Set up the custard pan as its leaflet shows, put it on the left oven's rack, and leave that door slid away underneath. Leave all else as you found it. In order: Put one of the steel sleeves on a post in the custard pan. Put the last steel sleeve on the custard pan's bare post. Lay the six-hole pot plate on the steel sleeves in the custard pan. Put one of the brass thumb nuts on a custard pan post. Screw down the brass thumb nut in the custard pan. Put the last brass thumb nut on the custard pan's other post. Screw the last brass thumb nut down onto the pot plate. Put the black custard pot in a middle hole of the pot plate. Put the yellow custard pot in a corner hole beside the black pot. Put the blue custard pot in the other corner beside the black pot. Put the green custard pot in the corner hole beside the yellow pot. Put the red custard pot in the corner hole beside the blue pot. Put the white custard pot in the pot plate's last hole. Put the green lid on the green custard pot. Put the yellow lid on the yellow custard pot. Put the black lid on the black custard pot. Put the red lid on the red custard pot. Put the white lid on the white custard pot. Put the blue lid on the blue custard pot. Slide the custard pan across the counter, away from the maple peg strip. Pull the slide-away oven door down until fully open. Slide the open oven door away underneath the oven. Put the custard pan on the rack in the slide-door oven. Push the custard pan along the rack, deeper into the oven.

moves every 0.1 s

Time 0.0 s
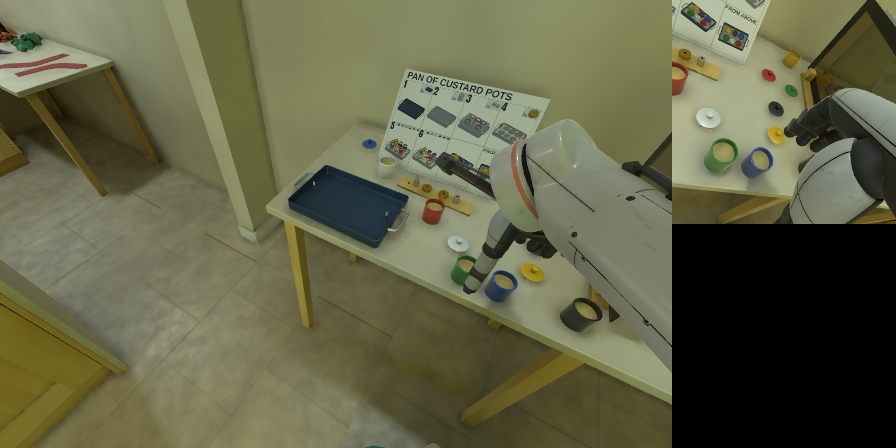C547 R571607326500600500582500558137t521485675i530648677m506649678r482650673l460647646e544531199 E554547

R501499499
E492499
E471497
R500500499 E441495
E408492
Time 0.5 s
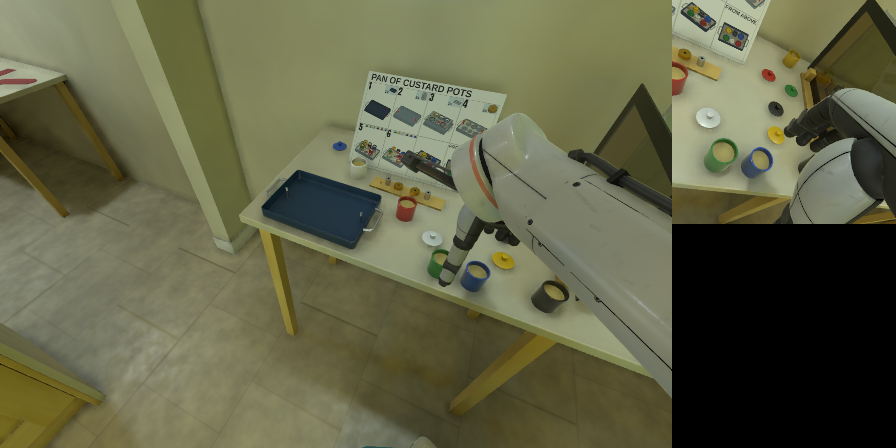C546 R555607336500600500572500569137t521485675i530648677m506649678r482650673l460647646e547532207 E545546

E380489
E360487
E349486
E349486
E359487
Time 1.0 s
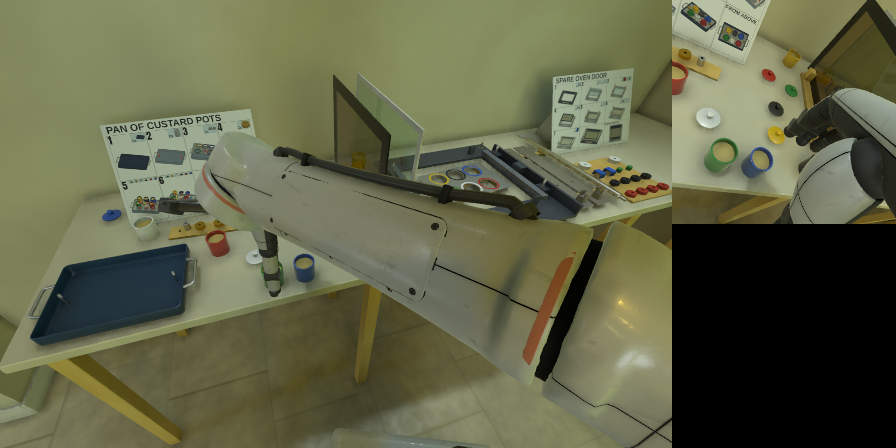C542 R464609345500600500504500600137t521485675i530648677m506649678r482650673l460647646e548533247 E501542

E381489
E410492
E444495
hold
hold
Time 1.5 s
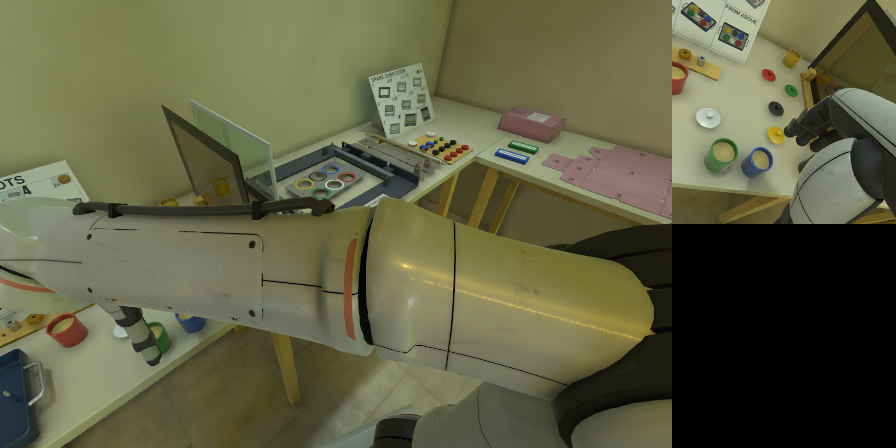C540 R421609323500600500465500594137t521485675i530648677m506649678r482650673l460647646e536534265 E478540

hold
hold
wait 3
R501503500e500503500
R501509500e500510500
R501517500e500517500
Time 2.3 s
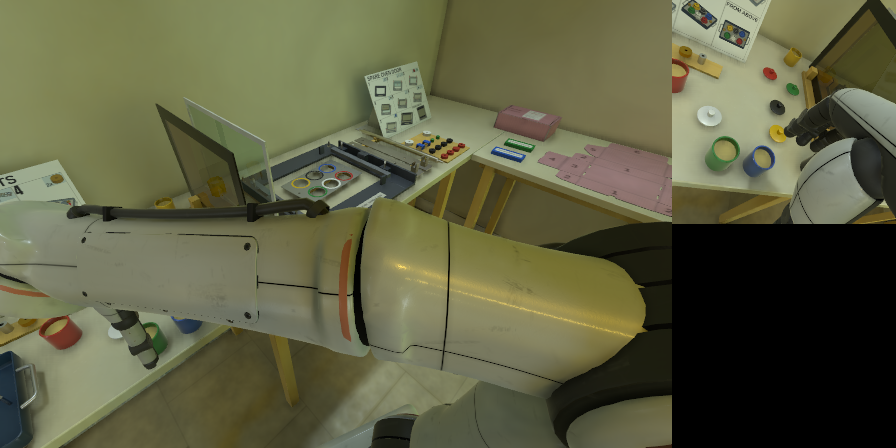C540 R420610322500600500464500593137t521485675i530648677m506649678r482650673l460647646e536533265 E478540

R501523501e500520500
R501525501e500521500
R501522500e500520500
R501520500e500520500
R501519500e500520500
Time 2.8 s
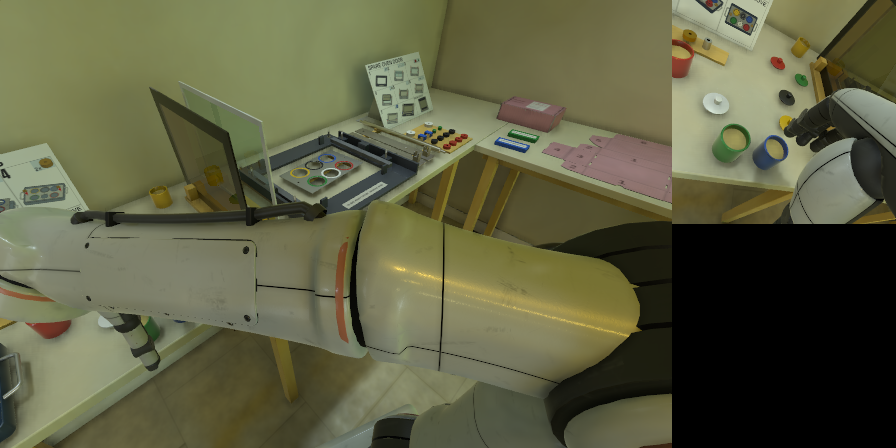C540 R420611323500600500464500593137t521485675i530648677m506649678r482650673l460647646e536533265 E478540

R501518500e501520500
R501518500e501520500
R501516501e501520500
R501511501e501519500
hold
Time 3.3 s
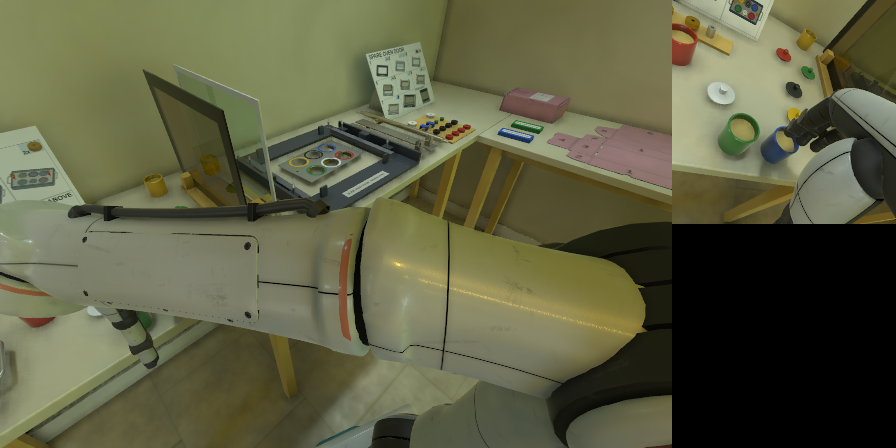C540 R420609323500600500464500593137t521485675i530648677m506649678r482650673l460647646e536534265 E478540

hold
hold
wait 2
R501500500
Ri501500500r500495501
Ri502500500m501500500r500467498l502482507
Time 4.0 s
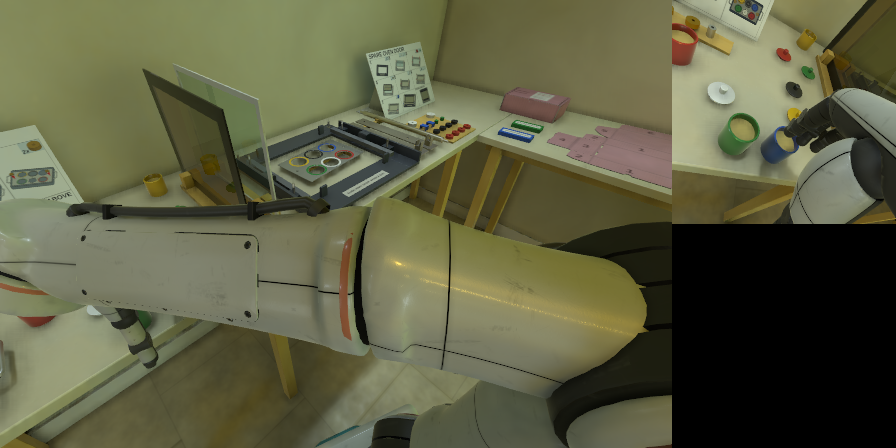C540 R420609323500600500464500593137t521485675i530648677m506649678r482646673l460647646e536534265 E478540

Ri503500500m502500500r502419471l506440504
Rm503500500r503417436l510412472
Rr503448428l508432436
Rr501487452l503470440
Ri501500500r501500482l501498469
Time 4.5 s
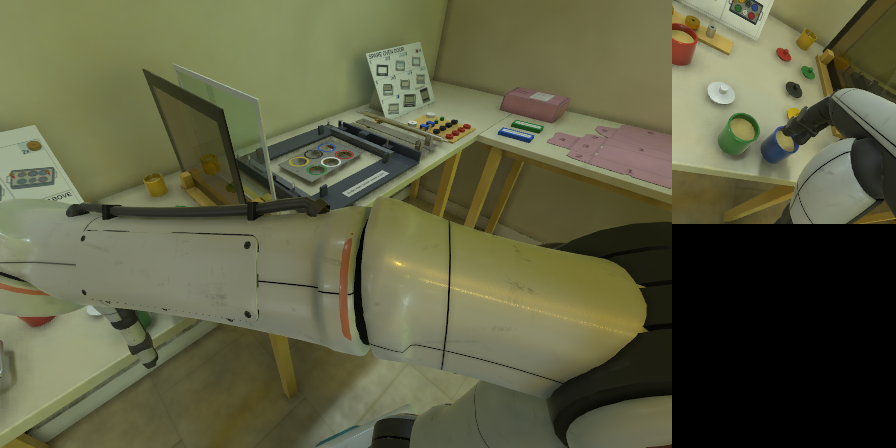C540 R420609323500600500464500593137t521484675i533648677m509649678r485557597l469554591e536534265 E478540

Rr500501495l500503492
Rr500500498l501501496 B501501501
B503508508
Rr500500499 B507520519
Rl500500498 B511533530
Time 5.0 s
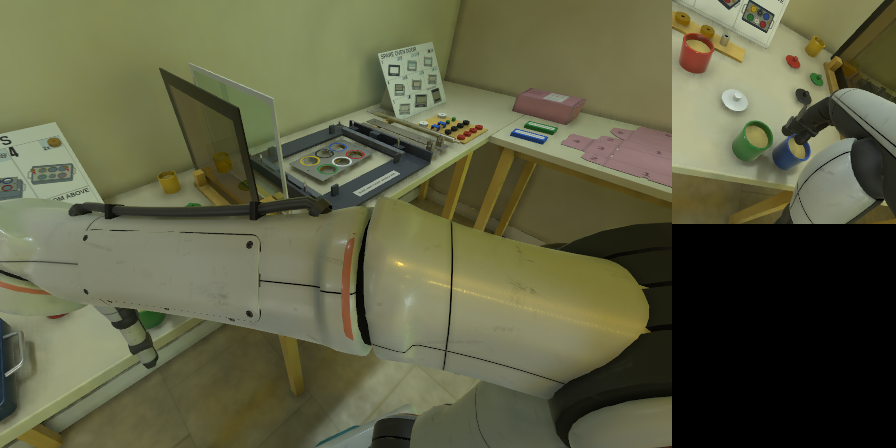C540 R420609323499600500464500593137t521484675i534648677m509649678r486557594l470555586e537534265 E478540

B515544539
B518551547
B519556552
B519558555
B518557553
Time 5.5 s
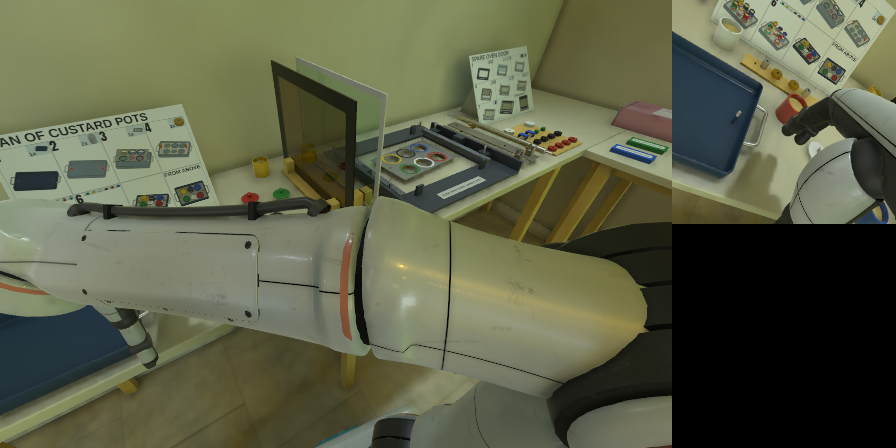C540 R420609323500600500464500593137t521484675i534648677m509649678r486557594l469556585e540534265 E478540

B517553550
B515547544
B513539537
B510527526
B506515514
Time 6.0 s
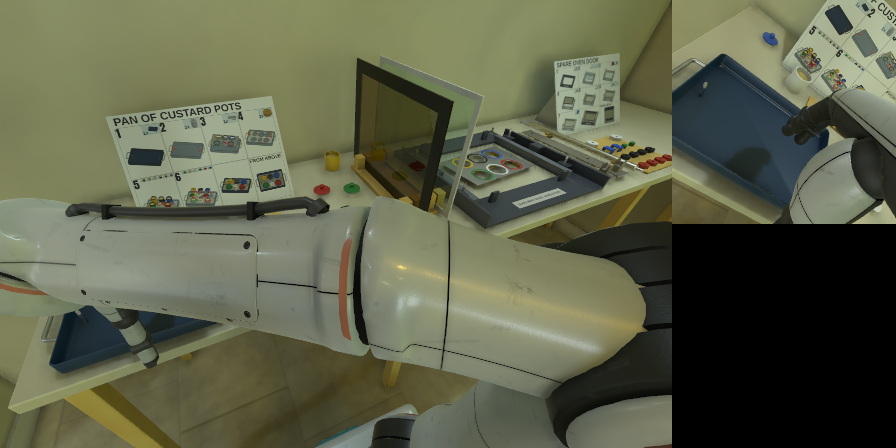C540 R421609323500600500464500593137t521484675i534648677m509649678r486557594l469556585e537534265 E478540

hold
hold
hold
hold
hold
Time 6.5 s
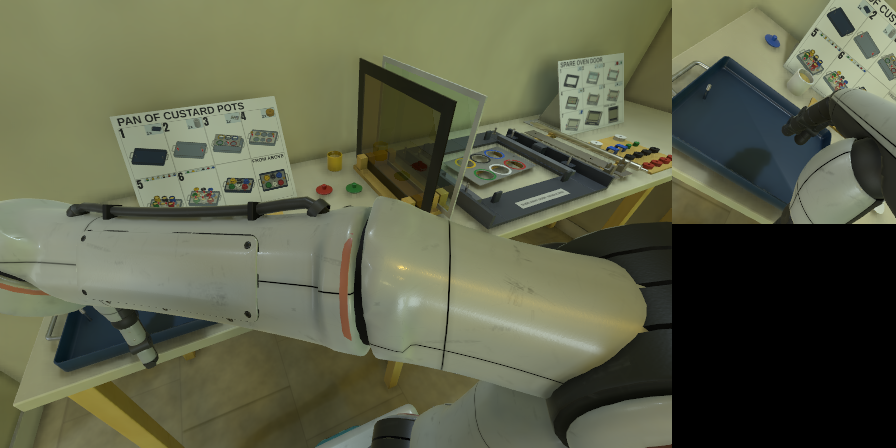C540 R420609323500600500464500593137t521484675i534648677m509649678r486557594l469556585e536534265 E478540

hold
hold
R505501512t500505501i500492501m500495500
R510502526t500510501i500487501m500489500
R514503539500501500500t500512501i500486500m500488500
R516504547t500513500i500489500m500488500
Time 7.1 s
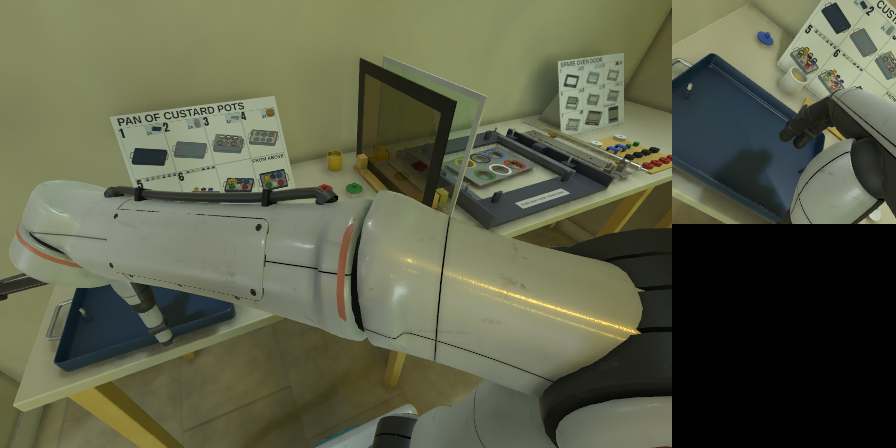C540 R423610333500600499464501593122t522494677i534635678m509639678r486557594l469556585e535534264 E478540

R517504551500502500500t500512500i500488500m500488500
R518504552t500513500i500487500m500488500
R518504552t500513500i500488500m500488500
R518504551502501501500t500512500i500488500m500488500
R518504552502502501500t500511500i500488500m500488500
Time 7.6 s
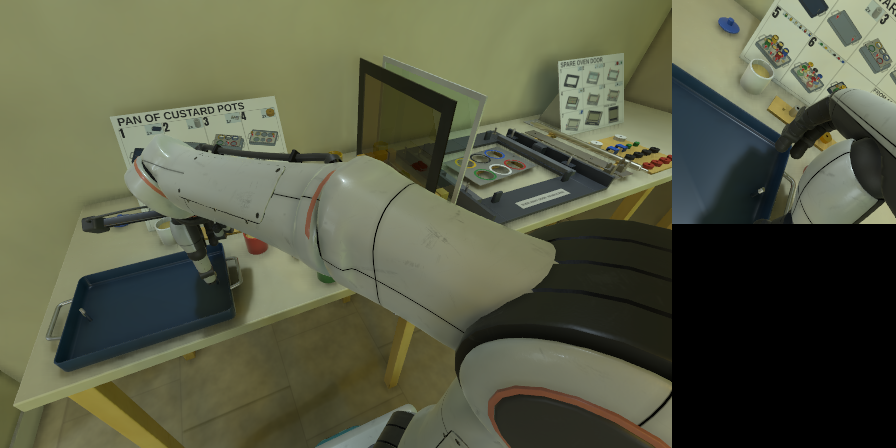C540 R433613361500600498466502594084t522514677i534616678m509620678r486557594l469556585e527533265 E478540

R517504550502502500500t500510500i500488500m500488500
R518504551t500510500i500488500m500488500
R518504552502502500500t500509500i500488500m500488500
R517504551t500509500i500495500m500488500
R517504550t500509500i500495500m500495500
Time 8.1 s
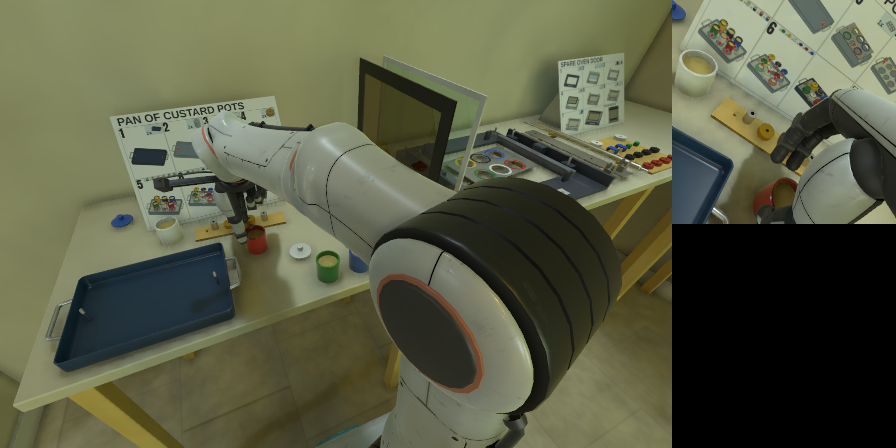C540 R442616388500600499468501595050t522528677i534598678m509601678r486557594l469556585e517534276 E478540

R518504550501501500500t500509500i500497500m500495500
R517504547501502500500t500502499m500498499
R513503538t501511497i499492498m500491497r500500497l501500497
R509502527t501512497i499492498m500491498r500500496l501501496
R505500513r500500496
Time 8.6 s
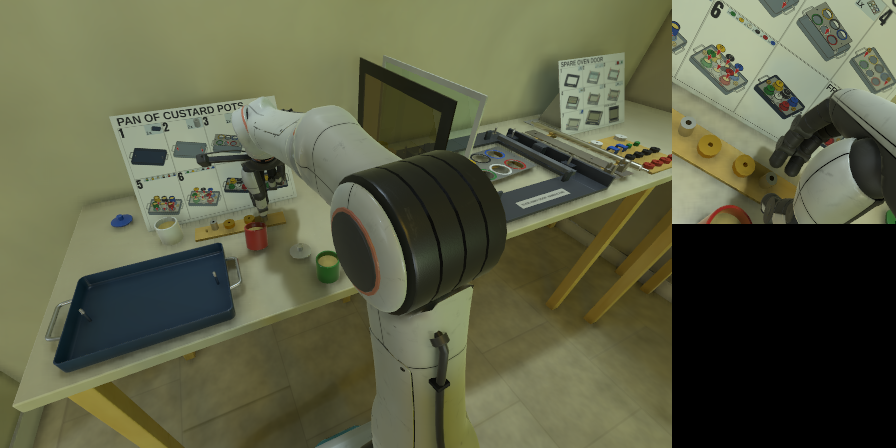C540 R450618410500600498470502595027t522542674i533590677m509591676r486557591l470556582e511537290 E478540

Rt500507499r500500496l501501496
Rt499492503i501507502m500506502r500500503l500500503
Rr500500503l500500502
Rr500500503
Rr500500502l500499502
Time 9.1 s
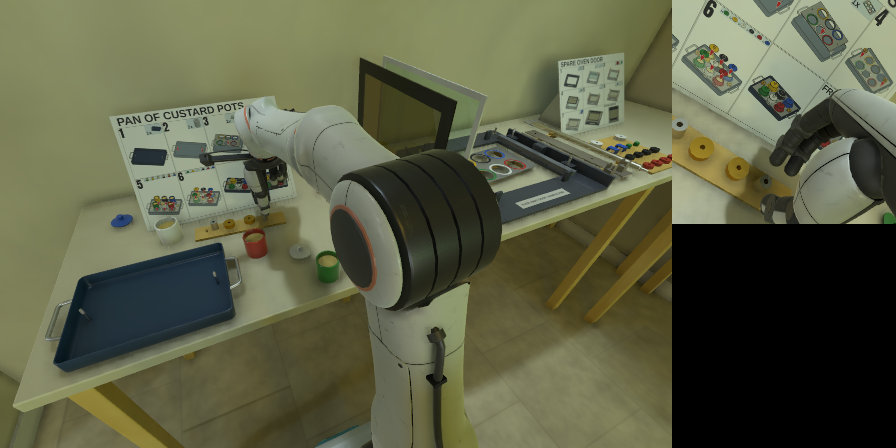C540 R451618412500600499470501595034t522539676i534594678m509594678r486557592l469556582e511537291 E478540

hold
R501498498
Rl501500501
hold
hold
R498508501t500505500i500495500m500495500
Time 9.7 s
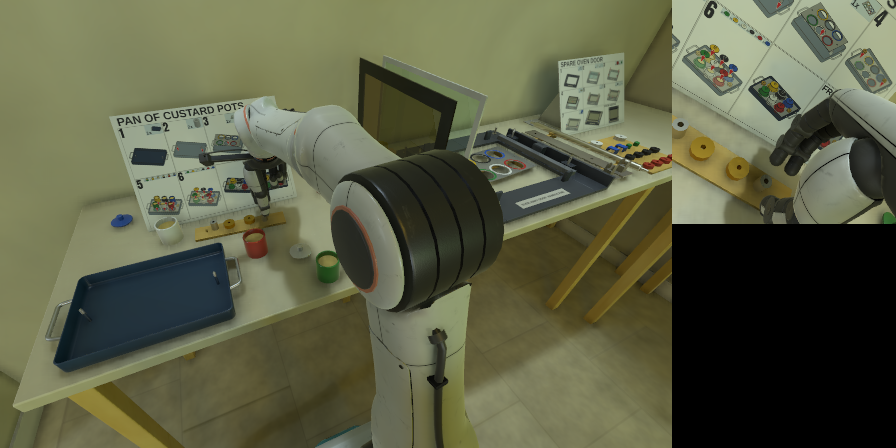C540 R450618412500600500470500595036t522538677i534595678m509595678r486557594l470555585e511537290 E478540

R496517503t500506499i500497499m500498499r500500499l500500499
R498522502t500502500i500498500m500499500r500500501l501500500
R500518500t500502500i500498500m500499500r500501500l501500500
R501509499t500508498i499495499m500495499r500501497l500500498
Rt500501500i500499500m501500500r500500499l499500500
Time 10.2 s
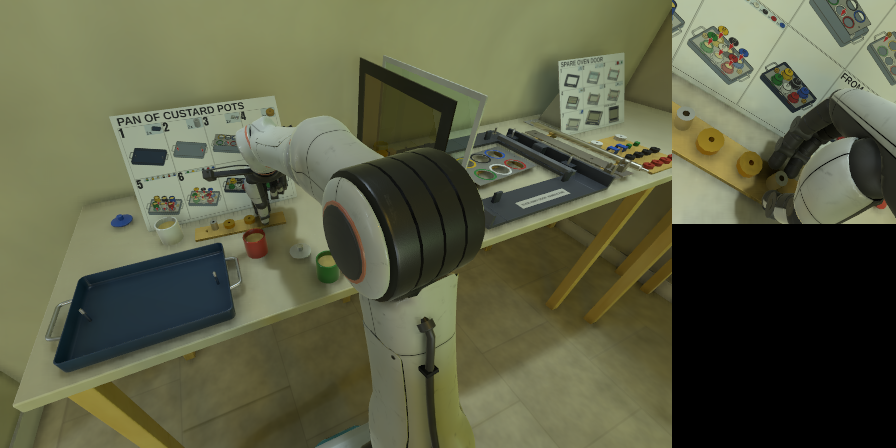C540 R449627412500600499470501595022t522546676i533589677m509589677r486558592l470556583e510538293 E478540

Rt500506498i500497499m500498499r500500499l500500499
Rt499498501i500500501m500499501r500499502l501500501
Rt500501501i500497501m500497501l501500501
Ri500497501m500497501
Rt500503501i500494500m500495500
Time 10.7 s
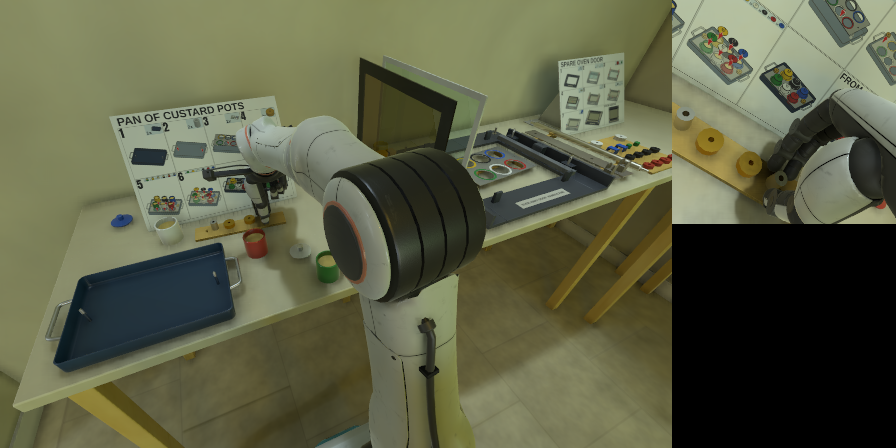C540 R449627412500600500470500595019t521546677i534586679m509587678r486557594l470555585e510538293 E478540

Rt500504500i500493499m500495500
Rt500505500i500494500m500495500
Rt500505500i500494500m500495500
Rt500502500i500495500m500495500
Ri500498499m500499499
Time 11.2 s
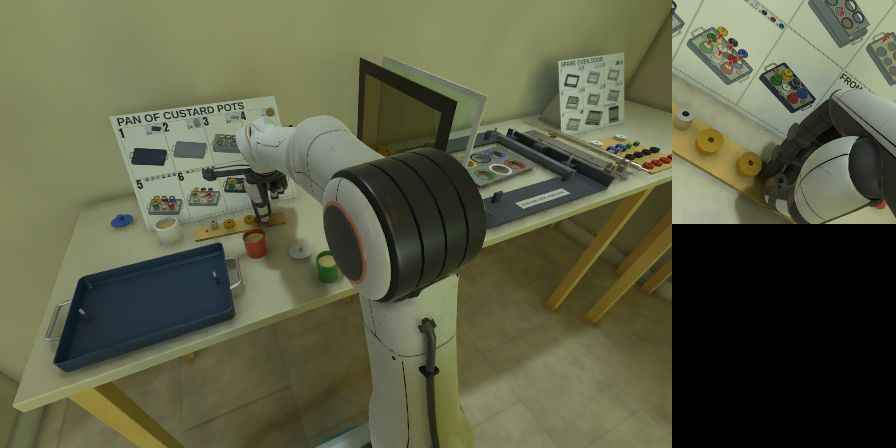C540 R449627412500600500470500595009t521550677i534578679m509580679r486557594l470555585e510538293 E478540

Rt501509497i499496498m500497498r500501498l500500499
Rt502517494i498494497m500495497r500500496l501500496
Rt502520493i498491497m499492497r500500496
Rm499492496r500500496l501501496
Ri498489496m499491496r500500496l501501496
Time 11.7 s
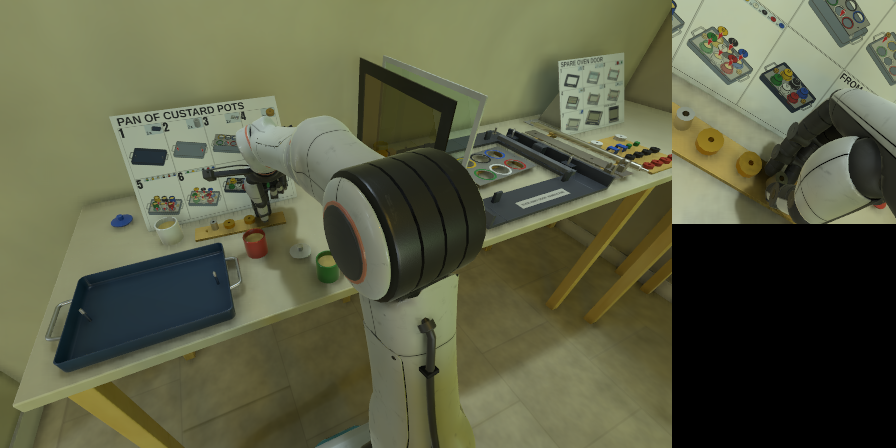C540 R449627412500600500470500595005t522553676i534579678m508580678r486557589l470556580e510538293 E478540

Rr500500496
Rr500501496l500501497
Rr500501496l500501497
hold
Rr499501496l500501497
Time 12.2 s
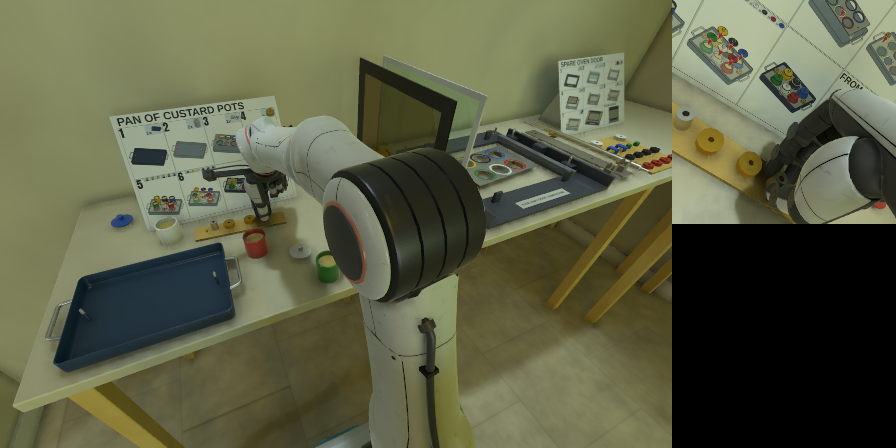C540 R449627412500600500470500595005t521553676i535578678m508580677r487558583l470557575e510538293 E478540

hold
hold
R501488499r500502499l500501499
R500475498
R499467492501499500500
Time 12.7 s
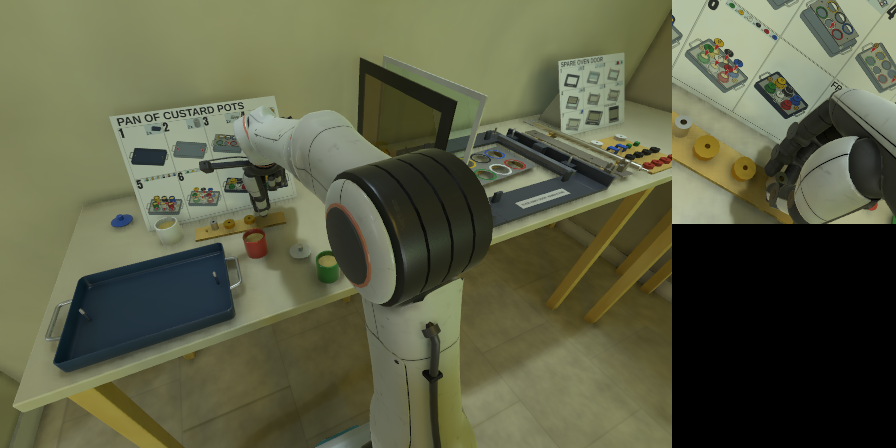C540 R449620412500600500470500595005t521553676i535578678m508580677r486560580l469559573e510537292 E478540

R498466485500498500500r499502499
R496473476500496500500
R492481468500494500500
R490491458499493500500
R489496452499492500500
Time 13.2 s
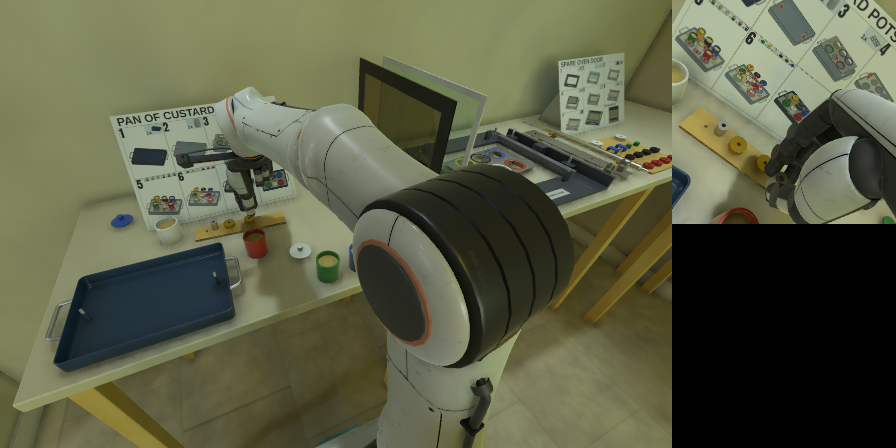C540 R445610395500600500461500592005t521553676i535578678m508580677r485561580l469559573e515534280 E478540

R489499450499492500500
R489500450499492500500
R489501449499491500500
R489501449499491500500
R489501452499492500500
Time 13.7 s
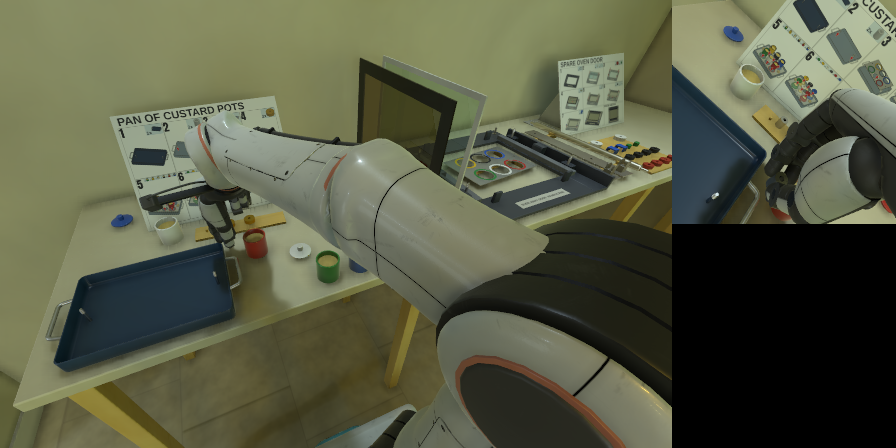C540 R438610368500600502447499585005t521553676i535578678m508580677r485561580l469559573e525533265 E478540

R490502456498493501500
R493507470498495501500
R497512485498497500500
R499510496
R500503499
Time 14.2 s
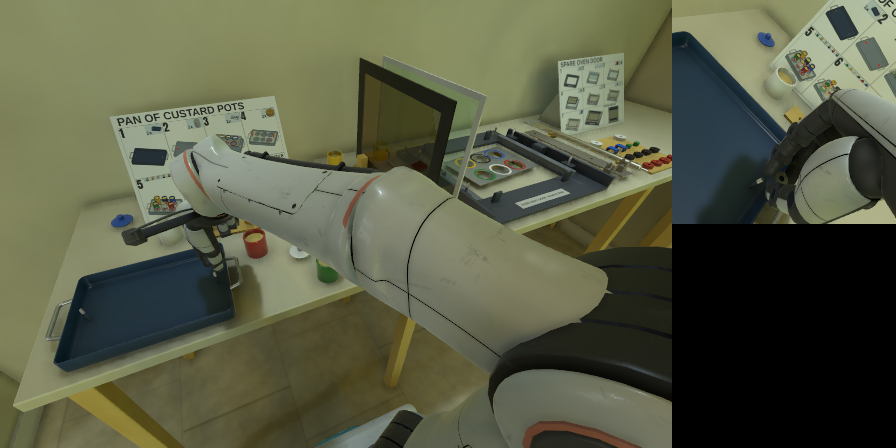C540 R435614357500600500441500581005t521553676i535578678m508580677r485561580l469559573e531534260 E478540

hold
hold
hold
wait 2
R501500501i497489496
hold
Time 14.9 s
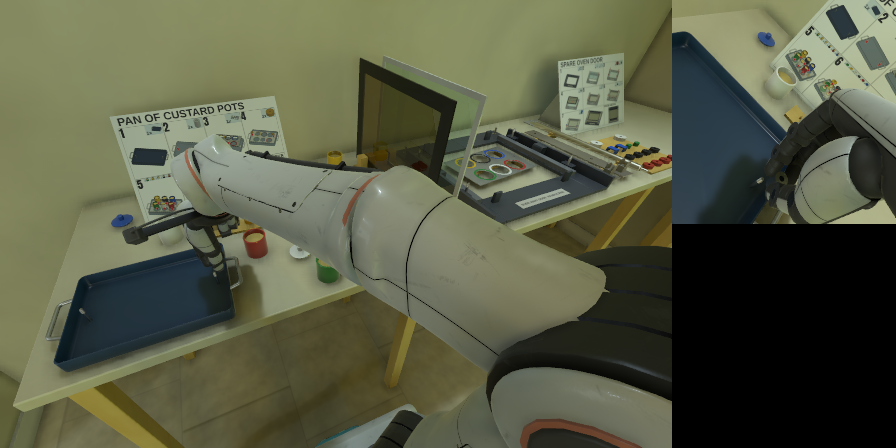C540 R435614357500600500441500581005t521553676i535578678m508580677r485561580l469559573e530534261 E478540

hold
hold
R495504500
R490508500
R493512499
R498511500
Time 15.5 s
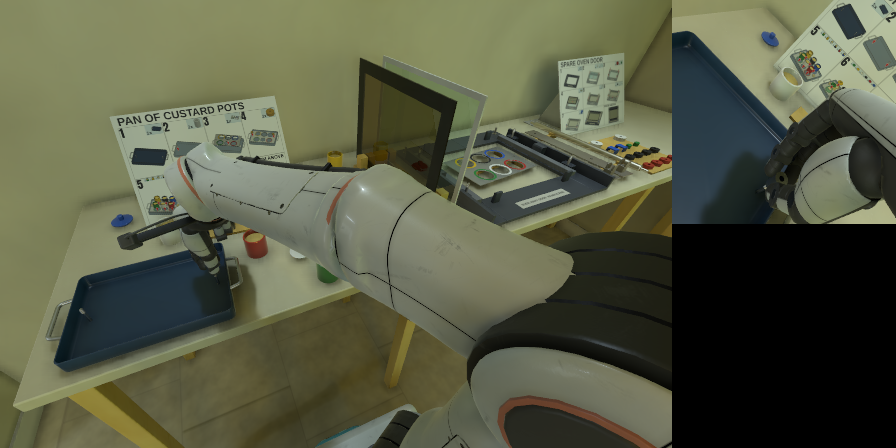C540 R432618357500600500441501581005t521553676i534578678m508580677r485561580l469559573e529534263 E478540

R501507500
hold
hold
hold
R501508500
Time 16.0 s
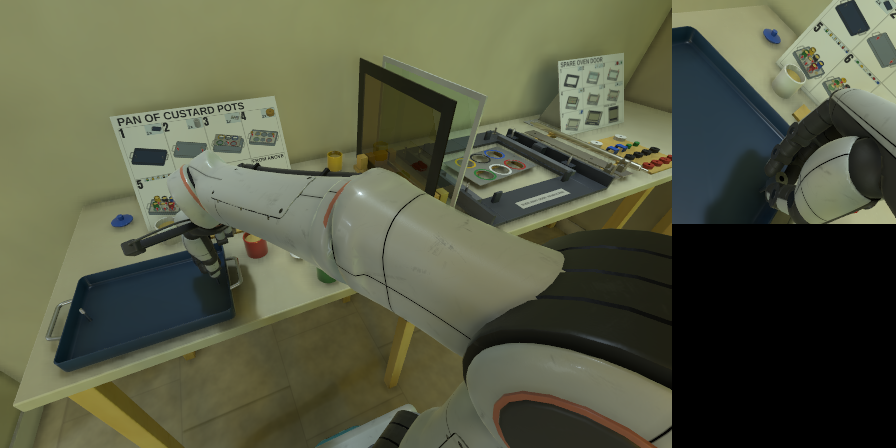C540 R432620357500600500441500581005t521553676i534578678m508580677r485561580l469559573e528534263 E478540

R501517500
R501520500
R501517499t502512496i497491496m500494497
R501509499t501504499i499497499m500498499
Rt500499500i500501500m500501500
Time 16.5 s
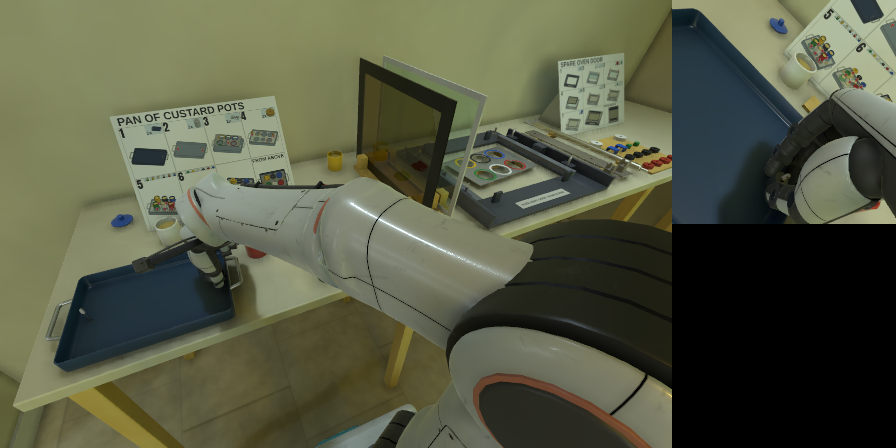C540 R432628357500600500441500581006t521552676i534578678m508580677r485561580l469559573e527533265 E478540

R501500500i501502500m500502500
Rt500499500i500502500m500502500
Rt500498500i500502500m500503500
Rt500494500i500507500m500506500r500499502l500499502
Rt500493500i500509500m500508500r500500505l500500504
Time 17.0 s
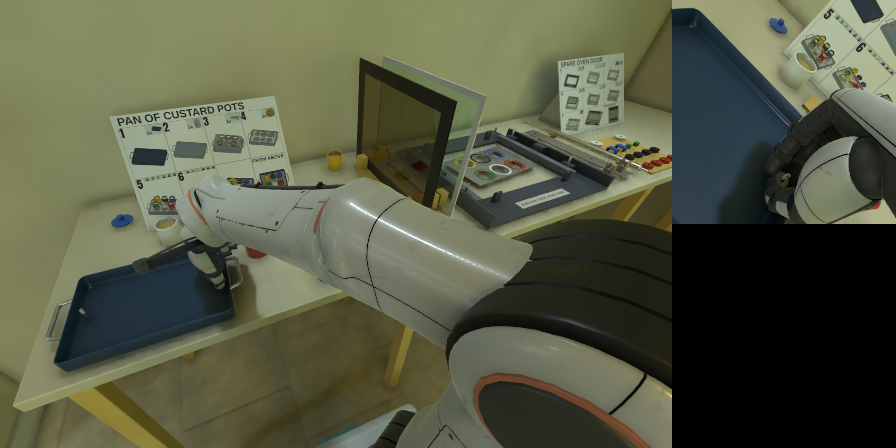C540 R432628357500600500441500581014t521549676i535582678m508584677r485561580l469559573e527533265 E478540

Rt500495500i499507500m500505500r500498505l501497507
Rr501496506l501499504
Rr500497506l502497505
Rr500498505l501499505
Rl501498504
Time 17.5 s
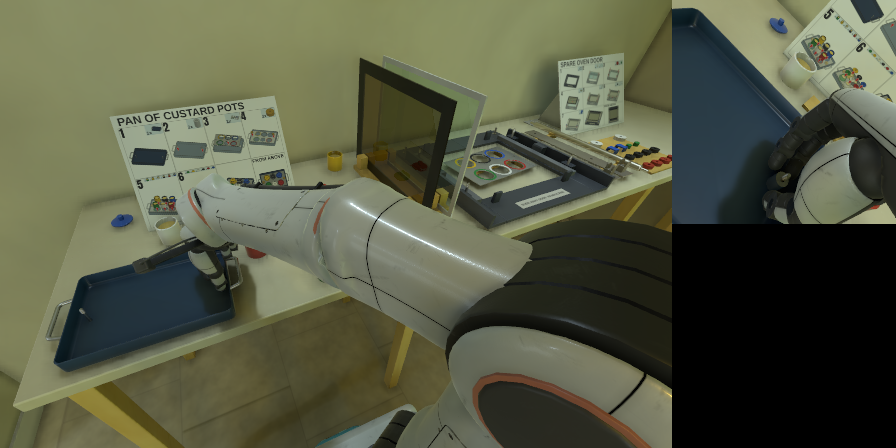C540 R432628357500600500441500581025t521544676i534589678m508590677r486557590l470556581e527533265 E478540

Rr500500503l500500503
Rr500500503
R501497500
R501487500r500501501
R500476502t500496500i500503500m501503500
R497474513500503500500t500494500i500506500m501506500
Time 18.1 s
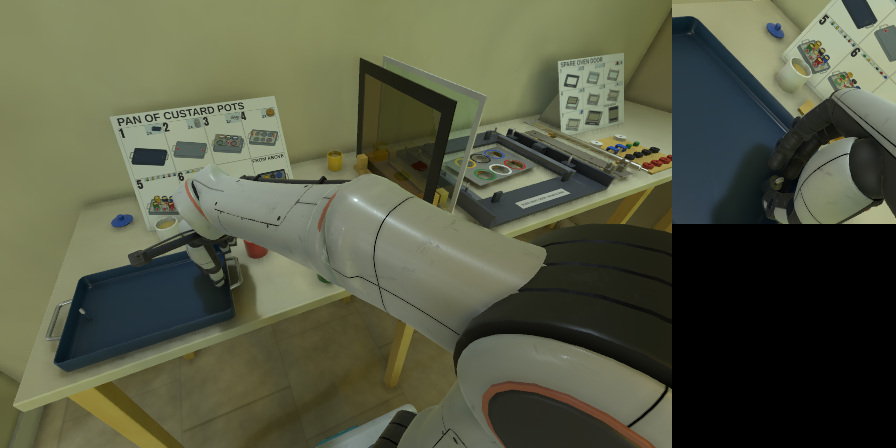C540 R432623357500600500441500581026t521543676i534590678m509590677r486557593l469556584e527533264 E478540

R493478527500507500500
R489488540500511500500
R487496546500513500500
R485498550501513500500
R485498550501513500500
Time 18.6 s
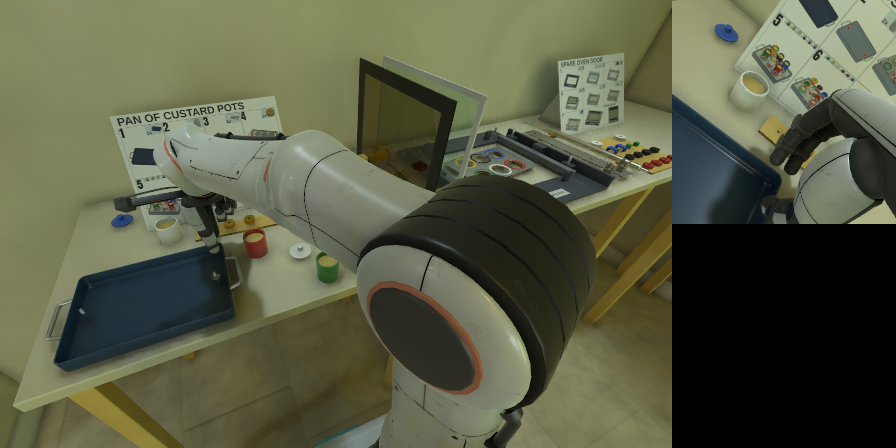C540 R426617379500600499459501591036t521538676i534595678m509595677r486557593l469556584e514534277 E478540

R486498548501514500500
R488498545502513500500
R490498536502510501500
R493498526502507501500
R497498513
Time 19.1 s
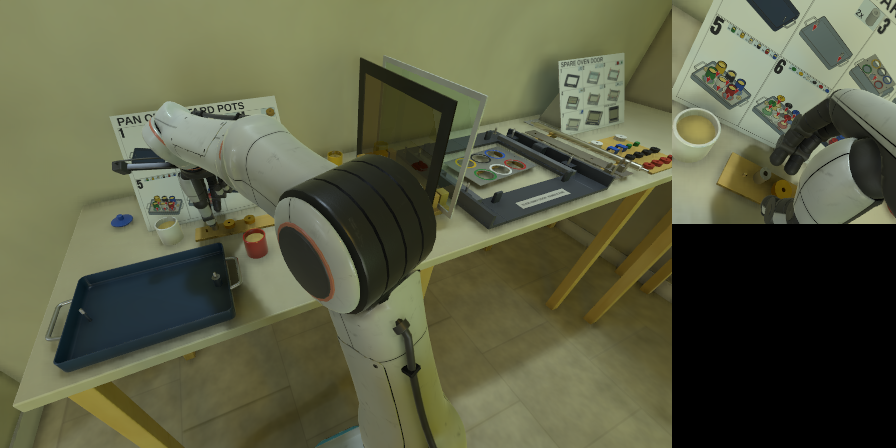C540 R420616401500600499479501598036t521538676i534595678m509596677r486557593l469556584e501539293 E478540

R500498503501501500500
hold
hold
hold
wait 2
R502498499
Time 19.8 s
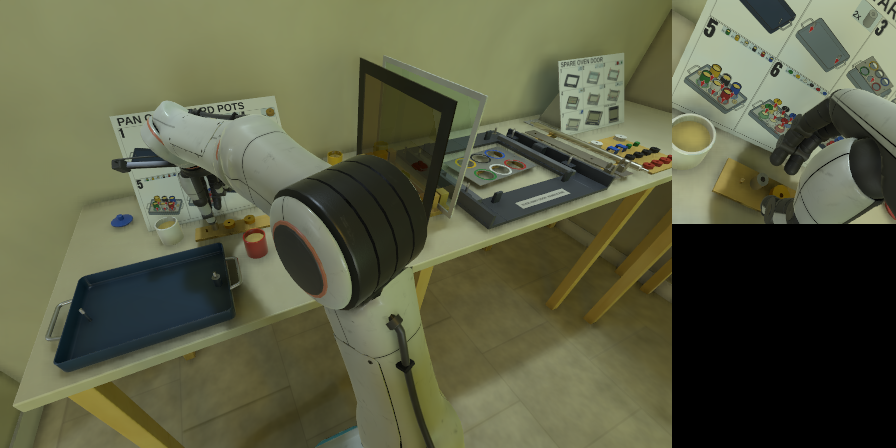C540 R420616402500600500480500598036t521538676i534595678m509596677r486557593l469556584e500540293 E478540

hold
hold
hold
R497510502t500505500i500495500m500496500
R493520505
R495526504m500496500
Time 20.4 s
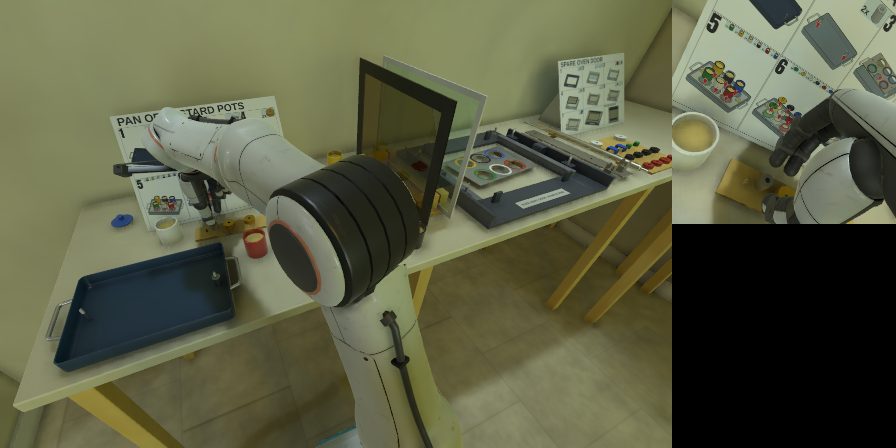C540 R418621403500600500479501598030t521541676i534592678m509593677r486557593l469556584e498541295 E478540

R499522501t501502500m499500500
R501512499t501507498i500496499m499497499r500500498l501500498
Rt500501500i500499500m500499500r500500501l501500500
Rt500505499i500497499m500497499r500500498l501500498
Rt500497501i500499500m500500501r500500501l500500501
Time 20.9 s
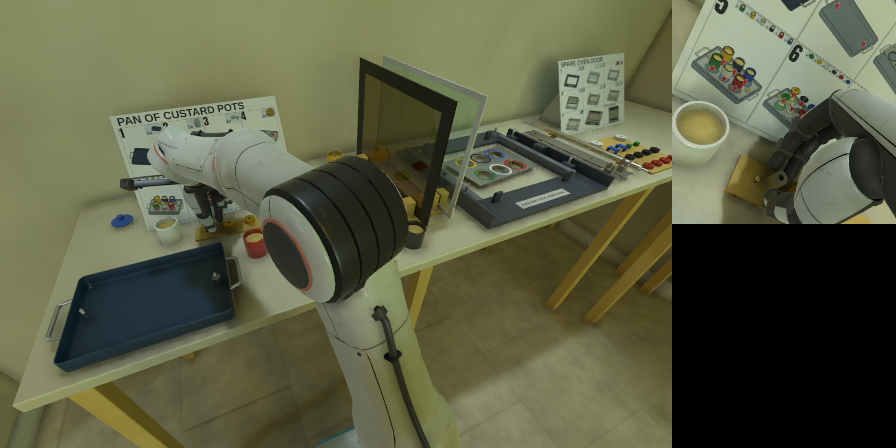C540 R418627403500600500479500598021t522547676i534588677m509589677r486557592l470556583e497541296 E478540

Rt500501501i500496500m500497501
Rt500501501m500497501
Rt500503500i500497500m500495500
Rt500505500i500496500m500495500
Ri500496500m500495500
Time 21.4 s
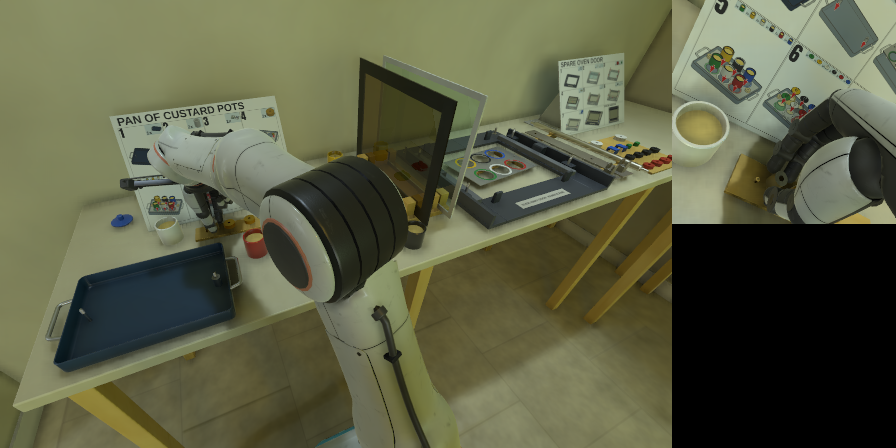C540 R418627403500600500480500598013t522549676i534583678m509584678r486557593l470556584e497542296 E478540

Rt500504500i500496500m500495500
Rt500504500i500496500m500495500
Rt500499500i500496500m500499500
Rt500506498i499498499m500498498r500500499l500500499
Rt501514496i499496498m500495497r500500496l501500496
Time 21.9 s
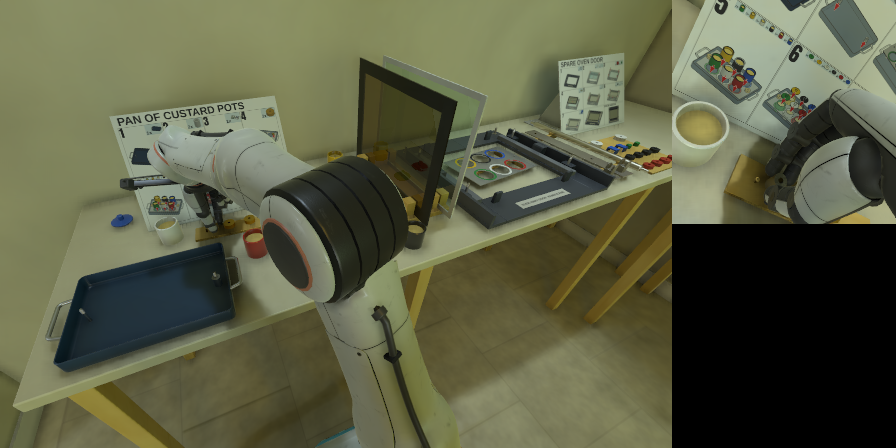C540 R418627403500600500480500598008t521551677i534580678m509581678r486557593l469556584e497541296 E478540

Rt502517494i498495497m500493496
Rt501512496i499495498m500495498r500500496l501501496
Rt501512496i499494498m499493497r500500496l501501496
Ri499493498r500500496
Rr500501496l500501497
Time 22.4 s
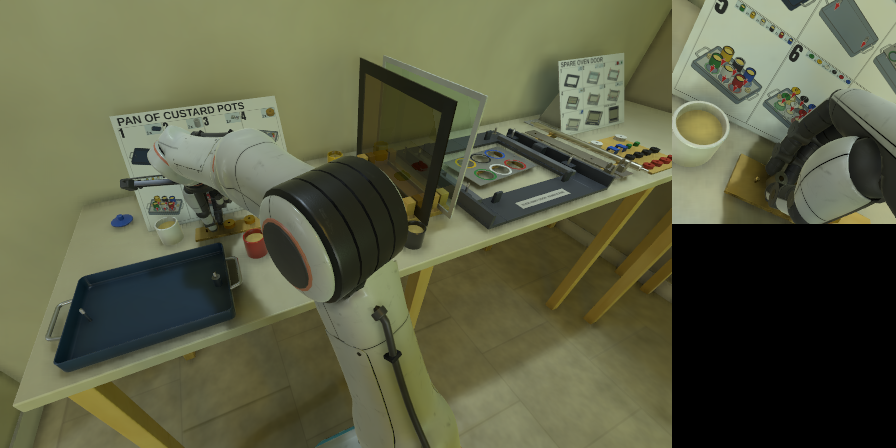C540 R418627403500600500480500598006t522553676i534580678m508580677r486557586l470557578e497542296 E478540

Rt501513496r500501496l500501497
Rr499501496l500501497
Ri498493498r499501496l500501497
Rt501514496
Ri498492497m500493497r500502498l500501498
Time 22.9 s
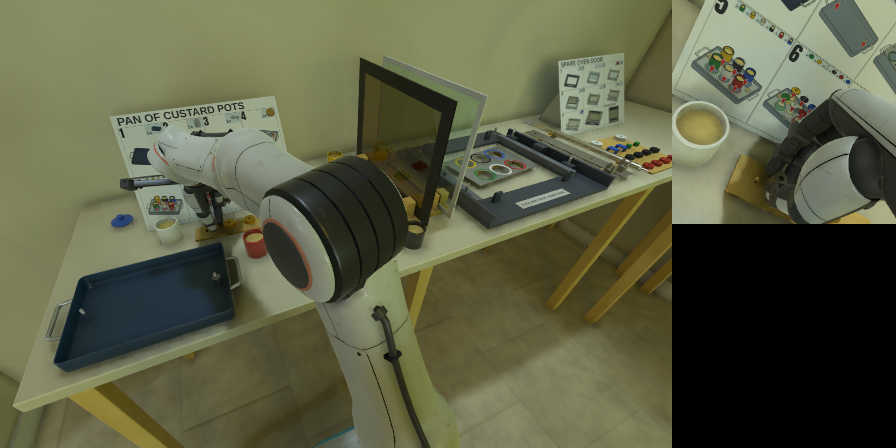C540 R418627403500600500480500598006t522553676i534580678m508580677r486558581l469559573e497542296 E478540

R501497500
R501487499r500502499
R500476496r499502499
R495471488t501515495
R490474479500501500500
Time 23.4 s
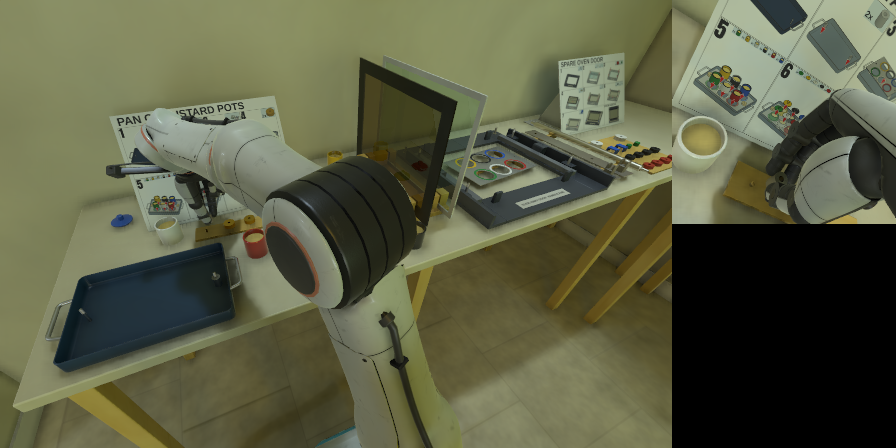C540 R416617400500600500480500598006t522553676i534580678m508580677r485561579l469559572e498540294 E478540

R483484468t501516494i498492497
R479493460500501500500t501517494i498491497m500492497
R476498455500502500500
R476499453500502500500
R475498452500502500500
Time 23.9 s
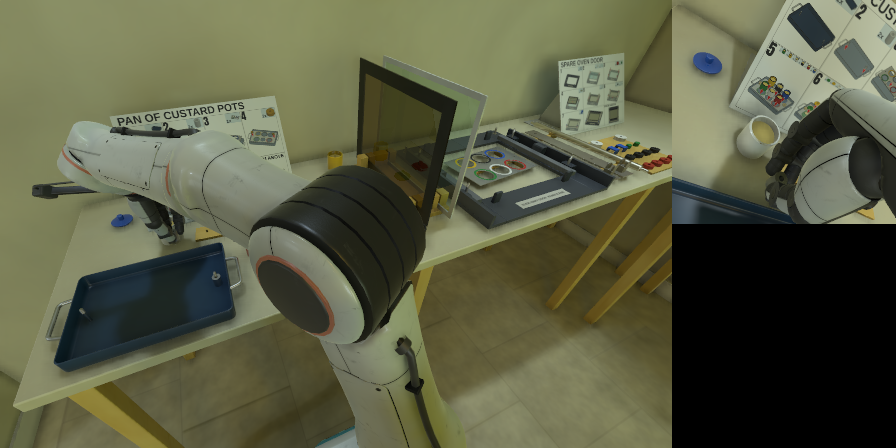C540 R403614377500600501483499599006t522553676i534580678m509580678r485561579l469559572e498538286 E478540

R476498454499502500500
R476499454
R475499453499501500500
R475499453499502500500
R475499454499502500500
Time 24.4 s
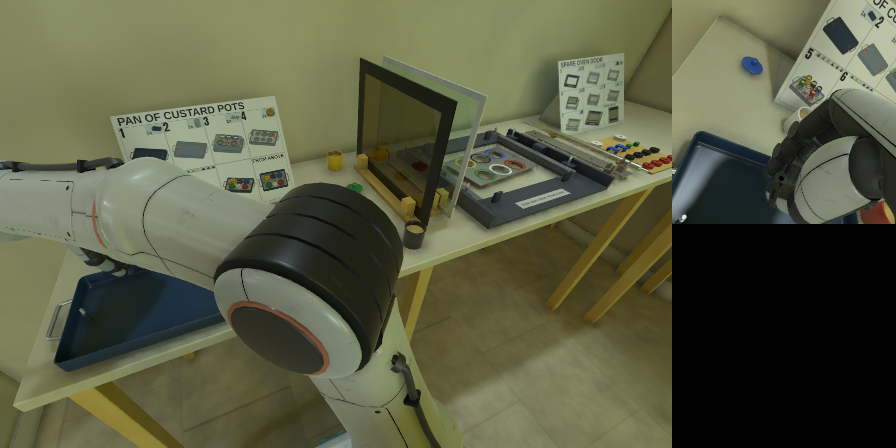C540 R388614352499600501487499599006t522553676i534580678m509580678r485561579l469559572e494539281 E478540

R476499455499502499500
R478499458
R483500467499501500500
R488499476
R494499487
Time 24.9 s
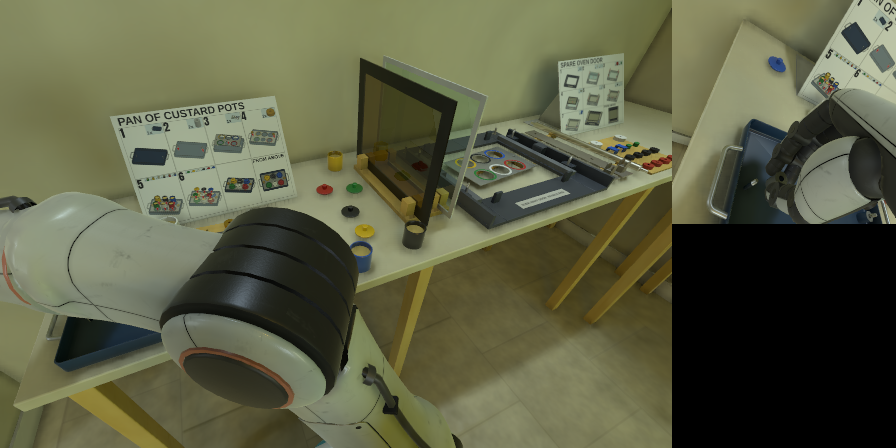C540 R378614333500600501490499599006t522553676i534580678m509580678r485561579l469559572e488541277 E478540

hold
hold
hold
hold
R495503502
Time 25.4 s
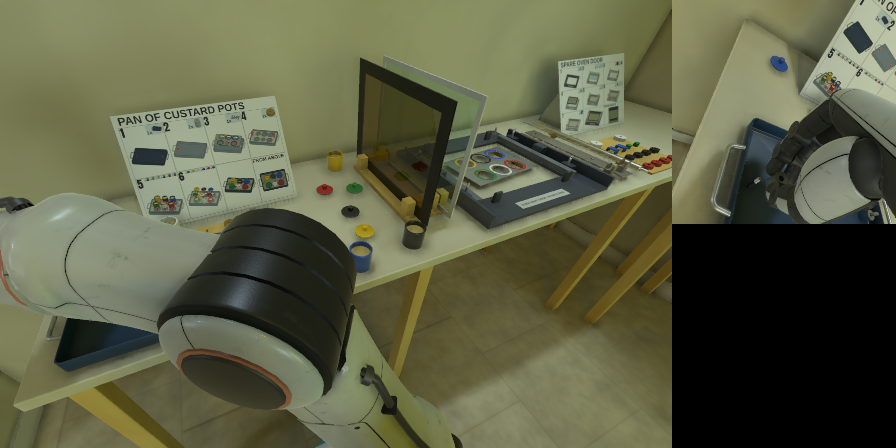C540 R378614333500600500489500599006t522553676i534580678m509580678r485561579l469559572e487541277 E478540

R490508503
R492512502
R498512501t500516495
R501507500
hold
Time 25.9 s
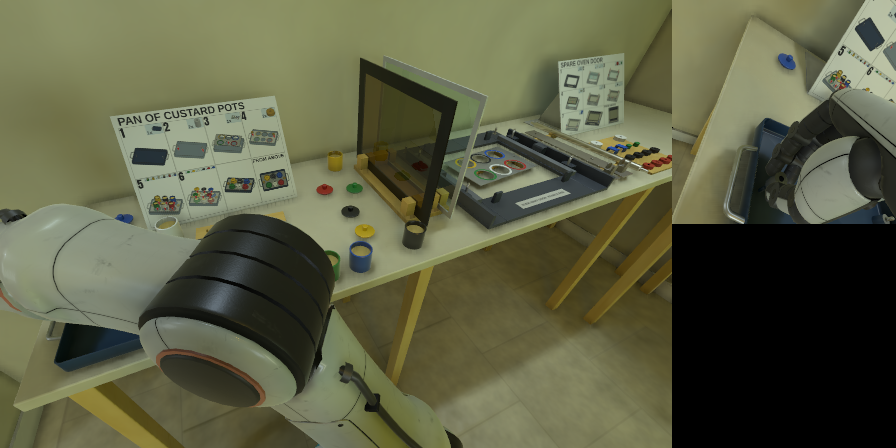C540 R375620334500600500489500599006t521553676i533580678m509580678r485561579l469559572e483543278 E478540

hold
hold
R501508500
R501517500
R501520500
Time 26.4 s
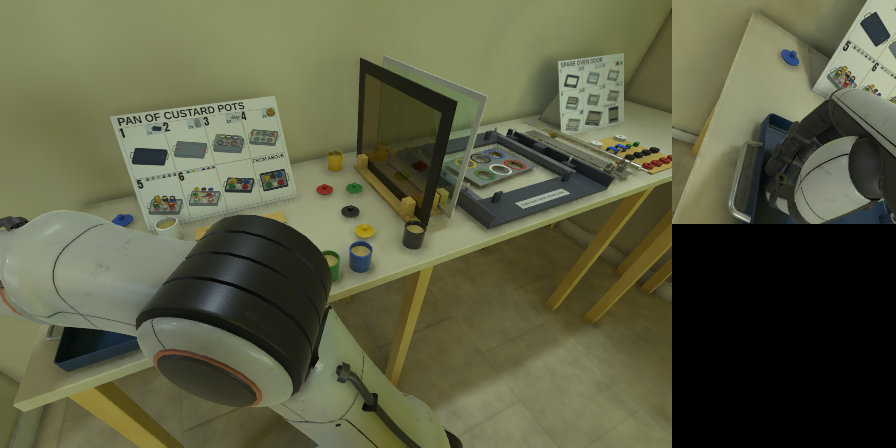C540 R375625334500600500489500599006t521553676i533580678m509580678r485561579l469559572e483543278 E478540

R501517500t501512496i499493497m500494497
R501508500t500504499i500498499m500498499
Rt500499500i500501500m500501500
Rt500499500i500502500m500502500
Rt500499500i499502500m500502500
Rt500498500i500503500m500502500
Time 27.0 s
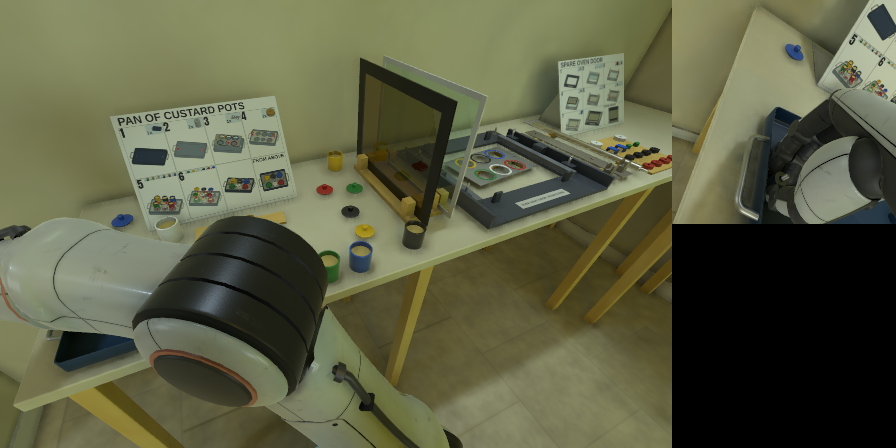C540 R374628334500600500489500599011t521551677i534582678m509582678r485561579l469559572e482544278 E478540

Rt500495500i500506500m500506500r500499502l500499502
Rt500493500i500507500m500508500
Rt500495500m500505500r500497508l501497507
Rr500498506l501499504
R501499499l501498508
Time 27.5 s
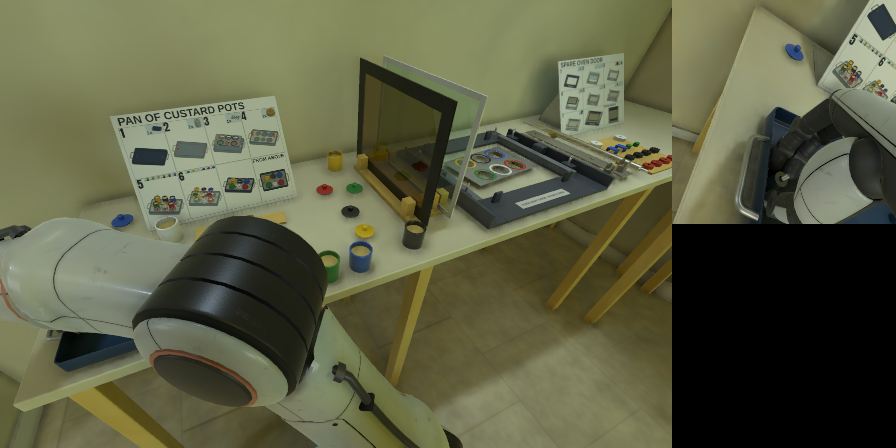C540 R374628334500600500489500599024t521544676i534589678m509589678r486558587l469557578e482544278 E478540

Rr500500503l501499506
Rr500500503
Rr500500503
Rr500500503l501500501
R501497500r500500503
R501489500r500500503
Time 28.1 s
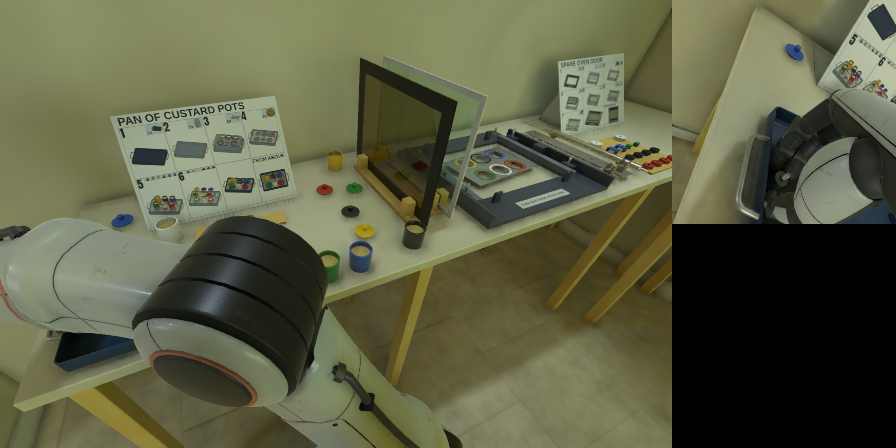C540 R374628334500600500489500599024t521544677i534589678m509589678r486558592l470555584e482543278 E478540

R502479500
R502470500
R501466500
R501470500
R501479500
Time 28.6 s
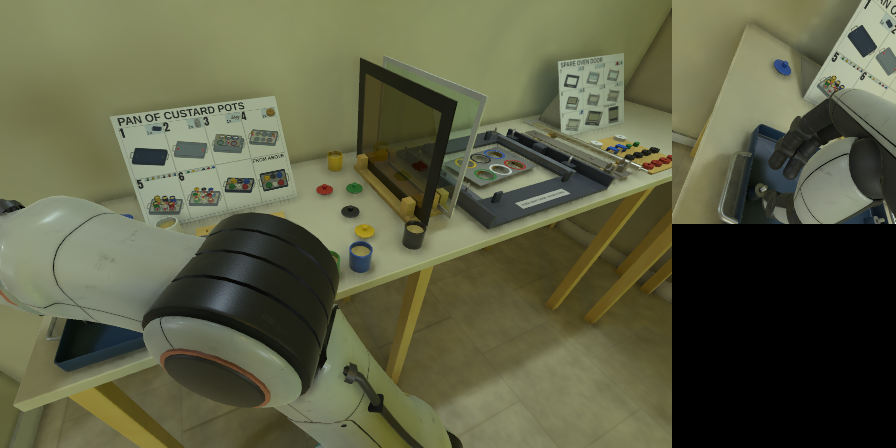C540 R375613334500600500490500599024t521544677i534589678m509589678r486558593l470555584e484542278 E478540

R501488500
hold
hold
hold
hold
hold
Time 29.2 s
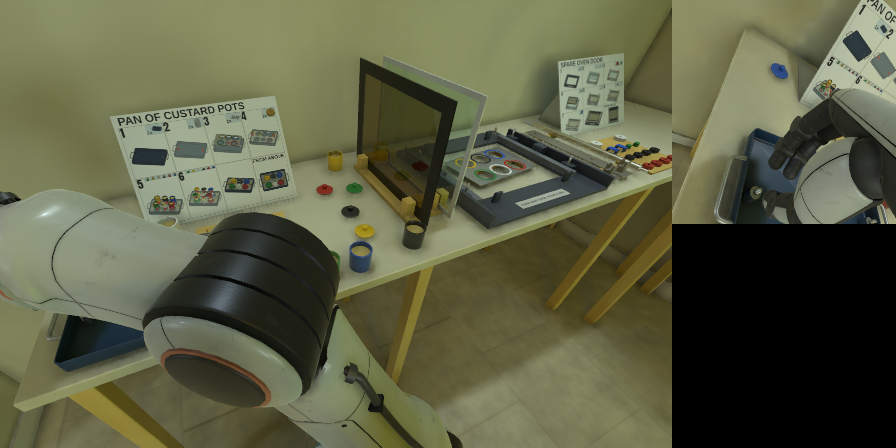C540 R375611334500600500489500599024t521544677i534589678m509589678r486558593l470555584e484542278 E478540

B500496500
B500489500
B500480500
B500472500
B500466500
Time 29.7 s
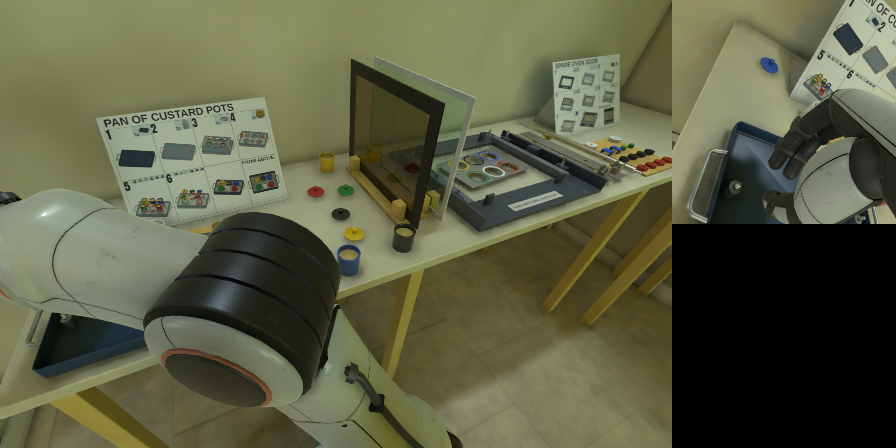C540 R375611334500600500489500599024t521544677i534589678m509589678r486558593l470555584e483542277 E478540

B500459501
B500452501
B500448500
B500443500
B500438500
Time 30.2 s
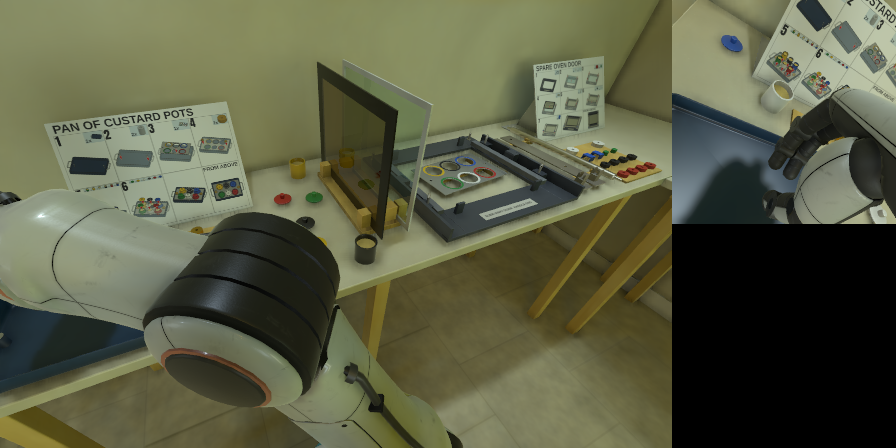C540 R375611334500600500489500599024t521544677i534589678m509589678r486558593l470555584e481542277 E478540

B500436500
B500432501
B500431501
B500429500
B500431500
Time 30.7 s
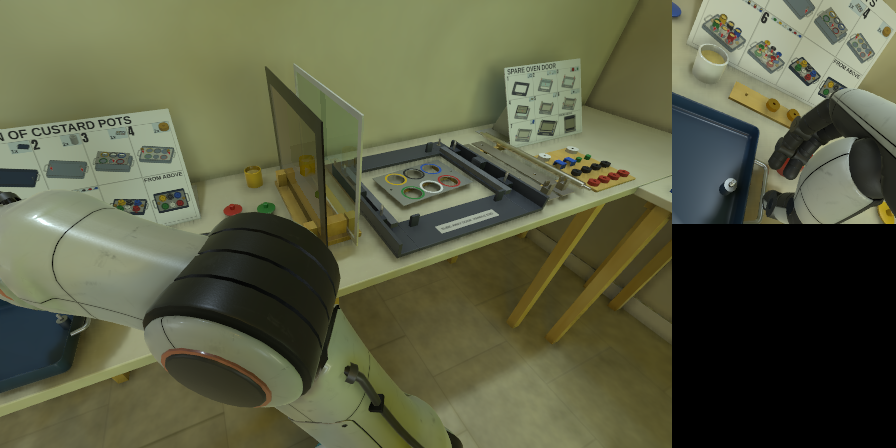C540 R375611334500600500489500599024t521544677i534589678m509589678r486558593l470555584e481542276 E478540

R500500499 B500430501
B500432501
B500436500
B500439500
B500444500
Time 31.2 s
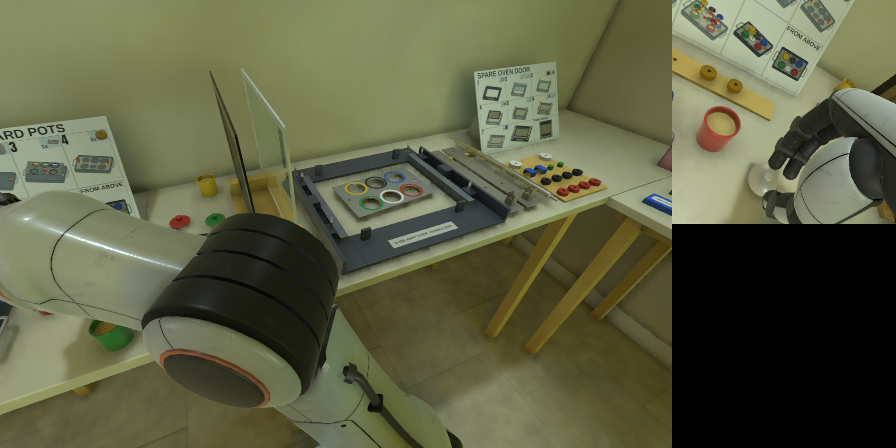C540 R374611334500600500489500599024t521544677i534589678m509589678r486558593l470555584e481542276 E478540

B500451500
B500456501
B500461501
B500470500
B500476500
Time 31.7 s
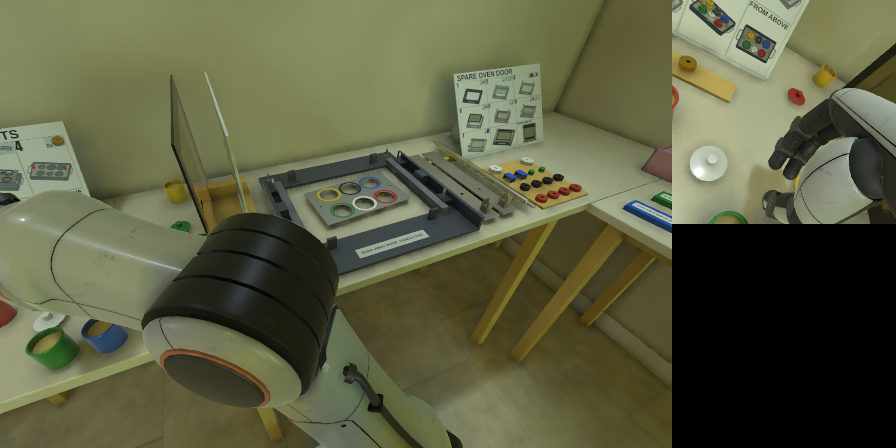C540 R374611334500600500489500599024t521544677i534589678m509589678r486558593l470555584e483542277 E478540

B501484500
B501492500
hold
hold
hold
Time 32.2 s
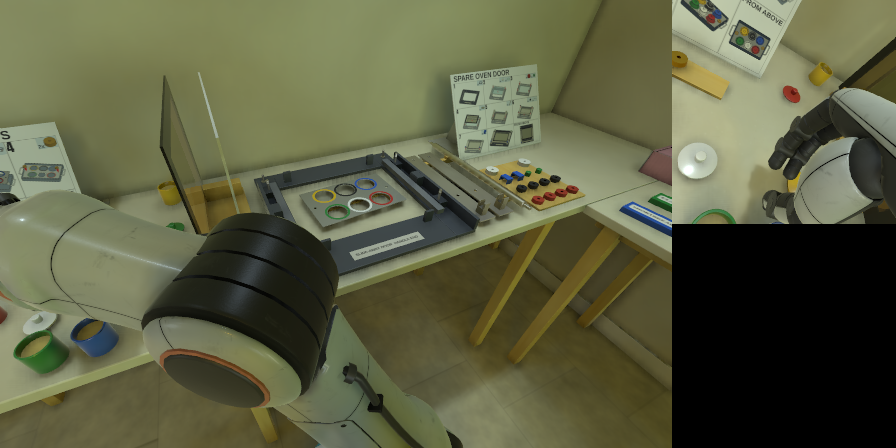C540 R374611334500600500489500599024t521544677i534589678m509589678r486558593l470555584e484542278 E478540

hold
hold
hold
R502497500t500499500i500501500m500501500
R507488503500499500500t500493500i500506500m500507500
R514477508500498500500t500488500i500512500m500512500
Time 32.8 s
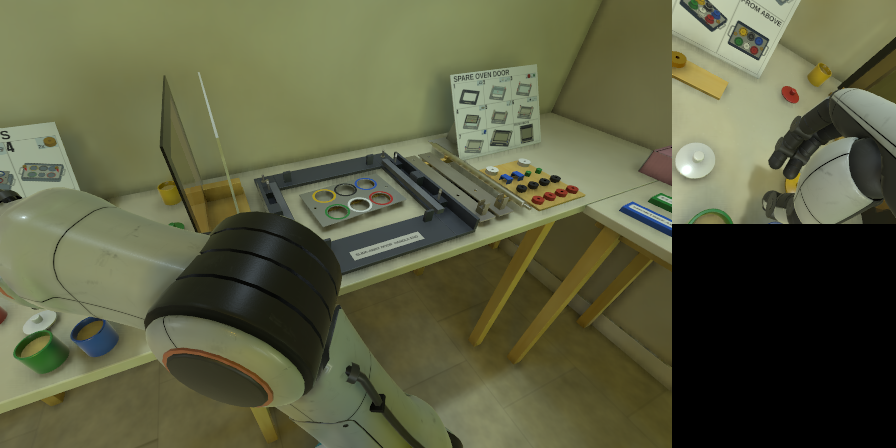C540 R376609335500600500489500599028t521542677i534591678m509591678r486558593l470555584e485542278 E478540

R521465512500497500500t500484500i500516500m500516500
R525459514500496500500t500482500i500517500m500517500
R527455514500496500500t500482500i500517500m500517500
R527454515500496500500t500482500i500517500m500517500
R526455514500496500500t500482500i500517500m500517500
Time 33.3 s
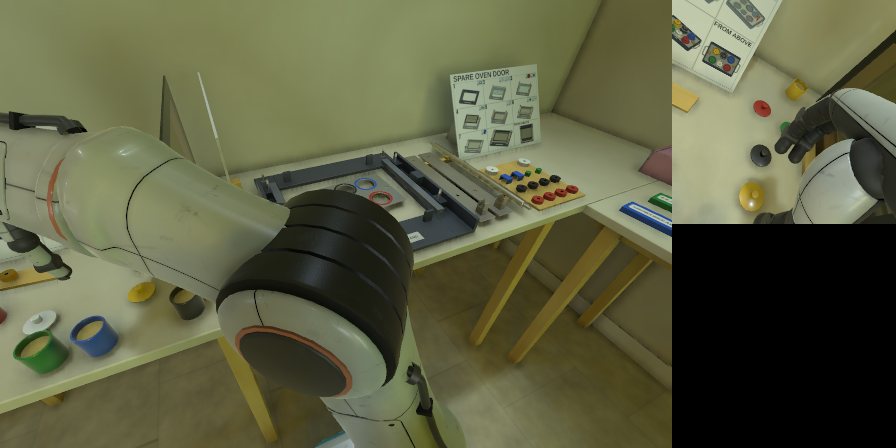C540 R388587342500600500482500598081t521516677i534617678m509617678r486558593l470555584e497537277 E478540

R527454515500496500500t500482500i500517500m500518500
R528454516500496500500t500482500i500514500m500518500
R527456515500496499500t500484500i500517500m500518500
R527455515500495499500t500488499i500508501
R527454515500495500500m500507500
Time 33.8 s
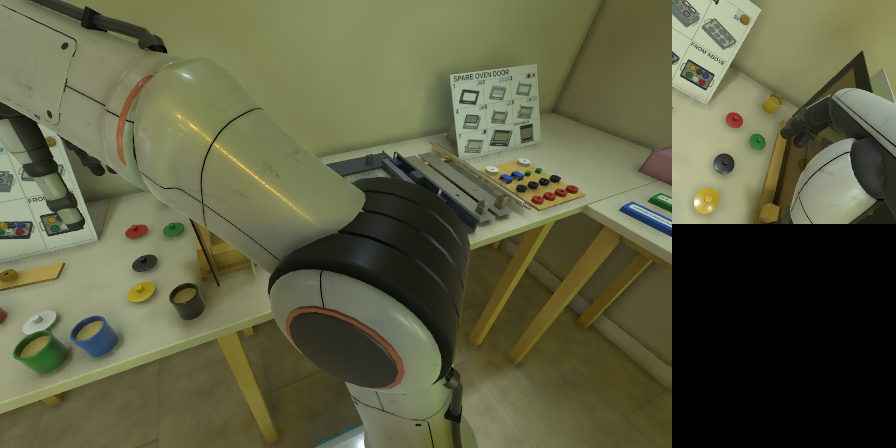C540 R403562350500600500473500596135t521489676i534644678m509645678r486558593l470555584e504536278 E478540

R527455516500496500500i500503500
R527457515500496500500
R529461517501496500500
R533466519501496500500
R537474521500496499500
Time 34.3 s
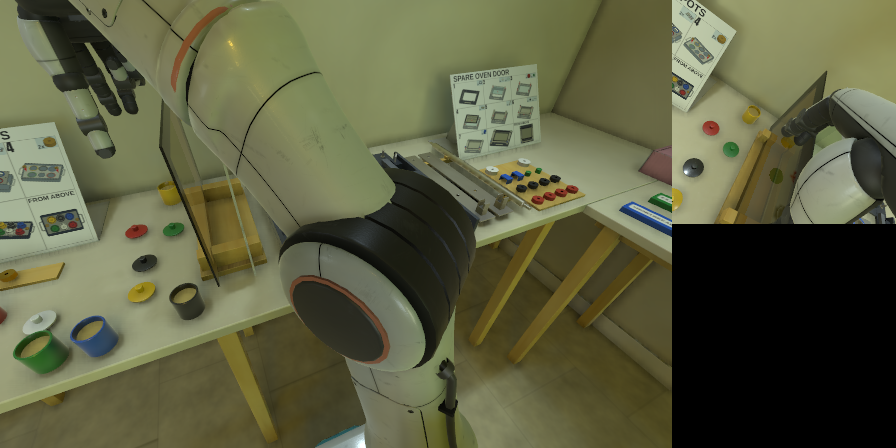C540 R418540359499600500465499594137t521486676i534647678m509647678r486558593l470555584e505536281 E478540

R540481522500495499500
R543488524500495500500
R546493525500495500500
R547497526500494500500
R546501526500494500500
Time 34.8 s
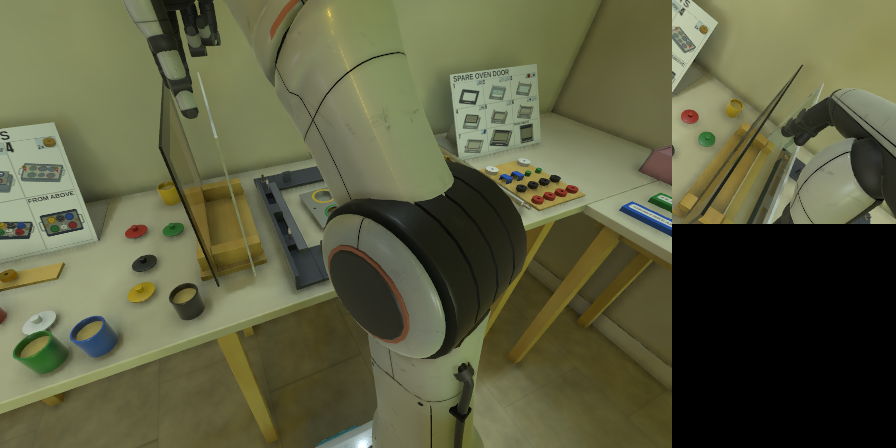C540 R442534372500600499455500589137t521486676i534647678m509647678r486558593l470555584e512535282 E478540

R544506527501493500500
R541512527501491499500
R536519526500490499500
R535526526500488500500
R532532526500486500500
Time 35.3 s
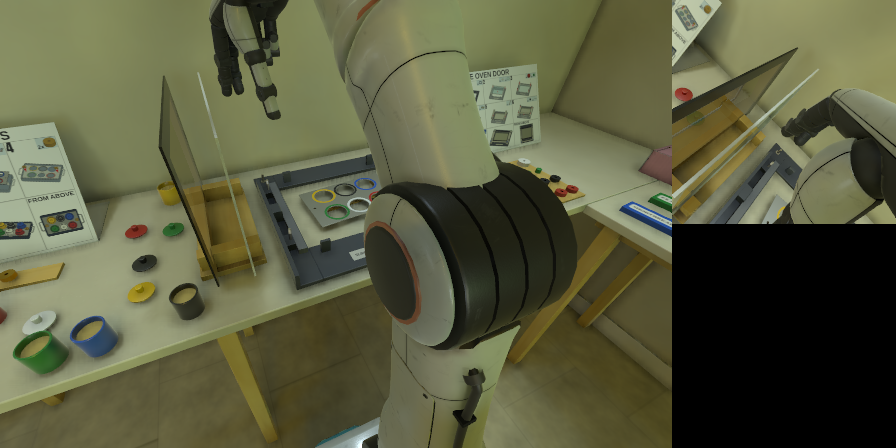C540 R463543387500600499438500579137t521486676i534647678m509647678r486558593l470555584e517534282 E478540

R530535526501485500500
R528537526501485500500
R528537526500485500500
R529538526500485500500
R528537525500485499500
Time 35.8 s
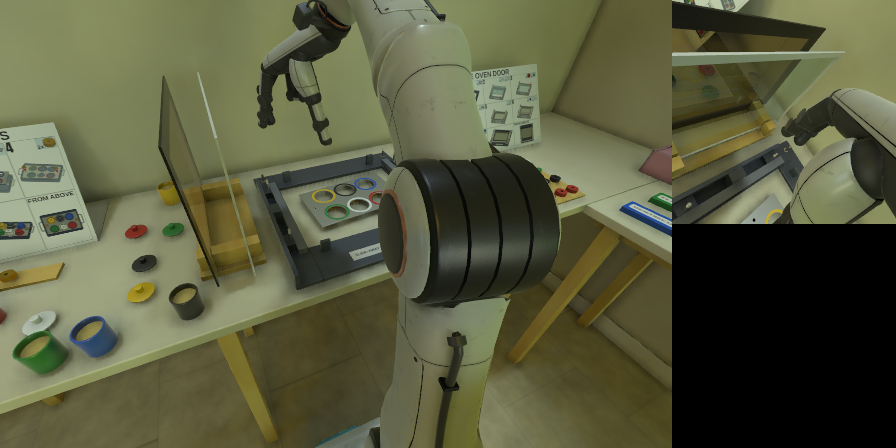C540 R479563401499600500418499557137t521486676i534647678m509647678r486558593l470555584e520536291 E478540

R528537525500485499500
R528538526500484500500
R528537526500485500500
R528537525500485500500
R527538525500486499500
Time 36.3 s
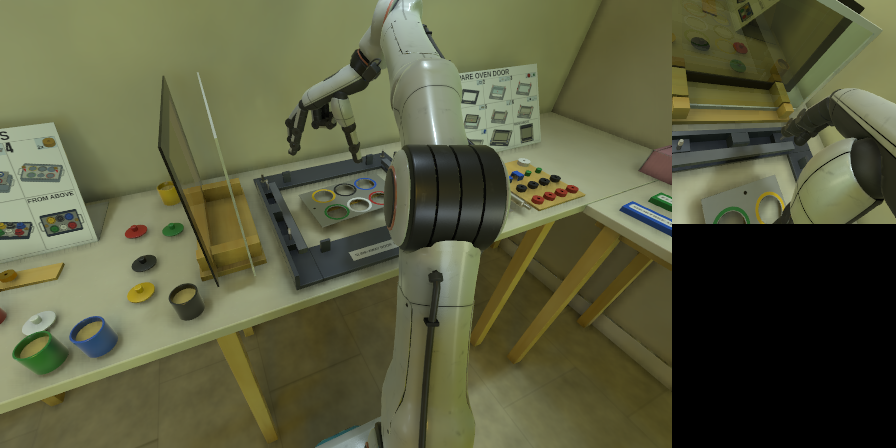C540 R494584416499600500405499530137t521486676i534647678m509647678r486558593l470555584e524544310 E478540

R526539525500488499500
R524539525500490500500
R523539524500492500500
R522539524500494499500
R519537522500496499500
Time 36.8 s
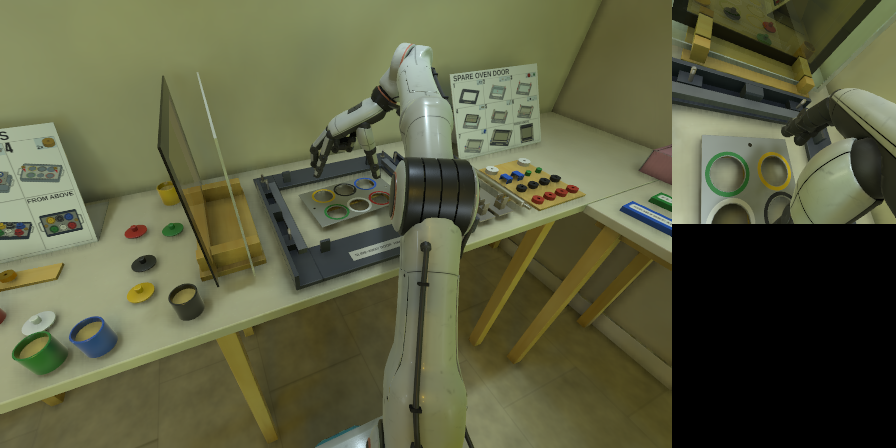C540 R508606430499600500401500512137t521486676i534647678m509647678r486558593l470555584e529558330 E478540

R515531518500497500500
R511522512501497500500
R505510505
hold
hold
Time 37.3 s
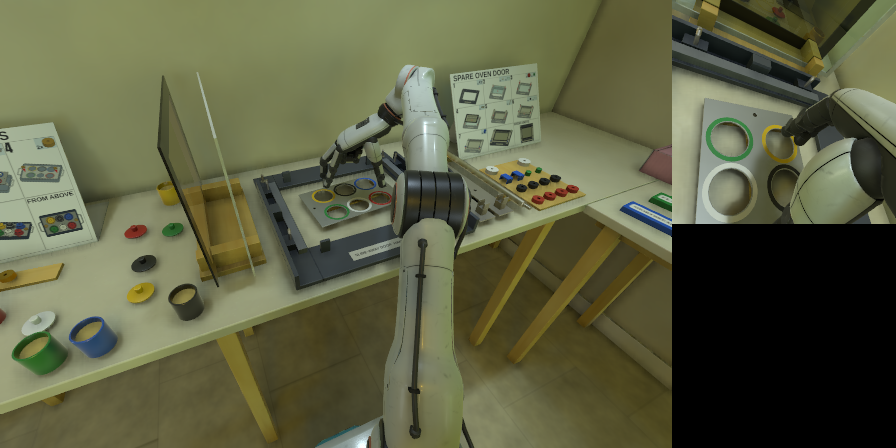C540 R513617436499600500400499508137t521486676i534647678m509647678r486558593l470555584e532567337 E478540

hold
hold
R500499499
R499499499
hold
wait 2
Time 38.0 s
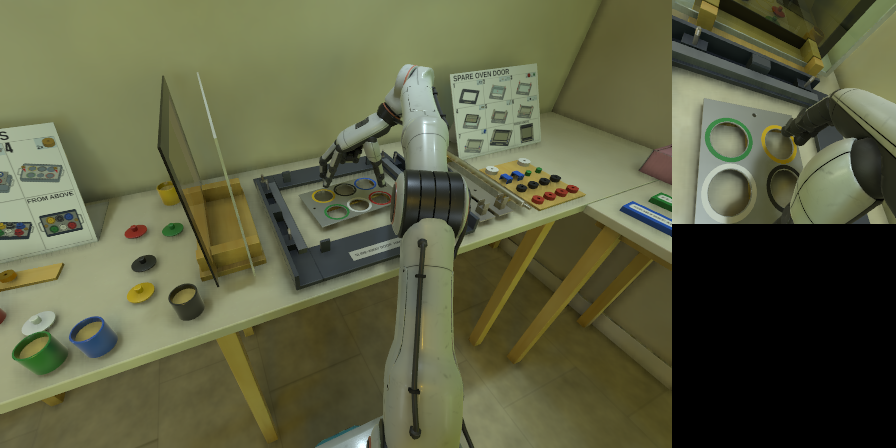C540 R512617436500600500400500508137t521486676i534647678m509647678r486558593l470555584e532566337 E478540

R499508499
R498518499
R498522499
R499520499500500500500
R500518499
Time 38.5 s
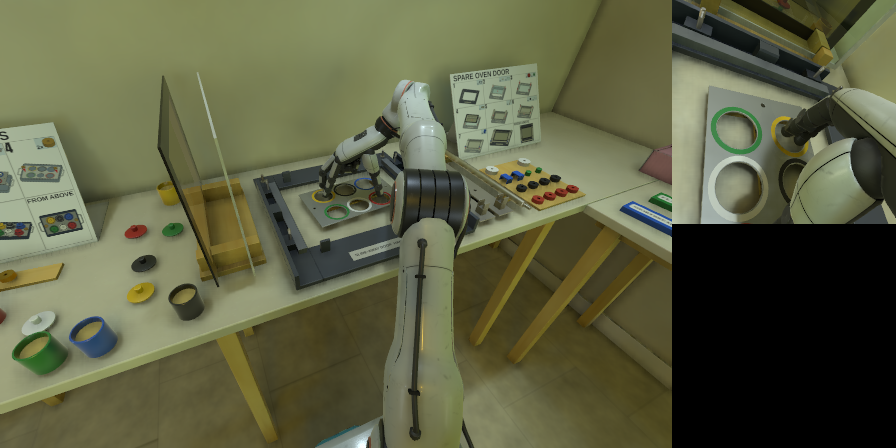C540 R512626436500600500400500508137t521486676i534647678m509647678r486558593l470555584e531566336 E478540

R500516499
R500509499
hold
hold
Rt500505501i500498500m500498500
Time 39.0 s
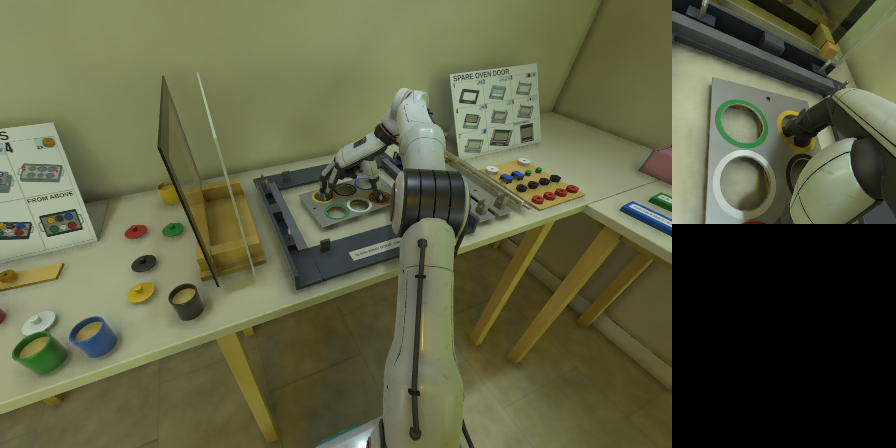C540 R512630436500600500400500508137t521486676i534646678m509647678r486558593l470555584e531565336 E478540

Rt500510501i500492500m500492500
Rt500513501i500490500m500489500
Rt500511500i500493499m500489500
Rt500505500i500505500m500496500
Rt500499500i500503500m500501500r500500499
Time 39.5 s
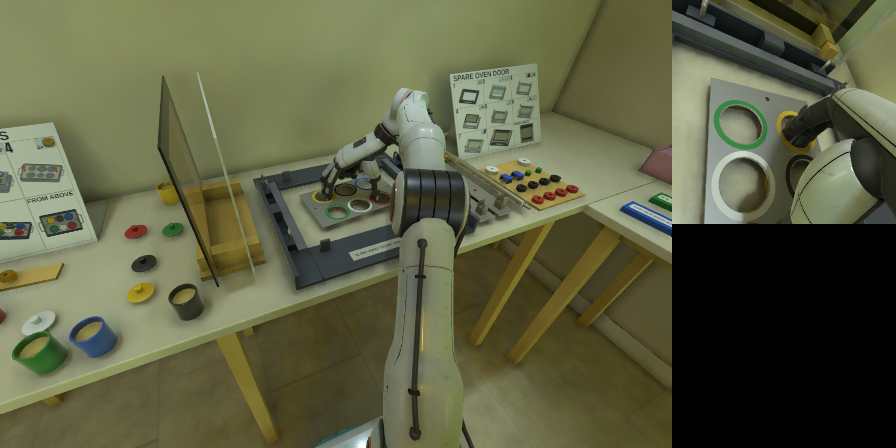C540 R512630436500600500400500508118t521500677i534641679m509637678r486558593l470555584e531565336 E478540

Rt500506502i500497501m500498500r500500496l500501497
Rt500514502i500491501m500494500l501500496
Ri500493501m500493500r500500496l501501496
Rt500513501i500494501m499492500r500500496l501501496
Ri500494500m499492500r500501496
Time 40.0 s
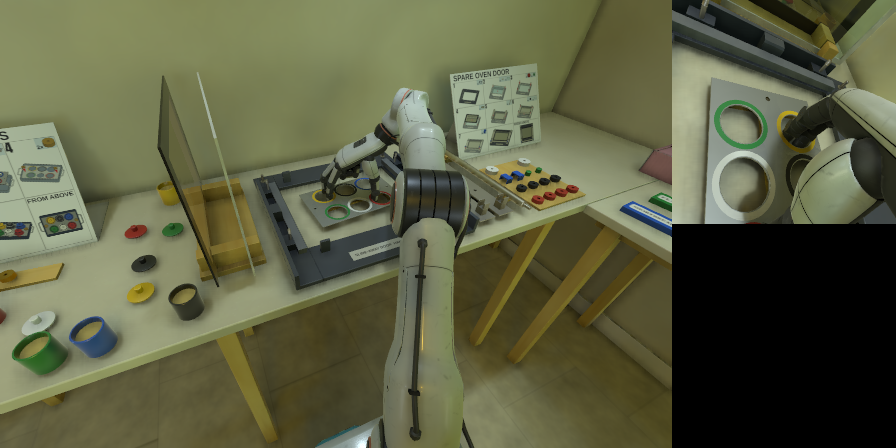C540 R512630436500600500400500508113t522502678i533635679m509636678r486558587l470557579e531565336 E478540

Rr500501496l500501497
Rt500513500r500501496l500501497
R500497499t500514500i500494501m500492500r500501496l500501497
R500492499
R500485498t500515501i500492501m499490500r500501497l500501497
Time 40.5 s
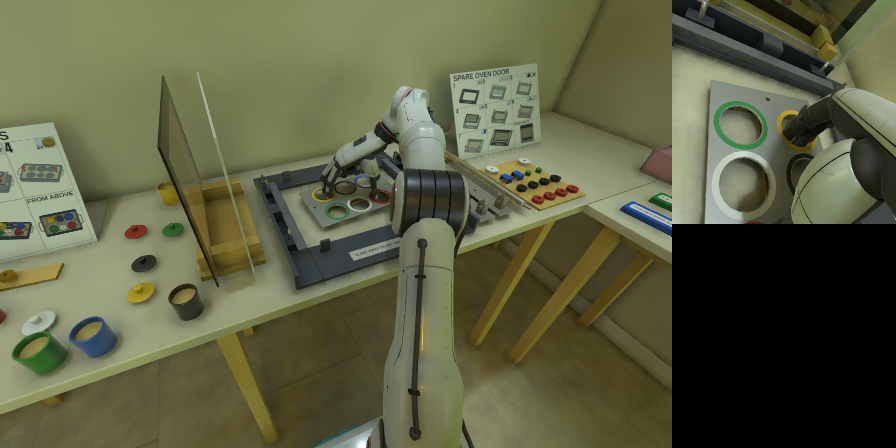C540 R512628436500600500400500508111t521503678i533636679m510635678r486559582l469558575e531565336 E478540

R501478495498500500500
R503473492495500499500i500490501m499492500r499502498l500501498
R505470488493500499500
R507471484493500499500
R507476484495500499500
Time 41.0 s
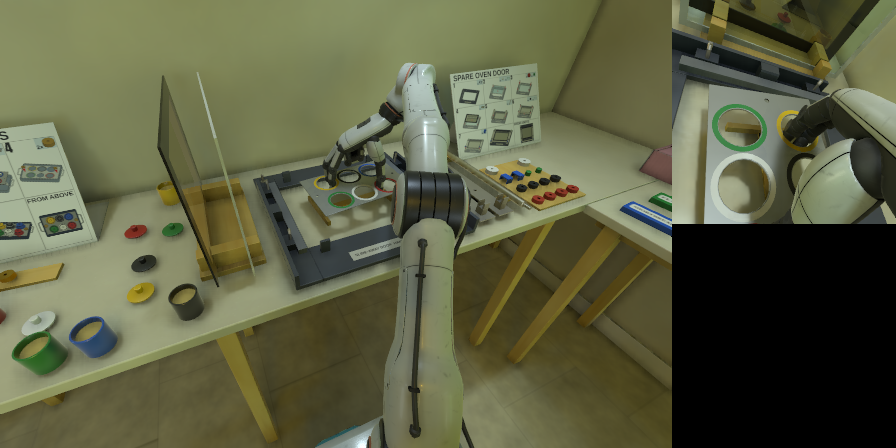C540 R514614430501600491400502508110t521502678i533634679m509632678r486561580l469559572e532567337 E478540

R505483486496500499500
R502490492
hold
R500499498
hold
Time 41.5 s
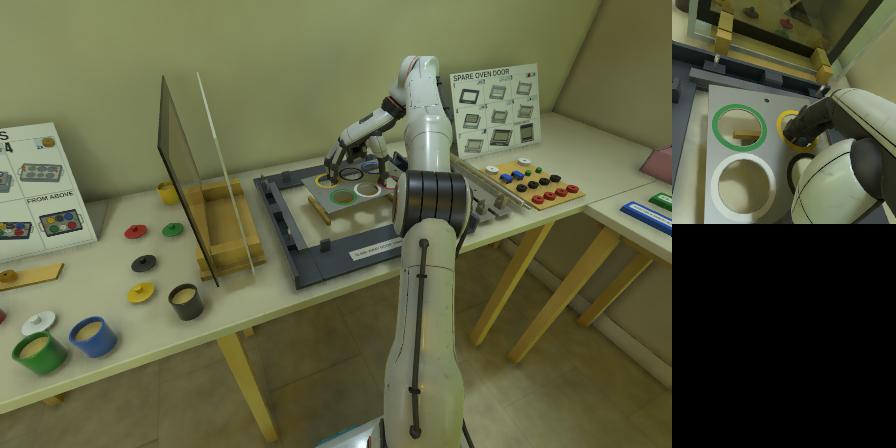C540 R515611427502599488400502507110t521502678i533634679m509632678r485561580l469559572e532567337 E478540

hold
R499490490
R498481480
R496475468
R495475460
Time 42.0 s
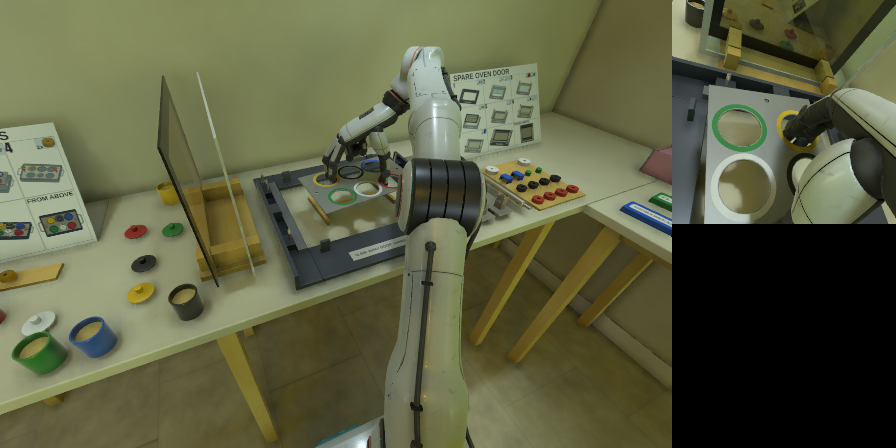C540 R514604417502599489400502508110t521502678i533634679m509632678r485561580l469559572e531557328 E478540

R494473454
R494472452
R494470451
R493469451
R493469452
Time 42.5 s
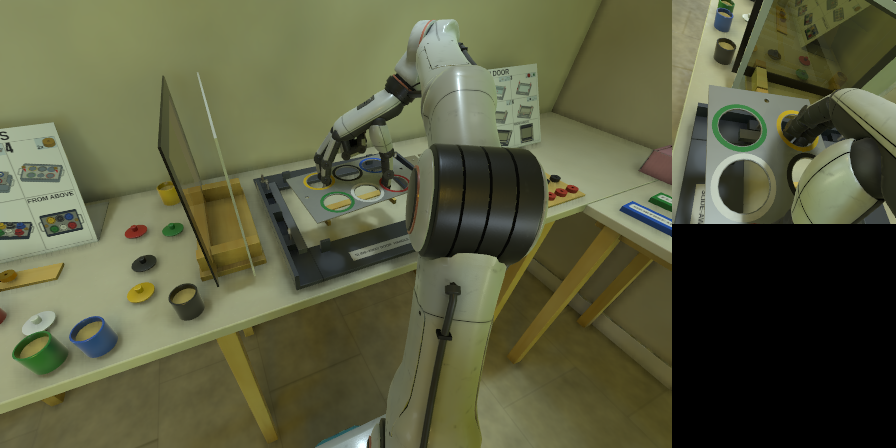C540 R510589391502599490400503508110t521502678i533634679m509632678r485561580l469559572e527540302 E478540

R492468452
R492468453
R492468454
R492467454
R492467454
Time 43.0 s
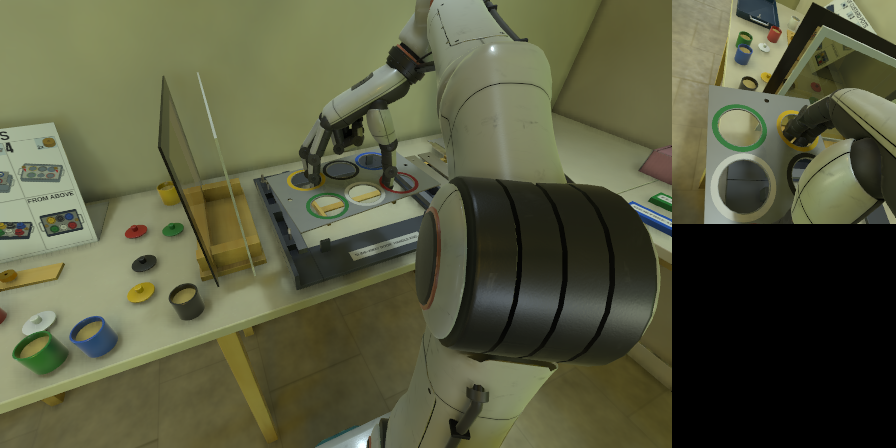C540 R505572366502599490400502508110t521502678i533634679m509632678r485561580l469559572e524534278 E478540

R490468457t502516501i501492501m499495500r500501499
R488467459
R483464464
R477462471
R470462479
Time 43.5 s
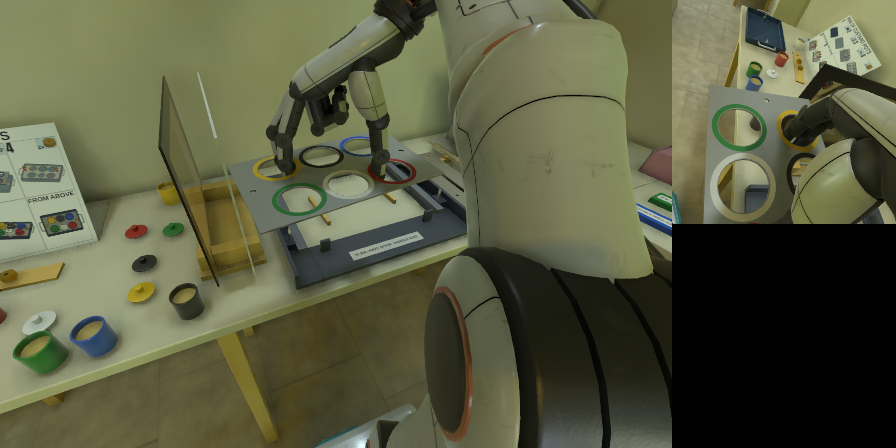C540 R496553347502599490400503508110t522502678i533634679m509632678r486561579l469559572e522533263 E478540

R465463486
R461466493
R456469498
R452475504
R451481509
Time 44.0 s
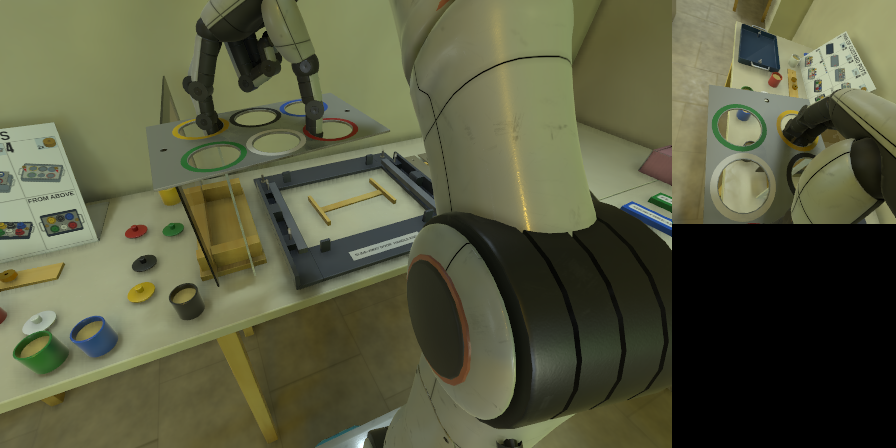C540 R472537345503599488400504507110t522502678i533634679m509632678r486561579l469560572e522533272 E478540

R451483512
R452484513
R460488511
R470491508
R484494505
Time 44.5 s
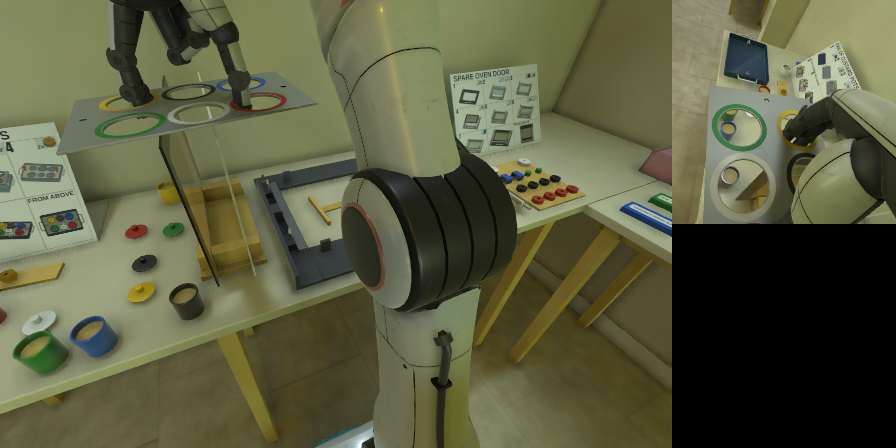C540 R451531350503599488400504507110t522503678i533634678m509632678r486561579l469560572e513536290 E478540

hold
R501498501
hold
hold
Rt500515500
hold
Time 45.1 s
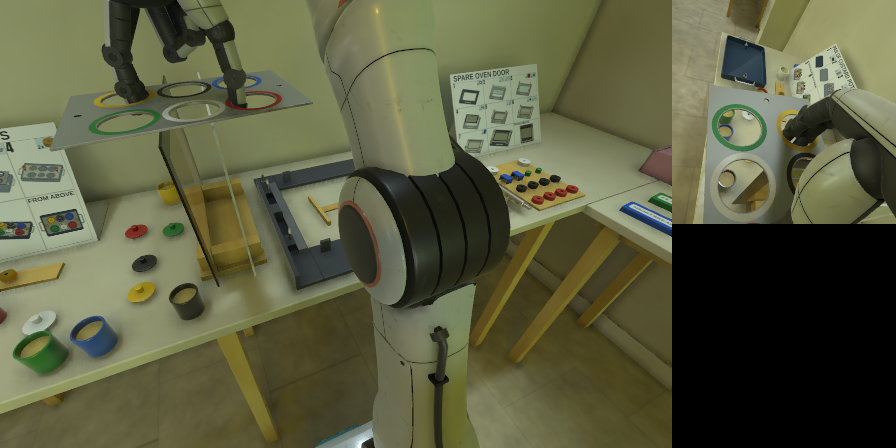C540 R450531351502599488400503507110t522503677i533634678m509632678r486561579l469560572e513537291 E478540

R502499500
hold
R502499500
hold
hold
B500501500
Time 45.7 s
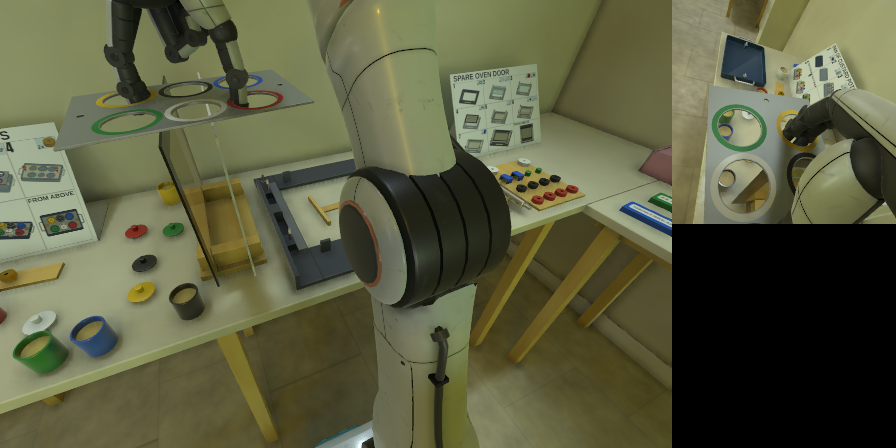C540 R450531351502599488400503507110t521503677i533634679m509632678r486561579l469560572e513537291 E478540

B501505500
B501512500
B502519500
B502526500
B503532501
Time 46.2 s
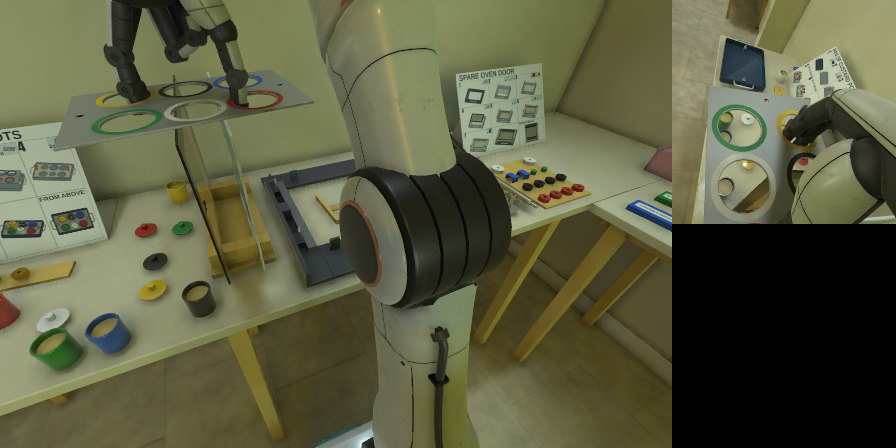C540 R450531351501599488400502507110t521503677i533634679m509632678r486561579l469560572e512537291 E478540

B504538501
B504544501
B505549500
B505554501
B506558501
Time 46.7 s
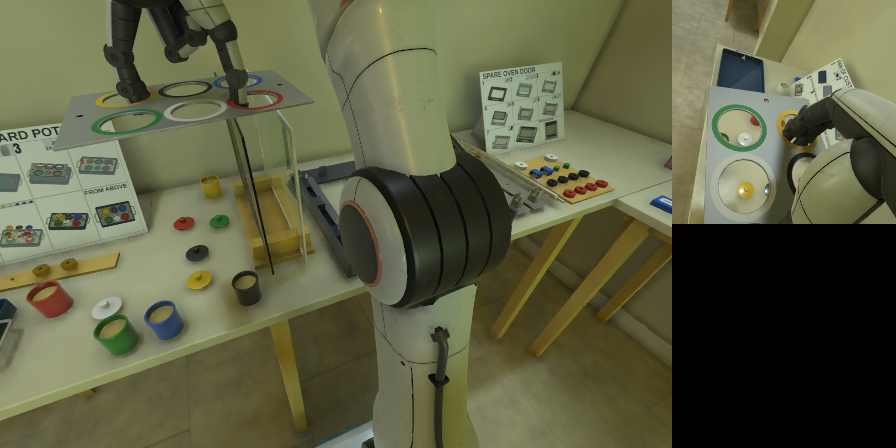C540 R450531351501599488400502507110t521503677i533634679m509632678r486561579l469560572e513537291 E478540

B506562501
B506565501
B506567501
B507569501
B507571501
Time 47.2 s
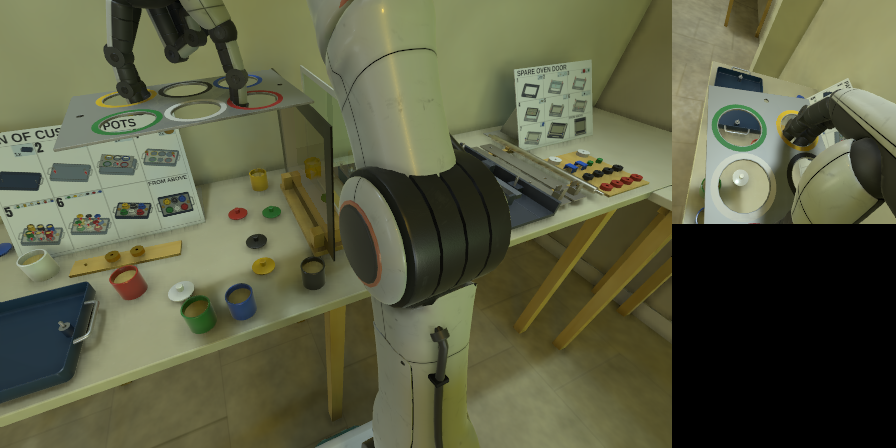C540 R450531351502599488400502507110t521503677i533634679m509632678r486561579l469560572e513537291 E478540

B507571501
B507570501
B507571501
B507569501
B506565501
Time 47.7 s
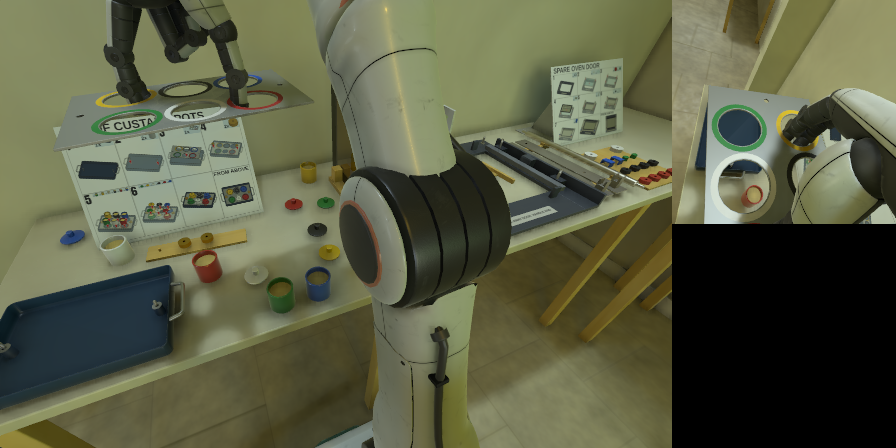C540 R450531351502599488400503507110t521503677i533634679m509632678r486561579l469560572e513537291 E478540

B506563500
Rt502515501i501491501m498495499 B506559500
B505556501
B505552501
B504547501
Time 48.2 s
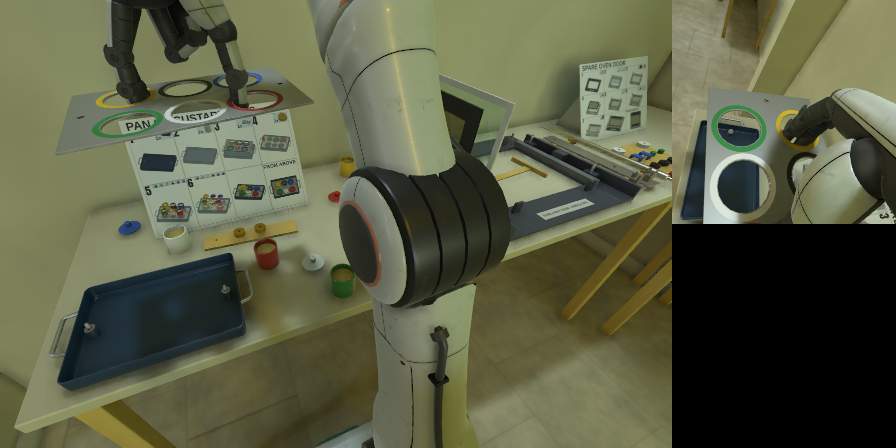C540 R450531351502599488400503507110t522503677i534634678m509632678r486561579l469560572e513537291 E478540

B504541501
B503535500
B503528500
B502522500
B502516501
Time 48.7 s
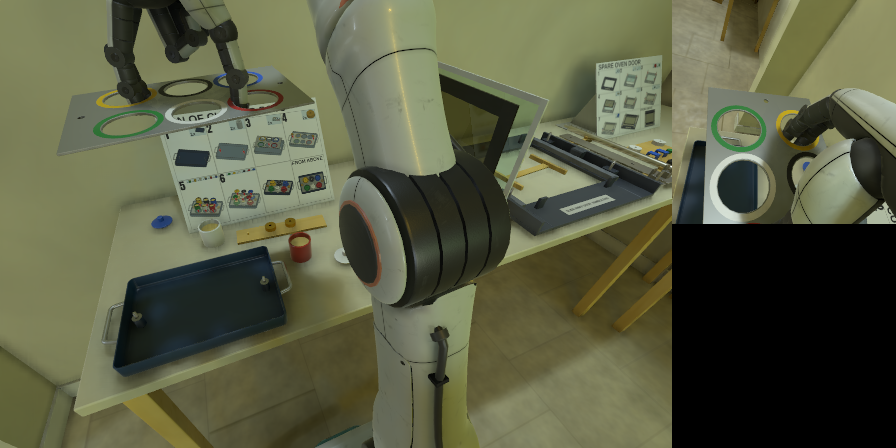C540 R451531351502599488400503507110t522503677i534634678m509632677r486561579l469560572e513537291 E478540

B501509500
hold
hold
hold
Rt500515501i500491501
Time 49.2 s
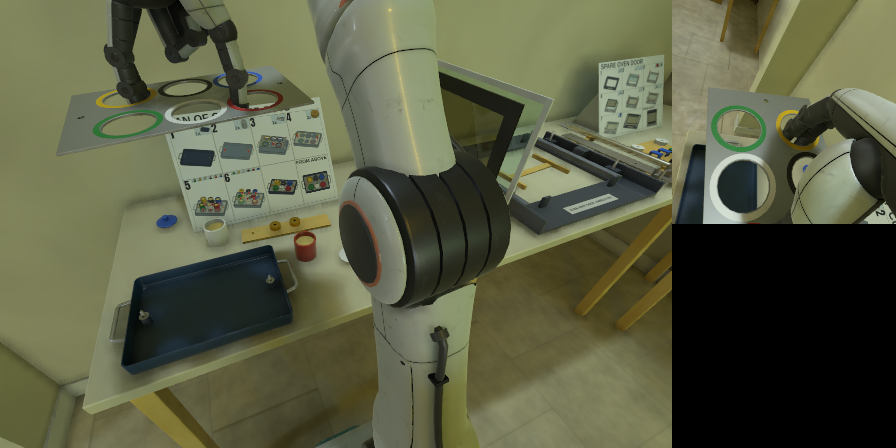C540 R450531351502599488400503507110t522503677i534634678m509632677r486561579l469560572e513537291 E478540

hold
hold
R495507493500504500500
R489518488500508500500
R489530487500508501500
R493539491500506501500
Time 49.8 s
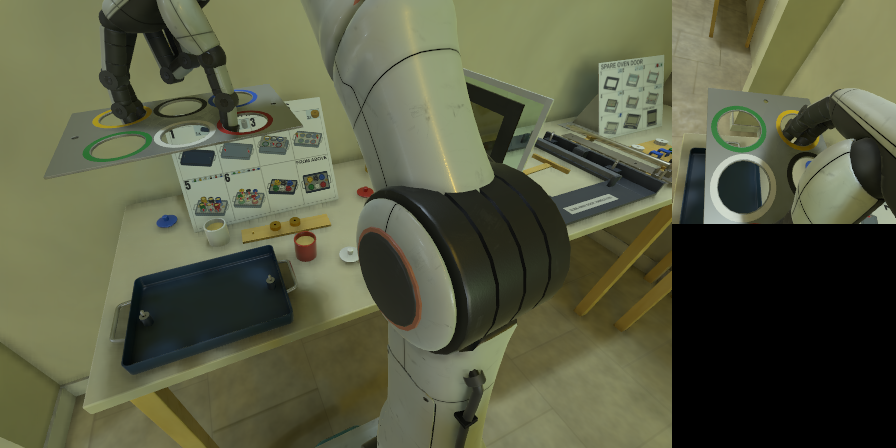C540 R447539348501599487401503516110t521502677i533634678m508632677r486561579l469560572e517534280 E478540

R497547495
R499550498501501501500
R501551499
R502551499
R502550500
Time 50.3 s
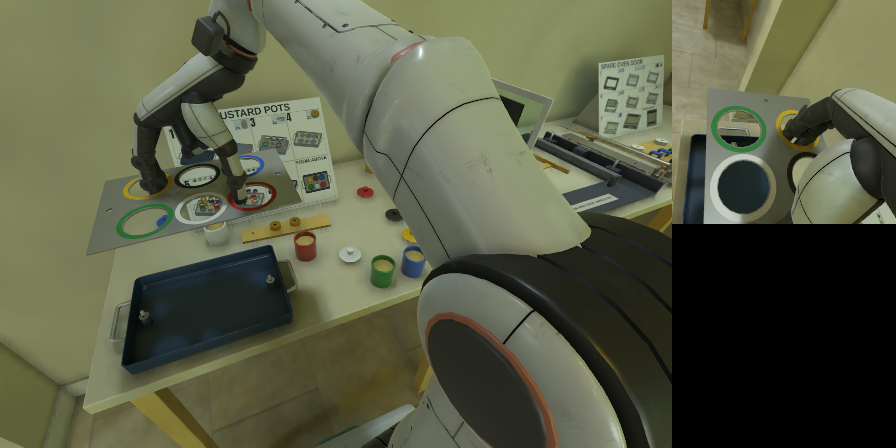C540 R445567346500599487402503518110t521502677i533634678m508632677r486561579l469560572e524533266 E478540

R502552500
R501552500
R501550499
R501550499
R501549500
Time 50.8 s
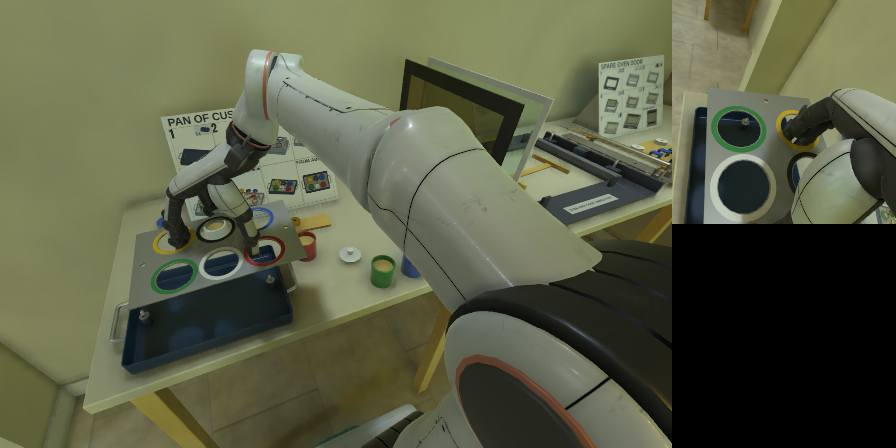C540 R445596347500599487402503518110t521502677i533634678m508632677r486561579l469560572e526533262 E478540

R501549500
R501547499
R502538499
R502526500
R501513500
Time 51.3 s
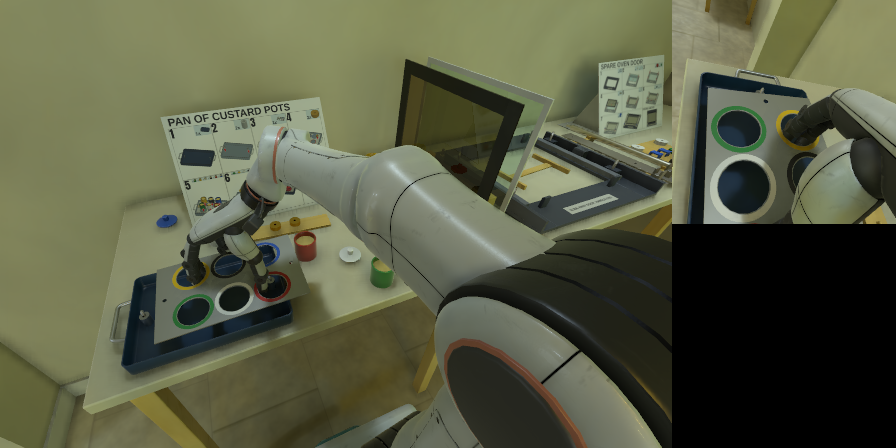C540 R445619347500599487402503518110t521502677i533634678m508632677r486561579l469560572e525533264 E478540

hold
hold
R501498500
R500499500
R494500498499500500500
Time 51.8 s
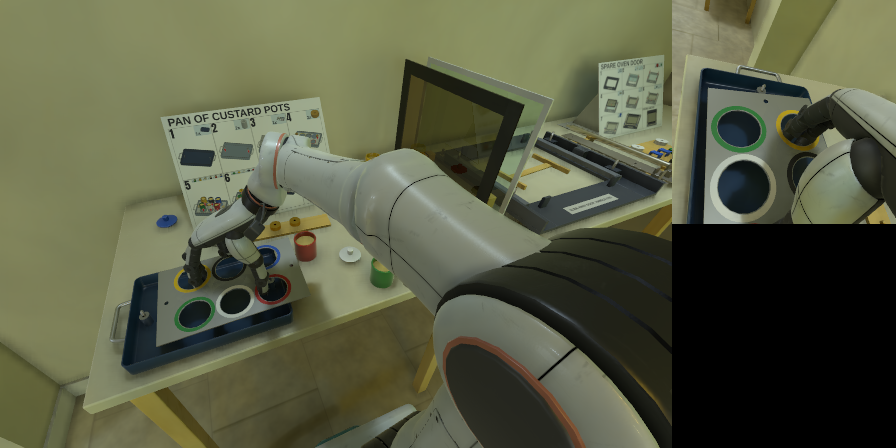C540 R445620347500599488402502519110t521502677i533634678m508632677r486561579l469559572e525533264 E478540

R486501497498501500500
R482501497497501500500m500495500
R481500496497501501500
R482501496498501501500
R485500497498500501500
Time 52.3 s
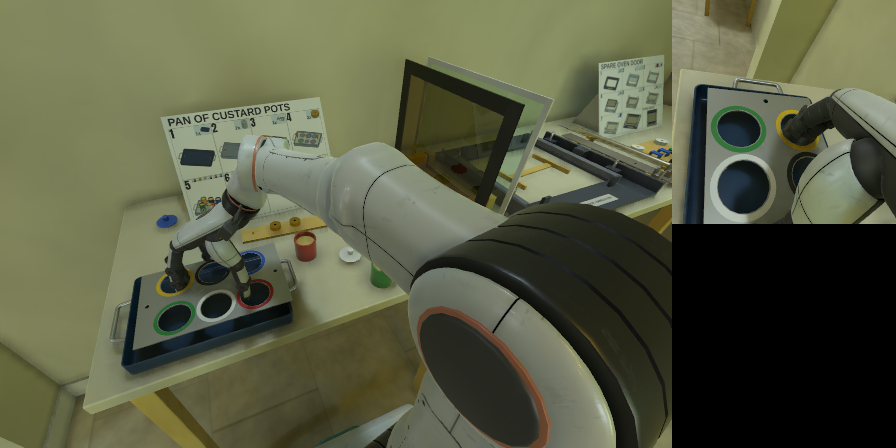C540 R436622345500599483402503520110t521502677i533634678m509632677r486561579l469560572e522533269 E478540

R492501498
R498502499
R501502499
R501503500
R501503500
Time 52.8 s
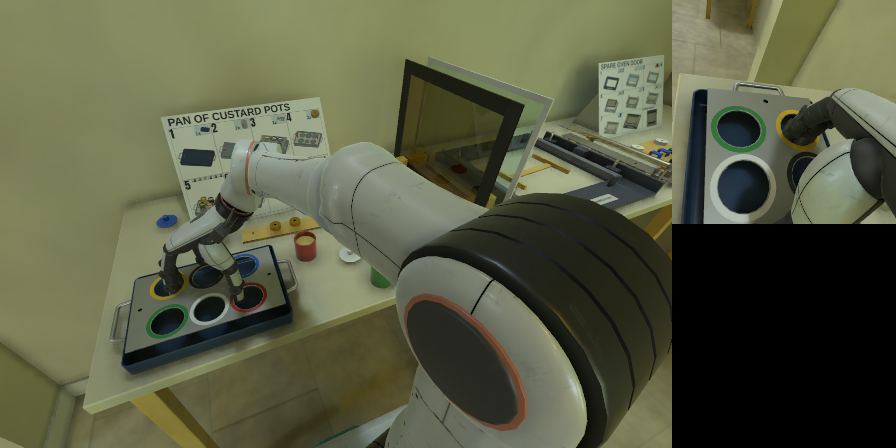C540 R433623344499598481402503520110t521502677i533634678m509632677r486561579l469560572e521533271 E478540

R501503500
hold
hold
hold
R501502500
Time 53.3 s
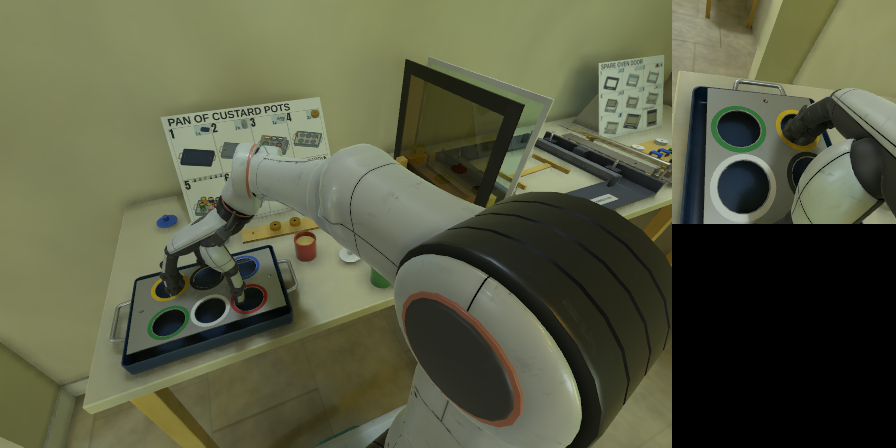C540 R433625344499598482402503520110t521502677i533634678m509632677r486561579l469560572e521533271 E478540

R501505500
R502504500
hold
R501499499
R500500499
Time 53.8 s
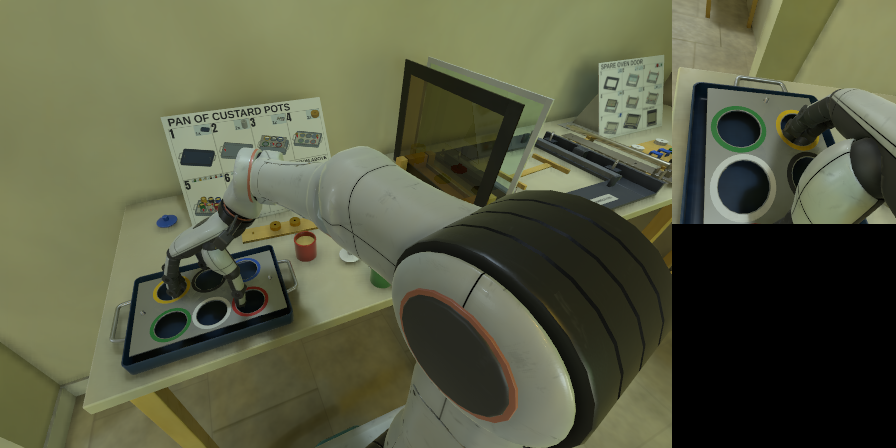C540 R433627344499598482402503520110t521503677i533634678m509632677r486561579l469560572e521533271 E478540

hold
R500500500
hold
R501501500t501511501i500493501m500497501
R502500500t500504500i500498500m500499500
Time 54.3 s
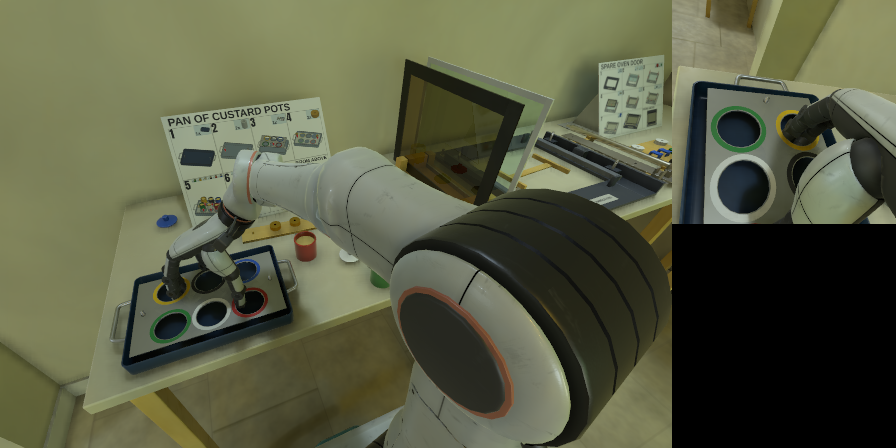C540 R433628344499598482402503520110t521502677i533634678m509632678r486561579l469560572e520533272 E478540

Rt500499500i500501500m500501500
Rt500499500i500501500
Rt500498500i500502500m500502499
Rt500498500i500502500m500503500
Rt500494500i500506500m500508500r500499502l500499502
Rt500492500i500504501m500510501
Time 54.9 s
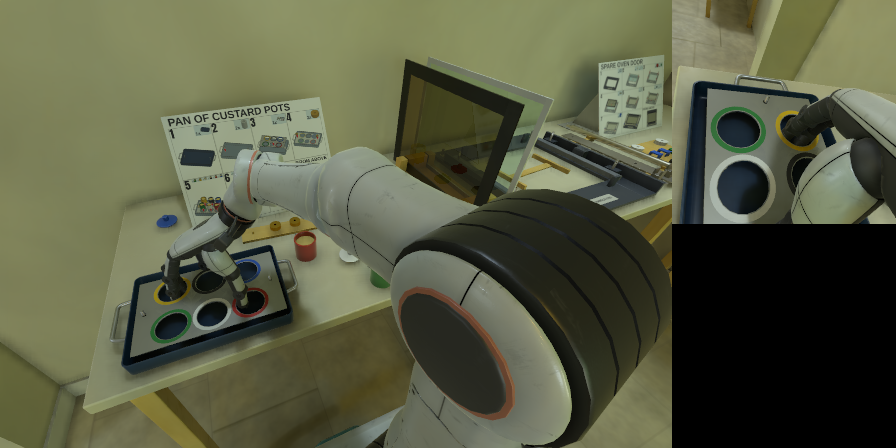C540 R433627344499598482402503520123t521496677i533641678m509639678r486561580l468559573e521533272 E478540

Rt500493500i500504500m500507500r500497508l501497507
Rr500498505l501499504
Rt501498500m499500500r500496506l501498507
Rr500497505l501499506
hold
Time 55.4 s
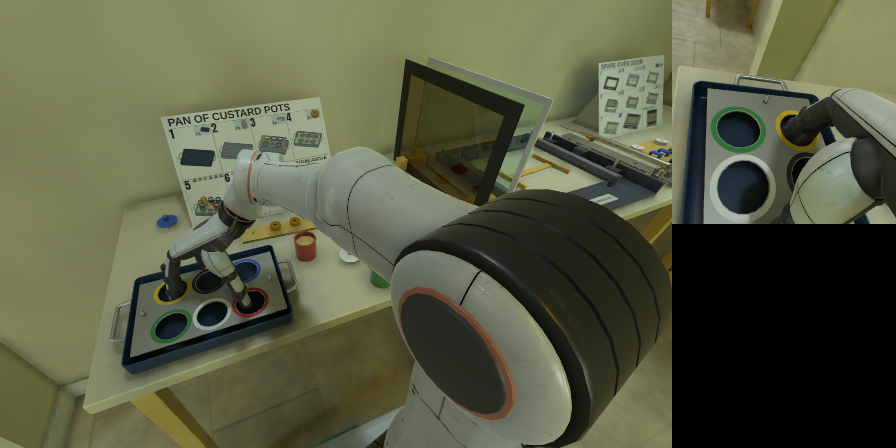C540 R433627344499598482402503520133t522490677i534643678m509644678r486555590l469556582e521533272 E478540

Rr500500503
Rr500501502l501500502
R501497500t500501500i500498500m500497500r500502503
R501486500t500507500i500492500m500492500
R502475503500502500500t500510500i500489500m500488500
R508475515502507500500t500510500i500490500m500488500
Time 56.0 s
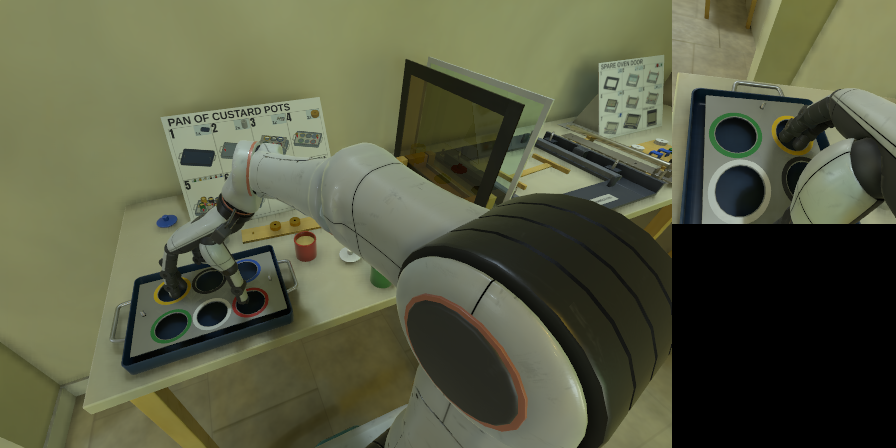C540 R434622345499598482402503521118t522496677i533635678m509636678r486557594l470556585e521533270 E478540

R516482529503512500500t500510500i500490500m500488500
R521491540504517500500t500510500i500490500m500488500
R524498547505520499500t500510500i500490500m500488500
R525501549505521499500t500509500i500490500m500488500
R525501549505521499500t500509500i500489500m500488500
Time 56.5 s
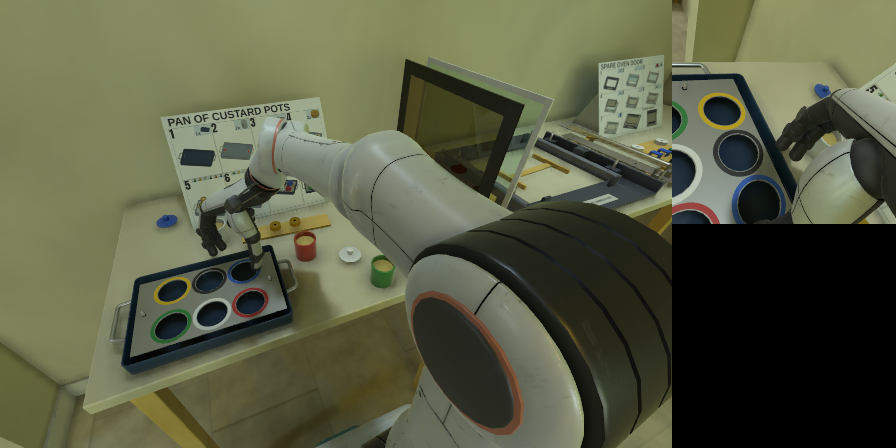C540 R445617367495599489414501551086t522511677i533619678m508617678r486557594l470556585e522533270 E478540

R525500549506521498500t500509500i500489500m500488500
R525500549506521498500t500509500i500488500m500488500
R524501548506521497500t500509500i500488500m500488500
R522501546506519497500t500510500i500488500m500495500
R517501537506515498500t500511500i500493500m500495500
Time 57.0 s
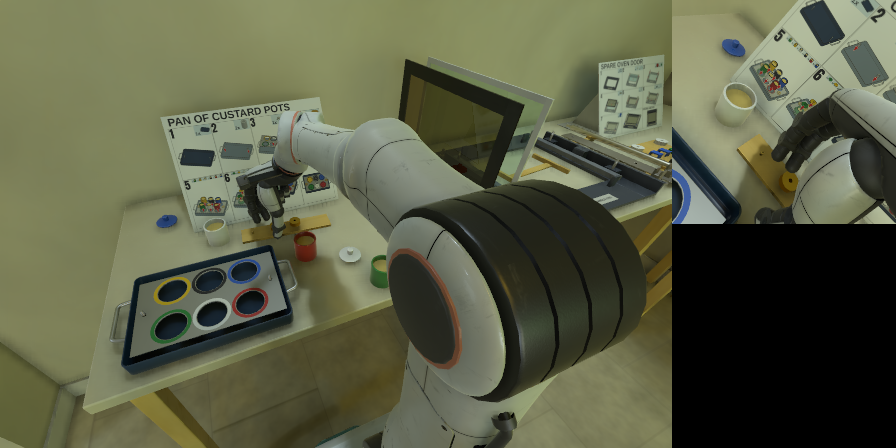C540 R458618394496600499440499580053t522525677i533600678m508599678r486557594l470556585e519534276 E478540

R512500525505511498500t500511500i500496500
R507499513503506498500t500503499i500496499m500495499r500500499l500500499
R502499504502502499500t499502500i500499500m501499500r499500500
Rt499502500r499500500
Ri500501500m500501500r500500501
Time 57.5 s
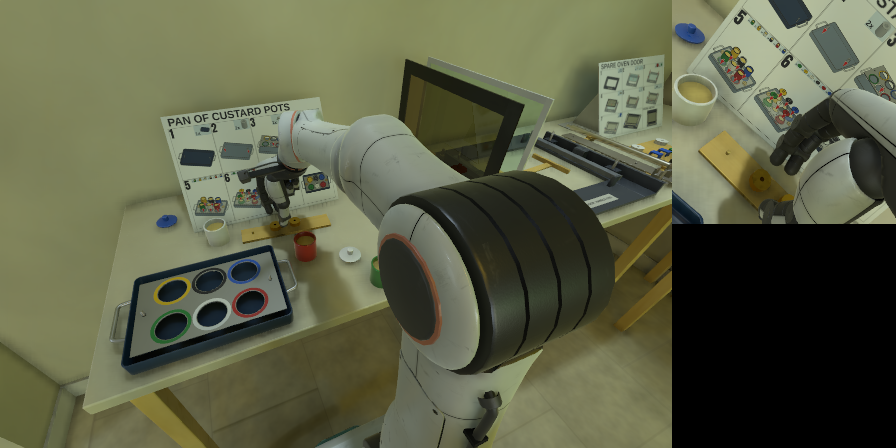C540 R461618401498600503449497586041t521534677i533596678m509596678r485557594l470556584e519534278 E478540

hold
hold
R495509502t500504499i500498500m500499500r500500499
R490519504t501508498i500496499m500497499r500500497l501500498
R492525503t500503499i500499500m501500500r500500499l501500500
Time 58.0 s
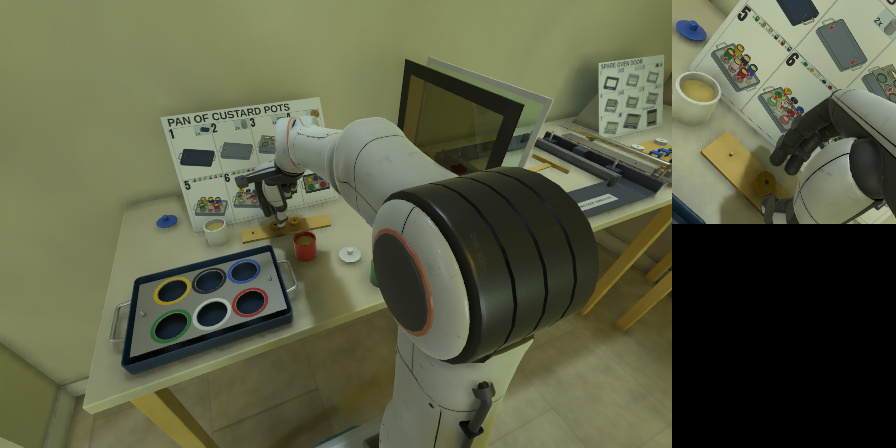C540 R459622402498600503449497586034t521540676i533594678m509595677r486557593l470556584e518534281 E478540

R497521500t500499500m500500501r500500501l500500501
R500512499
R501503499
hold
Rt500501500i500498500m500496499
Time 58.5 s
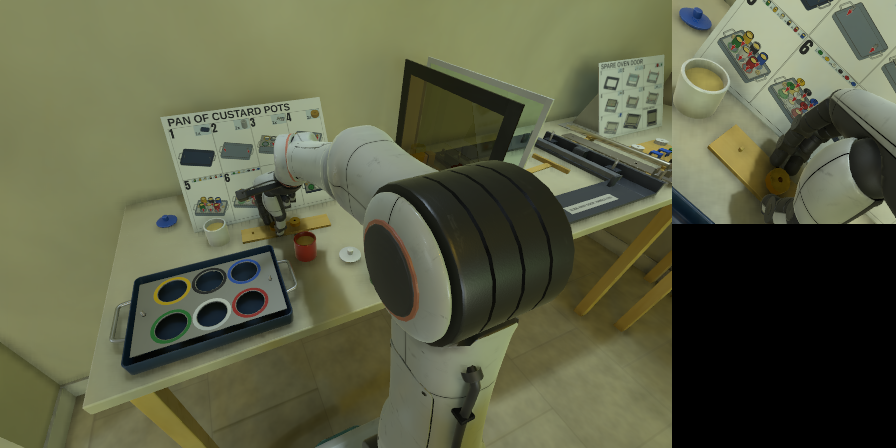C540 R458628403498600503449496586035t521539676i533594678m509595678r486557594l469556585e517534283 E478540

Rt500507500i500495500m500494499
Rt500503501
Rt500503500i500495500m500495500
Rt500503500i500495500m500496500
Rt500505499i500498500m500499500r500500499
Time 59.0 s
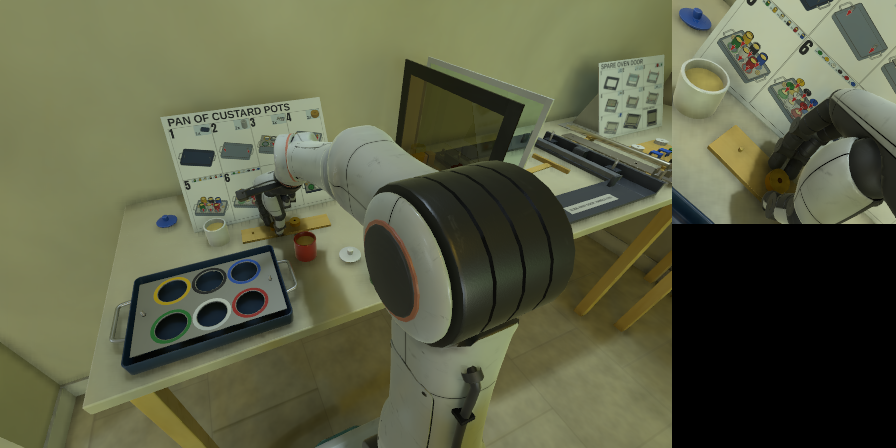C540 R458628403498600503449496586024t521543676i534589678m509588678r486557594l469556585e517534283 E478540

Rt502517495i499493497m500494497r500501496l501500497
Rt503529490i498487495m499488494r500500496l501501496
Rt503528490i498486495r500500496
Rt503527490i497485495m499488494r500500496l501501496
Rt503528490i497484495m500487495r500500496
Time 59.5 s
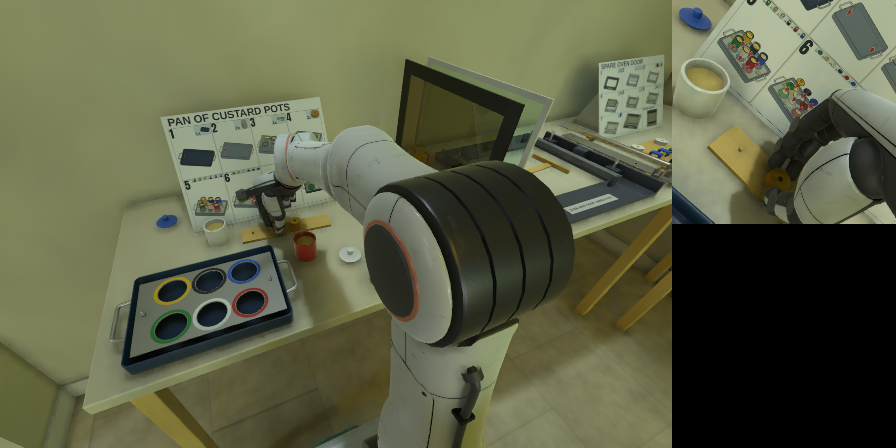C540 R458628403498600503449496586019t522548675i534588678m508587677r486557589l470557580e517534283 E478540

Rt502529490i497483495m500486495r500501496l501501497
Rt502529489i497483494r500501496l500501497
hold
Rt501526491i498485495m500489495r499501496l500501497
Rt501524492i498486496r499501496l500501497
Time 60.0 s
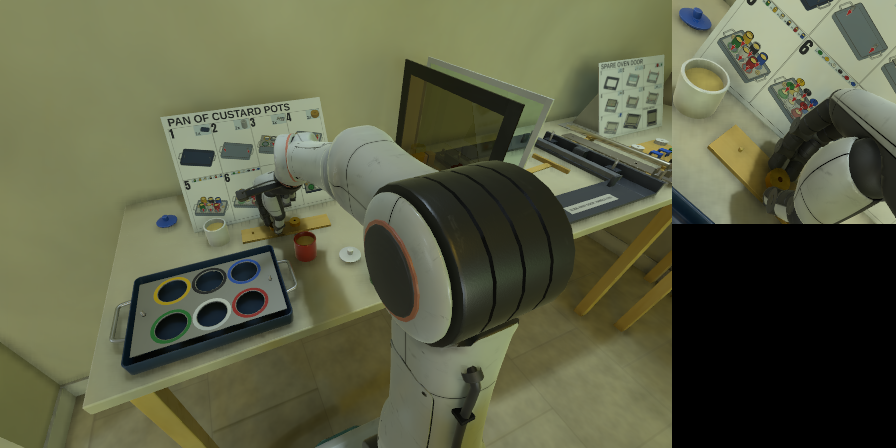C540 R458628403498600503449496586019t522547676i534588678m508586677r486558583l470558575e517534283 E478540

Rt500522493i498487496m500490496l500501497
Rt500521493m500491496r500502498
Rt500520493i498488496m500492496
Rt500519494i498489496m500493497r500502499
Rt500518495
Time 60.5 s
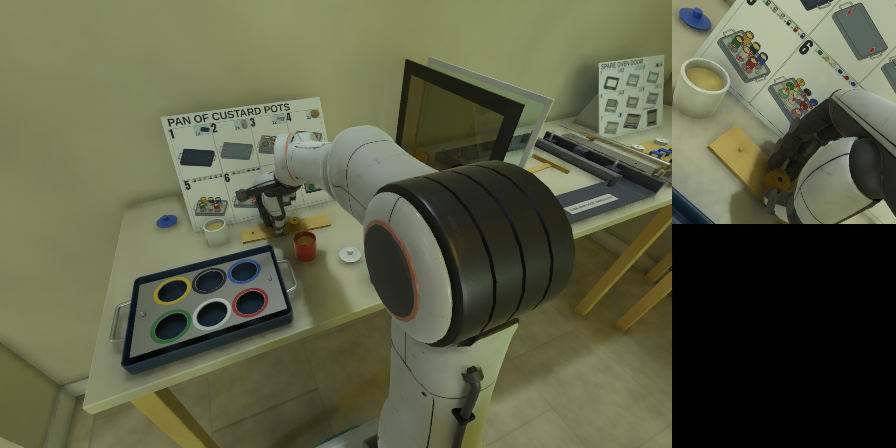C540 R458628403498600503449496586019t522547676i534588678m509587677r486560580l469559573e517534283 E478540

Rt500519494m500492497
Rt501520494
hold
hold
R500486498
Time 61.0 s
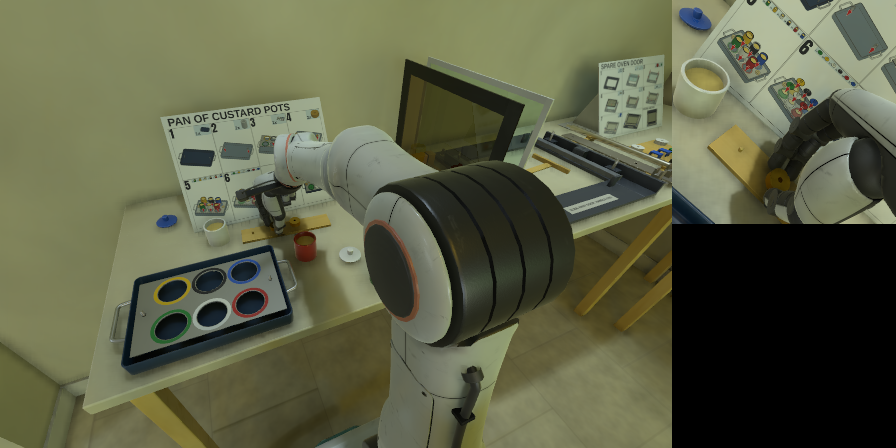C540 R458628402498600503449497586019t521547676i534587678m509587677r486561580l469559572e517534283 E478540

R498474496500499500500
R493470489500497500500
R486475480499495500500
R478483469500492500500
R472492460500488500500
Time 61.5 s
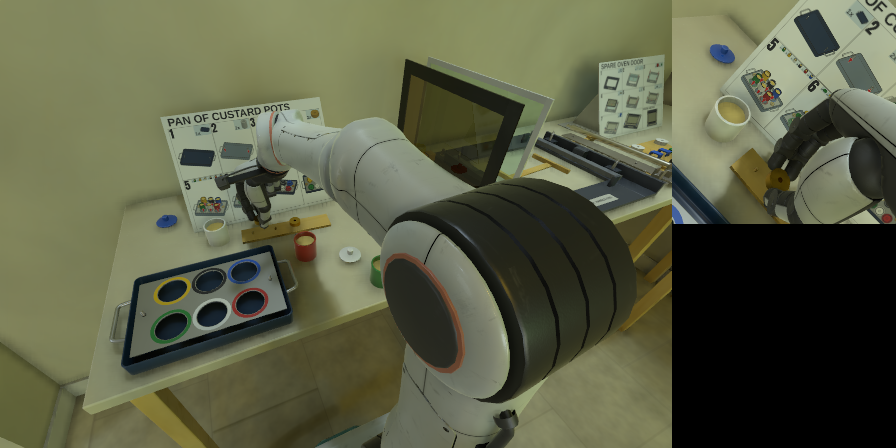C540 R450616392498600504440496580019t521547676i534587678m509587677r486561580l469559572e519533275 E478540

R470499457499487500500
R470499456499488500500
R468499454499488501500
R468499455499487501500
R469500456499487501500
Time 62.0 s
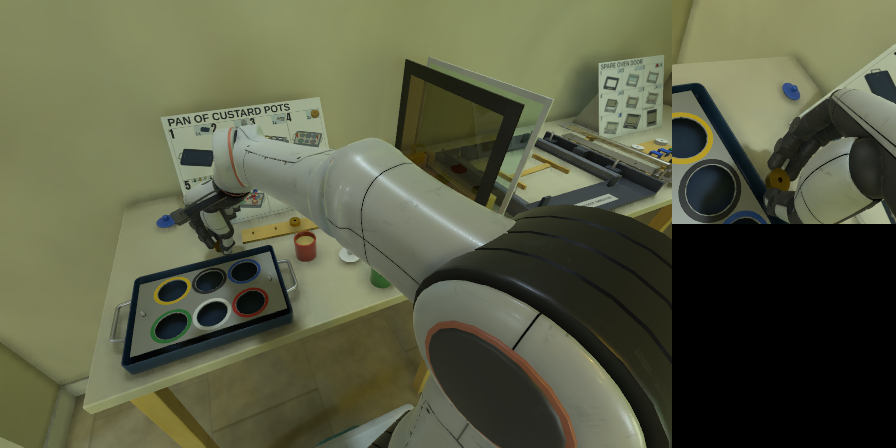C540 R432615368498600503423496564019t521547676i534587678m509587677r486561580l469559572e523533268 E478540

R469500455499487501500
R469499456499488501500
R469499456499488501500
R470499457499488501500
R472499460498488501500
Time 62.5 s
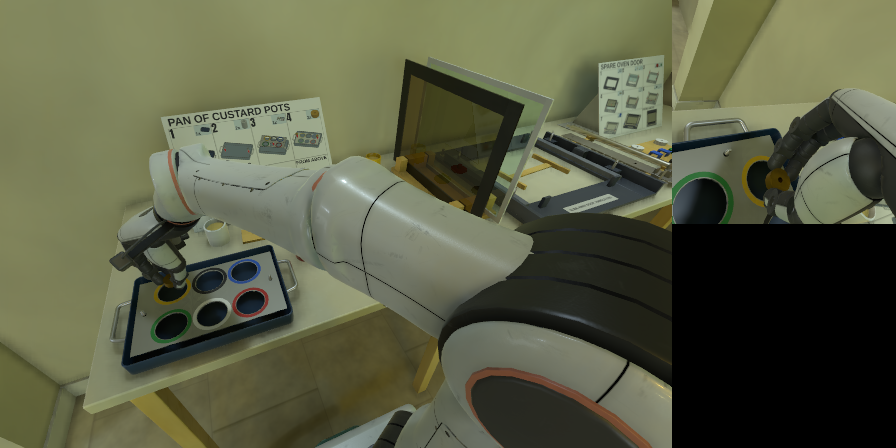C540 R415615344497600503410496544019t521547676i534587678m509587677r486561580l469559572e526533266 E478540

R477499468498490501500
R484500477499493501500
R492500488
hold
R501499500
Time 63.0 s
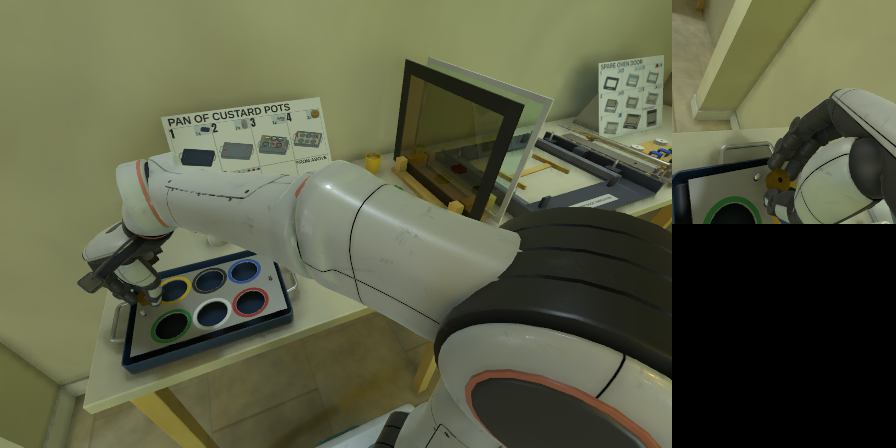C540 R409615336497600502407496537019t521547676i534587678m509587677r486561580l469559572e525533267 E478540

R501499500
R500500500
R495503497
R491506494
R491508494
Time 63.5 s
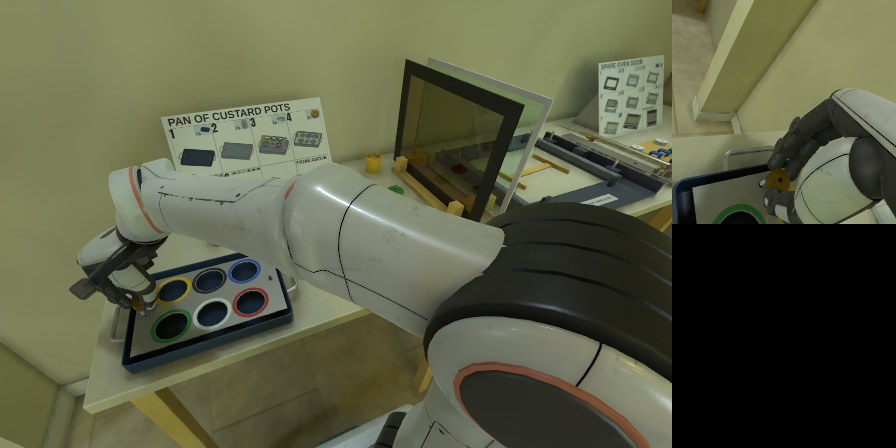C540 R406617334497600502407496537019t521547676i534587678m509587677r486561580l469559572e524533268 E478540

R495508496
R498508498
R500508499
hold
R501504500t503521493
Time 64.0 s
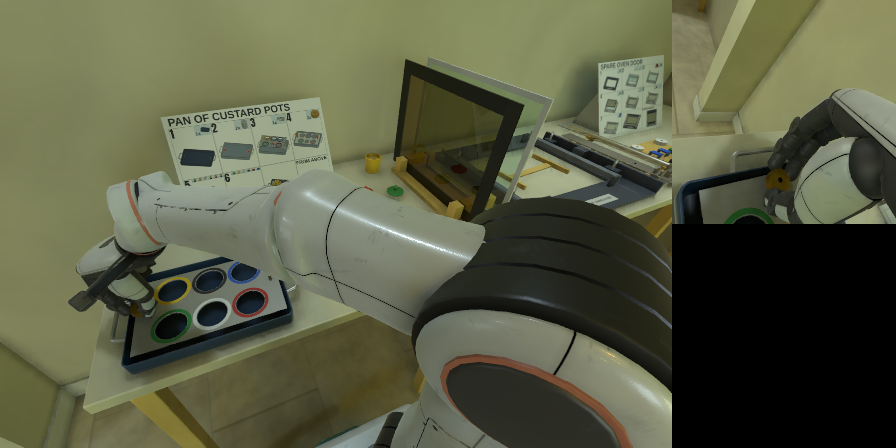C540 R404621333497600502407496537019t521546676i534587677m509587677r486561580l469559572e523533269 E478540

hold
hold
R501499500500508500500
R501500499500517500500
R501501499500519500500
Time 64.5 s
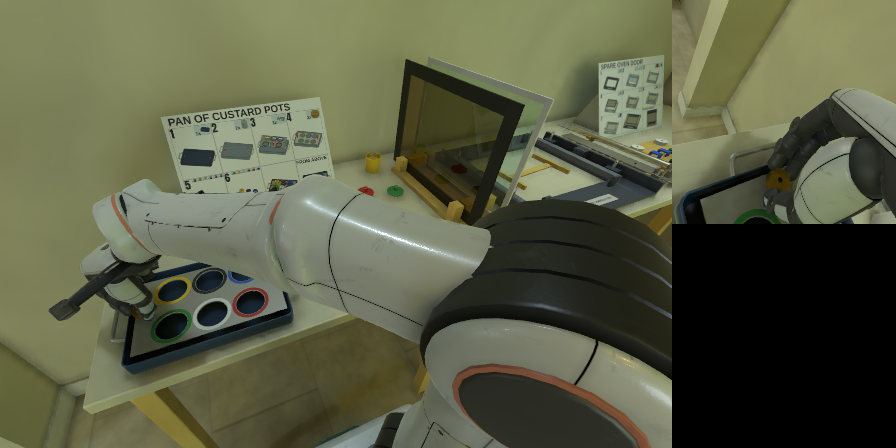C540 R405622333497600502414497551019t522547676i534588677m509587677r486561580l469559572e523533268 E478540

R500501499500520500500
R500501499500521500500
R500501499500522500500
R500501499500523500500
R500501499501524499500
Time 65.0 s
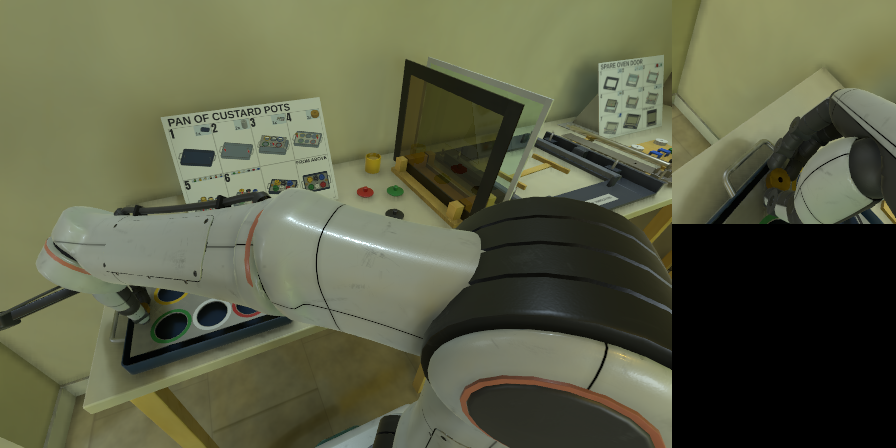C540 R404622333497600502442497582019t522547676i534588677m509587677r486561580l469559572e523533269 E478540

R500501499501530499500
R499501500500539499500t502522493i498488496m500491496
R499501500500544499500
R499501501500546499500
R500500501500545499500
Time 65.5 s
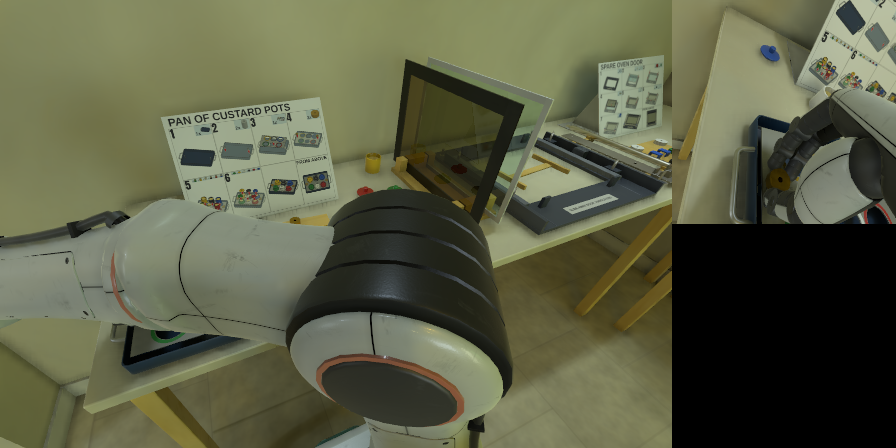C540 R404622333499600503515497599019t521547676i534587677m509587677r486561580l469559572e506535273 E478540

R500500501500546498500t502521493i497489497
R500501501500534498500t501510497i499495498m500496498
R500501501500515498500t499500500i501500500m500501500
Rt501499500i500501500
Rt502498500i500502500m500501500
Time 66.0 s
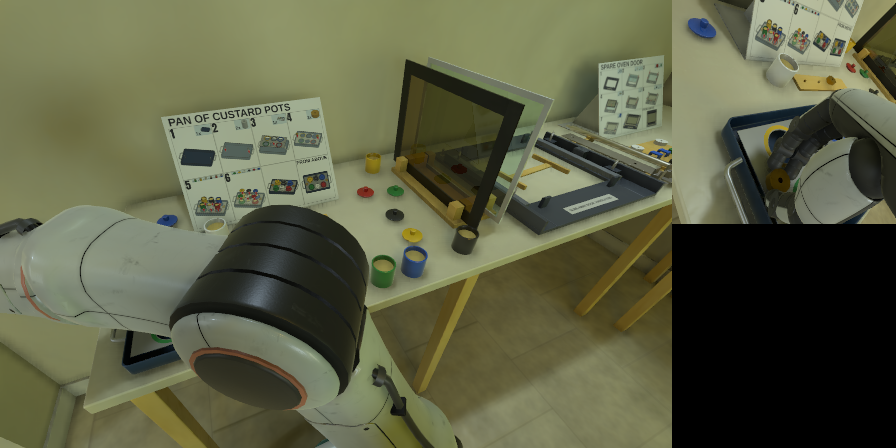C540 R404622333502600503552496585022t519546676i535588678m509588677r486561580l469559572e489540277 E478540

Rt502497500i499503500m500502500
Rt502496501i500503500m500503500
hold
Rt503495501i500501500
R502497500500486500500
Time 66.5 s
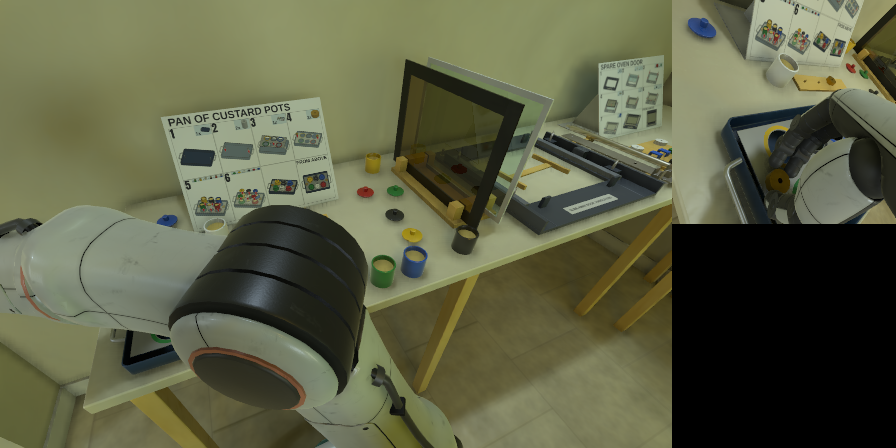C540 R404622333502600503550496586026t519545675i534592678m509591677r486561580l469559572e489540277 E478540

R502492500500466500500t504494501i500499500
R502490499500454501500
R503493498500452501500t500499500i500501500r500499502l501498503
R503497498500454501500m500501500r500499505l501496504
R502499500500461502500r501495507l500497508
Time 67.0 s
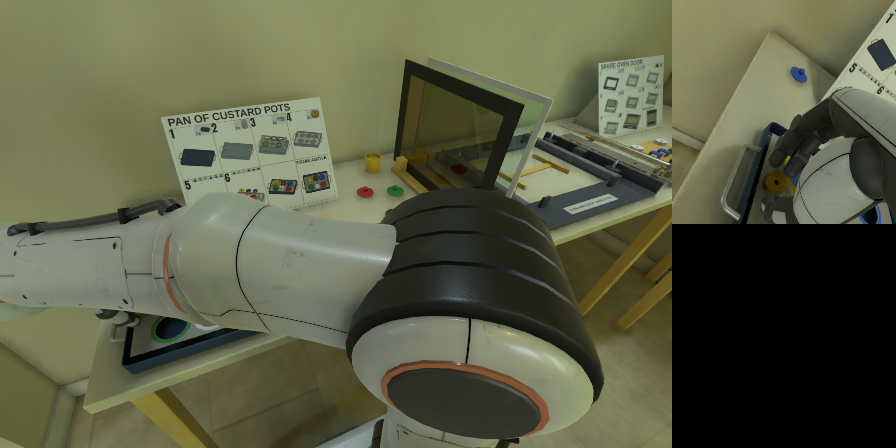C540 R404620333500600503470497595031t522540676i534592678m509592677r486559583l469556576e513534271 E478540

R502499500499464502500t499500500r500498508l500499505
R503499500499467501500m500501501l501500503
R503498501500472502500r499501505l501500502
R502498501500478502500r500500503l501500502
R502498501500480501500r500500503l500500502
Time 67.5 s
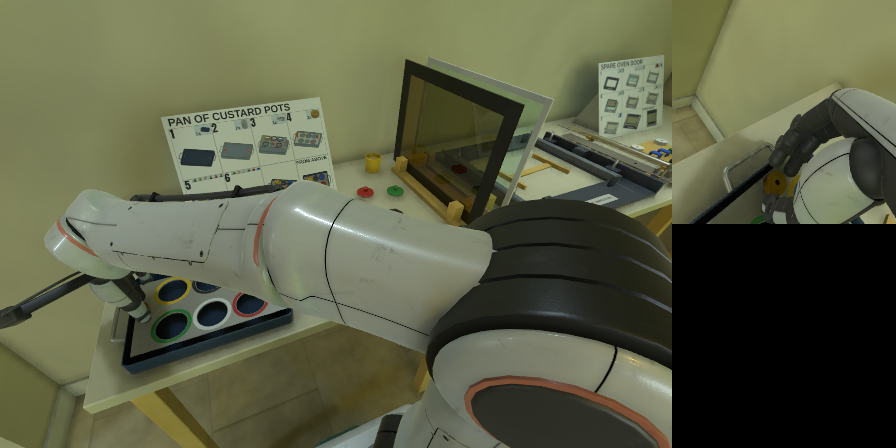C540 R404620333499600502425497566032t522540676i534592678m509593678r486557592l470556582e524533268 E478540

R502499501500480501500r500500502l500500503
R502499501500480501500
R502499502500479501500r500500501
R501498502499479501500
R501499501499479501500
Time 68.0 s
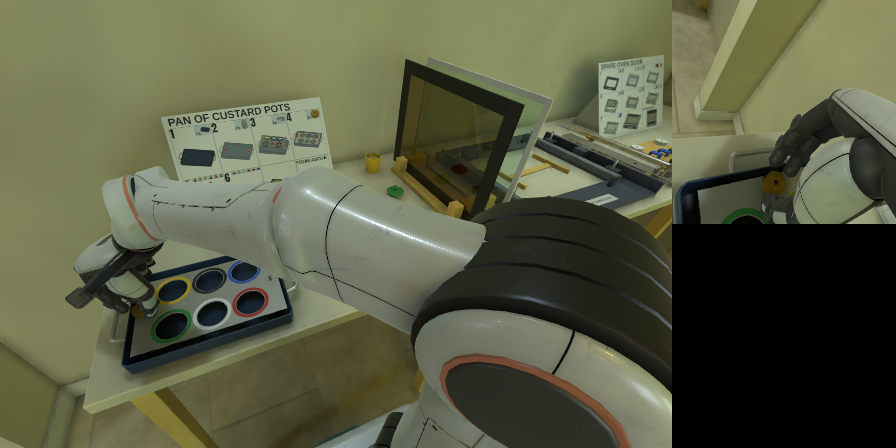C540 R405619333497600502405497532032t522540676i534592678m509593678r486557594l469556584e523533269 E478540

R501499501499479501500
R501499501499480500500
R501499501499477500500
R501500500499473501500
R501499501499470501500
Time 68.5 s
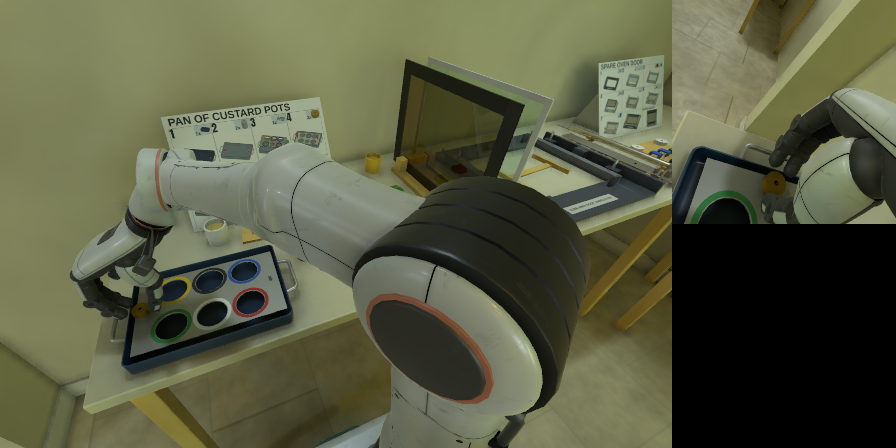C540 R405619333496600501401496487032t522540676i534592678m509593678r486557594l469556584e516534275 E478540

R501499501499468500500
R501500501499463499500
R501500501499459499500
R500500501498457499500
R500500501498454499500
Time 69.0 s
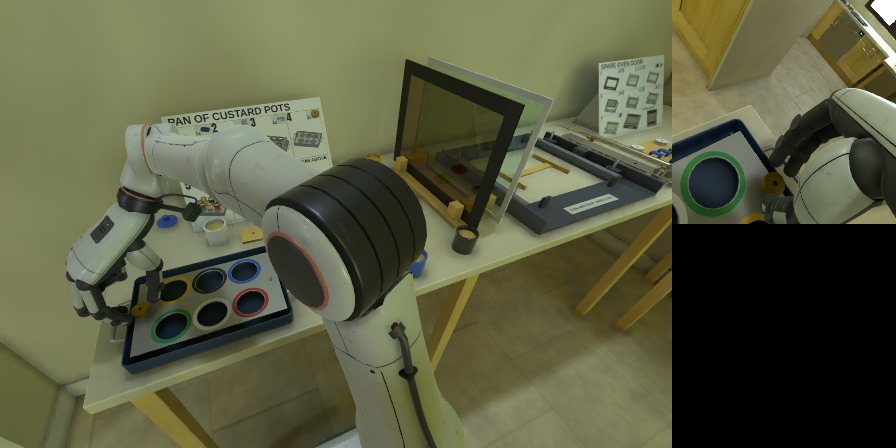C540 R404619334496600499437497422032t522540676i534592678m509593678r486557594l469556584e499539291 E478540

R500500501499463498500
R501500500499481498500
hold
hold
hold
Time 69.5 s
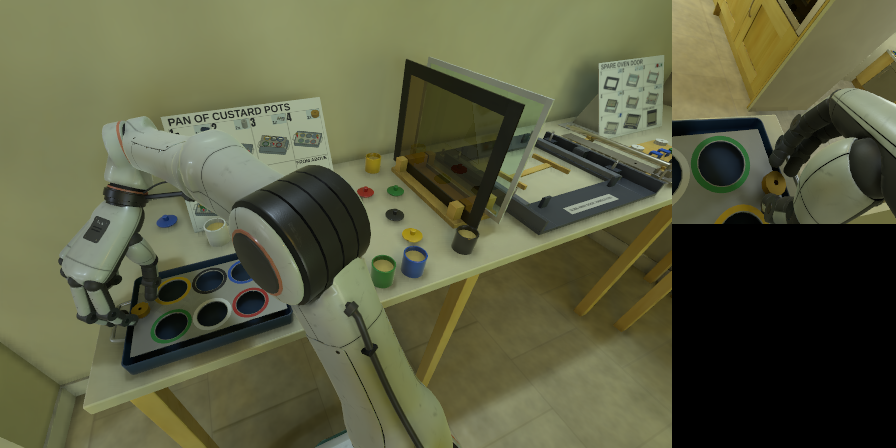C540 R405620334498600497459496409032t522540676i534592678m509593678r486557594l469556584e490545298 E478540

hold
R501501499
R502502499t500502501i500499501m500497500
R502502499t500504501i500497501m500494500
Rt500504500i499496500
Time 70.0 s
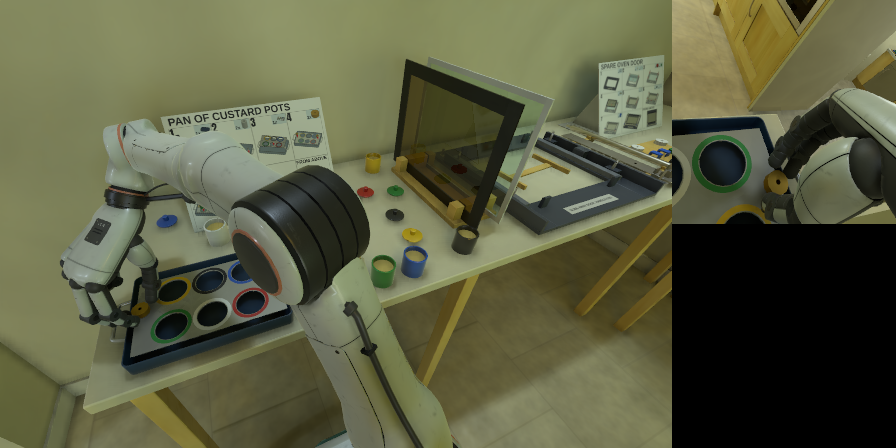C540 R405621334499600497459497409029t522541677i534592678m509590678r486557594l469556584e490545298 E478540

Ri499498500m500499500
Rt500509498i499495499m500496499r500500499l501500499
Rt501515496i499492498m500493497r500500496l501501496
R501499500500503500500t501512497i500494498m500494497
R502499499500520500500t501513496i499494498m499494497r500500496l501501496
R502499499500537500500t501514496i499494498m499494497r500500496l501501497
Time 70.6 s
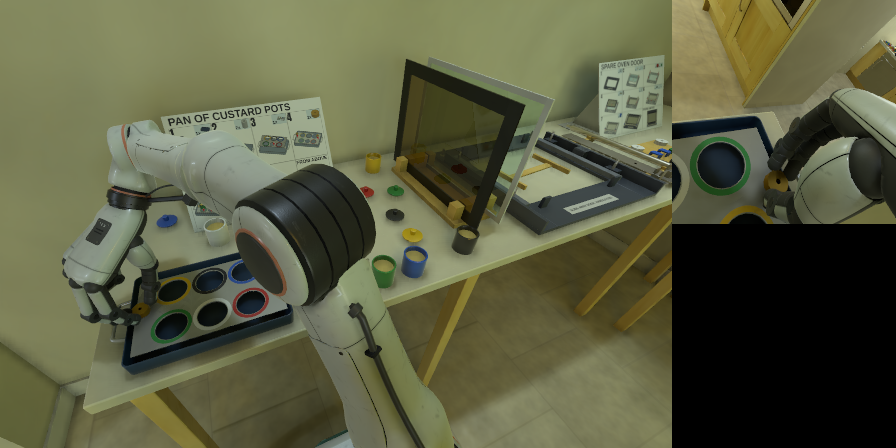C540 R405621334499600497448497415021t522546676i534587678m509587677r486557590l470557580e493543296 E478540

R502498498501545501500t501516496i499493498m499493498r500500496l501501497
R502498498501544501500t502518495i499491498m500492497r499501496l500501497
R502498498501542502500t502520494i498491497m500491497r499501496l500500497
R502499499501536502500t502518494m500492496r500501496l500501497
R501499499502531502500t502516495i498493498m500493497r500501496l500501497
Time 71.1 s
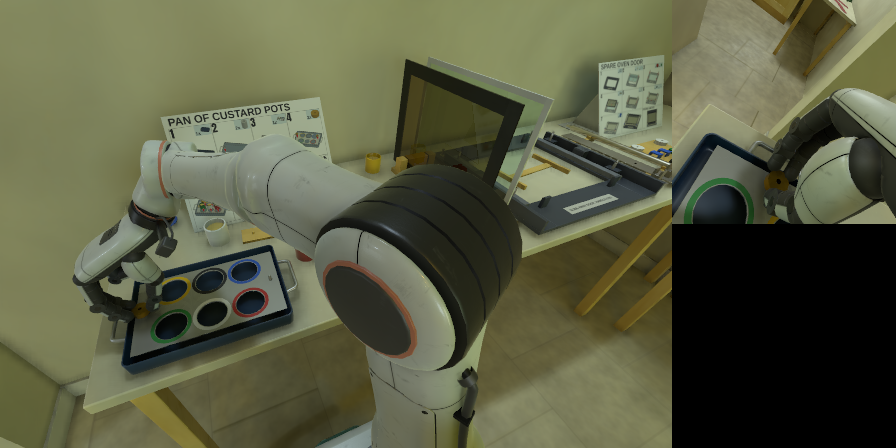C540 R405621334497600498403497477019t521547676i534587678m509587677r486558583l470558575e511534279 E478540

R501499499502529501500t502514496i499493498m500494497l500501497
R501499499502527500500m500494498r499502498
R501499499501523501500r499502498
R501499499501521501500
R501499499501520500500r500502499
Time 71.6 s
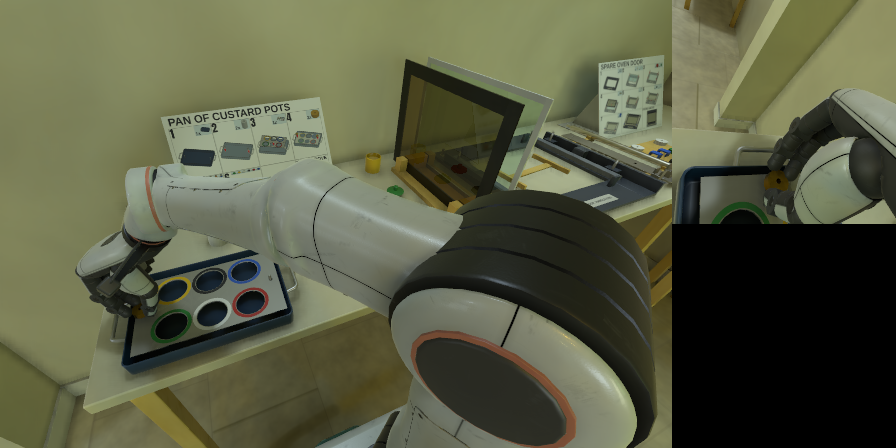C540 R405621333497600500403497525020t522546676i534587678m509587678r485560580l469559572e521533270 E478540

R501499499501519500500
R501499499501520500500
R500499499501520500500
R500499499501520500500
R500499499501519499500t501513496i498494498m500494498
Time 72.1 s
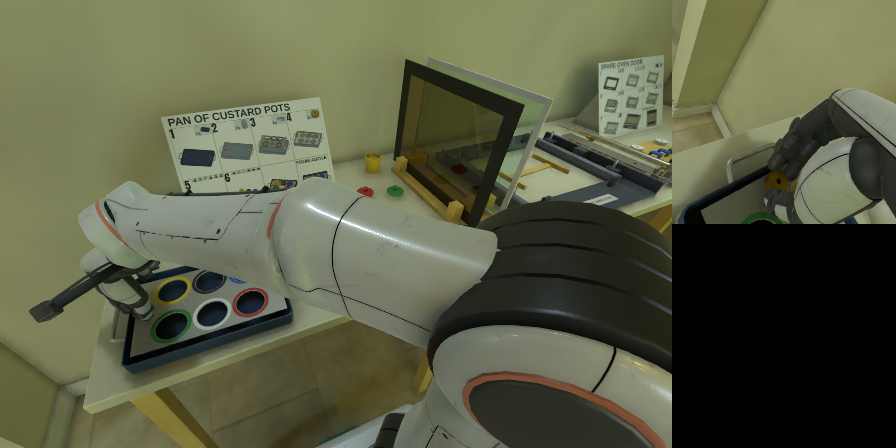C540 R405621333497600501420497560020t522546676i534587678m509587678r486561580l469559572e524533268 E478540

R500499499501520499500
R500499500501521499500
R501499500501525499500
R500499500501530500500
R500499500501533500500t502514496i499492498m500493497
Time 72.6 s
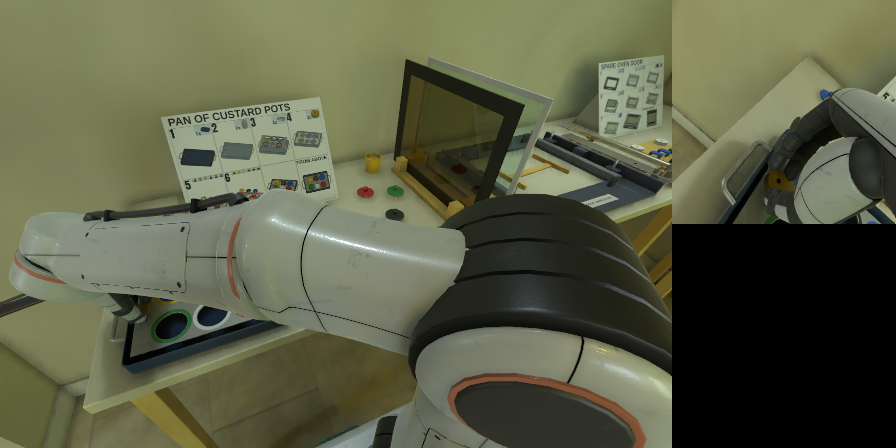C540 R404621333498600503455497589020t521547676i533588678m509587678r486561580l469559572e520533270 E478540

R500499501500538499500
R500499501500543498500
R500498501500545498500
R500498501500546499500
R500499501500546498500
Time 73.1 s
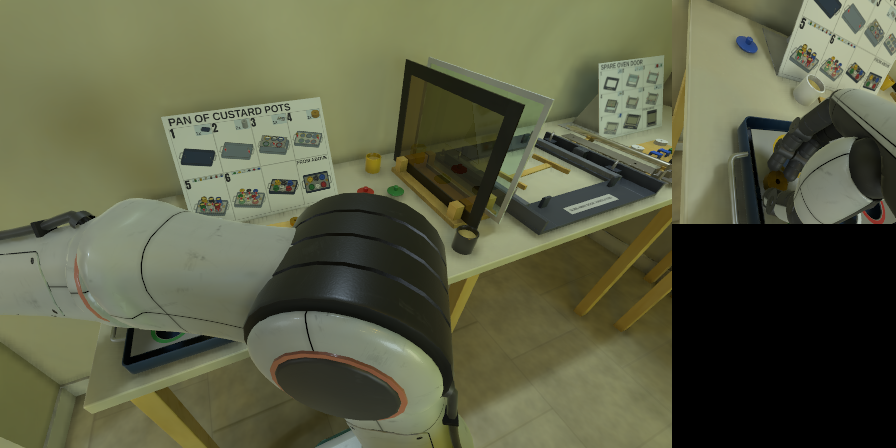C540 R404621333499600503533497594019t522546676i534587678m509586677r486561580l469559572e498537275 E478540

R500499501500547498500t501513496m500495498
R500500501499545498500t501512497m500496499
R501501501499541499500t501507498i499497499m500498500r500500501l500500501
R501503501499535499500t500501500i500502500r500499503l501499502
R502504501499532499500t500498501i501503501r500498503l501499503
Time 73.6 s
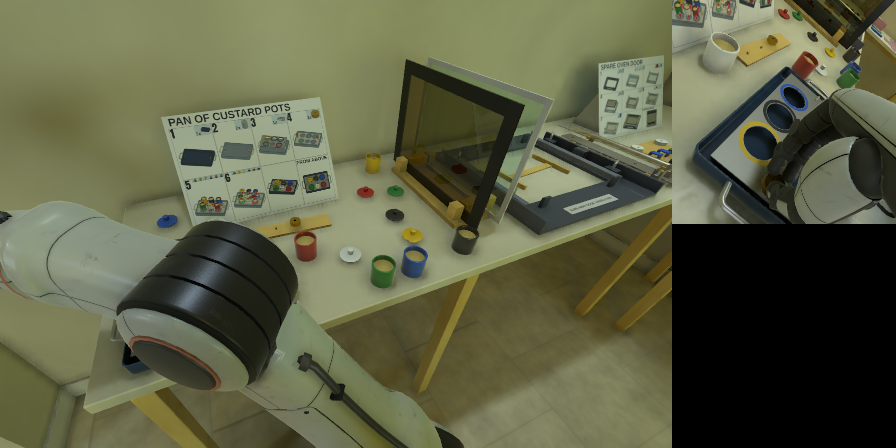C540 R404619334502600502591497542008t521554674i533582676m509584677r486561581l469559573e474549283 E478540

R501504501499527499500r500499502
R501504500499514499500t501494502i500503501m500503500r500498504l501499504
Rt501489502i500507501m500507501r500496505l500499505
R501504500t501486503i500508501m500509501r500496506l500499504
Rt501484503r500497505l501497505
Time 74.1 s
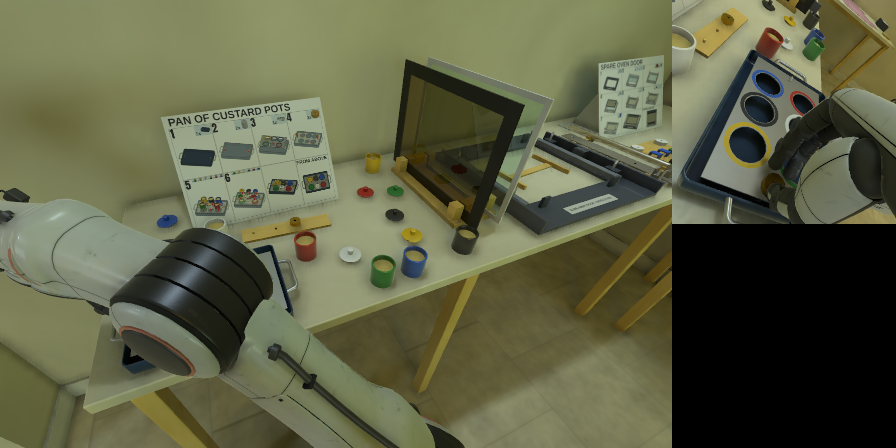C540 R404619334503600502598497518017t520553674i533590678m509590678r486556588l469557579e468554287 E478540

Rt502482503r500500503l501498504
Rt502481503i500501500r500500502
Rt501492501r500501502l500500502
R502498499499495500500t499502500l500501502
R502496499499482500500t499505500r500501502
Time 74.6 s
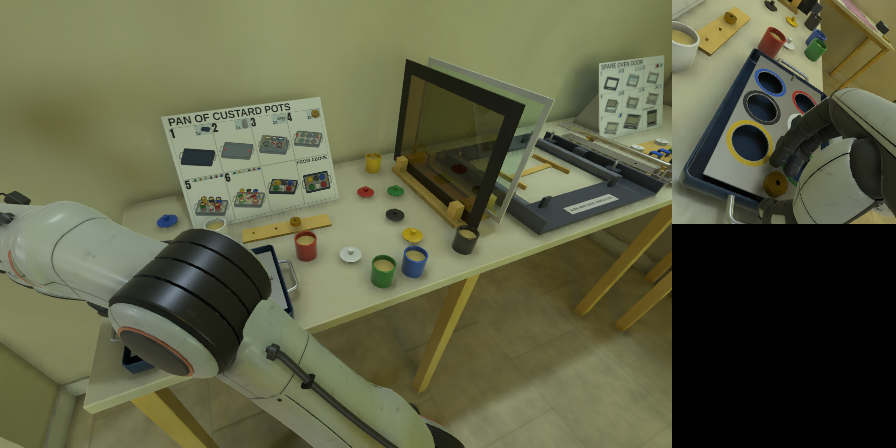C540 R404621334503600501598496521037t522535677i533593678m509593678r486556592l470555584e469554287 E478540

R501496499500470500500t499505500r500501502
R501496498501466501500
R501496498500462501500
R501497498500459500500
R501499498501456500500
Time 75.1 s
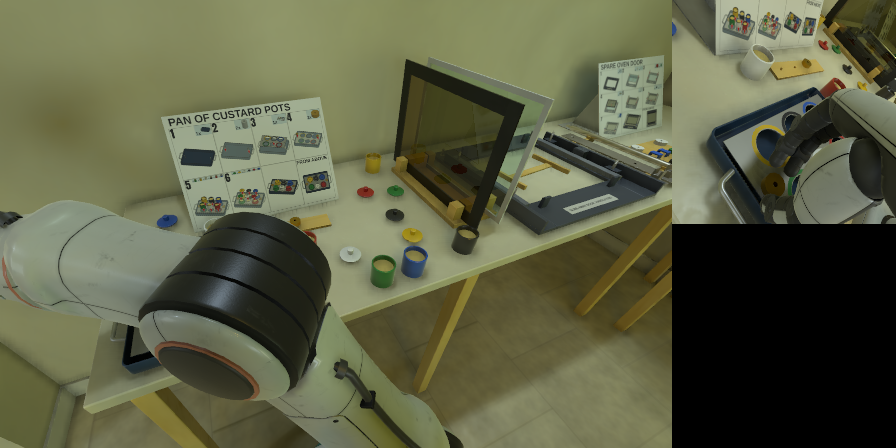C540 R404619334503600502564497577033t521540677i533593678m509593678r486557594l469556585e485542278 E478540

R502499498500454501500
R503498498500454502500
R502498499500454502500
R502499499500454501500
R503499499501460501500
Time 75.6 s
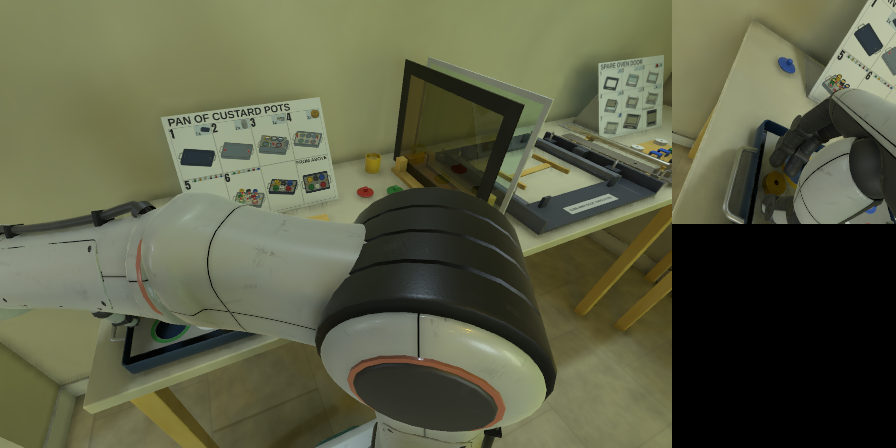C540 R404620333501600503481498598033t521540677i533593678m509593678r486557594l469556585e512534272 E478540

R503498499500464502500
R502498500499467502500
R502499501500471502500
R503499501500476502500
R502498501500479501500
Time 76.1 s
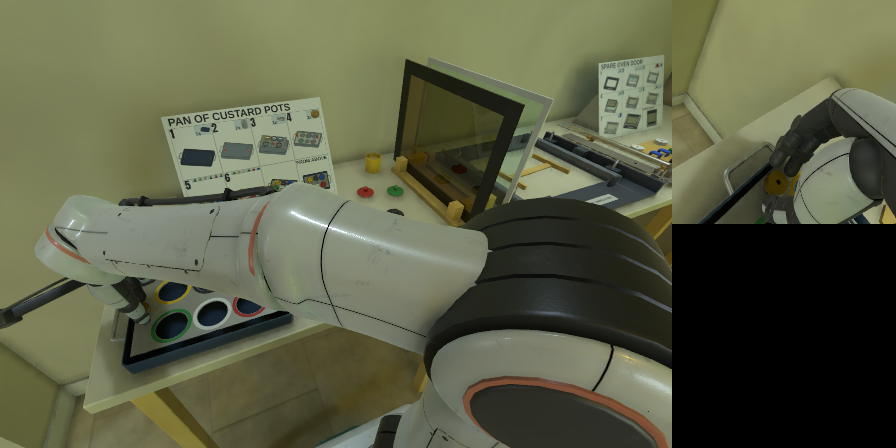C540 R404620333498600502429497571033t521540677i533593678m509593678r486557594l469556585e524533268 E478540

R502498502500480501500
R502499502500480501500
R502499502500480501500
R502499502500480501500
R502499501499479501500
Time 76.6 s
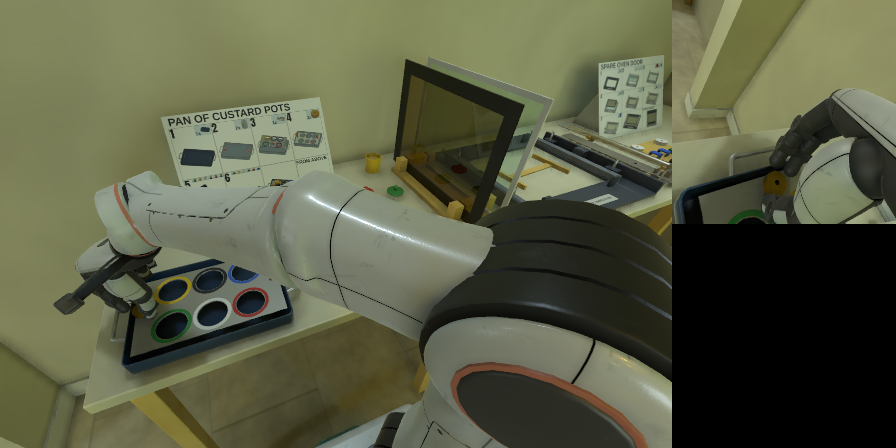C540 R405620333497600502408497539033t521540677i533593678m509593678r486557594l469556585e523533268 E478540

R501499501499479500500
R501499501499480500500
R501499501499477500500
R501500501499473501500
R501500501499471501500
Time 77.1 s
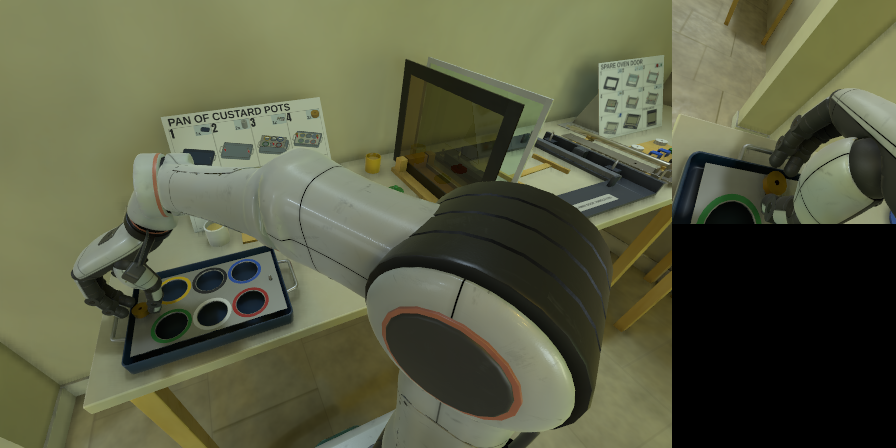C540 R405620333496600501400497495033t521540677i533593678m509593678r486557594l469556585e516533274 E478540

R501499501499469500500
R501499501499464499500
R501500501499459499500
R500500501498457499500
R500500501498455499500
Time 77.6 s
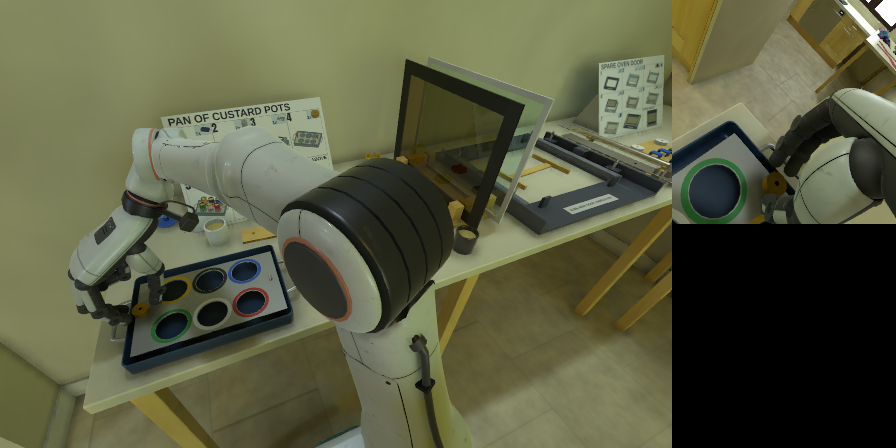C540 R405619334496600499427497432033t521540677i533593678m509593678r486557594l469556585e501538290 E478540

R500500501499458499500
R500500500499476498500
R501500499498493498500
hold
hold
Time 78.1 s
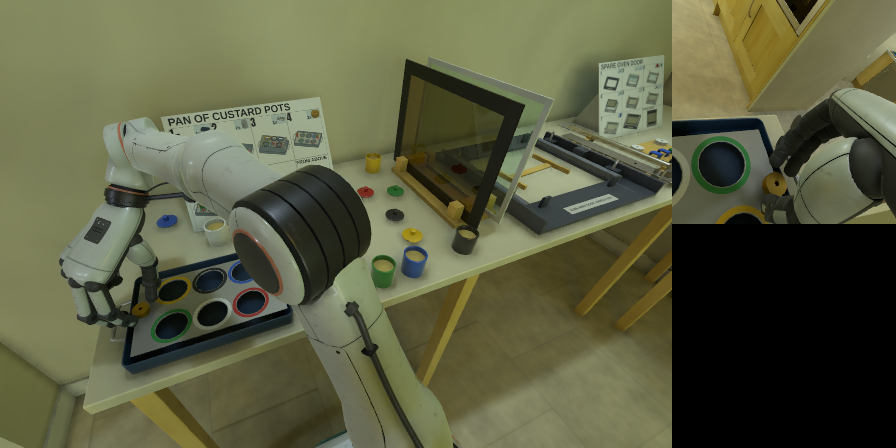C540 R405620334498600497459496409033t521540677i533593678m509593678r486557594l469556585e490545298 E478540

hold
R501499500
R501500500
R502502501t500504500i500497500m500497500
Rt500506500i500494500m500495500
Rt500506500m500495500
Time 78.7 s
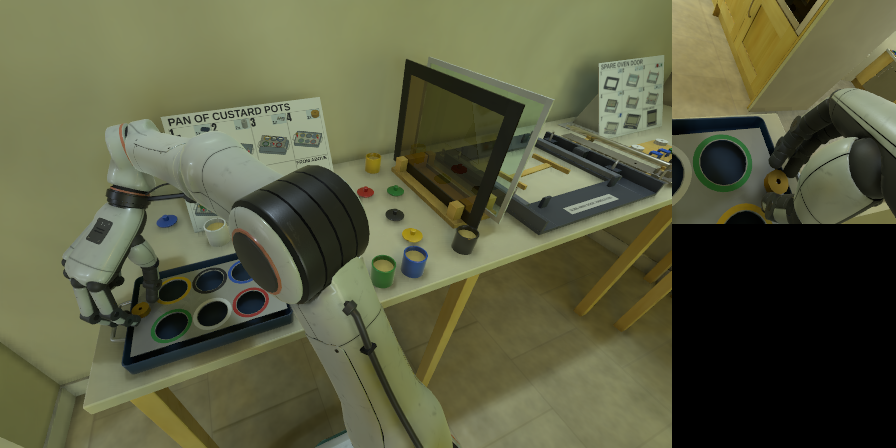C540 R405621334498600496459496409027t521543677i533590678m509591678r486557594l469556585e490545299 E478540

R501499499t500504499i500498499m500498499
Rt501513496i499494498m500495498r500501497l501500497
Rt502521493i499490497m500491496r500500496
R501499499500503500500t502522493r500500496l501501496
R502499499501519500500t502522493i498489497m499490496r500500496l501501496
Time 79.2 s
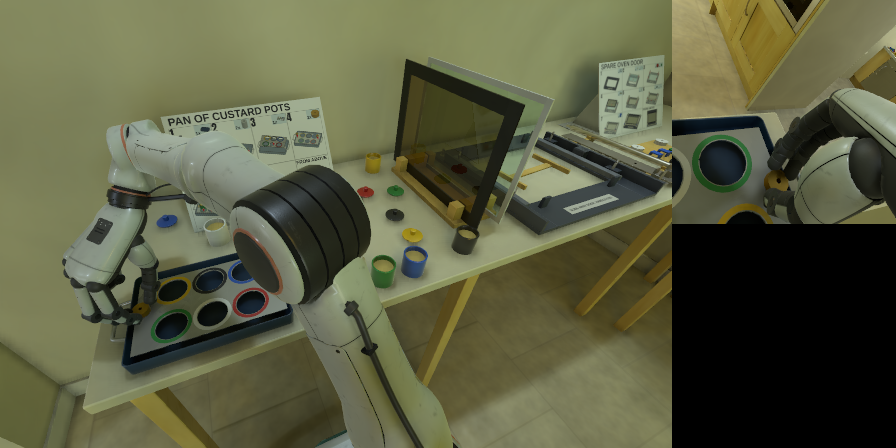C540 R405621334499600496453496412020t521547676i534588678m509587677r486557590l470556581e490545298 E478540

R502499498501537500500t502520494m499491497r500500496
R502499498501544501500t502519494i498490497r499500496l501501497
R502499498501545501500t502518494m500493497r499501496l500501497
R502499499501542502500t502517495i499492498m500494498r500501496l500501497
R502499499501537502500t502516496r500501496l500501497
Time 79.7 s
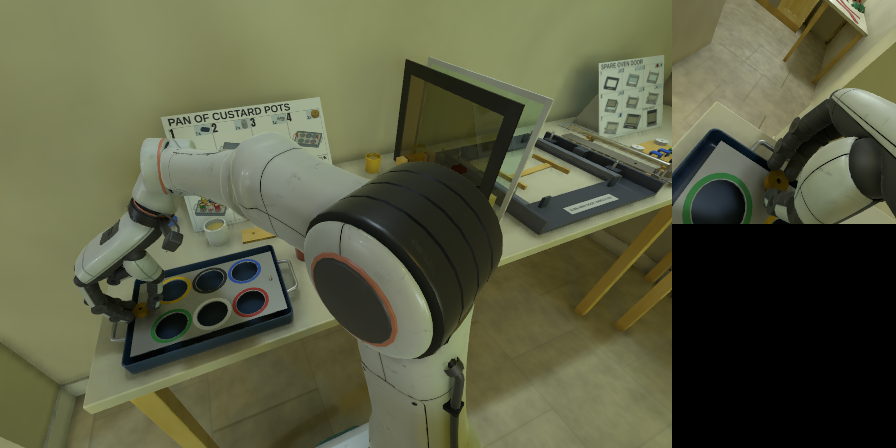C540 R405621334498600498405497470020t521546676i534588678m509587677r486558584l470558576e508535282 E478540

R502499499501532501500r500501496l500501497
R501499499502530501500t502514496m500494498l500501497
R501500499502527501500t502513496i499493498m500495498r499502498
R501499499501523501500t501511497i499494498m500496498
R501499499501521500500t501510497r499502499
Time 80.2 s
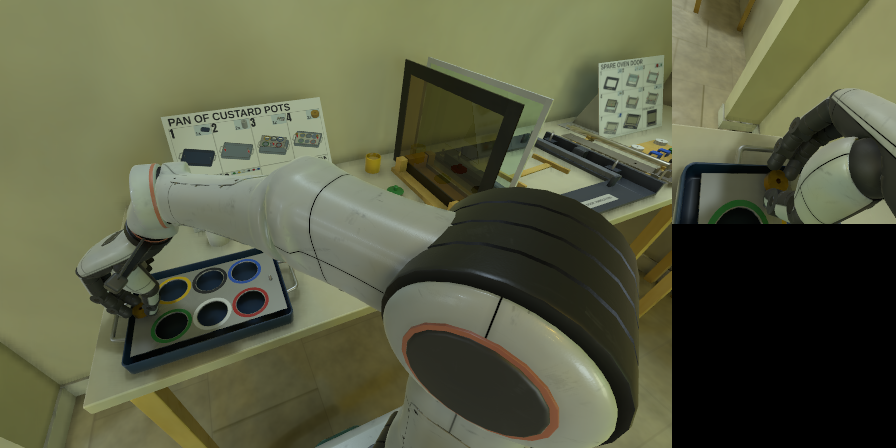C540 R405621334497600499402497521021t521546676i534588678m509588677r486560580l469559573e519533271 E478540

R501499499502520500500r500502499
R501499499501520500500
R501499499501520500500t502513496i498493498m500495498
R501499499501520500500t502515496i498492498m500494498
R501499499501520500500
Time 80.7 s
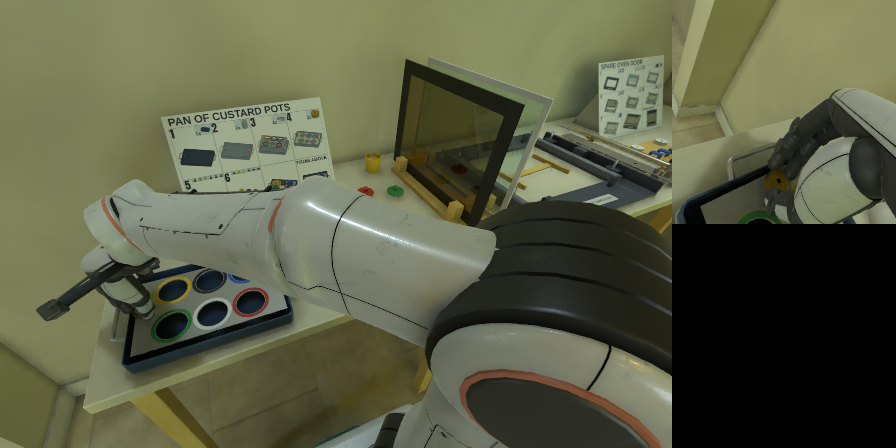C540 R405621333497600501418497557020t521547676i534588678m509588677r486561580l469559572e524533268 E478540

R500499499501519500500i499491497
R500499500501519500500
R500500500500520499500t502514496
R501500499500525499500i498493498
R500499500501531499500
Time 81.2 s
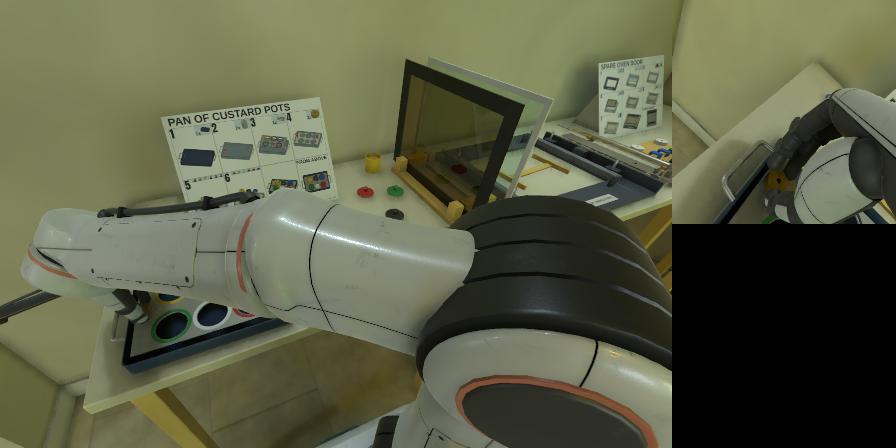C540 R405621333497600502449497586020t521547676i534588678m509588678r486561580l469559572e522533269 E478540

R500499500501533499500
R500499500500537499500
R500499501500543499500
R500499501500546499500
R500499501500547498500
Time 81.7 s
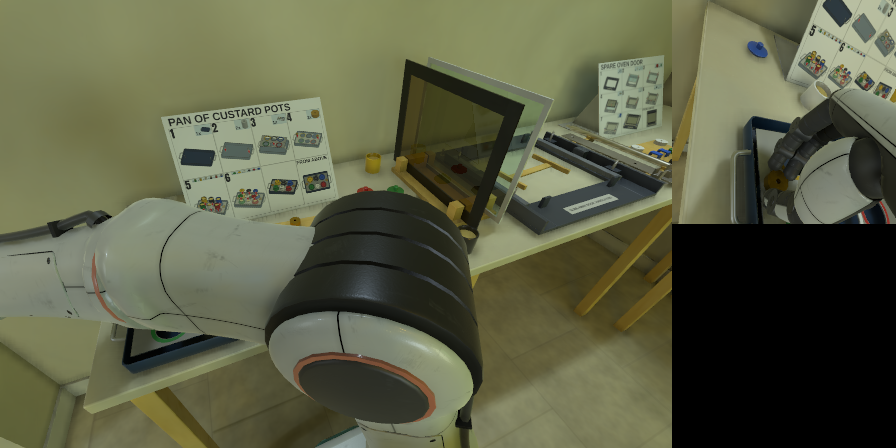C540 R404621334499600504525497597020t521546676i534588678m509587677r486561580l469559572e503535273 E478540

R501499501500547498500t502513496m500495498
R501499501499545498500
R501499501499546499500
R501500501499541499500
R501501501499536499500t502511497i499494498m500498499
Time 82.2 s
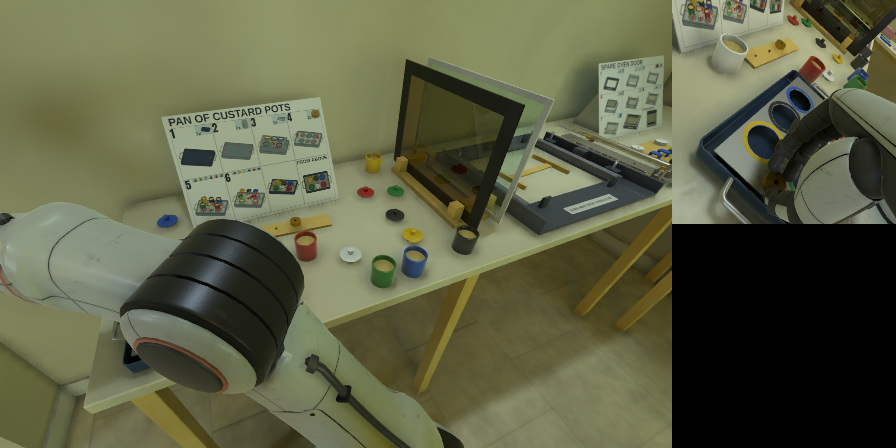C540 R404620334502600503588497547017t521548676i533585677m509585677r486561580l469559572e477547282 E478540

R502502500499533499500t502505499i500498499m500501500r500500501l500500501
R502502500498526499500t501502500i501500500
R501503500498514499500t501500500i500501500m500501500r500500499l501500500
Rt500499500i500502501r500500499l500500499
Rt501499500i500503501m500501500
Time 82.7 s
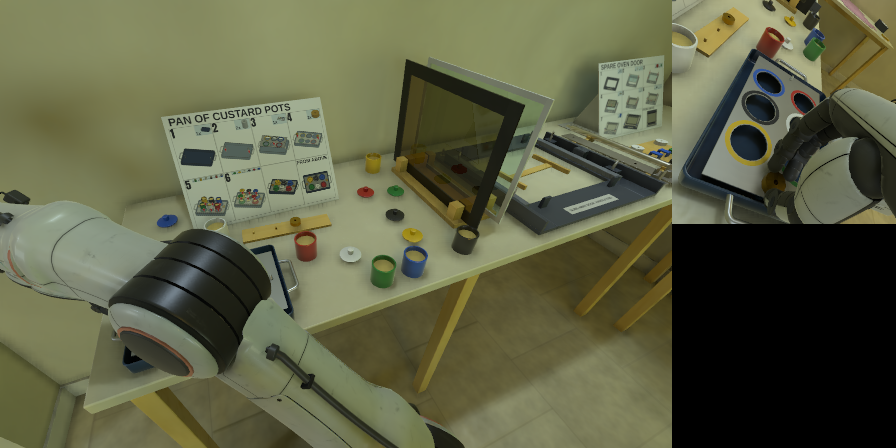C540 R404620334503600501598497519019t520546676i533586677m509586676r486561580l469559572e468554287 E478540

R502502500499500500500t501498500i500504501m500503501
Rt501497500i500504500m500504500
Rt501496500i500504500m500504500
hold
R501500499i500501500m500501500
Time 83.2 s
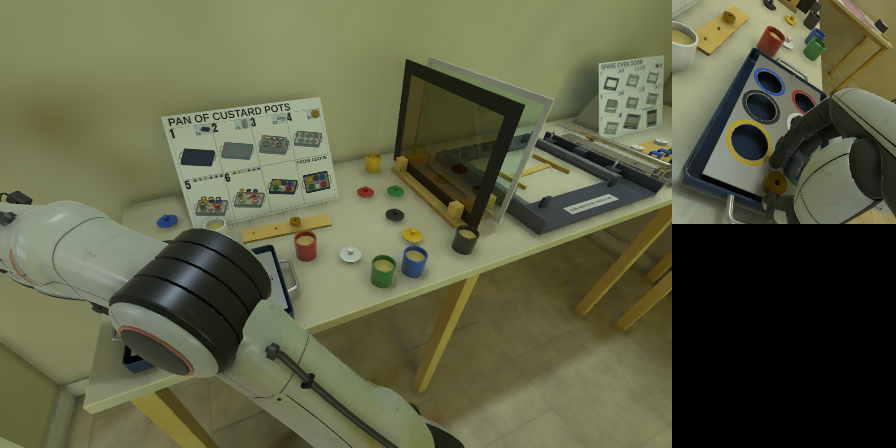C540 R404621334503600501598497519029t521542676i533591678m509591677r486561580l468559572e468554288 E478540

Rr500499502l501499502
R501498499500493500500t500499500i500501500m500501501r500496504l501497504
R502496499500479500500m500502501r500498508l501497508
R501495498500469500500r500499506l500499506
R501495498500464501500i500501500r500499504l501499504
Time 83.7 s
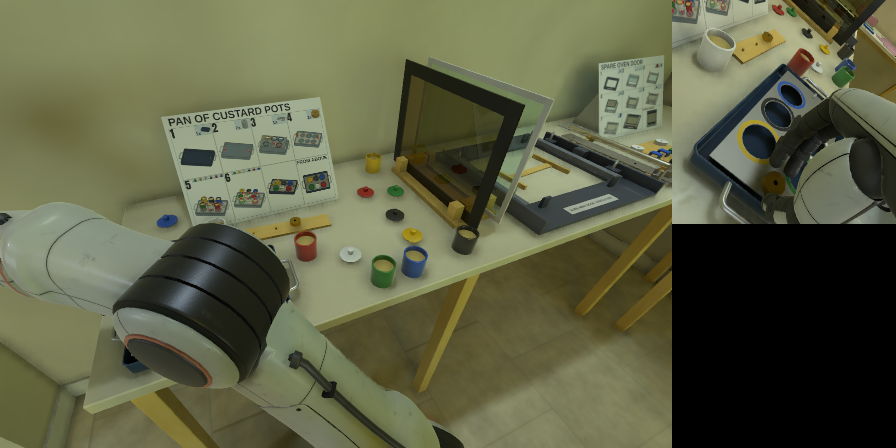C540 R404620334504600501586496551031t521541676i533592678m509593678r486558587l469556580e474549283 E478540

R501497499500461501500r500500503l501500502
R502498499500459501500r500500503l501500502
R502499498501456501500r500500503l501500502
R502498498501454501500r500500503l500500503
R502498498500453501500r500500503
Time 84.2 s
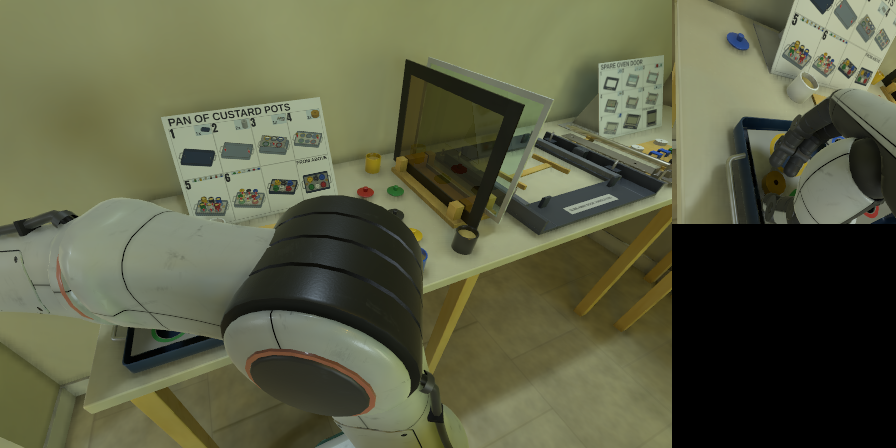C540 R404620334502600503521497598031t521541676i533593678m509593678r486557592l469556583e497537275 E478540

R502499499500453501500l500500502
R503499499500455501500
R503498499500461502500
R502498500500465502500
R502499500500468502500
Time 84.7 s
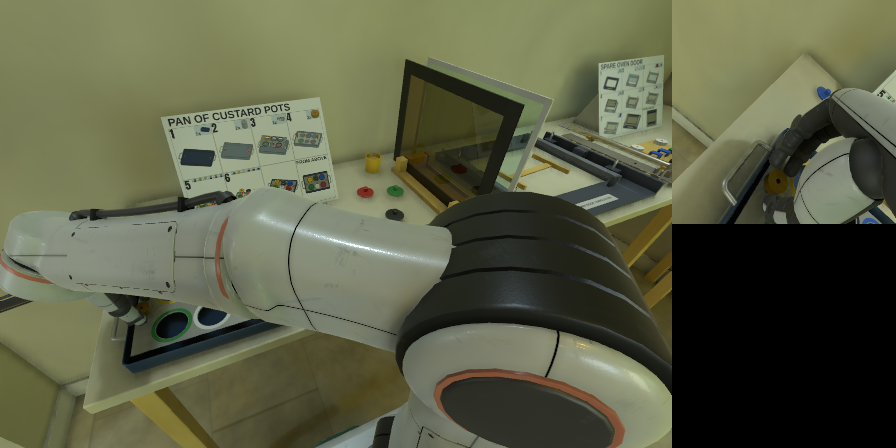C540 R404620333500600502447498585031t521541676i533593678m509593678r486557593l469556585e520533270 E478540

R502498501500473502500
R502498501500477502500
R502499501500479501500
R502499502500480501500
R502498502500480501500
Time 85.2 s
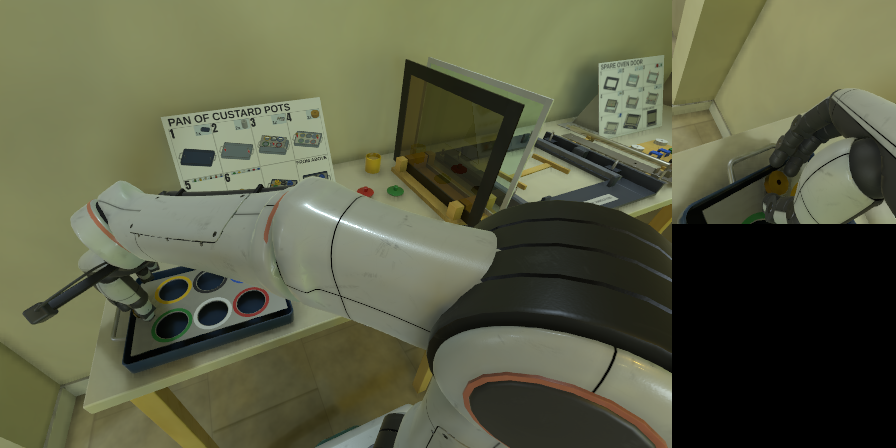C540 R405620333498600502416497554031t521541676i533593678m509593678r486557593l469556585e524533268 E478540

R502498501500480501500
R502499501499480501500
R502499501499480500500
R501499502499480500500
R501500501499480501500
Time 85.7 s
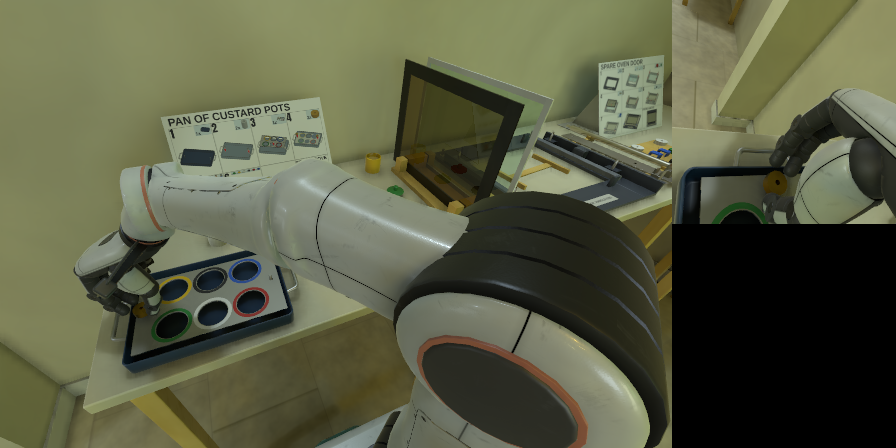C540 R405620334497600501402497518031t521541676i533593678m509593678r486557593l469556585e521533270 E478540

R501500501499477501500
R501499501499473500500
R501499501499470500500
R501500501499468500500
R501500501499464499500
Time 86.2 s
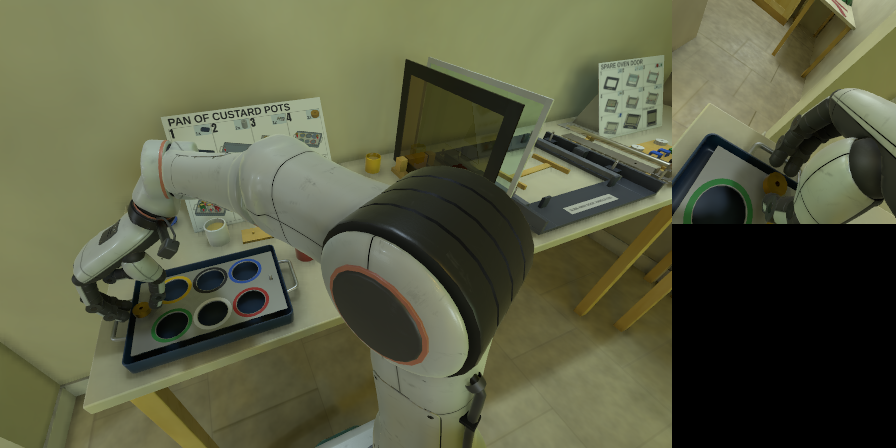C540 R405620334496600500407497463031t521541676i533593678m509593678r486557593l469556585e511535279 E478540

R501500501499459499500
R500500501498456499500
R501500501498455499500
R501500501499461498500
R500500500499480498500
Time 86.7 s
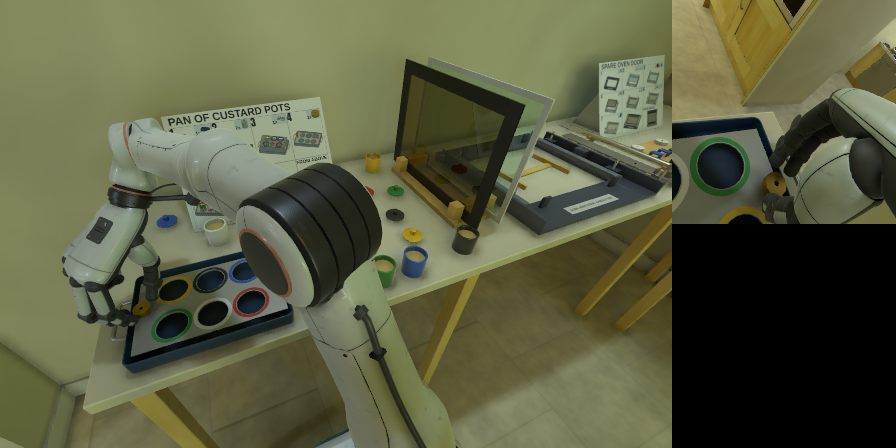C540 R405620334497600498458497410031t521541676i533593678m509593678r486557593l469556585e492543297 E478540

hold
hold
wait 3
R502499500
hold
hold
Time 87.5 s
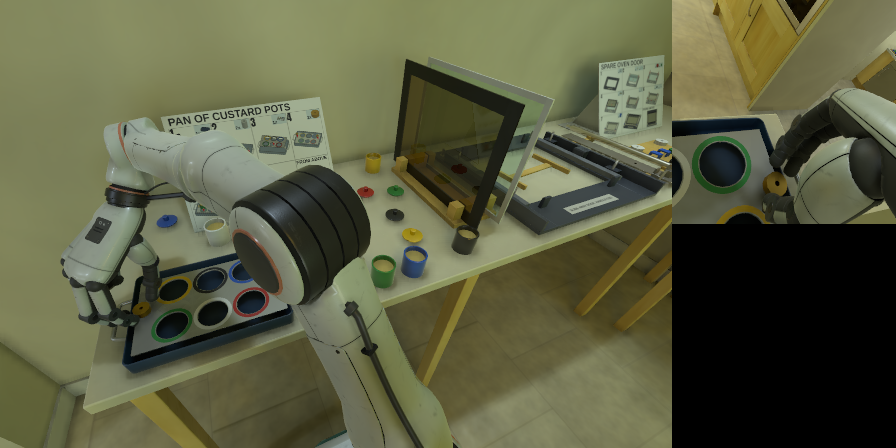C540 R405620334499600497459497409031t521541676i533593678m509593678r486557593l469556585e490545299 E478540

R502499499
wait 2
R501500500
R501502501i500499500m500499500
Rt500503500i500496500m500495500
R502500500
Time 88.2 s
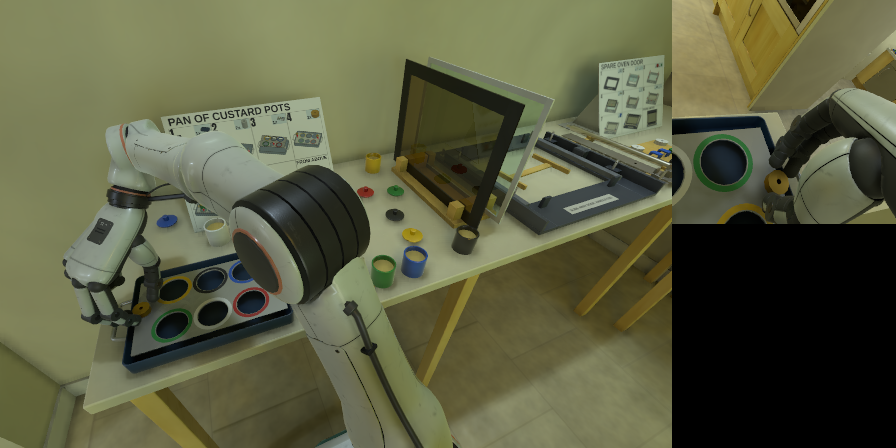C540 R405621334499600497459497409027t521542676i533591678m509590678r486557593l469556585e490545299 E478540

Ri500496500m500495500
Rt500503501i500496500m500501500
Rm500501500
Rt500503500i500501500
Rt501508498i499496499m500493498r500500499l501500499
R501500499500501500500t502517494i499491497m499488496r500500496l501501496
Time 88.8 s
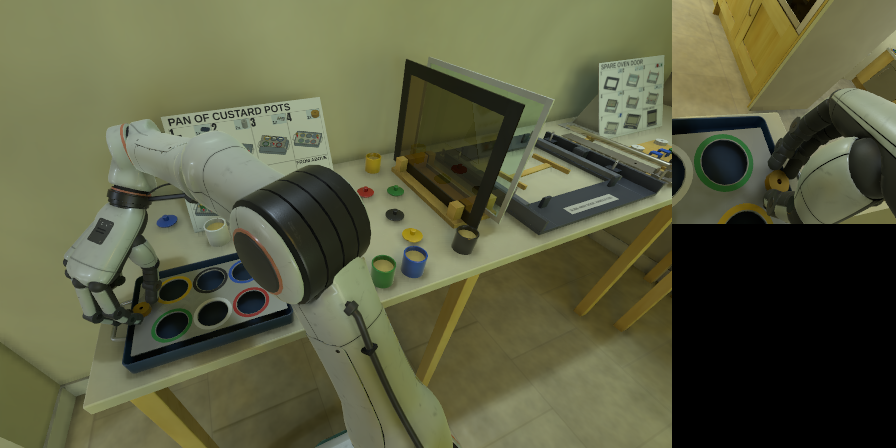C540 R405621334499600497458497409022t521546677i533588678m509589678r486557593l470556584e490545299 E478540

R501500498500515500500t502518494i498489497
R502499498500534500500t502515496i499492498m499491497r499500496l501501496
R502499498500544501500t501516495i499492498m500491497r499500496l501501497
R502499498501545501500t501518495m500490497r500500496l501501497
R502499498501543501500t502519494i498492497r500501496l500501497
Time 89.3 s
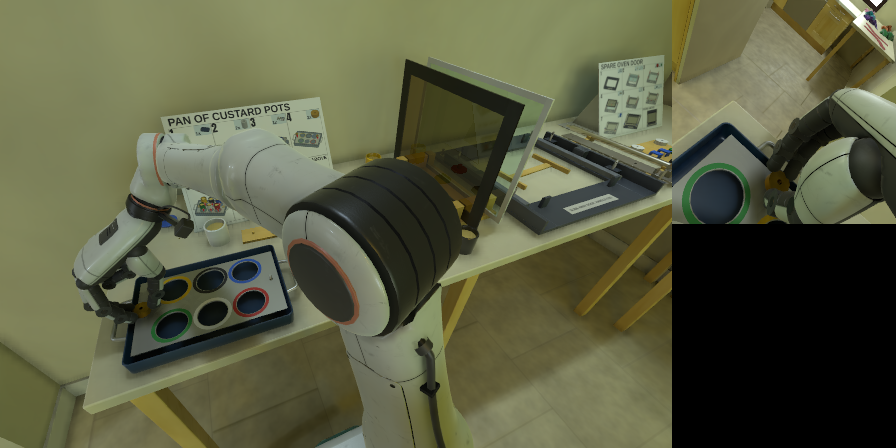C540 R405621334498600497411497455019t521546676i534585678m509587678r486558586l470558578e504537287 E478540

R502499498501538502500t502517495i498493498r500501496l500500497
R502499499502531502500t502515496m500492497r500501496l500500497
R502499499502529501500t501514496i499494498r500501496l500501497
R502500499501528500500t501512496i499494498l500501497
R502500499501524500500t500511497m500493497r499502498
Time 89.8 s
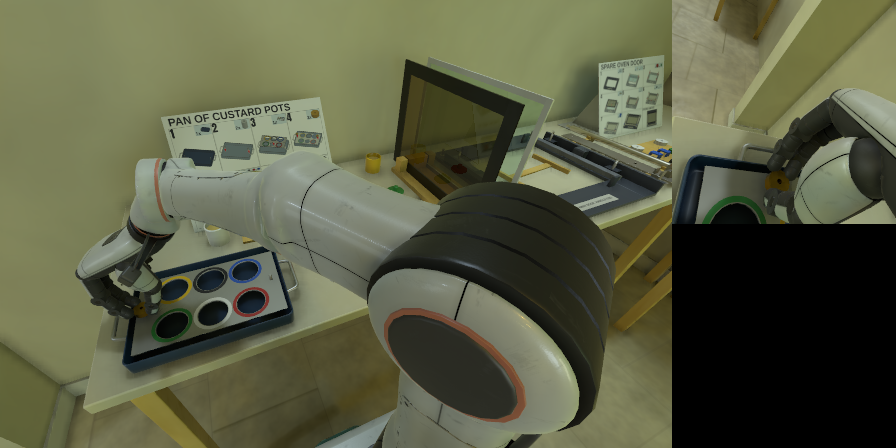C540 R405621334497600499401497512020t521546676i534586678m509588678r486559581l469559573e518533273 E478540

R502499499502521500500
R502499498501520500500t501512497m500492497r499502499l500501499
R501500499501520500500m500491497
R501500499501520500500
R501499498501520500500
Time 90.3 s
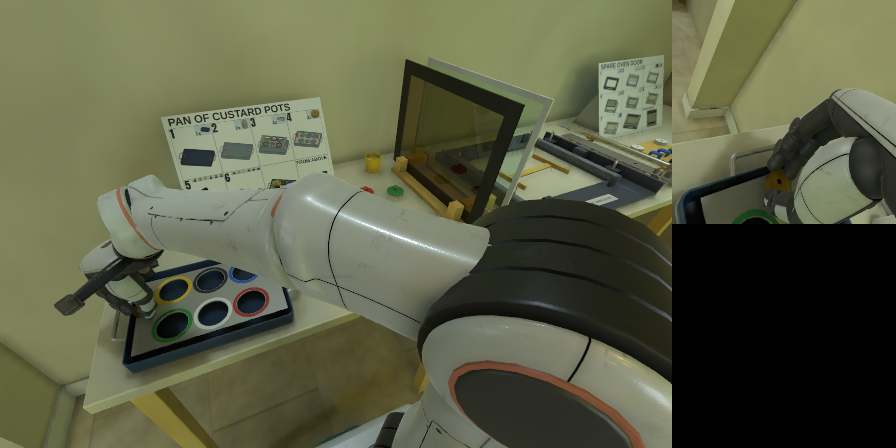C540 R405621333497600501413497549020t521546676i534586678m509588678r485561580l468560572e523533268 E478540

R501499498501520500500
R501500499501520500500
R501500499500520500500
R501500499500520499500t501511497m499492497
R501500498500524499500
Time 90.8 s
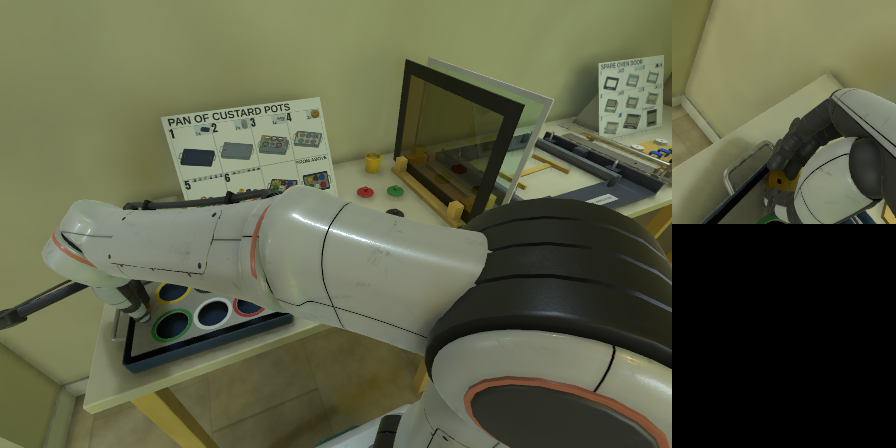C540 R405621333497600502438497578020t521546676i534586678m509588678r485561580l468560572e523533268 E478540

R501499498501530499500
R500499499501533499500
R500499500501537499500
R500499500500542499500
R499499500500545499500
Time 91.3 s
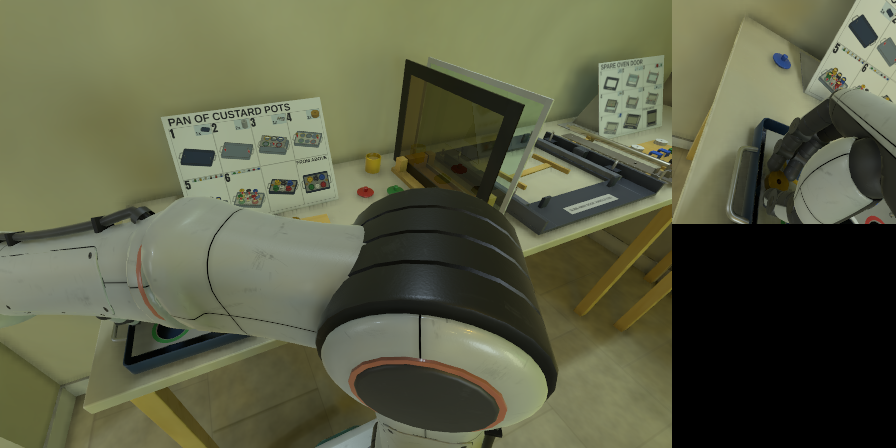C540 R405621333499600503504497600020t522546676i534586678m508587678r485561580l468560572e510534272 E478540

R499499500500547499500
R500499500500546499500
R500499500500546498500t499511497
R500499500500545498500
R500499500500543499500t499510497i499495498m500493497
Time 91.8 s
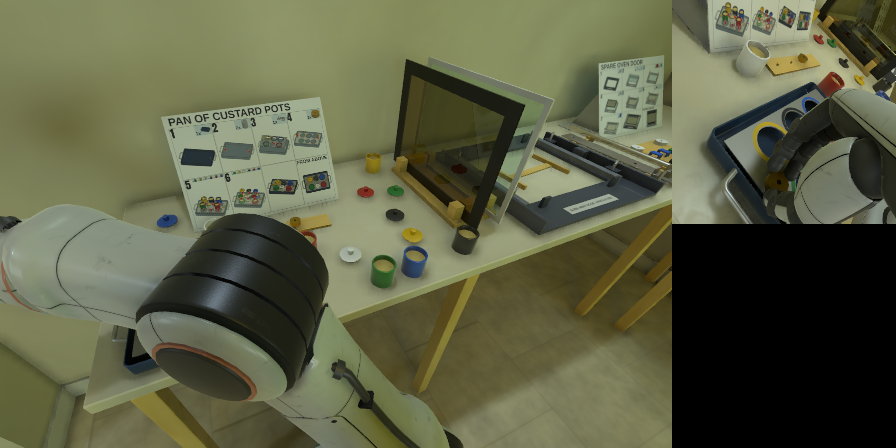C540 R405621333502600503578496562020t521546676i534586678m508587678r485561580l468560572e482544279 E478540

R501499500499539499500
R501499500499535499500i499496499
R500499499499529500500t500506499i499498500m500496499
R500500499499515500500t500501500i500500501m500499500
Rt500499500i500501500m500501500
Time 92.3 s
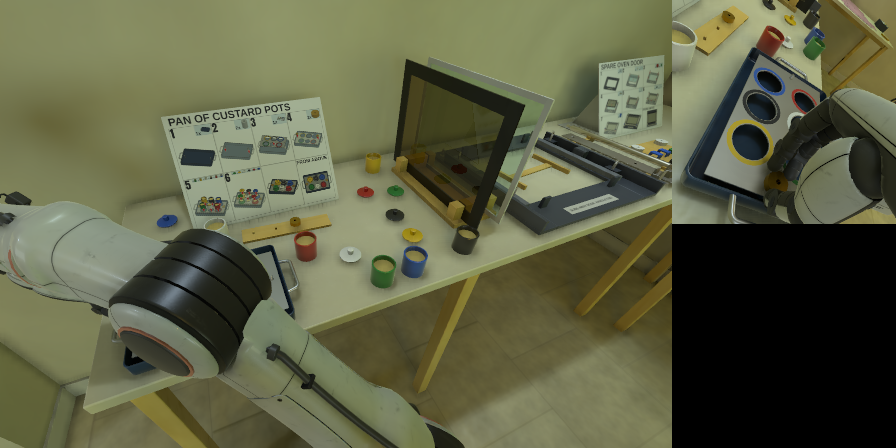C540 R404621333503600501598497518020t520546676i534586678m508588679r485561580l468560572e468554287 E478540

Rt501498500i500501500m500502500
Rt501497500i500502499m500502499
Rt500496500i500503500m500503500
Rt500496500i500504500m500504500
Ri500504500
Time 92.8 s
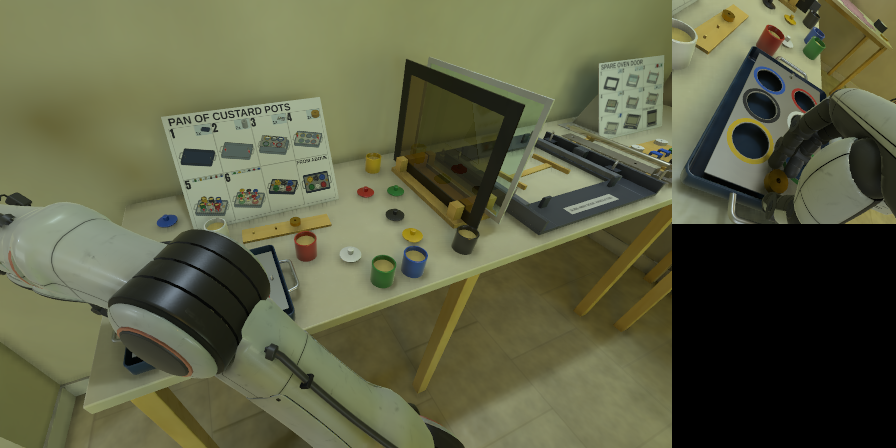C540 R404621333504600500598496518029t521541676i534591678m508593678r485561580l468560572e468555288 E478540

hold
Rr500499502l500499502
R502498500500494500500r500500505l501497506
R502497500500481500500r501498505l500498504
R501495498500470501500r500498509l501498507
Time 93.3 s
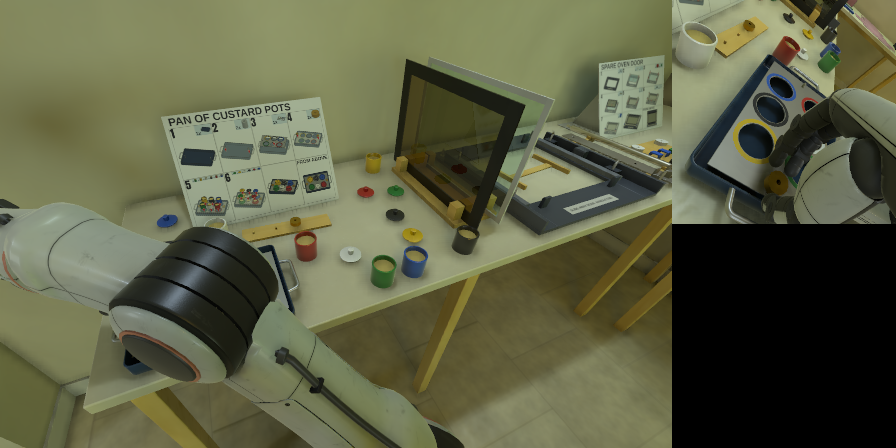C540 R405621333504600501593496537032t521540676i534593678m508594678r486559585l468557577e471552285 E478540

R501495498500465501500r500498507l501500504
R501496499501461501500r500499507l501501504
R501498499501458501500r500500503l501500502
R502498498500457501500r500500502l500500502
R502499498500454501500r500499501
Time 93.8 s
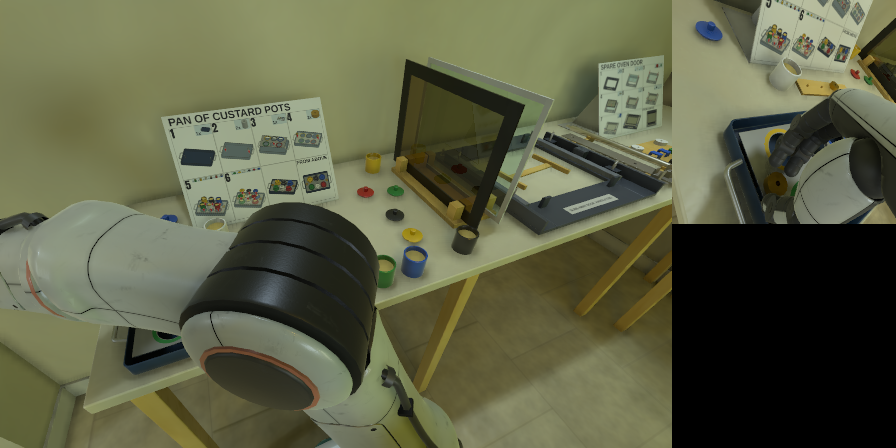C540 R404620333502600502540497592032t521540676i534593678m508594678r486558593l469557583e491539276 E478540

R502498498501453501500r500499501l500499501
R502498498501453501500l501499501
R503499499500455501500
R503499500500461502500l501499501
R502498500500464502500
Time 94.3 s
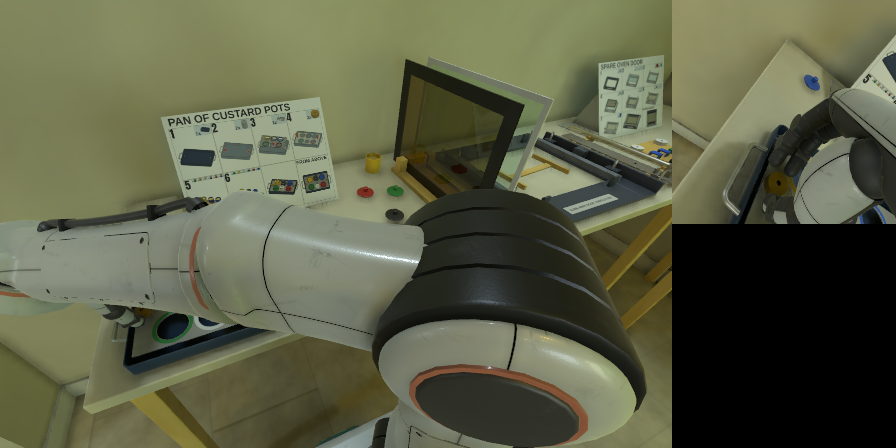C540 R404620333500600503459497591032t521540676i534593678m508594678r486557594l470556584e517533271 E478540

R502498500500467502500
R503498501500472502500
R503498502500477502500
R502499501500480501500
R501499501500481501500
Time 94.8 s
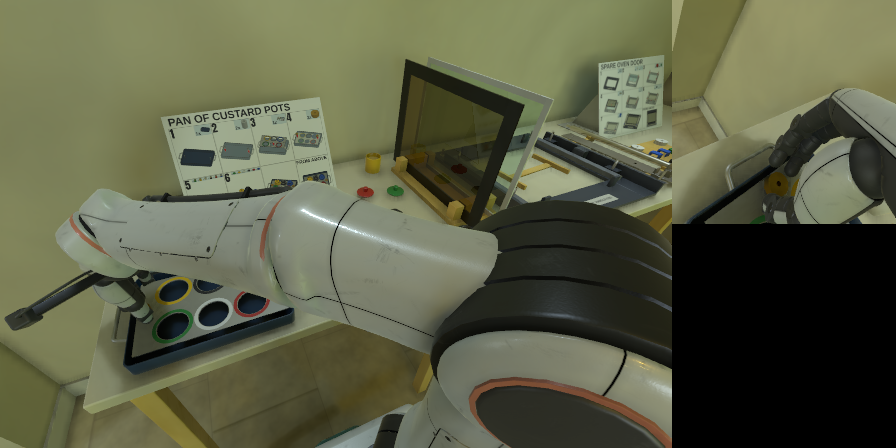C540 R405620333498600502421497562032t521540676i534593678m508594678r486557594l470555584e524533268 E478540

R502499502500480501500
R502499502499480501500
R502499501499480501500
R501499501500479500500
R501499501500480500500
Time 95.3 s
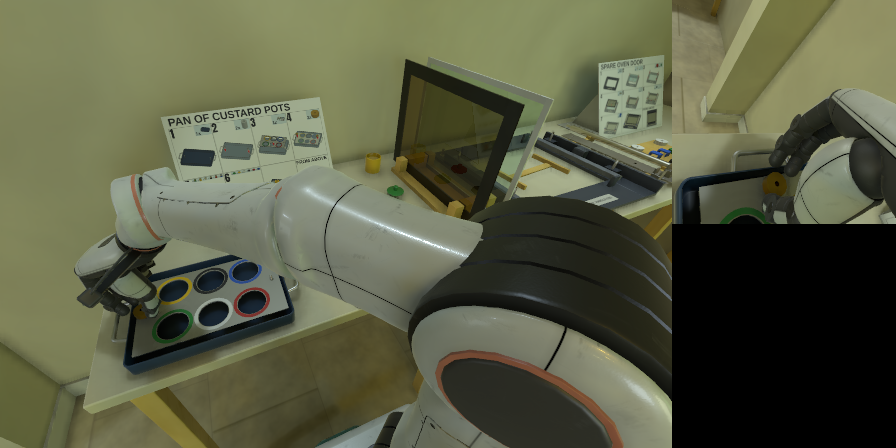C540 R405620333497600502404497527032t521540676i534593678m508594678r486557594l470555584e522533269 E478540

R501500501499480500500
R501499502499478501500
R501499501499474501500
R501499501499471500500
R501500501499469499500
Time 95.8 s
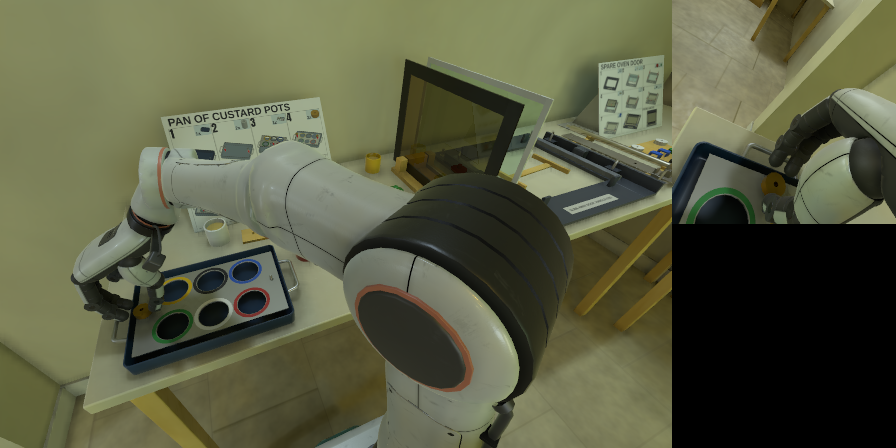C540 R405620333496600501402497478032t521540676i534593678m508594678r486557594l470555584e514534276 E478540

R501500501498465499500
R501500501498460499500
R501500502499457499500
R501500501499454499500
R501500501498458499500
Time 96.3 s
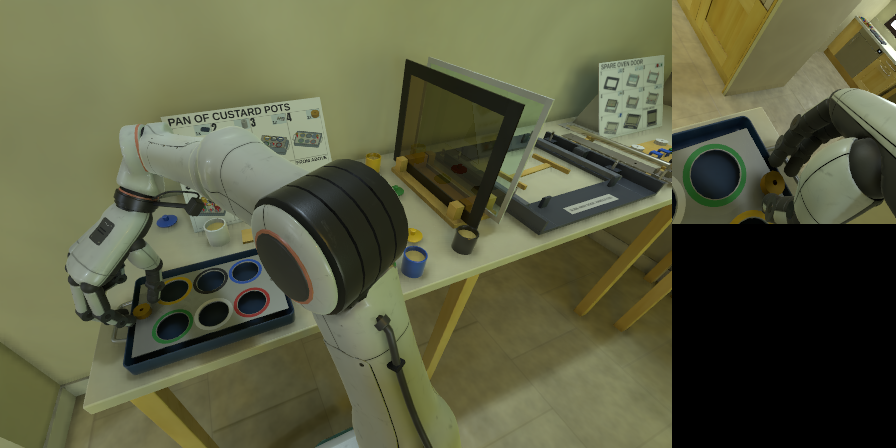C540 R405620334496600499447497415032t521540676i534593678m508594678r486557594l470555584e497541293 E478540

R500501500498476498500
R501500500499492498500
hold
hold
R503502499
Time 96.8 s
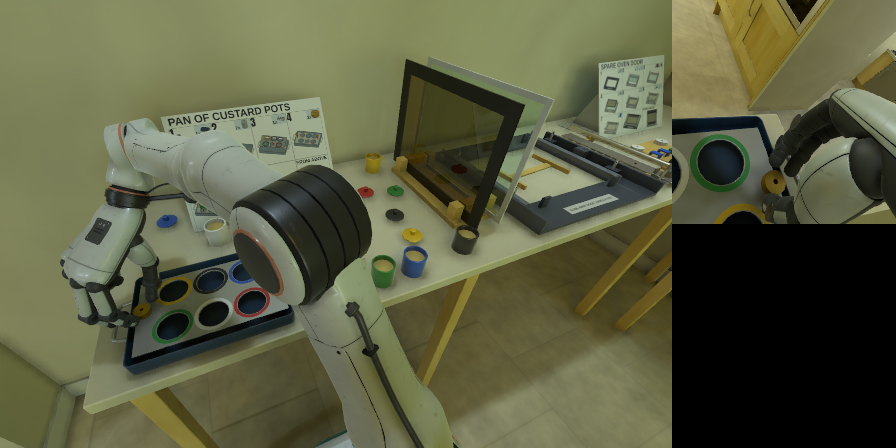C540 R405620334498600497459497409032t521540676i534593678m508594678r486557594l470555584e490545298 E478540

R504503499t501502500i499499500m501496499
Rt501504500i499496500m501494499
hold
Rt500503500i500496500m499500500
Rt500503500i500497500m500501500
Rt500503499i500499500m500497499
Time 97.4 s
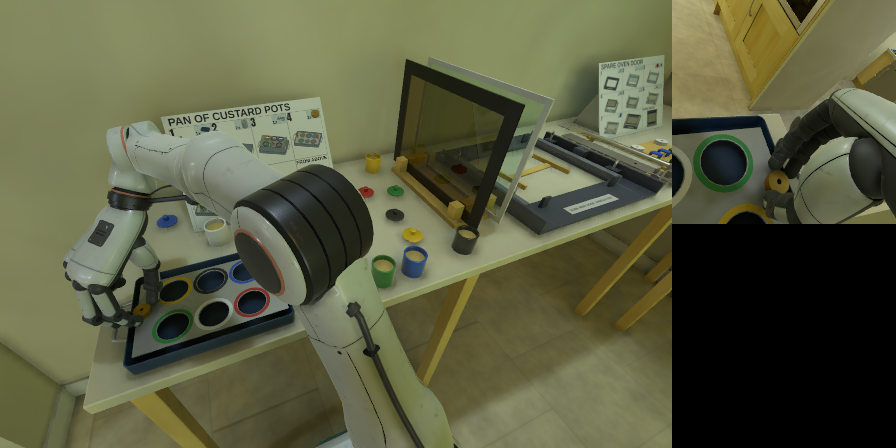C540 R406621334498600497459497409024t522545676i533588678m509591678r486557594l470555584e491545298 E478540

Rt501511497i499496499m500492498r500501496l500501497
Rt501513496i499495498m499492497r500500496l501500496
R502499499500503500500t501515496i499493498m499491497r500500496l501501496
R502499499500519500500t501517494i499493497m499491496r500500496l501501496
R502499499500537500500t502518494i499492497m500490496r500500496
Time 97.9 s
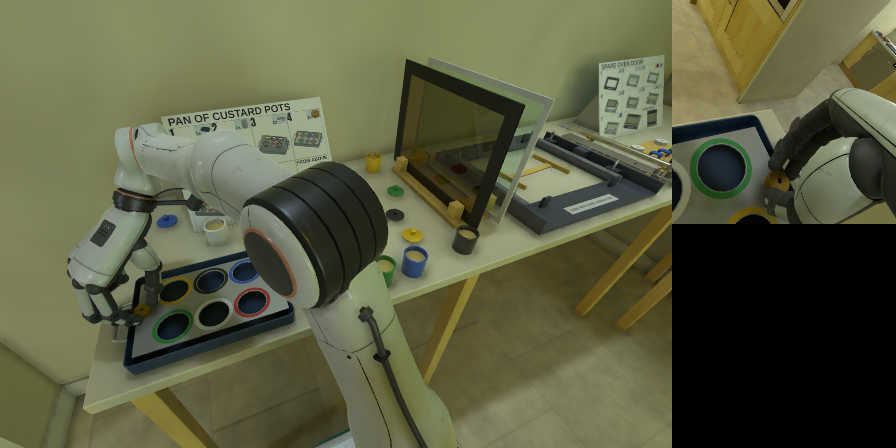C540 R406622334499600497442497419019t521547675i533587677m508588677r486557588l470557579e493543296 E478540

R502499498500545501500t502520493i499491497m500490496r500501496l500501497
R501498498501545501500t503523492i498489496m500488495r500501496l500501497
R501498498501542501500t503528490i498487496m500486494r500501496l500501497
R501498498501537502500r499501496l500501497
R501498498502531502500t503529490m499485494l500501497
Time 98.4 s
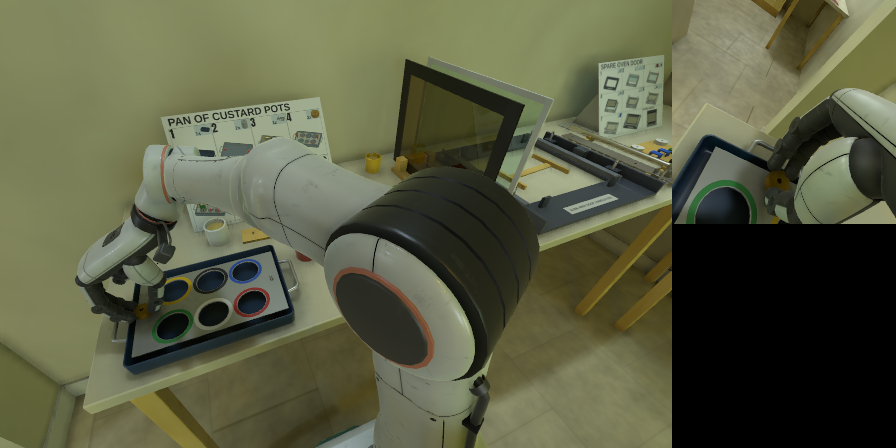C540 R405621333497600498402497482018t521547675i534586677m509588677r486558582l469559574e511534279 E478540

R501499498502530501500t503528490m499486494r499502498
R501499499501527501500t503526491i497489496m499487495r500502498
R500499499501524501500t503524492
R500499499501521501500t503522493i498490497m500489496r500502499
R500499499501519500500t502521493
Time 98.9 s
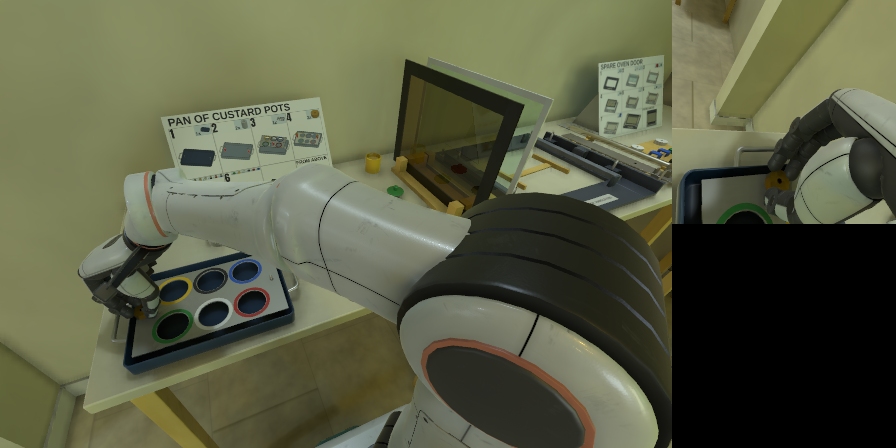C540 R405621333497600500404497529018t522547676i534586677m508587677r486560580l469559572e521533270 E478540

R500499499501519500500i498491497m500490496
R500499499501520500500t502519494
R500499499501520500500i498492497m500490496
R500499499501520500500t502518494
R500499499501519500500
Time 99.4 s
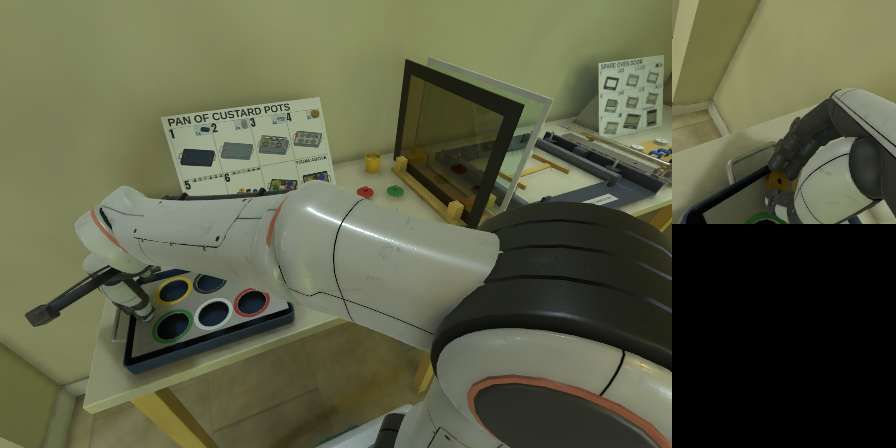C540 R405622333497600501422497563019t521547676i533586677m509588678r486561580l469559572e524533268 E478540

R500499499501519500500
R500499499501520500500t503520494
R499499499501524499500
R499499499500530499500t503521493i499491497m500489495
R499498500500533499500
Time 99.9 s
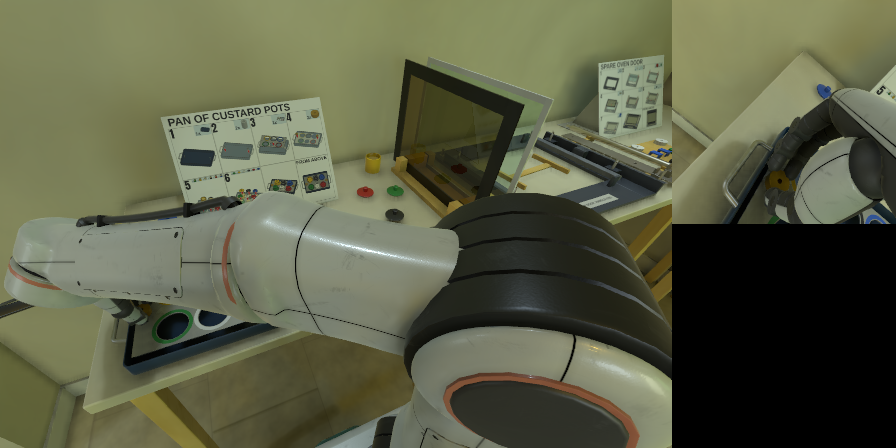C540 R405622333498600502459497591019t521547676i534586677m509588678r486561580l469559572e521533269 E478540

R499498500501537499500
R498498500501542499500
R498498500501546499500
R498498500500547499500
R499498501500547499500t504520494
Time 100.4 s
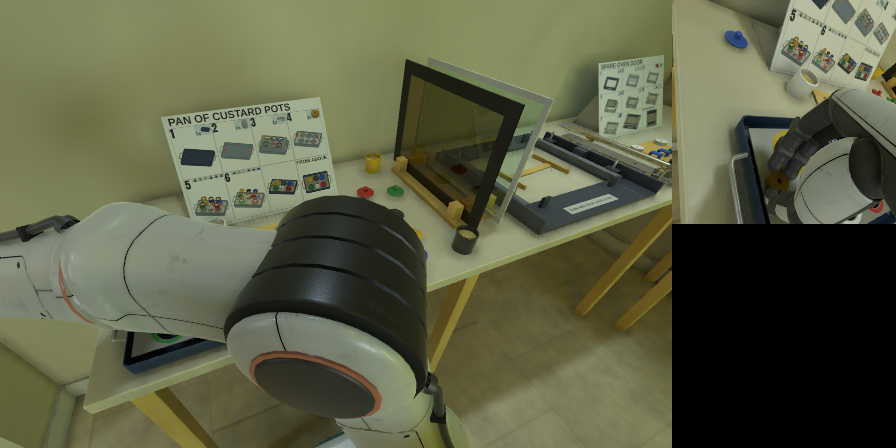C540 R404621333500600504540497592019t521547675i534586677m509588678r486561580l469559572e498537274 E478540

R499498501500546499500
R499498500499545498500
R500498500499541499500
R500498500499537499500t502518494m499489496
R501498500499533499500i498492498m499490496
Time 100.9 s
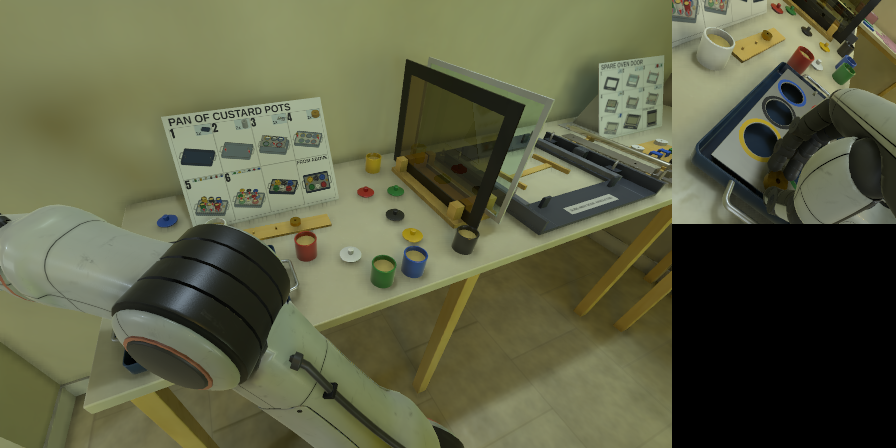C540 R404621333503600502593496537016t522549675i534585677m509586677r486561580l469559572e474549283 E478540

R501499500499528500500t501510497i499495499m500494498
R501502500499515500500t500499500i500502500m501501500
Rt500490503i501506501m501503501
Ri501507501m500504500
Rt500489503i501505501m500504500
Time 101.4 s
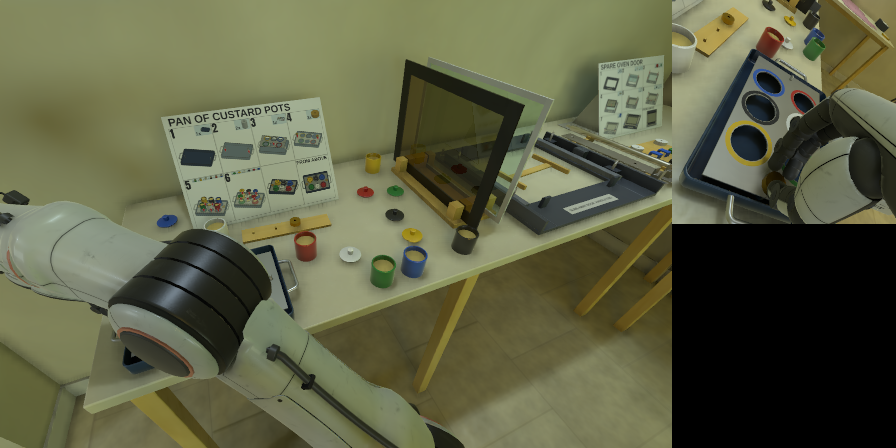C540 R404620334503600502598497519012t522555673i534588677m509589677r486561580l469559572e468554287 E478540

Rt500488503i500504501m500504500
Rt500485503i500502500
R500504498t501484503
Rt501483503
Rt500493501r500499502l500499502
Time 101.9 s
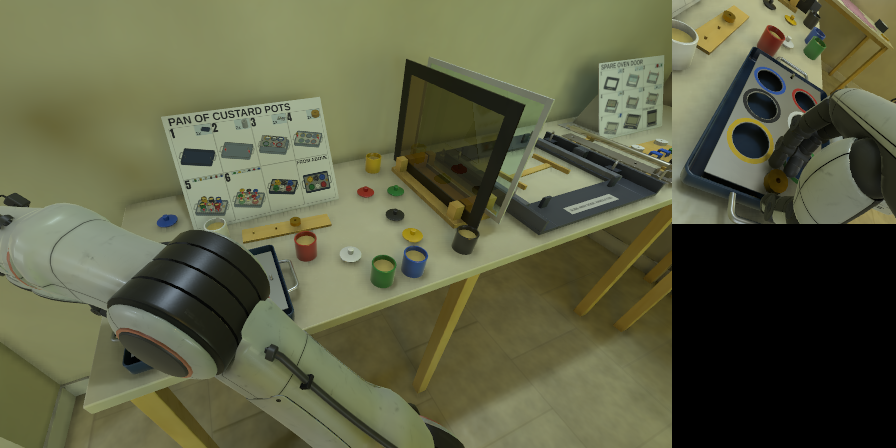C540 R404621333503600501598496519032t522538676i534590677m509592678r486561580l469559572e468554287 E478540

R502498499499495500500t499500500
R502497499499481500500t500503500i500501501r500499502l500499502
R501495499500470500500t500504500r500499502l501499502
R501495498500464501500t500502500m500501500r500500504l501498505
R501497498500461501500t499500500i500501500r500500505l501499505
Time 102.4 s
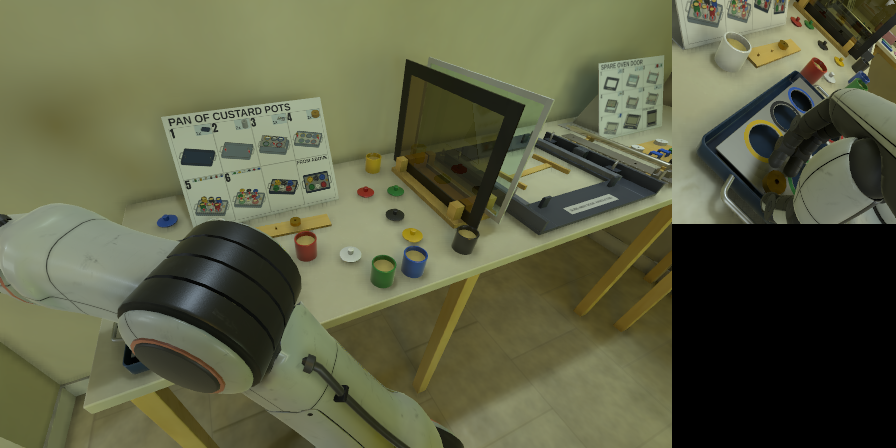C540 R404620333503600501579497561030t522541676i534591678m509593678r486559585l469556577e476547282 E478540

R502498498500458501500r500500505l500500505
R502498498501456501500r499500504l500501504
R502498499501455501500t500499500i500501500l500500502
R502498499500454501500r500500503l501500502
R503499499500454501500
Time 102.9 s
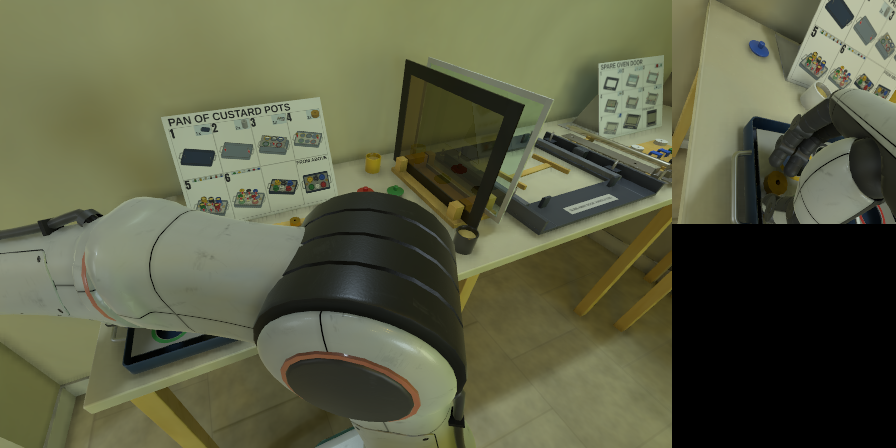C540 R404620333501600503506497600032t521540676i534593678m509593678r486559591l469557582e502536274 E478540

R503499499500454501500r500499502l501499502
R503498499500459502500
R503498500500464502500r500499501
R503499500500466502500r500499501
R502499501500472502500r500499501
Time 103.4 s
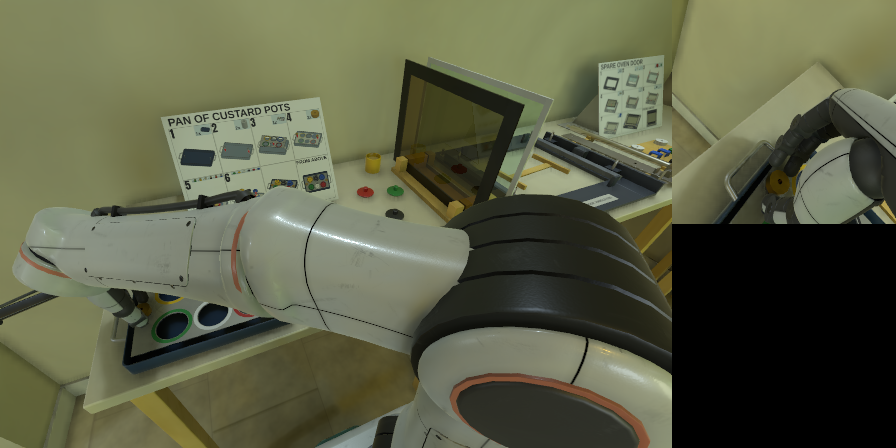C540 R404621332499600502438498579032t521540676i534593678m509593678r486558593l470556584e521533269 E478540

R502498502500477502500r500499501
R502498502500479501500
R503498502500480501500
R503499501500481501500
R502499501500480501500
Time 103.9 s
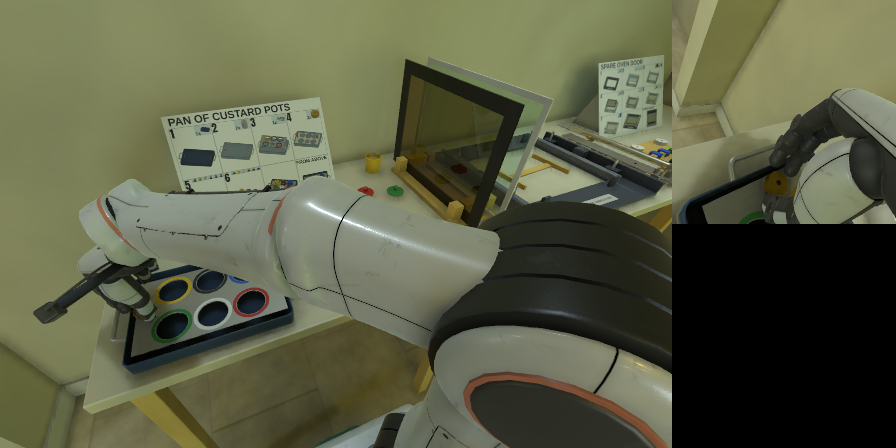C540 R405620333498600502413497549032t521540676i534593678m509593678r486557593l470556584e524533268 E478540

R501499502499480501500
R501499502499480500500
R502499501500480500500
R502500500499480501500
R501499501499478501500
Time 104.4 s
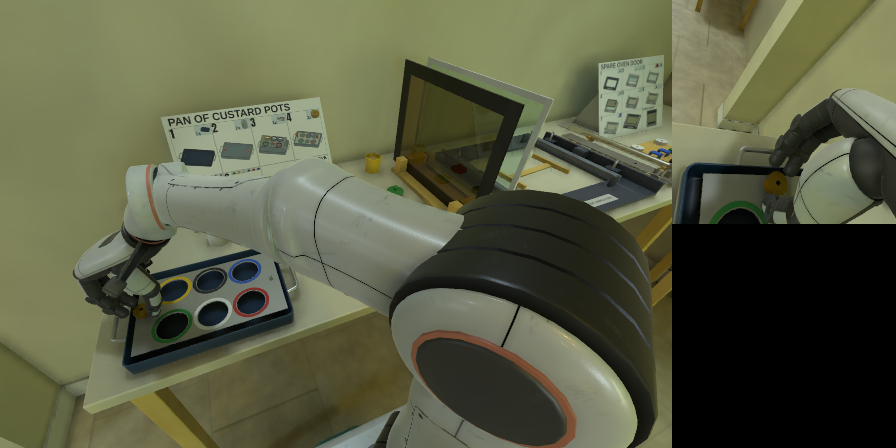C540 R405620333497600501401497511032t521540676i534593678m509593678r486557593l470556584e520533270 E478540

R501499501499474500500
R501499501499471500500
R501500501499470500500
R501500502499466500500
R501500502499461499500
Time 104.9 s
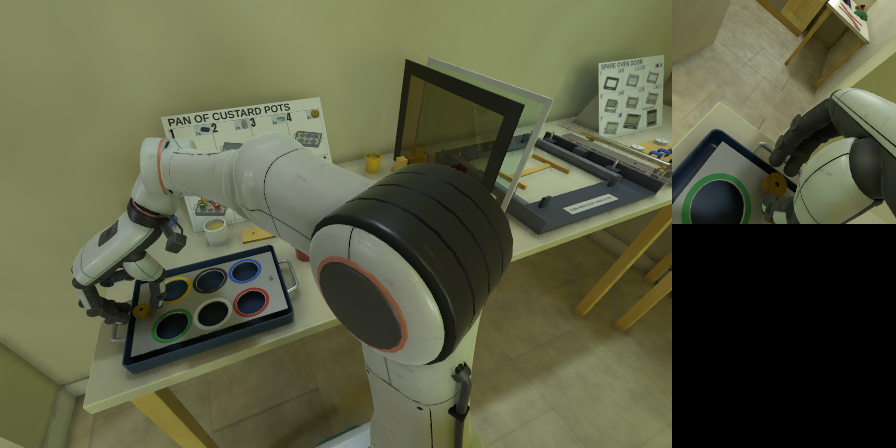C540 R405620333496600500412496453032t521540676i534593678m509593678r486557593l470556584e509535281 E478540

R501500501498457499500
R501500501498455498500
R501500501499457498500
R501500500499474498500
R501500500
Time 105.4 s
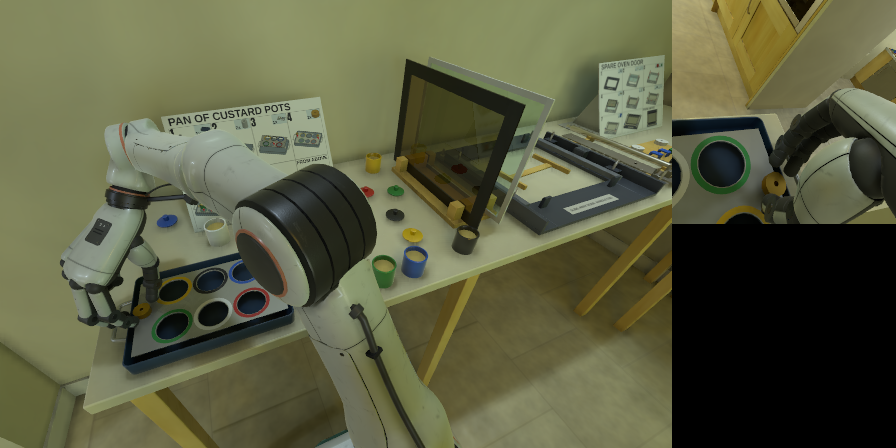C540 R405620333498600498459497409032t521540676i534593678m509593678r486557593l470556584e491544297 E478540

R502499500499499499500
hold
hold
R502501500
R502503500t500502500i500498500m500498500
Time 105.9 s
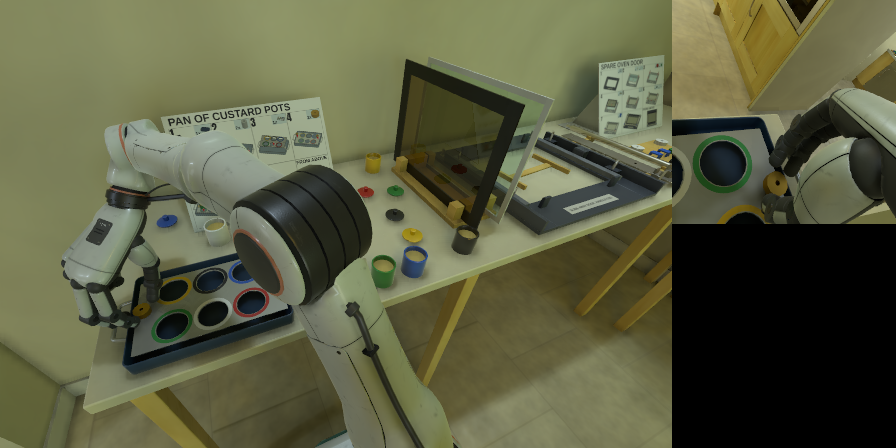C540 R405621334498600497459497409032t521540676i534593678m509593678r486557593l470556584e490545298 E478540

Rt500504500i500496500m500496500
Rm500496500
Rt500504500i500496500m500496500
Rt500503500i500496500m499500500
Rt500503499i499499500m500498499
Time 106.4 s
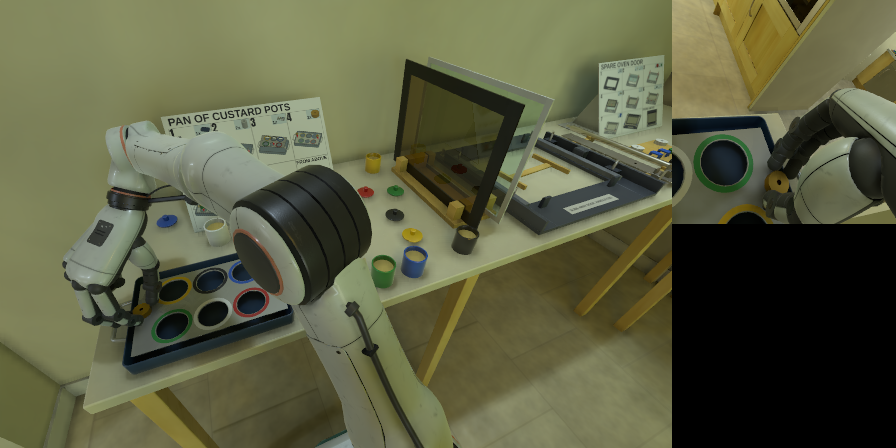C540 R405621334498600497459497409023t521544677i534587678m509590678r486557593l470556584e490545298 E478540

Rt501511497i499496499m500494498r500500497l501500497
Rt501513496i499496498m500493497r500500496l501501496
R501499500500503500500t501514496i499494498m499492497r500500496
R502499499500520500500t501516495i499493498m499491497r500500496l501501496
R502499499500537500500t502519494i498492497m500490496r500500496
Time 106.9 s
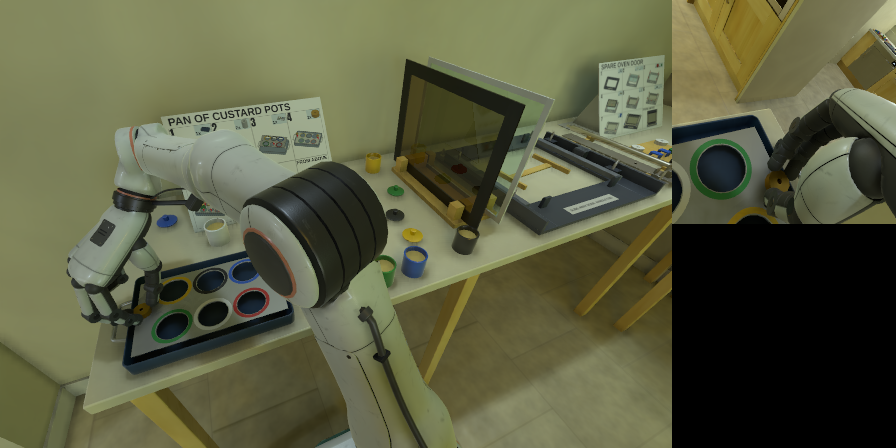C540 R405621334499600497441497419019t521547675i534586677m508588677r486557588l470557579e493543296 E478540

R502498498500544501500t502521493i498491497m500490496r500501496l500501497
R501498498501544501500t503523492i498490496m500488495r500501496l500501497
R502499498501541501500t503525491i498489496m499487495r500501496l500501497
R501498498501536502500m499488495r500501496l500501497
R501498499502531502500l500501497
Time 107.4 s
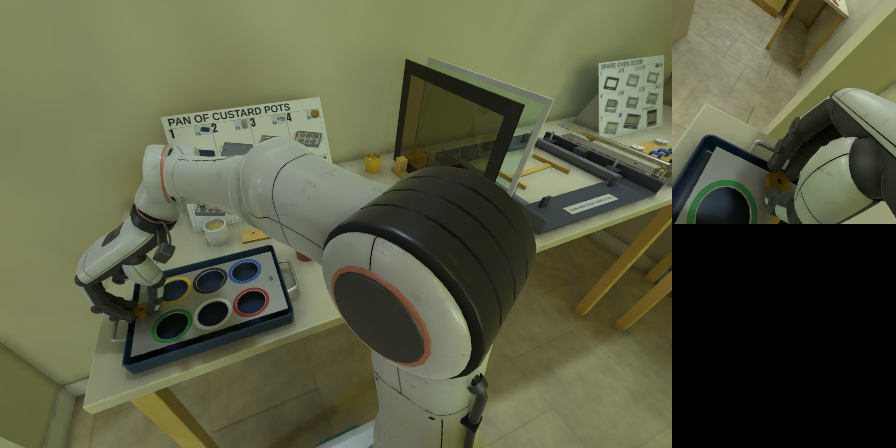C540 R405621333497600498402497482018t521547675i533586677m508587677r486558582l469559574e511534279 E478540

R501498499502530501500r499502497
R501499499502527501500t502524492
R501499499501523501500
R501498499501521500500
R500499499501519500500t502522492r500502499
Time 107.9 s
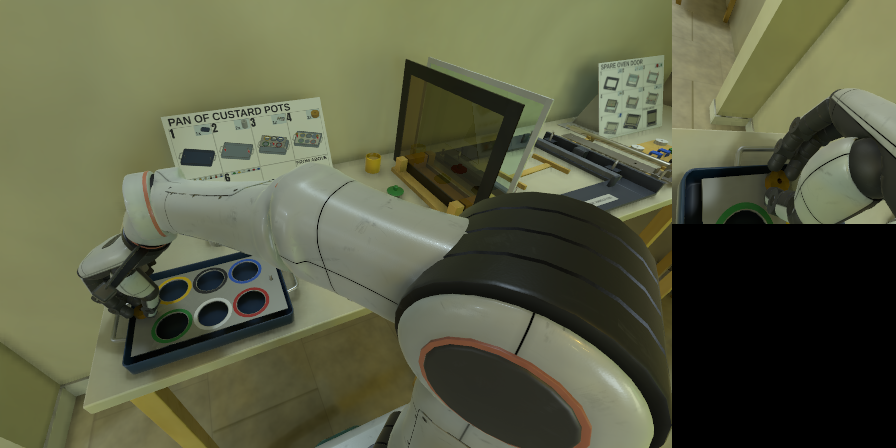C540 R405622333497600500404497529018t521548675i533586677m508587677r485560580l469559573e521533270 E478540

R500499499501520500500
R501498499501520500500t502521493i498490497m500489496
R500498499501519500500
R500499499500519500500
R500499499500520500500t501521493
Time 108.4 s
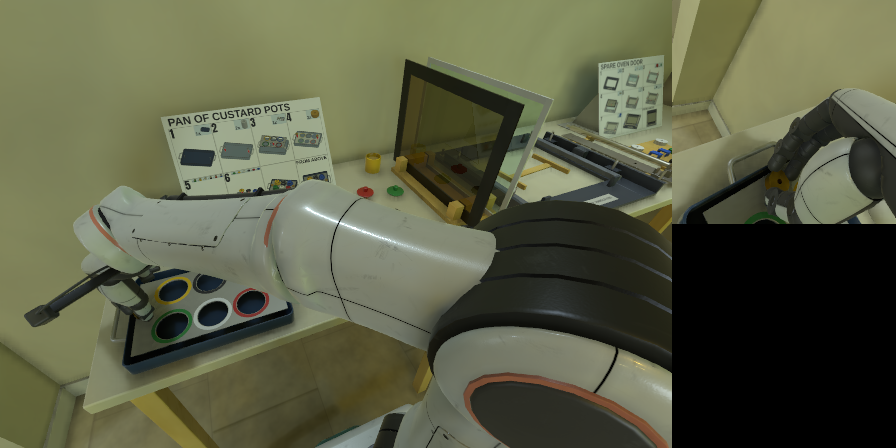C540 R405622333497600501422497562018t521547675i533586677m508588677r486561579l469559572e524533268 E478540

R500499499501520500500
R501499499501520500500t502520493i499491497m500489495
R501499500500525500500
R500499500500530499500t503519494
R500498500500532499500
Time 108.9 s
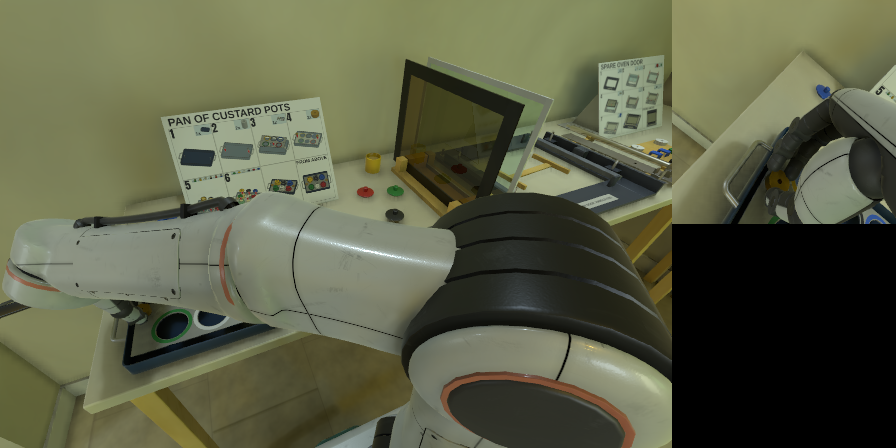C540 R405621333498600503459496591018t520548675i534585677m508588677r486561579l469559572e520533269 E478540

R500498500500537499500
R500498500500543499500t502521494i498490497m500488495
R499498500500546499500
R499498500500547499500t502520494
R500499500499547498500t502519494i498492497m500490496
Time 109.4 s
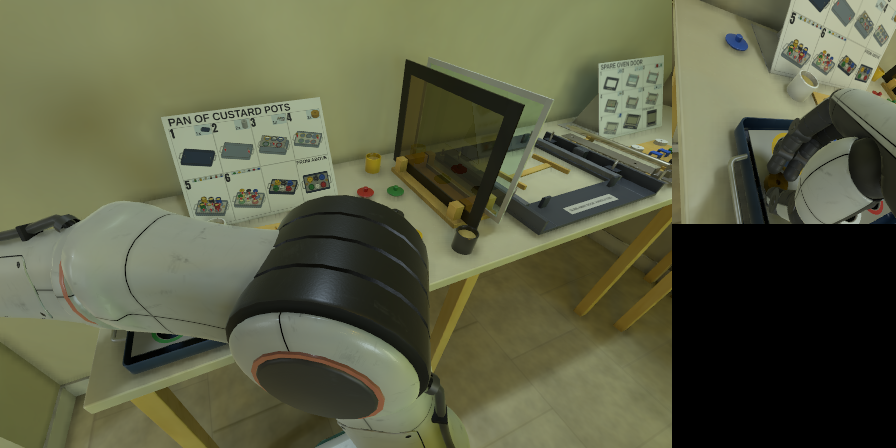C540 R404620333499600504540496592010t520552675i533581676m508586677r486561579l469559572e498537274 E478540

R500501500499546498500t503515496i499496499
R500504500499545498500t502507498m500493498
R500504500499542499500t502504499i500499500
R501504500498537499500t502502499m500495498
R501503500498534499500t502499501i500501501m500496499
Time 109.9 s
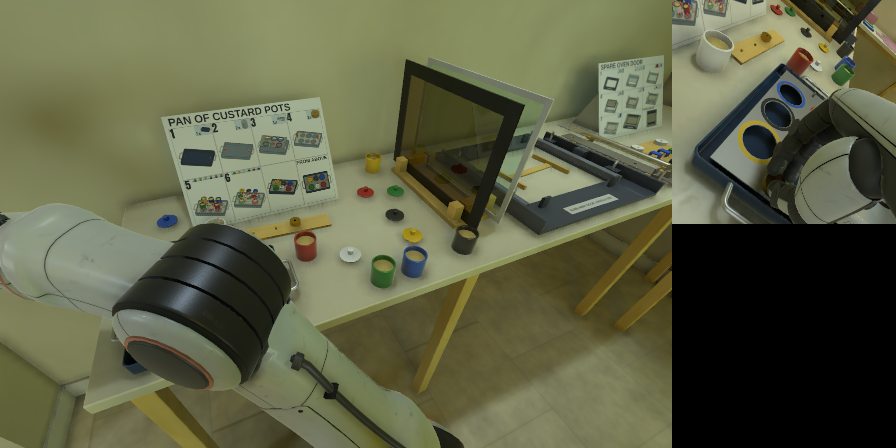C540 R404620333503600503593496537006t521556674i533580676m508585677r486561579l469559572e474549283 E478540

R500503500498528499500t501497501i500503501m500498499
R500504499498514500500t500493502i500506501m501502500r500499502l501498503
R500504499t500487502i501510501m501506500r500497509l501497508
R501504499499501500500t500484503i501510502m500507501
Rt501482503i501507501m500506501
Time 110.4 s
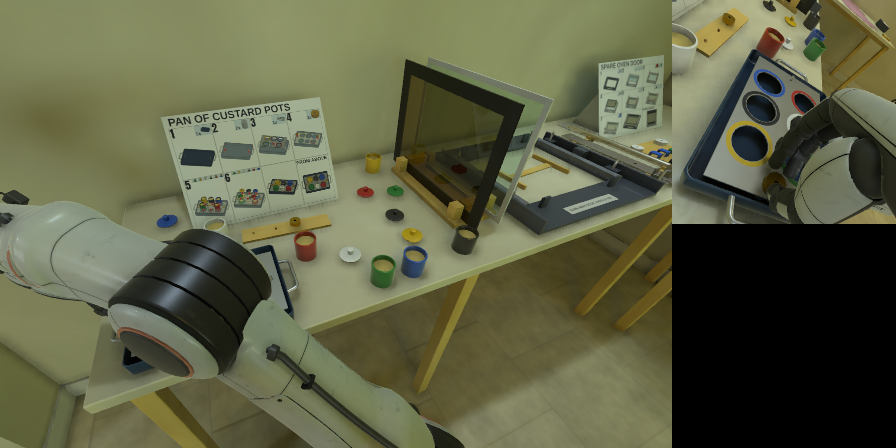C540 R404620334503600502598497519024t521547675i534591678m509591678r486558588l469556580e468554287 E478540

R500504498t501482503r500500503l500500502
Rt500494501r500500503l500500502
Rt500500501r500500503l501500502
R502498499499495500500t500503500r500500503l501500502
R502497499499481500500l501500502
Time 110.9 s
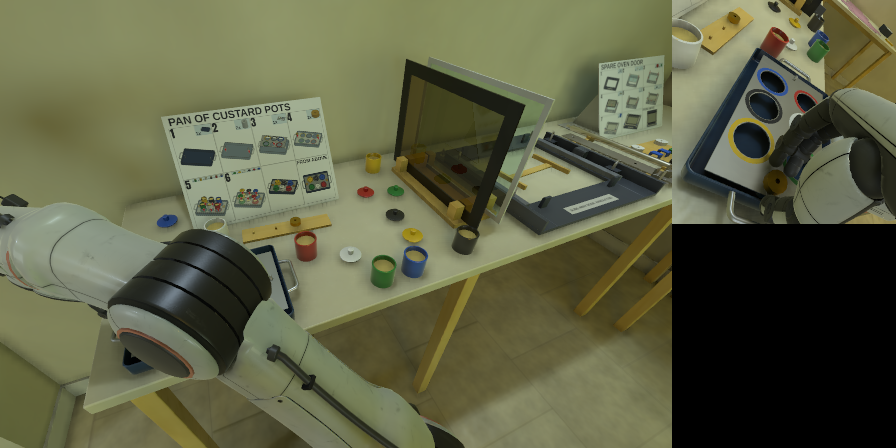C540 R404621333504600500597496526034t522538677i534593678m509593678r486558592l470556583e469554287 E478540

R502496499500470500500r500499502l500500502
R501496498501466501500t500501500
R501497499500461501500r500499501
R502498499500457500500
R503499498501456501500
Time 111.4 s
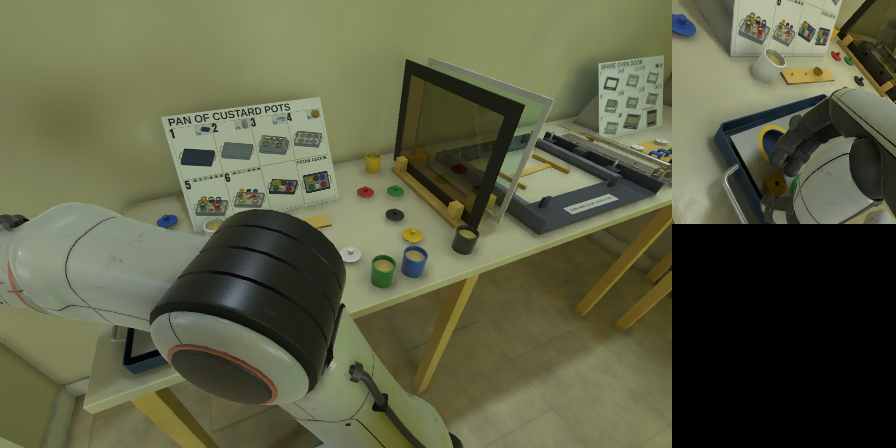C540 R404621333503600502555496583032t522540677i534593678m509593678r486557594l469556584e485542278 E478540

R503499498500455501500
R503499499500455501500
R503499499500455501500
R503499499500455502500
R503499500500459502500
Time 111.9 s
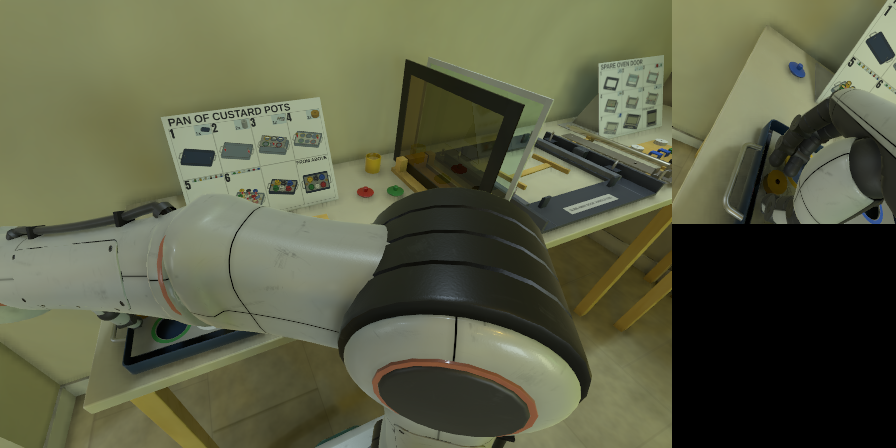C540 R405621333500600503473498596032t522540677i534593678m509593678r486557594l469556584e512534272 E478540

R503499500500466502500
R503499500500469502500
R503499501500474502500
R502498502501485502500
hold
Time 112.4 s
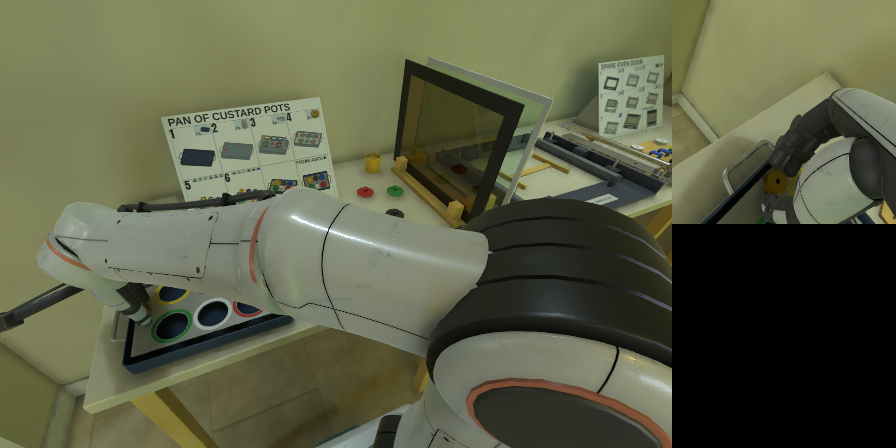C540 R405621333498600503434496575032t522540677i534593678m509593678r486557594l469556584e523533268 E478540

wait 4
R501500501
hold
hold
hold
R501501500
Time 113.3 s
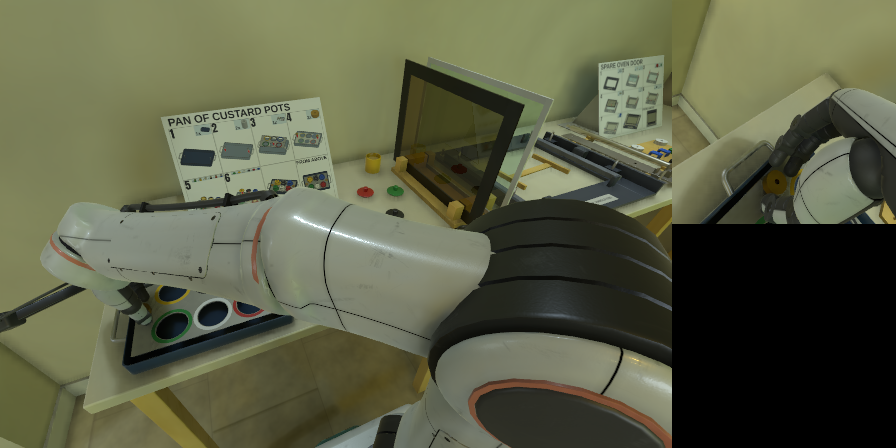C540 R405621333497600503435496576032t522540677i534593678m509593678r486557594l469556584e524533268 E478540

R501503499t500504500i500497500m500497500
Rt500506500i500495500m500495500
Ri500495500m500495500
Rt500501500i500499500m500499500
Rt500511496i499496498m500495497r500500498l501500498
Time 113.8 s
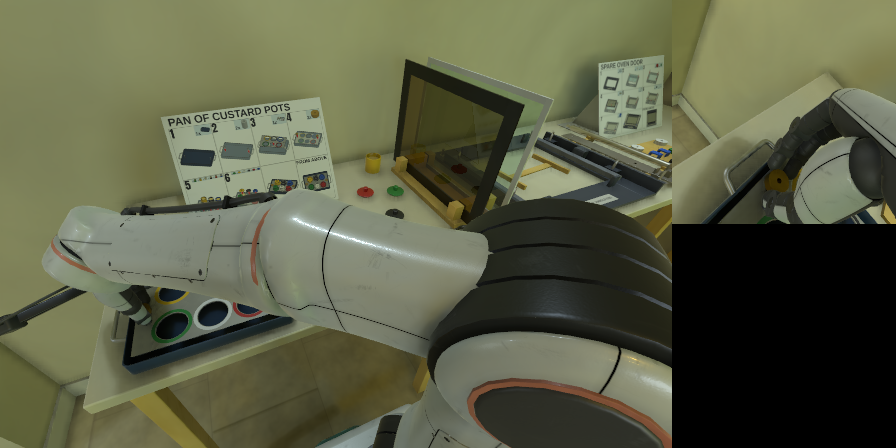C540 R405622333497600503435496576024t522544677i534589678m509590678r486557594l469556584e524533268 E478540

Rt501521493i498491497m499490495r500500496l501501496
R501499500499502500500t502524492i498489497m499488495r500500496
R501499500499513499500t502521493i498491497m499489496r500500496l501501496
R501499500500525499500t501518495i499493498m500491497r500500496l501501497
R501499500501530500500t501518494i499492497m500490496r500501496l501501497
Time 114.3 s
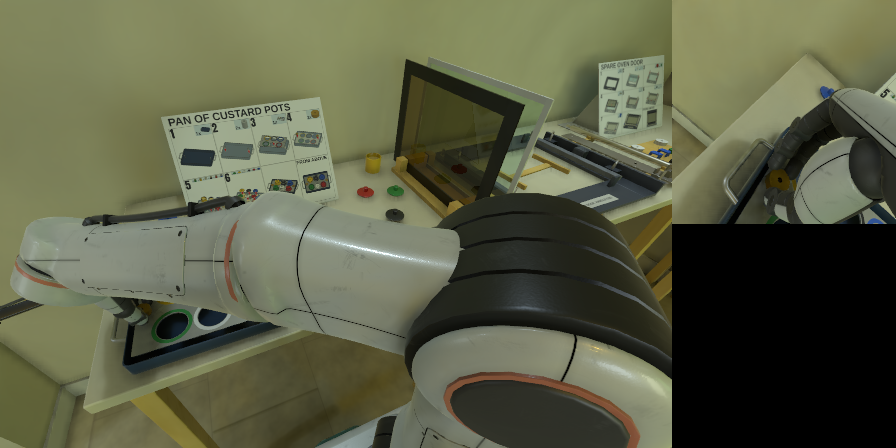C540 R405622333498600503456497590020t522547676i534587677m509589678r486557587l470557578e521533269 E478540

R501499500501533500500t502521493i499490497m500489495r500501496l500501497
R500499501500539499500t502523492m499488495r500501496l500501497
R500498501500544499500i498489497m499487495r499501496l500501497
R500498501500546499500i498490497r499501496l500501497
R500498501500546499500t501520494i498491497m500489496
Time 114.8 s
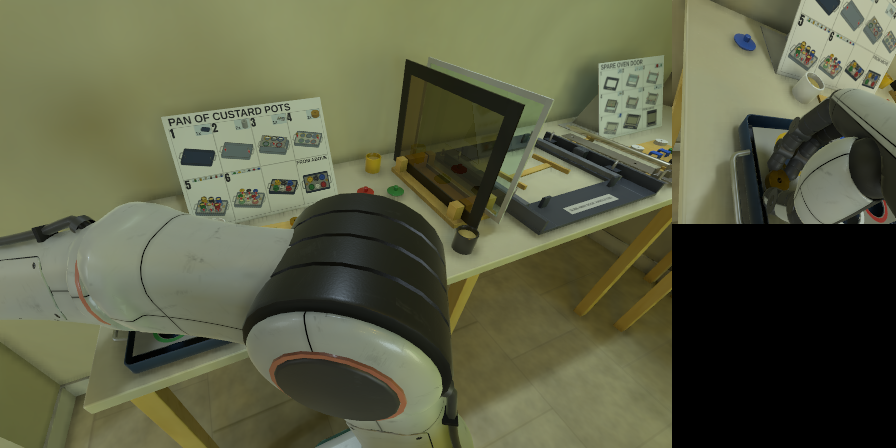C540 R405622333500600504534496594019t522547676i534586677m508588677r486559581l469559574e500536274 E478540

R500498500499532499500t501509498i499496499m500495499r501500500l500500499
R500499500499513499500t501500500i500501500m500500499r501500502l500499502
Rt503499500i500502500m500501499
Rt503498500i500502500m500501499
Rt503498500i500502500m500502500
Rm500501500
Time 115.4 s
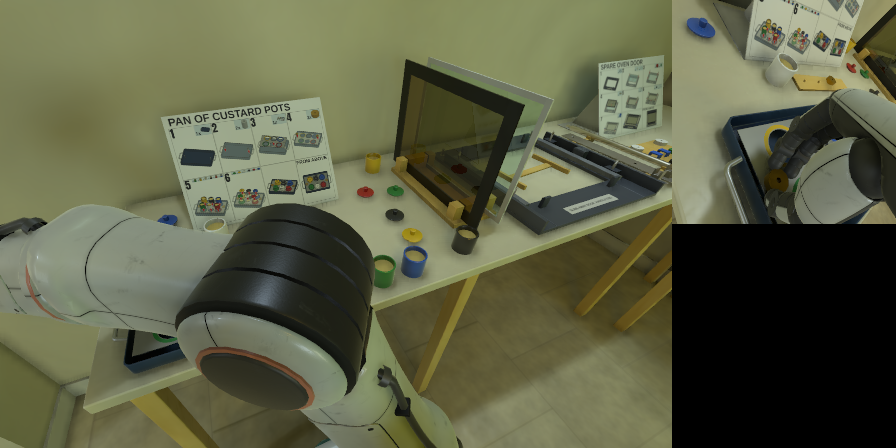C540 R405622333502600503552496585023t520546676i534589678m509591677r487559583l469558575e490540276 E478540

R501497500500486500500t503497500
R501495499500466500500m500499500
R502495498500455500500t503498501
R503497499500453501500t501499500r500499501l501500501
R503499499499455501500t499499500r500498504l501498503
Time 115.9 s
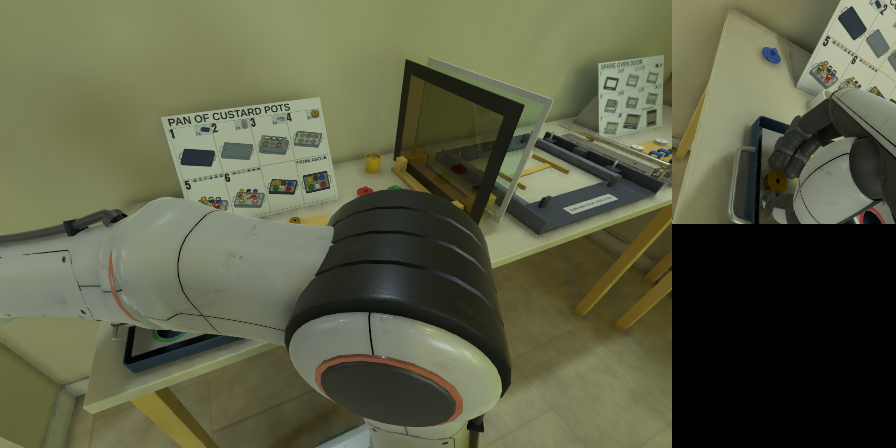C540 R405621333501600504495497600026t523543676i534590678m509591677r487558583l469558575e509534272 E478540

R503499499500460501500t499499500i500501500m500501500r499499506l501498504
R502499499500466502500r499500506l501498504
R502500500499469502500r500500503l500500502
R502499501500476502500r500500502l500500502
R502498501500488502500
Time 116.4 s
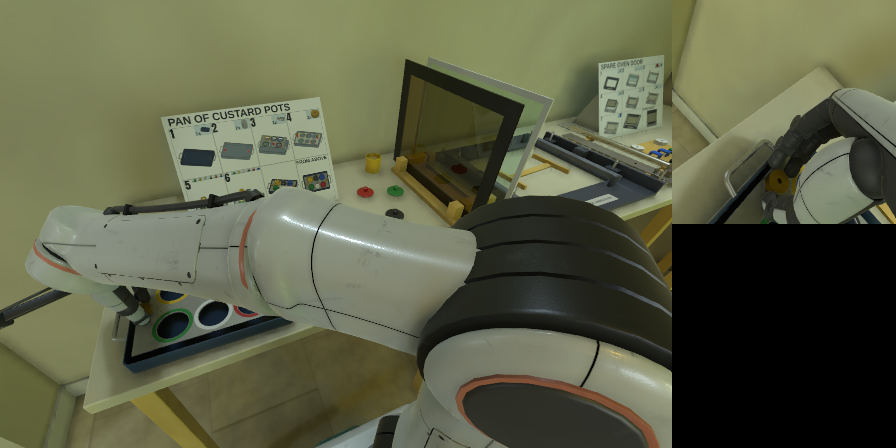C540 R405621333499600503437497577028t522542676i534591678m509592678r486557590l469556580e523533268 E478540

Rr500500502l501500502
Rt499500500r500500502l501500502
Rr500500502l500500502
R501500501r500500502l500499502
R501502502
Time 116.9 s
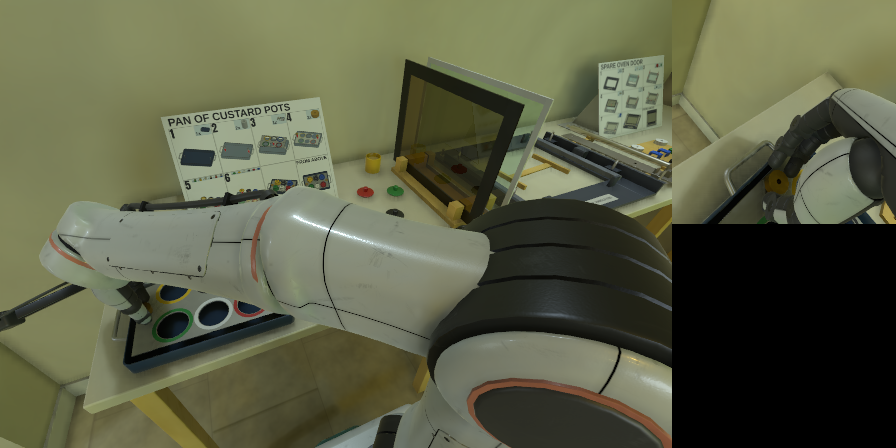C540 R405621333498600502435497576028t521542676i534591678m509592678r486557593l470556584e524533268 E478540

R502503502t500504500i499496500m500496500
hold
Rm500496500
Rt500503499i500499499m500499499
Rt502516495i499493497m500494497r499501497l500501498
Rt503526491i498487496m500489495r500500496l501501496
R501499500500506500500t502520493i498489497m500491496r500500496
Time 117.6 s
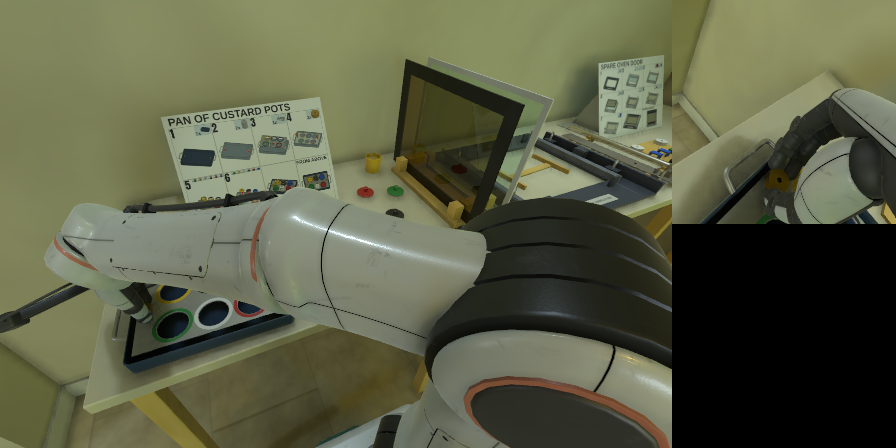C540 R405622334498600502435497576020t521547675i534588677m509588677r486557591l470556582e523533268 E478540

R500499500500518500500t502520494i498489497m499491497r500500496l501501496
R500499500500527500500t502522493i498488496m499490496r500500496l501501497
R500498500501531500500t503526491i498486496m499488495r500501496l501501497
R500499500501536499500t503529489i497485495m500487494r500501496l500501497
R500498501500542499500t503529490i497484495m500487495r499501496l500501497
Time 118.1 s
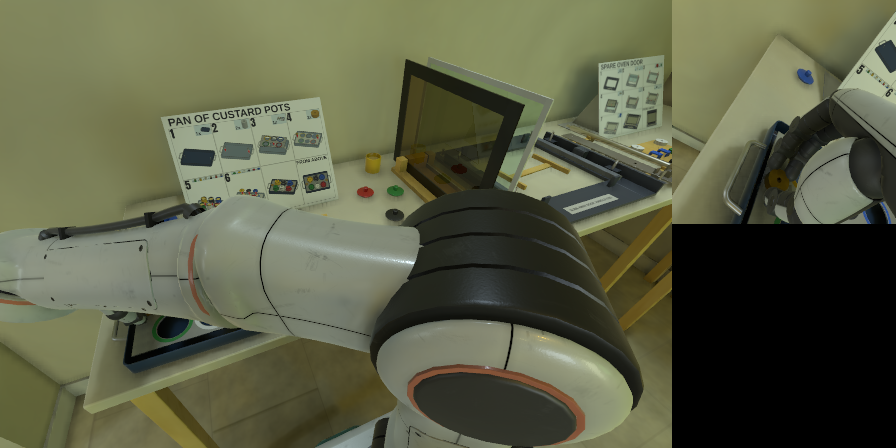C540 R405622334498600503480496598019t522547675i534588678m508587677r486558585l470558577e514534271 E478540

R500498501500545499500t503528490i497485495m500488495r499501496l500501497
R500498501500547499500t503527491r499501497l500501497
R500498501500544499500t502518494i498490497m500492497
R500499500500525499500t500505498i500497499m500498499r500500501l500500501
R501499500499509499500t500499500i500501500m500501500
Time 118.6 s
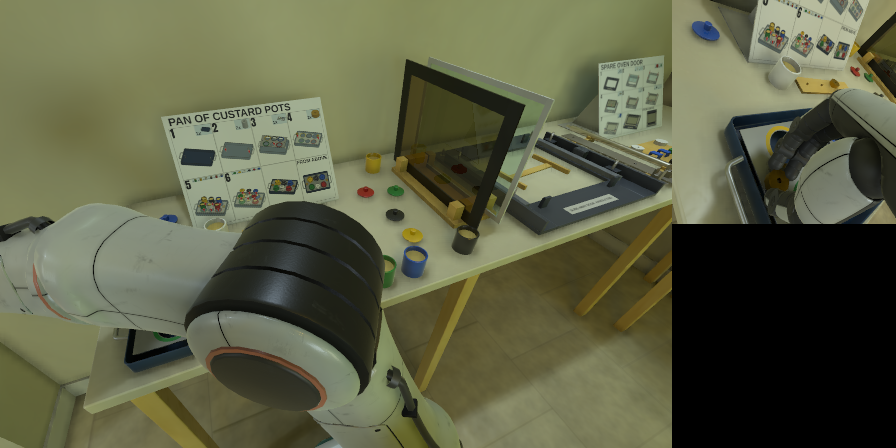C540 R405622334501600504551496586020t520547676i534588678m509587677r486559581l469559573e491539276 E478540

Ri500501500
Rt502498500i500502500m500501499r500500501
Rm500501500
R500499500500495500500i500501500m500501500
R501497500500478500500t501498500
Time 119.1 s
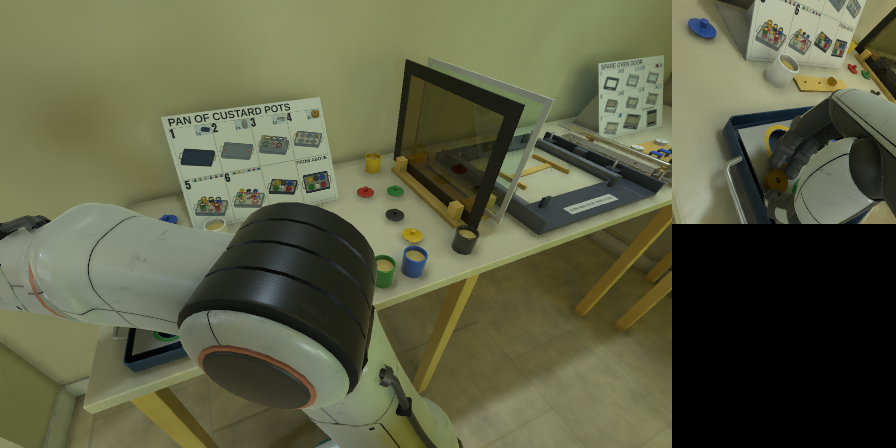C540 R405622334501600503550497587024t521545675i534591678m509589677r486558583l469559575e491539276 E478540

R502495499500461500500t502498501
R503495499500454500500i500499500
R502498499500453501500t500500501
R502499499500457502500t499500500r500500501l501499501
R502499499500463502500t499499500i500501500m500501500r500499503l500499502
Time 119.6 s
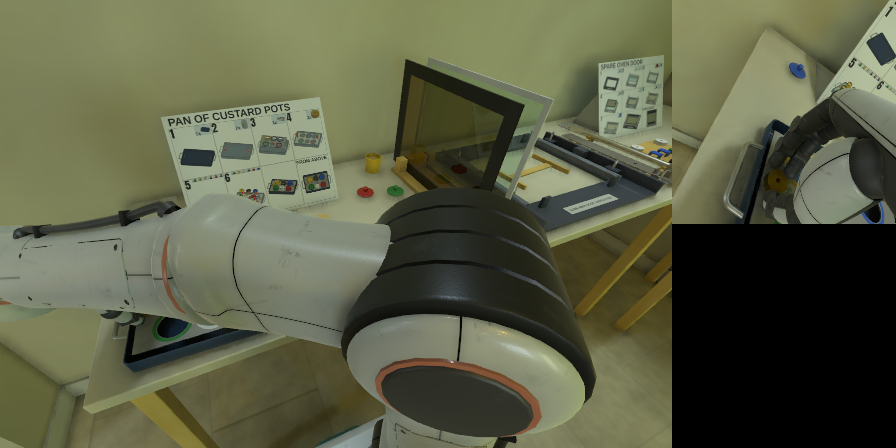C540 R405621334500600503472497596026t522543676i534590678m509589677r486558583l469558575e515533271 E478540

R502499499500468502500
R502499499500471501500r500500503l500500502
R502498500500481502500r500500502l501500502
R501498501500492502500
R501499500l501499501
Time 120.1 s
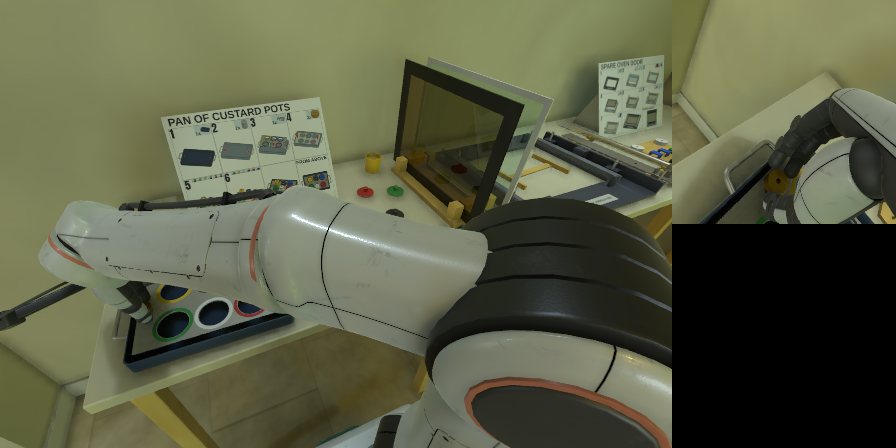C540 R405621334498600503434497575028t521542676i534591678m509591677r486557587l469558579e523533268 E478540

hold
hold
R502501501
R502503501i500499500m500501501r500500506l500499506
Rt500504500i500496500
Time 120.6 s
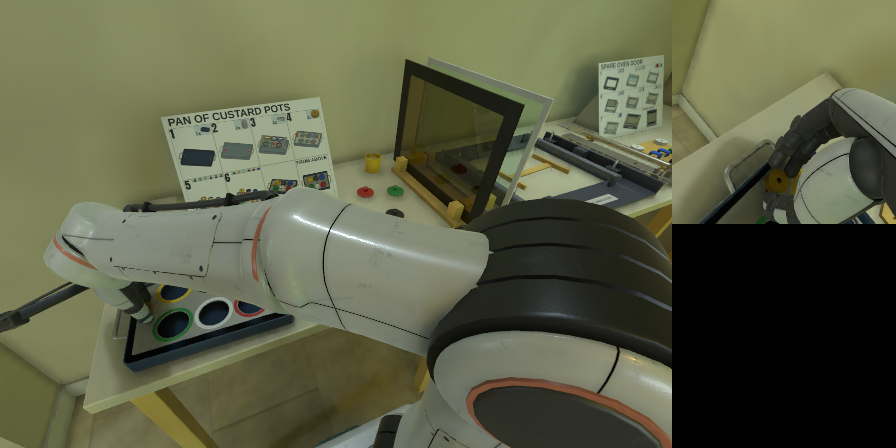C540 R405622334498600503435496576028t521542676i534591678m509592678r486557591l469556582e524533268 E478540

R501501501
Ri500496500
R501499500t500503501i500501500
Rt501508498i499496499m500495498r500500499l501500499
Rt502520493i498489496m500489495r500500496l501500496
Rt503528489i497484495m499485494
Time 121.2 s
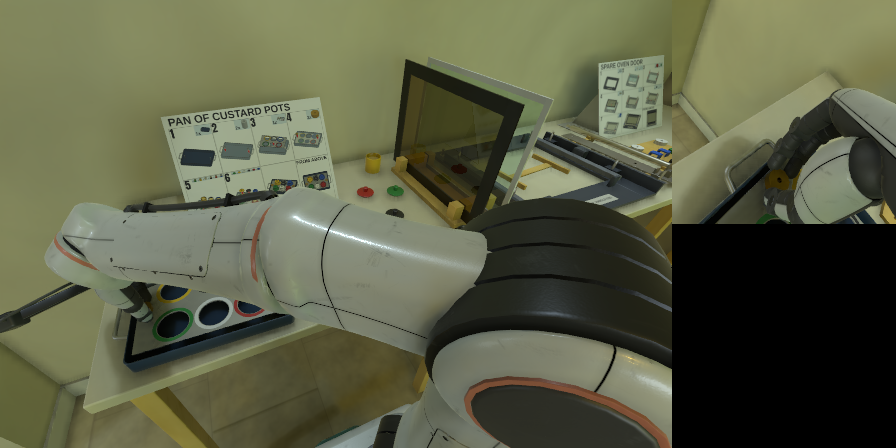C540 R405622334498600503435496576020t522548676i534588678m509590677r486557592l470556583e523533268 E478540

R501499500500501500500t502520493i498488496m499490496r500500496l501501496
R501499500500511500500t502521493m500490497r500500496l501501496
R501499500500523500500r500500496
R500499500500529500500t502524492i497487496m500489497r500501496l500501497
R500499500500532500500t503528489i497484495m499487495r500501496l500501497
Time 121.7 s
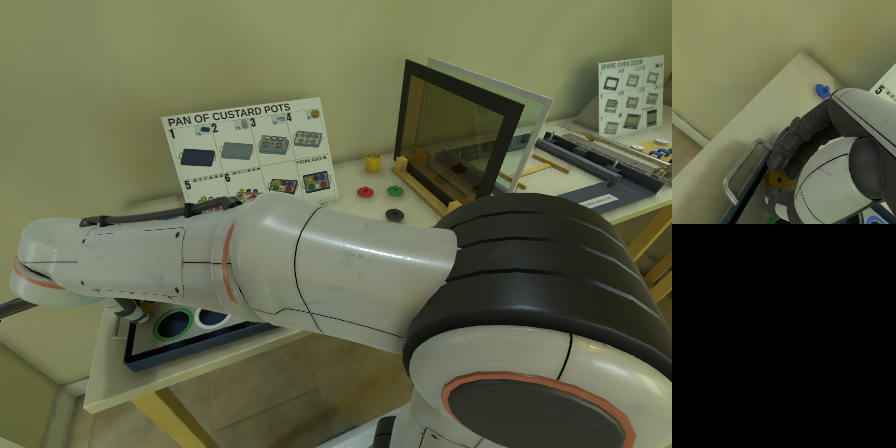C540 R405622334498600503459496591018t521548676i534587678m509589677r486557586l470557577e519533270 E478540

R500499501500538499500t504531488m499486494r500501496l500501497
R500499501500543499500t503530488m500487494r499501496l500501497
R500499501500545499500t503529489m500488495l500501497
R500499501500547499500t503528489i497485495r499502498
R500499500499536499500t502515496i498493498m500494498r500501500l500500499
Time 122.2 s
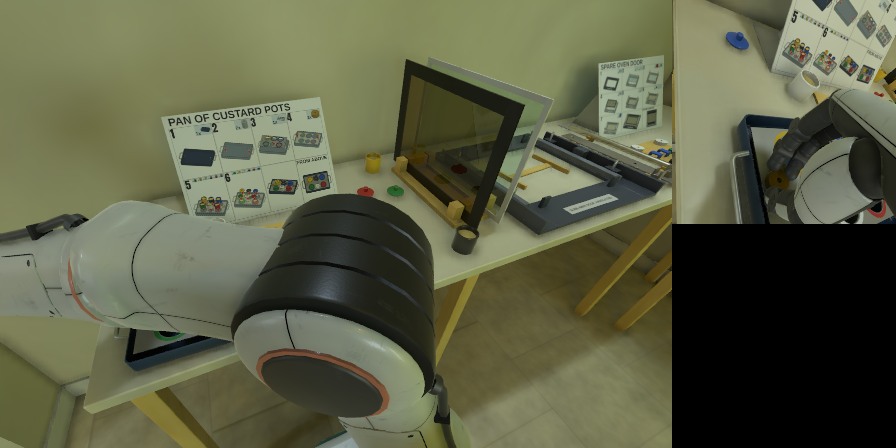C540 R405622334500600504539496592018t521548676i534586678m509588677r486559580l469559573e496537275 E478540

R501499500499517498500t501500500i500501500m499500500r501499501l500499502
Rt501499500m500501500
Rt501498500i500502500r500499501
R501499499t501498500i500502500m500502500l501500500
Rt501497500m500502500
Ri500501500
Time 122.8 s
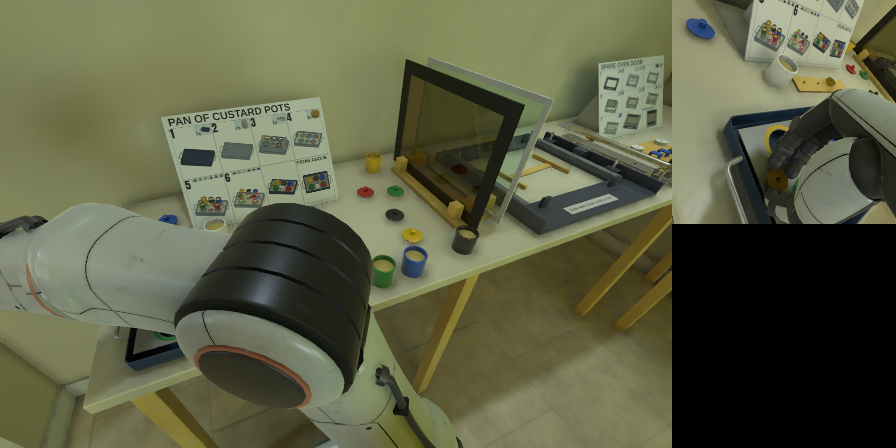C540 R405622334502600503552496585022t520547676i535590678m508591678r486558582l469558574e490540277 E478540

Rt501497500
R501498500500489501500t501497500i499501499m500499499
R502497500500470501500
R503496499500458500500
R503496499500454500500t500501500i500500501m500499500
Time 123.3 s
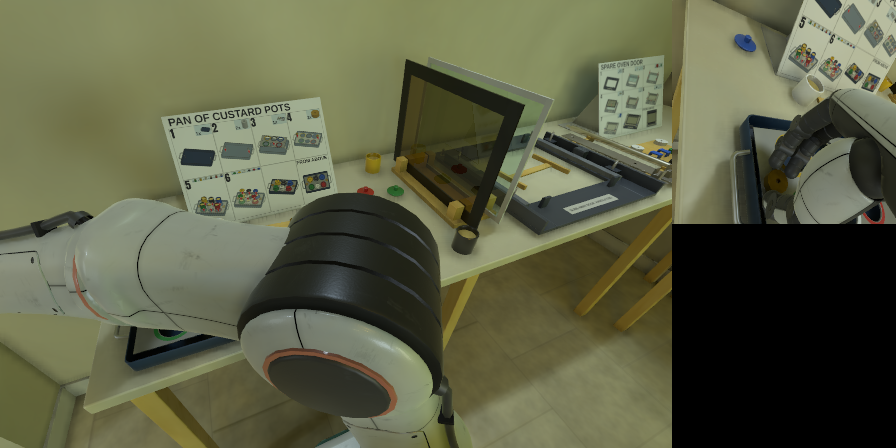C540 R405621334502600503516496599027t521543675i534591677m508591677r486558582l469558574e502536274 E478540

R502498499500454501500t500499501m500500501r500499503l501498503
R502499499500459502500r500497504l501498505
R502499499500466502500t500498501m501501501r500499508l500499504
R502499499499469502500r499501505l500500503
R502498500499473502500i500501500r500501505l500500502
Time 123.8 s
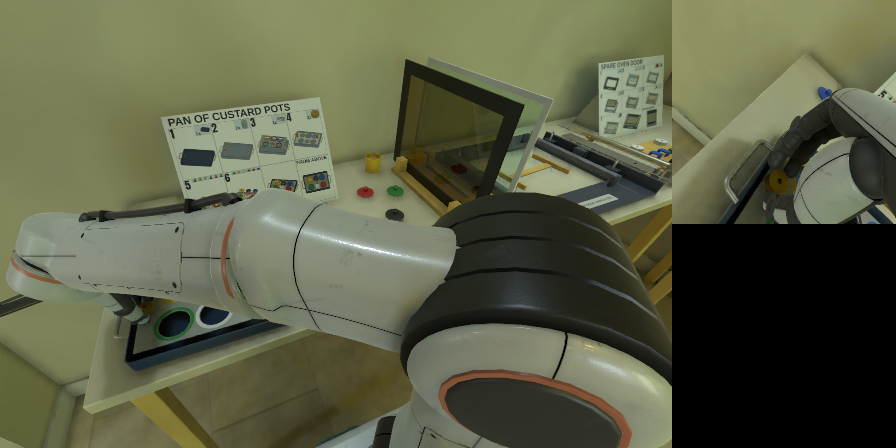C540 R405621334500600503445498584029t521542676i534591678m509592678r486556589l469556579e521533269 E478540

R502498501500485502500l501500502
Rr500500502l501500502
Rl501500502
hold
hold
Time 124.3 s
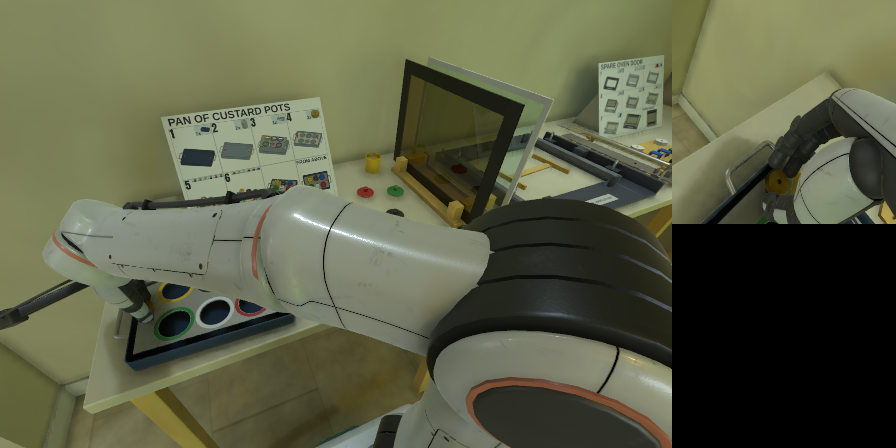C540 R405621334498600503435497576029t521542677i534592678m509592678r486557592l470556582e524533268 E478540

R502501501
R502503502t500504500i500495500m500495500r500500502l500499502
Rt500505500i500494500m500494500
Rt500505500i500494500m500494500
Rt500502499i499498499m500498499
Rt501515495i498492497m499492496r500501497l501501498
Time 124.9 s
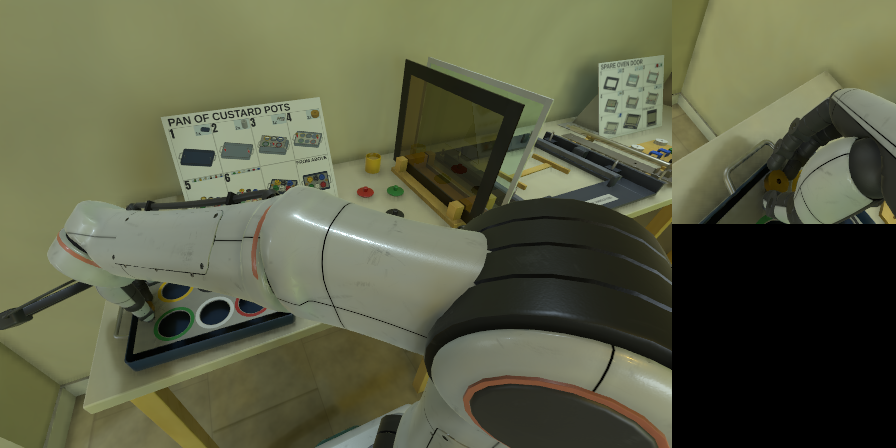C540 R406622335498600503435496576023t521544677i534588679m509588679r486557594l470555584e523533268 E478540

Rt502526491i497487495m499487494r500500496l501501496
R502499500500504500500t503529490i498485495m499485493r500500496
R501499500500515500500t504532488i497483494m499484492r500500496l501501496
R501499500500525500500r500500496l501501497
R501499500500529500500m499484493r500500496l501501497
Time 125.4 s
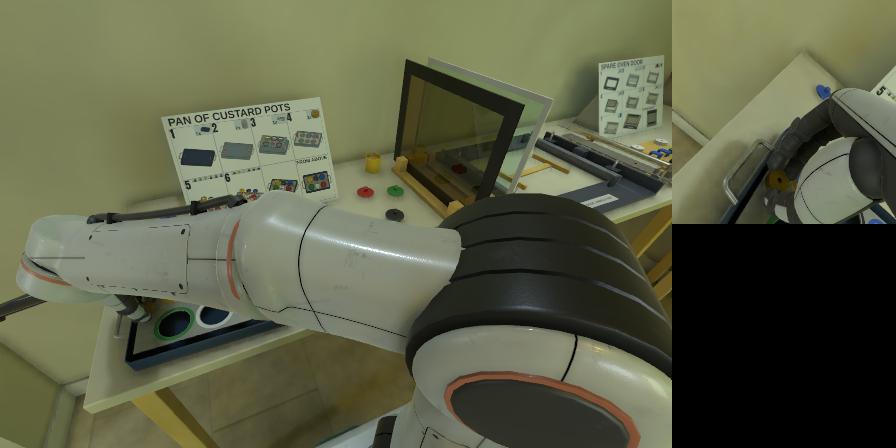C540 R406622335498600503457497590019t522547676i534587678m509587677r486557587l470557578e521533269 E478540

R501499500500533499500r500501496l500501497
R500498501500539499500t503530489r499501496l500501497
R500498501501544499500
R500498501500547499500t503529490i498484495m499485494r499501496l500501497
R499498501500545499500t502524492i498487496m500488495r500501498
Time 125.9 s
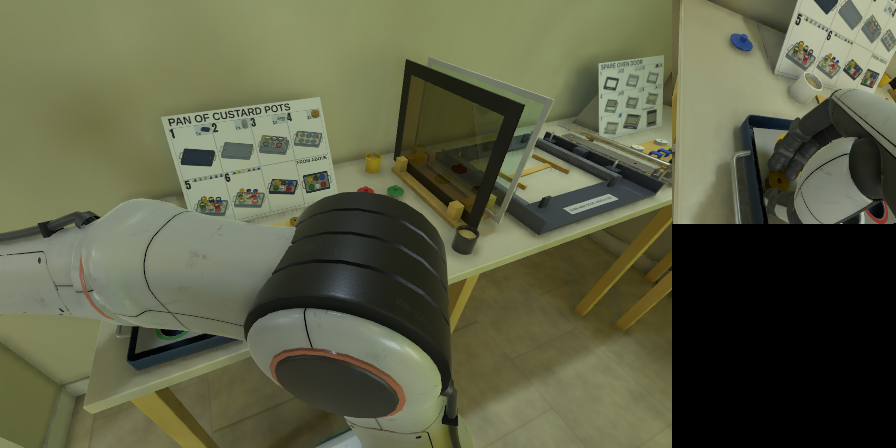C540 R406622335500600504535497593020t521546676i534587678m508587678r486558582l469559574e501536274 E478540

R499499500500531498500t501510497i499495498m500495498r500501500l500500499
R500499500499511498500t501500500i499501500m500500499r500499502l500499502
Rt503498500i500502500m500500499
Rt504497500i500502500m500500499
R501499499500500500500t503497500i500503500m500501500
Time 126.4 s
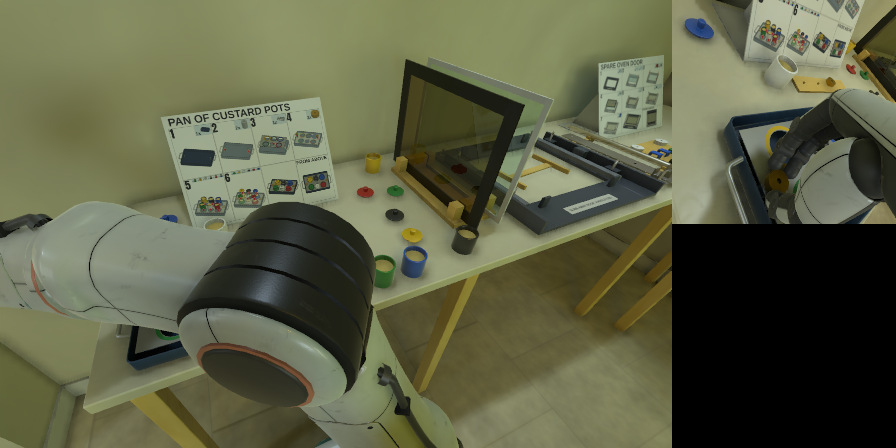C540 R406622335502600503552496585023t519545675i534589678m509590678r486557583l469558575e490540277 E478540

R500499499500499500500t503497501m500501500
R500497500500484500500t504496501
R501496500500464500500m499501500
R503496499499455501500
R503497498499454501500t499500500m500500499r500500503l501500502
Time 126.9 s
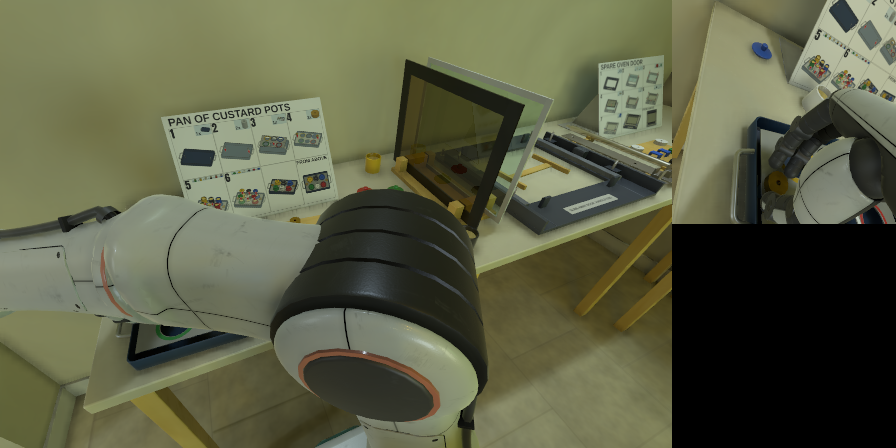C540 R405621335501600503502497600029t523542676i534591678m508592678r486557583l469558575e504535274 E478540

R502499499500455501500t499500500m501500500r500500505
R502499499500461502500r500500506l500499502
R503499499500466502500i500501500r500500506l500499502
R502499499500469502500r500501505l500499502
R502498500500477502500r500500503l500500502
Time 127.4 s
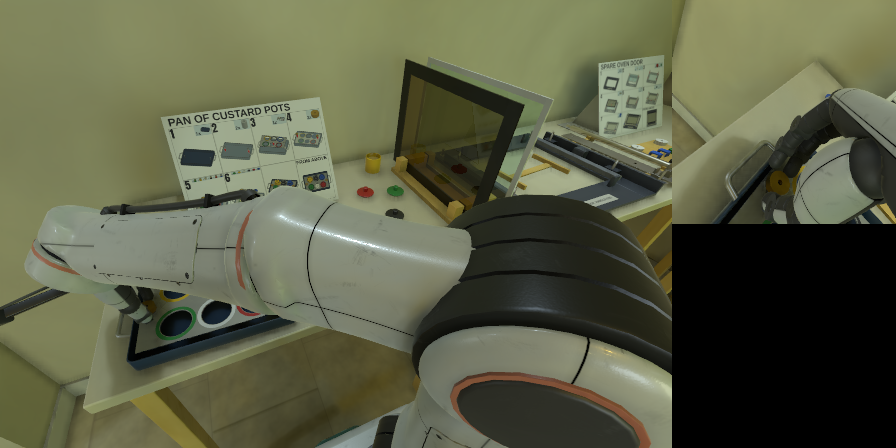C540 R406621334499600503439497579029t522542676i534592678m509592678r486557592l469557579e522533269 E478540

R501498501500489502500r500500502l501500502
Rl501500502
Rl501500502
Rl500500502
R502500501l500500502
R504502501l500500502
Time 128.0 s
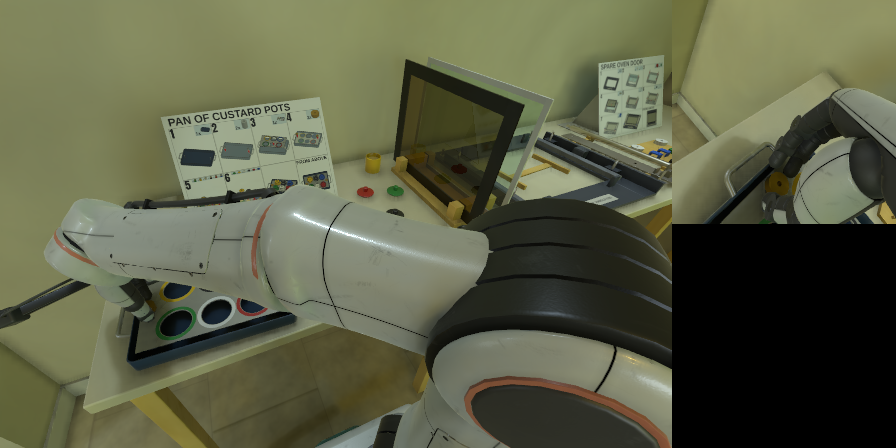C540 R406621335498600503435497576029t522542676i534592678m509592678r486557593l469557582e524533268 E478540

R504502501t500504500i500495500m500495500l501499502
hold
Ri500495500m500495500
Rt500503501i500500499m500500499
Rt500505499i499496499m500496498
Rt501517495i498490497m499490496r500501497l500500497
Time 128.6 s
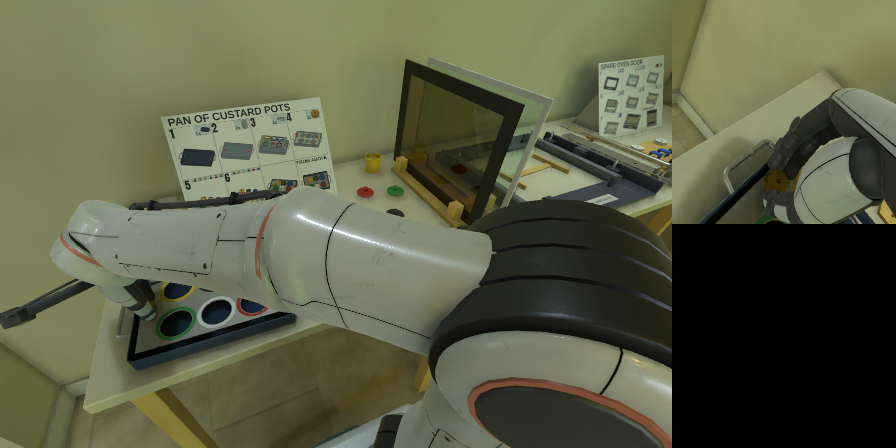C540 R406622335498600503435496576022t522545677i534589678m509589678r486557593l470556584e524533268 E478540

Rt503528489i497483495m499484494r500500496l501500496
Rt503530488i497483494m499484493r500500496
R502499500500506500500t503530489i498483495m499484494r500500496l501501496
R501499499500518500500t503529490r500500496
R501499500500527500500t503528490r500501496l501501497
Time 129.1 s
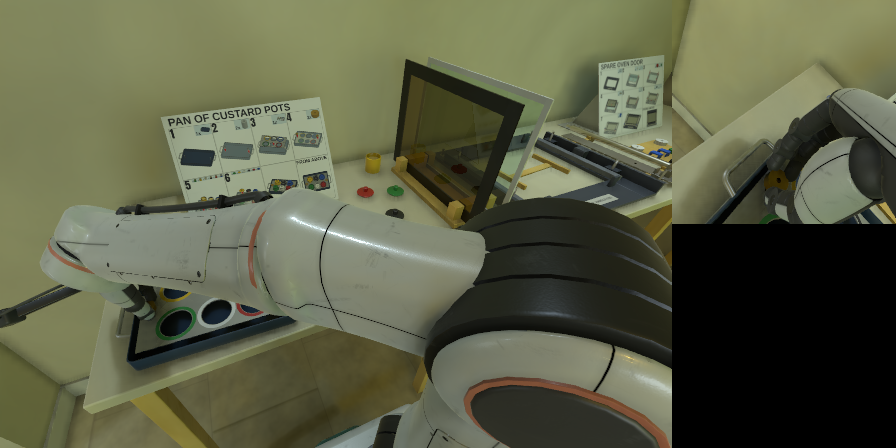C540 R406622335498600503445496583017t521548676i535586678m508586678r486557587l470557578e523533269 E478540

R500499500500530500500t503524491i497486495m500486494r500501496l500501497
R500500500500536499500t503521493i497488496m500488495r499501496l500501497
R500499501500541499500t503519494i497489496m500490496r499501496l500501497
R500499501500546499500t503518494i497490496m500491496r499501496l500501497
R500499501500547499500t504517495i497491497l500501498
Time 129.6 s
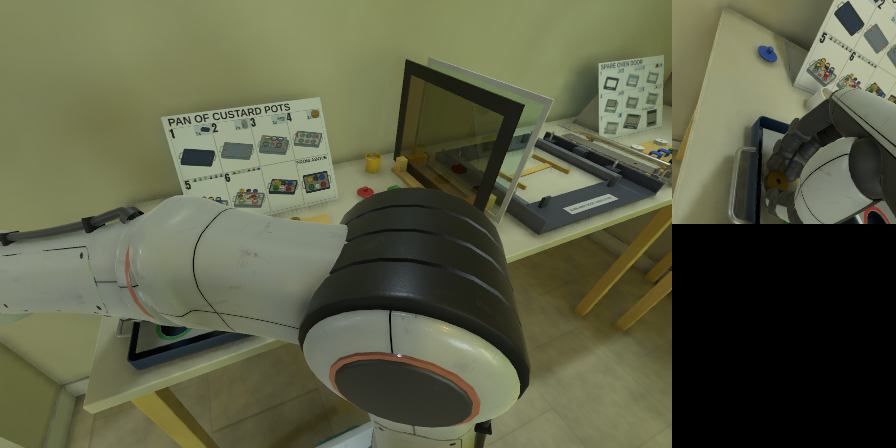C540 R406622335499600504515497599018t519547676i534585678m508586678r486558581l470558574e505535273 E478540

R500499500500542499500t504512496i498494498m500494497r500501499
R501499500500526499500t502504499i500499500m500498499r500500501l500500501
Rt502500500i500501500m500499500
R502499500499501499500t503499500i500502500m499500500r500499501l501499501
Rt503499500i500502500m500501500
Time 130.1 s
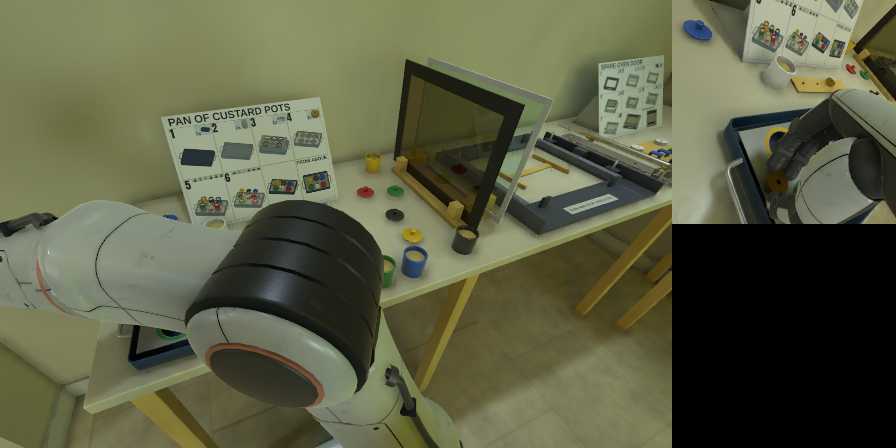C540 R406622335501600503552496585022t517544676i535587678m508588678r486558582l469559574e491539277 E478540

Rt502498500i500502500m500502500
Rt502497500i500503500m500503500
hold
Rt502496501
Rt502497501
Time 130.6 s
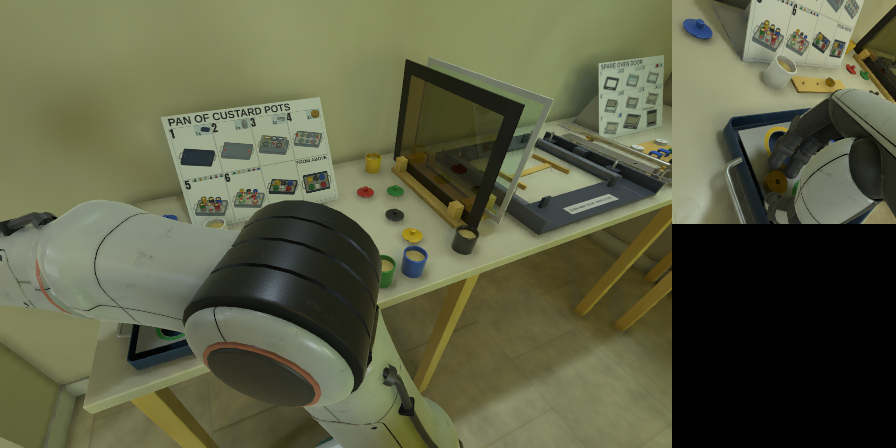C540 R406622335502600503552496585027t519543676i535591678m508591678r486558582l469558574e491539277 E478540

R501499499500496500500t502496501
R501497499500478500500
R501496499500461500500
R503496499500454501500t501498500r500500501l500500501
R503498499500453501500t500501500i500501500r500499503l500500504
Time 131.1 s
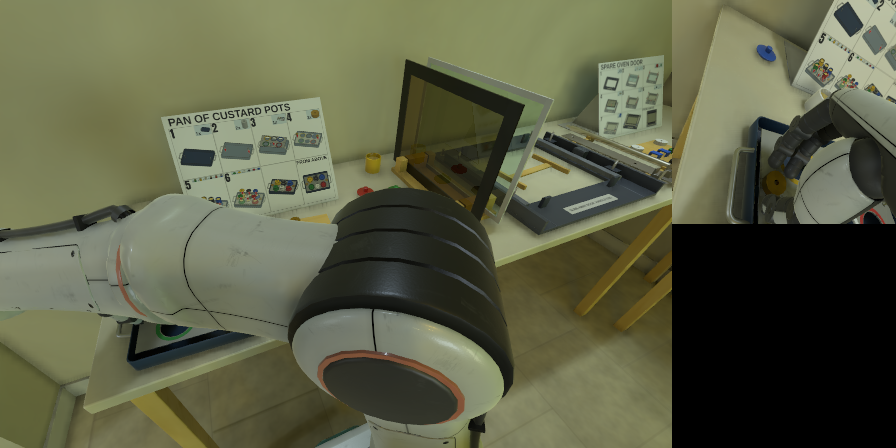C540 R406621335501600503496497600031t521539676i535591678m508591678r486558582l469558575e506535273 E478540

R502498499500456501500t500502500i499501500m501500500r500501506l500499505
R502498499500464502500r500500506l500499503
R502499500500469502500r500500504l501497505
R502499500500471502500r500500503l501498504
R502498501500480502500r500500503l501498504
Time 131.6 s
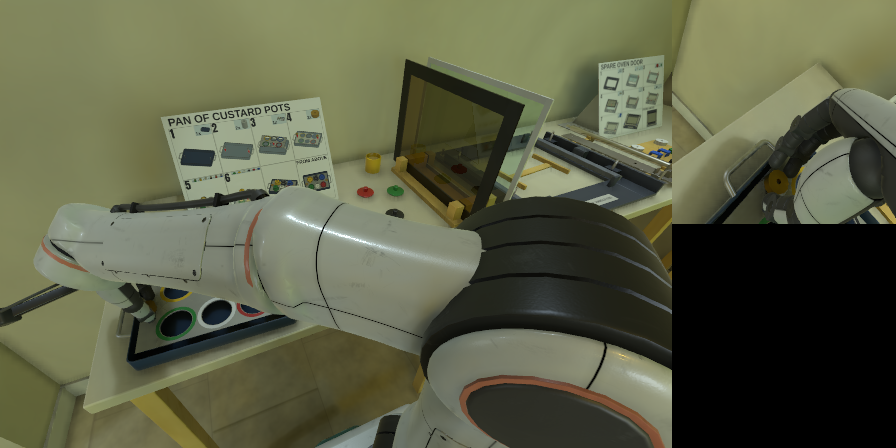C540 R406621335499600503437497578029t521541676i534592678m509591678r486558590l470555582e523533269 E478540

Rm500500499r500500503l501500502
R501498501500499501500r500500503l500501502
R501499500r500500502
Rt500499500i500501500m500502500
R503493501t500496500i500504500m500505500
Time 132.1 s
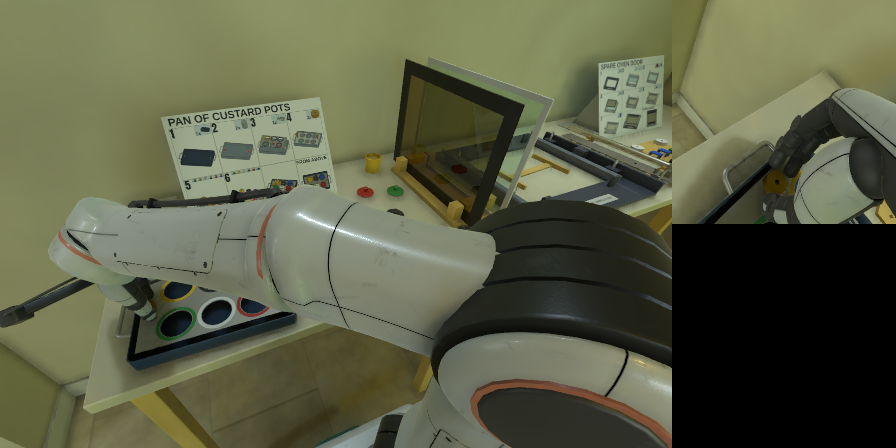C540 R407621335498600503435496576030t521541676i534592678m509592678r486557593l469556584e524533268 E478540

R505483504500499500500i500504500
R515484515500497500500
R528494529500495500500
R536500538499494500500
R537500540500494500500
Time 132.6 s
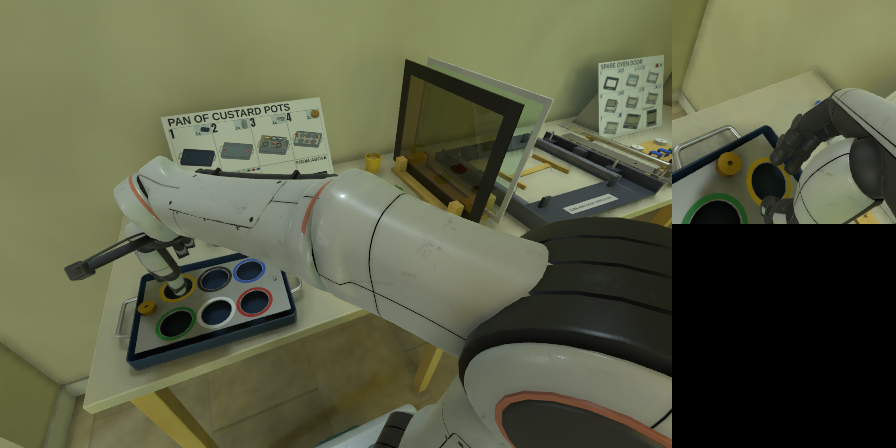C540 R419616348497600502429497570038t521537677i534596678m509596678r486557593l469556584e528533265 E478540

R537501540500494500500
R537501539501494500500
R538501540501493500500
R537501538500493499500
R537501539500494499500
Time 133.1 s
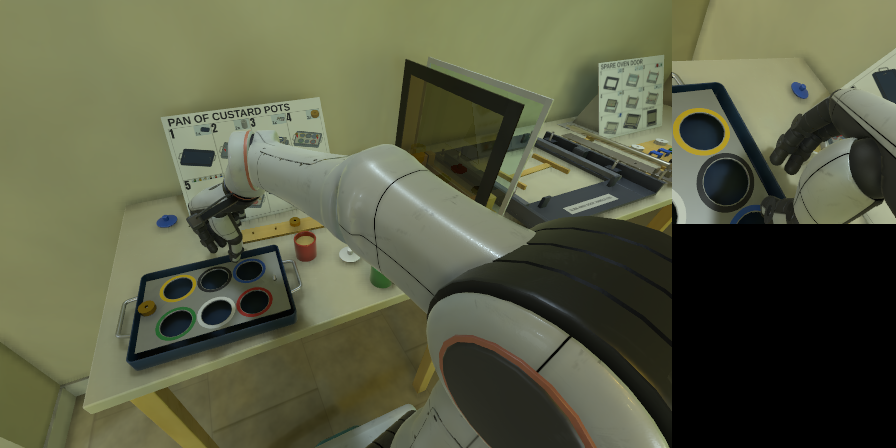C540 R439617369497600501421497561038t521537677i534596678m509596678r486557593l469556584e524533266 E478540

R536501539501494499500
R537502539501493499500
R537502539500493500500
R536501538500494500500
R537501539501494499500
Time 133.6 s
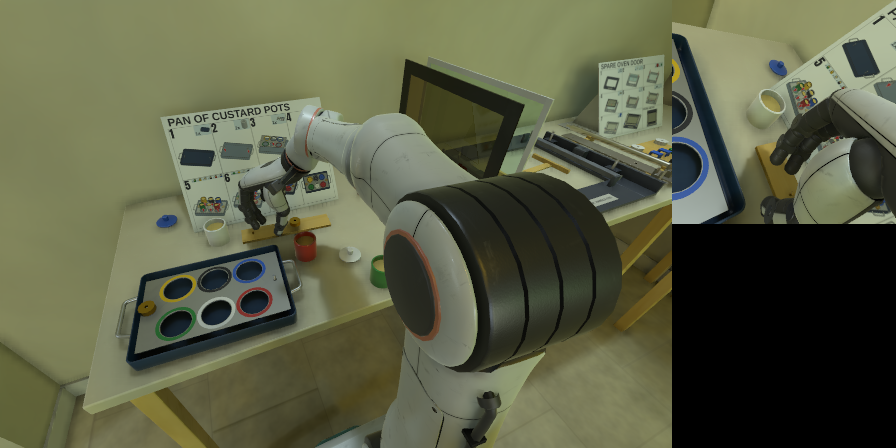C540 R459618391496600501413496550038t521537677i534596678m509596678r486557593l469556584e519534278 E478540

R536501537501494499500
R534501536500494499500
R529501530500495499500
R521501521500496500500
R512499512
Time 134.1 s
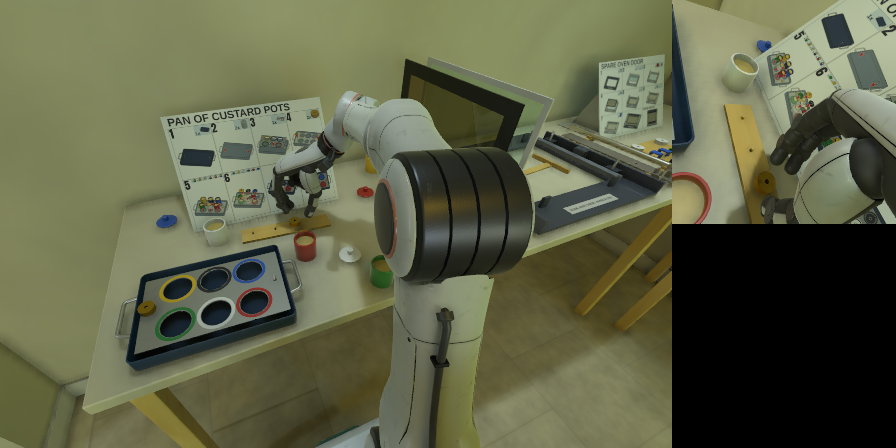C540 R475618407496600501409496541038t521537677i534596678m509596678r486557593l469556584e519537295 E478540

R505499504
R500499499501500499500
R500499499
Rt501501500i500499500
R495506498m500498500
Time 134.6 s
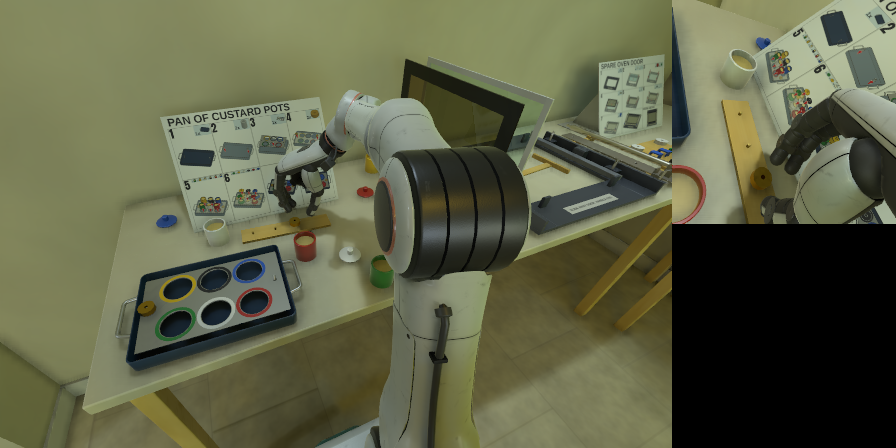C540 R475619408497600502409496541037t521538676i534595678m509596678r486557593l469556584e519538296 E478540

R488514498
R490521498
R495523498
R499515499
hold
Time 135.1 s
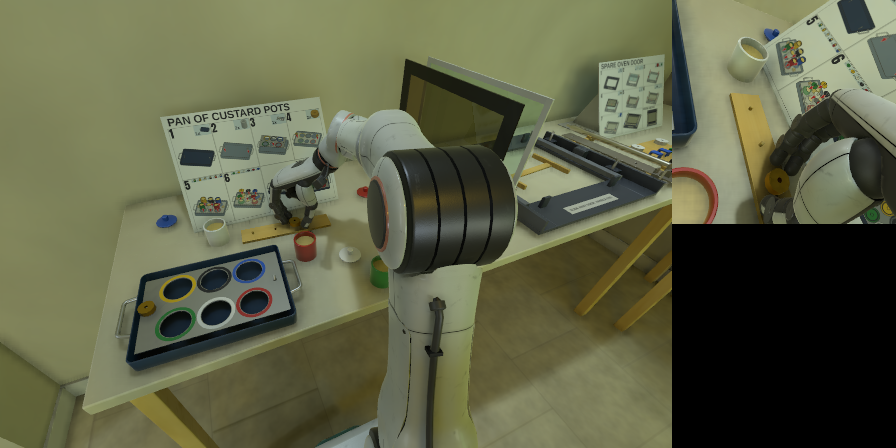C540 R471628407497600501409497541036t522538677i534595678m509594678r486557593l469556584e518538298 E478540

hold
Rt500503500i500496500m500497500
Rt500504500i500495500m500496500
Rt500504500i500495500m500496500
Rt500504500i500495500m500496500
Rt500504500i500495500m500496500
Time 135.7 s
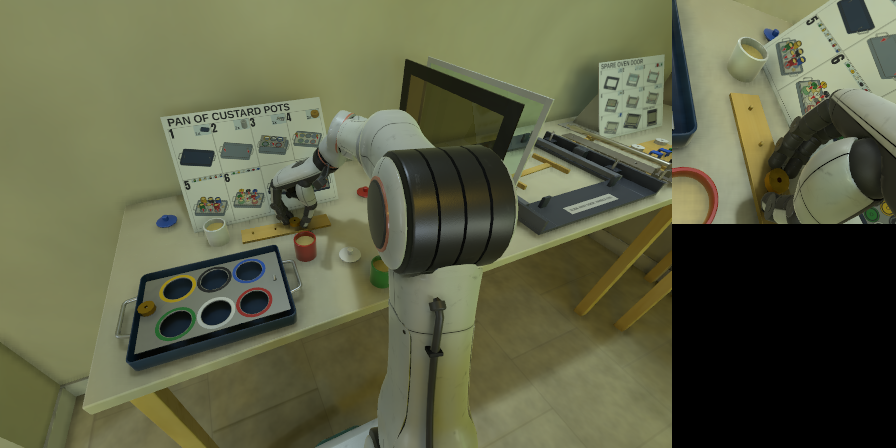C540 R471628407497600501409496541027t522542677i534589678m509590678r486557593l469556584e518538298 E478540

Rt500504500m500496500
Rt500502500i500499500m500499500
Rt501515496i499493498m500495498r500500498l501500498
Rt502526491i498488495m499490495r500500496l501501496
Rm499489495r500500496
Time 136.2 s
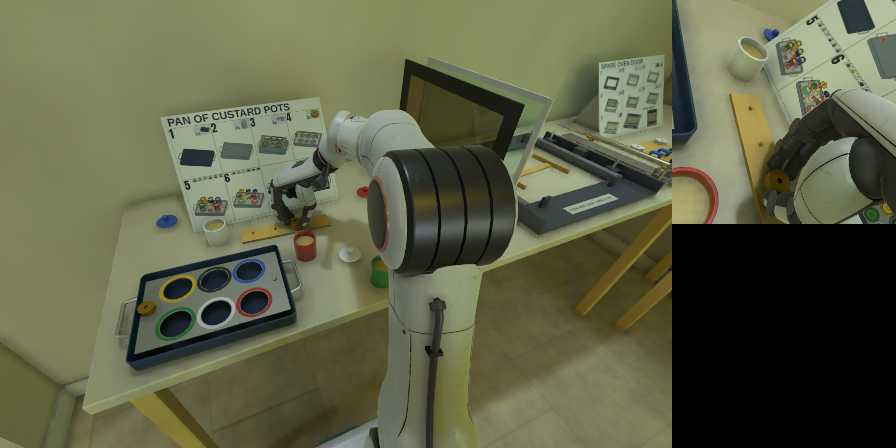C540 R471628407497600501409496541020t522546676i534586678m509587677r486557590l470556582e518538298 E478540

Rt502523493i498487496r500500496l501501496
Rt502518495i498489498m500490497r500500496l501501497
Rt501517496i498490498m500491497r500500496l501501497
Rt501516495i498491497m500492497r500501496l500501497
Rt501515496i499492497m500493497r499501496l500500497
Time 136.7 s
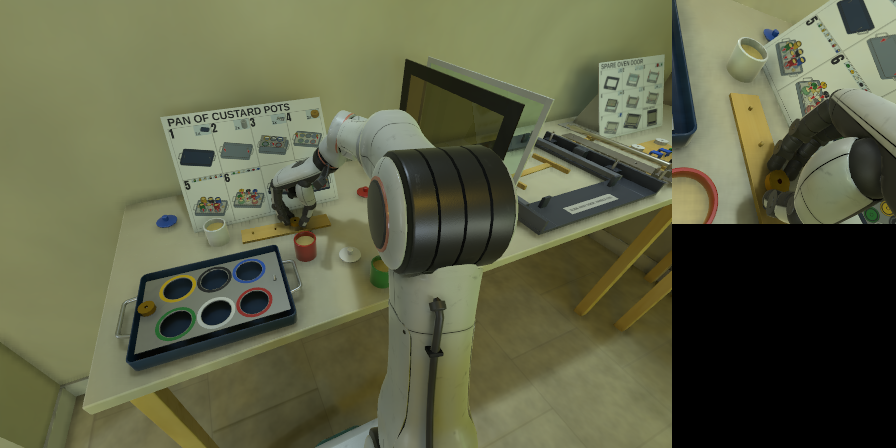C540 R471628407497600502409496541020t521545677i534585678m509587678r486558585l470558577e518538298 E478540

Rt502512497i499494498m500494498r499501496l500500497
Rt502511497i499495498m500495498r499501496l500501497
Rt502510497
Rm499496498r500502498l500501498
R500500498r500502499
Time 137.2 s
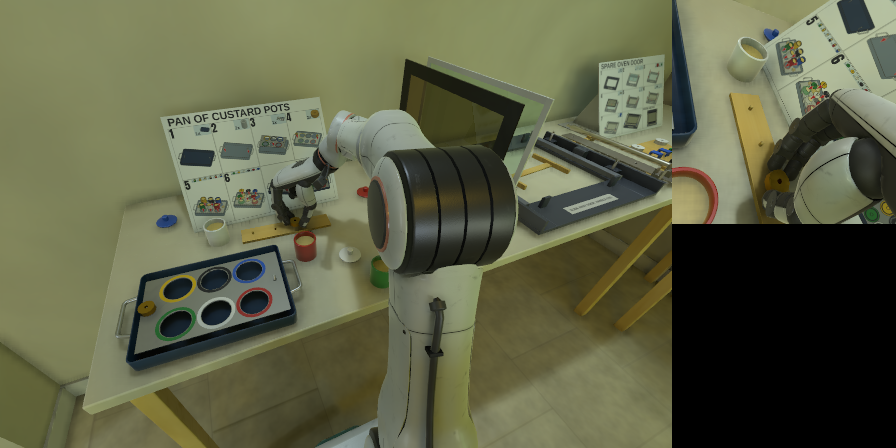C540 R471628407497600502409496541021t522544676i534586678m509587677r486559580l469559573e518538298 E478540

Rt501513497i499494499m499495498r500502499
Rt502515496i499492498m500493498
Rt502516496
R500500499m500493497
R500499499t501513497i498493498
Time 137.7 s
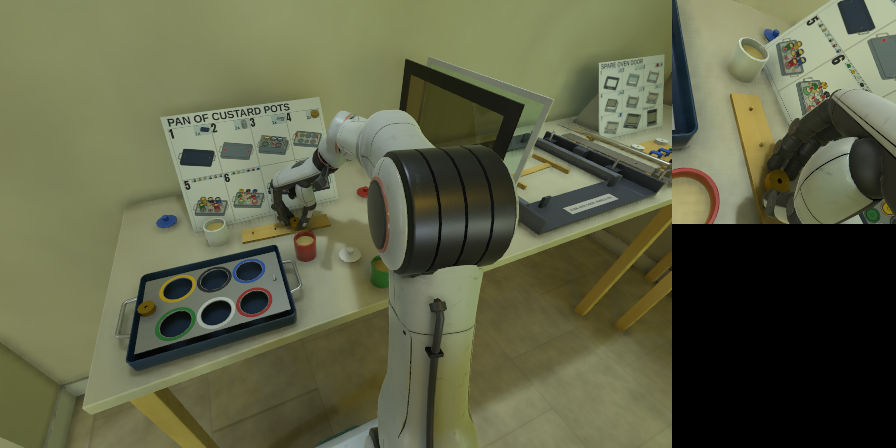C540 R471628407497600502409496541021t522545676i534586678m509587678r486561580l469559572e518538298 E478540

R500491499t502514496
R500479499t501512497i499494498m500495498
R500468495500499500500
R500463489500496500500
R499470478500492500500t502514496i499493498m500494498
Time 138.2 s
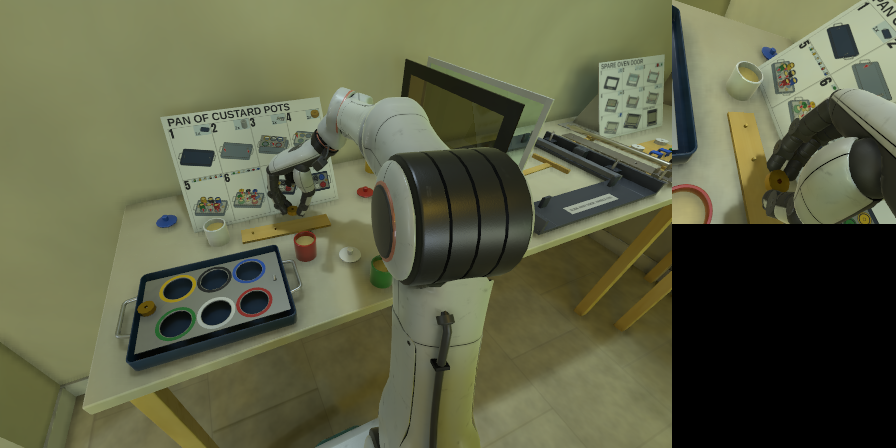C540 R471615404497600502407496537021t521544677i534586678m509587677r486561579l469559572e519537294 E478540

R498480466500488500500t502515496
R497491457499485500500t502516495i498492497m499493497
R496496451499483500500
R496500447499481500500t502515496
R496501446499481500500t502517495m500492497
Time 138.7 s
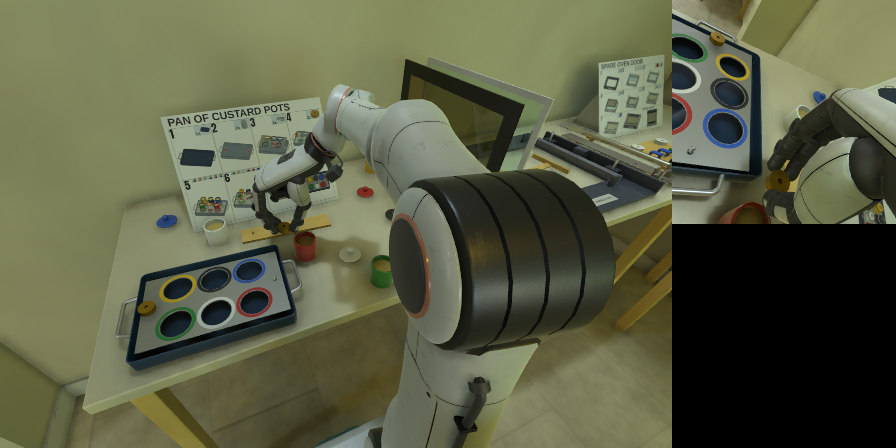C540 R468611379496600502400496507020t522545676i534586678m508587677r486561579l469559572e520534281 E478540

R496501448498481500500t502520494i498490497m500491496
R496501451498482500500t502521494i498489497
R497506464498486499500
R498511480498492499500t502520494
R500511492
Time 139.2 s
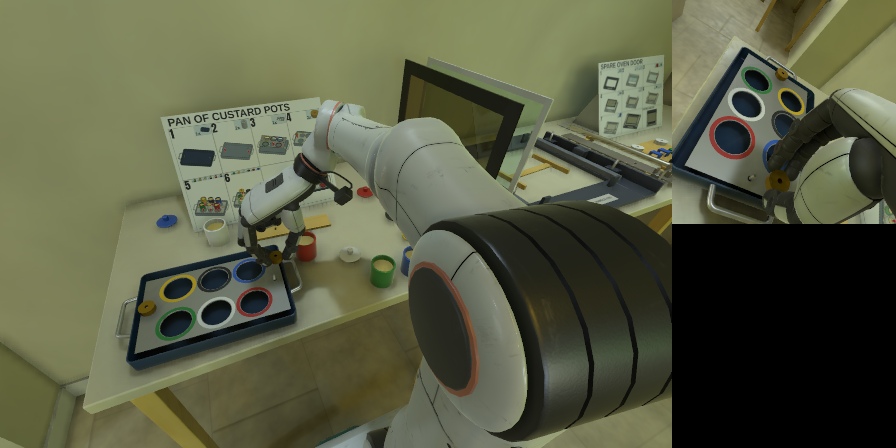C540 R467615360497600501401497483020t522545676i533586678m509587677r486561579l469559572e522533271 E478540

Rt502518495i499491497m500492497
Rt502515496i499492498m500493498
R500499500499500501500t501512497i499494498m500495498
Rt501511497
Rt501510497
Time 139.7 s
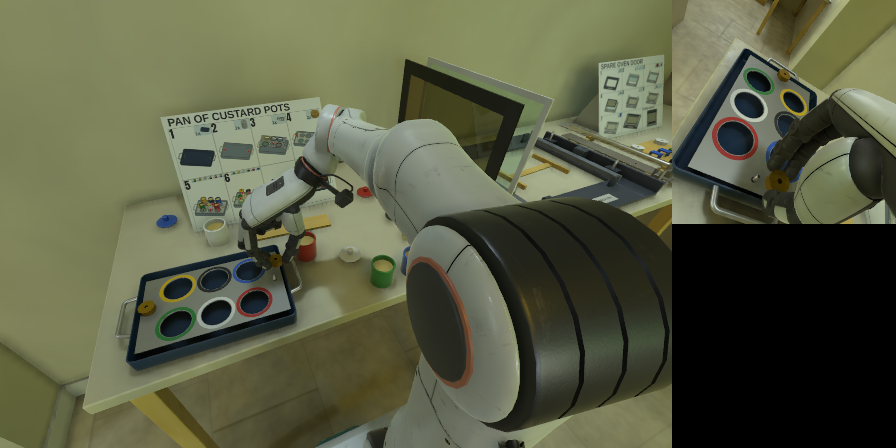C540 R466615360496600499401496483021t522545676i534586678m509587677r486561579l469559572e522533272 E478540

R499503493
R496508485t502512497
R496511486t502514497
R499511493t502515496i499493498m499494498
R501508498t502516496i498492498m499493498
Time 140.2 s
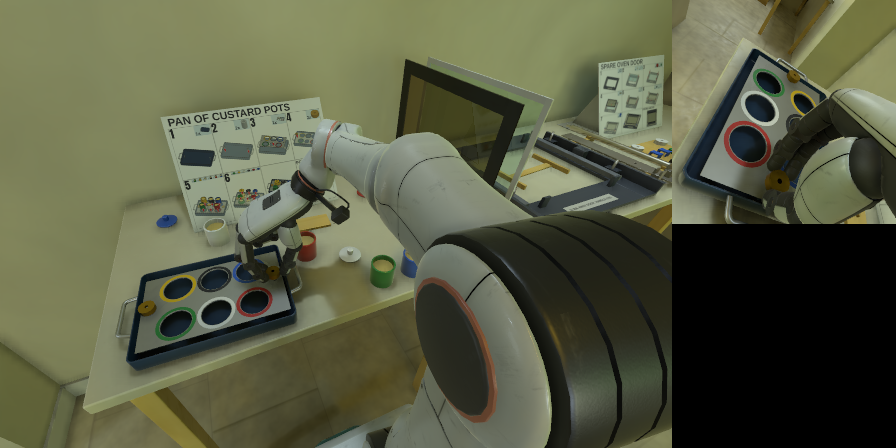C540 R465620355496600500401496483021t522545676i534586678m509587677r486561579l469559572e522533268 E478540

Rt502514496i499493498m500494498
R500500500t501513497
Rt501512497i499493498
Rt501511497i499494498m500495498
R501501500500513500500t501510497i499495498
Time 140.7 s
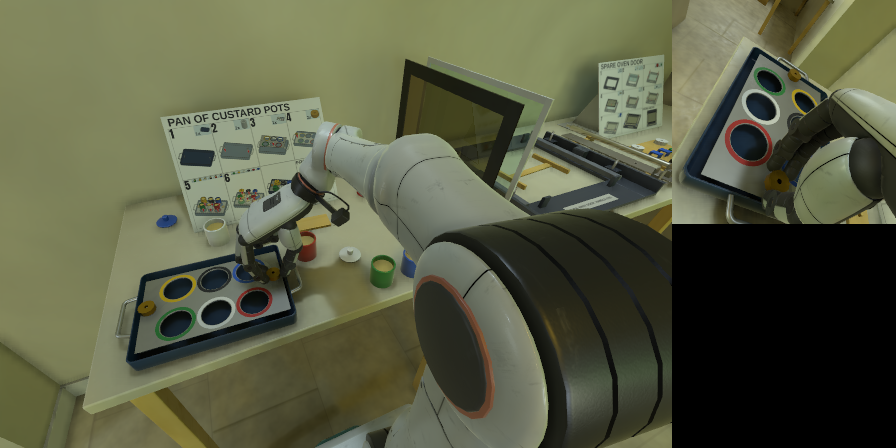C540 R465621355496600499401496485021t522544677i534585678m509587678r486561579l469559572e522533269 E478540

R501503499500531500500
R501501499501538500500
R500501499501534500500t503514496i498493498m499493497
R501501499501531500500t503519495i498491498m499491497
R501501499501528500500t504522494i498490497m499490496
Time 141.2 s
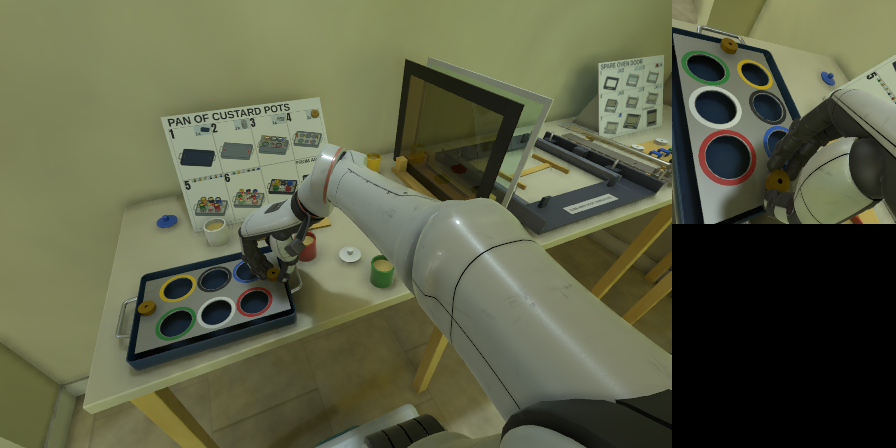C540 R465622355497600500412497547020t521545676i534585678m509587677r486561579l469559572e528535249 E478540

R501501499502524500500
R501501500502521499500t503520494
R501501500501520499500t503518495i498491497m500491497
R500501500501520500500t502517495
R500501500501520500500t502516495i498492497m500492497
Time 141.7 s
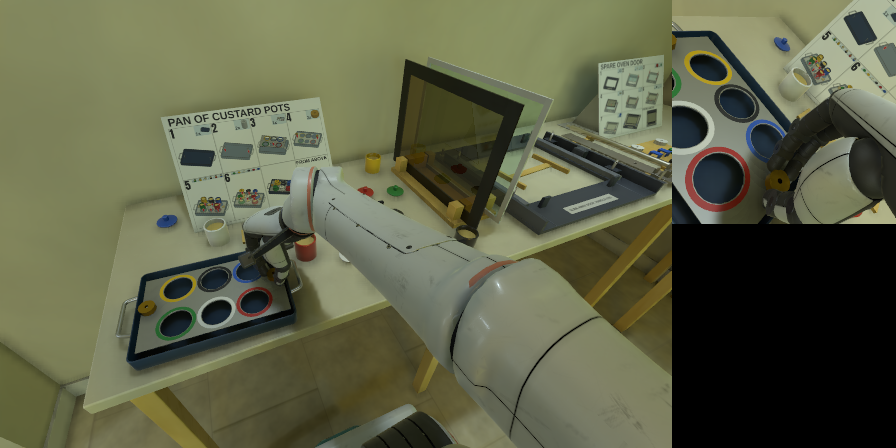C540 R465622355497600502438497578020t522545676i534585678m509587678r486561579l469559572e536539241 E478540

R501501500500520499500t502515496
R501501500500519499500m500493497
R500501500501518499500
R500501499501520499500t502516496m499492497
R501501500500522499500
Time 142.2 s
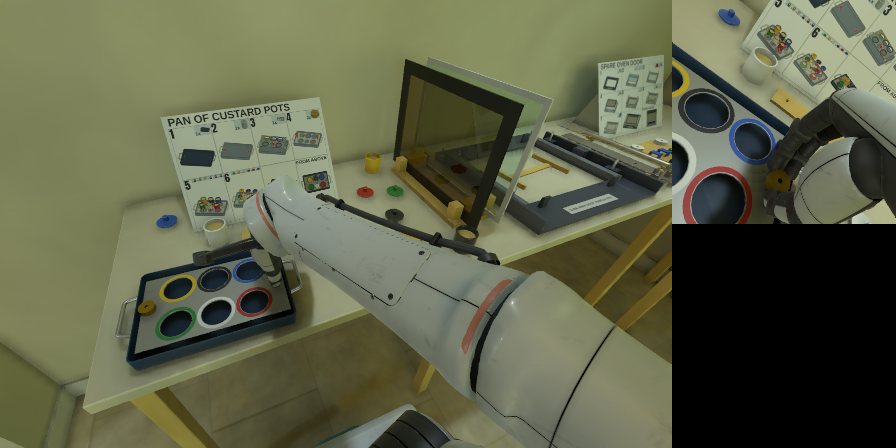C540 R465622355498600503471497596020t522545676i534586678m509587678r486561579l469559572e542540242 E478540

R501501500500523499500
R500501500500523499500
R501501500500518499500t501508498i499496499m500496499
R501501500500508499500t500499500i500501500m501500500
Rm500501500
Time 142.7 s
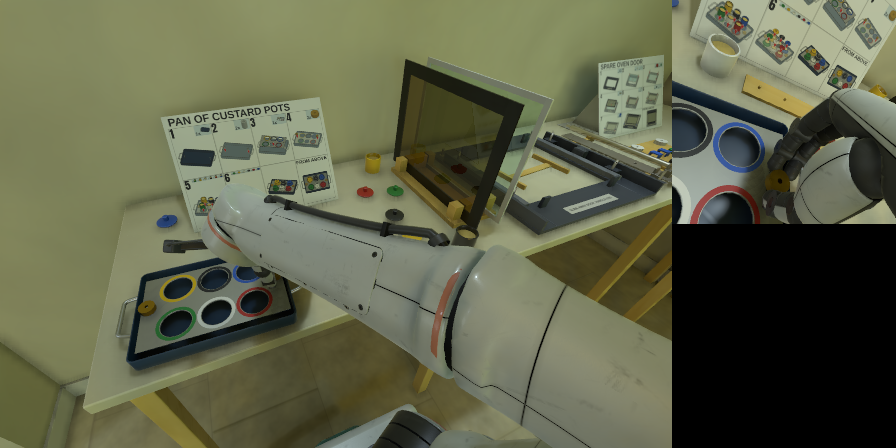C540 R465622355500600504501496600023t522544677i534587678m509588678r486561579l469559572e543538249 E478540

Rt500499500i500502500m500502500
Rt500498500i500502500m500502500
Rt500497500i500503500m500503500
Rt500496500i500503500m500503500
Rt500498500i500503500r500499502l500499502
Rr500500505l501498505
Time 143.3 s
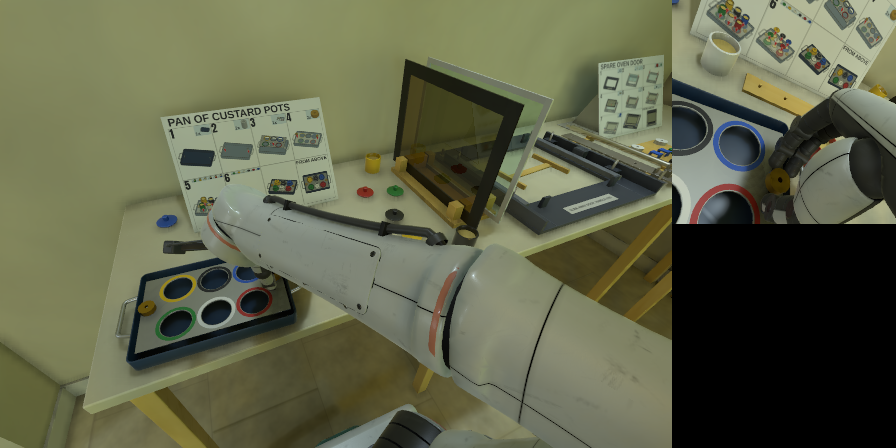C540 R465622355500600503500497600031t522540677i534591678m509592678r486560580l469559573e543538249 E478540

Ri500502500m500501500r500498505l500498504
R501498500500494500500r500495506l501498508
R501496500500485500500r500498508
R501495500500479500500l501499506
R501495500500478501500r500501505
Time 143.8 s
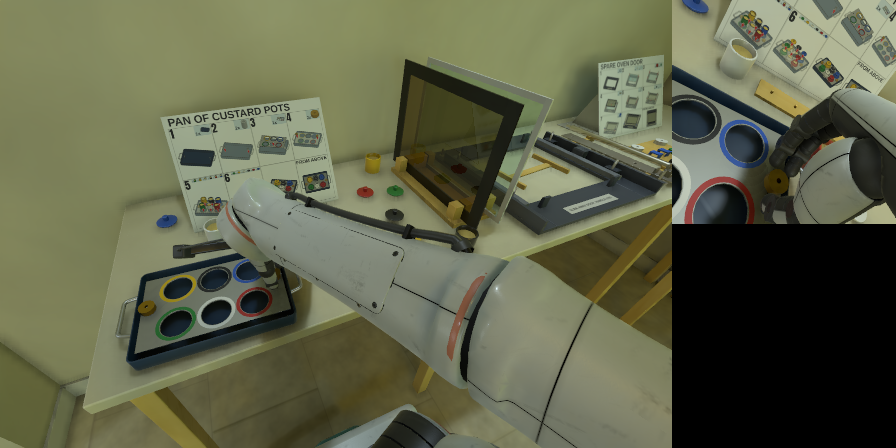C540 R465621355500600503481497598032t522540677i534593678m509593678r486557591l469556582e543539245 E478540

R501495501500478501500r500500503l501500502
R501496501500479501500
R501498501500479501500
R502500501500480501500
R501500501500481501500
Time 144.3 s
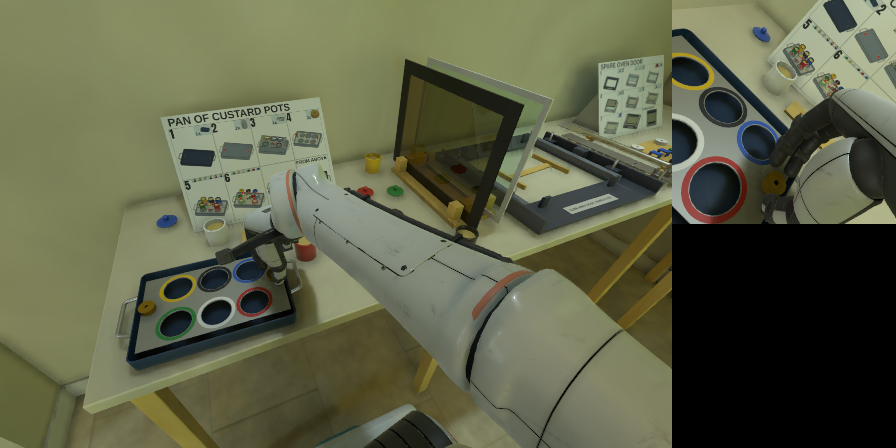C540 R465620355499600503444497583032t522540677i534593678m509593678r486557594l470556584e538540240 E478540

R501500500500481501500
R501500500500479500500
R501500501499478500500
R501500501499479501500
R500500501499479501500
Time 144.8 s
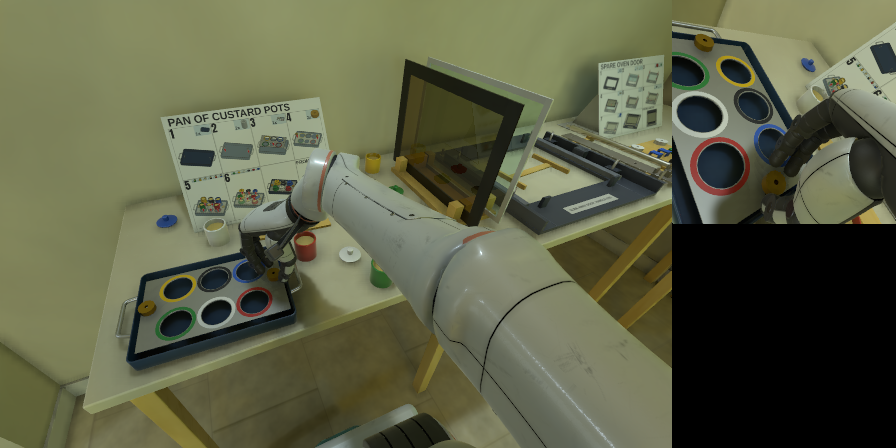C540 R465620355498600503416497554032t522540677i534593678m509593678r486557594l470556584e531537244 E478540

R500500500499475501500
R501500500499470500500
R501500500499468500500
R500500501498464500500
R501501501498458500500
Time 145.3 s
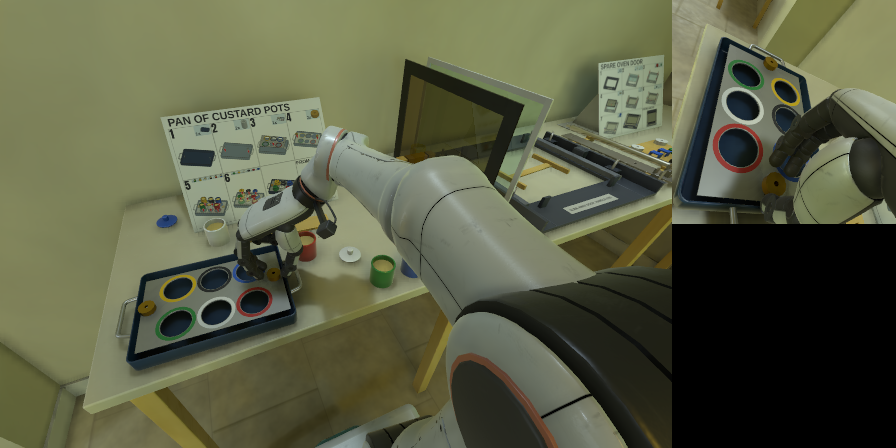C540 R465619355496600502400496499032t522540677i534593678m509593678r486557594l470556584e524533262 E478540

R501501501498454499500
R500500500498451499500
R500500500498462499500
R500501501498482499500
hold
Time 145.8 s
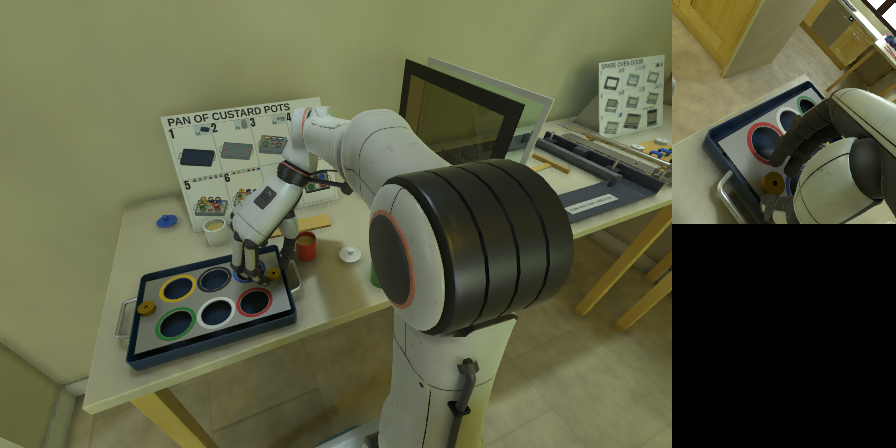C540 R465620355496600499424497435032t522540677i534593678m509593678r486557594l470556584e518535285 E478540

hold
hold
hold
R503501499
R504503499t500503500i500497500m500497500
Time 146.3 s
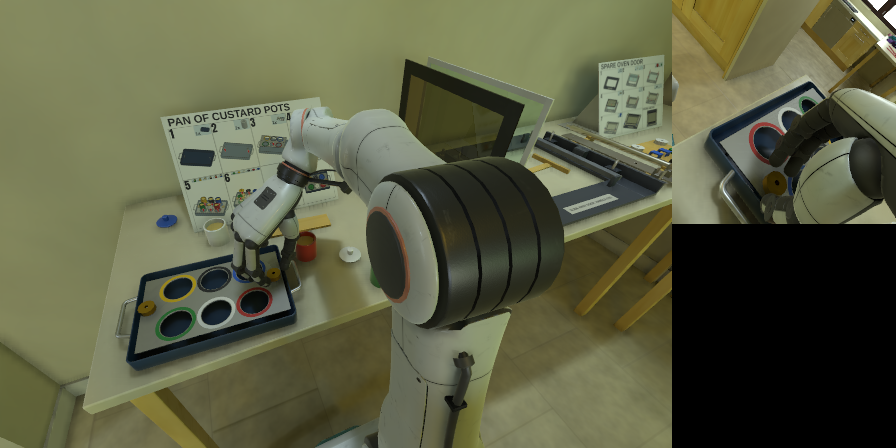C540 R465620355497600498424497435032t522540677i534593678m509593678r486557594l470556584e517535285 E478540

Rt500505500i500495500m500495500
Rt500505500i500495500m500495500
Rt500505500i500496500m501500500
Rt500506498i499498499m500497498r500500499l500500499
Rt501513496i499495498m500493497r500500496l500500496
R501500500500503500500t501514495i499494497m499491496l501500496
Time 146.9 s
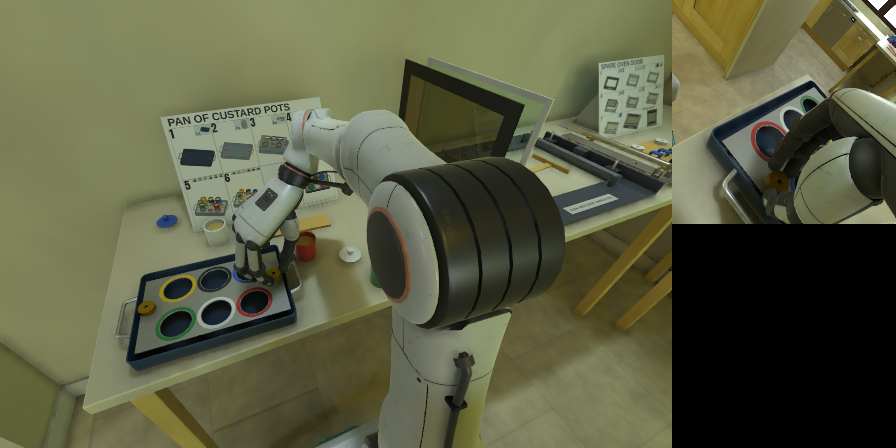C540 R466621355497600498424497435022t522546676i533587678m509590678r486557593l470556584e517535285 E478540

R500500499500521500500t501515496i499493498m499491497r500500496l501501496
R500499499500541500500t501517495i499492498m499490496r500500496l501501496
R501499498501546501500t501521493i498491498m499488496r500500496
R501499499502545501500t501524492i498490497m500487495r500501496l500501497
R500499499502542500500t501526491i498488496m500485495r500501496l500501497
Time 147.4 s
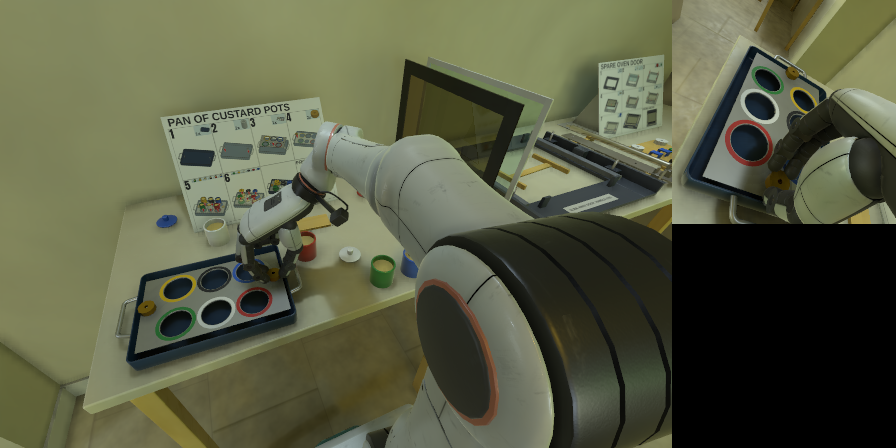C540 R465621355497600498400497495019t522548676i533586677m509589677r486557586l470557577e523533265 E478540

R500500499502536500500t501524492m500486495r499501496l500501497
R500500500502531501500t501522493i499489497m499487495r499501496l500501497
R501500500502529500500t501519494i499492498m499488496l500501497
R501500500502526500500t500517495i499493498m499489496r500502498
R501500500502522500500t500515495m499490496l500501499
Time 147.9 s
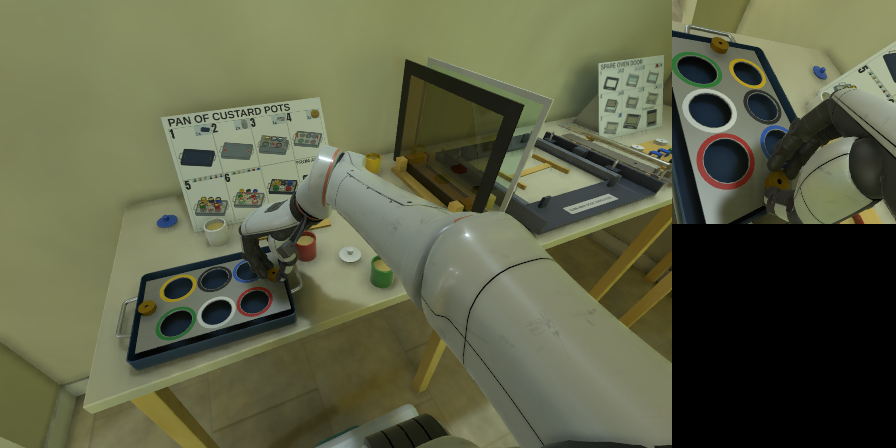C540 R465621355497600501415497553019t522547676i534586678m509589678r486559580l469559573e530537245 E478540

R501500500501520500500t500513496i499494498m499491497r500502499
R501500500501520499500t499512496i499495498r499502499
R501500500501520499500m500492497
R501500500501519500500t499511497
R501500500500519500500t500513496i499494498m500491496
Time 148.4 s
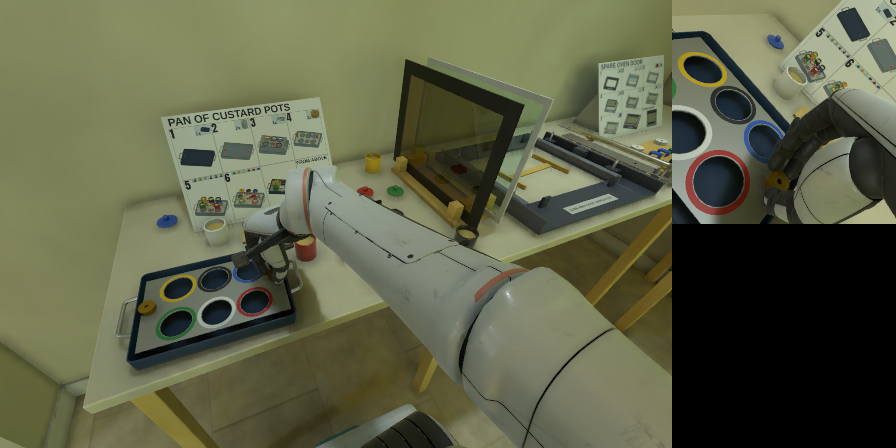C540 R465621355497600503441496581019t522547676i534586677m509589678r485561579l469560572e538540239 E478540

R501500500500519499500t500515496i498493498m500490496
R501500500500519499500
R501500500500520499500t500516495
R500500500500520499500
R500500500500523499500t499515495i499493498m499490496
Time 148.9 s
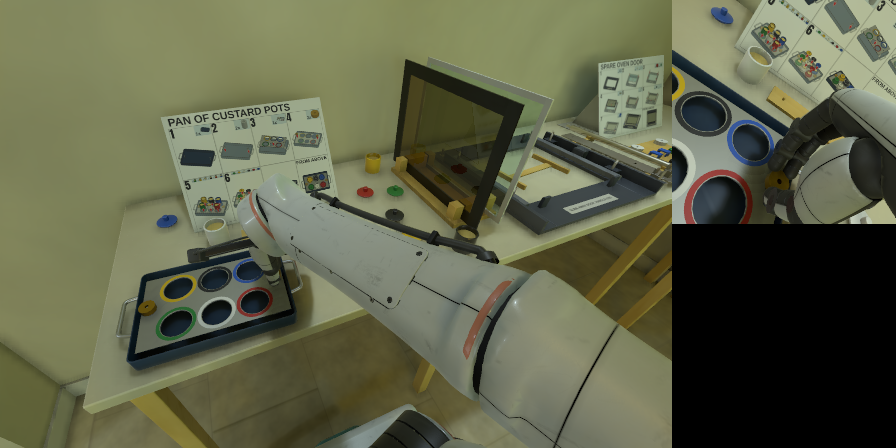C540 R465621355499600503475497597019t522547676i533586677m509589678r485561579l469560572e543540243 E478540

R501500500500527499500
R500500501500529499500t499513496
R500500501500532499500
R500500501500539499500
R500500501500546499500
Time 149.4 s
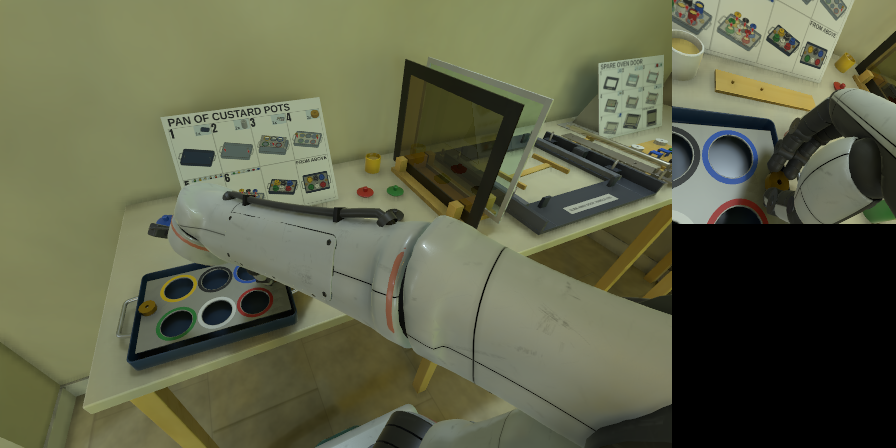C540 R465621355500600504536496593019t522547676i533585677m509589678r485561579l469560572e537535257 E478540

R500500501499550499500
R500500501499553499500i499495499m500491497
R500500501499553499500
R500500501498554500500
R500500501498553500500t501513496i499496498
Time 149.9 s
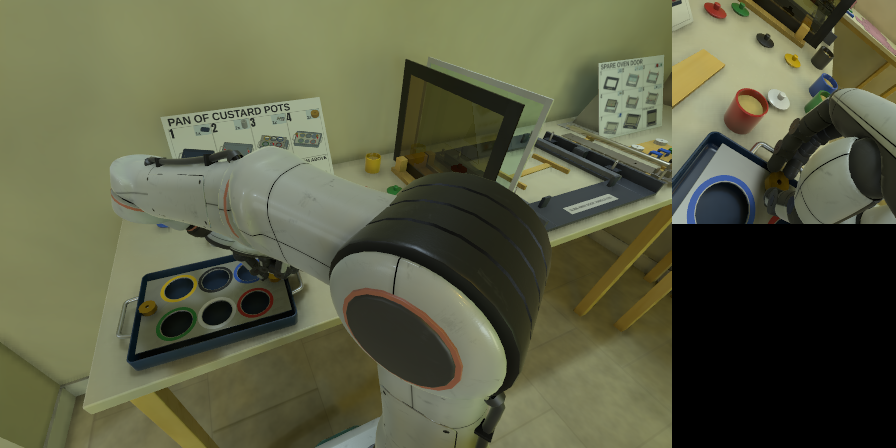C540 R465621355503600502598497520019t521547676i533585678m510589679r485561579l469560572e510535278 E478540

R500500501498547500500t500508498i499497499m499493497
R499500500498528500500t500502499i500499499m500498499
Rt500499500i500500501m500500499
R500500499t500498500i500501500m500501500
Rt500497501i500501500
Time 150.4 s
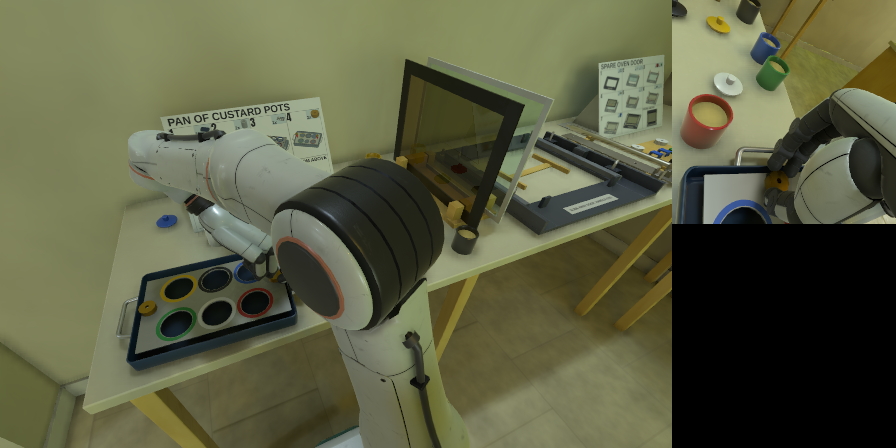C540 R464621355504600500597496475022t522547676i534588679m510592679r485561579l469560572e501538288 E478540

Rt500496500i500502499m500501499
Rt500496500i500503499m500503499
Ri499503500
Rm500502500
Rm500500501
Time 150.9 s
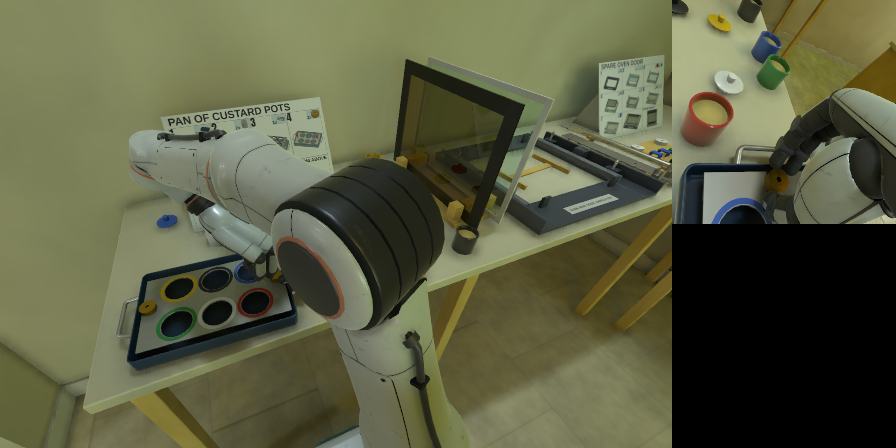C540 R464621355504600499597496475030t521542676i533592678m509595678r485561579l469560572e502538288 E478540

R501499500500495500500t500499500i500501500m500499500r501499502l500499502
R501497499500475500500t500498501l499500504
R501494498500455501500r501497508l500498505
R502495498500447501500m500499500r500498506l501497508
R502497498500446500500l502498505
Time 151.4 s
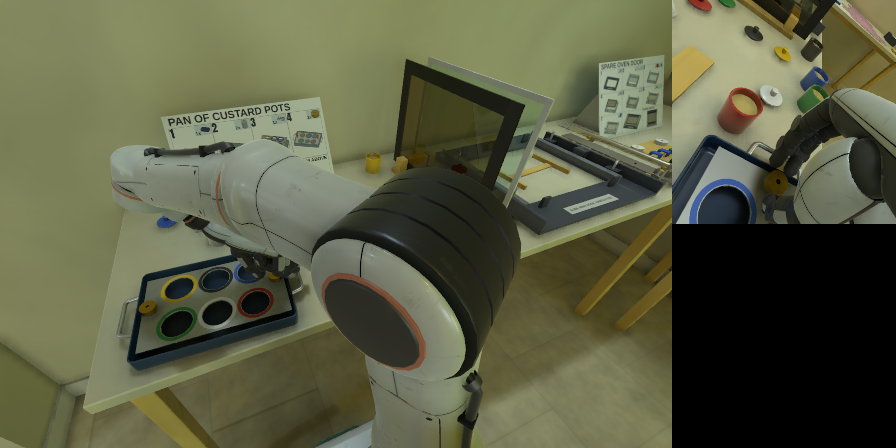C540 R464620355503600500595497532032t521540677i533593678m509594678r487558586l468557578e512534277 E478540

R501499498501447500500r499500503
R501499498501447501500r500500503l501500502
R502499498501448501500r500500503l500500502
R503499499501450501500r500500503l500500502
R502499499501458502500r500500503l500499502
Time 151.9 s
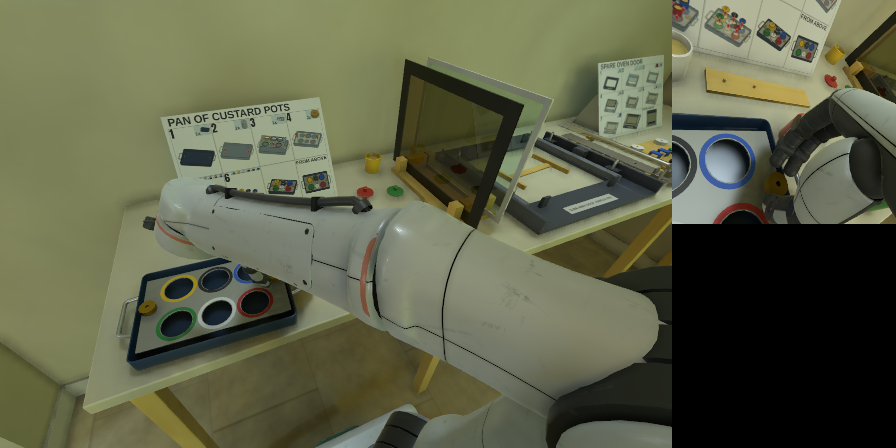C540 R465620355502600502527497596032t521540677i533593678m509593678r486558591l469557583e538535256 E478540

R502499499501466502500
R502499500500471501500r500499502l501499501
R502499500500473501500
R502499500501477502500
R502499501501480502500
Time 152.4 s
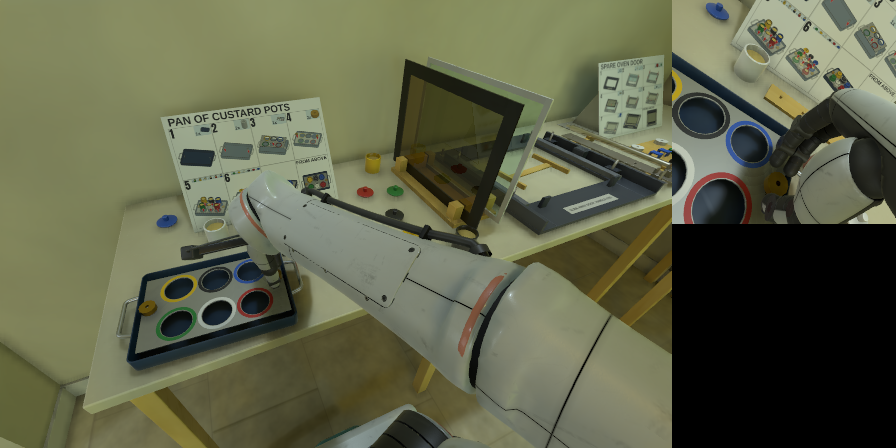C540 R465620354500600503471497596032t521540677i533593678m509593678r486557594l470556584e543540243 E478540

R501499501500481501500
R501499501500481501500
R502499501500481501500
R502500501500480501500
R501500501500480501500
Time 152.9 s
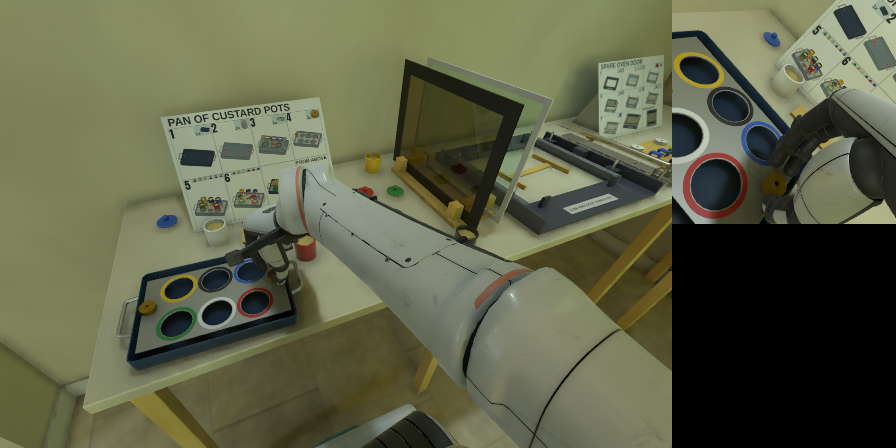C540 R465620355499600503437497578032t521540677i533593678m509593678r486557594l470556584e537539240 E478540

R501500501500480501500
R501500501500480501500
R501500501499480501500
R501500501499478501500
R501499501499474501500
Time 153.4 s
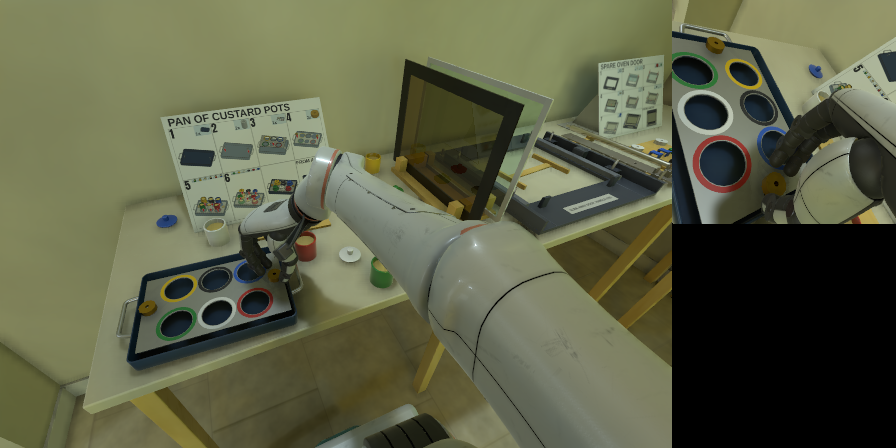C540 R465620355497600503412496547032t521540677i533593678m509593678r486557594l470556584e530536246 E478540

R501500501499471500500
R501500501499469500500
R501500501498465500500
R501500501498459500500
R501501502498455499500
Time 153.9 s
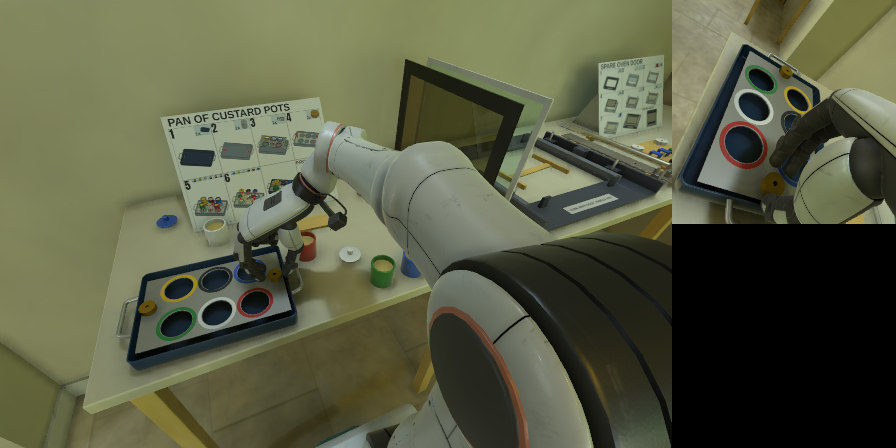C540 R465620355496600501402496483032t521540677i533593678m509593678r486557594l470556584e523533267 E478540

R501501502498453499500
R501501501498460499500
R501501500498480499500
hold
hold
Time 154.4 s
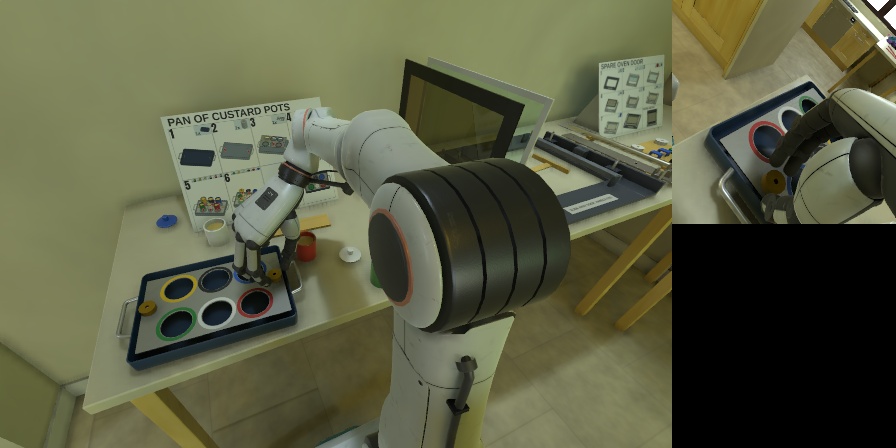C540 R466620355497600499424497435032t521540677i533593678m509593678r486557594l470556584e518535285 E478540

hold
hold
R501501499
R502503499500499500500t500503500i500498500m500497500
R502502499t500505500i500495500m500494500
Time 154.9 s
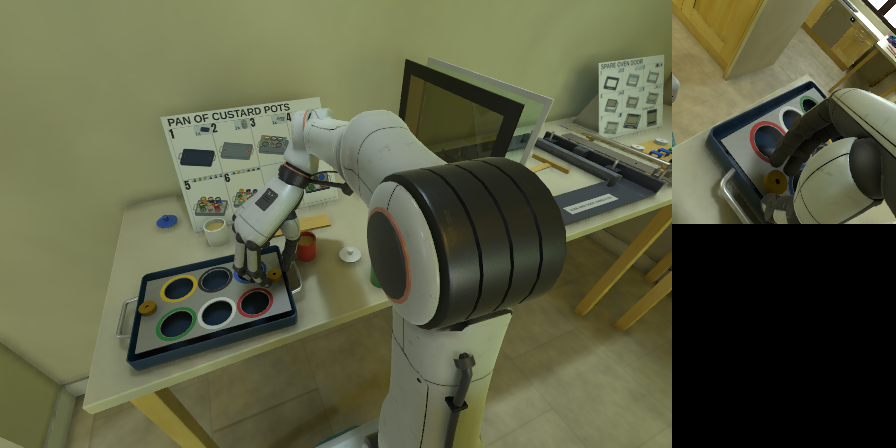C540 R466621355497600498424497435031t521541677i533593678m509593678r486557594l470556584e517535285 E478540

R502500499500500500500t500505500
R501499499t500504500i500495500m500496500
Rt501510497i500496499m499495498r500501498l500500499
Rt502520493i499492497m499490495r500500496l501500496
R501500500500504500500r500500496
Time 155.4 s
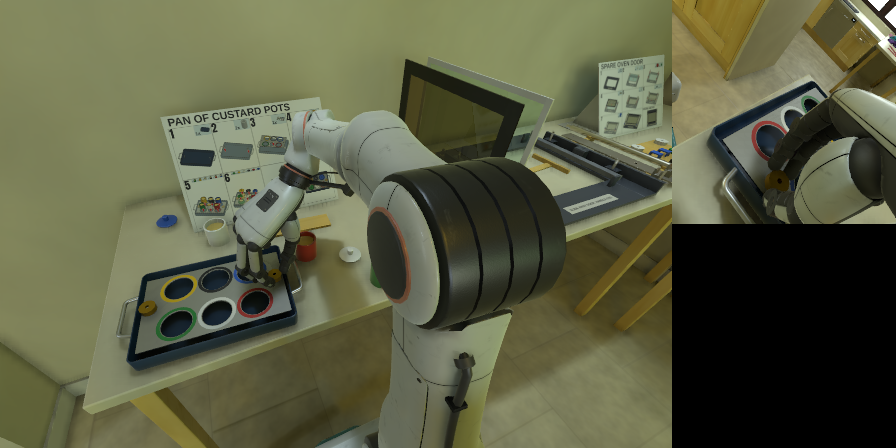C540 R466621355497600498424497435020t521546676i533587677m509588678r486557591l470556582e517535285 E478540

R501499499500522500500t501513496i499496498m500493497r500500496l501501496
R500499499501540500500t501514496i499495498m500492497r500500496l501501496
R500499499501546500500t501517495i499493498m499491496r500500496
R500499499501545501500t502521493i499491497m499489495r500501496l500501497
R500499499502541501500t502524492i498490497m499488495r499501496l500501497
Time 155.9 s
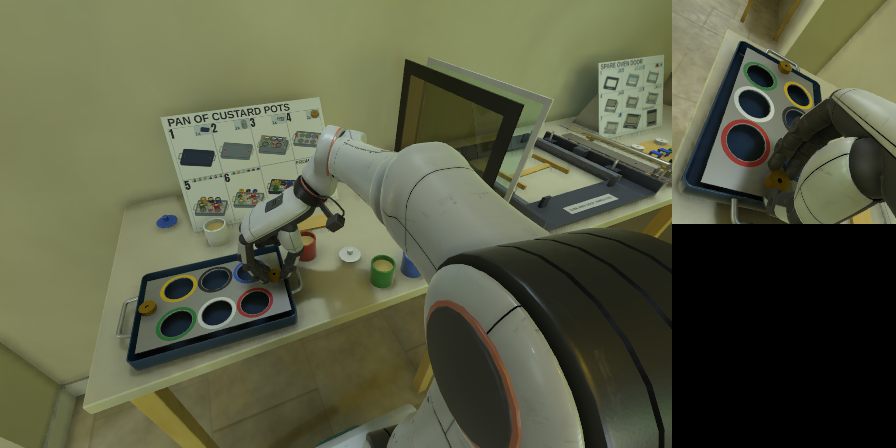C540 R466621355497600498400497503020t522547676i534587677m509588677r487557585l470557577e523533265 E478540

R500499499502535501500t502526491i498490497m500487495r499501496l500501497
R499498500502532501500i498489497r499501497l500501497
R499499500502529500500r500502497
R500499500502526500500l500501498
R500499499501522500500t503524492i498491497r500502498
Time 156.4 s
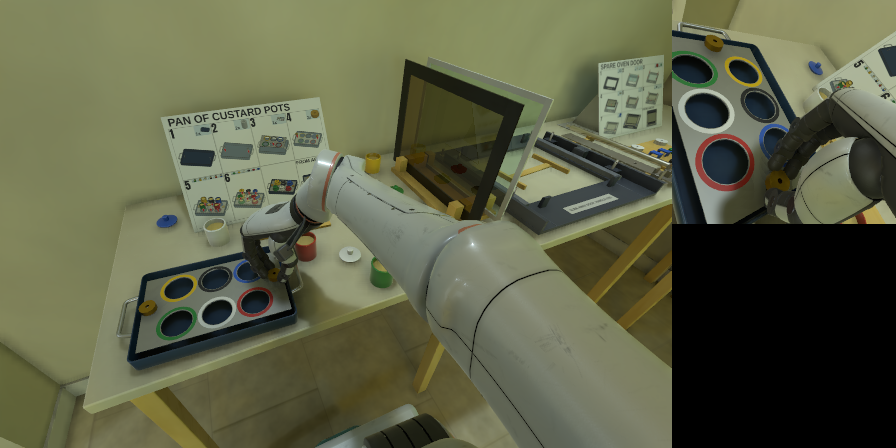C540 R465621355497600501417497556019t521547676i533586677m509589678r486559580l469559573e530537245 E478540

R500499500501520500500
R500499500501519500500t503522493m499488495r499502499
R500499500501519499500i499492497
R499499500501519499500t502521493
R499499500501519500500
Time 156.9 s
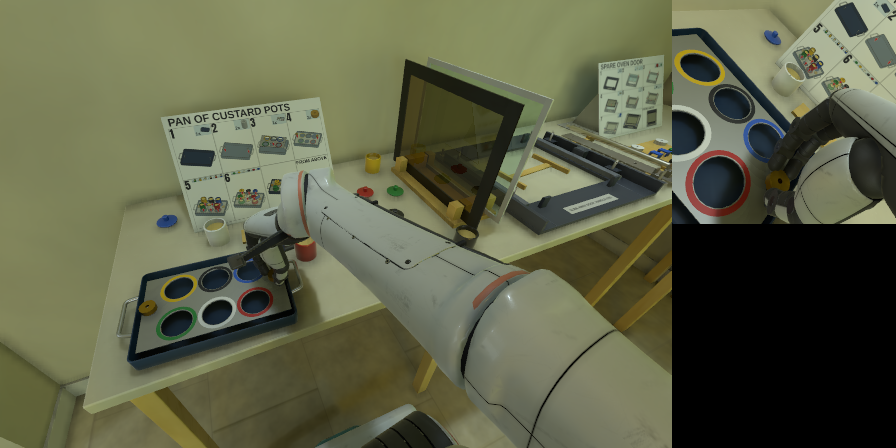C540 R465621355498600503441497580020t521547676i534586677m509588678r486561579l469559572e538539240 E478540

R500499500500519500500
R500499500500520500500
R499499500500520500500
R499499500500520500500t503522493
R499499500500523500500
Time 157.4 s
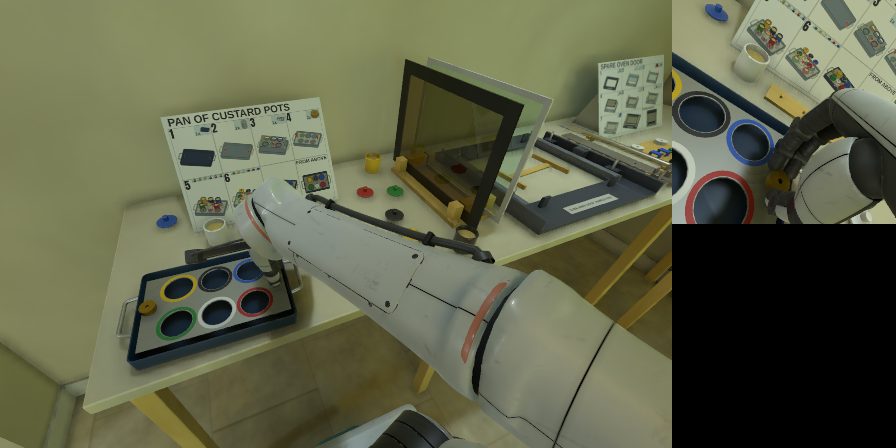C540 R465621354499600503479497598020t520547676i534586677m509589678r485561579l469559572e543540243 E478540

R499499500500526499500
R499499501500528499500
R499499501500532499500
R499498501499539499500
R499498501499546499500
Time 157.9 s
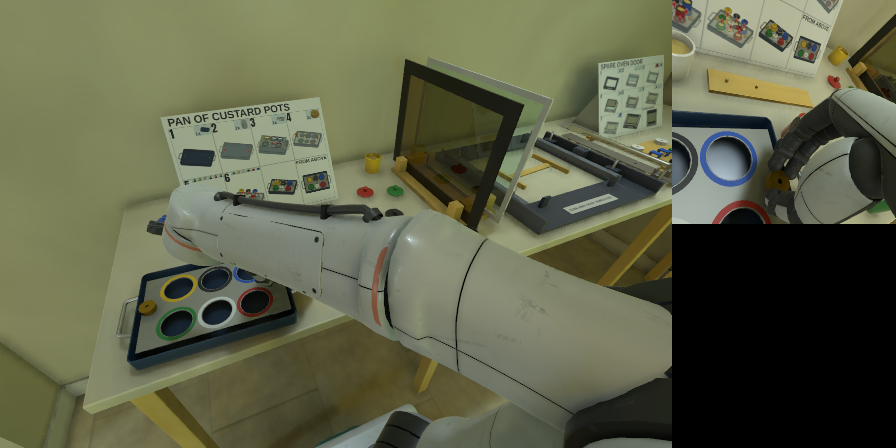C540 R464621355500600504542497591020t521547676i534586677m509589678r485561579l469559572e537535257 E478540

R499499501499550499500
R499499501499552499500
R499499501499554499500
R499499501498555499500
R499499501498555500500
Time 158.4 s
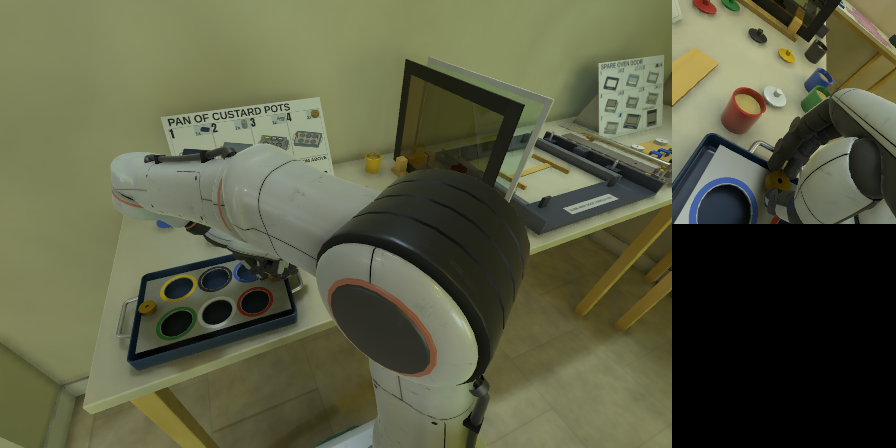C540 R464621355503600502599497514020t521547676i534587677m509589678r485561579l469559572e510534278 E478540

R499499500498551500500t502515495i499494498m499490496
R500499499498532500500t501505499i500498500m500497499
Rt500499500i500501500m500501500
Rt500499500i500501500
Rt500498500i500502500m500501500
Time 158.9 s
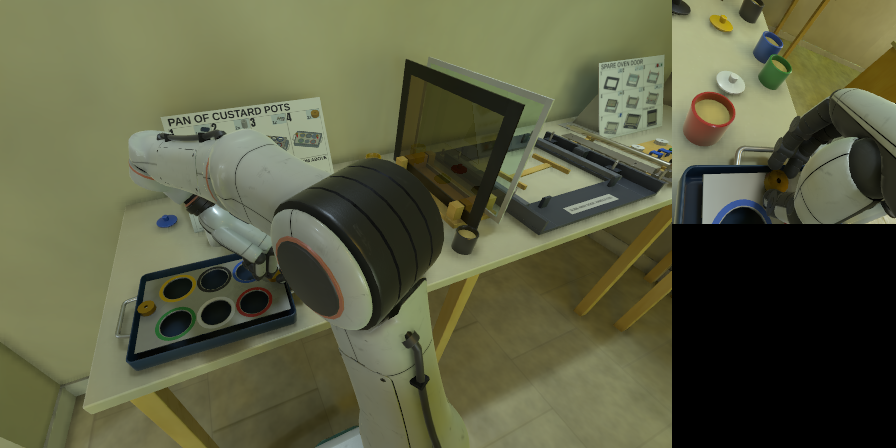C540 R464621355503600500597497476024t521545676i534589677m509591678r485561579l469559572e501538288 E478540

Rt499498500i500502500m500502500
Rt499497500i500502500m500503500
Rt500498500m500502500
Rt500498500r500499502l500499502
Rt501498500i500501500r501495505l501496504
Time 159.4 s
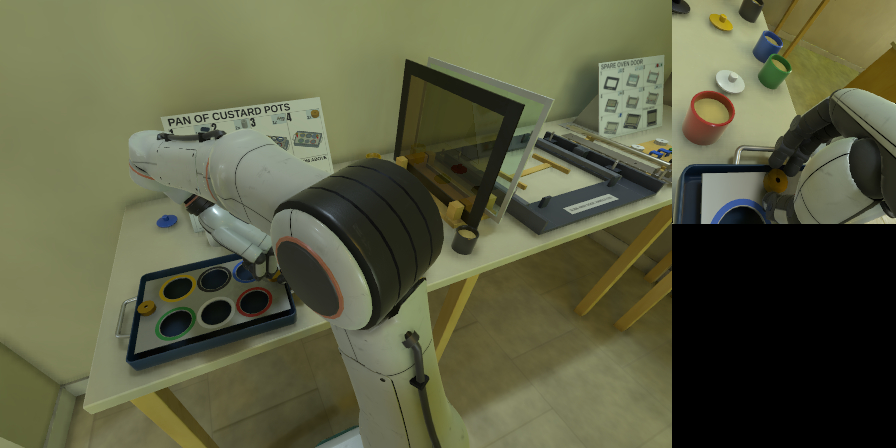C540 R464621355503600499597496476029t521542676i534591677m509593678r486560580l469558573e501538289 E478540

R501499500500497500500i500502500r500497508l501497507
R501497499500478500500r500499505l501499504
R501495498500457500500r500500504l501500503
R501495498500447501500r500500503l501500502
R502497498500446501500i500500501
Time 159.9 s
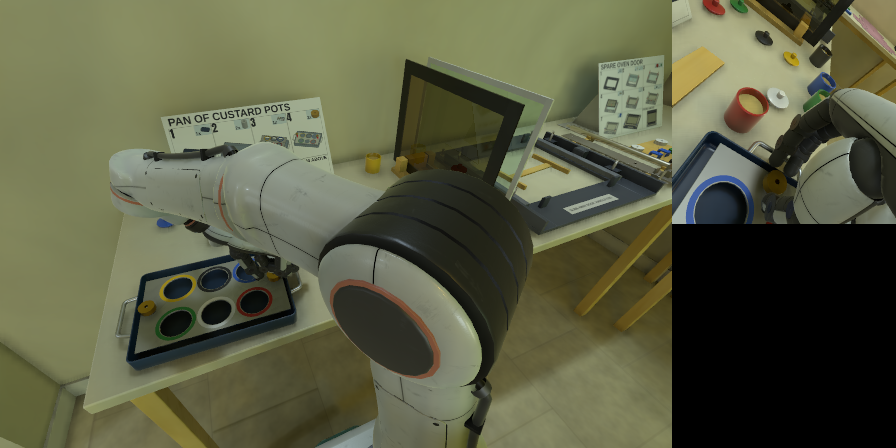C540 R464620355503600500592497539031t521541676i534593677m509593678r486557589l470556580e511534278 E478540

R502498498501446500500t500499501r500500503l500500502
R502499498501447501500r500500503l500500502
R502499498501448501500r500500503l500500502
R502499498501451501500r500500503l501500503
R502499499501458501500
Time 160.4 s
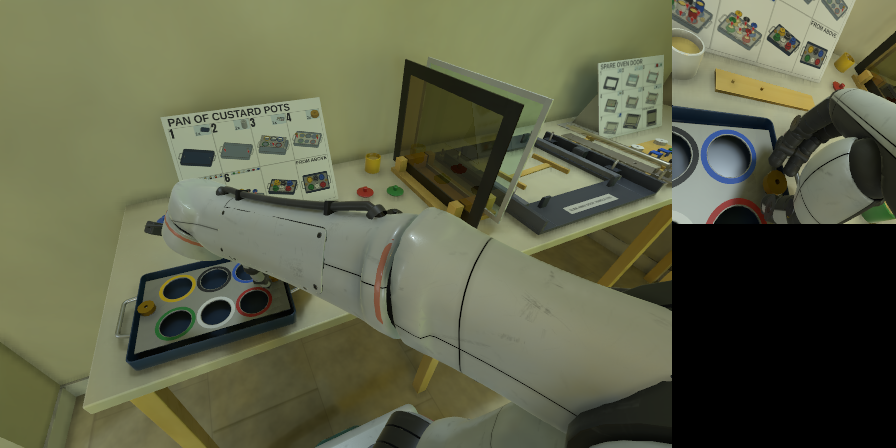C540 R464620355502600502520497598032t521540677i534593678m509593678r486557593l470556583e537535257 E478540

R502499499501466501500
R502499499500470502500
R502499500500472502500
R502499501501476502500
R501499501501479501500
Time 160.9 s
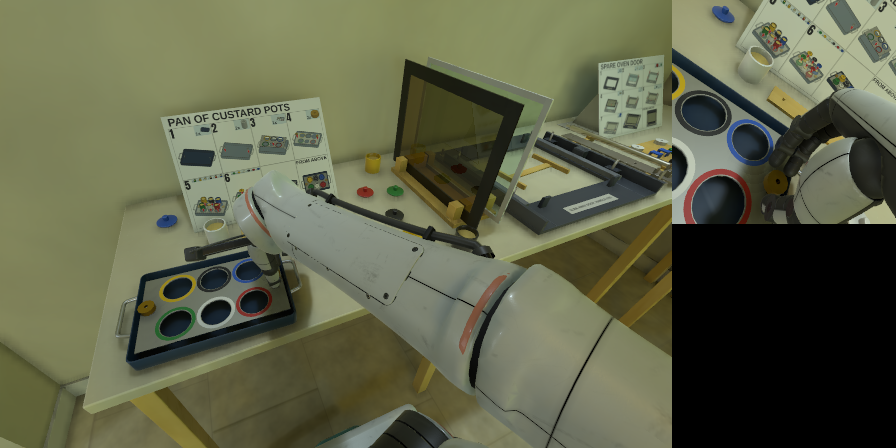C540 R465620355500600503467497594032t521540677i534593678m509593678r486557594l470556584e543539243 E478540

R501499500501481501500
R502500500500481501500
R502499501500481501500
R502499502500481501500
R501500501500481501500
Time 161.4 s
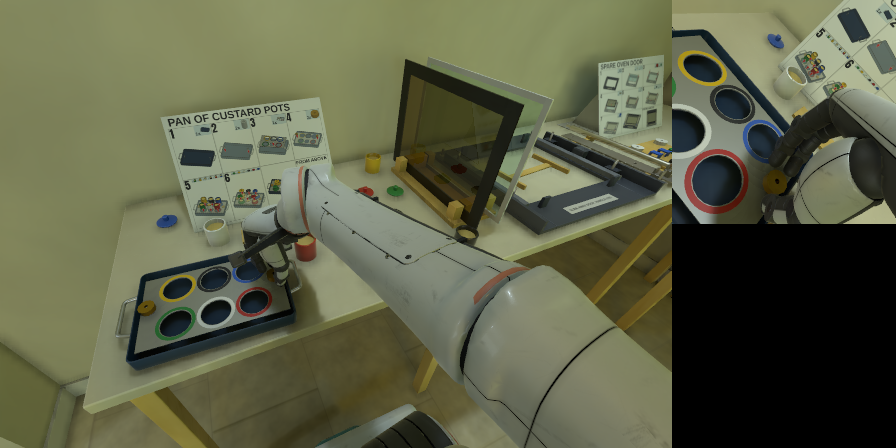C540 R465620355499600503435497576032t521540677i534593678m509593678r486557594l470556584e537539240 E478540

R501500500499480501500
R501499501499480501500
R501499501499480501500
R501500501499478501500
R501500501499474501500
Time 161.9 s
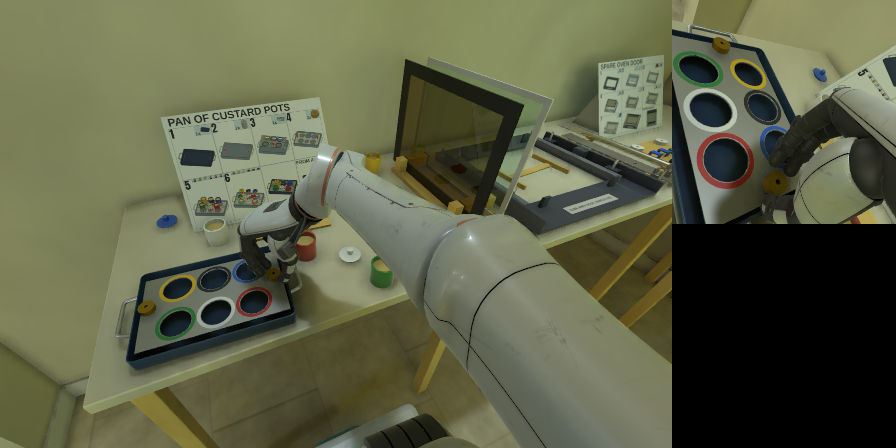C540 R465620355497600502410497543032t521540677i534593678m509593678r486557594l470556584e530536246 E478540

R501500501499471501500
R501500501499469500500
R501500501499465500500
R501500501498460500500
R501501501498457499500
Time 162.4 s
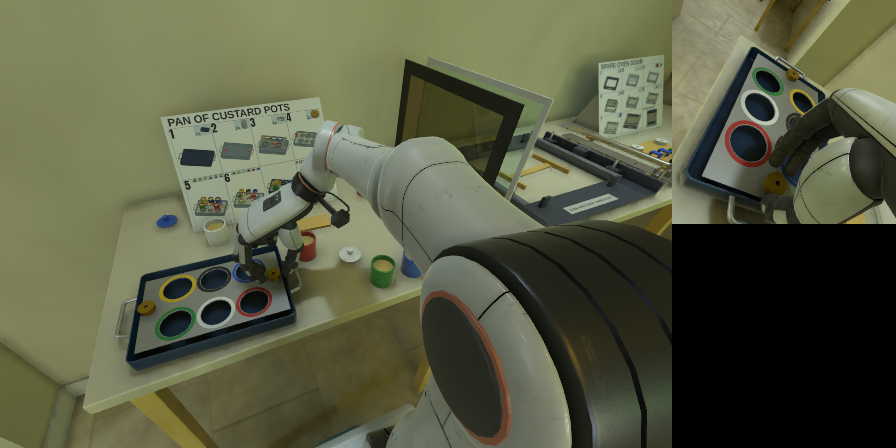C540 R465620355496600501403496477032t521540677i534593678m509593678r486557594l470556584e523533266 E478540

R501501501498452499500
R501500501498458499500
R501500502498477499500
R501500500498494499500
R501500499
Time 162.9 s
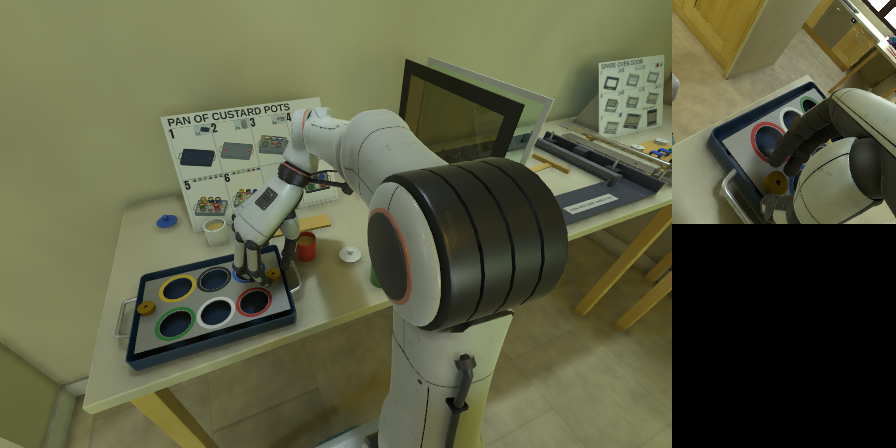C540 R465620355497600498425497434032t521540677i534593678m509593678r486557594l470556584e517535285 E478540

hold
hold
R500502500
R500503500t500506500i500494500m500495500
Rt500507500m500494500
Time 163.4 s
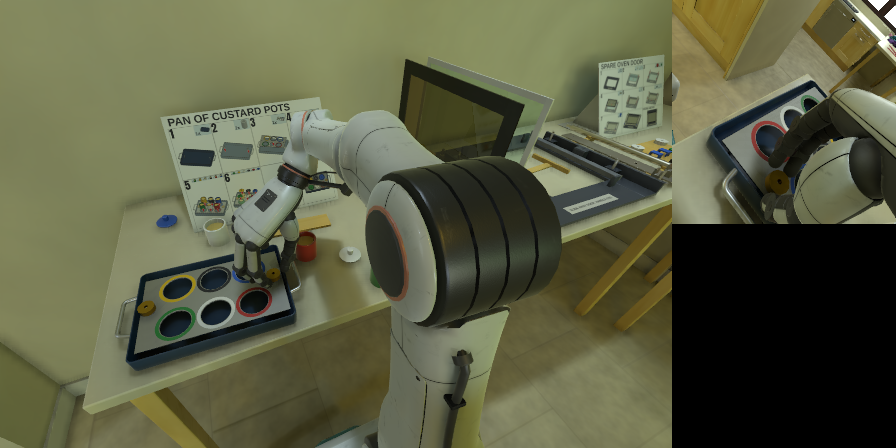C540 R465621355497600498424497435027t521542677i534590679m509591678r486557594l470556584e517535286 E478540

Rm500494500
Rt500506498i499497499m500498499
Rt501511496i499495498m499496497r500500496l500501497
Rl501500496
R501499500500508500500m500495498r500500496l501501496
R501499499500528500500t501512497i499494498m500494498r500500496l501501496
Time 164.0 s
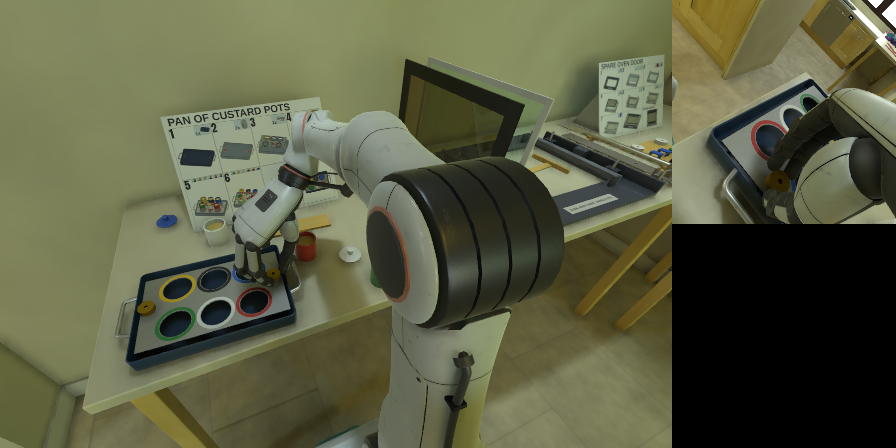C540 R465621355497600498423497436021t521545676i534587678m508589677r486557590l470556581e518535285 E478540

R501499498501543500500t501515496i498493498m500493498r500500496
R500499498501547501500t502518495i498491497m499492497r500501496l500501497
R500499499502545501500t502520494m499491496r500501496l500501497
R500499499502539500500i498491497r499501496l500501497
R500499499502534500500r499501496l500501497
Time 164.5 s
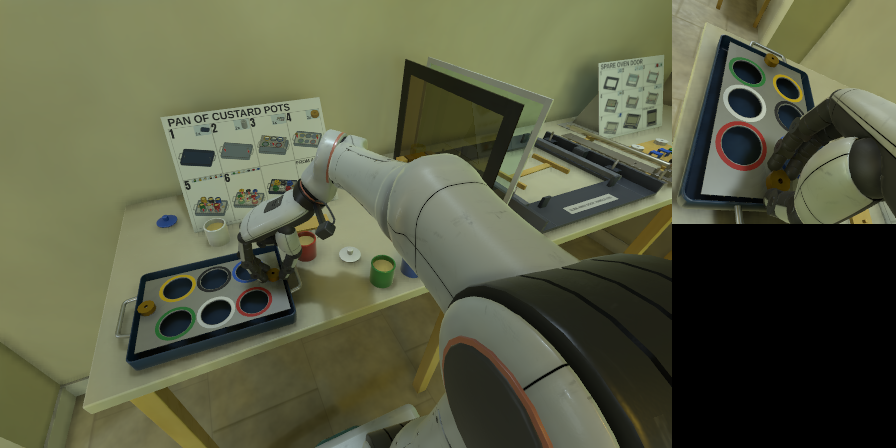C540 R465621355497600499401497515020t521546676i534586678m508588677r486558584l470558575e525534259 E478540

R500499500502530501500t502519494r499501497l500501497
R501499500502529500500m500492497r500502497
R501499500502525500500
R500499500502521500500
R500499500501519500500
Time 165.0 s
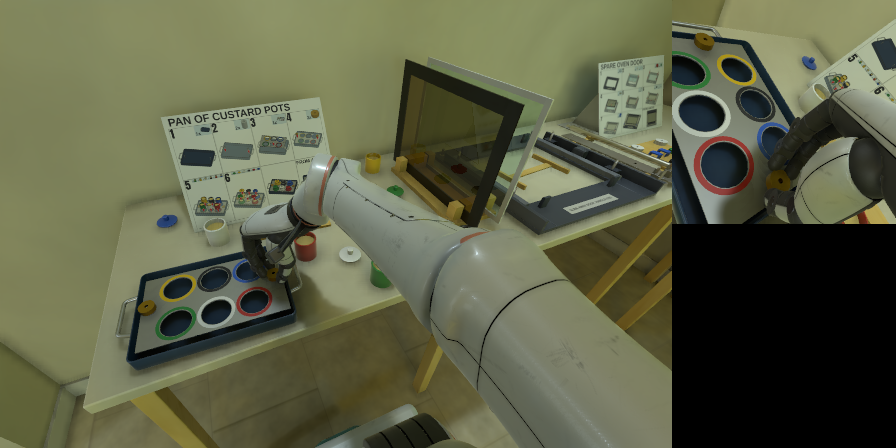C540 R465621355497600501421497561020t521546676i533587678m508588677r486560580l469559572e532537243 E478540

R501499500501520500500
R500499500501520500500
R500499500500519499500
R500499500500519499500
R500499500500520500500
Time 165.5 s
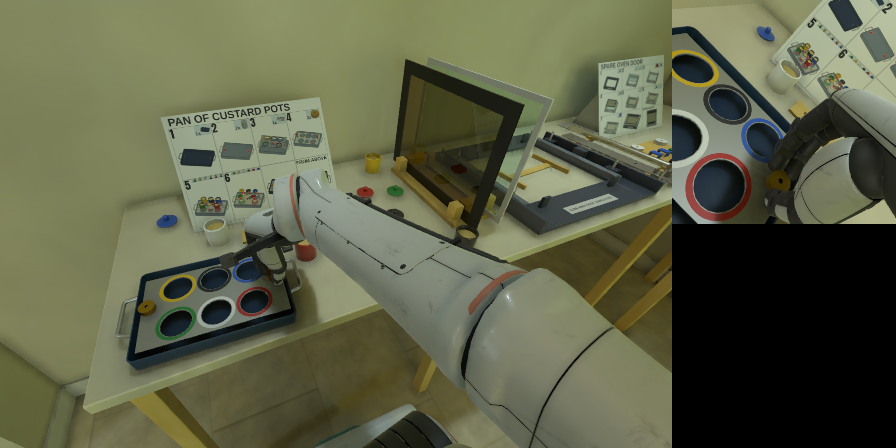C540 R465622355498600502449497586020t521546676i533587678m508588677r486560580l469559572e539540240 E478540

R500499500501519500500
R500499500500519500500
R500499500500520500500
R500499500500524499500
R500499500500528499500
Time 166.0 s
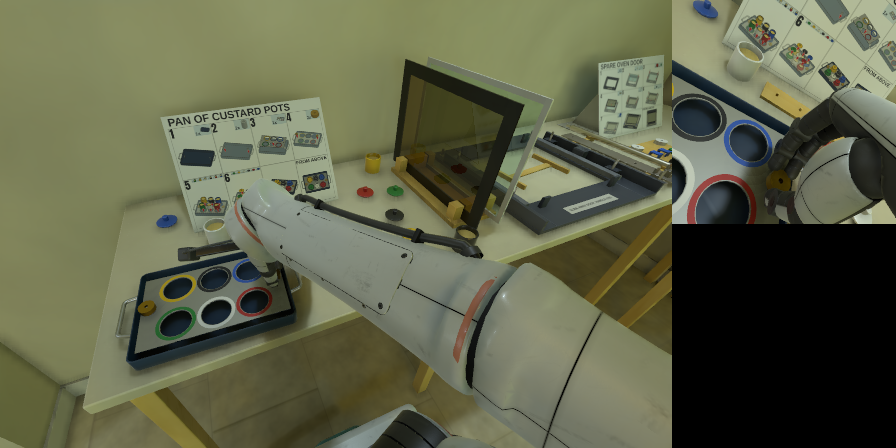C540 R464622355499600503486497599020t521547676i533587678m508589677r486560580l469559572e543539246 E478540

R500499501500529499500
R500499501500533499500
R500499501500541499500
R499498501499548499500
R499498501499551499500
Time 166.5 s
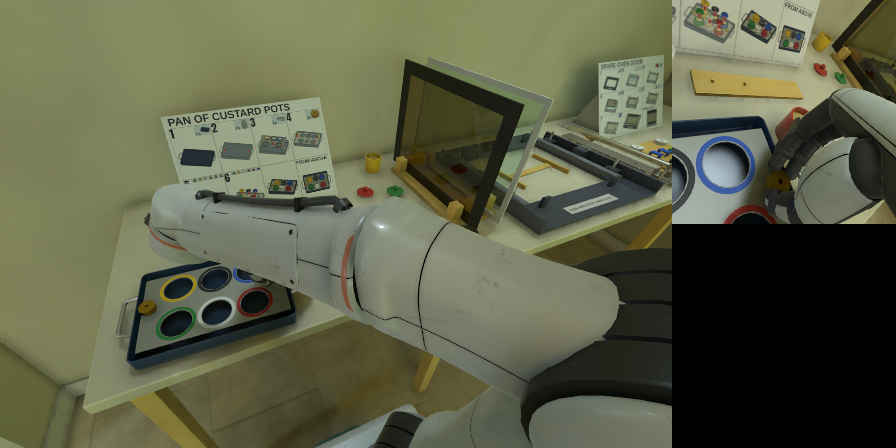C540 R464621355501600504555496583020t521547676i533587678m508589678r486560580l469559572e531534263 E478540

R499499502499553499500
R500499501499555499500
R500499501498554500500
R500499501498554500500
R500499501498545500500t501510497i499495498m500493497
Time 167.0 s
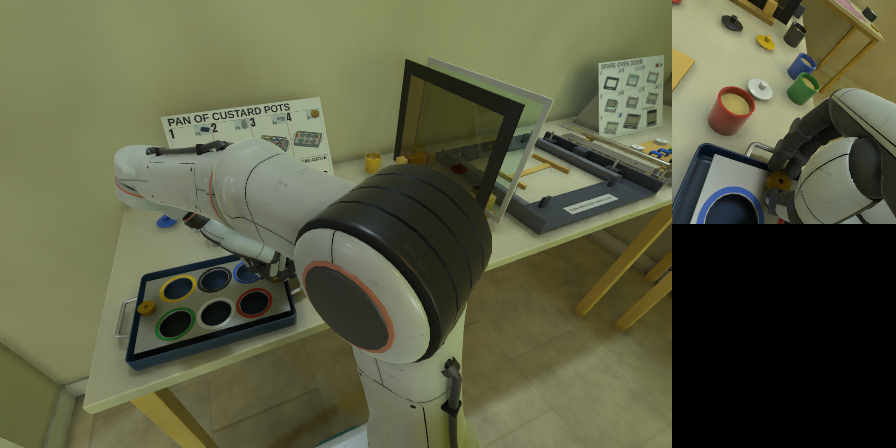C540 R464621355503600502600497496019t520548676i533586678m508590678r486560580l469559572e505536284 E478540

R500499500498524500500t500501500i500499500m500498499
Rt500498500i500501500m500500499
Rt500497500i500502500m500500499
Rt500497500i500502500m500501500
Rt500497500i500503500m500502500
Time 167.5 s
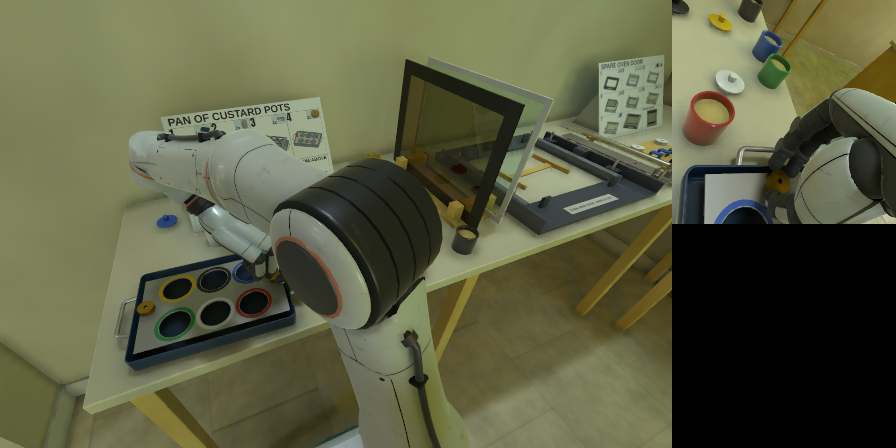C540 R464621355504600499597496475025t520545676i533589678m509592678r486560580l469559572e501538289 E478540

Ri500503500m500503500
Rt500498500m500502500
R501499500500492500500t501498500m500499500r500500504l501498505
R501496499500471500500t501498500i500501500m500499500r500498505l500498504
R501494498500453501500t501498501r500498510l501497508
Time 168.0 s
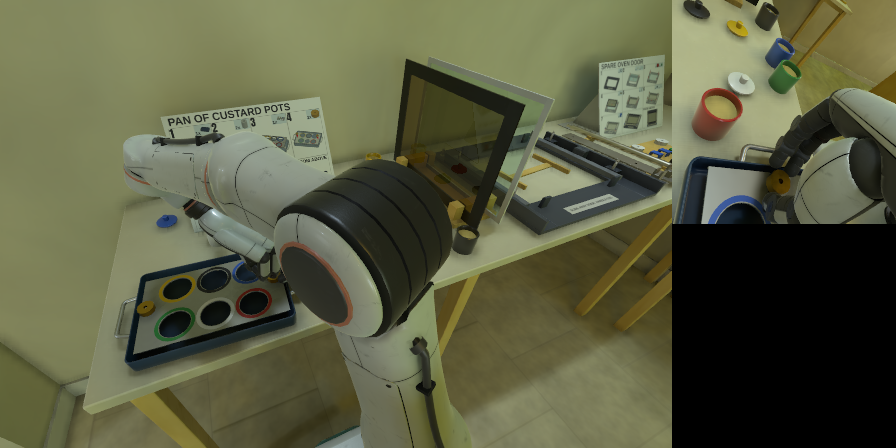C540 R464621355504600499599496486030t520542676i533592678m509593678r486560582l469558575e504537285 E478540

R502496498500446501500
R502498498501447500500r500499506l500500504
R501499498501446500500l500500502
R502499498500448501500r500500503l500500503
R502499498500450501500
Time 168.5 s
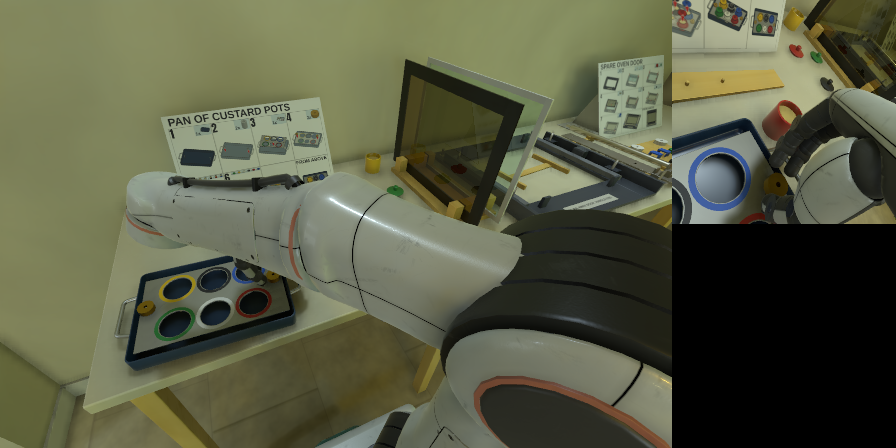C540 R464620355503600502557497582032t521540677i533592678m509593678r486557592l469556583e529533264 E478540

R502499498501452501500l501500502
R502499499501460502500r500500501
R502499499501468502500
R502499500501471502500
R502499500501474502500
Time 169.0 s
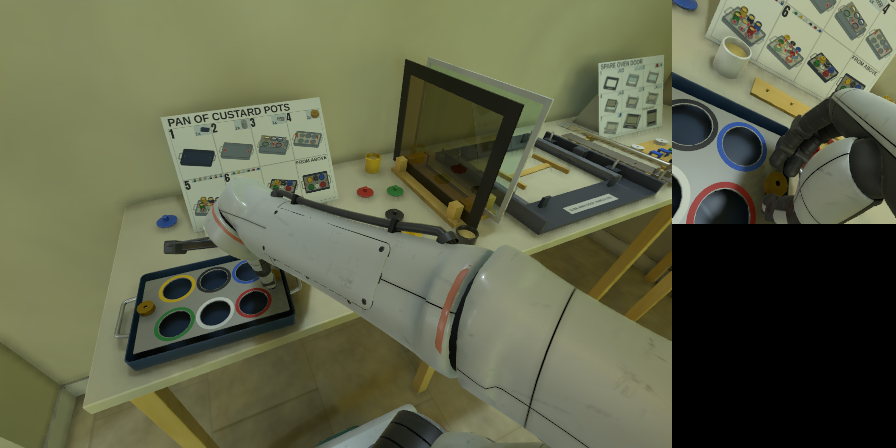C540 R464621355501600503487498599032t521540677i533592678m509593678r486557594l470556584e543538247 E478540

R502499501501477501500
R502499501501480501500
R502499500500481501500
R502499501500481501500
R502499501500481501500
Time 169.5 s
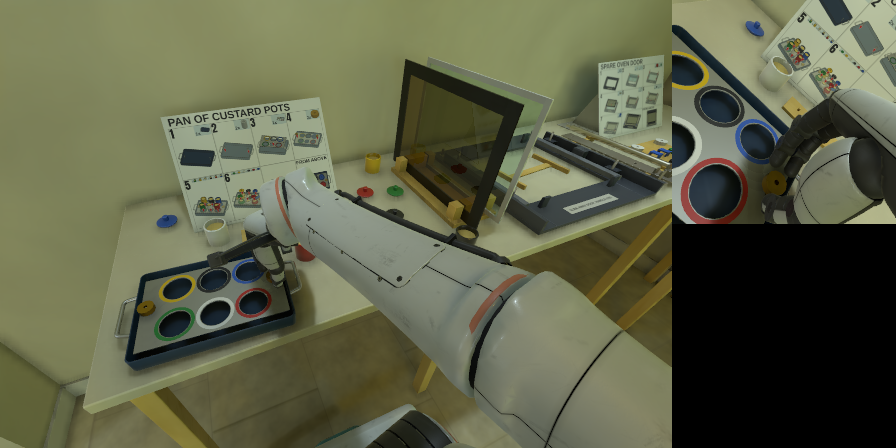C540 R465620355499600503449497586032t521540677i533592678m509593678r486557594l470556584e540540240 E478540

R501500501499481501500
R501500501499481501500
R501500501500480501500
R501499501500480501500
R501499501499481501500
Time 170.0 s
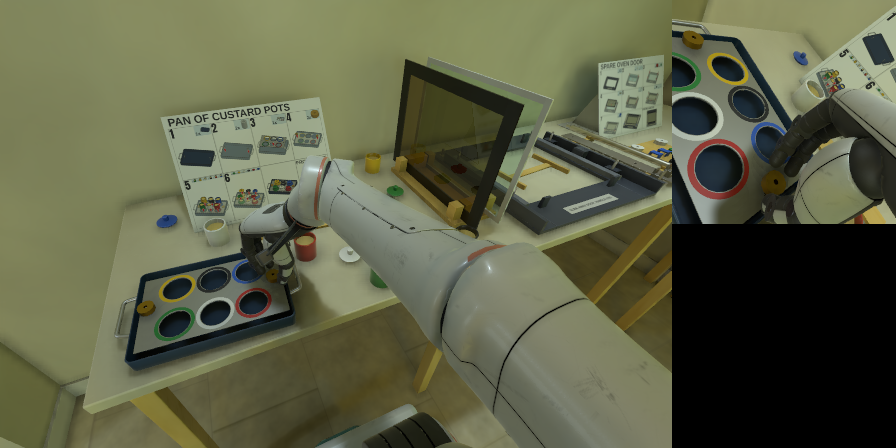C540 R465620355498600503420497560032t521540677i533592678m509593678r486557594l470556584e532538243 E478540

R501500501499478501500
R501500501499473501500
R501500501499470500500
R501500501499468500500
R502500501498464500500
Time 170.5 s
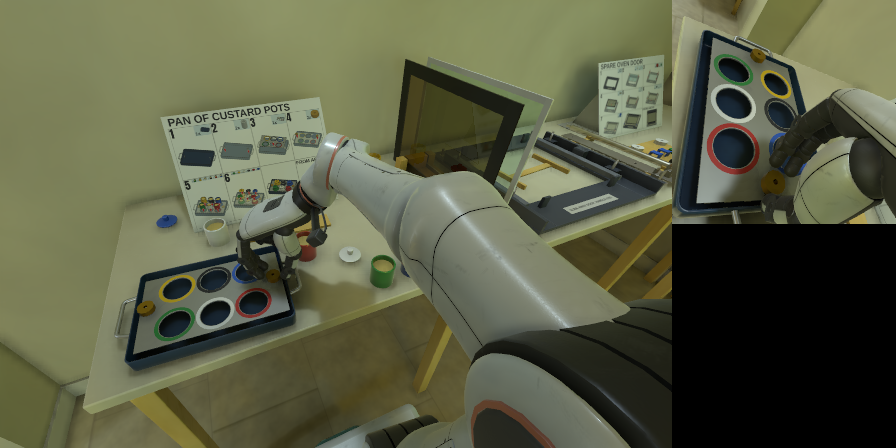C540 R465620355497600502401496513032t521540677i533592678m509593678r486557594l470556584e525534257 E478540

R502500501498459500500
R501501502498455499500
R501501501498452499500
R500501501498462499500
R500500501498482499500
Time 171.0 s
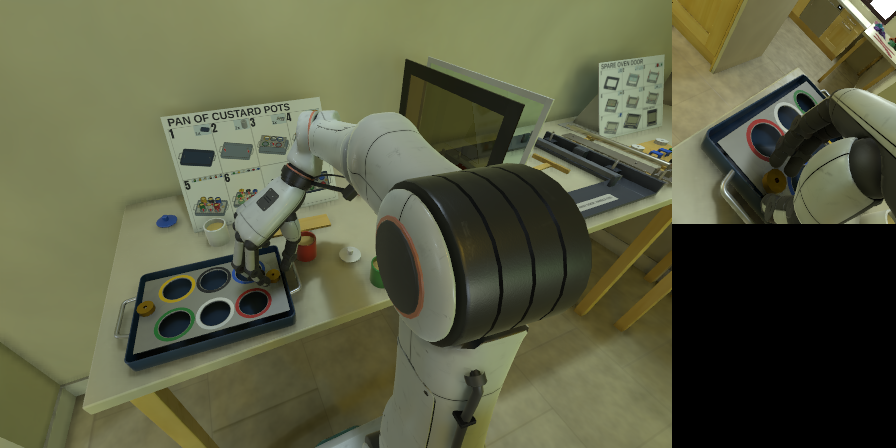C540 R465620355496600499422497437032t521540677i533592678m509593678r486557594l470556584e518535283 E478540

R501500500498496499500
hold
hold
R501501498
R501503497t500504500i500498500m500497500
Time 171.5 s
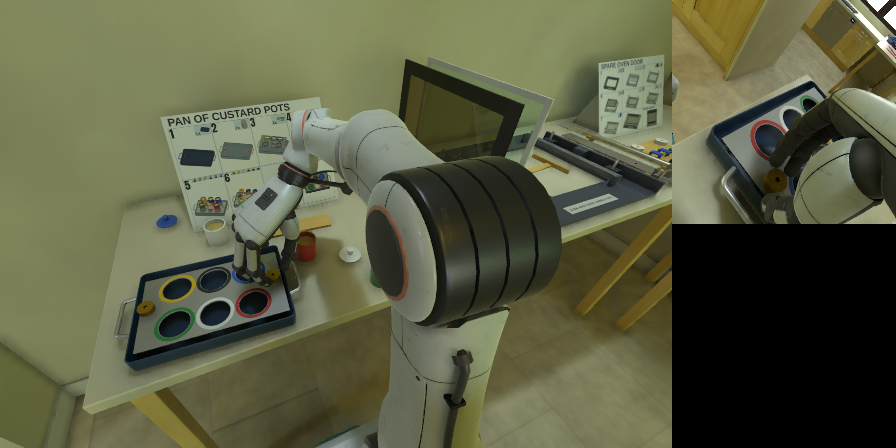C540 R465621355497600498424496435032t521540677i533592678m509593678r486557594l470556584e517535286 E478540

R501502497t500506500i500496500m500495500
Rt500506500
Ri500496500m500499500
Rt501506498i500499499m500497498r500500499
Rt502518494i499494498m500491496r500500496l500500497
R500500500500504500500t502519493i499493497m500490496l501500496
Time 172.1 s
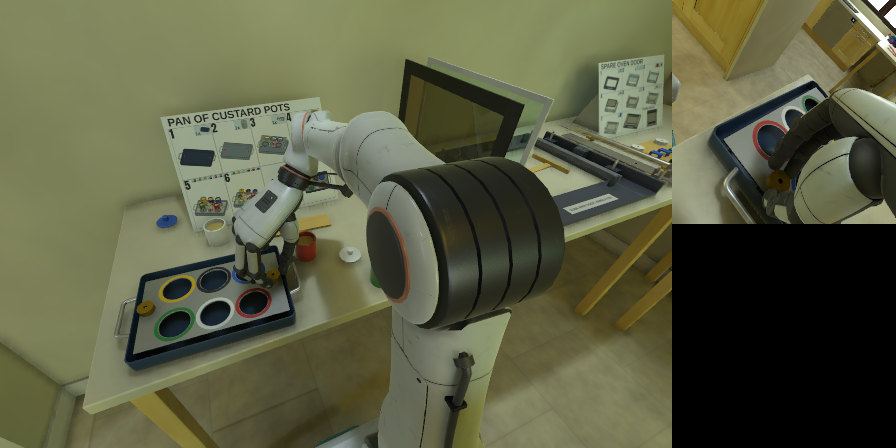C540 R465622355497600498424496435022t521546676i533588677m509589678r486557593l470556584e517535285 E478540

R500499499500522500500t501517495i499493498m500491497r500500496
R500499498501540500500t501517495i499493498r500500496l501501496
R500499498501547500500t502522493i498491497m499489495r500500496
R501499499501546501500t502525492i498490497m499488495r499500496l501501497
R500499499502541501500t503527491i498489497m499487495r499501496l500501497
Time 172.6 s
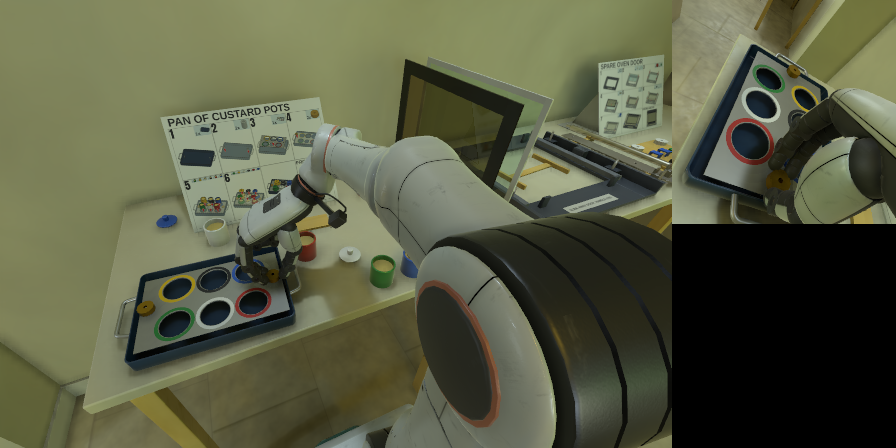C540 R465622355497600498400497496020t521547676i533587677m509589677r486557586l470557578e523533265 E478540

R500499499502535501500t503526491r500501496l500501497
R500499499502532501500t502524491i498490497r500501496l500501497
R500499500502529500500t502522492i499491497m500488495r500501497l500501497
R500499500502526499500
R501499500502522500500t502521493i499492497r499502498l500501498
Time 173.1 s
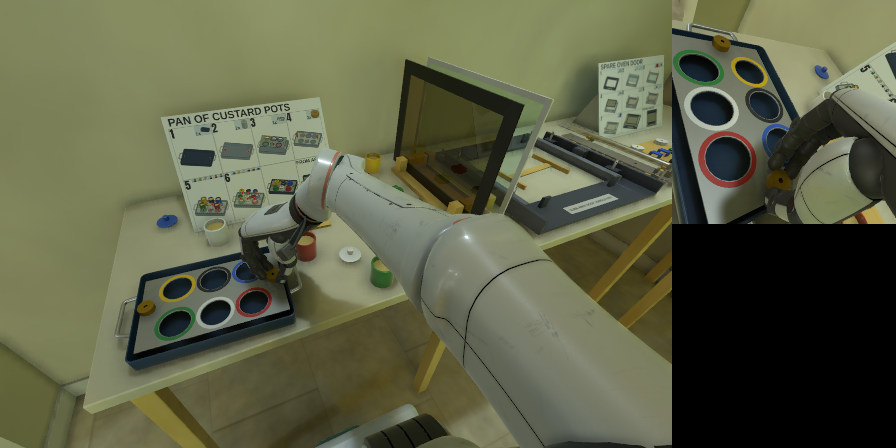C540 R465622354497600501415497553020t521547676i534587677m509589677r486558581l469559573e530537245 E478540

R501499500501520500500m499489496
R500499500501520500500r499502499
R500499500501519500500r500502499
R500499501501519500500
R500499501500519500500t502522492i498491497m500488495
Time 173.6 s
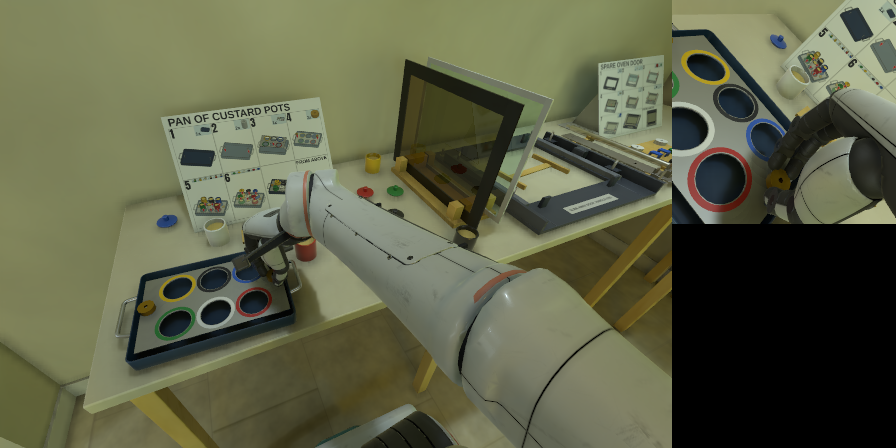C540 R465622354498600503440496580020t522548676i534587677m508589678r486561579l469559572e538540240 E478540

R500499500500520500500
R500499500500520499500
R500499500500519499500
R500499500500520500500t502523492i498490497m499487494
R501499500500523500500
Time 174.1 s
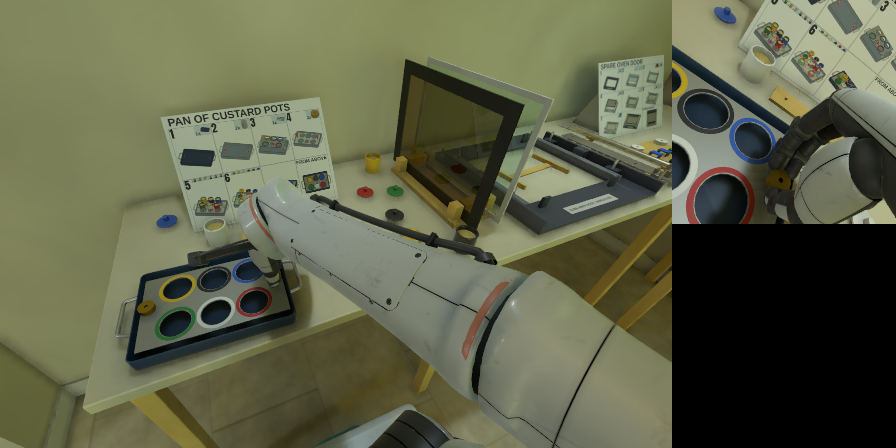C540 R464622354498600503474497597020t522548676i534588677m509589678r486561579l469559572e543540243 E478540

R500499500500526499500
R500498501500529499500i498489497m500487495
R500498502500532499500
R500498502500539499500
R499498502500546499500
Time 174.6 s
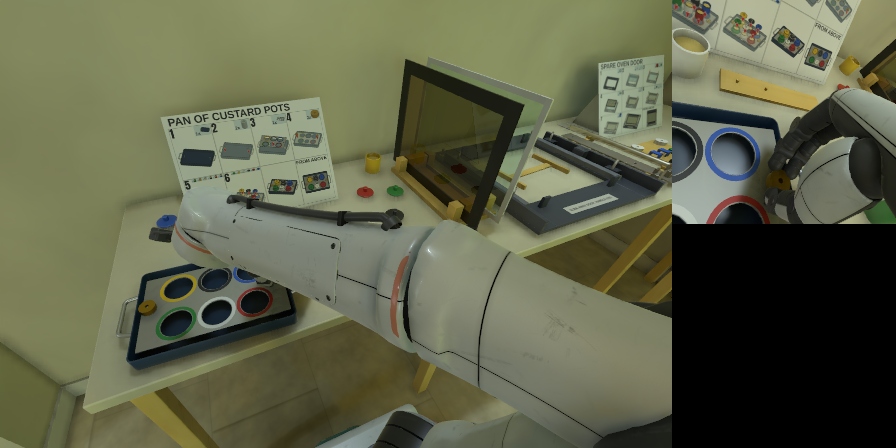C540 R464622355500600504533496594019t521548676i533587677m509589678r486561579l469559572e537535257 E478540

R499498502499551499500t502522493i498491497
R499498501499553499500
R500498501499553499500t502520493m500488495
R500499501498553499500i499492497
R500499502498554500500t502519494
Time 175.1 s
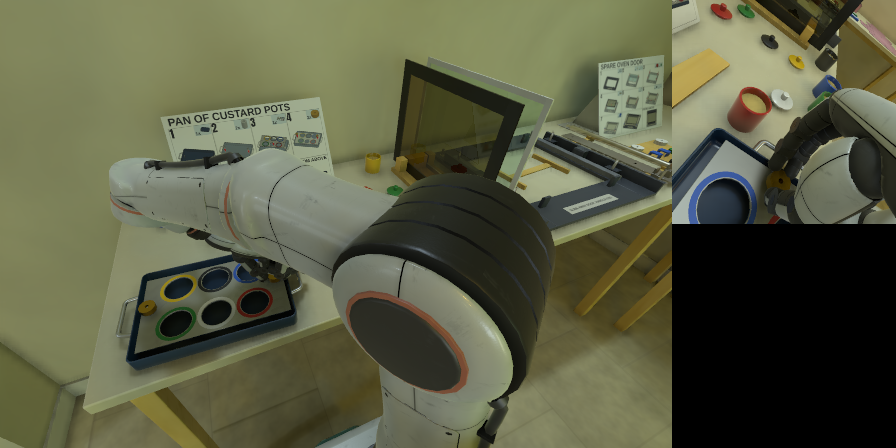C540 R464621355503600502597496523019t521548676i533587677m509590678r486561579l469559572e510535278 E478540

R500499501498550500500t501514496i499494498m499491496
R500499500498530500500t500505499i499498500m500496499
Rt500499500i499500500m499500500
R501498499499502501500t500499500i500501500m500501500
Rt500498500i500502500m500501500
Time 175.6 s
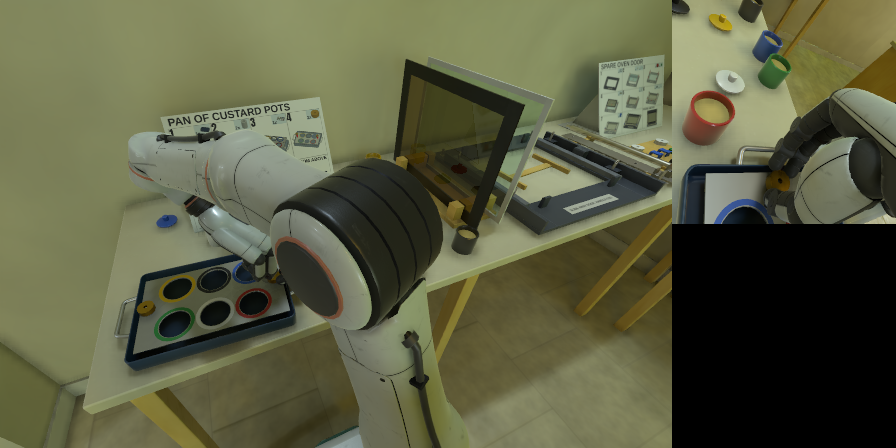C540 R464621355504600500597497475023t521546676i533589678m509592678r486561579l469559572e501538289 E478540

Rt500498500i500502500m500502500
Rt500497500i500503500m500502500
hold
Rt500497500i500501500m500500499r500499502l500499502
Rt501497500r500495505l501497507
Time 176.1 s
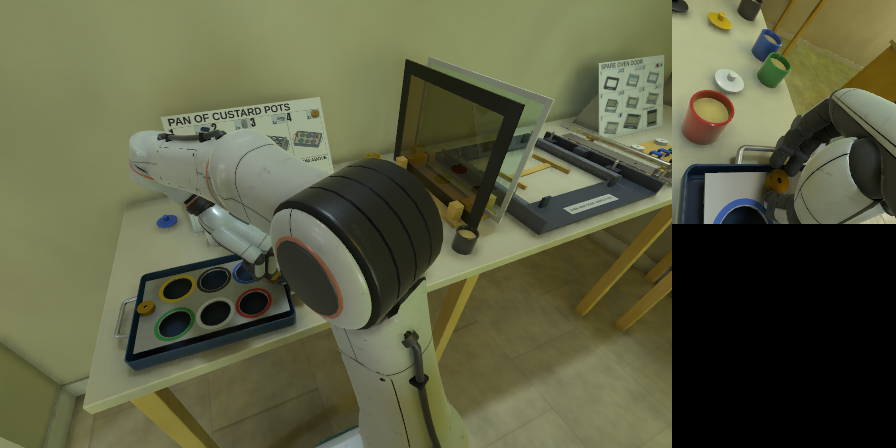C540 R464621355503600499597497475029t520543676i533592678m509594678r486561580l469559572e501538289 E478540

R501499500500496500500r500499507l500498505
R501497499500477500500i500501500r500499505l501497505
R502495498500457500500r500502506l501499506
R502495498500448500500
R502497498501447500500r500500503
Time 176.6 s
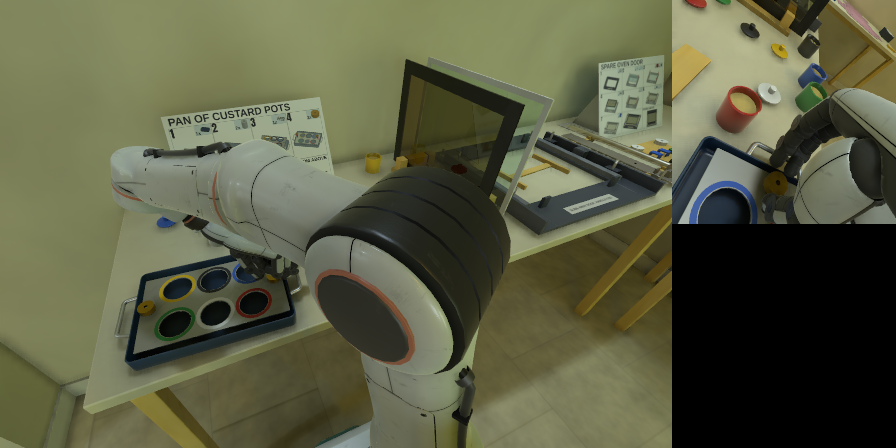C540 R464620355504600500596497529031t521541676i533593678m509593678r486559590l470555582e511534278 E478540

R501499498501446501500r500499502l501500502
R501499498500447501500r500499502
R502499498501449501500
R503499498501451501500r500499502l500500501
R502499499501458501500
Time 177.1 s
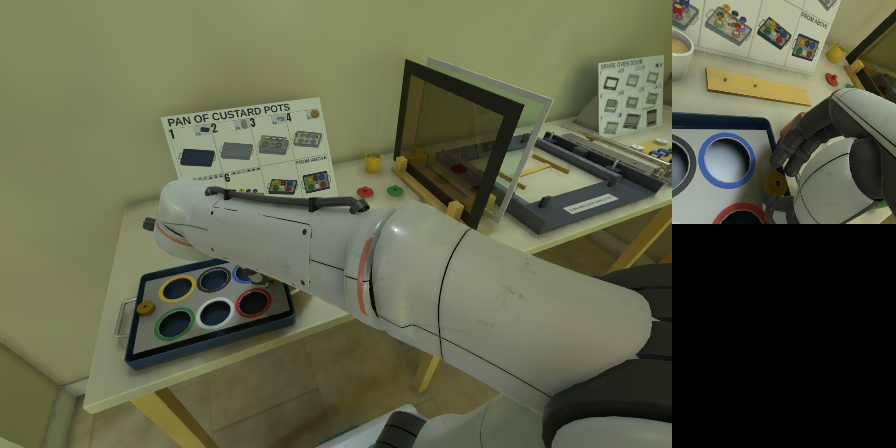C540 R464621355502600502527497596031t521541676i533593678m509593678r486558592l470555584e538535256 E478540

R502499499501467502500
R502499499501471502500
R502499500501472501500
R502499500501476501500
R502499501500480502500
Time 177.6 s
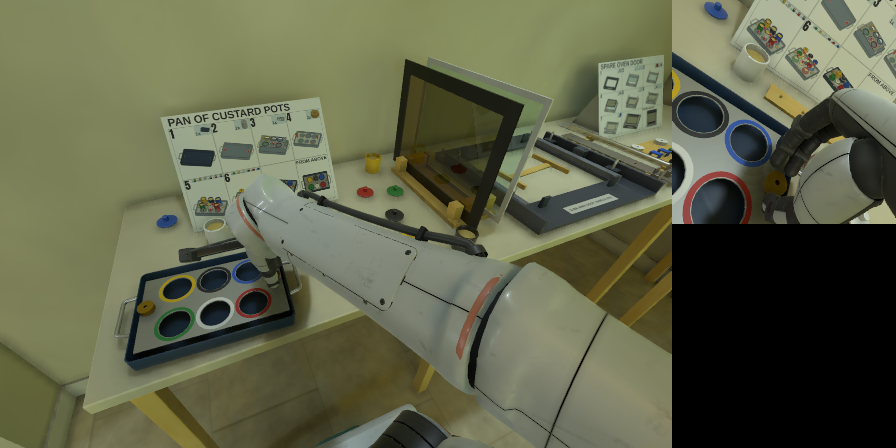C540 R464621354500600503472497596031t521541676i533593678m509593678r486558593l470555585e543540243 E478540

R502499501500481501500
R501499501500481501500
R501499500500481501500
R502499501500480501500
R502499501500480501500
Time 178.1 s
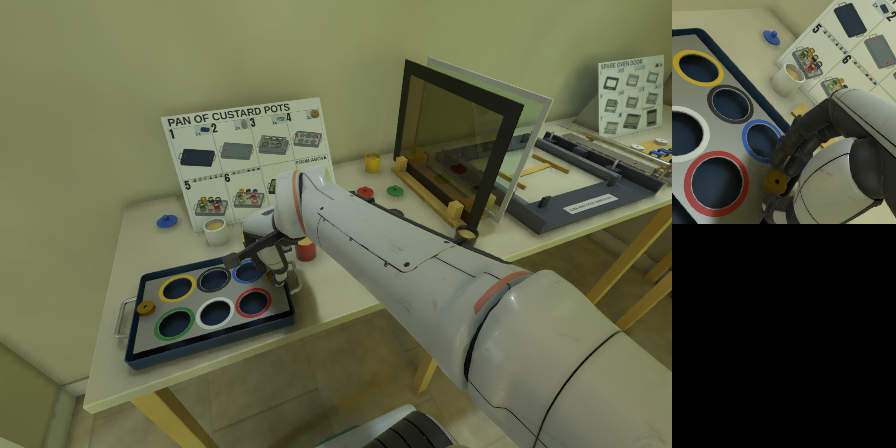C540 R465620354499600503442497581031t521541676i533593678m509593678r486558593l470555585e538539240 E478540

R501500501500480501500
R501500501499481501500
R501499501499481501500
R501499501499478501500
R501500501499474501500
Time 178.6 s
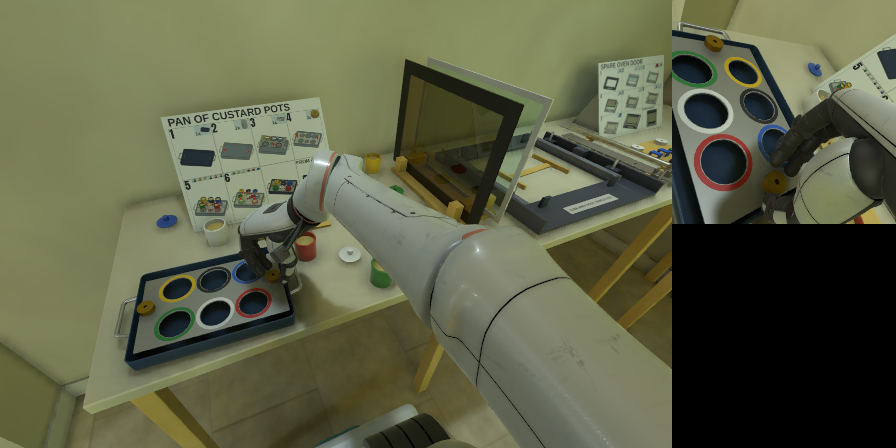C540 R465620354497600502413497549031t521541676i533593678m509593678r486558593l470555585e530537245 E478540

R501500501499471500500
R501500501499470500500
R501500501499466500500
R501500501499460500500
R501501501498457500500
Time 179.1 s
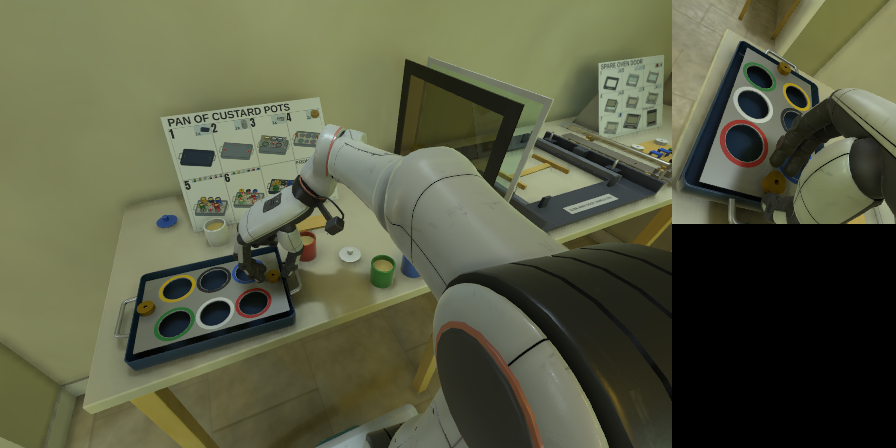C540 R465620354497600502400497495031t521541676i533593678m509593678r486558593l470555585e523533265 E478540

R501501501498453499500
R501500502498456499500
R500500501497476499500
hold
R501500499499499499500
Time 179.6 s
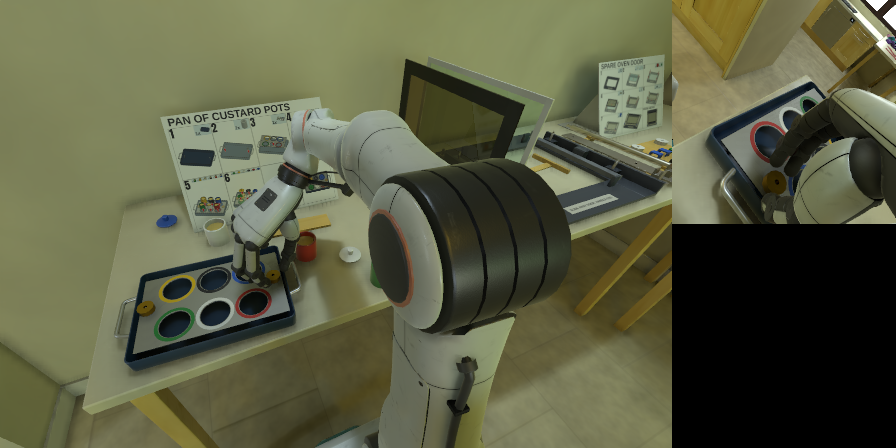C540 R465620355497600498424496435031t521541676i533593678m509593678r486558593l470555585e518535285 E478540

hold
hold
R501501500
R501503500t500501500i501499500m500498500
Rt500503500i501497500m500496500
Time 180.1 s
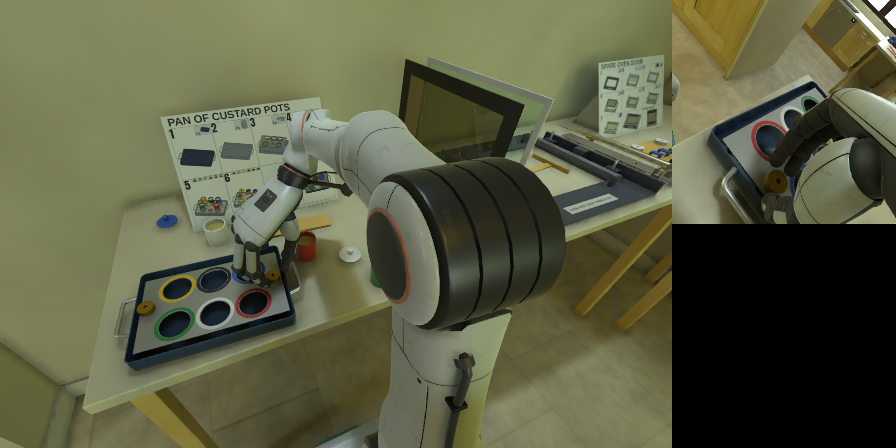C540 R465621355497600498424497435031t521541676i533593678m509593678r486558593l470555585e517535285 E478540

R501500499m500496500
Rt500503500i500497500m500496500
Rt500503500i500496500m500500501
Rm500501500
Rt500499500i500501500m500499499
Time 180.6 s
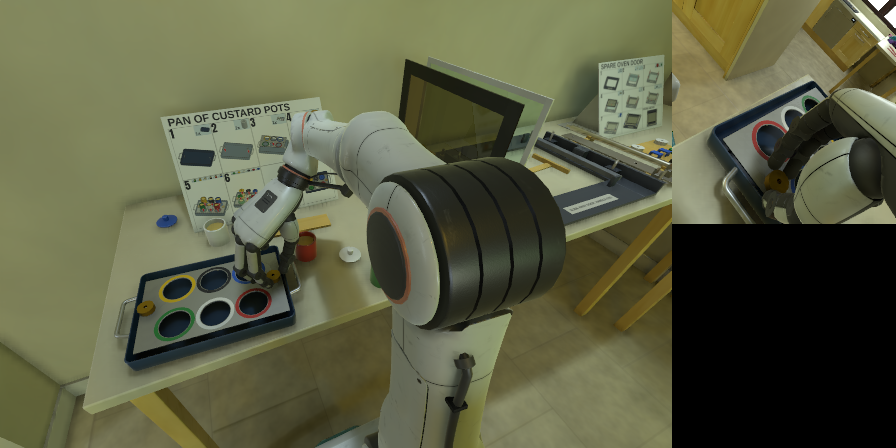C540 R465621355497600498424497435024t522544676i534589678m509590678r486558593l470555585e517535285 E478540

Rt501511497i499496499m500492497r500500498l500500498
Rt502523492i498490496m499487495r500500496l501500496
Rt502527491i497487496m499486495l501501496
R501500500500504500500t502520494i498491497m499489496r500500496l501501496
R501500499500522500500t502520494i498491497m500489496r500500496l501501496
R500500499500540500500t502521493i499490497m500488495r500500496
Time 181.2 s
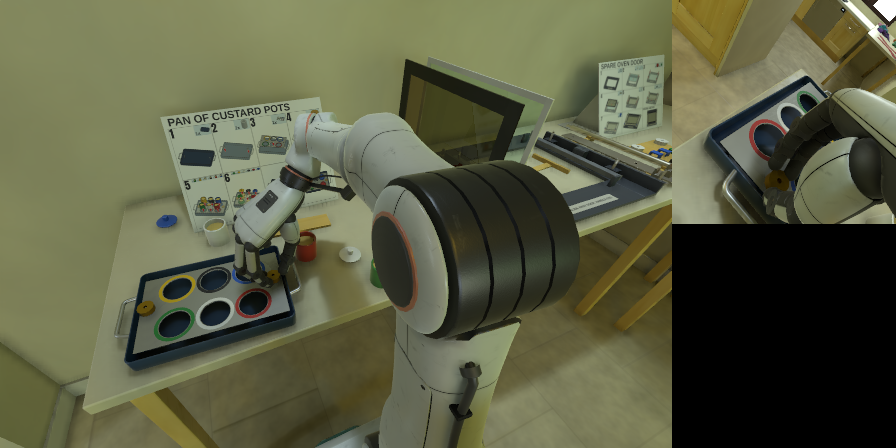C540 R465621355497600498416497446020t522547676i533588677m508588677r486557588l470556579e519534281 E478540

R500500499501546500500t501524492i498488496m500487495r499501496l500501497
R501500499501545501500t501526491i498487496m499486494r499501496l500501497
R500500499502541501500t501527490r499501496l500501497
R500500499502536500500t501526491r500501496l500501497
R500500500502531500500i498488496m500487495
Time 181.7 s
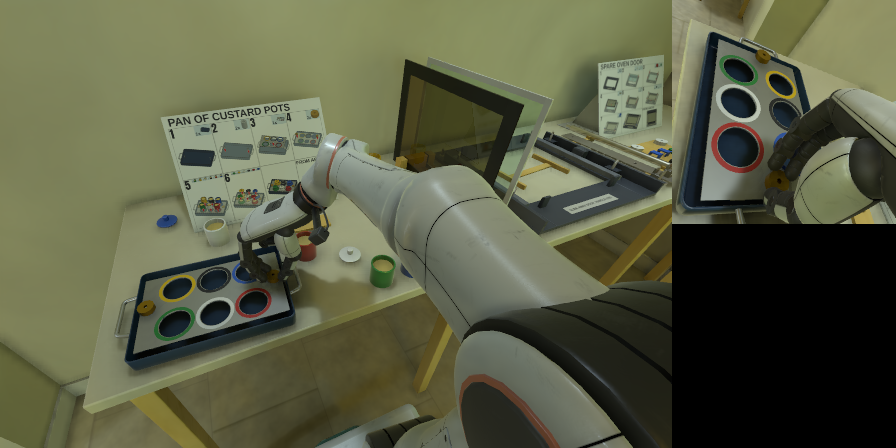C540 R465621354497600499403497523019t522547676i534587677m508587677r486558582l469558574e526534255 E478540

R500500500502529500500t501525492r500502498l500501498
R500500500502526500500
R501500501501522500500t501523492i498490497m500488495r499502499l500501499
R501500501501520500500t501522493m500489495
R500500501501519500500t500520493i498491497
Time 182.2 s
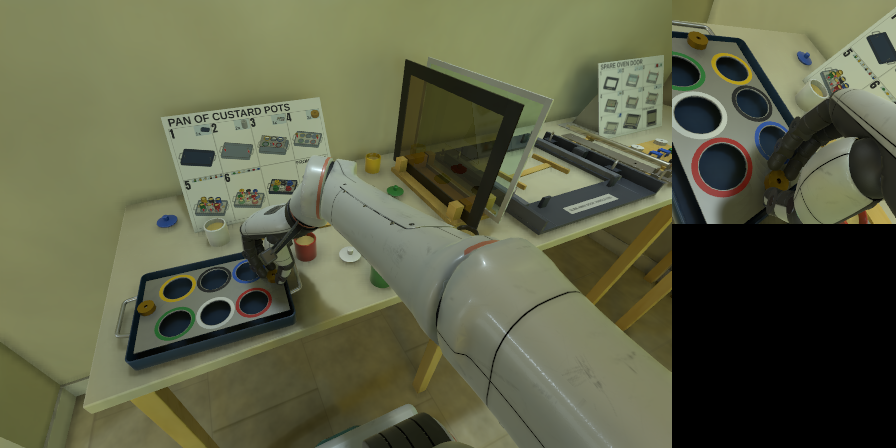C540 R465621354498600501424497565020t522547676i534587677m509587677r485561579l469559572e533538242 E478540

R500500500501520500500
R500500501501520500500t500519494m499490496
R500500501501519500500
R500500501500519500500t500520493
R500500500500519500500
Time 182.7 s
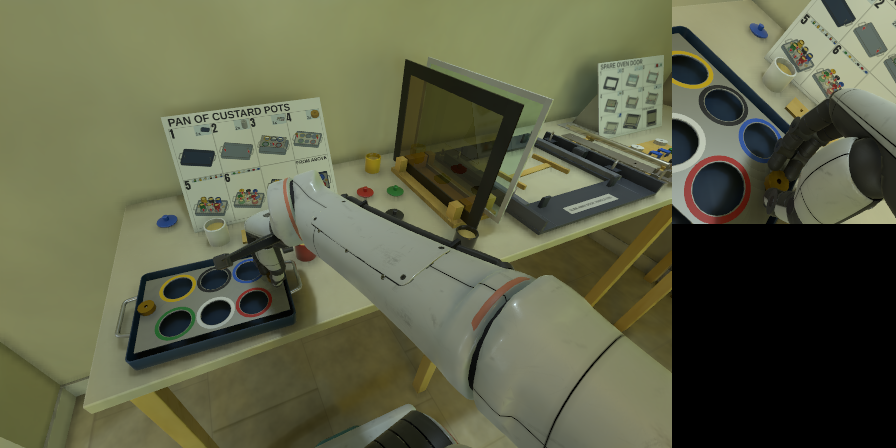C540 R465621354498600503453497588020t522546676i534587677m508588677r485561579l468560572e540540240 E478540

R500500500500519500500
R500500501500520499500t501521493m500488495
R500500501500523499500
R500500501500527499500t502522493i498490497
R500500501500529499500
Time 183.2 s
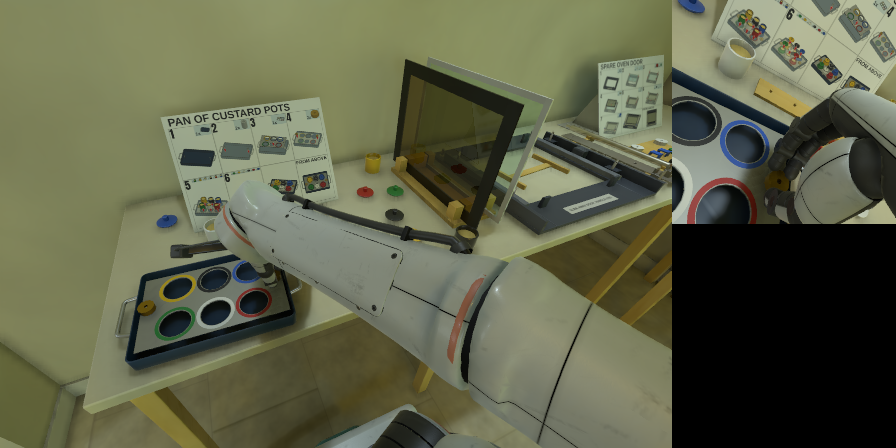C540 R464621354499600503494497600020t521547676i534587677m509588678r485561579l468560572e543538247 E478540

R500500501500531499500
R500500502500539499500t501522493
R500500502500546499500
R499499502500551499500
R500499502499552499500t502521493i499492497m499489495
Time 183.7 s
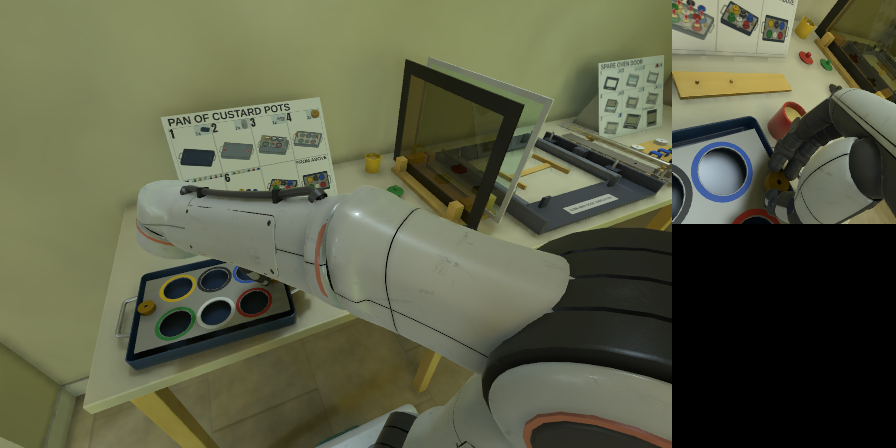C540 R464621355501600504566496575019t520547676i533586677m509587677r485561579l468560572e527533265 E478540

R500500502498554499500t502521493m499488495
R500504501498555499500t502510497i500498500m499491497
R500504501498554499500t502510497
R500504501498550500500t502510497i499498500l500500501
R500504500498530501500t501504499i500502500m500494498r500499502l501499502
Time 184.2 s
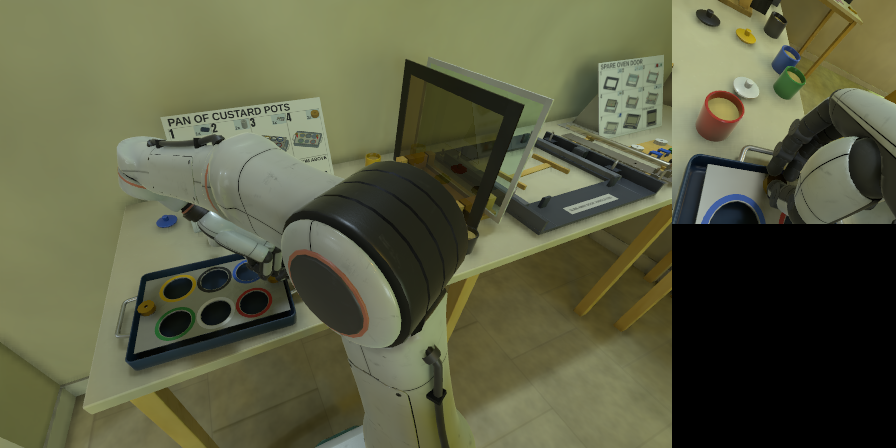C540 R464620355504600501599496484007t522556674i533580676m508587677r485561579l468560572e503537286 E478540

R500504499498510501500t500493501i501508501m501501499r500497509l502497507
Rt499485503i501512502m501506500r500498508l501498507
Rt499482504i501511503m500507501r500498511l501498505
Rt498480504i500506501m500507501l500500502
Rt500491501m500502500l500500502
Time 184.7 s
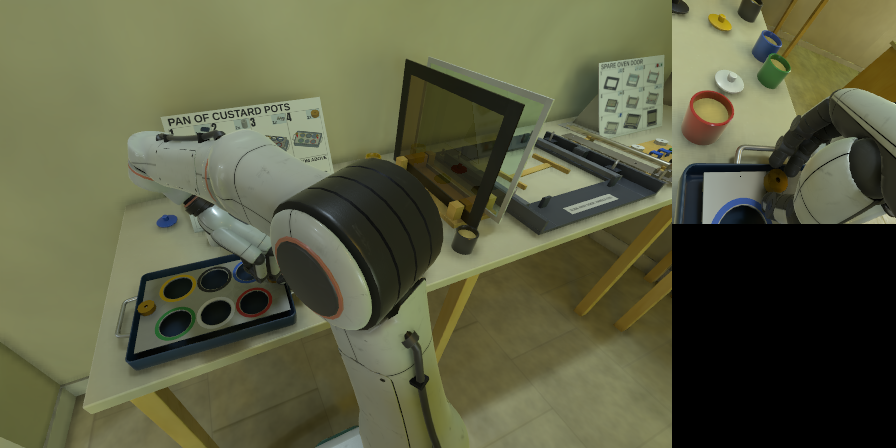C540 R464621355504600499597496475033t521539677i534593678m509593678r486557592l469556580e501538289 E478540

Rt500499500l500500502
R501499500500497500500t500503499m500499500l501500502
R502497500500479500500t500503500l501500502
R502496499500460500500l501500502
R502496497500451501500
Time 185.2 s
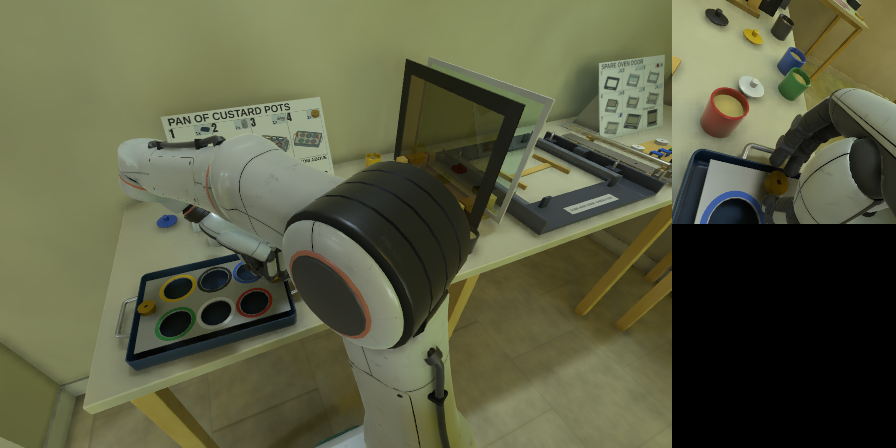C540 R464621355504600500600496506033t521539677i533593678m509593678r486557594l469557583e506536282 E478540

R501498497500450501500l501499501
R501499498500450500500
R502499498501450500500l500499501
R502499498501449501500
R502499498500451501500
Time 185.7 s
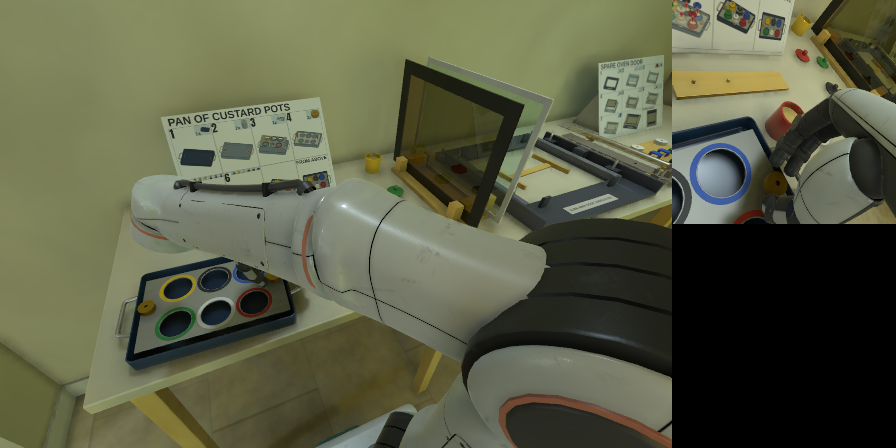C540 R464621355503600502552497585033t521539677i533593678m509593678r486557594l469555584e531534263 E478540

R502500498500457501500
R502500499501462502500l501500500
R502499499501465502500
R502499499501472501500
R502499500501478501500
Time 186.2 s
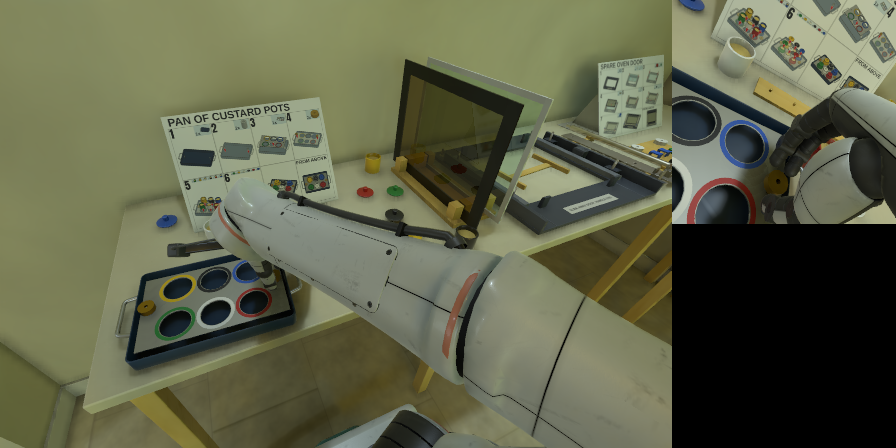C540 R464621354501600503484498599033t521539677i533593678m509593678r486557594l470555584e543539246 E478540

R502499501501480502500
R502499501500480502500
R502499500500480501500
R502499501500481501500
R502499501500481501500
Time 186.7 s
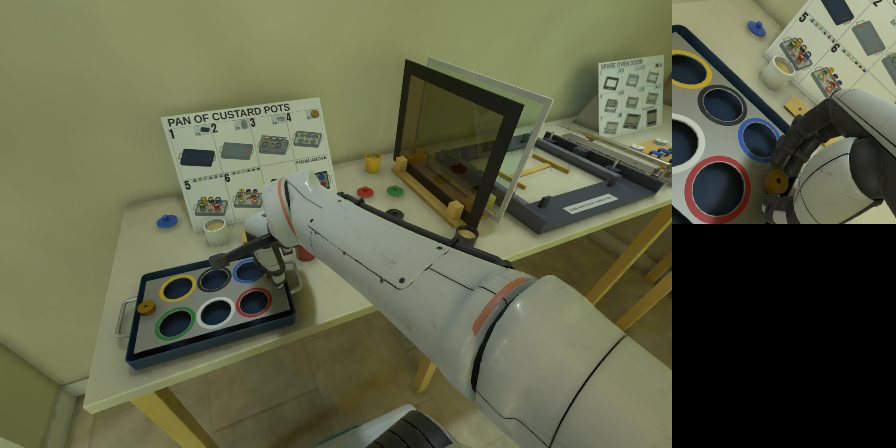C540 R465621354499600503448497585033t521539677i533593678m509593678r486557594l470555584e540540240 E478540

R501499501500481501500
R501500501500481501500
R502500501500480501500
R502500501499478501500
R501500501499476500500
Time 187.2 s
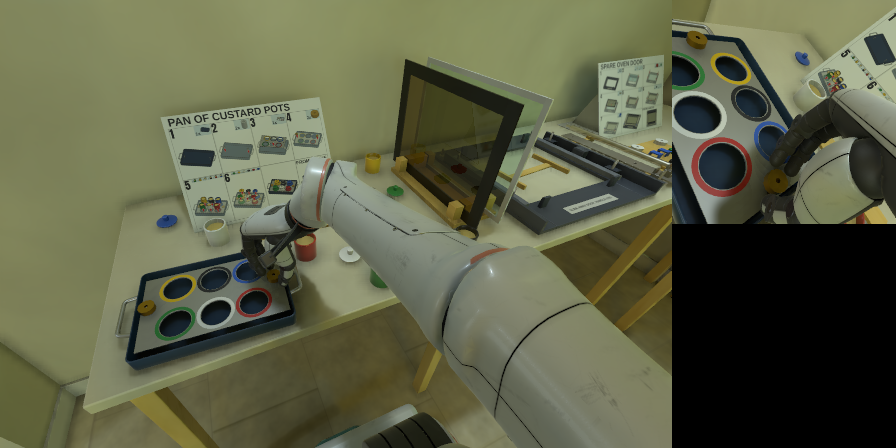C540 R465621354498600502419497559033t521539677i533593678m509593678r486557594l470555584e532538243 E478540

R500500501499476501500
R501499501499480501500
R501500501499490501500
hold
R500500499500500500500
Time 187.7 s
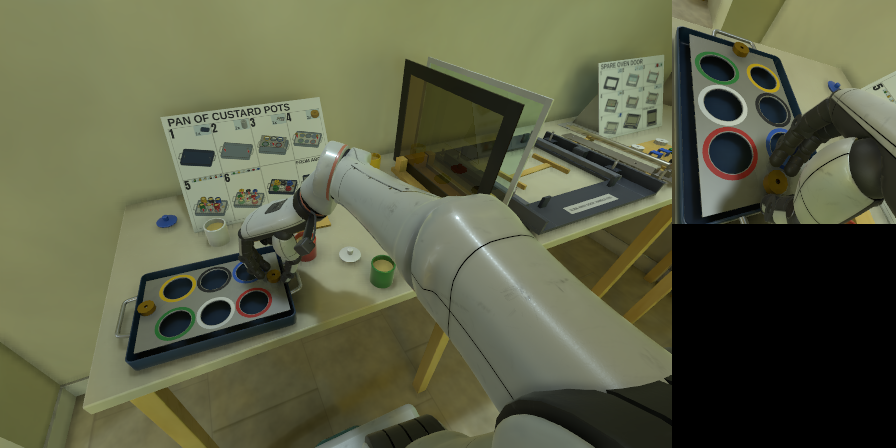C540 R465621354496600501406496535033t521539677i533593678m509593678r486557594l470555584e527535250 E478540

hold
hold
R501502500
R501503500t500504499i500498500m500498500
R501502500t500506499i500496500m500496500
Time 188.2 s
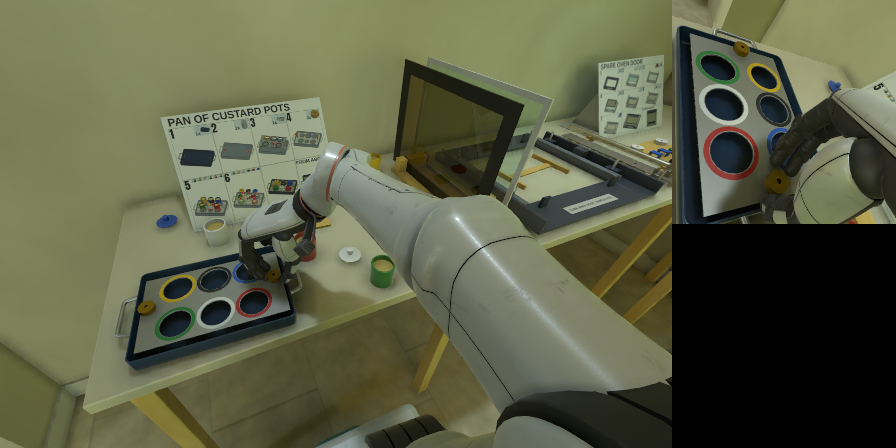C540 R465621354497600502406496535032t521540677i533593678m509593678r486557594l470555584e527535250 E478540

Rt500505500m500496500
Rt500503500i500496500m500501500
R501501500t500502500i500496500m500501500
Rt501506498i500497499m500496498r500500499l500500499
Rt502519494i499492497m499489496r500500496l500501497
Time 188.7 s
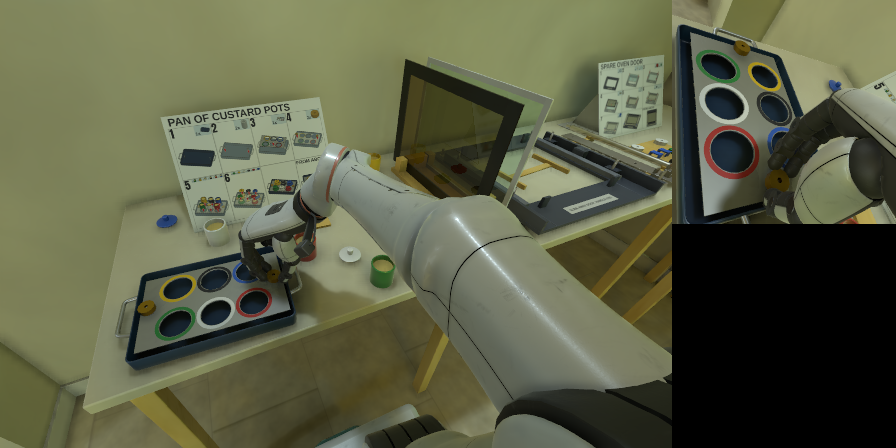C540 R465622354497600502406496535022t522547676i534588678m509591677r486557593l470555584e527535250 E478540

Rt503530489i498486495m499484494l501501496
R500500500500502500500t502523492i498489496m499488495r500500496l501501496
R500499500500510500500t501519494i498491498m500489497r500500496l501501496
R500499500500518500500r500501496
R501500500500522500500t502521493i498490497m500489496r500501496l501501497
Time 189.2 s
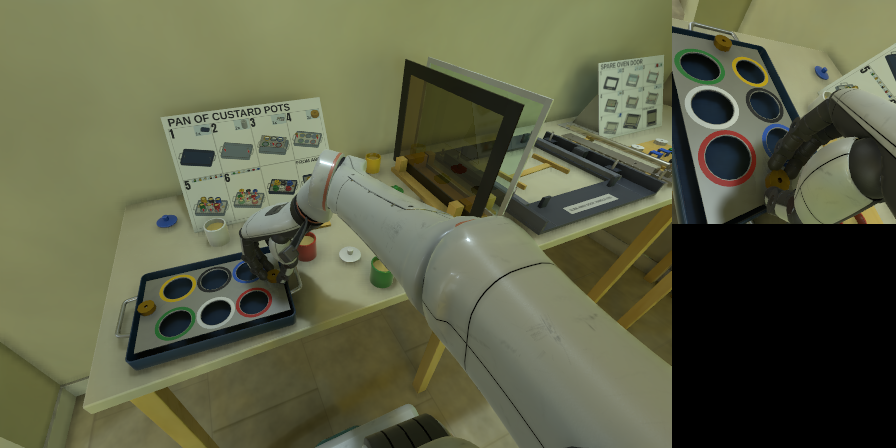C540 R465622354497600501414497552019t522548675i533587678m509589678r486557586l470557578e529536246 E478540

R501500500500522500500t502523492i498489496m500487495r500501496l500501497
R501500500501522500500t502525491i498488496r500501496l500501497
R501500500501521499500t502524491i498489496r500501496l500501497
R501500500501520499500t502523492l500501497
R501500500500519500500r500502498
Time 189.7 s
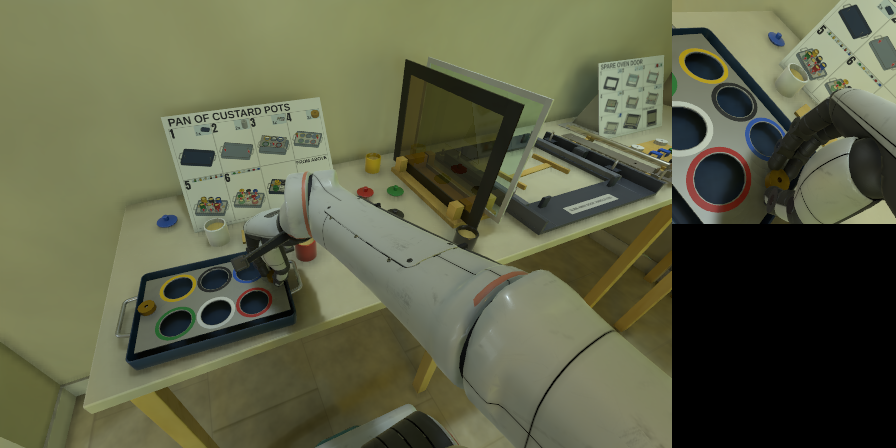C540 R465622354498600503442497581019t522548675i534587677m509589677r486558581l469559573e537539239 E478540

R500500500500519500500
R500500500500519500500
R501500500500520499500t501522492m499488495r499502499
R501500500500521499500
R500500500500522499500
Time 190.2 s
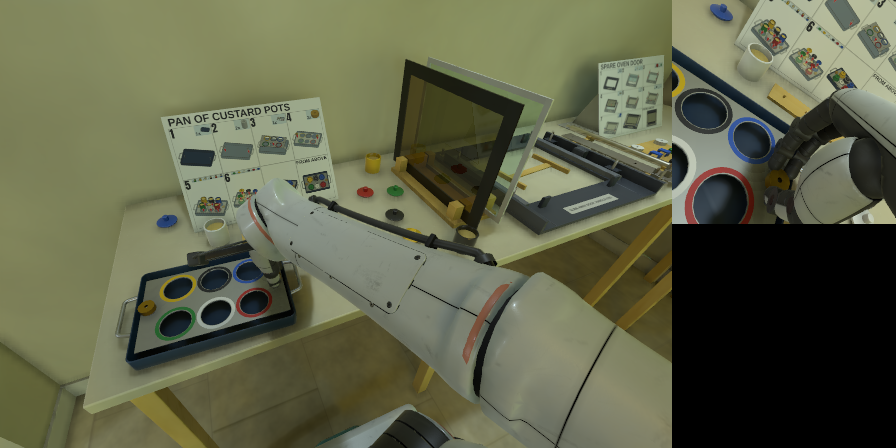C540 R465622354499600503477497597019t522548675i533587677m509589677r486561580l469559572e543540242 E478540

R501500501500523500500
R501500501500522500500t501521493i498490497
R501499501500515499500t500510497i499496499m500495498
R501499501500506499500t500501500i500501500m500501500
Rt500499500i500501500
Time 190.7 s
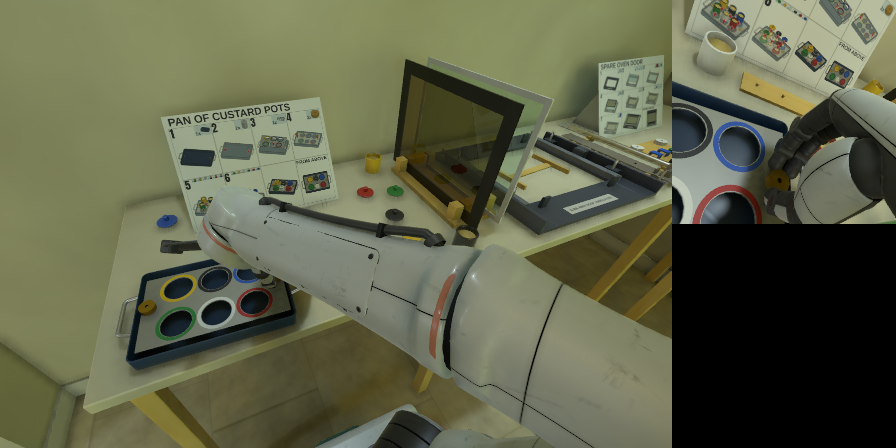C540 R465622354500600504504496600022t522546676i534588677m509591678r486561580l469559572e543538250 E478540

Rt500499500i500502500m500502500
hold
hold
R501499500500493500500t500501499m500499500
R501499500500484500500
R501498500500478500500
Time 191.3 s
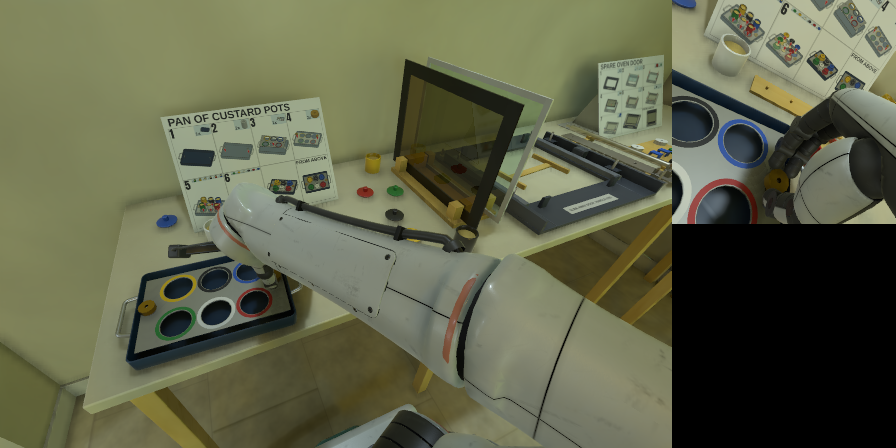C540 R465622354500600503488497599024t523545675i534590677m509591677r486561580l469559572e544539247 E478540

R501497500500477500500r501500500l499500500
R501497500500477501500t499502500
R501497500500479501500
R502498501500480501500
R501499501500480501500r499500500l501500500
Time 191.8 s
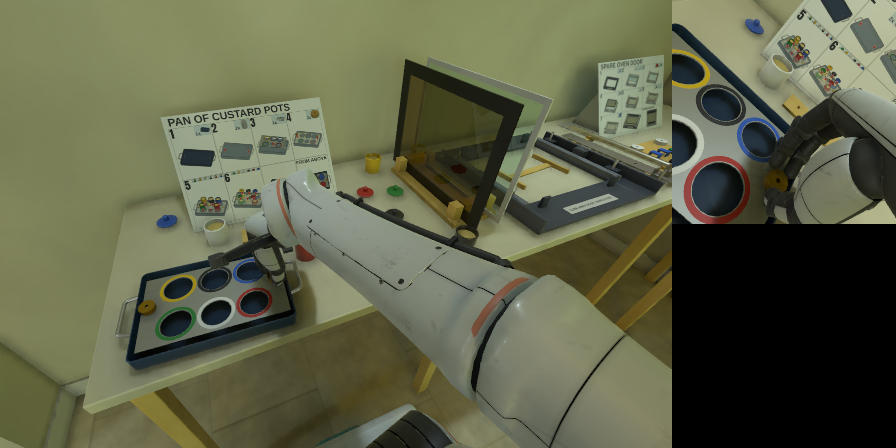C540 R465621354499600502449498586023t522547675i534590678m509591677r487561580l468559572e541540240 E478540

R501499501500480501500
R501499501500481501500t500499500
R501500501500480501500
R501501501500479501500i500499500
R501500501500478501500
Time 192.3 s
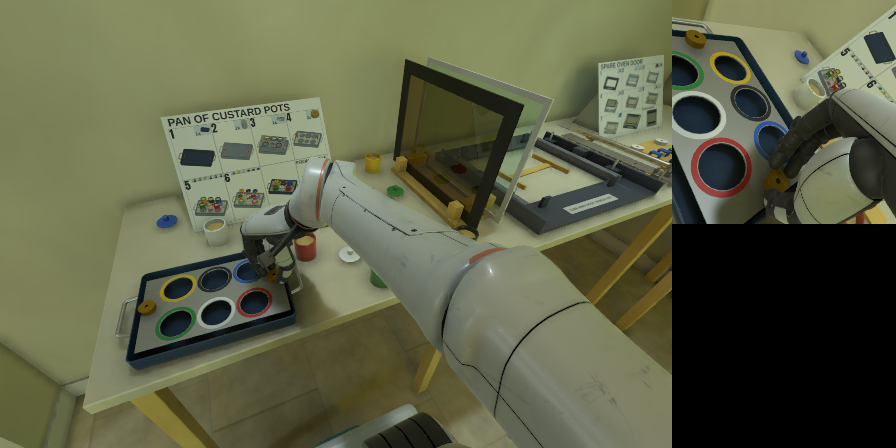C540 R465621354498600503420497560023t522545675i534589678m509591677r486561580l468559572e533538242 E478540

R501499501499477501500
R500500501499477501500t500501500
R500500501499483501500
hold
hold
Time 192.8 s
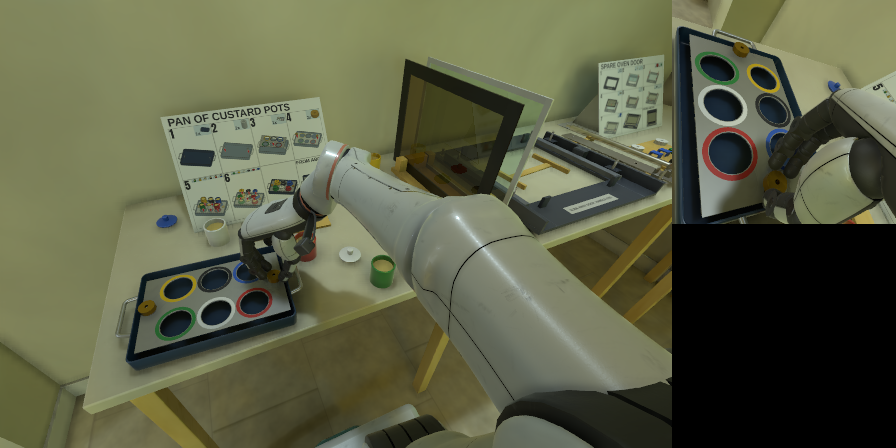C540 R465621355496600502406496535023t522545676i534589678m509591677r486561580l468559572e527535250 E478540

hold
R500500500500500500500
hold
R501502500
R501504499t499497501i500498501m500498501r500496514l502496512
R501503499i500501501m500496501
Rt500498501m500501500
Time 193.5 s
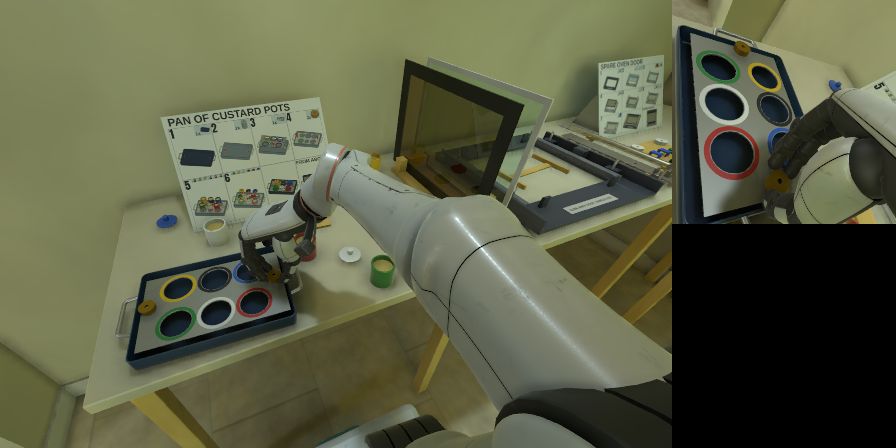C540 R465622354496600502406496535024t521544676i534589679m509589678r486557591l470555582e527535250 E478540

Rt501512497i499494498m500495497r500500501l500500501
Rt502524492i498488495m500490494r500500496l501501497
Rt503529490i498485495m499486494l501501496
R501500500500502500500t503526491r500500496l501501496
R500499500500511500500t503529489i498485495m499485494r500500496l501501497
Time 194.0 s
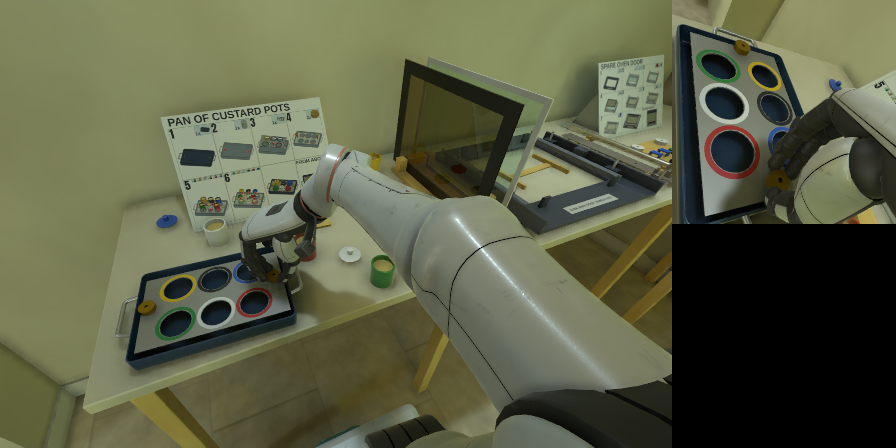C540 R466622354497600501407496536019t522548675i534587677m508588677r486557589l470556580e528535250 E478540

R500499500500519500500r500501496l501501497
R500499500500522500500t502528490m500486495r500501496l500501497
R500500500501522500500
R500500500501522500500t502525491i497487496m500487495r500501496l500501497
R501499500501521500500t501523492i497489497m500489496r500501496l500501497
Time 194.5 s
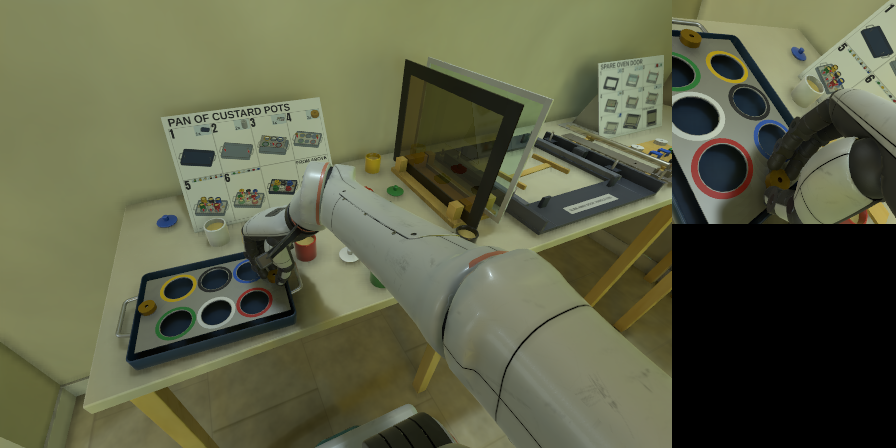C540 R465622354497600502428497569018t522548675i534587677m508588677r486558584l470558575e534539241 E478540

R501500500501520500500t501521493l500501497
R500500500500519500500t500520493i498489496m500490496r499502498l500501498
R500500500500519500500t500518494i498489496
R500500500500519499500t500517495i498490497m500491497r499502499
R500500500500520499500i498491497
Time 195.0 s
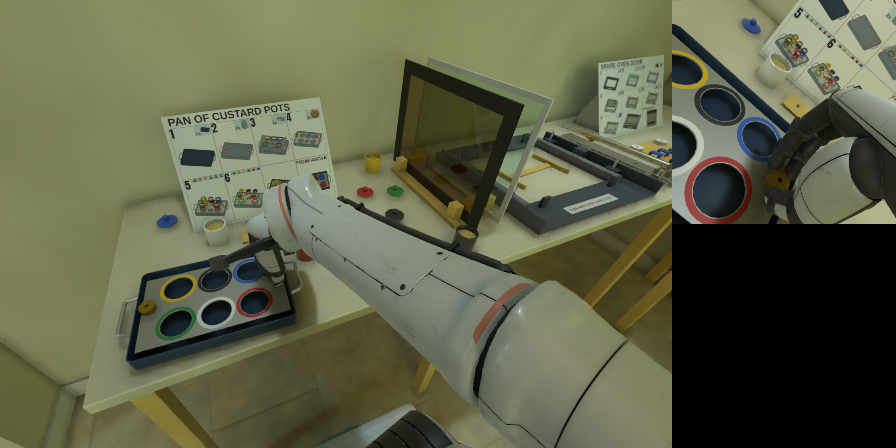C540 R465622354498600503458497591019t522548676i534587678m508588677r486560580l469559572e542540240 E478540

R501500500500522500500m500491496r500501499
R501500501500523500500
R501500501500522499500
R501499501500522499500t500514496i498492498m500493498
R501499501500515499500t500506498i499497499m500497499
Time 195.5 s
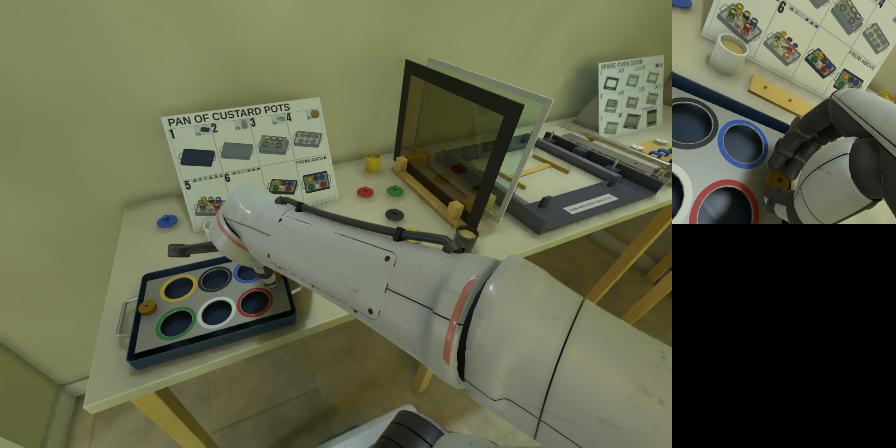C540 R465622354499600503499497600019t522548676i534587678m509588677r486561580l469559572e544538248 E478540

Rt500500499i500501500m500501500
Rt500499500
R501500501500500500500t500499500i500502500m500502500
Rt500499500i500502500m500502500
R501500500500499500500
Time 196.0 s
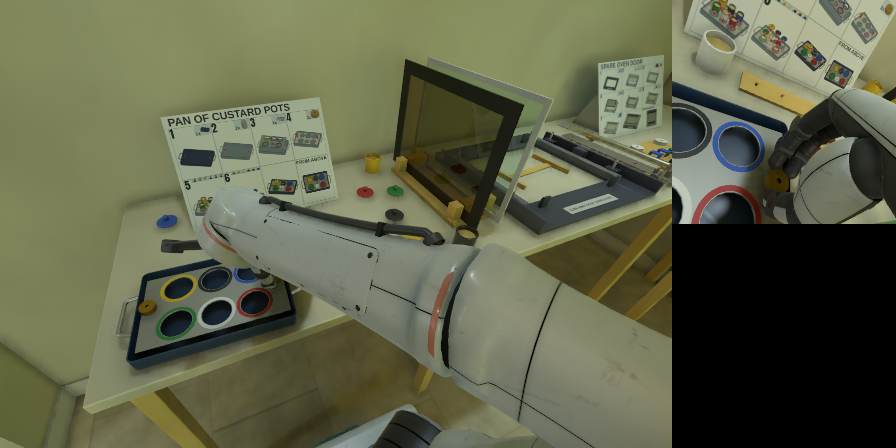C540 R465622354500600503504497600025t523544676i534590678m509591677r486561580l469559572e543538250 E478540

R501499500500492500500m500500499
R501498500500483500500m500499500
R501497500500479500500
R501497500500478501500
R501497500500478501500l499500500
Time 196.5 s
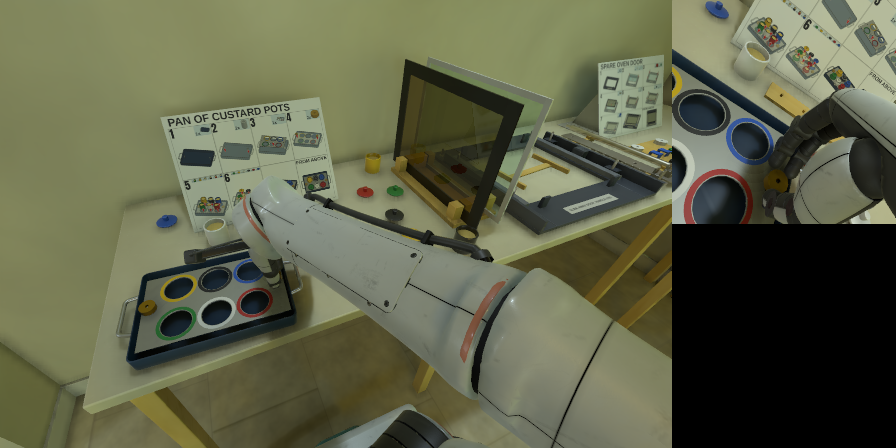C540 R465621354500600503470497595025t523545676i534591678m508590678r486561580l469559572e543540243 E478540

R501498500500479501500r501500500
R501499500500480501500
R501499501500481501500t500499500r500499502l501500502
R501499501500481501500m500501500
R501499501500481501500t499498500r499499502
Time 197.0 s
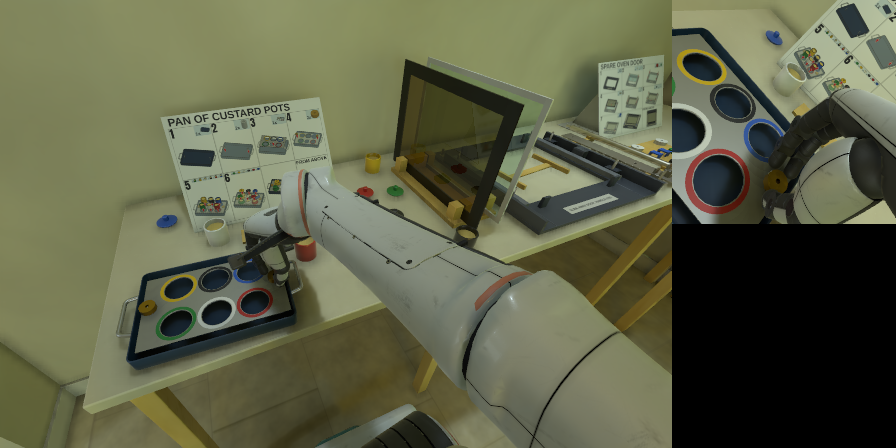C540 R465621354499600503437497578026t522544676i534591678m509591677r486560581l468559574e538540239 E478540

R501499501500480501500r499499503l502496504
R501500500500478501500t499498501r500498509l501498505
R501500500499477501500i500501500l502496506
R501500501499477501500r500500505l501498504
R500500501499477501500r500500503l501498504
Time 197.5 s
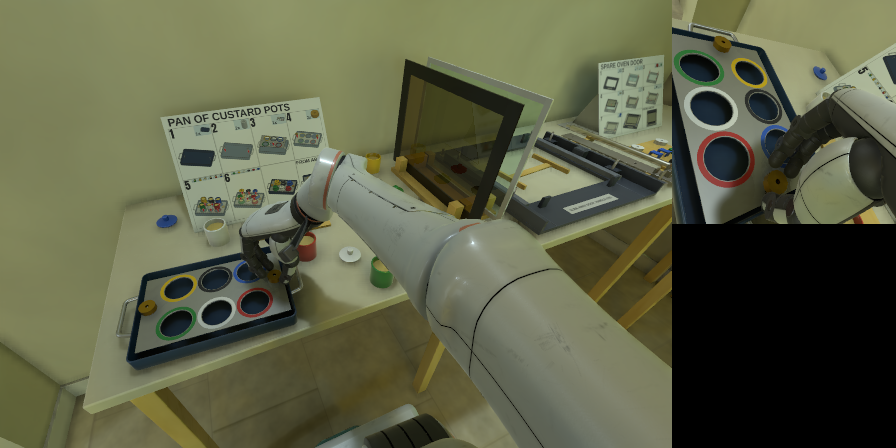C540 R466621354497600502410496544029t522541677i534592678m509591678r486558590l470554581e530537245 E478540

R500500501499483501500r500500503
Rl500500502
Rr500499502l500501502
R501499499500500500500
hold
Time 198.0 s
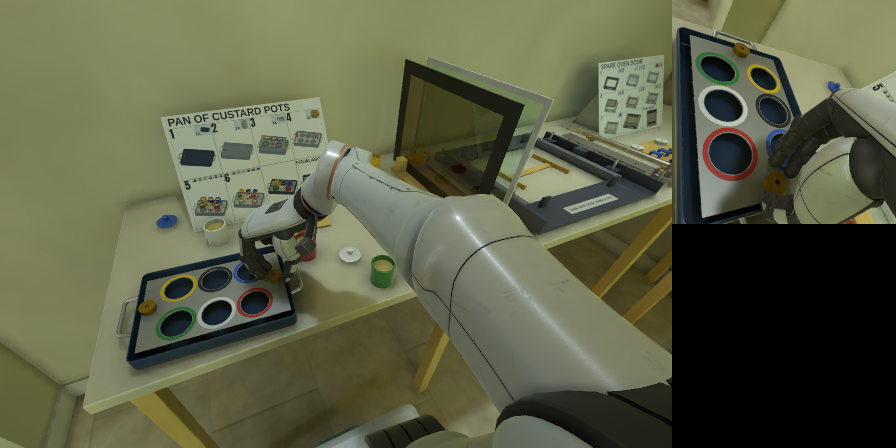C540 R466621354496600502406496534029t522541677i534592678m509591678r486557594l470555584e527535250 E478540

hold
R501502500
R501503500t500501500
R501503500t500506500i500495500m500496500
hold
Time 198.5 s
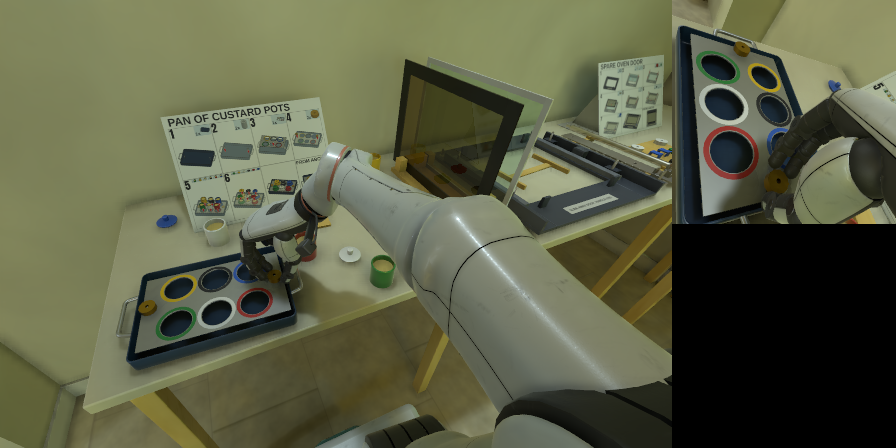C540 R466621354496600502406496534024t522544677i534589678m509590678r486557594l470555584e527535250 E478540

Rt500506500m500496500
Rt500501499i499500500m501500500
Rt501515495i498494498m500494497r500501498l501501498
Rt502526491i498488496m500488495r500500496l501501496
R500501500500506500500t503532488i498484495m499485494r500500496
R500500500500516500500t503532488i498484495m499485494r500500496l501501496
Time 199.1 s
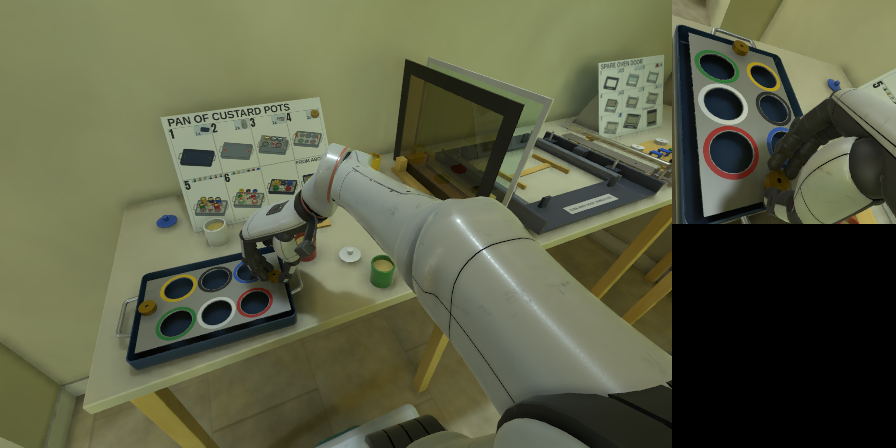C540 R466622354496600502407496538020t522547676i534587678m509588677r486557590l470556581e528536249 E478540

R501501499500521500500t503533488m499485494r500500496l501501496
R501501500500523499500r500500496
R501501500500523499500t504531488i497486495r500501496l500501497
R501501500501522500500t503530489r499501496l500501497
R501501500501520500500t503528490i497487496m499485494r499501496l500501497
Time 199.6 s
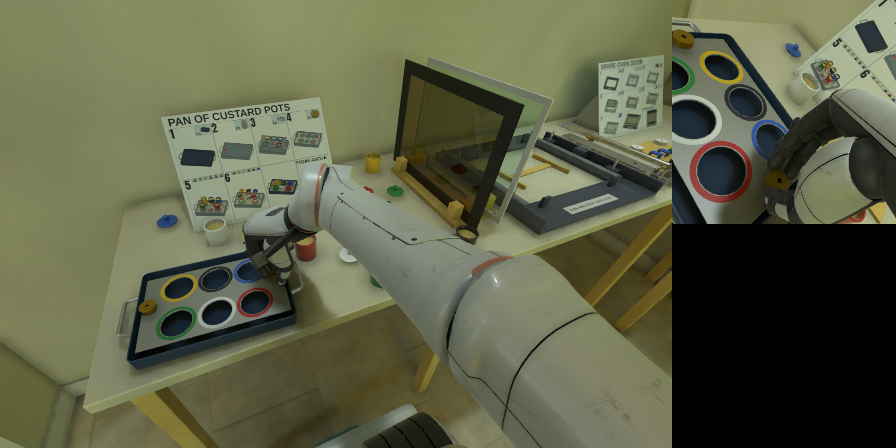C540 R466622354497600502431497572019t522548676i534587678m509588677r486558584l470558576e535539240 E478540

R501501500501519499500m499486494r499501496l500501497
R500501500500519499500t503527490
R501501500500518500500r500502498l500501498
R501501500500519500500
R501501500500521499500t503526491i498488496m500487495r500502499
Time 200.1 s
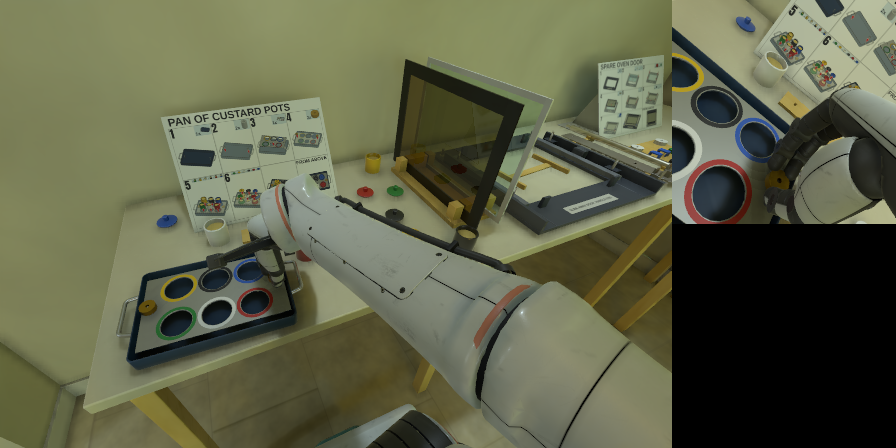C540 R465622354497600503461497592019t522548676i534587678m509589677r486560580l469559572e542540240 E478540

R501501501500522498500
R501501501500522499500
R501501501500522499500
R501500501500519499500t501517495i499492498m499491497
R501500501500511499500t500504499i500498499m500498499
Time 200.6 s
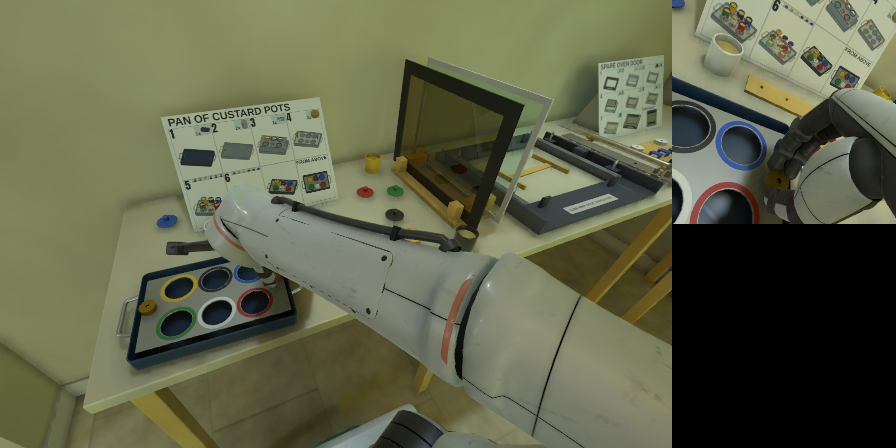C540 R465622354499600504501496600019t522547676i534587678m509588677r486560580l469559572e544538248 E478540

Rt500499500i500501500m500501500
Rt500499500i500502500m500502500
Rt500499500i499503500m500502500
Rt500499500i500503500m500503500
R501500500t500499499m500502500
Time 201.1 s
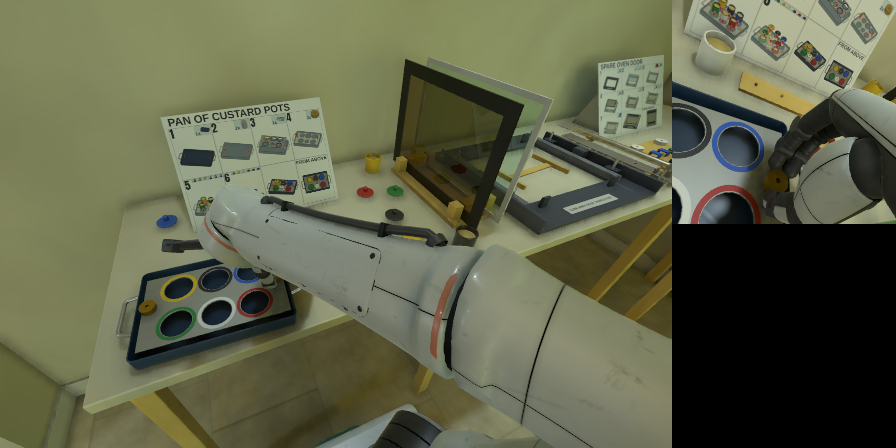C540 R465622354500600503504497600026t522544677i534590678m509591678r486560580l469559572e543538249 E478540

Rt500499499i500501500m500499500
R501500500500497500500
R501499500500489500500m500499500
R501498500500481500500t500499500r500499502l500499502
R501497500500478500500t500499501r501496505l500497507
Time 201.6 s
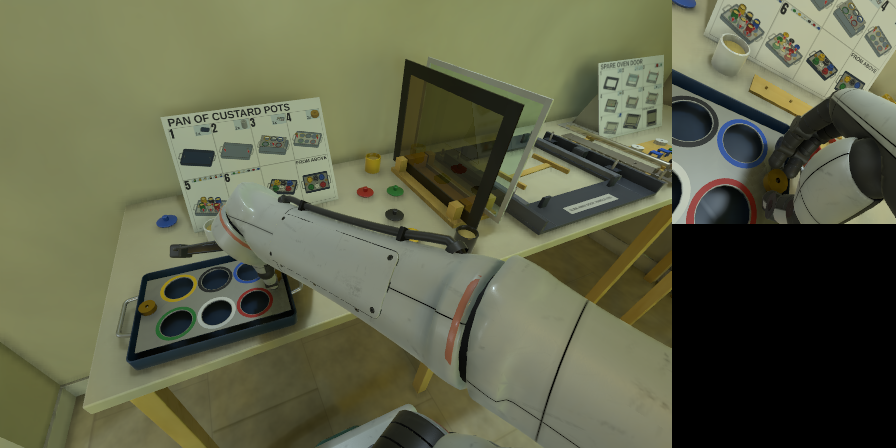C540 R465622354500600503488497599027t522543676i534591678m509591678r486560580l469559572e544539246 E478540

R501497500500478500500m500501500r501498508l500498505
R501497500500478501500r500499505
R501498500500479501500r499500503l501500502
R502499501500480501500r499500503l501500504
R501500501500481501500r500500506l500501504
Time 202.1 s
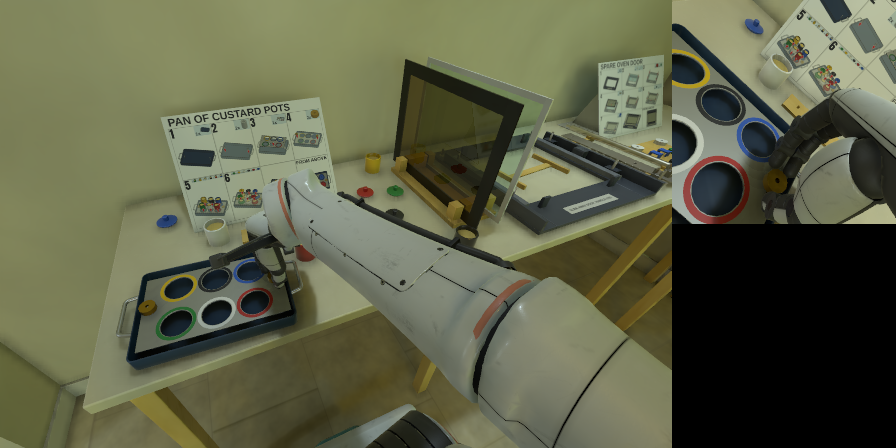C540 R466621354499600503449497586029t522542677i534591678m509592678r486557588l469557579e540540239 E478540

R501499501500481501500r500500503l500500502
R501499500500481501500r500500503l500500502
R501500500499480501500r500500502
R501501501499478501500t500499500l501500502
R500500501499478501500l501499501
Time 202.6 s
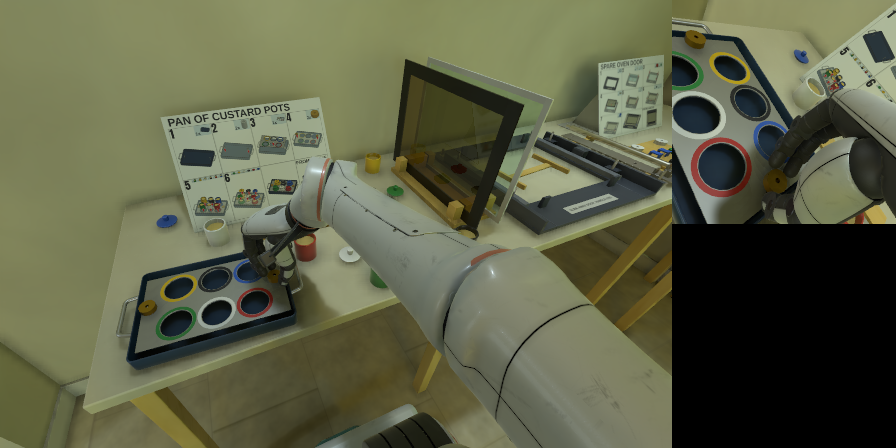C540 R466621354498600502420497560029t522542677i534591678m509592678r486557593l469557583e532538242 E478540

R500500501499477501500l501499501
R501500501500479501500
R501500501500487501500l500499501
R500499500499496500500
hold
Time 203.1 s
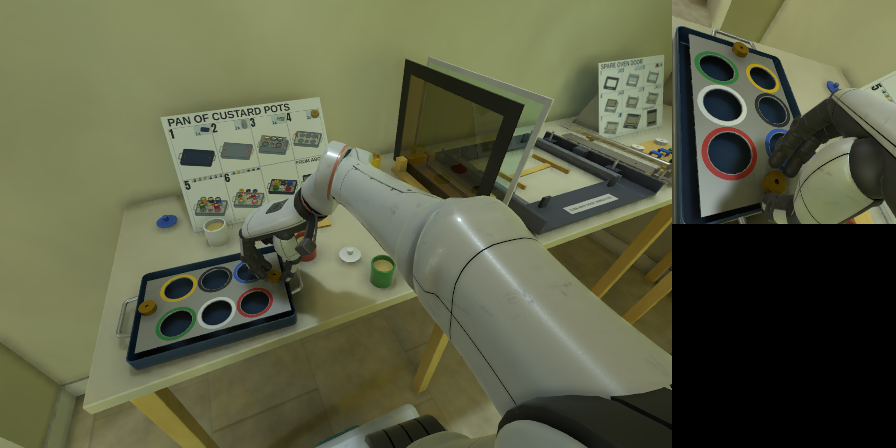C540 R466621355496600502406496535029t521541677i534591678m509592678r486557594l470555584e527535250 E478540

R501500499
hold
R501502500
R501504500t500503500i500498500m500498500
Rt500506500i500495500m500496500
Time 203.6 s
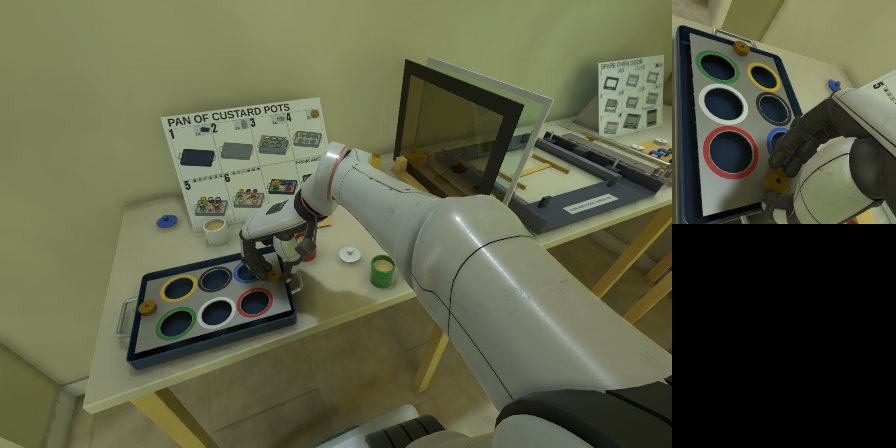C540 R466621354497600501406496535028t522542677i534590678m509591678r486557594l469555584e527535250 E478540

Rm500496500
Rt500506500i500501500m500501500
Rt500507498i499496499m499496499r500500499l501500499
Rt502520493i498490497m499490496r500500496l501501497
R500501499500501500500t503530488i497483494m499484493l501501496
R500500500500510500500r500500496l501501496
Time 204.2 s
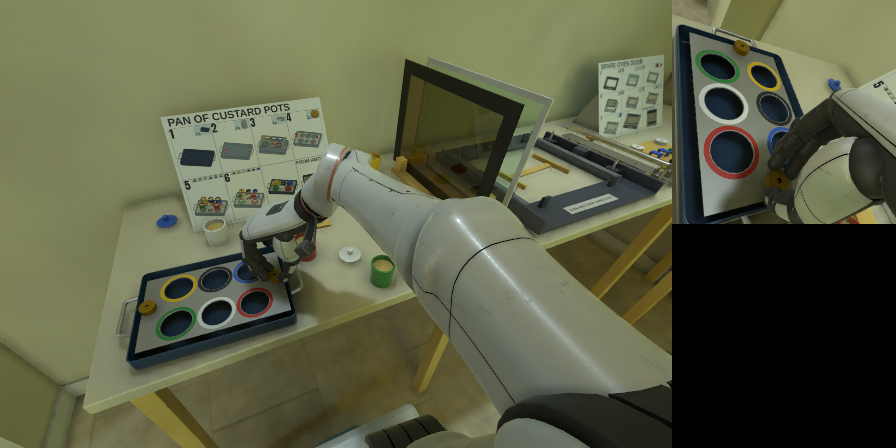C540 R466622354497600501407496538018t521548676i534587678m508588677r486557590l470556581e527535250 E478540

R500500500500519500500t503529489i497484495m500485494r500500496l501501496
R501500499500522500500t504531488i497484495m500485494r500500496
R501500499500523500500r499501496l500501497
R500500500501522500500t504529489r499501496l500501497
R500500500501521499500
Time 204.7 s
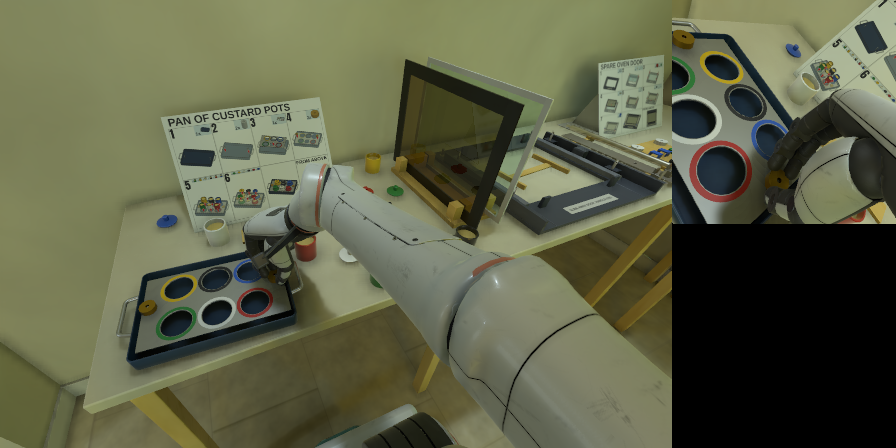C540 R466622354497600502431497572018t521549676i534587678m509588677r486558584l470558576e534539241 E478540

R501500500501520499500t503527490i498485495m499486495r500501496l500501497
R501500500501519500500
R500500500500519500500t503525491i497486495r500501497l500501497
R500500500500519500500m500487495r500502498
R500501500500520500500t504523492i497487496m500488495
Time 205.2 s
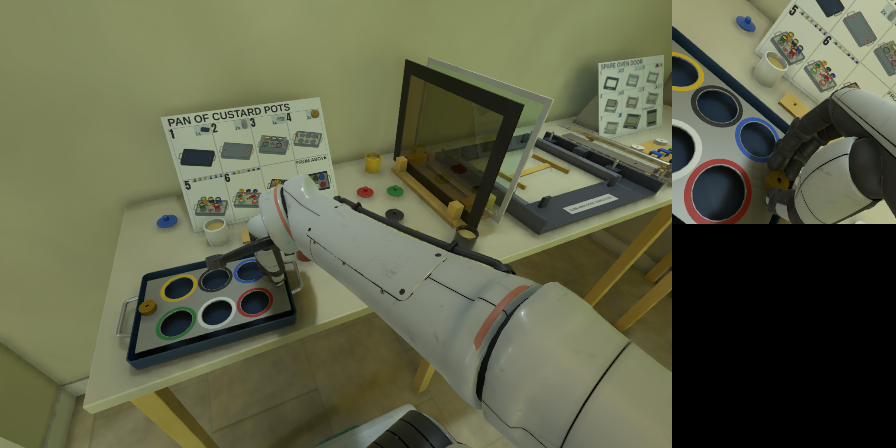C540 R465622354498600503461496592018t521549676i534587678m509588678r486560580l469559572e542540240 E478540

R501501500500522499500r499502499
R501500501500522499500
R501500501500522499500t504522492
R501500501500522499500t503520494i497489497m499490496
R500500501500516500500t502509497i499495498m500495498
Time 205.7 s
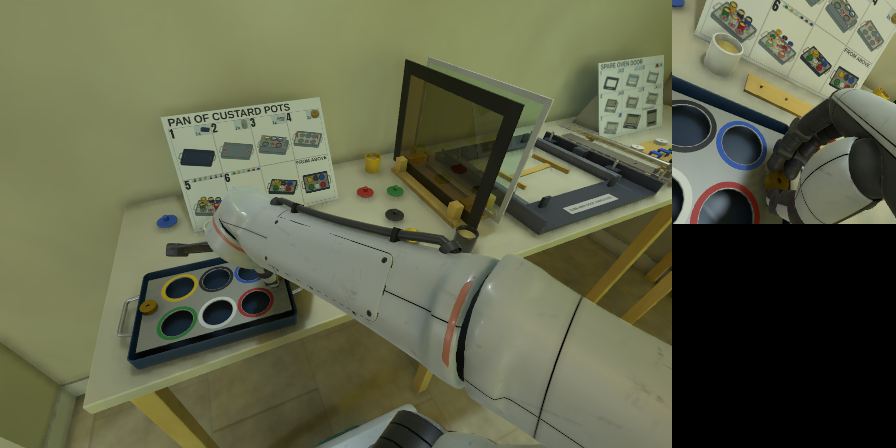C540 R465622354500600504501496600018t519548676i534586678m509588678r485561579l469559572e544538247 E478540

R501500501500507500500t501500500i500501500m501500500
Rt502500500i500502500m500501500
R501500500t502499500i500503500m500502500
Rt502499500i500503500m500502500
Rt502498500i500503500m500503500
Ri500503500
Ri500501500m500501500
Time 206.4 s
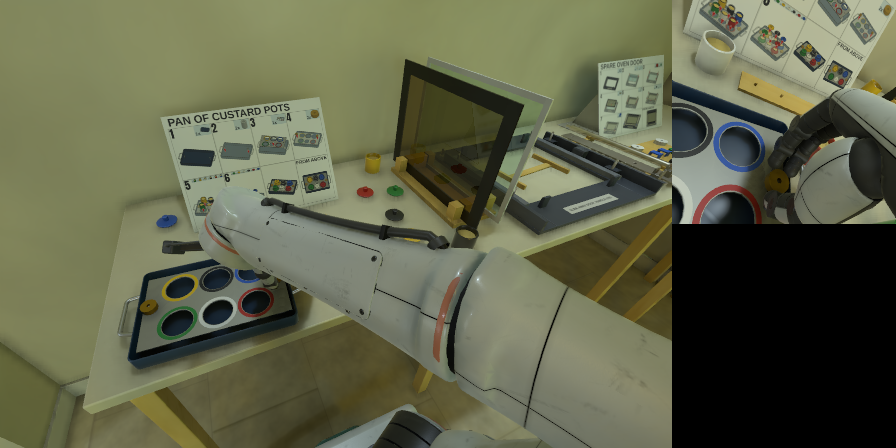C540 R466622354500600504504496600027t521544676i535591678m509593678r485561579l469559572e543538249 E478540

R500499500499493500500t500498500m500499500r501499502l500499502
R501498500499484500500i499500500r501497509l500497508
R501497500500479500500r501499507l500499506
R501498500500478500500t501499500r500499504l500499504
R501498500500478501500r499500503l501500502
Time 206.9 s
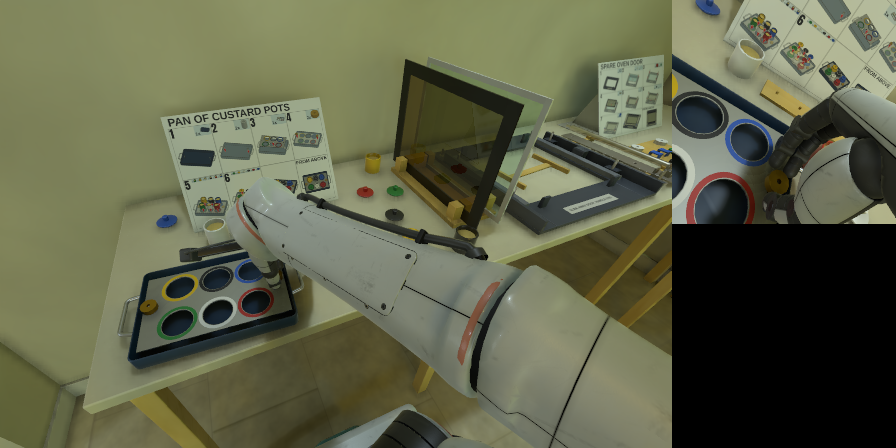C540 R465621354500600503479497598029t520542676i534591678m509592678r487559587l469557578e543540243 E478540

R501498500501479501500r499498504l501500502
R502498500501480501500r500500503l501500502
R502499501500481501500r500500503l500500502
R501500501500481501500r500500503l500500502
R501500501500481501500l500500502
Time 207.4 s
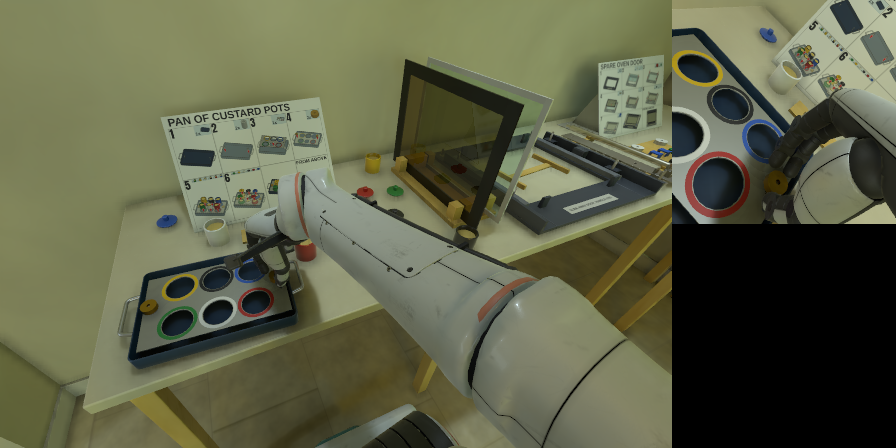C540 R466621354499600503440497580029t521542676i534591678m509592678r486558592l469557582e538540239 E478540

R501499501499480501500
R501500500499479500500r500500501l501499501
R501501500499478500500l501499501
R501500501499477501500l501499501
R501500501499477501500l501499501
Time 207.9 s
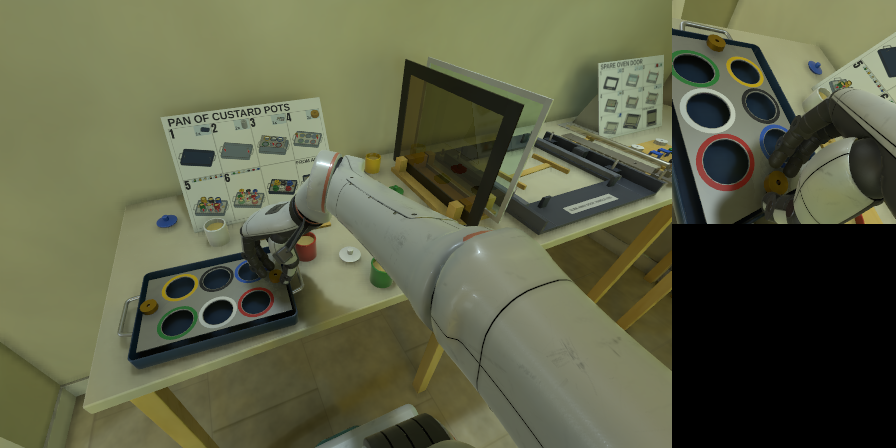C540 R466621354498600502413497549029t521542676i534591678m509592678r486557594l470556584e530537245 E478540

R500500501500483501500
R500500501499491501500l500500501
R501500499499498500500
hold
hold
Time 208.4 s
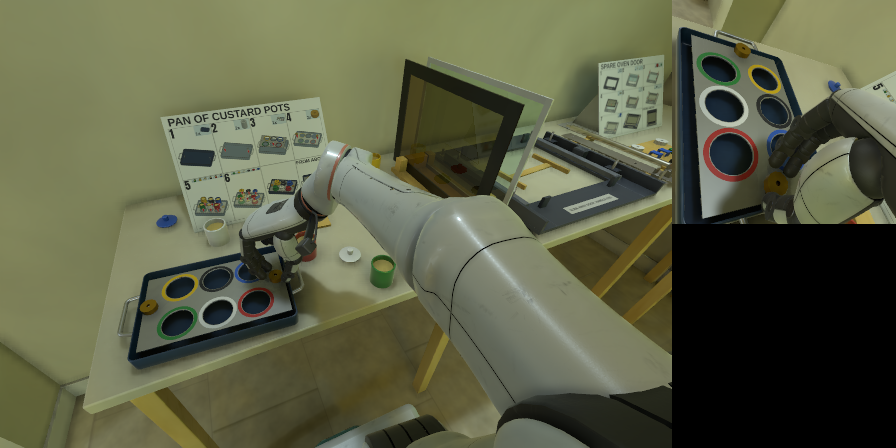C540 R466621354497600502406496534029t521542676i534591678m509592678r486557594l470556585e527535250 E478540

R502488502499502500500t500494500i500506500m500506500
R507477505499506500500t500488500i500512500m500512500
R518473515500516500500t500483500i500516500m500516500
R529473524500526500500t500487500i500513500m500513500
R534472529500531500500t500492500
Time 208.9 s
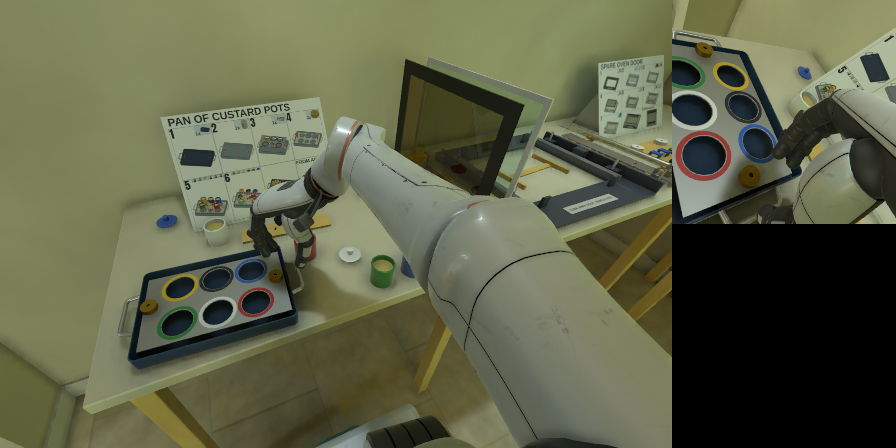C540 R473610360496600501417496555061t521526676i534607678m509608678r486557594l470556585e527536245 E478540

R536472530500532499500
R535473529500532498500
R535472530501532498500
R535471531501532499500
R534472530500532499500
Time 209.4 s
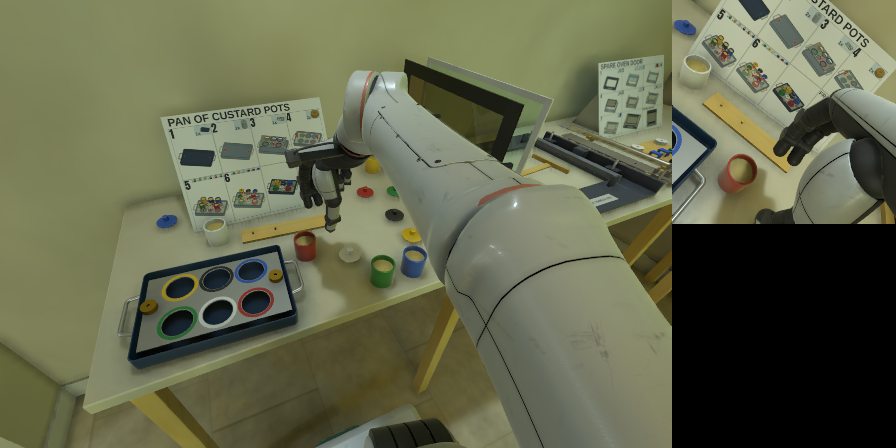C540 R493595376497600502464498593066t521523676i534610678m509610678r486557594l470556585e526537244 E478540

R535472530500532498500
R535473530501532497500
R535474529501532498500
R535477527500531498500
R538489519500531498500
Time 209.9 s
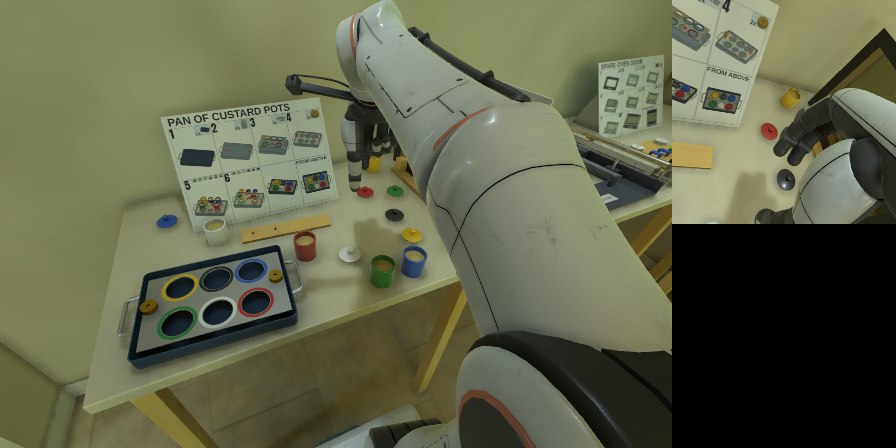C540 R512581392498600502524499597067t521523676i534610678m509610678r486557594l470556585e524534256 E478540

R542502509500532498500
R543514497500532498500
R545522490499532498500
R545527486499533499500
R544526486499532499500
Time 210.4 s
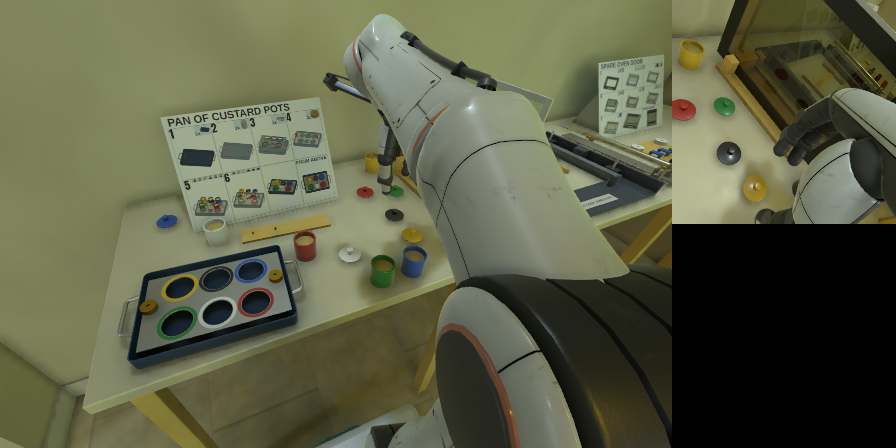C540 R536588390499600502576500565067t521523676i534610678m509610678r486557594l470556585e523534261 E478540

R545526486499533499500
R546527486498533499500
R544527486498532498500
R545527486498533498500
R543526490498529499500
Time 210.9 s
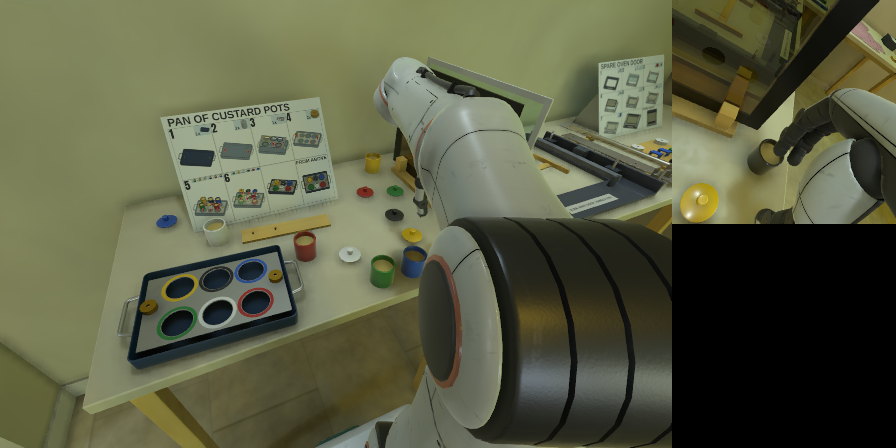C540 R561602382499600501600501508067t521523676i534610678m509610678r486557594l470556585e522533270 E478540

R539523496499523499500
R531518502499515499500
R521512507499507499500
R510505506
R503502502
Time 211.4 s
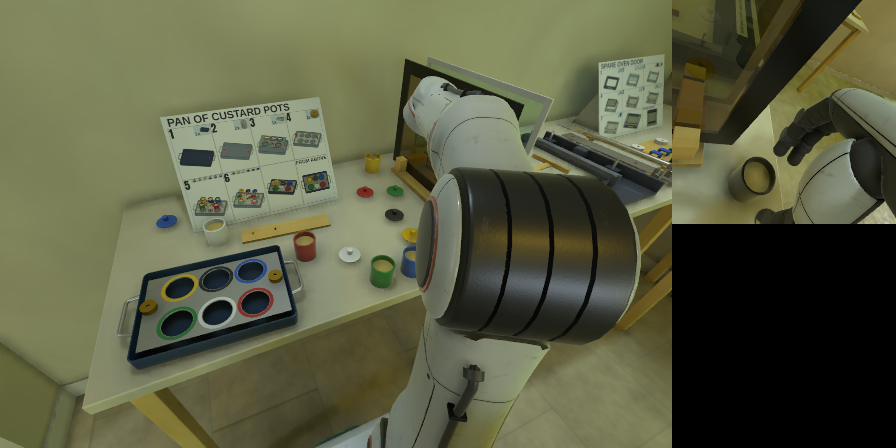C540 R575610383499600500599501483067t521523676i534610678m509610678r486557594l470556585e524534282 E478540

R500500499
hold
hold
hold
R499499500
hold
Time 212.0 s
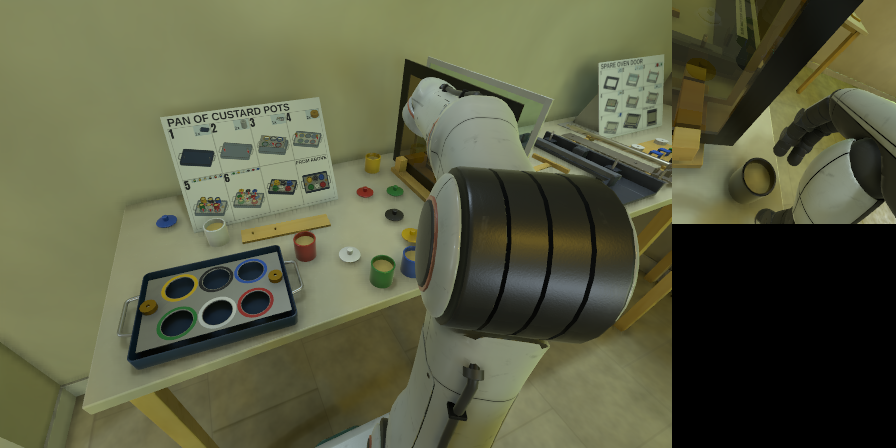C540 R575610383500600500599500484067t521523676i534610678m509610678r486557594l470556585e524534282 E478540

hold
hold
R505506503t500503500i500499500m500499500
R509512507t500507500i500497500m500497500r500500498l501500498
R509518507t500503500i500499500m500499500r500499500l501500500
R506519504t500499500r500500501
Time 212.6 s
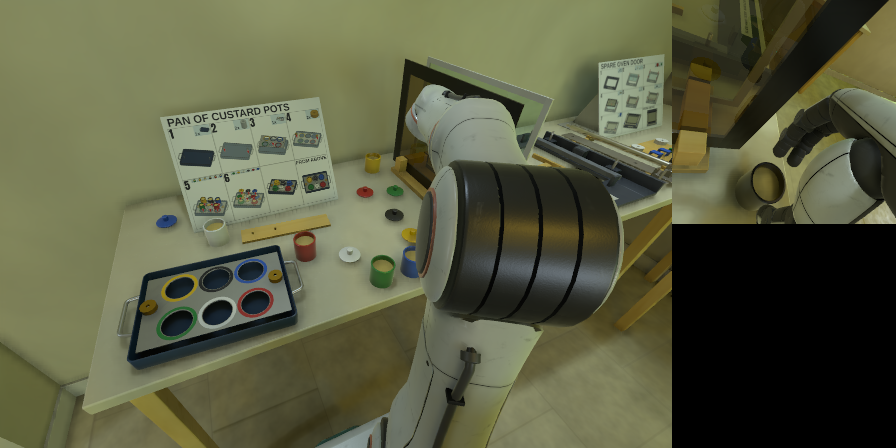C540 R578615385500600500599500484060t521528676i534608678m509608678r486557593l470556584e525535285 E478540

R503519501r500500501l500500501
R500515499
R499509499
hold
hold
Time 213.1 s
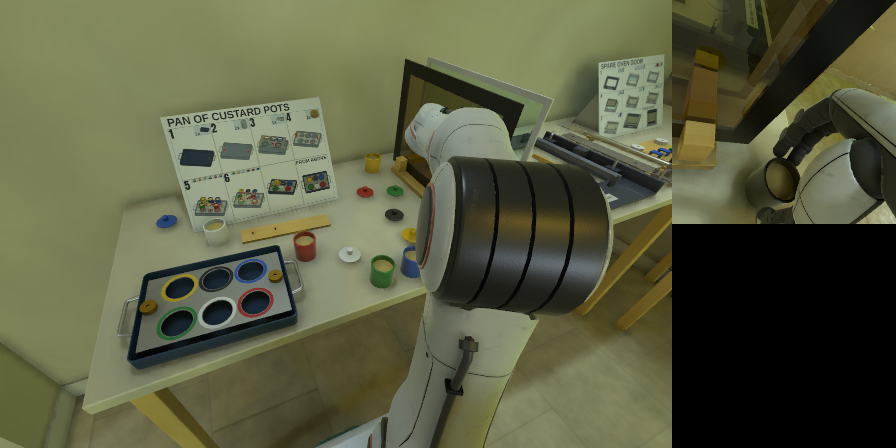C540 R579622386500600500599500484063t521525676i534609678m509609678r486557594l470555585e526535287 E478540

Rt500503500i500497500m500497500
R500499499t500508500i500492500m500492500
Rt500501500i500497500m500497500
Rt500505500i500498500m500498500r500500499l500500499
Rt501509498i499497499m500496498r500500496l500500496
Rt501518497i499492499m499492498r500500496l501501496
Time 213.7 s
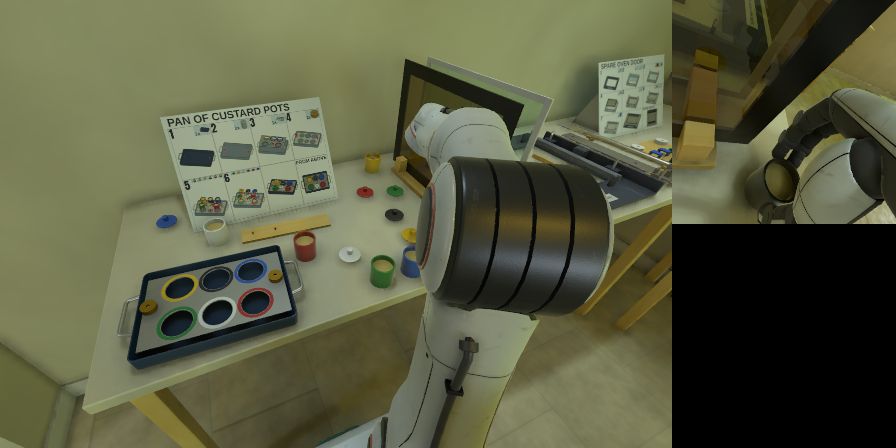C540 R579622386500600500599500484051t522532676i534603678m509604678r486557593l470556583e526535287 E478540

Rt501515497i499492499m499492498r500500496l501501496
Rt501514497m500492498r500500496l501501496
Ri500493499m500491498r500500496
Rt501515497r500501496l501501497
Rr500501496l500501497
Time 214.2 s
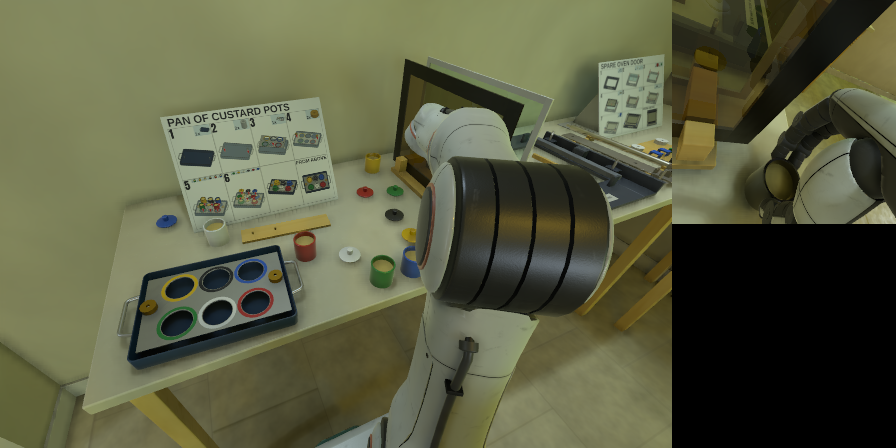C540 R579622386500600500599500484046t522535676i534601678m509602677r486557586l470557577e526535287 E478540

Ri499493499r500501496l500501497
hold
Rr499501497l500501497
hold
hold
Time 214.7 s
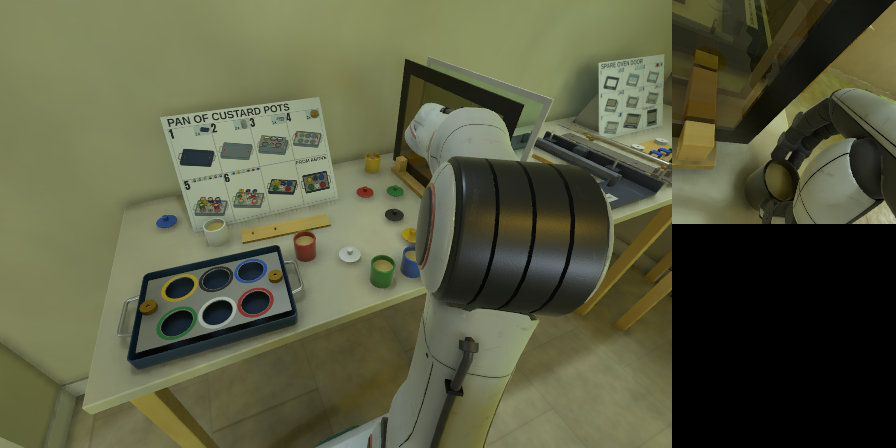C540 R579622386500600500599500484046t522534676i534600678m509602677r486558581l469559573e526535287 E478540

R495489495t500515497r500502499l500501499
R488477490500499500500
R477470488500495500500
R466470488500489500500r499502499
R455474493500482500500
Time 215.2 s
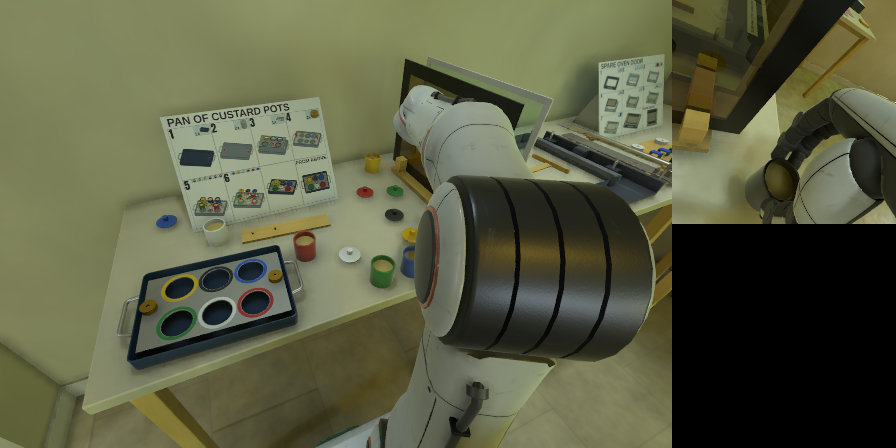C540 R569611381500600501600500492046t521534676i534600678m509602678r486560580l469560572e523534277 E478540

R450479499499477500500
R448483501499475501500
R447484500500474501500
R448487496500475501500
R447489493500476502500
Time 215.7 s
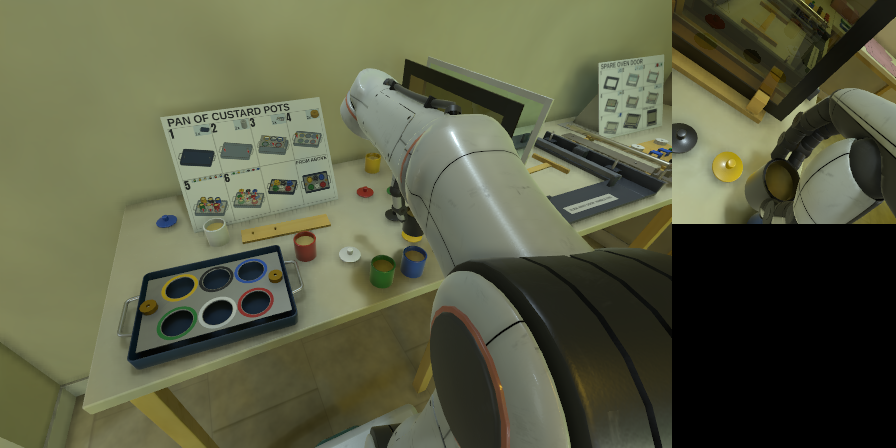C540 R544603381501600500594499533046t521534676i534600678m509602678r485561579l469560572e523533261 E478540

R447491491500477502500
R448493488500478502500
R446495486500477502500
R446496484500478501500
R447496484500478502500
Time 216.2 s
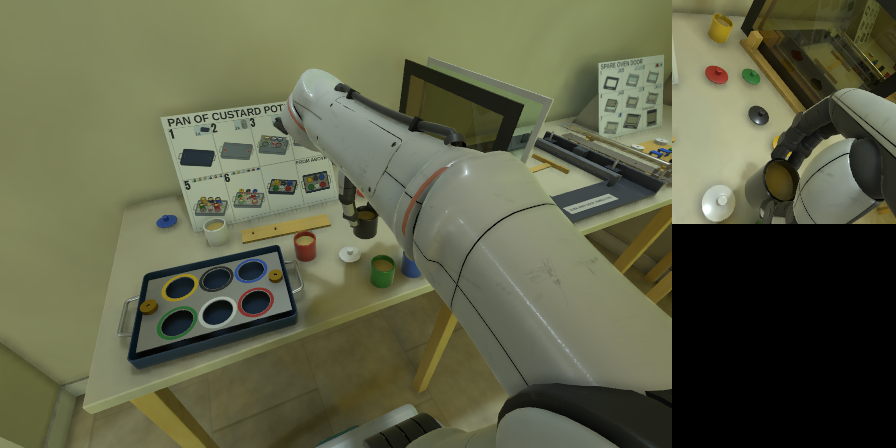C540 R511599375502600500569499573046t521534676i534600678m509602678r485561579l469560572e529535251 E478540

R447497484499478502500
R447497484499478502500
R447499485499478502500
R447500485500478502500
R446500485500479502500
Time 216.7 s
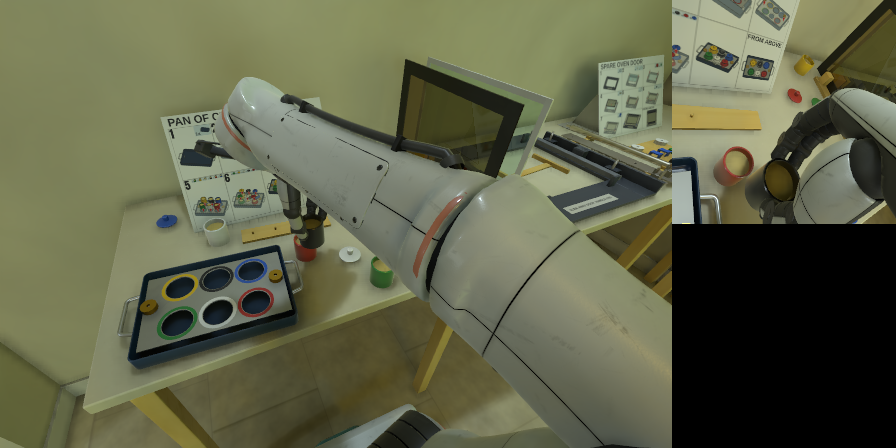C540 R482598367502600500534499594046t521534676i534600678m509602678r485561579l469560572e536536250 E478540

R446501485499478502500
R447502486499479502500
R447503487499479502500
R446504487500479502500
R447505488500479502500
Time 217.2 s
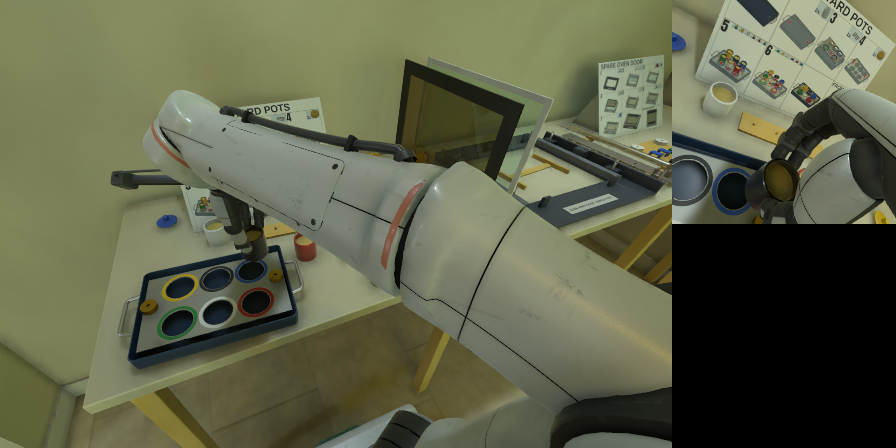C540 R453599359502600500494500600046t521534676i534600678m509602678r485561579l469560572e535535257 E478540

R449505488499480502500
R459503491499484502500
R472502494500489503500
R486500497500494503500
hold
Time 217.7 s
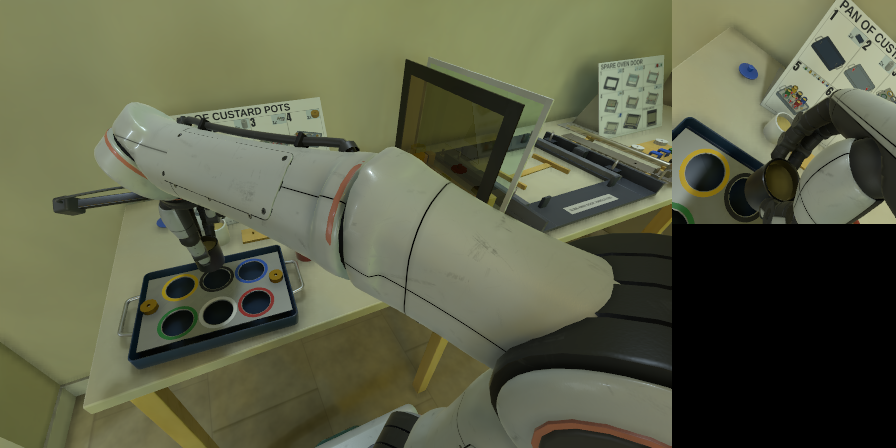C540 R433602355501600500469500595046t521534676i534600678m509602678r485561579l469560572e531534262 E478540

R500499501
hold
hold
hold
R502498501
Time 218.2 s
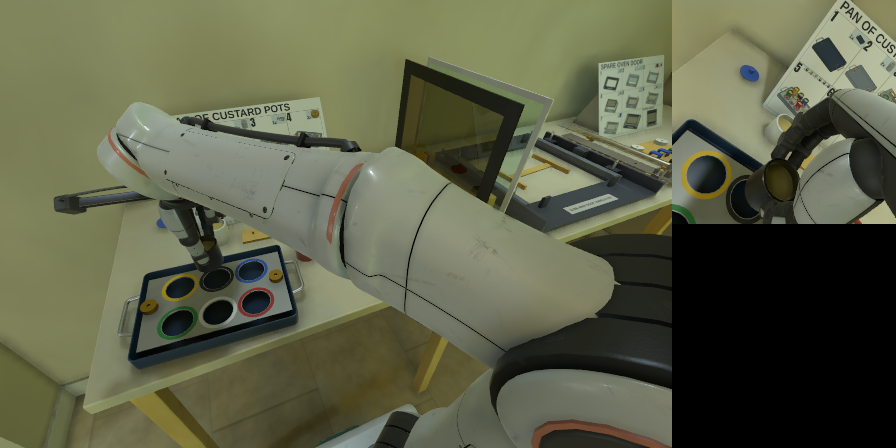C540 R433602355500600500469500595046t521534676i534600678m509602678r485561579l469560572e531534262 E478540

hold
R502499500
hold
R501499500
Rt502515497
R501504500
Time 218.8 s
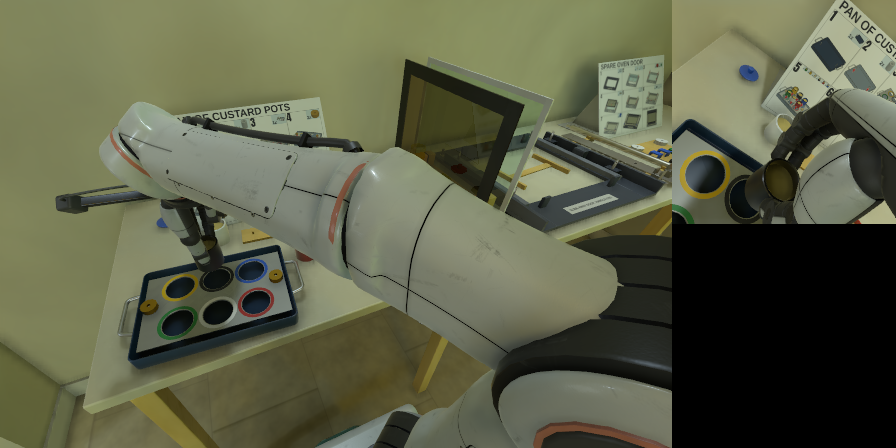C540 R433602355500600500469500595046t522534676i534600678m509602678r485561579l469560572e531534262 E478540

R500512500
R500519501
R501523500
R501523500
R501523500
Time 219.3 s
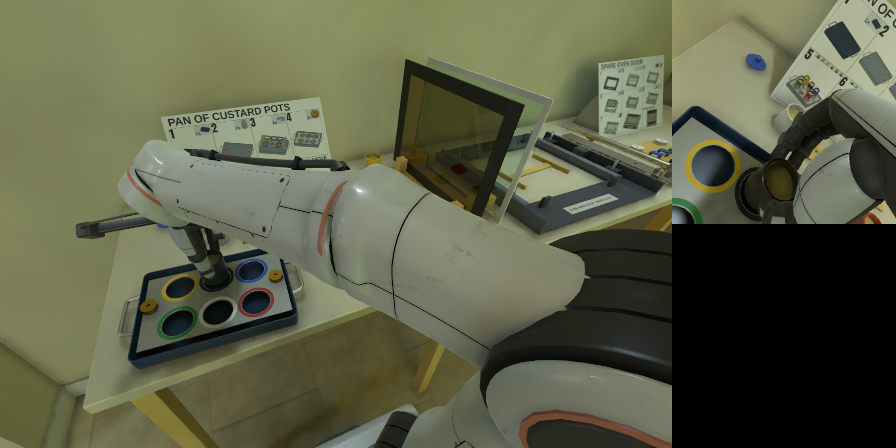C540 R433613355500600500469500595046t522534676i534600678m509602678r485561579l469560572e530534263 E478540

R501523500
R501519500
R501513500t500507499i499496499m500496499
Rt499500500i500499500m500499500
R501500499t500499500i500501500m500501500
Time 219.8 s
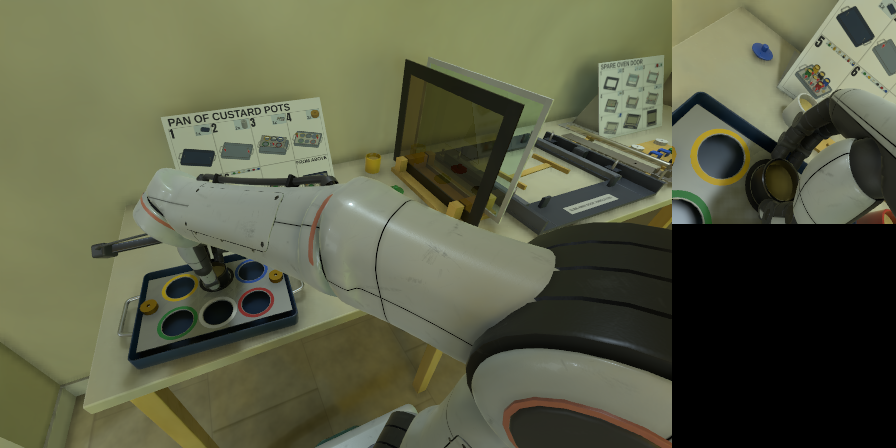C540 R433621356500600500469500595048t522533676i534601678m509602678r485561579l469560572e528533264 E478540

Rt500499500i500502500m500502500
Rt501499500i500503500m500502500
Rt501498500i500503500m500503500
Rt500497500i500503500m500503500
Rt500497500m500501500r500499502l500499502
Rt499497500r501498506l500499504
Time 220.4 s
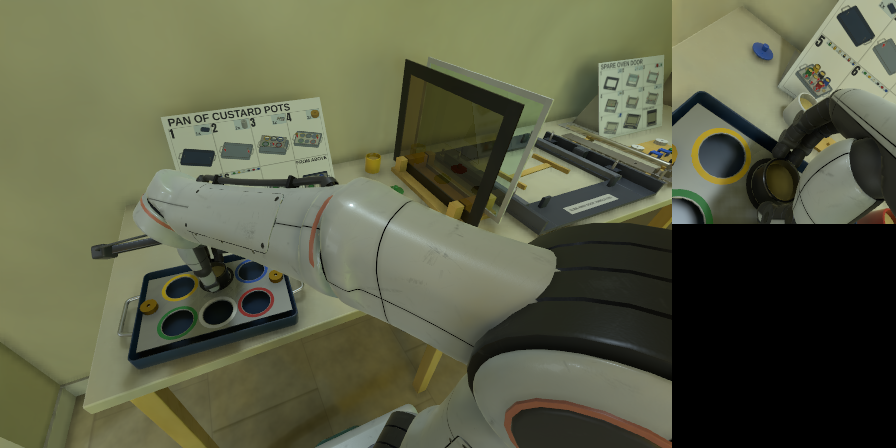C540 R433621355500600500469500595055t522530676i534605678m509606678r485561580l468560572e529533264 E478540

Ri500501500r501495507l500498506
Rr501498508l501497508
Rt500499500r499500505l501498505
Rr499501505
Rl501500502
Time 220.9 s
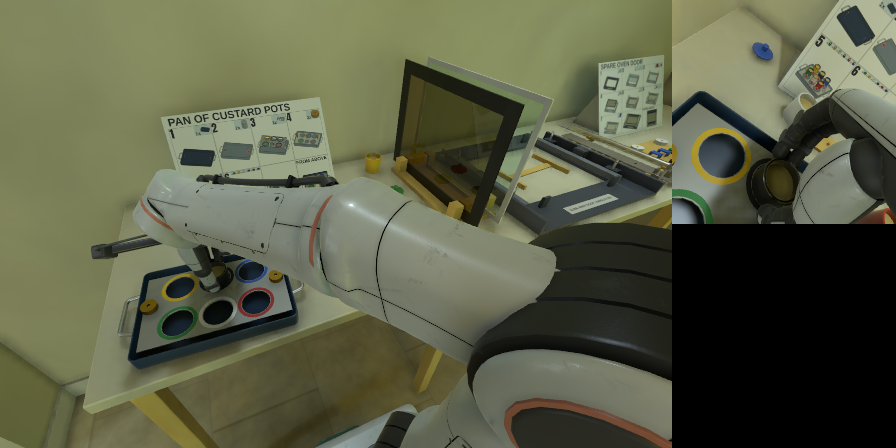C540 R433621355500600500469500595057t521528676i534606678m509606678r486558590l469556581e529533264 E478540

Rr500500503l501500502
R501493501r500500502l501500502
R502481501r500499502l500499502
R509473508500499499500t500495500i500504500m500504500
R520473520501499497500l501499501
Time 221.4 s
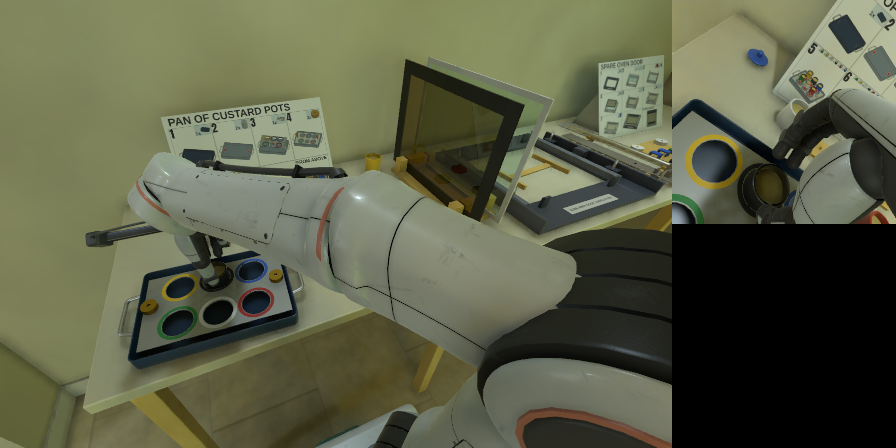C540 R435614357500600500468500595059t521527676i534607678m509606678r486557594l469555584e530534263 E478540

R529475530501498496500m500504500
R533475533502498495500l501500500
R532477533502499495500
R532480535502499495500
R532484536502499496500
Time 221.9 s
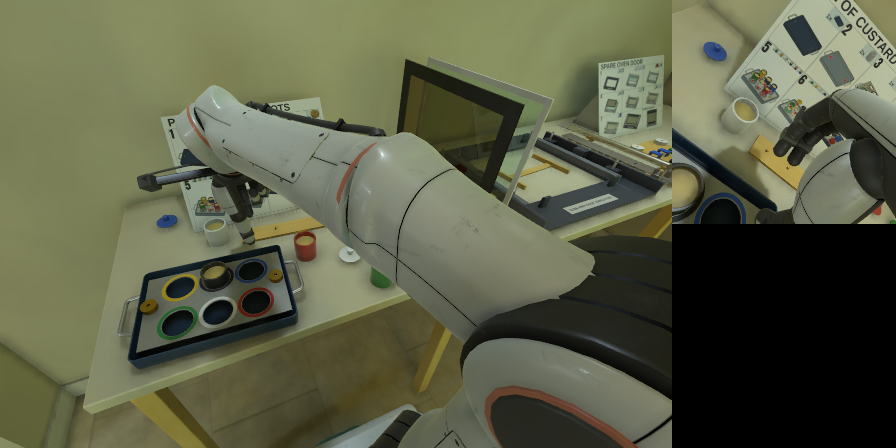C540 R452602374508600503465500594066t521523676i534610678m509610678r486557594l470555584e527533262 E478540

R532487537502499497500
R532489538502499497500
R532492540502499497500
R532494541502499497500
R532495542502500497500
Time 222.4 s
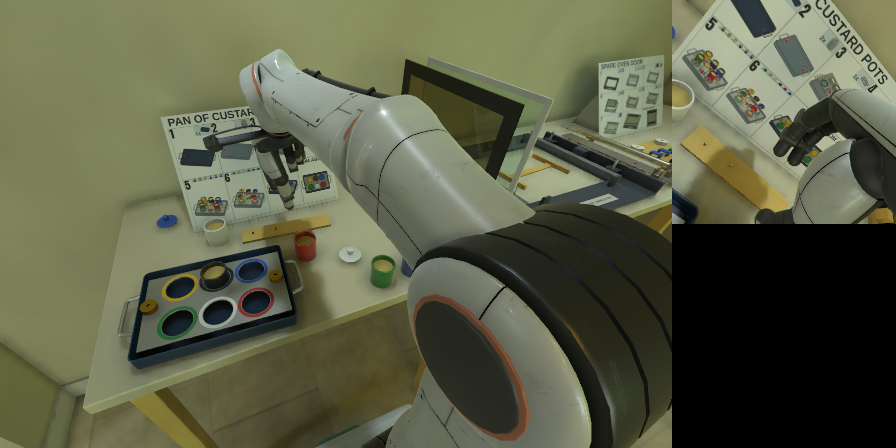C540 R470596396513599505463500593066t521523676i534610678m509610678r486557594l470555584e522533270 E478540

R532496540502500497500
R532497541502499497500
R532498540503499496500
R532498540504499495500
R532498540504498495500
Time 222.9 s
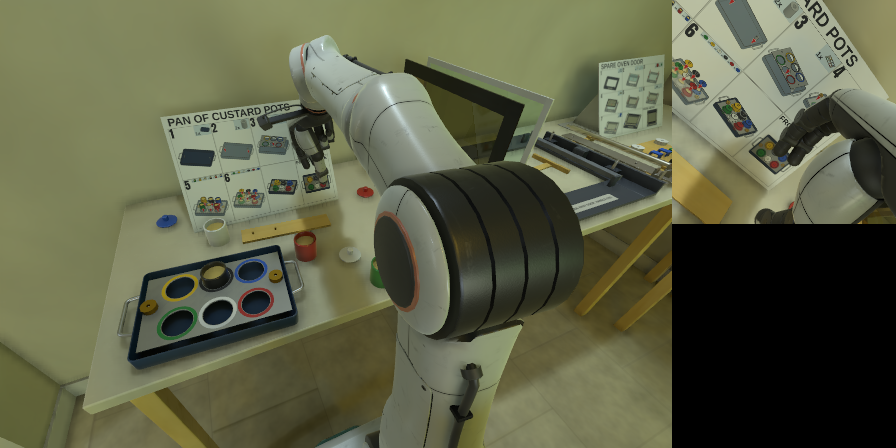C540 R488595419520598508461501592066t521523676i534610678m509610678r486557594l470555584e518535285 E478540

R532498540503498495500
R532500539503498496500
R532501540503499496500
R531503539503499496500
R529506539503499497500
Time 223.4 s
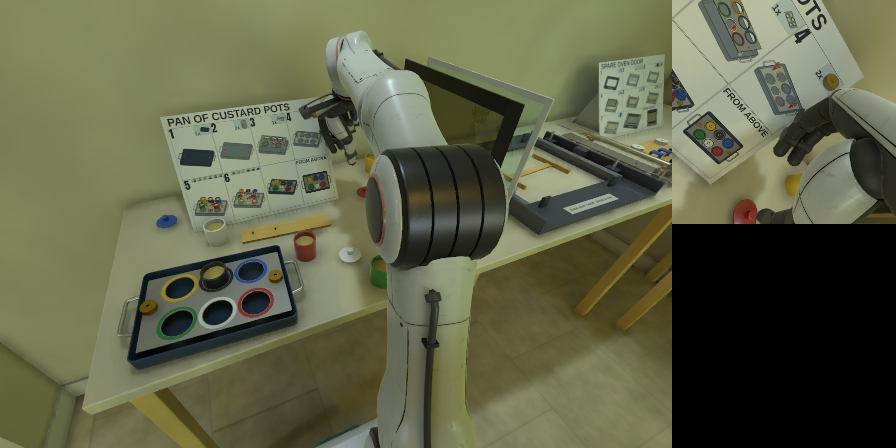C540 R506595441527596512458501591066t521523676i534610678m509610678r486557594l470555584e518540303 E478540

R529508540503499497500
R529510539
R529512539502500498500
R528515540
R525517539
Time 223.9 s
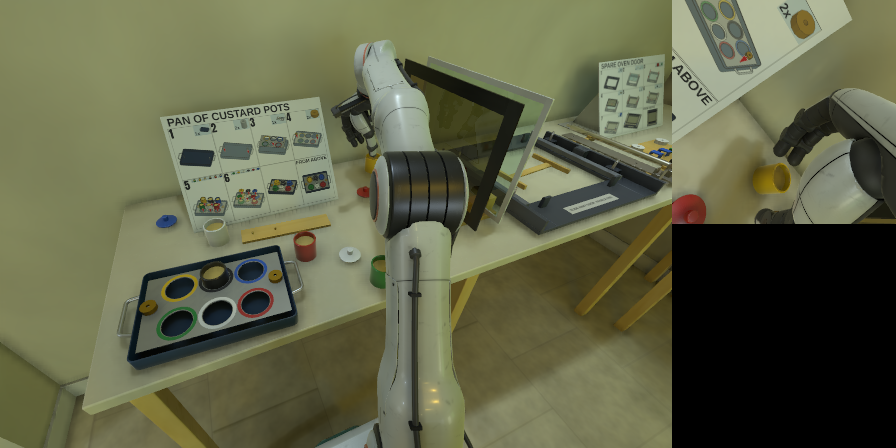C540 R522602463530594513457501590066t521523676i534610678m509610678r486557594l470555584e522553324 E478540

R525519539
R521517534
R516512525
R509506515
hold
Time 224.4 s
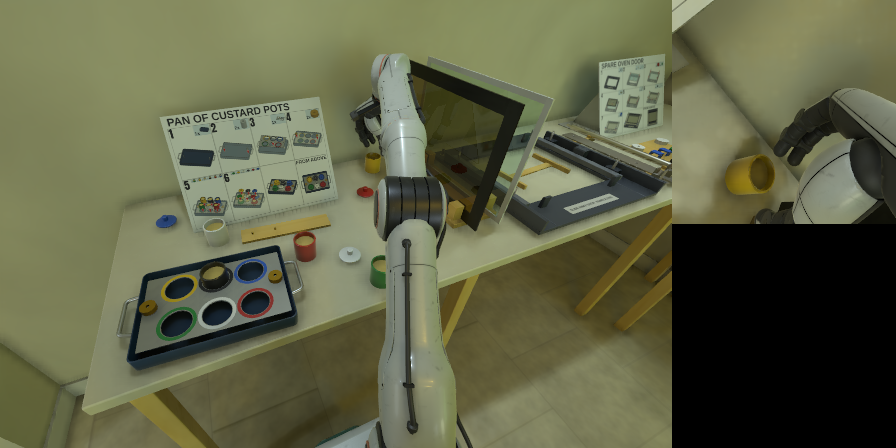C540 R533610479530594514457501590066t521523676i534610678m509610678r486557594l470555584e526572341 E478540

hold
R499498499
hold
R499503502t500502500i500499500m500499500
R497509507t500507500i500497500m500497500r500500498l500501498
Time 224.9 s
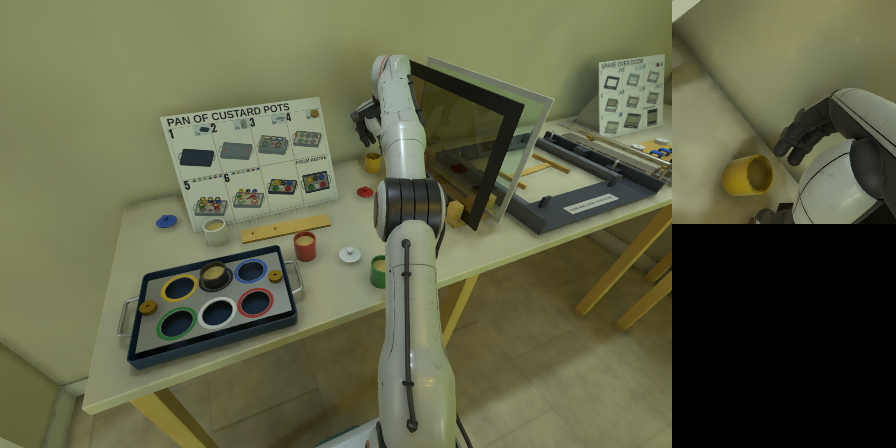C540 R533610480530594515457500590066t521523676i534610678m509610678r486557594l470555584e526573342 E478540

R496516509t500503500i500499500m500499500r500500499l500501500
R496520507t500499500r500500501l500500501
R498519503r500500501
R499517500501499500500
R500511499
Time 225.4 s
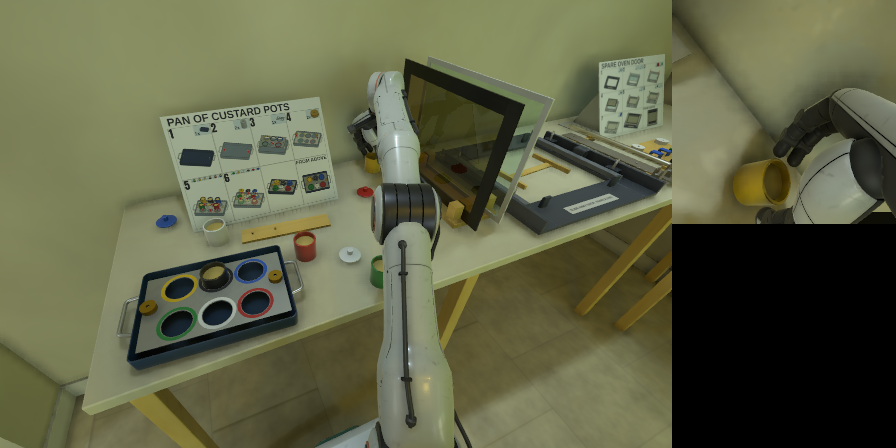C540 R532621483530594515457500590064t521524676i534609678m509609678r486557594l469555585e526576344 E478540

hold
R500499499500500500500
hold
Rt500505500i500495500m500494500
R499499498t500511500i500489500m500489500
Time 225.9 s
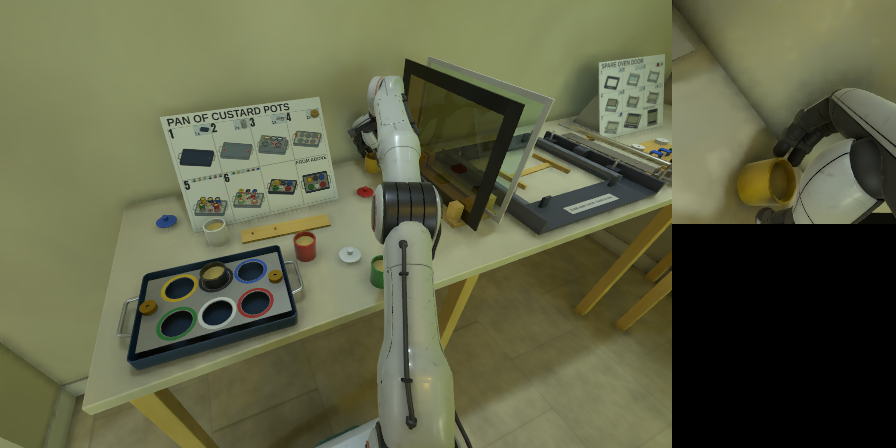C540 R532622483531594515456500590062t521525676i534608678m509608678r486557594l469555585e526575344 E478540

Rt500503500i500499500m500499500l501500500
Rt500507499i500498499m500498499r500501497l501500498
Rt501511498i499496499m500497498r500500496l501501496
Rt501518497i499490499m500491498r500500496
Rr500500496l501501496
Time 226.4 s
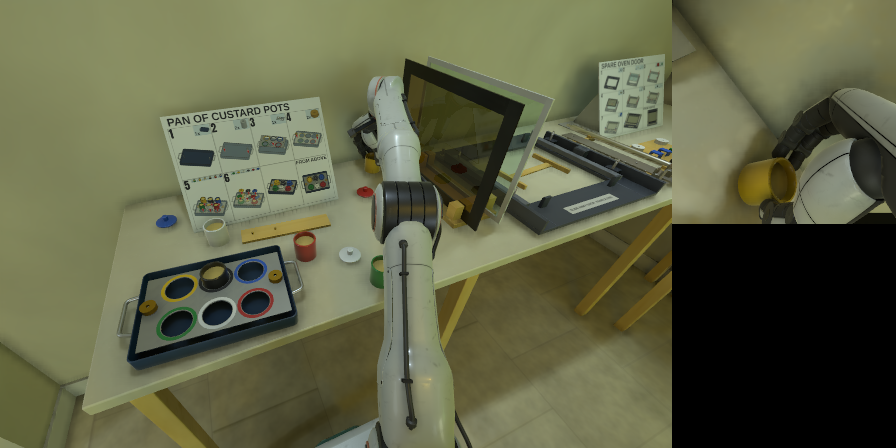C540 R532622483531594515456500590047t522534676i533602678m509601677r486557590l470556581e526575343 E478540

Ri499491499m500493499r500500496l501501496
Rt501515497i499491498m500493498r500501496
R500499499r500501496l500501497
Rr500501496l500501497
hold
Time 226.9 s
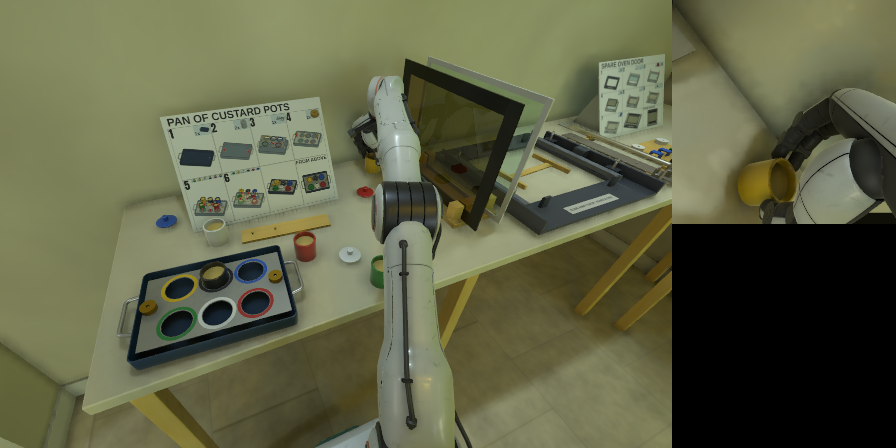C540 R532622483530594515456500590046t521534676i533601678m509600677r486558585l470558577e526575343 E478540

Rr500501496l500501497
hold
hold
Rt502516497r499502498l500501499
hold
R499498498
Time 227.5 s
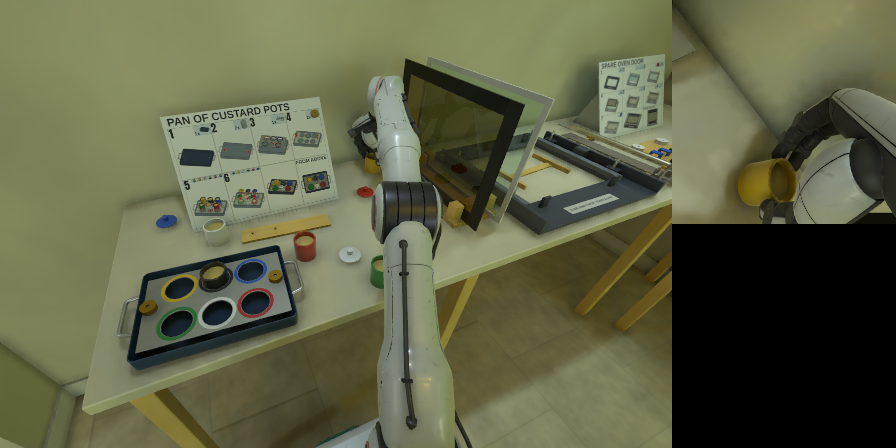C540 R532622483531594515456500590046t521534676i533601678m509600677r486560580l469560573e526575343 E478540

R499498497
hold
hold
hold
R496491492
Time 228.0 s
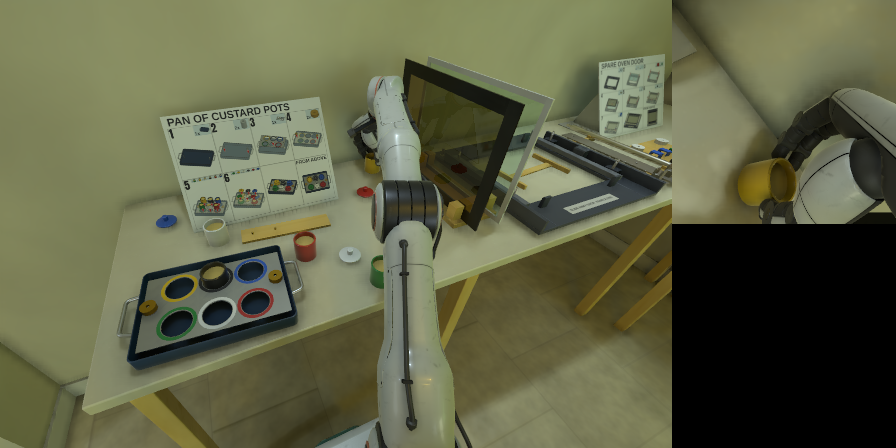C540 R531622482531594515457500590046t522534676i534601678m509600677r486560580l469560572e526574343 E478540

R492483483
R486477471
R482478462
R480478457
R480478456
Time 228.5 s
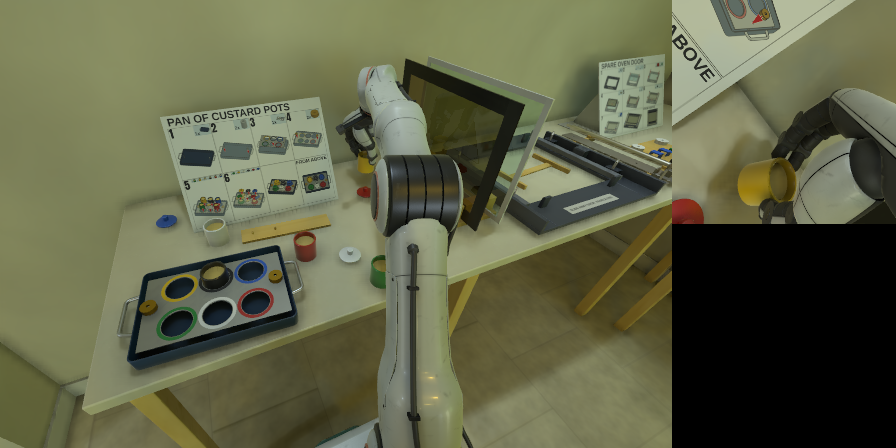C540 R523611465531594516456499590046t522534676i534601678m509600677r486560580l469560572e522554326 E478540

R479478455
R478479456
R476483457499501500500
R474486457499502500500
R470490458498502500500
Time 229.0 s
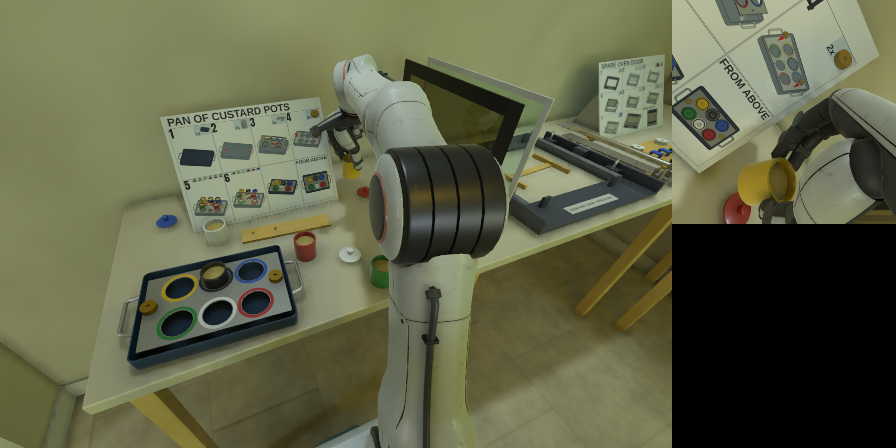C540 R509602441531594516458498591046t522534676i534601678m509600677r486560580l469560572e519540302 E478540

R468494460498502500500
R466496460498503500500
R465496460
R464496461499502500500
R463496461
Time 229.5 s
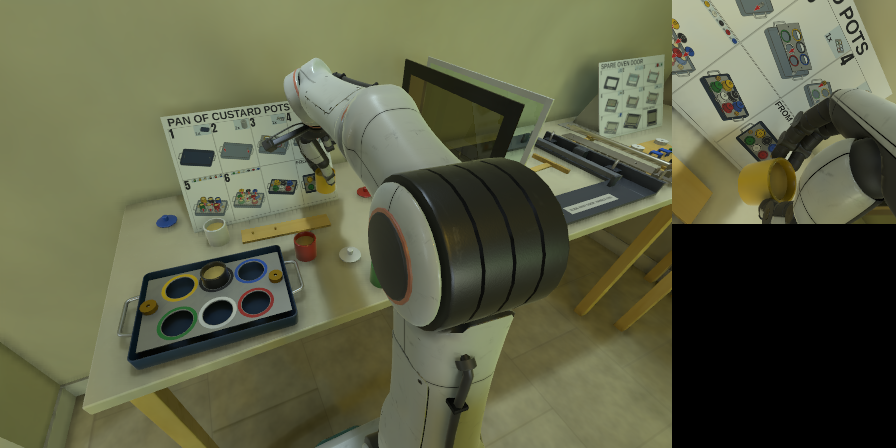C540 R490601420532594514462499592046t522534676i534601678m509600677r486560580l469560572e518535285 E478540

R463496463
R463496463
R462495463
R463495464499501500500
R462496463
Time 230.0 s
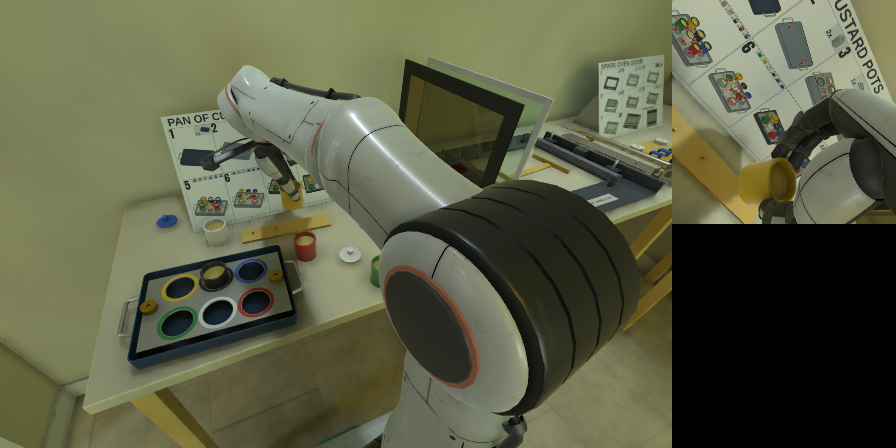C540 R469599400532594514463499593046t522534676i534601678m509600677r486560580l469560572e519533274 E478540

R462496463
R463495464
R463496464
R463496464
R462496463498501501500
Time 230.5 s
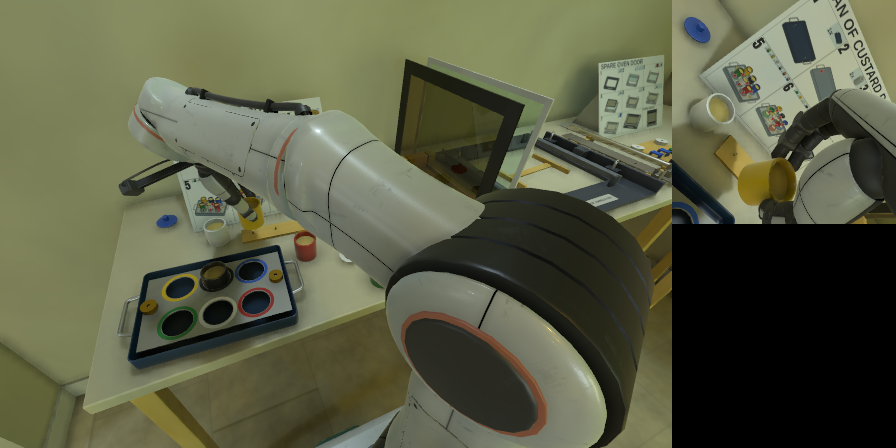C540 R448598380532594514463499593046t522534676i534601678m509600677r486560580l469560572e520533271 E478540

R463496464
R463497464499502500500
R462497463
R462498464499502500500
R463497465499503500500
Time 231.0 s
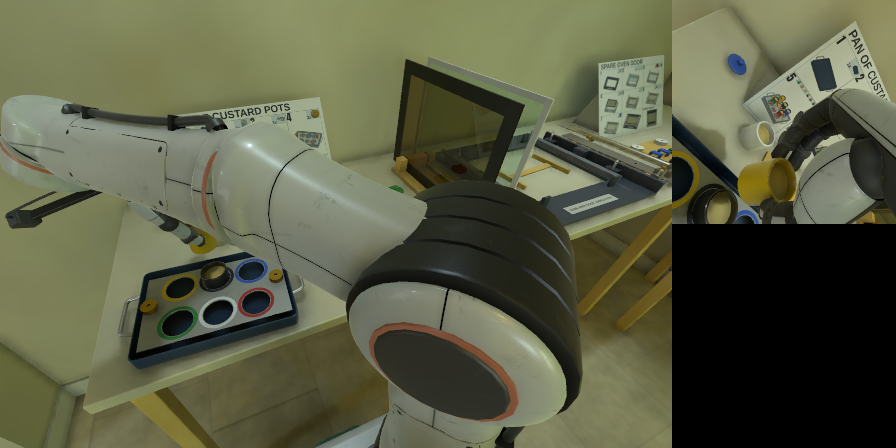C540 R427596360532594513466499594046t522534676i534601678m509600677r486560580l469560572e514534273 E478540

R466498467499504500500
R473499474
R480499480499502500500
R490499490t500516497m499494499r500501500
hold
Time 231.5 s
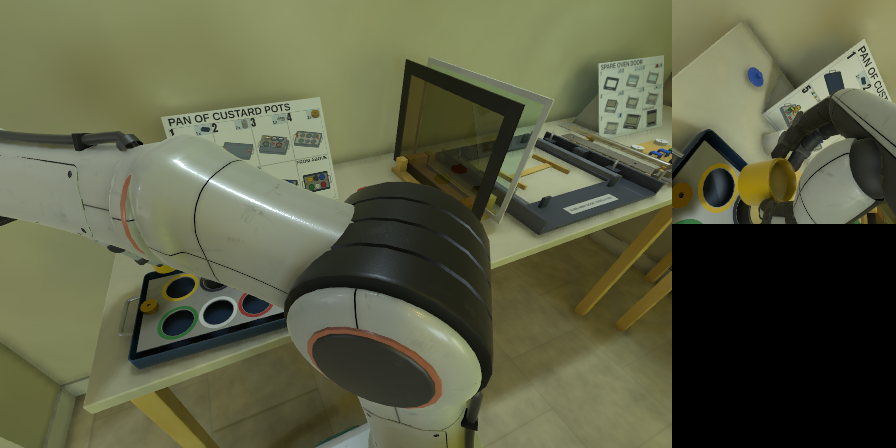C540 R416596349533594511470499595046t521534676i534601678m509600677r486560580l469560572e506535275 E478540

hold
R501499500499500501500
hold
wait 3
R502498501
R503499501
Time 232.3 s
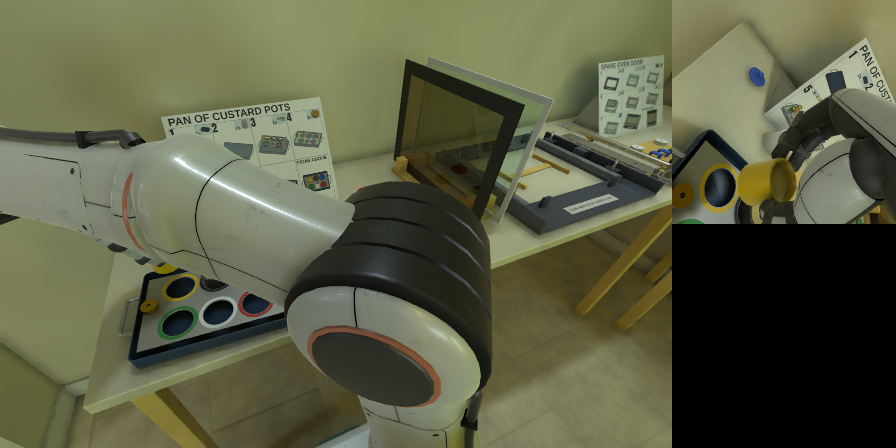C540 R416596350532594510470500595046t521534676i533601678m508601678r486561580l469560572e506535275 E478540

hold
hold
hold
R499510499
R498522498
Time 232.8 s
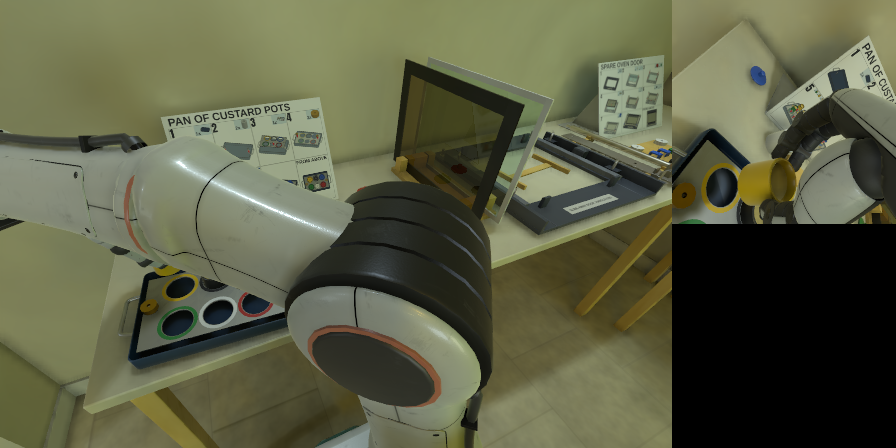C540 R415600350532594510470500596046t521534676i533601678m508601678r486561580l469560572e506535275 E478540

R499528499
R500528499
R501529500
R501529500
R501526500
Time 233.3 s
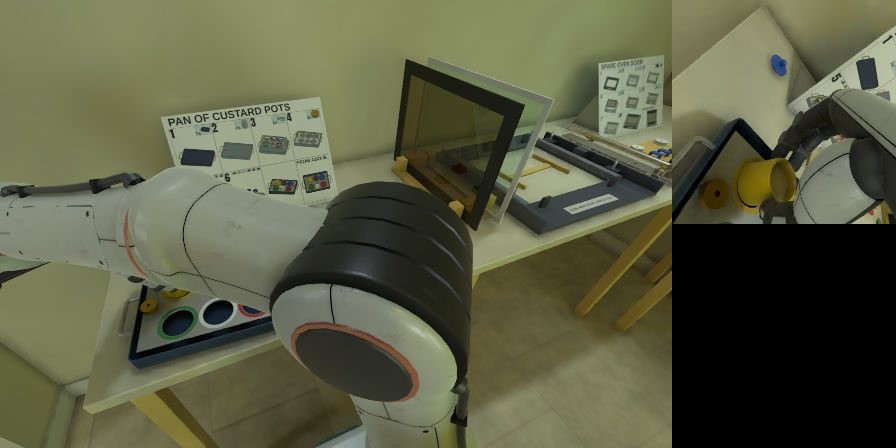C540 R415616349533594510470500596046t521534676i533601678m508601678r486561580l469560572e504535276 E478540

R501522499t501512498i500493499m500495499
R502512499t500504500i500498500m500498500
Rt500499500i500501500m500501500
Rt500499500i499502500m500502500
Rt500498500i500502500m500502500
Rt500498500i500502500m500502500
Rt500496500i500503500m500504500
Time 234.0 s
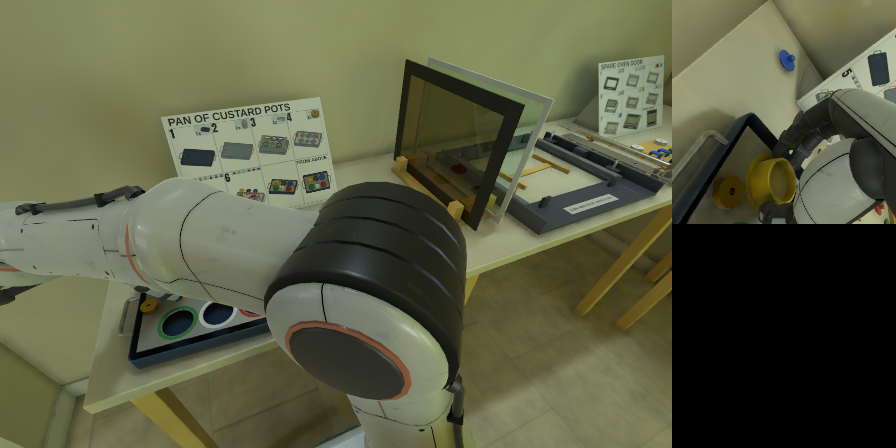C540 R415621349533594510470500596051t521531677i534604678m508603678r486561580l469560572e503536276 E478540

Rt500496500m500503500r500499502l500499502
Ri500501500r500498506l501497507
Rr500498505l500498505
Rt501499500r500498509l501498507
Rl501498505
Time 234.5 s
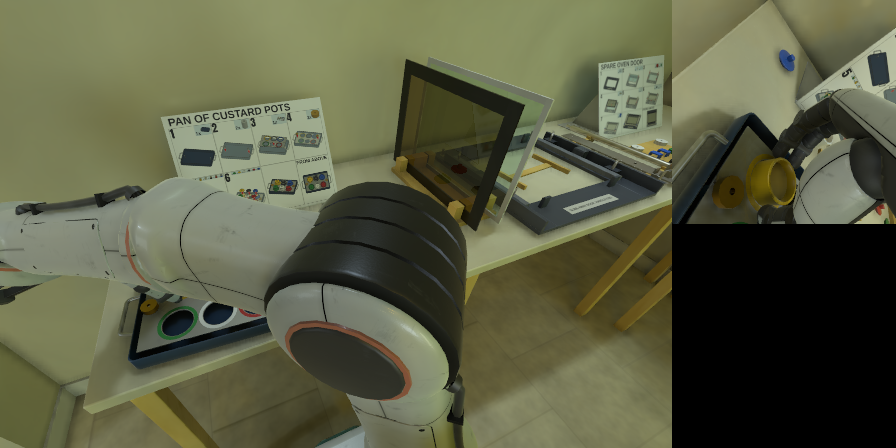C540 R415621349533594510470500596058t521527677i534606678m508606678r486558586l469557579e503536276 E478540

Rm501500500r500499507
Rr500500503l501500502
Rr500500502l501500502
R501497500r500500501
R501486500
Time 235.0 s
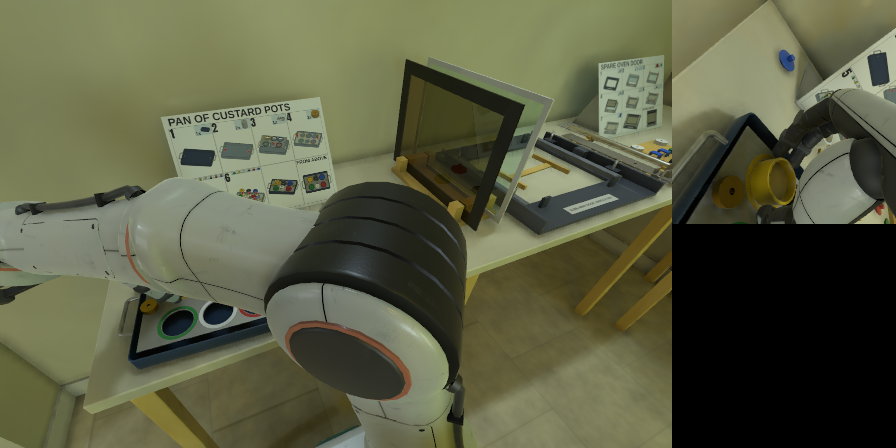C540 R415621349533594510470500596058t521527677i534606678m509606678r486557593l470555584e503536276 E478540

R503475501
R514473506
R527479512
R539489518
R547496522
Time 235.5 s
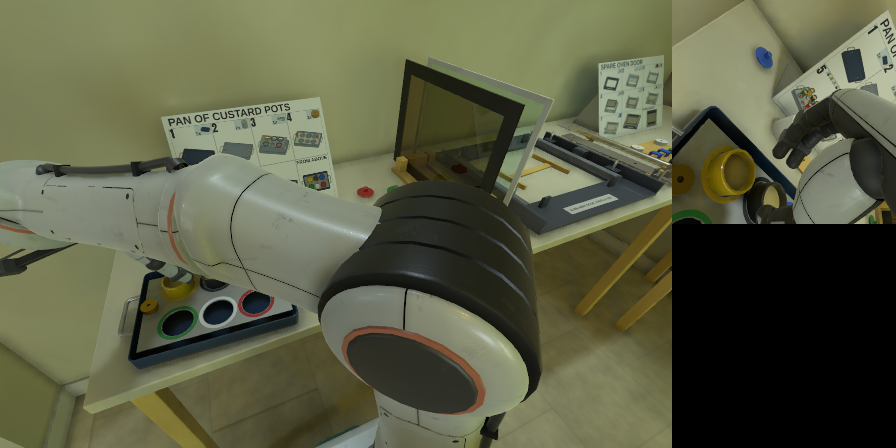C540 R426610354532594510470500595058t521527677i534606678m509606678r486557594l470555584e512534274 E478540

R549500522
R550500522
R550499523
R550499523
R550499523
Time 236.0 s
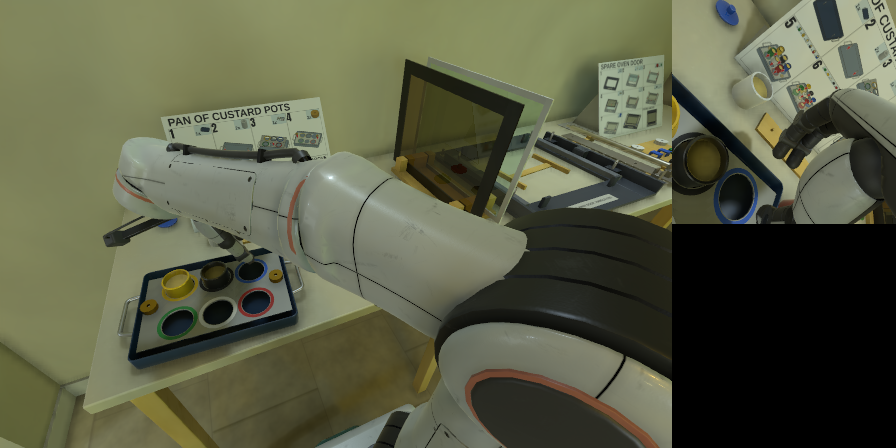C540 R453610366532594510470500595058t521527677i534606678m509606678r486557594l470555584e526533266 E478540

R550500523
R549500522
R550500523
R550499523
R549499523
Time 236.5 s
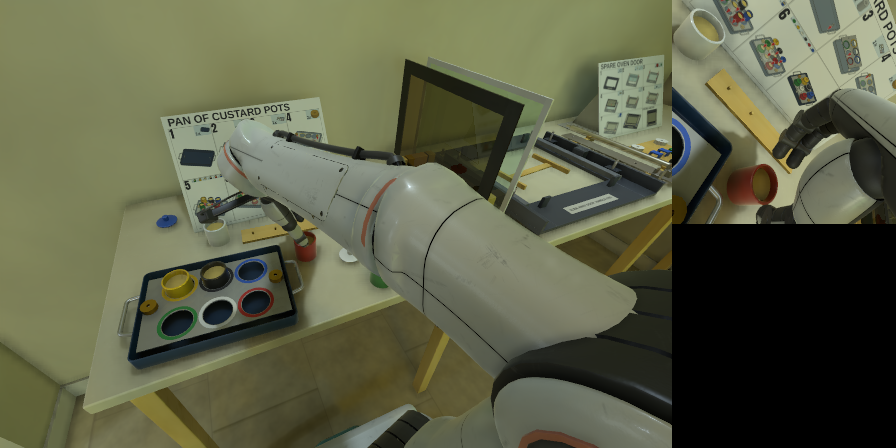C540 R480611379532594510470500595058t521527677i534606678m509606678r486557594l470555584e530534257 E478540

R550500523
R550500523
R548499522
R545499521
R537500517
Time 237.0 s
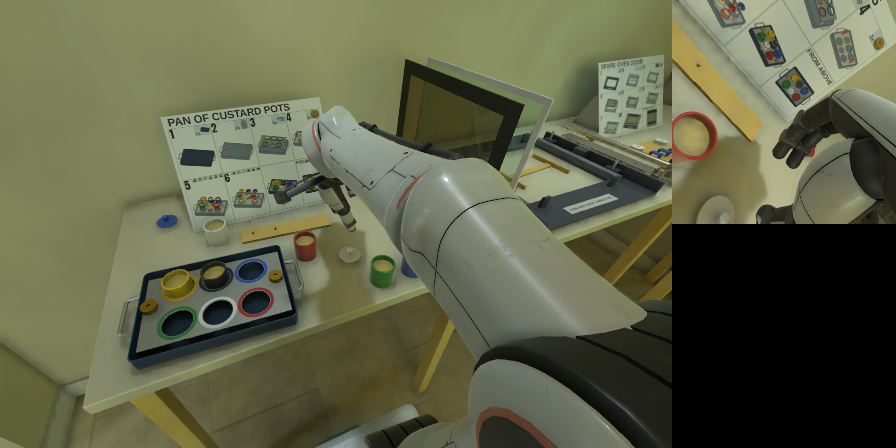C540 R506611391532594510470500595058t521527677i534606678m509606678r486557594l470555584e526534255 E478540

R526500512
R513500506
R504499502
hold
hold
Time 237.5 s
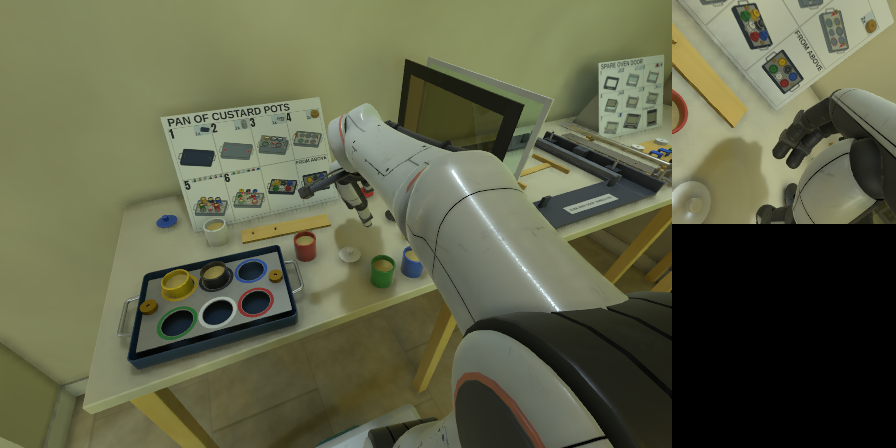C540 R513611394532594510470500595058t521527677i534606678m509606678r486557594l470555584e524534256 E478540

hold
hold
hold
R499500500
hold
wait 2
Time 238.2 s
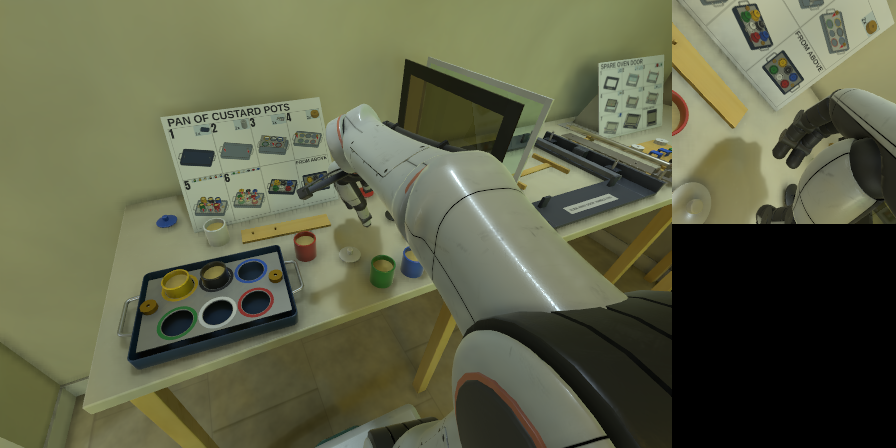C540 R513611394533594510470500595058t521527677i534606678m509606678r486557594l470555584e524534256 E478540

B496501500
B486505499
B471511498
B458516498
B452519498
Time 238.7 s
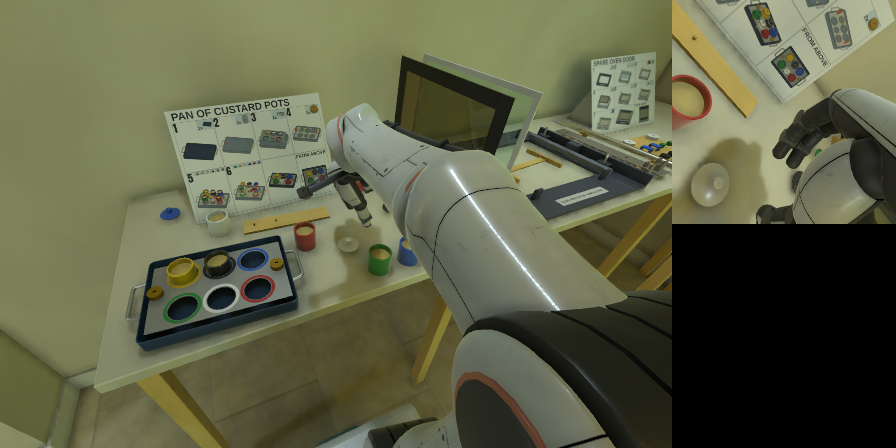C540 R513611394532594510470500595058t521527677i534606678m509606678r486557594l470555584e524534256 E478540

B452519498
B456517498
B466512498
B479507499
hold
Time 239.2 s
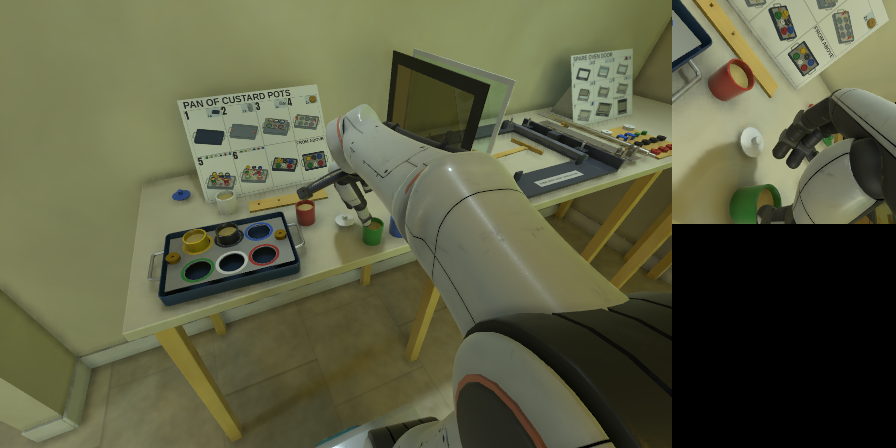C540 R513610394532594511470499595058t521527677i534606678m509606678r486557594l470555584e524534257 E478540

hold
hold
hold
hold
R512499501499500503500t500496500i500504500m500504500
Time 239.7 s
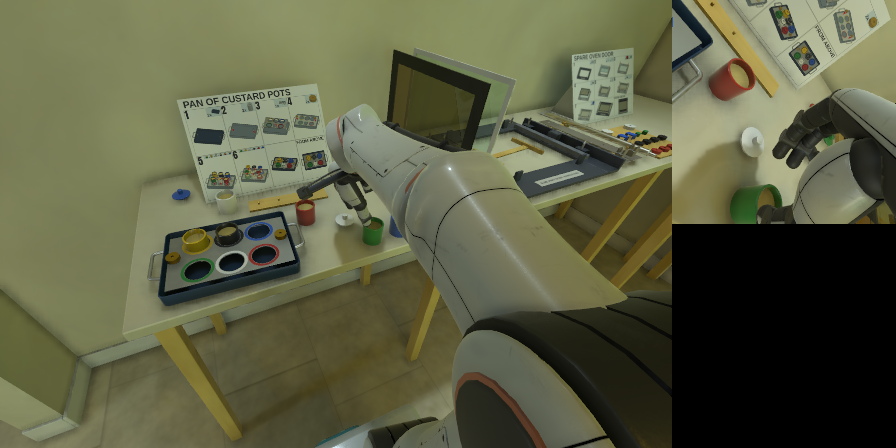C540 R513611394532594510470500595058t521527677i534606678m509606678r486557594l470555584e524534256 E478540

R525499504497501507500
R538499506496501512500
R544499507496501514500
R546498507496501514500
R544498507496501513500
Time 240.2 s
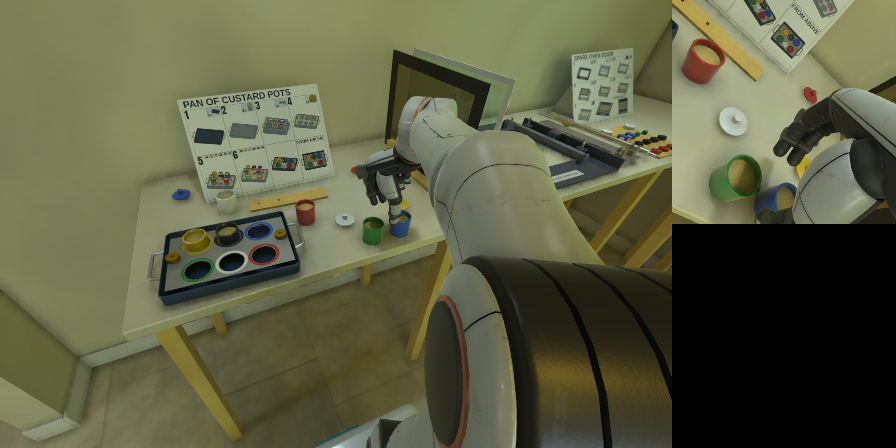C540 R532611397512599504471500596066t521523677i534610678m509610678r486557594l470555584e521533263 E478540

R535498506497501510500
R524499504498501507500
R513500501
R504500500499500500500
hold
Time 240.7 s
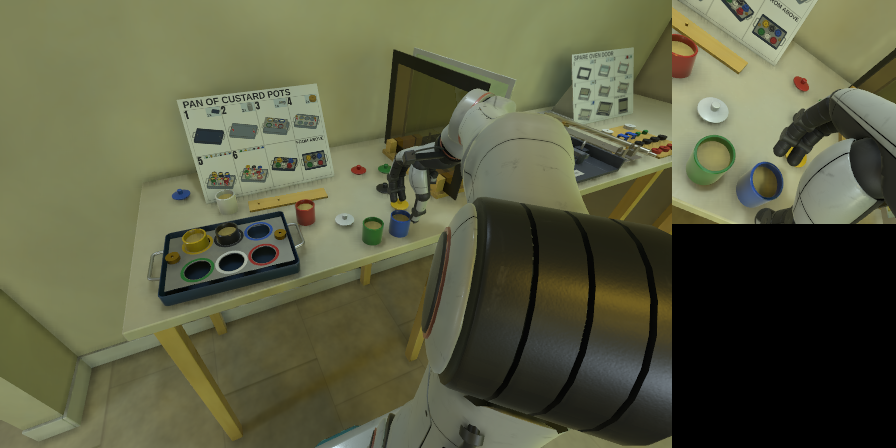C540 R542610398499600500472500596066t521523677i534610678m509610678r486557594l470555584e523533271 E478540

hold
R498506503t500501500i500499500m500499500
R497513507
R497520508
R498520504i500499500
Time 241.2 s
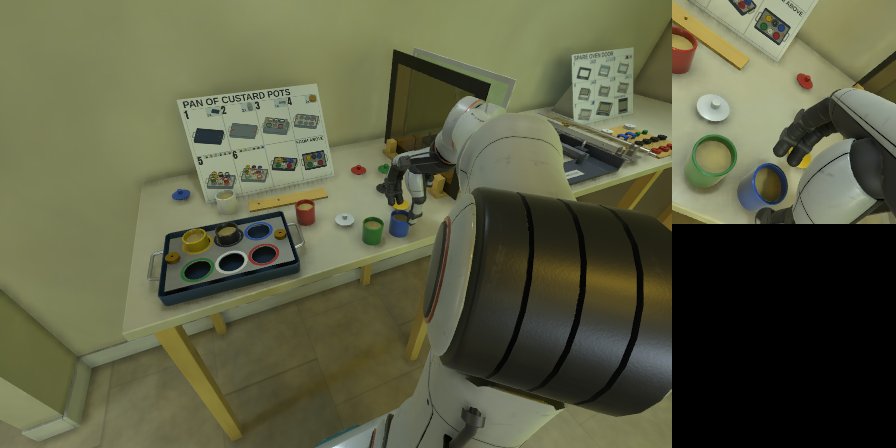C540 R542614400500600500472500596064t521524677i534609678m509609678r486557594l470555584e524533274 E478540

R500519501
R500515500
R500508499
hold
hold
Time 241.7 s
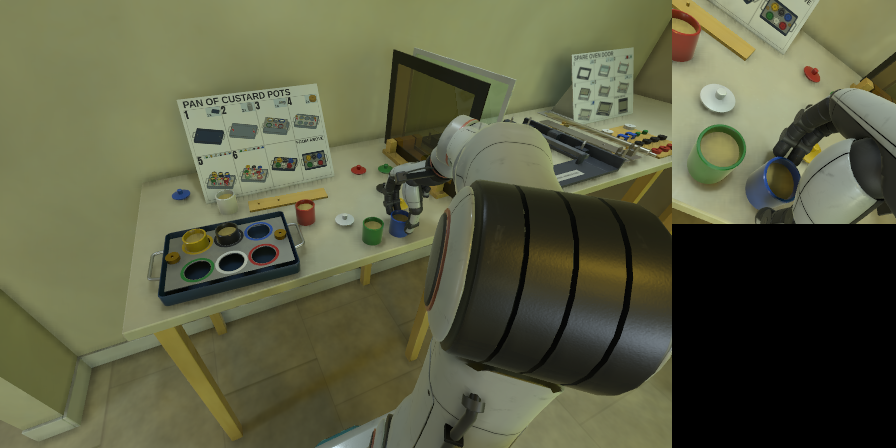C540 R541622401500600500472500596064t521524677i534609678m509609678r486557594l470555584e524533276 E478540

Rt500503500i500497500m500497500
Rt500508500i500492500m500491500
Rt500501500i500499500m500499500
Rt500506499i500498499m500497499r500500499l500500499
Rt500510498i500497499m499496498r500500496l500500497
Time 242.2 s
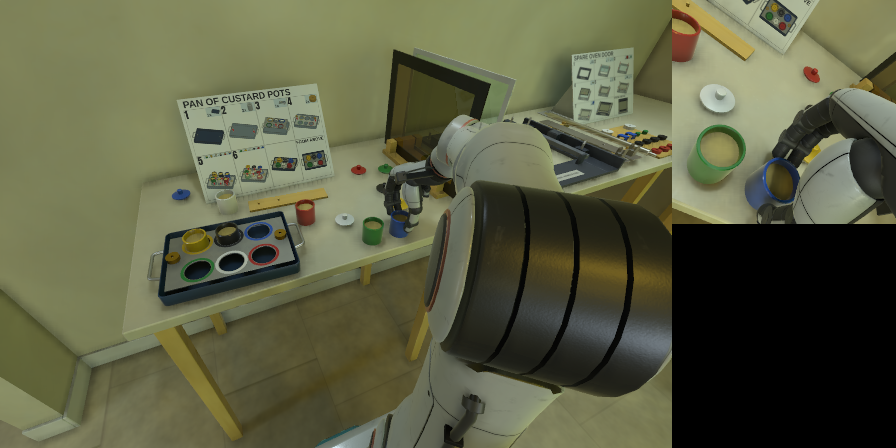C540 R541622401500600500472500596053t522530676i534604678m509604678r486557593l470555584e524533275 E478540

Rt501518497i499490499m499490498l501500496
Rt501515497r500500496l501501496
Ri499493499m500492498r500500496l501501496
Rt501515497i499493499m500491498r500500496
Rr500501496l501501497
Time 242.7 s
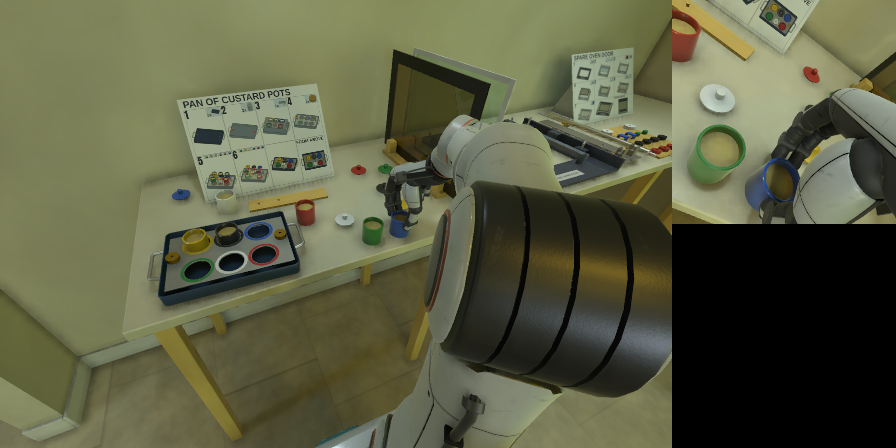C540 R541622401500600500472500596046t522534676i533600678m509601678r486557586l470556578e524533275 E478540

Rr500501496l500501497
Rr499501496l500501497
hold
Rr499501497l500501497
hold
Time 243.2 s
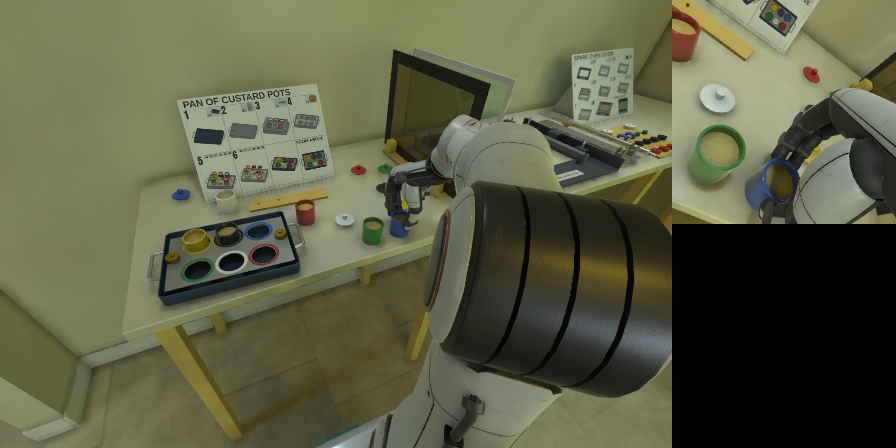C540 R541622401500600500472500596046t522534676i533600678m509601678r486558581l469558573e524533275 E478540

hold
R500488500r500502499l500501499
R499474500
R495464499
R490461498
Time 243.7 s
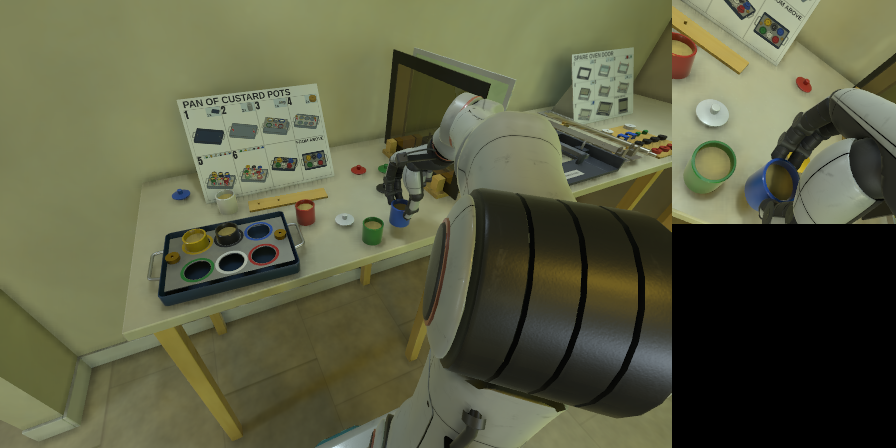C540 R540611401500600500472500596046t522534676i533600678m509601678r486560580l469559572e524533273 E478540

R482465498
R474471498
R465482496
R457488495
R452493495500499501500
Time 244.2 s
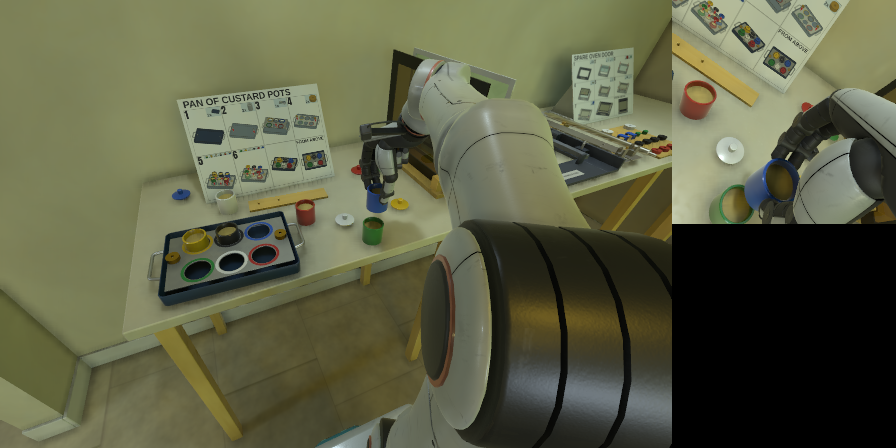C540 R521599399500600500472500596046t522534676i533600678m509601678r486560580l469559572e522533267 E478540

R450496495t500515497r500501499
R449497495
R449497494
R449497494
R449497495501499501500
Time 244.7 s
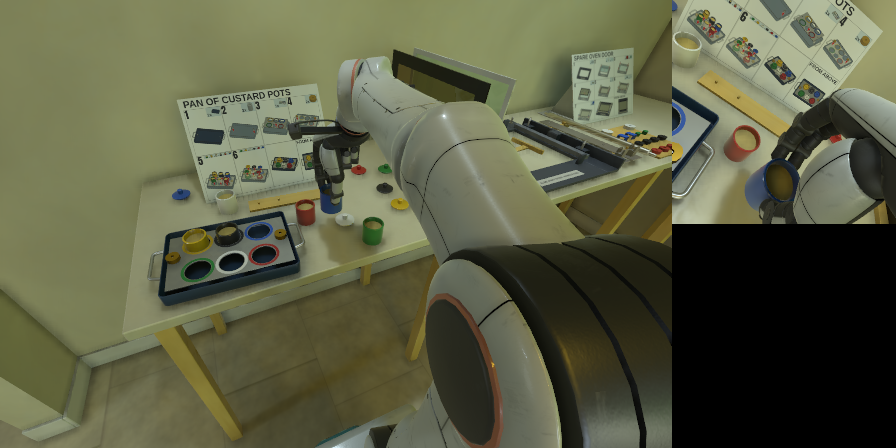C540 R493598397500600500471500596046t521534676i533600678m509601678r486561579l469559572e523533265 E478540

R449497495
R448497494500499501500
R449497494
R449497494500499501500
R450497494
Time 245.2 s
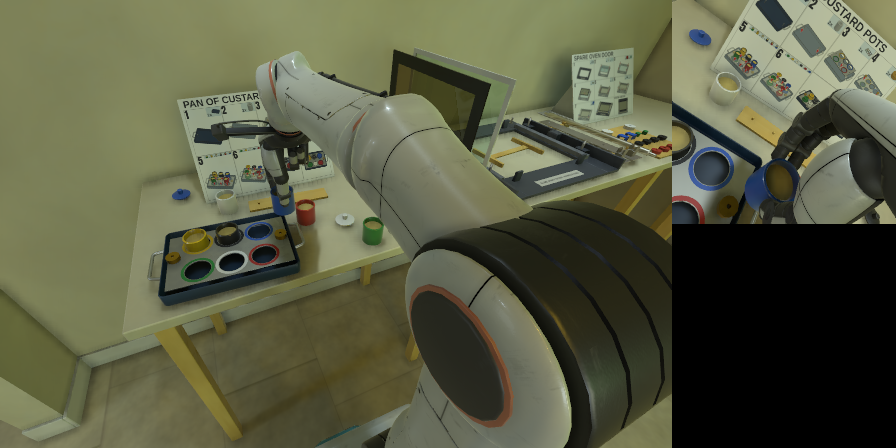C540 R464597395501600500470500595046t521534676i533600678m509601678r486561579l469559572e522533269 E478540

R454497495
R463497496
R474498497
R487498498
hold
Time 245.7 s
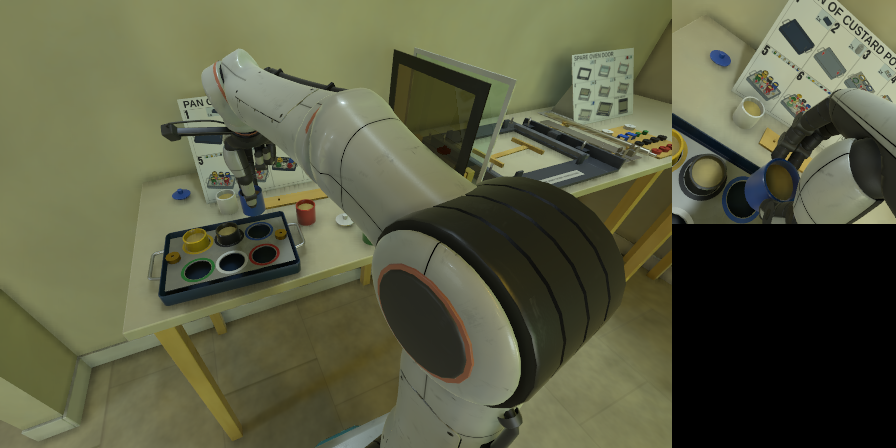C540 R449597393501600500470500595046t521534676i533600678m509601678r486561579l469559572e518533275 E478540

hold
hold
hold
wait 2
R502498500
hold
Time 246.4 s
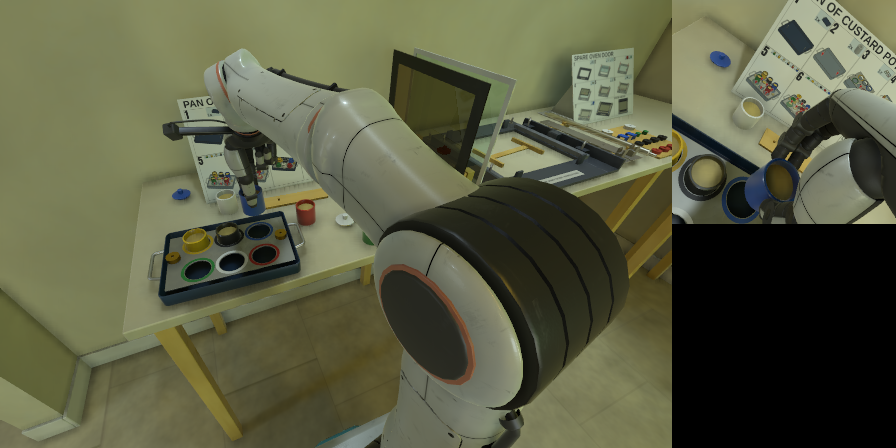C540 R449596393500600500470500595046t521534676i533600678m509601678r486561579l469559572e518533275 E478540

hold
hold
R500510501
R499522502
R499530501
R500530500
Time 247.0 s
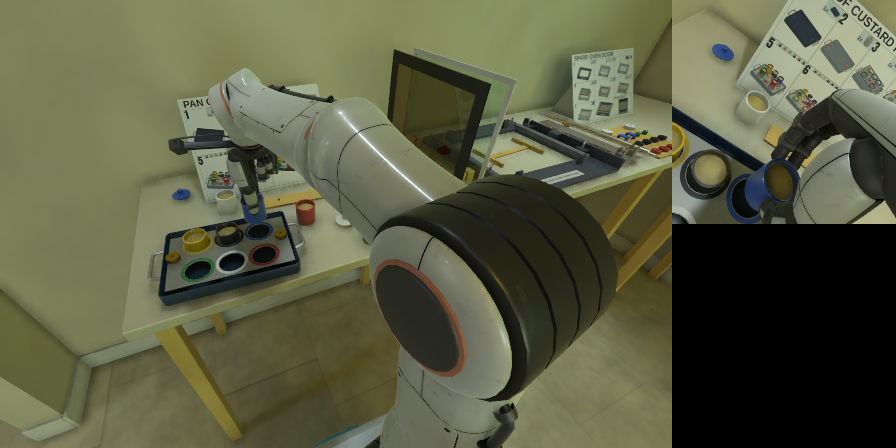C540 R449605394500600500470500595046t521534676i533600678m509601678r486561579l469559572e518534276 E478540

R501529499
R501529499
R501525499
R501521499t500511498i500495499m500494498
R501512499t500504500i500498500m500498500
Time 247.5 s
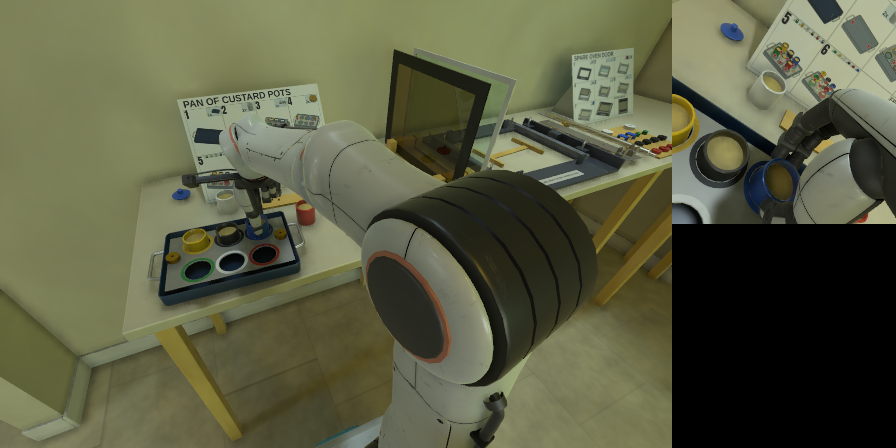C540 R449620394500600500470500595046t521534676i533600678m509601678r486561579l469559572e517534278 E478540

Rt500499500i500501500m500501500
Rt500499500i500502500m500502500
R501500500t500499500i500502500m500502500
Rt500498500i500503500m500502500
Rt500497500i500503500m500503500
R501499499
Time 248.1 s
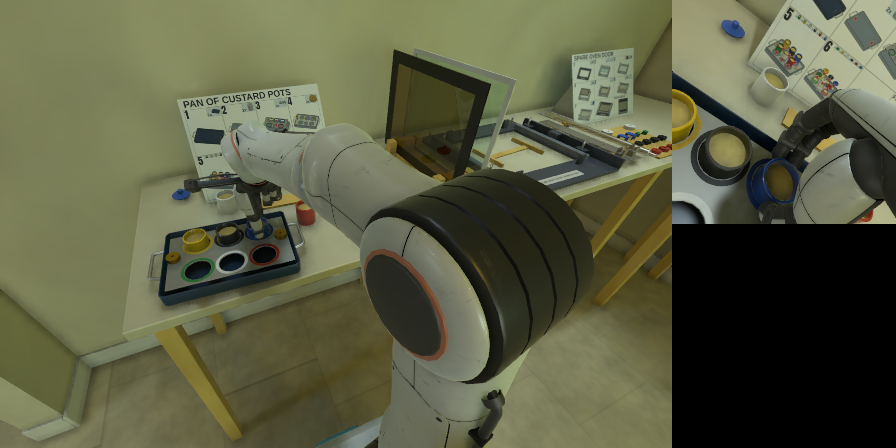C540 R449621394500600500470500595053t521530676i534604678m509605678r486561579l469559572e517534278 E478540

Rt500497500i500502500r500498505l501498505
hold
Rr500496506l501497508
Rr500498507l500499505
Rr500500506l500500504
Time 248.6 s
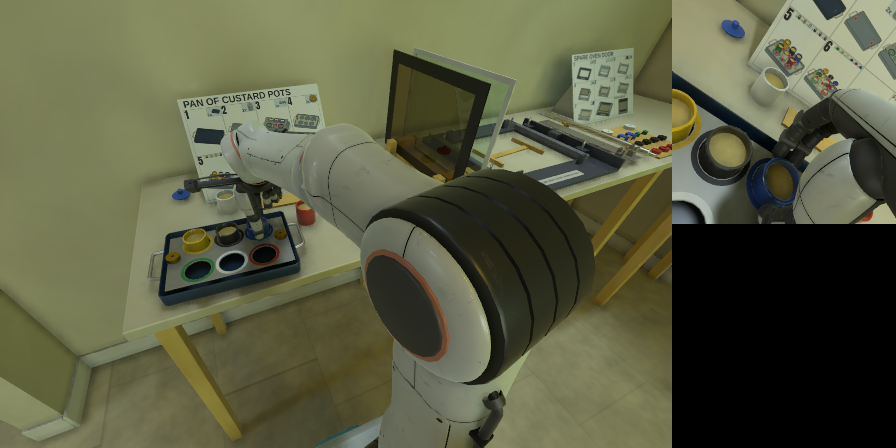C540 R449621394500600500470500595057t521528676i534606678m509606678r486557587l469556580e517534278 E478540

Rr500500506l501500502
Rr500500503l501500502
R501497500t500497500i500503500m500502500r500500503l500500502
R501486500t500495500i500504500m500504500l500500502
R504474500i500504500
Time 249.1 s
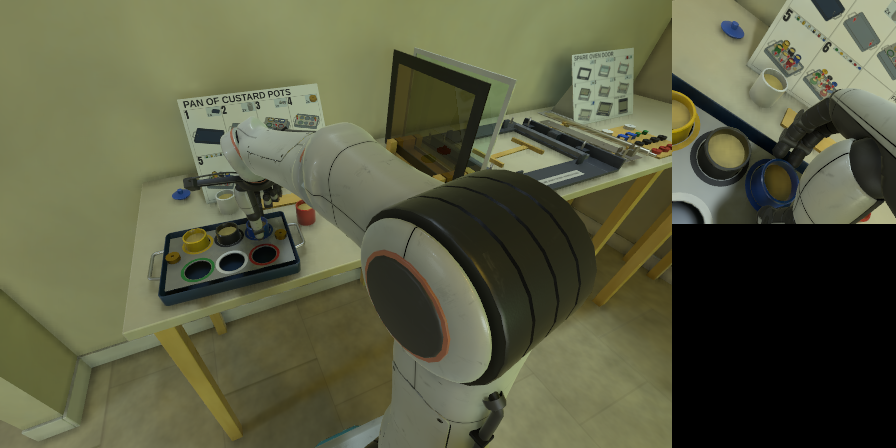C540 R449619394500600500470500595062t521525676i534608678m509608678r486557593l469556583e517534277 E478540

R517473499l501499501
R532480499l501499501
R545489499
R553495498
R556499498
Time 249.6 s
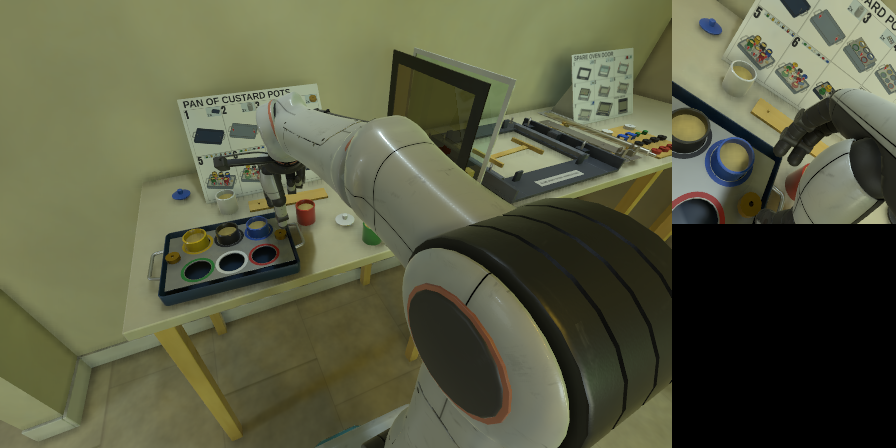C540 R467610394499600500470500595066t521523676i534610678m509610678r486557594l470555584e522533269 E478540

R558500498500501499500
R556500498
R555500498499501499500
R556500499
R557500499
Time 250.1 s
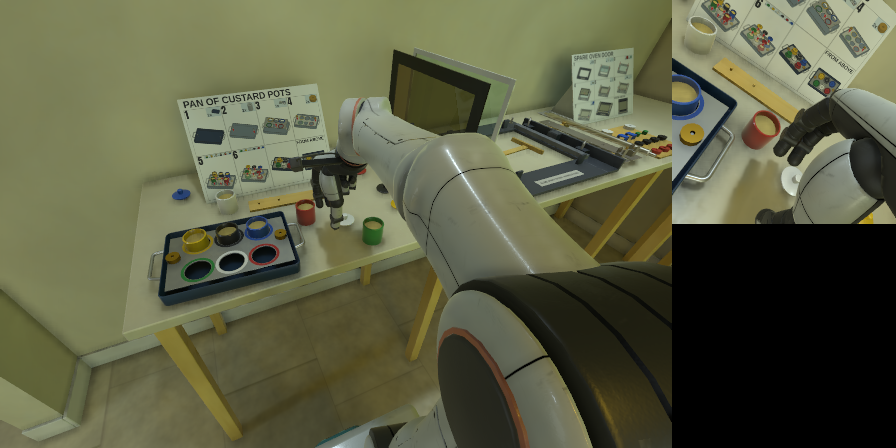C540 R498610392499600500471500596066t521523676i534610678m509610678r486557594l470555584e523534260 E478540

R556500499500501499500
R552500498
R542500498
R529500499
R515500500
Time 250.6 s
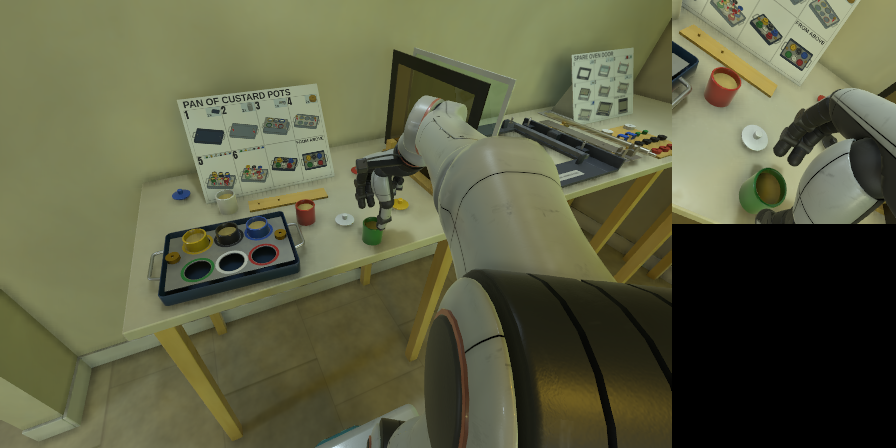C540 R522610391499600501471499596066t521523676i534610678m509610678r486557594l470555584e521534260 E478540

hold
hold
R500500500
R500501500
R499506503t501504500i500498500m500498499r500500499l500500499
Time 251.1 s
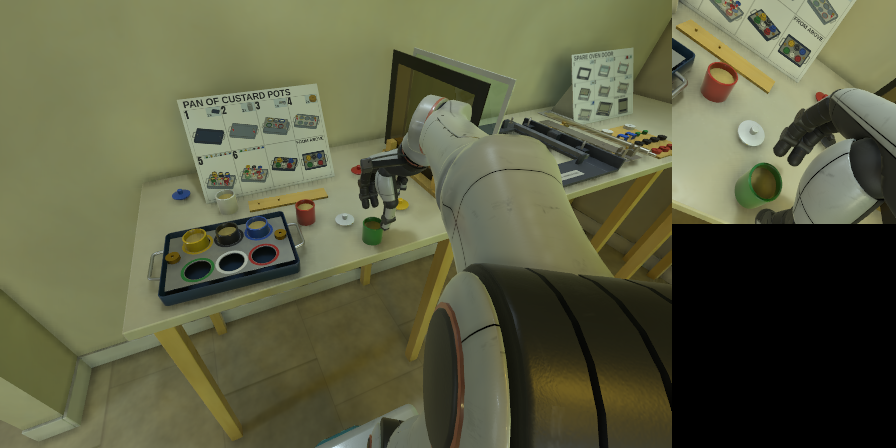C540 R524610392500600500472500596066t521523676i534610678m509610678r486557594l470555584e521534260 E478540

R498513506t500501500i500499500m500498500r499500500l500500501
R498519506t501505500i500498500m500497500r500500499l500500499
R498521503t500499500i500499500m500500501r500500501l500500501
R499520501m500501500
R500515500m500501500
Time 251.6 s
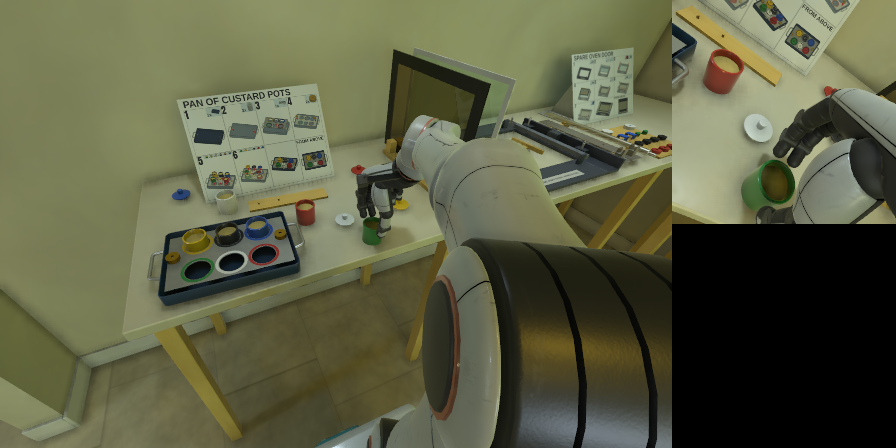C540 R523620394500600500471500596062t521525676i534608678m509608678r486557594l470555585e521533264 E478540

R500507499i500501500
hold
R500499500
Rt500503500i500497500m500497500
Rt500508500i500491500m500491500
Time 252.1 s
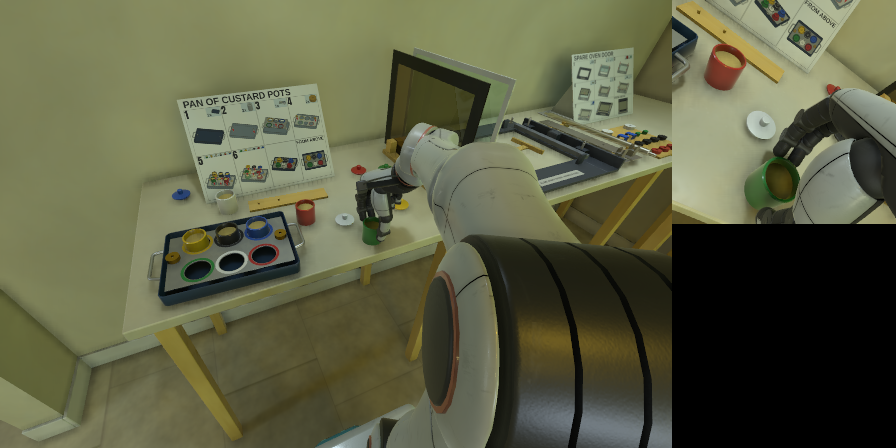C540 R523622394500600500472500596061t521525676i534607678m509607678r486557594l470555585e522533265 E478540

Rt500502500i500497500m500497500
Rt500505500i500498500m500498500r500500498l501500499
Rt501509498i500497499m500497498r500500496l501500496
Rt501518497i499492498m500491497r500500496
Rt500499500i500498500m500498500r500500501l500500501
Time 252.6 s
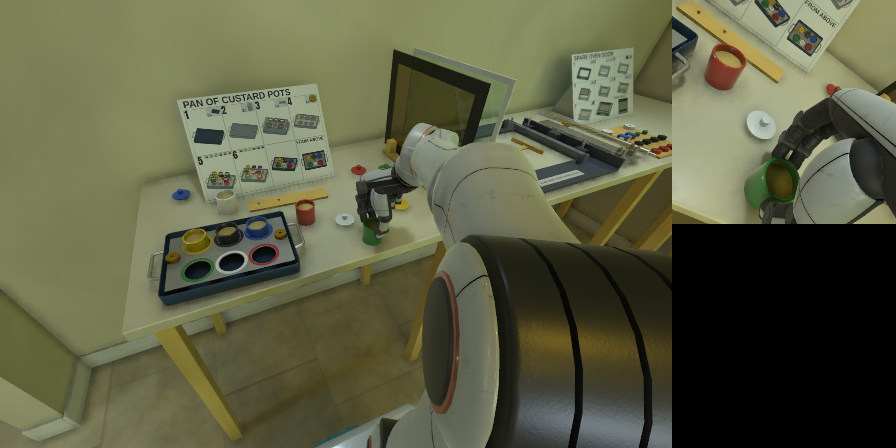C540 R523622394500600500472500596047t522534676i534602677m509601677r486557591l470555582e522533265 E478540

Rt500500501
Rt500507499i500496500m500497500r500501499l500501499
Rt501516497i499493499m500494498r500500496l501501496
Rm500494498
Rt501516497i499491499m500492498r500500496l501501497
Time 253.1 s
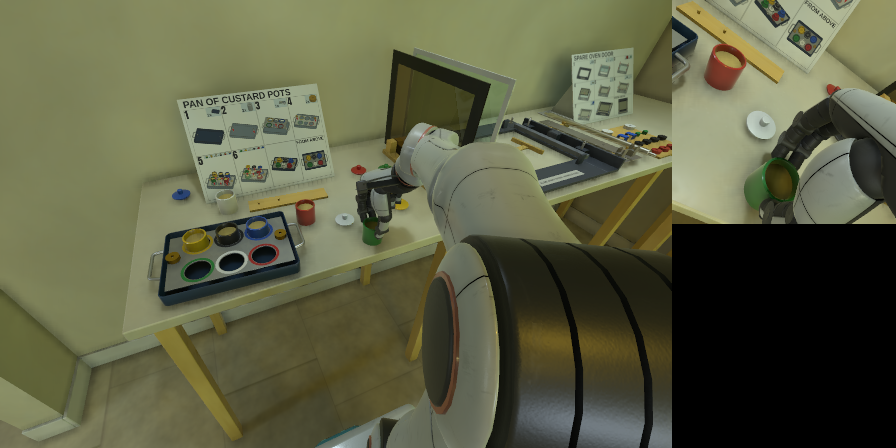C540 R523622394500600500472500596046t522534676i534602678m509601677r486557589l470556580e522533265 E478540

Ri499491498r499500496l501501497
Rr499500496l500501497
Rt501516497r500501496l500501497
Rr500501496l500501497
hold
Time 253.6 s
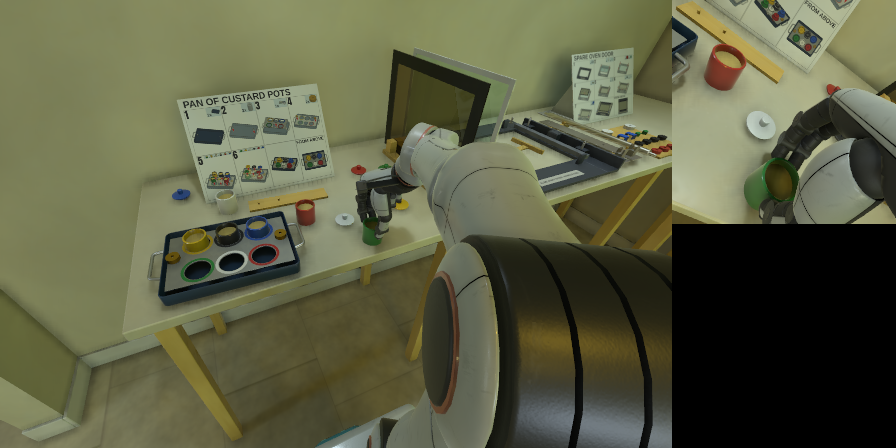C540 R523622394500600500472500596046t522534676i534601678m509600677r486558583l469558575e522533265 E478540

Rr500501497l500501497
hold
Rr499502498
hold
R500500499
Rr500502499
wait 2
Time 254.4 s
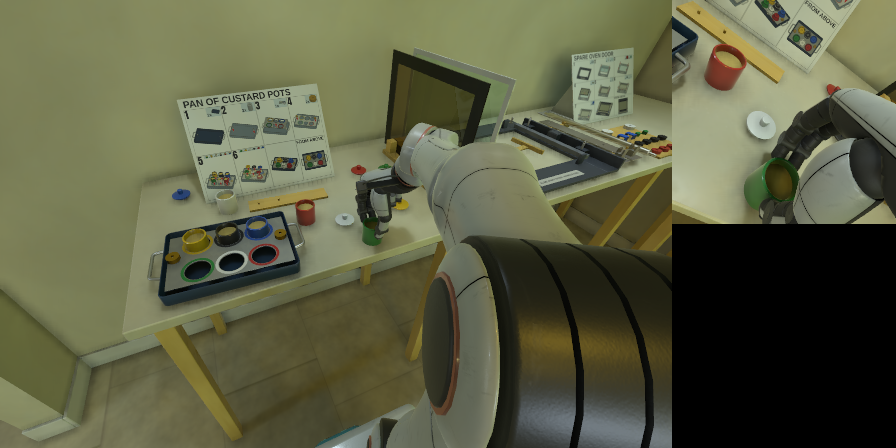C540 R523622394500600500472500596045t522534676i534601678m509600677r486561580l469559572e521533264 E478540

R497490499
R492480497
R479477493
R465483488
R456487485
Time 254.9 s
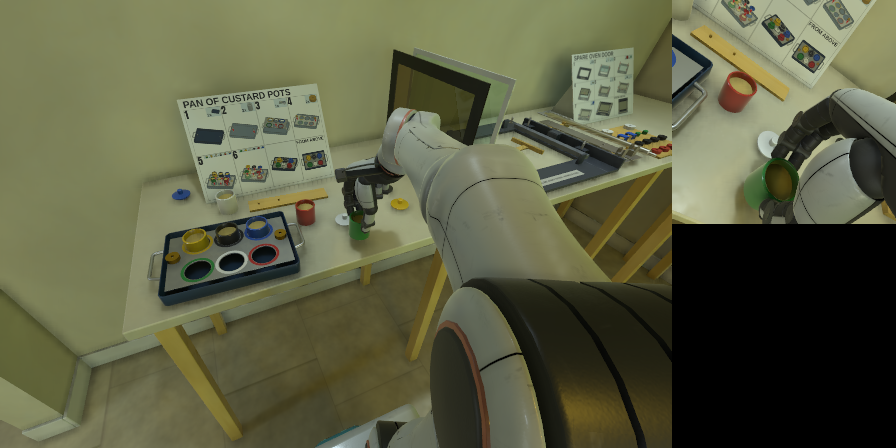C540 R511614390500600500472500596046t521534676i534601678m509600677r486561580l469559572e522534259 E478540

R451488483
R450489483
R452489484
R451490484499499501500
R452490484
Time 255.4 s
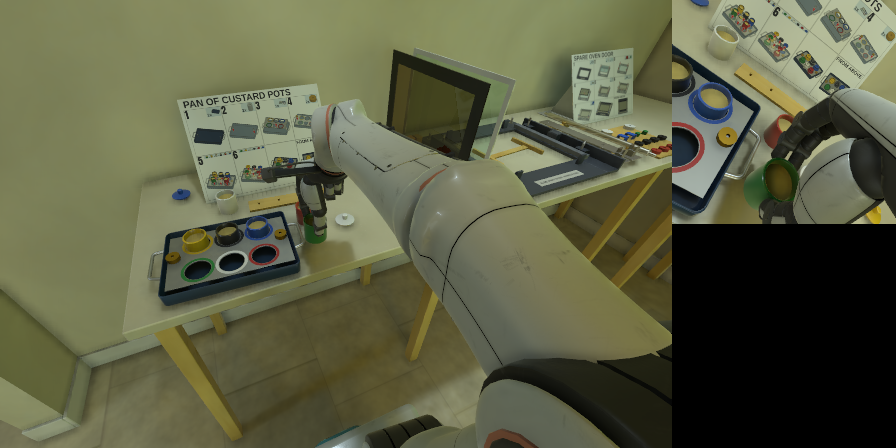C540 R484608382501600500472500596046t521534676i534601678m509600677r486561580l469559572e526535253 E478540

R451490484500499501500
R452490484
R452490483499499501500
R452490484
R450490483
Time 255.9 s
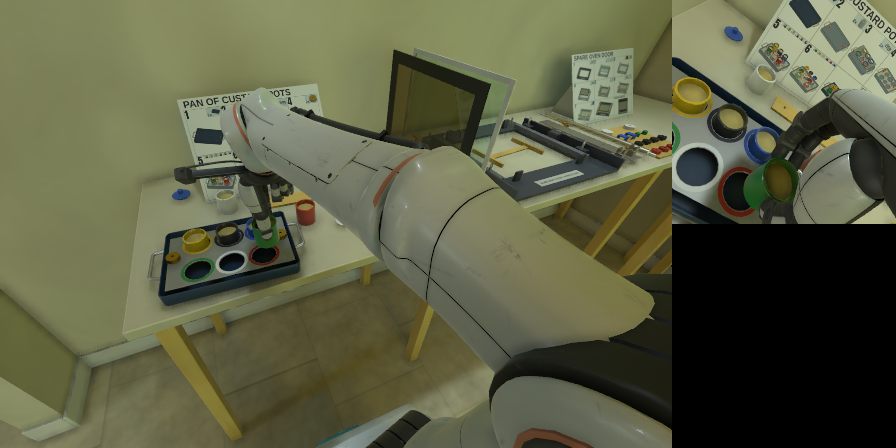C540 R457603373501600500471500596046t521534676i534601678m509600677r486561580l469559572e530534257 E478540

R451490483500499501500
R452490484
R451490484
R453490484499499501500
R456490485
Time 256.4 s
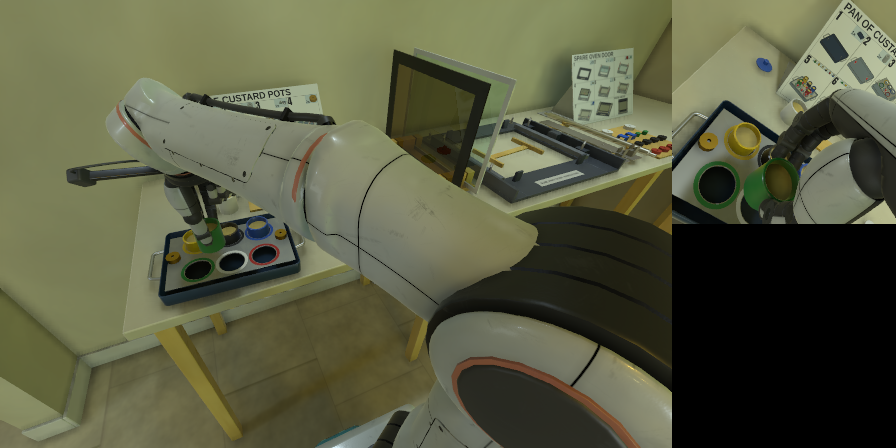C540 R430598365501600500470500595046t521534676i534601678m509600677r486561580l469559572e525533267 E478540

R466492488
R476495491
R489497496
R497498499
hold
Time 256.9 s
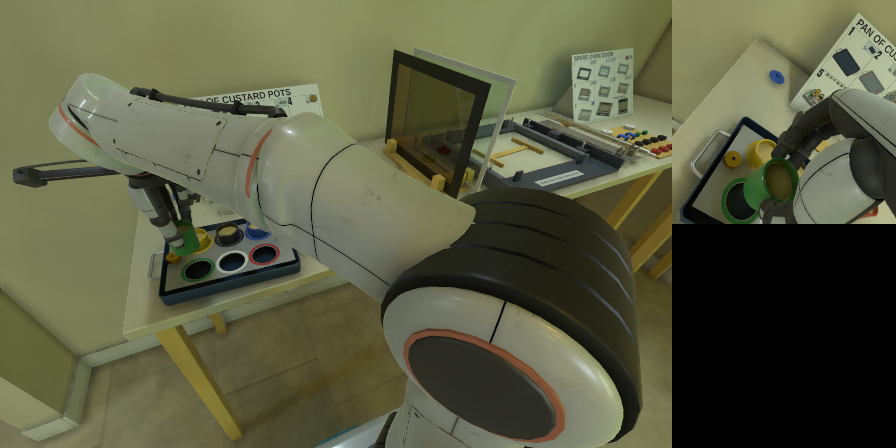C540 R421597362501600500470500595046t521534676i534601678m509600677r486561580l469559572e519533271 E478540

hold
R502499500500499501500
hold
R502505500
R503516500
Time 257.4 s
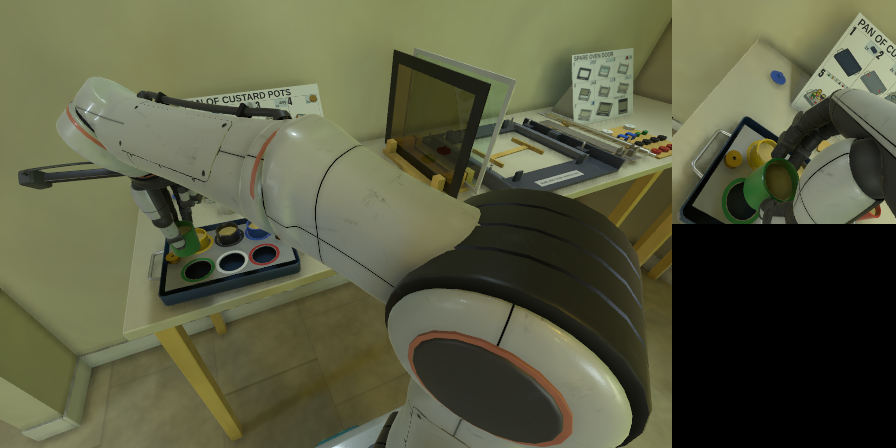C540 R421599362500600500469500595046t521534676i534601678m509600677r486561580l469559572e520533271 E478540

R503525500
R502528500
R502528500
R502530500
R501528500
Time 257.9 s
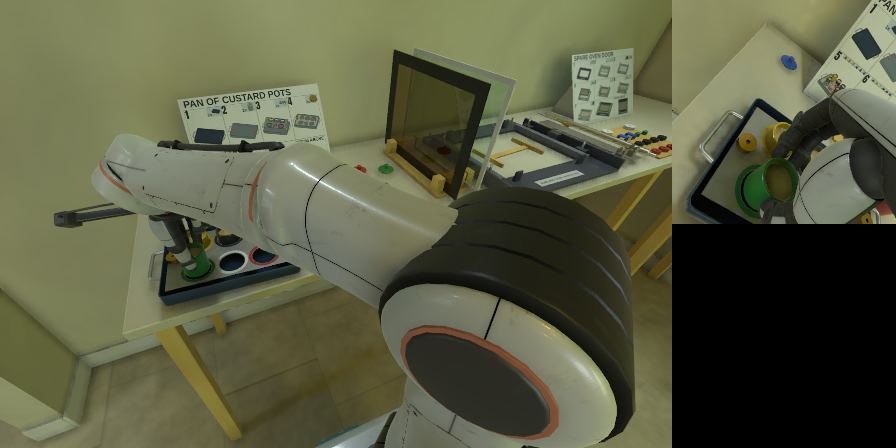C540 R421615362500600500469500595046t521534676i534601678m509600677r486561580l469559572e519533271 E478540

R501525499
R501517499t501508498i499496499m500496499
R501507499t499500500i500499500m500499500
Rt500499500i500501500m500501500
Rt500499500i500502500m500502500
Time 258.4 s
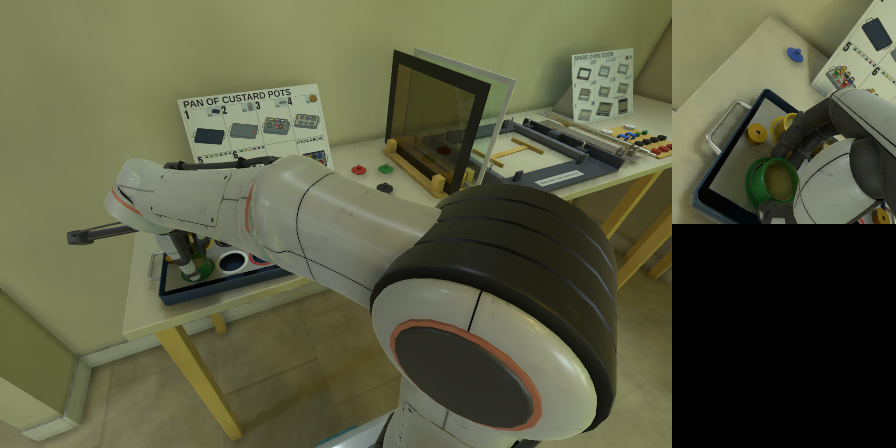C540 R421621362500600500469500595049t521532676i534603678m509602678r486561580l469559572e518533272 E478540

Rt500498500i500502500m500503500
Rt500498500i500503500m500503500
Rt500497500i500503500m500503500
Rt500496500i500502500r500499502l500499502
Rt500497500m500502500
Ri500499500r500499502
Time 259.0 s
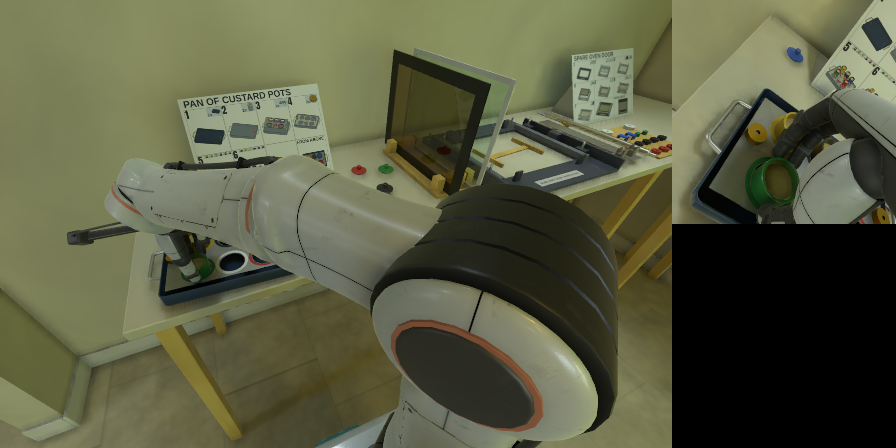C540 R421621362500600500469500595057t521528676i534606678m509605678r486560582l469558574e518533272 E478540

Rr500499502l501499502
Rm500501500
hold
Rm500501500
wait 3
R501499501
hold
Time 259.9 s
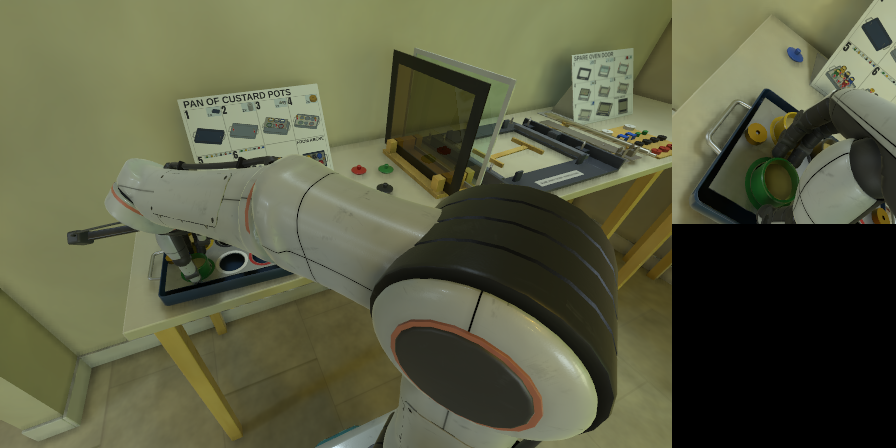C540 R421621362500600500469500595057t521527676i534605678m509606678r486559583l469557576e518533272 E478540

hold
hold
R501487500
R503476501t500497500i500503500m500504500r500499503l500500502
R510473508t500496500i500505500m500504500r500500504l500500504
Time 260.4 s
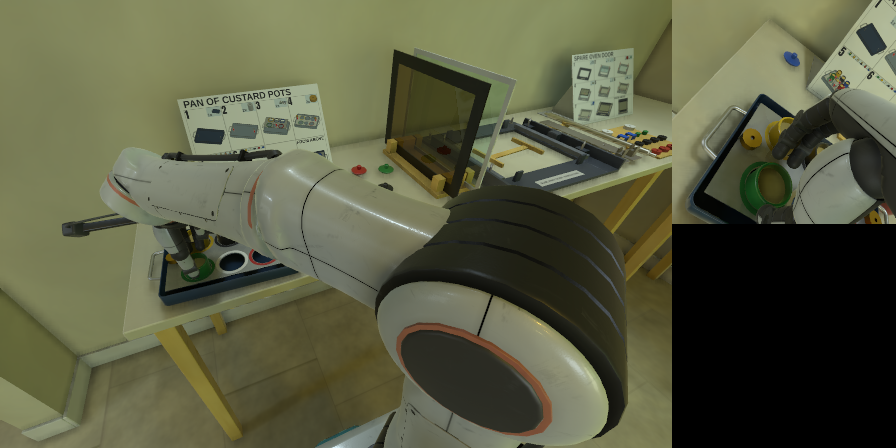C540 R422616362500600500469500595058t521527676i534605678m509607678r486559584l469557576e519533271 E478540

R519478517500501500500t500496500r500500505l500500504
R529487526r499501505l500500504
R536495532r500500503
R539500536r500500503l501500502
R539500536500501500500r500499502l501500502
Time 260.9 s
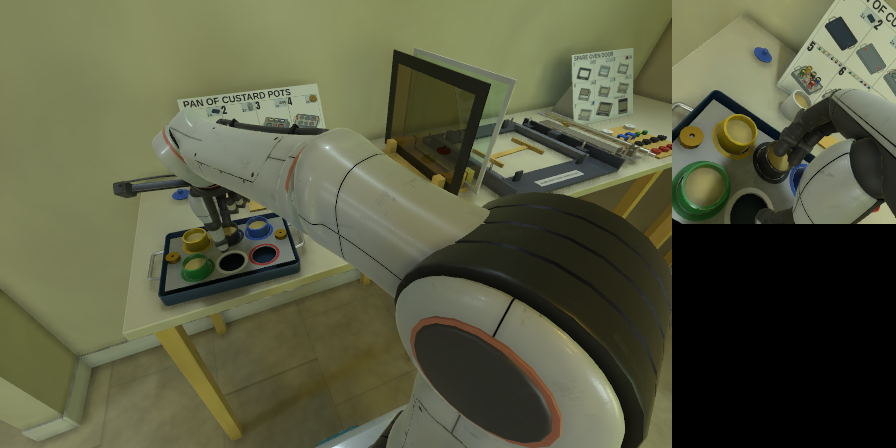C540 R437610376500600500469500595066t521523676i534610678m509610678r486559591l469557582e521533270 E478540

R539500535r500499502
R538499534l500499501
R539499535501501499500r500499502l501499501
R538499534
R538500535l501499501
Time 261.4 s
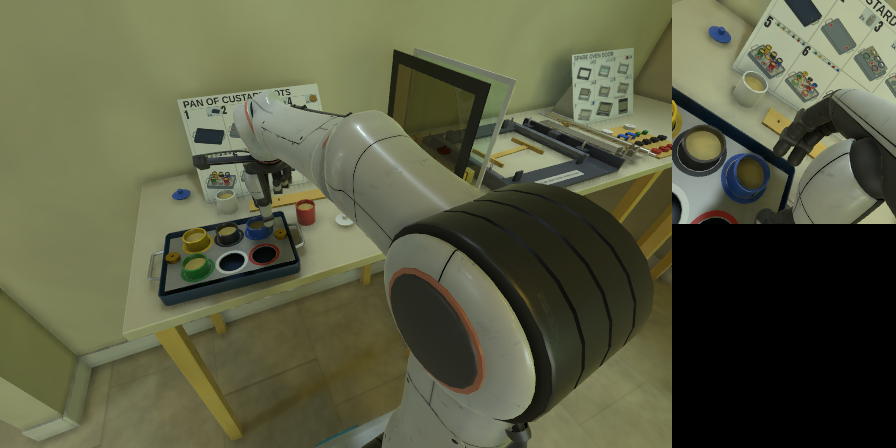C540 R456610394500600499470501595066t521523676i534610678m509610678r486558593l469556584e519533274 E478540

R539500535501501500500
R537499533501502500500
R535499531
R527500525
R519500517
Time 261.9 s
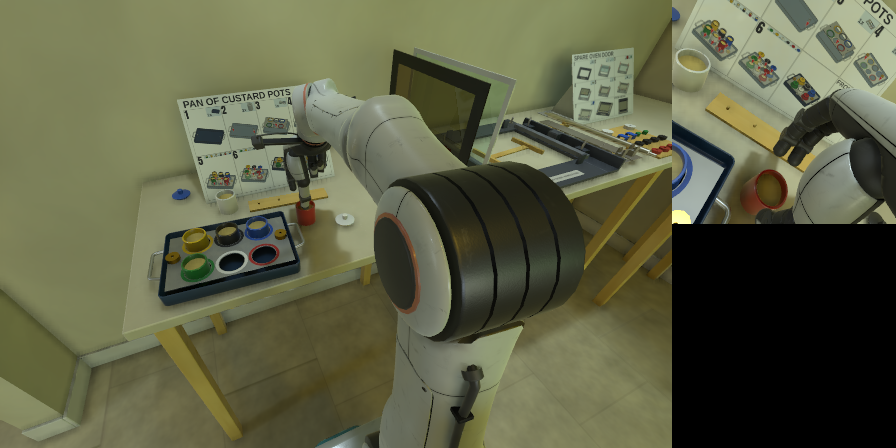C540 R477610413499600499471501596066t521523676i534610678m509610678r486557594l470555585e518535284 E478540

R510499508
hold
hold
hold
hold
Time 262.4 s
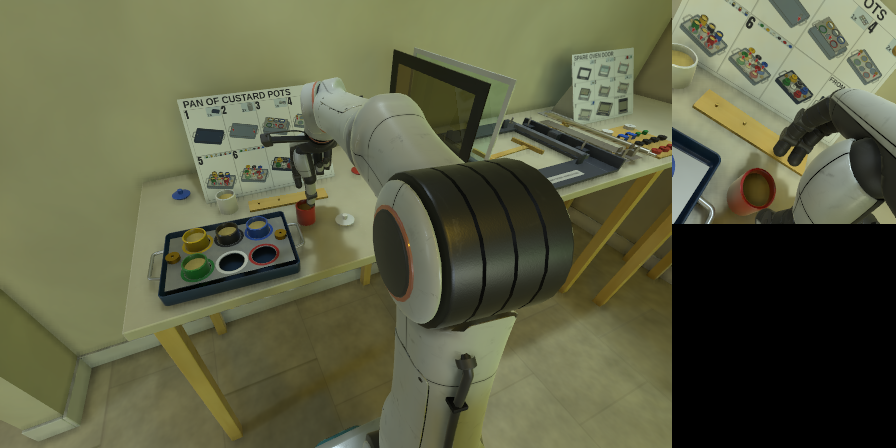C540 R480610415500600500472500596066t521523676i534610678m509610678r486557594l470555585e518535285 E478540

hold
hold
R500499498
hold
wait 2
R498512497t500502500i500499500
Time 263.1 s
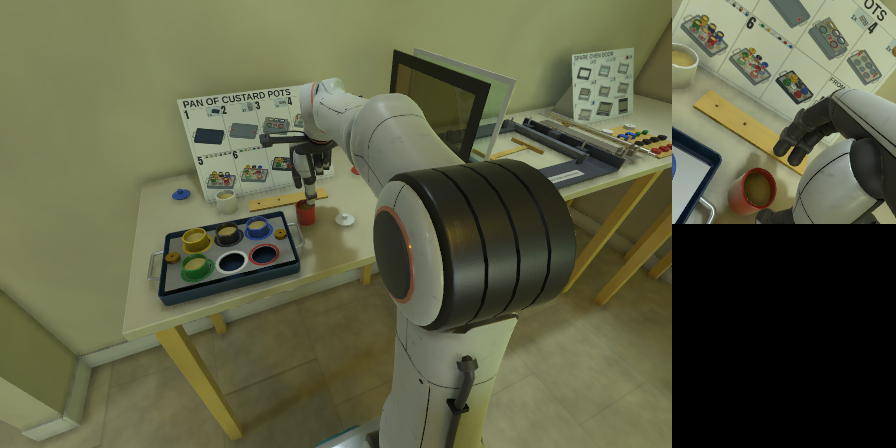C540 R479611415500600500472500596066t521523676i534610678m509610678r486557594l470555585e518535285 E478540

R495524496t501507500i500497500m500497500r500500498l500500498
R496528497t500502500i500499500m500499500r500500499l501500500
R499524498t500499500r500500501l500500501
R501514498r500500501l500500501
hold
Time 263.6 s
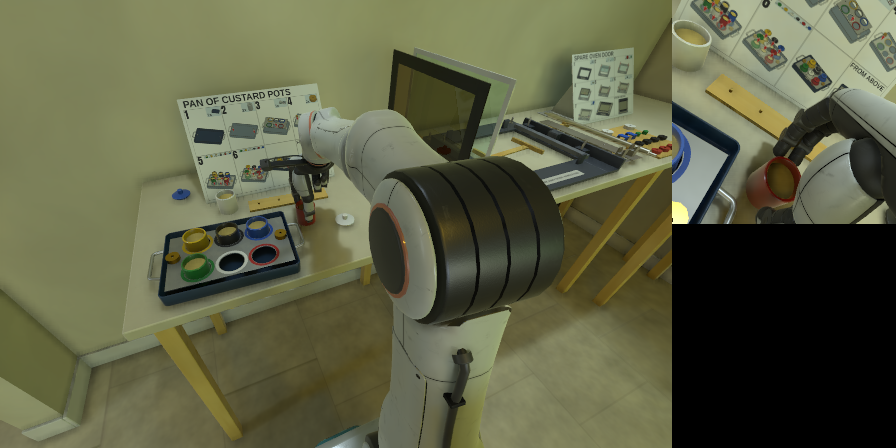C540 R478623414500600500472500596063t521525676i534609678m509609678r486557594l470555585e518535286 E478540

hold
Rt500503500i500498500m500498500
Rt500508500i500492500m500492500
Rt500506500i500493500m500493500
Rt500504500i500498500m500499500r500500499l501500499
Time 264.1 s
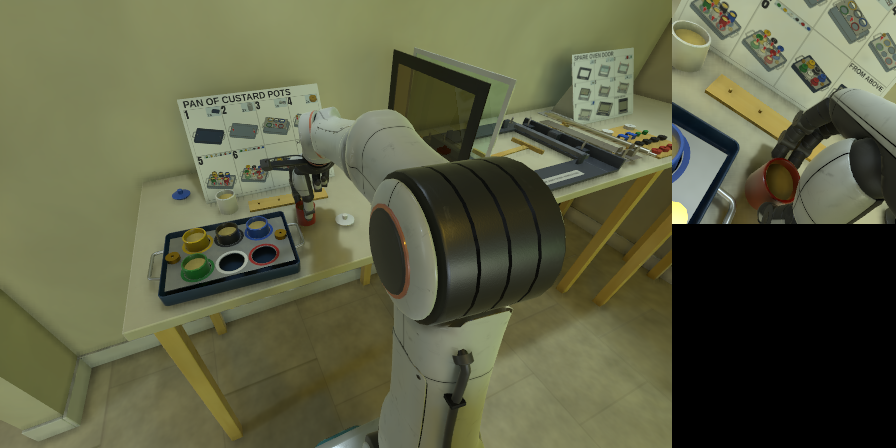C540 R478622414500600500472500596051t521530676i534602678m509602678r486557594l469555585e518535286 E478540

Rt501508498i499498499m500498499r500500496l501501497
Rt501516497i499493499m500493498r500500496l501501496
Rt501516497i499492499r500500496l501501496
Rr500500496l501501496
R500499500t501515497i499492498m500493498r500500496
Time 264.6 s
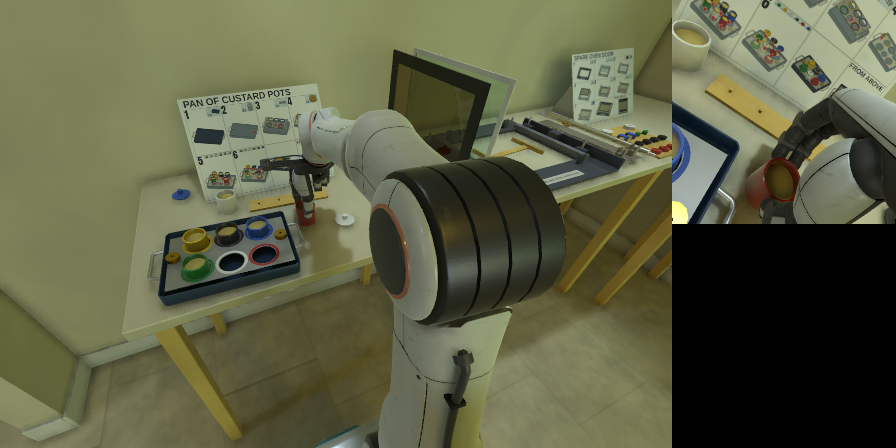C540 R478622414500600500472500596046t522534676i533601678m509602677r486557588l470557579e518535286 E478540

Rm500492498r500501496l500501497
Rr500501496l500501497
Ri499492499r500501496l500501497
hold
Rr499501497l500501497
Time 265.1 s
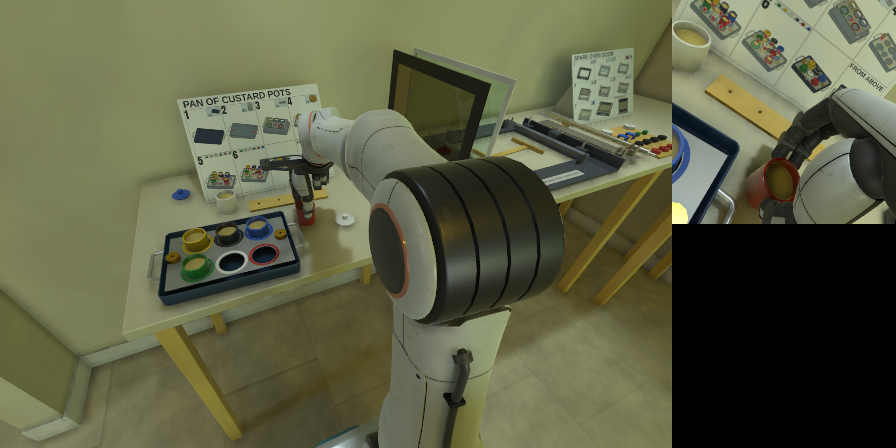C540 R478622414500600500472500596046t522534676i533601678m509601677r486558583l470558575e518535286 E478540

hold
hold
R501488499r500502498
R500476498
R498467494
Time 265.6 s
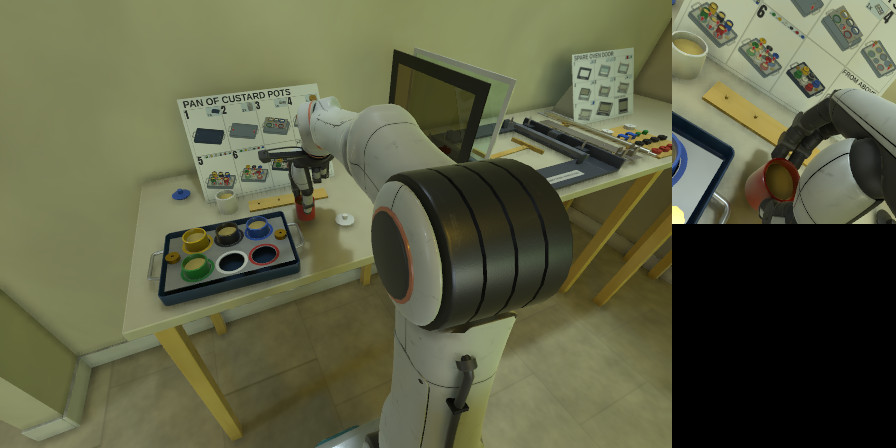C540 R478616413500600500472500596046t522534676i533601678m509601677r486560580l469559572e518535285 E478540

R494464488
R490469478
R485476470500499500500
R481484463
R479487458
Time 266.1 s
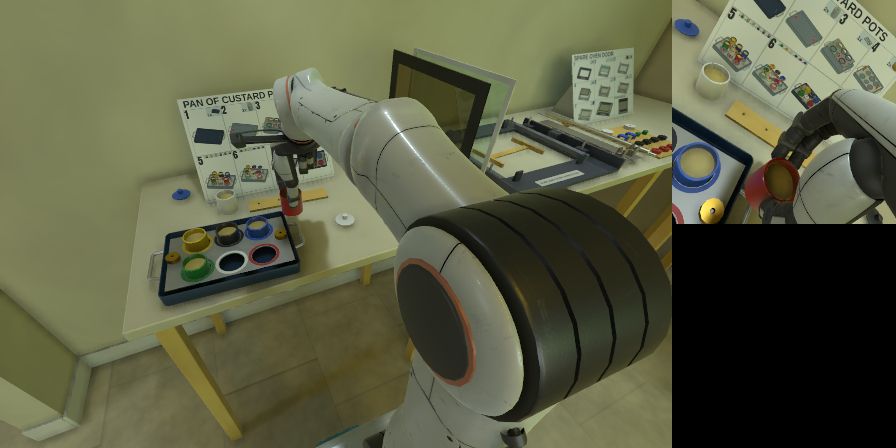C540 R470603399500600501471499596046t522534676i533601678m509601677r486560579l469559572e521533273 E478540

R478489455499499500500
R479488457
R479489459499499500500
R480490461
R485492470499499500500
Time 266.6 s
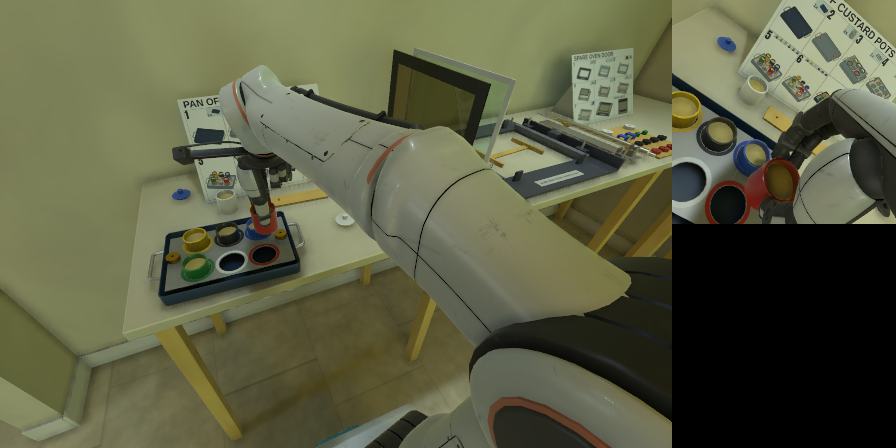C540 R458597377500600501470499595046t522534676i533601678m509601677r486560579l469559572e528534259 E478540

R490495479
R495497489
hold
hold
hold
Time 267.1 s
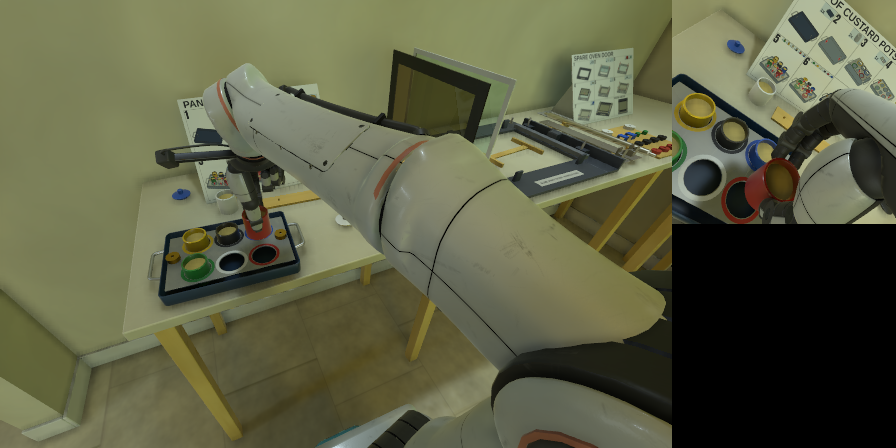C540 R456596373500600500470500595046t522534676i533601678m509601677r486560579l469559572e530534257 E478540

hold
hold
R500511501
R500523502
R500529502t500515497r499501500
R500528500
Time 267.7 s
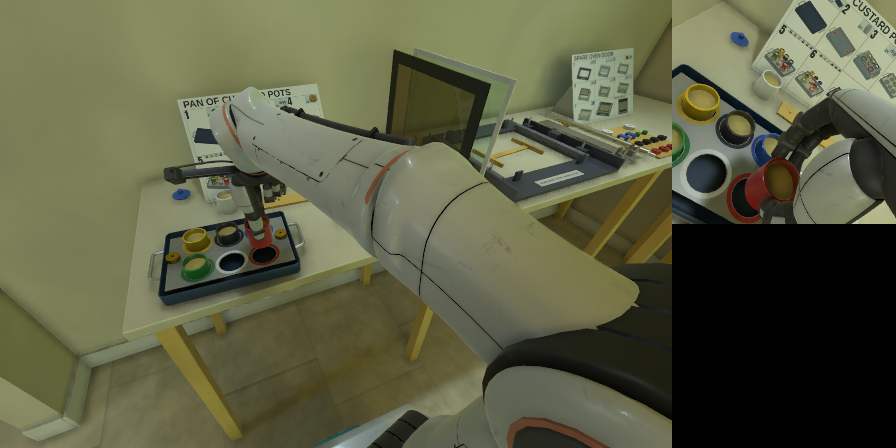C540 R456605373500600500470500595046t522534676i533601678m509601677r486560580l469559572e529534258 E478540

R501529499
R501529499
R501526500
R501522500t500512498i500494499m500495499
R501513500t500504500i500498500m500498500
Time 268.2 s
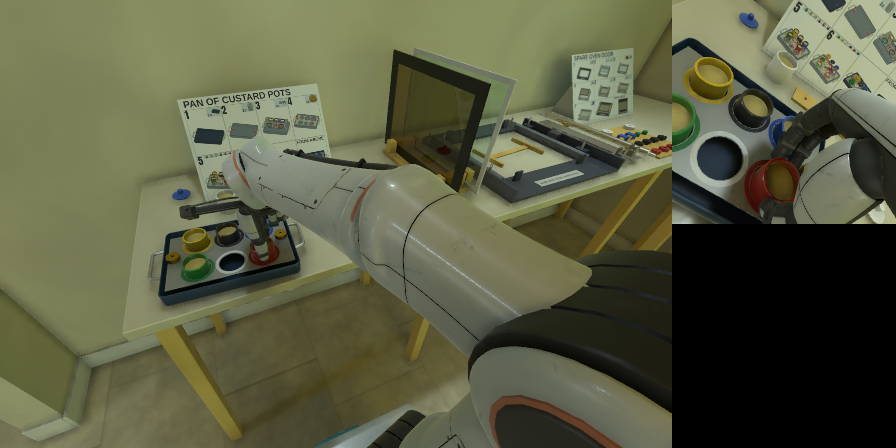C540 R456620373500600500470500595046t521534676i534601678m509601677r485561580l469559572e528534260 E478540

Rt500499500i500501500m500501500
R501500499t500499500i499502500
Rt500498500i500502500m500502500
Rt500498500i500502500m500502500
Rt500497500i500503500m500504500
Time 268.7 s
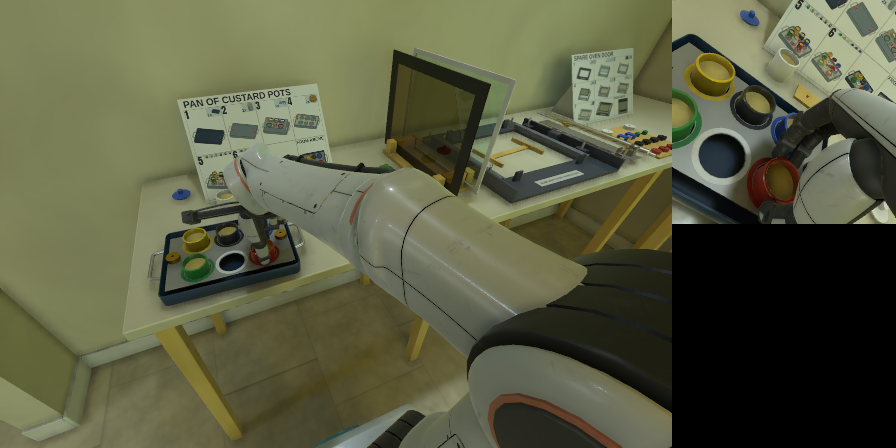C540 R456621373500600500470500595052t521531676i534604678m509603677r485561580l469559572e528534260 E478540

hold
Rm500503500
Rr501500500l499500500
Rm500502500
hold
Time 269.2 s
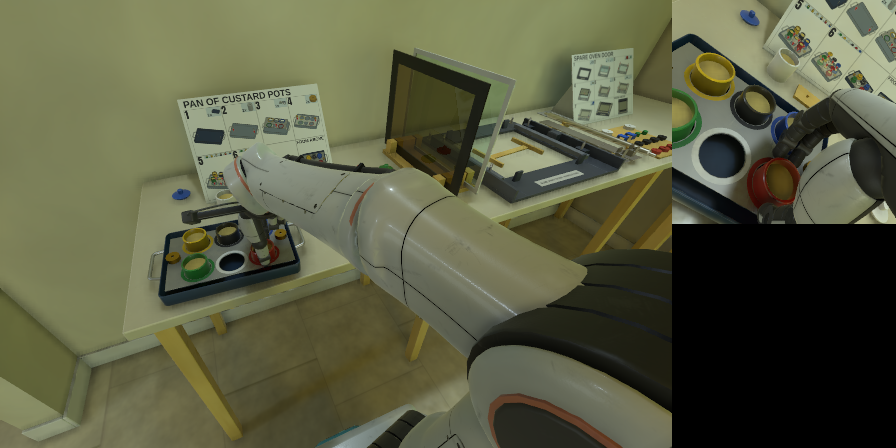C540 R456621373500600500470500595056t521529676i533606678m509606677r486561580l468559572e528534260 E478540

hold
Rm500501500
Rr499500500l501500500
R500499501
hold
R501500501m500501500
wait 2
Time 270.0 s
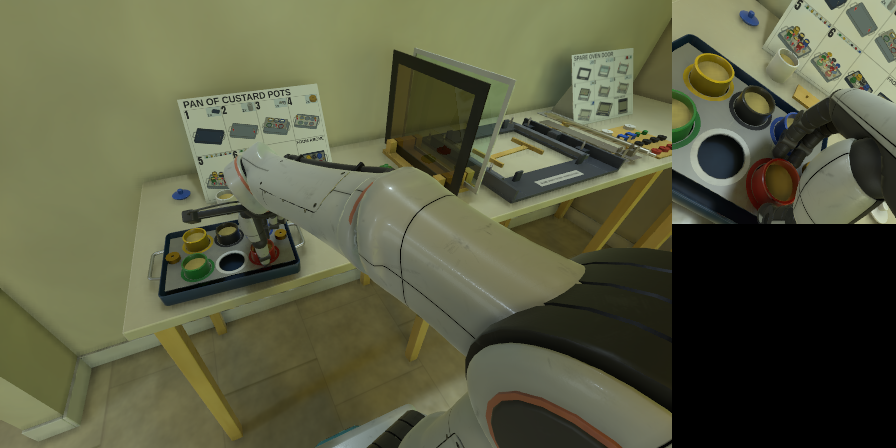C540 R456621374500600500470500595056t521529676i533606678m508606677r486561580l468559572e528534260 E478540

R500487500t500497500i500502500m500504501r500499502l501499502
R498474502t500495500i500504500m501507501r500498506l500500504
R491472513500505500500t500495500m501504501r500498505l501499505
R483480525499512500500t500496500m500501500r500498510l502496506
R475491536499517500500r500499507l502497507
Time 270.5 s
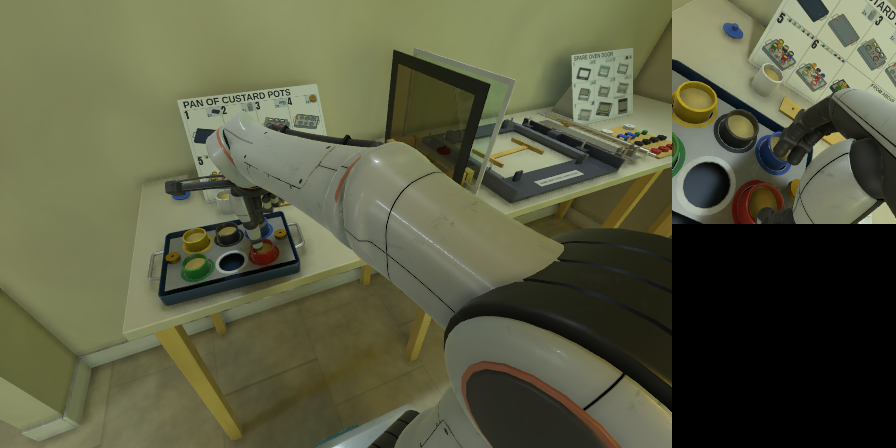C540 R452611379500600500479500598065t521524676i533609678m509611678r486558587l469557578e525533265 E478540

R470497542500519500500r500499506
R468500544501520500500r500500503
R467500545501520500500l500500502
R469500543501519500500
R472500540501518499500r500500501
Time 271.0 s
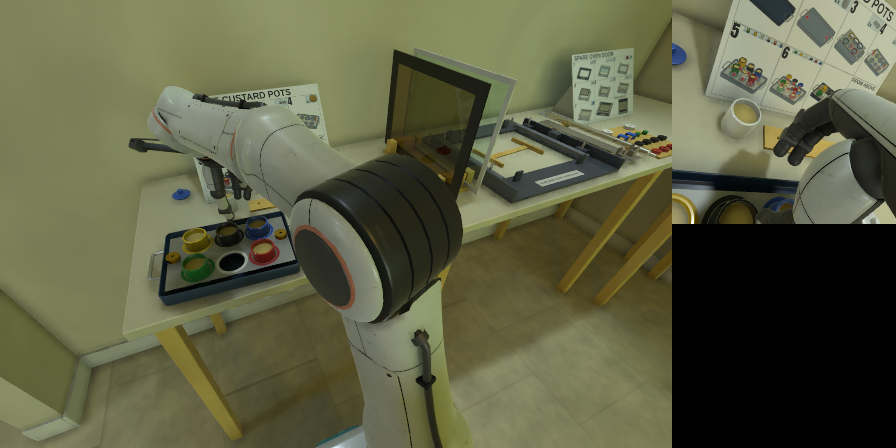C540 R435610403500600499516501599066t521523676i533610678m509611678r486557593l470555584e502539292 E478540

R475500536501516500500
R477500533502515500500
R479499530502514500500
R481499526501512500500
R485499523501510500500
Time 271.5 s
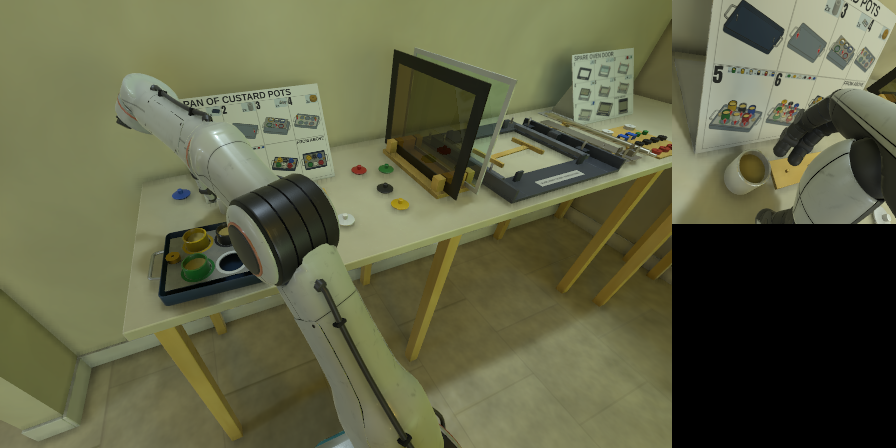C540 R423610421500600500544500590066t521523676i533610678m509611678r486557594l470555584e482557313 E478540

R492500513501505500500
R497499505
R501498500500500501500
hold
Rt500501500i500499500m500499500
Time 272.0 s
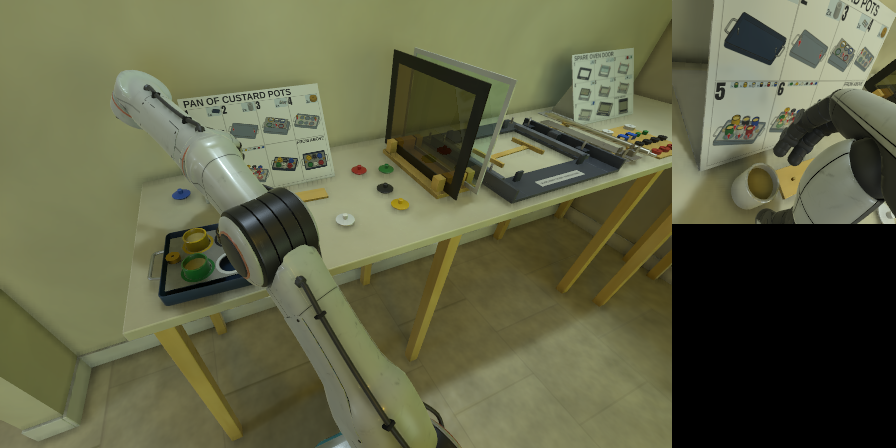C540 R420610425500600500548500588066t521523676i533610678m509611678r486557594l470555584e478563317 E478540

R500508502t501503500r500500499
R500520506t500501500r499500500
R500527506t501503500i500498500m500499500r500500499
R501524502t500499500i500499500r500500501
R501514499i501500500
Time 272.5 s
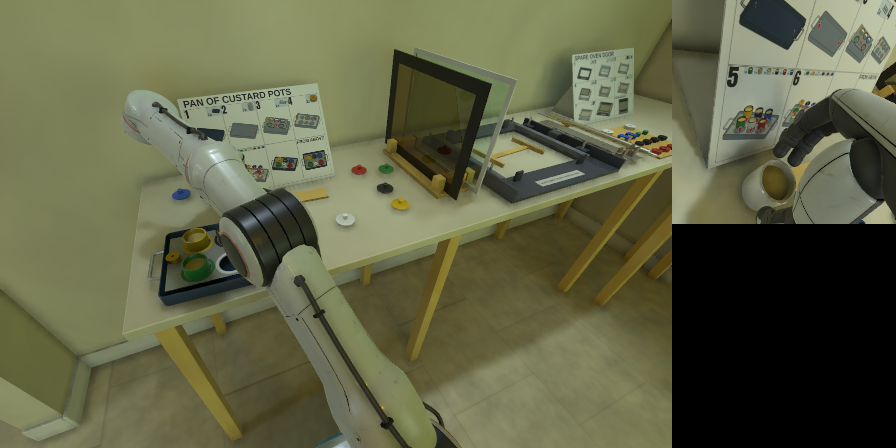C540 R420621427500600499548501588062t521525676i533608678m509609678r486557593l470555584e477564318 E478540

Rt500499500i500501500
R501499499
Rt500501500i500498500m500499500
Rt500507500i500492500m500493500
Rt500511500i500489500m500488500
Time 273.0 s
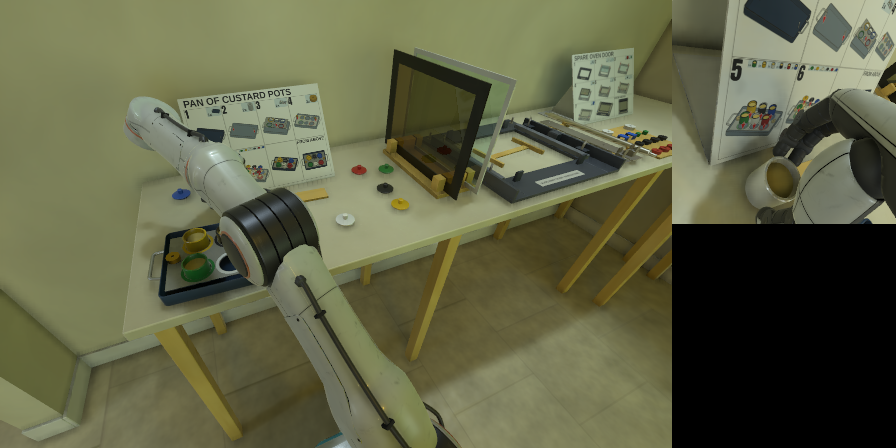C540 R420622427500600500548500588060t521526676i534606678m509607678r486557594l470555584e478564318 E478540

Rt500504500i500499500m500498500r500500499
Rt501506499i499499499m500499499r500500496l501501497
Rt501512498i499497499m500498498l501501496
Rt501513497i499494499m500495498r500500496
Rt501514497i500491499m500492498r500500496l501501496
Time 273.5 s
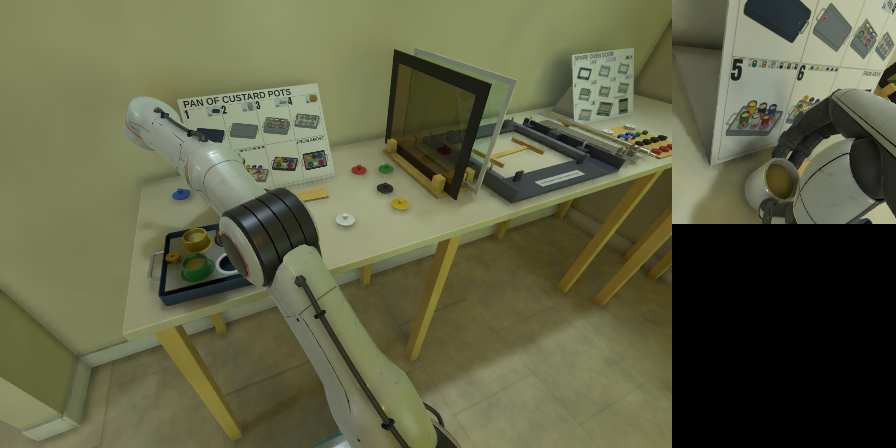C540 R420622427500600500548500588047t522534676i533602678m509603677r486557590l470556581e478564318 E478540

Rt501514497m500491498r500500496
Rr500501496l501501497
Rr500501496l500501497
Rt501515497r500501496l500501497
hold
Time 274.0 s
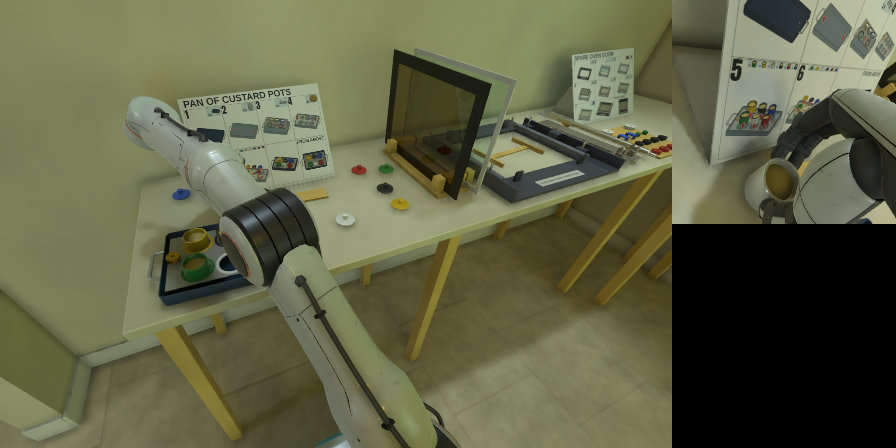C540 R420622427500600500548500588046t522534676i534600678m509601677r486558584l470558576e478564318 E478540

Rr500501496l500501497
hold
hold
Rr499502499
hold
R502498499
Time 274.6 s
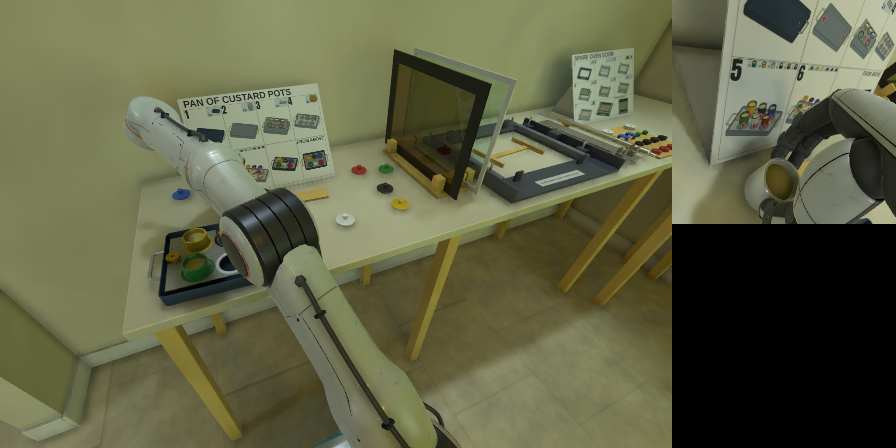C540 R420622427500600500548500588046t522534676i534600678m509601677r486560580l469559573e478564318 E478540

hold
hold
R502487499
R503475497500499500500
R505466491500496500500
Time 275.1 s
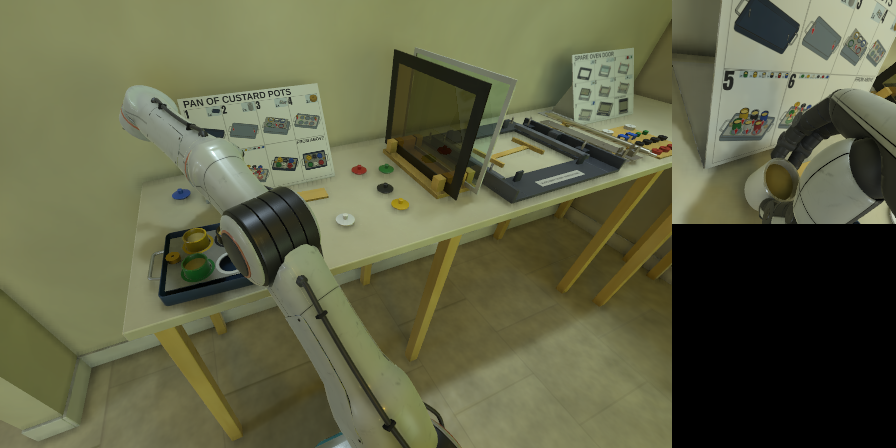C540 R420615425500600500547500588046t522534676i534600678m509602677r486560580l469559573e478563317 E478540

R506466484500494500500
R509469475501490500500
R512478467500487500500
R514485461500486500500
R515489457500484500500
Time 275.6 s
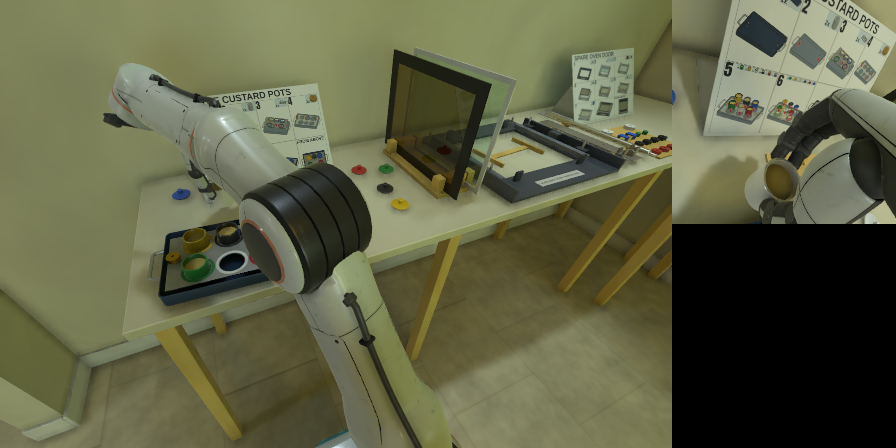C540 R425603409500600501526499597046t522534676i534600678m509601677r486560580l469559573e491546302 E478540

R516491455499483500500
R518490452499482500500
R518490452499481500500
R517490451499481500500
R517491453499482500500
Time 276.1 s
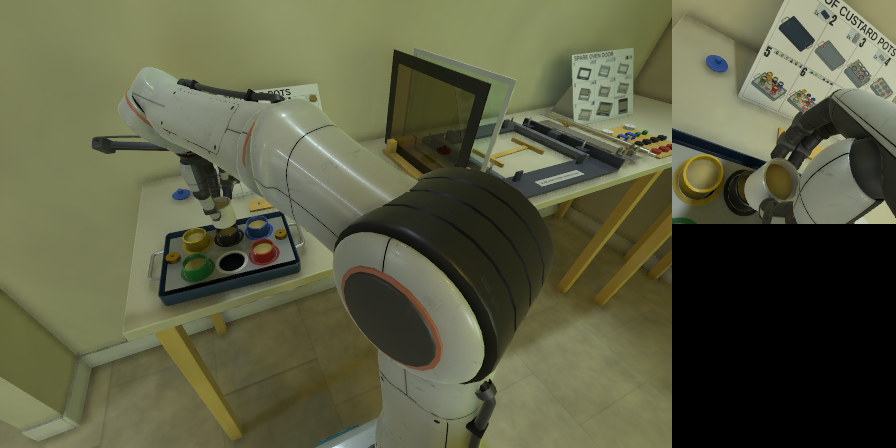C540 R434599383500600501490499599046t522534676i534600678m509601677r486560580l469559573e513534278 E478540

R517491454499482500500
R514492462499485500500
R510494472498489500500
R506497485498494500500
R503498496
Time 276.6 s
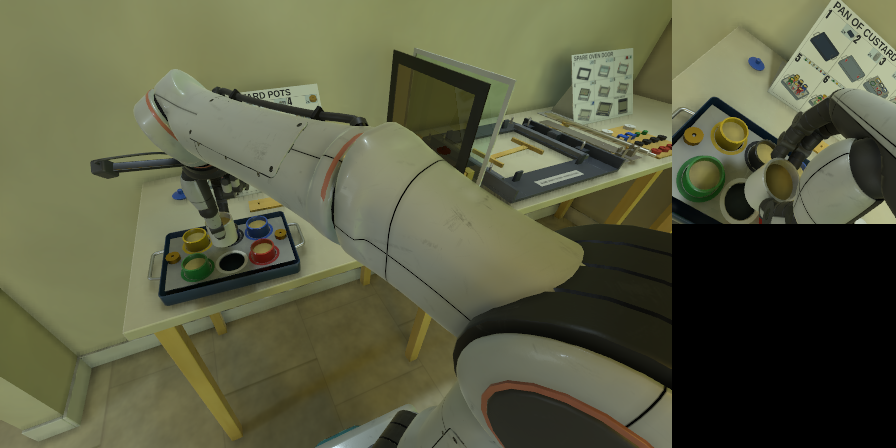C540 R439596367500600501469499595046t522534676i534600678m509601677r486560580l469559573e527533264 E478540

hold
hold
hold
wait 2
R500499500
Ri498492498r500501499
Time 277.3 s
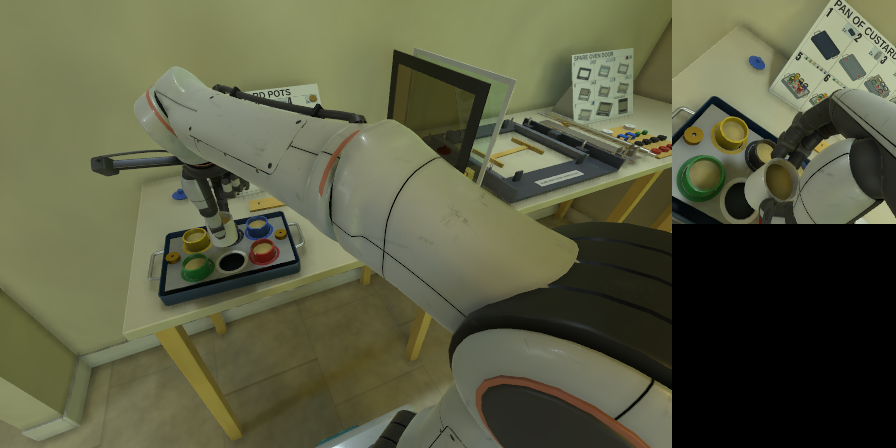C540 R439596367500600500469500595046t522534676i534600678m509601677r486560580l469559573e527533264 E478540

hold
hold
R501510499
R500522499
R500529499
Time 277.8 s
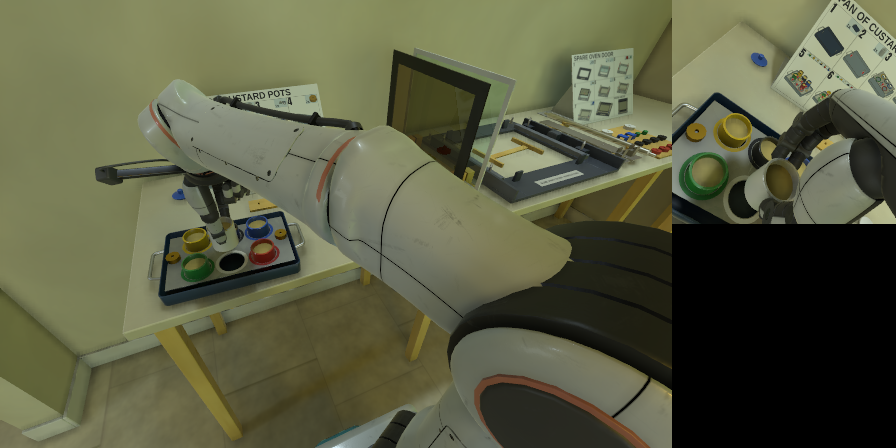C540 R438601367500600500469500595046t522534676i533600678m509601677r486561580l469559572e527533264 E478540

R501529500
R501530500
R501529500
R501526499
R502521499t501511498i500494499m500495499
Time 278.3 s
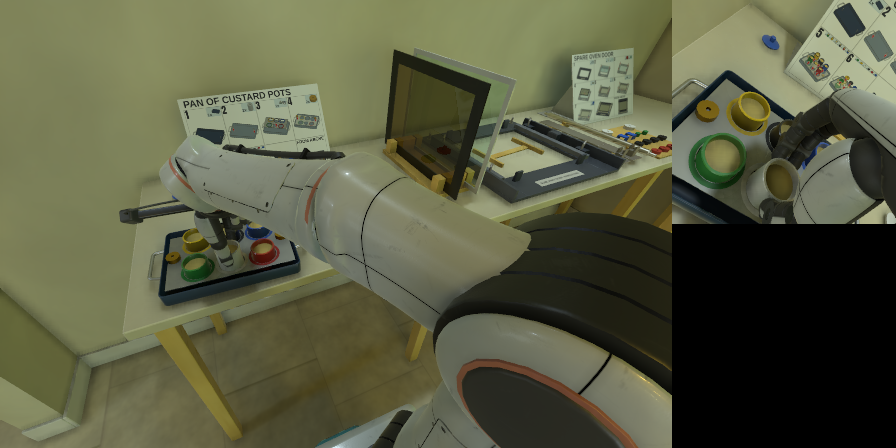C540 R438618367500600500469500595046t522534676i533600678m509601677r486561580l469559572e525533266 E478540

R501512499t500504500i500498500m500498500
R501503500t500499500i500501500m500501500
Rt500499500
Rt500499500i500502500m500502500
Rt500498500i500502500m500502500
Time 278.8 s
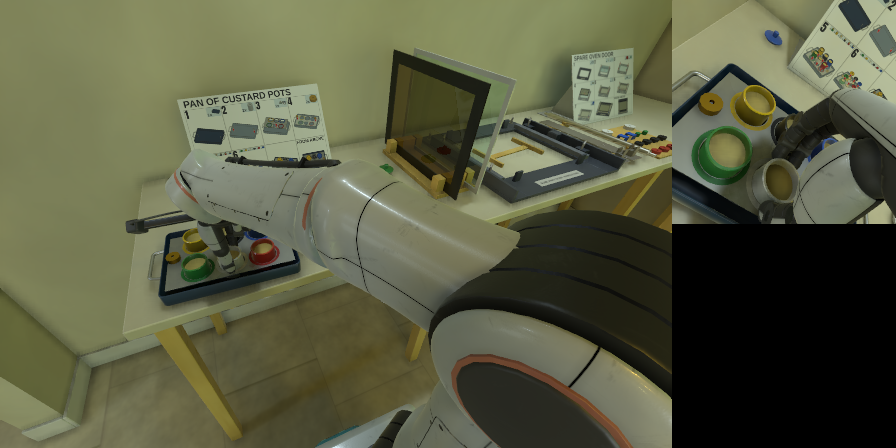C540 R438621367500600500469500595050t521532676i533602678m509603678r486561580l469559572e525533266 E478540

Rt500497500i500503500m500503500
hold
Rm500503500
hold
hold
Rr501500500l499500500
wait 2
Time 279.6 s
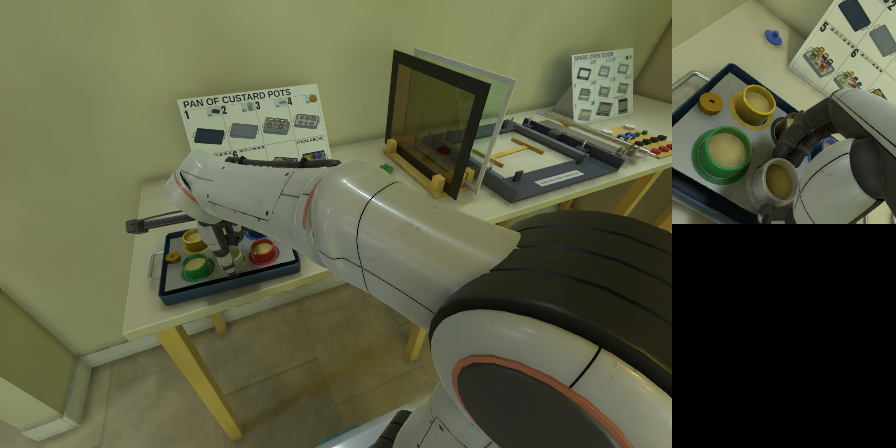C540 R438621367500600500469500595056t521529676i533605678m509607677r487561580l468559572e525533266 E478540

R501487500t500505500i500495500m500496500r499496514l502496512
R502475502t500511500i500489500m500490500
R510473510500501500500t500511500i500489500m500489500
R519480519t500510500i500488500m500489500
R528490529501502499500t500503500i500495500m500490500
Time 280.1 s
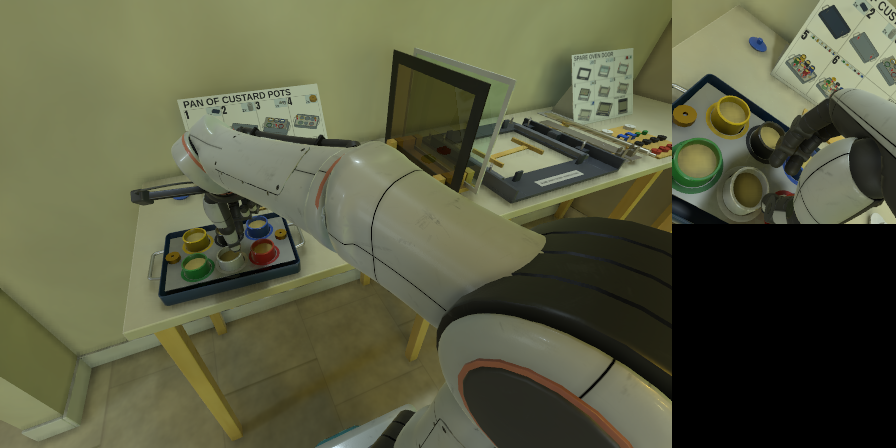C540 R444610373500600500470500596030t522542676i533591678m509594678r486557594l470555584e526533265 E478540

R534498536501503498500t500502500i500495500m500496500
R536502539501503499500t500502500i500498500m500496500
R537503540502503499500t500503500
R537502538502503498500t500503499i500498499r500500499
R537502538502503498500t500501500i501500500r500501500
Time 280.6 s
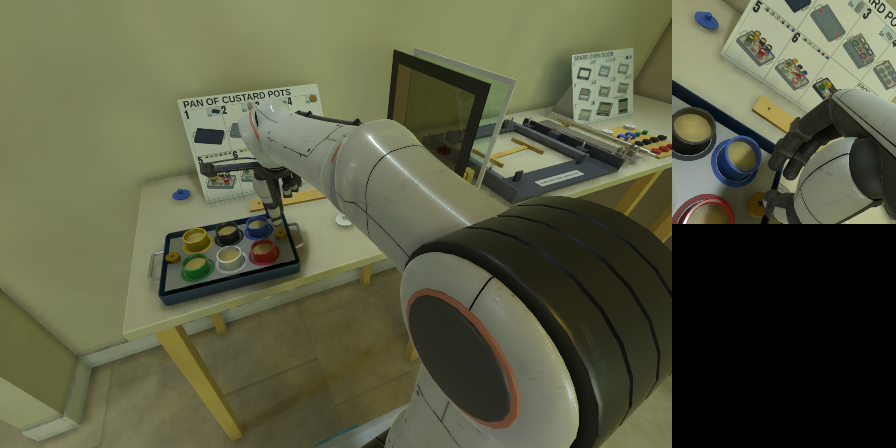C540 R464612394503600501476500597022t522545676i533587678m509588678r486557593l470555584e522533270 E478540

R536502538502503499500t500503500i500498500m500499500
R536503537502503498500t500508498i499496499m500496498r500501497l500501497
R537502539502504498500t499500500i500501500m500500501r500500501l500501500
R537502539502503498500m500501501l500500501
R537502539502503498500
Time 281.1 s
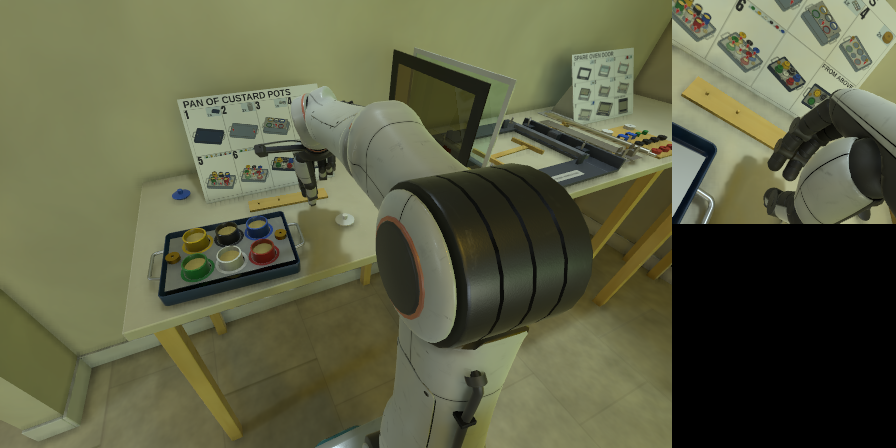C540 R484613416505600502481499598021t521546676i534588678m509587678r486557594l469556584e518534282 E478540

R536502538502503498500t500498501m500501500
R536502538502503498500
R536503537502503499500
R536502538503503498500
R536502539503503498500
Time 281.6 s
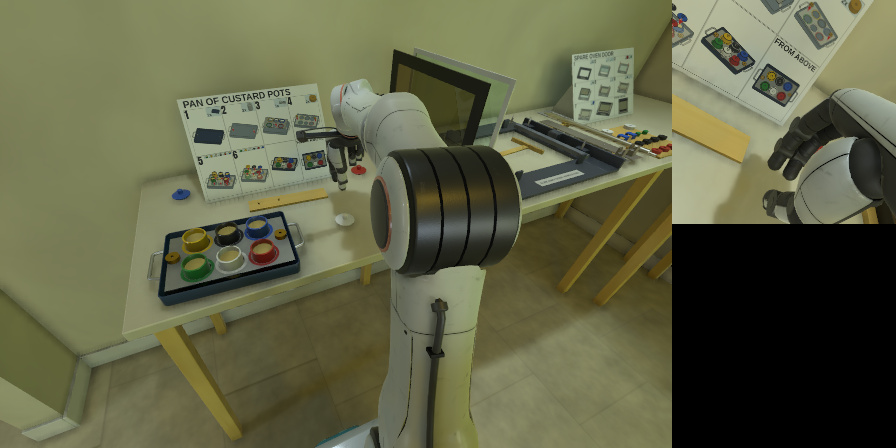C540 R505615437508600504486497599022t521545677i534588678m509588678r486557594l469555585e519538298 E478540

R535502538502503498500
R536502538502504498500
R535502537
R535502538502503498500
R535502538502504498500
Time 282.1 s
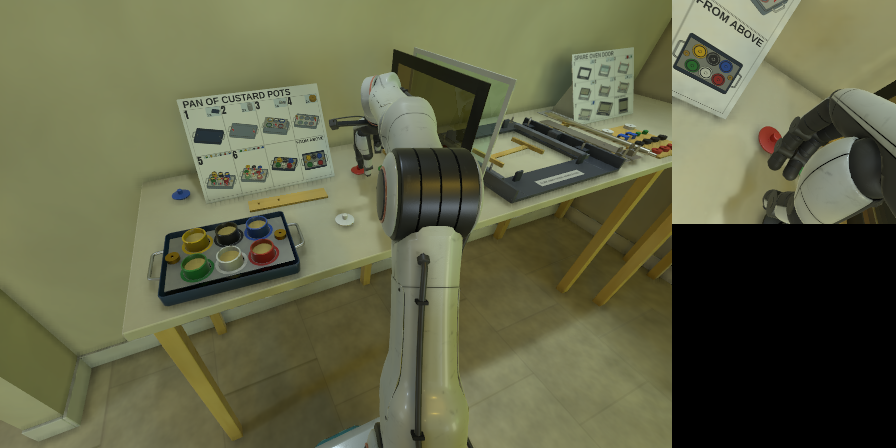C540 R525616458511599504492497600022t521545677i534588678m509588678r486557594l469555585e523548317 E478540

R534502537503503498500
R534502536503503498500
R532501535502503499500
R526501529502502499500
R518501520
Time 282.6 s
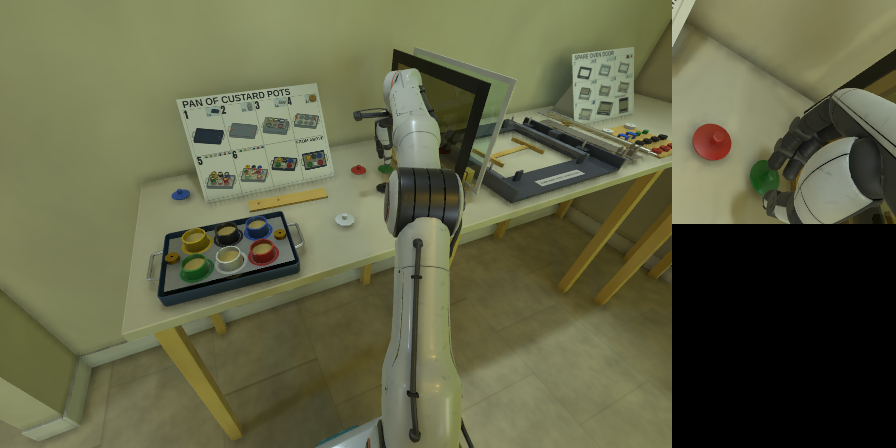C540 R542618475513599505496495600022t521545677i534588678m509588678r486557594l469555585e529565335 E478540

R508499509502501499500
hold
hold
R499499499
hold
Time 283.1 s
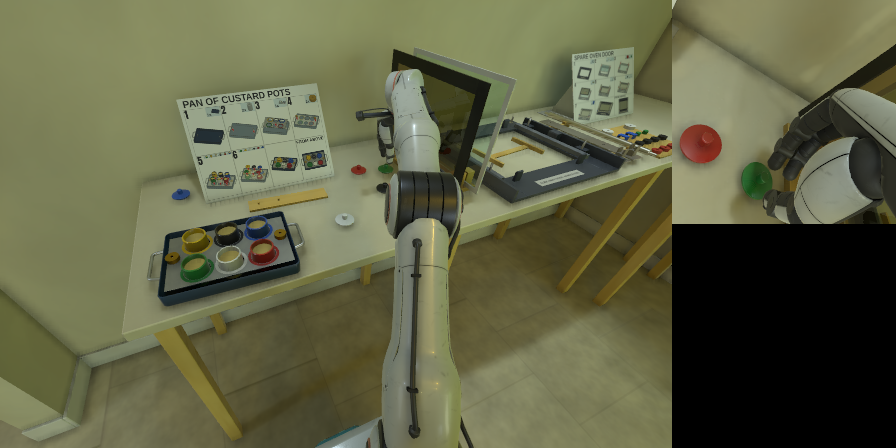C540 R544618477513599506497494600022t521545677i534588678m509588678r486557594l469555585e530567338 E478540

hold
R499499499
R498498499
hold
hold
hold
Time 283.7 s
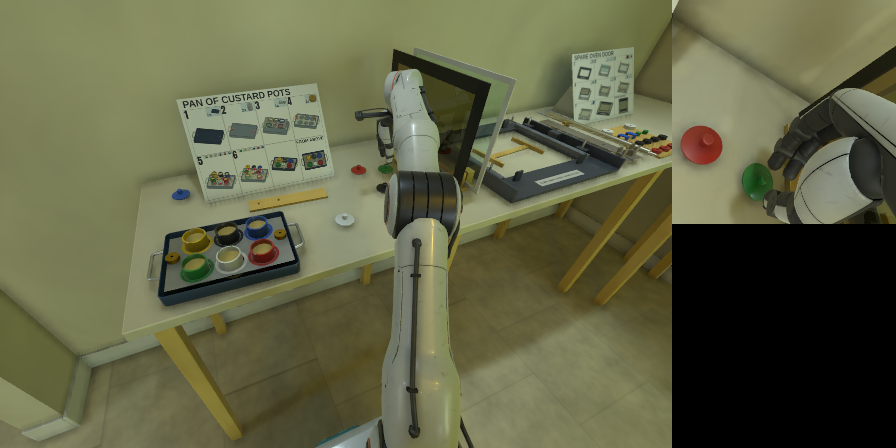C540 R543618477514599507497494600022t521545677i534588678m509588678r486557594l469555585e529567338 E478540

R501509506t500502500m500499500r500500499
R502519512t501506499i499498500m500497499r500500498l501500498
R502526510t500502500i499500500m500499500r500500499l501500500
R501521504t500499500i500499500
R500512499r500500501l500500501
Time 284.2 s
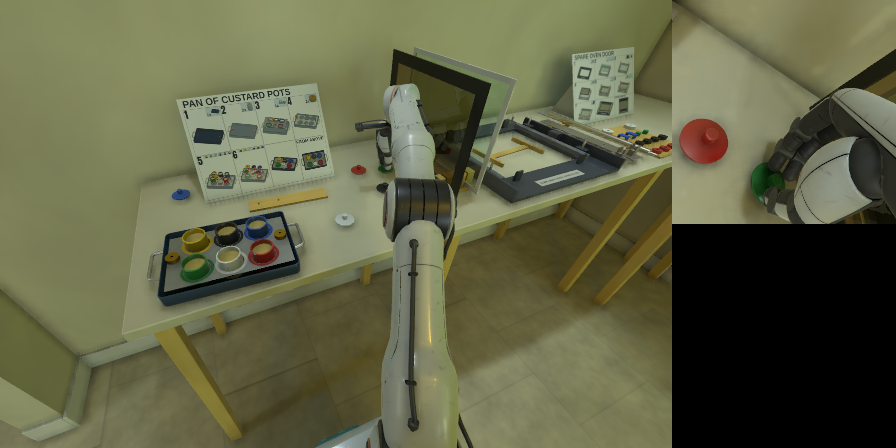C540 R544628481514599506497494600019t521547677i533587678m509587678r486557593l470555584e530573342 E478540

hold
Ri500499500
Rt500503500i500498500m500497500
Rt500505500i500495500m500495500
Rm500495500
Rt500499500i500494500m500495500
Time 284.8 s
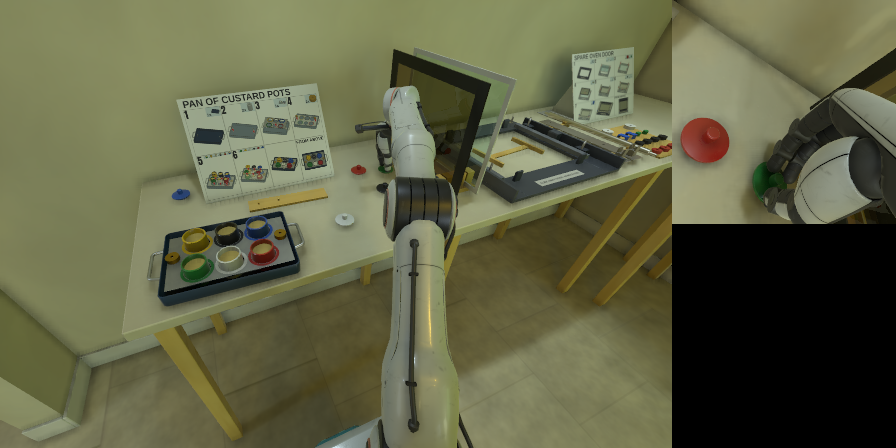C540 R544628481513599507497494600015t521548677i534585678m509582678r486557594l470555585e530572341 E478540

Ri500494500m500495500
Ri500494500m500495500
Ri500493500m500494500
Ri499493499m500500499
Rt501507498i499497498m500498498r500500499l500500499
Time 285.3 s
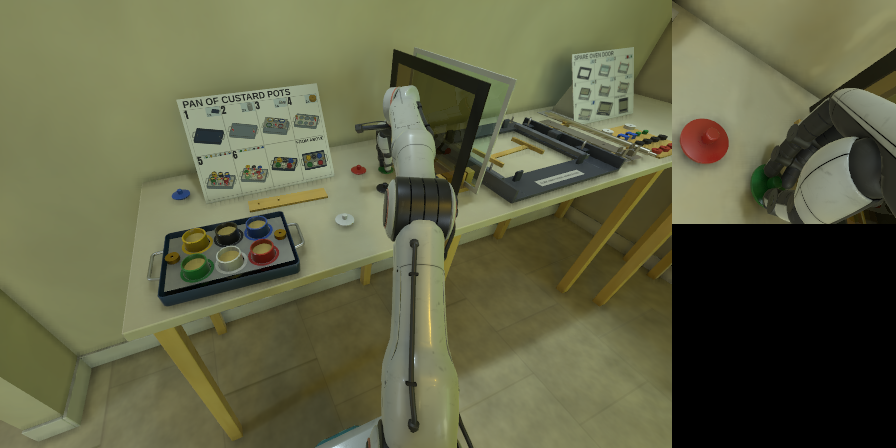C540 R544627481513599507497493600010t521546677i534577679m509576678r486557594l470555585e530572341 E478540

Rt501511497i498496497m500497497r500500496l501501497
Rt502514496i498495497m500495498l501501496
R500501499r500500496l501501496
Rr500500496l501501496
Rr500500496
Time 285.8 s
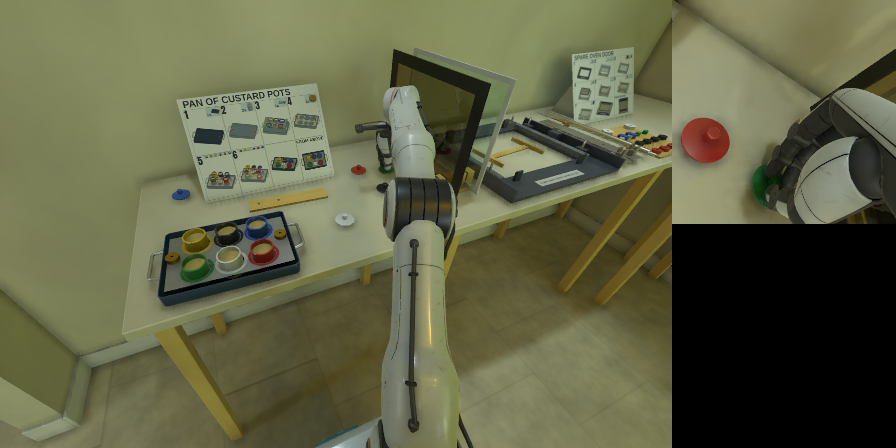C540 R544628481513599507497494600004t521551675i533577677m509576677r486557588l470557580e530572341 E478540

Rr500501496l500501497
Rt501509498r500501496l500501497
hold
Rm499495498r500501496l500501497
hold
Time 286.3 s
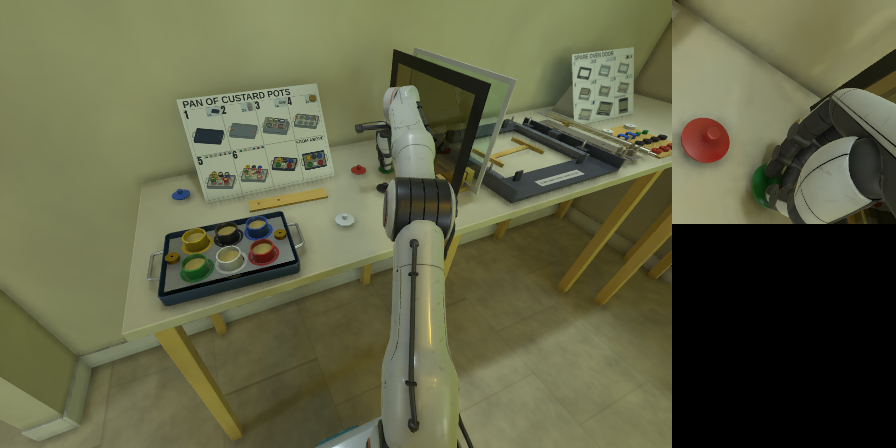C540 R544628481513599507497494600004t521551676i533577678m509576677r486558583l470558575e530572341 E478540

R499499499r499501497l500501497
R498490497
R494480493r499502498
R483477482500499500500
R471483470500498500500
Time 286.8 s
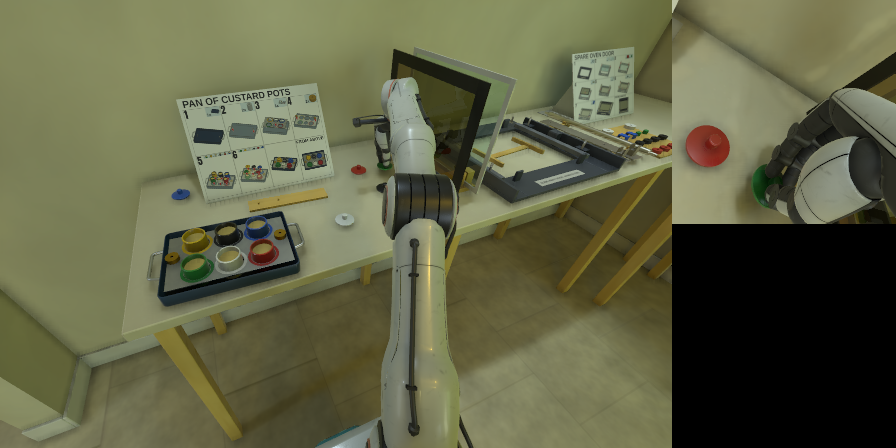C540 R540622478513599506496494600004t521551676i533577677m508575677r486560579l469559572e528567337 E478540

R463488463500497500500
R462490460500497500500
R462492460499497500500
R462492461499497500500t500510497i499494498m500495498r500501500
R462492461499498500500
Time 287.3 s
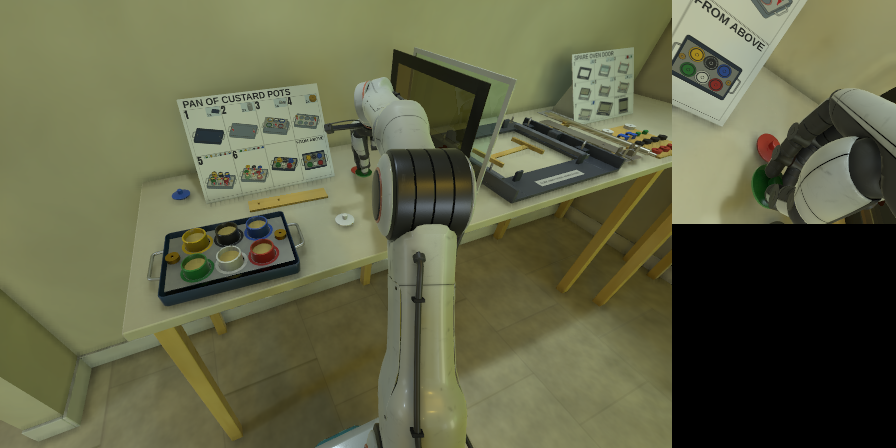C540 R522617460513599508491493599004t521551676i533577677m508575677r485560579l469559572e521547316 E478540

R462492461499498500500
R462491461499497500500
R462491461498497500500
R462491461498497500500
R462492461498497500500
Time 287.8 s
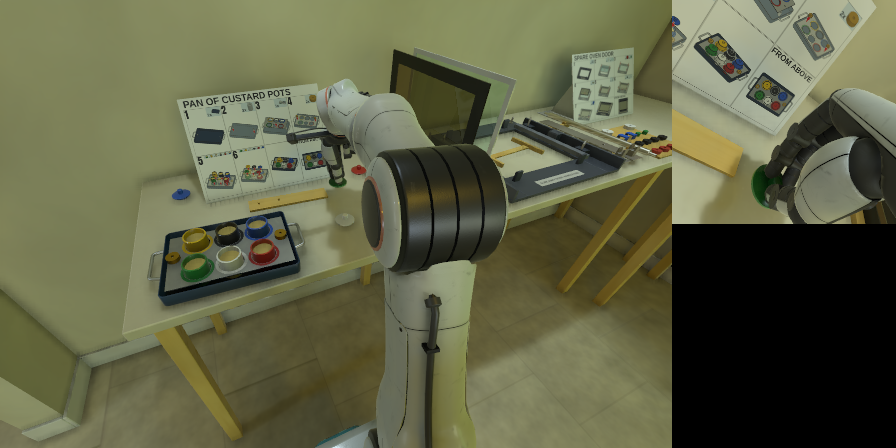C540 R498613437513599509486493599003t521551676i534576677m509575677r486561580l469559572e517538298 E478540

R461492460499497501500
R463492462499498501500
R463492462498498500500
R461491461498497500500
R461491461499497500500
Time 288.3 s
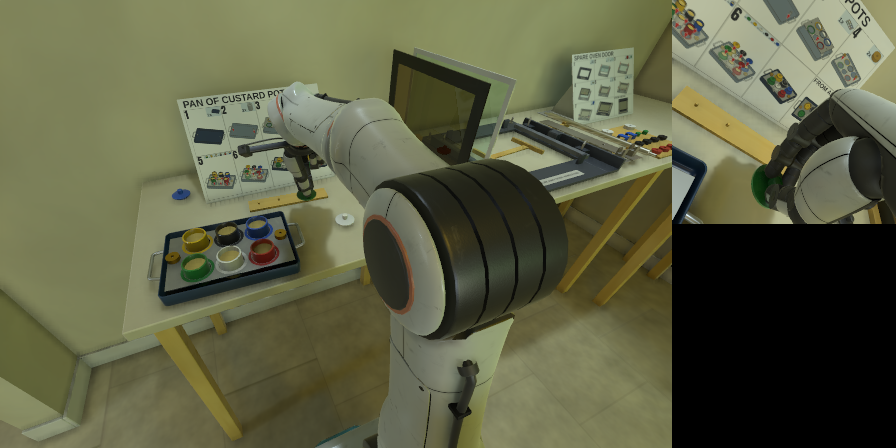C540 R477609416513599509481493598003t521551676i534576677m509575677r486561580l469559572e517534282 E478540

R463491462499497501500
R463492462499497501500
R463492463499498500500
R461492462499498500500
R462491462499497501500
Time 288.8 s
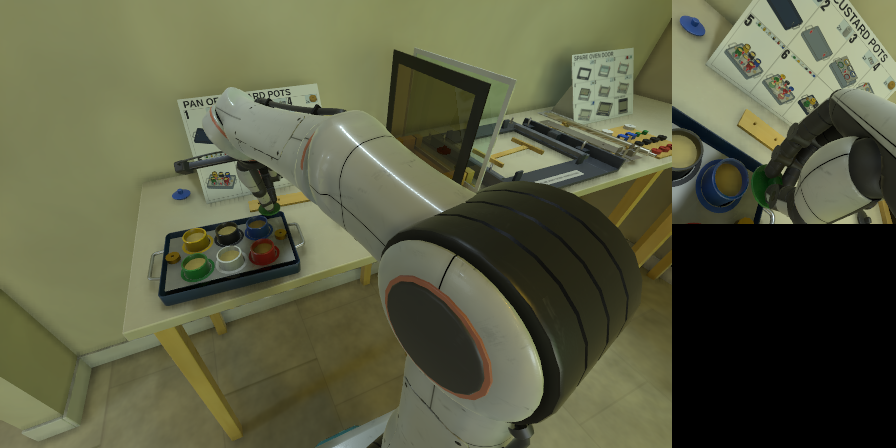C540 R455605395513599510477493597003t521551676i534576677m509575677r486561580l469559572e519533273 E478540

R463491462498497501500
R463492462498497500500
R461492462499497500500
R461491462499497500500
R462491463499497501500
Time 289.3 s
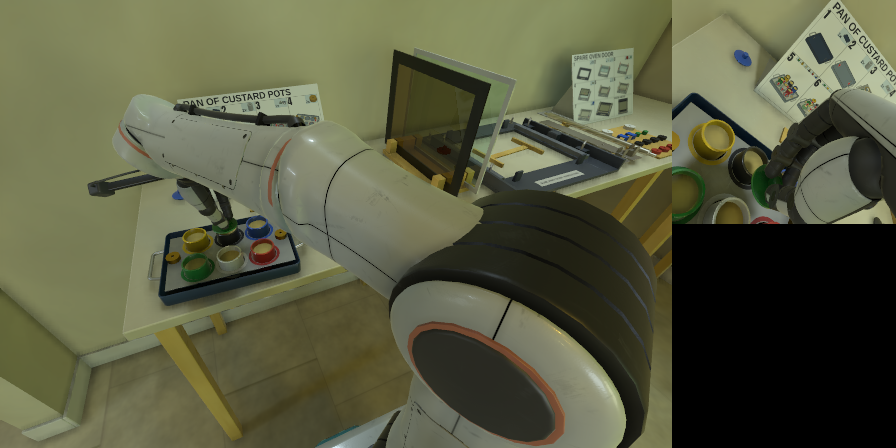C540 R434601374512599511472493596003t521551676i534576677m509575677r486561580l469559572e520533271 E478540

R464492465
R472494472499498500500
R481495481
R490497490
Ri499496499m500494497
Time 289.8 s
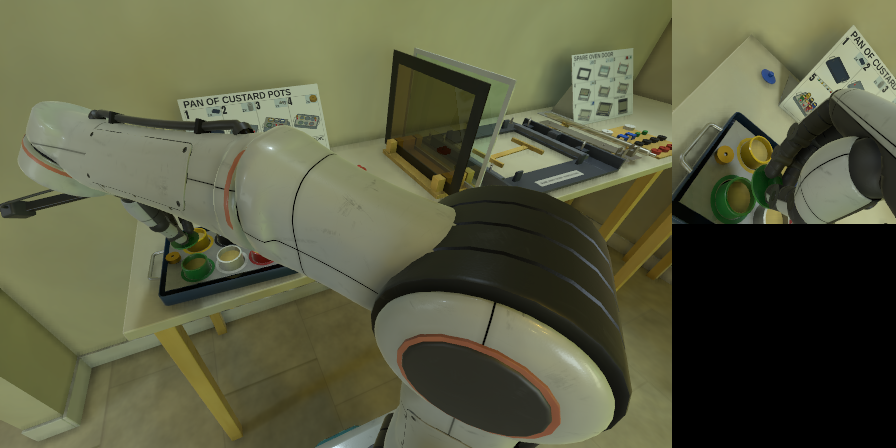C540 R421598361512599511469493595003t521551676i534576677m509575677r486561580l469559572e518533272 E478540

hold
R502499501499500501500
hold
R501499500
hold
hold
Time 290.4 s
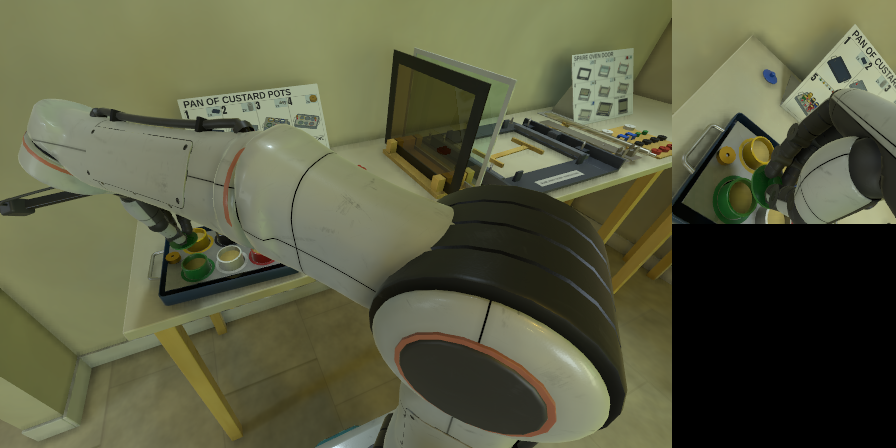C540 R421598361511599510469494595004t521551676i534577678m509575677r486561580l469559572e517533272 E478540

R502499500
hold
R502499500
hold
hold
R501511500
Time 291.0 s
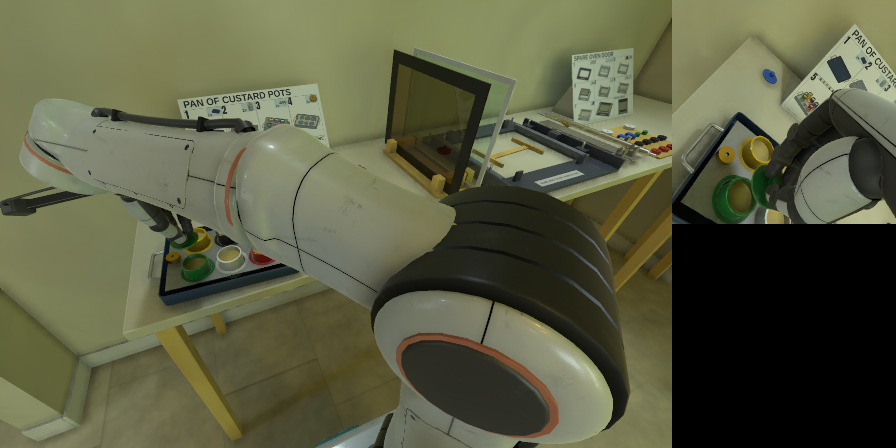C540 R421599361511599510469494595004t521551676i534577678m509575677r486561580l469559572e518533272 E478540

R501523500
R502529501
R502527501
R501523500
R501517499t500507498i499497499m499495498
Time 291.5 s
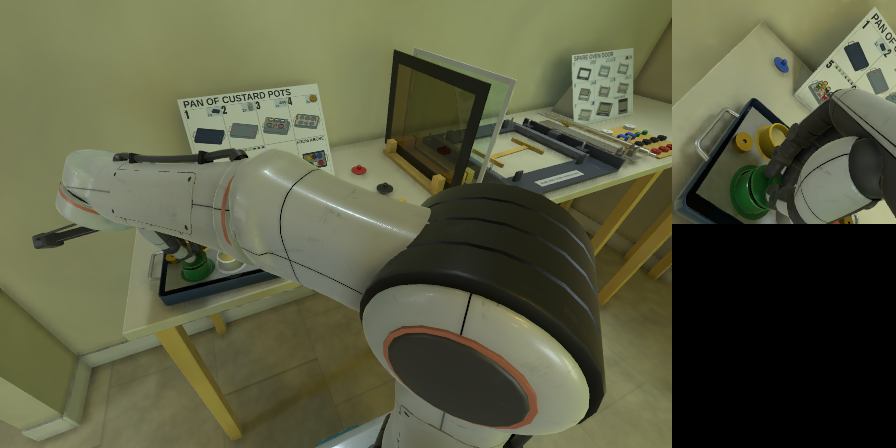C540 R421613362512599510469494595004t521551676i534577678m509575677r486561580l469559572e516533272 E478540

R501509499t500502499i500499499m500498499
Rt500499500i500501500m500501500
R502501500t500499500i500502500m500502500
Rt500498500i500502500m500502500
Rt500497500i500503500m500503500
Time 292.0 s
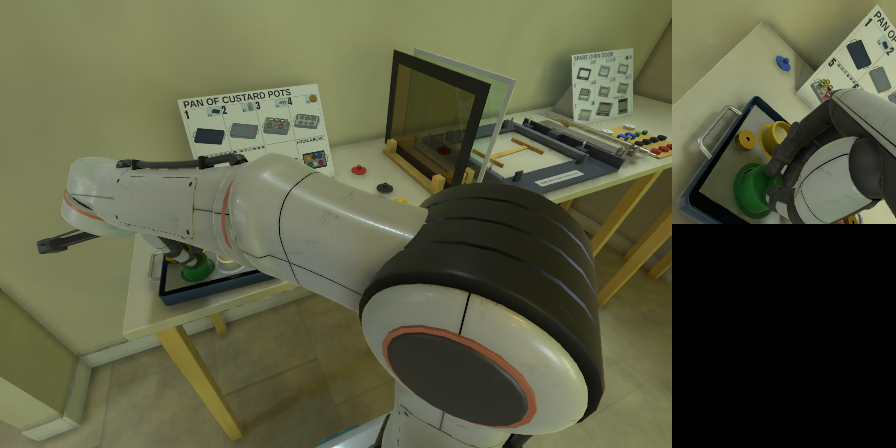C540 R421614362511599510469494595007t521550676i534579678m509577677r486561580l469559572e516533272 E478540

Rt500496500i500503500m500503500
Rt500496500i500503500m500503500
hold
Rt501497501i500502501
Rm500499500
Rm500499500r501500500l499500500
hold
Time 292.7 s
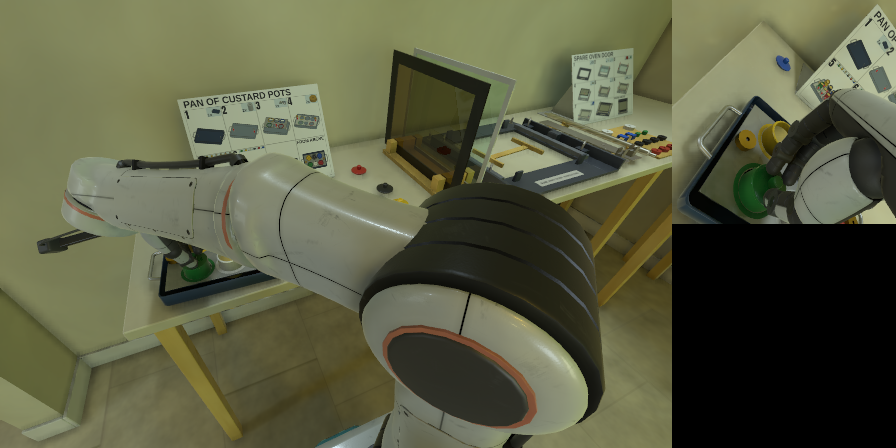C540 R421614362511599510469494595014t521546676i534582678m509580677r486561580l468559572e516533272 E478540

R502499500t501495500i500506500m500505500r501499502l500499502
R505493502t501493501i500509500m500508501r500496505
R512487506r499497509l502498507
R526489513500500501500t500500501i500502500r499500506l501499504
R540496521t500504500r499500504l501498508
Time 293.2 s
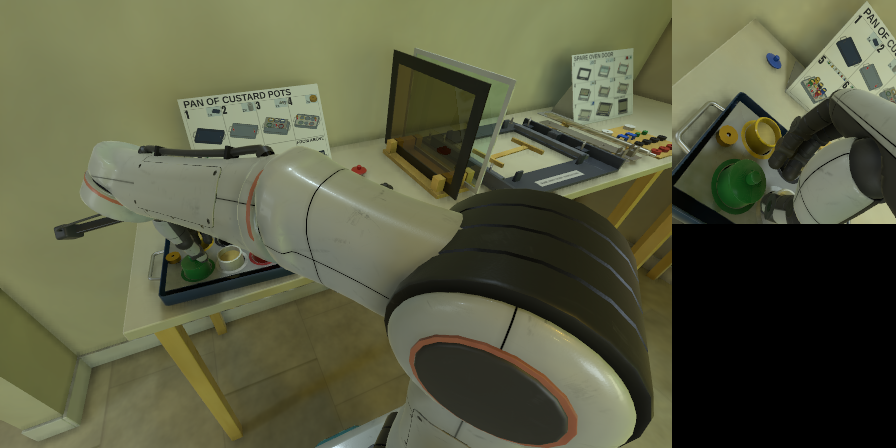C540 R429611366511599510469494595027t522541677i534590678m509588678r486558588l469557578e520533271 E478540

R548500525499500502500i500498500r500500503
R548500524l501499505
R548500524500501501500r500500503
R547500524500501501500t499501500r500500503l501500502
R548500525500501501500
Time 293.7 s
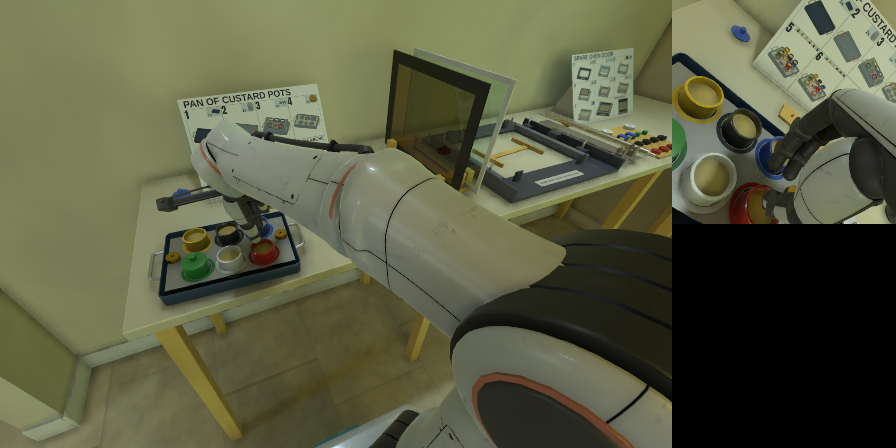C540 R455612379507599508469495595023t522544677i534588678m509588678r486558592l470556584e527533263 E478540

R548500525
R548501525501501501500
R547501524r500499501
R548500525500500501500
R548501525
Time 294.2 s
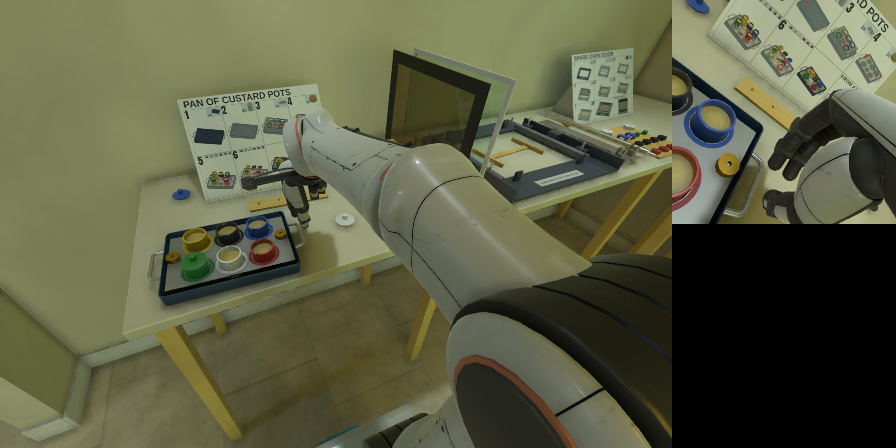C540 R478612391505600508470494595022t521545677i534588678m509588678r486557594l470556585e525534260 E478540

R548501525500501500500
R548501525500501500500
R547500524500501501500
R546501524
R547501524500501500500
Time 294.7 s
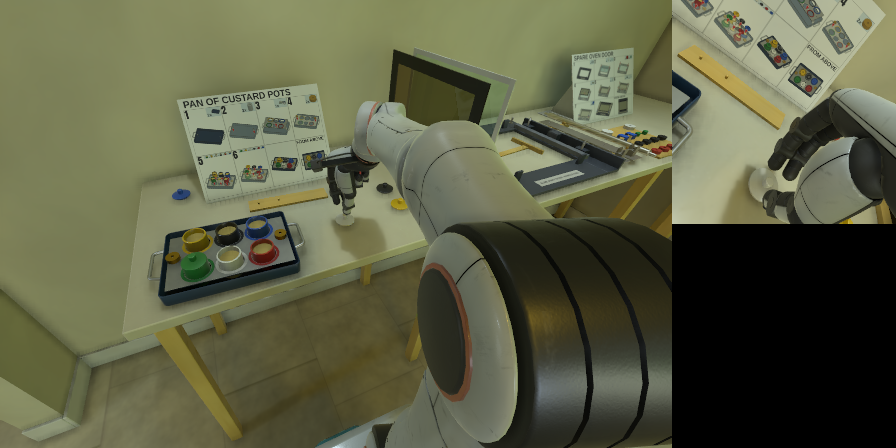C540 R507613406502600506471494595022t521545677i534588678m509588678r486557594l470556585e522533268 E478540

R547501524500501501500
R547501524
R547501524
R546500524500501501500
R547500524
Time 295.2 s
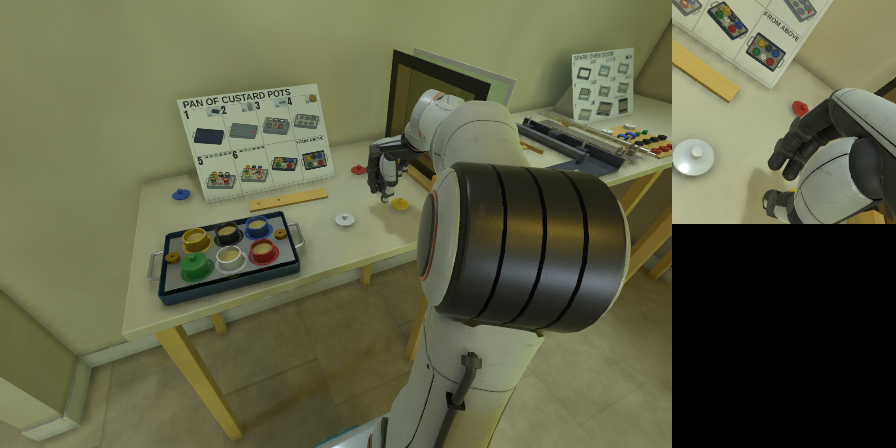C540 R533613419499600506471494596022t521545677i534588678m509588678r486557594l470556585e525535284 E478540

R545502523500500501500
R540503521
R527508514501501500500
R512511506
R503508501
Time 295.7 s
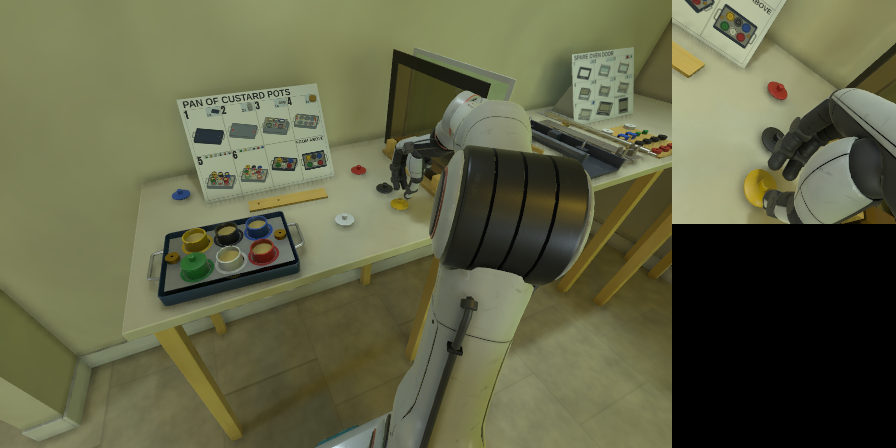C540 R548618427498600506472494596022t521545677i534588678m509588678r486557594l470556585e531538296 E478540

R500502499
hold
hold
hold
hold
R499498499
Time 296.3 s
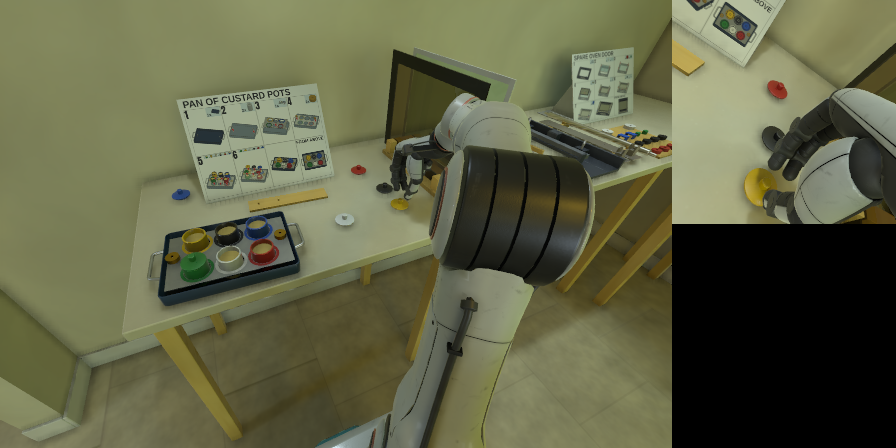C540 R548618427498600506472494596022t521545677i534588678m509588678r486557594l470556585e531538296 E478540

hold
R499499498
hold
hold
hold
R500509505t500501500i500498500m500499500
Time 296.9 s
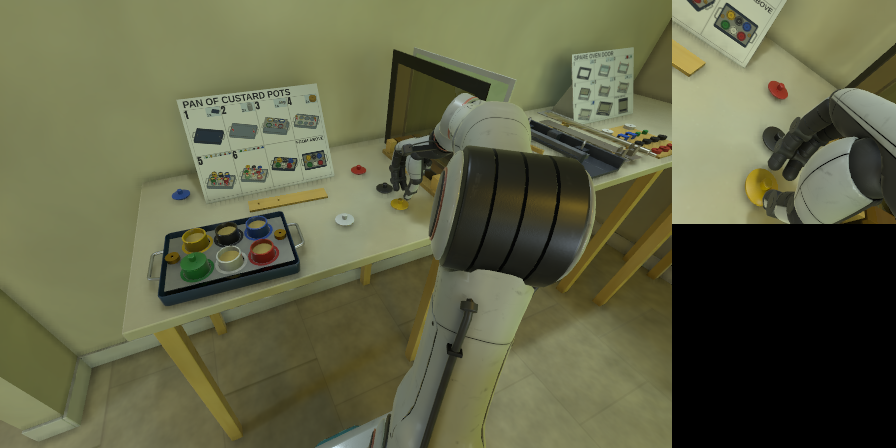C540 R547618427498600506472494596022t521545677i534588678m509588678r486557594l470556585e531538296 E478540

R500519510
R500525508t500501500
R500521502
R500512499
R500503499
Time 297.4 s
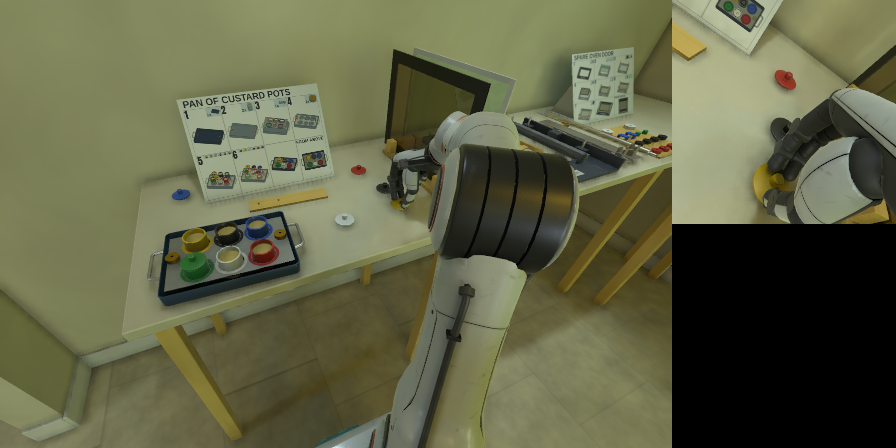C540 R547628430498600506472494596020t521546677i534586678m509587678r486557594l470556585e532540301 E478540

R500499498500500500500
Rt500503500i500497500m500497500
R500499499t500505500i500495500m500495500
Rt500505500i500495500m500495500
Rt500500499i500494500m500494500
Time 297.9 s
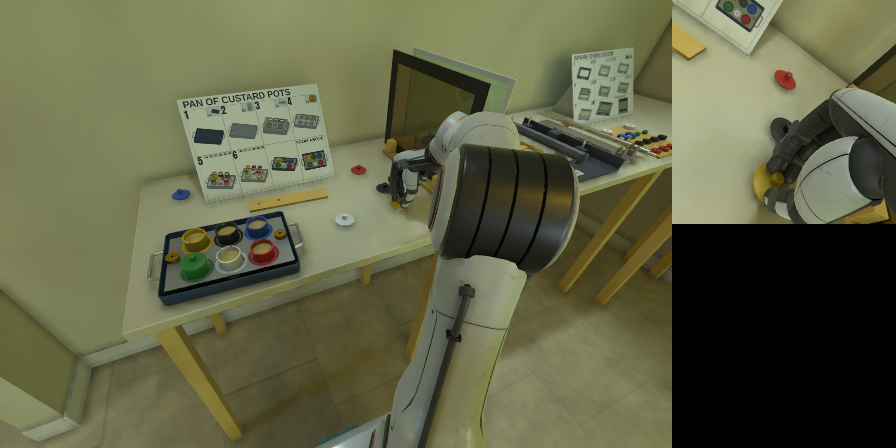C540 R548628430498600506472494596013t521548677i534583679m509582678r486557594l470556585e532540300 E478540

Ri500499500m500494500
Rm500494499
Rm500498499
Rt501505499i499495499m500499499r500500499l500500499
Rt501507499i499494499m500498499r500501496l500500497
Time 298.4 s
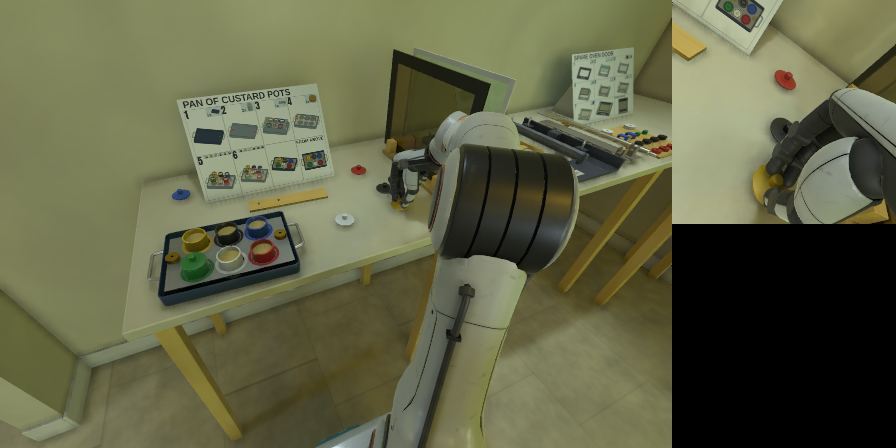C540 R547628430498600506472494596011t521548676i534581678m509578678r486557593l470556584e532540301 E478540

Rr500500496l500500496
Rt500505499i500495499r500500496
Rt500505499i499494498m500497499r500500496l501501496
Rt500507498m500496498r500500496
Rt500508498i499494498r500501496l501501497
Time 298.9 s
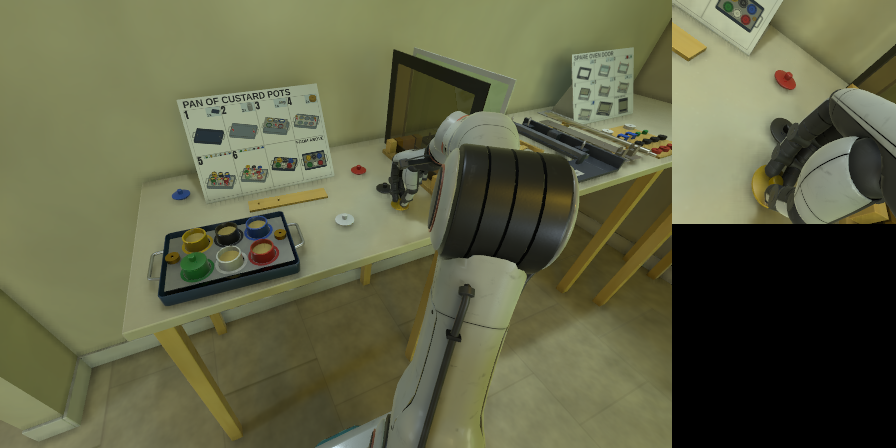C540 R547628430498600506472494596005t522551676i534578678m509576677r486557587l470557579e532540301 E478540

Rt501509498i499494498m499496498r500501496l500501497
hold
Rt501510497i498493498m499495498r499501497l500501497
R499499499
R497490499t501510497i498492497r499501497l500501497
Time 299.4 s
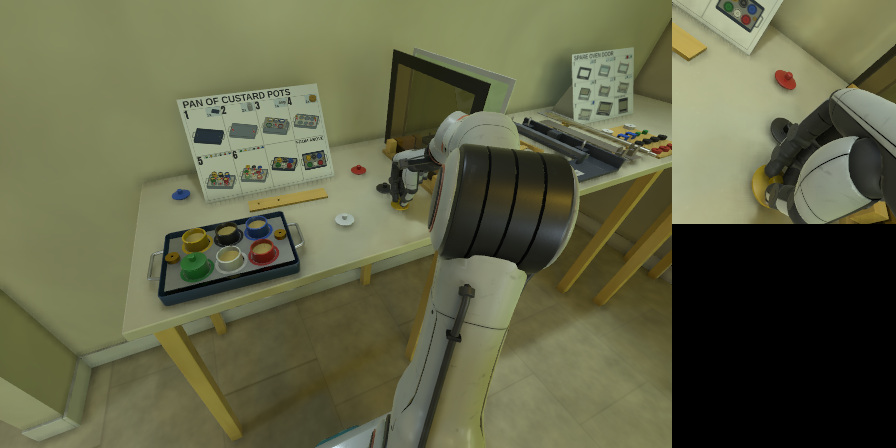C540 R547627430498600505472494596003t522552676i534578679m508575677r486558582l469558575e532540300 E478540

R493481497
R479478491r500502498l500501498
R464483486
R455487483
R453490481500499500500r499502499
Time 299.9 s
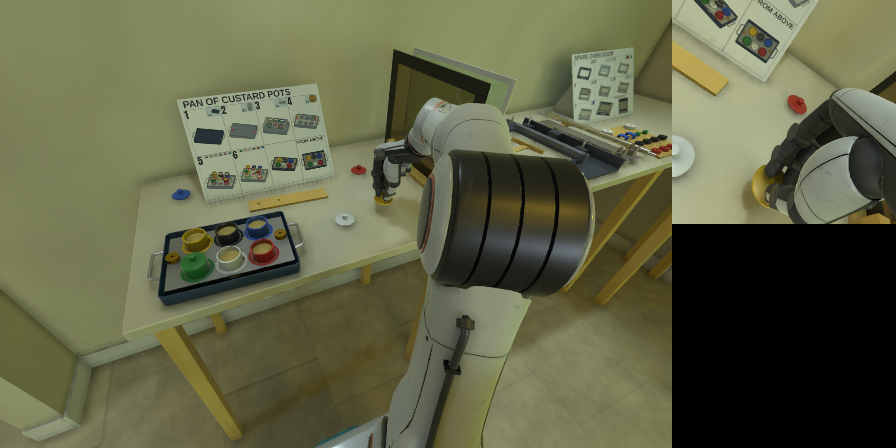C540 R531619424498600506472494596003t521552676i534577678m508574677r486560580l469559572e527536292 E478540

R451490480
R452490481
R451490481
R452491482
R451491482
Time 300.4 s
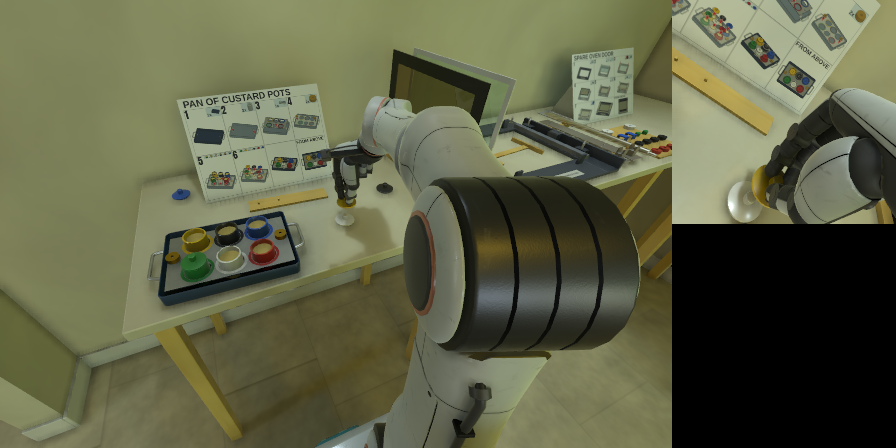C540 R504614414499600506472494596003t521552676i534577678m508574677r485561579l469559572e522534279 E478540

R451491481
R452490481500499501500
R453491481
R452491481
R451491481
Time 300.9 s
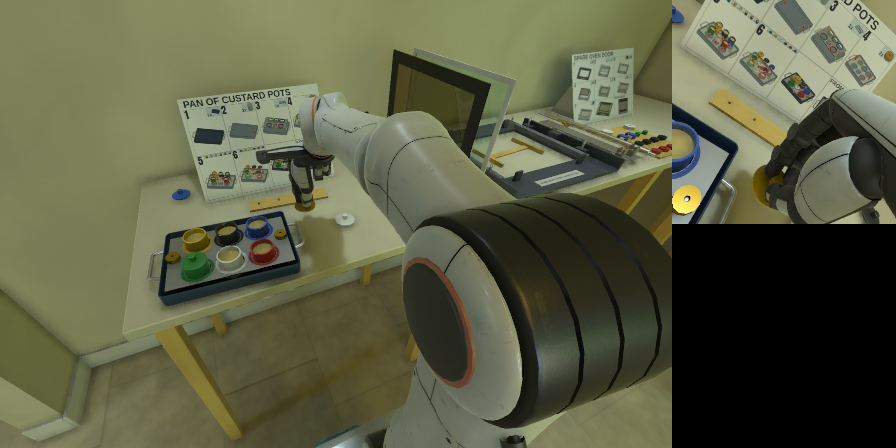C540 R477609404499600506471494596003t521552676i534577678m508574677r485561579l469559572e521533272 E478540

R453490482
R452490482
R451491482
R452492482499499500500
R453491482
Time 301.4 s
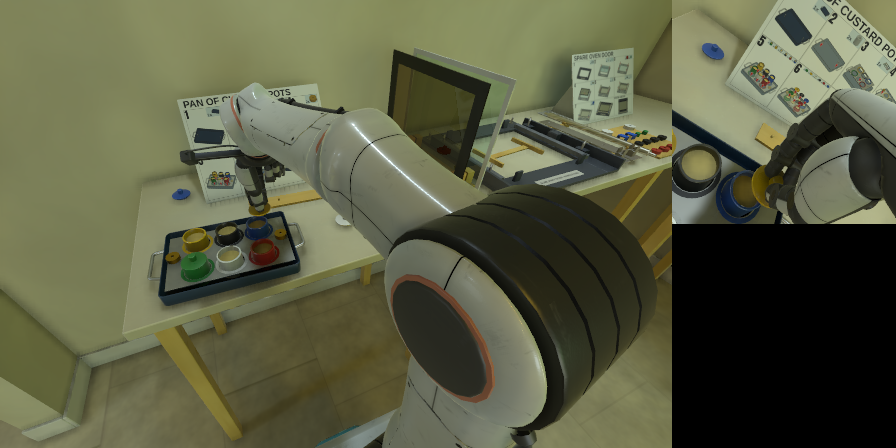C540 R449604395499600506471494595003t521552676i534577678m508574677r485561579l469559572e520533273 E478540

R452491481500499501500
R453491481
R452490481500499501500
R455491483t502511496i498492497m500497499
R457492483
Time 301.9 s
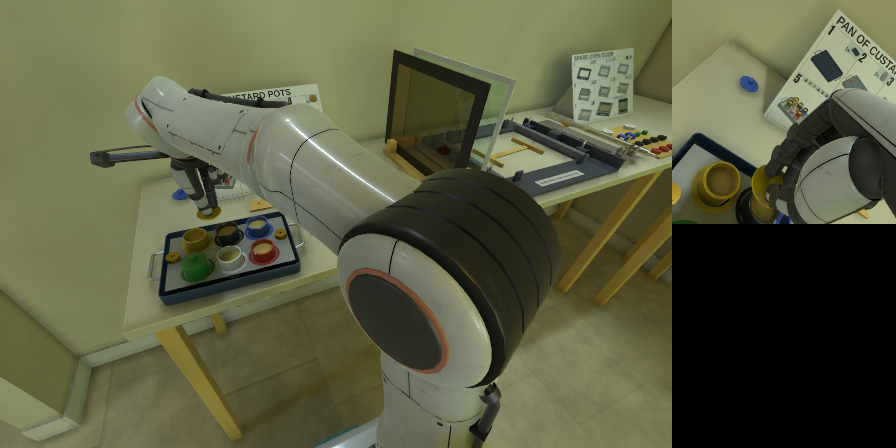C540 R423600385499600506470494595003t522552676i534577678m508575677r485561579l469559572e513534278 E478540

R465493486
R476495491
R489497495
hold
R502498500
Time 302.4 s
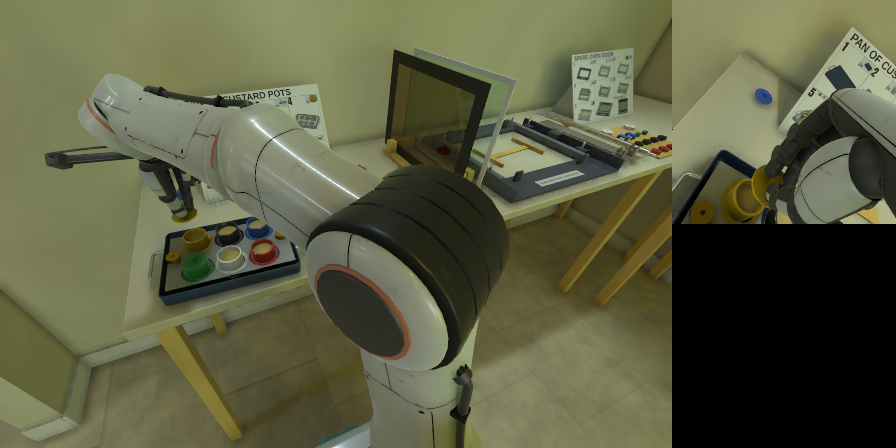C540 R414598382499600506470494595003t522552675i534577678m508574677r485561579l469559572e509535280 E478540

hold
R501501500
R502511501
R502521501
R501528502
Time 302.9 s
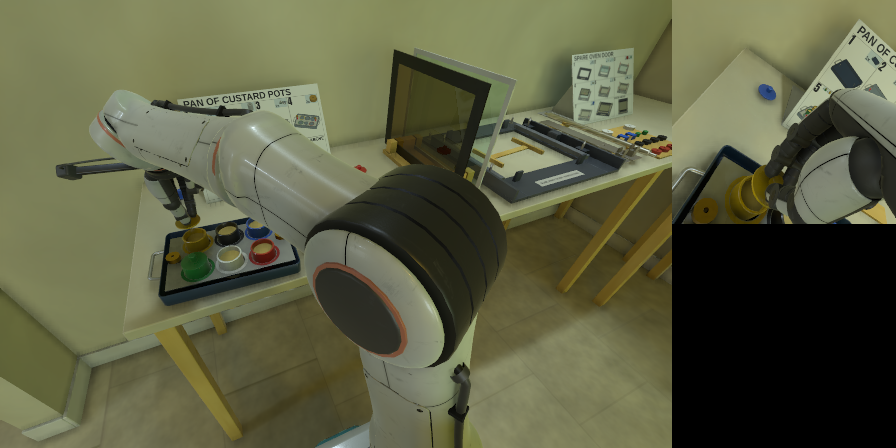C540 R414605382498600506470494595003t522552675i534577678m508574677r485561579l469559572e508535281 E478540

R501528502
R502524501
R502517500t501508498i498494498m500498500
R502507500t500503499i499498499m500499500
R501502499t500499500i500501500m500501500
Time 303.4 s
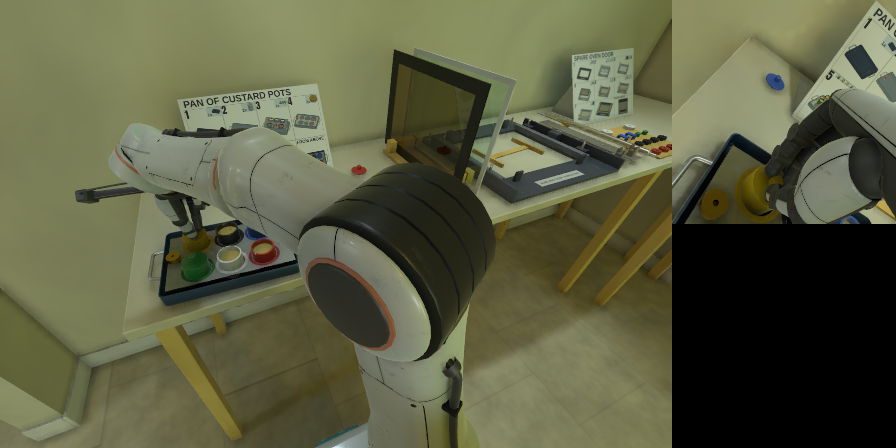C540 R414615383498600506470494595004t522552676i534578678m508575677r485561579l469559572e507536282 E478540

R501500499t500499500i500501500
Rt500498500i500502500m500502500
Rt500497500i500502500m500503500
Rt500496500i500503500m500504500
hold
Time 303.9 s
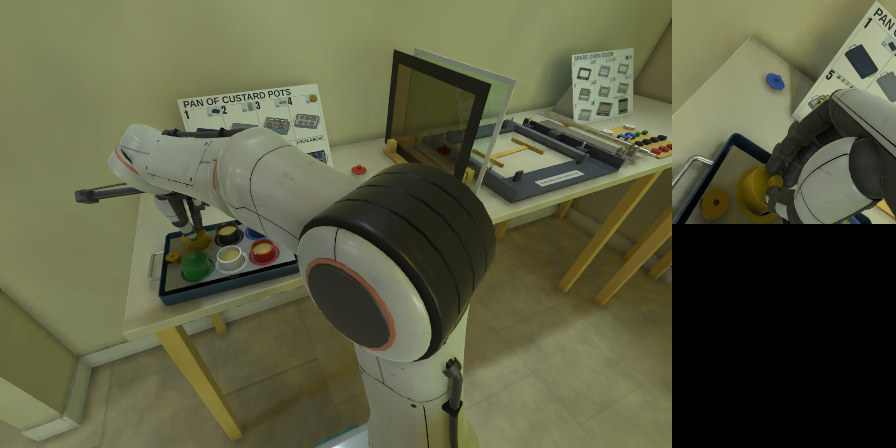C540 R414615383498600506470494595010t521549675i534582678m508579677r485561579l469559572e507535282 E478540

Rt500497500i500501500
hold
Rr501500500l499500500
Rt501498501
hold
R502498500t501494501i500505500m500505500r500499502l500500502
R505492502t500492501i500506499m500508500r500499505l502496504
R511486506i500505500r499498505l502498505
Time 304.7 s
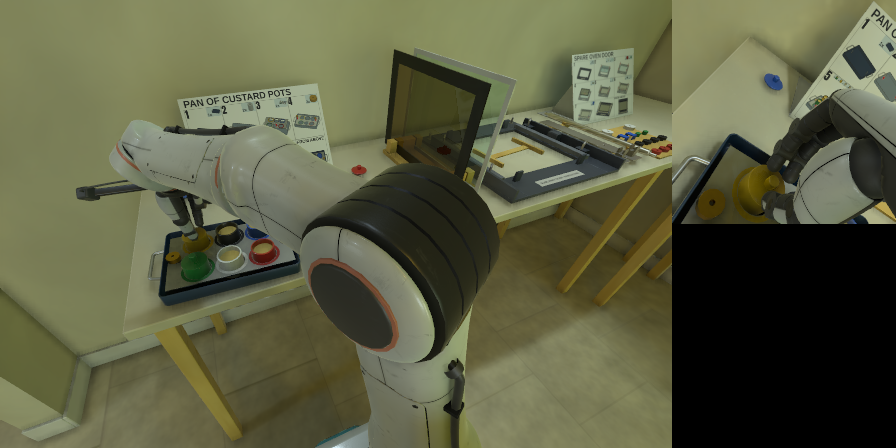C540 R416613384498600506470494595024t522541676i534587678m508585677r486560583l468557575e508535282 E478540

R526489513t499500501r500497509l502498508
R539497520t499504500l501499506
R546500523m501501501r500500505l501499506
R548500524t500503500r500500503
R547500524r500500503
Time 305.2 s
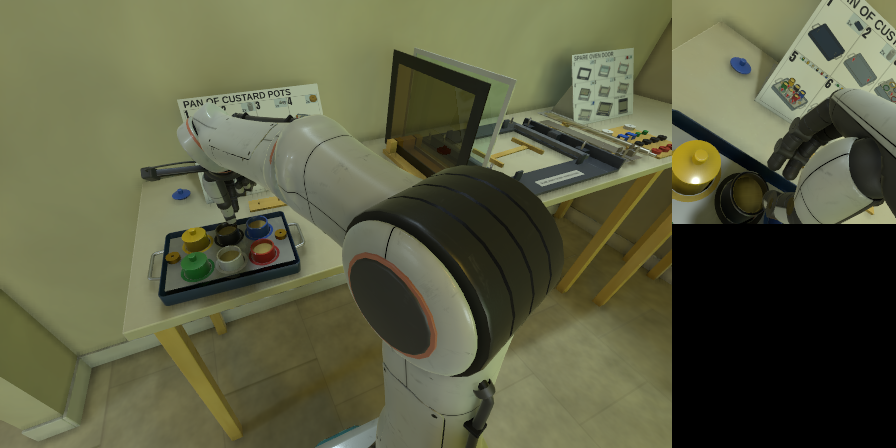C540 R437611395498600506470494595023t521544677i534588678m509588678r486558592l470556584e514534279 E478540

R547500524l500500501
R547500525
R546500524
R546501524500501500500
R546500523r500500501
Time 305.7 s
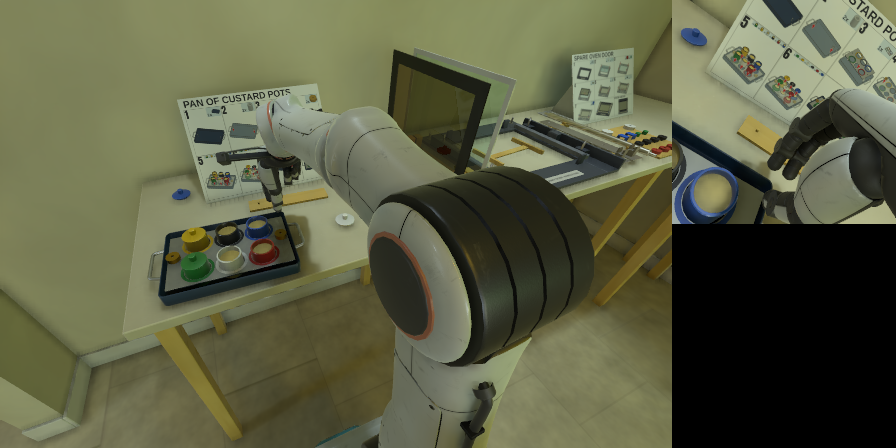C540 R463612408497600505470494595022t521545677i534588678m509588678r486557593l469556584e517534280 E478540

R546500523
R548500524501501499500
R546501524
R547501524
R546500523
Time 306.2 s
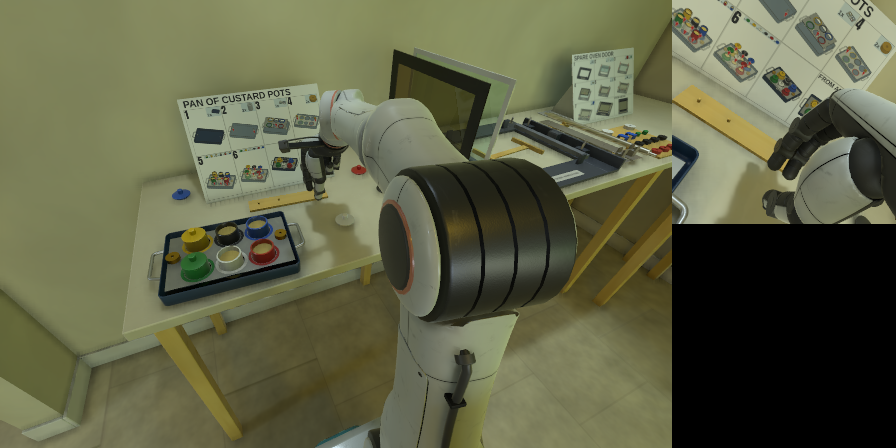C540 R488613421498600505470494595022t521545677i534588678m509588678r486557594l469556584e519535286 E478540

R547500524
R546500524
R545501523500501499500
R546501524
R545501524
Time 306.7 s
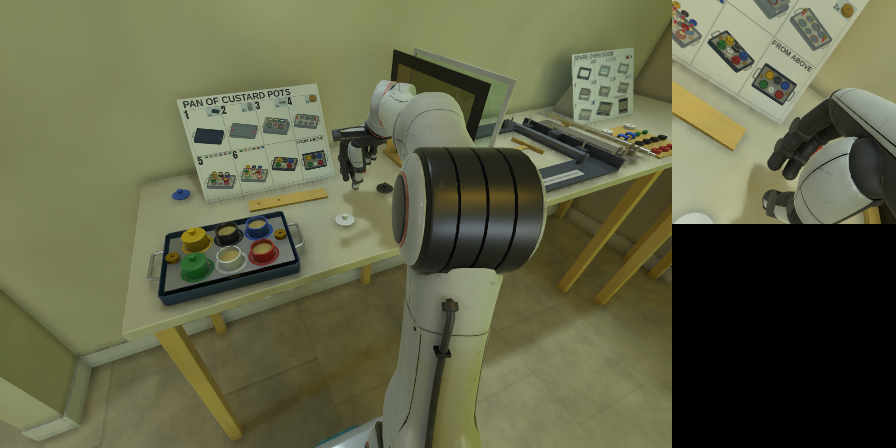C540 R514613435498600505471495596022t521545677i534588678m509588678r486557594l469556584e523538297 E478540

R546500523501501500500
R546500523
R543501522
R539502520
R526507513
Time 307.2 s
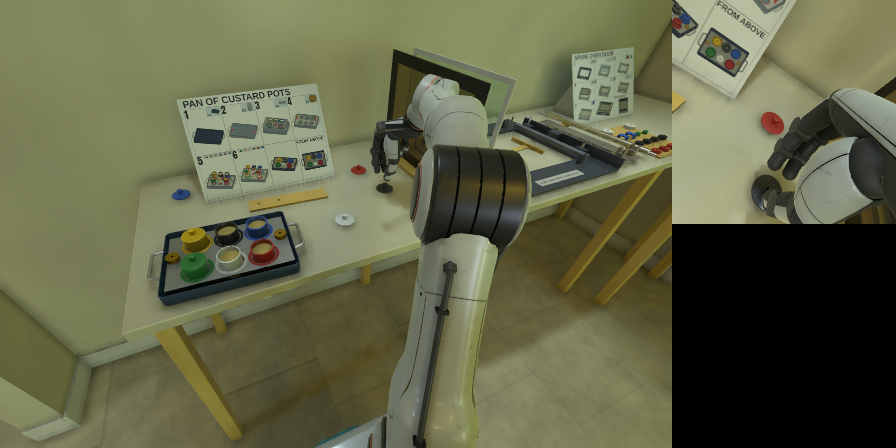C540 R537615447498600505471494596022t521545677i534588678m509588678r486557594l469556584e531545311 E478540

R512511506
R503508501
hold
hold
hold
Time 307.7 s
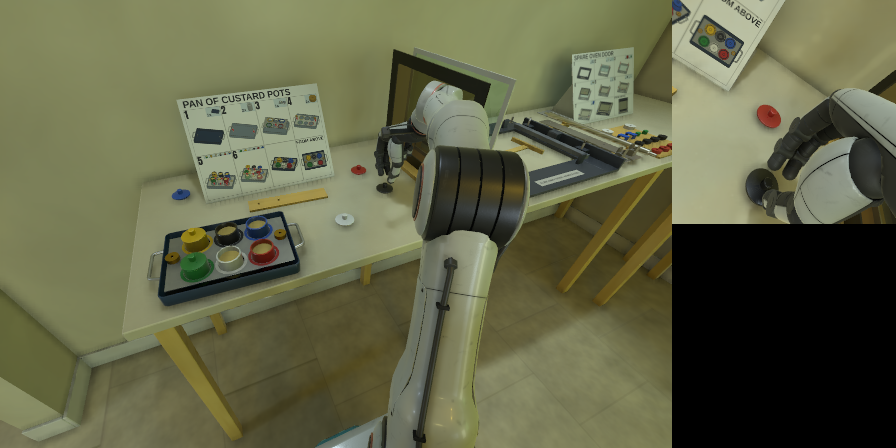C540 R539618448498600506472494596022t521545677i534588678m509588678r486557594l469556584e532546313 E478540

R500509505t500501500i500499500m500499500
R500519510t500502500m500498500
R500524508
R500521502t500501500
R500512499
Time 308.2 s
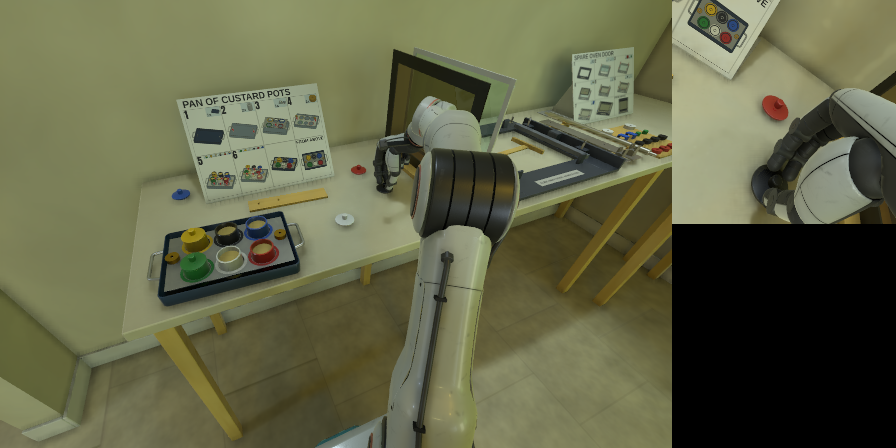C540 R539628451498600505472494596019t521546677i534587678m509586678r486557594l469556584e533549317 E478540

hold
hold
Rt500504500i500496500m500497500
Rt500506500i500494500m500495500
Rt500501500i500494500m500494500
Ri500494500m500494500
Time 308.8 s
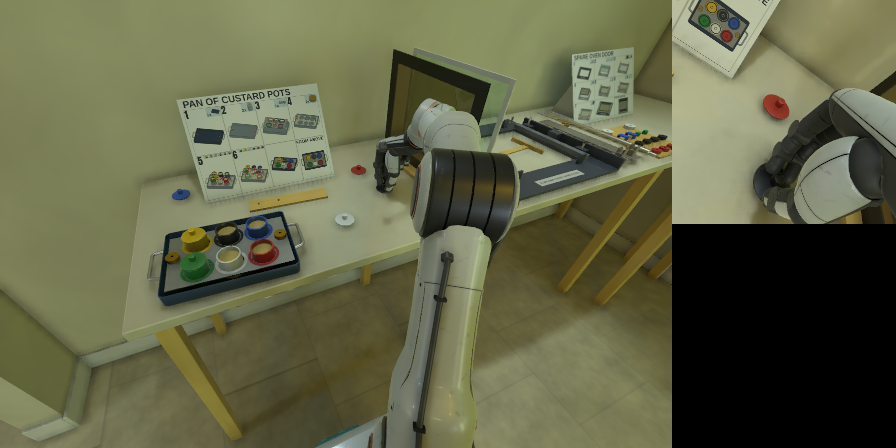C540 R539628451498600506472494596014t521547678i534582679m509582678r486557594l469556584e533549317 E478540

Rt500500499i500493500m500494500
Rt500506499i499498499m500499499
Rt501511497i499498498m499498498r500500498l501500499
Ri499498498r500500496l501501497
Rt501509498i499496499m500497499l501501496
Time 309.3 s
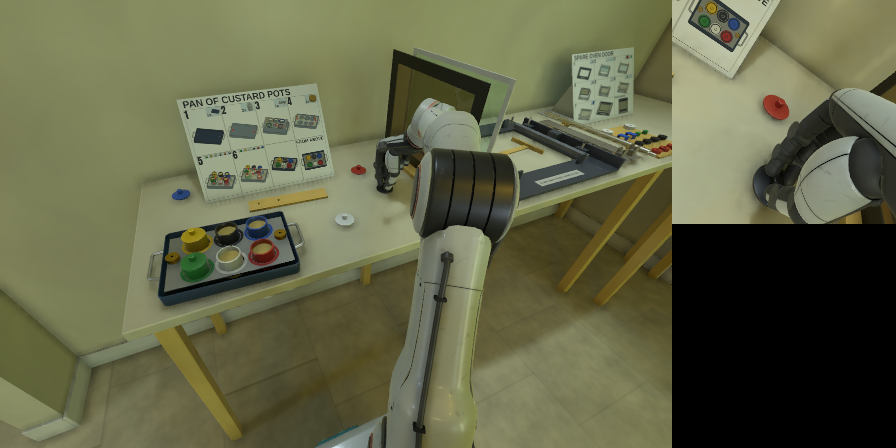C540 R539628451498600506472494596006t522552676i534579678m509579677r486557592l470556583e533549317 E478540

Rm500497499r500500496
Rt500506499i499495499r499500496l500500497
Rt500508498i499494498m500496498r499500496l500501497
Rt500509497m500495498r500501496l500501497
Rt501510497i498493497r500501496l501501497
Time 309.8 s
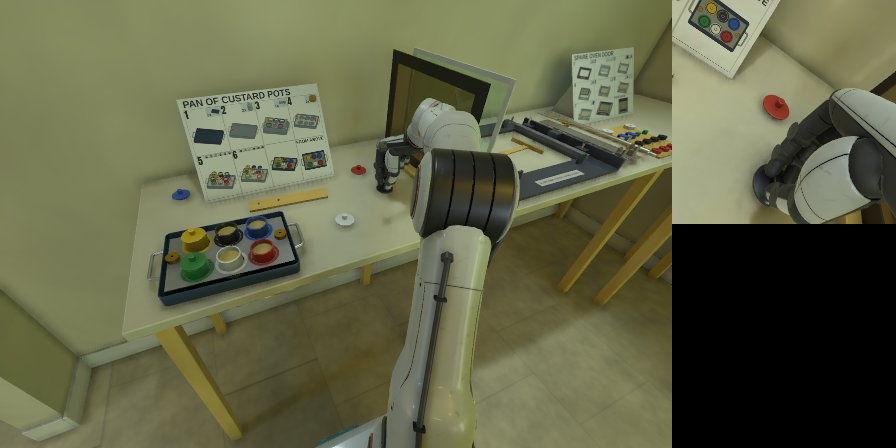C540 R539628451498600506472494596004t522553676i534578678m509578677r486557586l469557578e533549317 E478540

Rt501511497m499495498r500501496l501501497
hold
Rr500501497l500501497
R500499499
R497490497r499502498
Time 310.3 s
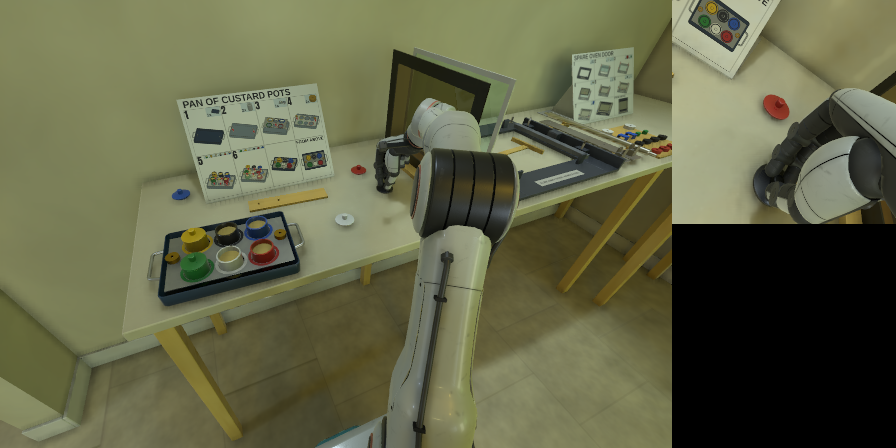C540 R539628451498600506472494596003t522554676i534579678m508578677r486559581l469559573e533549317 E478540

R492479494t500508498i499493498r499502498
R479476486t500507498i499494498m500497499
R465482478r500502499
R455486473r500501499
R454487471t502509497m500496498
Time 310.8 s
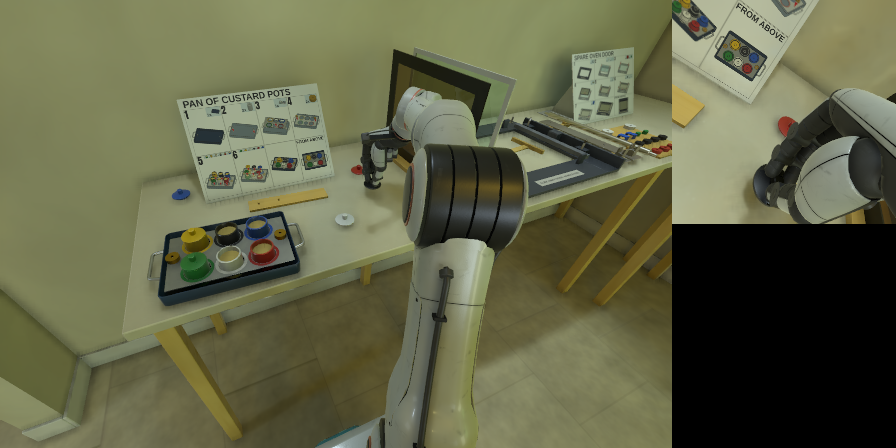C540 R525619443498600506472493596004t521553676i534578678m508578677r486561580l469559573e527542307 E478540

R453489470t502510497i499494498
R455489472499499500500t502511497m500495498
R455489472
R454489471i498493498
R455489471
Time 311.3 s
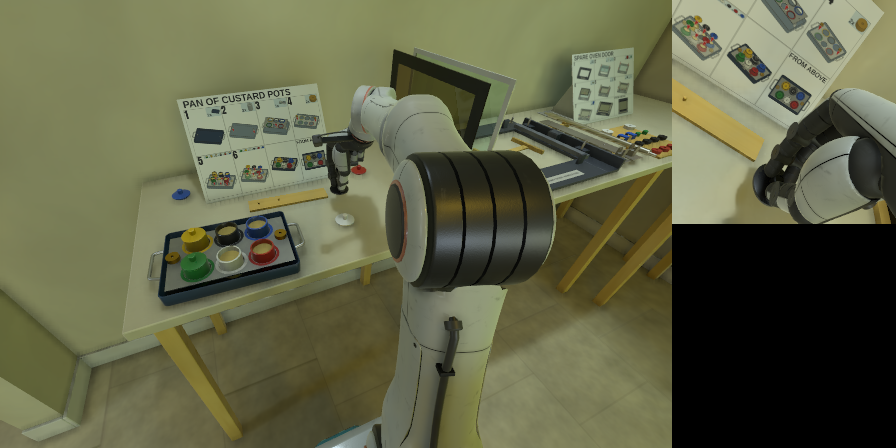C540 R500613428499600506471494596003t521554676i534578678m509578677r486561579l469559572e521536291 E478540

R453489471
R453489471
R455489472500499500500
R455489472
R455489471499499501500
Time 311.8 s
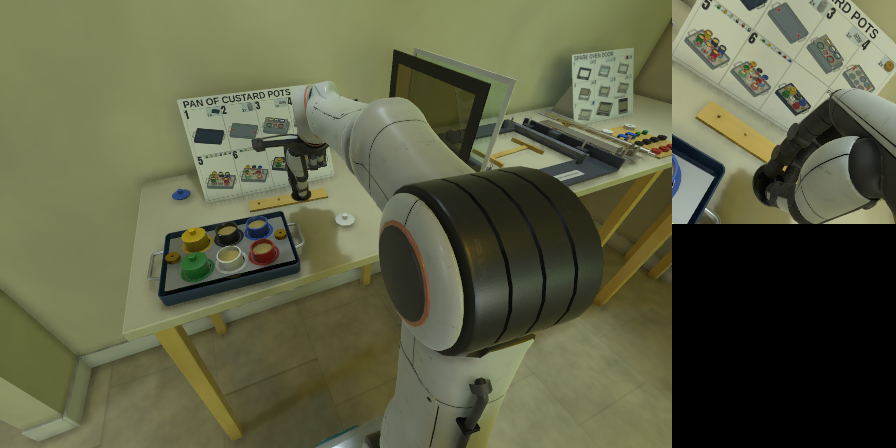C540 R474607413499600507471493595003t521554676i534578678m509577677r486561579l469559572e519534280 E478540

R454489470
R454489471
R454489472
R455490472
R456490473499498501500
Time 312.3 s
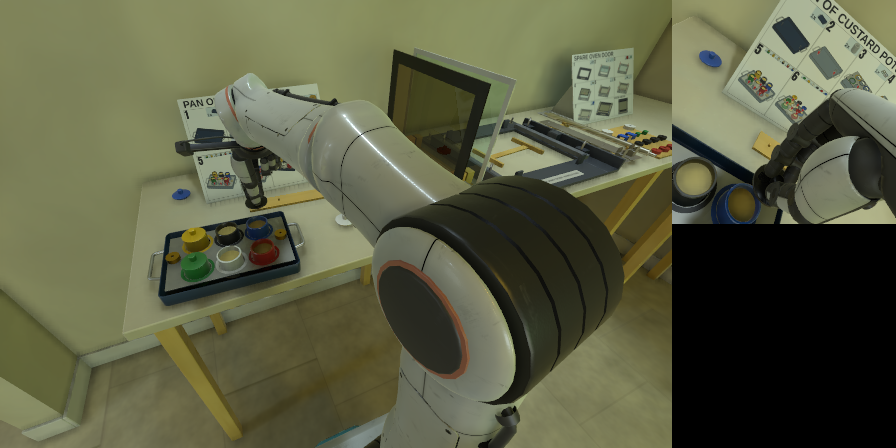C540 R448602397499600506471494595003t521554676i534578678m509577677r486561579l469559572e518534275 E478540

R459490474
R468492479
R477494485
R488496493
hold
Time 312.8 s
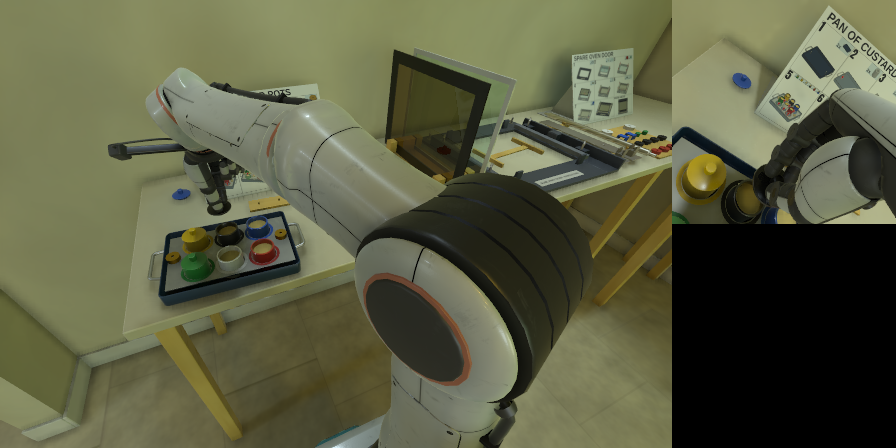C540 R431598388498600506470494595003t521554676i534578678m509577677r486561579l469559572e516534276 E478540

Rt502509497i498494497m500497498
R502499500t502507498i498495498m500498499
hold
hold
R502499500t501507498i499494498
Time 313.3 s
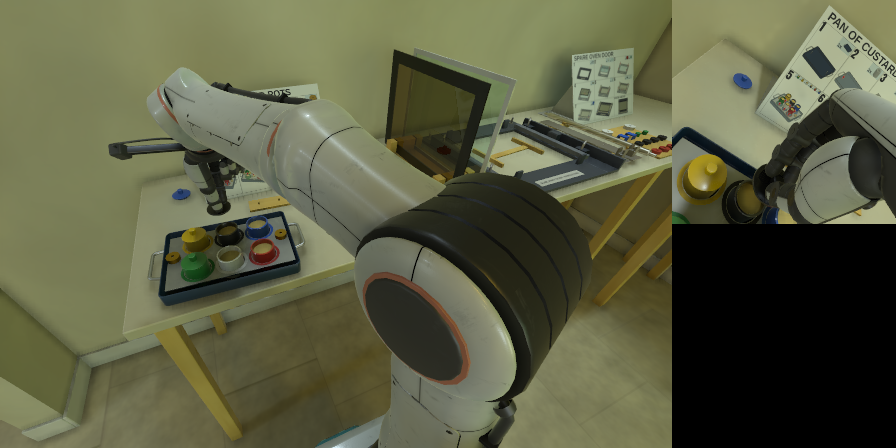C540 R431598388498600505469494595004t521554676i533579678m509578677r486561579l469559572e516534276 E478540

hold
R502499500
hold
hold
hold
R501511499
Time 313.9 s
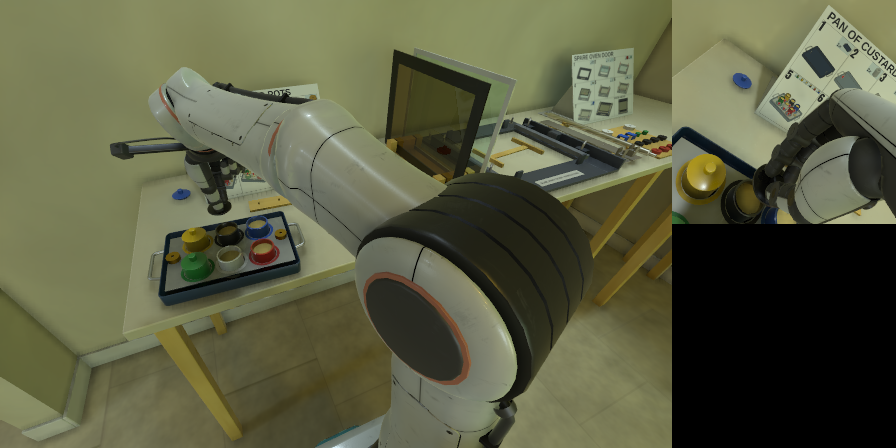C540 R432598388498600505469494595004t521554676i534578678m509578677r486561579l469559572e516534276 E478540

R501523500
R501530500
R501528500
R502524500t501509497i498493497m500497498
R501518500t501505498i499495498m500498499
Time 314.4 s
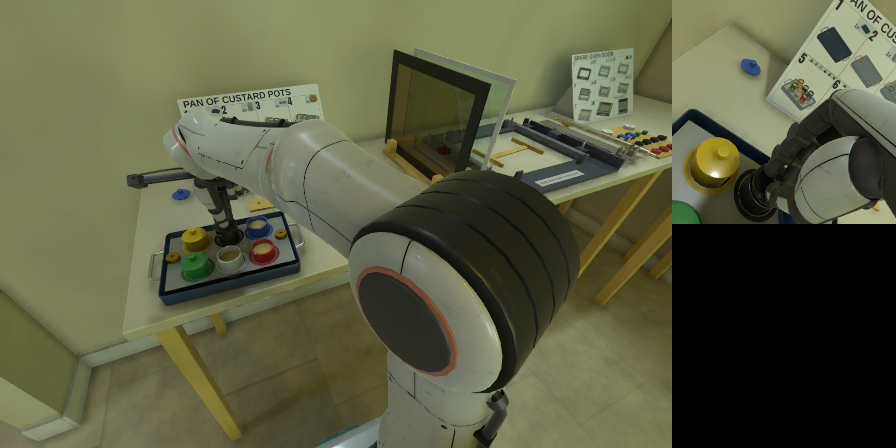C540 R432613388498600505469494595003t521554676i534578678m509578677r486561579l469559572e515534277 E478540

R501509500t500502500i500499500m500499500
Rt500499500i500501500m500501500
Ri500502500m500501500
Rt500497500i500502500m500502500
Rt500497500i500502500m500503500
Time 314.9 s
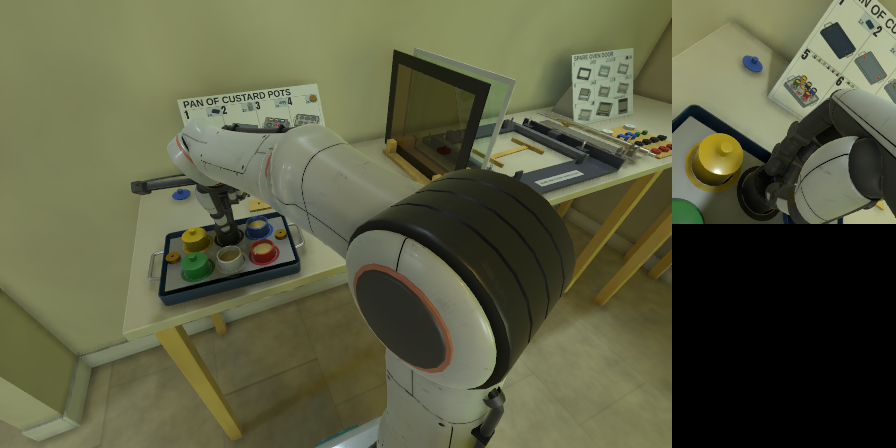C540 R432615388498600505469494595006t521553676i534581678m509579677r486561579l469559572e515534278 E478540

Rt500494500i500504500m500504500
Rm500504500
Rt500494501i500502500m500502500
hold
Rt500496501
hold
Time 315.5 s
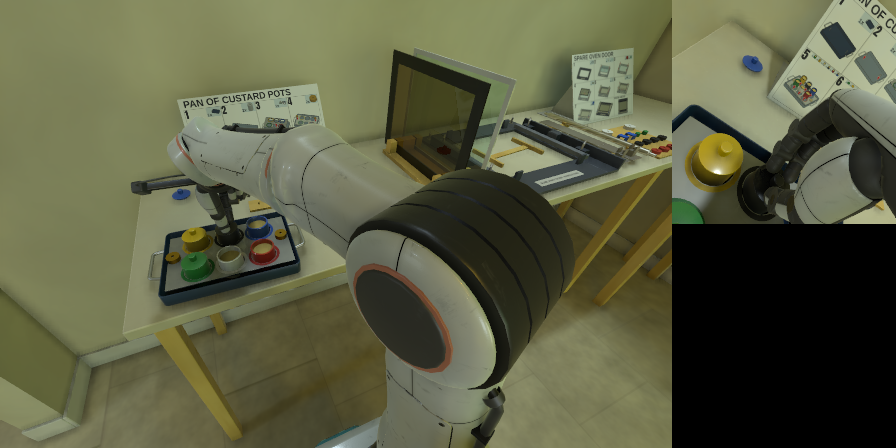C540 R432615388498600505469494595015t521548676i534584678m509584678r486561579l469559572e515534278 E478540

Rr501500500l499500500
hold
Rt501501500r500500501l500500501
R502499500t500498500i500505500m500504500r499499502l502498503
R505493503t500499500i499506500r499499505l501499504
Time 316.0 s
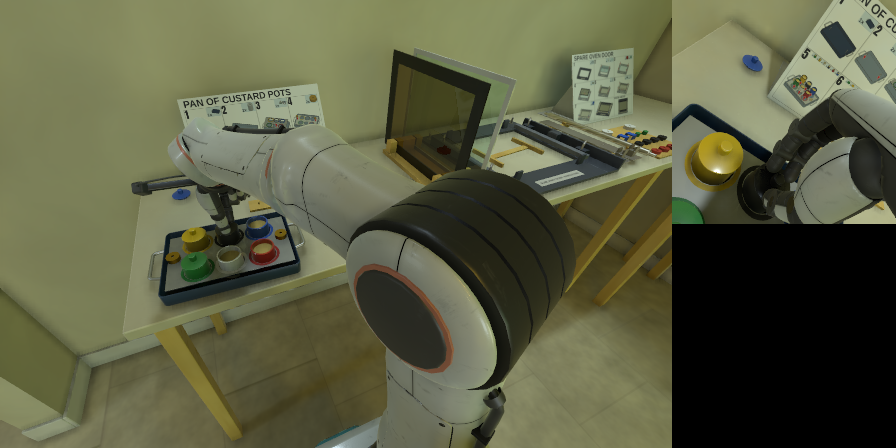C540 R432615389498600505469494595020t521545676i534586678m509586677r486560581l469558574e515534278 E478540

R511486509r500498504l501498508
R523488522i500501500r500498509
R533496533l500500504
R538501538500501500500i500499500r500499507l500500502
R539500539i500499500l501500502
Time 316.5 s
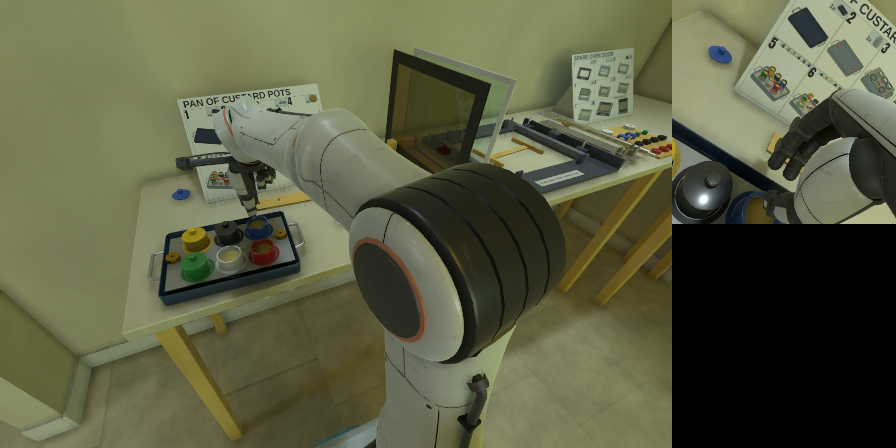C540 R447612404498600505470495595023t521544676i534589678m509588677r486557592l469557582e515534281 E478540

R540500539l501500502
R539500538r500500501l501500502
R539501538l500499501
R540501539
R539500538501501500500l500499501
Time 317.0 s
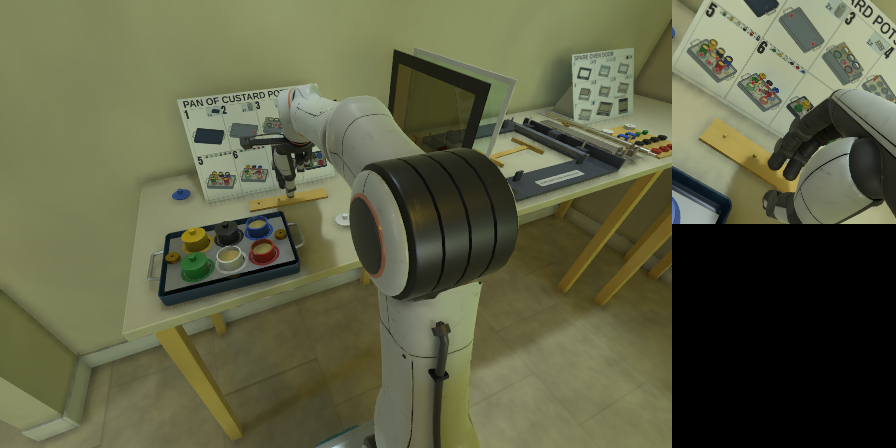C540 R469612425498600505470495595023t521544676i534588678m509588677r486557593l469556584e515537292 E478540

R539500538
R539500539
R539500539501501499500l501500500
R539500538
R540501538
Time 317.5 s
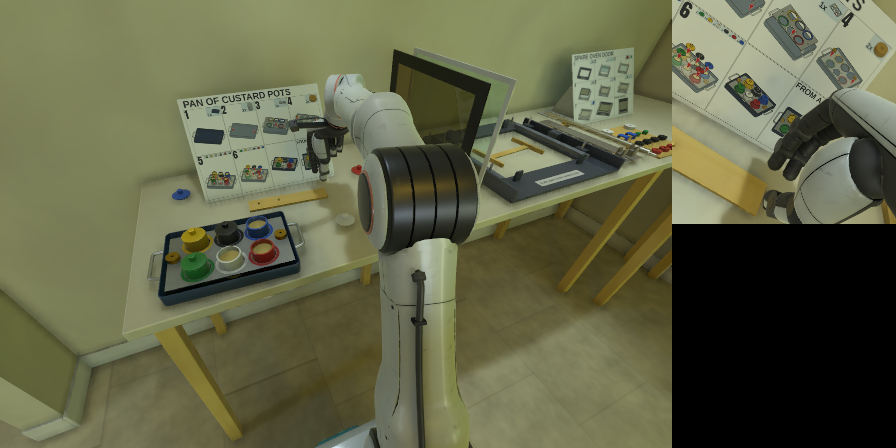C540 R491613446498600504470495595023t521544676i534588678m509588677r486557593l470555585e517543309 E478540

R539501538502501500500
R538500538
R538500538501501500500
R537500537
R534500534
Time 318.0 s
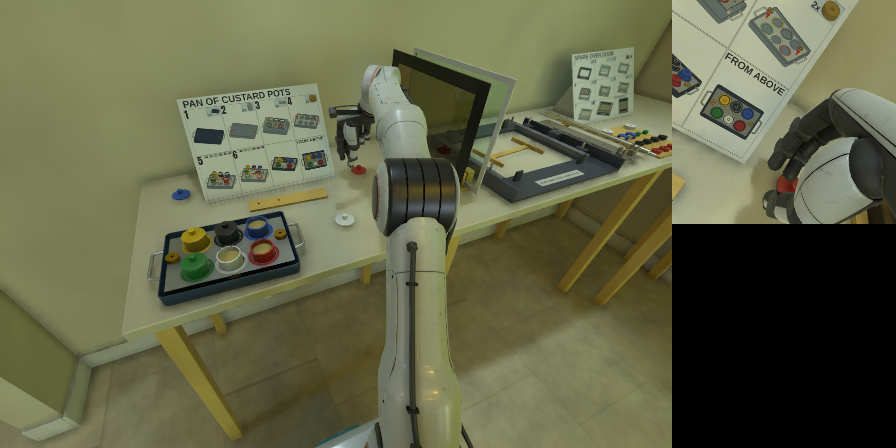C540 R512614467498600505471495596023t521544676i534588678m509588678r486557593l470555585e523557329 E478540

R532500532
R523505523
R513511513501501500500
R505509505
R501503501
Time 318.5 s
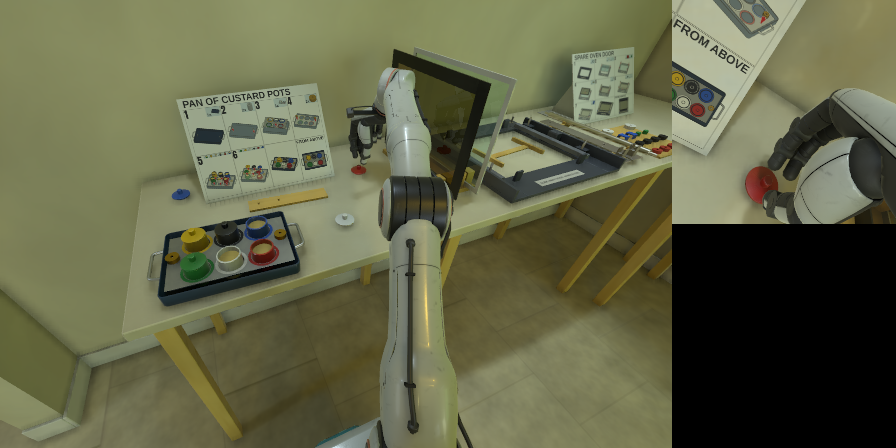C540 R521618476498600505472495596023t521544676i534588678m509588678r486557593l470555585e528571341 E478540

hold
R499498499
hold
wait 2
R499498499
hold
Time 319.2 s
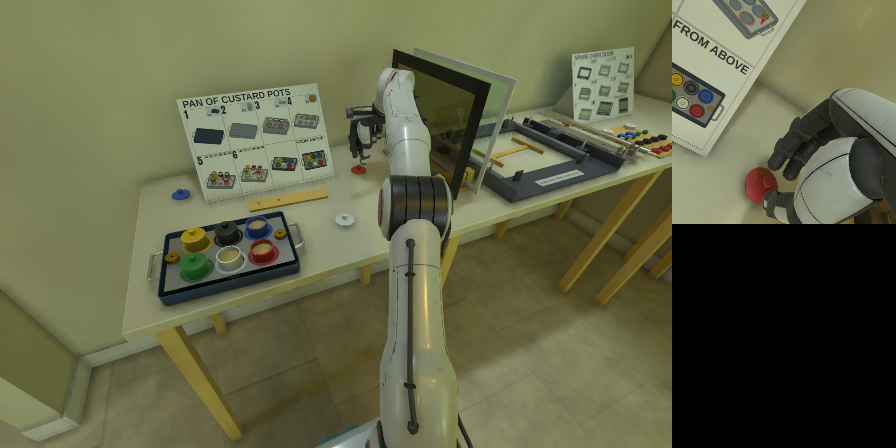C540 R520618476498600505472494596023t521544676i534588678m509588678r486557593l470555585e528571340 E478540

R499499498
hold
hold
R499509505m500501500
R499519511t501504499i500498499m500499499r500500499l500500499
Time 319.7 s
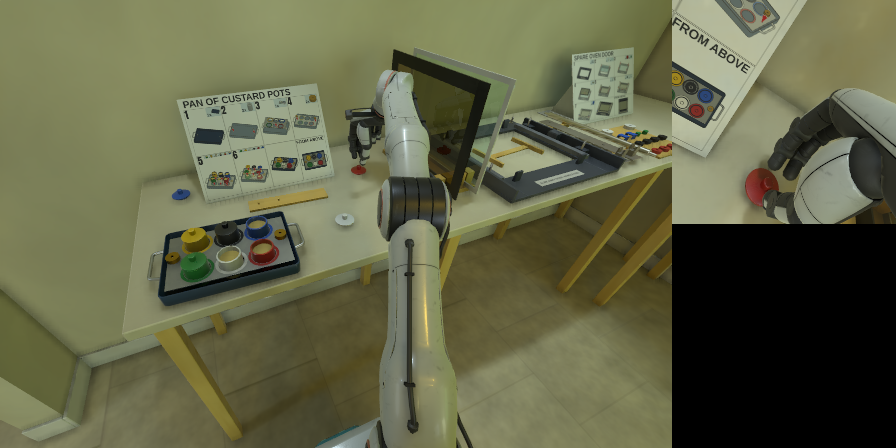C540 R520620478498600506472494596023t521544676i534588678m509588677r486557593l470555585e528572341 E478540

R499525509t500502500i500499500m500499500r500500501l500500501
R500521502t500503500i500498500r499500500l500500499
R500511499t500506498i499497499m500497499r500500497l500501497
R500502499t500499500i500499500m500500501r500499500l501500500
Ri500501501m500500501r500500501l501500501
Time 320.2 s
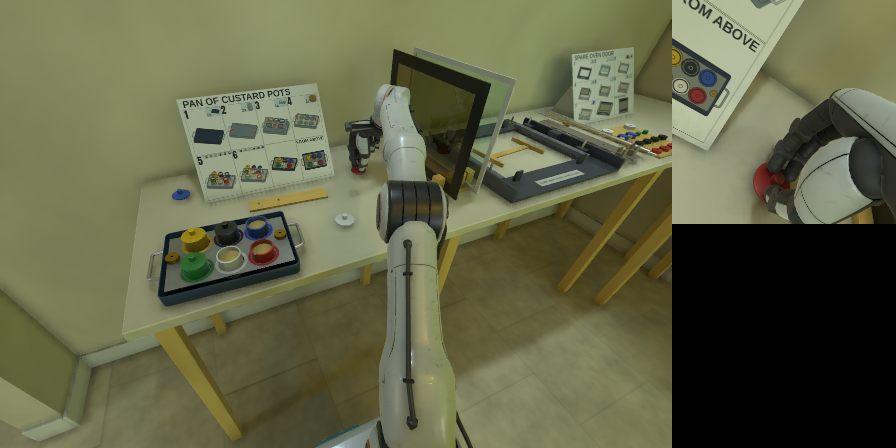C540 R520628480498600505472494596016t521549675i533585678m509586678r486557592l470556583e528575343 E478540

Rt500498502i500500501m500500501
Rt500502501i500495500m500495500l500500501
Rt500504500i500494500m500495500
Rt500506500i500494500m500495500
Rt500501500i500500499m500495500
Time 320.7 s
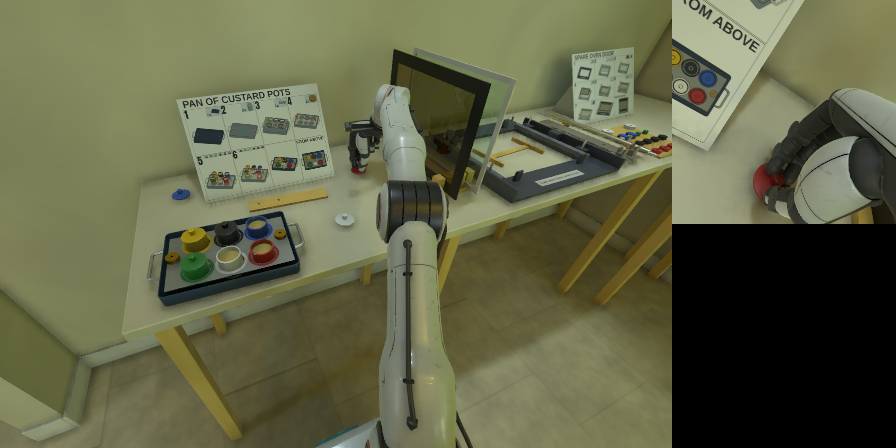C540 R520628480498600506472494596011t521549677i534581679m509582678r486557594l470556585e528574343 E478540

Rt500502499i500498499m500499499
Rt501506498i499496499m500498499r500500498l500500499
Rt501507498i499495499m500498498r500500496l500500496
Rr500500496l501500496
Rt500505499i499496499m500497499r500500496l501501496
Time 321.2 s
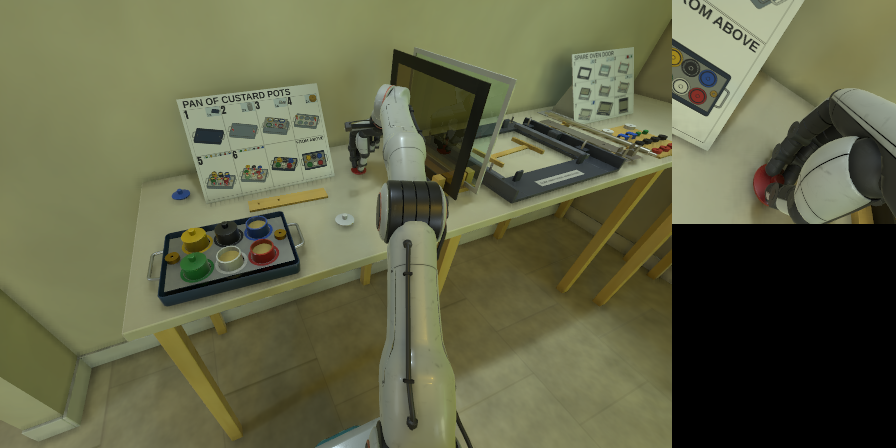C540 R520628480498600505472494596006t522553676i533579678m509580677r486557590l470556581e528574343 E478540

Rt500506498i499496499m500497499r500500496l501501496
Rt500507498i499495499r500501496
Rt500508497i499494498m500496498r500501496l500501497
Rt501509497i499493498m500495498r500501496l500501497
hold
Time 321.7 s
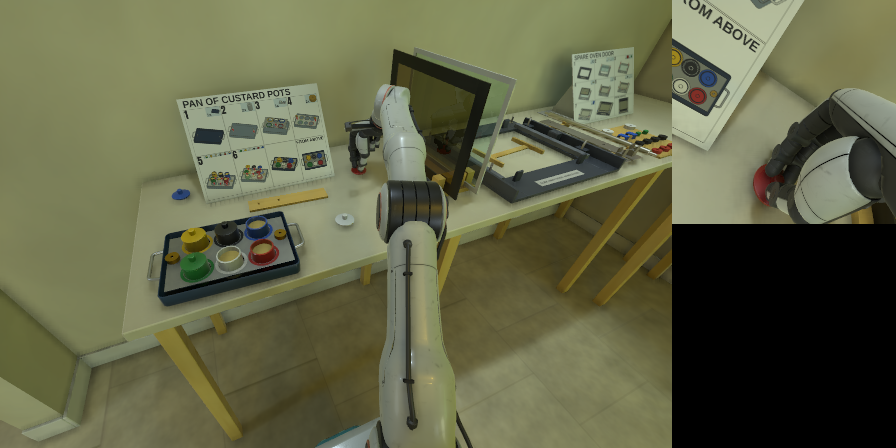C540 R520628480498600505472494596004t522554676i534579678m509579677r486558584l469558576e528574343 E478540

Rt501510497r500501497l500501497
hold
R500498498r499501497l500501498
R498489496
R496479492r499502498l500501499
R489476481
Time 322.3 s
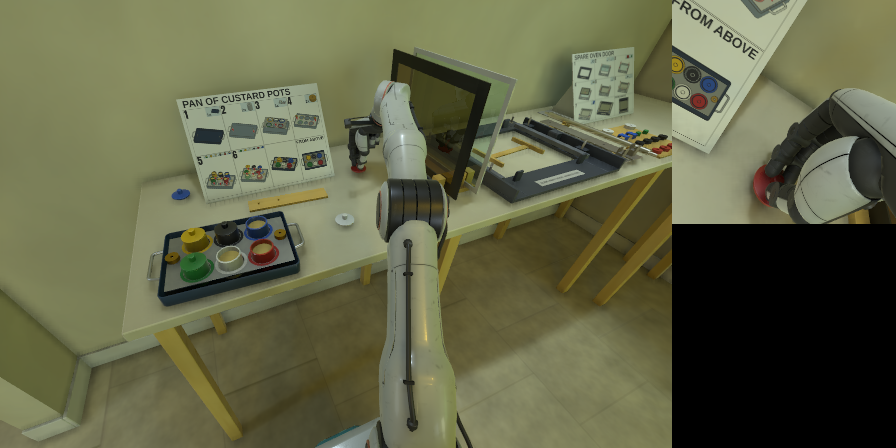C540 R519624478498600505472494596004t522554676i534578678m509579677r486559580l469559573e527572341 E478540

R483483470
R478487463
R476488457
R473488453500499500500
R473489452
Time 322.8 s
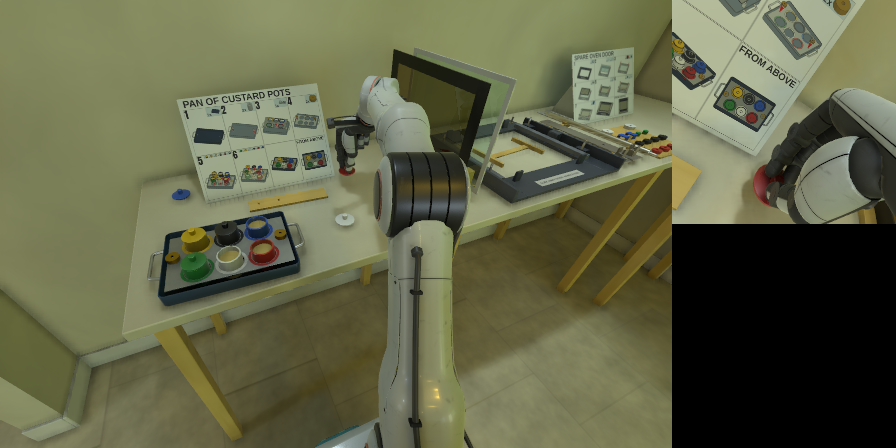C540 R507617458498600507472493596004t522554676i534578678m509579677r485560580l468560572e522550320 E478540

R472490451
R473490452
R473489452
R473489452498499500500
R474489454
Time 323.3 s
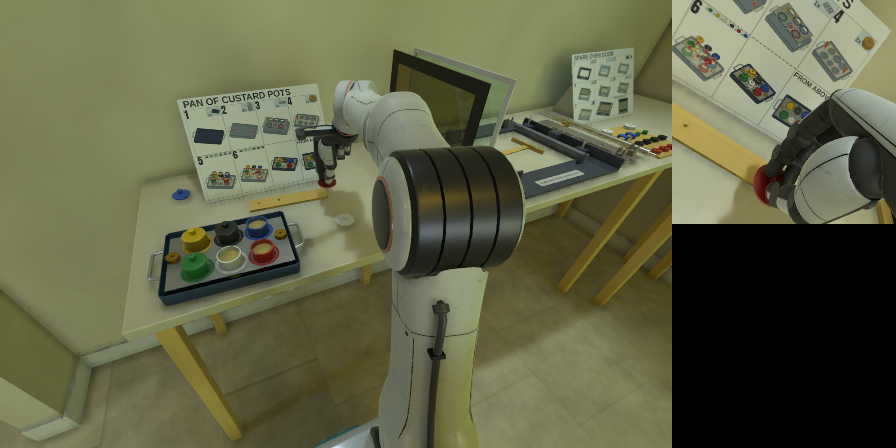C540 R492611432498600507471492595004t522554676i534578678m509579677r485560580l468560572e519537295 E478540

R473490454
R472489452
R473489453
R473488453499499500500
R473488452
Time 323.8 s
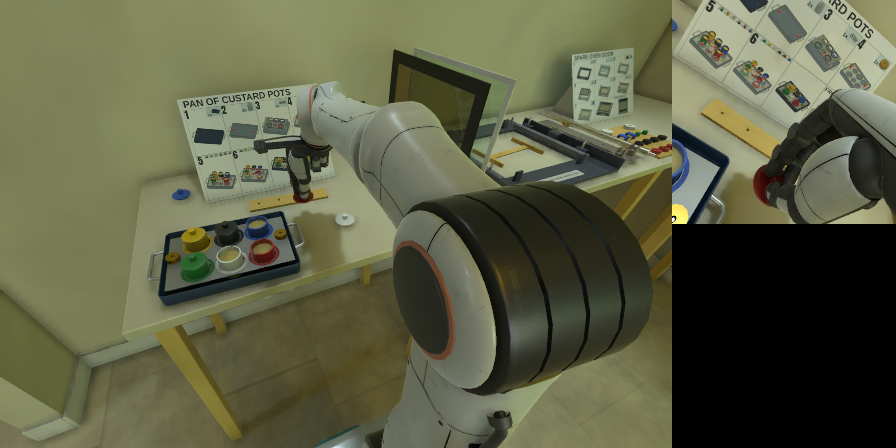C540 R476606407498600507471492595004t522554676i534578678m509579677r485560580l468560572e521533273 E478540

R473489452498499500500
R473489453
R473489454
R473489455
R477491461
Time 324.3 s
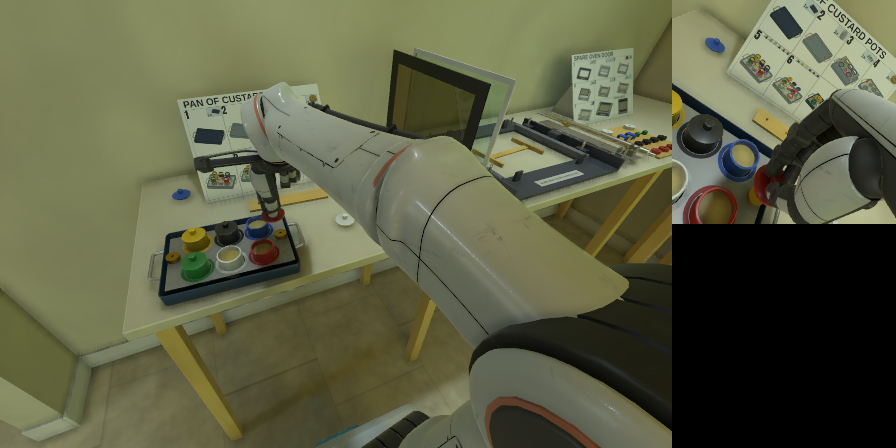C540 R461600382498600507470493595004t522554676i534578678m509579677r485560580l468560572e529534257 E478540

R482492470
R489495482
R496497493
hold
R500499501
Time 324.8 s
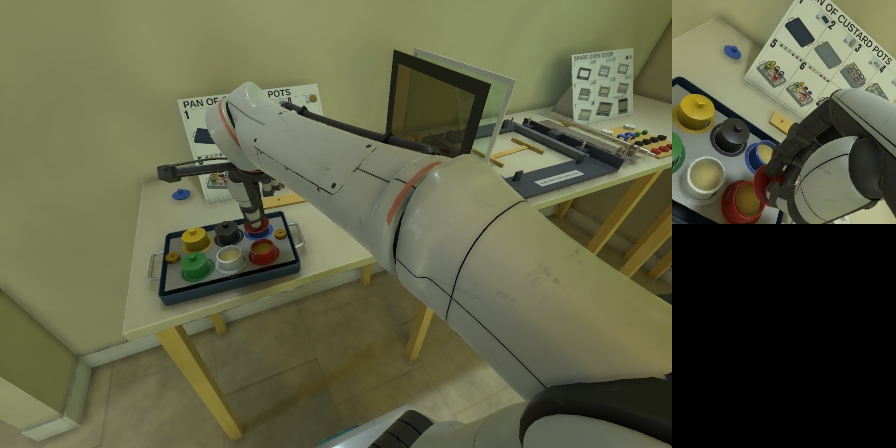C540 R456598373498600506470494595004t522554676i534578678m509579677r485560580l468560572e532535255 E478540

hold
R501506500500499500500
R501517500
R501526500
R501529500
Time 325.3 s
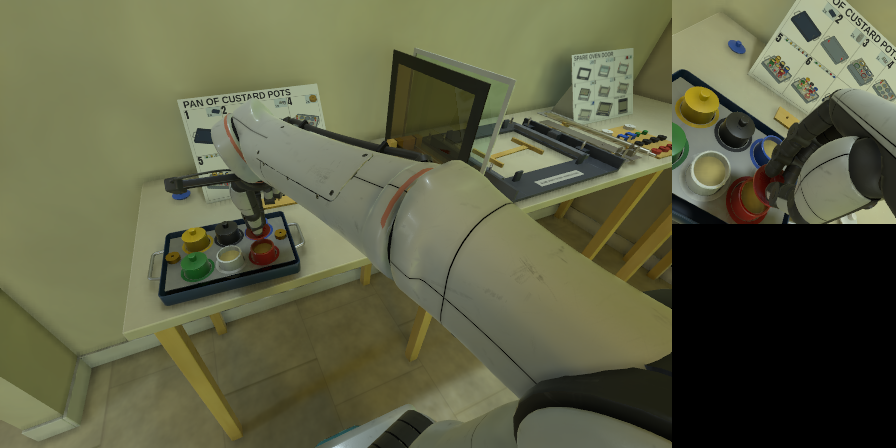C540 R456605373498600506469494595004t522554676i534578678m509579677r485560580l468560572e532535255 E478540

R502528500
R501522500
R501514499t501505499i499497499m500498499
Rt500499500i500499500m500499500
Ri500501500m500501500
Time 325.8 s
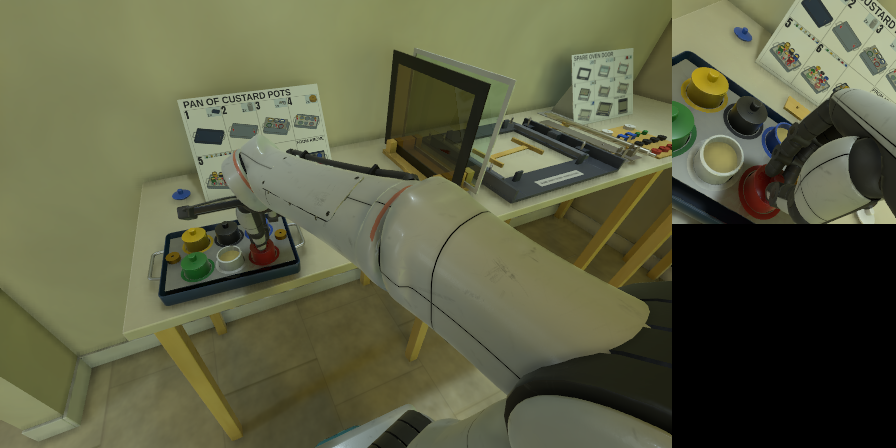C540 R456615373498600506469494595005t522554676i534579678m509580678r485560580l468560572e531534256 E478540

Rt500498500i500502500m500502500
Rt500498500i500503500m500503500
Rt500497500i500503500
Rt500496500m500502499
Rm500501500
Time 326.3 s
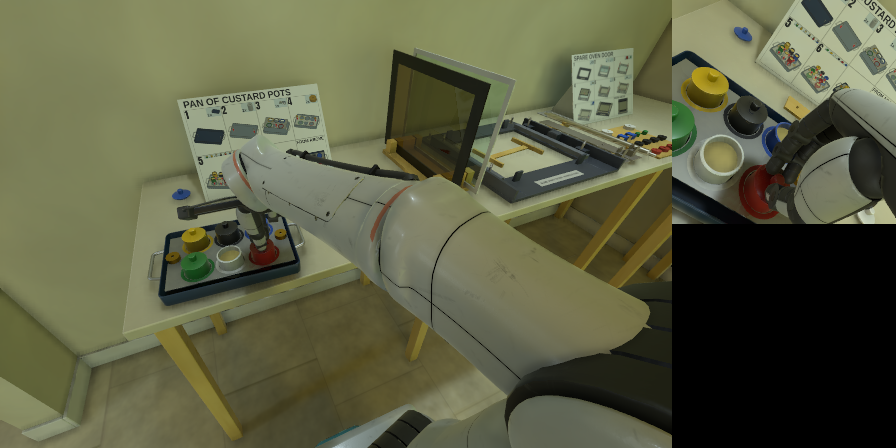C540 R456615373498600506469494595010t522552675i534582678m509583677r485560580l468560572e531534256 E478540

Rt500496501
hold
Rr501500500l499500500
hold
hold
Rr499500500l501500500
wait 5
Rt500499501
hold
hold
Rt500499500
hold
hold
R503497502t500494500i500506500m500504500r500498503l501498503
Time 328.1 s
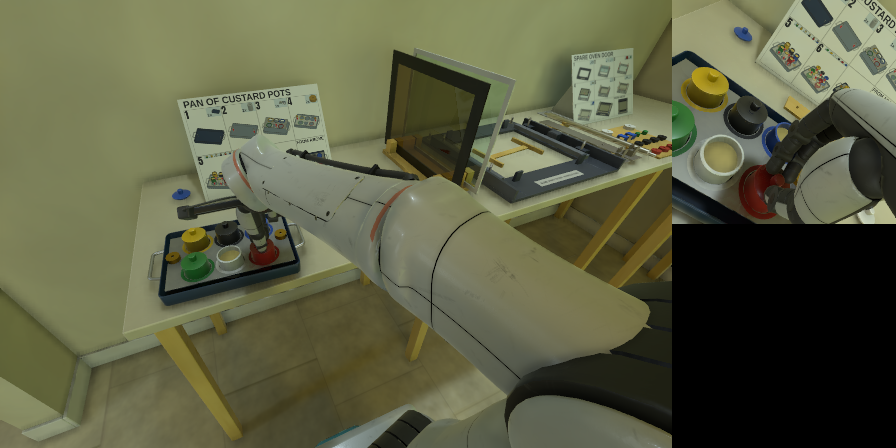C540 R456615373498600506469494595013t522549676i534583678m509584678r485560580l468560572e531534256 E478540

R507489505t500493501r500498509l501499505
R518488514t500495501m500504500l501499506
R532494524500501500500t500500501i500501500r500499505l502496505
R541501530r500500503l502497505
R542502531500501500500t500502500r500500503l501498504
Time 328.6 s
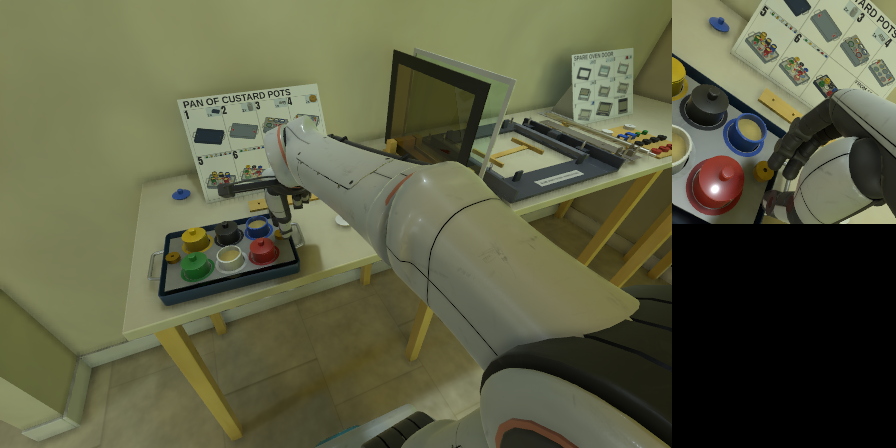C540 R471612384498600505470494595023t522544677i534588678m509588678r486557589l470555581e528534256 E478540

R544502533r500500503l500501504
R543502532501501500500r500500503l500500502
R542502531l500500502
R543502532501501499500r500500502
R543502531
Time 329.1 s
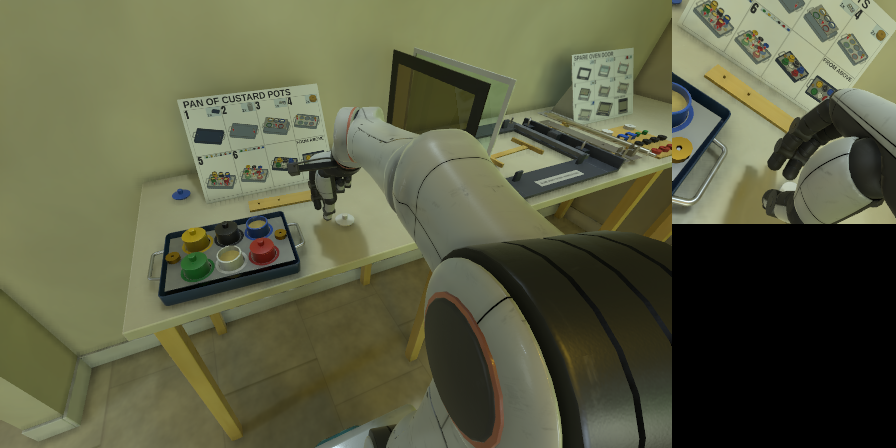C540 R494613401498600505471494595022t522545677i534588678m509588678r486557593l469555585e523533265 E478540

R540502529501502499500l501500500
R530506522
R517512512
R507511504
R502505500
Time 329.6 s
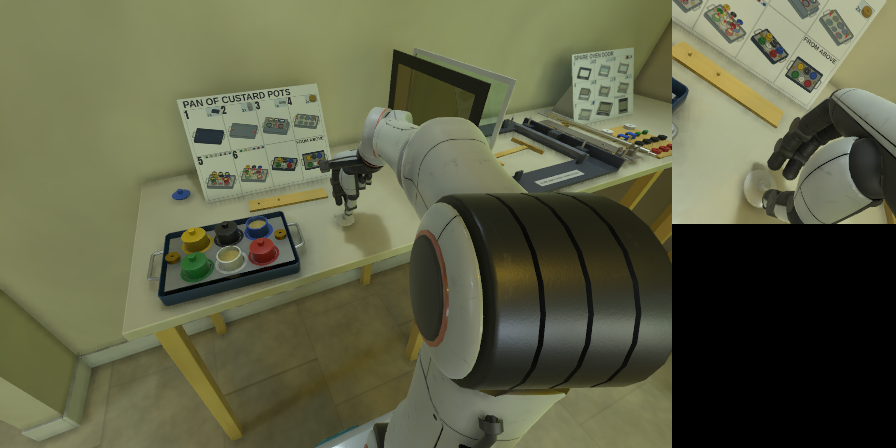C540 R506617409498600506472494596022t522545677i534588678m509588678r486557594l470555585e522533274 E478540

hold
R500499499500500500500
hold
Rt500501500i500498500
R499506502m500499500
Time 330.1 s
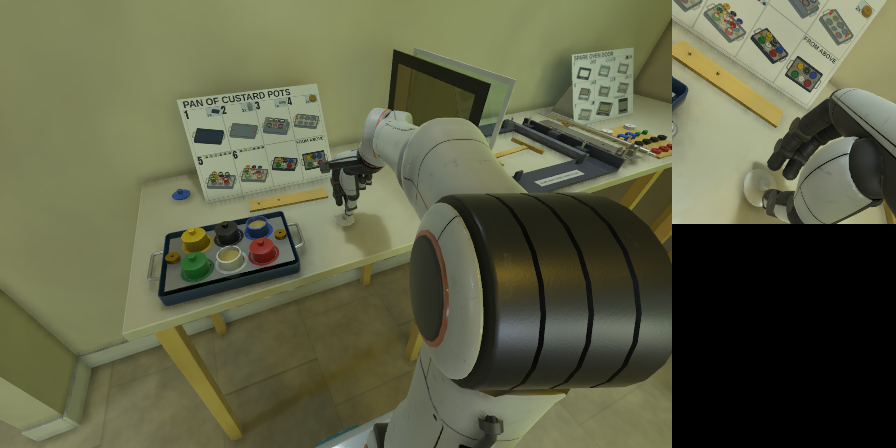C540 R506618410498600506472494596021t522545677i534587678m509588678r486557594l470555585e522533274 E478540

R499516507i500499500
R499523507
R500523504m500499500
R500516500
R501507499
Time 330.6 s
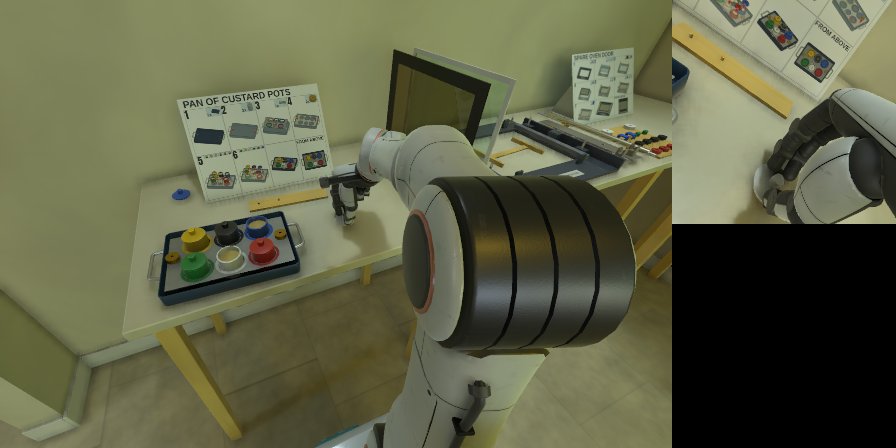C540 R505628412498600505472494596020t522546677i534587678m509587678r486557594l470555585e522534280 E478540

hold
Rt500502500i500498500
Rt500506500i500494500m500495501
Rm500495501
Rt500501500i500493500m500495500
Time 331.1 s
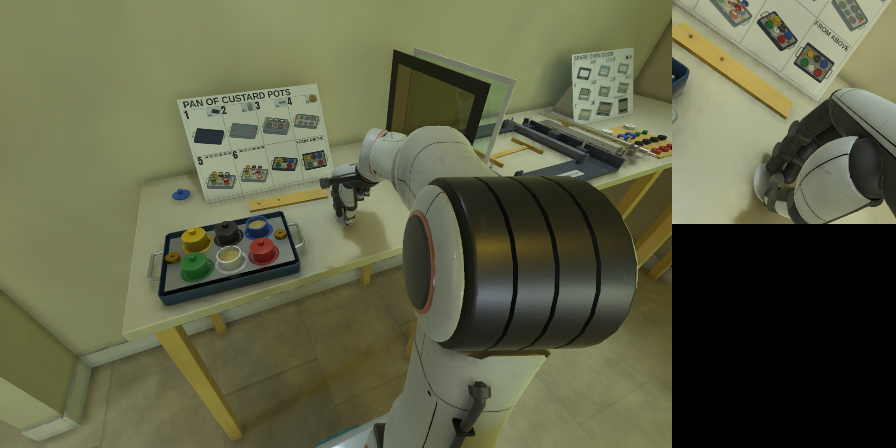C540 R506628412498600506472494596013t522548678i534582679m509583679r486557594l470555585e522534280 E478540

Rt500500499i500498499m500493499
Rt500503499i499497499m500498499
Rt500510498i499497499m500498499r500500499l500500499
Ri499496499m499497498r500500496l500501497
Rl501500496
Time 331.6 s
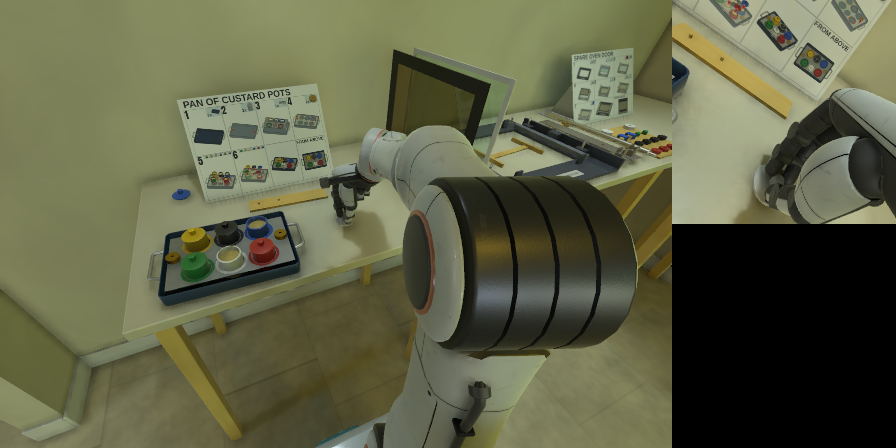C540 R506628412498600506472494596006t521553677i534579678m509580678r486557591l470556583e522534280 E478540

Rt501507498i499496499r500500496l501501496
Rt501507498i499496499m500497499r500500496l501501496
Rt501508498i499495499r500501496
Rt501509497i499494498m500496498r500501496l500501497
hold
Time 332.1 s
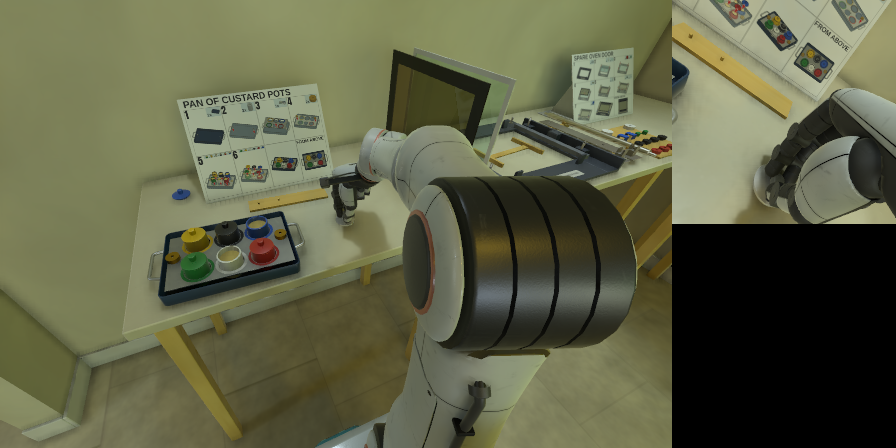C540 R506628412498600506472494596004t521554676i534578678m509579677r486558585l470557577e522534280 E478540

Rt501511497i499493498m500495498r500501496l500501497
hold
Rt501512496m500495498r500501497l500501497
Ri498494497r499501497
R499493499
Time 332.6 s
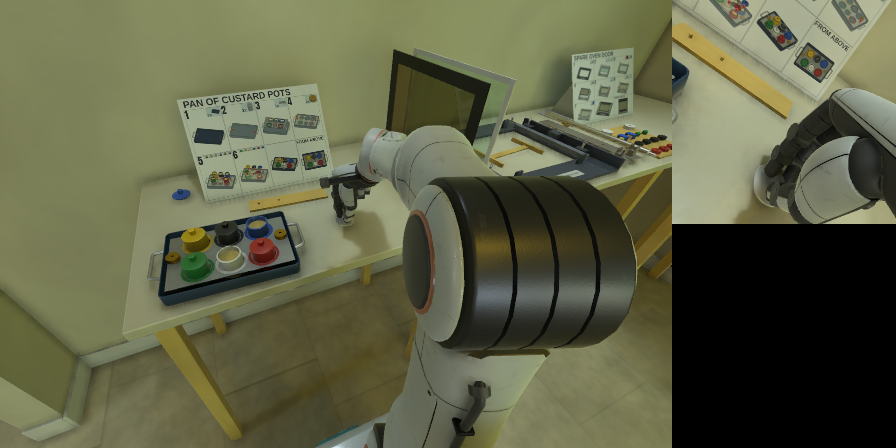C540 R506628412498600506472494596003t521554676i534578678m509579677r486559581l469559573e522534280 E478540

R498482498r499502498l500501499
R491473494
R482470487
R472474480
R463480474500499500500
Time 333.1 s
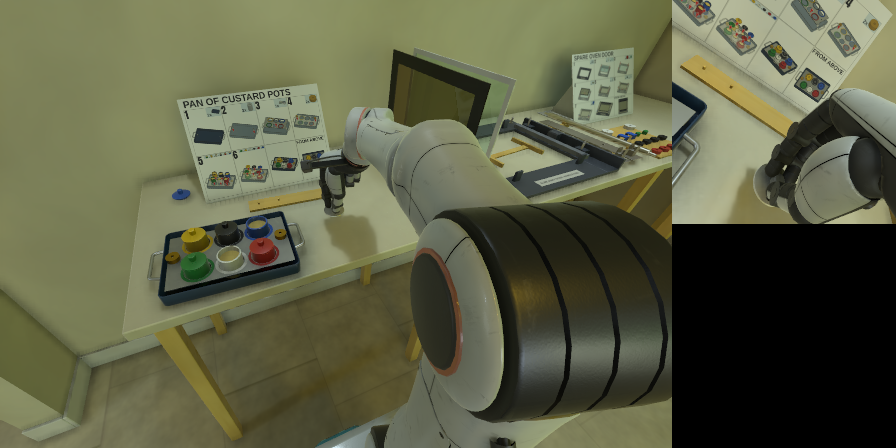C540 R496614406498600506472493596003t521554676i534578678m509579677r485561580l469560573e522533272 E478540

R458486471
R457488470
R457487470
R458487470499499501500
R458487470
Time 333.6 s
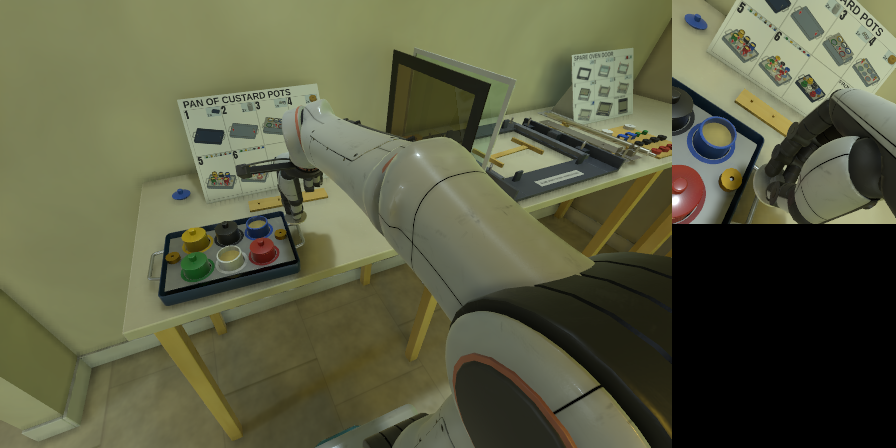C540 R472608390499600507471493596003t521554676i534578678m509579677r485561580l469560573e525534261 E478540

R457487470
R456488470499499500500
R457488471499498500500
R458488472
R459488472
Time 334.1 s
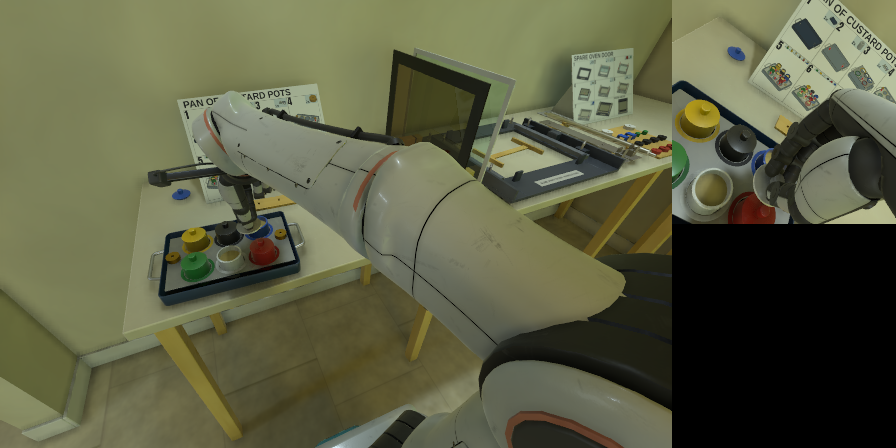C540 R448601374499600507470493595003t521554676i534578678m509579677r485561580l469560573e529534260 E478540

R465490476
R474492481499499501500
R486495490
R495498496
hold
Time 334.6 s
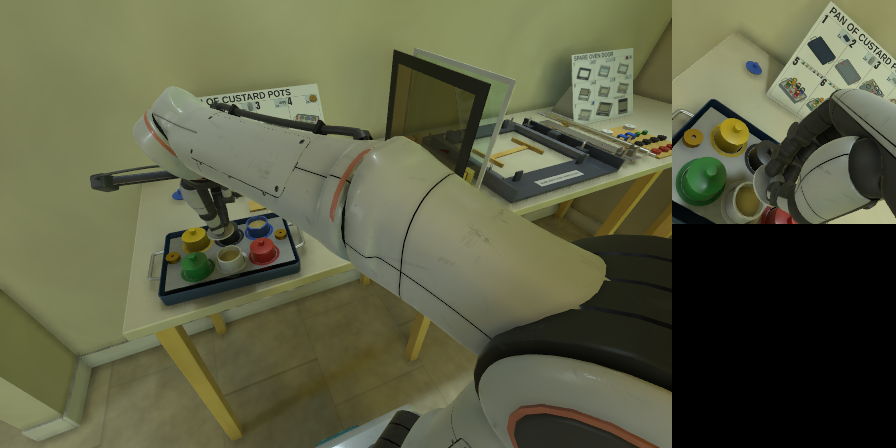C540 R438598367499600506469494595003t521554676i534578678m509579677r485561580l469560573e529534262 E478540

Rt501507498i499495498m500496498
hold
Rm500496499
hold
R502500501
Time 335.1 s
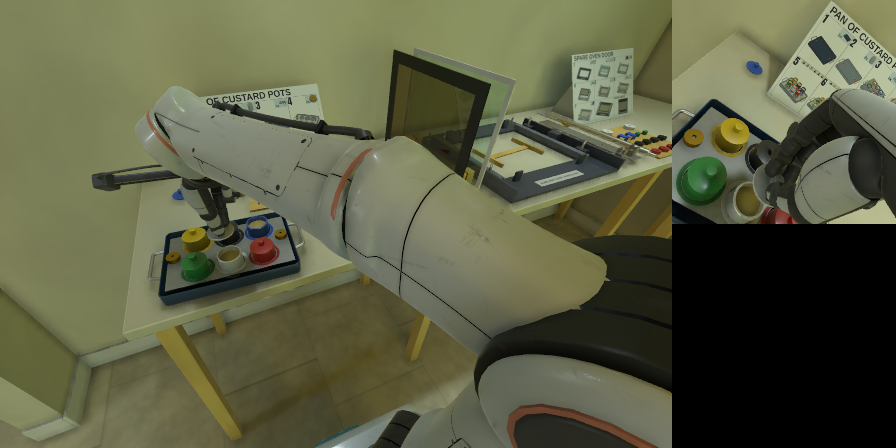C540 R438598367498600506469494595003t521554676i534578678m509579678r485561580l469560573e529534262 E478540

hold
hold
R501501500
R502511499
R502522499
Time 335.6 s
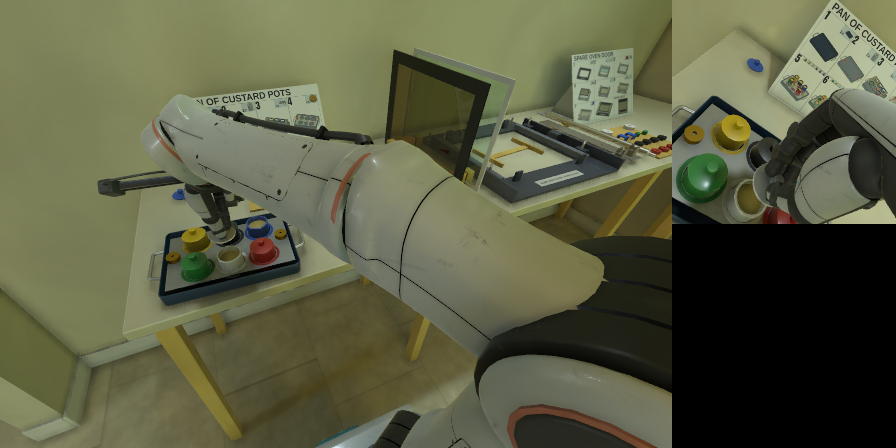C540 R439602367498600505469494595003t521554676i534578678m509579678r485561580l469560573e529534262 E478540

R502528499
R502529499
R502524499t500509498
R501518499t500507498i499496499
R501509500t500503499i500499499m500499499
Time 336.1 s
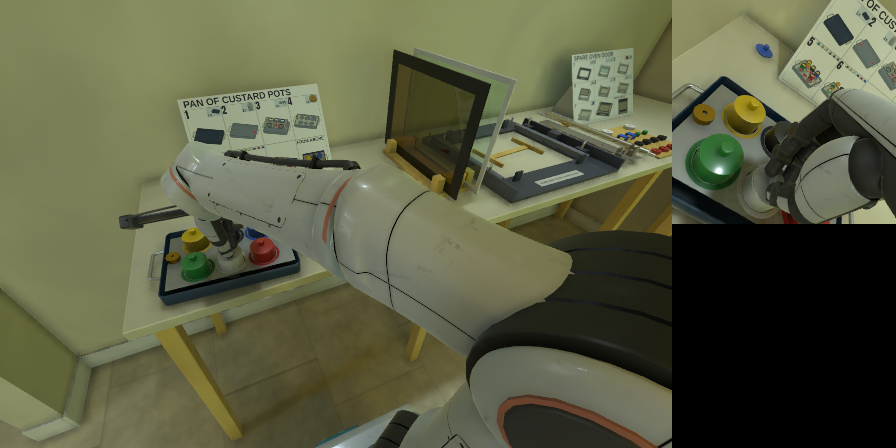C540 R439614367498600506469494595004t521554676i534578678m509579678r485561580l469560573e528534263 E478540

Rt500499500i500501500m500501500
Rt500498500i500501500m500501500
Rt500497500i500502500m500502500
Rt500496500i500502500m500502500
Rt500495500i500503500m500504500
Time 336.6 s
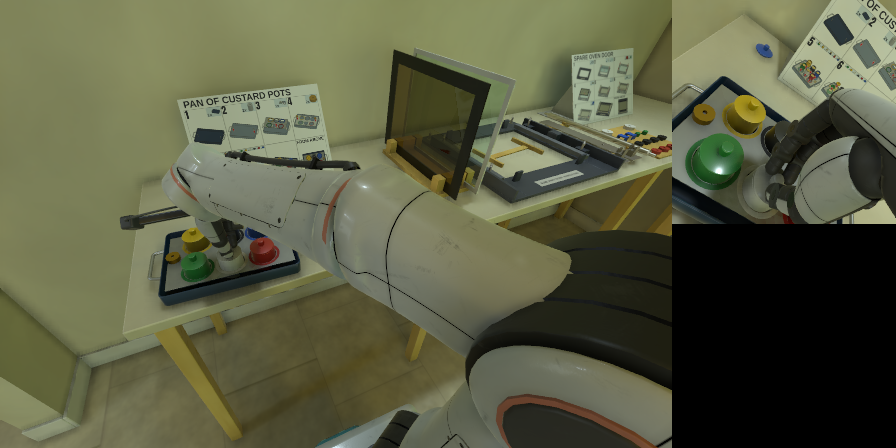C540 R439615367498600506469494595008t521552676i535581678m509582678r485561580l469560573e528534263 E478540

Rt500494501i500503500
Ri500502500
Rt500495501
Rt500495501
Rr501500500l499500500
hold
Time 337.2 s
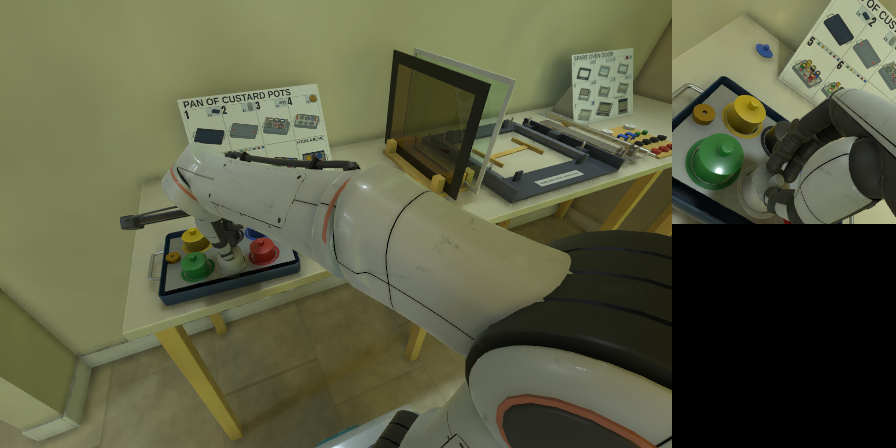C540 R439615367498600506469494595015t522548676i535583678m509584678r486561580l468560573e528534263 E478540

hold
R501491500
R501481502r499500500l501500500
R499475511t500501500r499498503l502498503
R497477522t500502500i499501500r499499505l501499504
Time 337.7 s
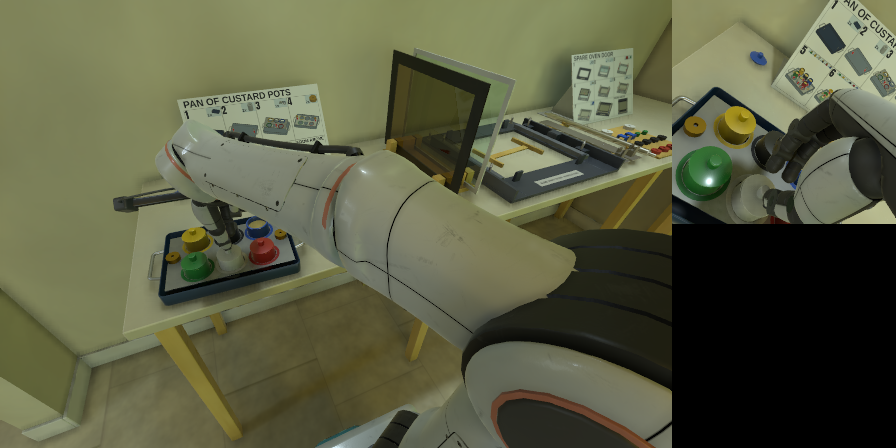C540 R438607371498600506469494595017t521546677i535583678m509584678r486559581l468558574e528534263 E478540

R495481531t500503500r500499505l502497507
R495486534r500498509l501499504
R496489530t500501500
R498493520r500499507l500500502
R499495510r500500503l500500502
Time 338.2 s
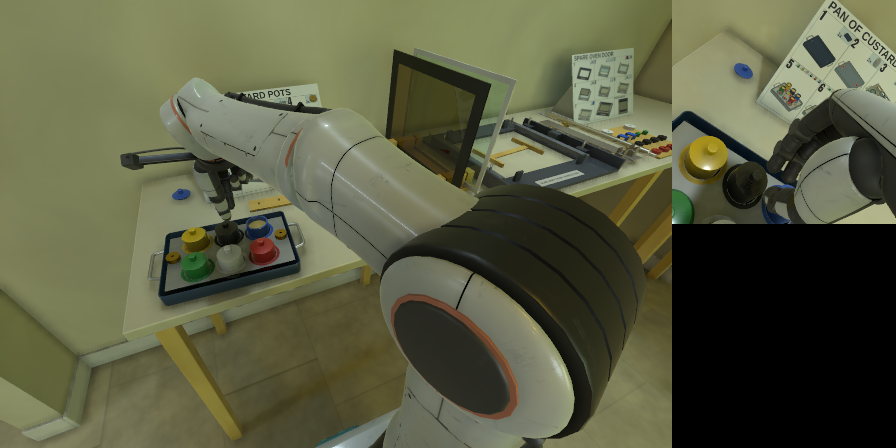C540 R436601385498600505469495595015t522549677i534584678m509584678r486557592l469557580e519533272 E478540

Rr500500502l501500502
Rl501500502
Rl501500502
Rl500500502 B501501500
Rl500499502 B504507500
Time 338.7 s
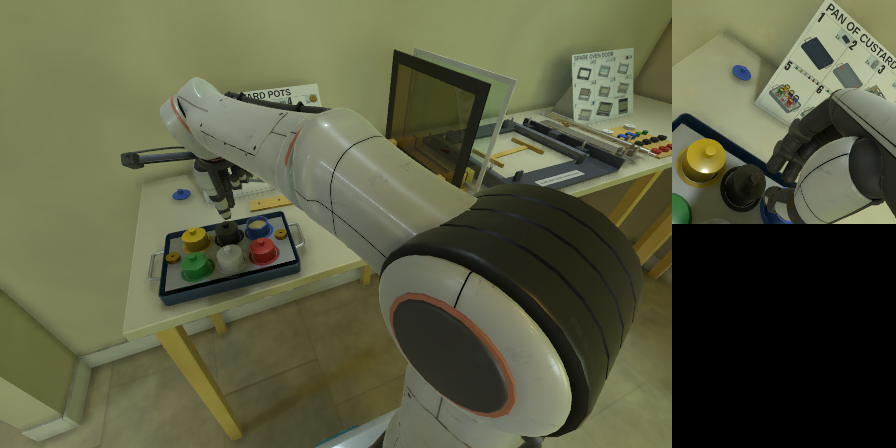C540 R436601385498600506469494595015t522548677i534584678m509584678r486557594l469557583e519533272 E478540

B509519500
Rl501499501 B516533500
B521544500
B523550500
B523550500
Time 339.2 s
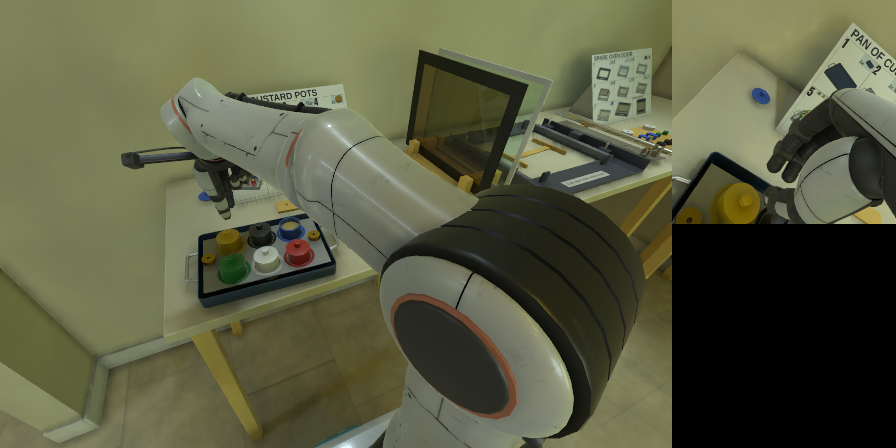C540 R436601385498600506469494595015t522548677i534584678m509584678r486557594l470555584e522533272 E478540

B522546500
B519539500
B514530500
B507516501
hold
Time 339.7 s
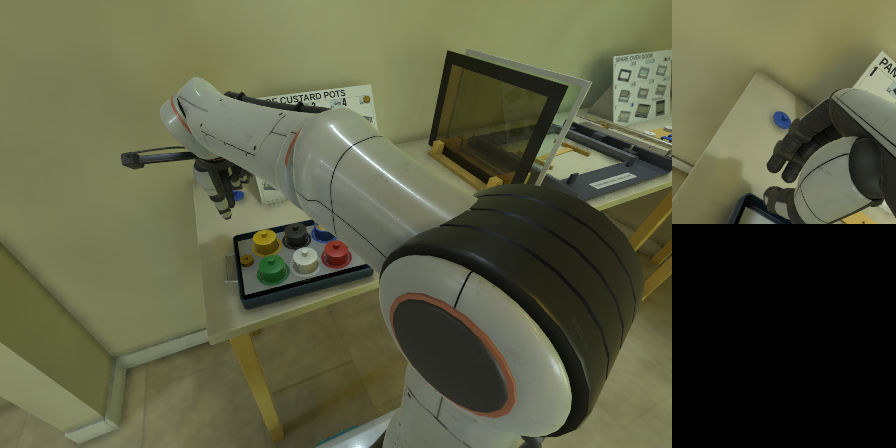C540 R437601385499600506469494595015t522549677i534584678m509584678r486557594l470555584e520533272 E478540

hold
hold
hold
hold
hold
hold
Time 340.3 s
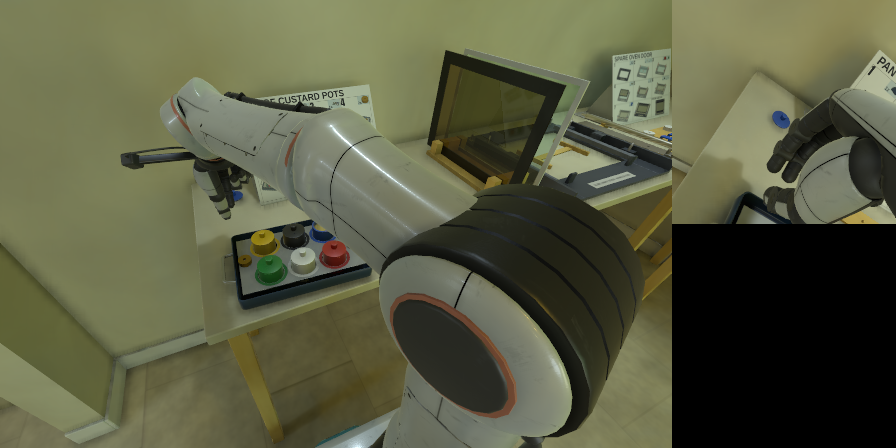C540 R436601385498600506469494595015t522549677i534584678m509584678r486557594l470555584e519533272 E478540

R496503511501503498500t500496500i500504500m500504500
R491506524503506496500
R486511536504508494500
R484512542505510492500
R482514546505511491500
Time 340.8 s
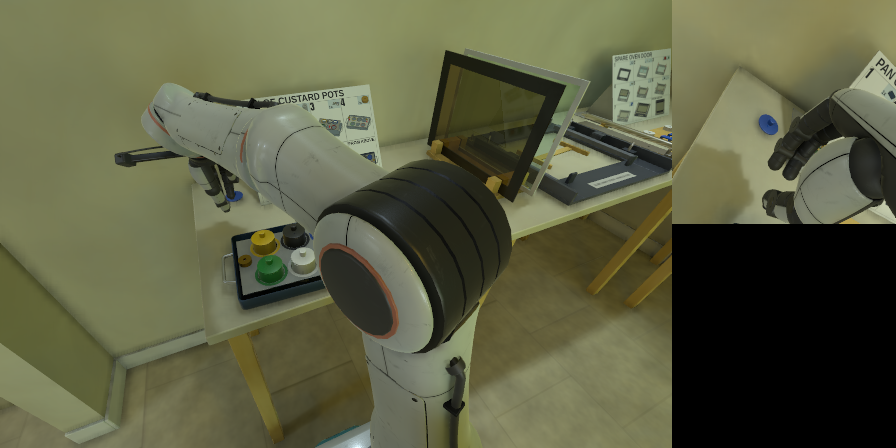C540 R431605400508599510480492598022t521545677i534588678m509588678r486557594l470555584e507536285 E478540

R481514548505511491500
R482514546505511492500
R483512544506510492500
R486510539505509492500
R487509535505508493500
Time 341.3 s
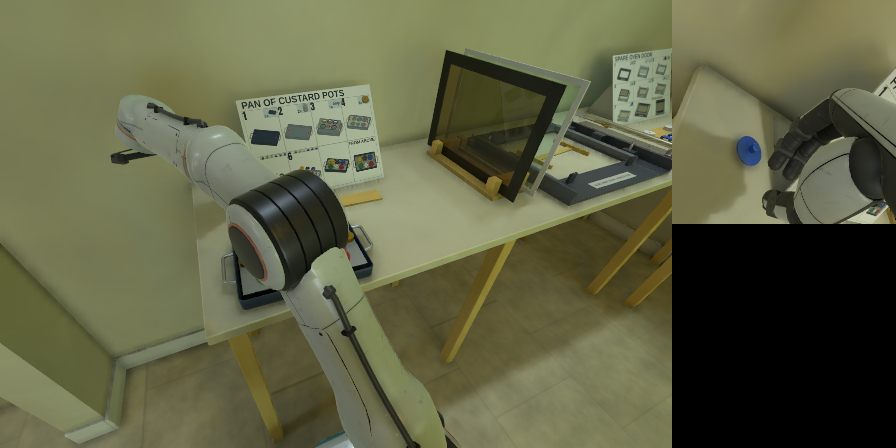C540 R423612424526596513499487599023t521545677i534588678m509588678r486557594l470555584e484553308 E478540

R488509532504507494500
R490507527503506495500
R492506523503505496500
R495503515503503497500
hold
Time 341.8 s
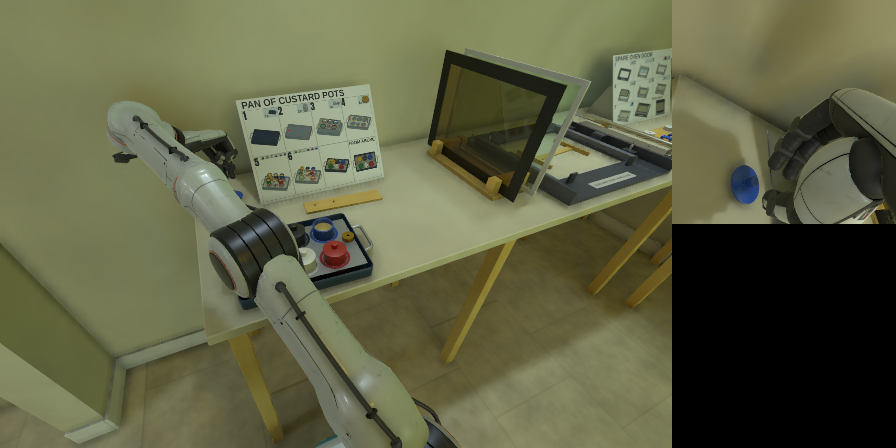C540 R419616438536592513508483598023t521545677i534588678m509588678r486557594l470555584e469576323 E478540

hold
hold
R501500500
hold
R503500499
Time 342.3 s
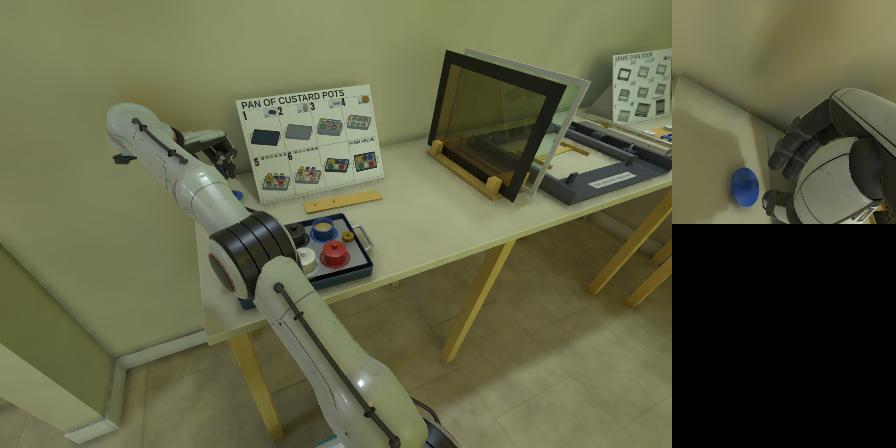C540 R418616438536592514508482598023t521545677i534588678m509588678r486557594l470555584e469577323 E478540

R507502500
R511504500
hold
hold
hold
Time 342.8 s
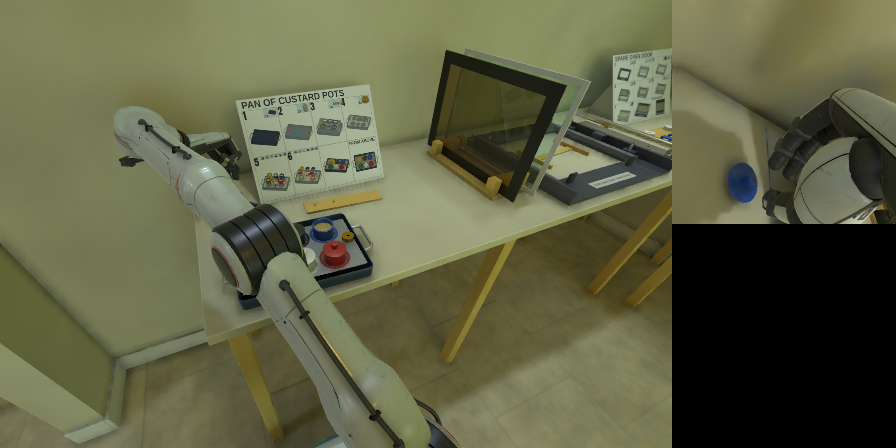C540 R421618439536592514508482598023t521545677i534588678m509588678r486557594l470555584e471572321 E478540

R502499500
hold
hold
R502499499
hold
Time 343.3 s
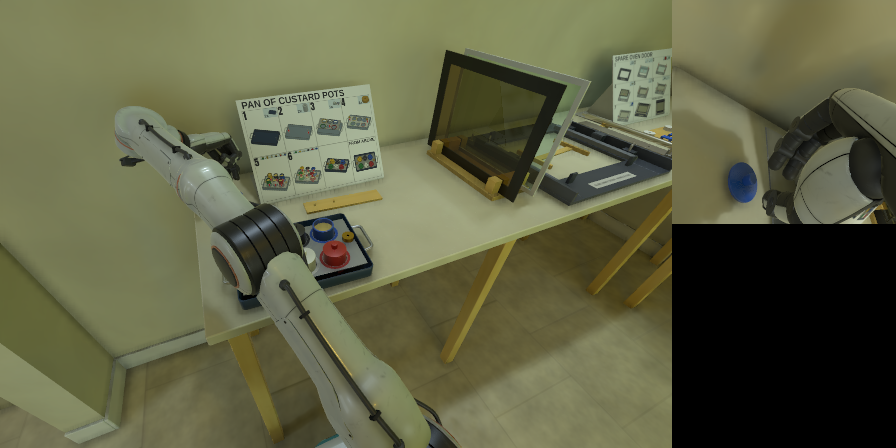C540 R421618439536592514508482598023t521545677i534588678m509588678r486557594l470555584e472572321 E478540

R502498499
hold
hold
R502501500t500502500m500499500
R502509504t500503499
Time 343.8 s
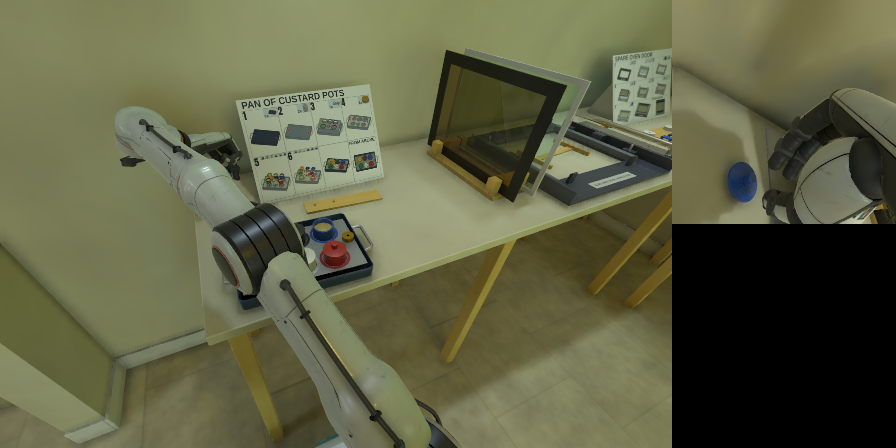C540 R422618439536592514508482598022t521545677i534588678m509588678r486557594l470555584e472572321 E478540

R501518508t500507499i500498500m500497499r500500498l500500499
R501523507t500501500i500501500m500499500r500500501l501500500
R502520502t500504499i500499499m500498499r500500499l500500499
R502511499t500497500i500499500m500501500r500500501l500500501
R501503499
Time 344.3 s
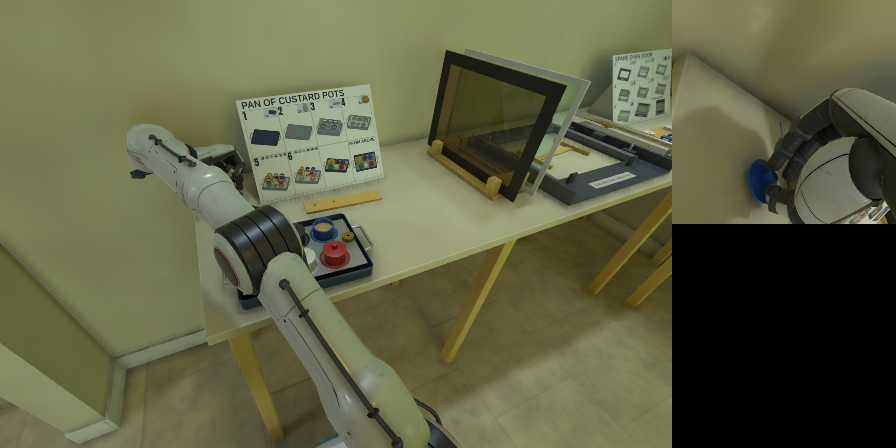C540 R422627441536592514508482598016t521550675i534587677m509586677r486557593l469555584e471574323 E478540

Rt500495502
Rt501498501m500498500
Rt501502501i500496500m500496500l501500500
Rt501504500
Ri500496500m500496500
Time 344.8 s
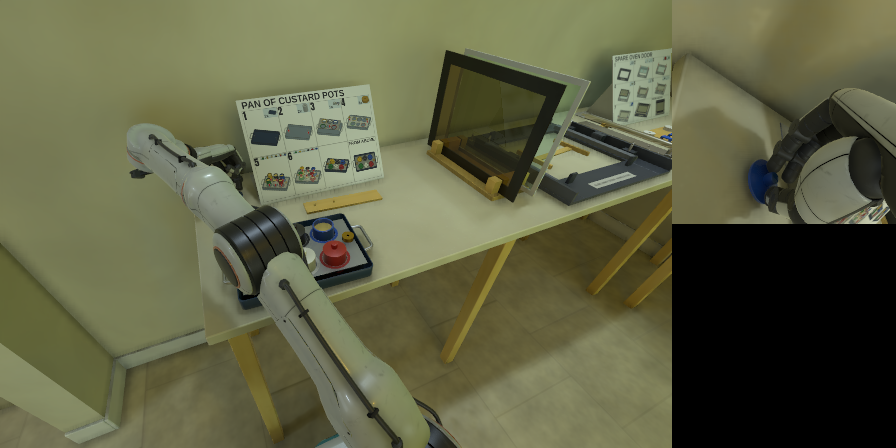C540 R421627441536592514508482598013t520550677i534584678m509583677r486557594l470555585e471574323 E478540

Rt501505500i500501500m500496500
Rt501504500m500496500
Rt501504500m500496500
Rt501505500i500499500m500496500
Ri500499500m500496500
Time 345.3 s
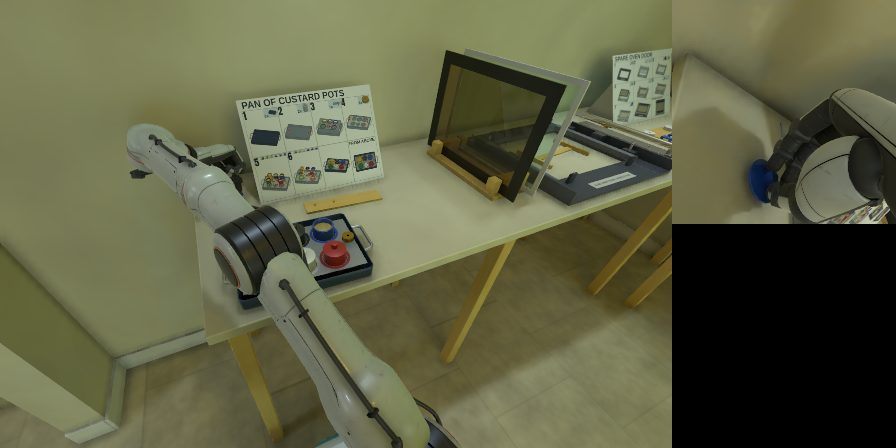C540 R421627441536592514508482598005t520555677i534586678m509577678r486557594l470555585e471574323 E478540

Rt502505500m500496500
Rt502502499i499497499m499500500
Rt502506498i499495499m500499499r500501497l500500497
Rt503511496i499493498m500497498r500500496l501500496
Ri499493498r500500496l501501496
Rt503511496i499492497m499496498r500500496l501501496
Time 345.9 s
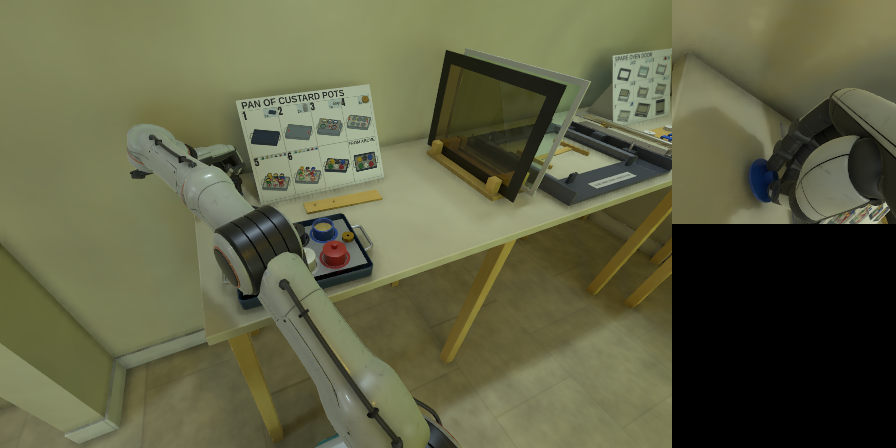C540 R422628441536592514508482598000t520557676i534585678m509573677r486557590l470556581e471574323 E478540

Rr500500496l501501496
Rr500501496
Ri498492498m500498499r500501496l500501497
Rr500501496l500501497
hold
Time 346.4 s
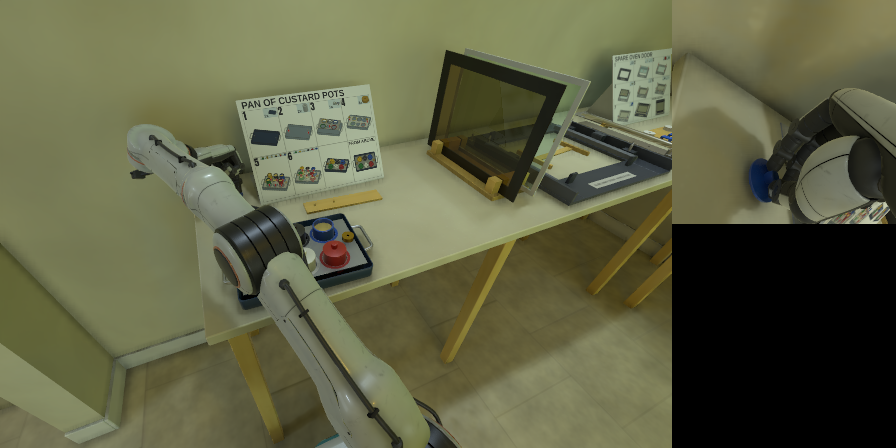C540 R422628441536592514508482598000t520558676i534585678m508573676r486558584l470558576e471574323 E478540

Rr499501496l500501497
hold
hold
R502493492r500502499l500501499
R502485483500498500500
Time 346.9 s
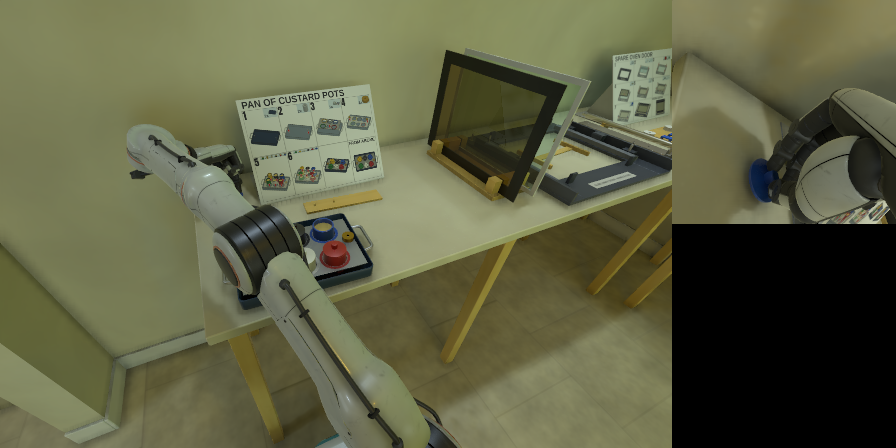C540 R422627440536592514508482598000t520558676i534585678m508573676r486559580l469559573e472573322 E478540

R504478471500496500500t502509498r500502499
R509478462499495500500t503510497
R518479462500495500500t502509498i499493498
R528480466500495500500t503511496i499492497
R537482472499496501500
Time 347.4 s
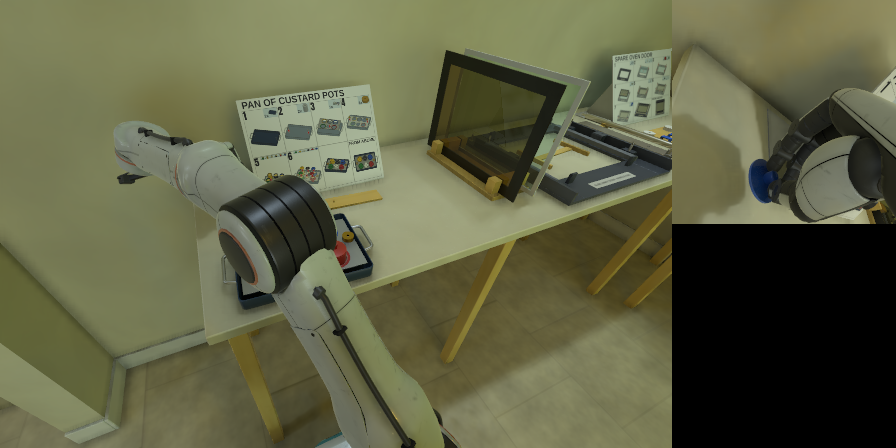C540 R428616422535592519499481598000t520558676i534585678m508573676r486561580l469560572e485551305 E478540

R543484475498496501500
R544484476498497500500
R545483475499497499500
R544483475499497500500
R544483476499497500500
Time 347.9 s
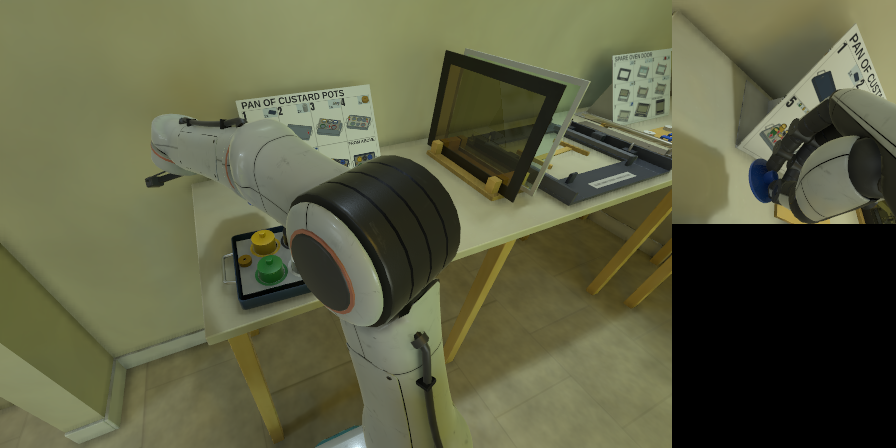C540 R451608409533592521491481598000t520558676i534584678m508573676r486561580l469560572e506537287 E478540

R544486478499497499500
R545489478499497499500
R547491479499497500500
R547493480500496500500
R546492481500491499500
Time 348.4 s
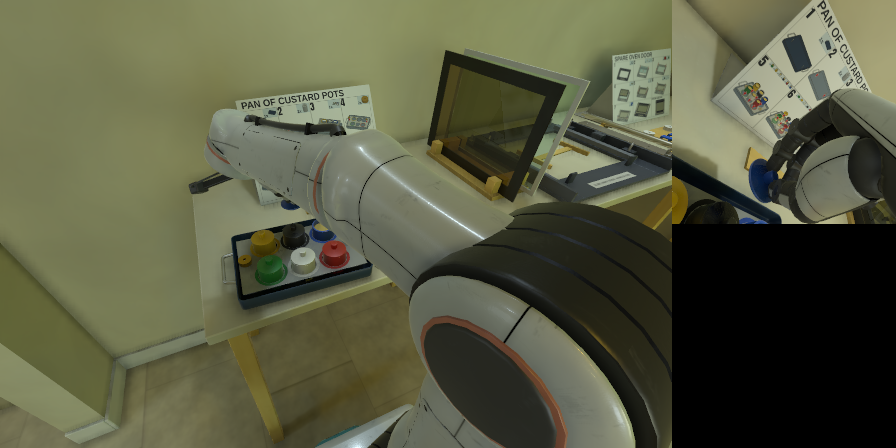C540 R476603397531592523484481597000t520558676i534584678m508573676r486561580l469560572e524533266 E478540

R543490483499487499500
R535490487499487500500
R524492491499489500500
R512495496500494500500
hold
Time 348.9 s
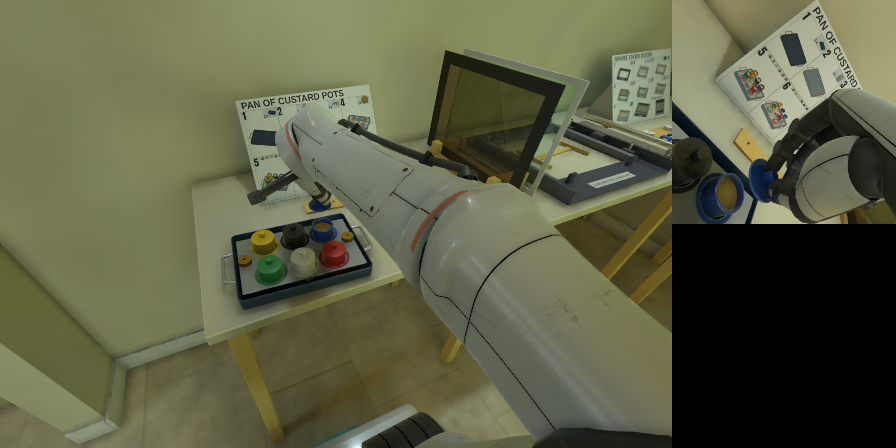C540 R491598391526592529464481591000t520558676i534584678m508573676r486561580l469560572e531536248 E478540

hold
R500500500t503507498i498493498m500499500
Rt503503500i498495499m500501501
Rr500500501l501499501
R499500500r500500502l501499502
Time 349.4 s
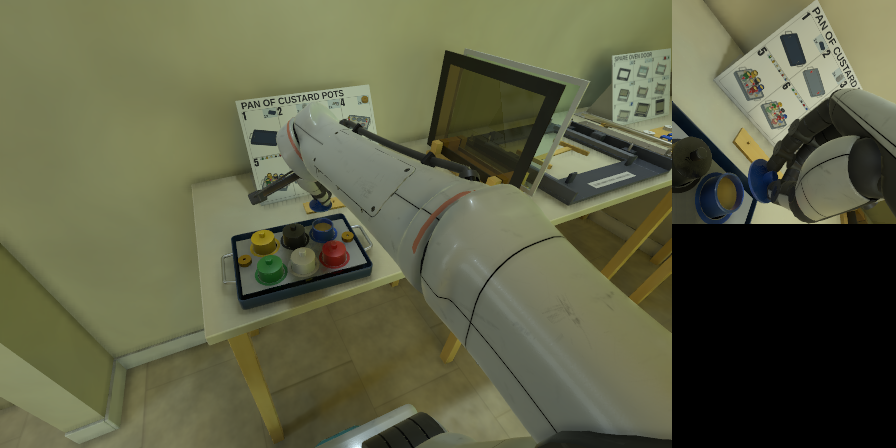C540 R491598391526592529464481591002t520556677i534585678m508573677r486561580l469559572e531536248 E478540

Rt502505499
hold
hold
R502511500
R503523500
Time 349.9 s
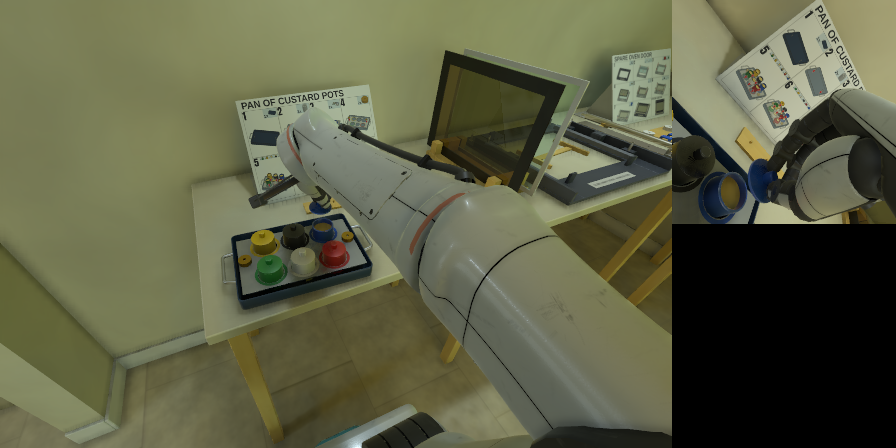C540 R491602391526592529464482592002t520556677i533585678m508574677r486560582l469559574e531536249 E478540

R503529501t501506498
R503527501
R502523500t501505498
R502517500t501504499i500496499
R501509500t501501500i500499500
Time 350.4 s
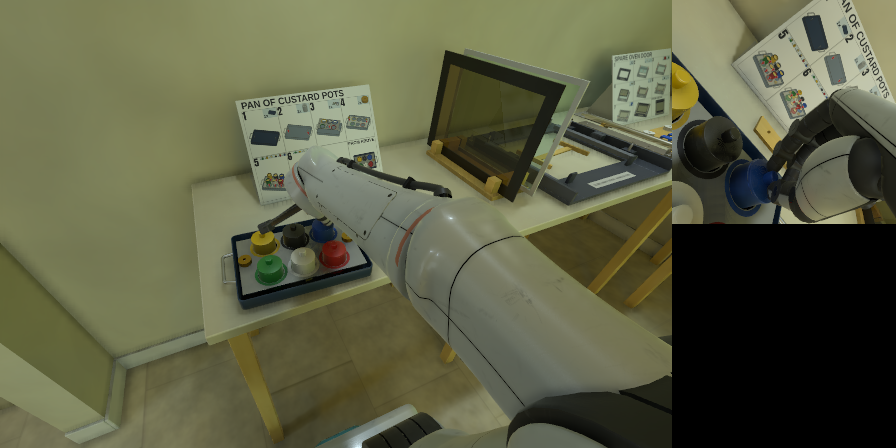C540 R492614391526592529464481591002t520556676i534585679m508574677r486560582l469559574e529535251 E478540

Rt500499500i500501500
R500501499499500500500i499502500m500502500
Rt501498500i500502500m500503500
Rt501497500i500502500m500504500
R501501500t501491500i500504499m500507500r500499502l500499502
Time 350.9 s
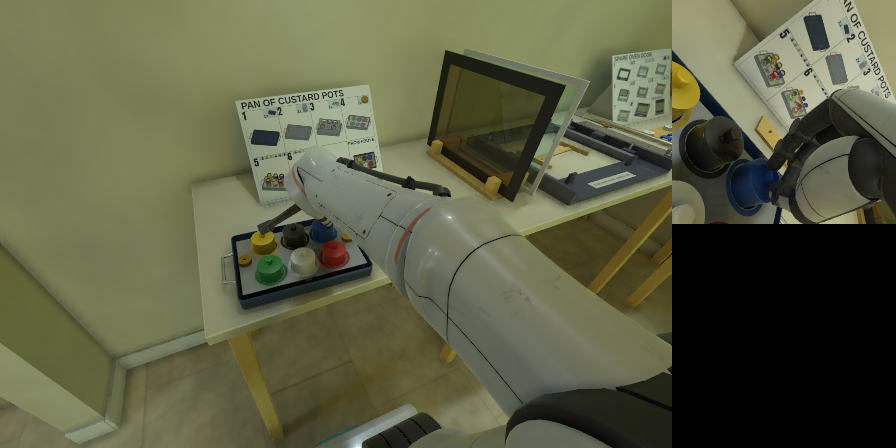C540 R492614391526592528464482592006t519555676i534588679m508577677r486560582l469559574e529535251 E478540

Rt502490501i500503500m500507501r500500504l501498505
Rt503490501i500500499m500506501r499501505l500499505
Rt503492501i500497500r499500505l500500505
Rt503494501i500495500l500500504
Rt504495501i500496500r501497506
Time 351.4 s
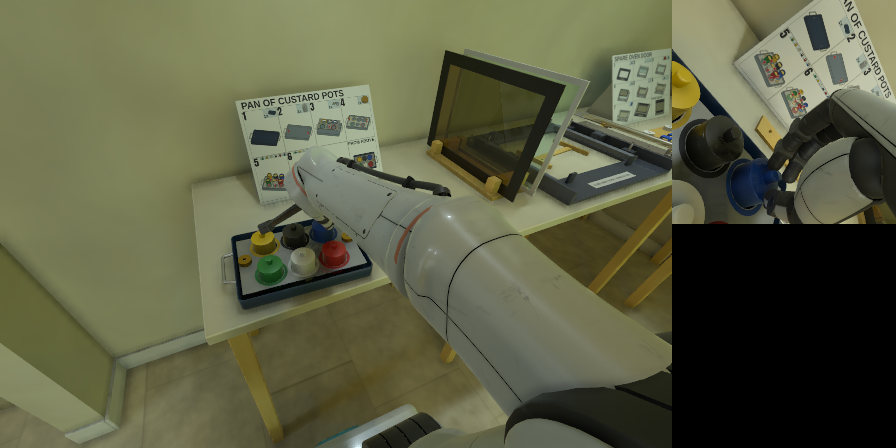C540 R492614391526592528464482592020t522545677i534587678m508584678r485560589l469557581e529535251 E478540

Rt502500501l501500502
Rt499503500r500498504l501499502
Rt499505499i500497499m500499499
R501499500t499506498i500496499m500498499r500500499l501499500
R501492500t500502499i500500499m500502500r500500499l501500500
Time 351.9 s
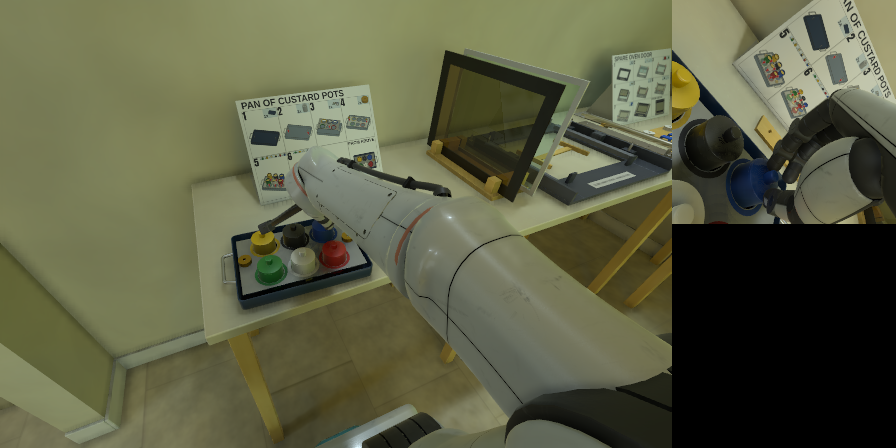C540 R492614391526592528464482592016t521547676i534586678m508583677r486557593l470556583e529535251 E478540

R500484500t500495500i500507500m500509501r500500499
R500480500t500489500i500511500m500513500r500500501l500500501
R500483500i500510500m500511500
R500490500t500493500i500506500
hold
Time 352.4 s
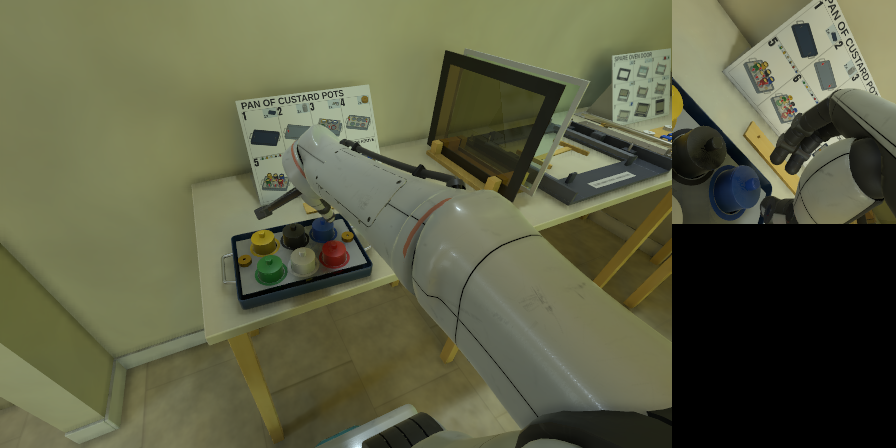C540 R492606391526592528464482592039t521536676i534597678m509597678r486557594l470556584e530536249 E478540

hold
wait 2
Rt500495501i499508502m500495497
Rt500479503i496523504m499477481
Rt500467502i495539501m499467456
Rt500457498i492540497m500471443
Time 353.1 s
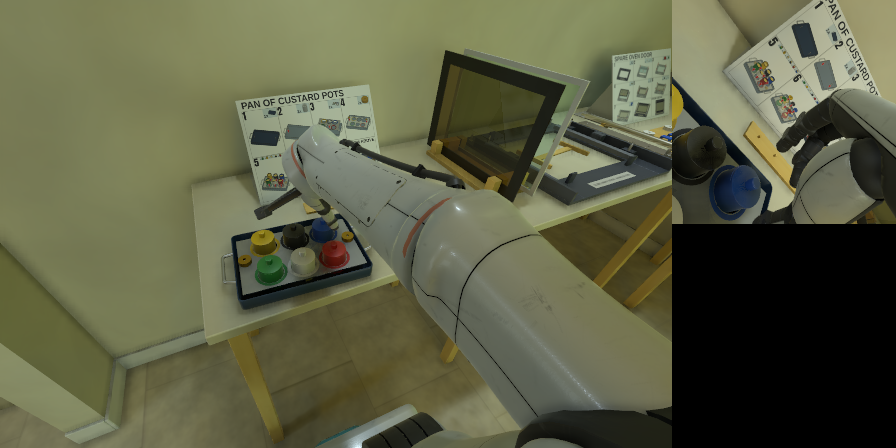C540 R492607391526592528464482592067t521510679i530629681m507567644r486557594l470556584e530536250 E478540

Rt500468496i492527495m501490455
Ri493512496m501499473
Rm501500488
Rm501499494
hold
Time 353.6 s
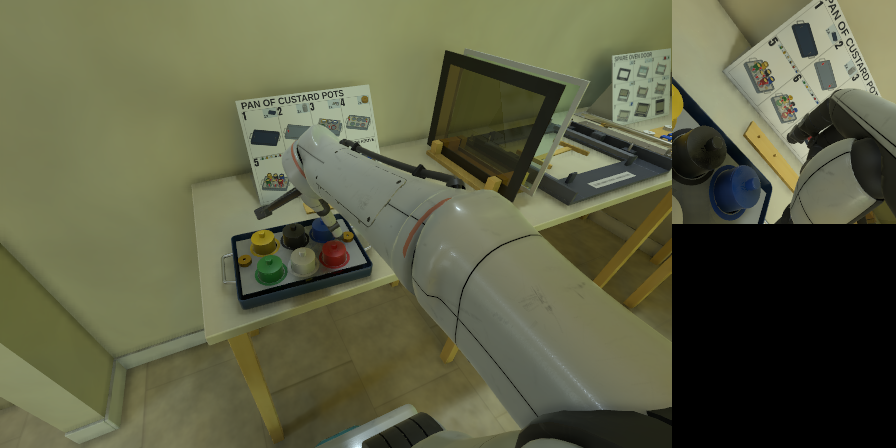C540 R492607391526592528464482592096t521485675i522642678m509562605r486557594l470556584e530536250 E478540

Ri500506498
hold
hold
hold
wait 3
R499491501500503501500t501508501i500496500
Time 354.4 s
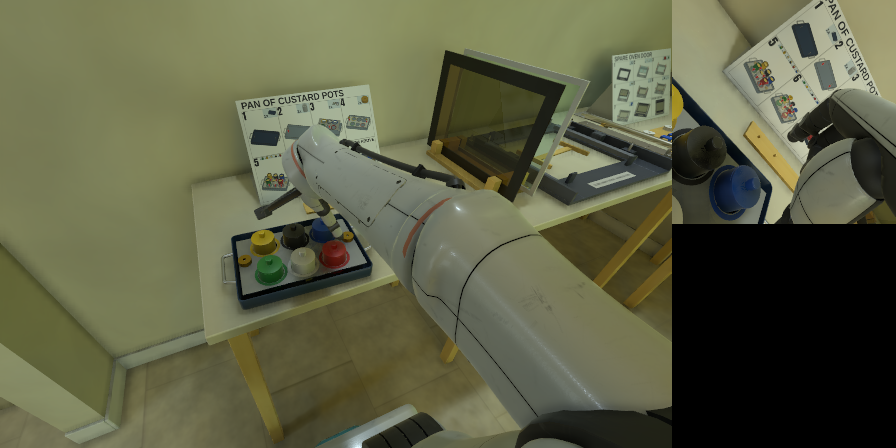C540 R492606391526592528465482592097t521485675i522645677m509562605r486557594l470556584e530536250 E478540

R496484503499508502500t500509501i499495500
R490489506498517504500t500508501i500497500
R485498510497526505500t500504500i500501498
R483501513497531506500i500504498
R483502513497532507500
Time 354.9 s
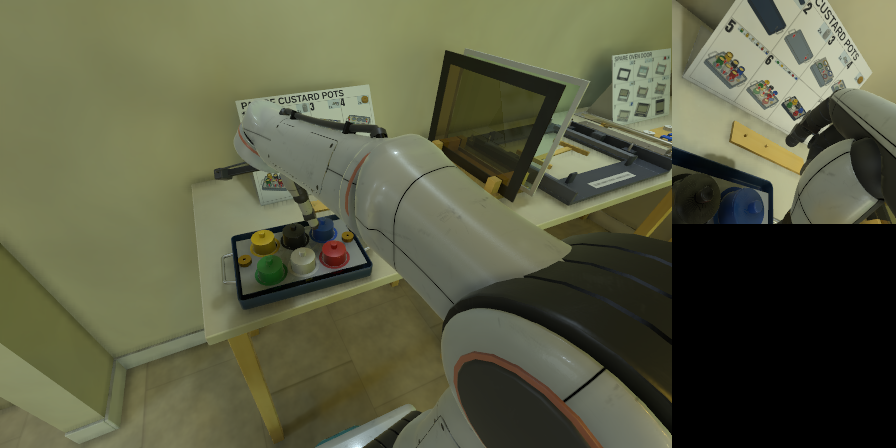C540 R485603395525596513508485599083t522495677i521637678m509562605r486557594l470556584e526533263 E478540

R483502512498533507500t500503501
R483502512498533507500t499500500i500499500
R483503512499532507500
R484503511500532507500t500499500
R484503510501533507500
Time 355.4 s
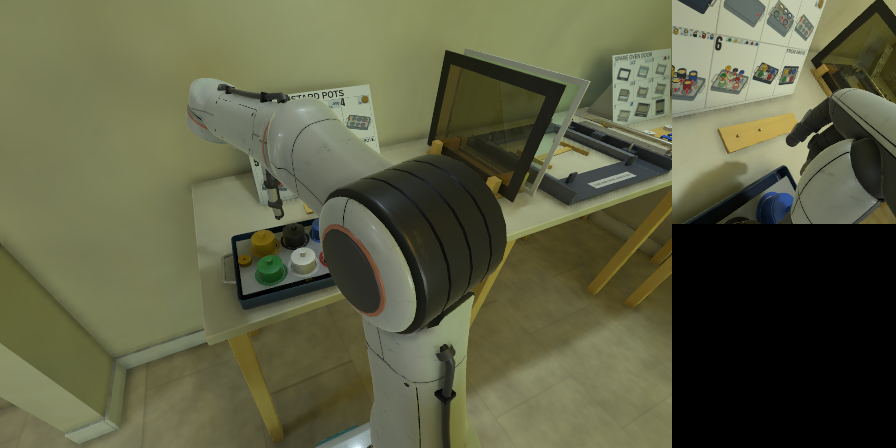C540 R476604401513599499566492574083t521496677i521637678m509562605r486557594l470556584e510536286 E478540

R484503510502532507500
R484503509502532507500
R485504508502530507500
R490509506501521505500
R495513503500511503500
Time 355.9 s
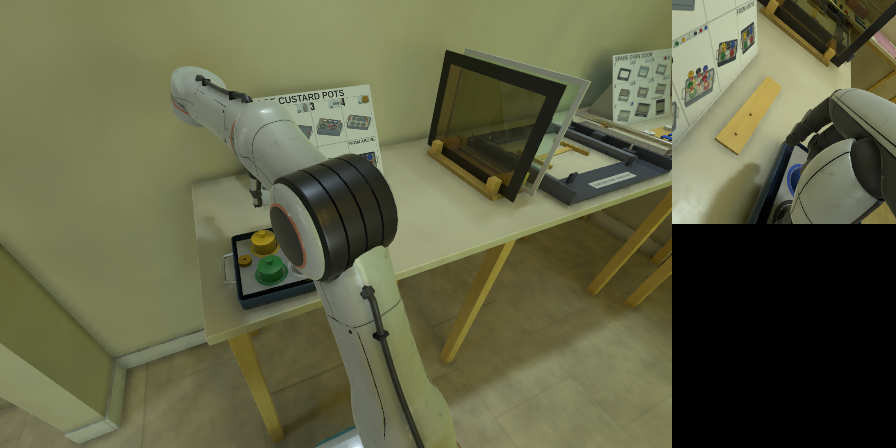C540 R467608405501600500595499532082t522496677i521637678m509562605r486557594l470556584e497545304 E478540

R499510501
hold
R501500499500500500500
hold
R501500499
R500510499
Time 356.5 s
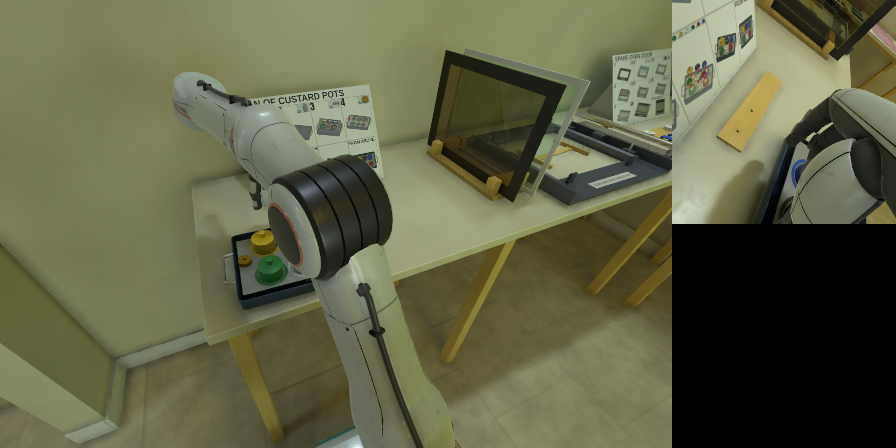C540 R467610405500600500595500530082t521496677i521637678m509562605r486557594l470556584e496546306 E478540

R498522498
R498527497
R498526497
R500523497
R502521495
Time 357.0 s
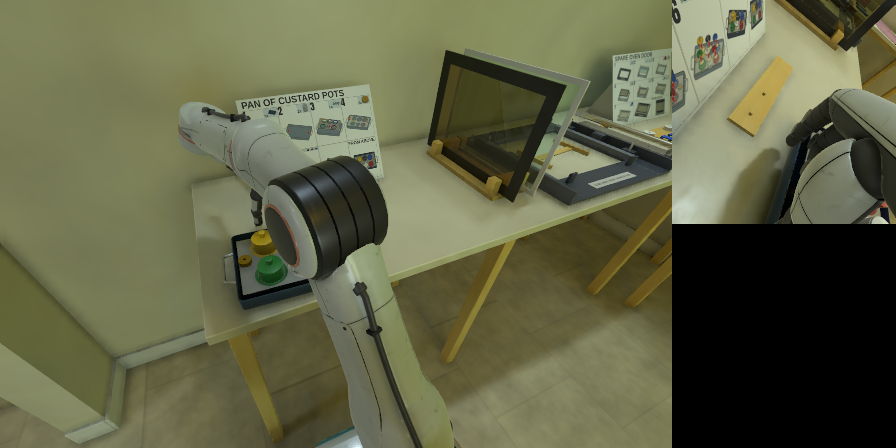C540 R466623404500600500595500530082t521496677i521637678m509562605r486557594l470556584e495546306 E478540

R503512489500498501500
R504503482500496501500
R506498478501496500500
R507499474500497500500t494501500i499498500
R509499472t494505501i499494501m500500497r500500497l501500498
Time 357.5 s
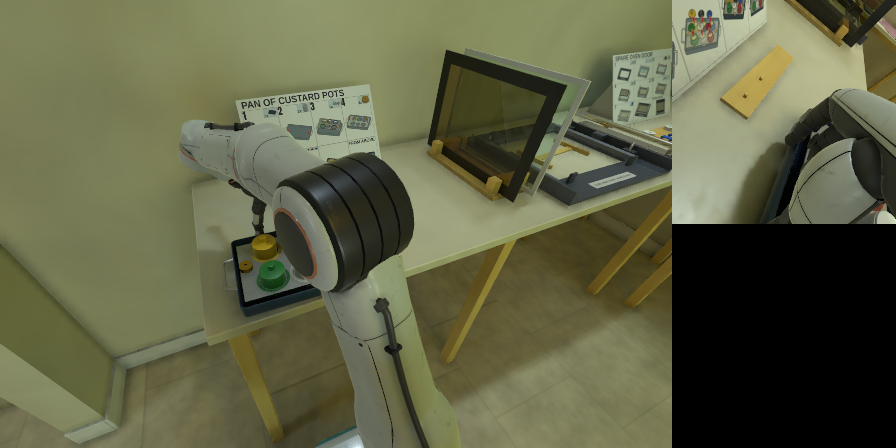C540 R467627396500600501594500535082t528496677i523636678m509562605r486557594l470556584e500541298 E478540

R511499471t494509501i499490501m500499495r500500496l501500496
R513499470i498491501r500500496
R514500469t494508500i498492501m500500495r500500496l501501496
R512500471t495503499i498497500m500500495r500500496l501501497
R511500474t495500500i498500500r500500496l501501497
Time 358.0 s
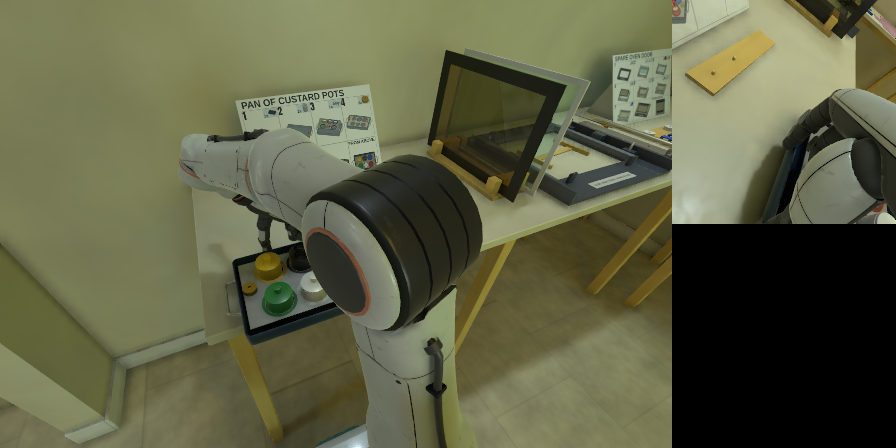C540 R473627382499600501593500536070t527504678i524630680m509561598r486557588l470557579e508536286 E478540

R507500483t495497499i498502499m500500496r500501496l500501497
R504500492t495496499i498503499m500501497
Rt495496499i498504499m500501500r499502499l499500500
Rt495495499i498504499m500501503r499501502l500499502
R502499498499500500500i498505499m500500505r499500503l501499503
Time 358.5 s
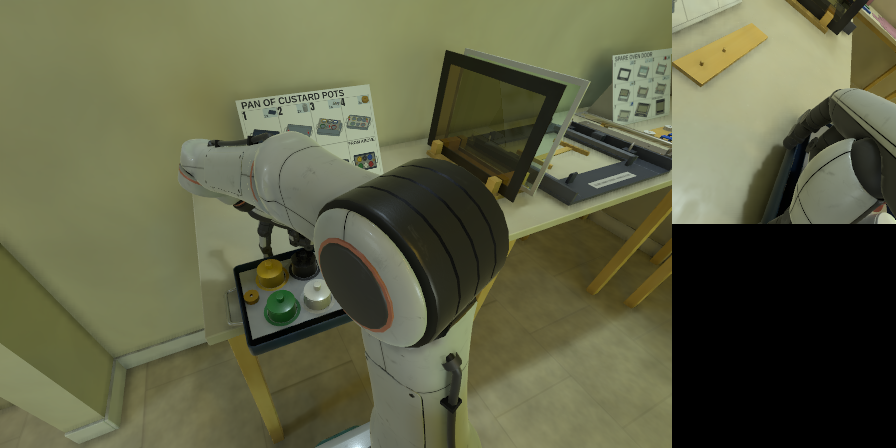C540 R474627378500600501593500536073t526502677i524631679m509562595r486558585l469557577e509535284 E478540

R499498505t495495499m500500505r500500504l501499504
R495495513m500500504r500500504
R495482513i499502500m500500503l501499503
R498467508t500498500i500502500m500500505r500500503l500500502
R500458504t500498500r500500503l500500503
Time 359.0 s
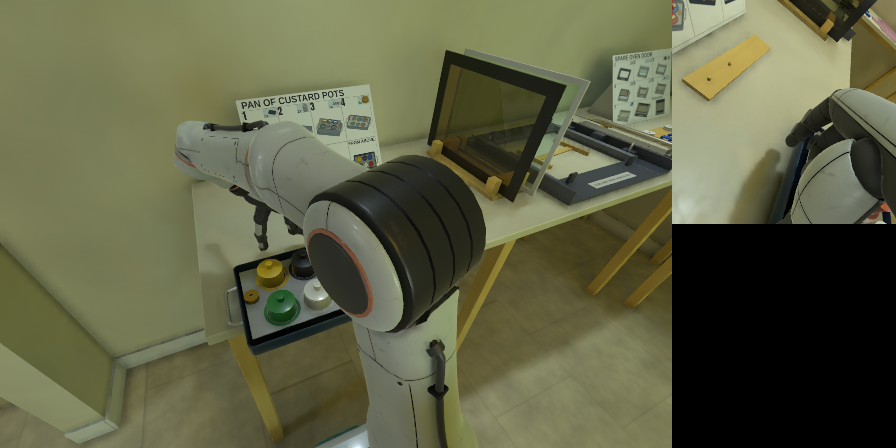C540 R472619383500600500593500536081t521497677i522636678m509562602r486558590l470556582e507536287 E478540

R500457502i500501500r500500503
R500466501r500499502
R500475501l501499501
R500487500
R501495500
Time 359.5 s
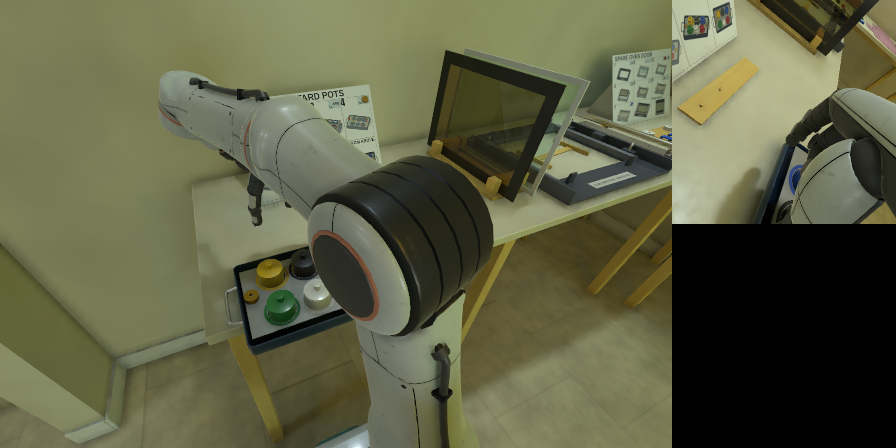C540 R472603384499600500593500536083t521495676i522637678m509562605r486557594l470555584e508536286 E478540

hold
hold
hold
E508499
E524499
E546498
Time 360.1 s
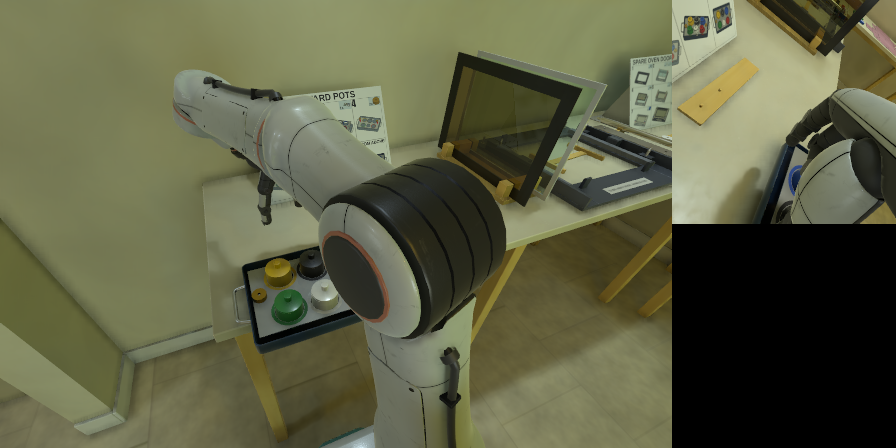C540 R481603385500600500595500531083t521495676i522637678m509562605r486557594l470555584e511536286 E481540

E569498
E592497
E613497
E632496
E649495
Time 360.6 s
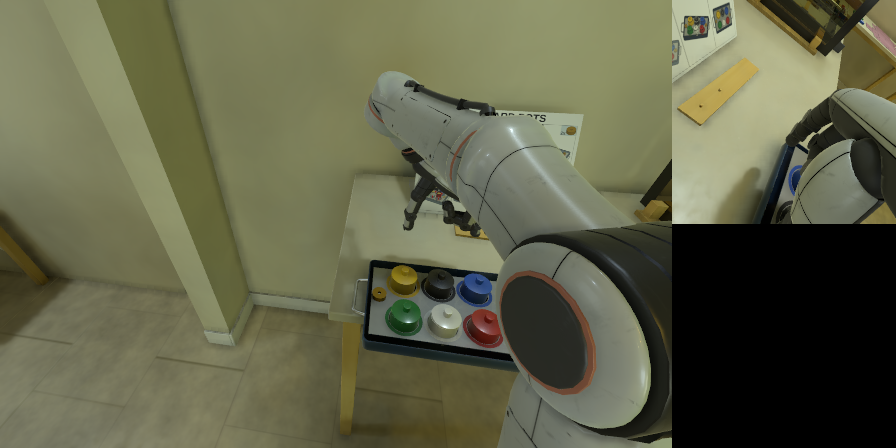C539 R568604369500600500597500475083t521495676i522637678m509562605r486557594l470555584e541537268 E514539

E663495
E673495
E680495
E683494
E682494
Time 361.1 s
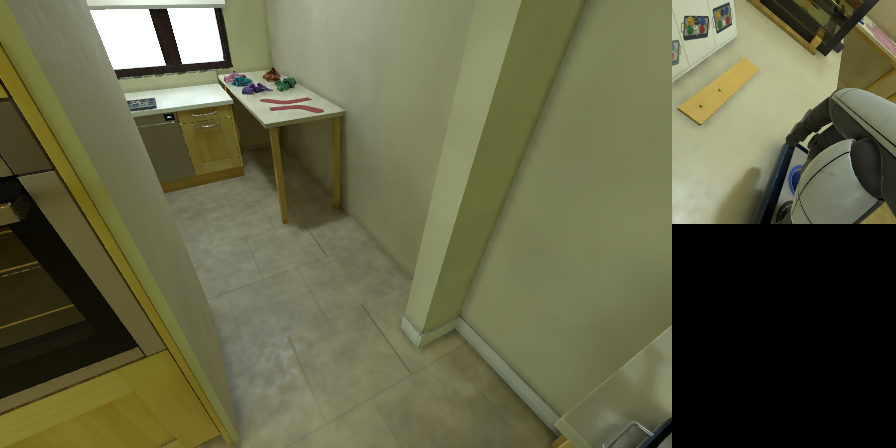C537 R654604249500600500535500406083t521495676i522637678m509562605r486557594l470555584e556537214 E569537

E675494
E667495
E656495
E640496
E622496
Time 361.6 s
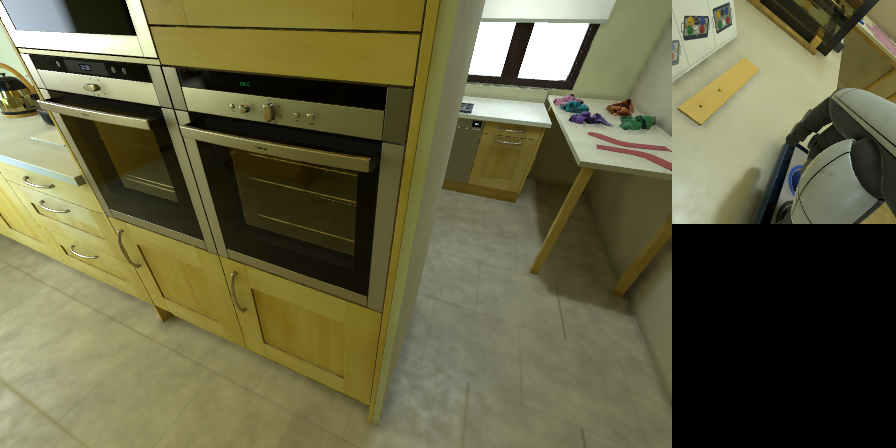C536 R615605119500600500450500413083t521495676i522637678m509562605r486557594l470555584e526538172 E619536

E601497
E578498
E554499
E531499
hold
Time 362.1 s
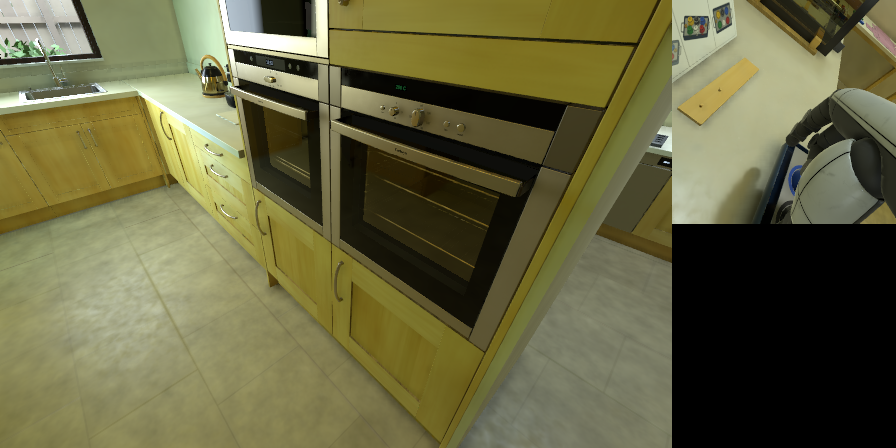C535 R570605085500600500423500436083t521495676i522637678m509562605r486557594l470555584e505538166 E639535

hold
hold
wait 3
E502503
E512521
E529550
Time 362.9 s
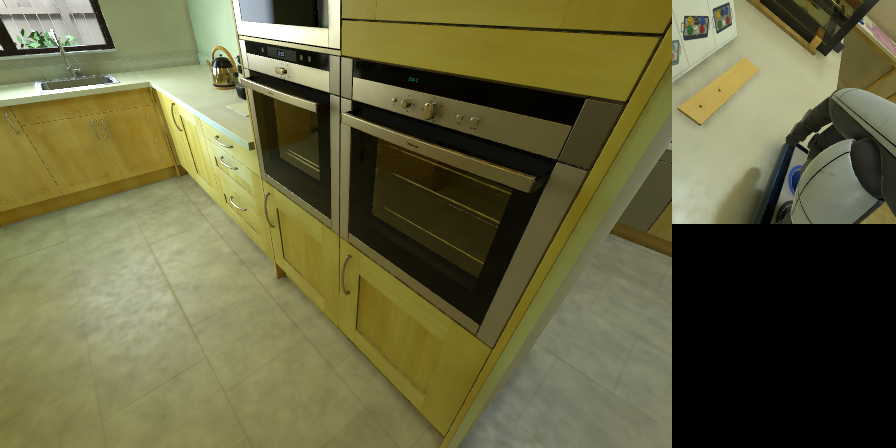C538 R565604082500600500421500439083t521495676i522637678m509562605r486557594l470555584e503537166 E642538

E545578
E551587
E544574
E528547
hold
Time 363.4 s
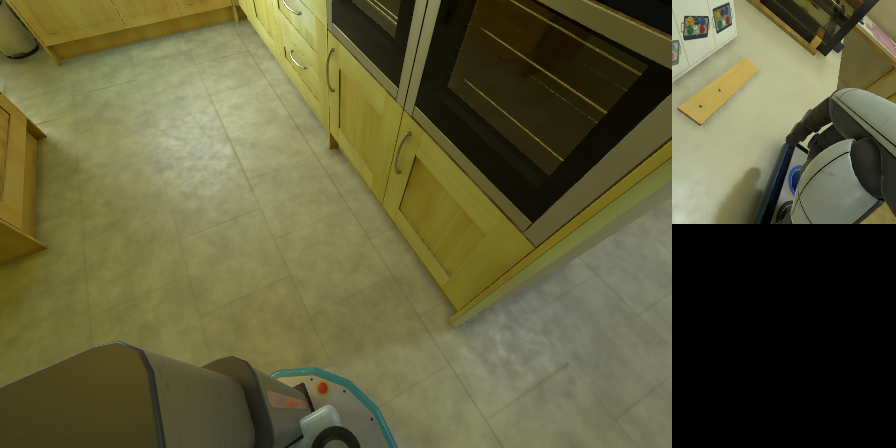C558 R533596076500600500410500457083t521495676i522637678m509562605r486557594l470555584e490529171 E654558

hold
hold
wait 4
Rt500498500i501502500m499500509r500500503
Rt500495500i504506500m498508536r500497521l501497512
Rt500491499i507508499m497543563r497524563l500505544
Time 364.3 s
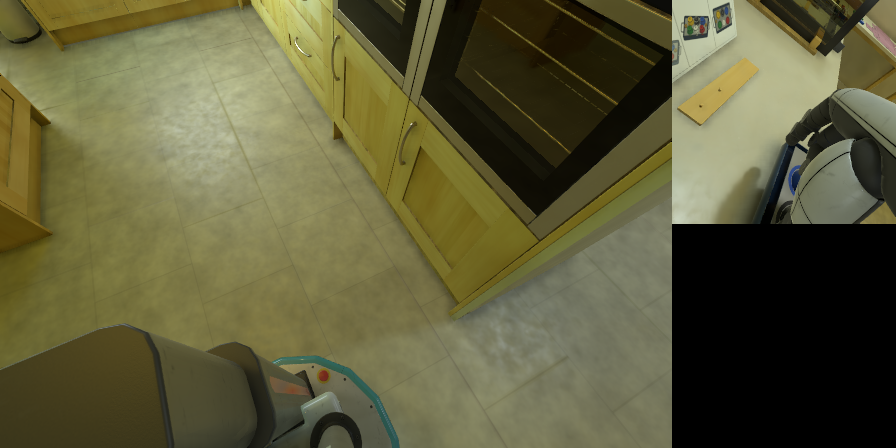C560 R530596076500600500409500459087t521493676i523640678m508562618r486555600l470554587e489529171 E655560

Rt500491499i507505500m498578560r493570574l495543567
Ri503505499r496587552l489586549
Ri502503499m499539508r500566517l488580518
Rm500518500r502530500l496549493
Rm500511499r501512498l500517493
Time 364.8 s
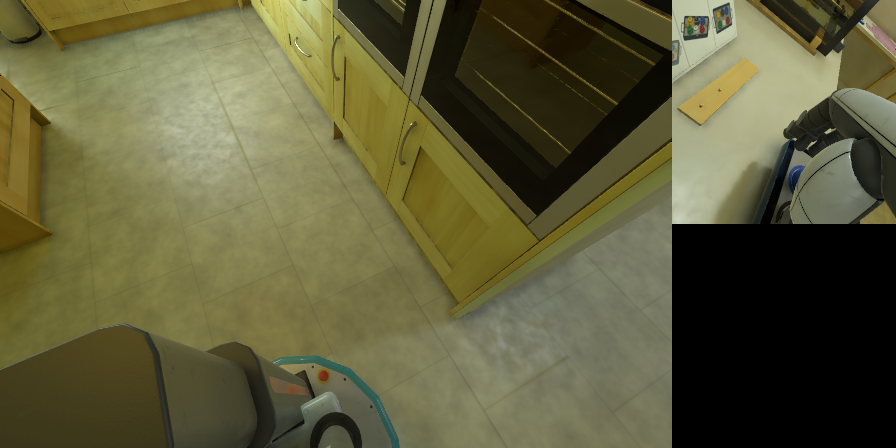C560 R530596076500600500409500459137t521484675i530644678m506641678r482644674l459640650e489529171 E655560

Rm500508500l501507496
Rr500503499
Ri500506498l500502499
hold
hold
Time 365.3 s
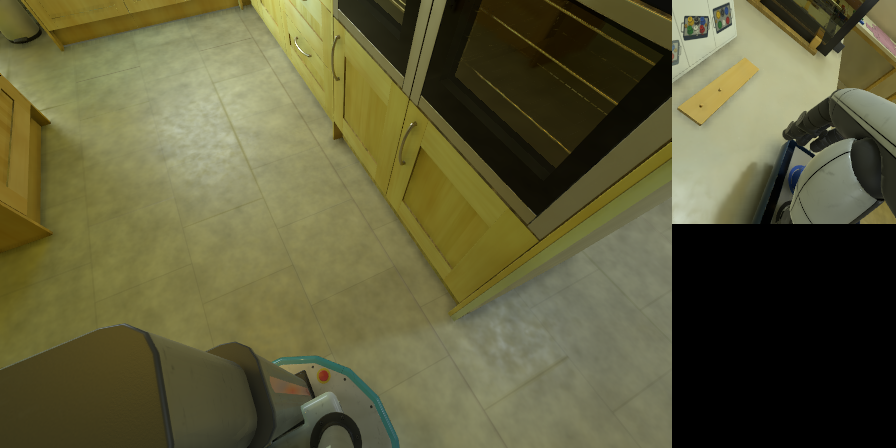C560 R530596076500600500409500459137t521484675i530644678m506650678r482649673l460646646e489529171 E655560

R499490500499497501500t500509502i500498500m500495500r500495500l500495503
R500481499498493502500t500515502i500492500m500490500r500490500l500491505
R502480497496484503500t500516501i500492500m500488500r500488500
R503484494494475505500t500511500m500488500r500488500l501492504
R502485494493470506500t500509500i500493499m500488500r500488500l501490504
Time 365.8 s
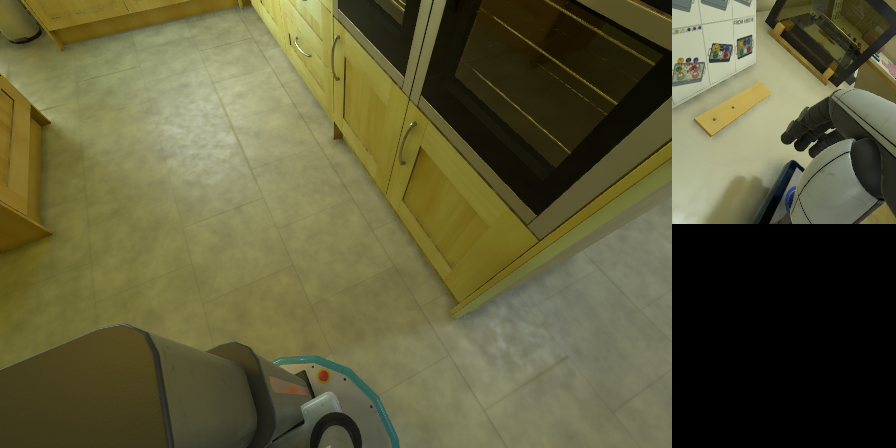C560 R531588074495600494421493439113t522502677i530635679m506637678r482636673l460637651e485527176 E655560

R503486494492469506500t500511500i500491500m500488500r500488500l501490504
R503486493491469505500t500511500i500490500m500488500r500488500l500492503
R502486494491470504500t500510500i500490500m500488500r500488500l500490501
R500486494491470503500t500509500i500491500m500488500r500488500l500489500
R500486494490470501500t500508500i500490500m500488500r500488500l500490499
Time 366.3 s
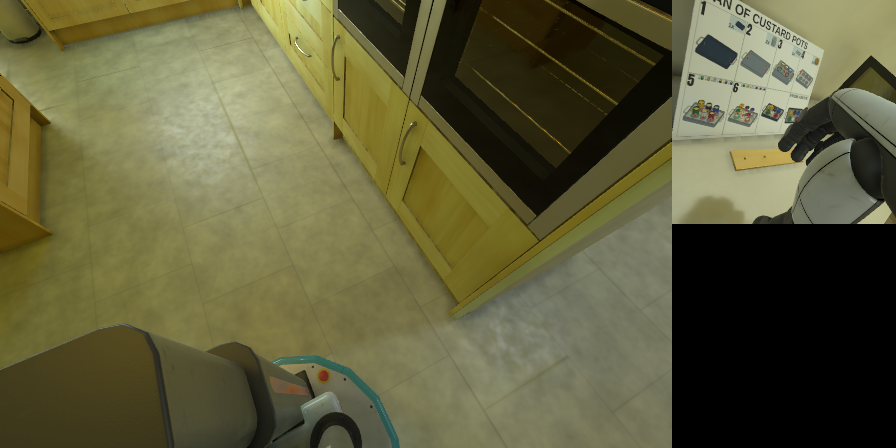C560 R533581069493597476470475408081t522517677i530620678m506617678r482617673l461619656e471526191 E655560

R500486494490469500500t500508500i500490500m500488500r500488500l500490500
R500487494490471499500t500509500i500489500m500488500r500488500l500488500
R499490495492477498500t500509500i500488500m500490500r500495500l500489500
R498492496494482498500t500510500i500488500m500495500r500495500l500496500
R499493496494485498500t500503500i500493500m500497500r500497500l500498500
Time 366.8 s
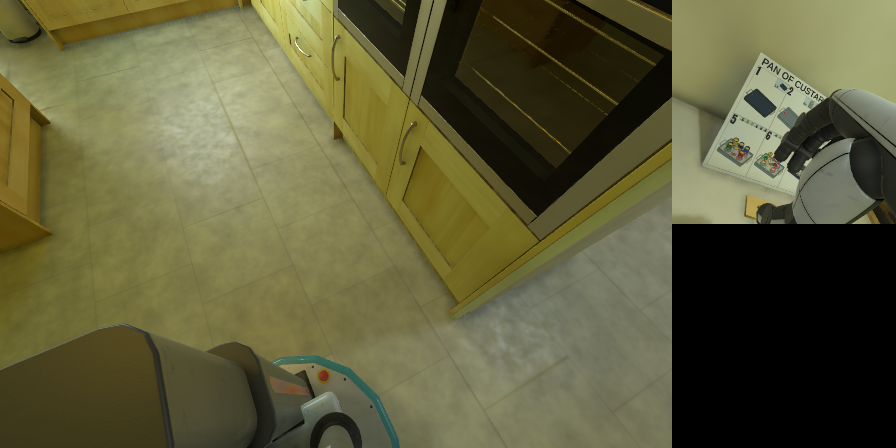C560 R534575065508592462516461409051t522530677i530603679m506601678r482603673l461604655e463528205 E655560

R499493496495486498500t500504500i500496500l500499500
R498494496496488498500t500503499i500497499m500498499
R498495496496490499500t500502500i500499500m500499500
R498496497496491499500
R498496498497494499500i500501500
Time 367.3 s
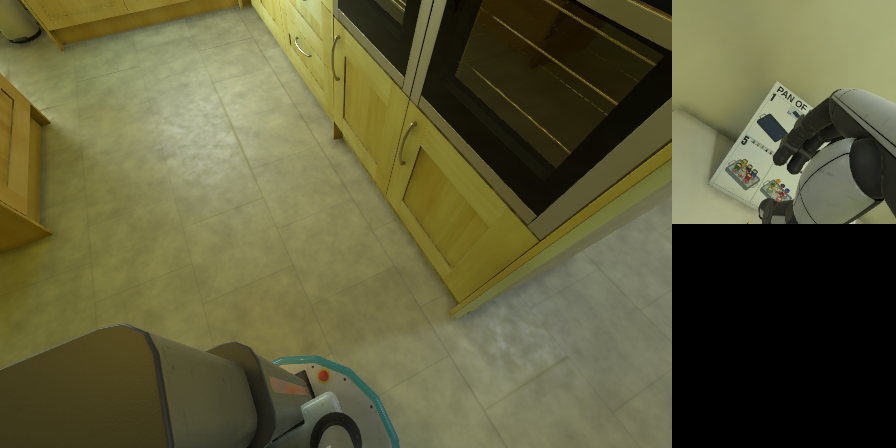C560 R534572063518589458536454419044t522534677i530599678m506599678r482600673l461603655e464529209 E655560

hold
hold
hold
R500499500
R500494500e500495500
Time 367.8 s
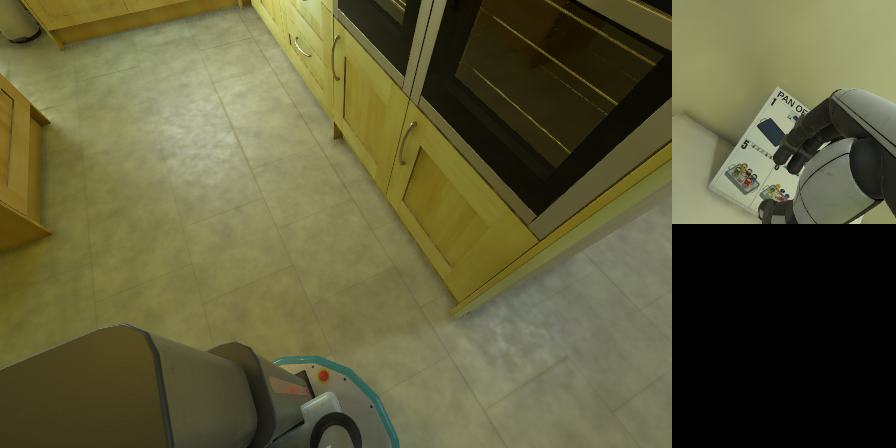C560 R534571062519588457537453420044t522534677i530599678m506599678r482600673l461603655e464529209 E655560

R499487500e500487500
R499481500e500481500
R499476500e500479500
R500473500e500479500
R500475500e500479500
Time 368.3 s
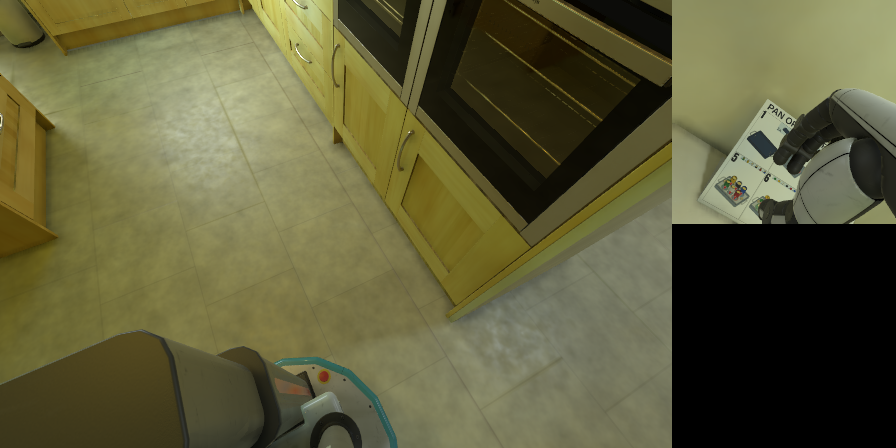C560 R534569062519588457537453420044t522534677i530599678m506599678r482600673l461603655e464530209 E655560

R500480500e500479500
R499480500e500479500
R499479500e500479500
R499480500e500480500
R500480500e500480500
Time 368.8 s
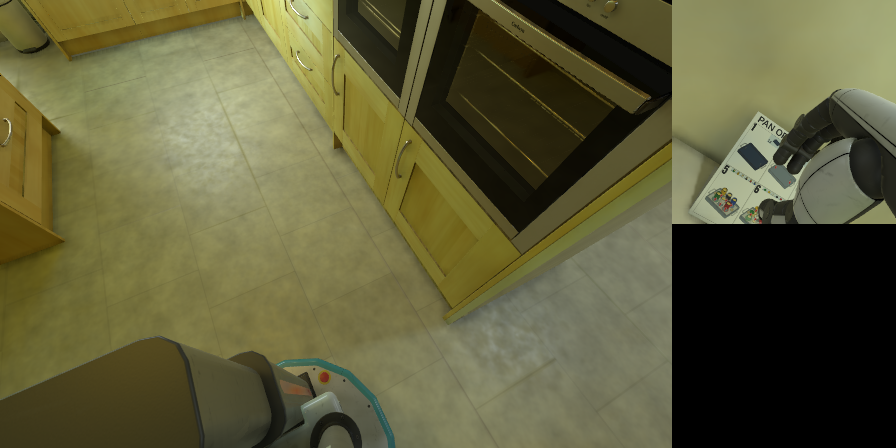C560 R534569062519588457537453420044t522534677i530599678m506599678r482600673l461603655e465530209 E655560

R499480500e500480500
R499484500e500480500
R499490500e500484500
hold
hold
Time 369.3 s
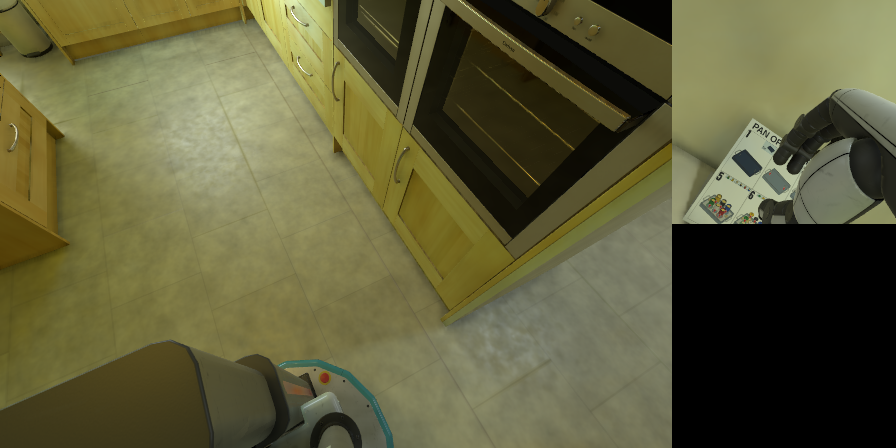C560 R534572062519588457537453420044t522534677i530599678m506599678r482600673l461603655e465529209 E655560

hold
hold
hold
B499500502
B494501507
B487502516
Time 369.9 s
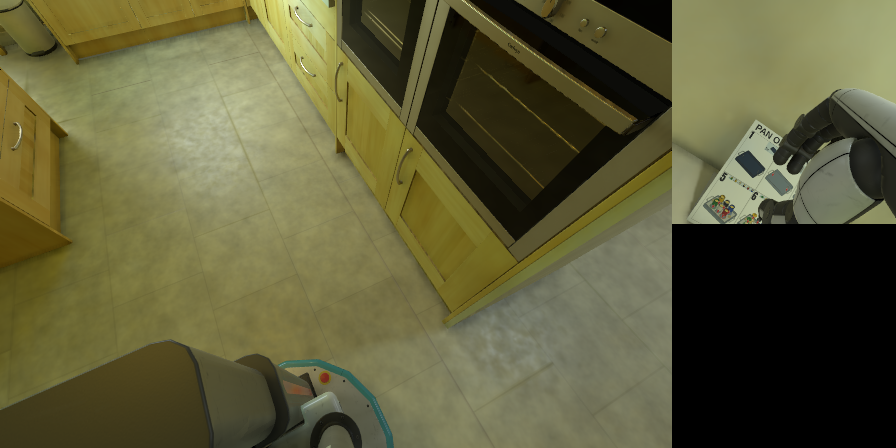C560 R534572062519588457537453420044t522534677i530599678m506599678r482600673l461603655e465529209 E655560

B480504525
B474505534
B467505541
B461506549
B456507555
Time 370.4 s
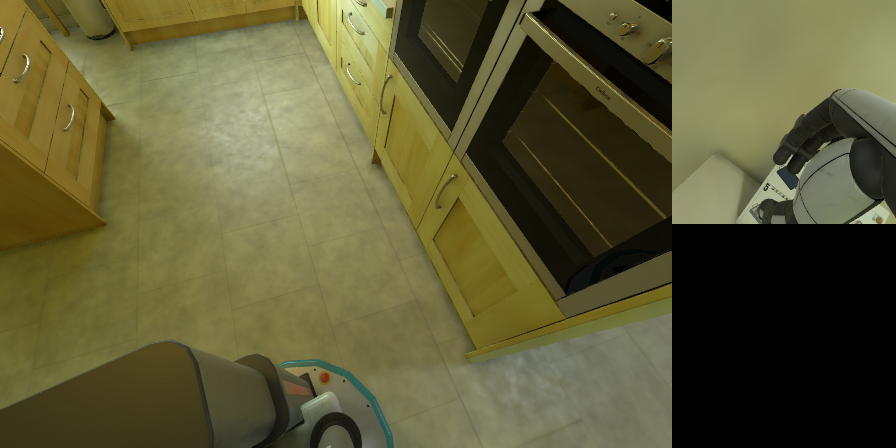C560 R534571062519588457537453420044t522534677i530599678m506599678r482600673l461603655e465529207 E655560

B452507562
B448507567
B445508571
B442508574
B438508579
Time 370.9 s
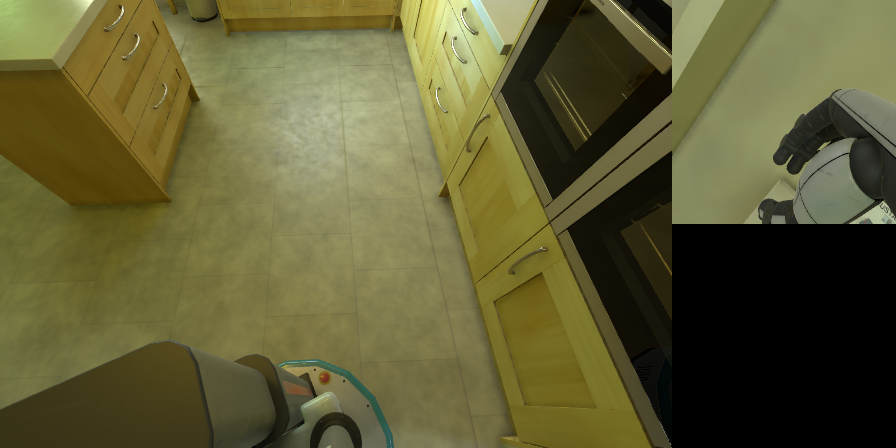C560 R534571062519588457537453420044t522534677i530599678m506599678r482600673l461603655e464529210 E655560

B436508581
B436508581
B437508581
B439508579
B440508577
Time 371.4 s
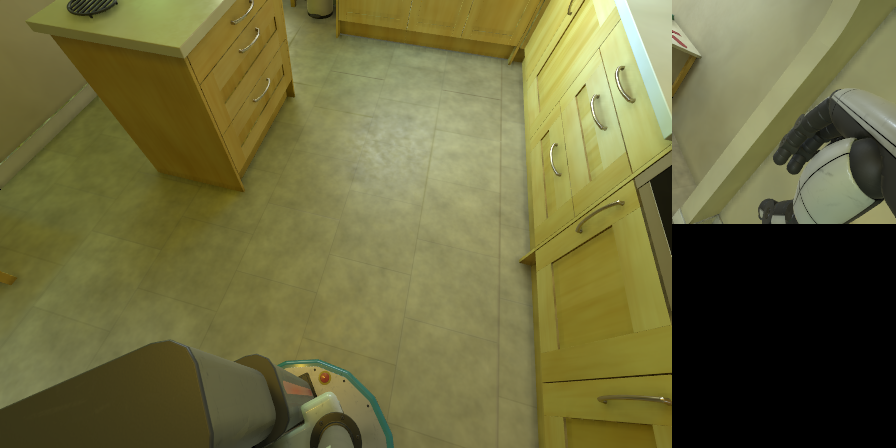C560 R534571062519588457537453420044t522534677i530599678m506599678r482600673l461603655e465529206 E655560

B443508572
B447507568
B450507565
B454507560
B460507551
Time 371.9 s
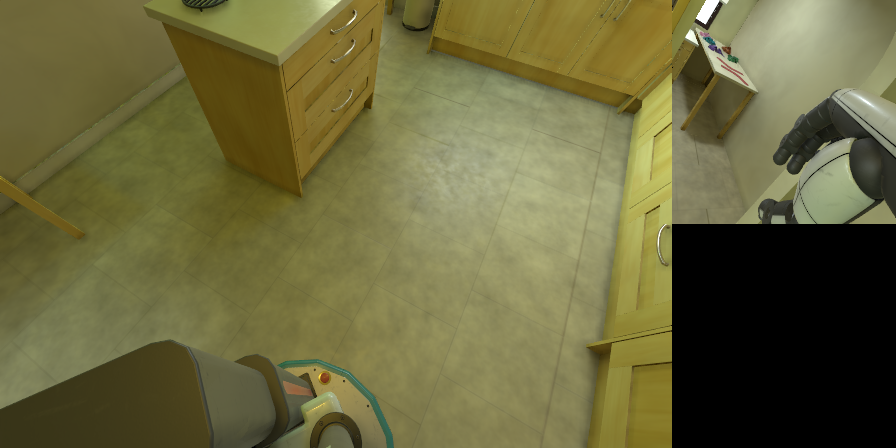C560 R534571062519588457537453420044t522534677i530599678m506599678r482600673l461603655e465529207 E655560

R500500499 B466506543
B471505537
B479503528
B485502520
B492502511
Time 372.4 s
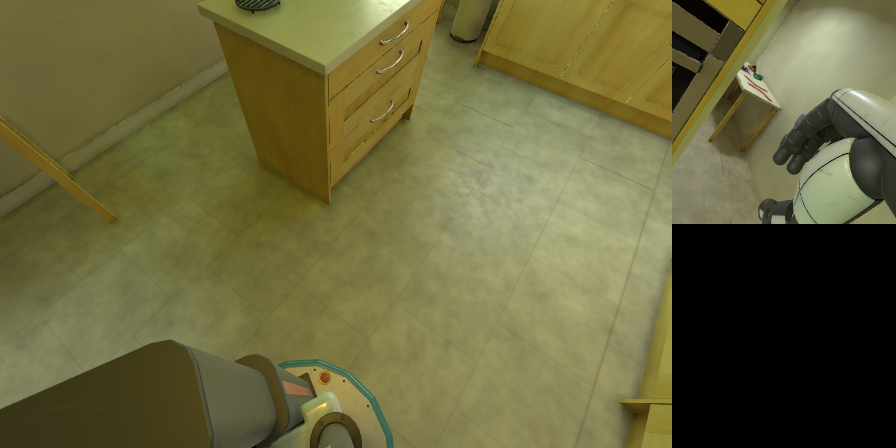C560 R534571062519588457537453420044t522534677i530599678m506599678r482600673l461603655e465529209 E655560

B498503505
B502509507
B504519514
B505531523
B507540531
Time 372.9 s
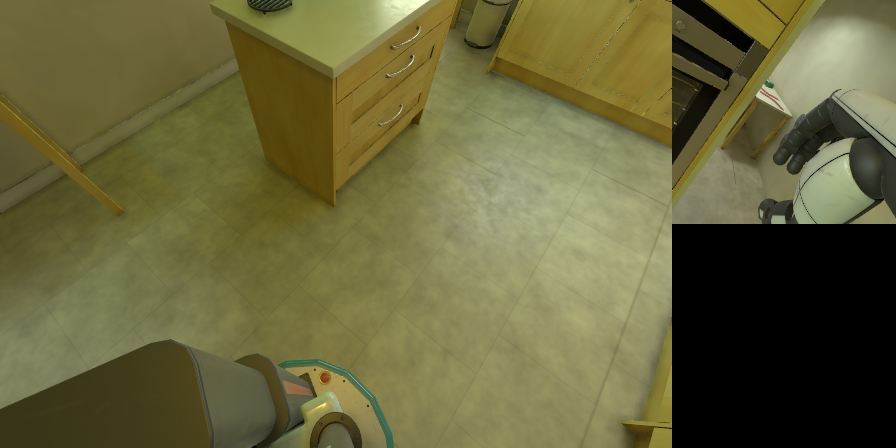C560 R535571062520588457537453420044t522534677i530599678m506599678r482600673l461603655e463529209 E655560

B508548538
B509555543
B510561547
B510564550
B510565551
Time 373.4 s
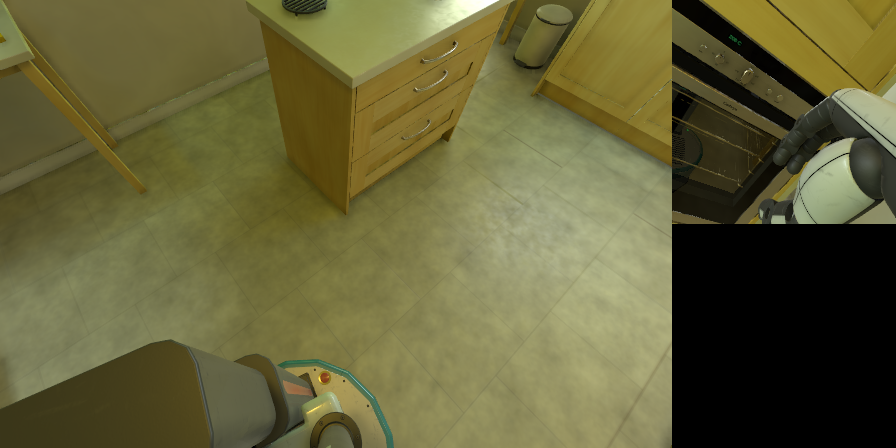C560 R534571062519588457537453420044t522534677i530599678m506599678r482600673l461603655e461529209 E655560

B510564550
B509561548
B509556545
B508551541
B508545535
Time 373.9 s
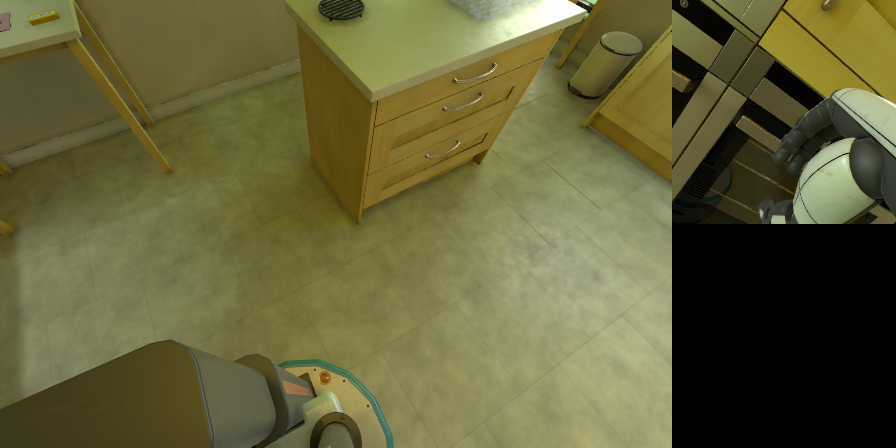C560 R534571062519588457537453420044t522534677i530599678m506599678r482600673l461603655e462529209 E655560

B506535527
B505525520
B503515512
hold
hold
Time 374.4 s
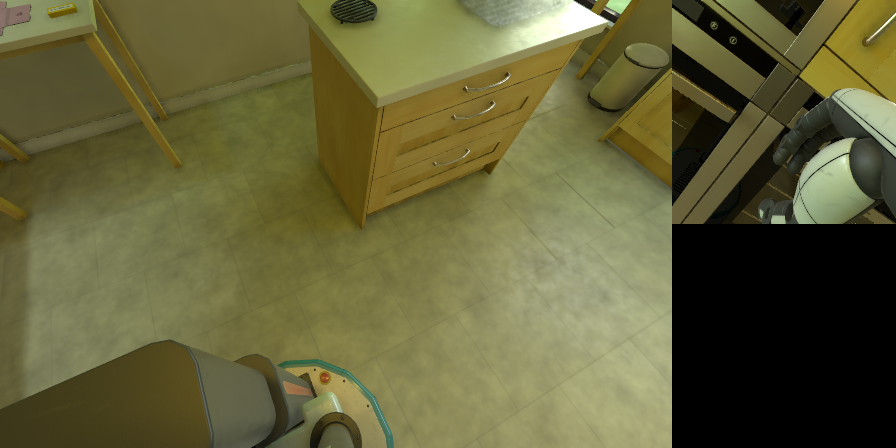C560 R534571062519588457537453420044t522534677i530599678m506599678r482600673l461603655e464529209 E655560

hold
hold
hold
hold
hold
E497499
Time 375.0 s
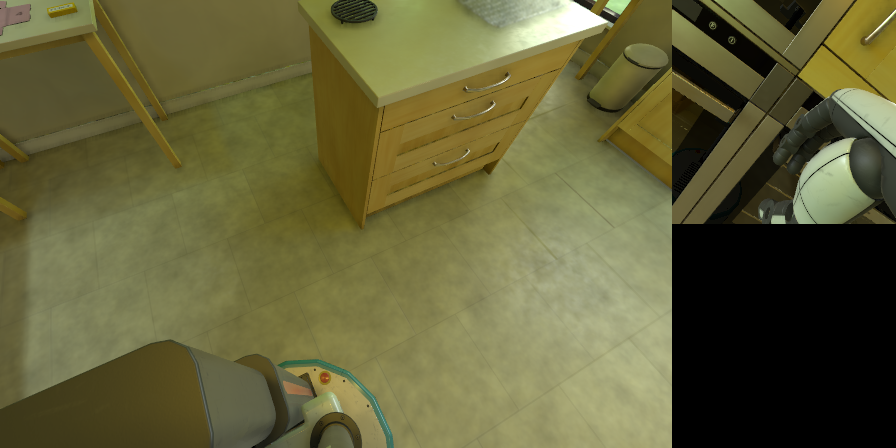C560 R535571062519588457537453420044t522534677i530599678m506599678r482600673l461603655e465529209 E655560

E486497
E467494
E443490
E418485
E394481
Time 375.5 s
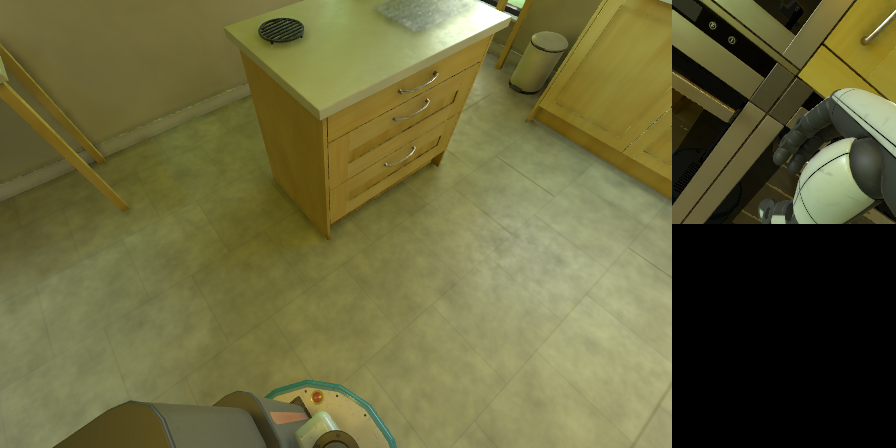C557 R577572077530588464556453432044t522534677i530599678m506599678r482600673l461603655e471530201 E640557

E372477
E354474
E340471
E331469
E325468
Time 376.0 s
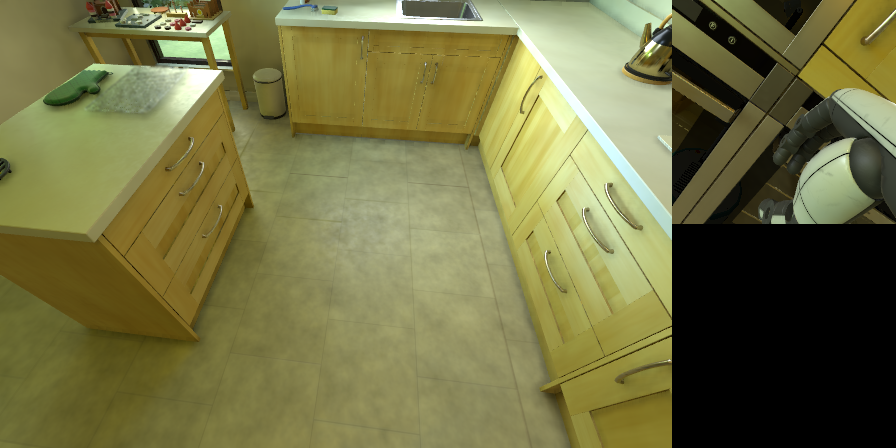C549 R665575186547588498588453497044t522534677i530599678m506599678r482600673l461603655e502533190 E592549

E324468
E328469
E336470
E348473
E365476
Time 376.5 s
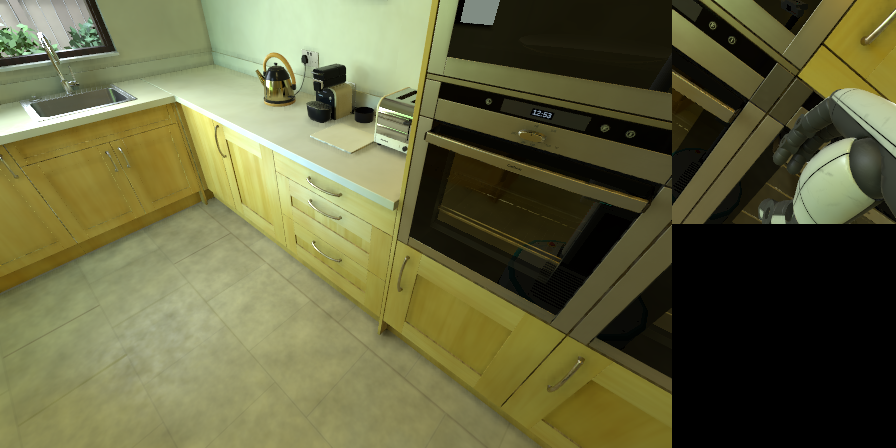C539 R633579333530588536557453568044t522534677i530599678m506599678r482600673l461603655e530537207 E539539

E384479
E407483
E432488
E459493
hold
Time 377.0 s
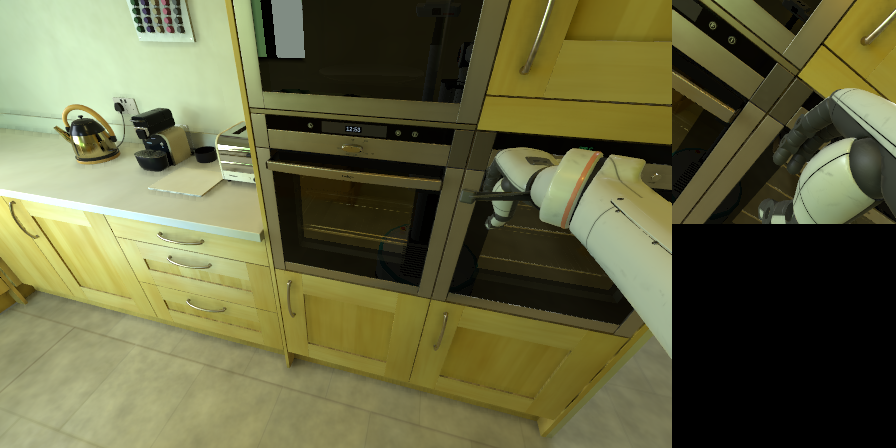C535 R577581379513588545524453585044t522534677i530599678m506599678r482600673l461603655e536538222 E515535

hold
hold
hold
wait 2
R488499504
R475499509
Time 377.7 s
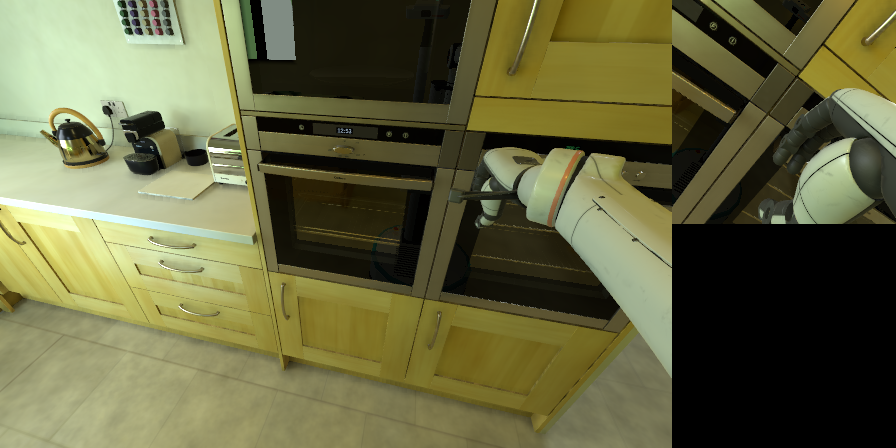C535 R573581381512588545523453585044t522534677i530599678m506599678r482600673l461603655e536538222 E514535

R465500513
R459500514
R454500516500499500500
R451499517
R450500518
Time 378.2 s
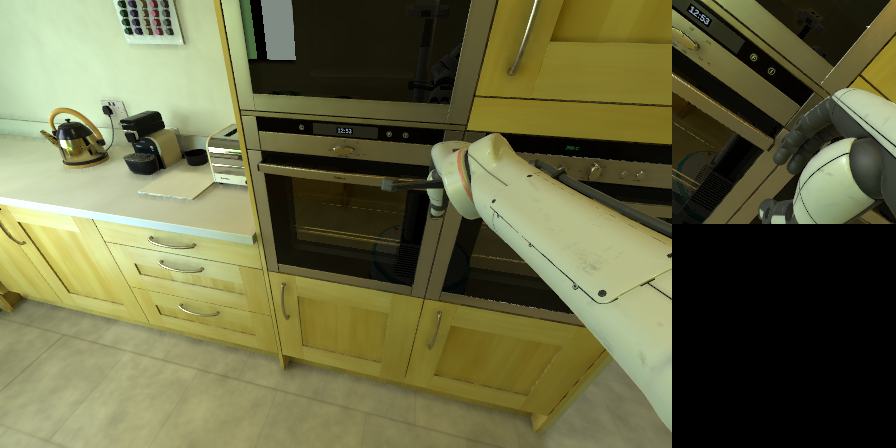C535 R550581390513588545522453586044t522534677i530599678m506599678r482600673l461603655e543537228 E514535

R450500518
R451500518
R450499518
R450499518
R450500518
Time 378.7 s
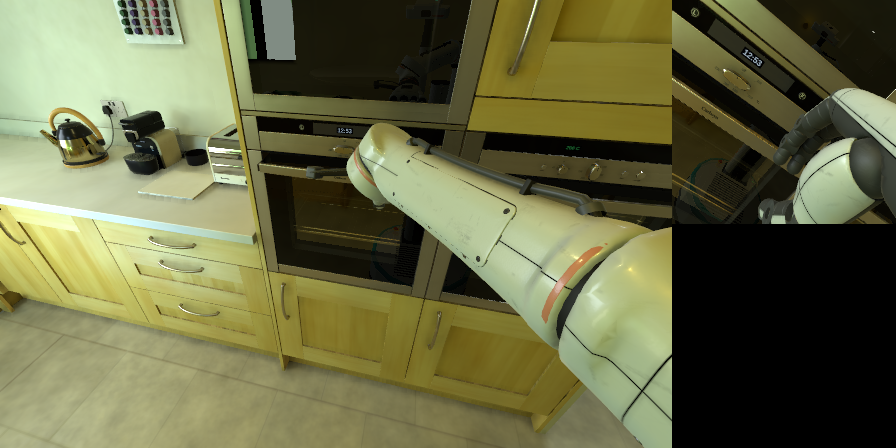C535 R522581400513588545523453585044t522534677i530599678m506599678r482600673l461603655e543535243 E514535

R450500518
R452499517
R452499517
R451499517
R451499517501498501500
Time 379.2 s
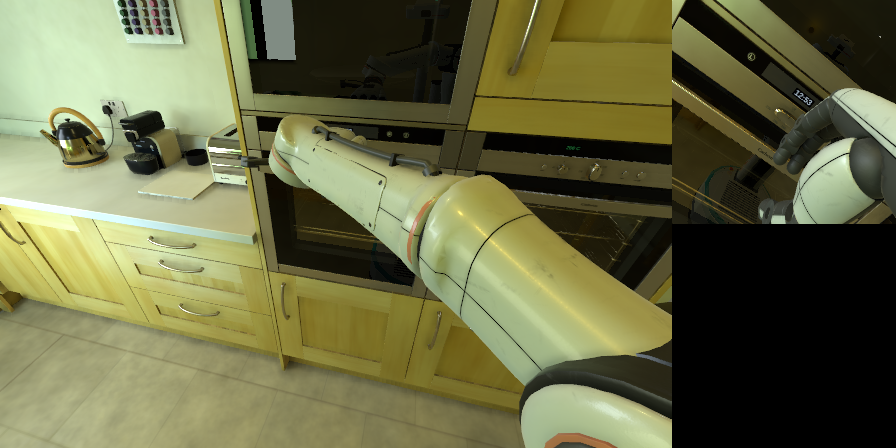C535 R495581411513589545523454586044t522534677i530599678m506599678r482600673l461603655e533537261 E514535

R451499518
R452499518
R453499517
R461499513
R473498509
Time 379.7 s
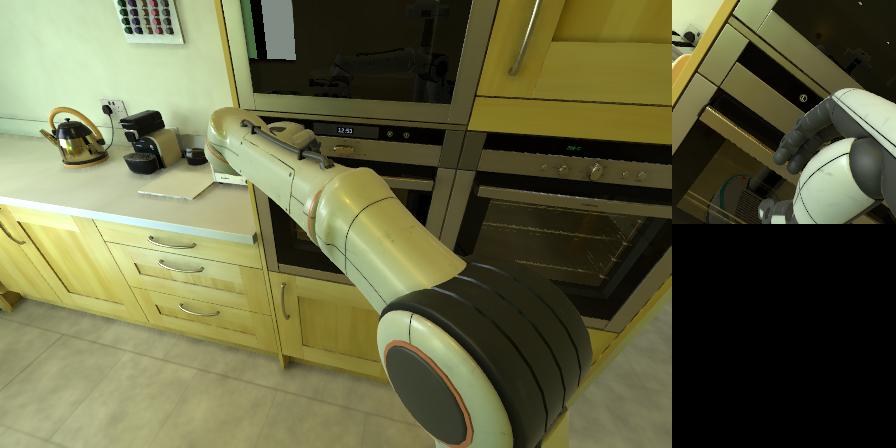C535 R469581420512589545522454586044t522534677i530599678m506599678r482600673l461603655e519545277 E514535

R485497505
hold
R501499499
hold
hold
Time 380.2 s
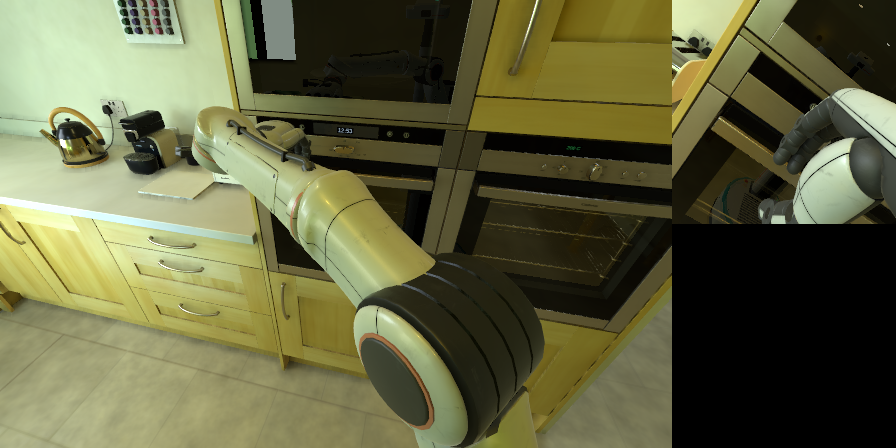C535 R465581422511588546521453586044t522534677i530599678m506599678r482600673l461603655e517547280 E514535

hold
hold
R502498498
hold
R502498499
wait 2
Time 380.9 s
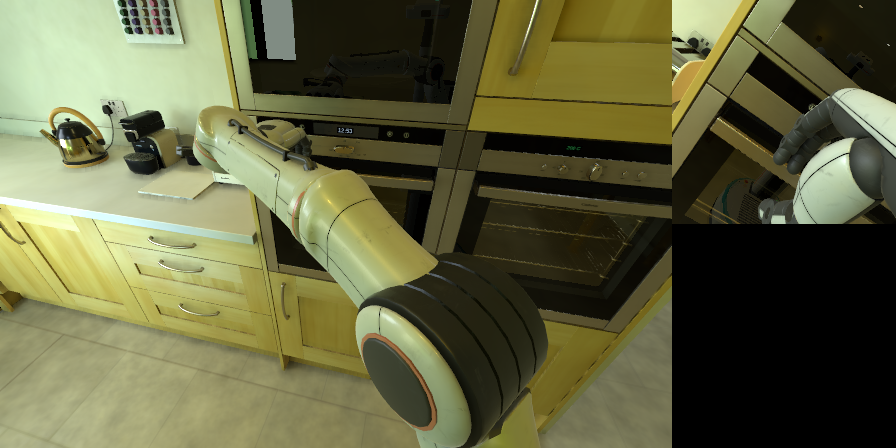C535 R465580422511588546521453586044t522534677i530599678m506599678r482600673l461603655e517547279 E514535

R503500509
R506501520
R508504529
R508504533
R508503532
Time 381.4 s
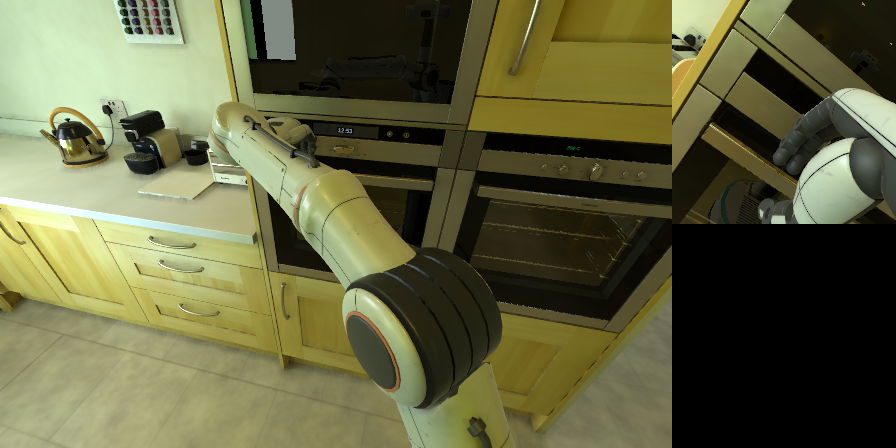C535 R468582434511589545521454586044t522534677i530599678m506599678r482600673l461603655e514553289 E514535

R507503526
R505506518
R503511510
R502515504
R501517500m500501500
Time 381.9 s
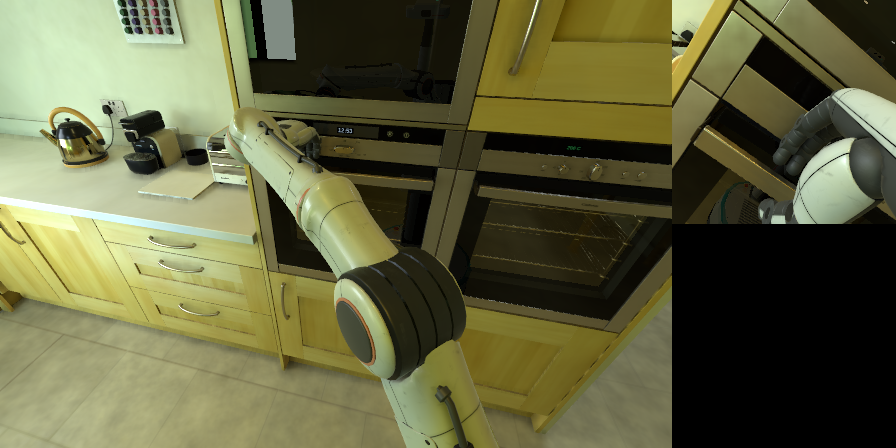C535 R470588444511588545521453586043t522534677i530599678m506597678r482600673l461603655e513558296 E514535

R501518499
R501517498m500503500
R500512492501500500500
R498505485502500499500m499503500
R496501480503500499500m500501500
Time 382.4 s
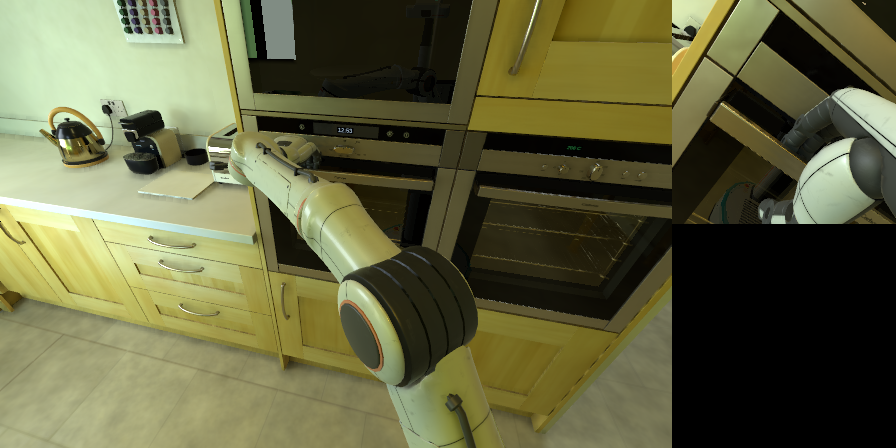C535 R470596441512587547521451585045t522534677i530600678m506600678r482601673l461608655e514555292 E514535

R496502478503501500500m500499500l500494500
R495503476503501500500l500493500
R495504475504501499500l500491500
R494506472505501499500r500498500l500491500
R493508469506502499500i500497499l500490500
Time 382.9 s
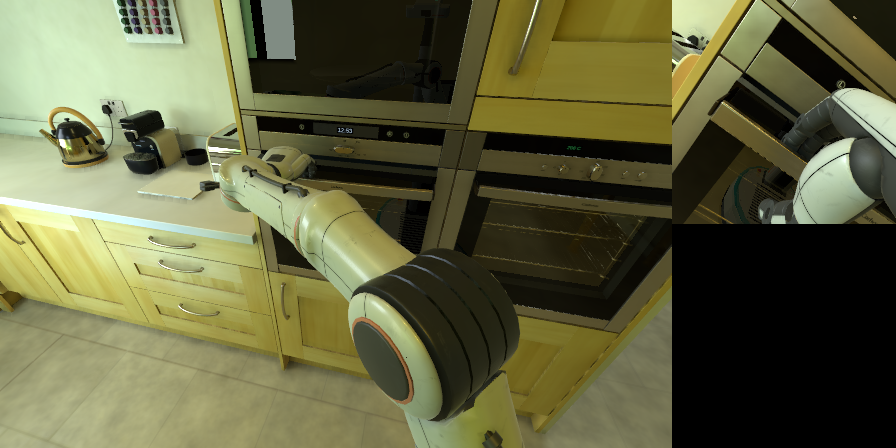C535 R467598431512584553519445582045t522534677i530601678m506599678r482600673l461607655e516549283 E514535

R492511463507502499500r500499500l500490499
R491514459507502498500l500490499
R491517459508502498500i501499500r500501500l500490499
R492518461508502498500i500501500l500491499
R493519463507502498500i500501501
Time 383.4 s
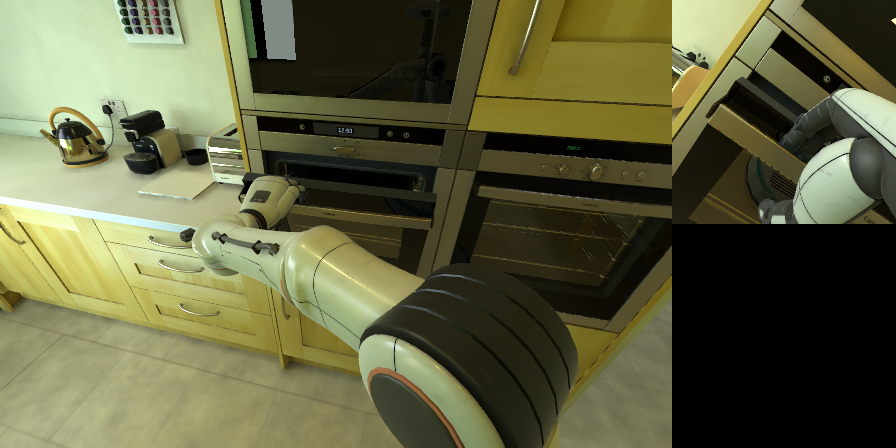C535 R462606412515575565517434573043t522534677i530598677m506598677r482600673l461603655e517544273 E514535

R493519465507502499500m500502501
R494520467506502499500m500503501
R495520469506502498500m500504501
R495519472505502498500m499505501
R496515478504503499500m499506501l500491500
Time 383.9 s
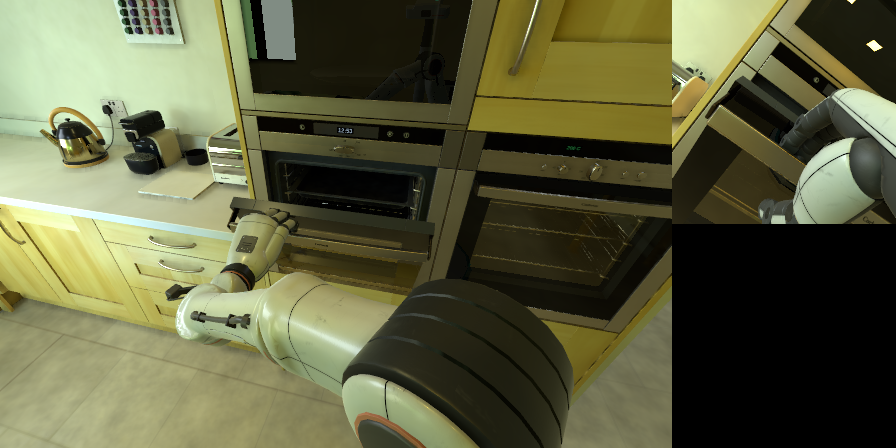C535 R458616396517565574514424564043t522534677i530599678m506596677r482600673l460603655e514544269 E514535

R499508488l500491500
R501504496500502501500m500505501l500492500
Rm500505501
hold
R501499500i500499499l500493500
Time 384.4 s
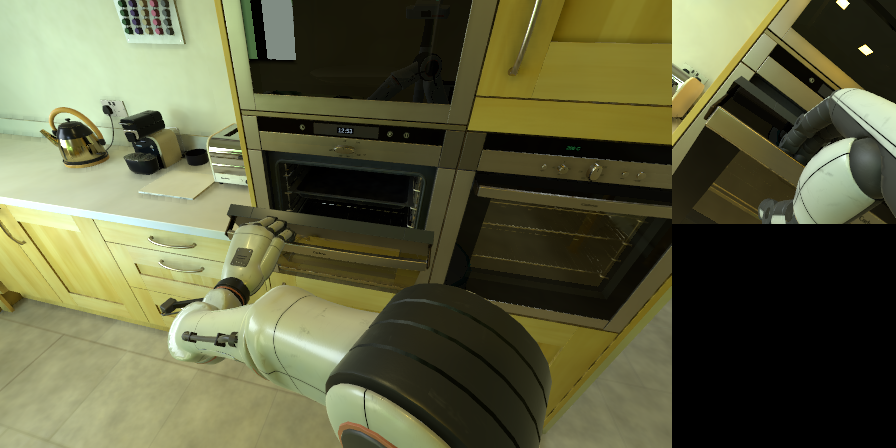C535 R457618393519563575514423562045t522534677i530600678m505599678r482600673l460601655e512545269 E514535

R500491495
R499480488
R498471484l499497499
R497467482499500501500t500498499i500499499m500506499r500500499l501508500
R498466488493500502500t500495499i500504500r500504500l501513500
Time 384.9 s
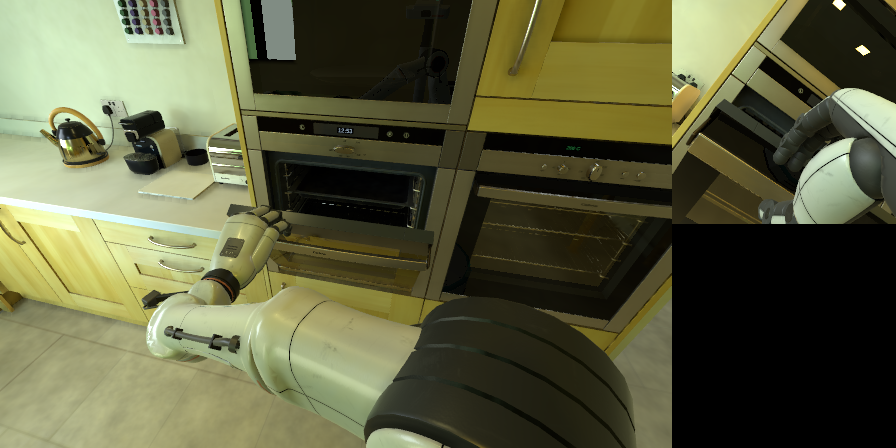C535 R456607386518565573516424563048t522533677i530600677m505605678r482601673l461599655e517541264 E514535

R500465497487501503500t500495500m500501500l501511500
R503464505481501504500m500499500
R504462511477500505500
R505465517477500506500
R506475525479500506500
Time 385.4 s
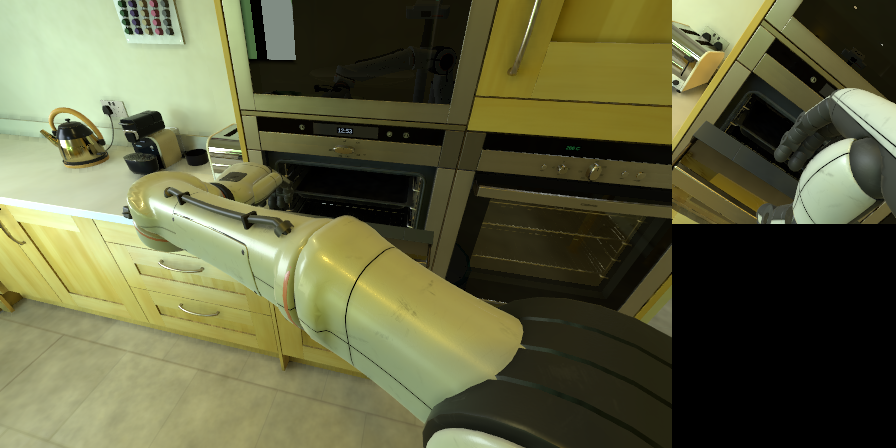C535 R457590390512590543522456587055t521528677i530604678m505605678r482605673l461607655e523539262 E514535

R508482533480500505500
R510488534481500505500
R510497532484500505500
R510502531485500504500
R507514524487500504500
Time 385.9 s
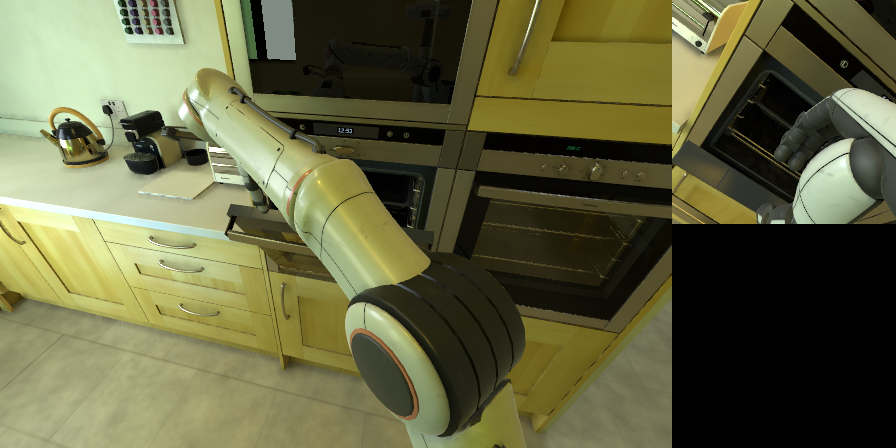C535 R461588406503600509524490596055t521528677i530604678m505605678r482605673l461608655e515548282 E514535

R504532512490500503500
R500540494495500502500
R496535475500500501500
R492528460503500500500
R491528455504500499500
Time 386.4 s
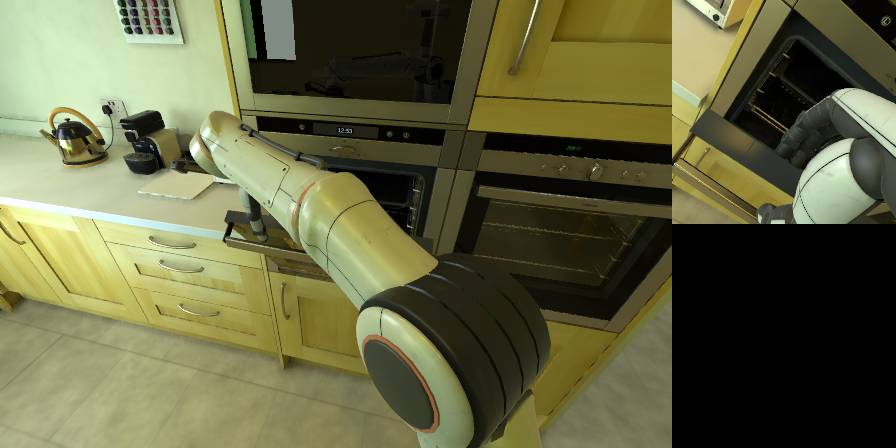C535 R458606397501600505524495597058t521528677i530607678m505607679r482605673l461608655e517547279 E514535

R490536452504500498500i500496500m500496499
R491538453504500498500i500496500m500496499
R491540456504500499500
R492542458504501499500i499496500m500495499
R493543461503501499500
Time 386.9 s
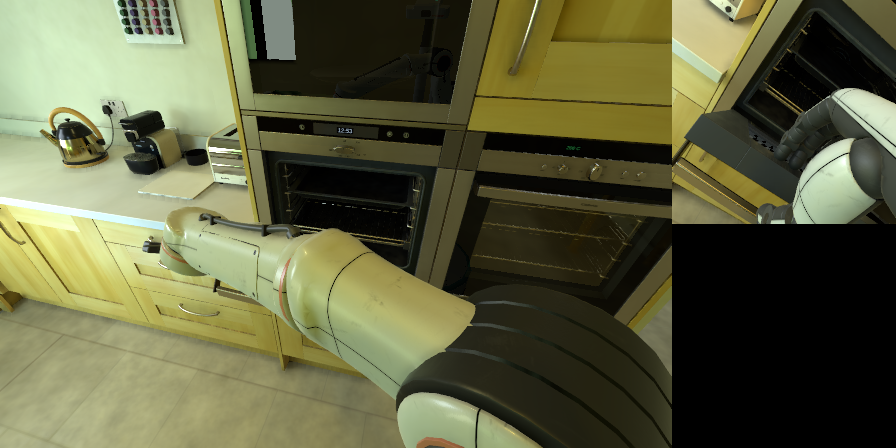C535 R453627375503599515524485596056t521528677i530605678m505606678r482605673l461608655e521540265 E514535

R493545463503500499500i499496500m501495499
R493548465503500499500
R494549468503500499500m501494499
R495549472503500499500i500497499m500494499
R496549475503500499500
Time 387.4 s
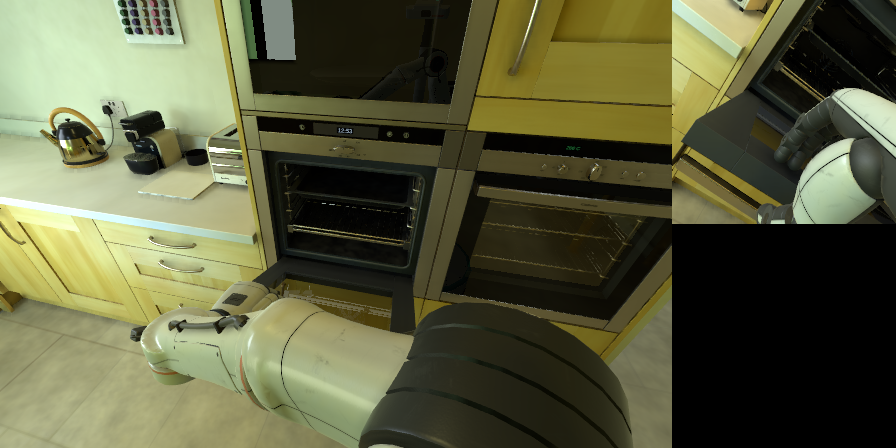C535 R449652359506597524524476594054t521528677i529602678m506604678r482605673l461608655e516541263 E514535

R496546479503500499500i501499499
R497543483503500499500i501500500
R498540486503500499500i500502500
R499538488503500499500
R499537490503500500500i500502501
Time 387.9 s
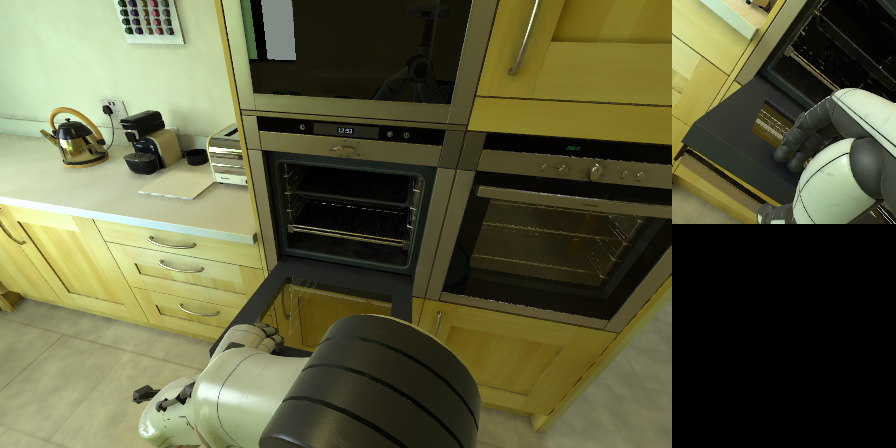C535 R447674351508595531523468592053t521528677i530603678m506602677r482605673l461608655e503548266 E514535

R499538492503500500500
R499536493503500499500i500501500m499499500
R499532494503500499500
R500522496502500500500
R500510498m500502500
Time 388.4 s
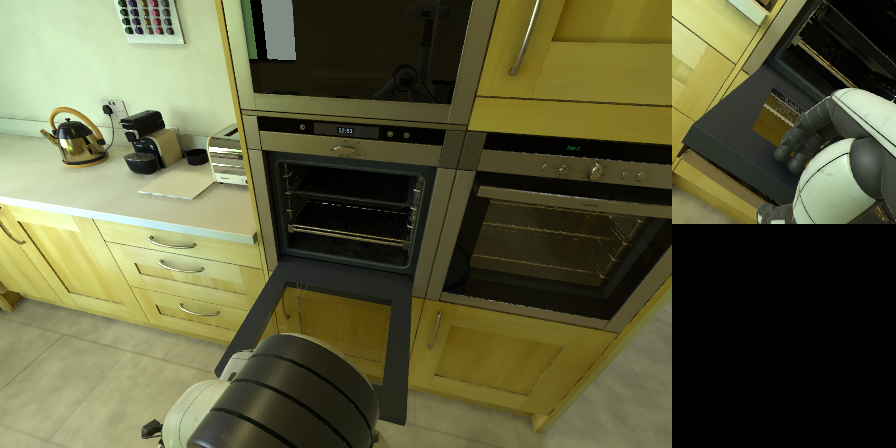C535 R447691349509593536522463590053t521528677i530604678m505601677r482605673l461608655e490557269 E514535

Rm501503500
R501499500500500500500
hold
R501499499
R502498503501500500500
R504498514502500500500
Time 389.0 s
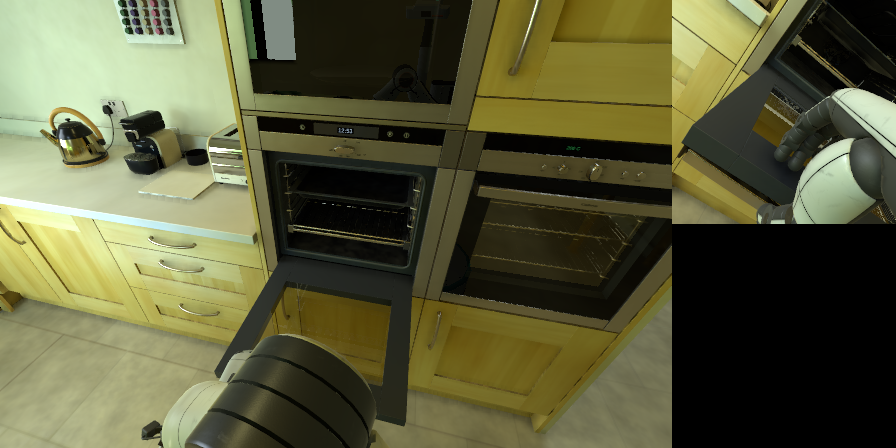C535 R447691349509592537522462590055t521528677i530604678m506604677r482605673l461608655e490557270 E514535

R507498525503500500500
R508498532
R510498539501500500500
R512499547t501507499
R515502555t502516499
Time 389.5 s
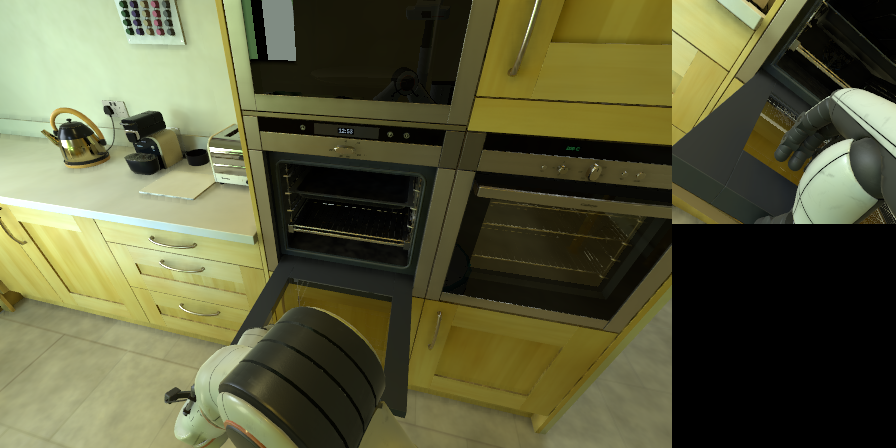C535 R451690368510592538522461589068t520515677i530604678m506604677r482605673l461608655e492559279 E514535

R515502557t502519499
R514500555t502518499
R513499554t502516498
R513498553t502515498
R513498552t503515498
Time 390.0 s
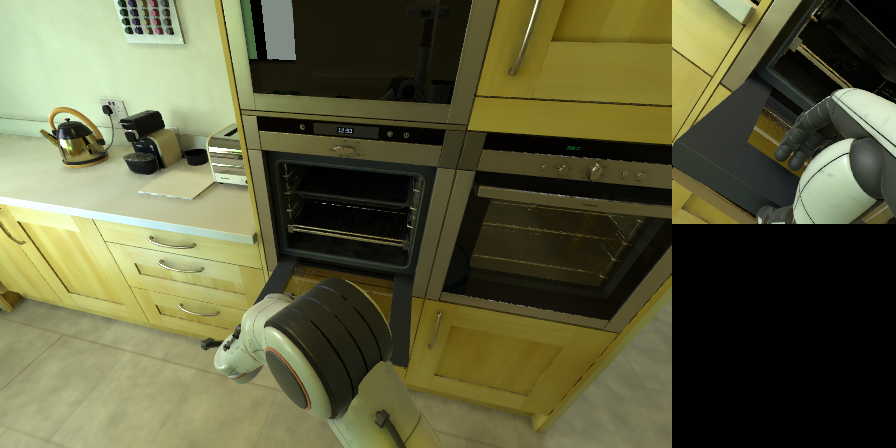C535 R459691396510592538522461589056t520527677i530604678m506604677r482605673l461608655e496566293 E514535

R512497552
R512497553
R512496553
R512496549
R510497543
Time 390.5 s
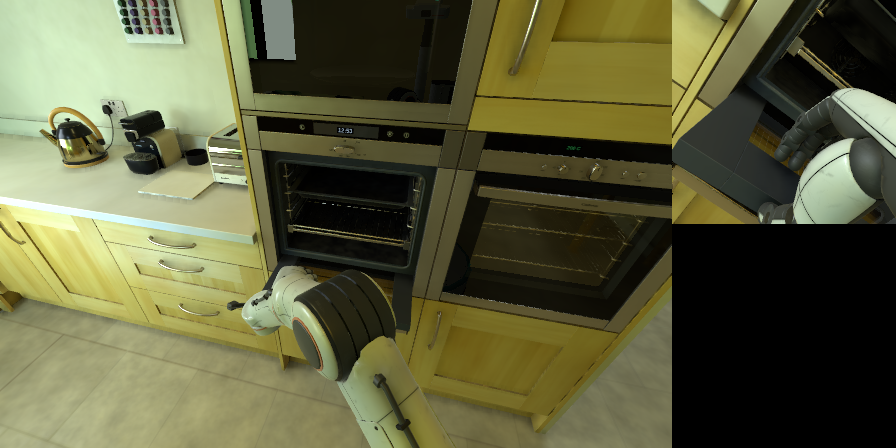C535 R466691424510592538522461589053t521530676i530604678m506604677r482605673l461608655e500575305 E514535

R508497533
R506497524t503509499
R505498519
R504499516t501503499
R504498516t501502500
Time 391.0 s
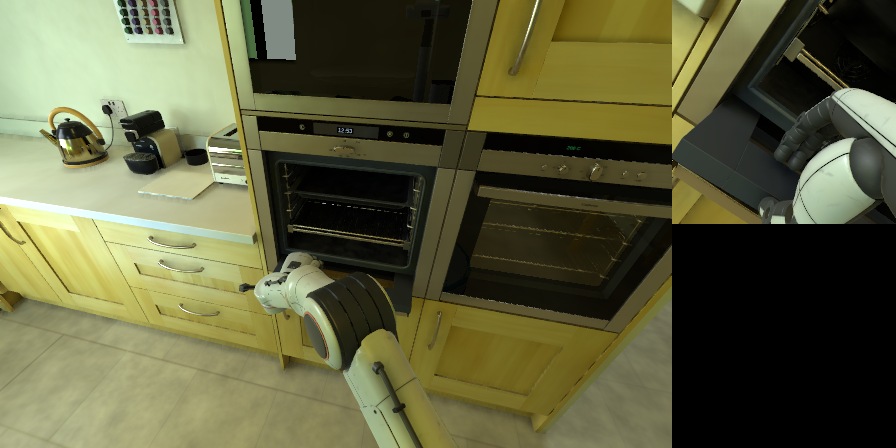C535 R469690438510592539522460589048t522535676i530604678m506604677r482605673l461608655e502582311 E514535

R504499516t501501500
R504499516t501501500
R504500513
R502499506t501500500
hold
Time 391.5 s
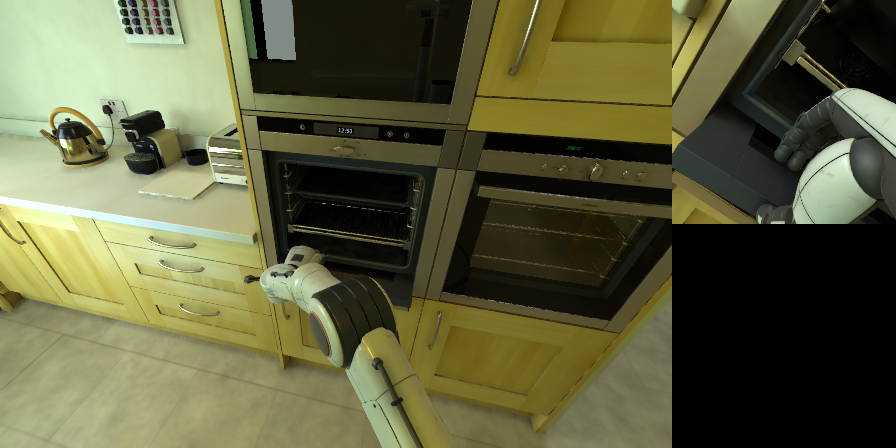C535 R471690445510592539522460589056t521527677i530604678m506604677r482605673l461608655e503586314 E514535

hold
hold
R499499489t502501500i500505500m500506500r500505500l500506500
R496497476t501499500i500507500m500507500r500507500l500507500
R492494463t500495500
R490493454t499494500
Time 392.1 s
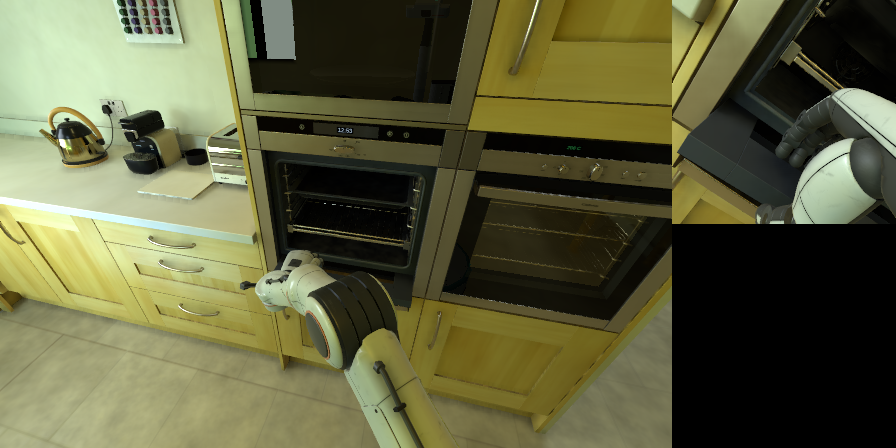C535 R468689436510591540522459589063t522526677i530611678m506611677r482611673l461614655e502580310 E514535

R489492450
R489492449t499497500
R490493452
R497496455498502499500
R534507471493510499500
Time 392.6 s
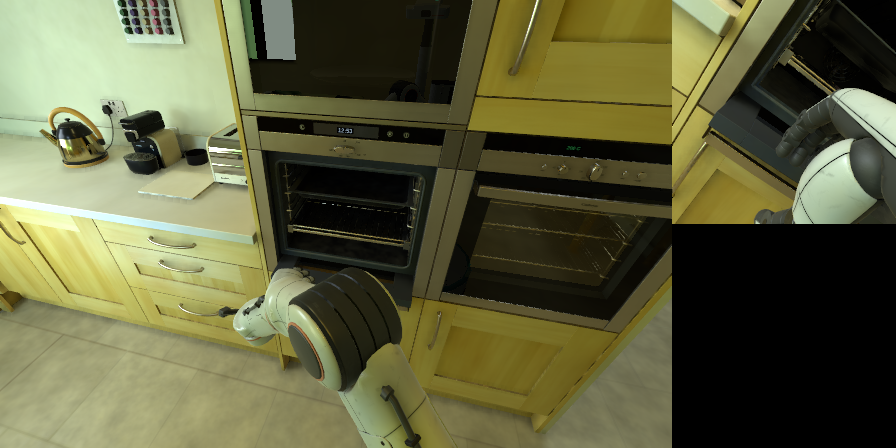C535 R463685411510591540523458588068t522522677i530611678m506611677r482612673l461614655e500567298 E514535

R574520485488519499500
R595527486484525499500
R598529477482527500500
R596528465481528501500
R589527455480528502500
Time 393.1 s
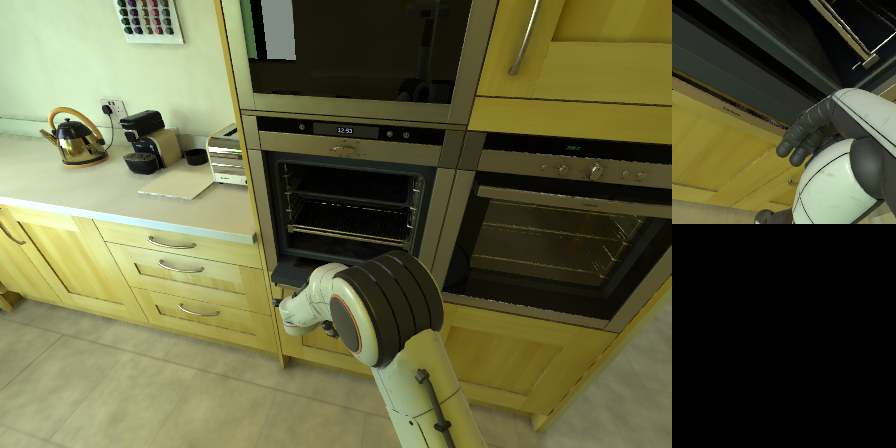C535 R510699397519598507561483578068t521522677i530611678m506611677r482612673l461614655e512564303 E514535

R582526444479530504500
R572524437478530507500
R558521432478530510500
R546518429478531513500
R532513429479532516500
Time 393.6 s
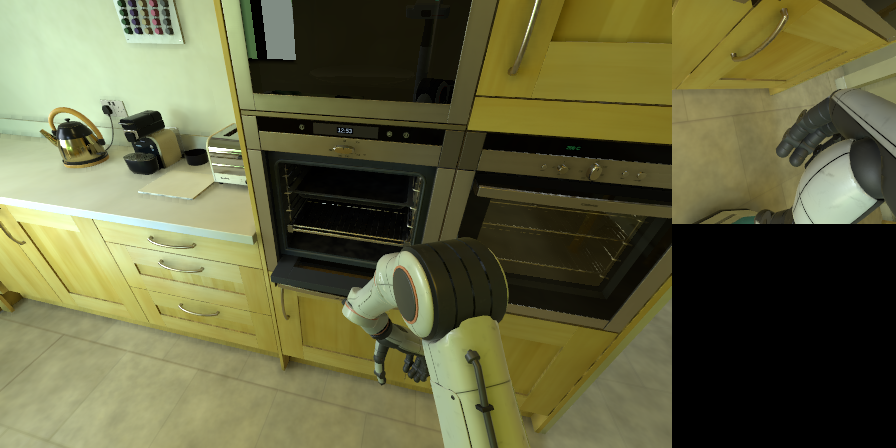C535 R543712361493593464592520532068t521522677i530611678m506611677r482612673l461614655e531562307 E514535

R518508433481532519500
R504501444484531522500
R494496451487532525500
R487490466491533527500
R484485480495533528500
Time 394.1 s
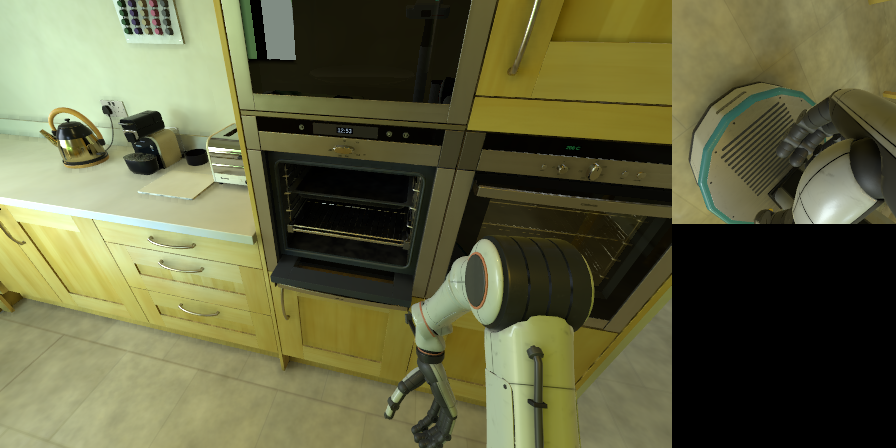C535 R541712333433566465574559469068t521522677i530611678m506611677r482612673l461614655e551560306 E514535

R486480496500534528500
R490476509504534527500
R500471522508535525500
R511468532511536523500
R526467538514536520500
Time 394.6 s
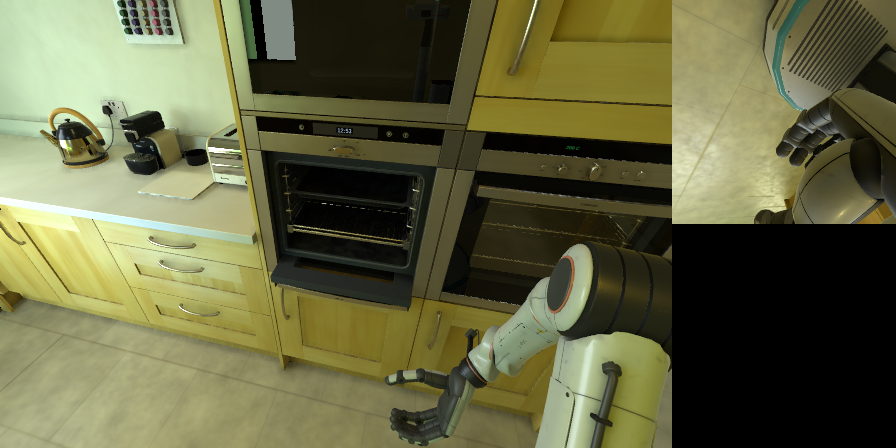C535 R537696344406524525509586450068t521522677i530611678m506611677r482612673l461614655e570558297 E514535

R539467540517537517500
R555466538519539513500
R566468532518538509500
R579468524518538506500
R587471515517538502500
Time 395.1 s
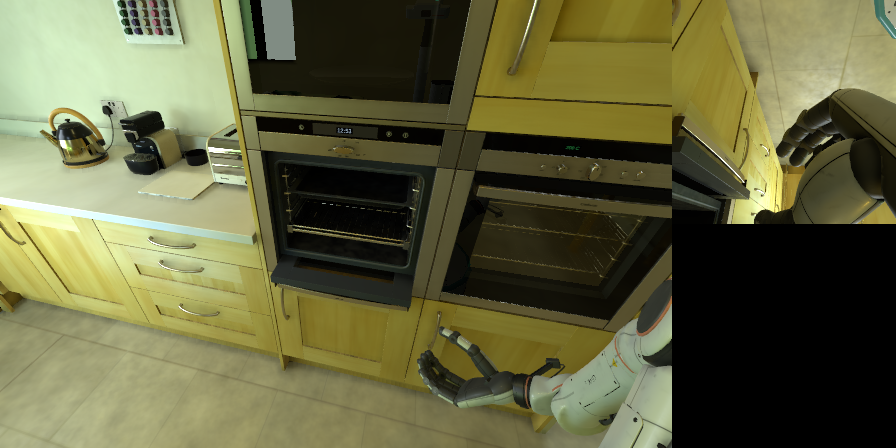C535 R571676366444487582467594492068t521522677i530611678m506611677r482612673l461614655e584557285 E514535

R590474502515538499500
R594475491514538497500
R592478478511536496500
R588481469509535495500
R584483460508535494500
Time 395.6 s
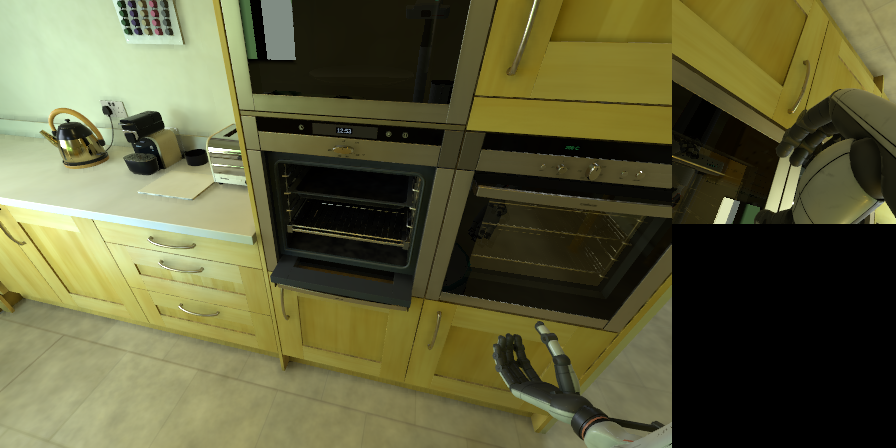C535 R624663359504467594483593533068t521522677i530611678m506611677r482612673l461614655e591555271 E514535

R571487458505530494500
R544491470503520496500
R514496490
R501499499
hold
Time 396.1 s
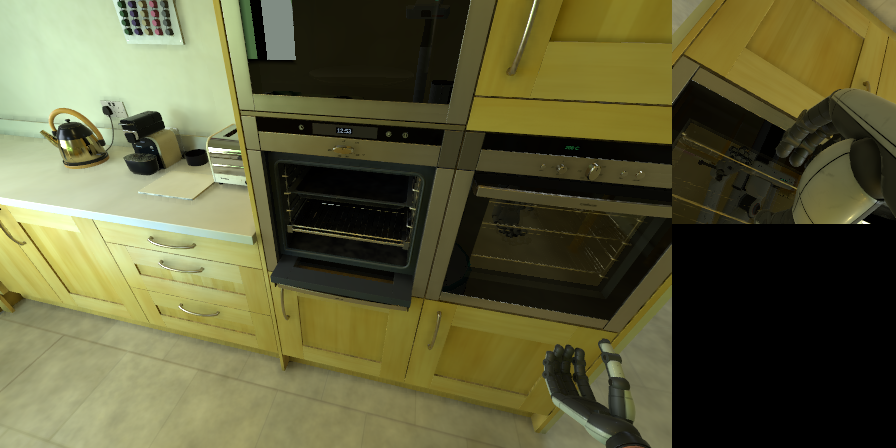C535 R645659347527461588499591541068t521522677i530611678m506611677r482612673l461614655e593555266 E514535

hold
hold
R499500500
R498500501
hold
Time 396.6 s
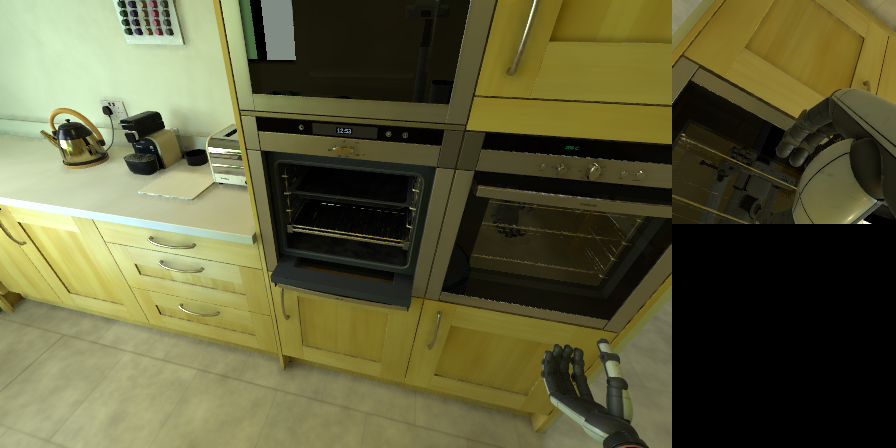C535 R644659347528461588499591541068t521522677i530611678m506611677r482612673l461614655e593555266 E514535

hold
hold
B501500499
B503500494
B507500487
B511500480
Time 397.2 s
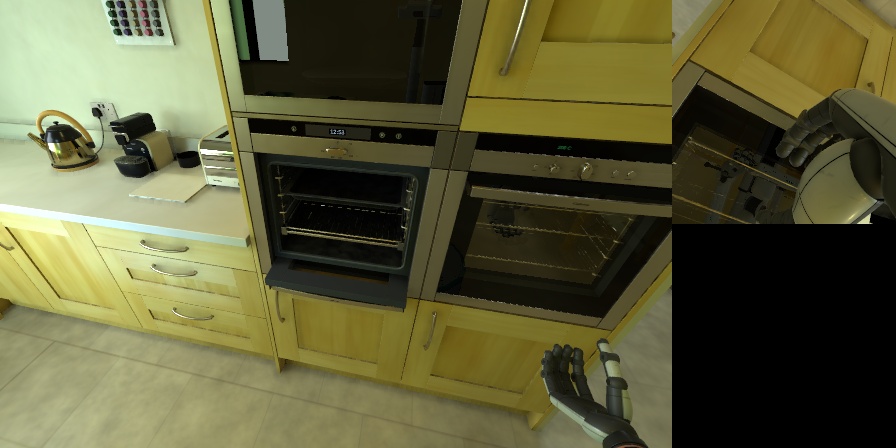C535 R644659347528461588499591541068t521522677i530611678m506611677r482612673l461614655e593555267 E514535

B514500473
B518500467
B521500461
B524500455
B527500449
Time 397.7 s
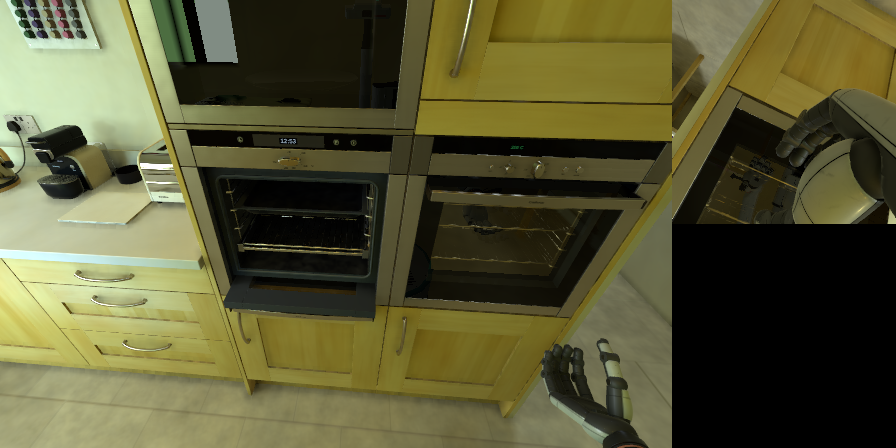C535 R644659347528461588499591541068t521522677i530611678m506611677r482612673l461614655e592555266 E514535

B530500443
B532499440
B535499434
B537499430
B539499426
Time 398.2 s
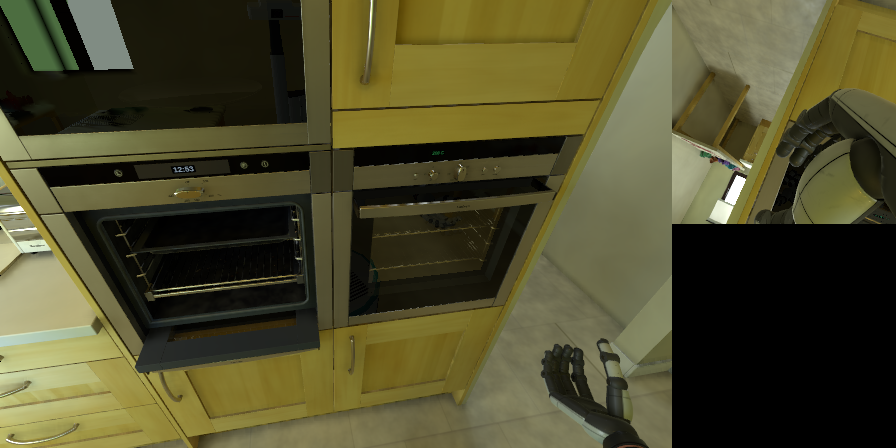C535 R645659347528461588499591541068t521522677i530611678m506611677r482612673l461614655e591555266 E514535

B540498424
B542498421
B542498421
B543499419
B544498416
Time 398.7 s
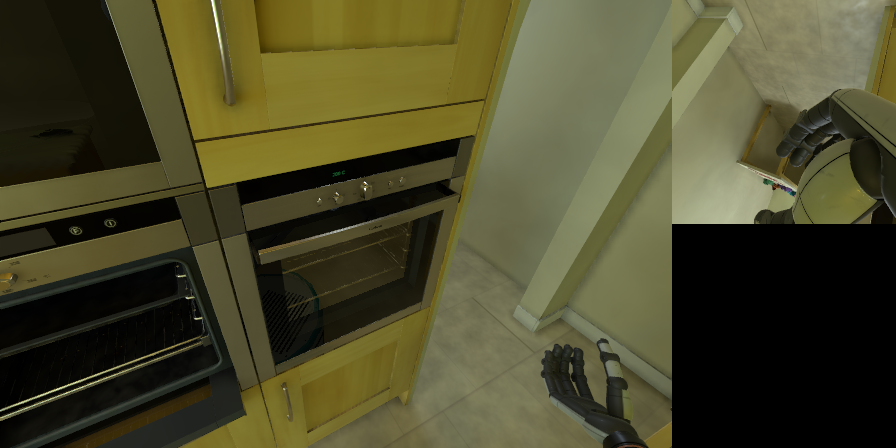C535 R645659347528461588499591541068t521522677i530611678m506611677r482612673l461614655e591555266 E514535

B545498416
B544498418
B544499417
B542499420
B540498423
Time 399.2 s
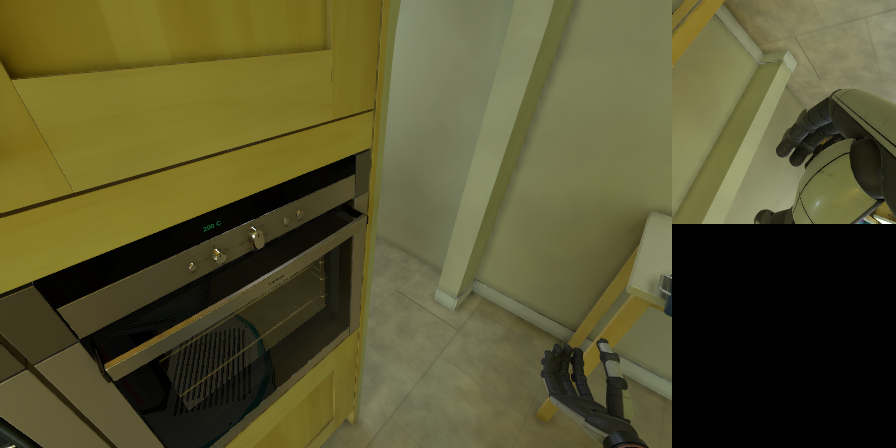C535 R645659347528461588499591541068t521522677i530611678m506611677r482612673l461614655e591555266 E514535

B541498423
B539499428
B536499432
B534499435
B532499439
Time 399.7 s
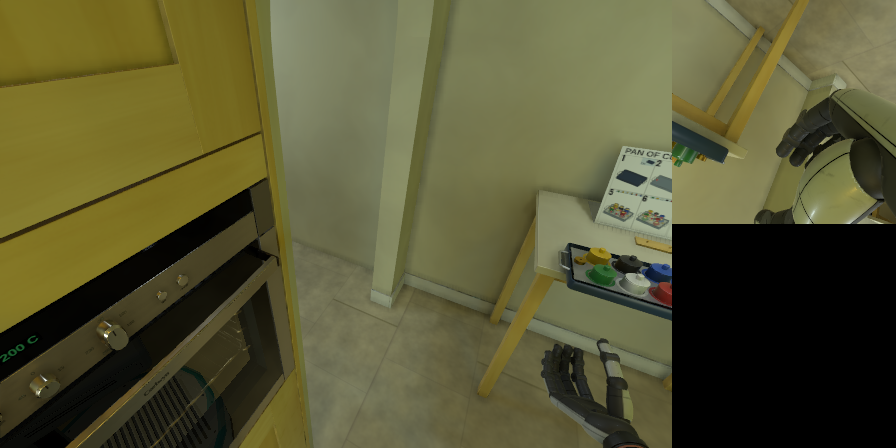C535 R644659347528461588499591541068t521522677i530611678m506611677r482612673l461614655e591555266 E514535

B529500445
B527500449
R499499499 B524500455
B521500460
B518500467
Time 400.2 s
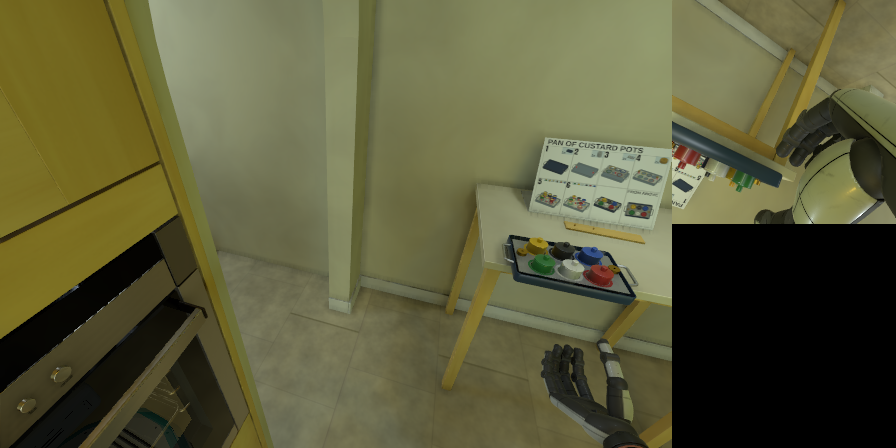C535 R644659347528461588499591541068t521522677i530611678m506611677r482612673l461614655e592555266 E514535

B514500473
B511500480
B507500487
B503500494
hold
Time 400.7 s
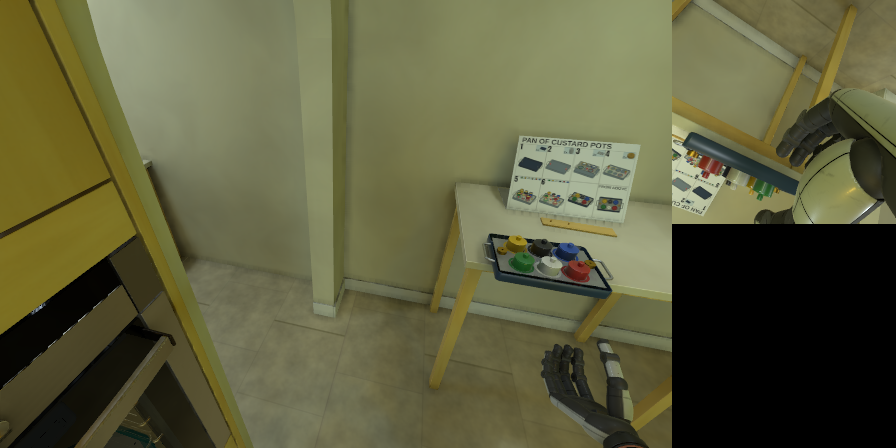C535 R644659347528461588499591541068t521522677i530611678m506611677r482612673l461614655e592555266 E514535

hold
hold
hold
E496499
E477499
E445497
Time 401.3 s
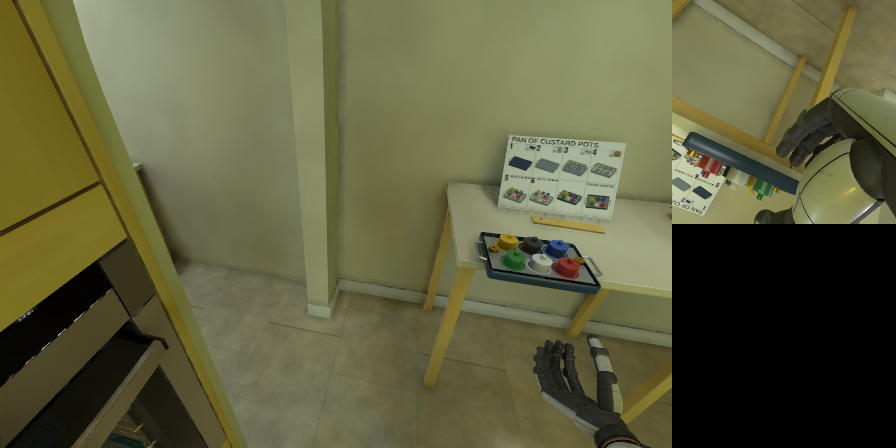C534 R638659355523461589497591541068t521522677i530611678m506611677r482612673l461614655e590555271 E511534

E412496
E388495
E380495
E391495
E417496
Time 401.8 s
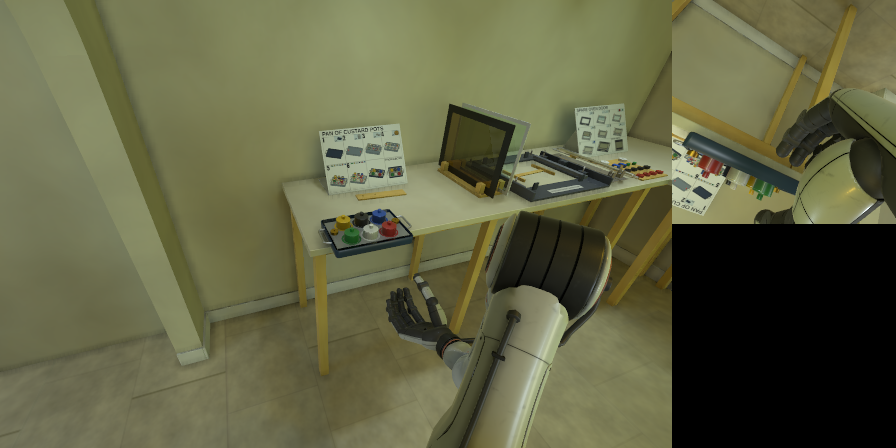C533 R545660410471461588475591532068t521522677i530611678m506611677r482612673l461614655e551555314 E478533

hold
hold
hold
hold
hold
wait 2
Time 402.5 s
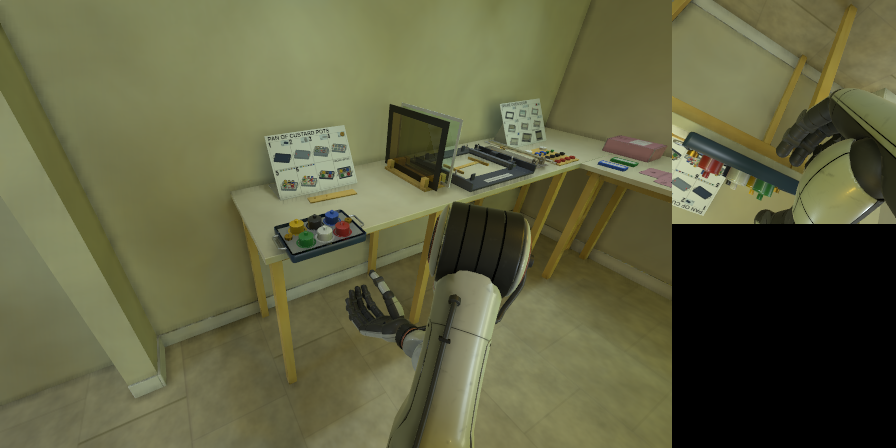C533 R524660415461461584472591529068t521522677i530611678m506611677r482612673l461614655e540555320 E472533

R496501511
R491502524
R486504537500501500500
R483505544
R482505546
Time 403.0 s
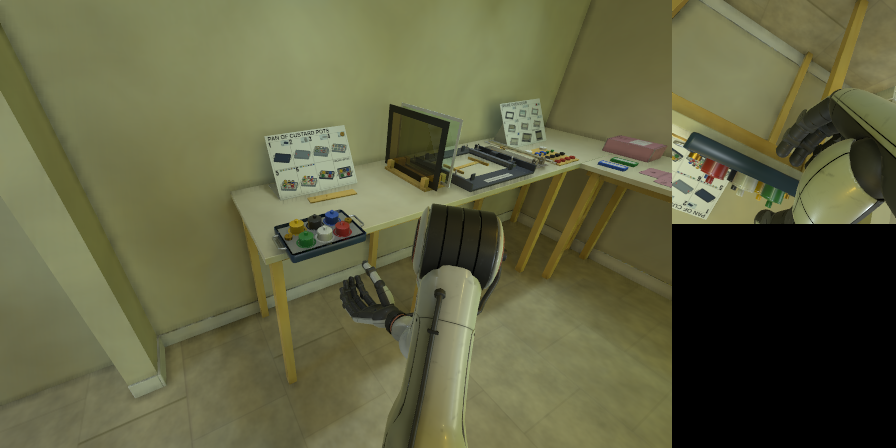C533 R519662430462460584472591530068t521522677i530611678m506611677r482612673l461614655e536560327 E472533

R484504545499501500500
R487503536
R490502525499501499500
R496501511
R499499503499501500500
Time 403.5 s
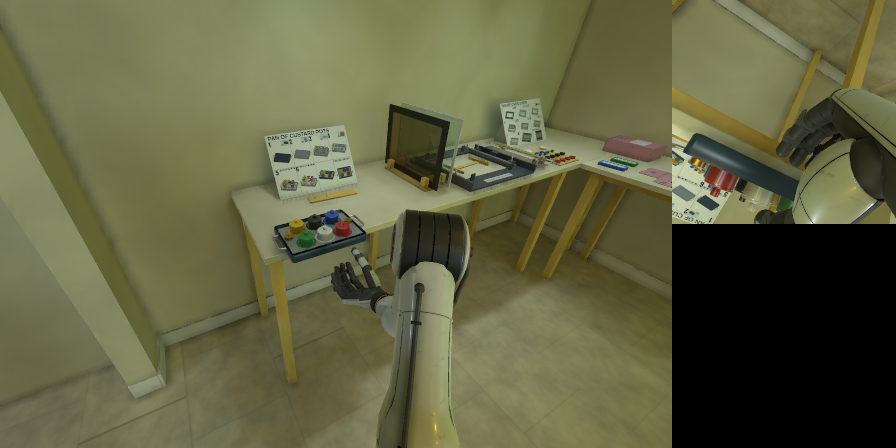C533 R513664447463460584473591531068t521522677i530611678m506611677r482612673l461614655e531566334 E472533

hold
hold
hold
hold
R495500510
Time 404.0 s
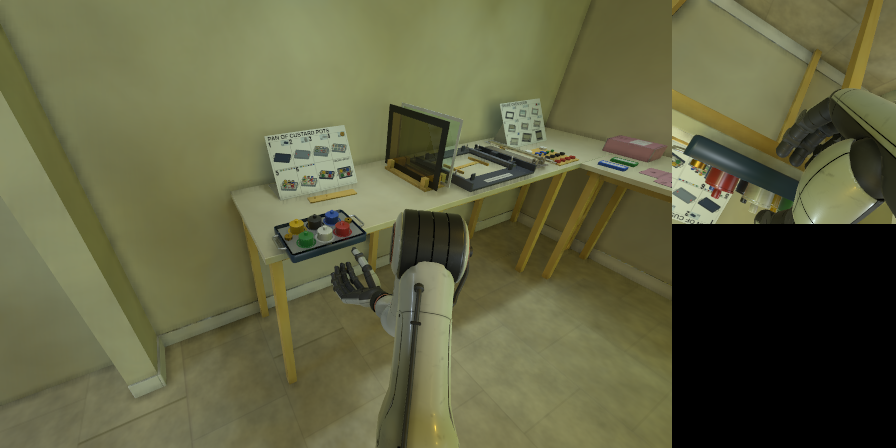C533 R513664447463461585472591530068t521522677i530611678m506611677r482612673l461614655e531565334 E472533

R491500521
R488500528
R488500529
R488499527
R490499523
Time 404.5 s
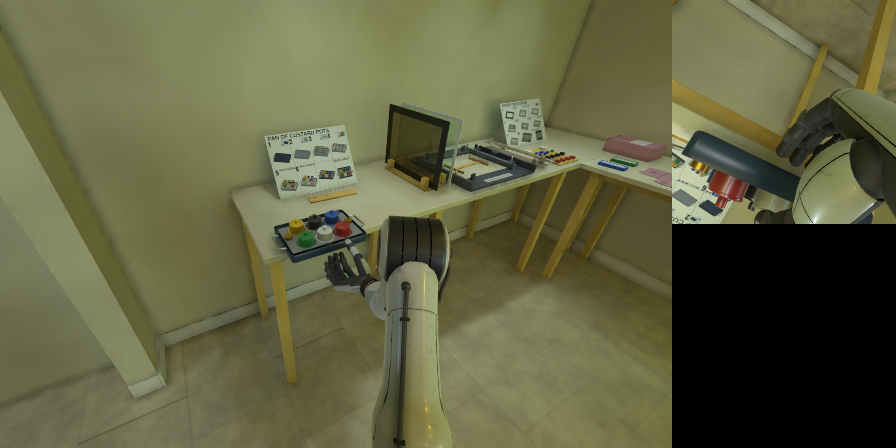C533 R506664463463461584472591531068t521522677i530611678m506611677r482612673l461614655e527571339 E472533

R490499520
R490498520
R489499521
R490499519t500503500i500498500m500498500r500497500l500496500
R492497515t500505500i500495500m500496500r500495500l500494500
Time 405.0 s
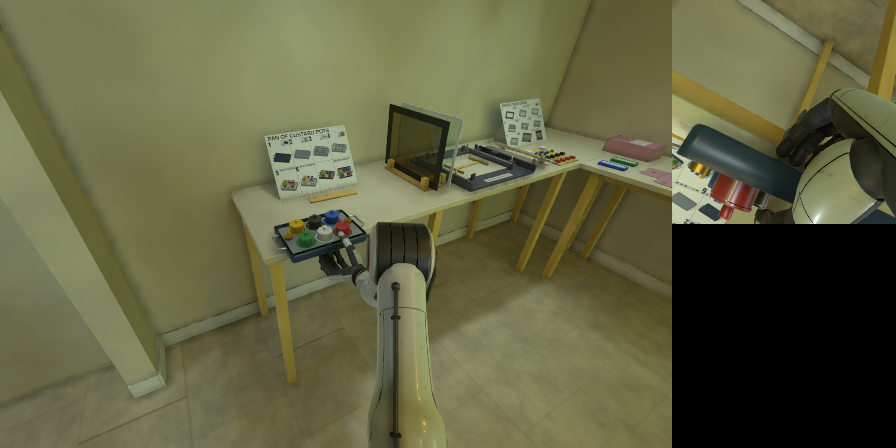C533 R501664474463461584472591530066t521523677i530610678m506610677r482610673l461612655e524576344 E472533

R494495510t500505500r500495500l500494500
R497496504t500505500i500495500m500496500r500495500l500496500
Rt500504500i500496500m500496500
Ri500499500m499500500
Rt500511498i500495499m500498500r500498499l500496500
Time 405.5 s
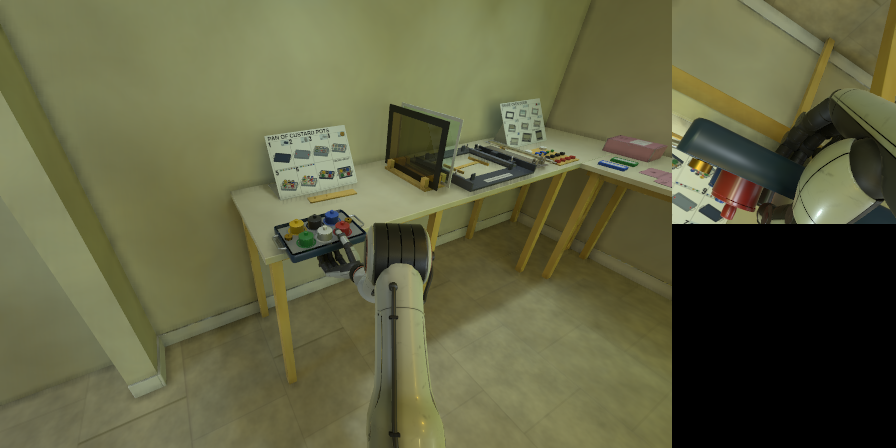C533 R500663476463461584472591530054t522529677i530604678m506606677r482605673l461607655e523577344 E472533

Rt501522495i500489498m500495499r500497499
Rt502532492i500483497m500490498r500495499l500496500
Rt502526493i500485497m500491498l500497500
Rt502520494i499484497m500489498r500496499l500496500
Ri499483496r500495499l500496500
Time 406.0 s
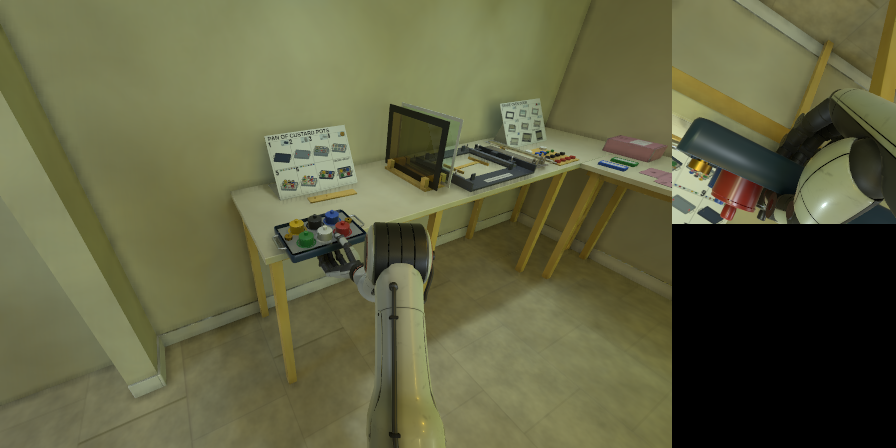C533 R500663476463463585473592529032t522547673i530598677m506602677r482603672l461601655e523576344 E472533

Rt502520494m500489498
Ri500483496m500489497l499498500
hold
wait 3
R501496499
hold
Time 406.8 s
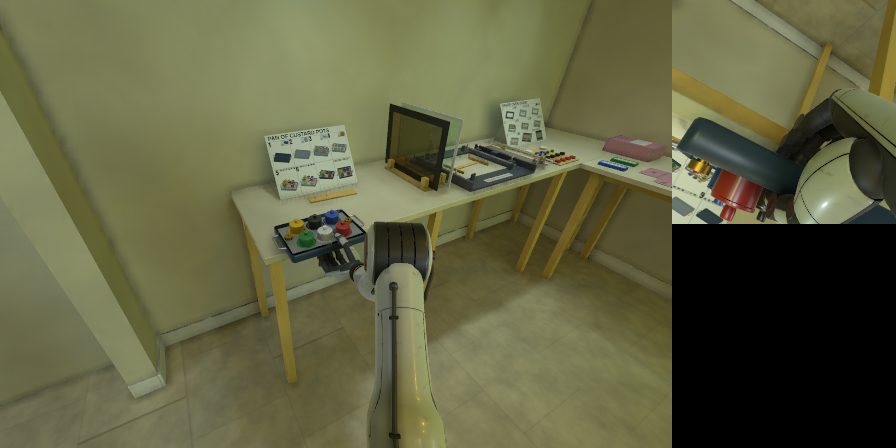C533 R500663476463463585474592528032t522546674i530597677m505601678r482602672l461598655e523576343 E472533

Rl501498500
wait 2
R501491499501499502500
R502485498500499503500
R502479499
R501473501502499504500
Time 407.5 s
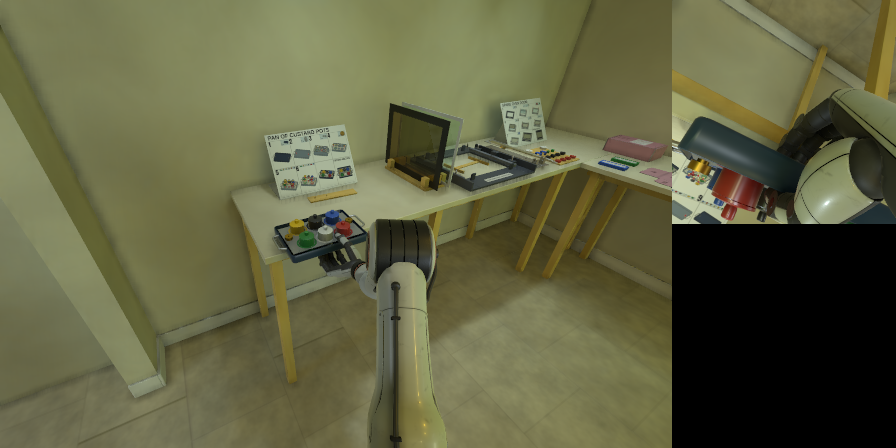C533 R500662475462466586474593526032t522548673i530599678m506603678r482604672l461600655e523573341 E472533

R500470502502499504500t502519493r500496500l500498500
R499472502502500504500
R498474503
hold
hold
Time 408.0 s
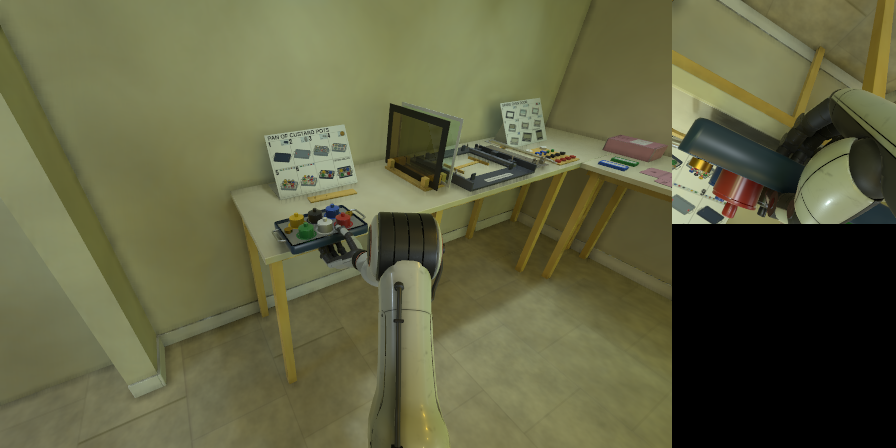C533 R501654475461469587475594523033t521549673i530600678m506605678r482606673l461601655e523568337 E472533

R498492501
hold
R498490501506500507500
R503491496507500508500
R512491487
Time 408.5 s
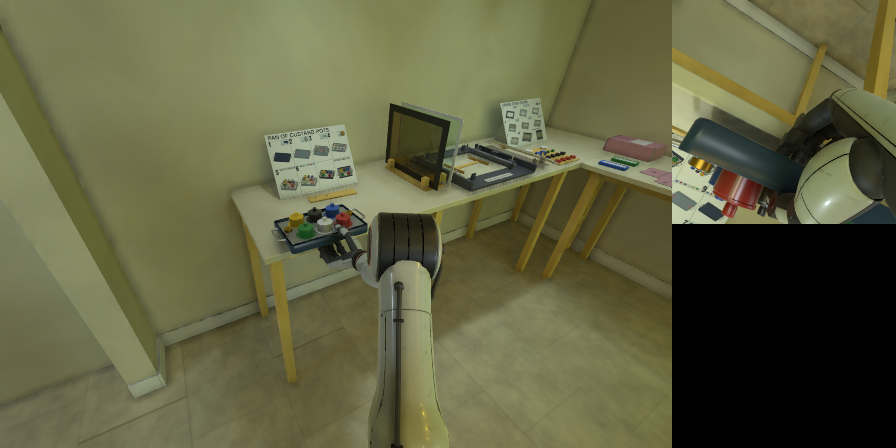C533 R501653475461467586474593524033t521549673i530601678m506605678r482606673l461601655e523568337 E472533

R521492477
R527490472505499506500
R529490470
R528490470
R528491470505500507500
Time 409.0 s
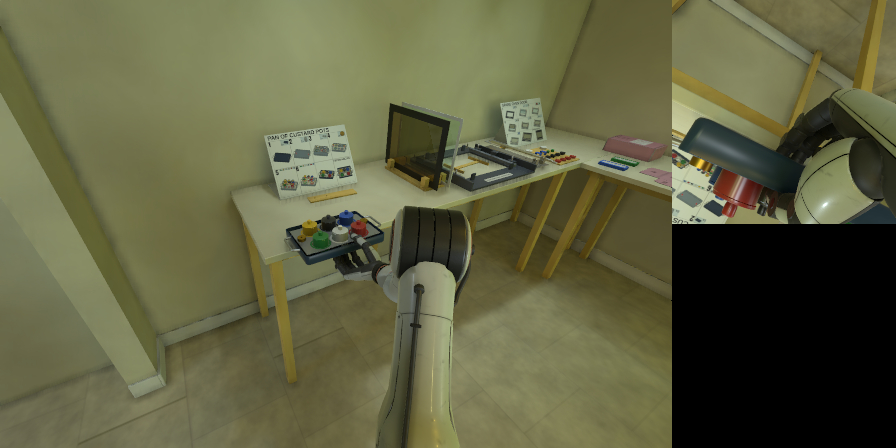C533 R515653459461467586473593524033t521549673i530601678m506606678r482606673l461601655e531562330 E472533

R528491470
R529491469506499506500
R528491470506499506500
R528492470
R528492470
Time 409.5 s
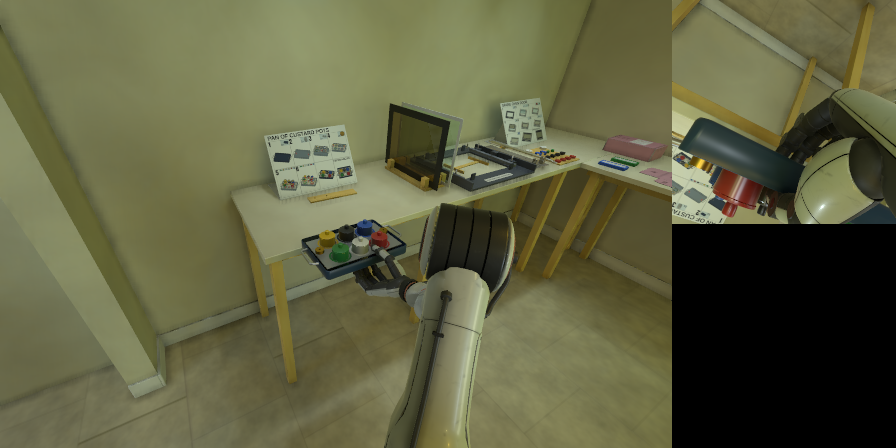C533 R532653442460466585472593525033t521549673i530601678m506606678r482606673l461601655e539558322 E472533

R528492470505500507500
R529492469
R529492469506499506500
R528492469506499506500
R528492469
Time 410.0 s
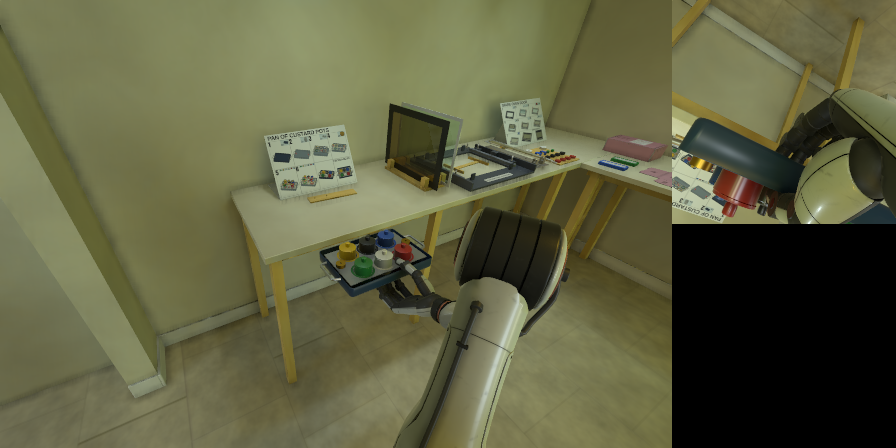C533 R548652424460465584472593525034t521549673i530601678m506606678r482607673l461601655e548555314 E472533

R528493470505500507500
R528494470
R528493469505500507500
R527493469
R527493470
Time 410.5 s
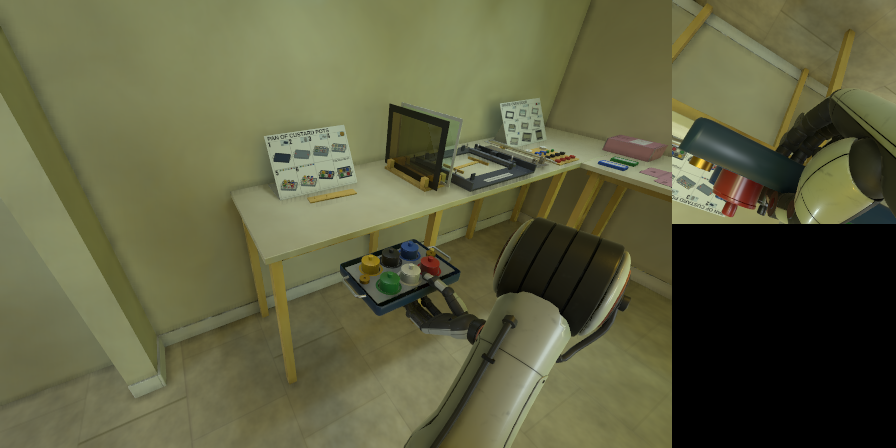C533 R564652407460464584471592525034t521549673i530601678m506606678r482606673l461601655e556555306 E472533

R525494472505500507500
R520494477
R512494486
R503494495505500506500
hold
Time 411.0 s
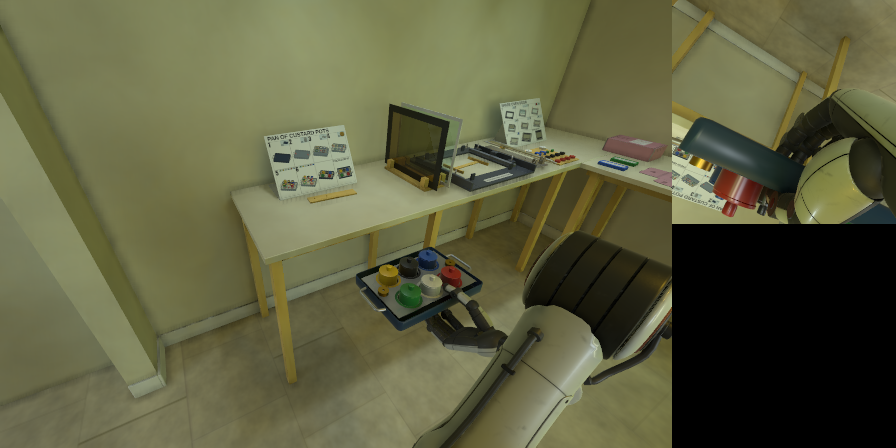C533 R574652397459463584471592526034t521549673i531601678m506606678r482606673l461601655e562555301 E472533

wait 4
R498493500
hold
R498493500
hold
hold
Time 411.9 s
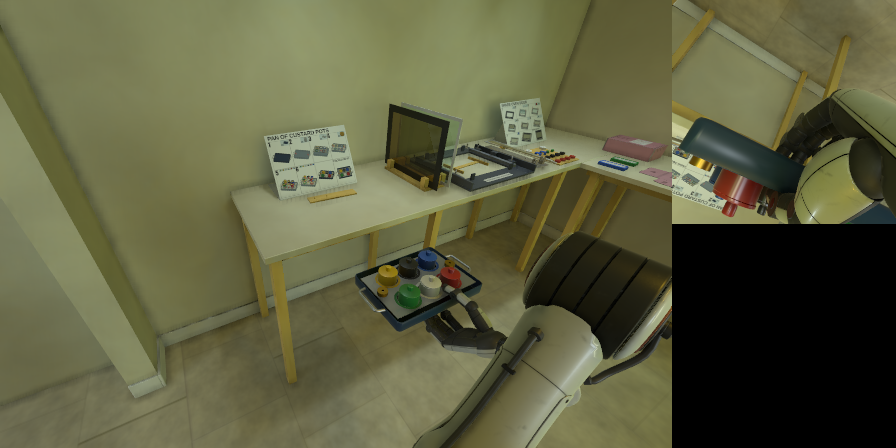C533 R574652397460463584470592527034t521549673i531601678m506606678r482607673l461601655e562555301 E472533

R498493501 B499500501
B495502504
B490504509
B485505514
B480507518
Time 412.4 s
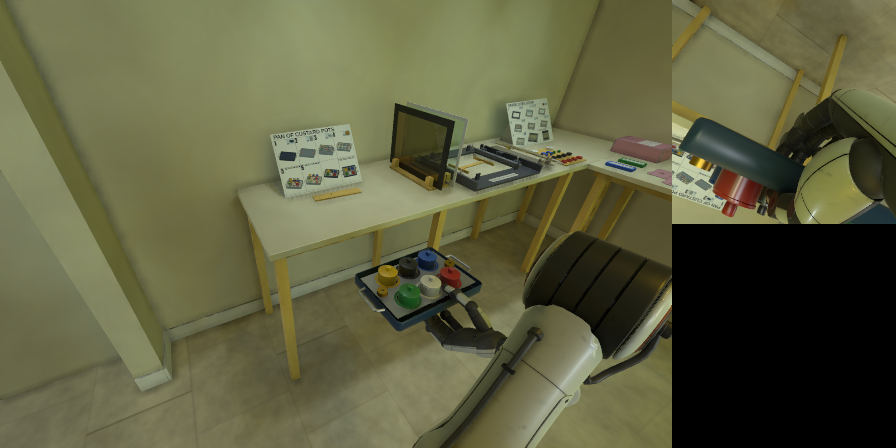C533 R573652397460463584470592526034t521549673i531601678m506606678r482607673l461601655e562555301 E472533

B475509523
R498493500505500507500 B470510528
B466511532
R499493500 B461513536
B456515541
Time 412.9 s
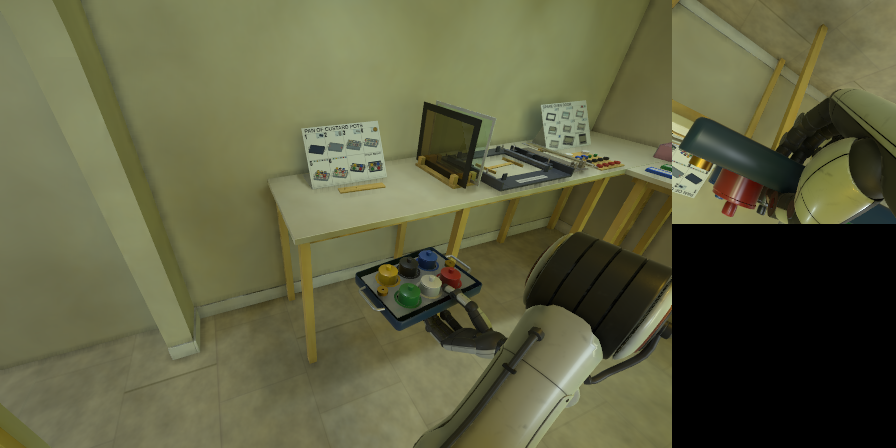C533 R574652397460462583469591527034t521549673i531601678m506606678r482607673l461601655e562556301 E472533

B453516544
R498493500505499506500 B450516547
B446517550
R499493500505500506500 B442518554
B439519556
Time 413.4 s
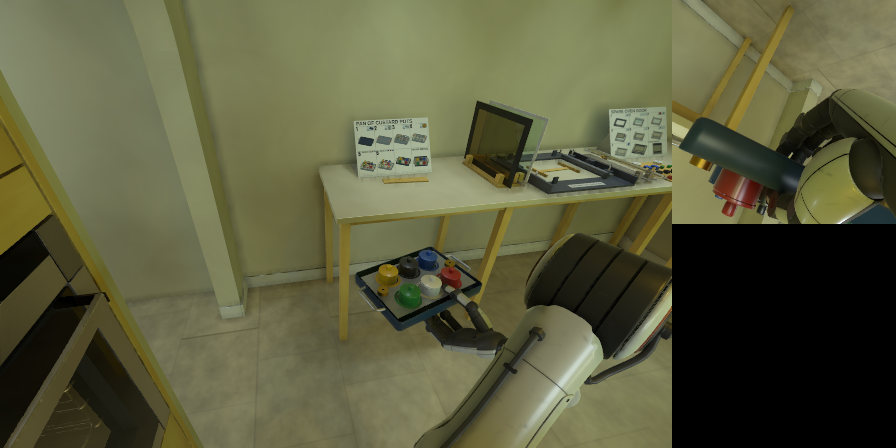C533 R574652396460461583469591528034t521549673i531601678m506606678r482607673l461601655e563556302 E472533

B438519557
R499493501505500505500 B436520560
B434521562
B432521563
B431521563
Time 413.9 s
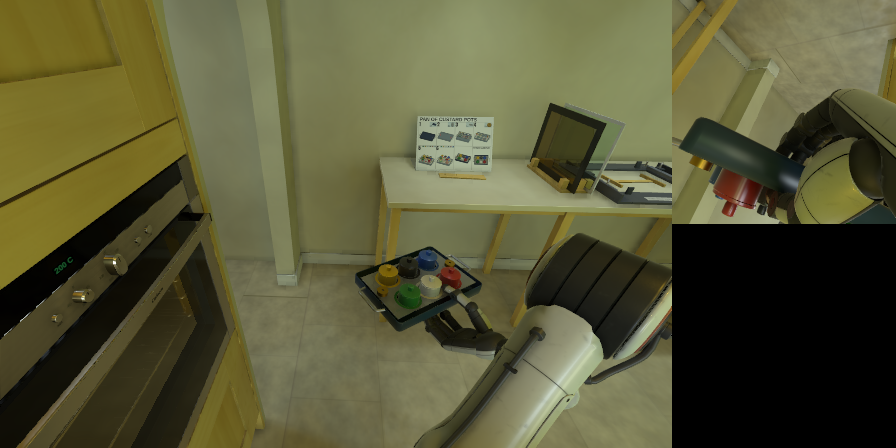C533 R574652397460460583469591528034t521549673i531601678m506606678r482607673l461601655e563557302 E472533

B430521564
R499493501505500505500 B430521565
B431521564
B430522565
R498492499505500505500 B432521563
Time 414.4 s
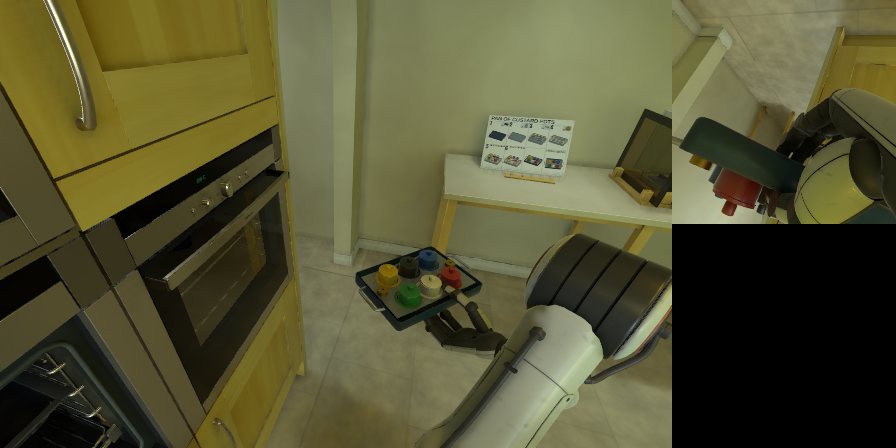C533 R574652397460460583469591529034t521549673i531602678m506606678r482607673l461601655e563557302 E472533

R498492499505499504500 B434520561
B434520561
B436520559
B439519557
R499493501 B442518554
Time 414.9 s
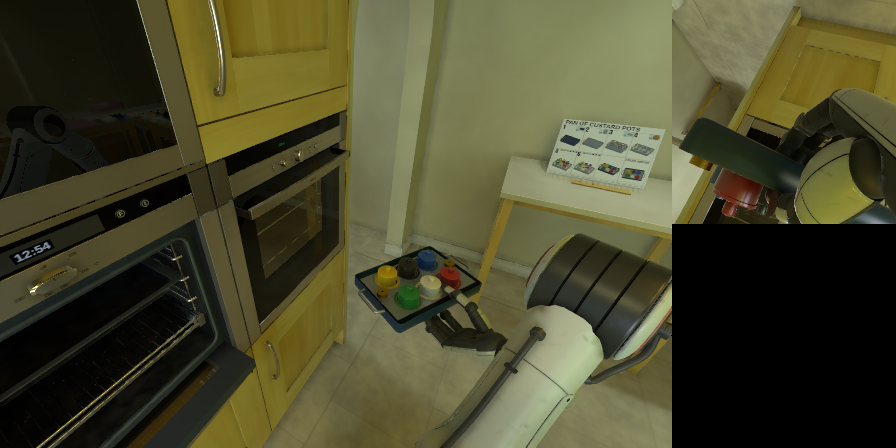C533 R573652397459460582470591529034t521549673i531601678m506606678r482607673l461601655e563557303 E472533

B444518552
B448517548
R498493501504500506500 B452516545
B455515542
B461513536
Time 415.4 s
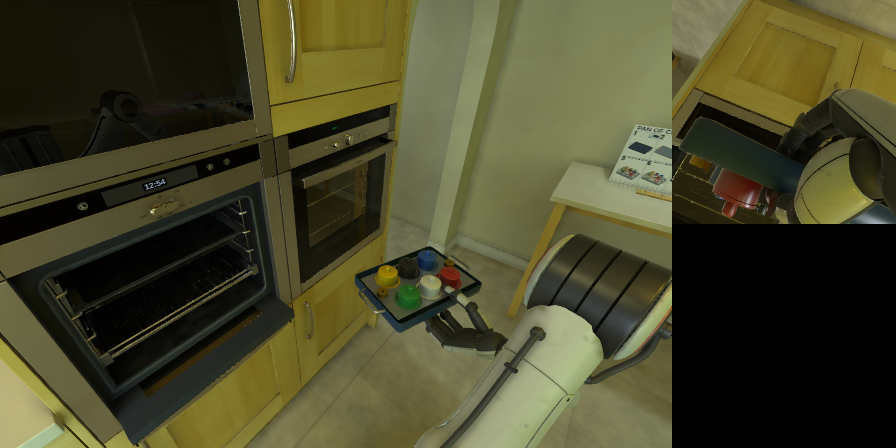C533 R573652397459460582470591529034t521549673i531602678m506606678r482607673l461601655e563557303 E472533

B465511533
B468510530
R497492500504500506500 B473509525
B479508520
B484506515
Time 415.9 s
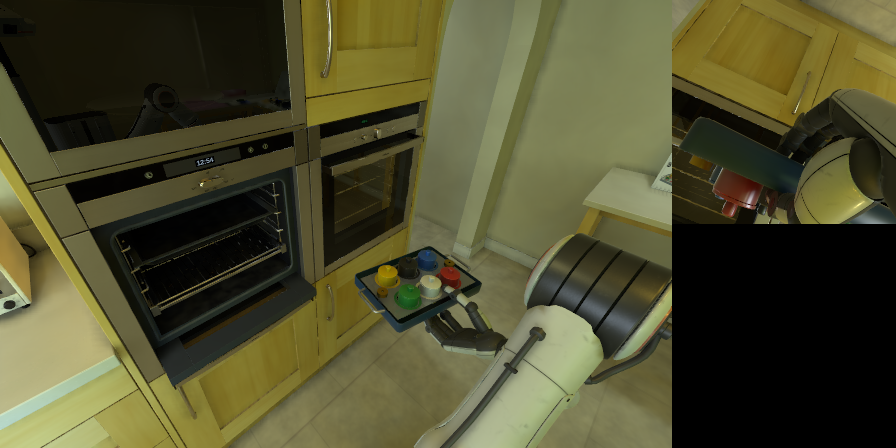C533 R573652397459460582470591529034t521549673i531602678m506606678r482607673l461601655e563557302 E472533

B489504511
R499493502 B493502506
B498503503
B501509504
R497493501503501507500 B504521509
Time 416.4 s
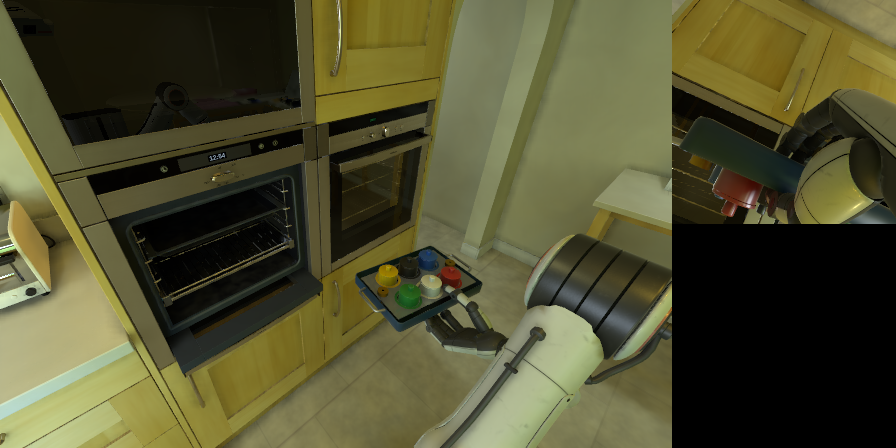C533 R573652397459460582470591529034t521549673i531602678m506606678r482607673l461601655e562557302 E472533

B505533514
R494492500504500506500 B506544519
B508553523
B509557526
B509562528
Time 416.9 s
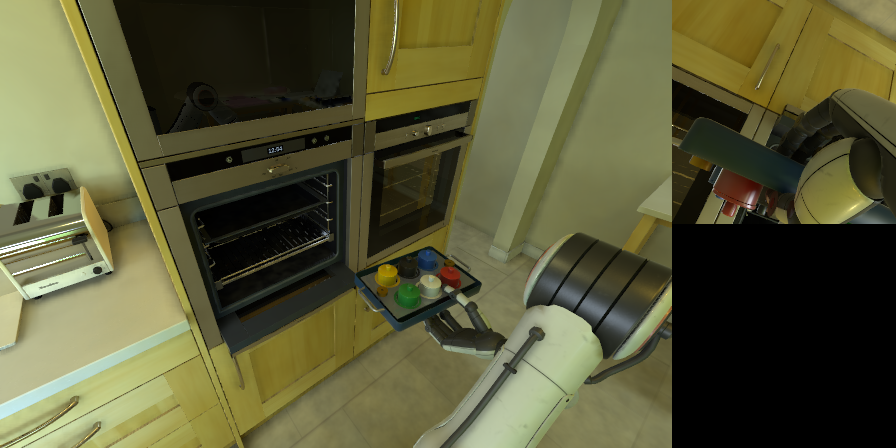C533 R573652396460460583469591528034t521549673i531602678m506606678r482607673l461601655e562556302 E472533

B508563528
B508562527
R500493500 B508559527
B508551523
B507542519
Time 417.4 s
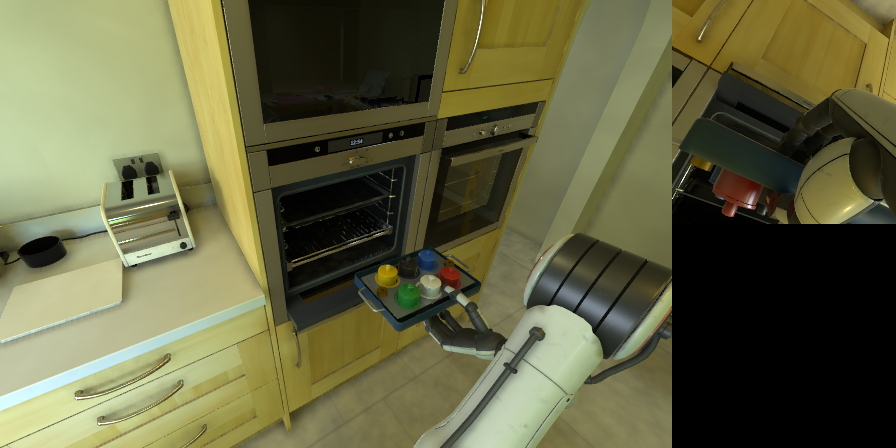C533 R574652397460460583469591528034t521549673i531602678m506606678r482607673l461601655e564556302 E472533

B505533515
B503523510
B501510505
hold
hold
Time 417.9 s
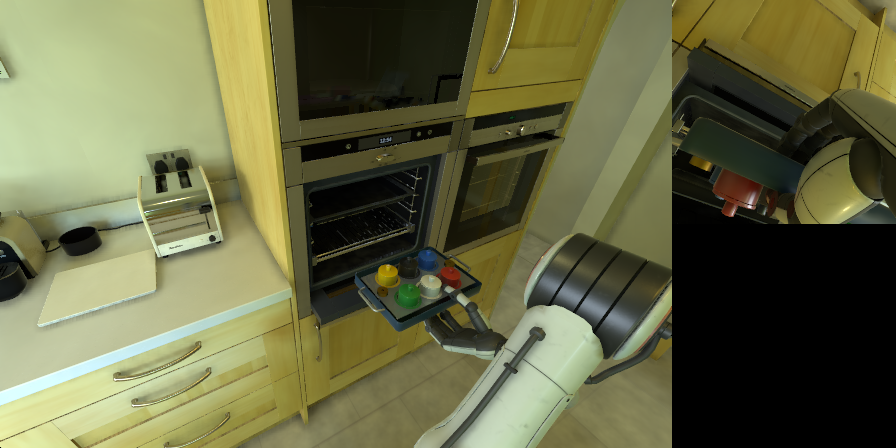C533 R574652397460460583469591529034t521549673i531602678m506606678r482607673l461601655e563557302 E472533

hold
hold
R492492510505500504500
R487490521
R481489529506501505500
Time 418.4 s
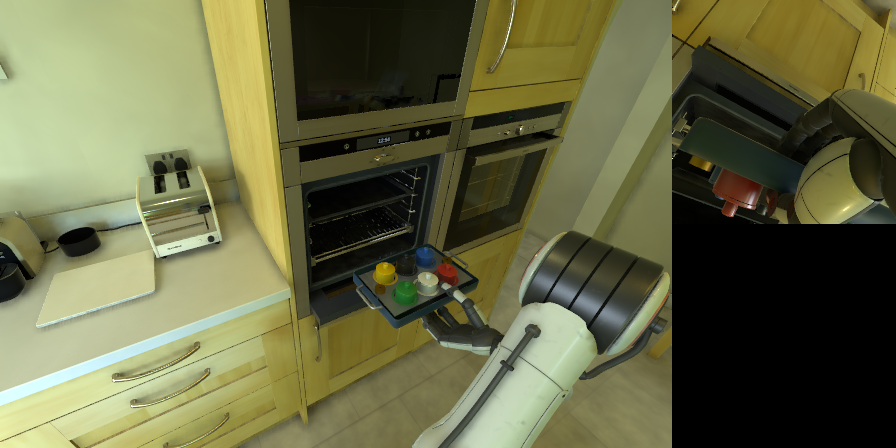C533 R571652401459460582470591530034t521549673i531602678m506606678r482607673l461601655e561557304 E472533

R479488531
R479488531505501505500
R480489532
R481490532
R482491533504500506500
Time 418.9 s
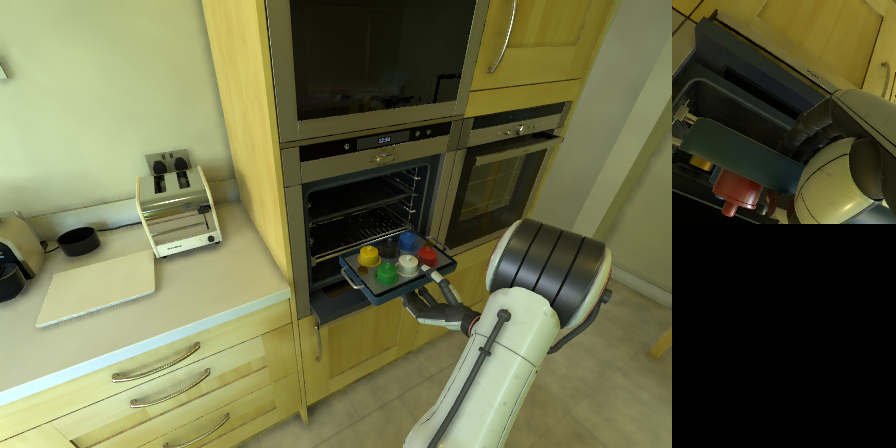C533 R561650418460458582471590532034t521549673i531602678m506606678r482607673l461601655e555558312 E472533

R482491533
R482492533
R482492533
R483492533
R483491533
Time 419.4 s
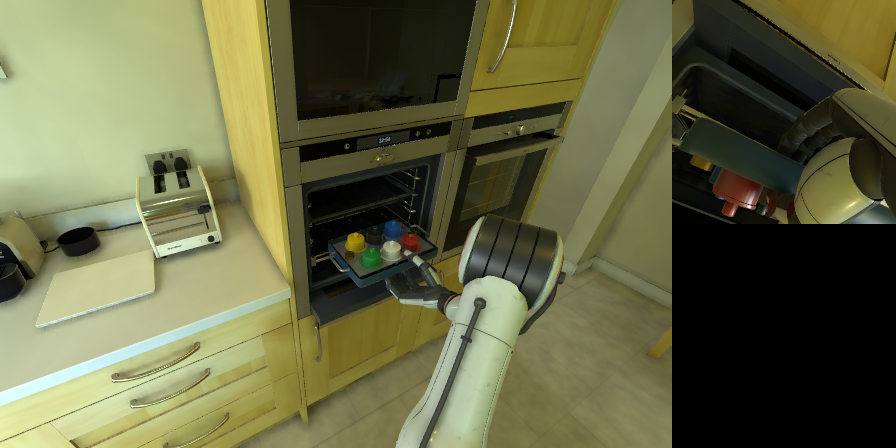C533 R553650436460458581471590533034t521549673i531602678m506606678r482607673l461601655e551561321 E472533

R482491534
R482490534
R483490532
R485491528
R488491523503500505500
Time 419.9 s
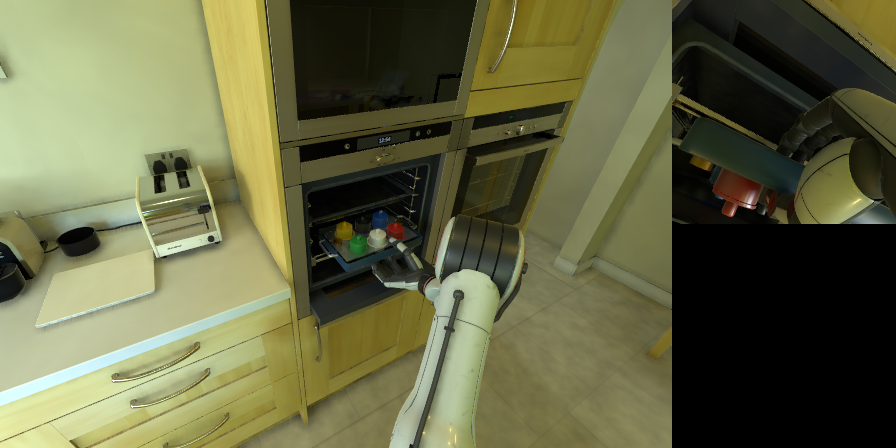C533 R544651453460458581471590533034t521549673i531602678m506606678r482607673l461601655e546566329 E472533

R491492518
R493493515503500505500
R494496510503500505500
R496498505503500505500
R497497504503500505500
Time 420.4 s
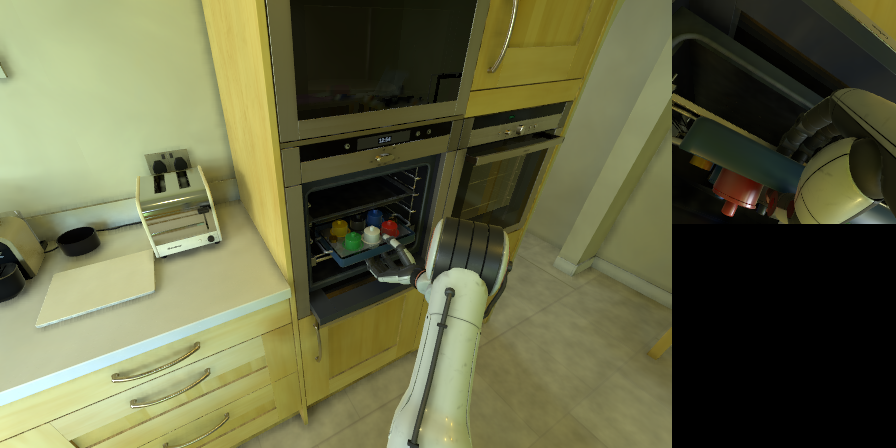C533 R541653459460460582472591531034t521549673i531602678m506606678r482607673l461601655e544569332 E472533

R497495506
R495494507503500505500
R495495507
R496495504
hold
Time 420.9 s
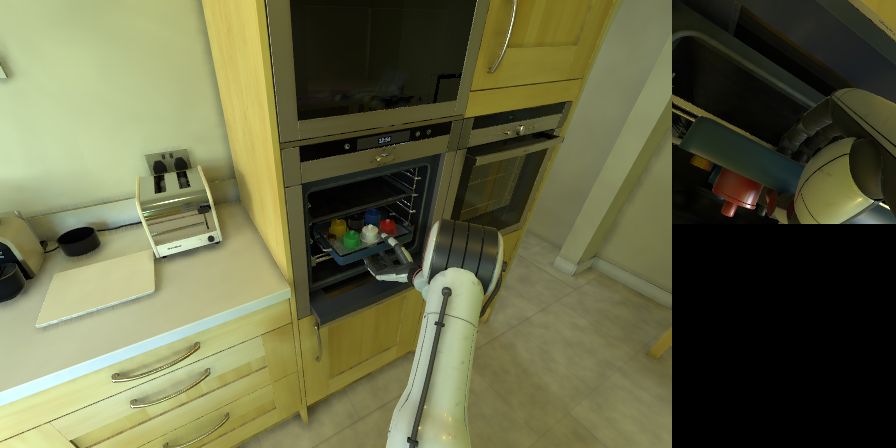C533 R539654462460459582471591531033t521549673i531601678m506606678r482606673l461600655e544570334 E472533

hold
R500499498499500499500t502514496i499485497m500489498r500496499l500498500
Rt501505499i500495499m500496499r500499500l500499500
R500499497t500499500i500501500m500502500r500501500l500501500
R500499497t499500500i500499500m500501500
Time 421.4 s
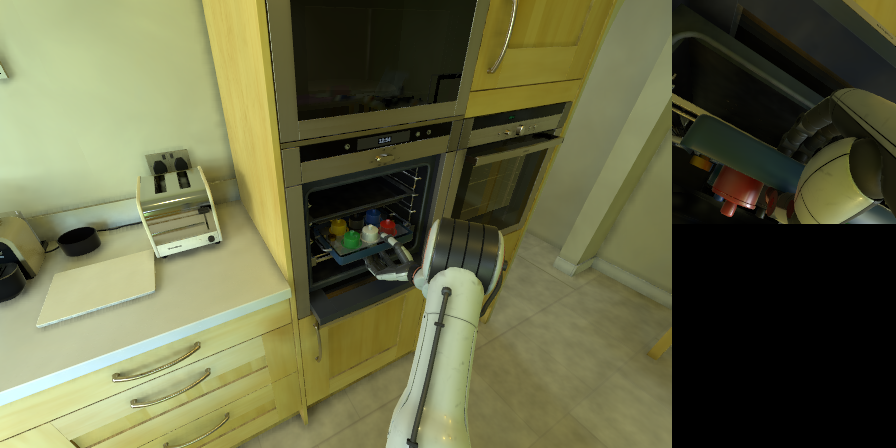C533 R540654463459462583473592529035t522549673i530602678m506606679r482606673l462601655e543569333 E472533

R500500496t500499500i500499500
R500500496t500499500i500499500m500501500r500501500l500501500
Rt500496500i500503500m500504500r500504500l500504500
Rt500480502i500510499m500510499r500509500l500509500
Rt500478503i499511499r500509499l499513500
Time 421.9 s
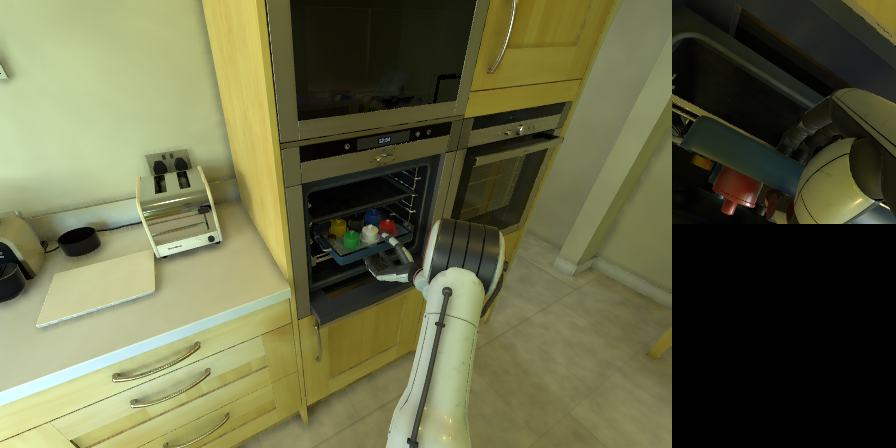C533 R540653462460461583472591530047t521542674i530607678m505612679r482611673l462606655e544570334 E472533

Rt500482503i499506500m500503500r500504499l499509500
Rt500491501i500499500m500497500r500498500
Rm500495500r500495500
Rt500498500
Ri500499500
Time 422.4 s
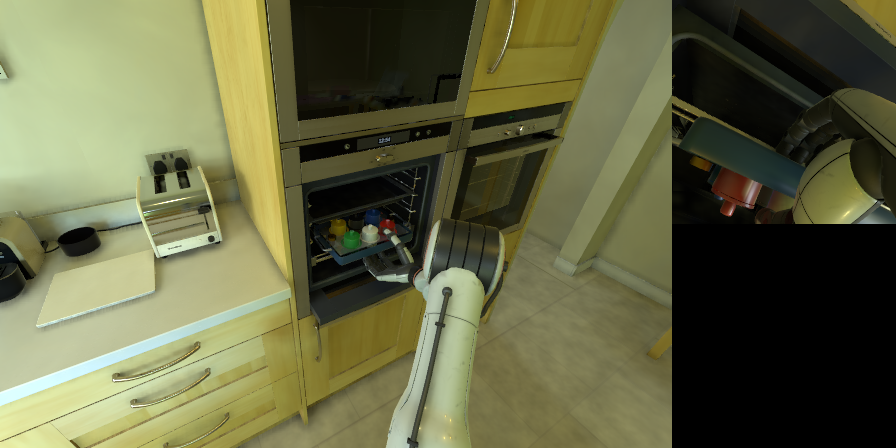C533 R540654462460461583472591530068t521523676i530611678m505612678r482612672l461615655e544570334 E472533

R500499499
R500500499t500499500
hold
hold
hold
R505499488t500502500i500499500m500499500r500499500l500499500
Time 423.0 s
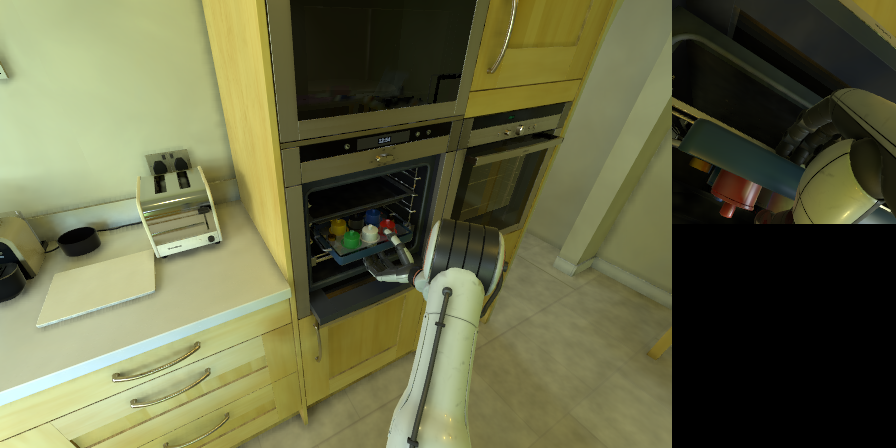C533 R540654461460461583472591530069t521522676i530611678m505612678r482612672l461615655e544570334 E472533

R511499476t501506500i500497500m500498500
R514498470t500502500i500499500m500499500
R515499469t500499500m500499500
R515499469500500501500
R512498472498499503500
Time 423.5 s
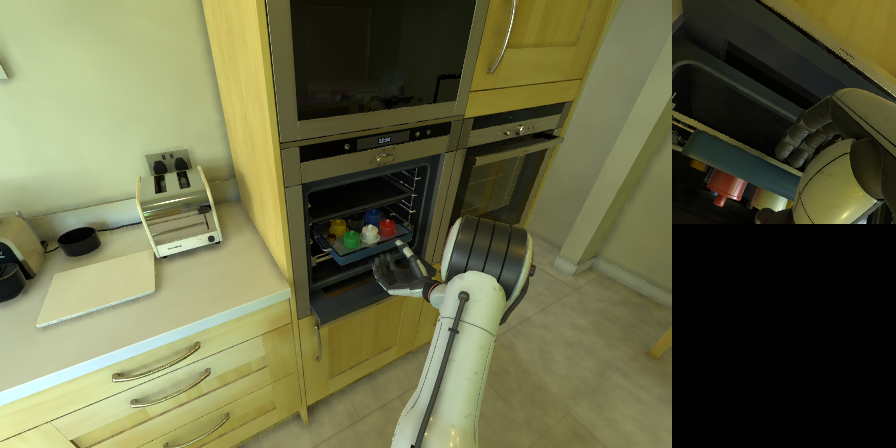C533 R548655446461461583471591528066t521523676i530610678m506610678r482611672l461614655e548565328 E472533

R505498480493498509500
R498497490486497516500
R492495495480496521500
R491494497478495524500
R491495497477495525500
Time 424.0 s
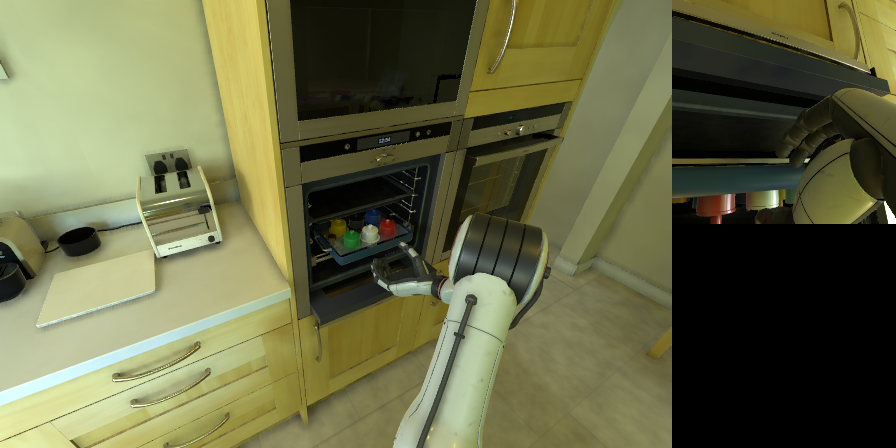C533 R546654441466477591438579497066t521523676i530610678m505610678r482611672l461614655e549562323 E472533

R491495497477495525500
R491494497476494526500
R492495498477494525500
R492495498477494526500
R492495499477495526500
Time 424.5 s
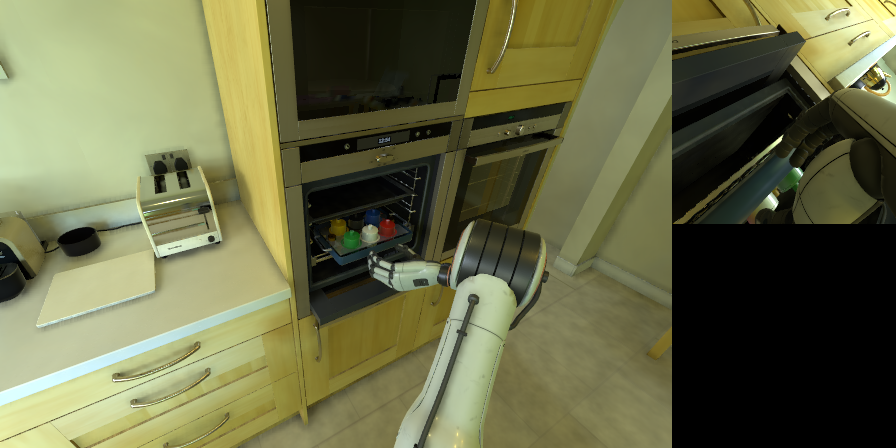C533 R541653440463502593412531464066t521523676i530610678m505610678r482611672l461614655e552566326 E472533

R493496499479495523500
R493496501483496519500
R492498507490497512500
R490499514496498505500
R488499519
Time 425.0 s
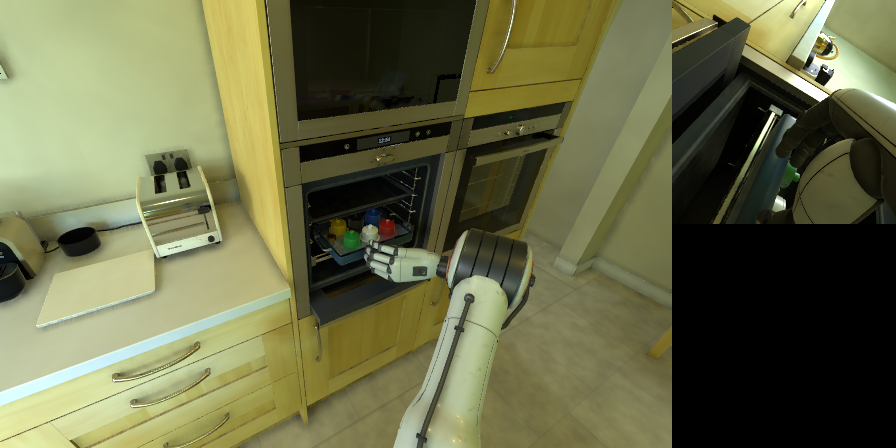C533 R537653444456513589411500455066t521523676i530610678m506610678r482611672l461614655e554574332 E472533

R487498523
R487498525501501500500
R486499527
R485499528
R485499527t500500501
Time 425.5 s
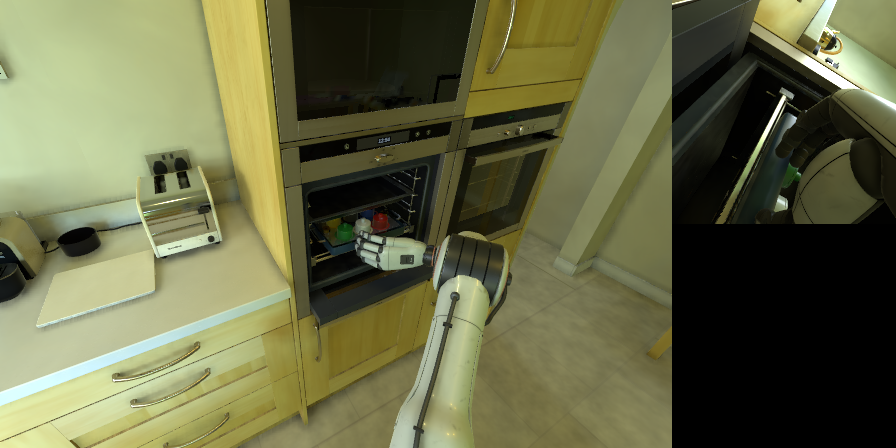C533 R530653458455513589411500455066t521523676i530610678m506610678r482611672l461614655e551581339 E472533

R484499527m500501501
R484498527
R485498527
R486499526
R486499524t500499500
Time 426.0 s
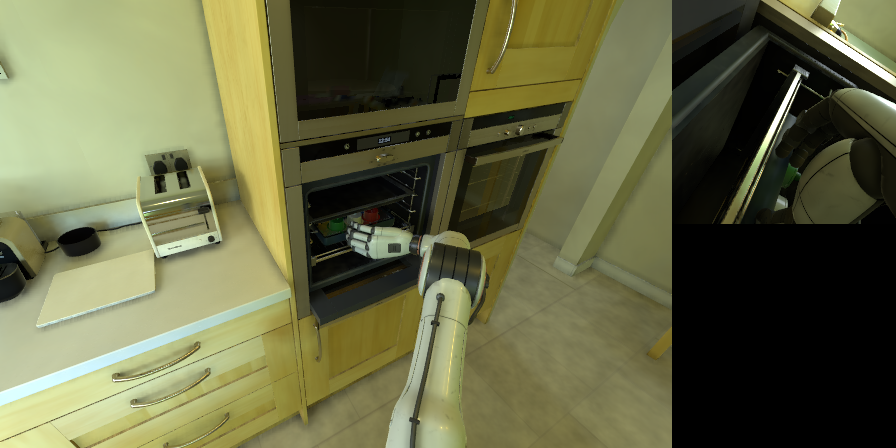C533 R523653472455513589411500455065t521523677i530610678m506610678r482611672l461614655e547589345 E472533

R487499521
R492498513
R496498505
Rm500502500
hold
R499498499
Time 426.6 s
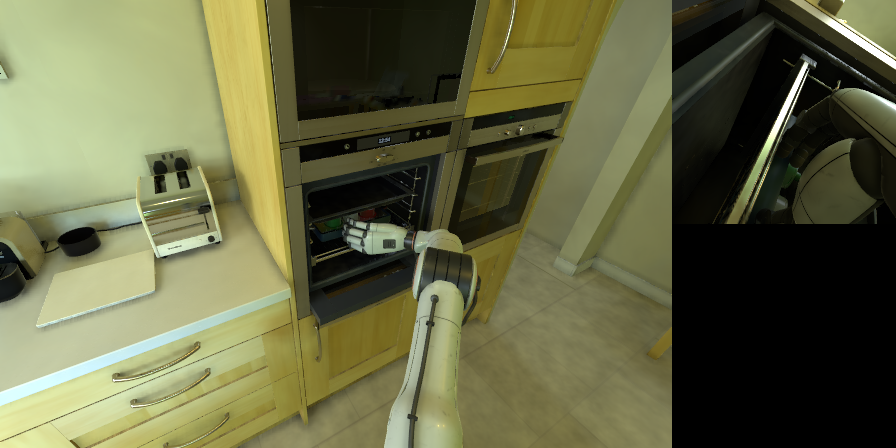C533 R521653476456512589410500455066t521523677i530610678m506610678r482611672l461614655e546594348 E472533

R504498490
R510499479t500499499
R517498467t500500499m500499500
R520498459
R522498455
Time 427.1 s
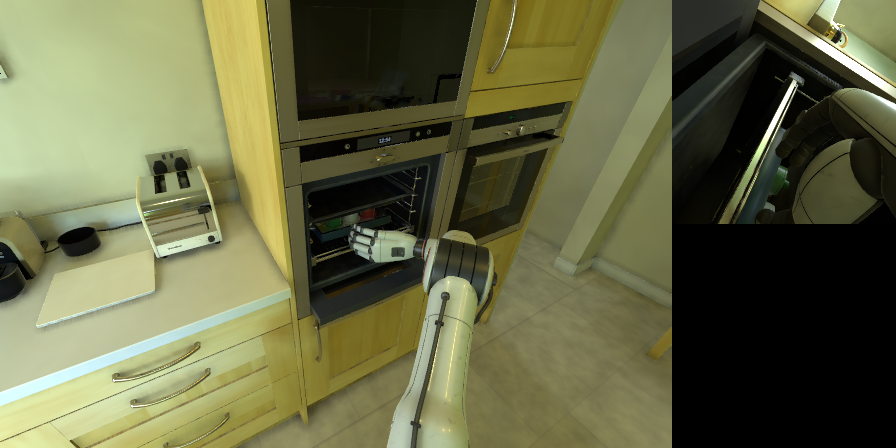C533 R527653463457512589410501456067t521523676i530610678m506611678r482611672l461614655e549584341 E472533

R522499455
R522499454
R522499455
R522499454
R522499455
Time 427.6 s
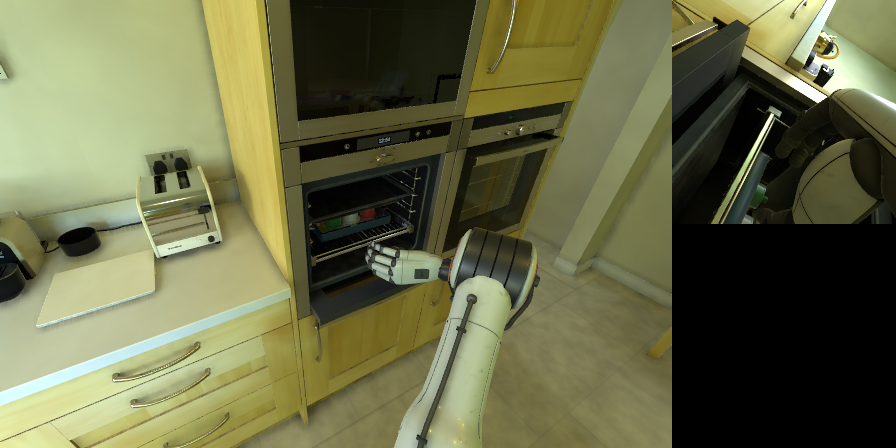C533 R539653438457512589410501456066t521523676i530610678m506610678r482611672l461614655e555572330 E472533

R522499455
R522499455
R520499457
R519499460
R515499468
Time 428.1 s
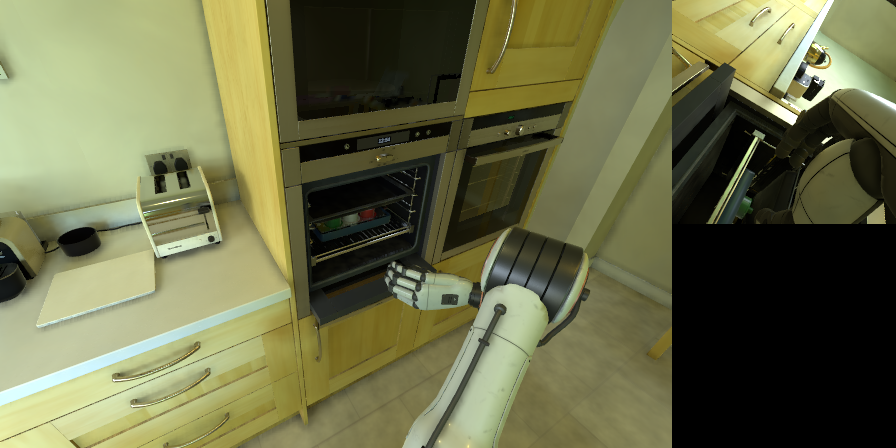C533 R551652415457512589410501456066t521523676i530610678m506610678r482611672l461614655e560565319 E472533

R511499478
R505500488
hold
hold
hold
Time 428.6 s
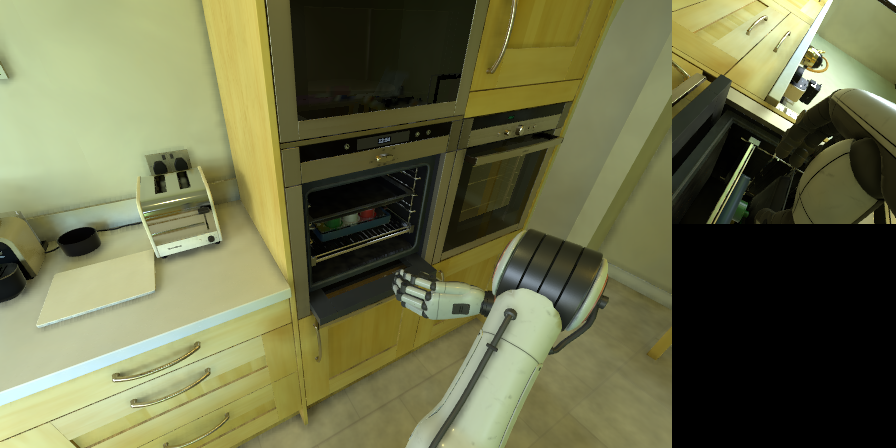C533 R554653409456512589410501456066t521523676i530610678m506610678r482611672l461614655e562564316 E472533

hold
hold
hold
hold
hold
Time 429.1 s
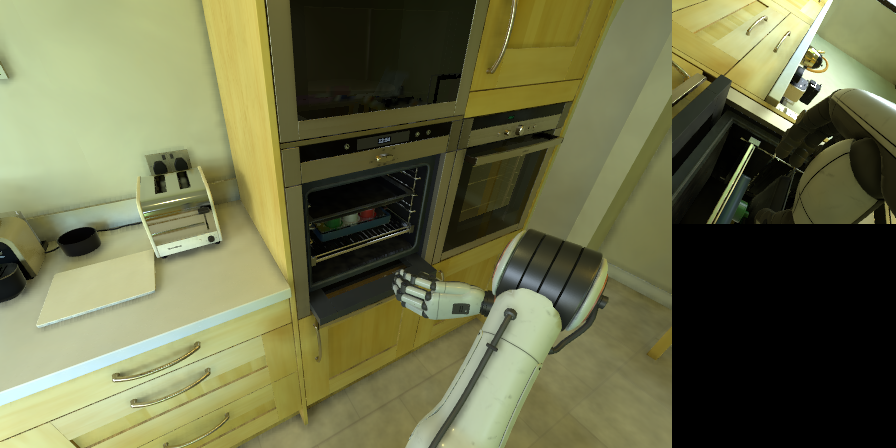C533 R554653409456512589410501456066t521523676i530610678m506610678r482611672l461614655e562564316 E472533

hold
hold
hold
hold
hold
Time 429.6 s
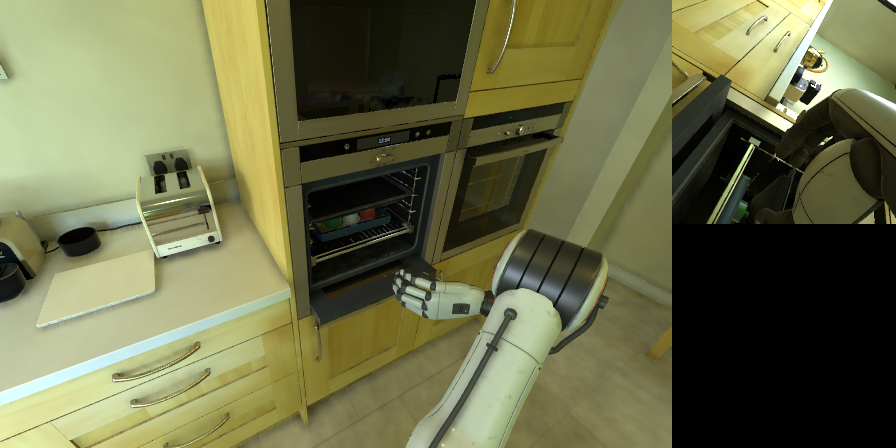C533 R554653409456512589410501456066t521523676i530610678m506610678r482611672l461614655e562564316 E472533

done
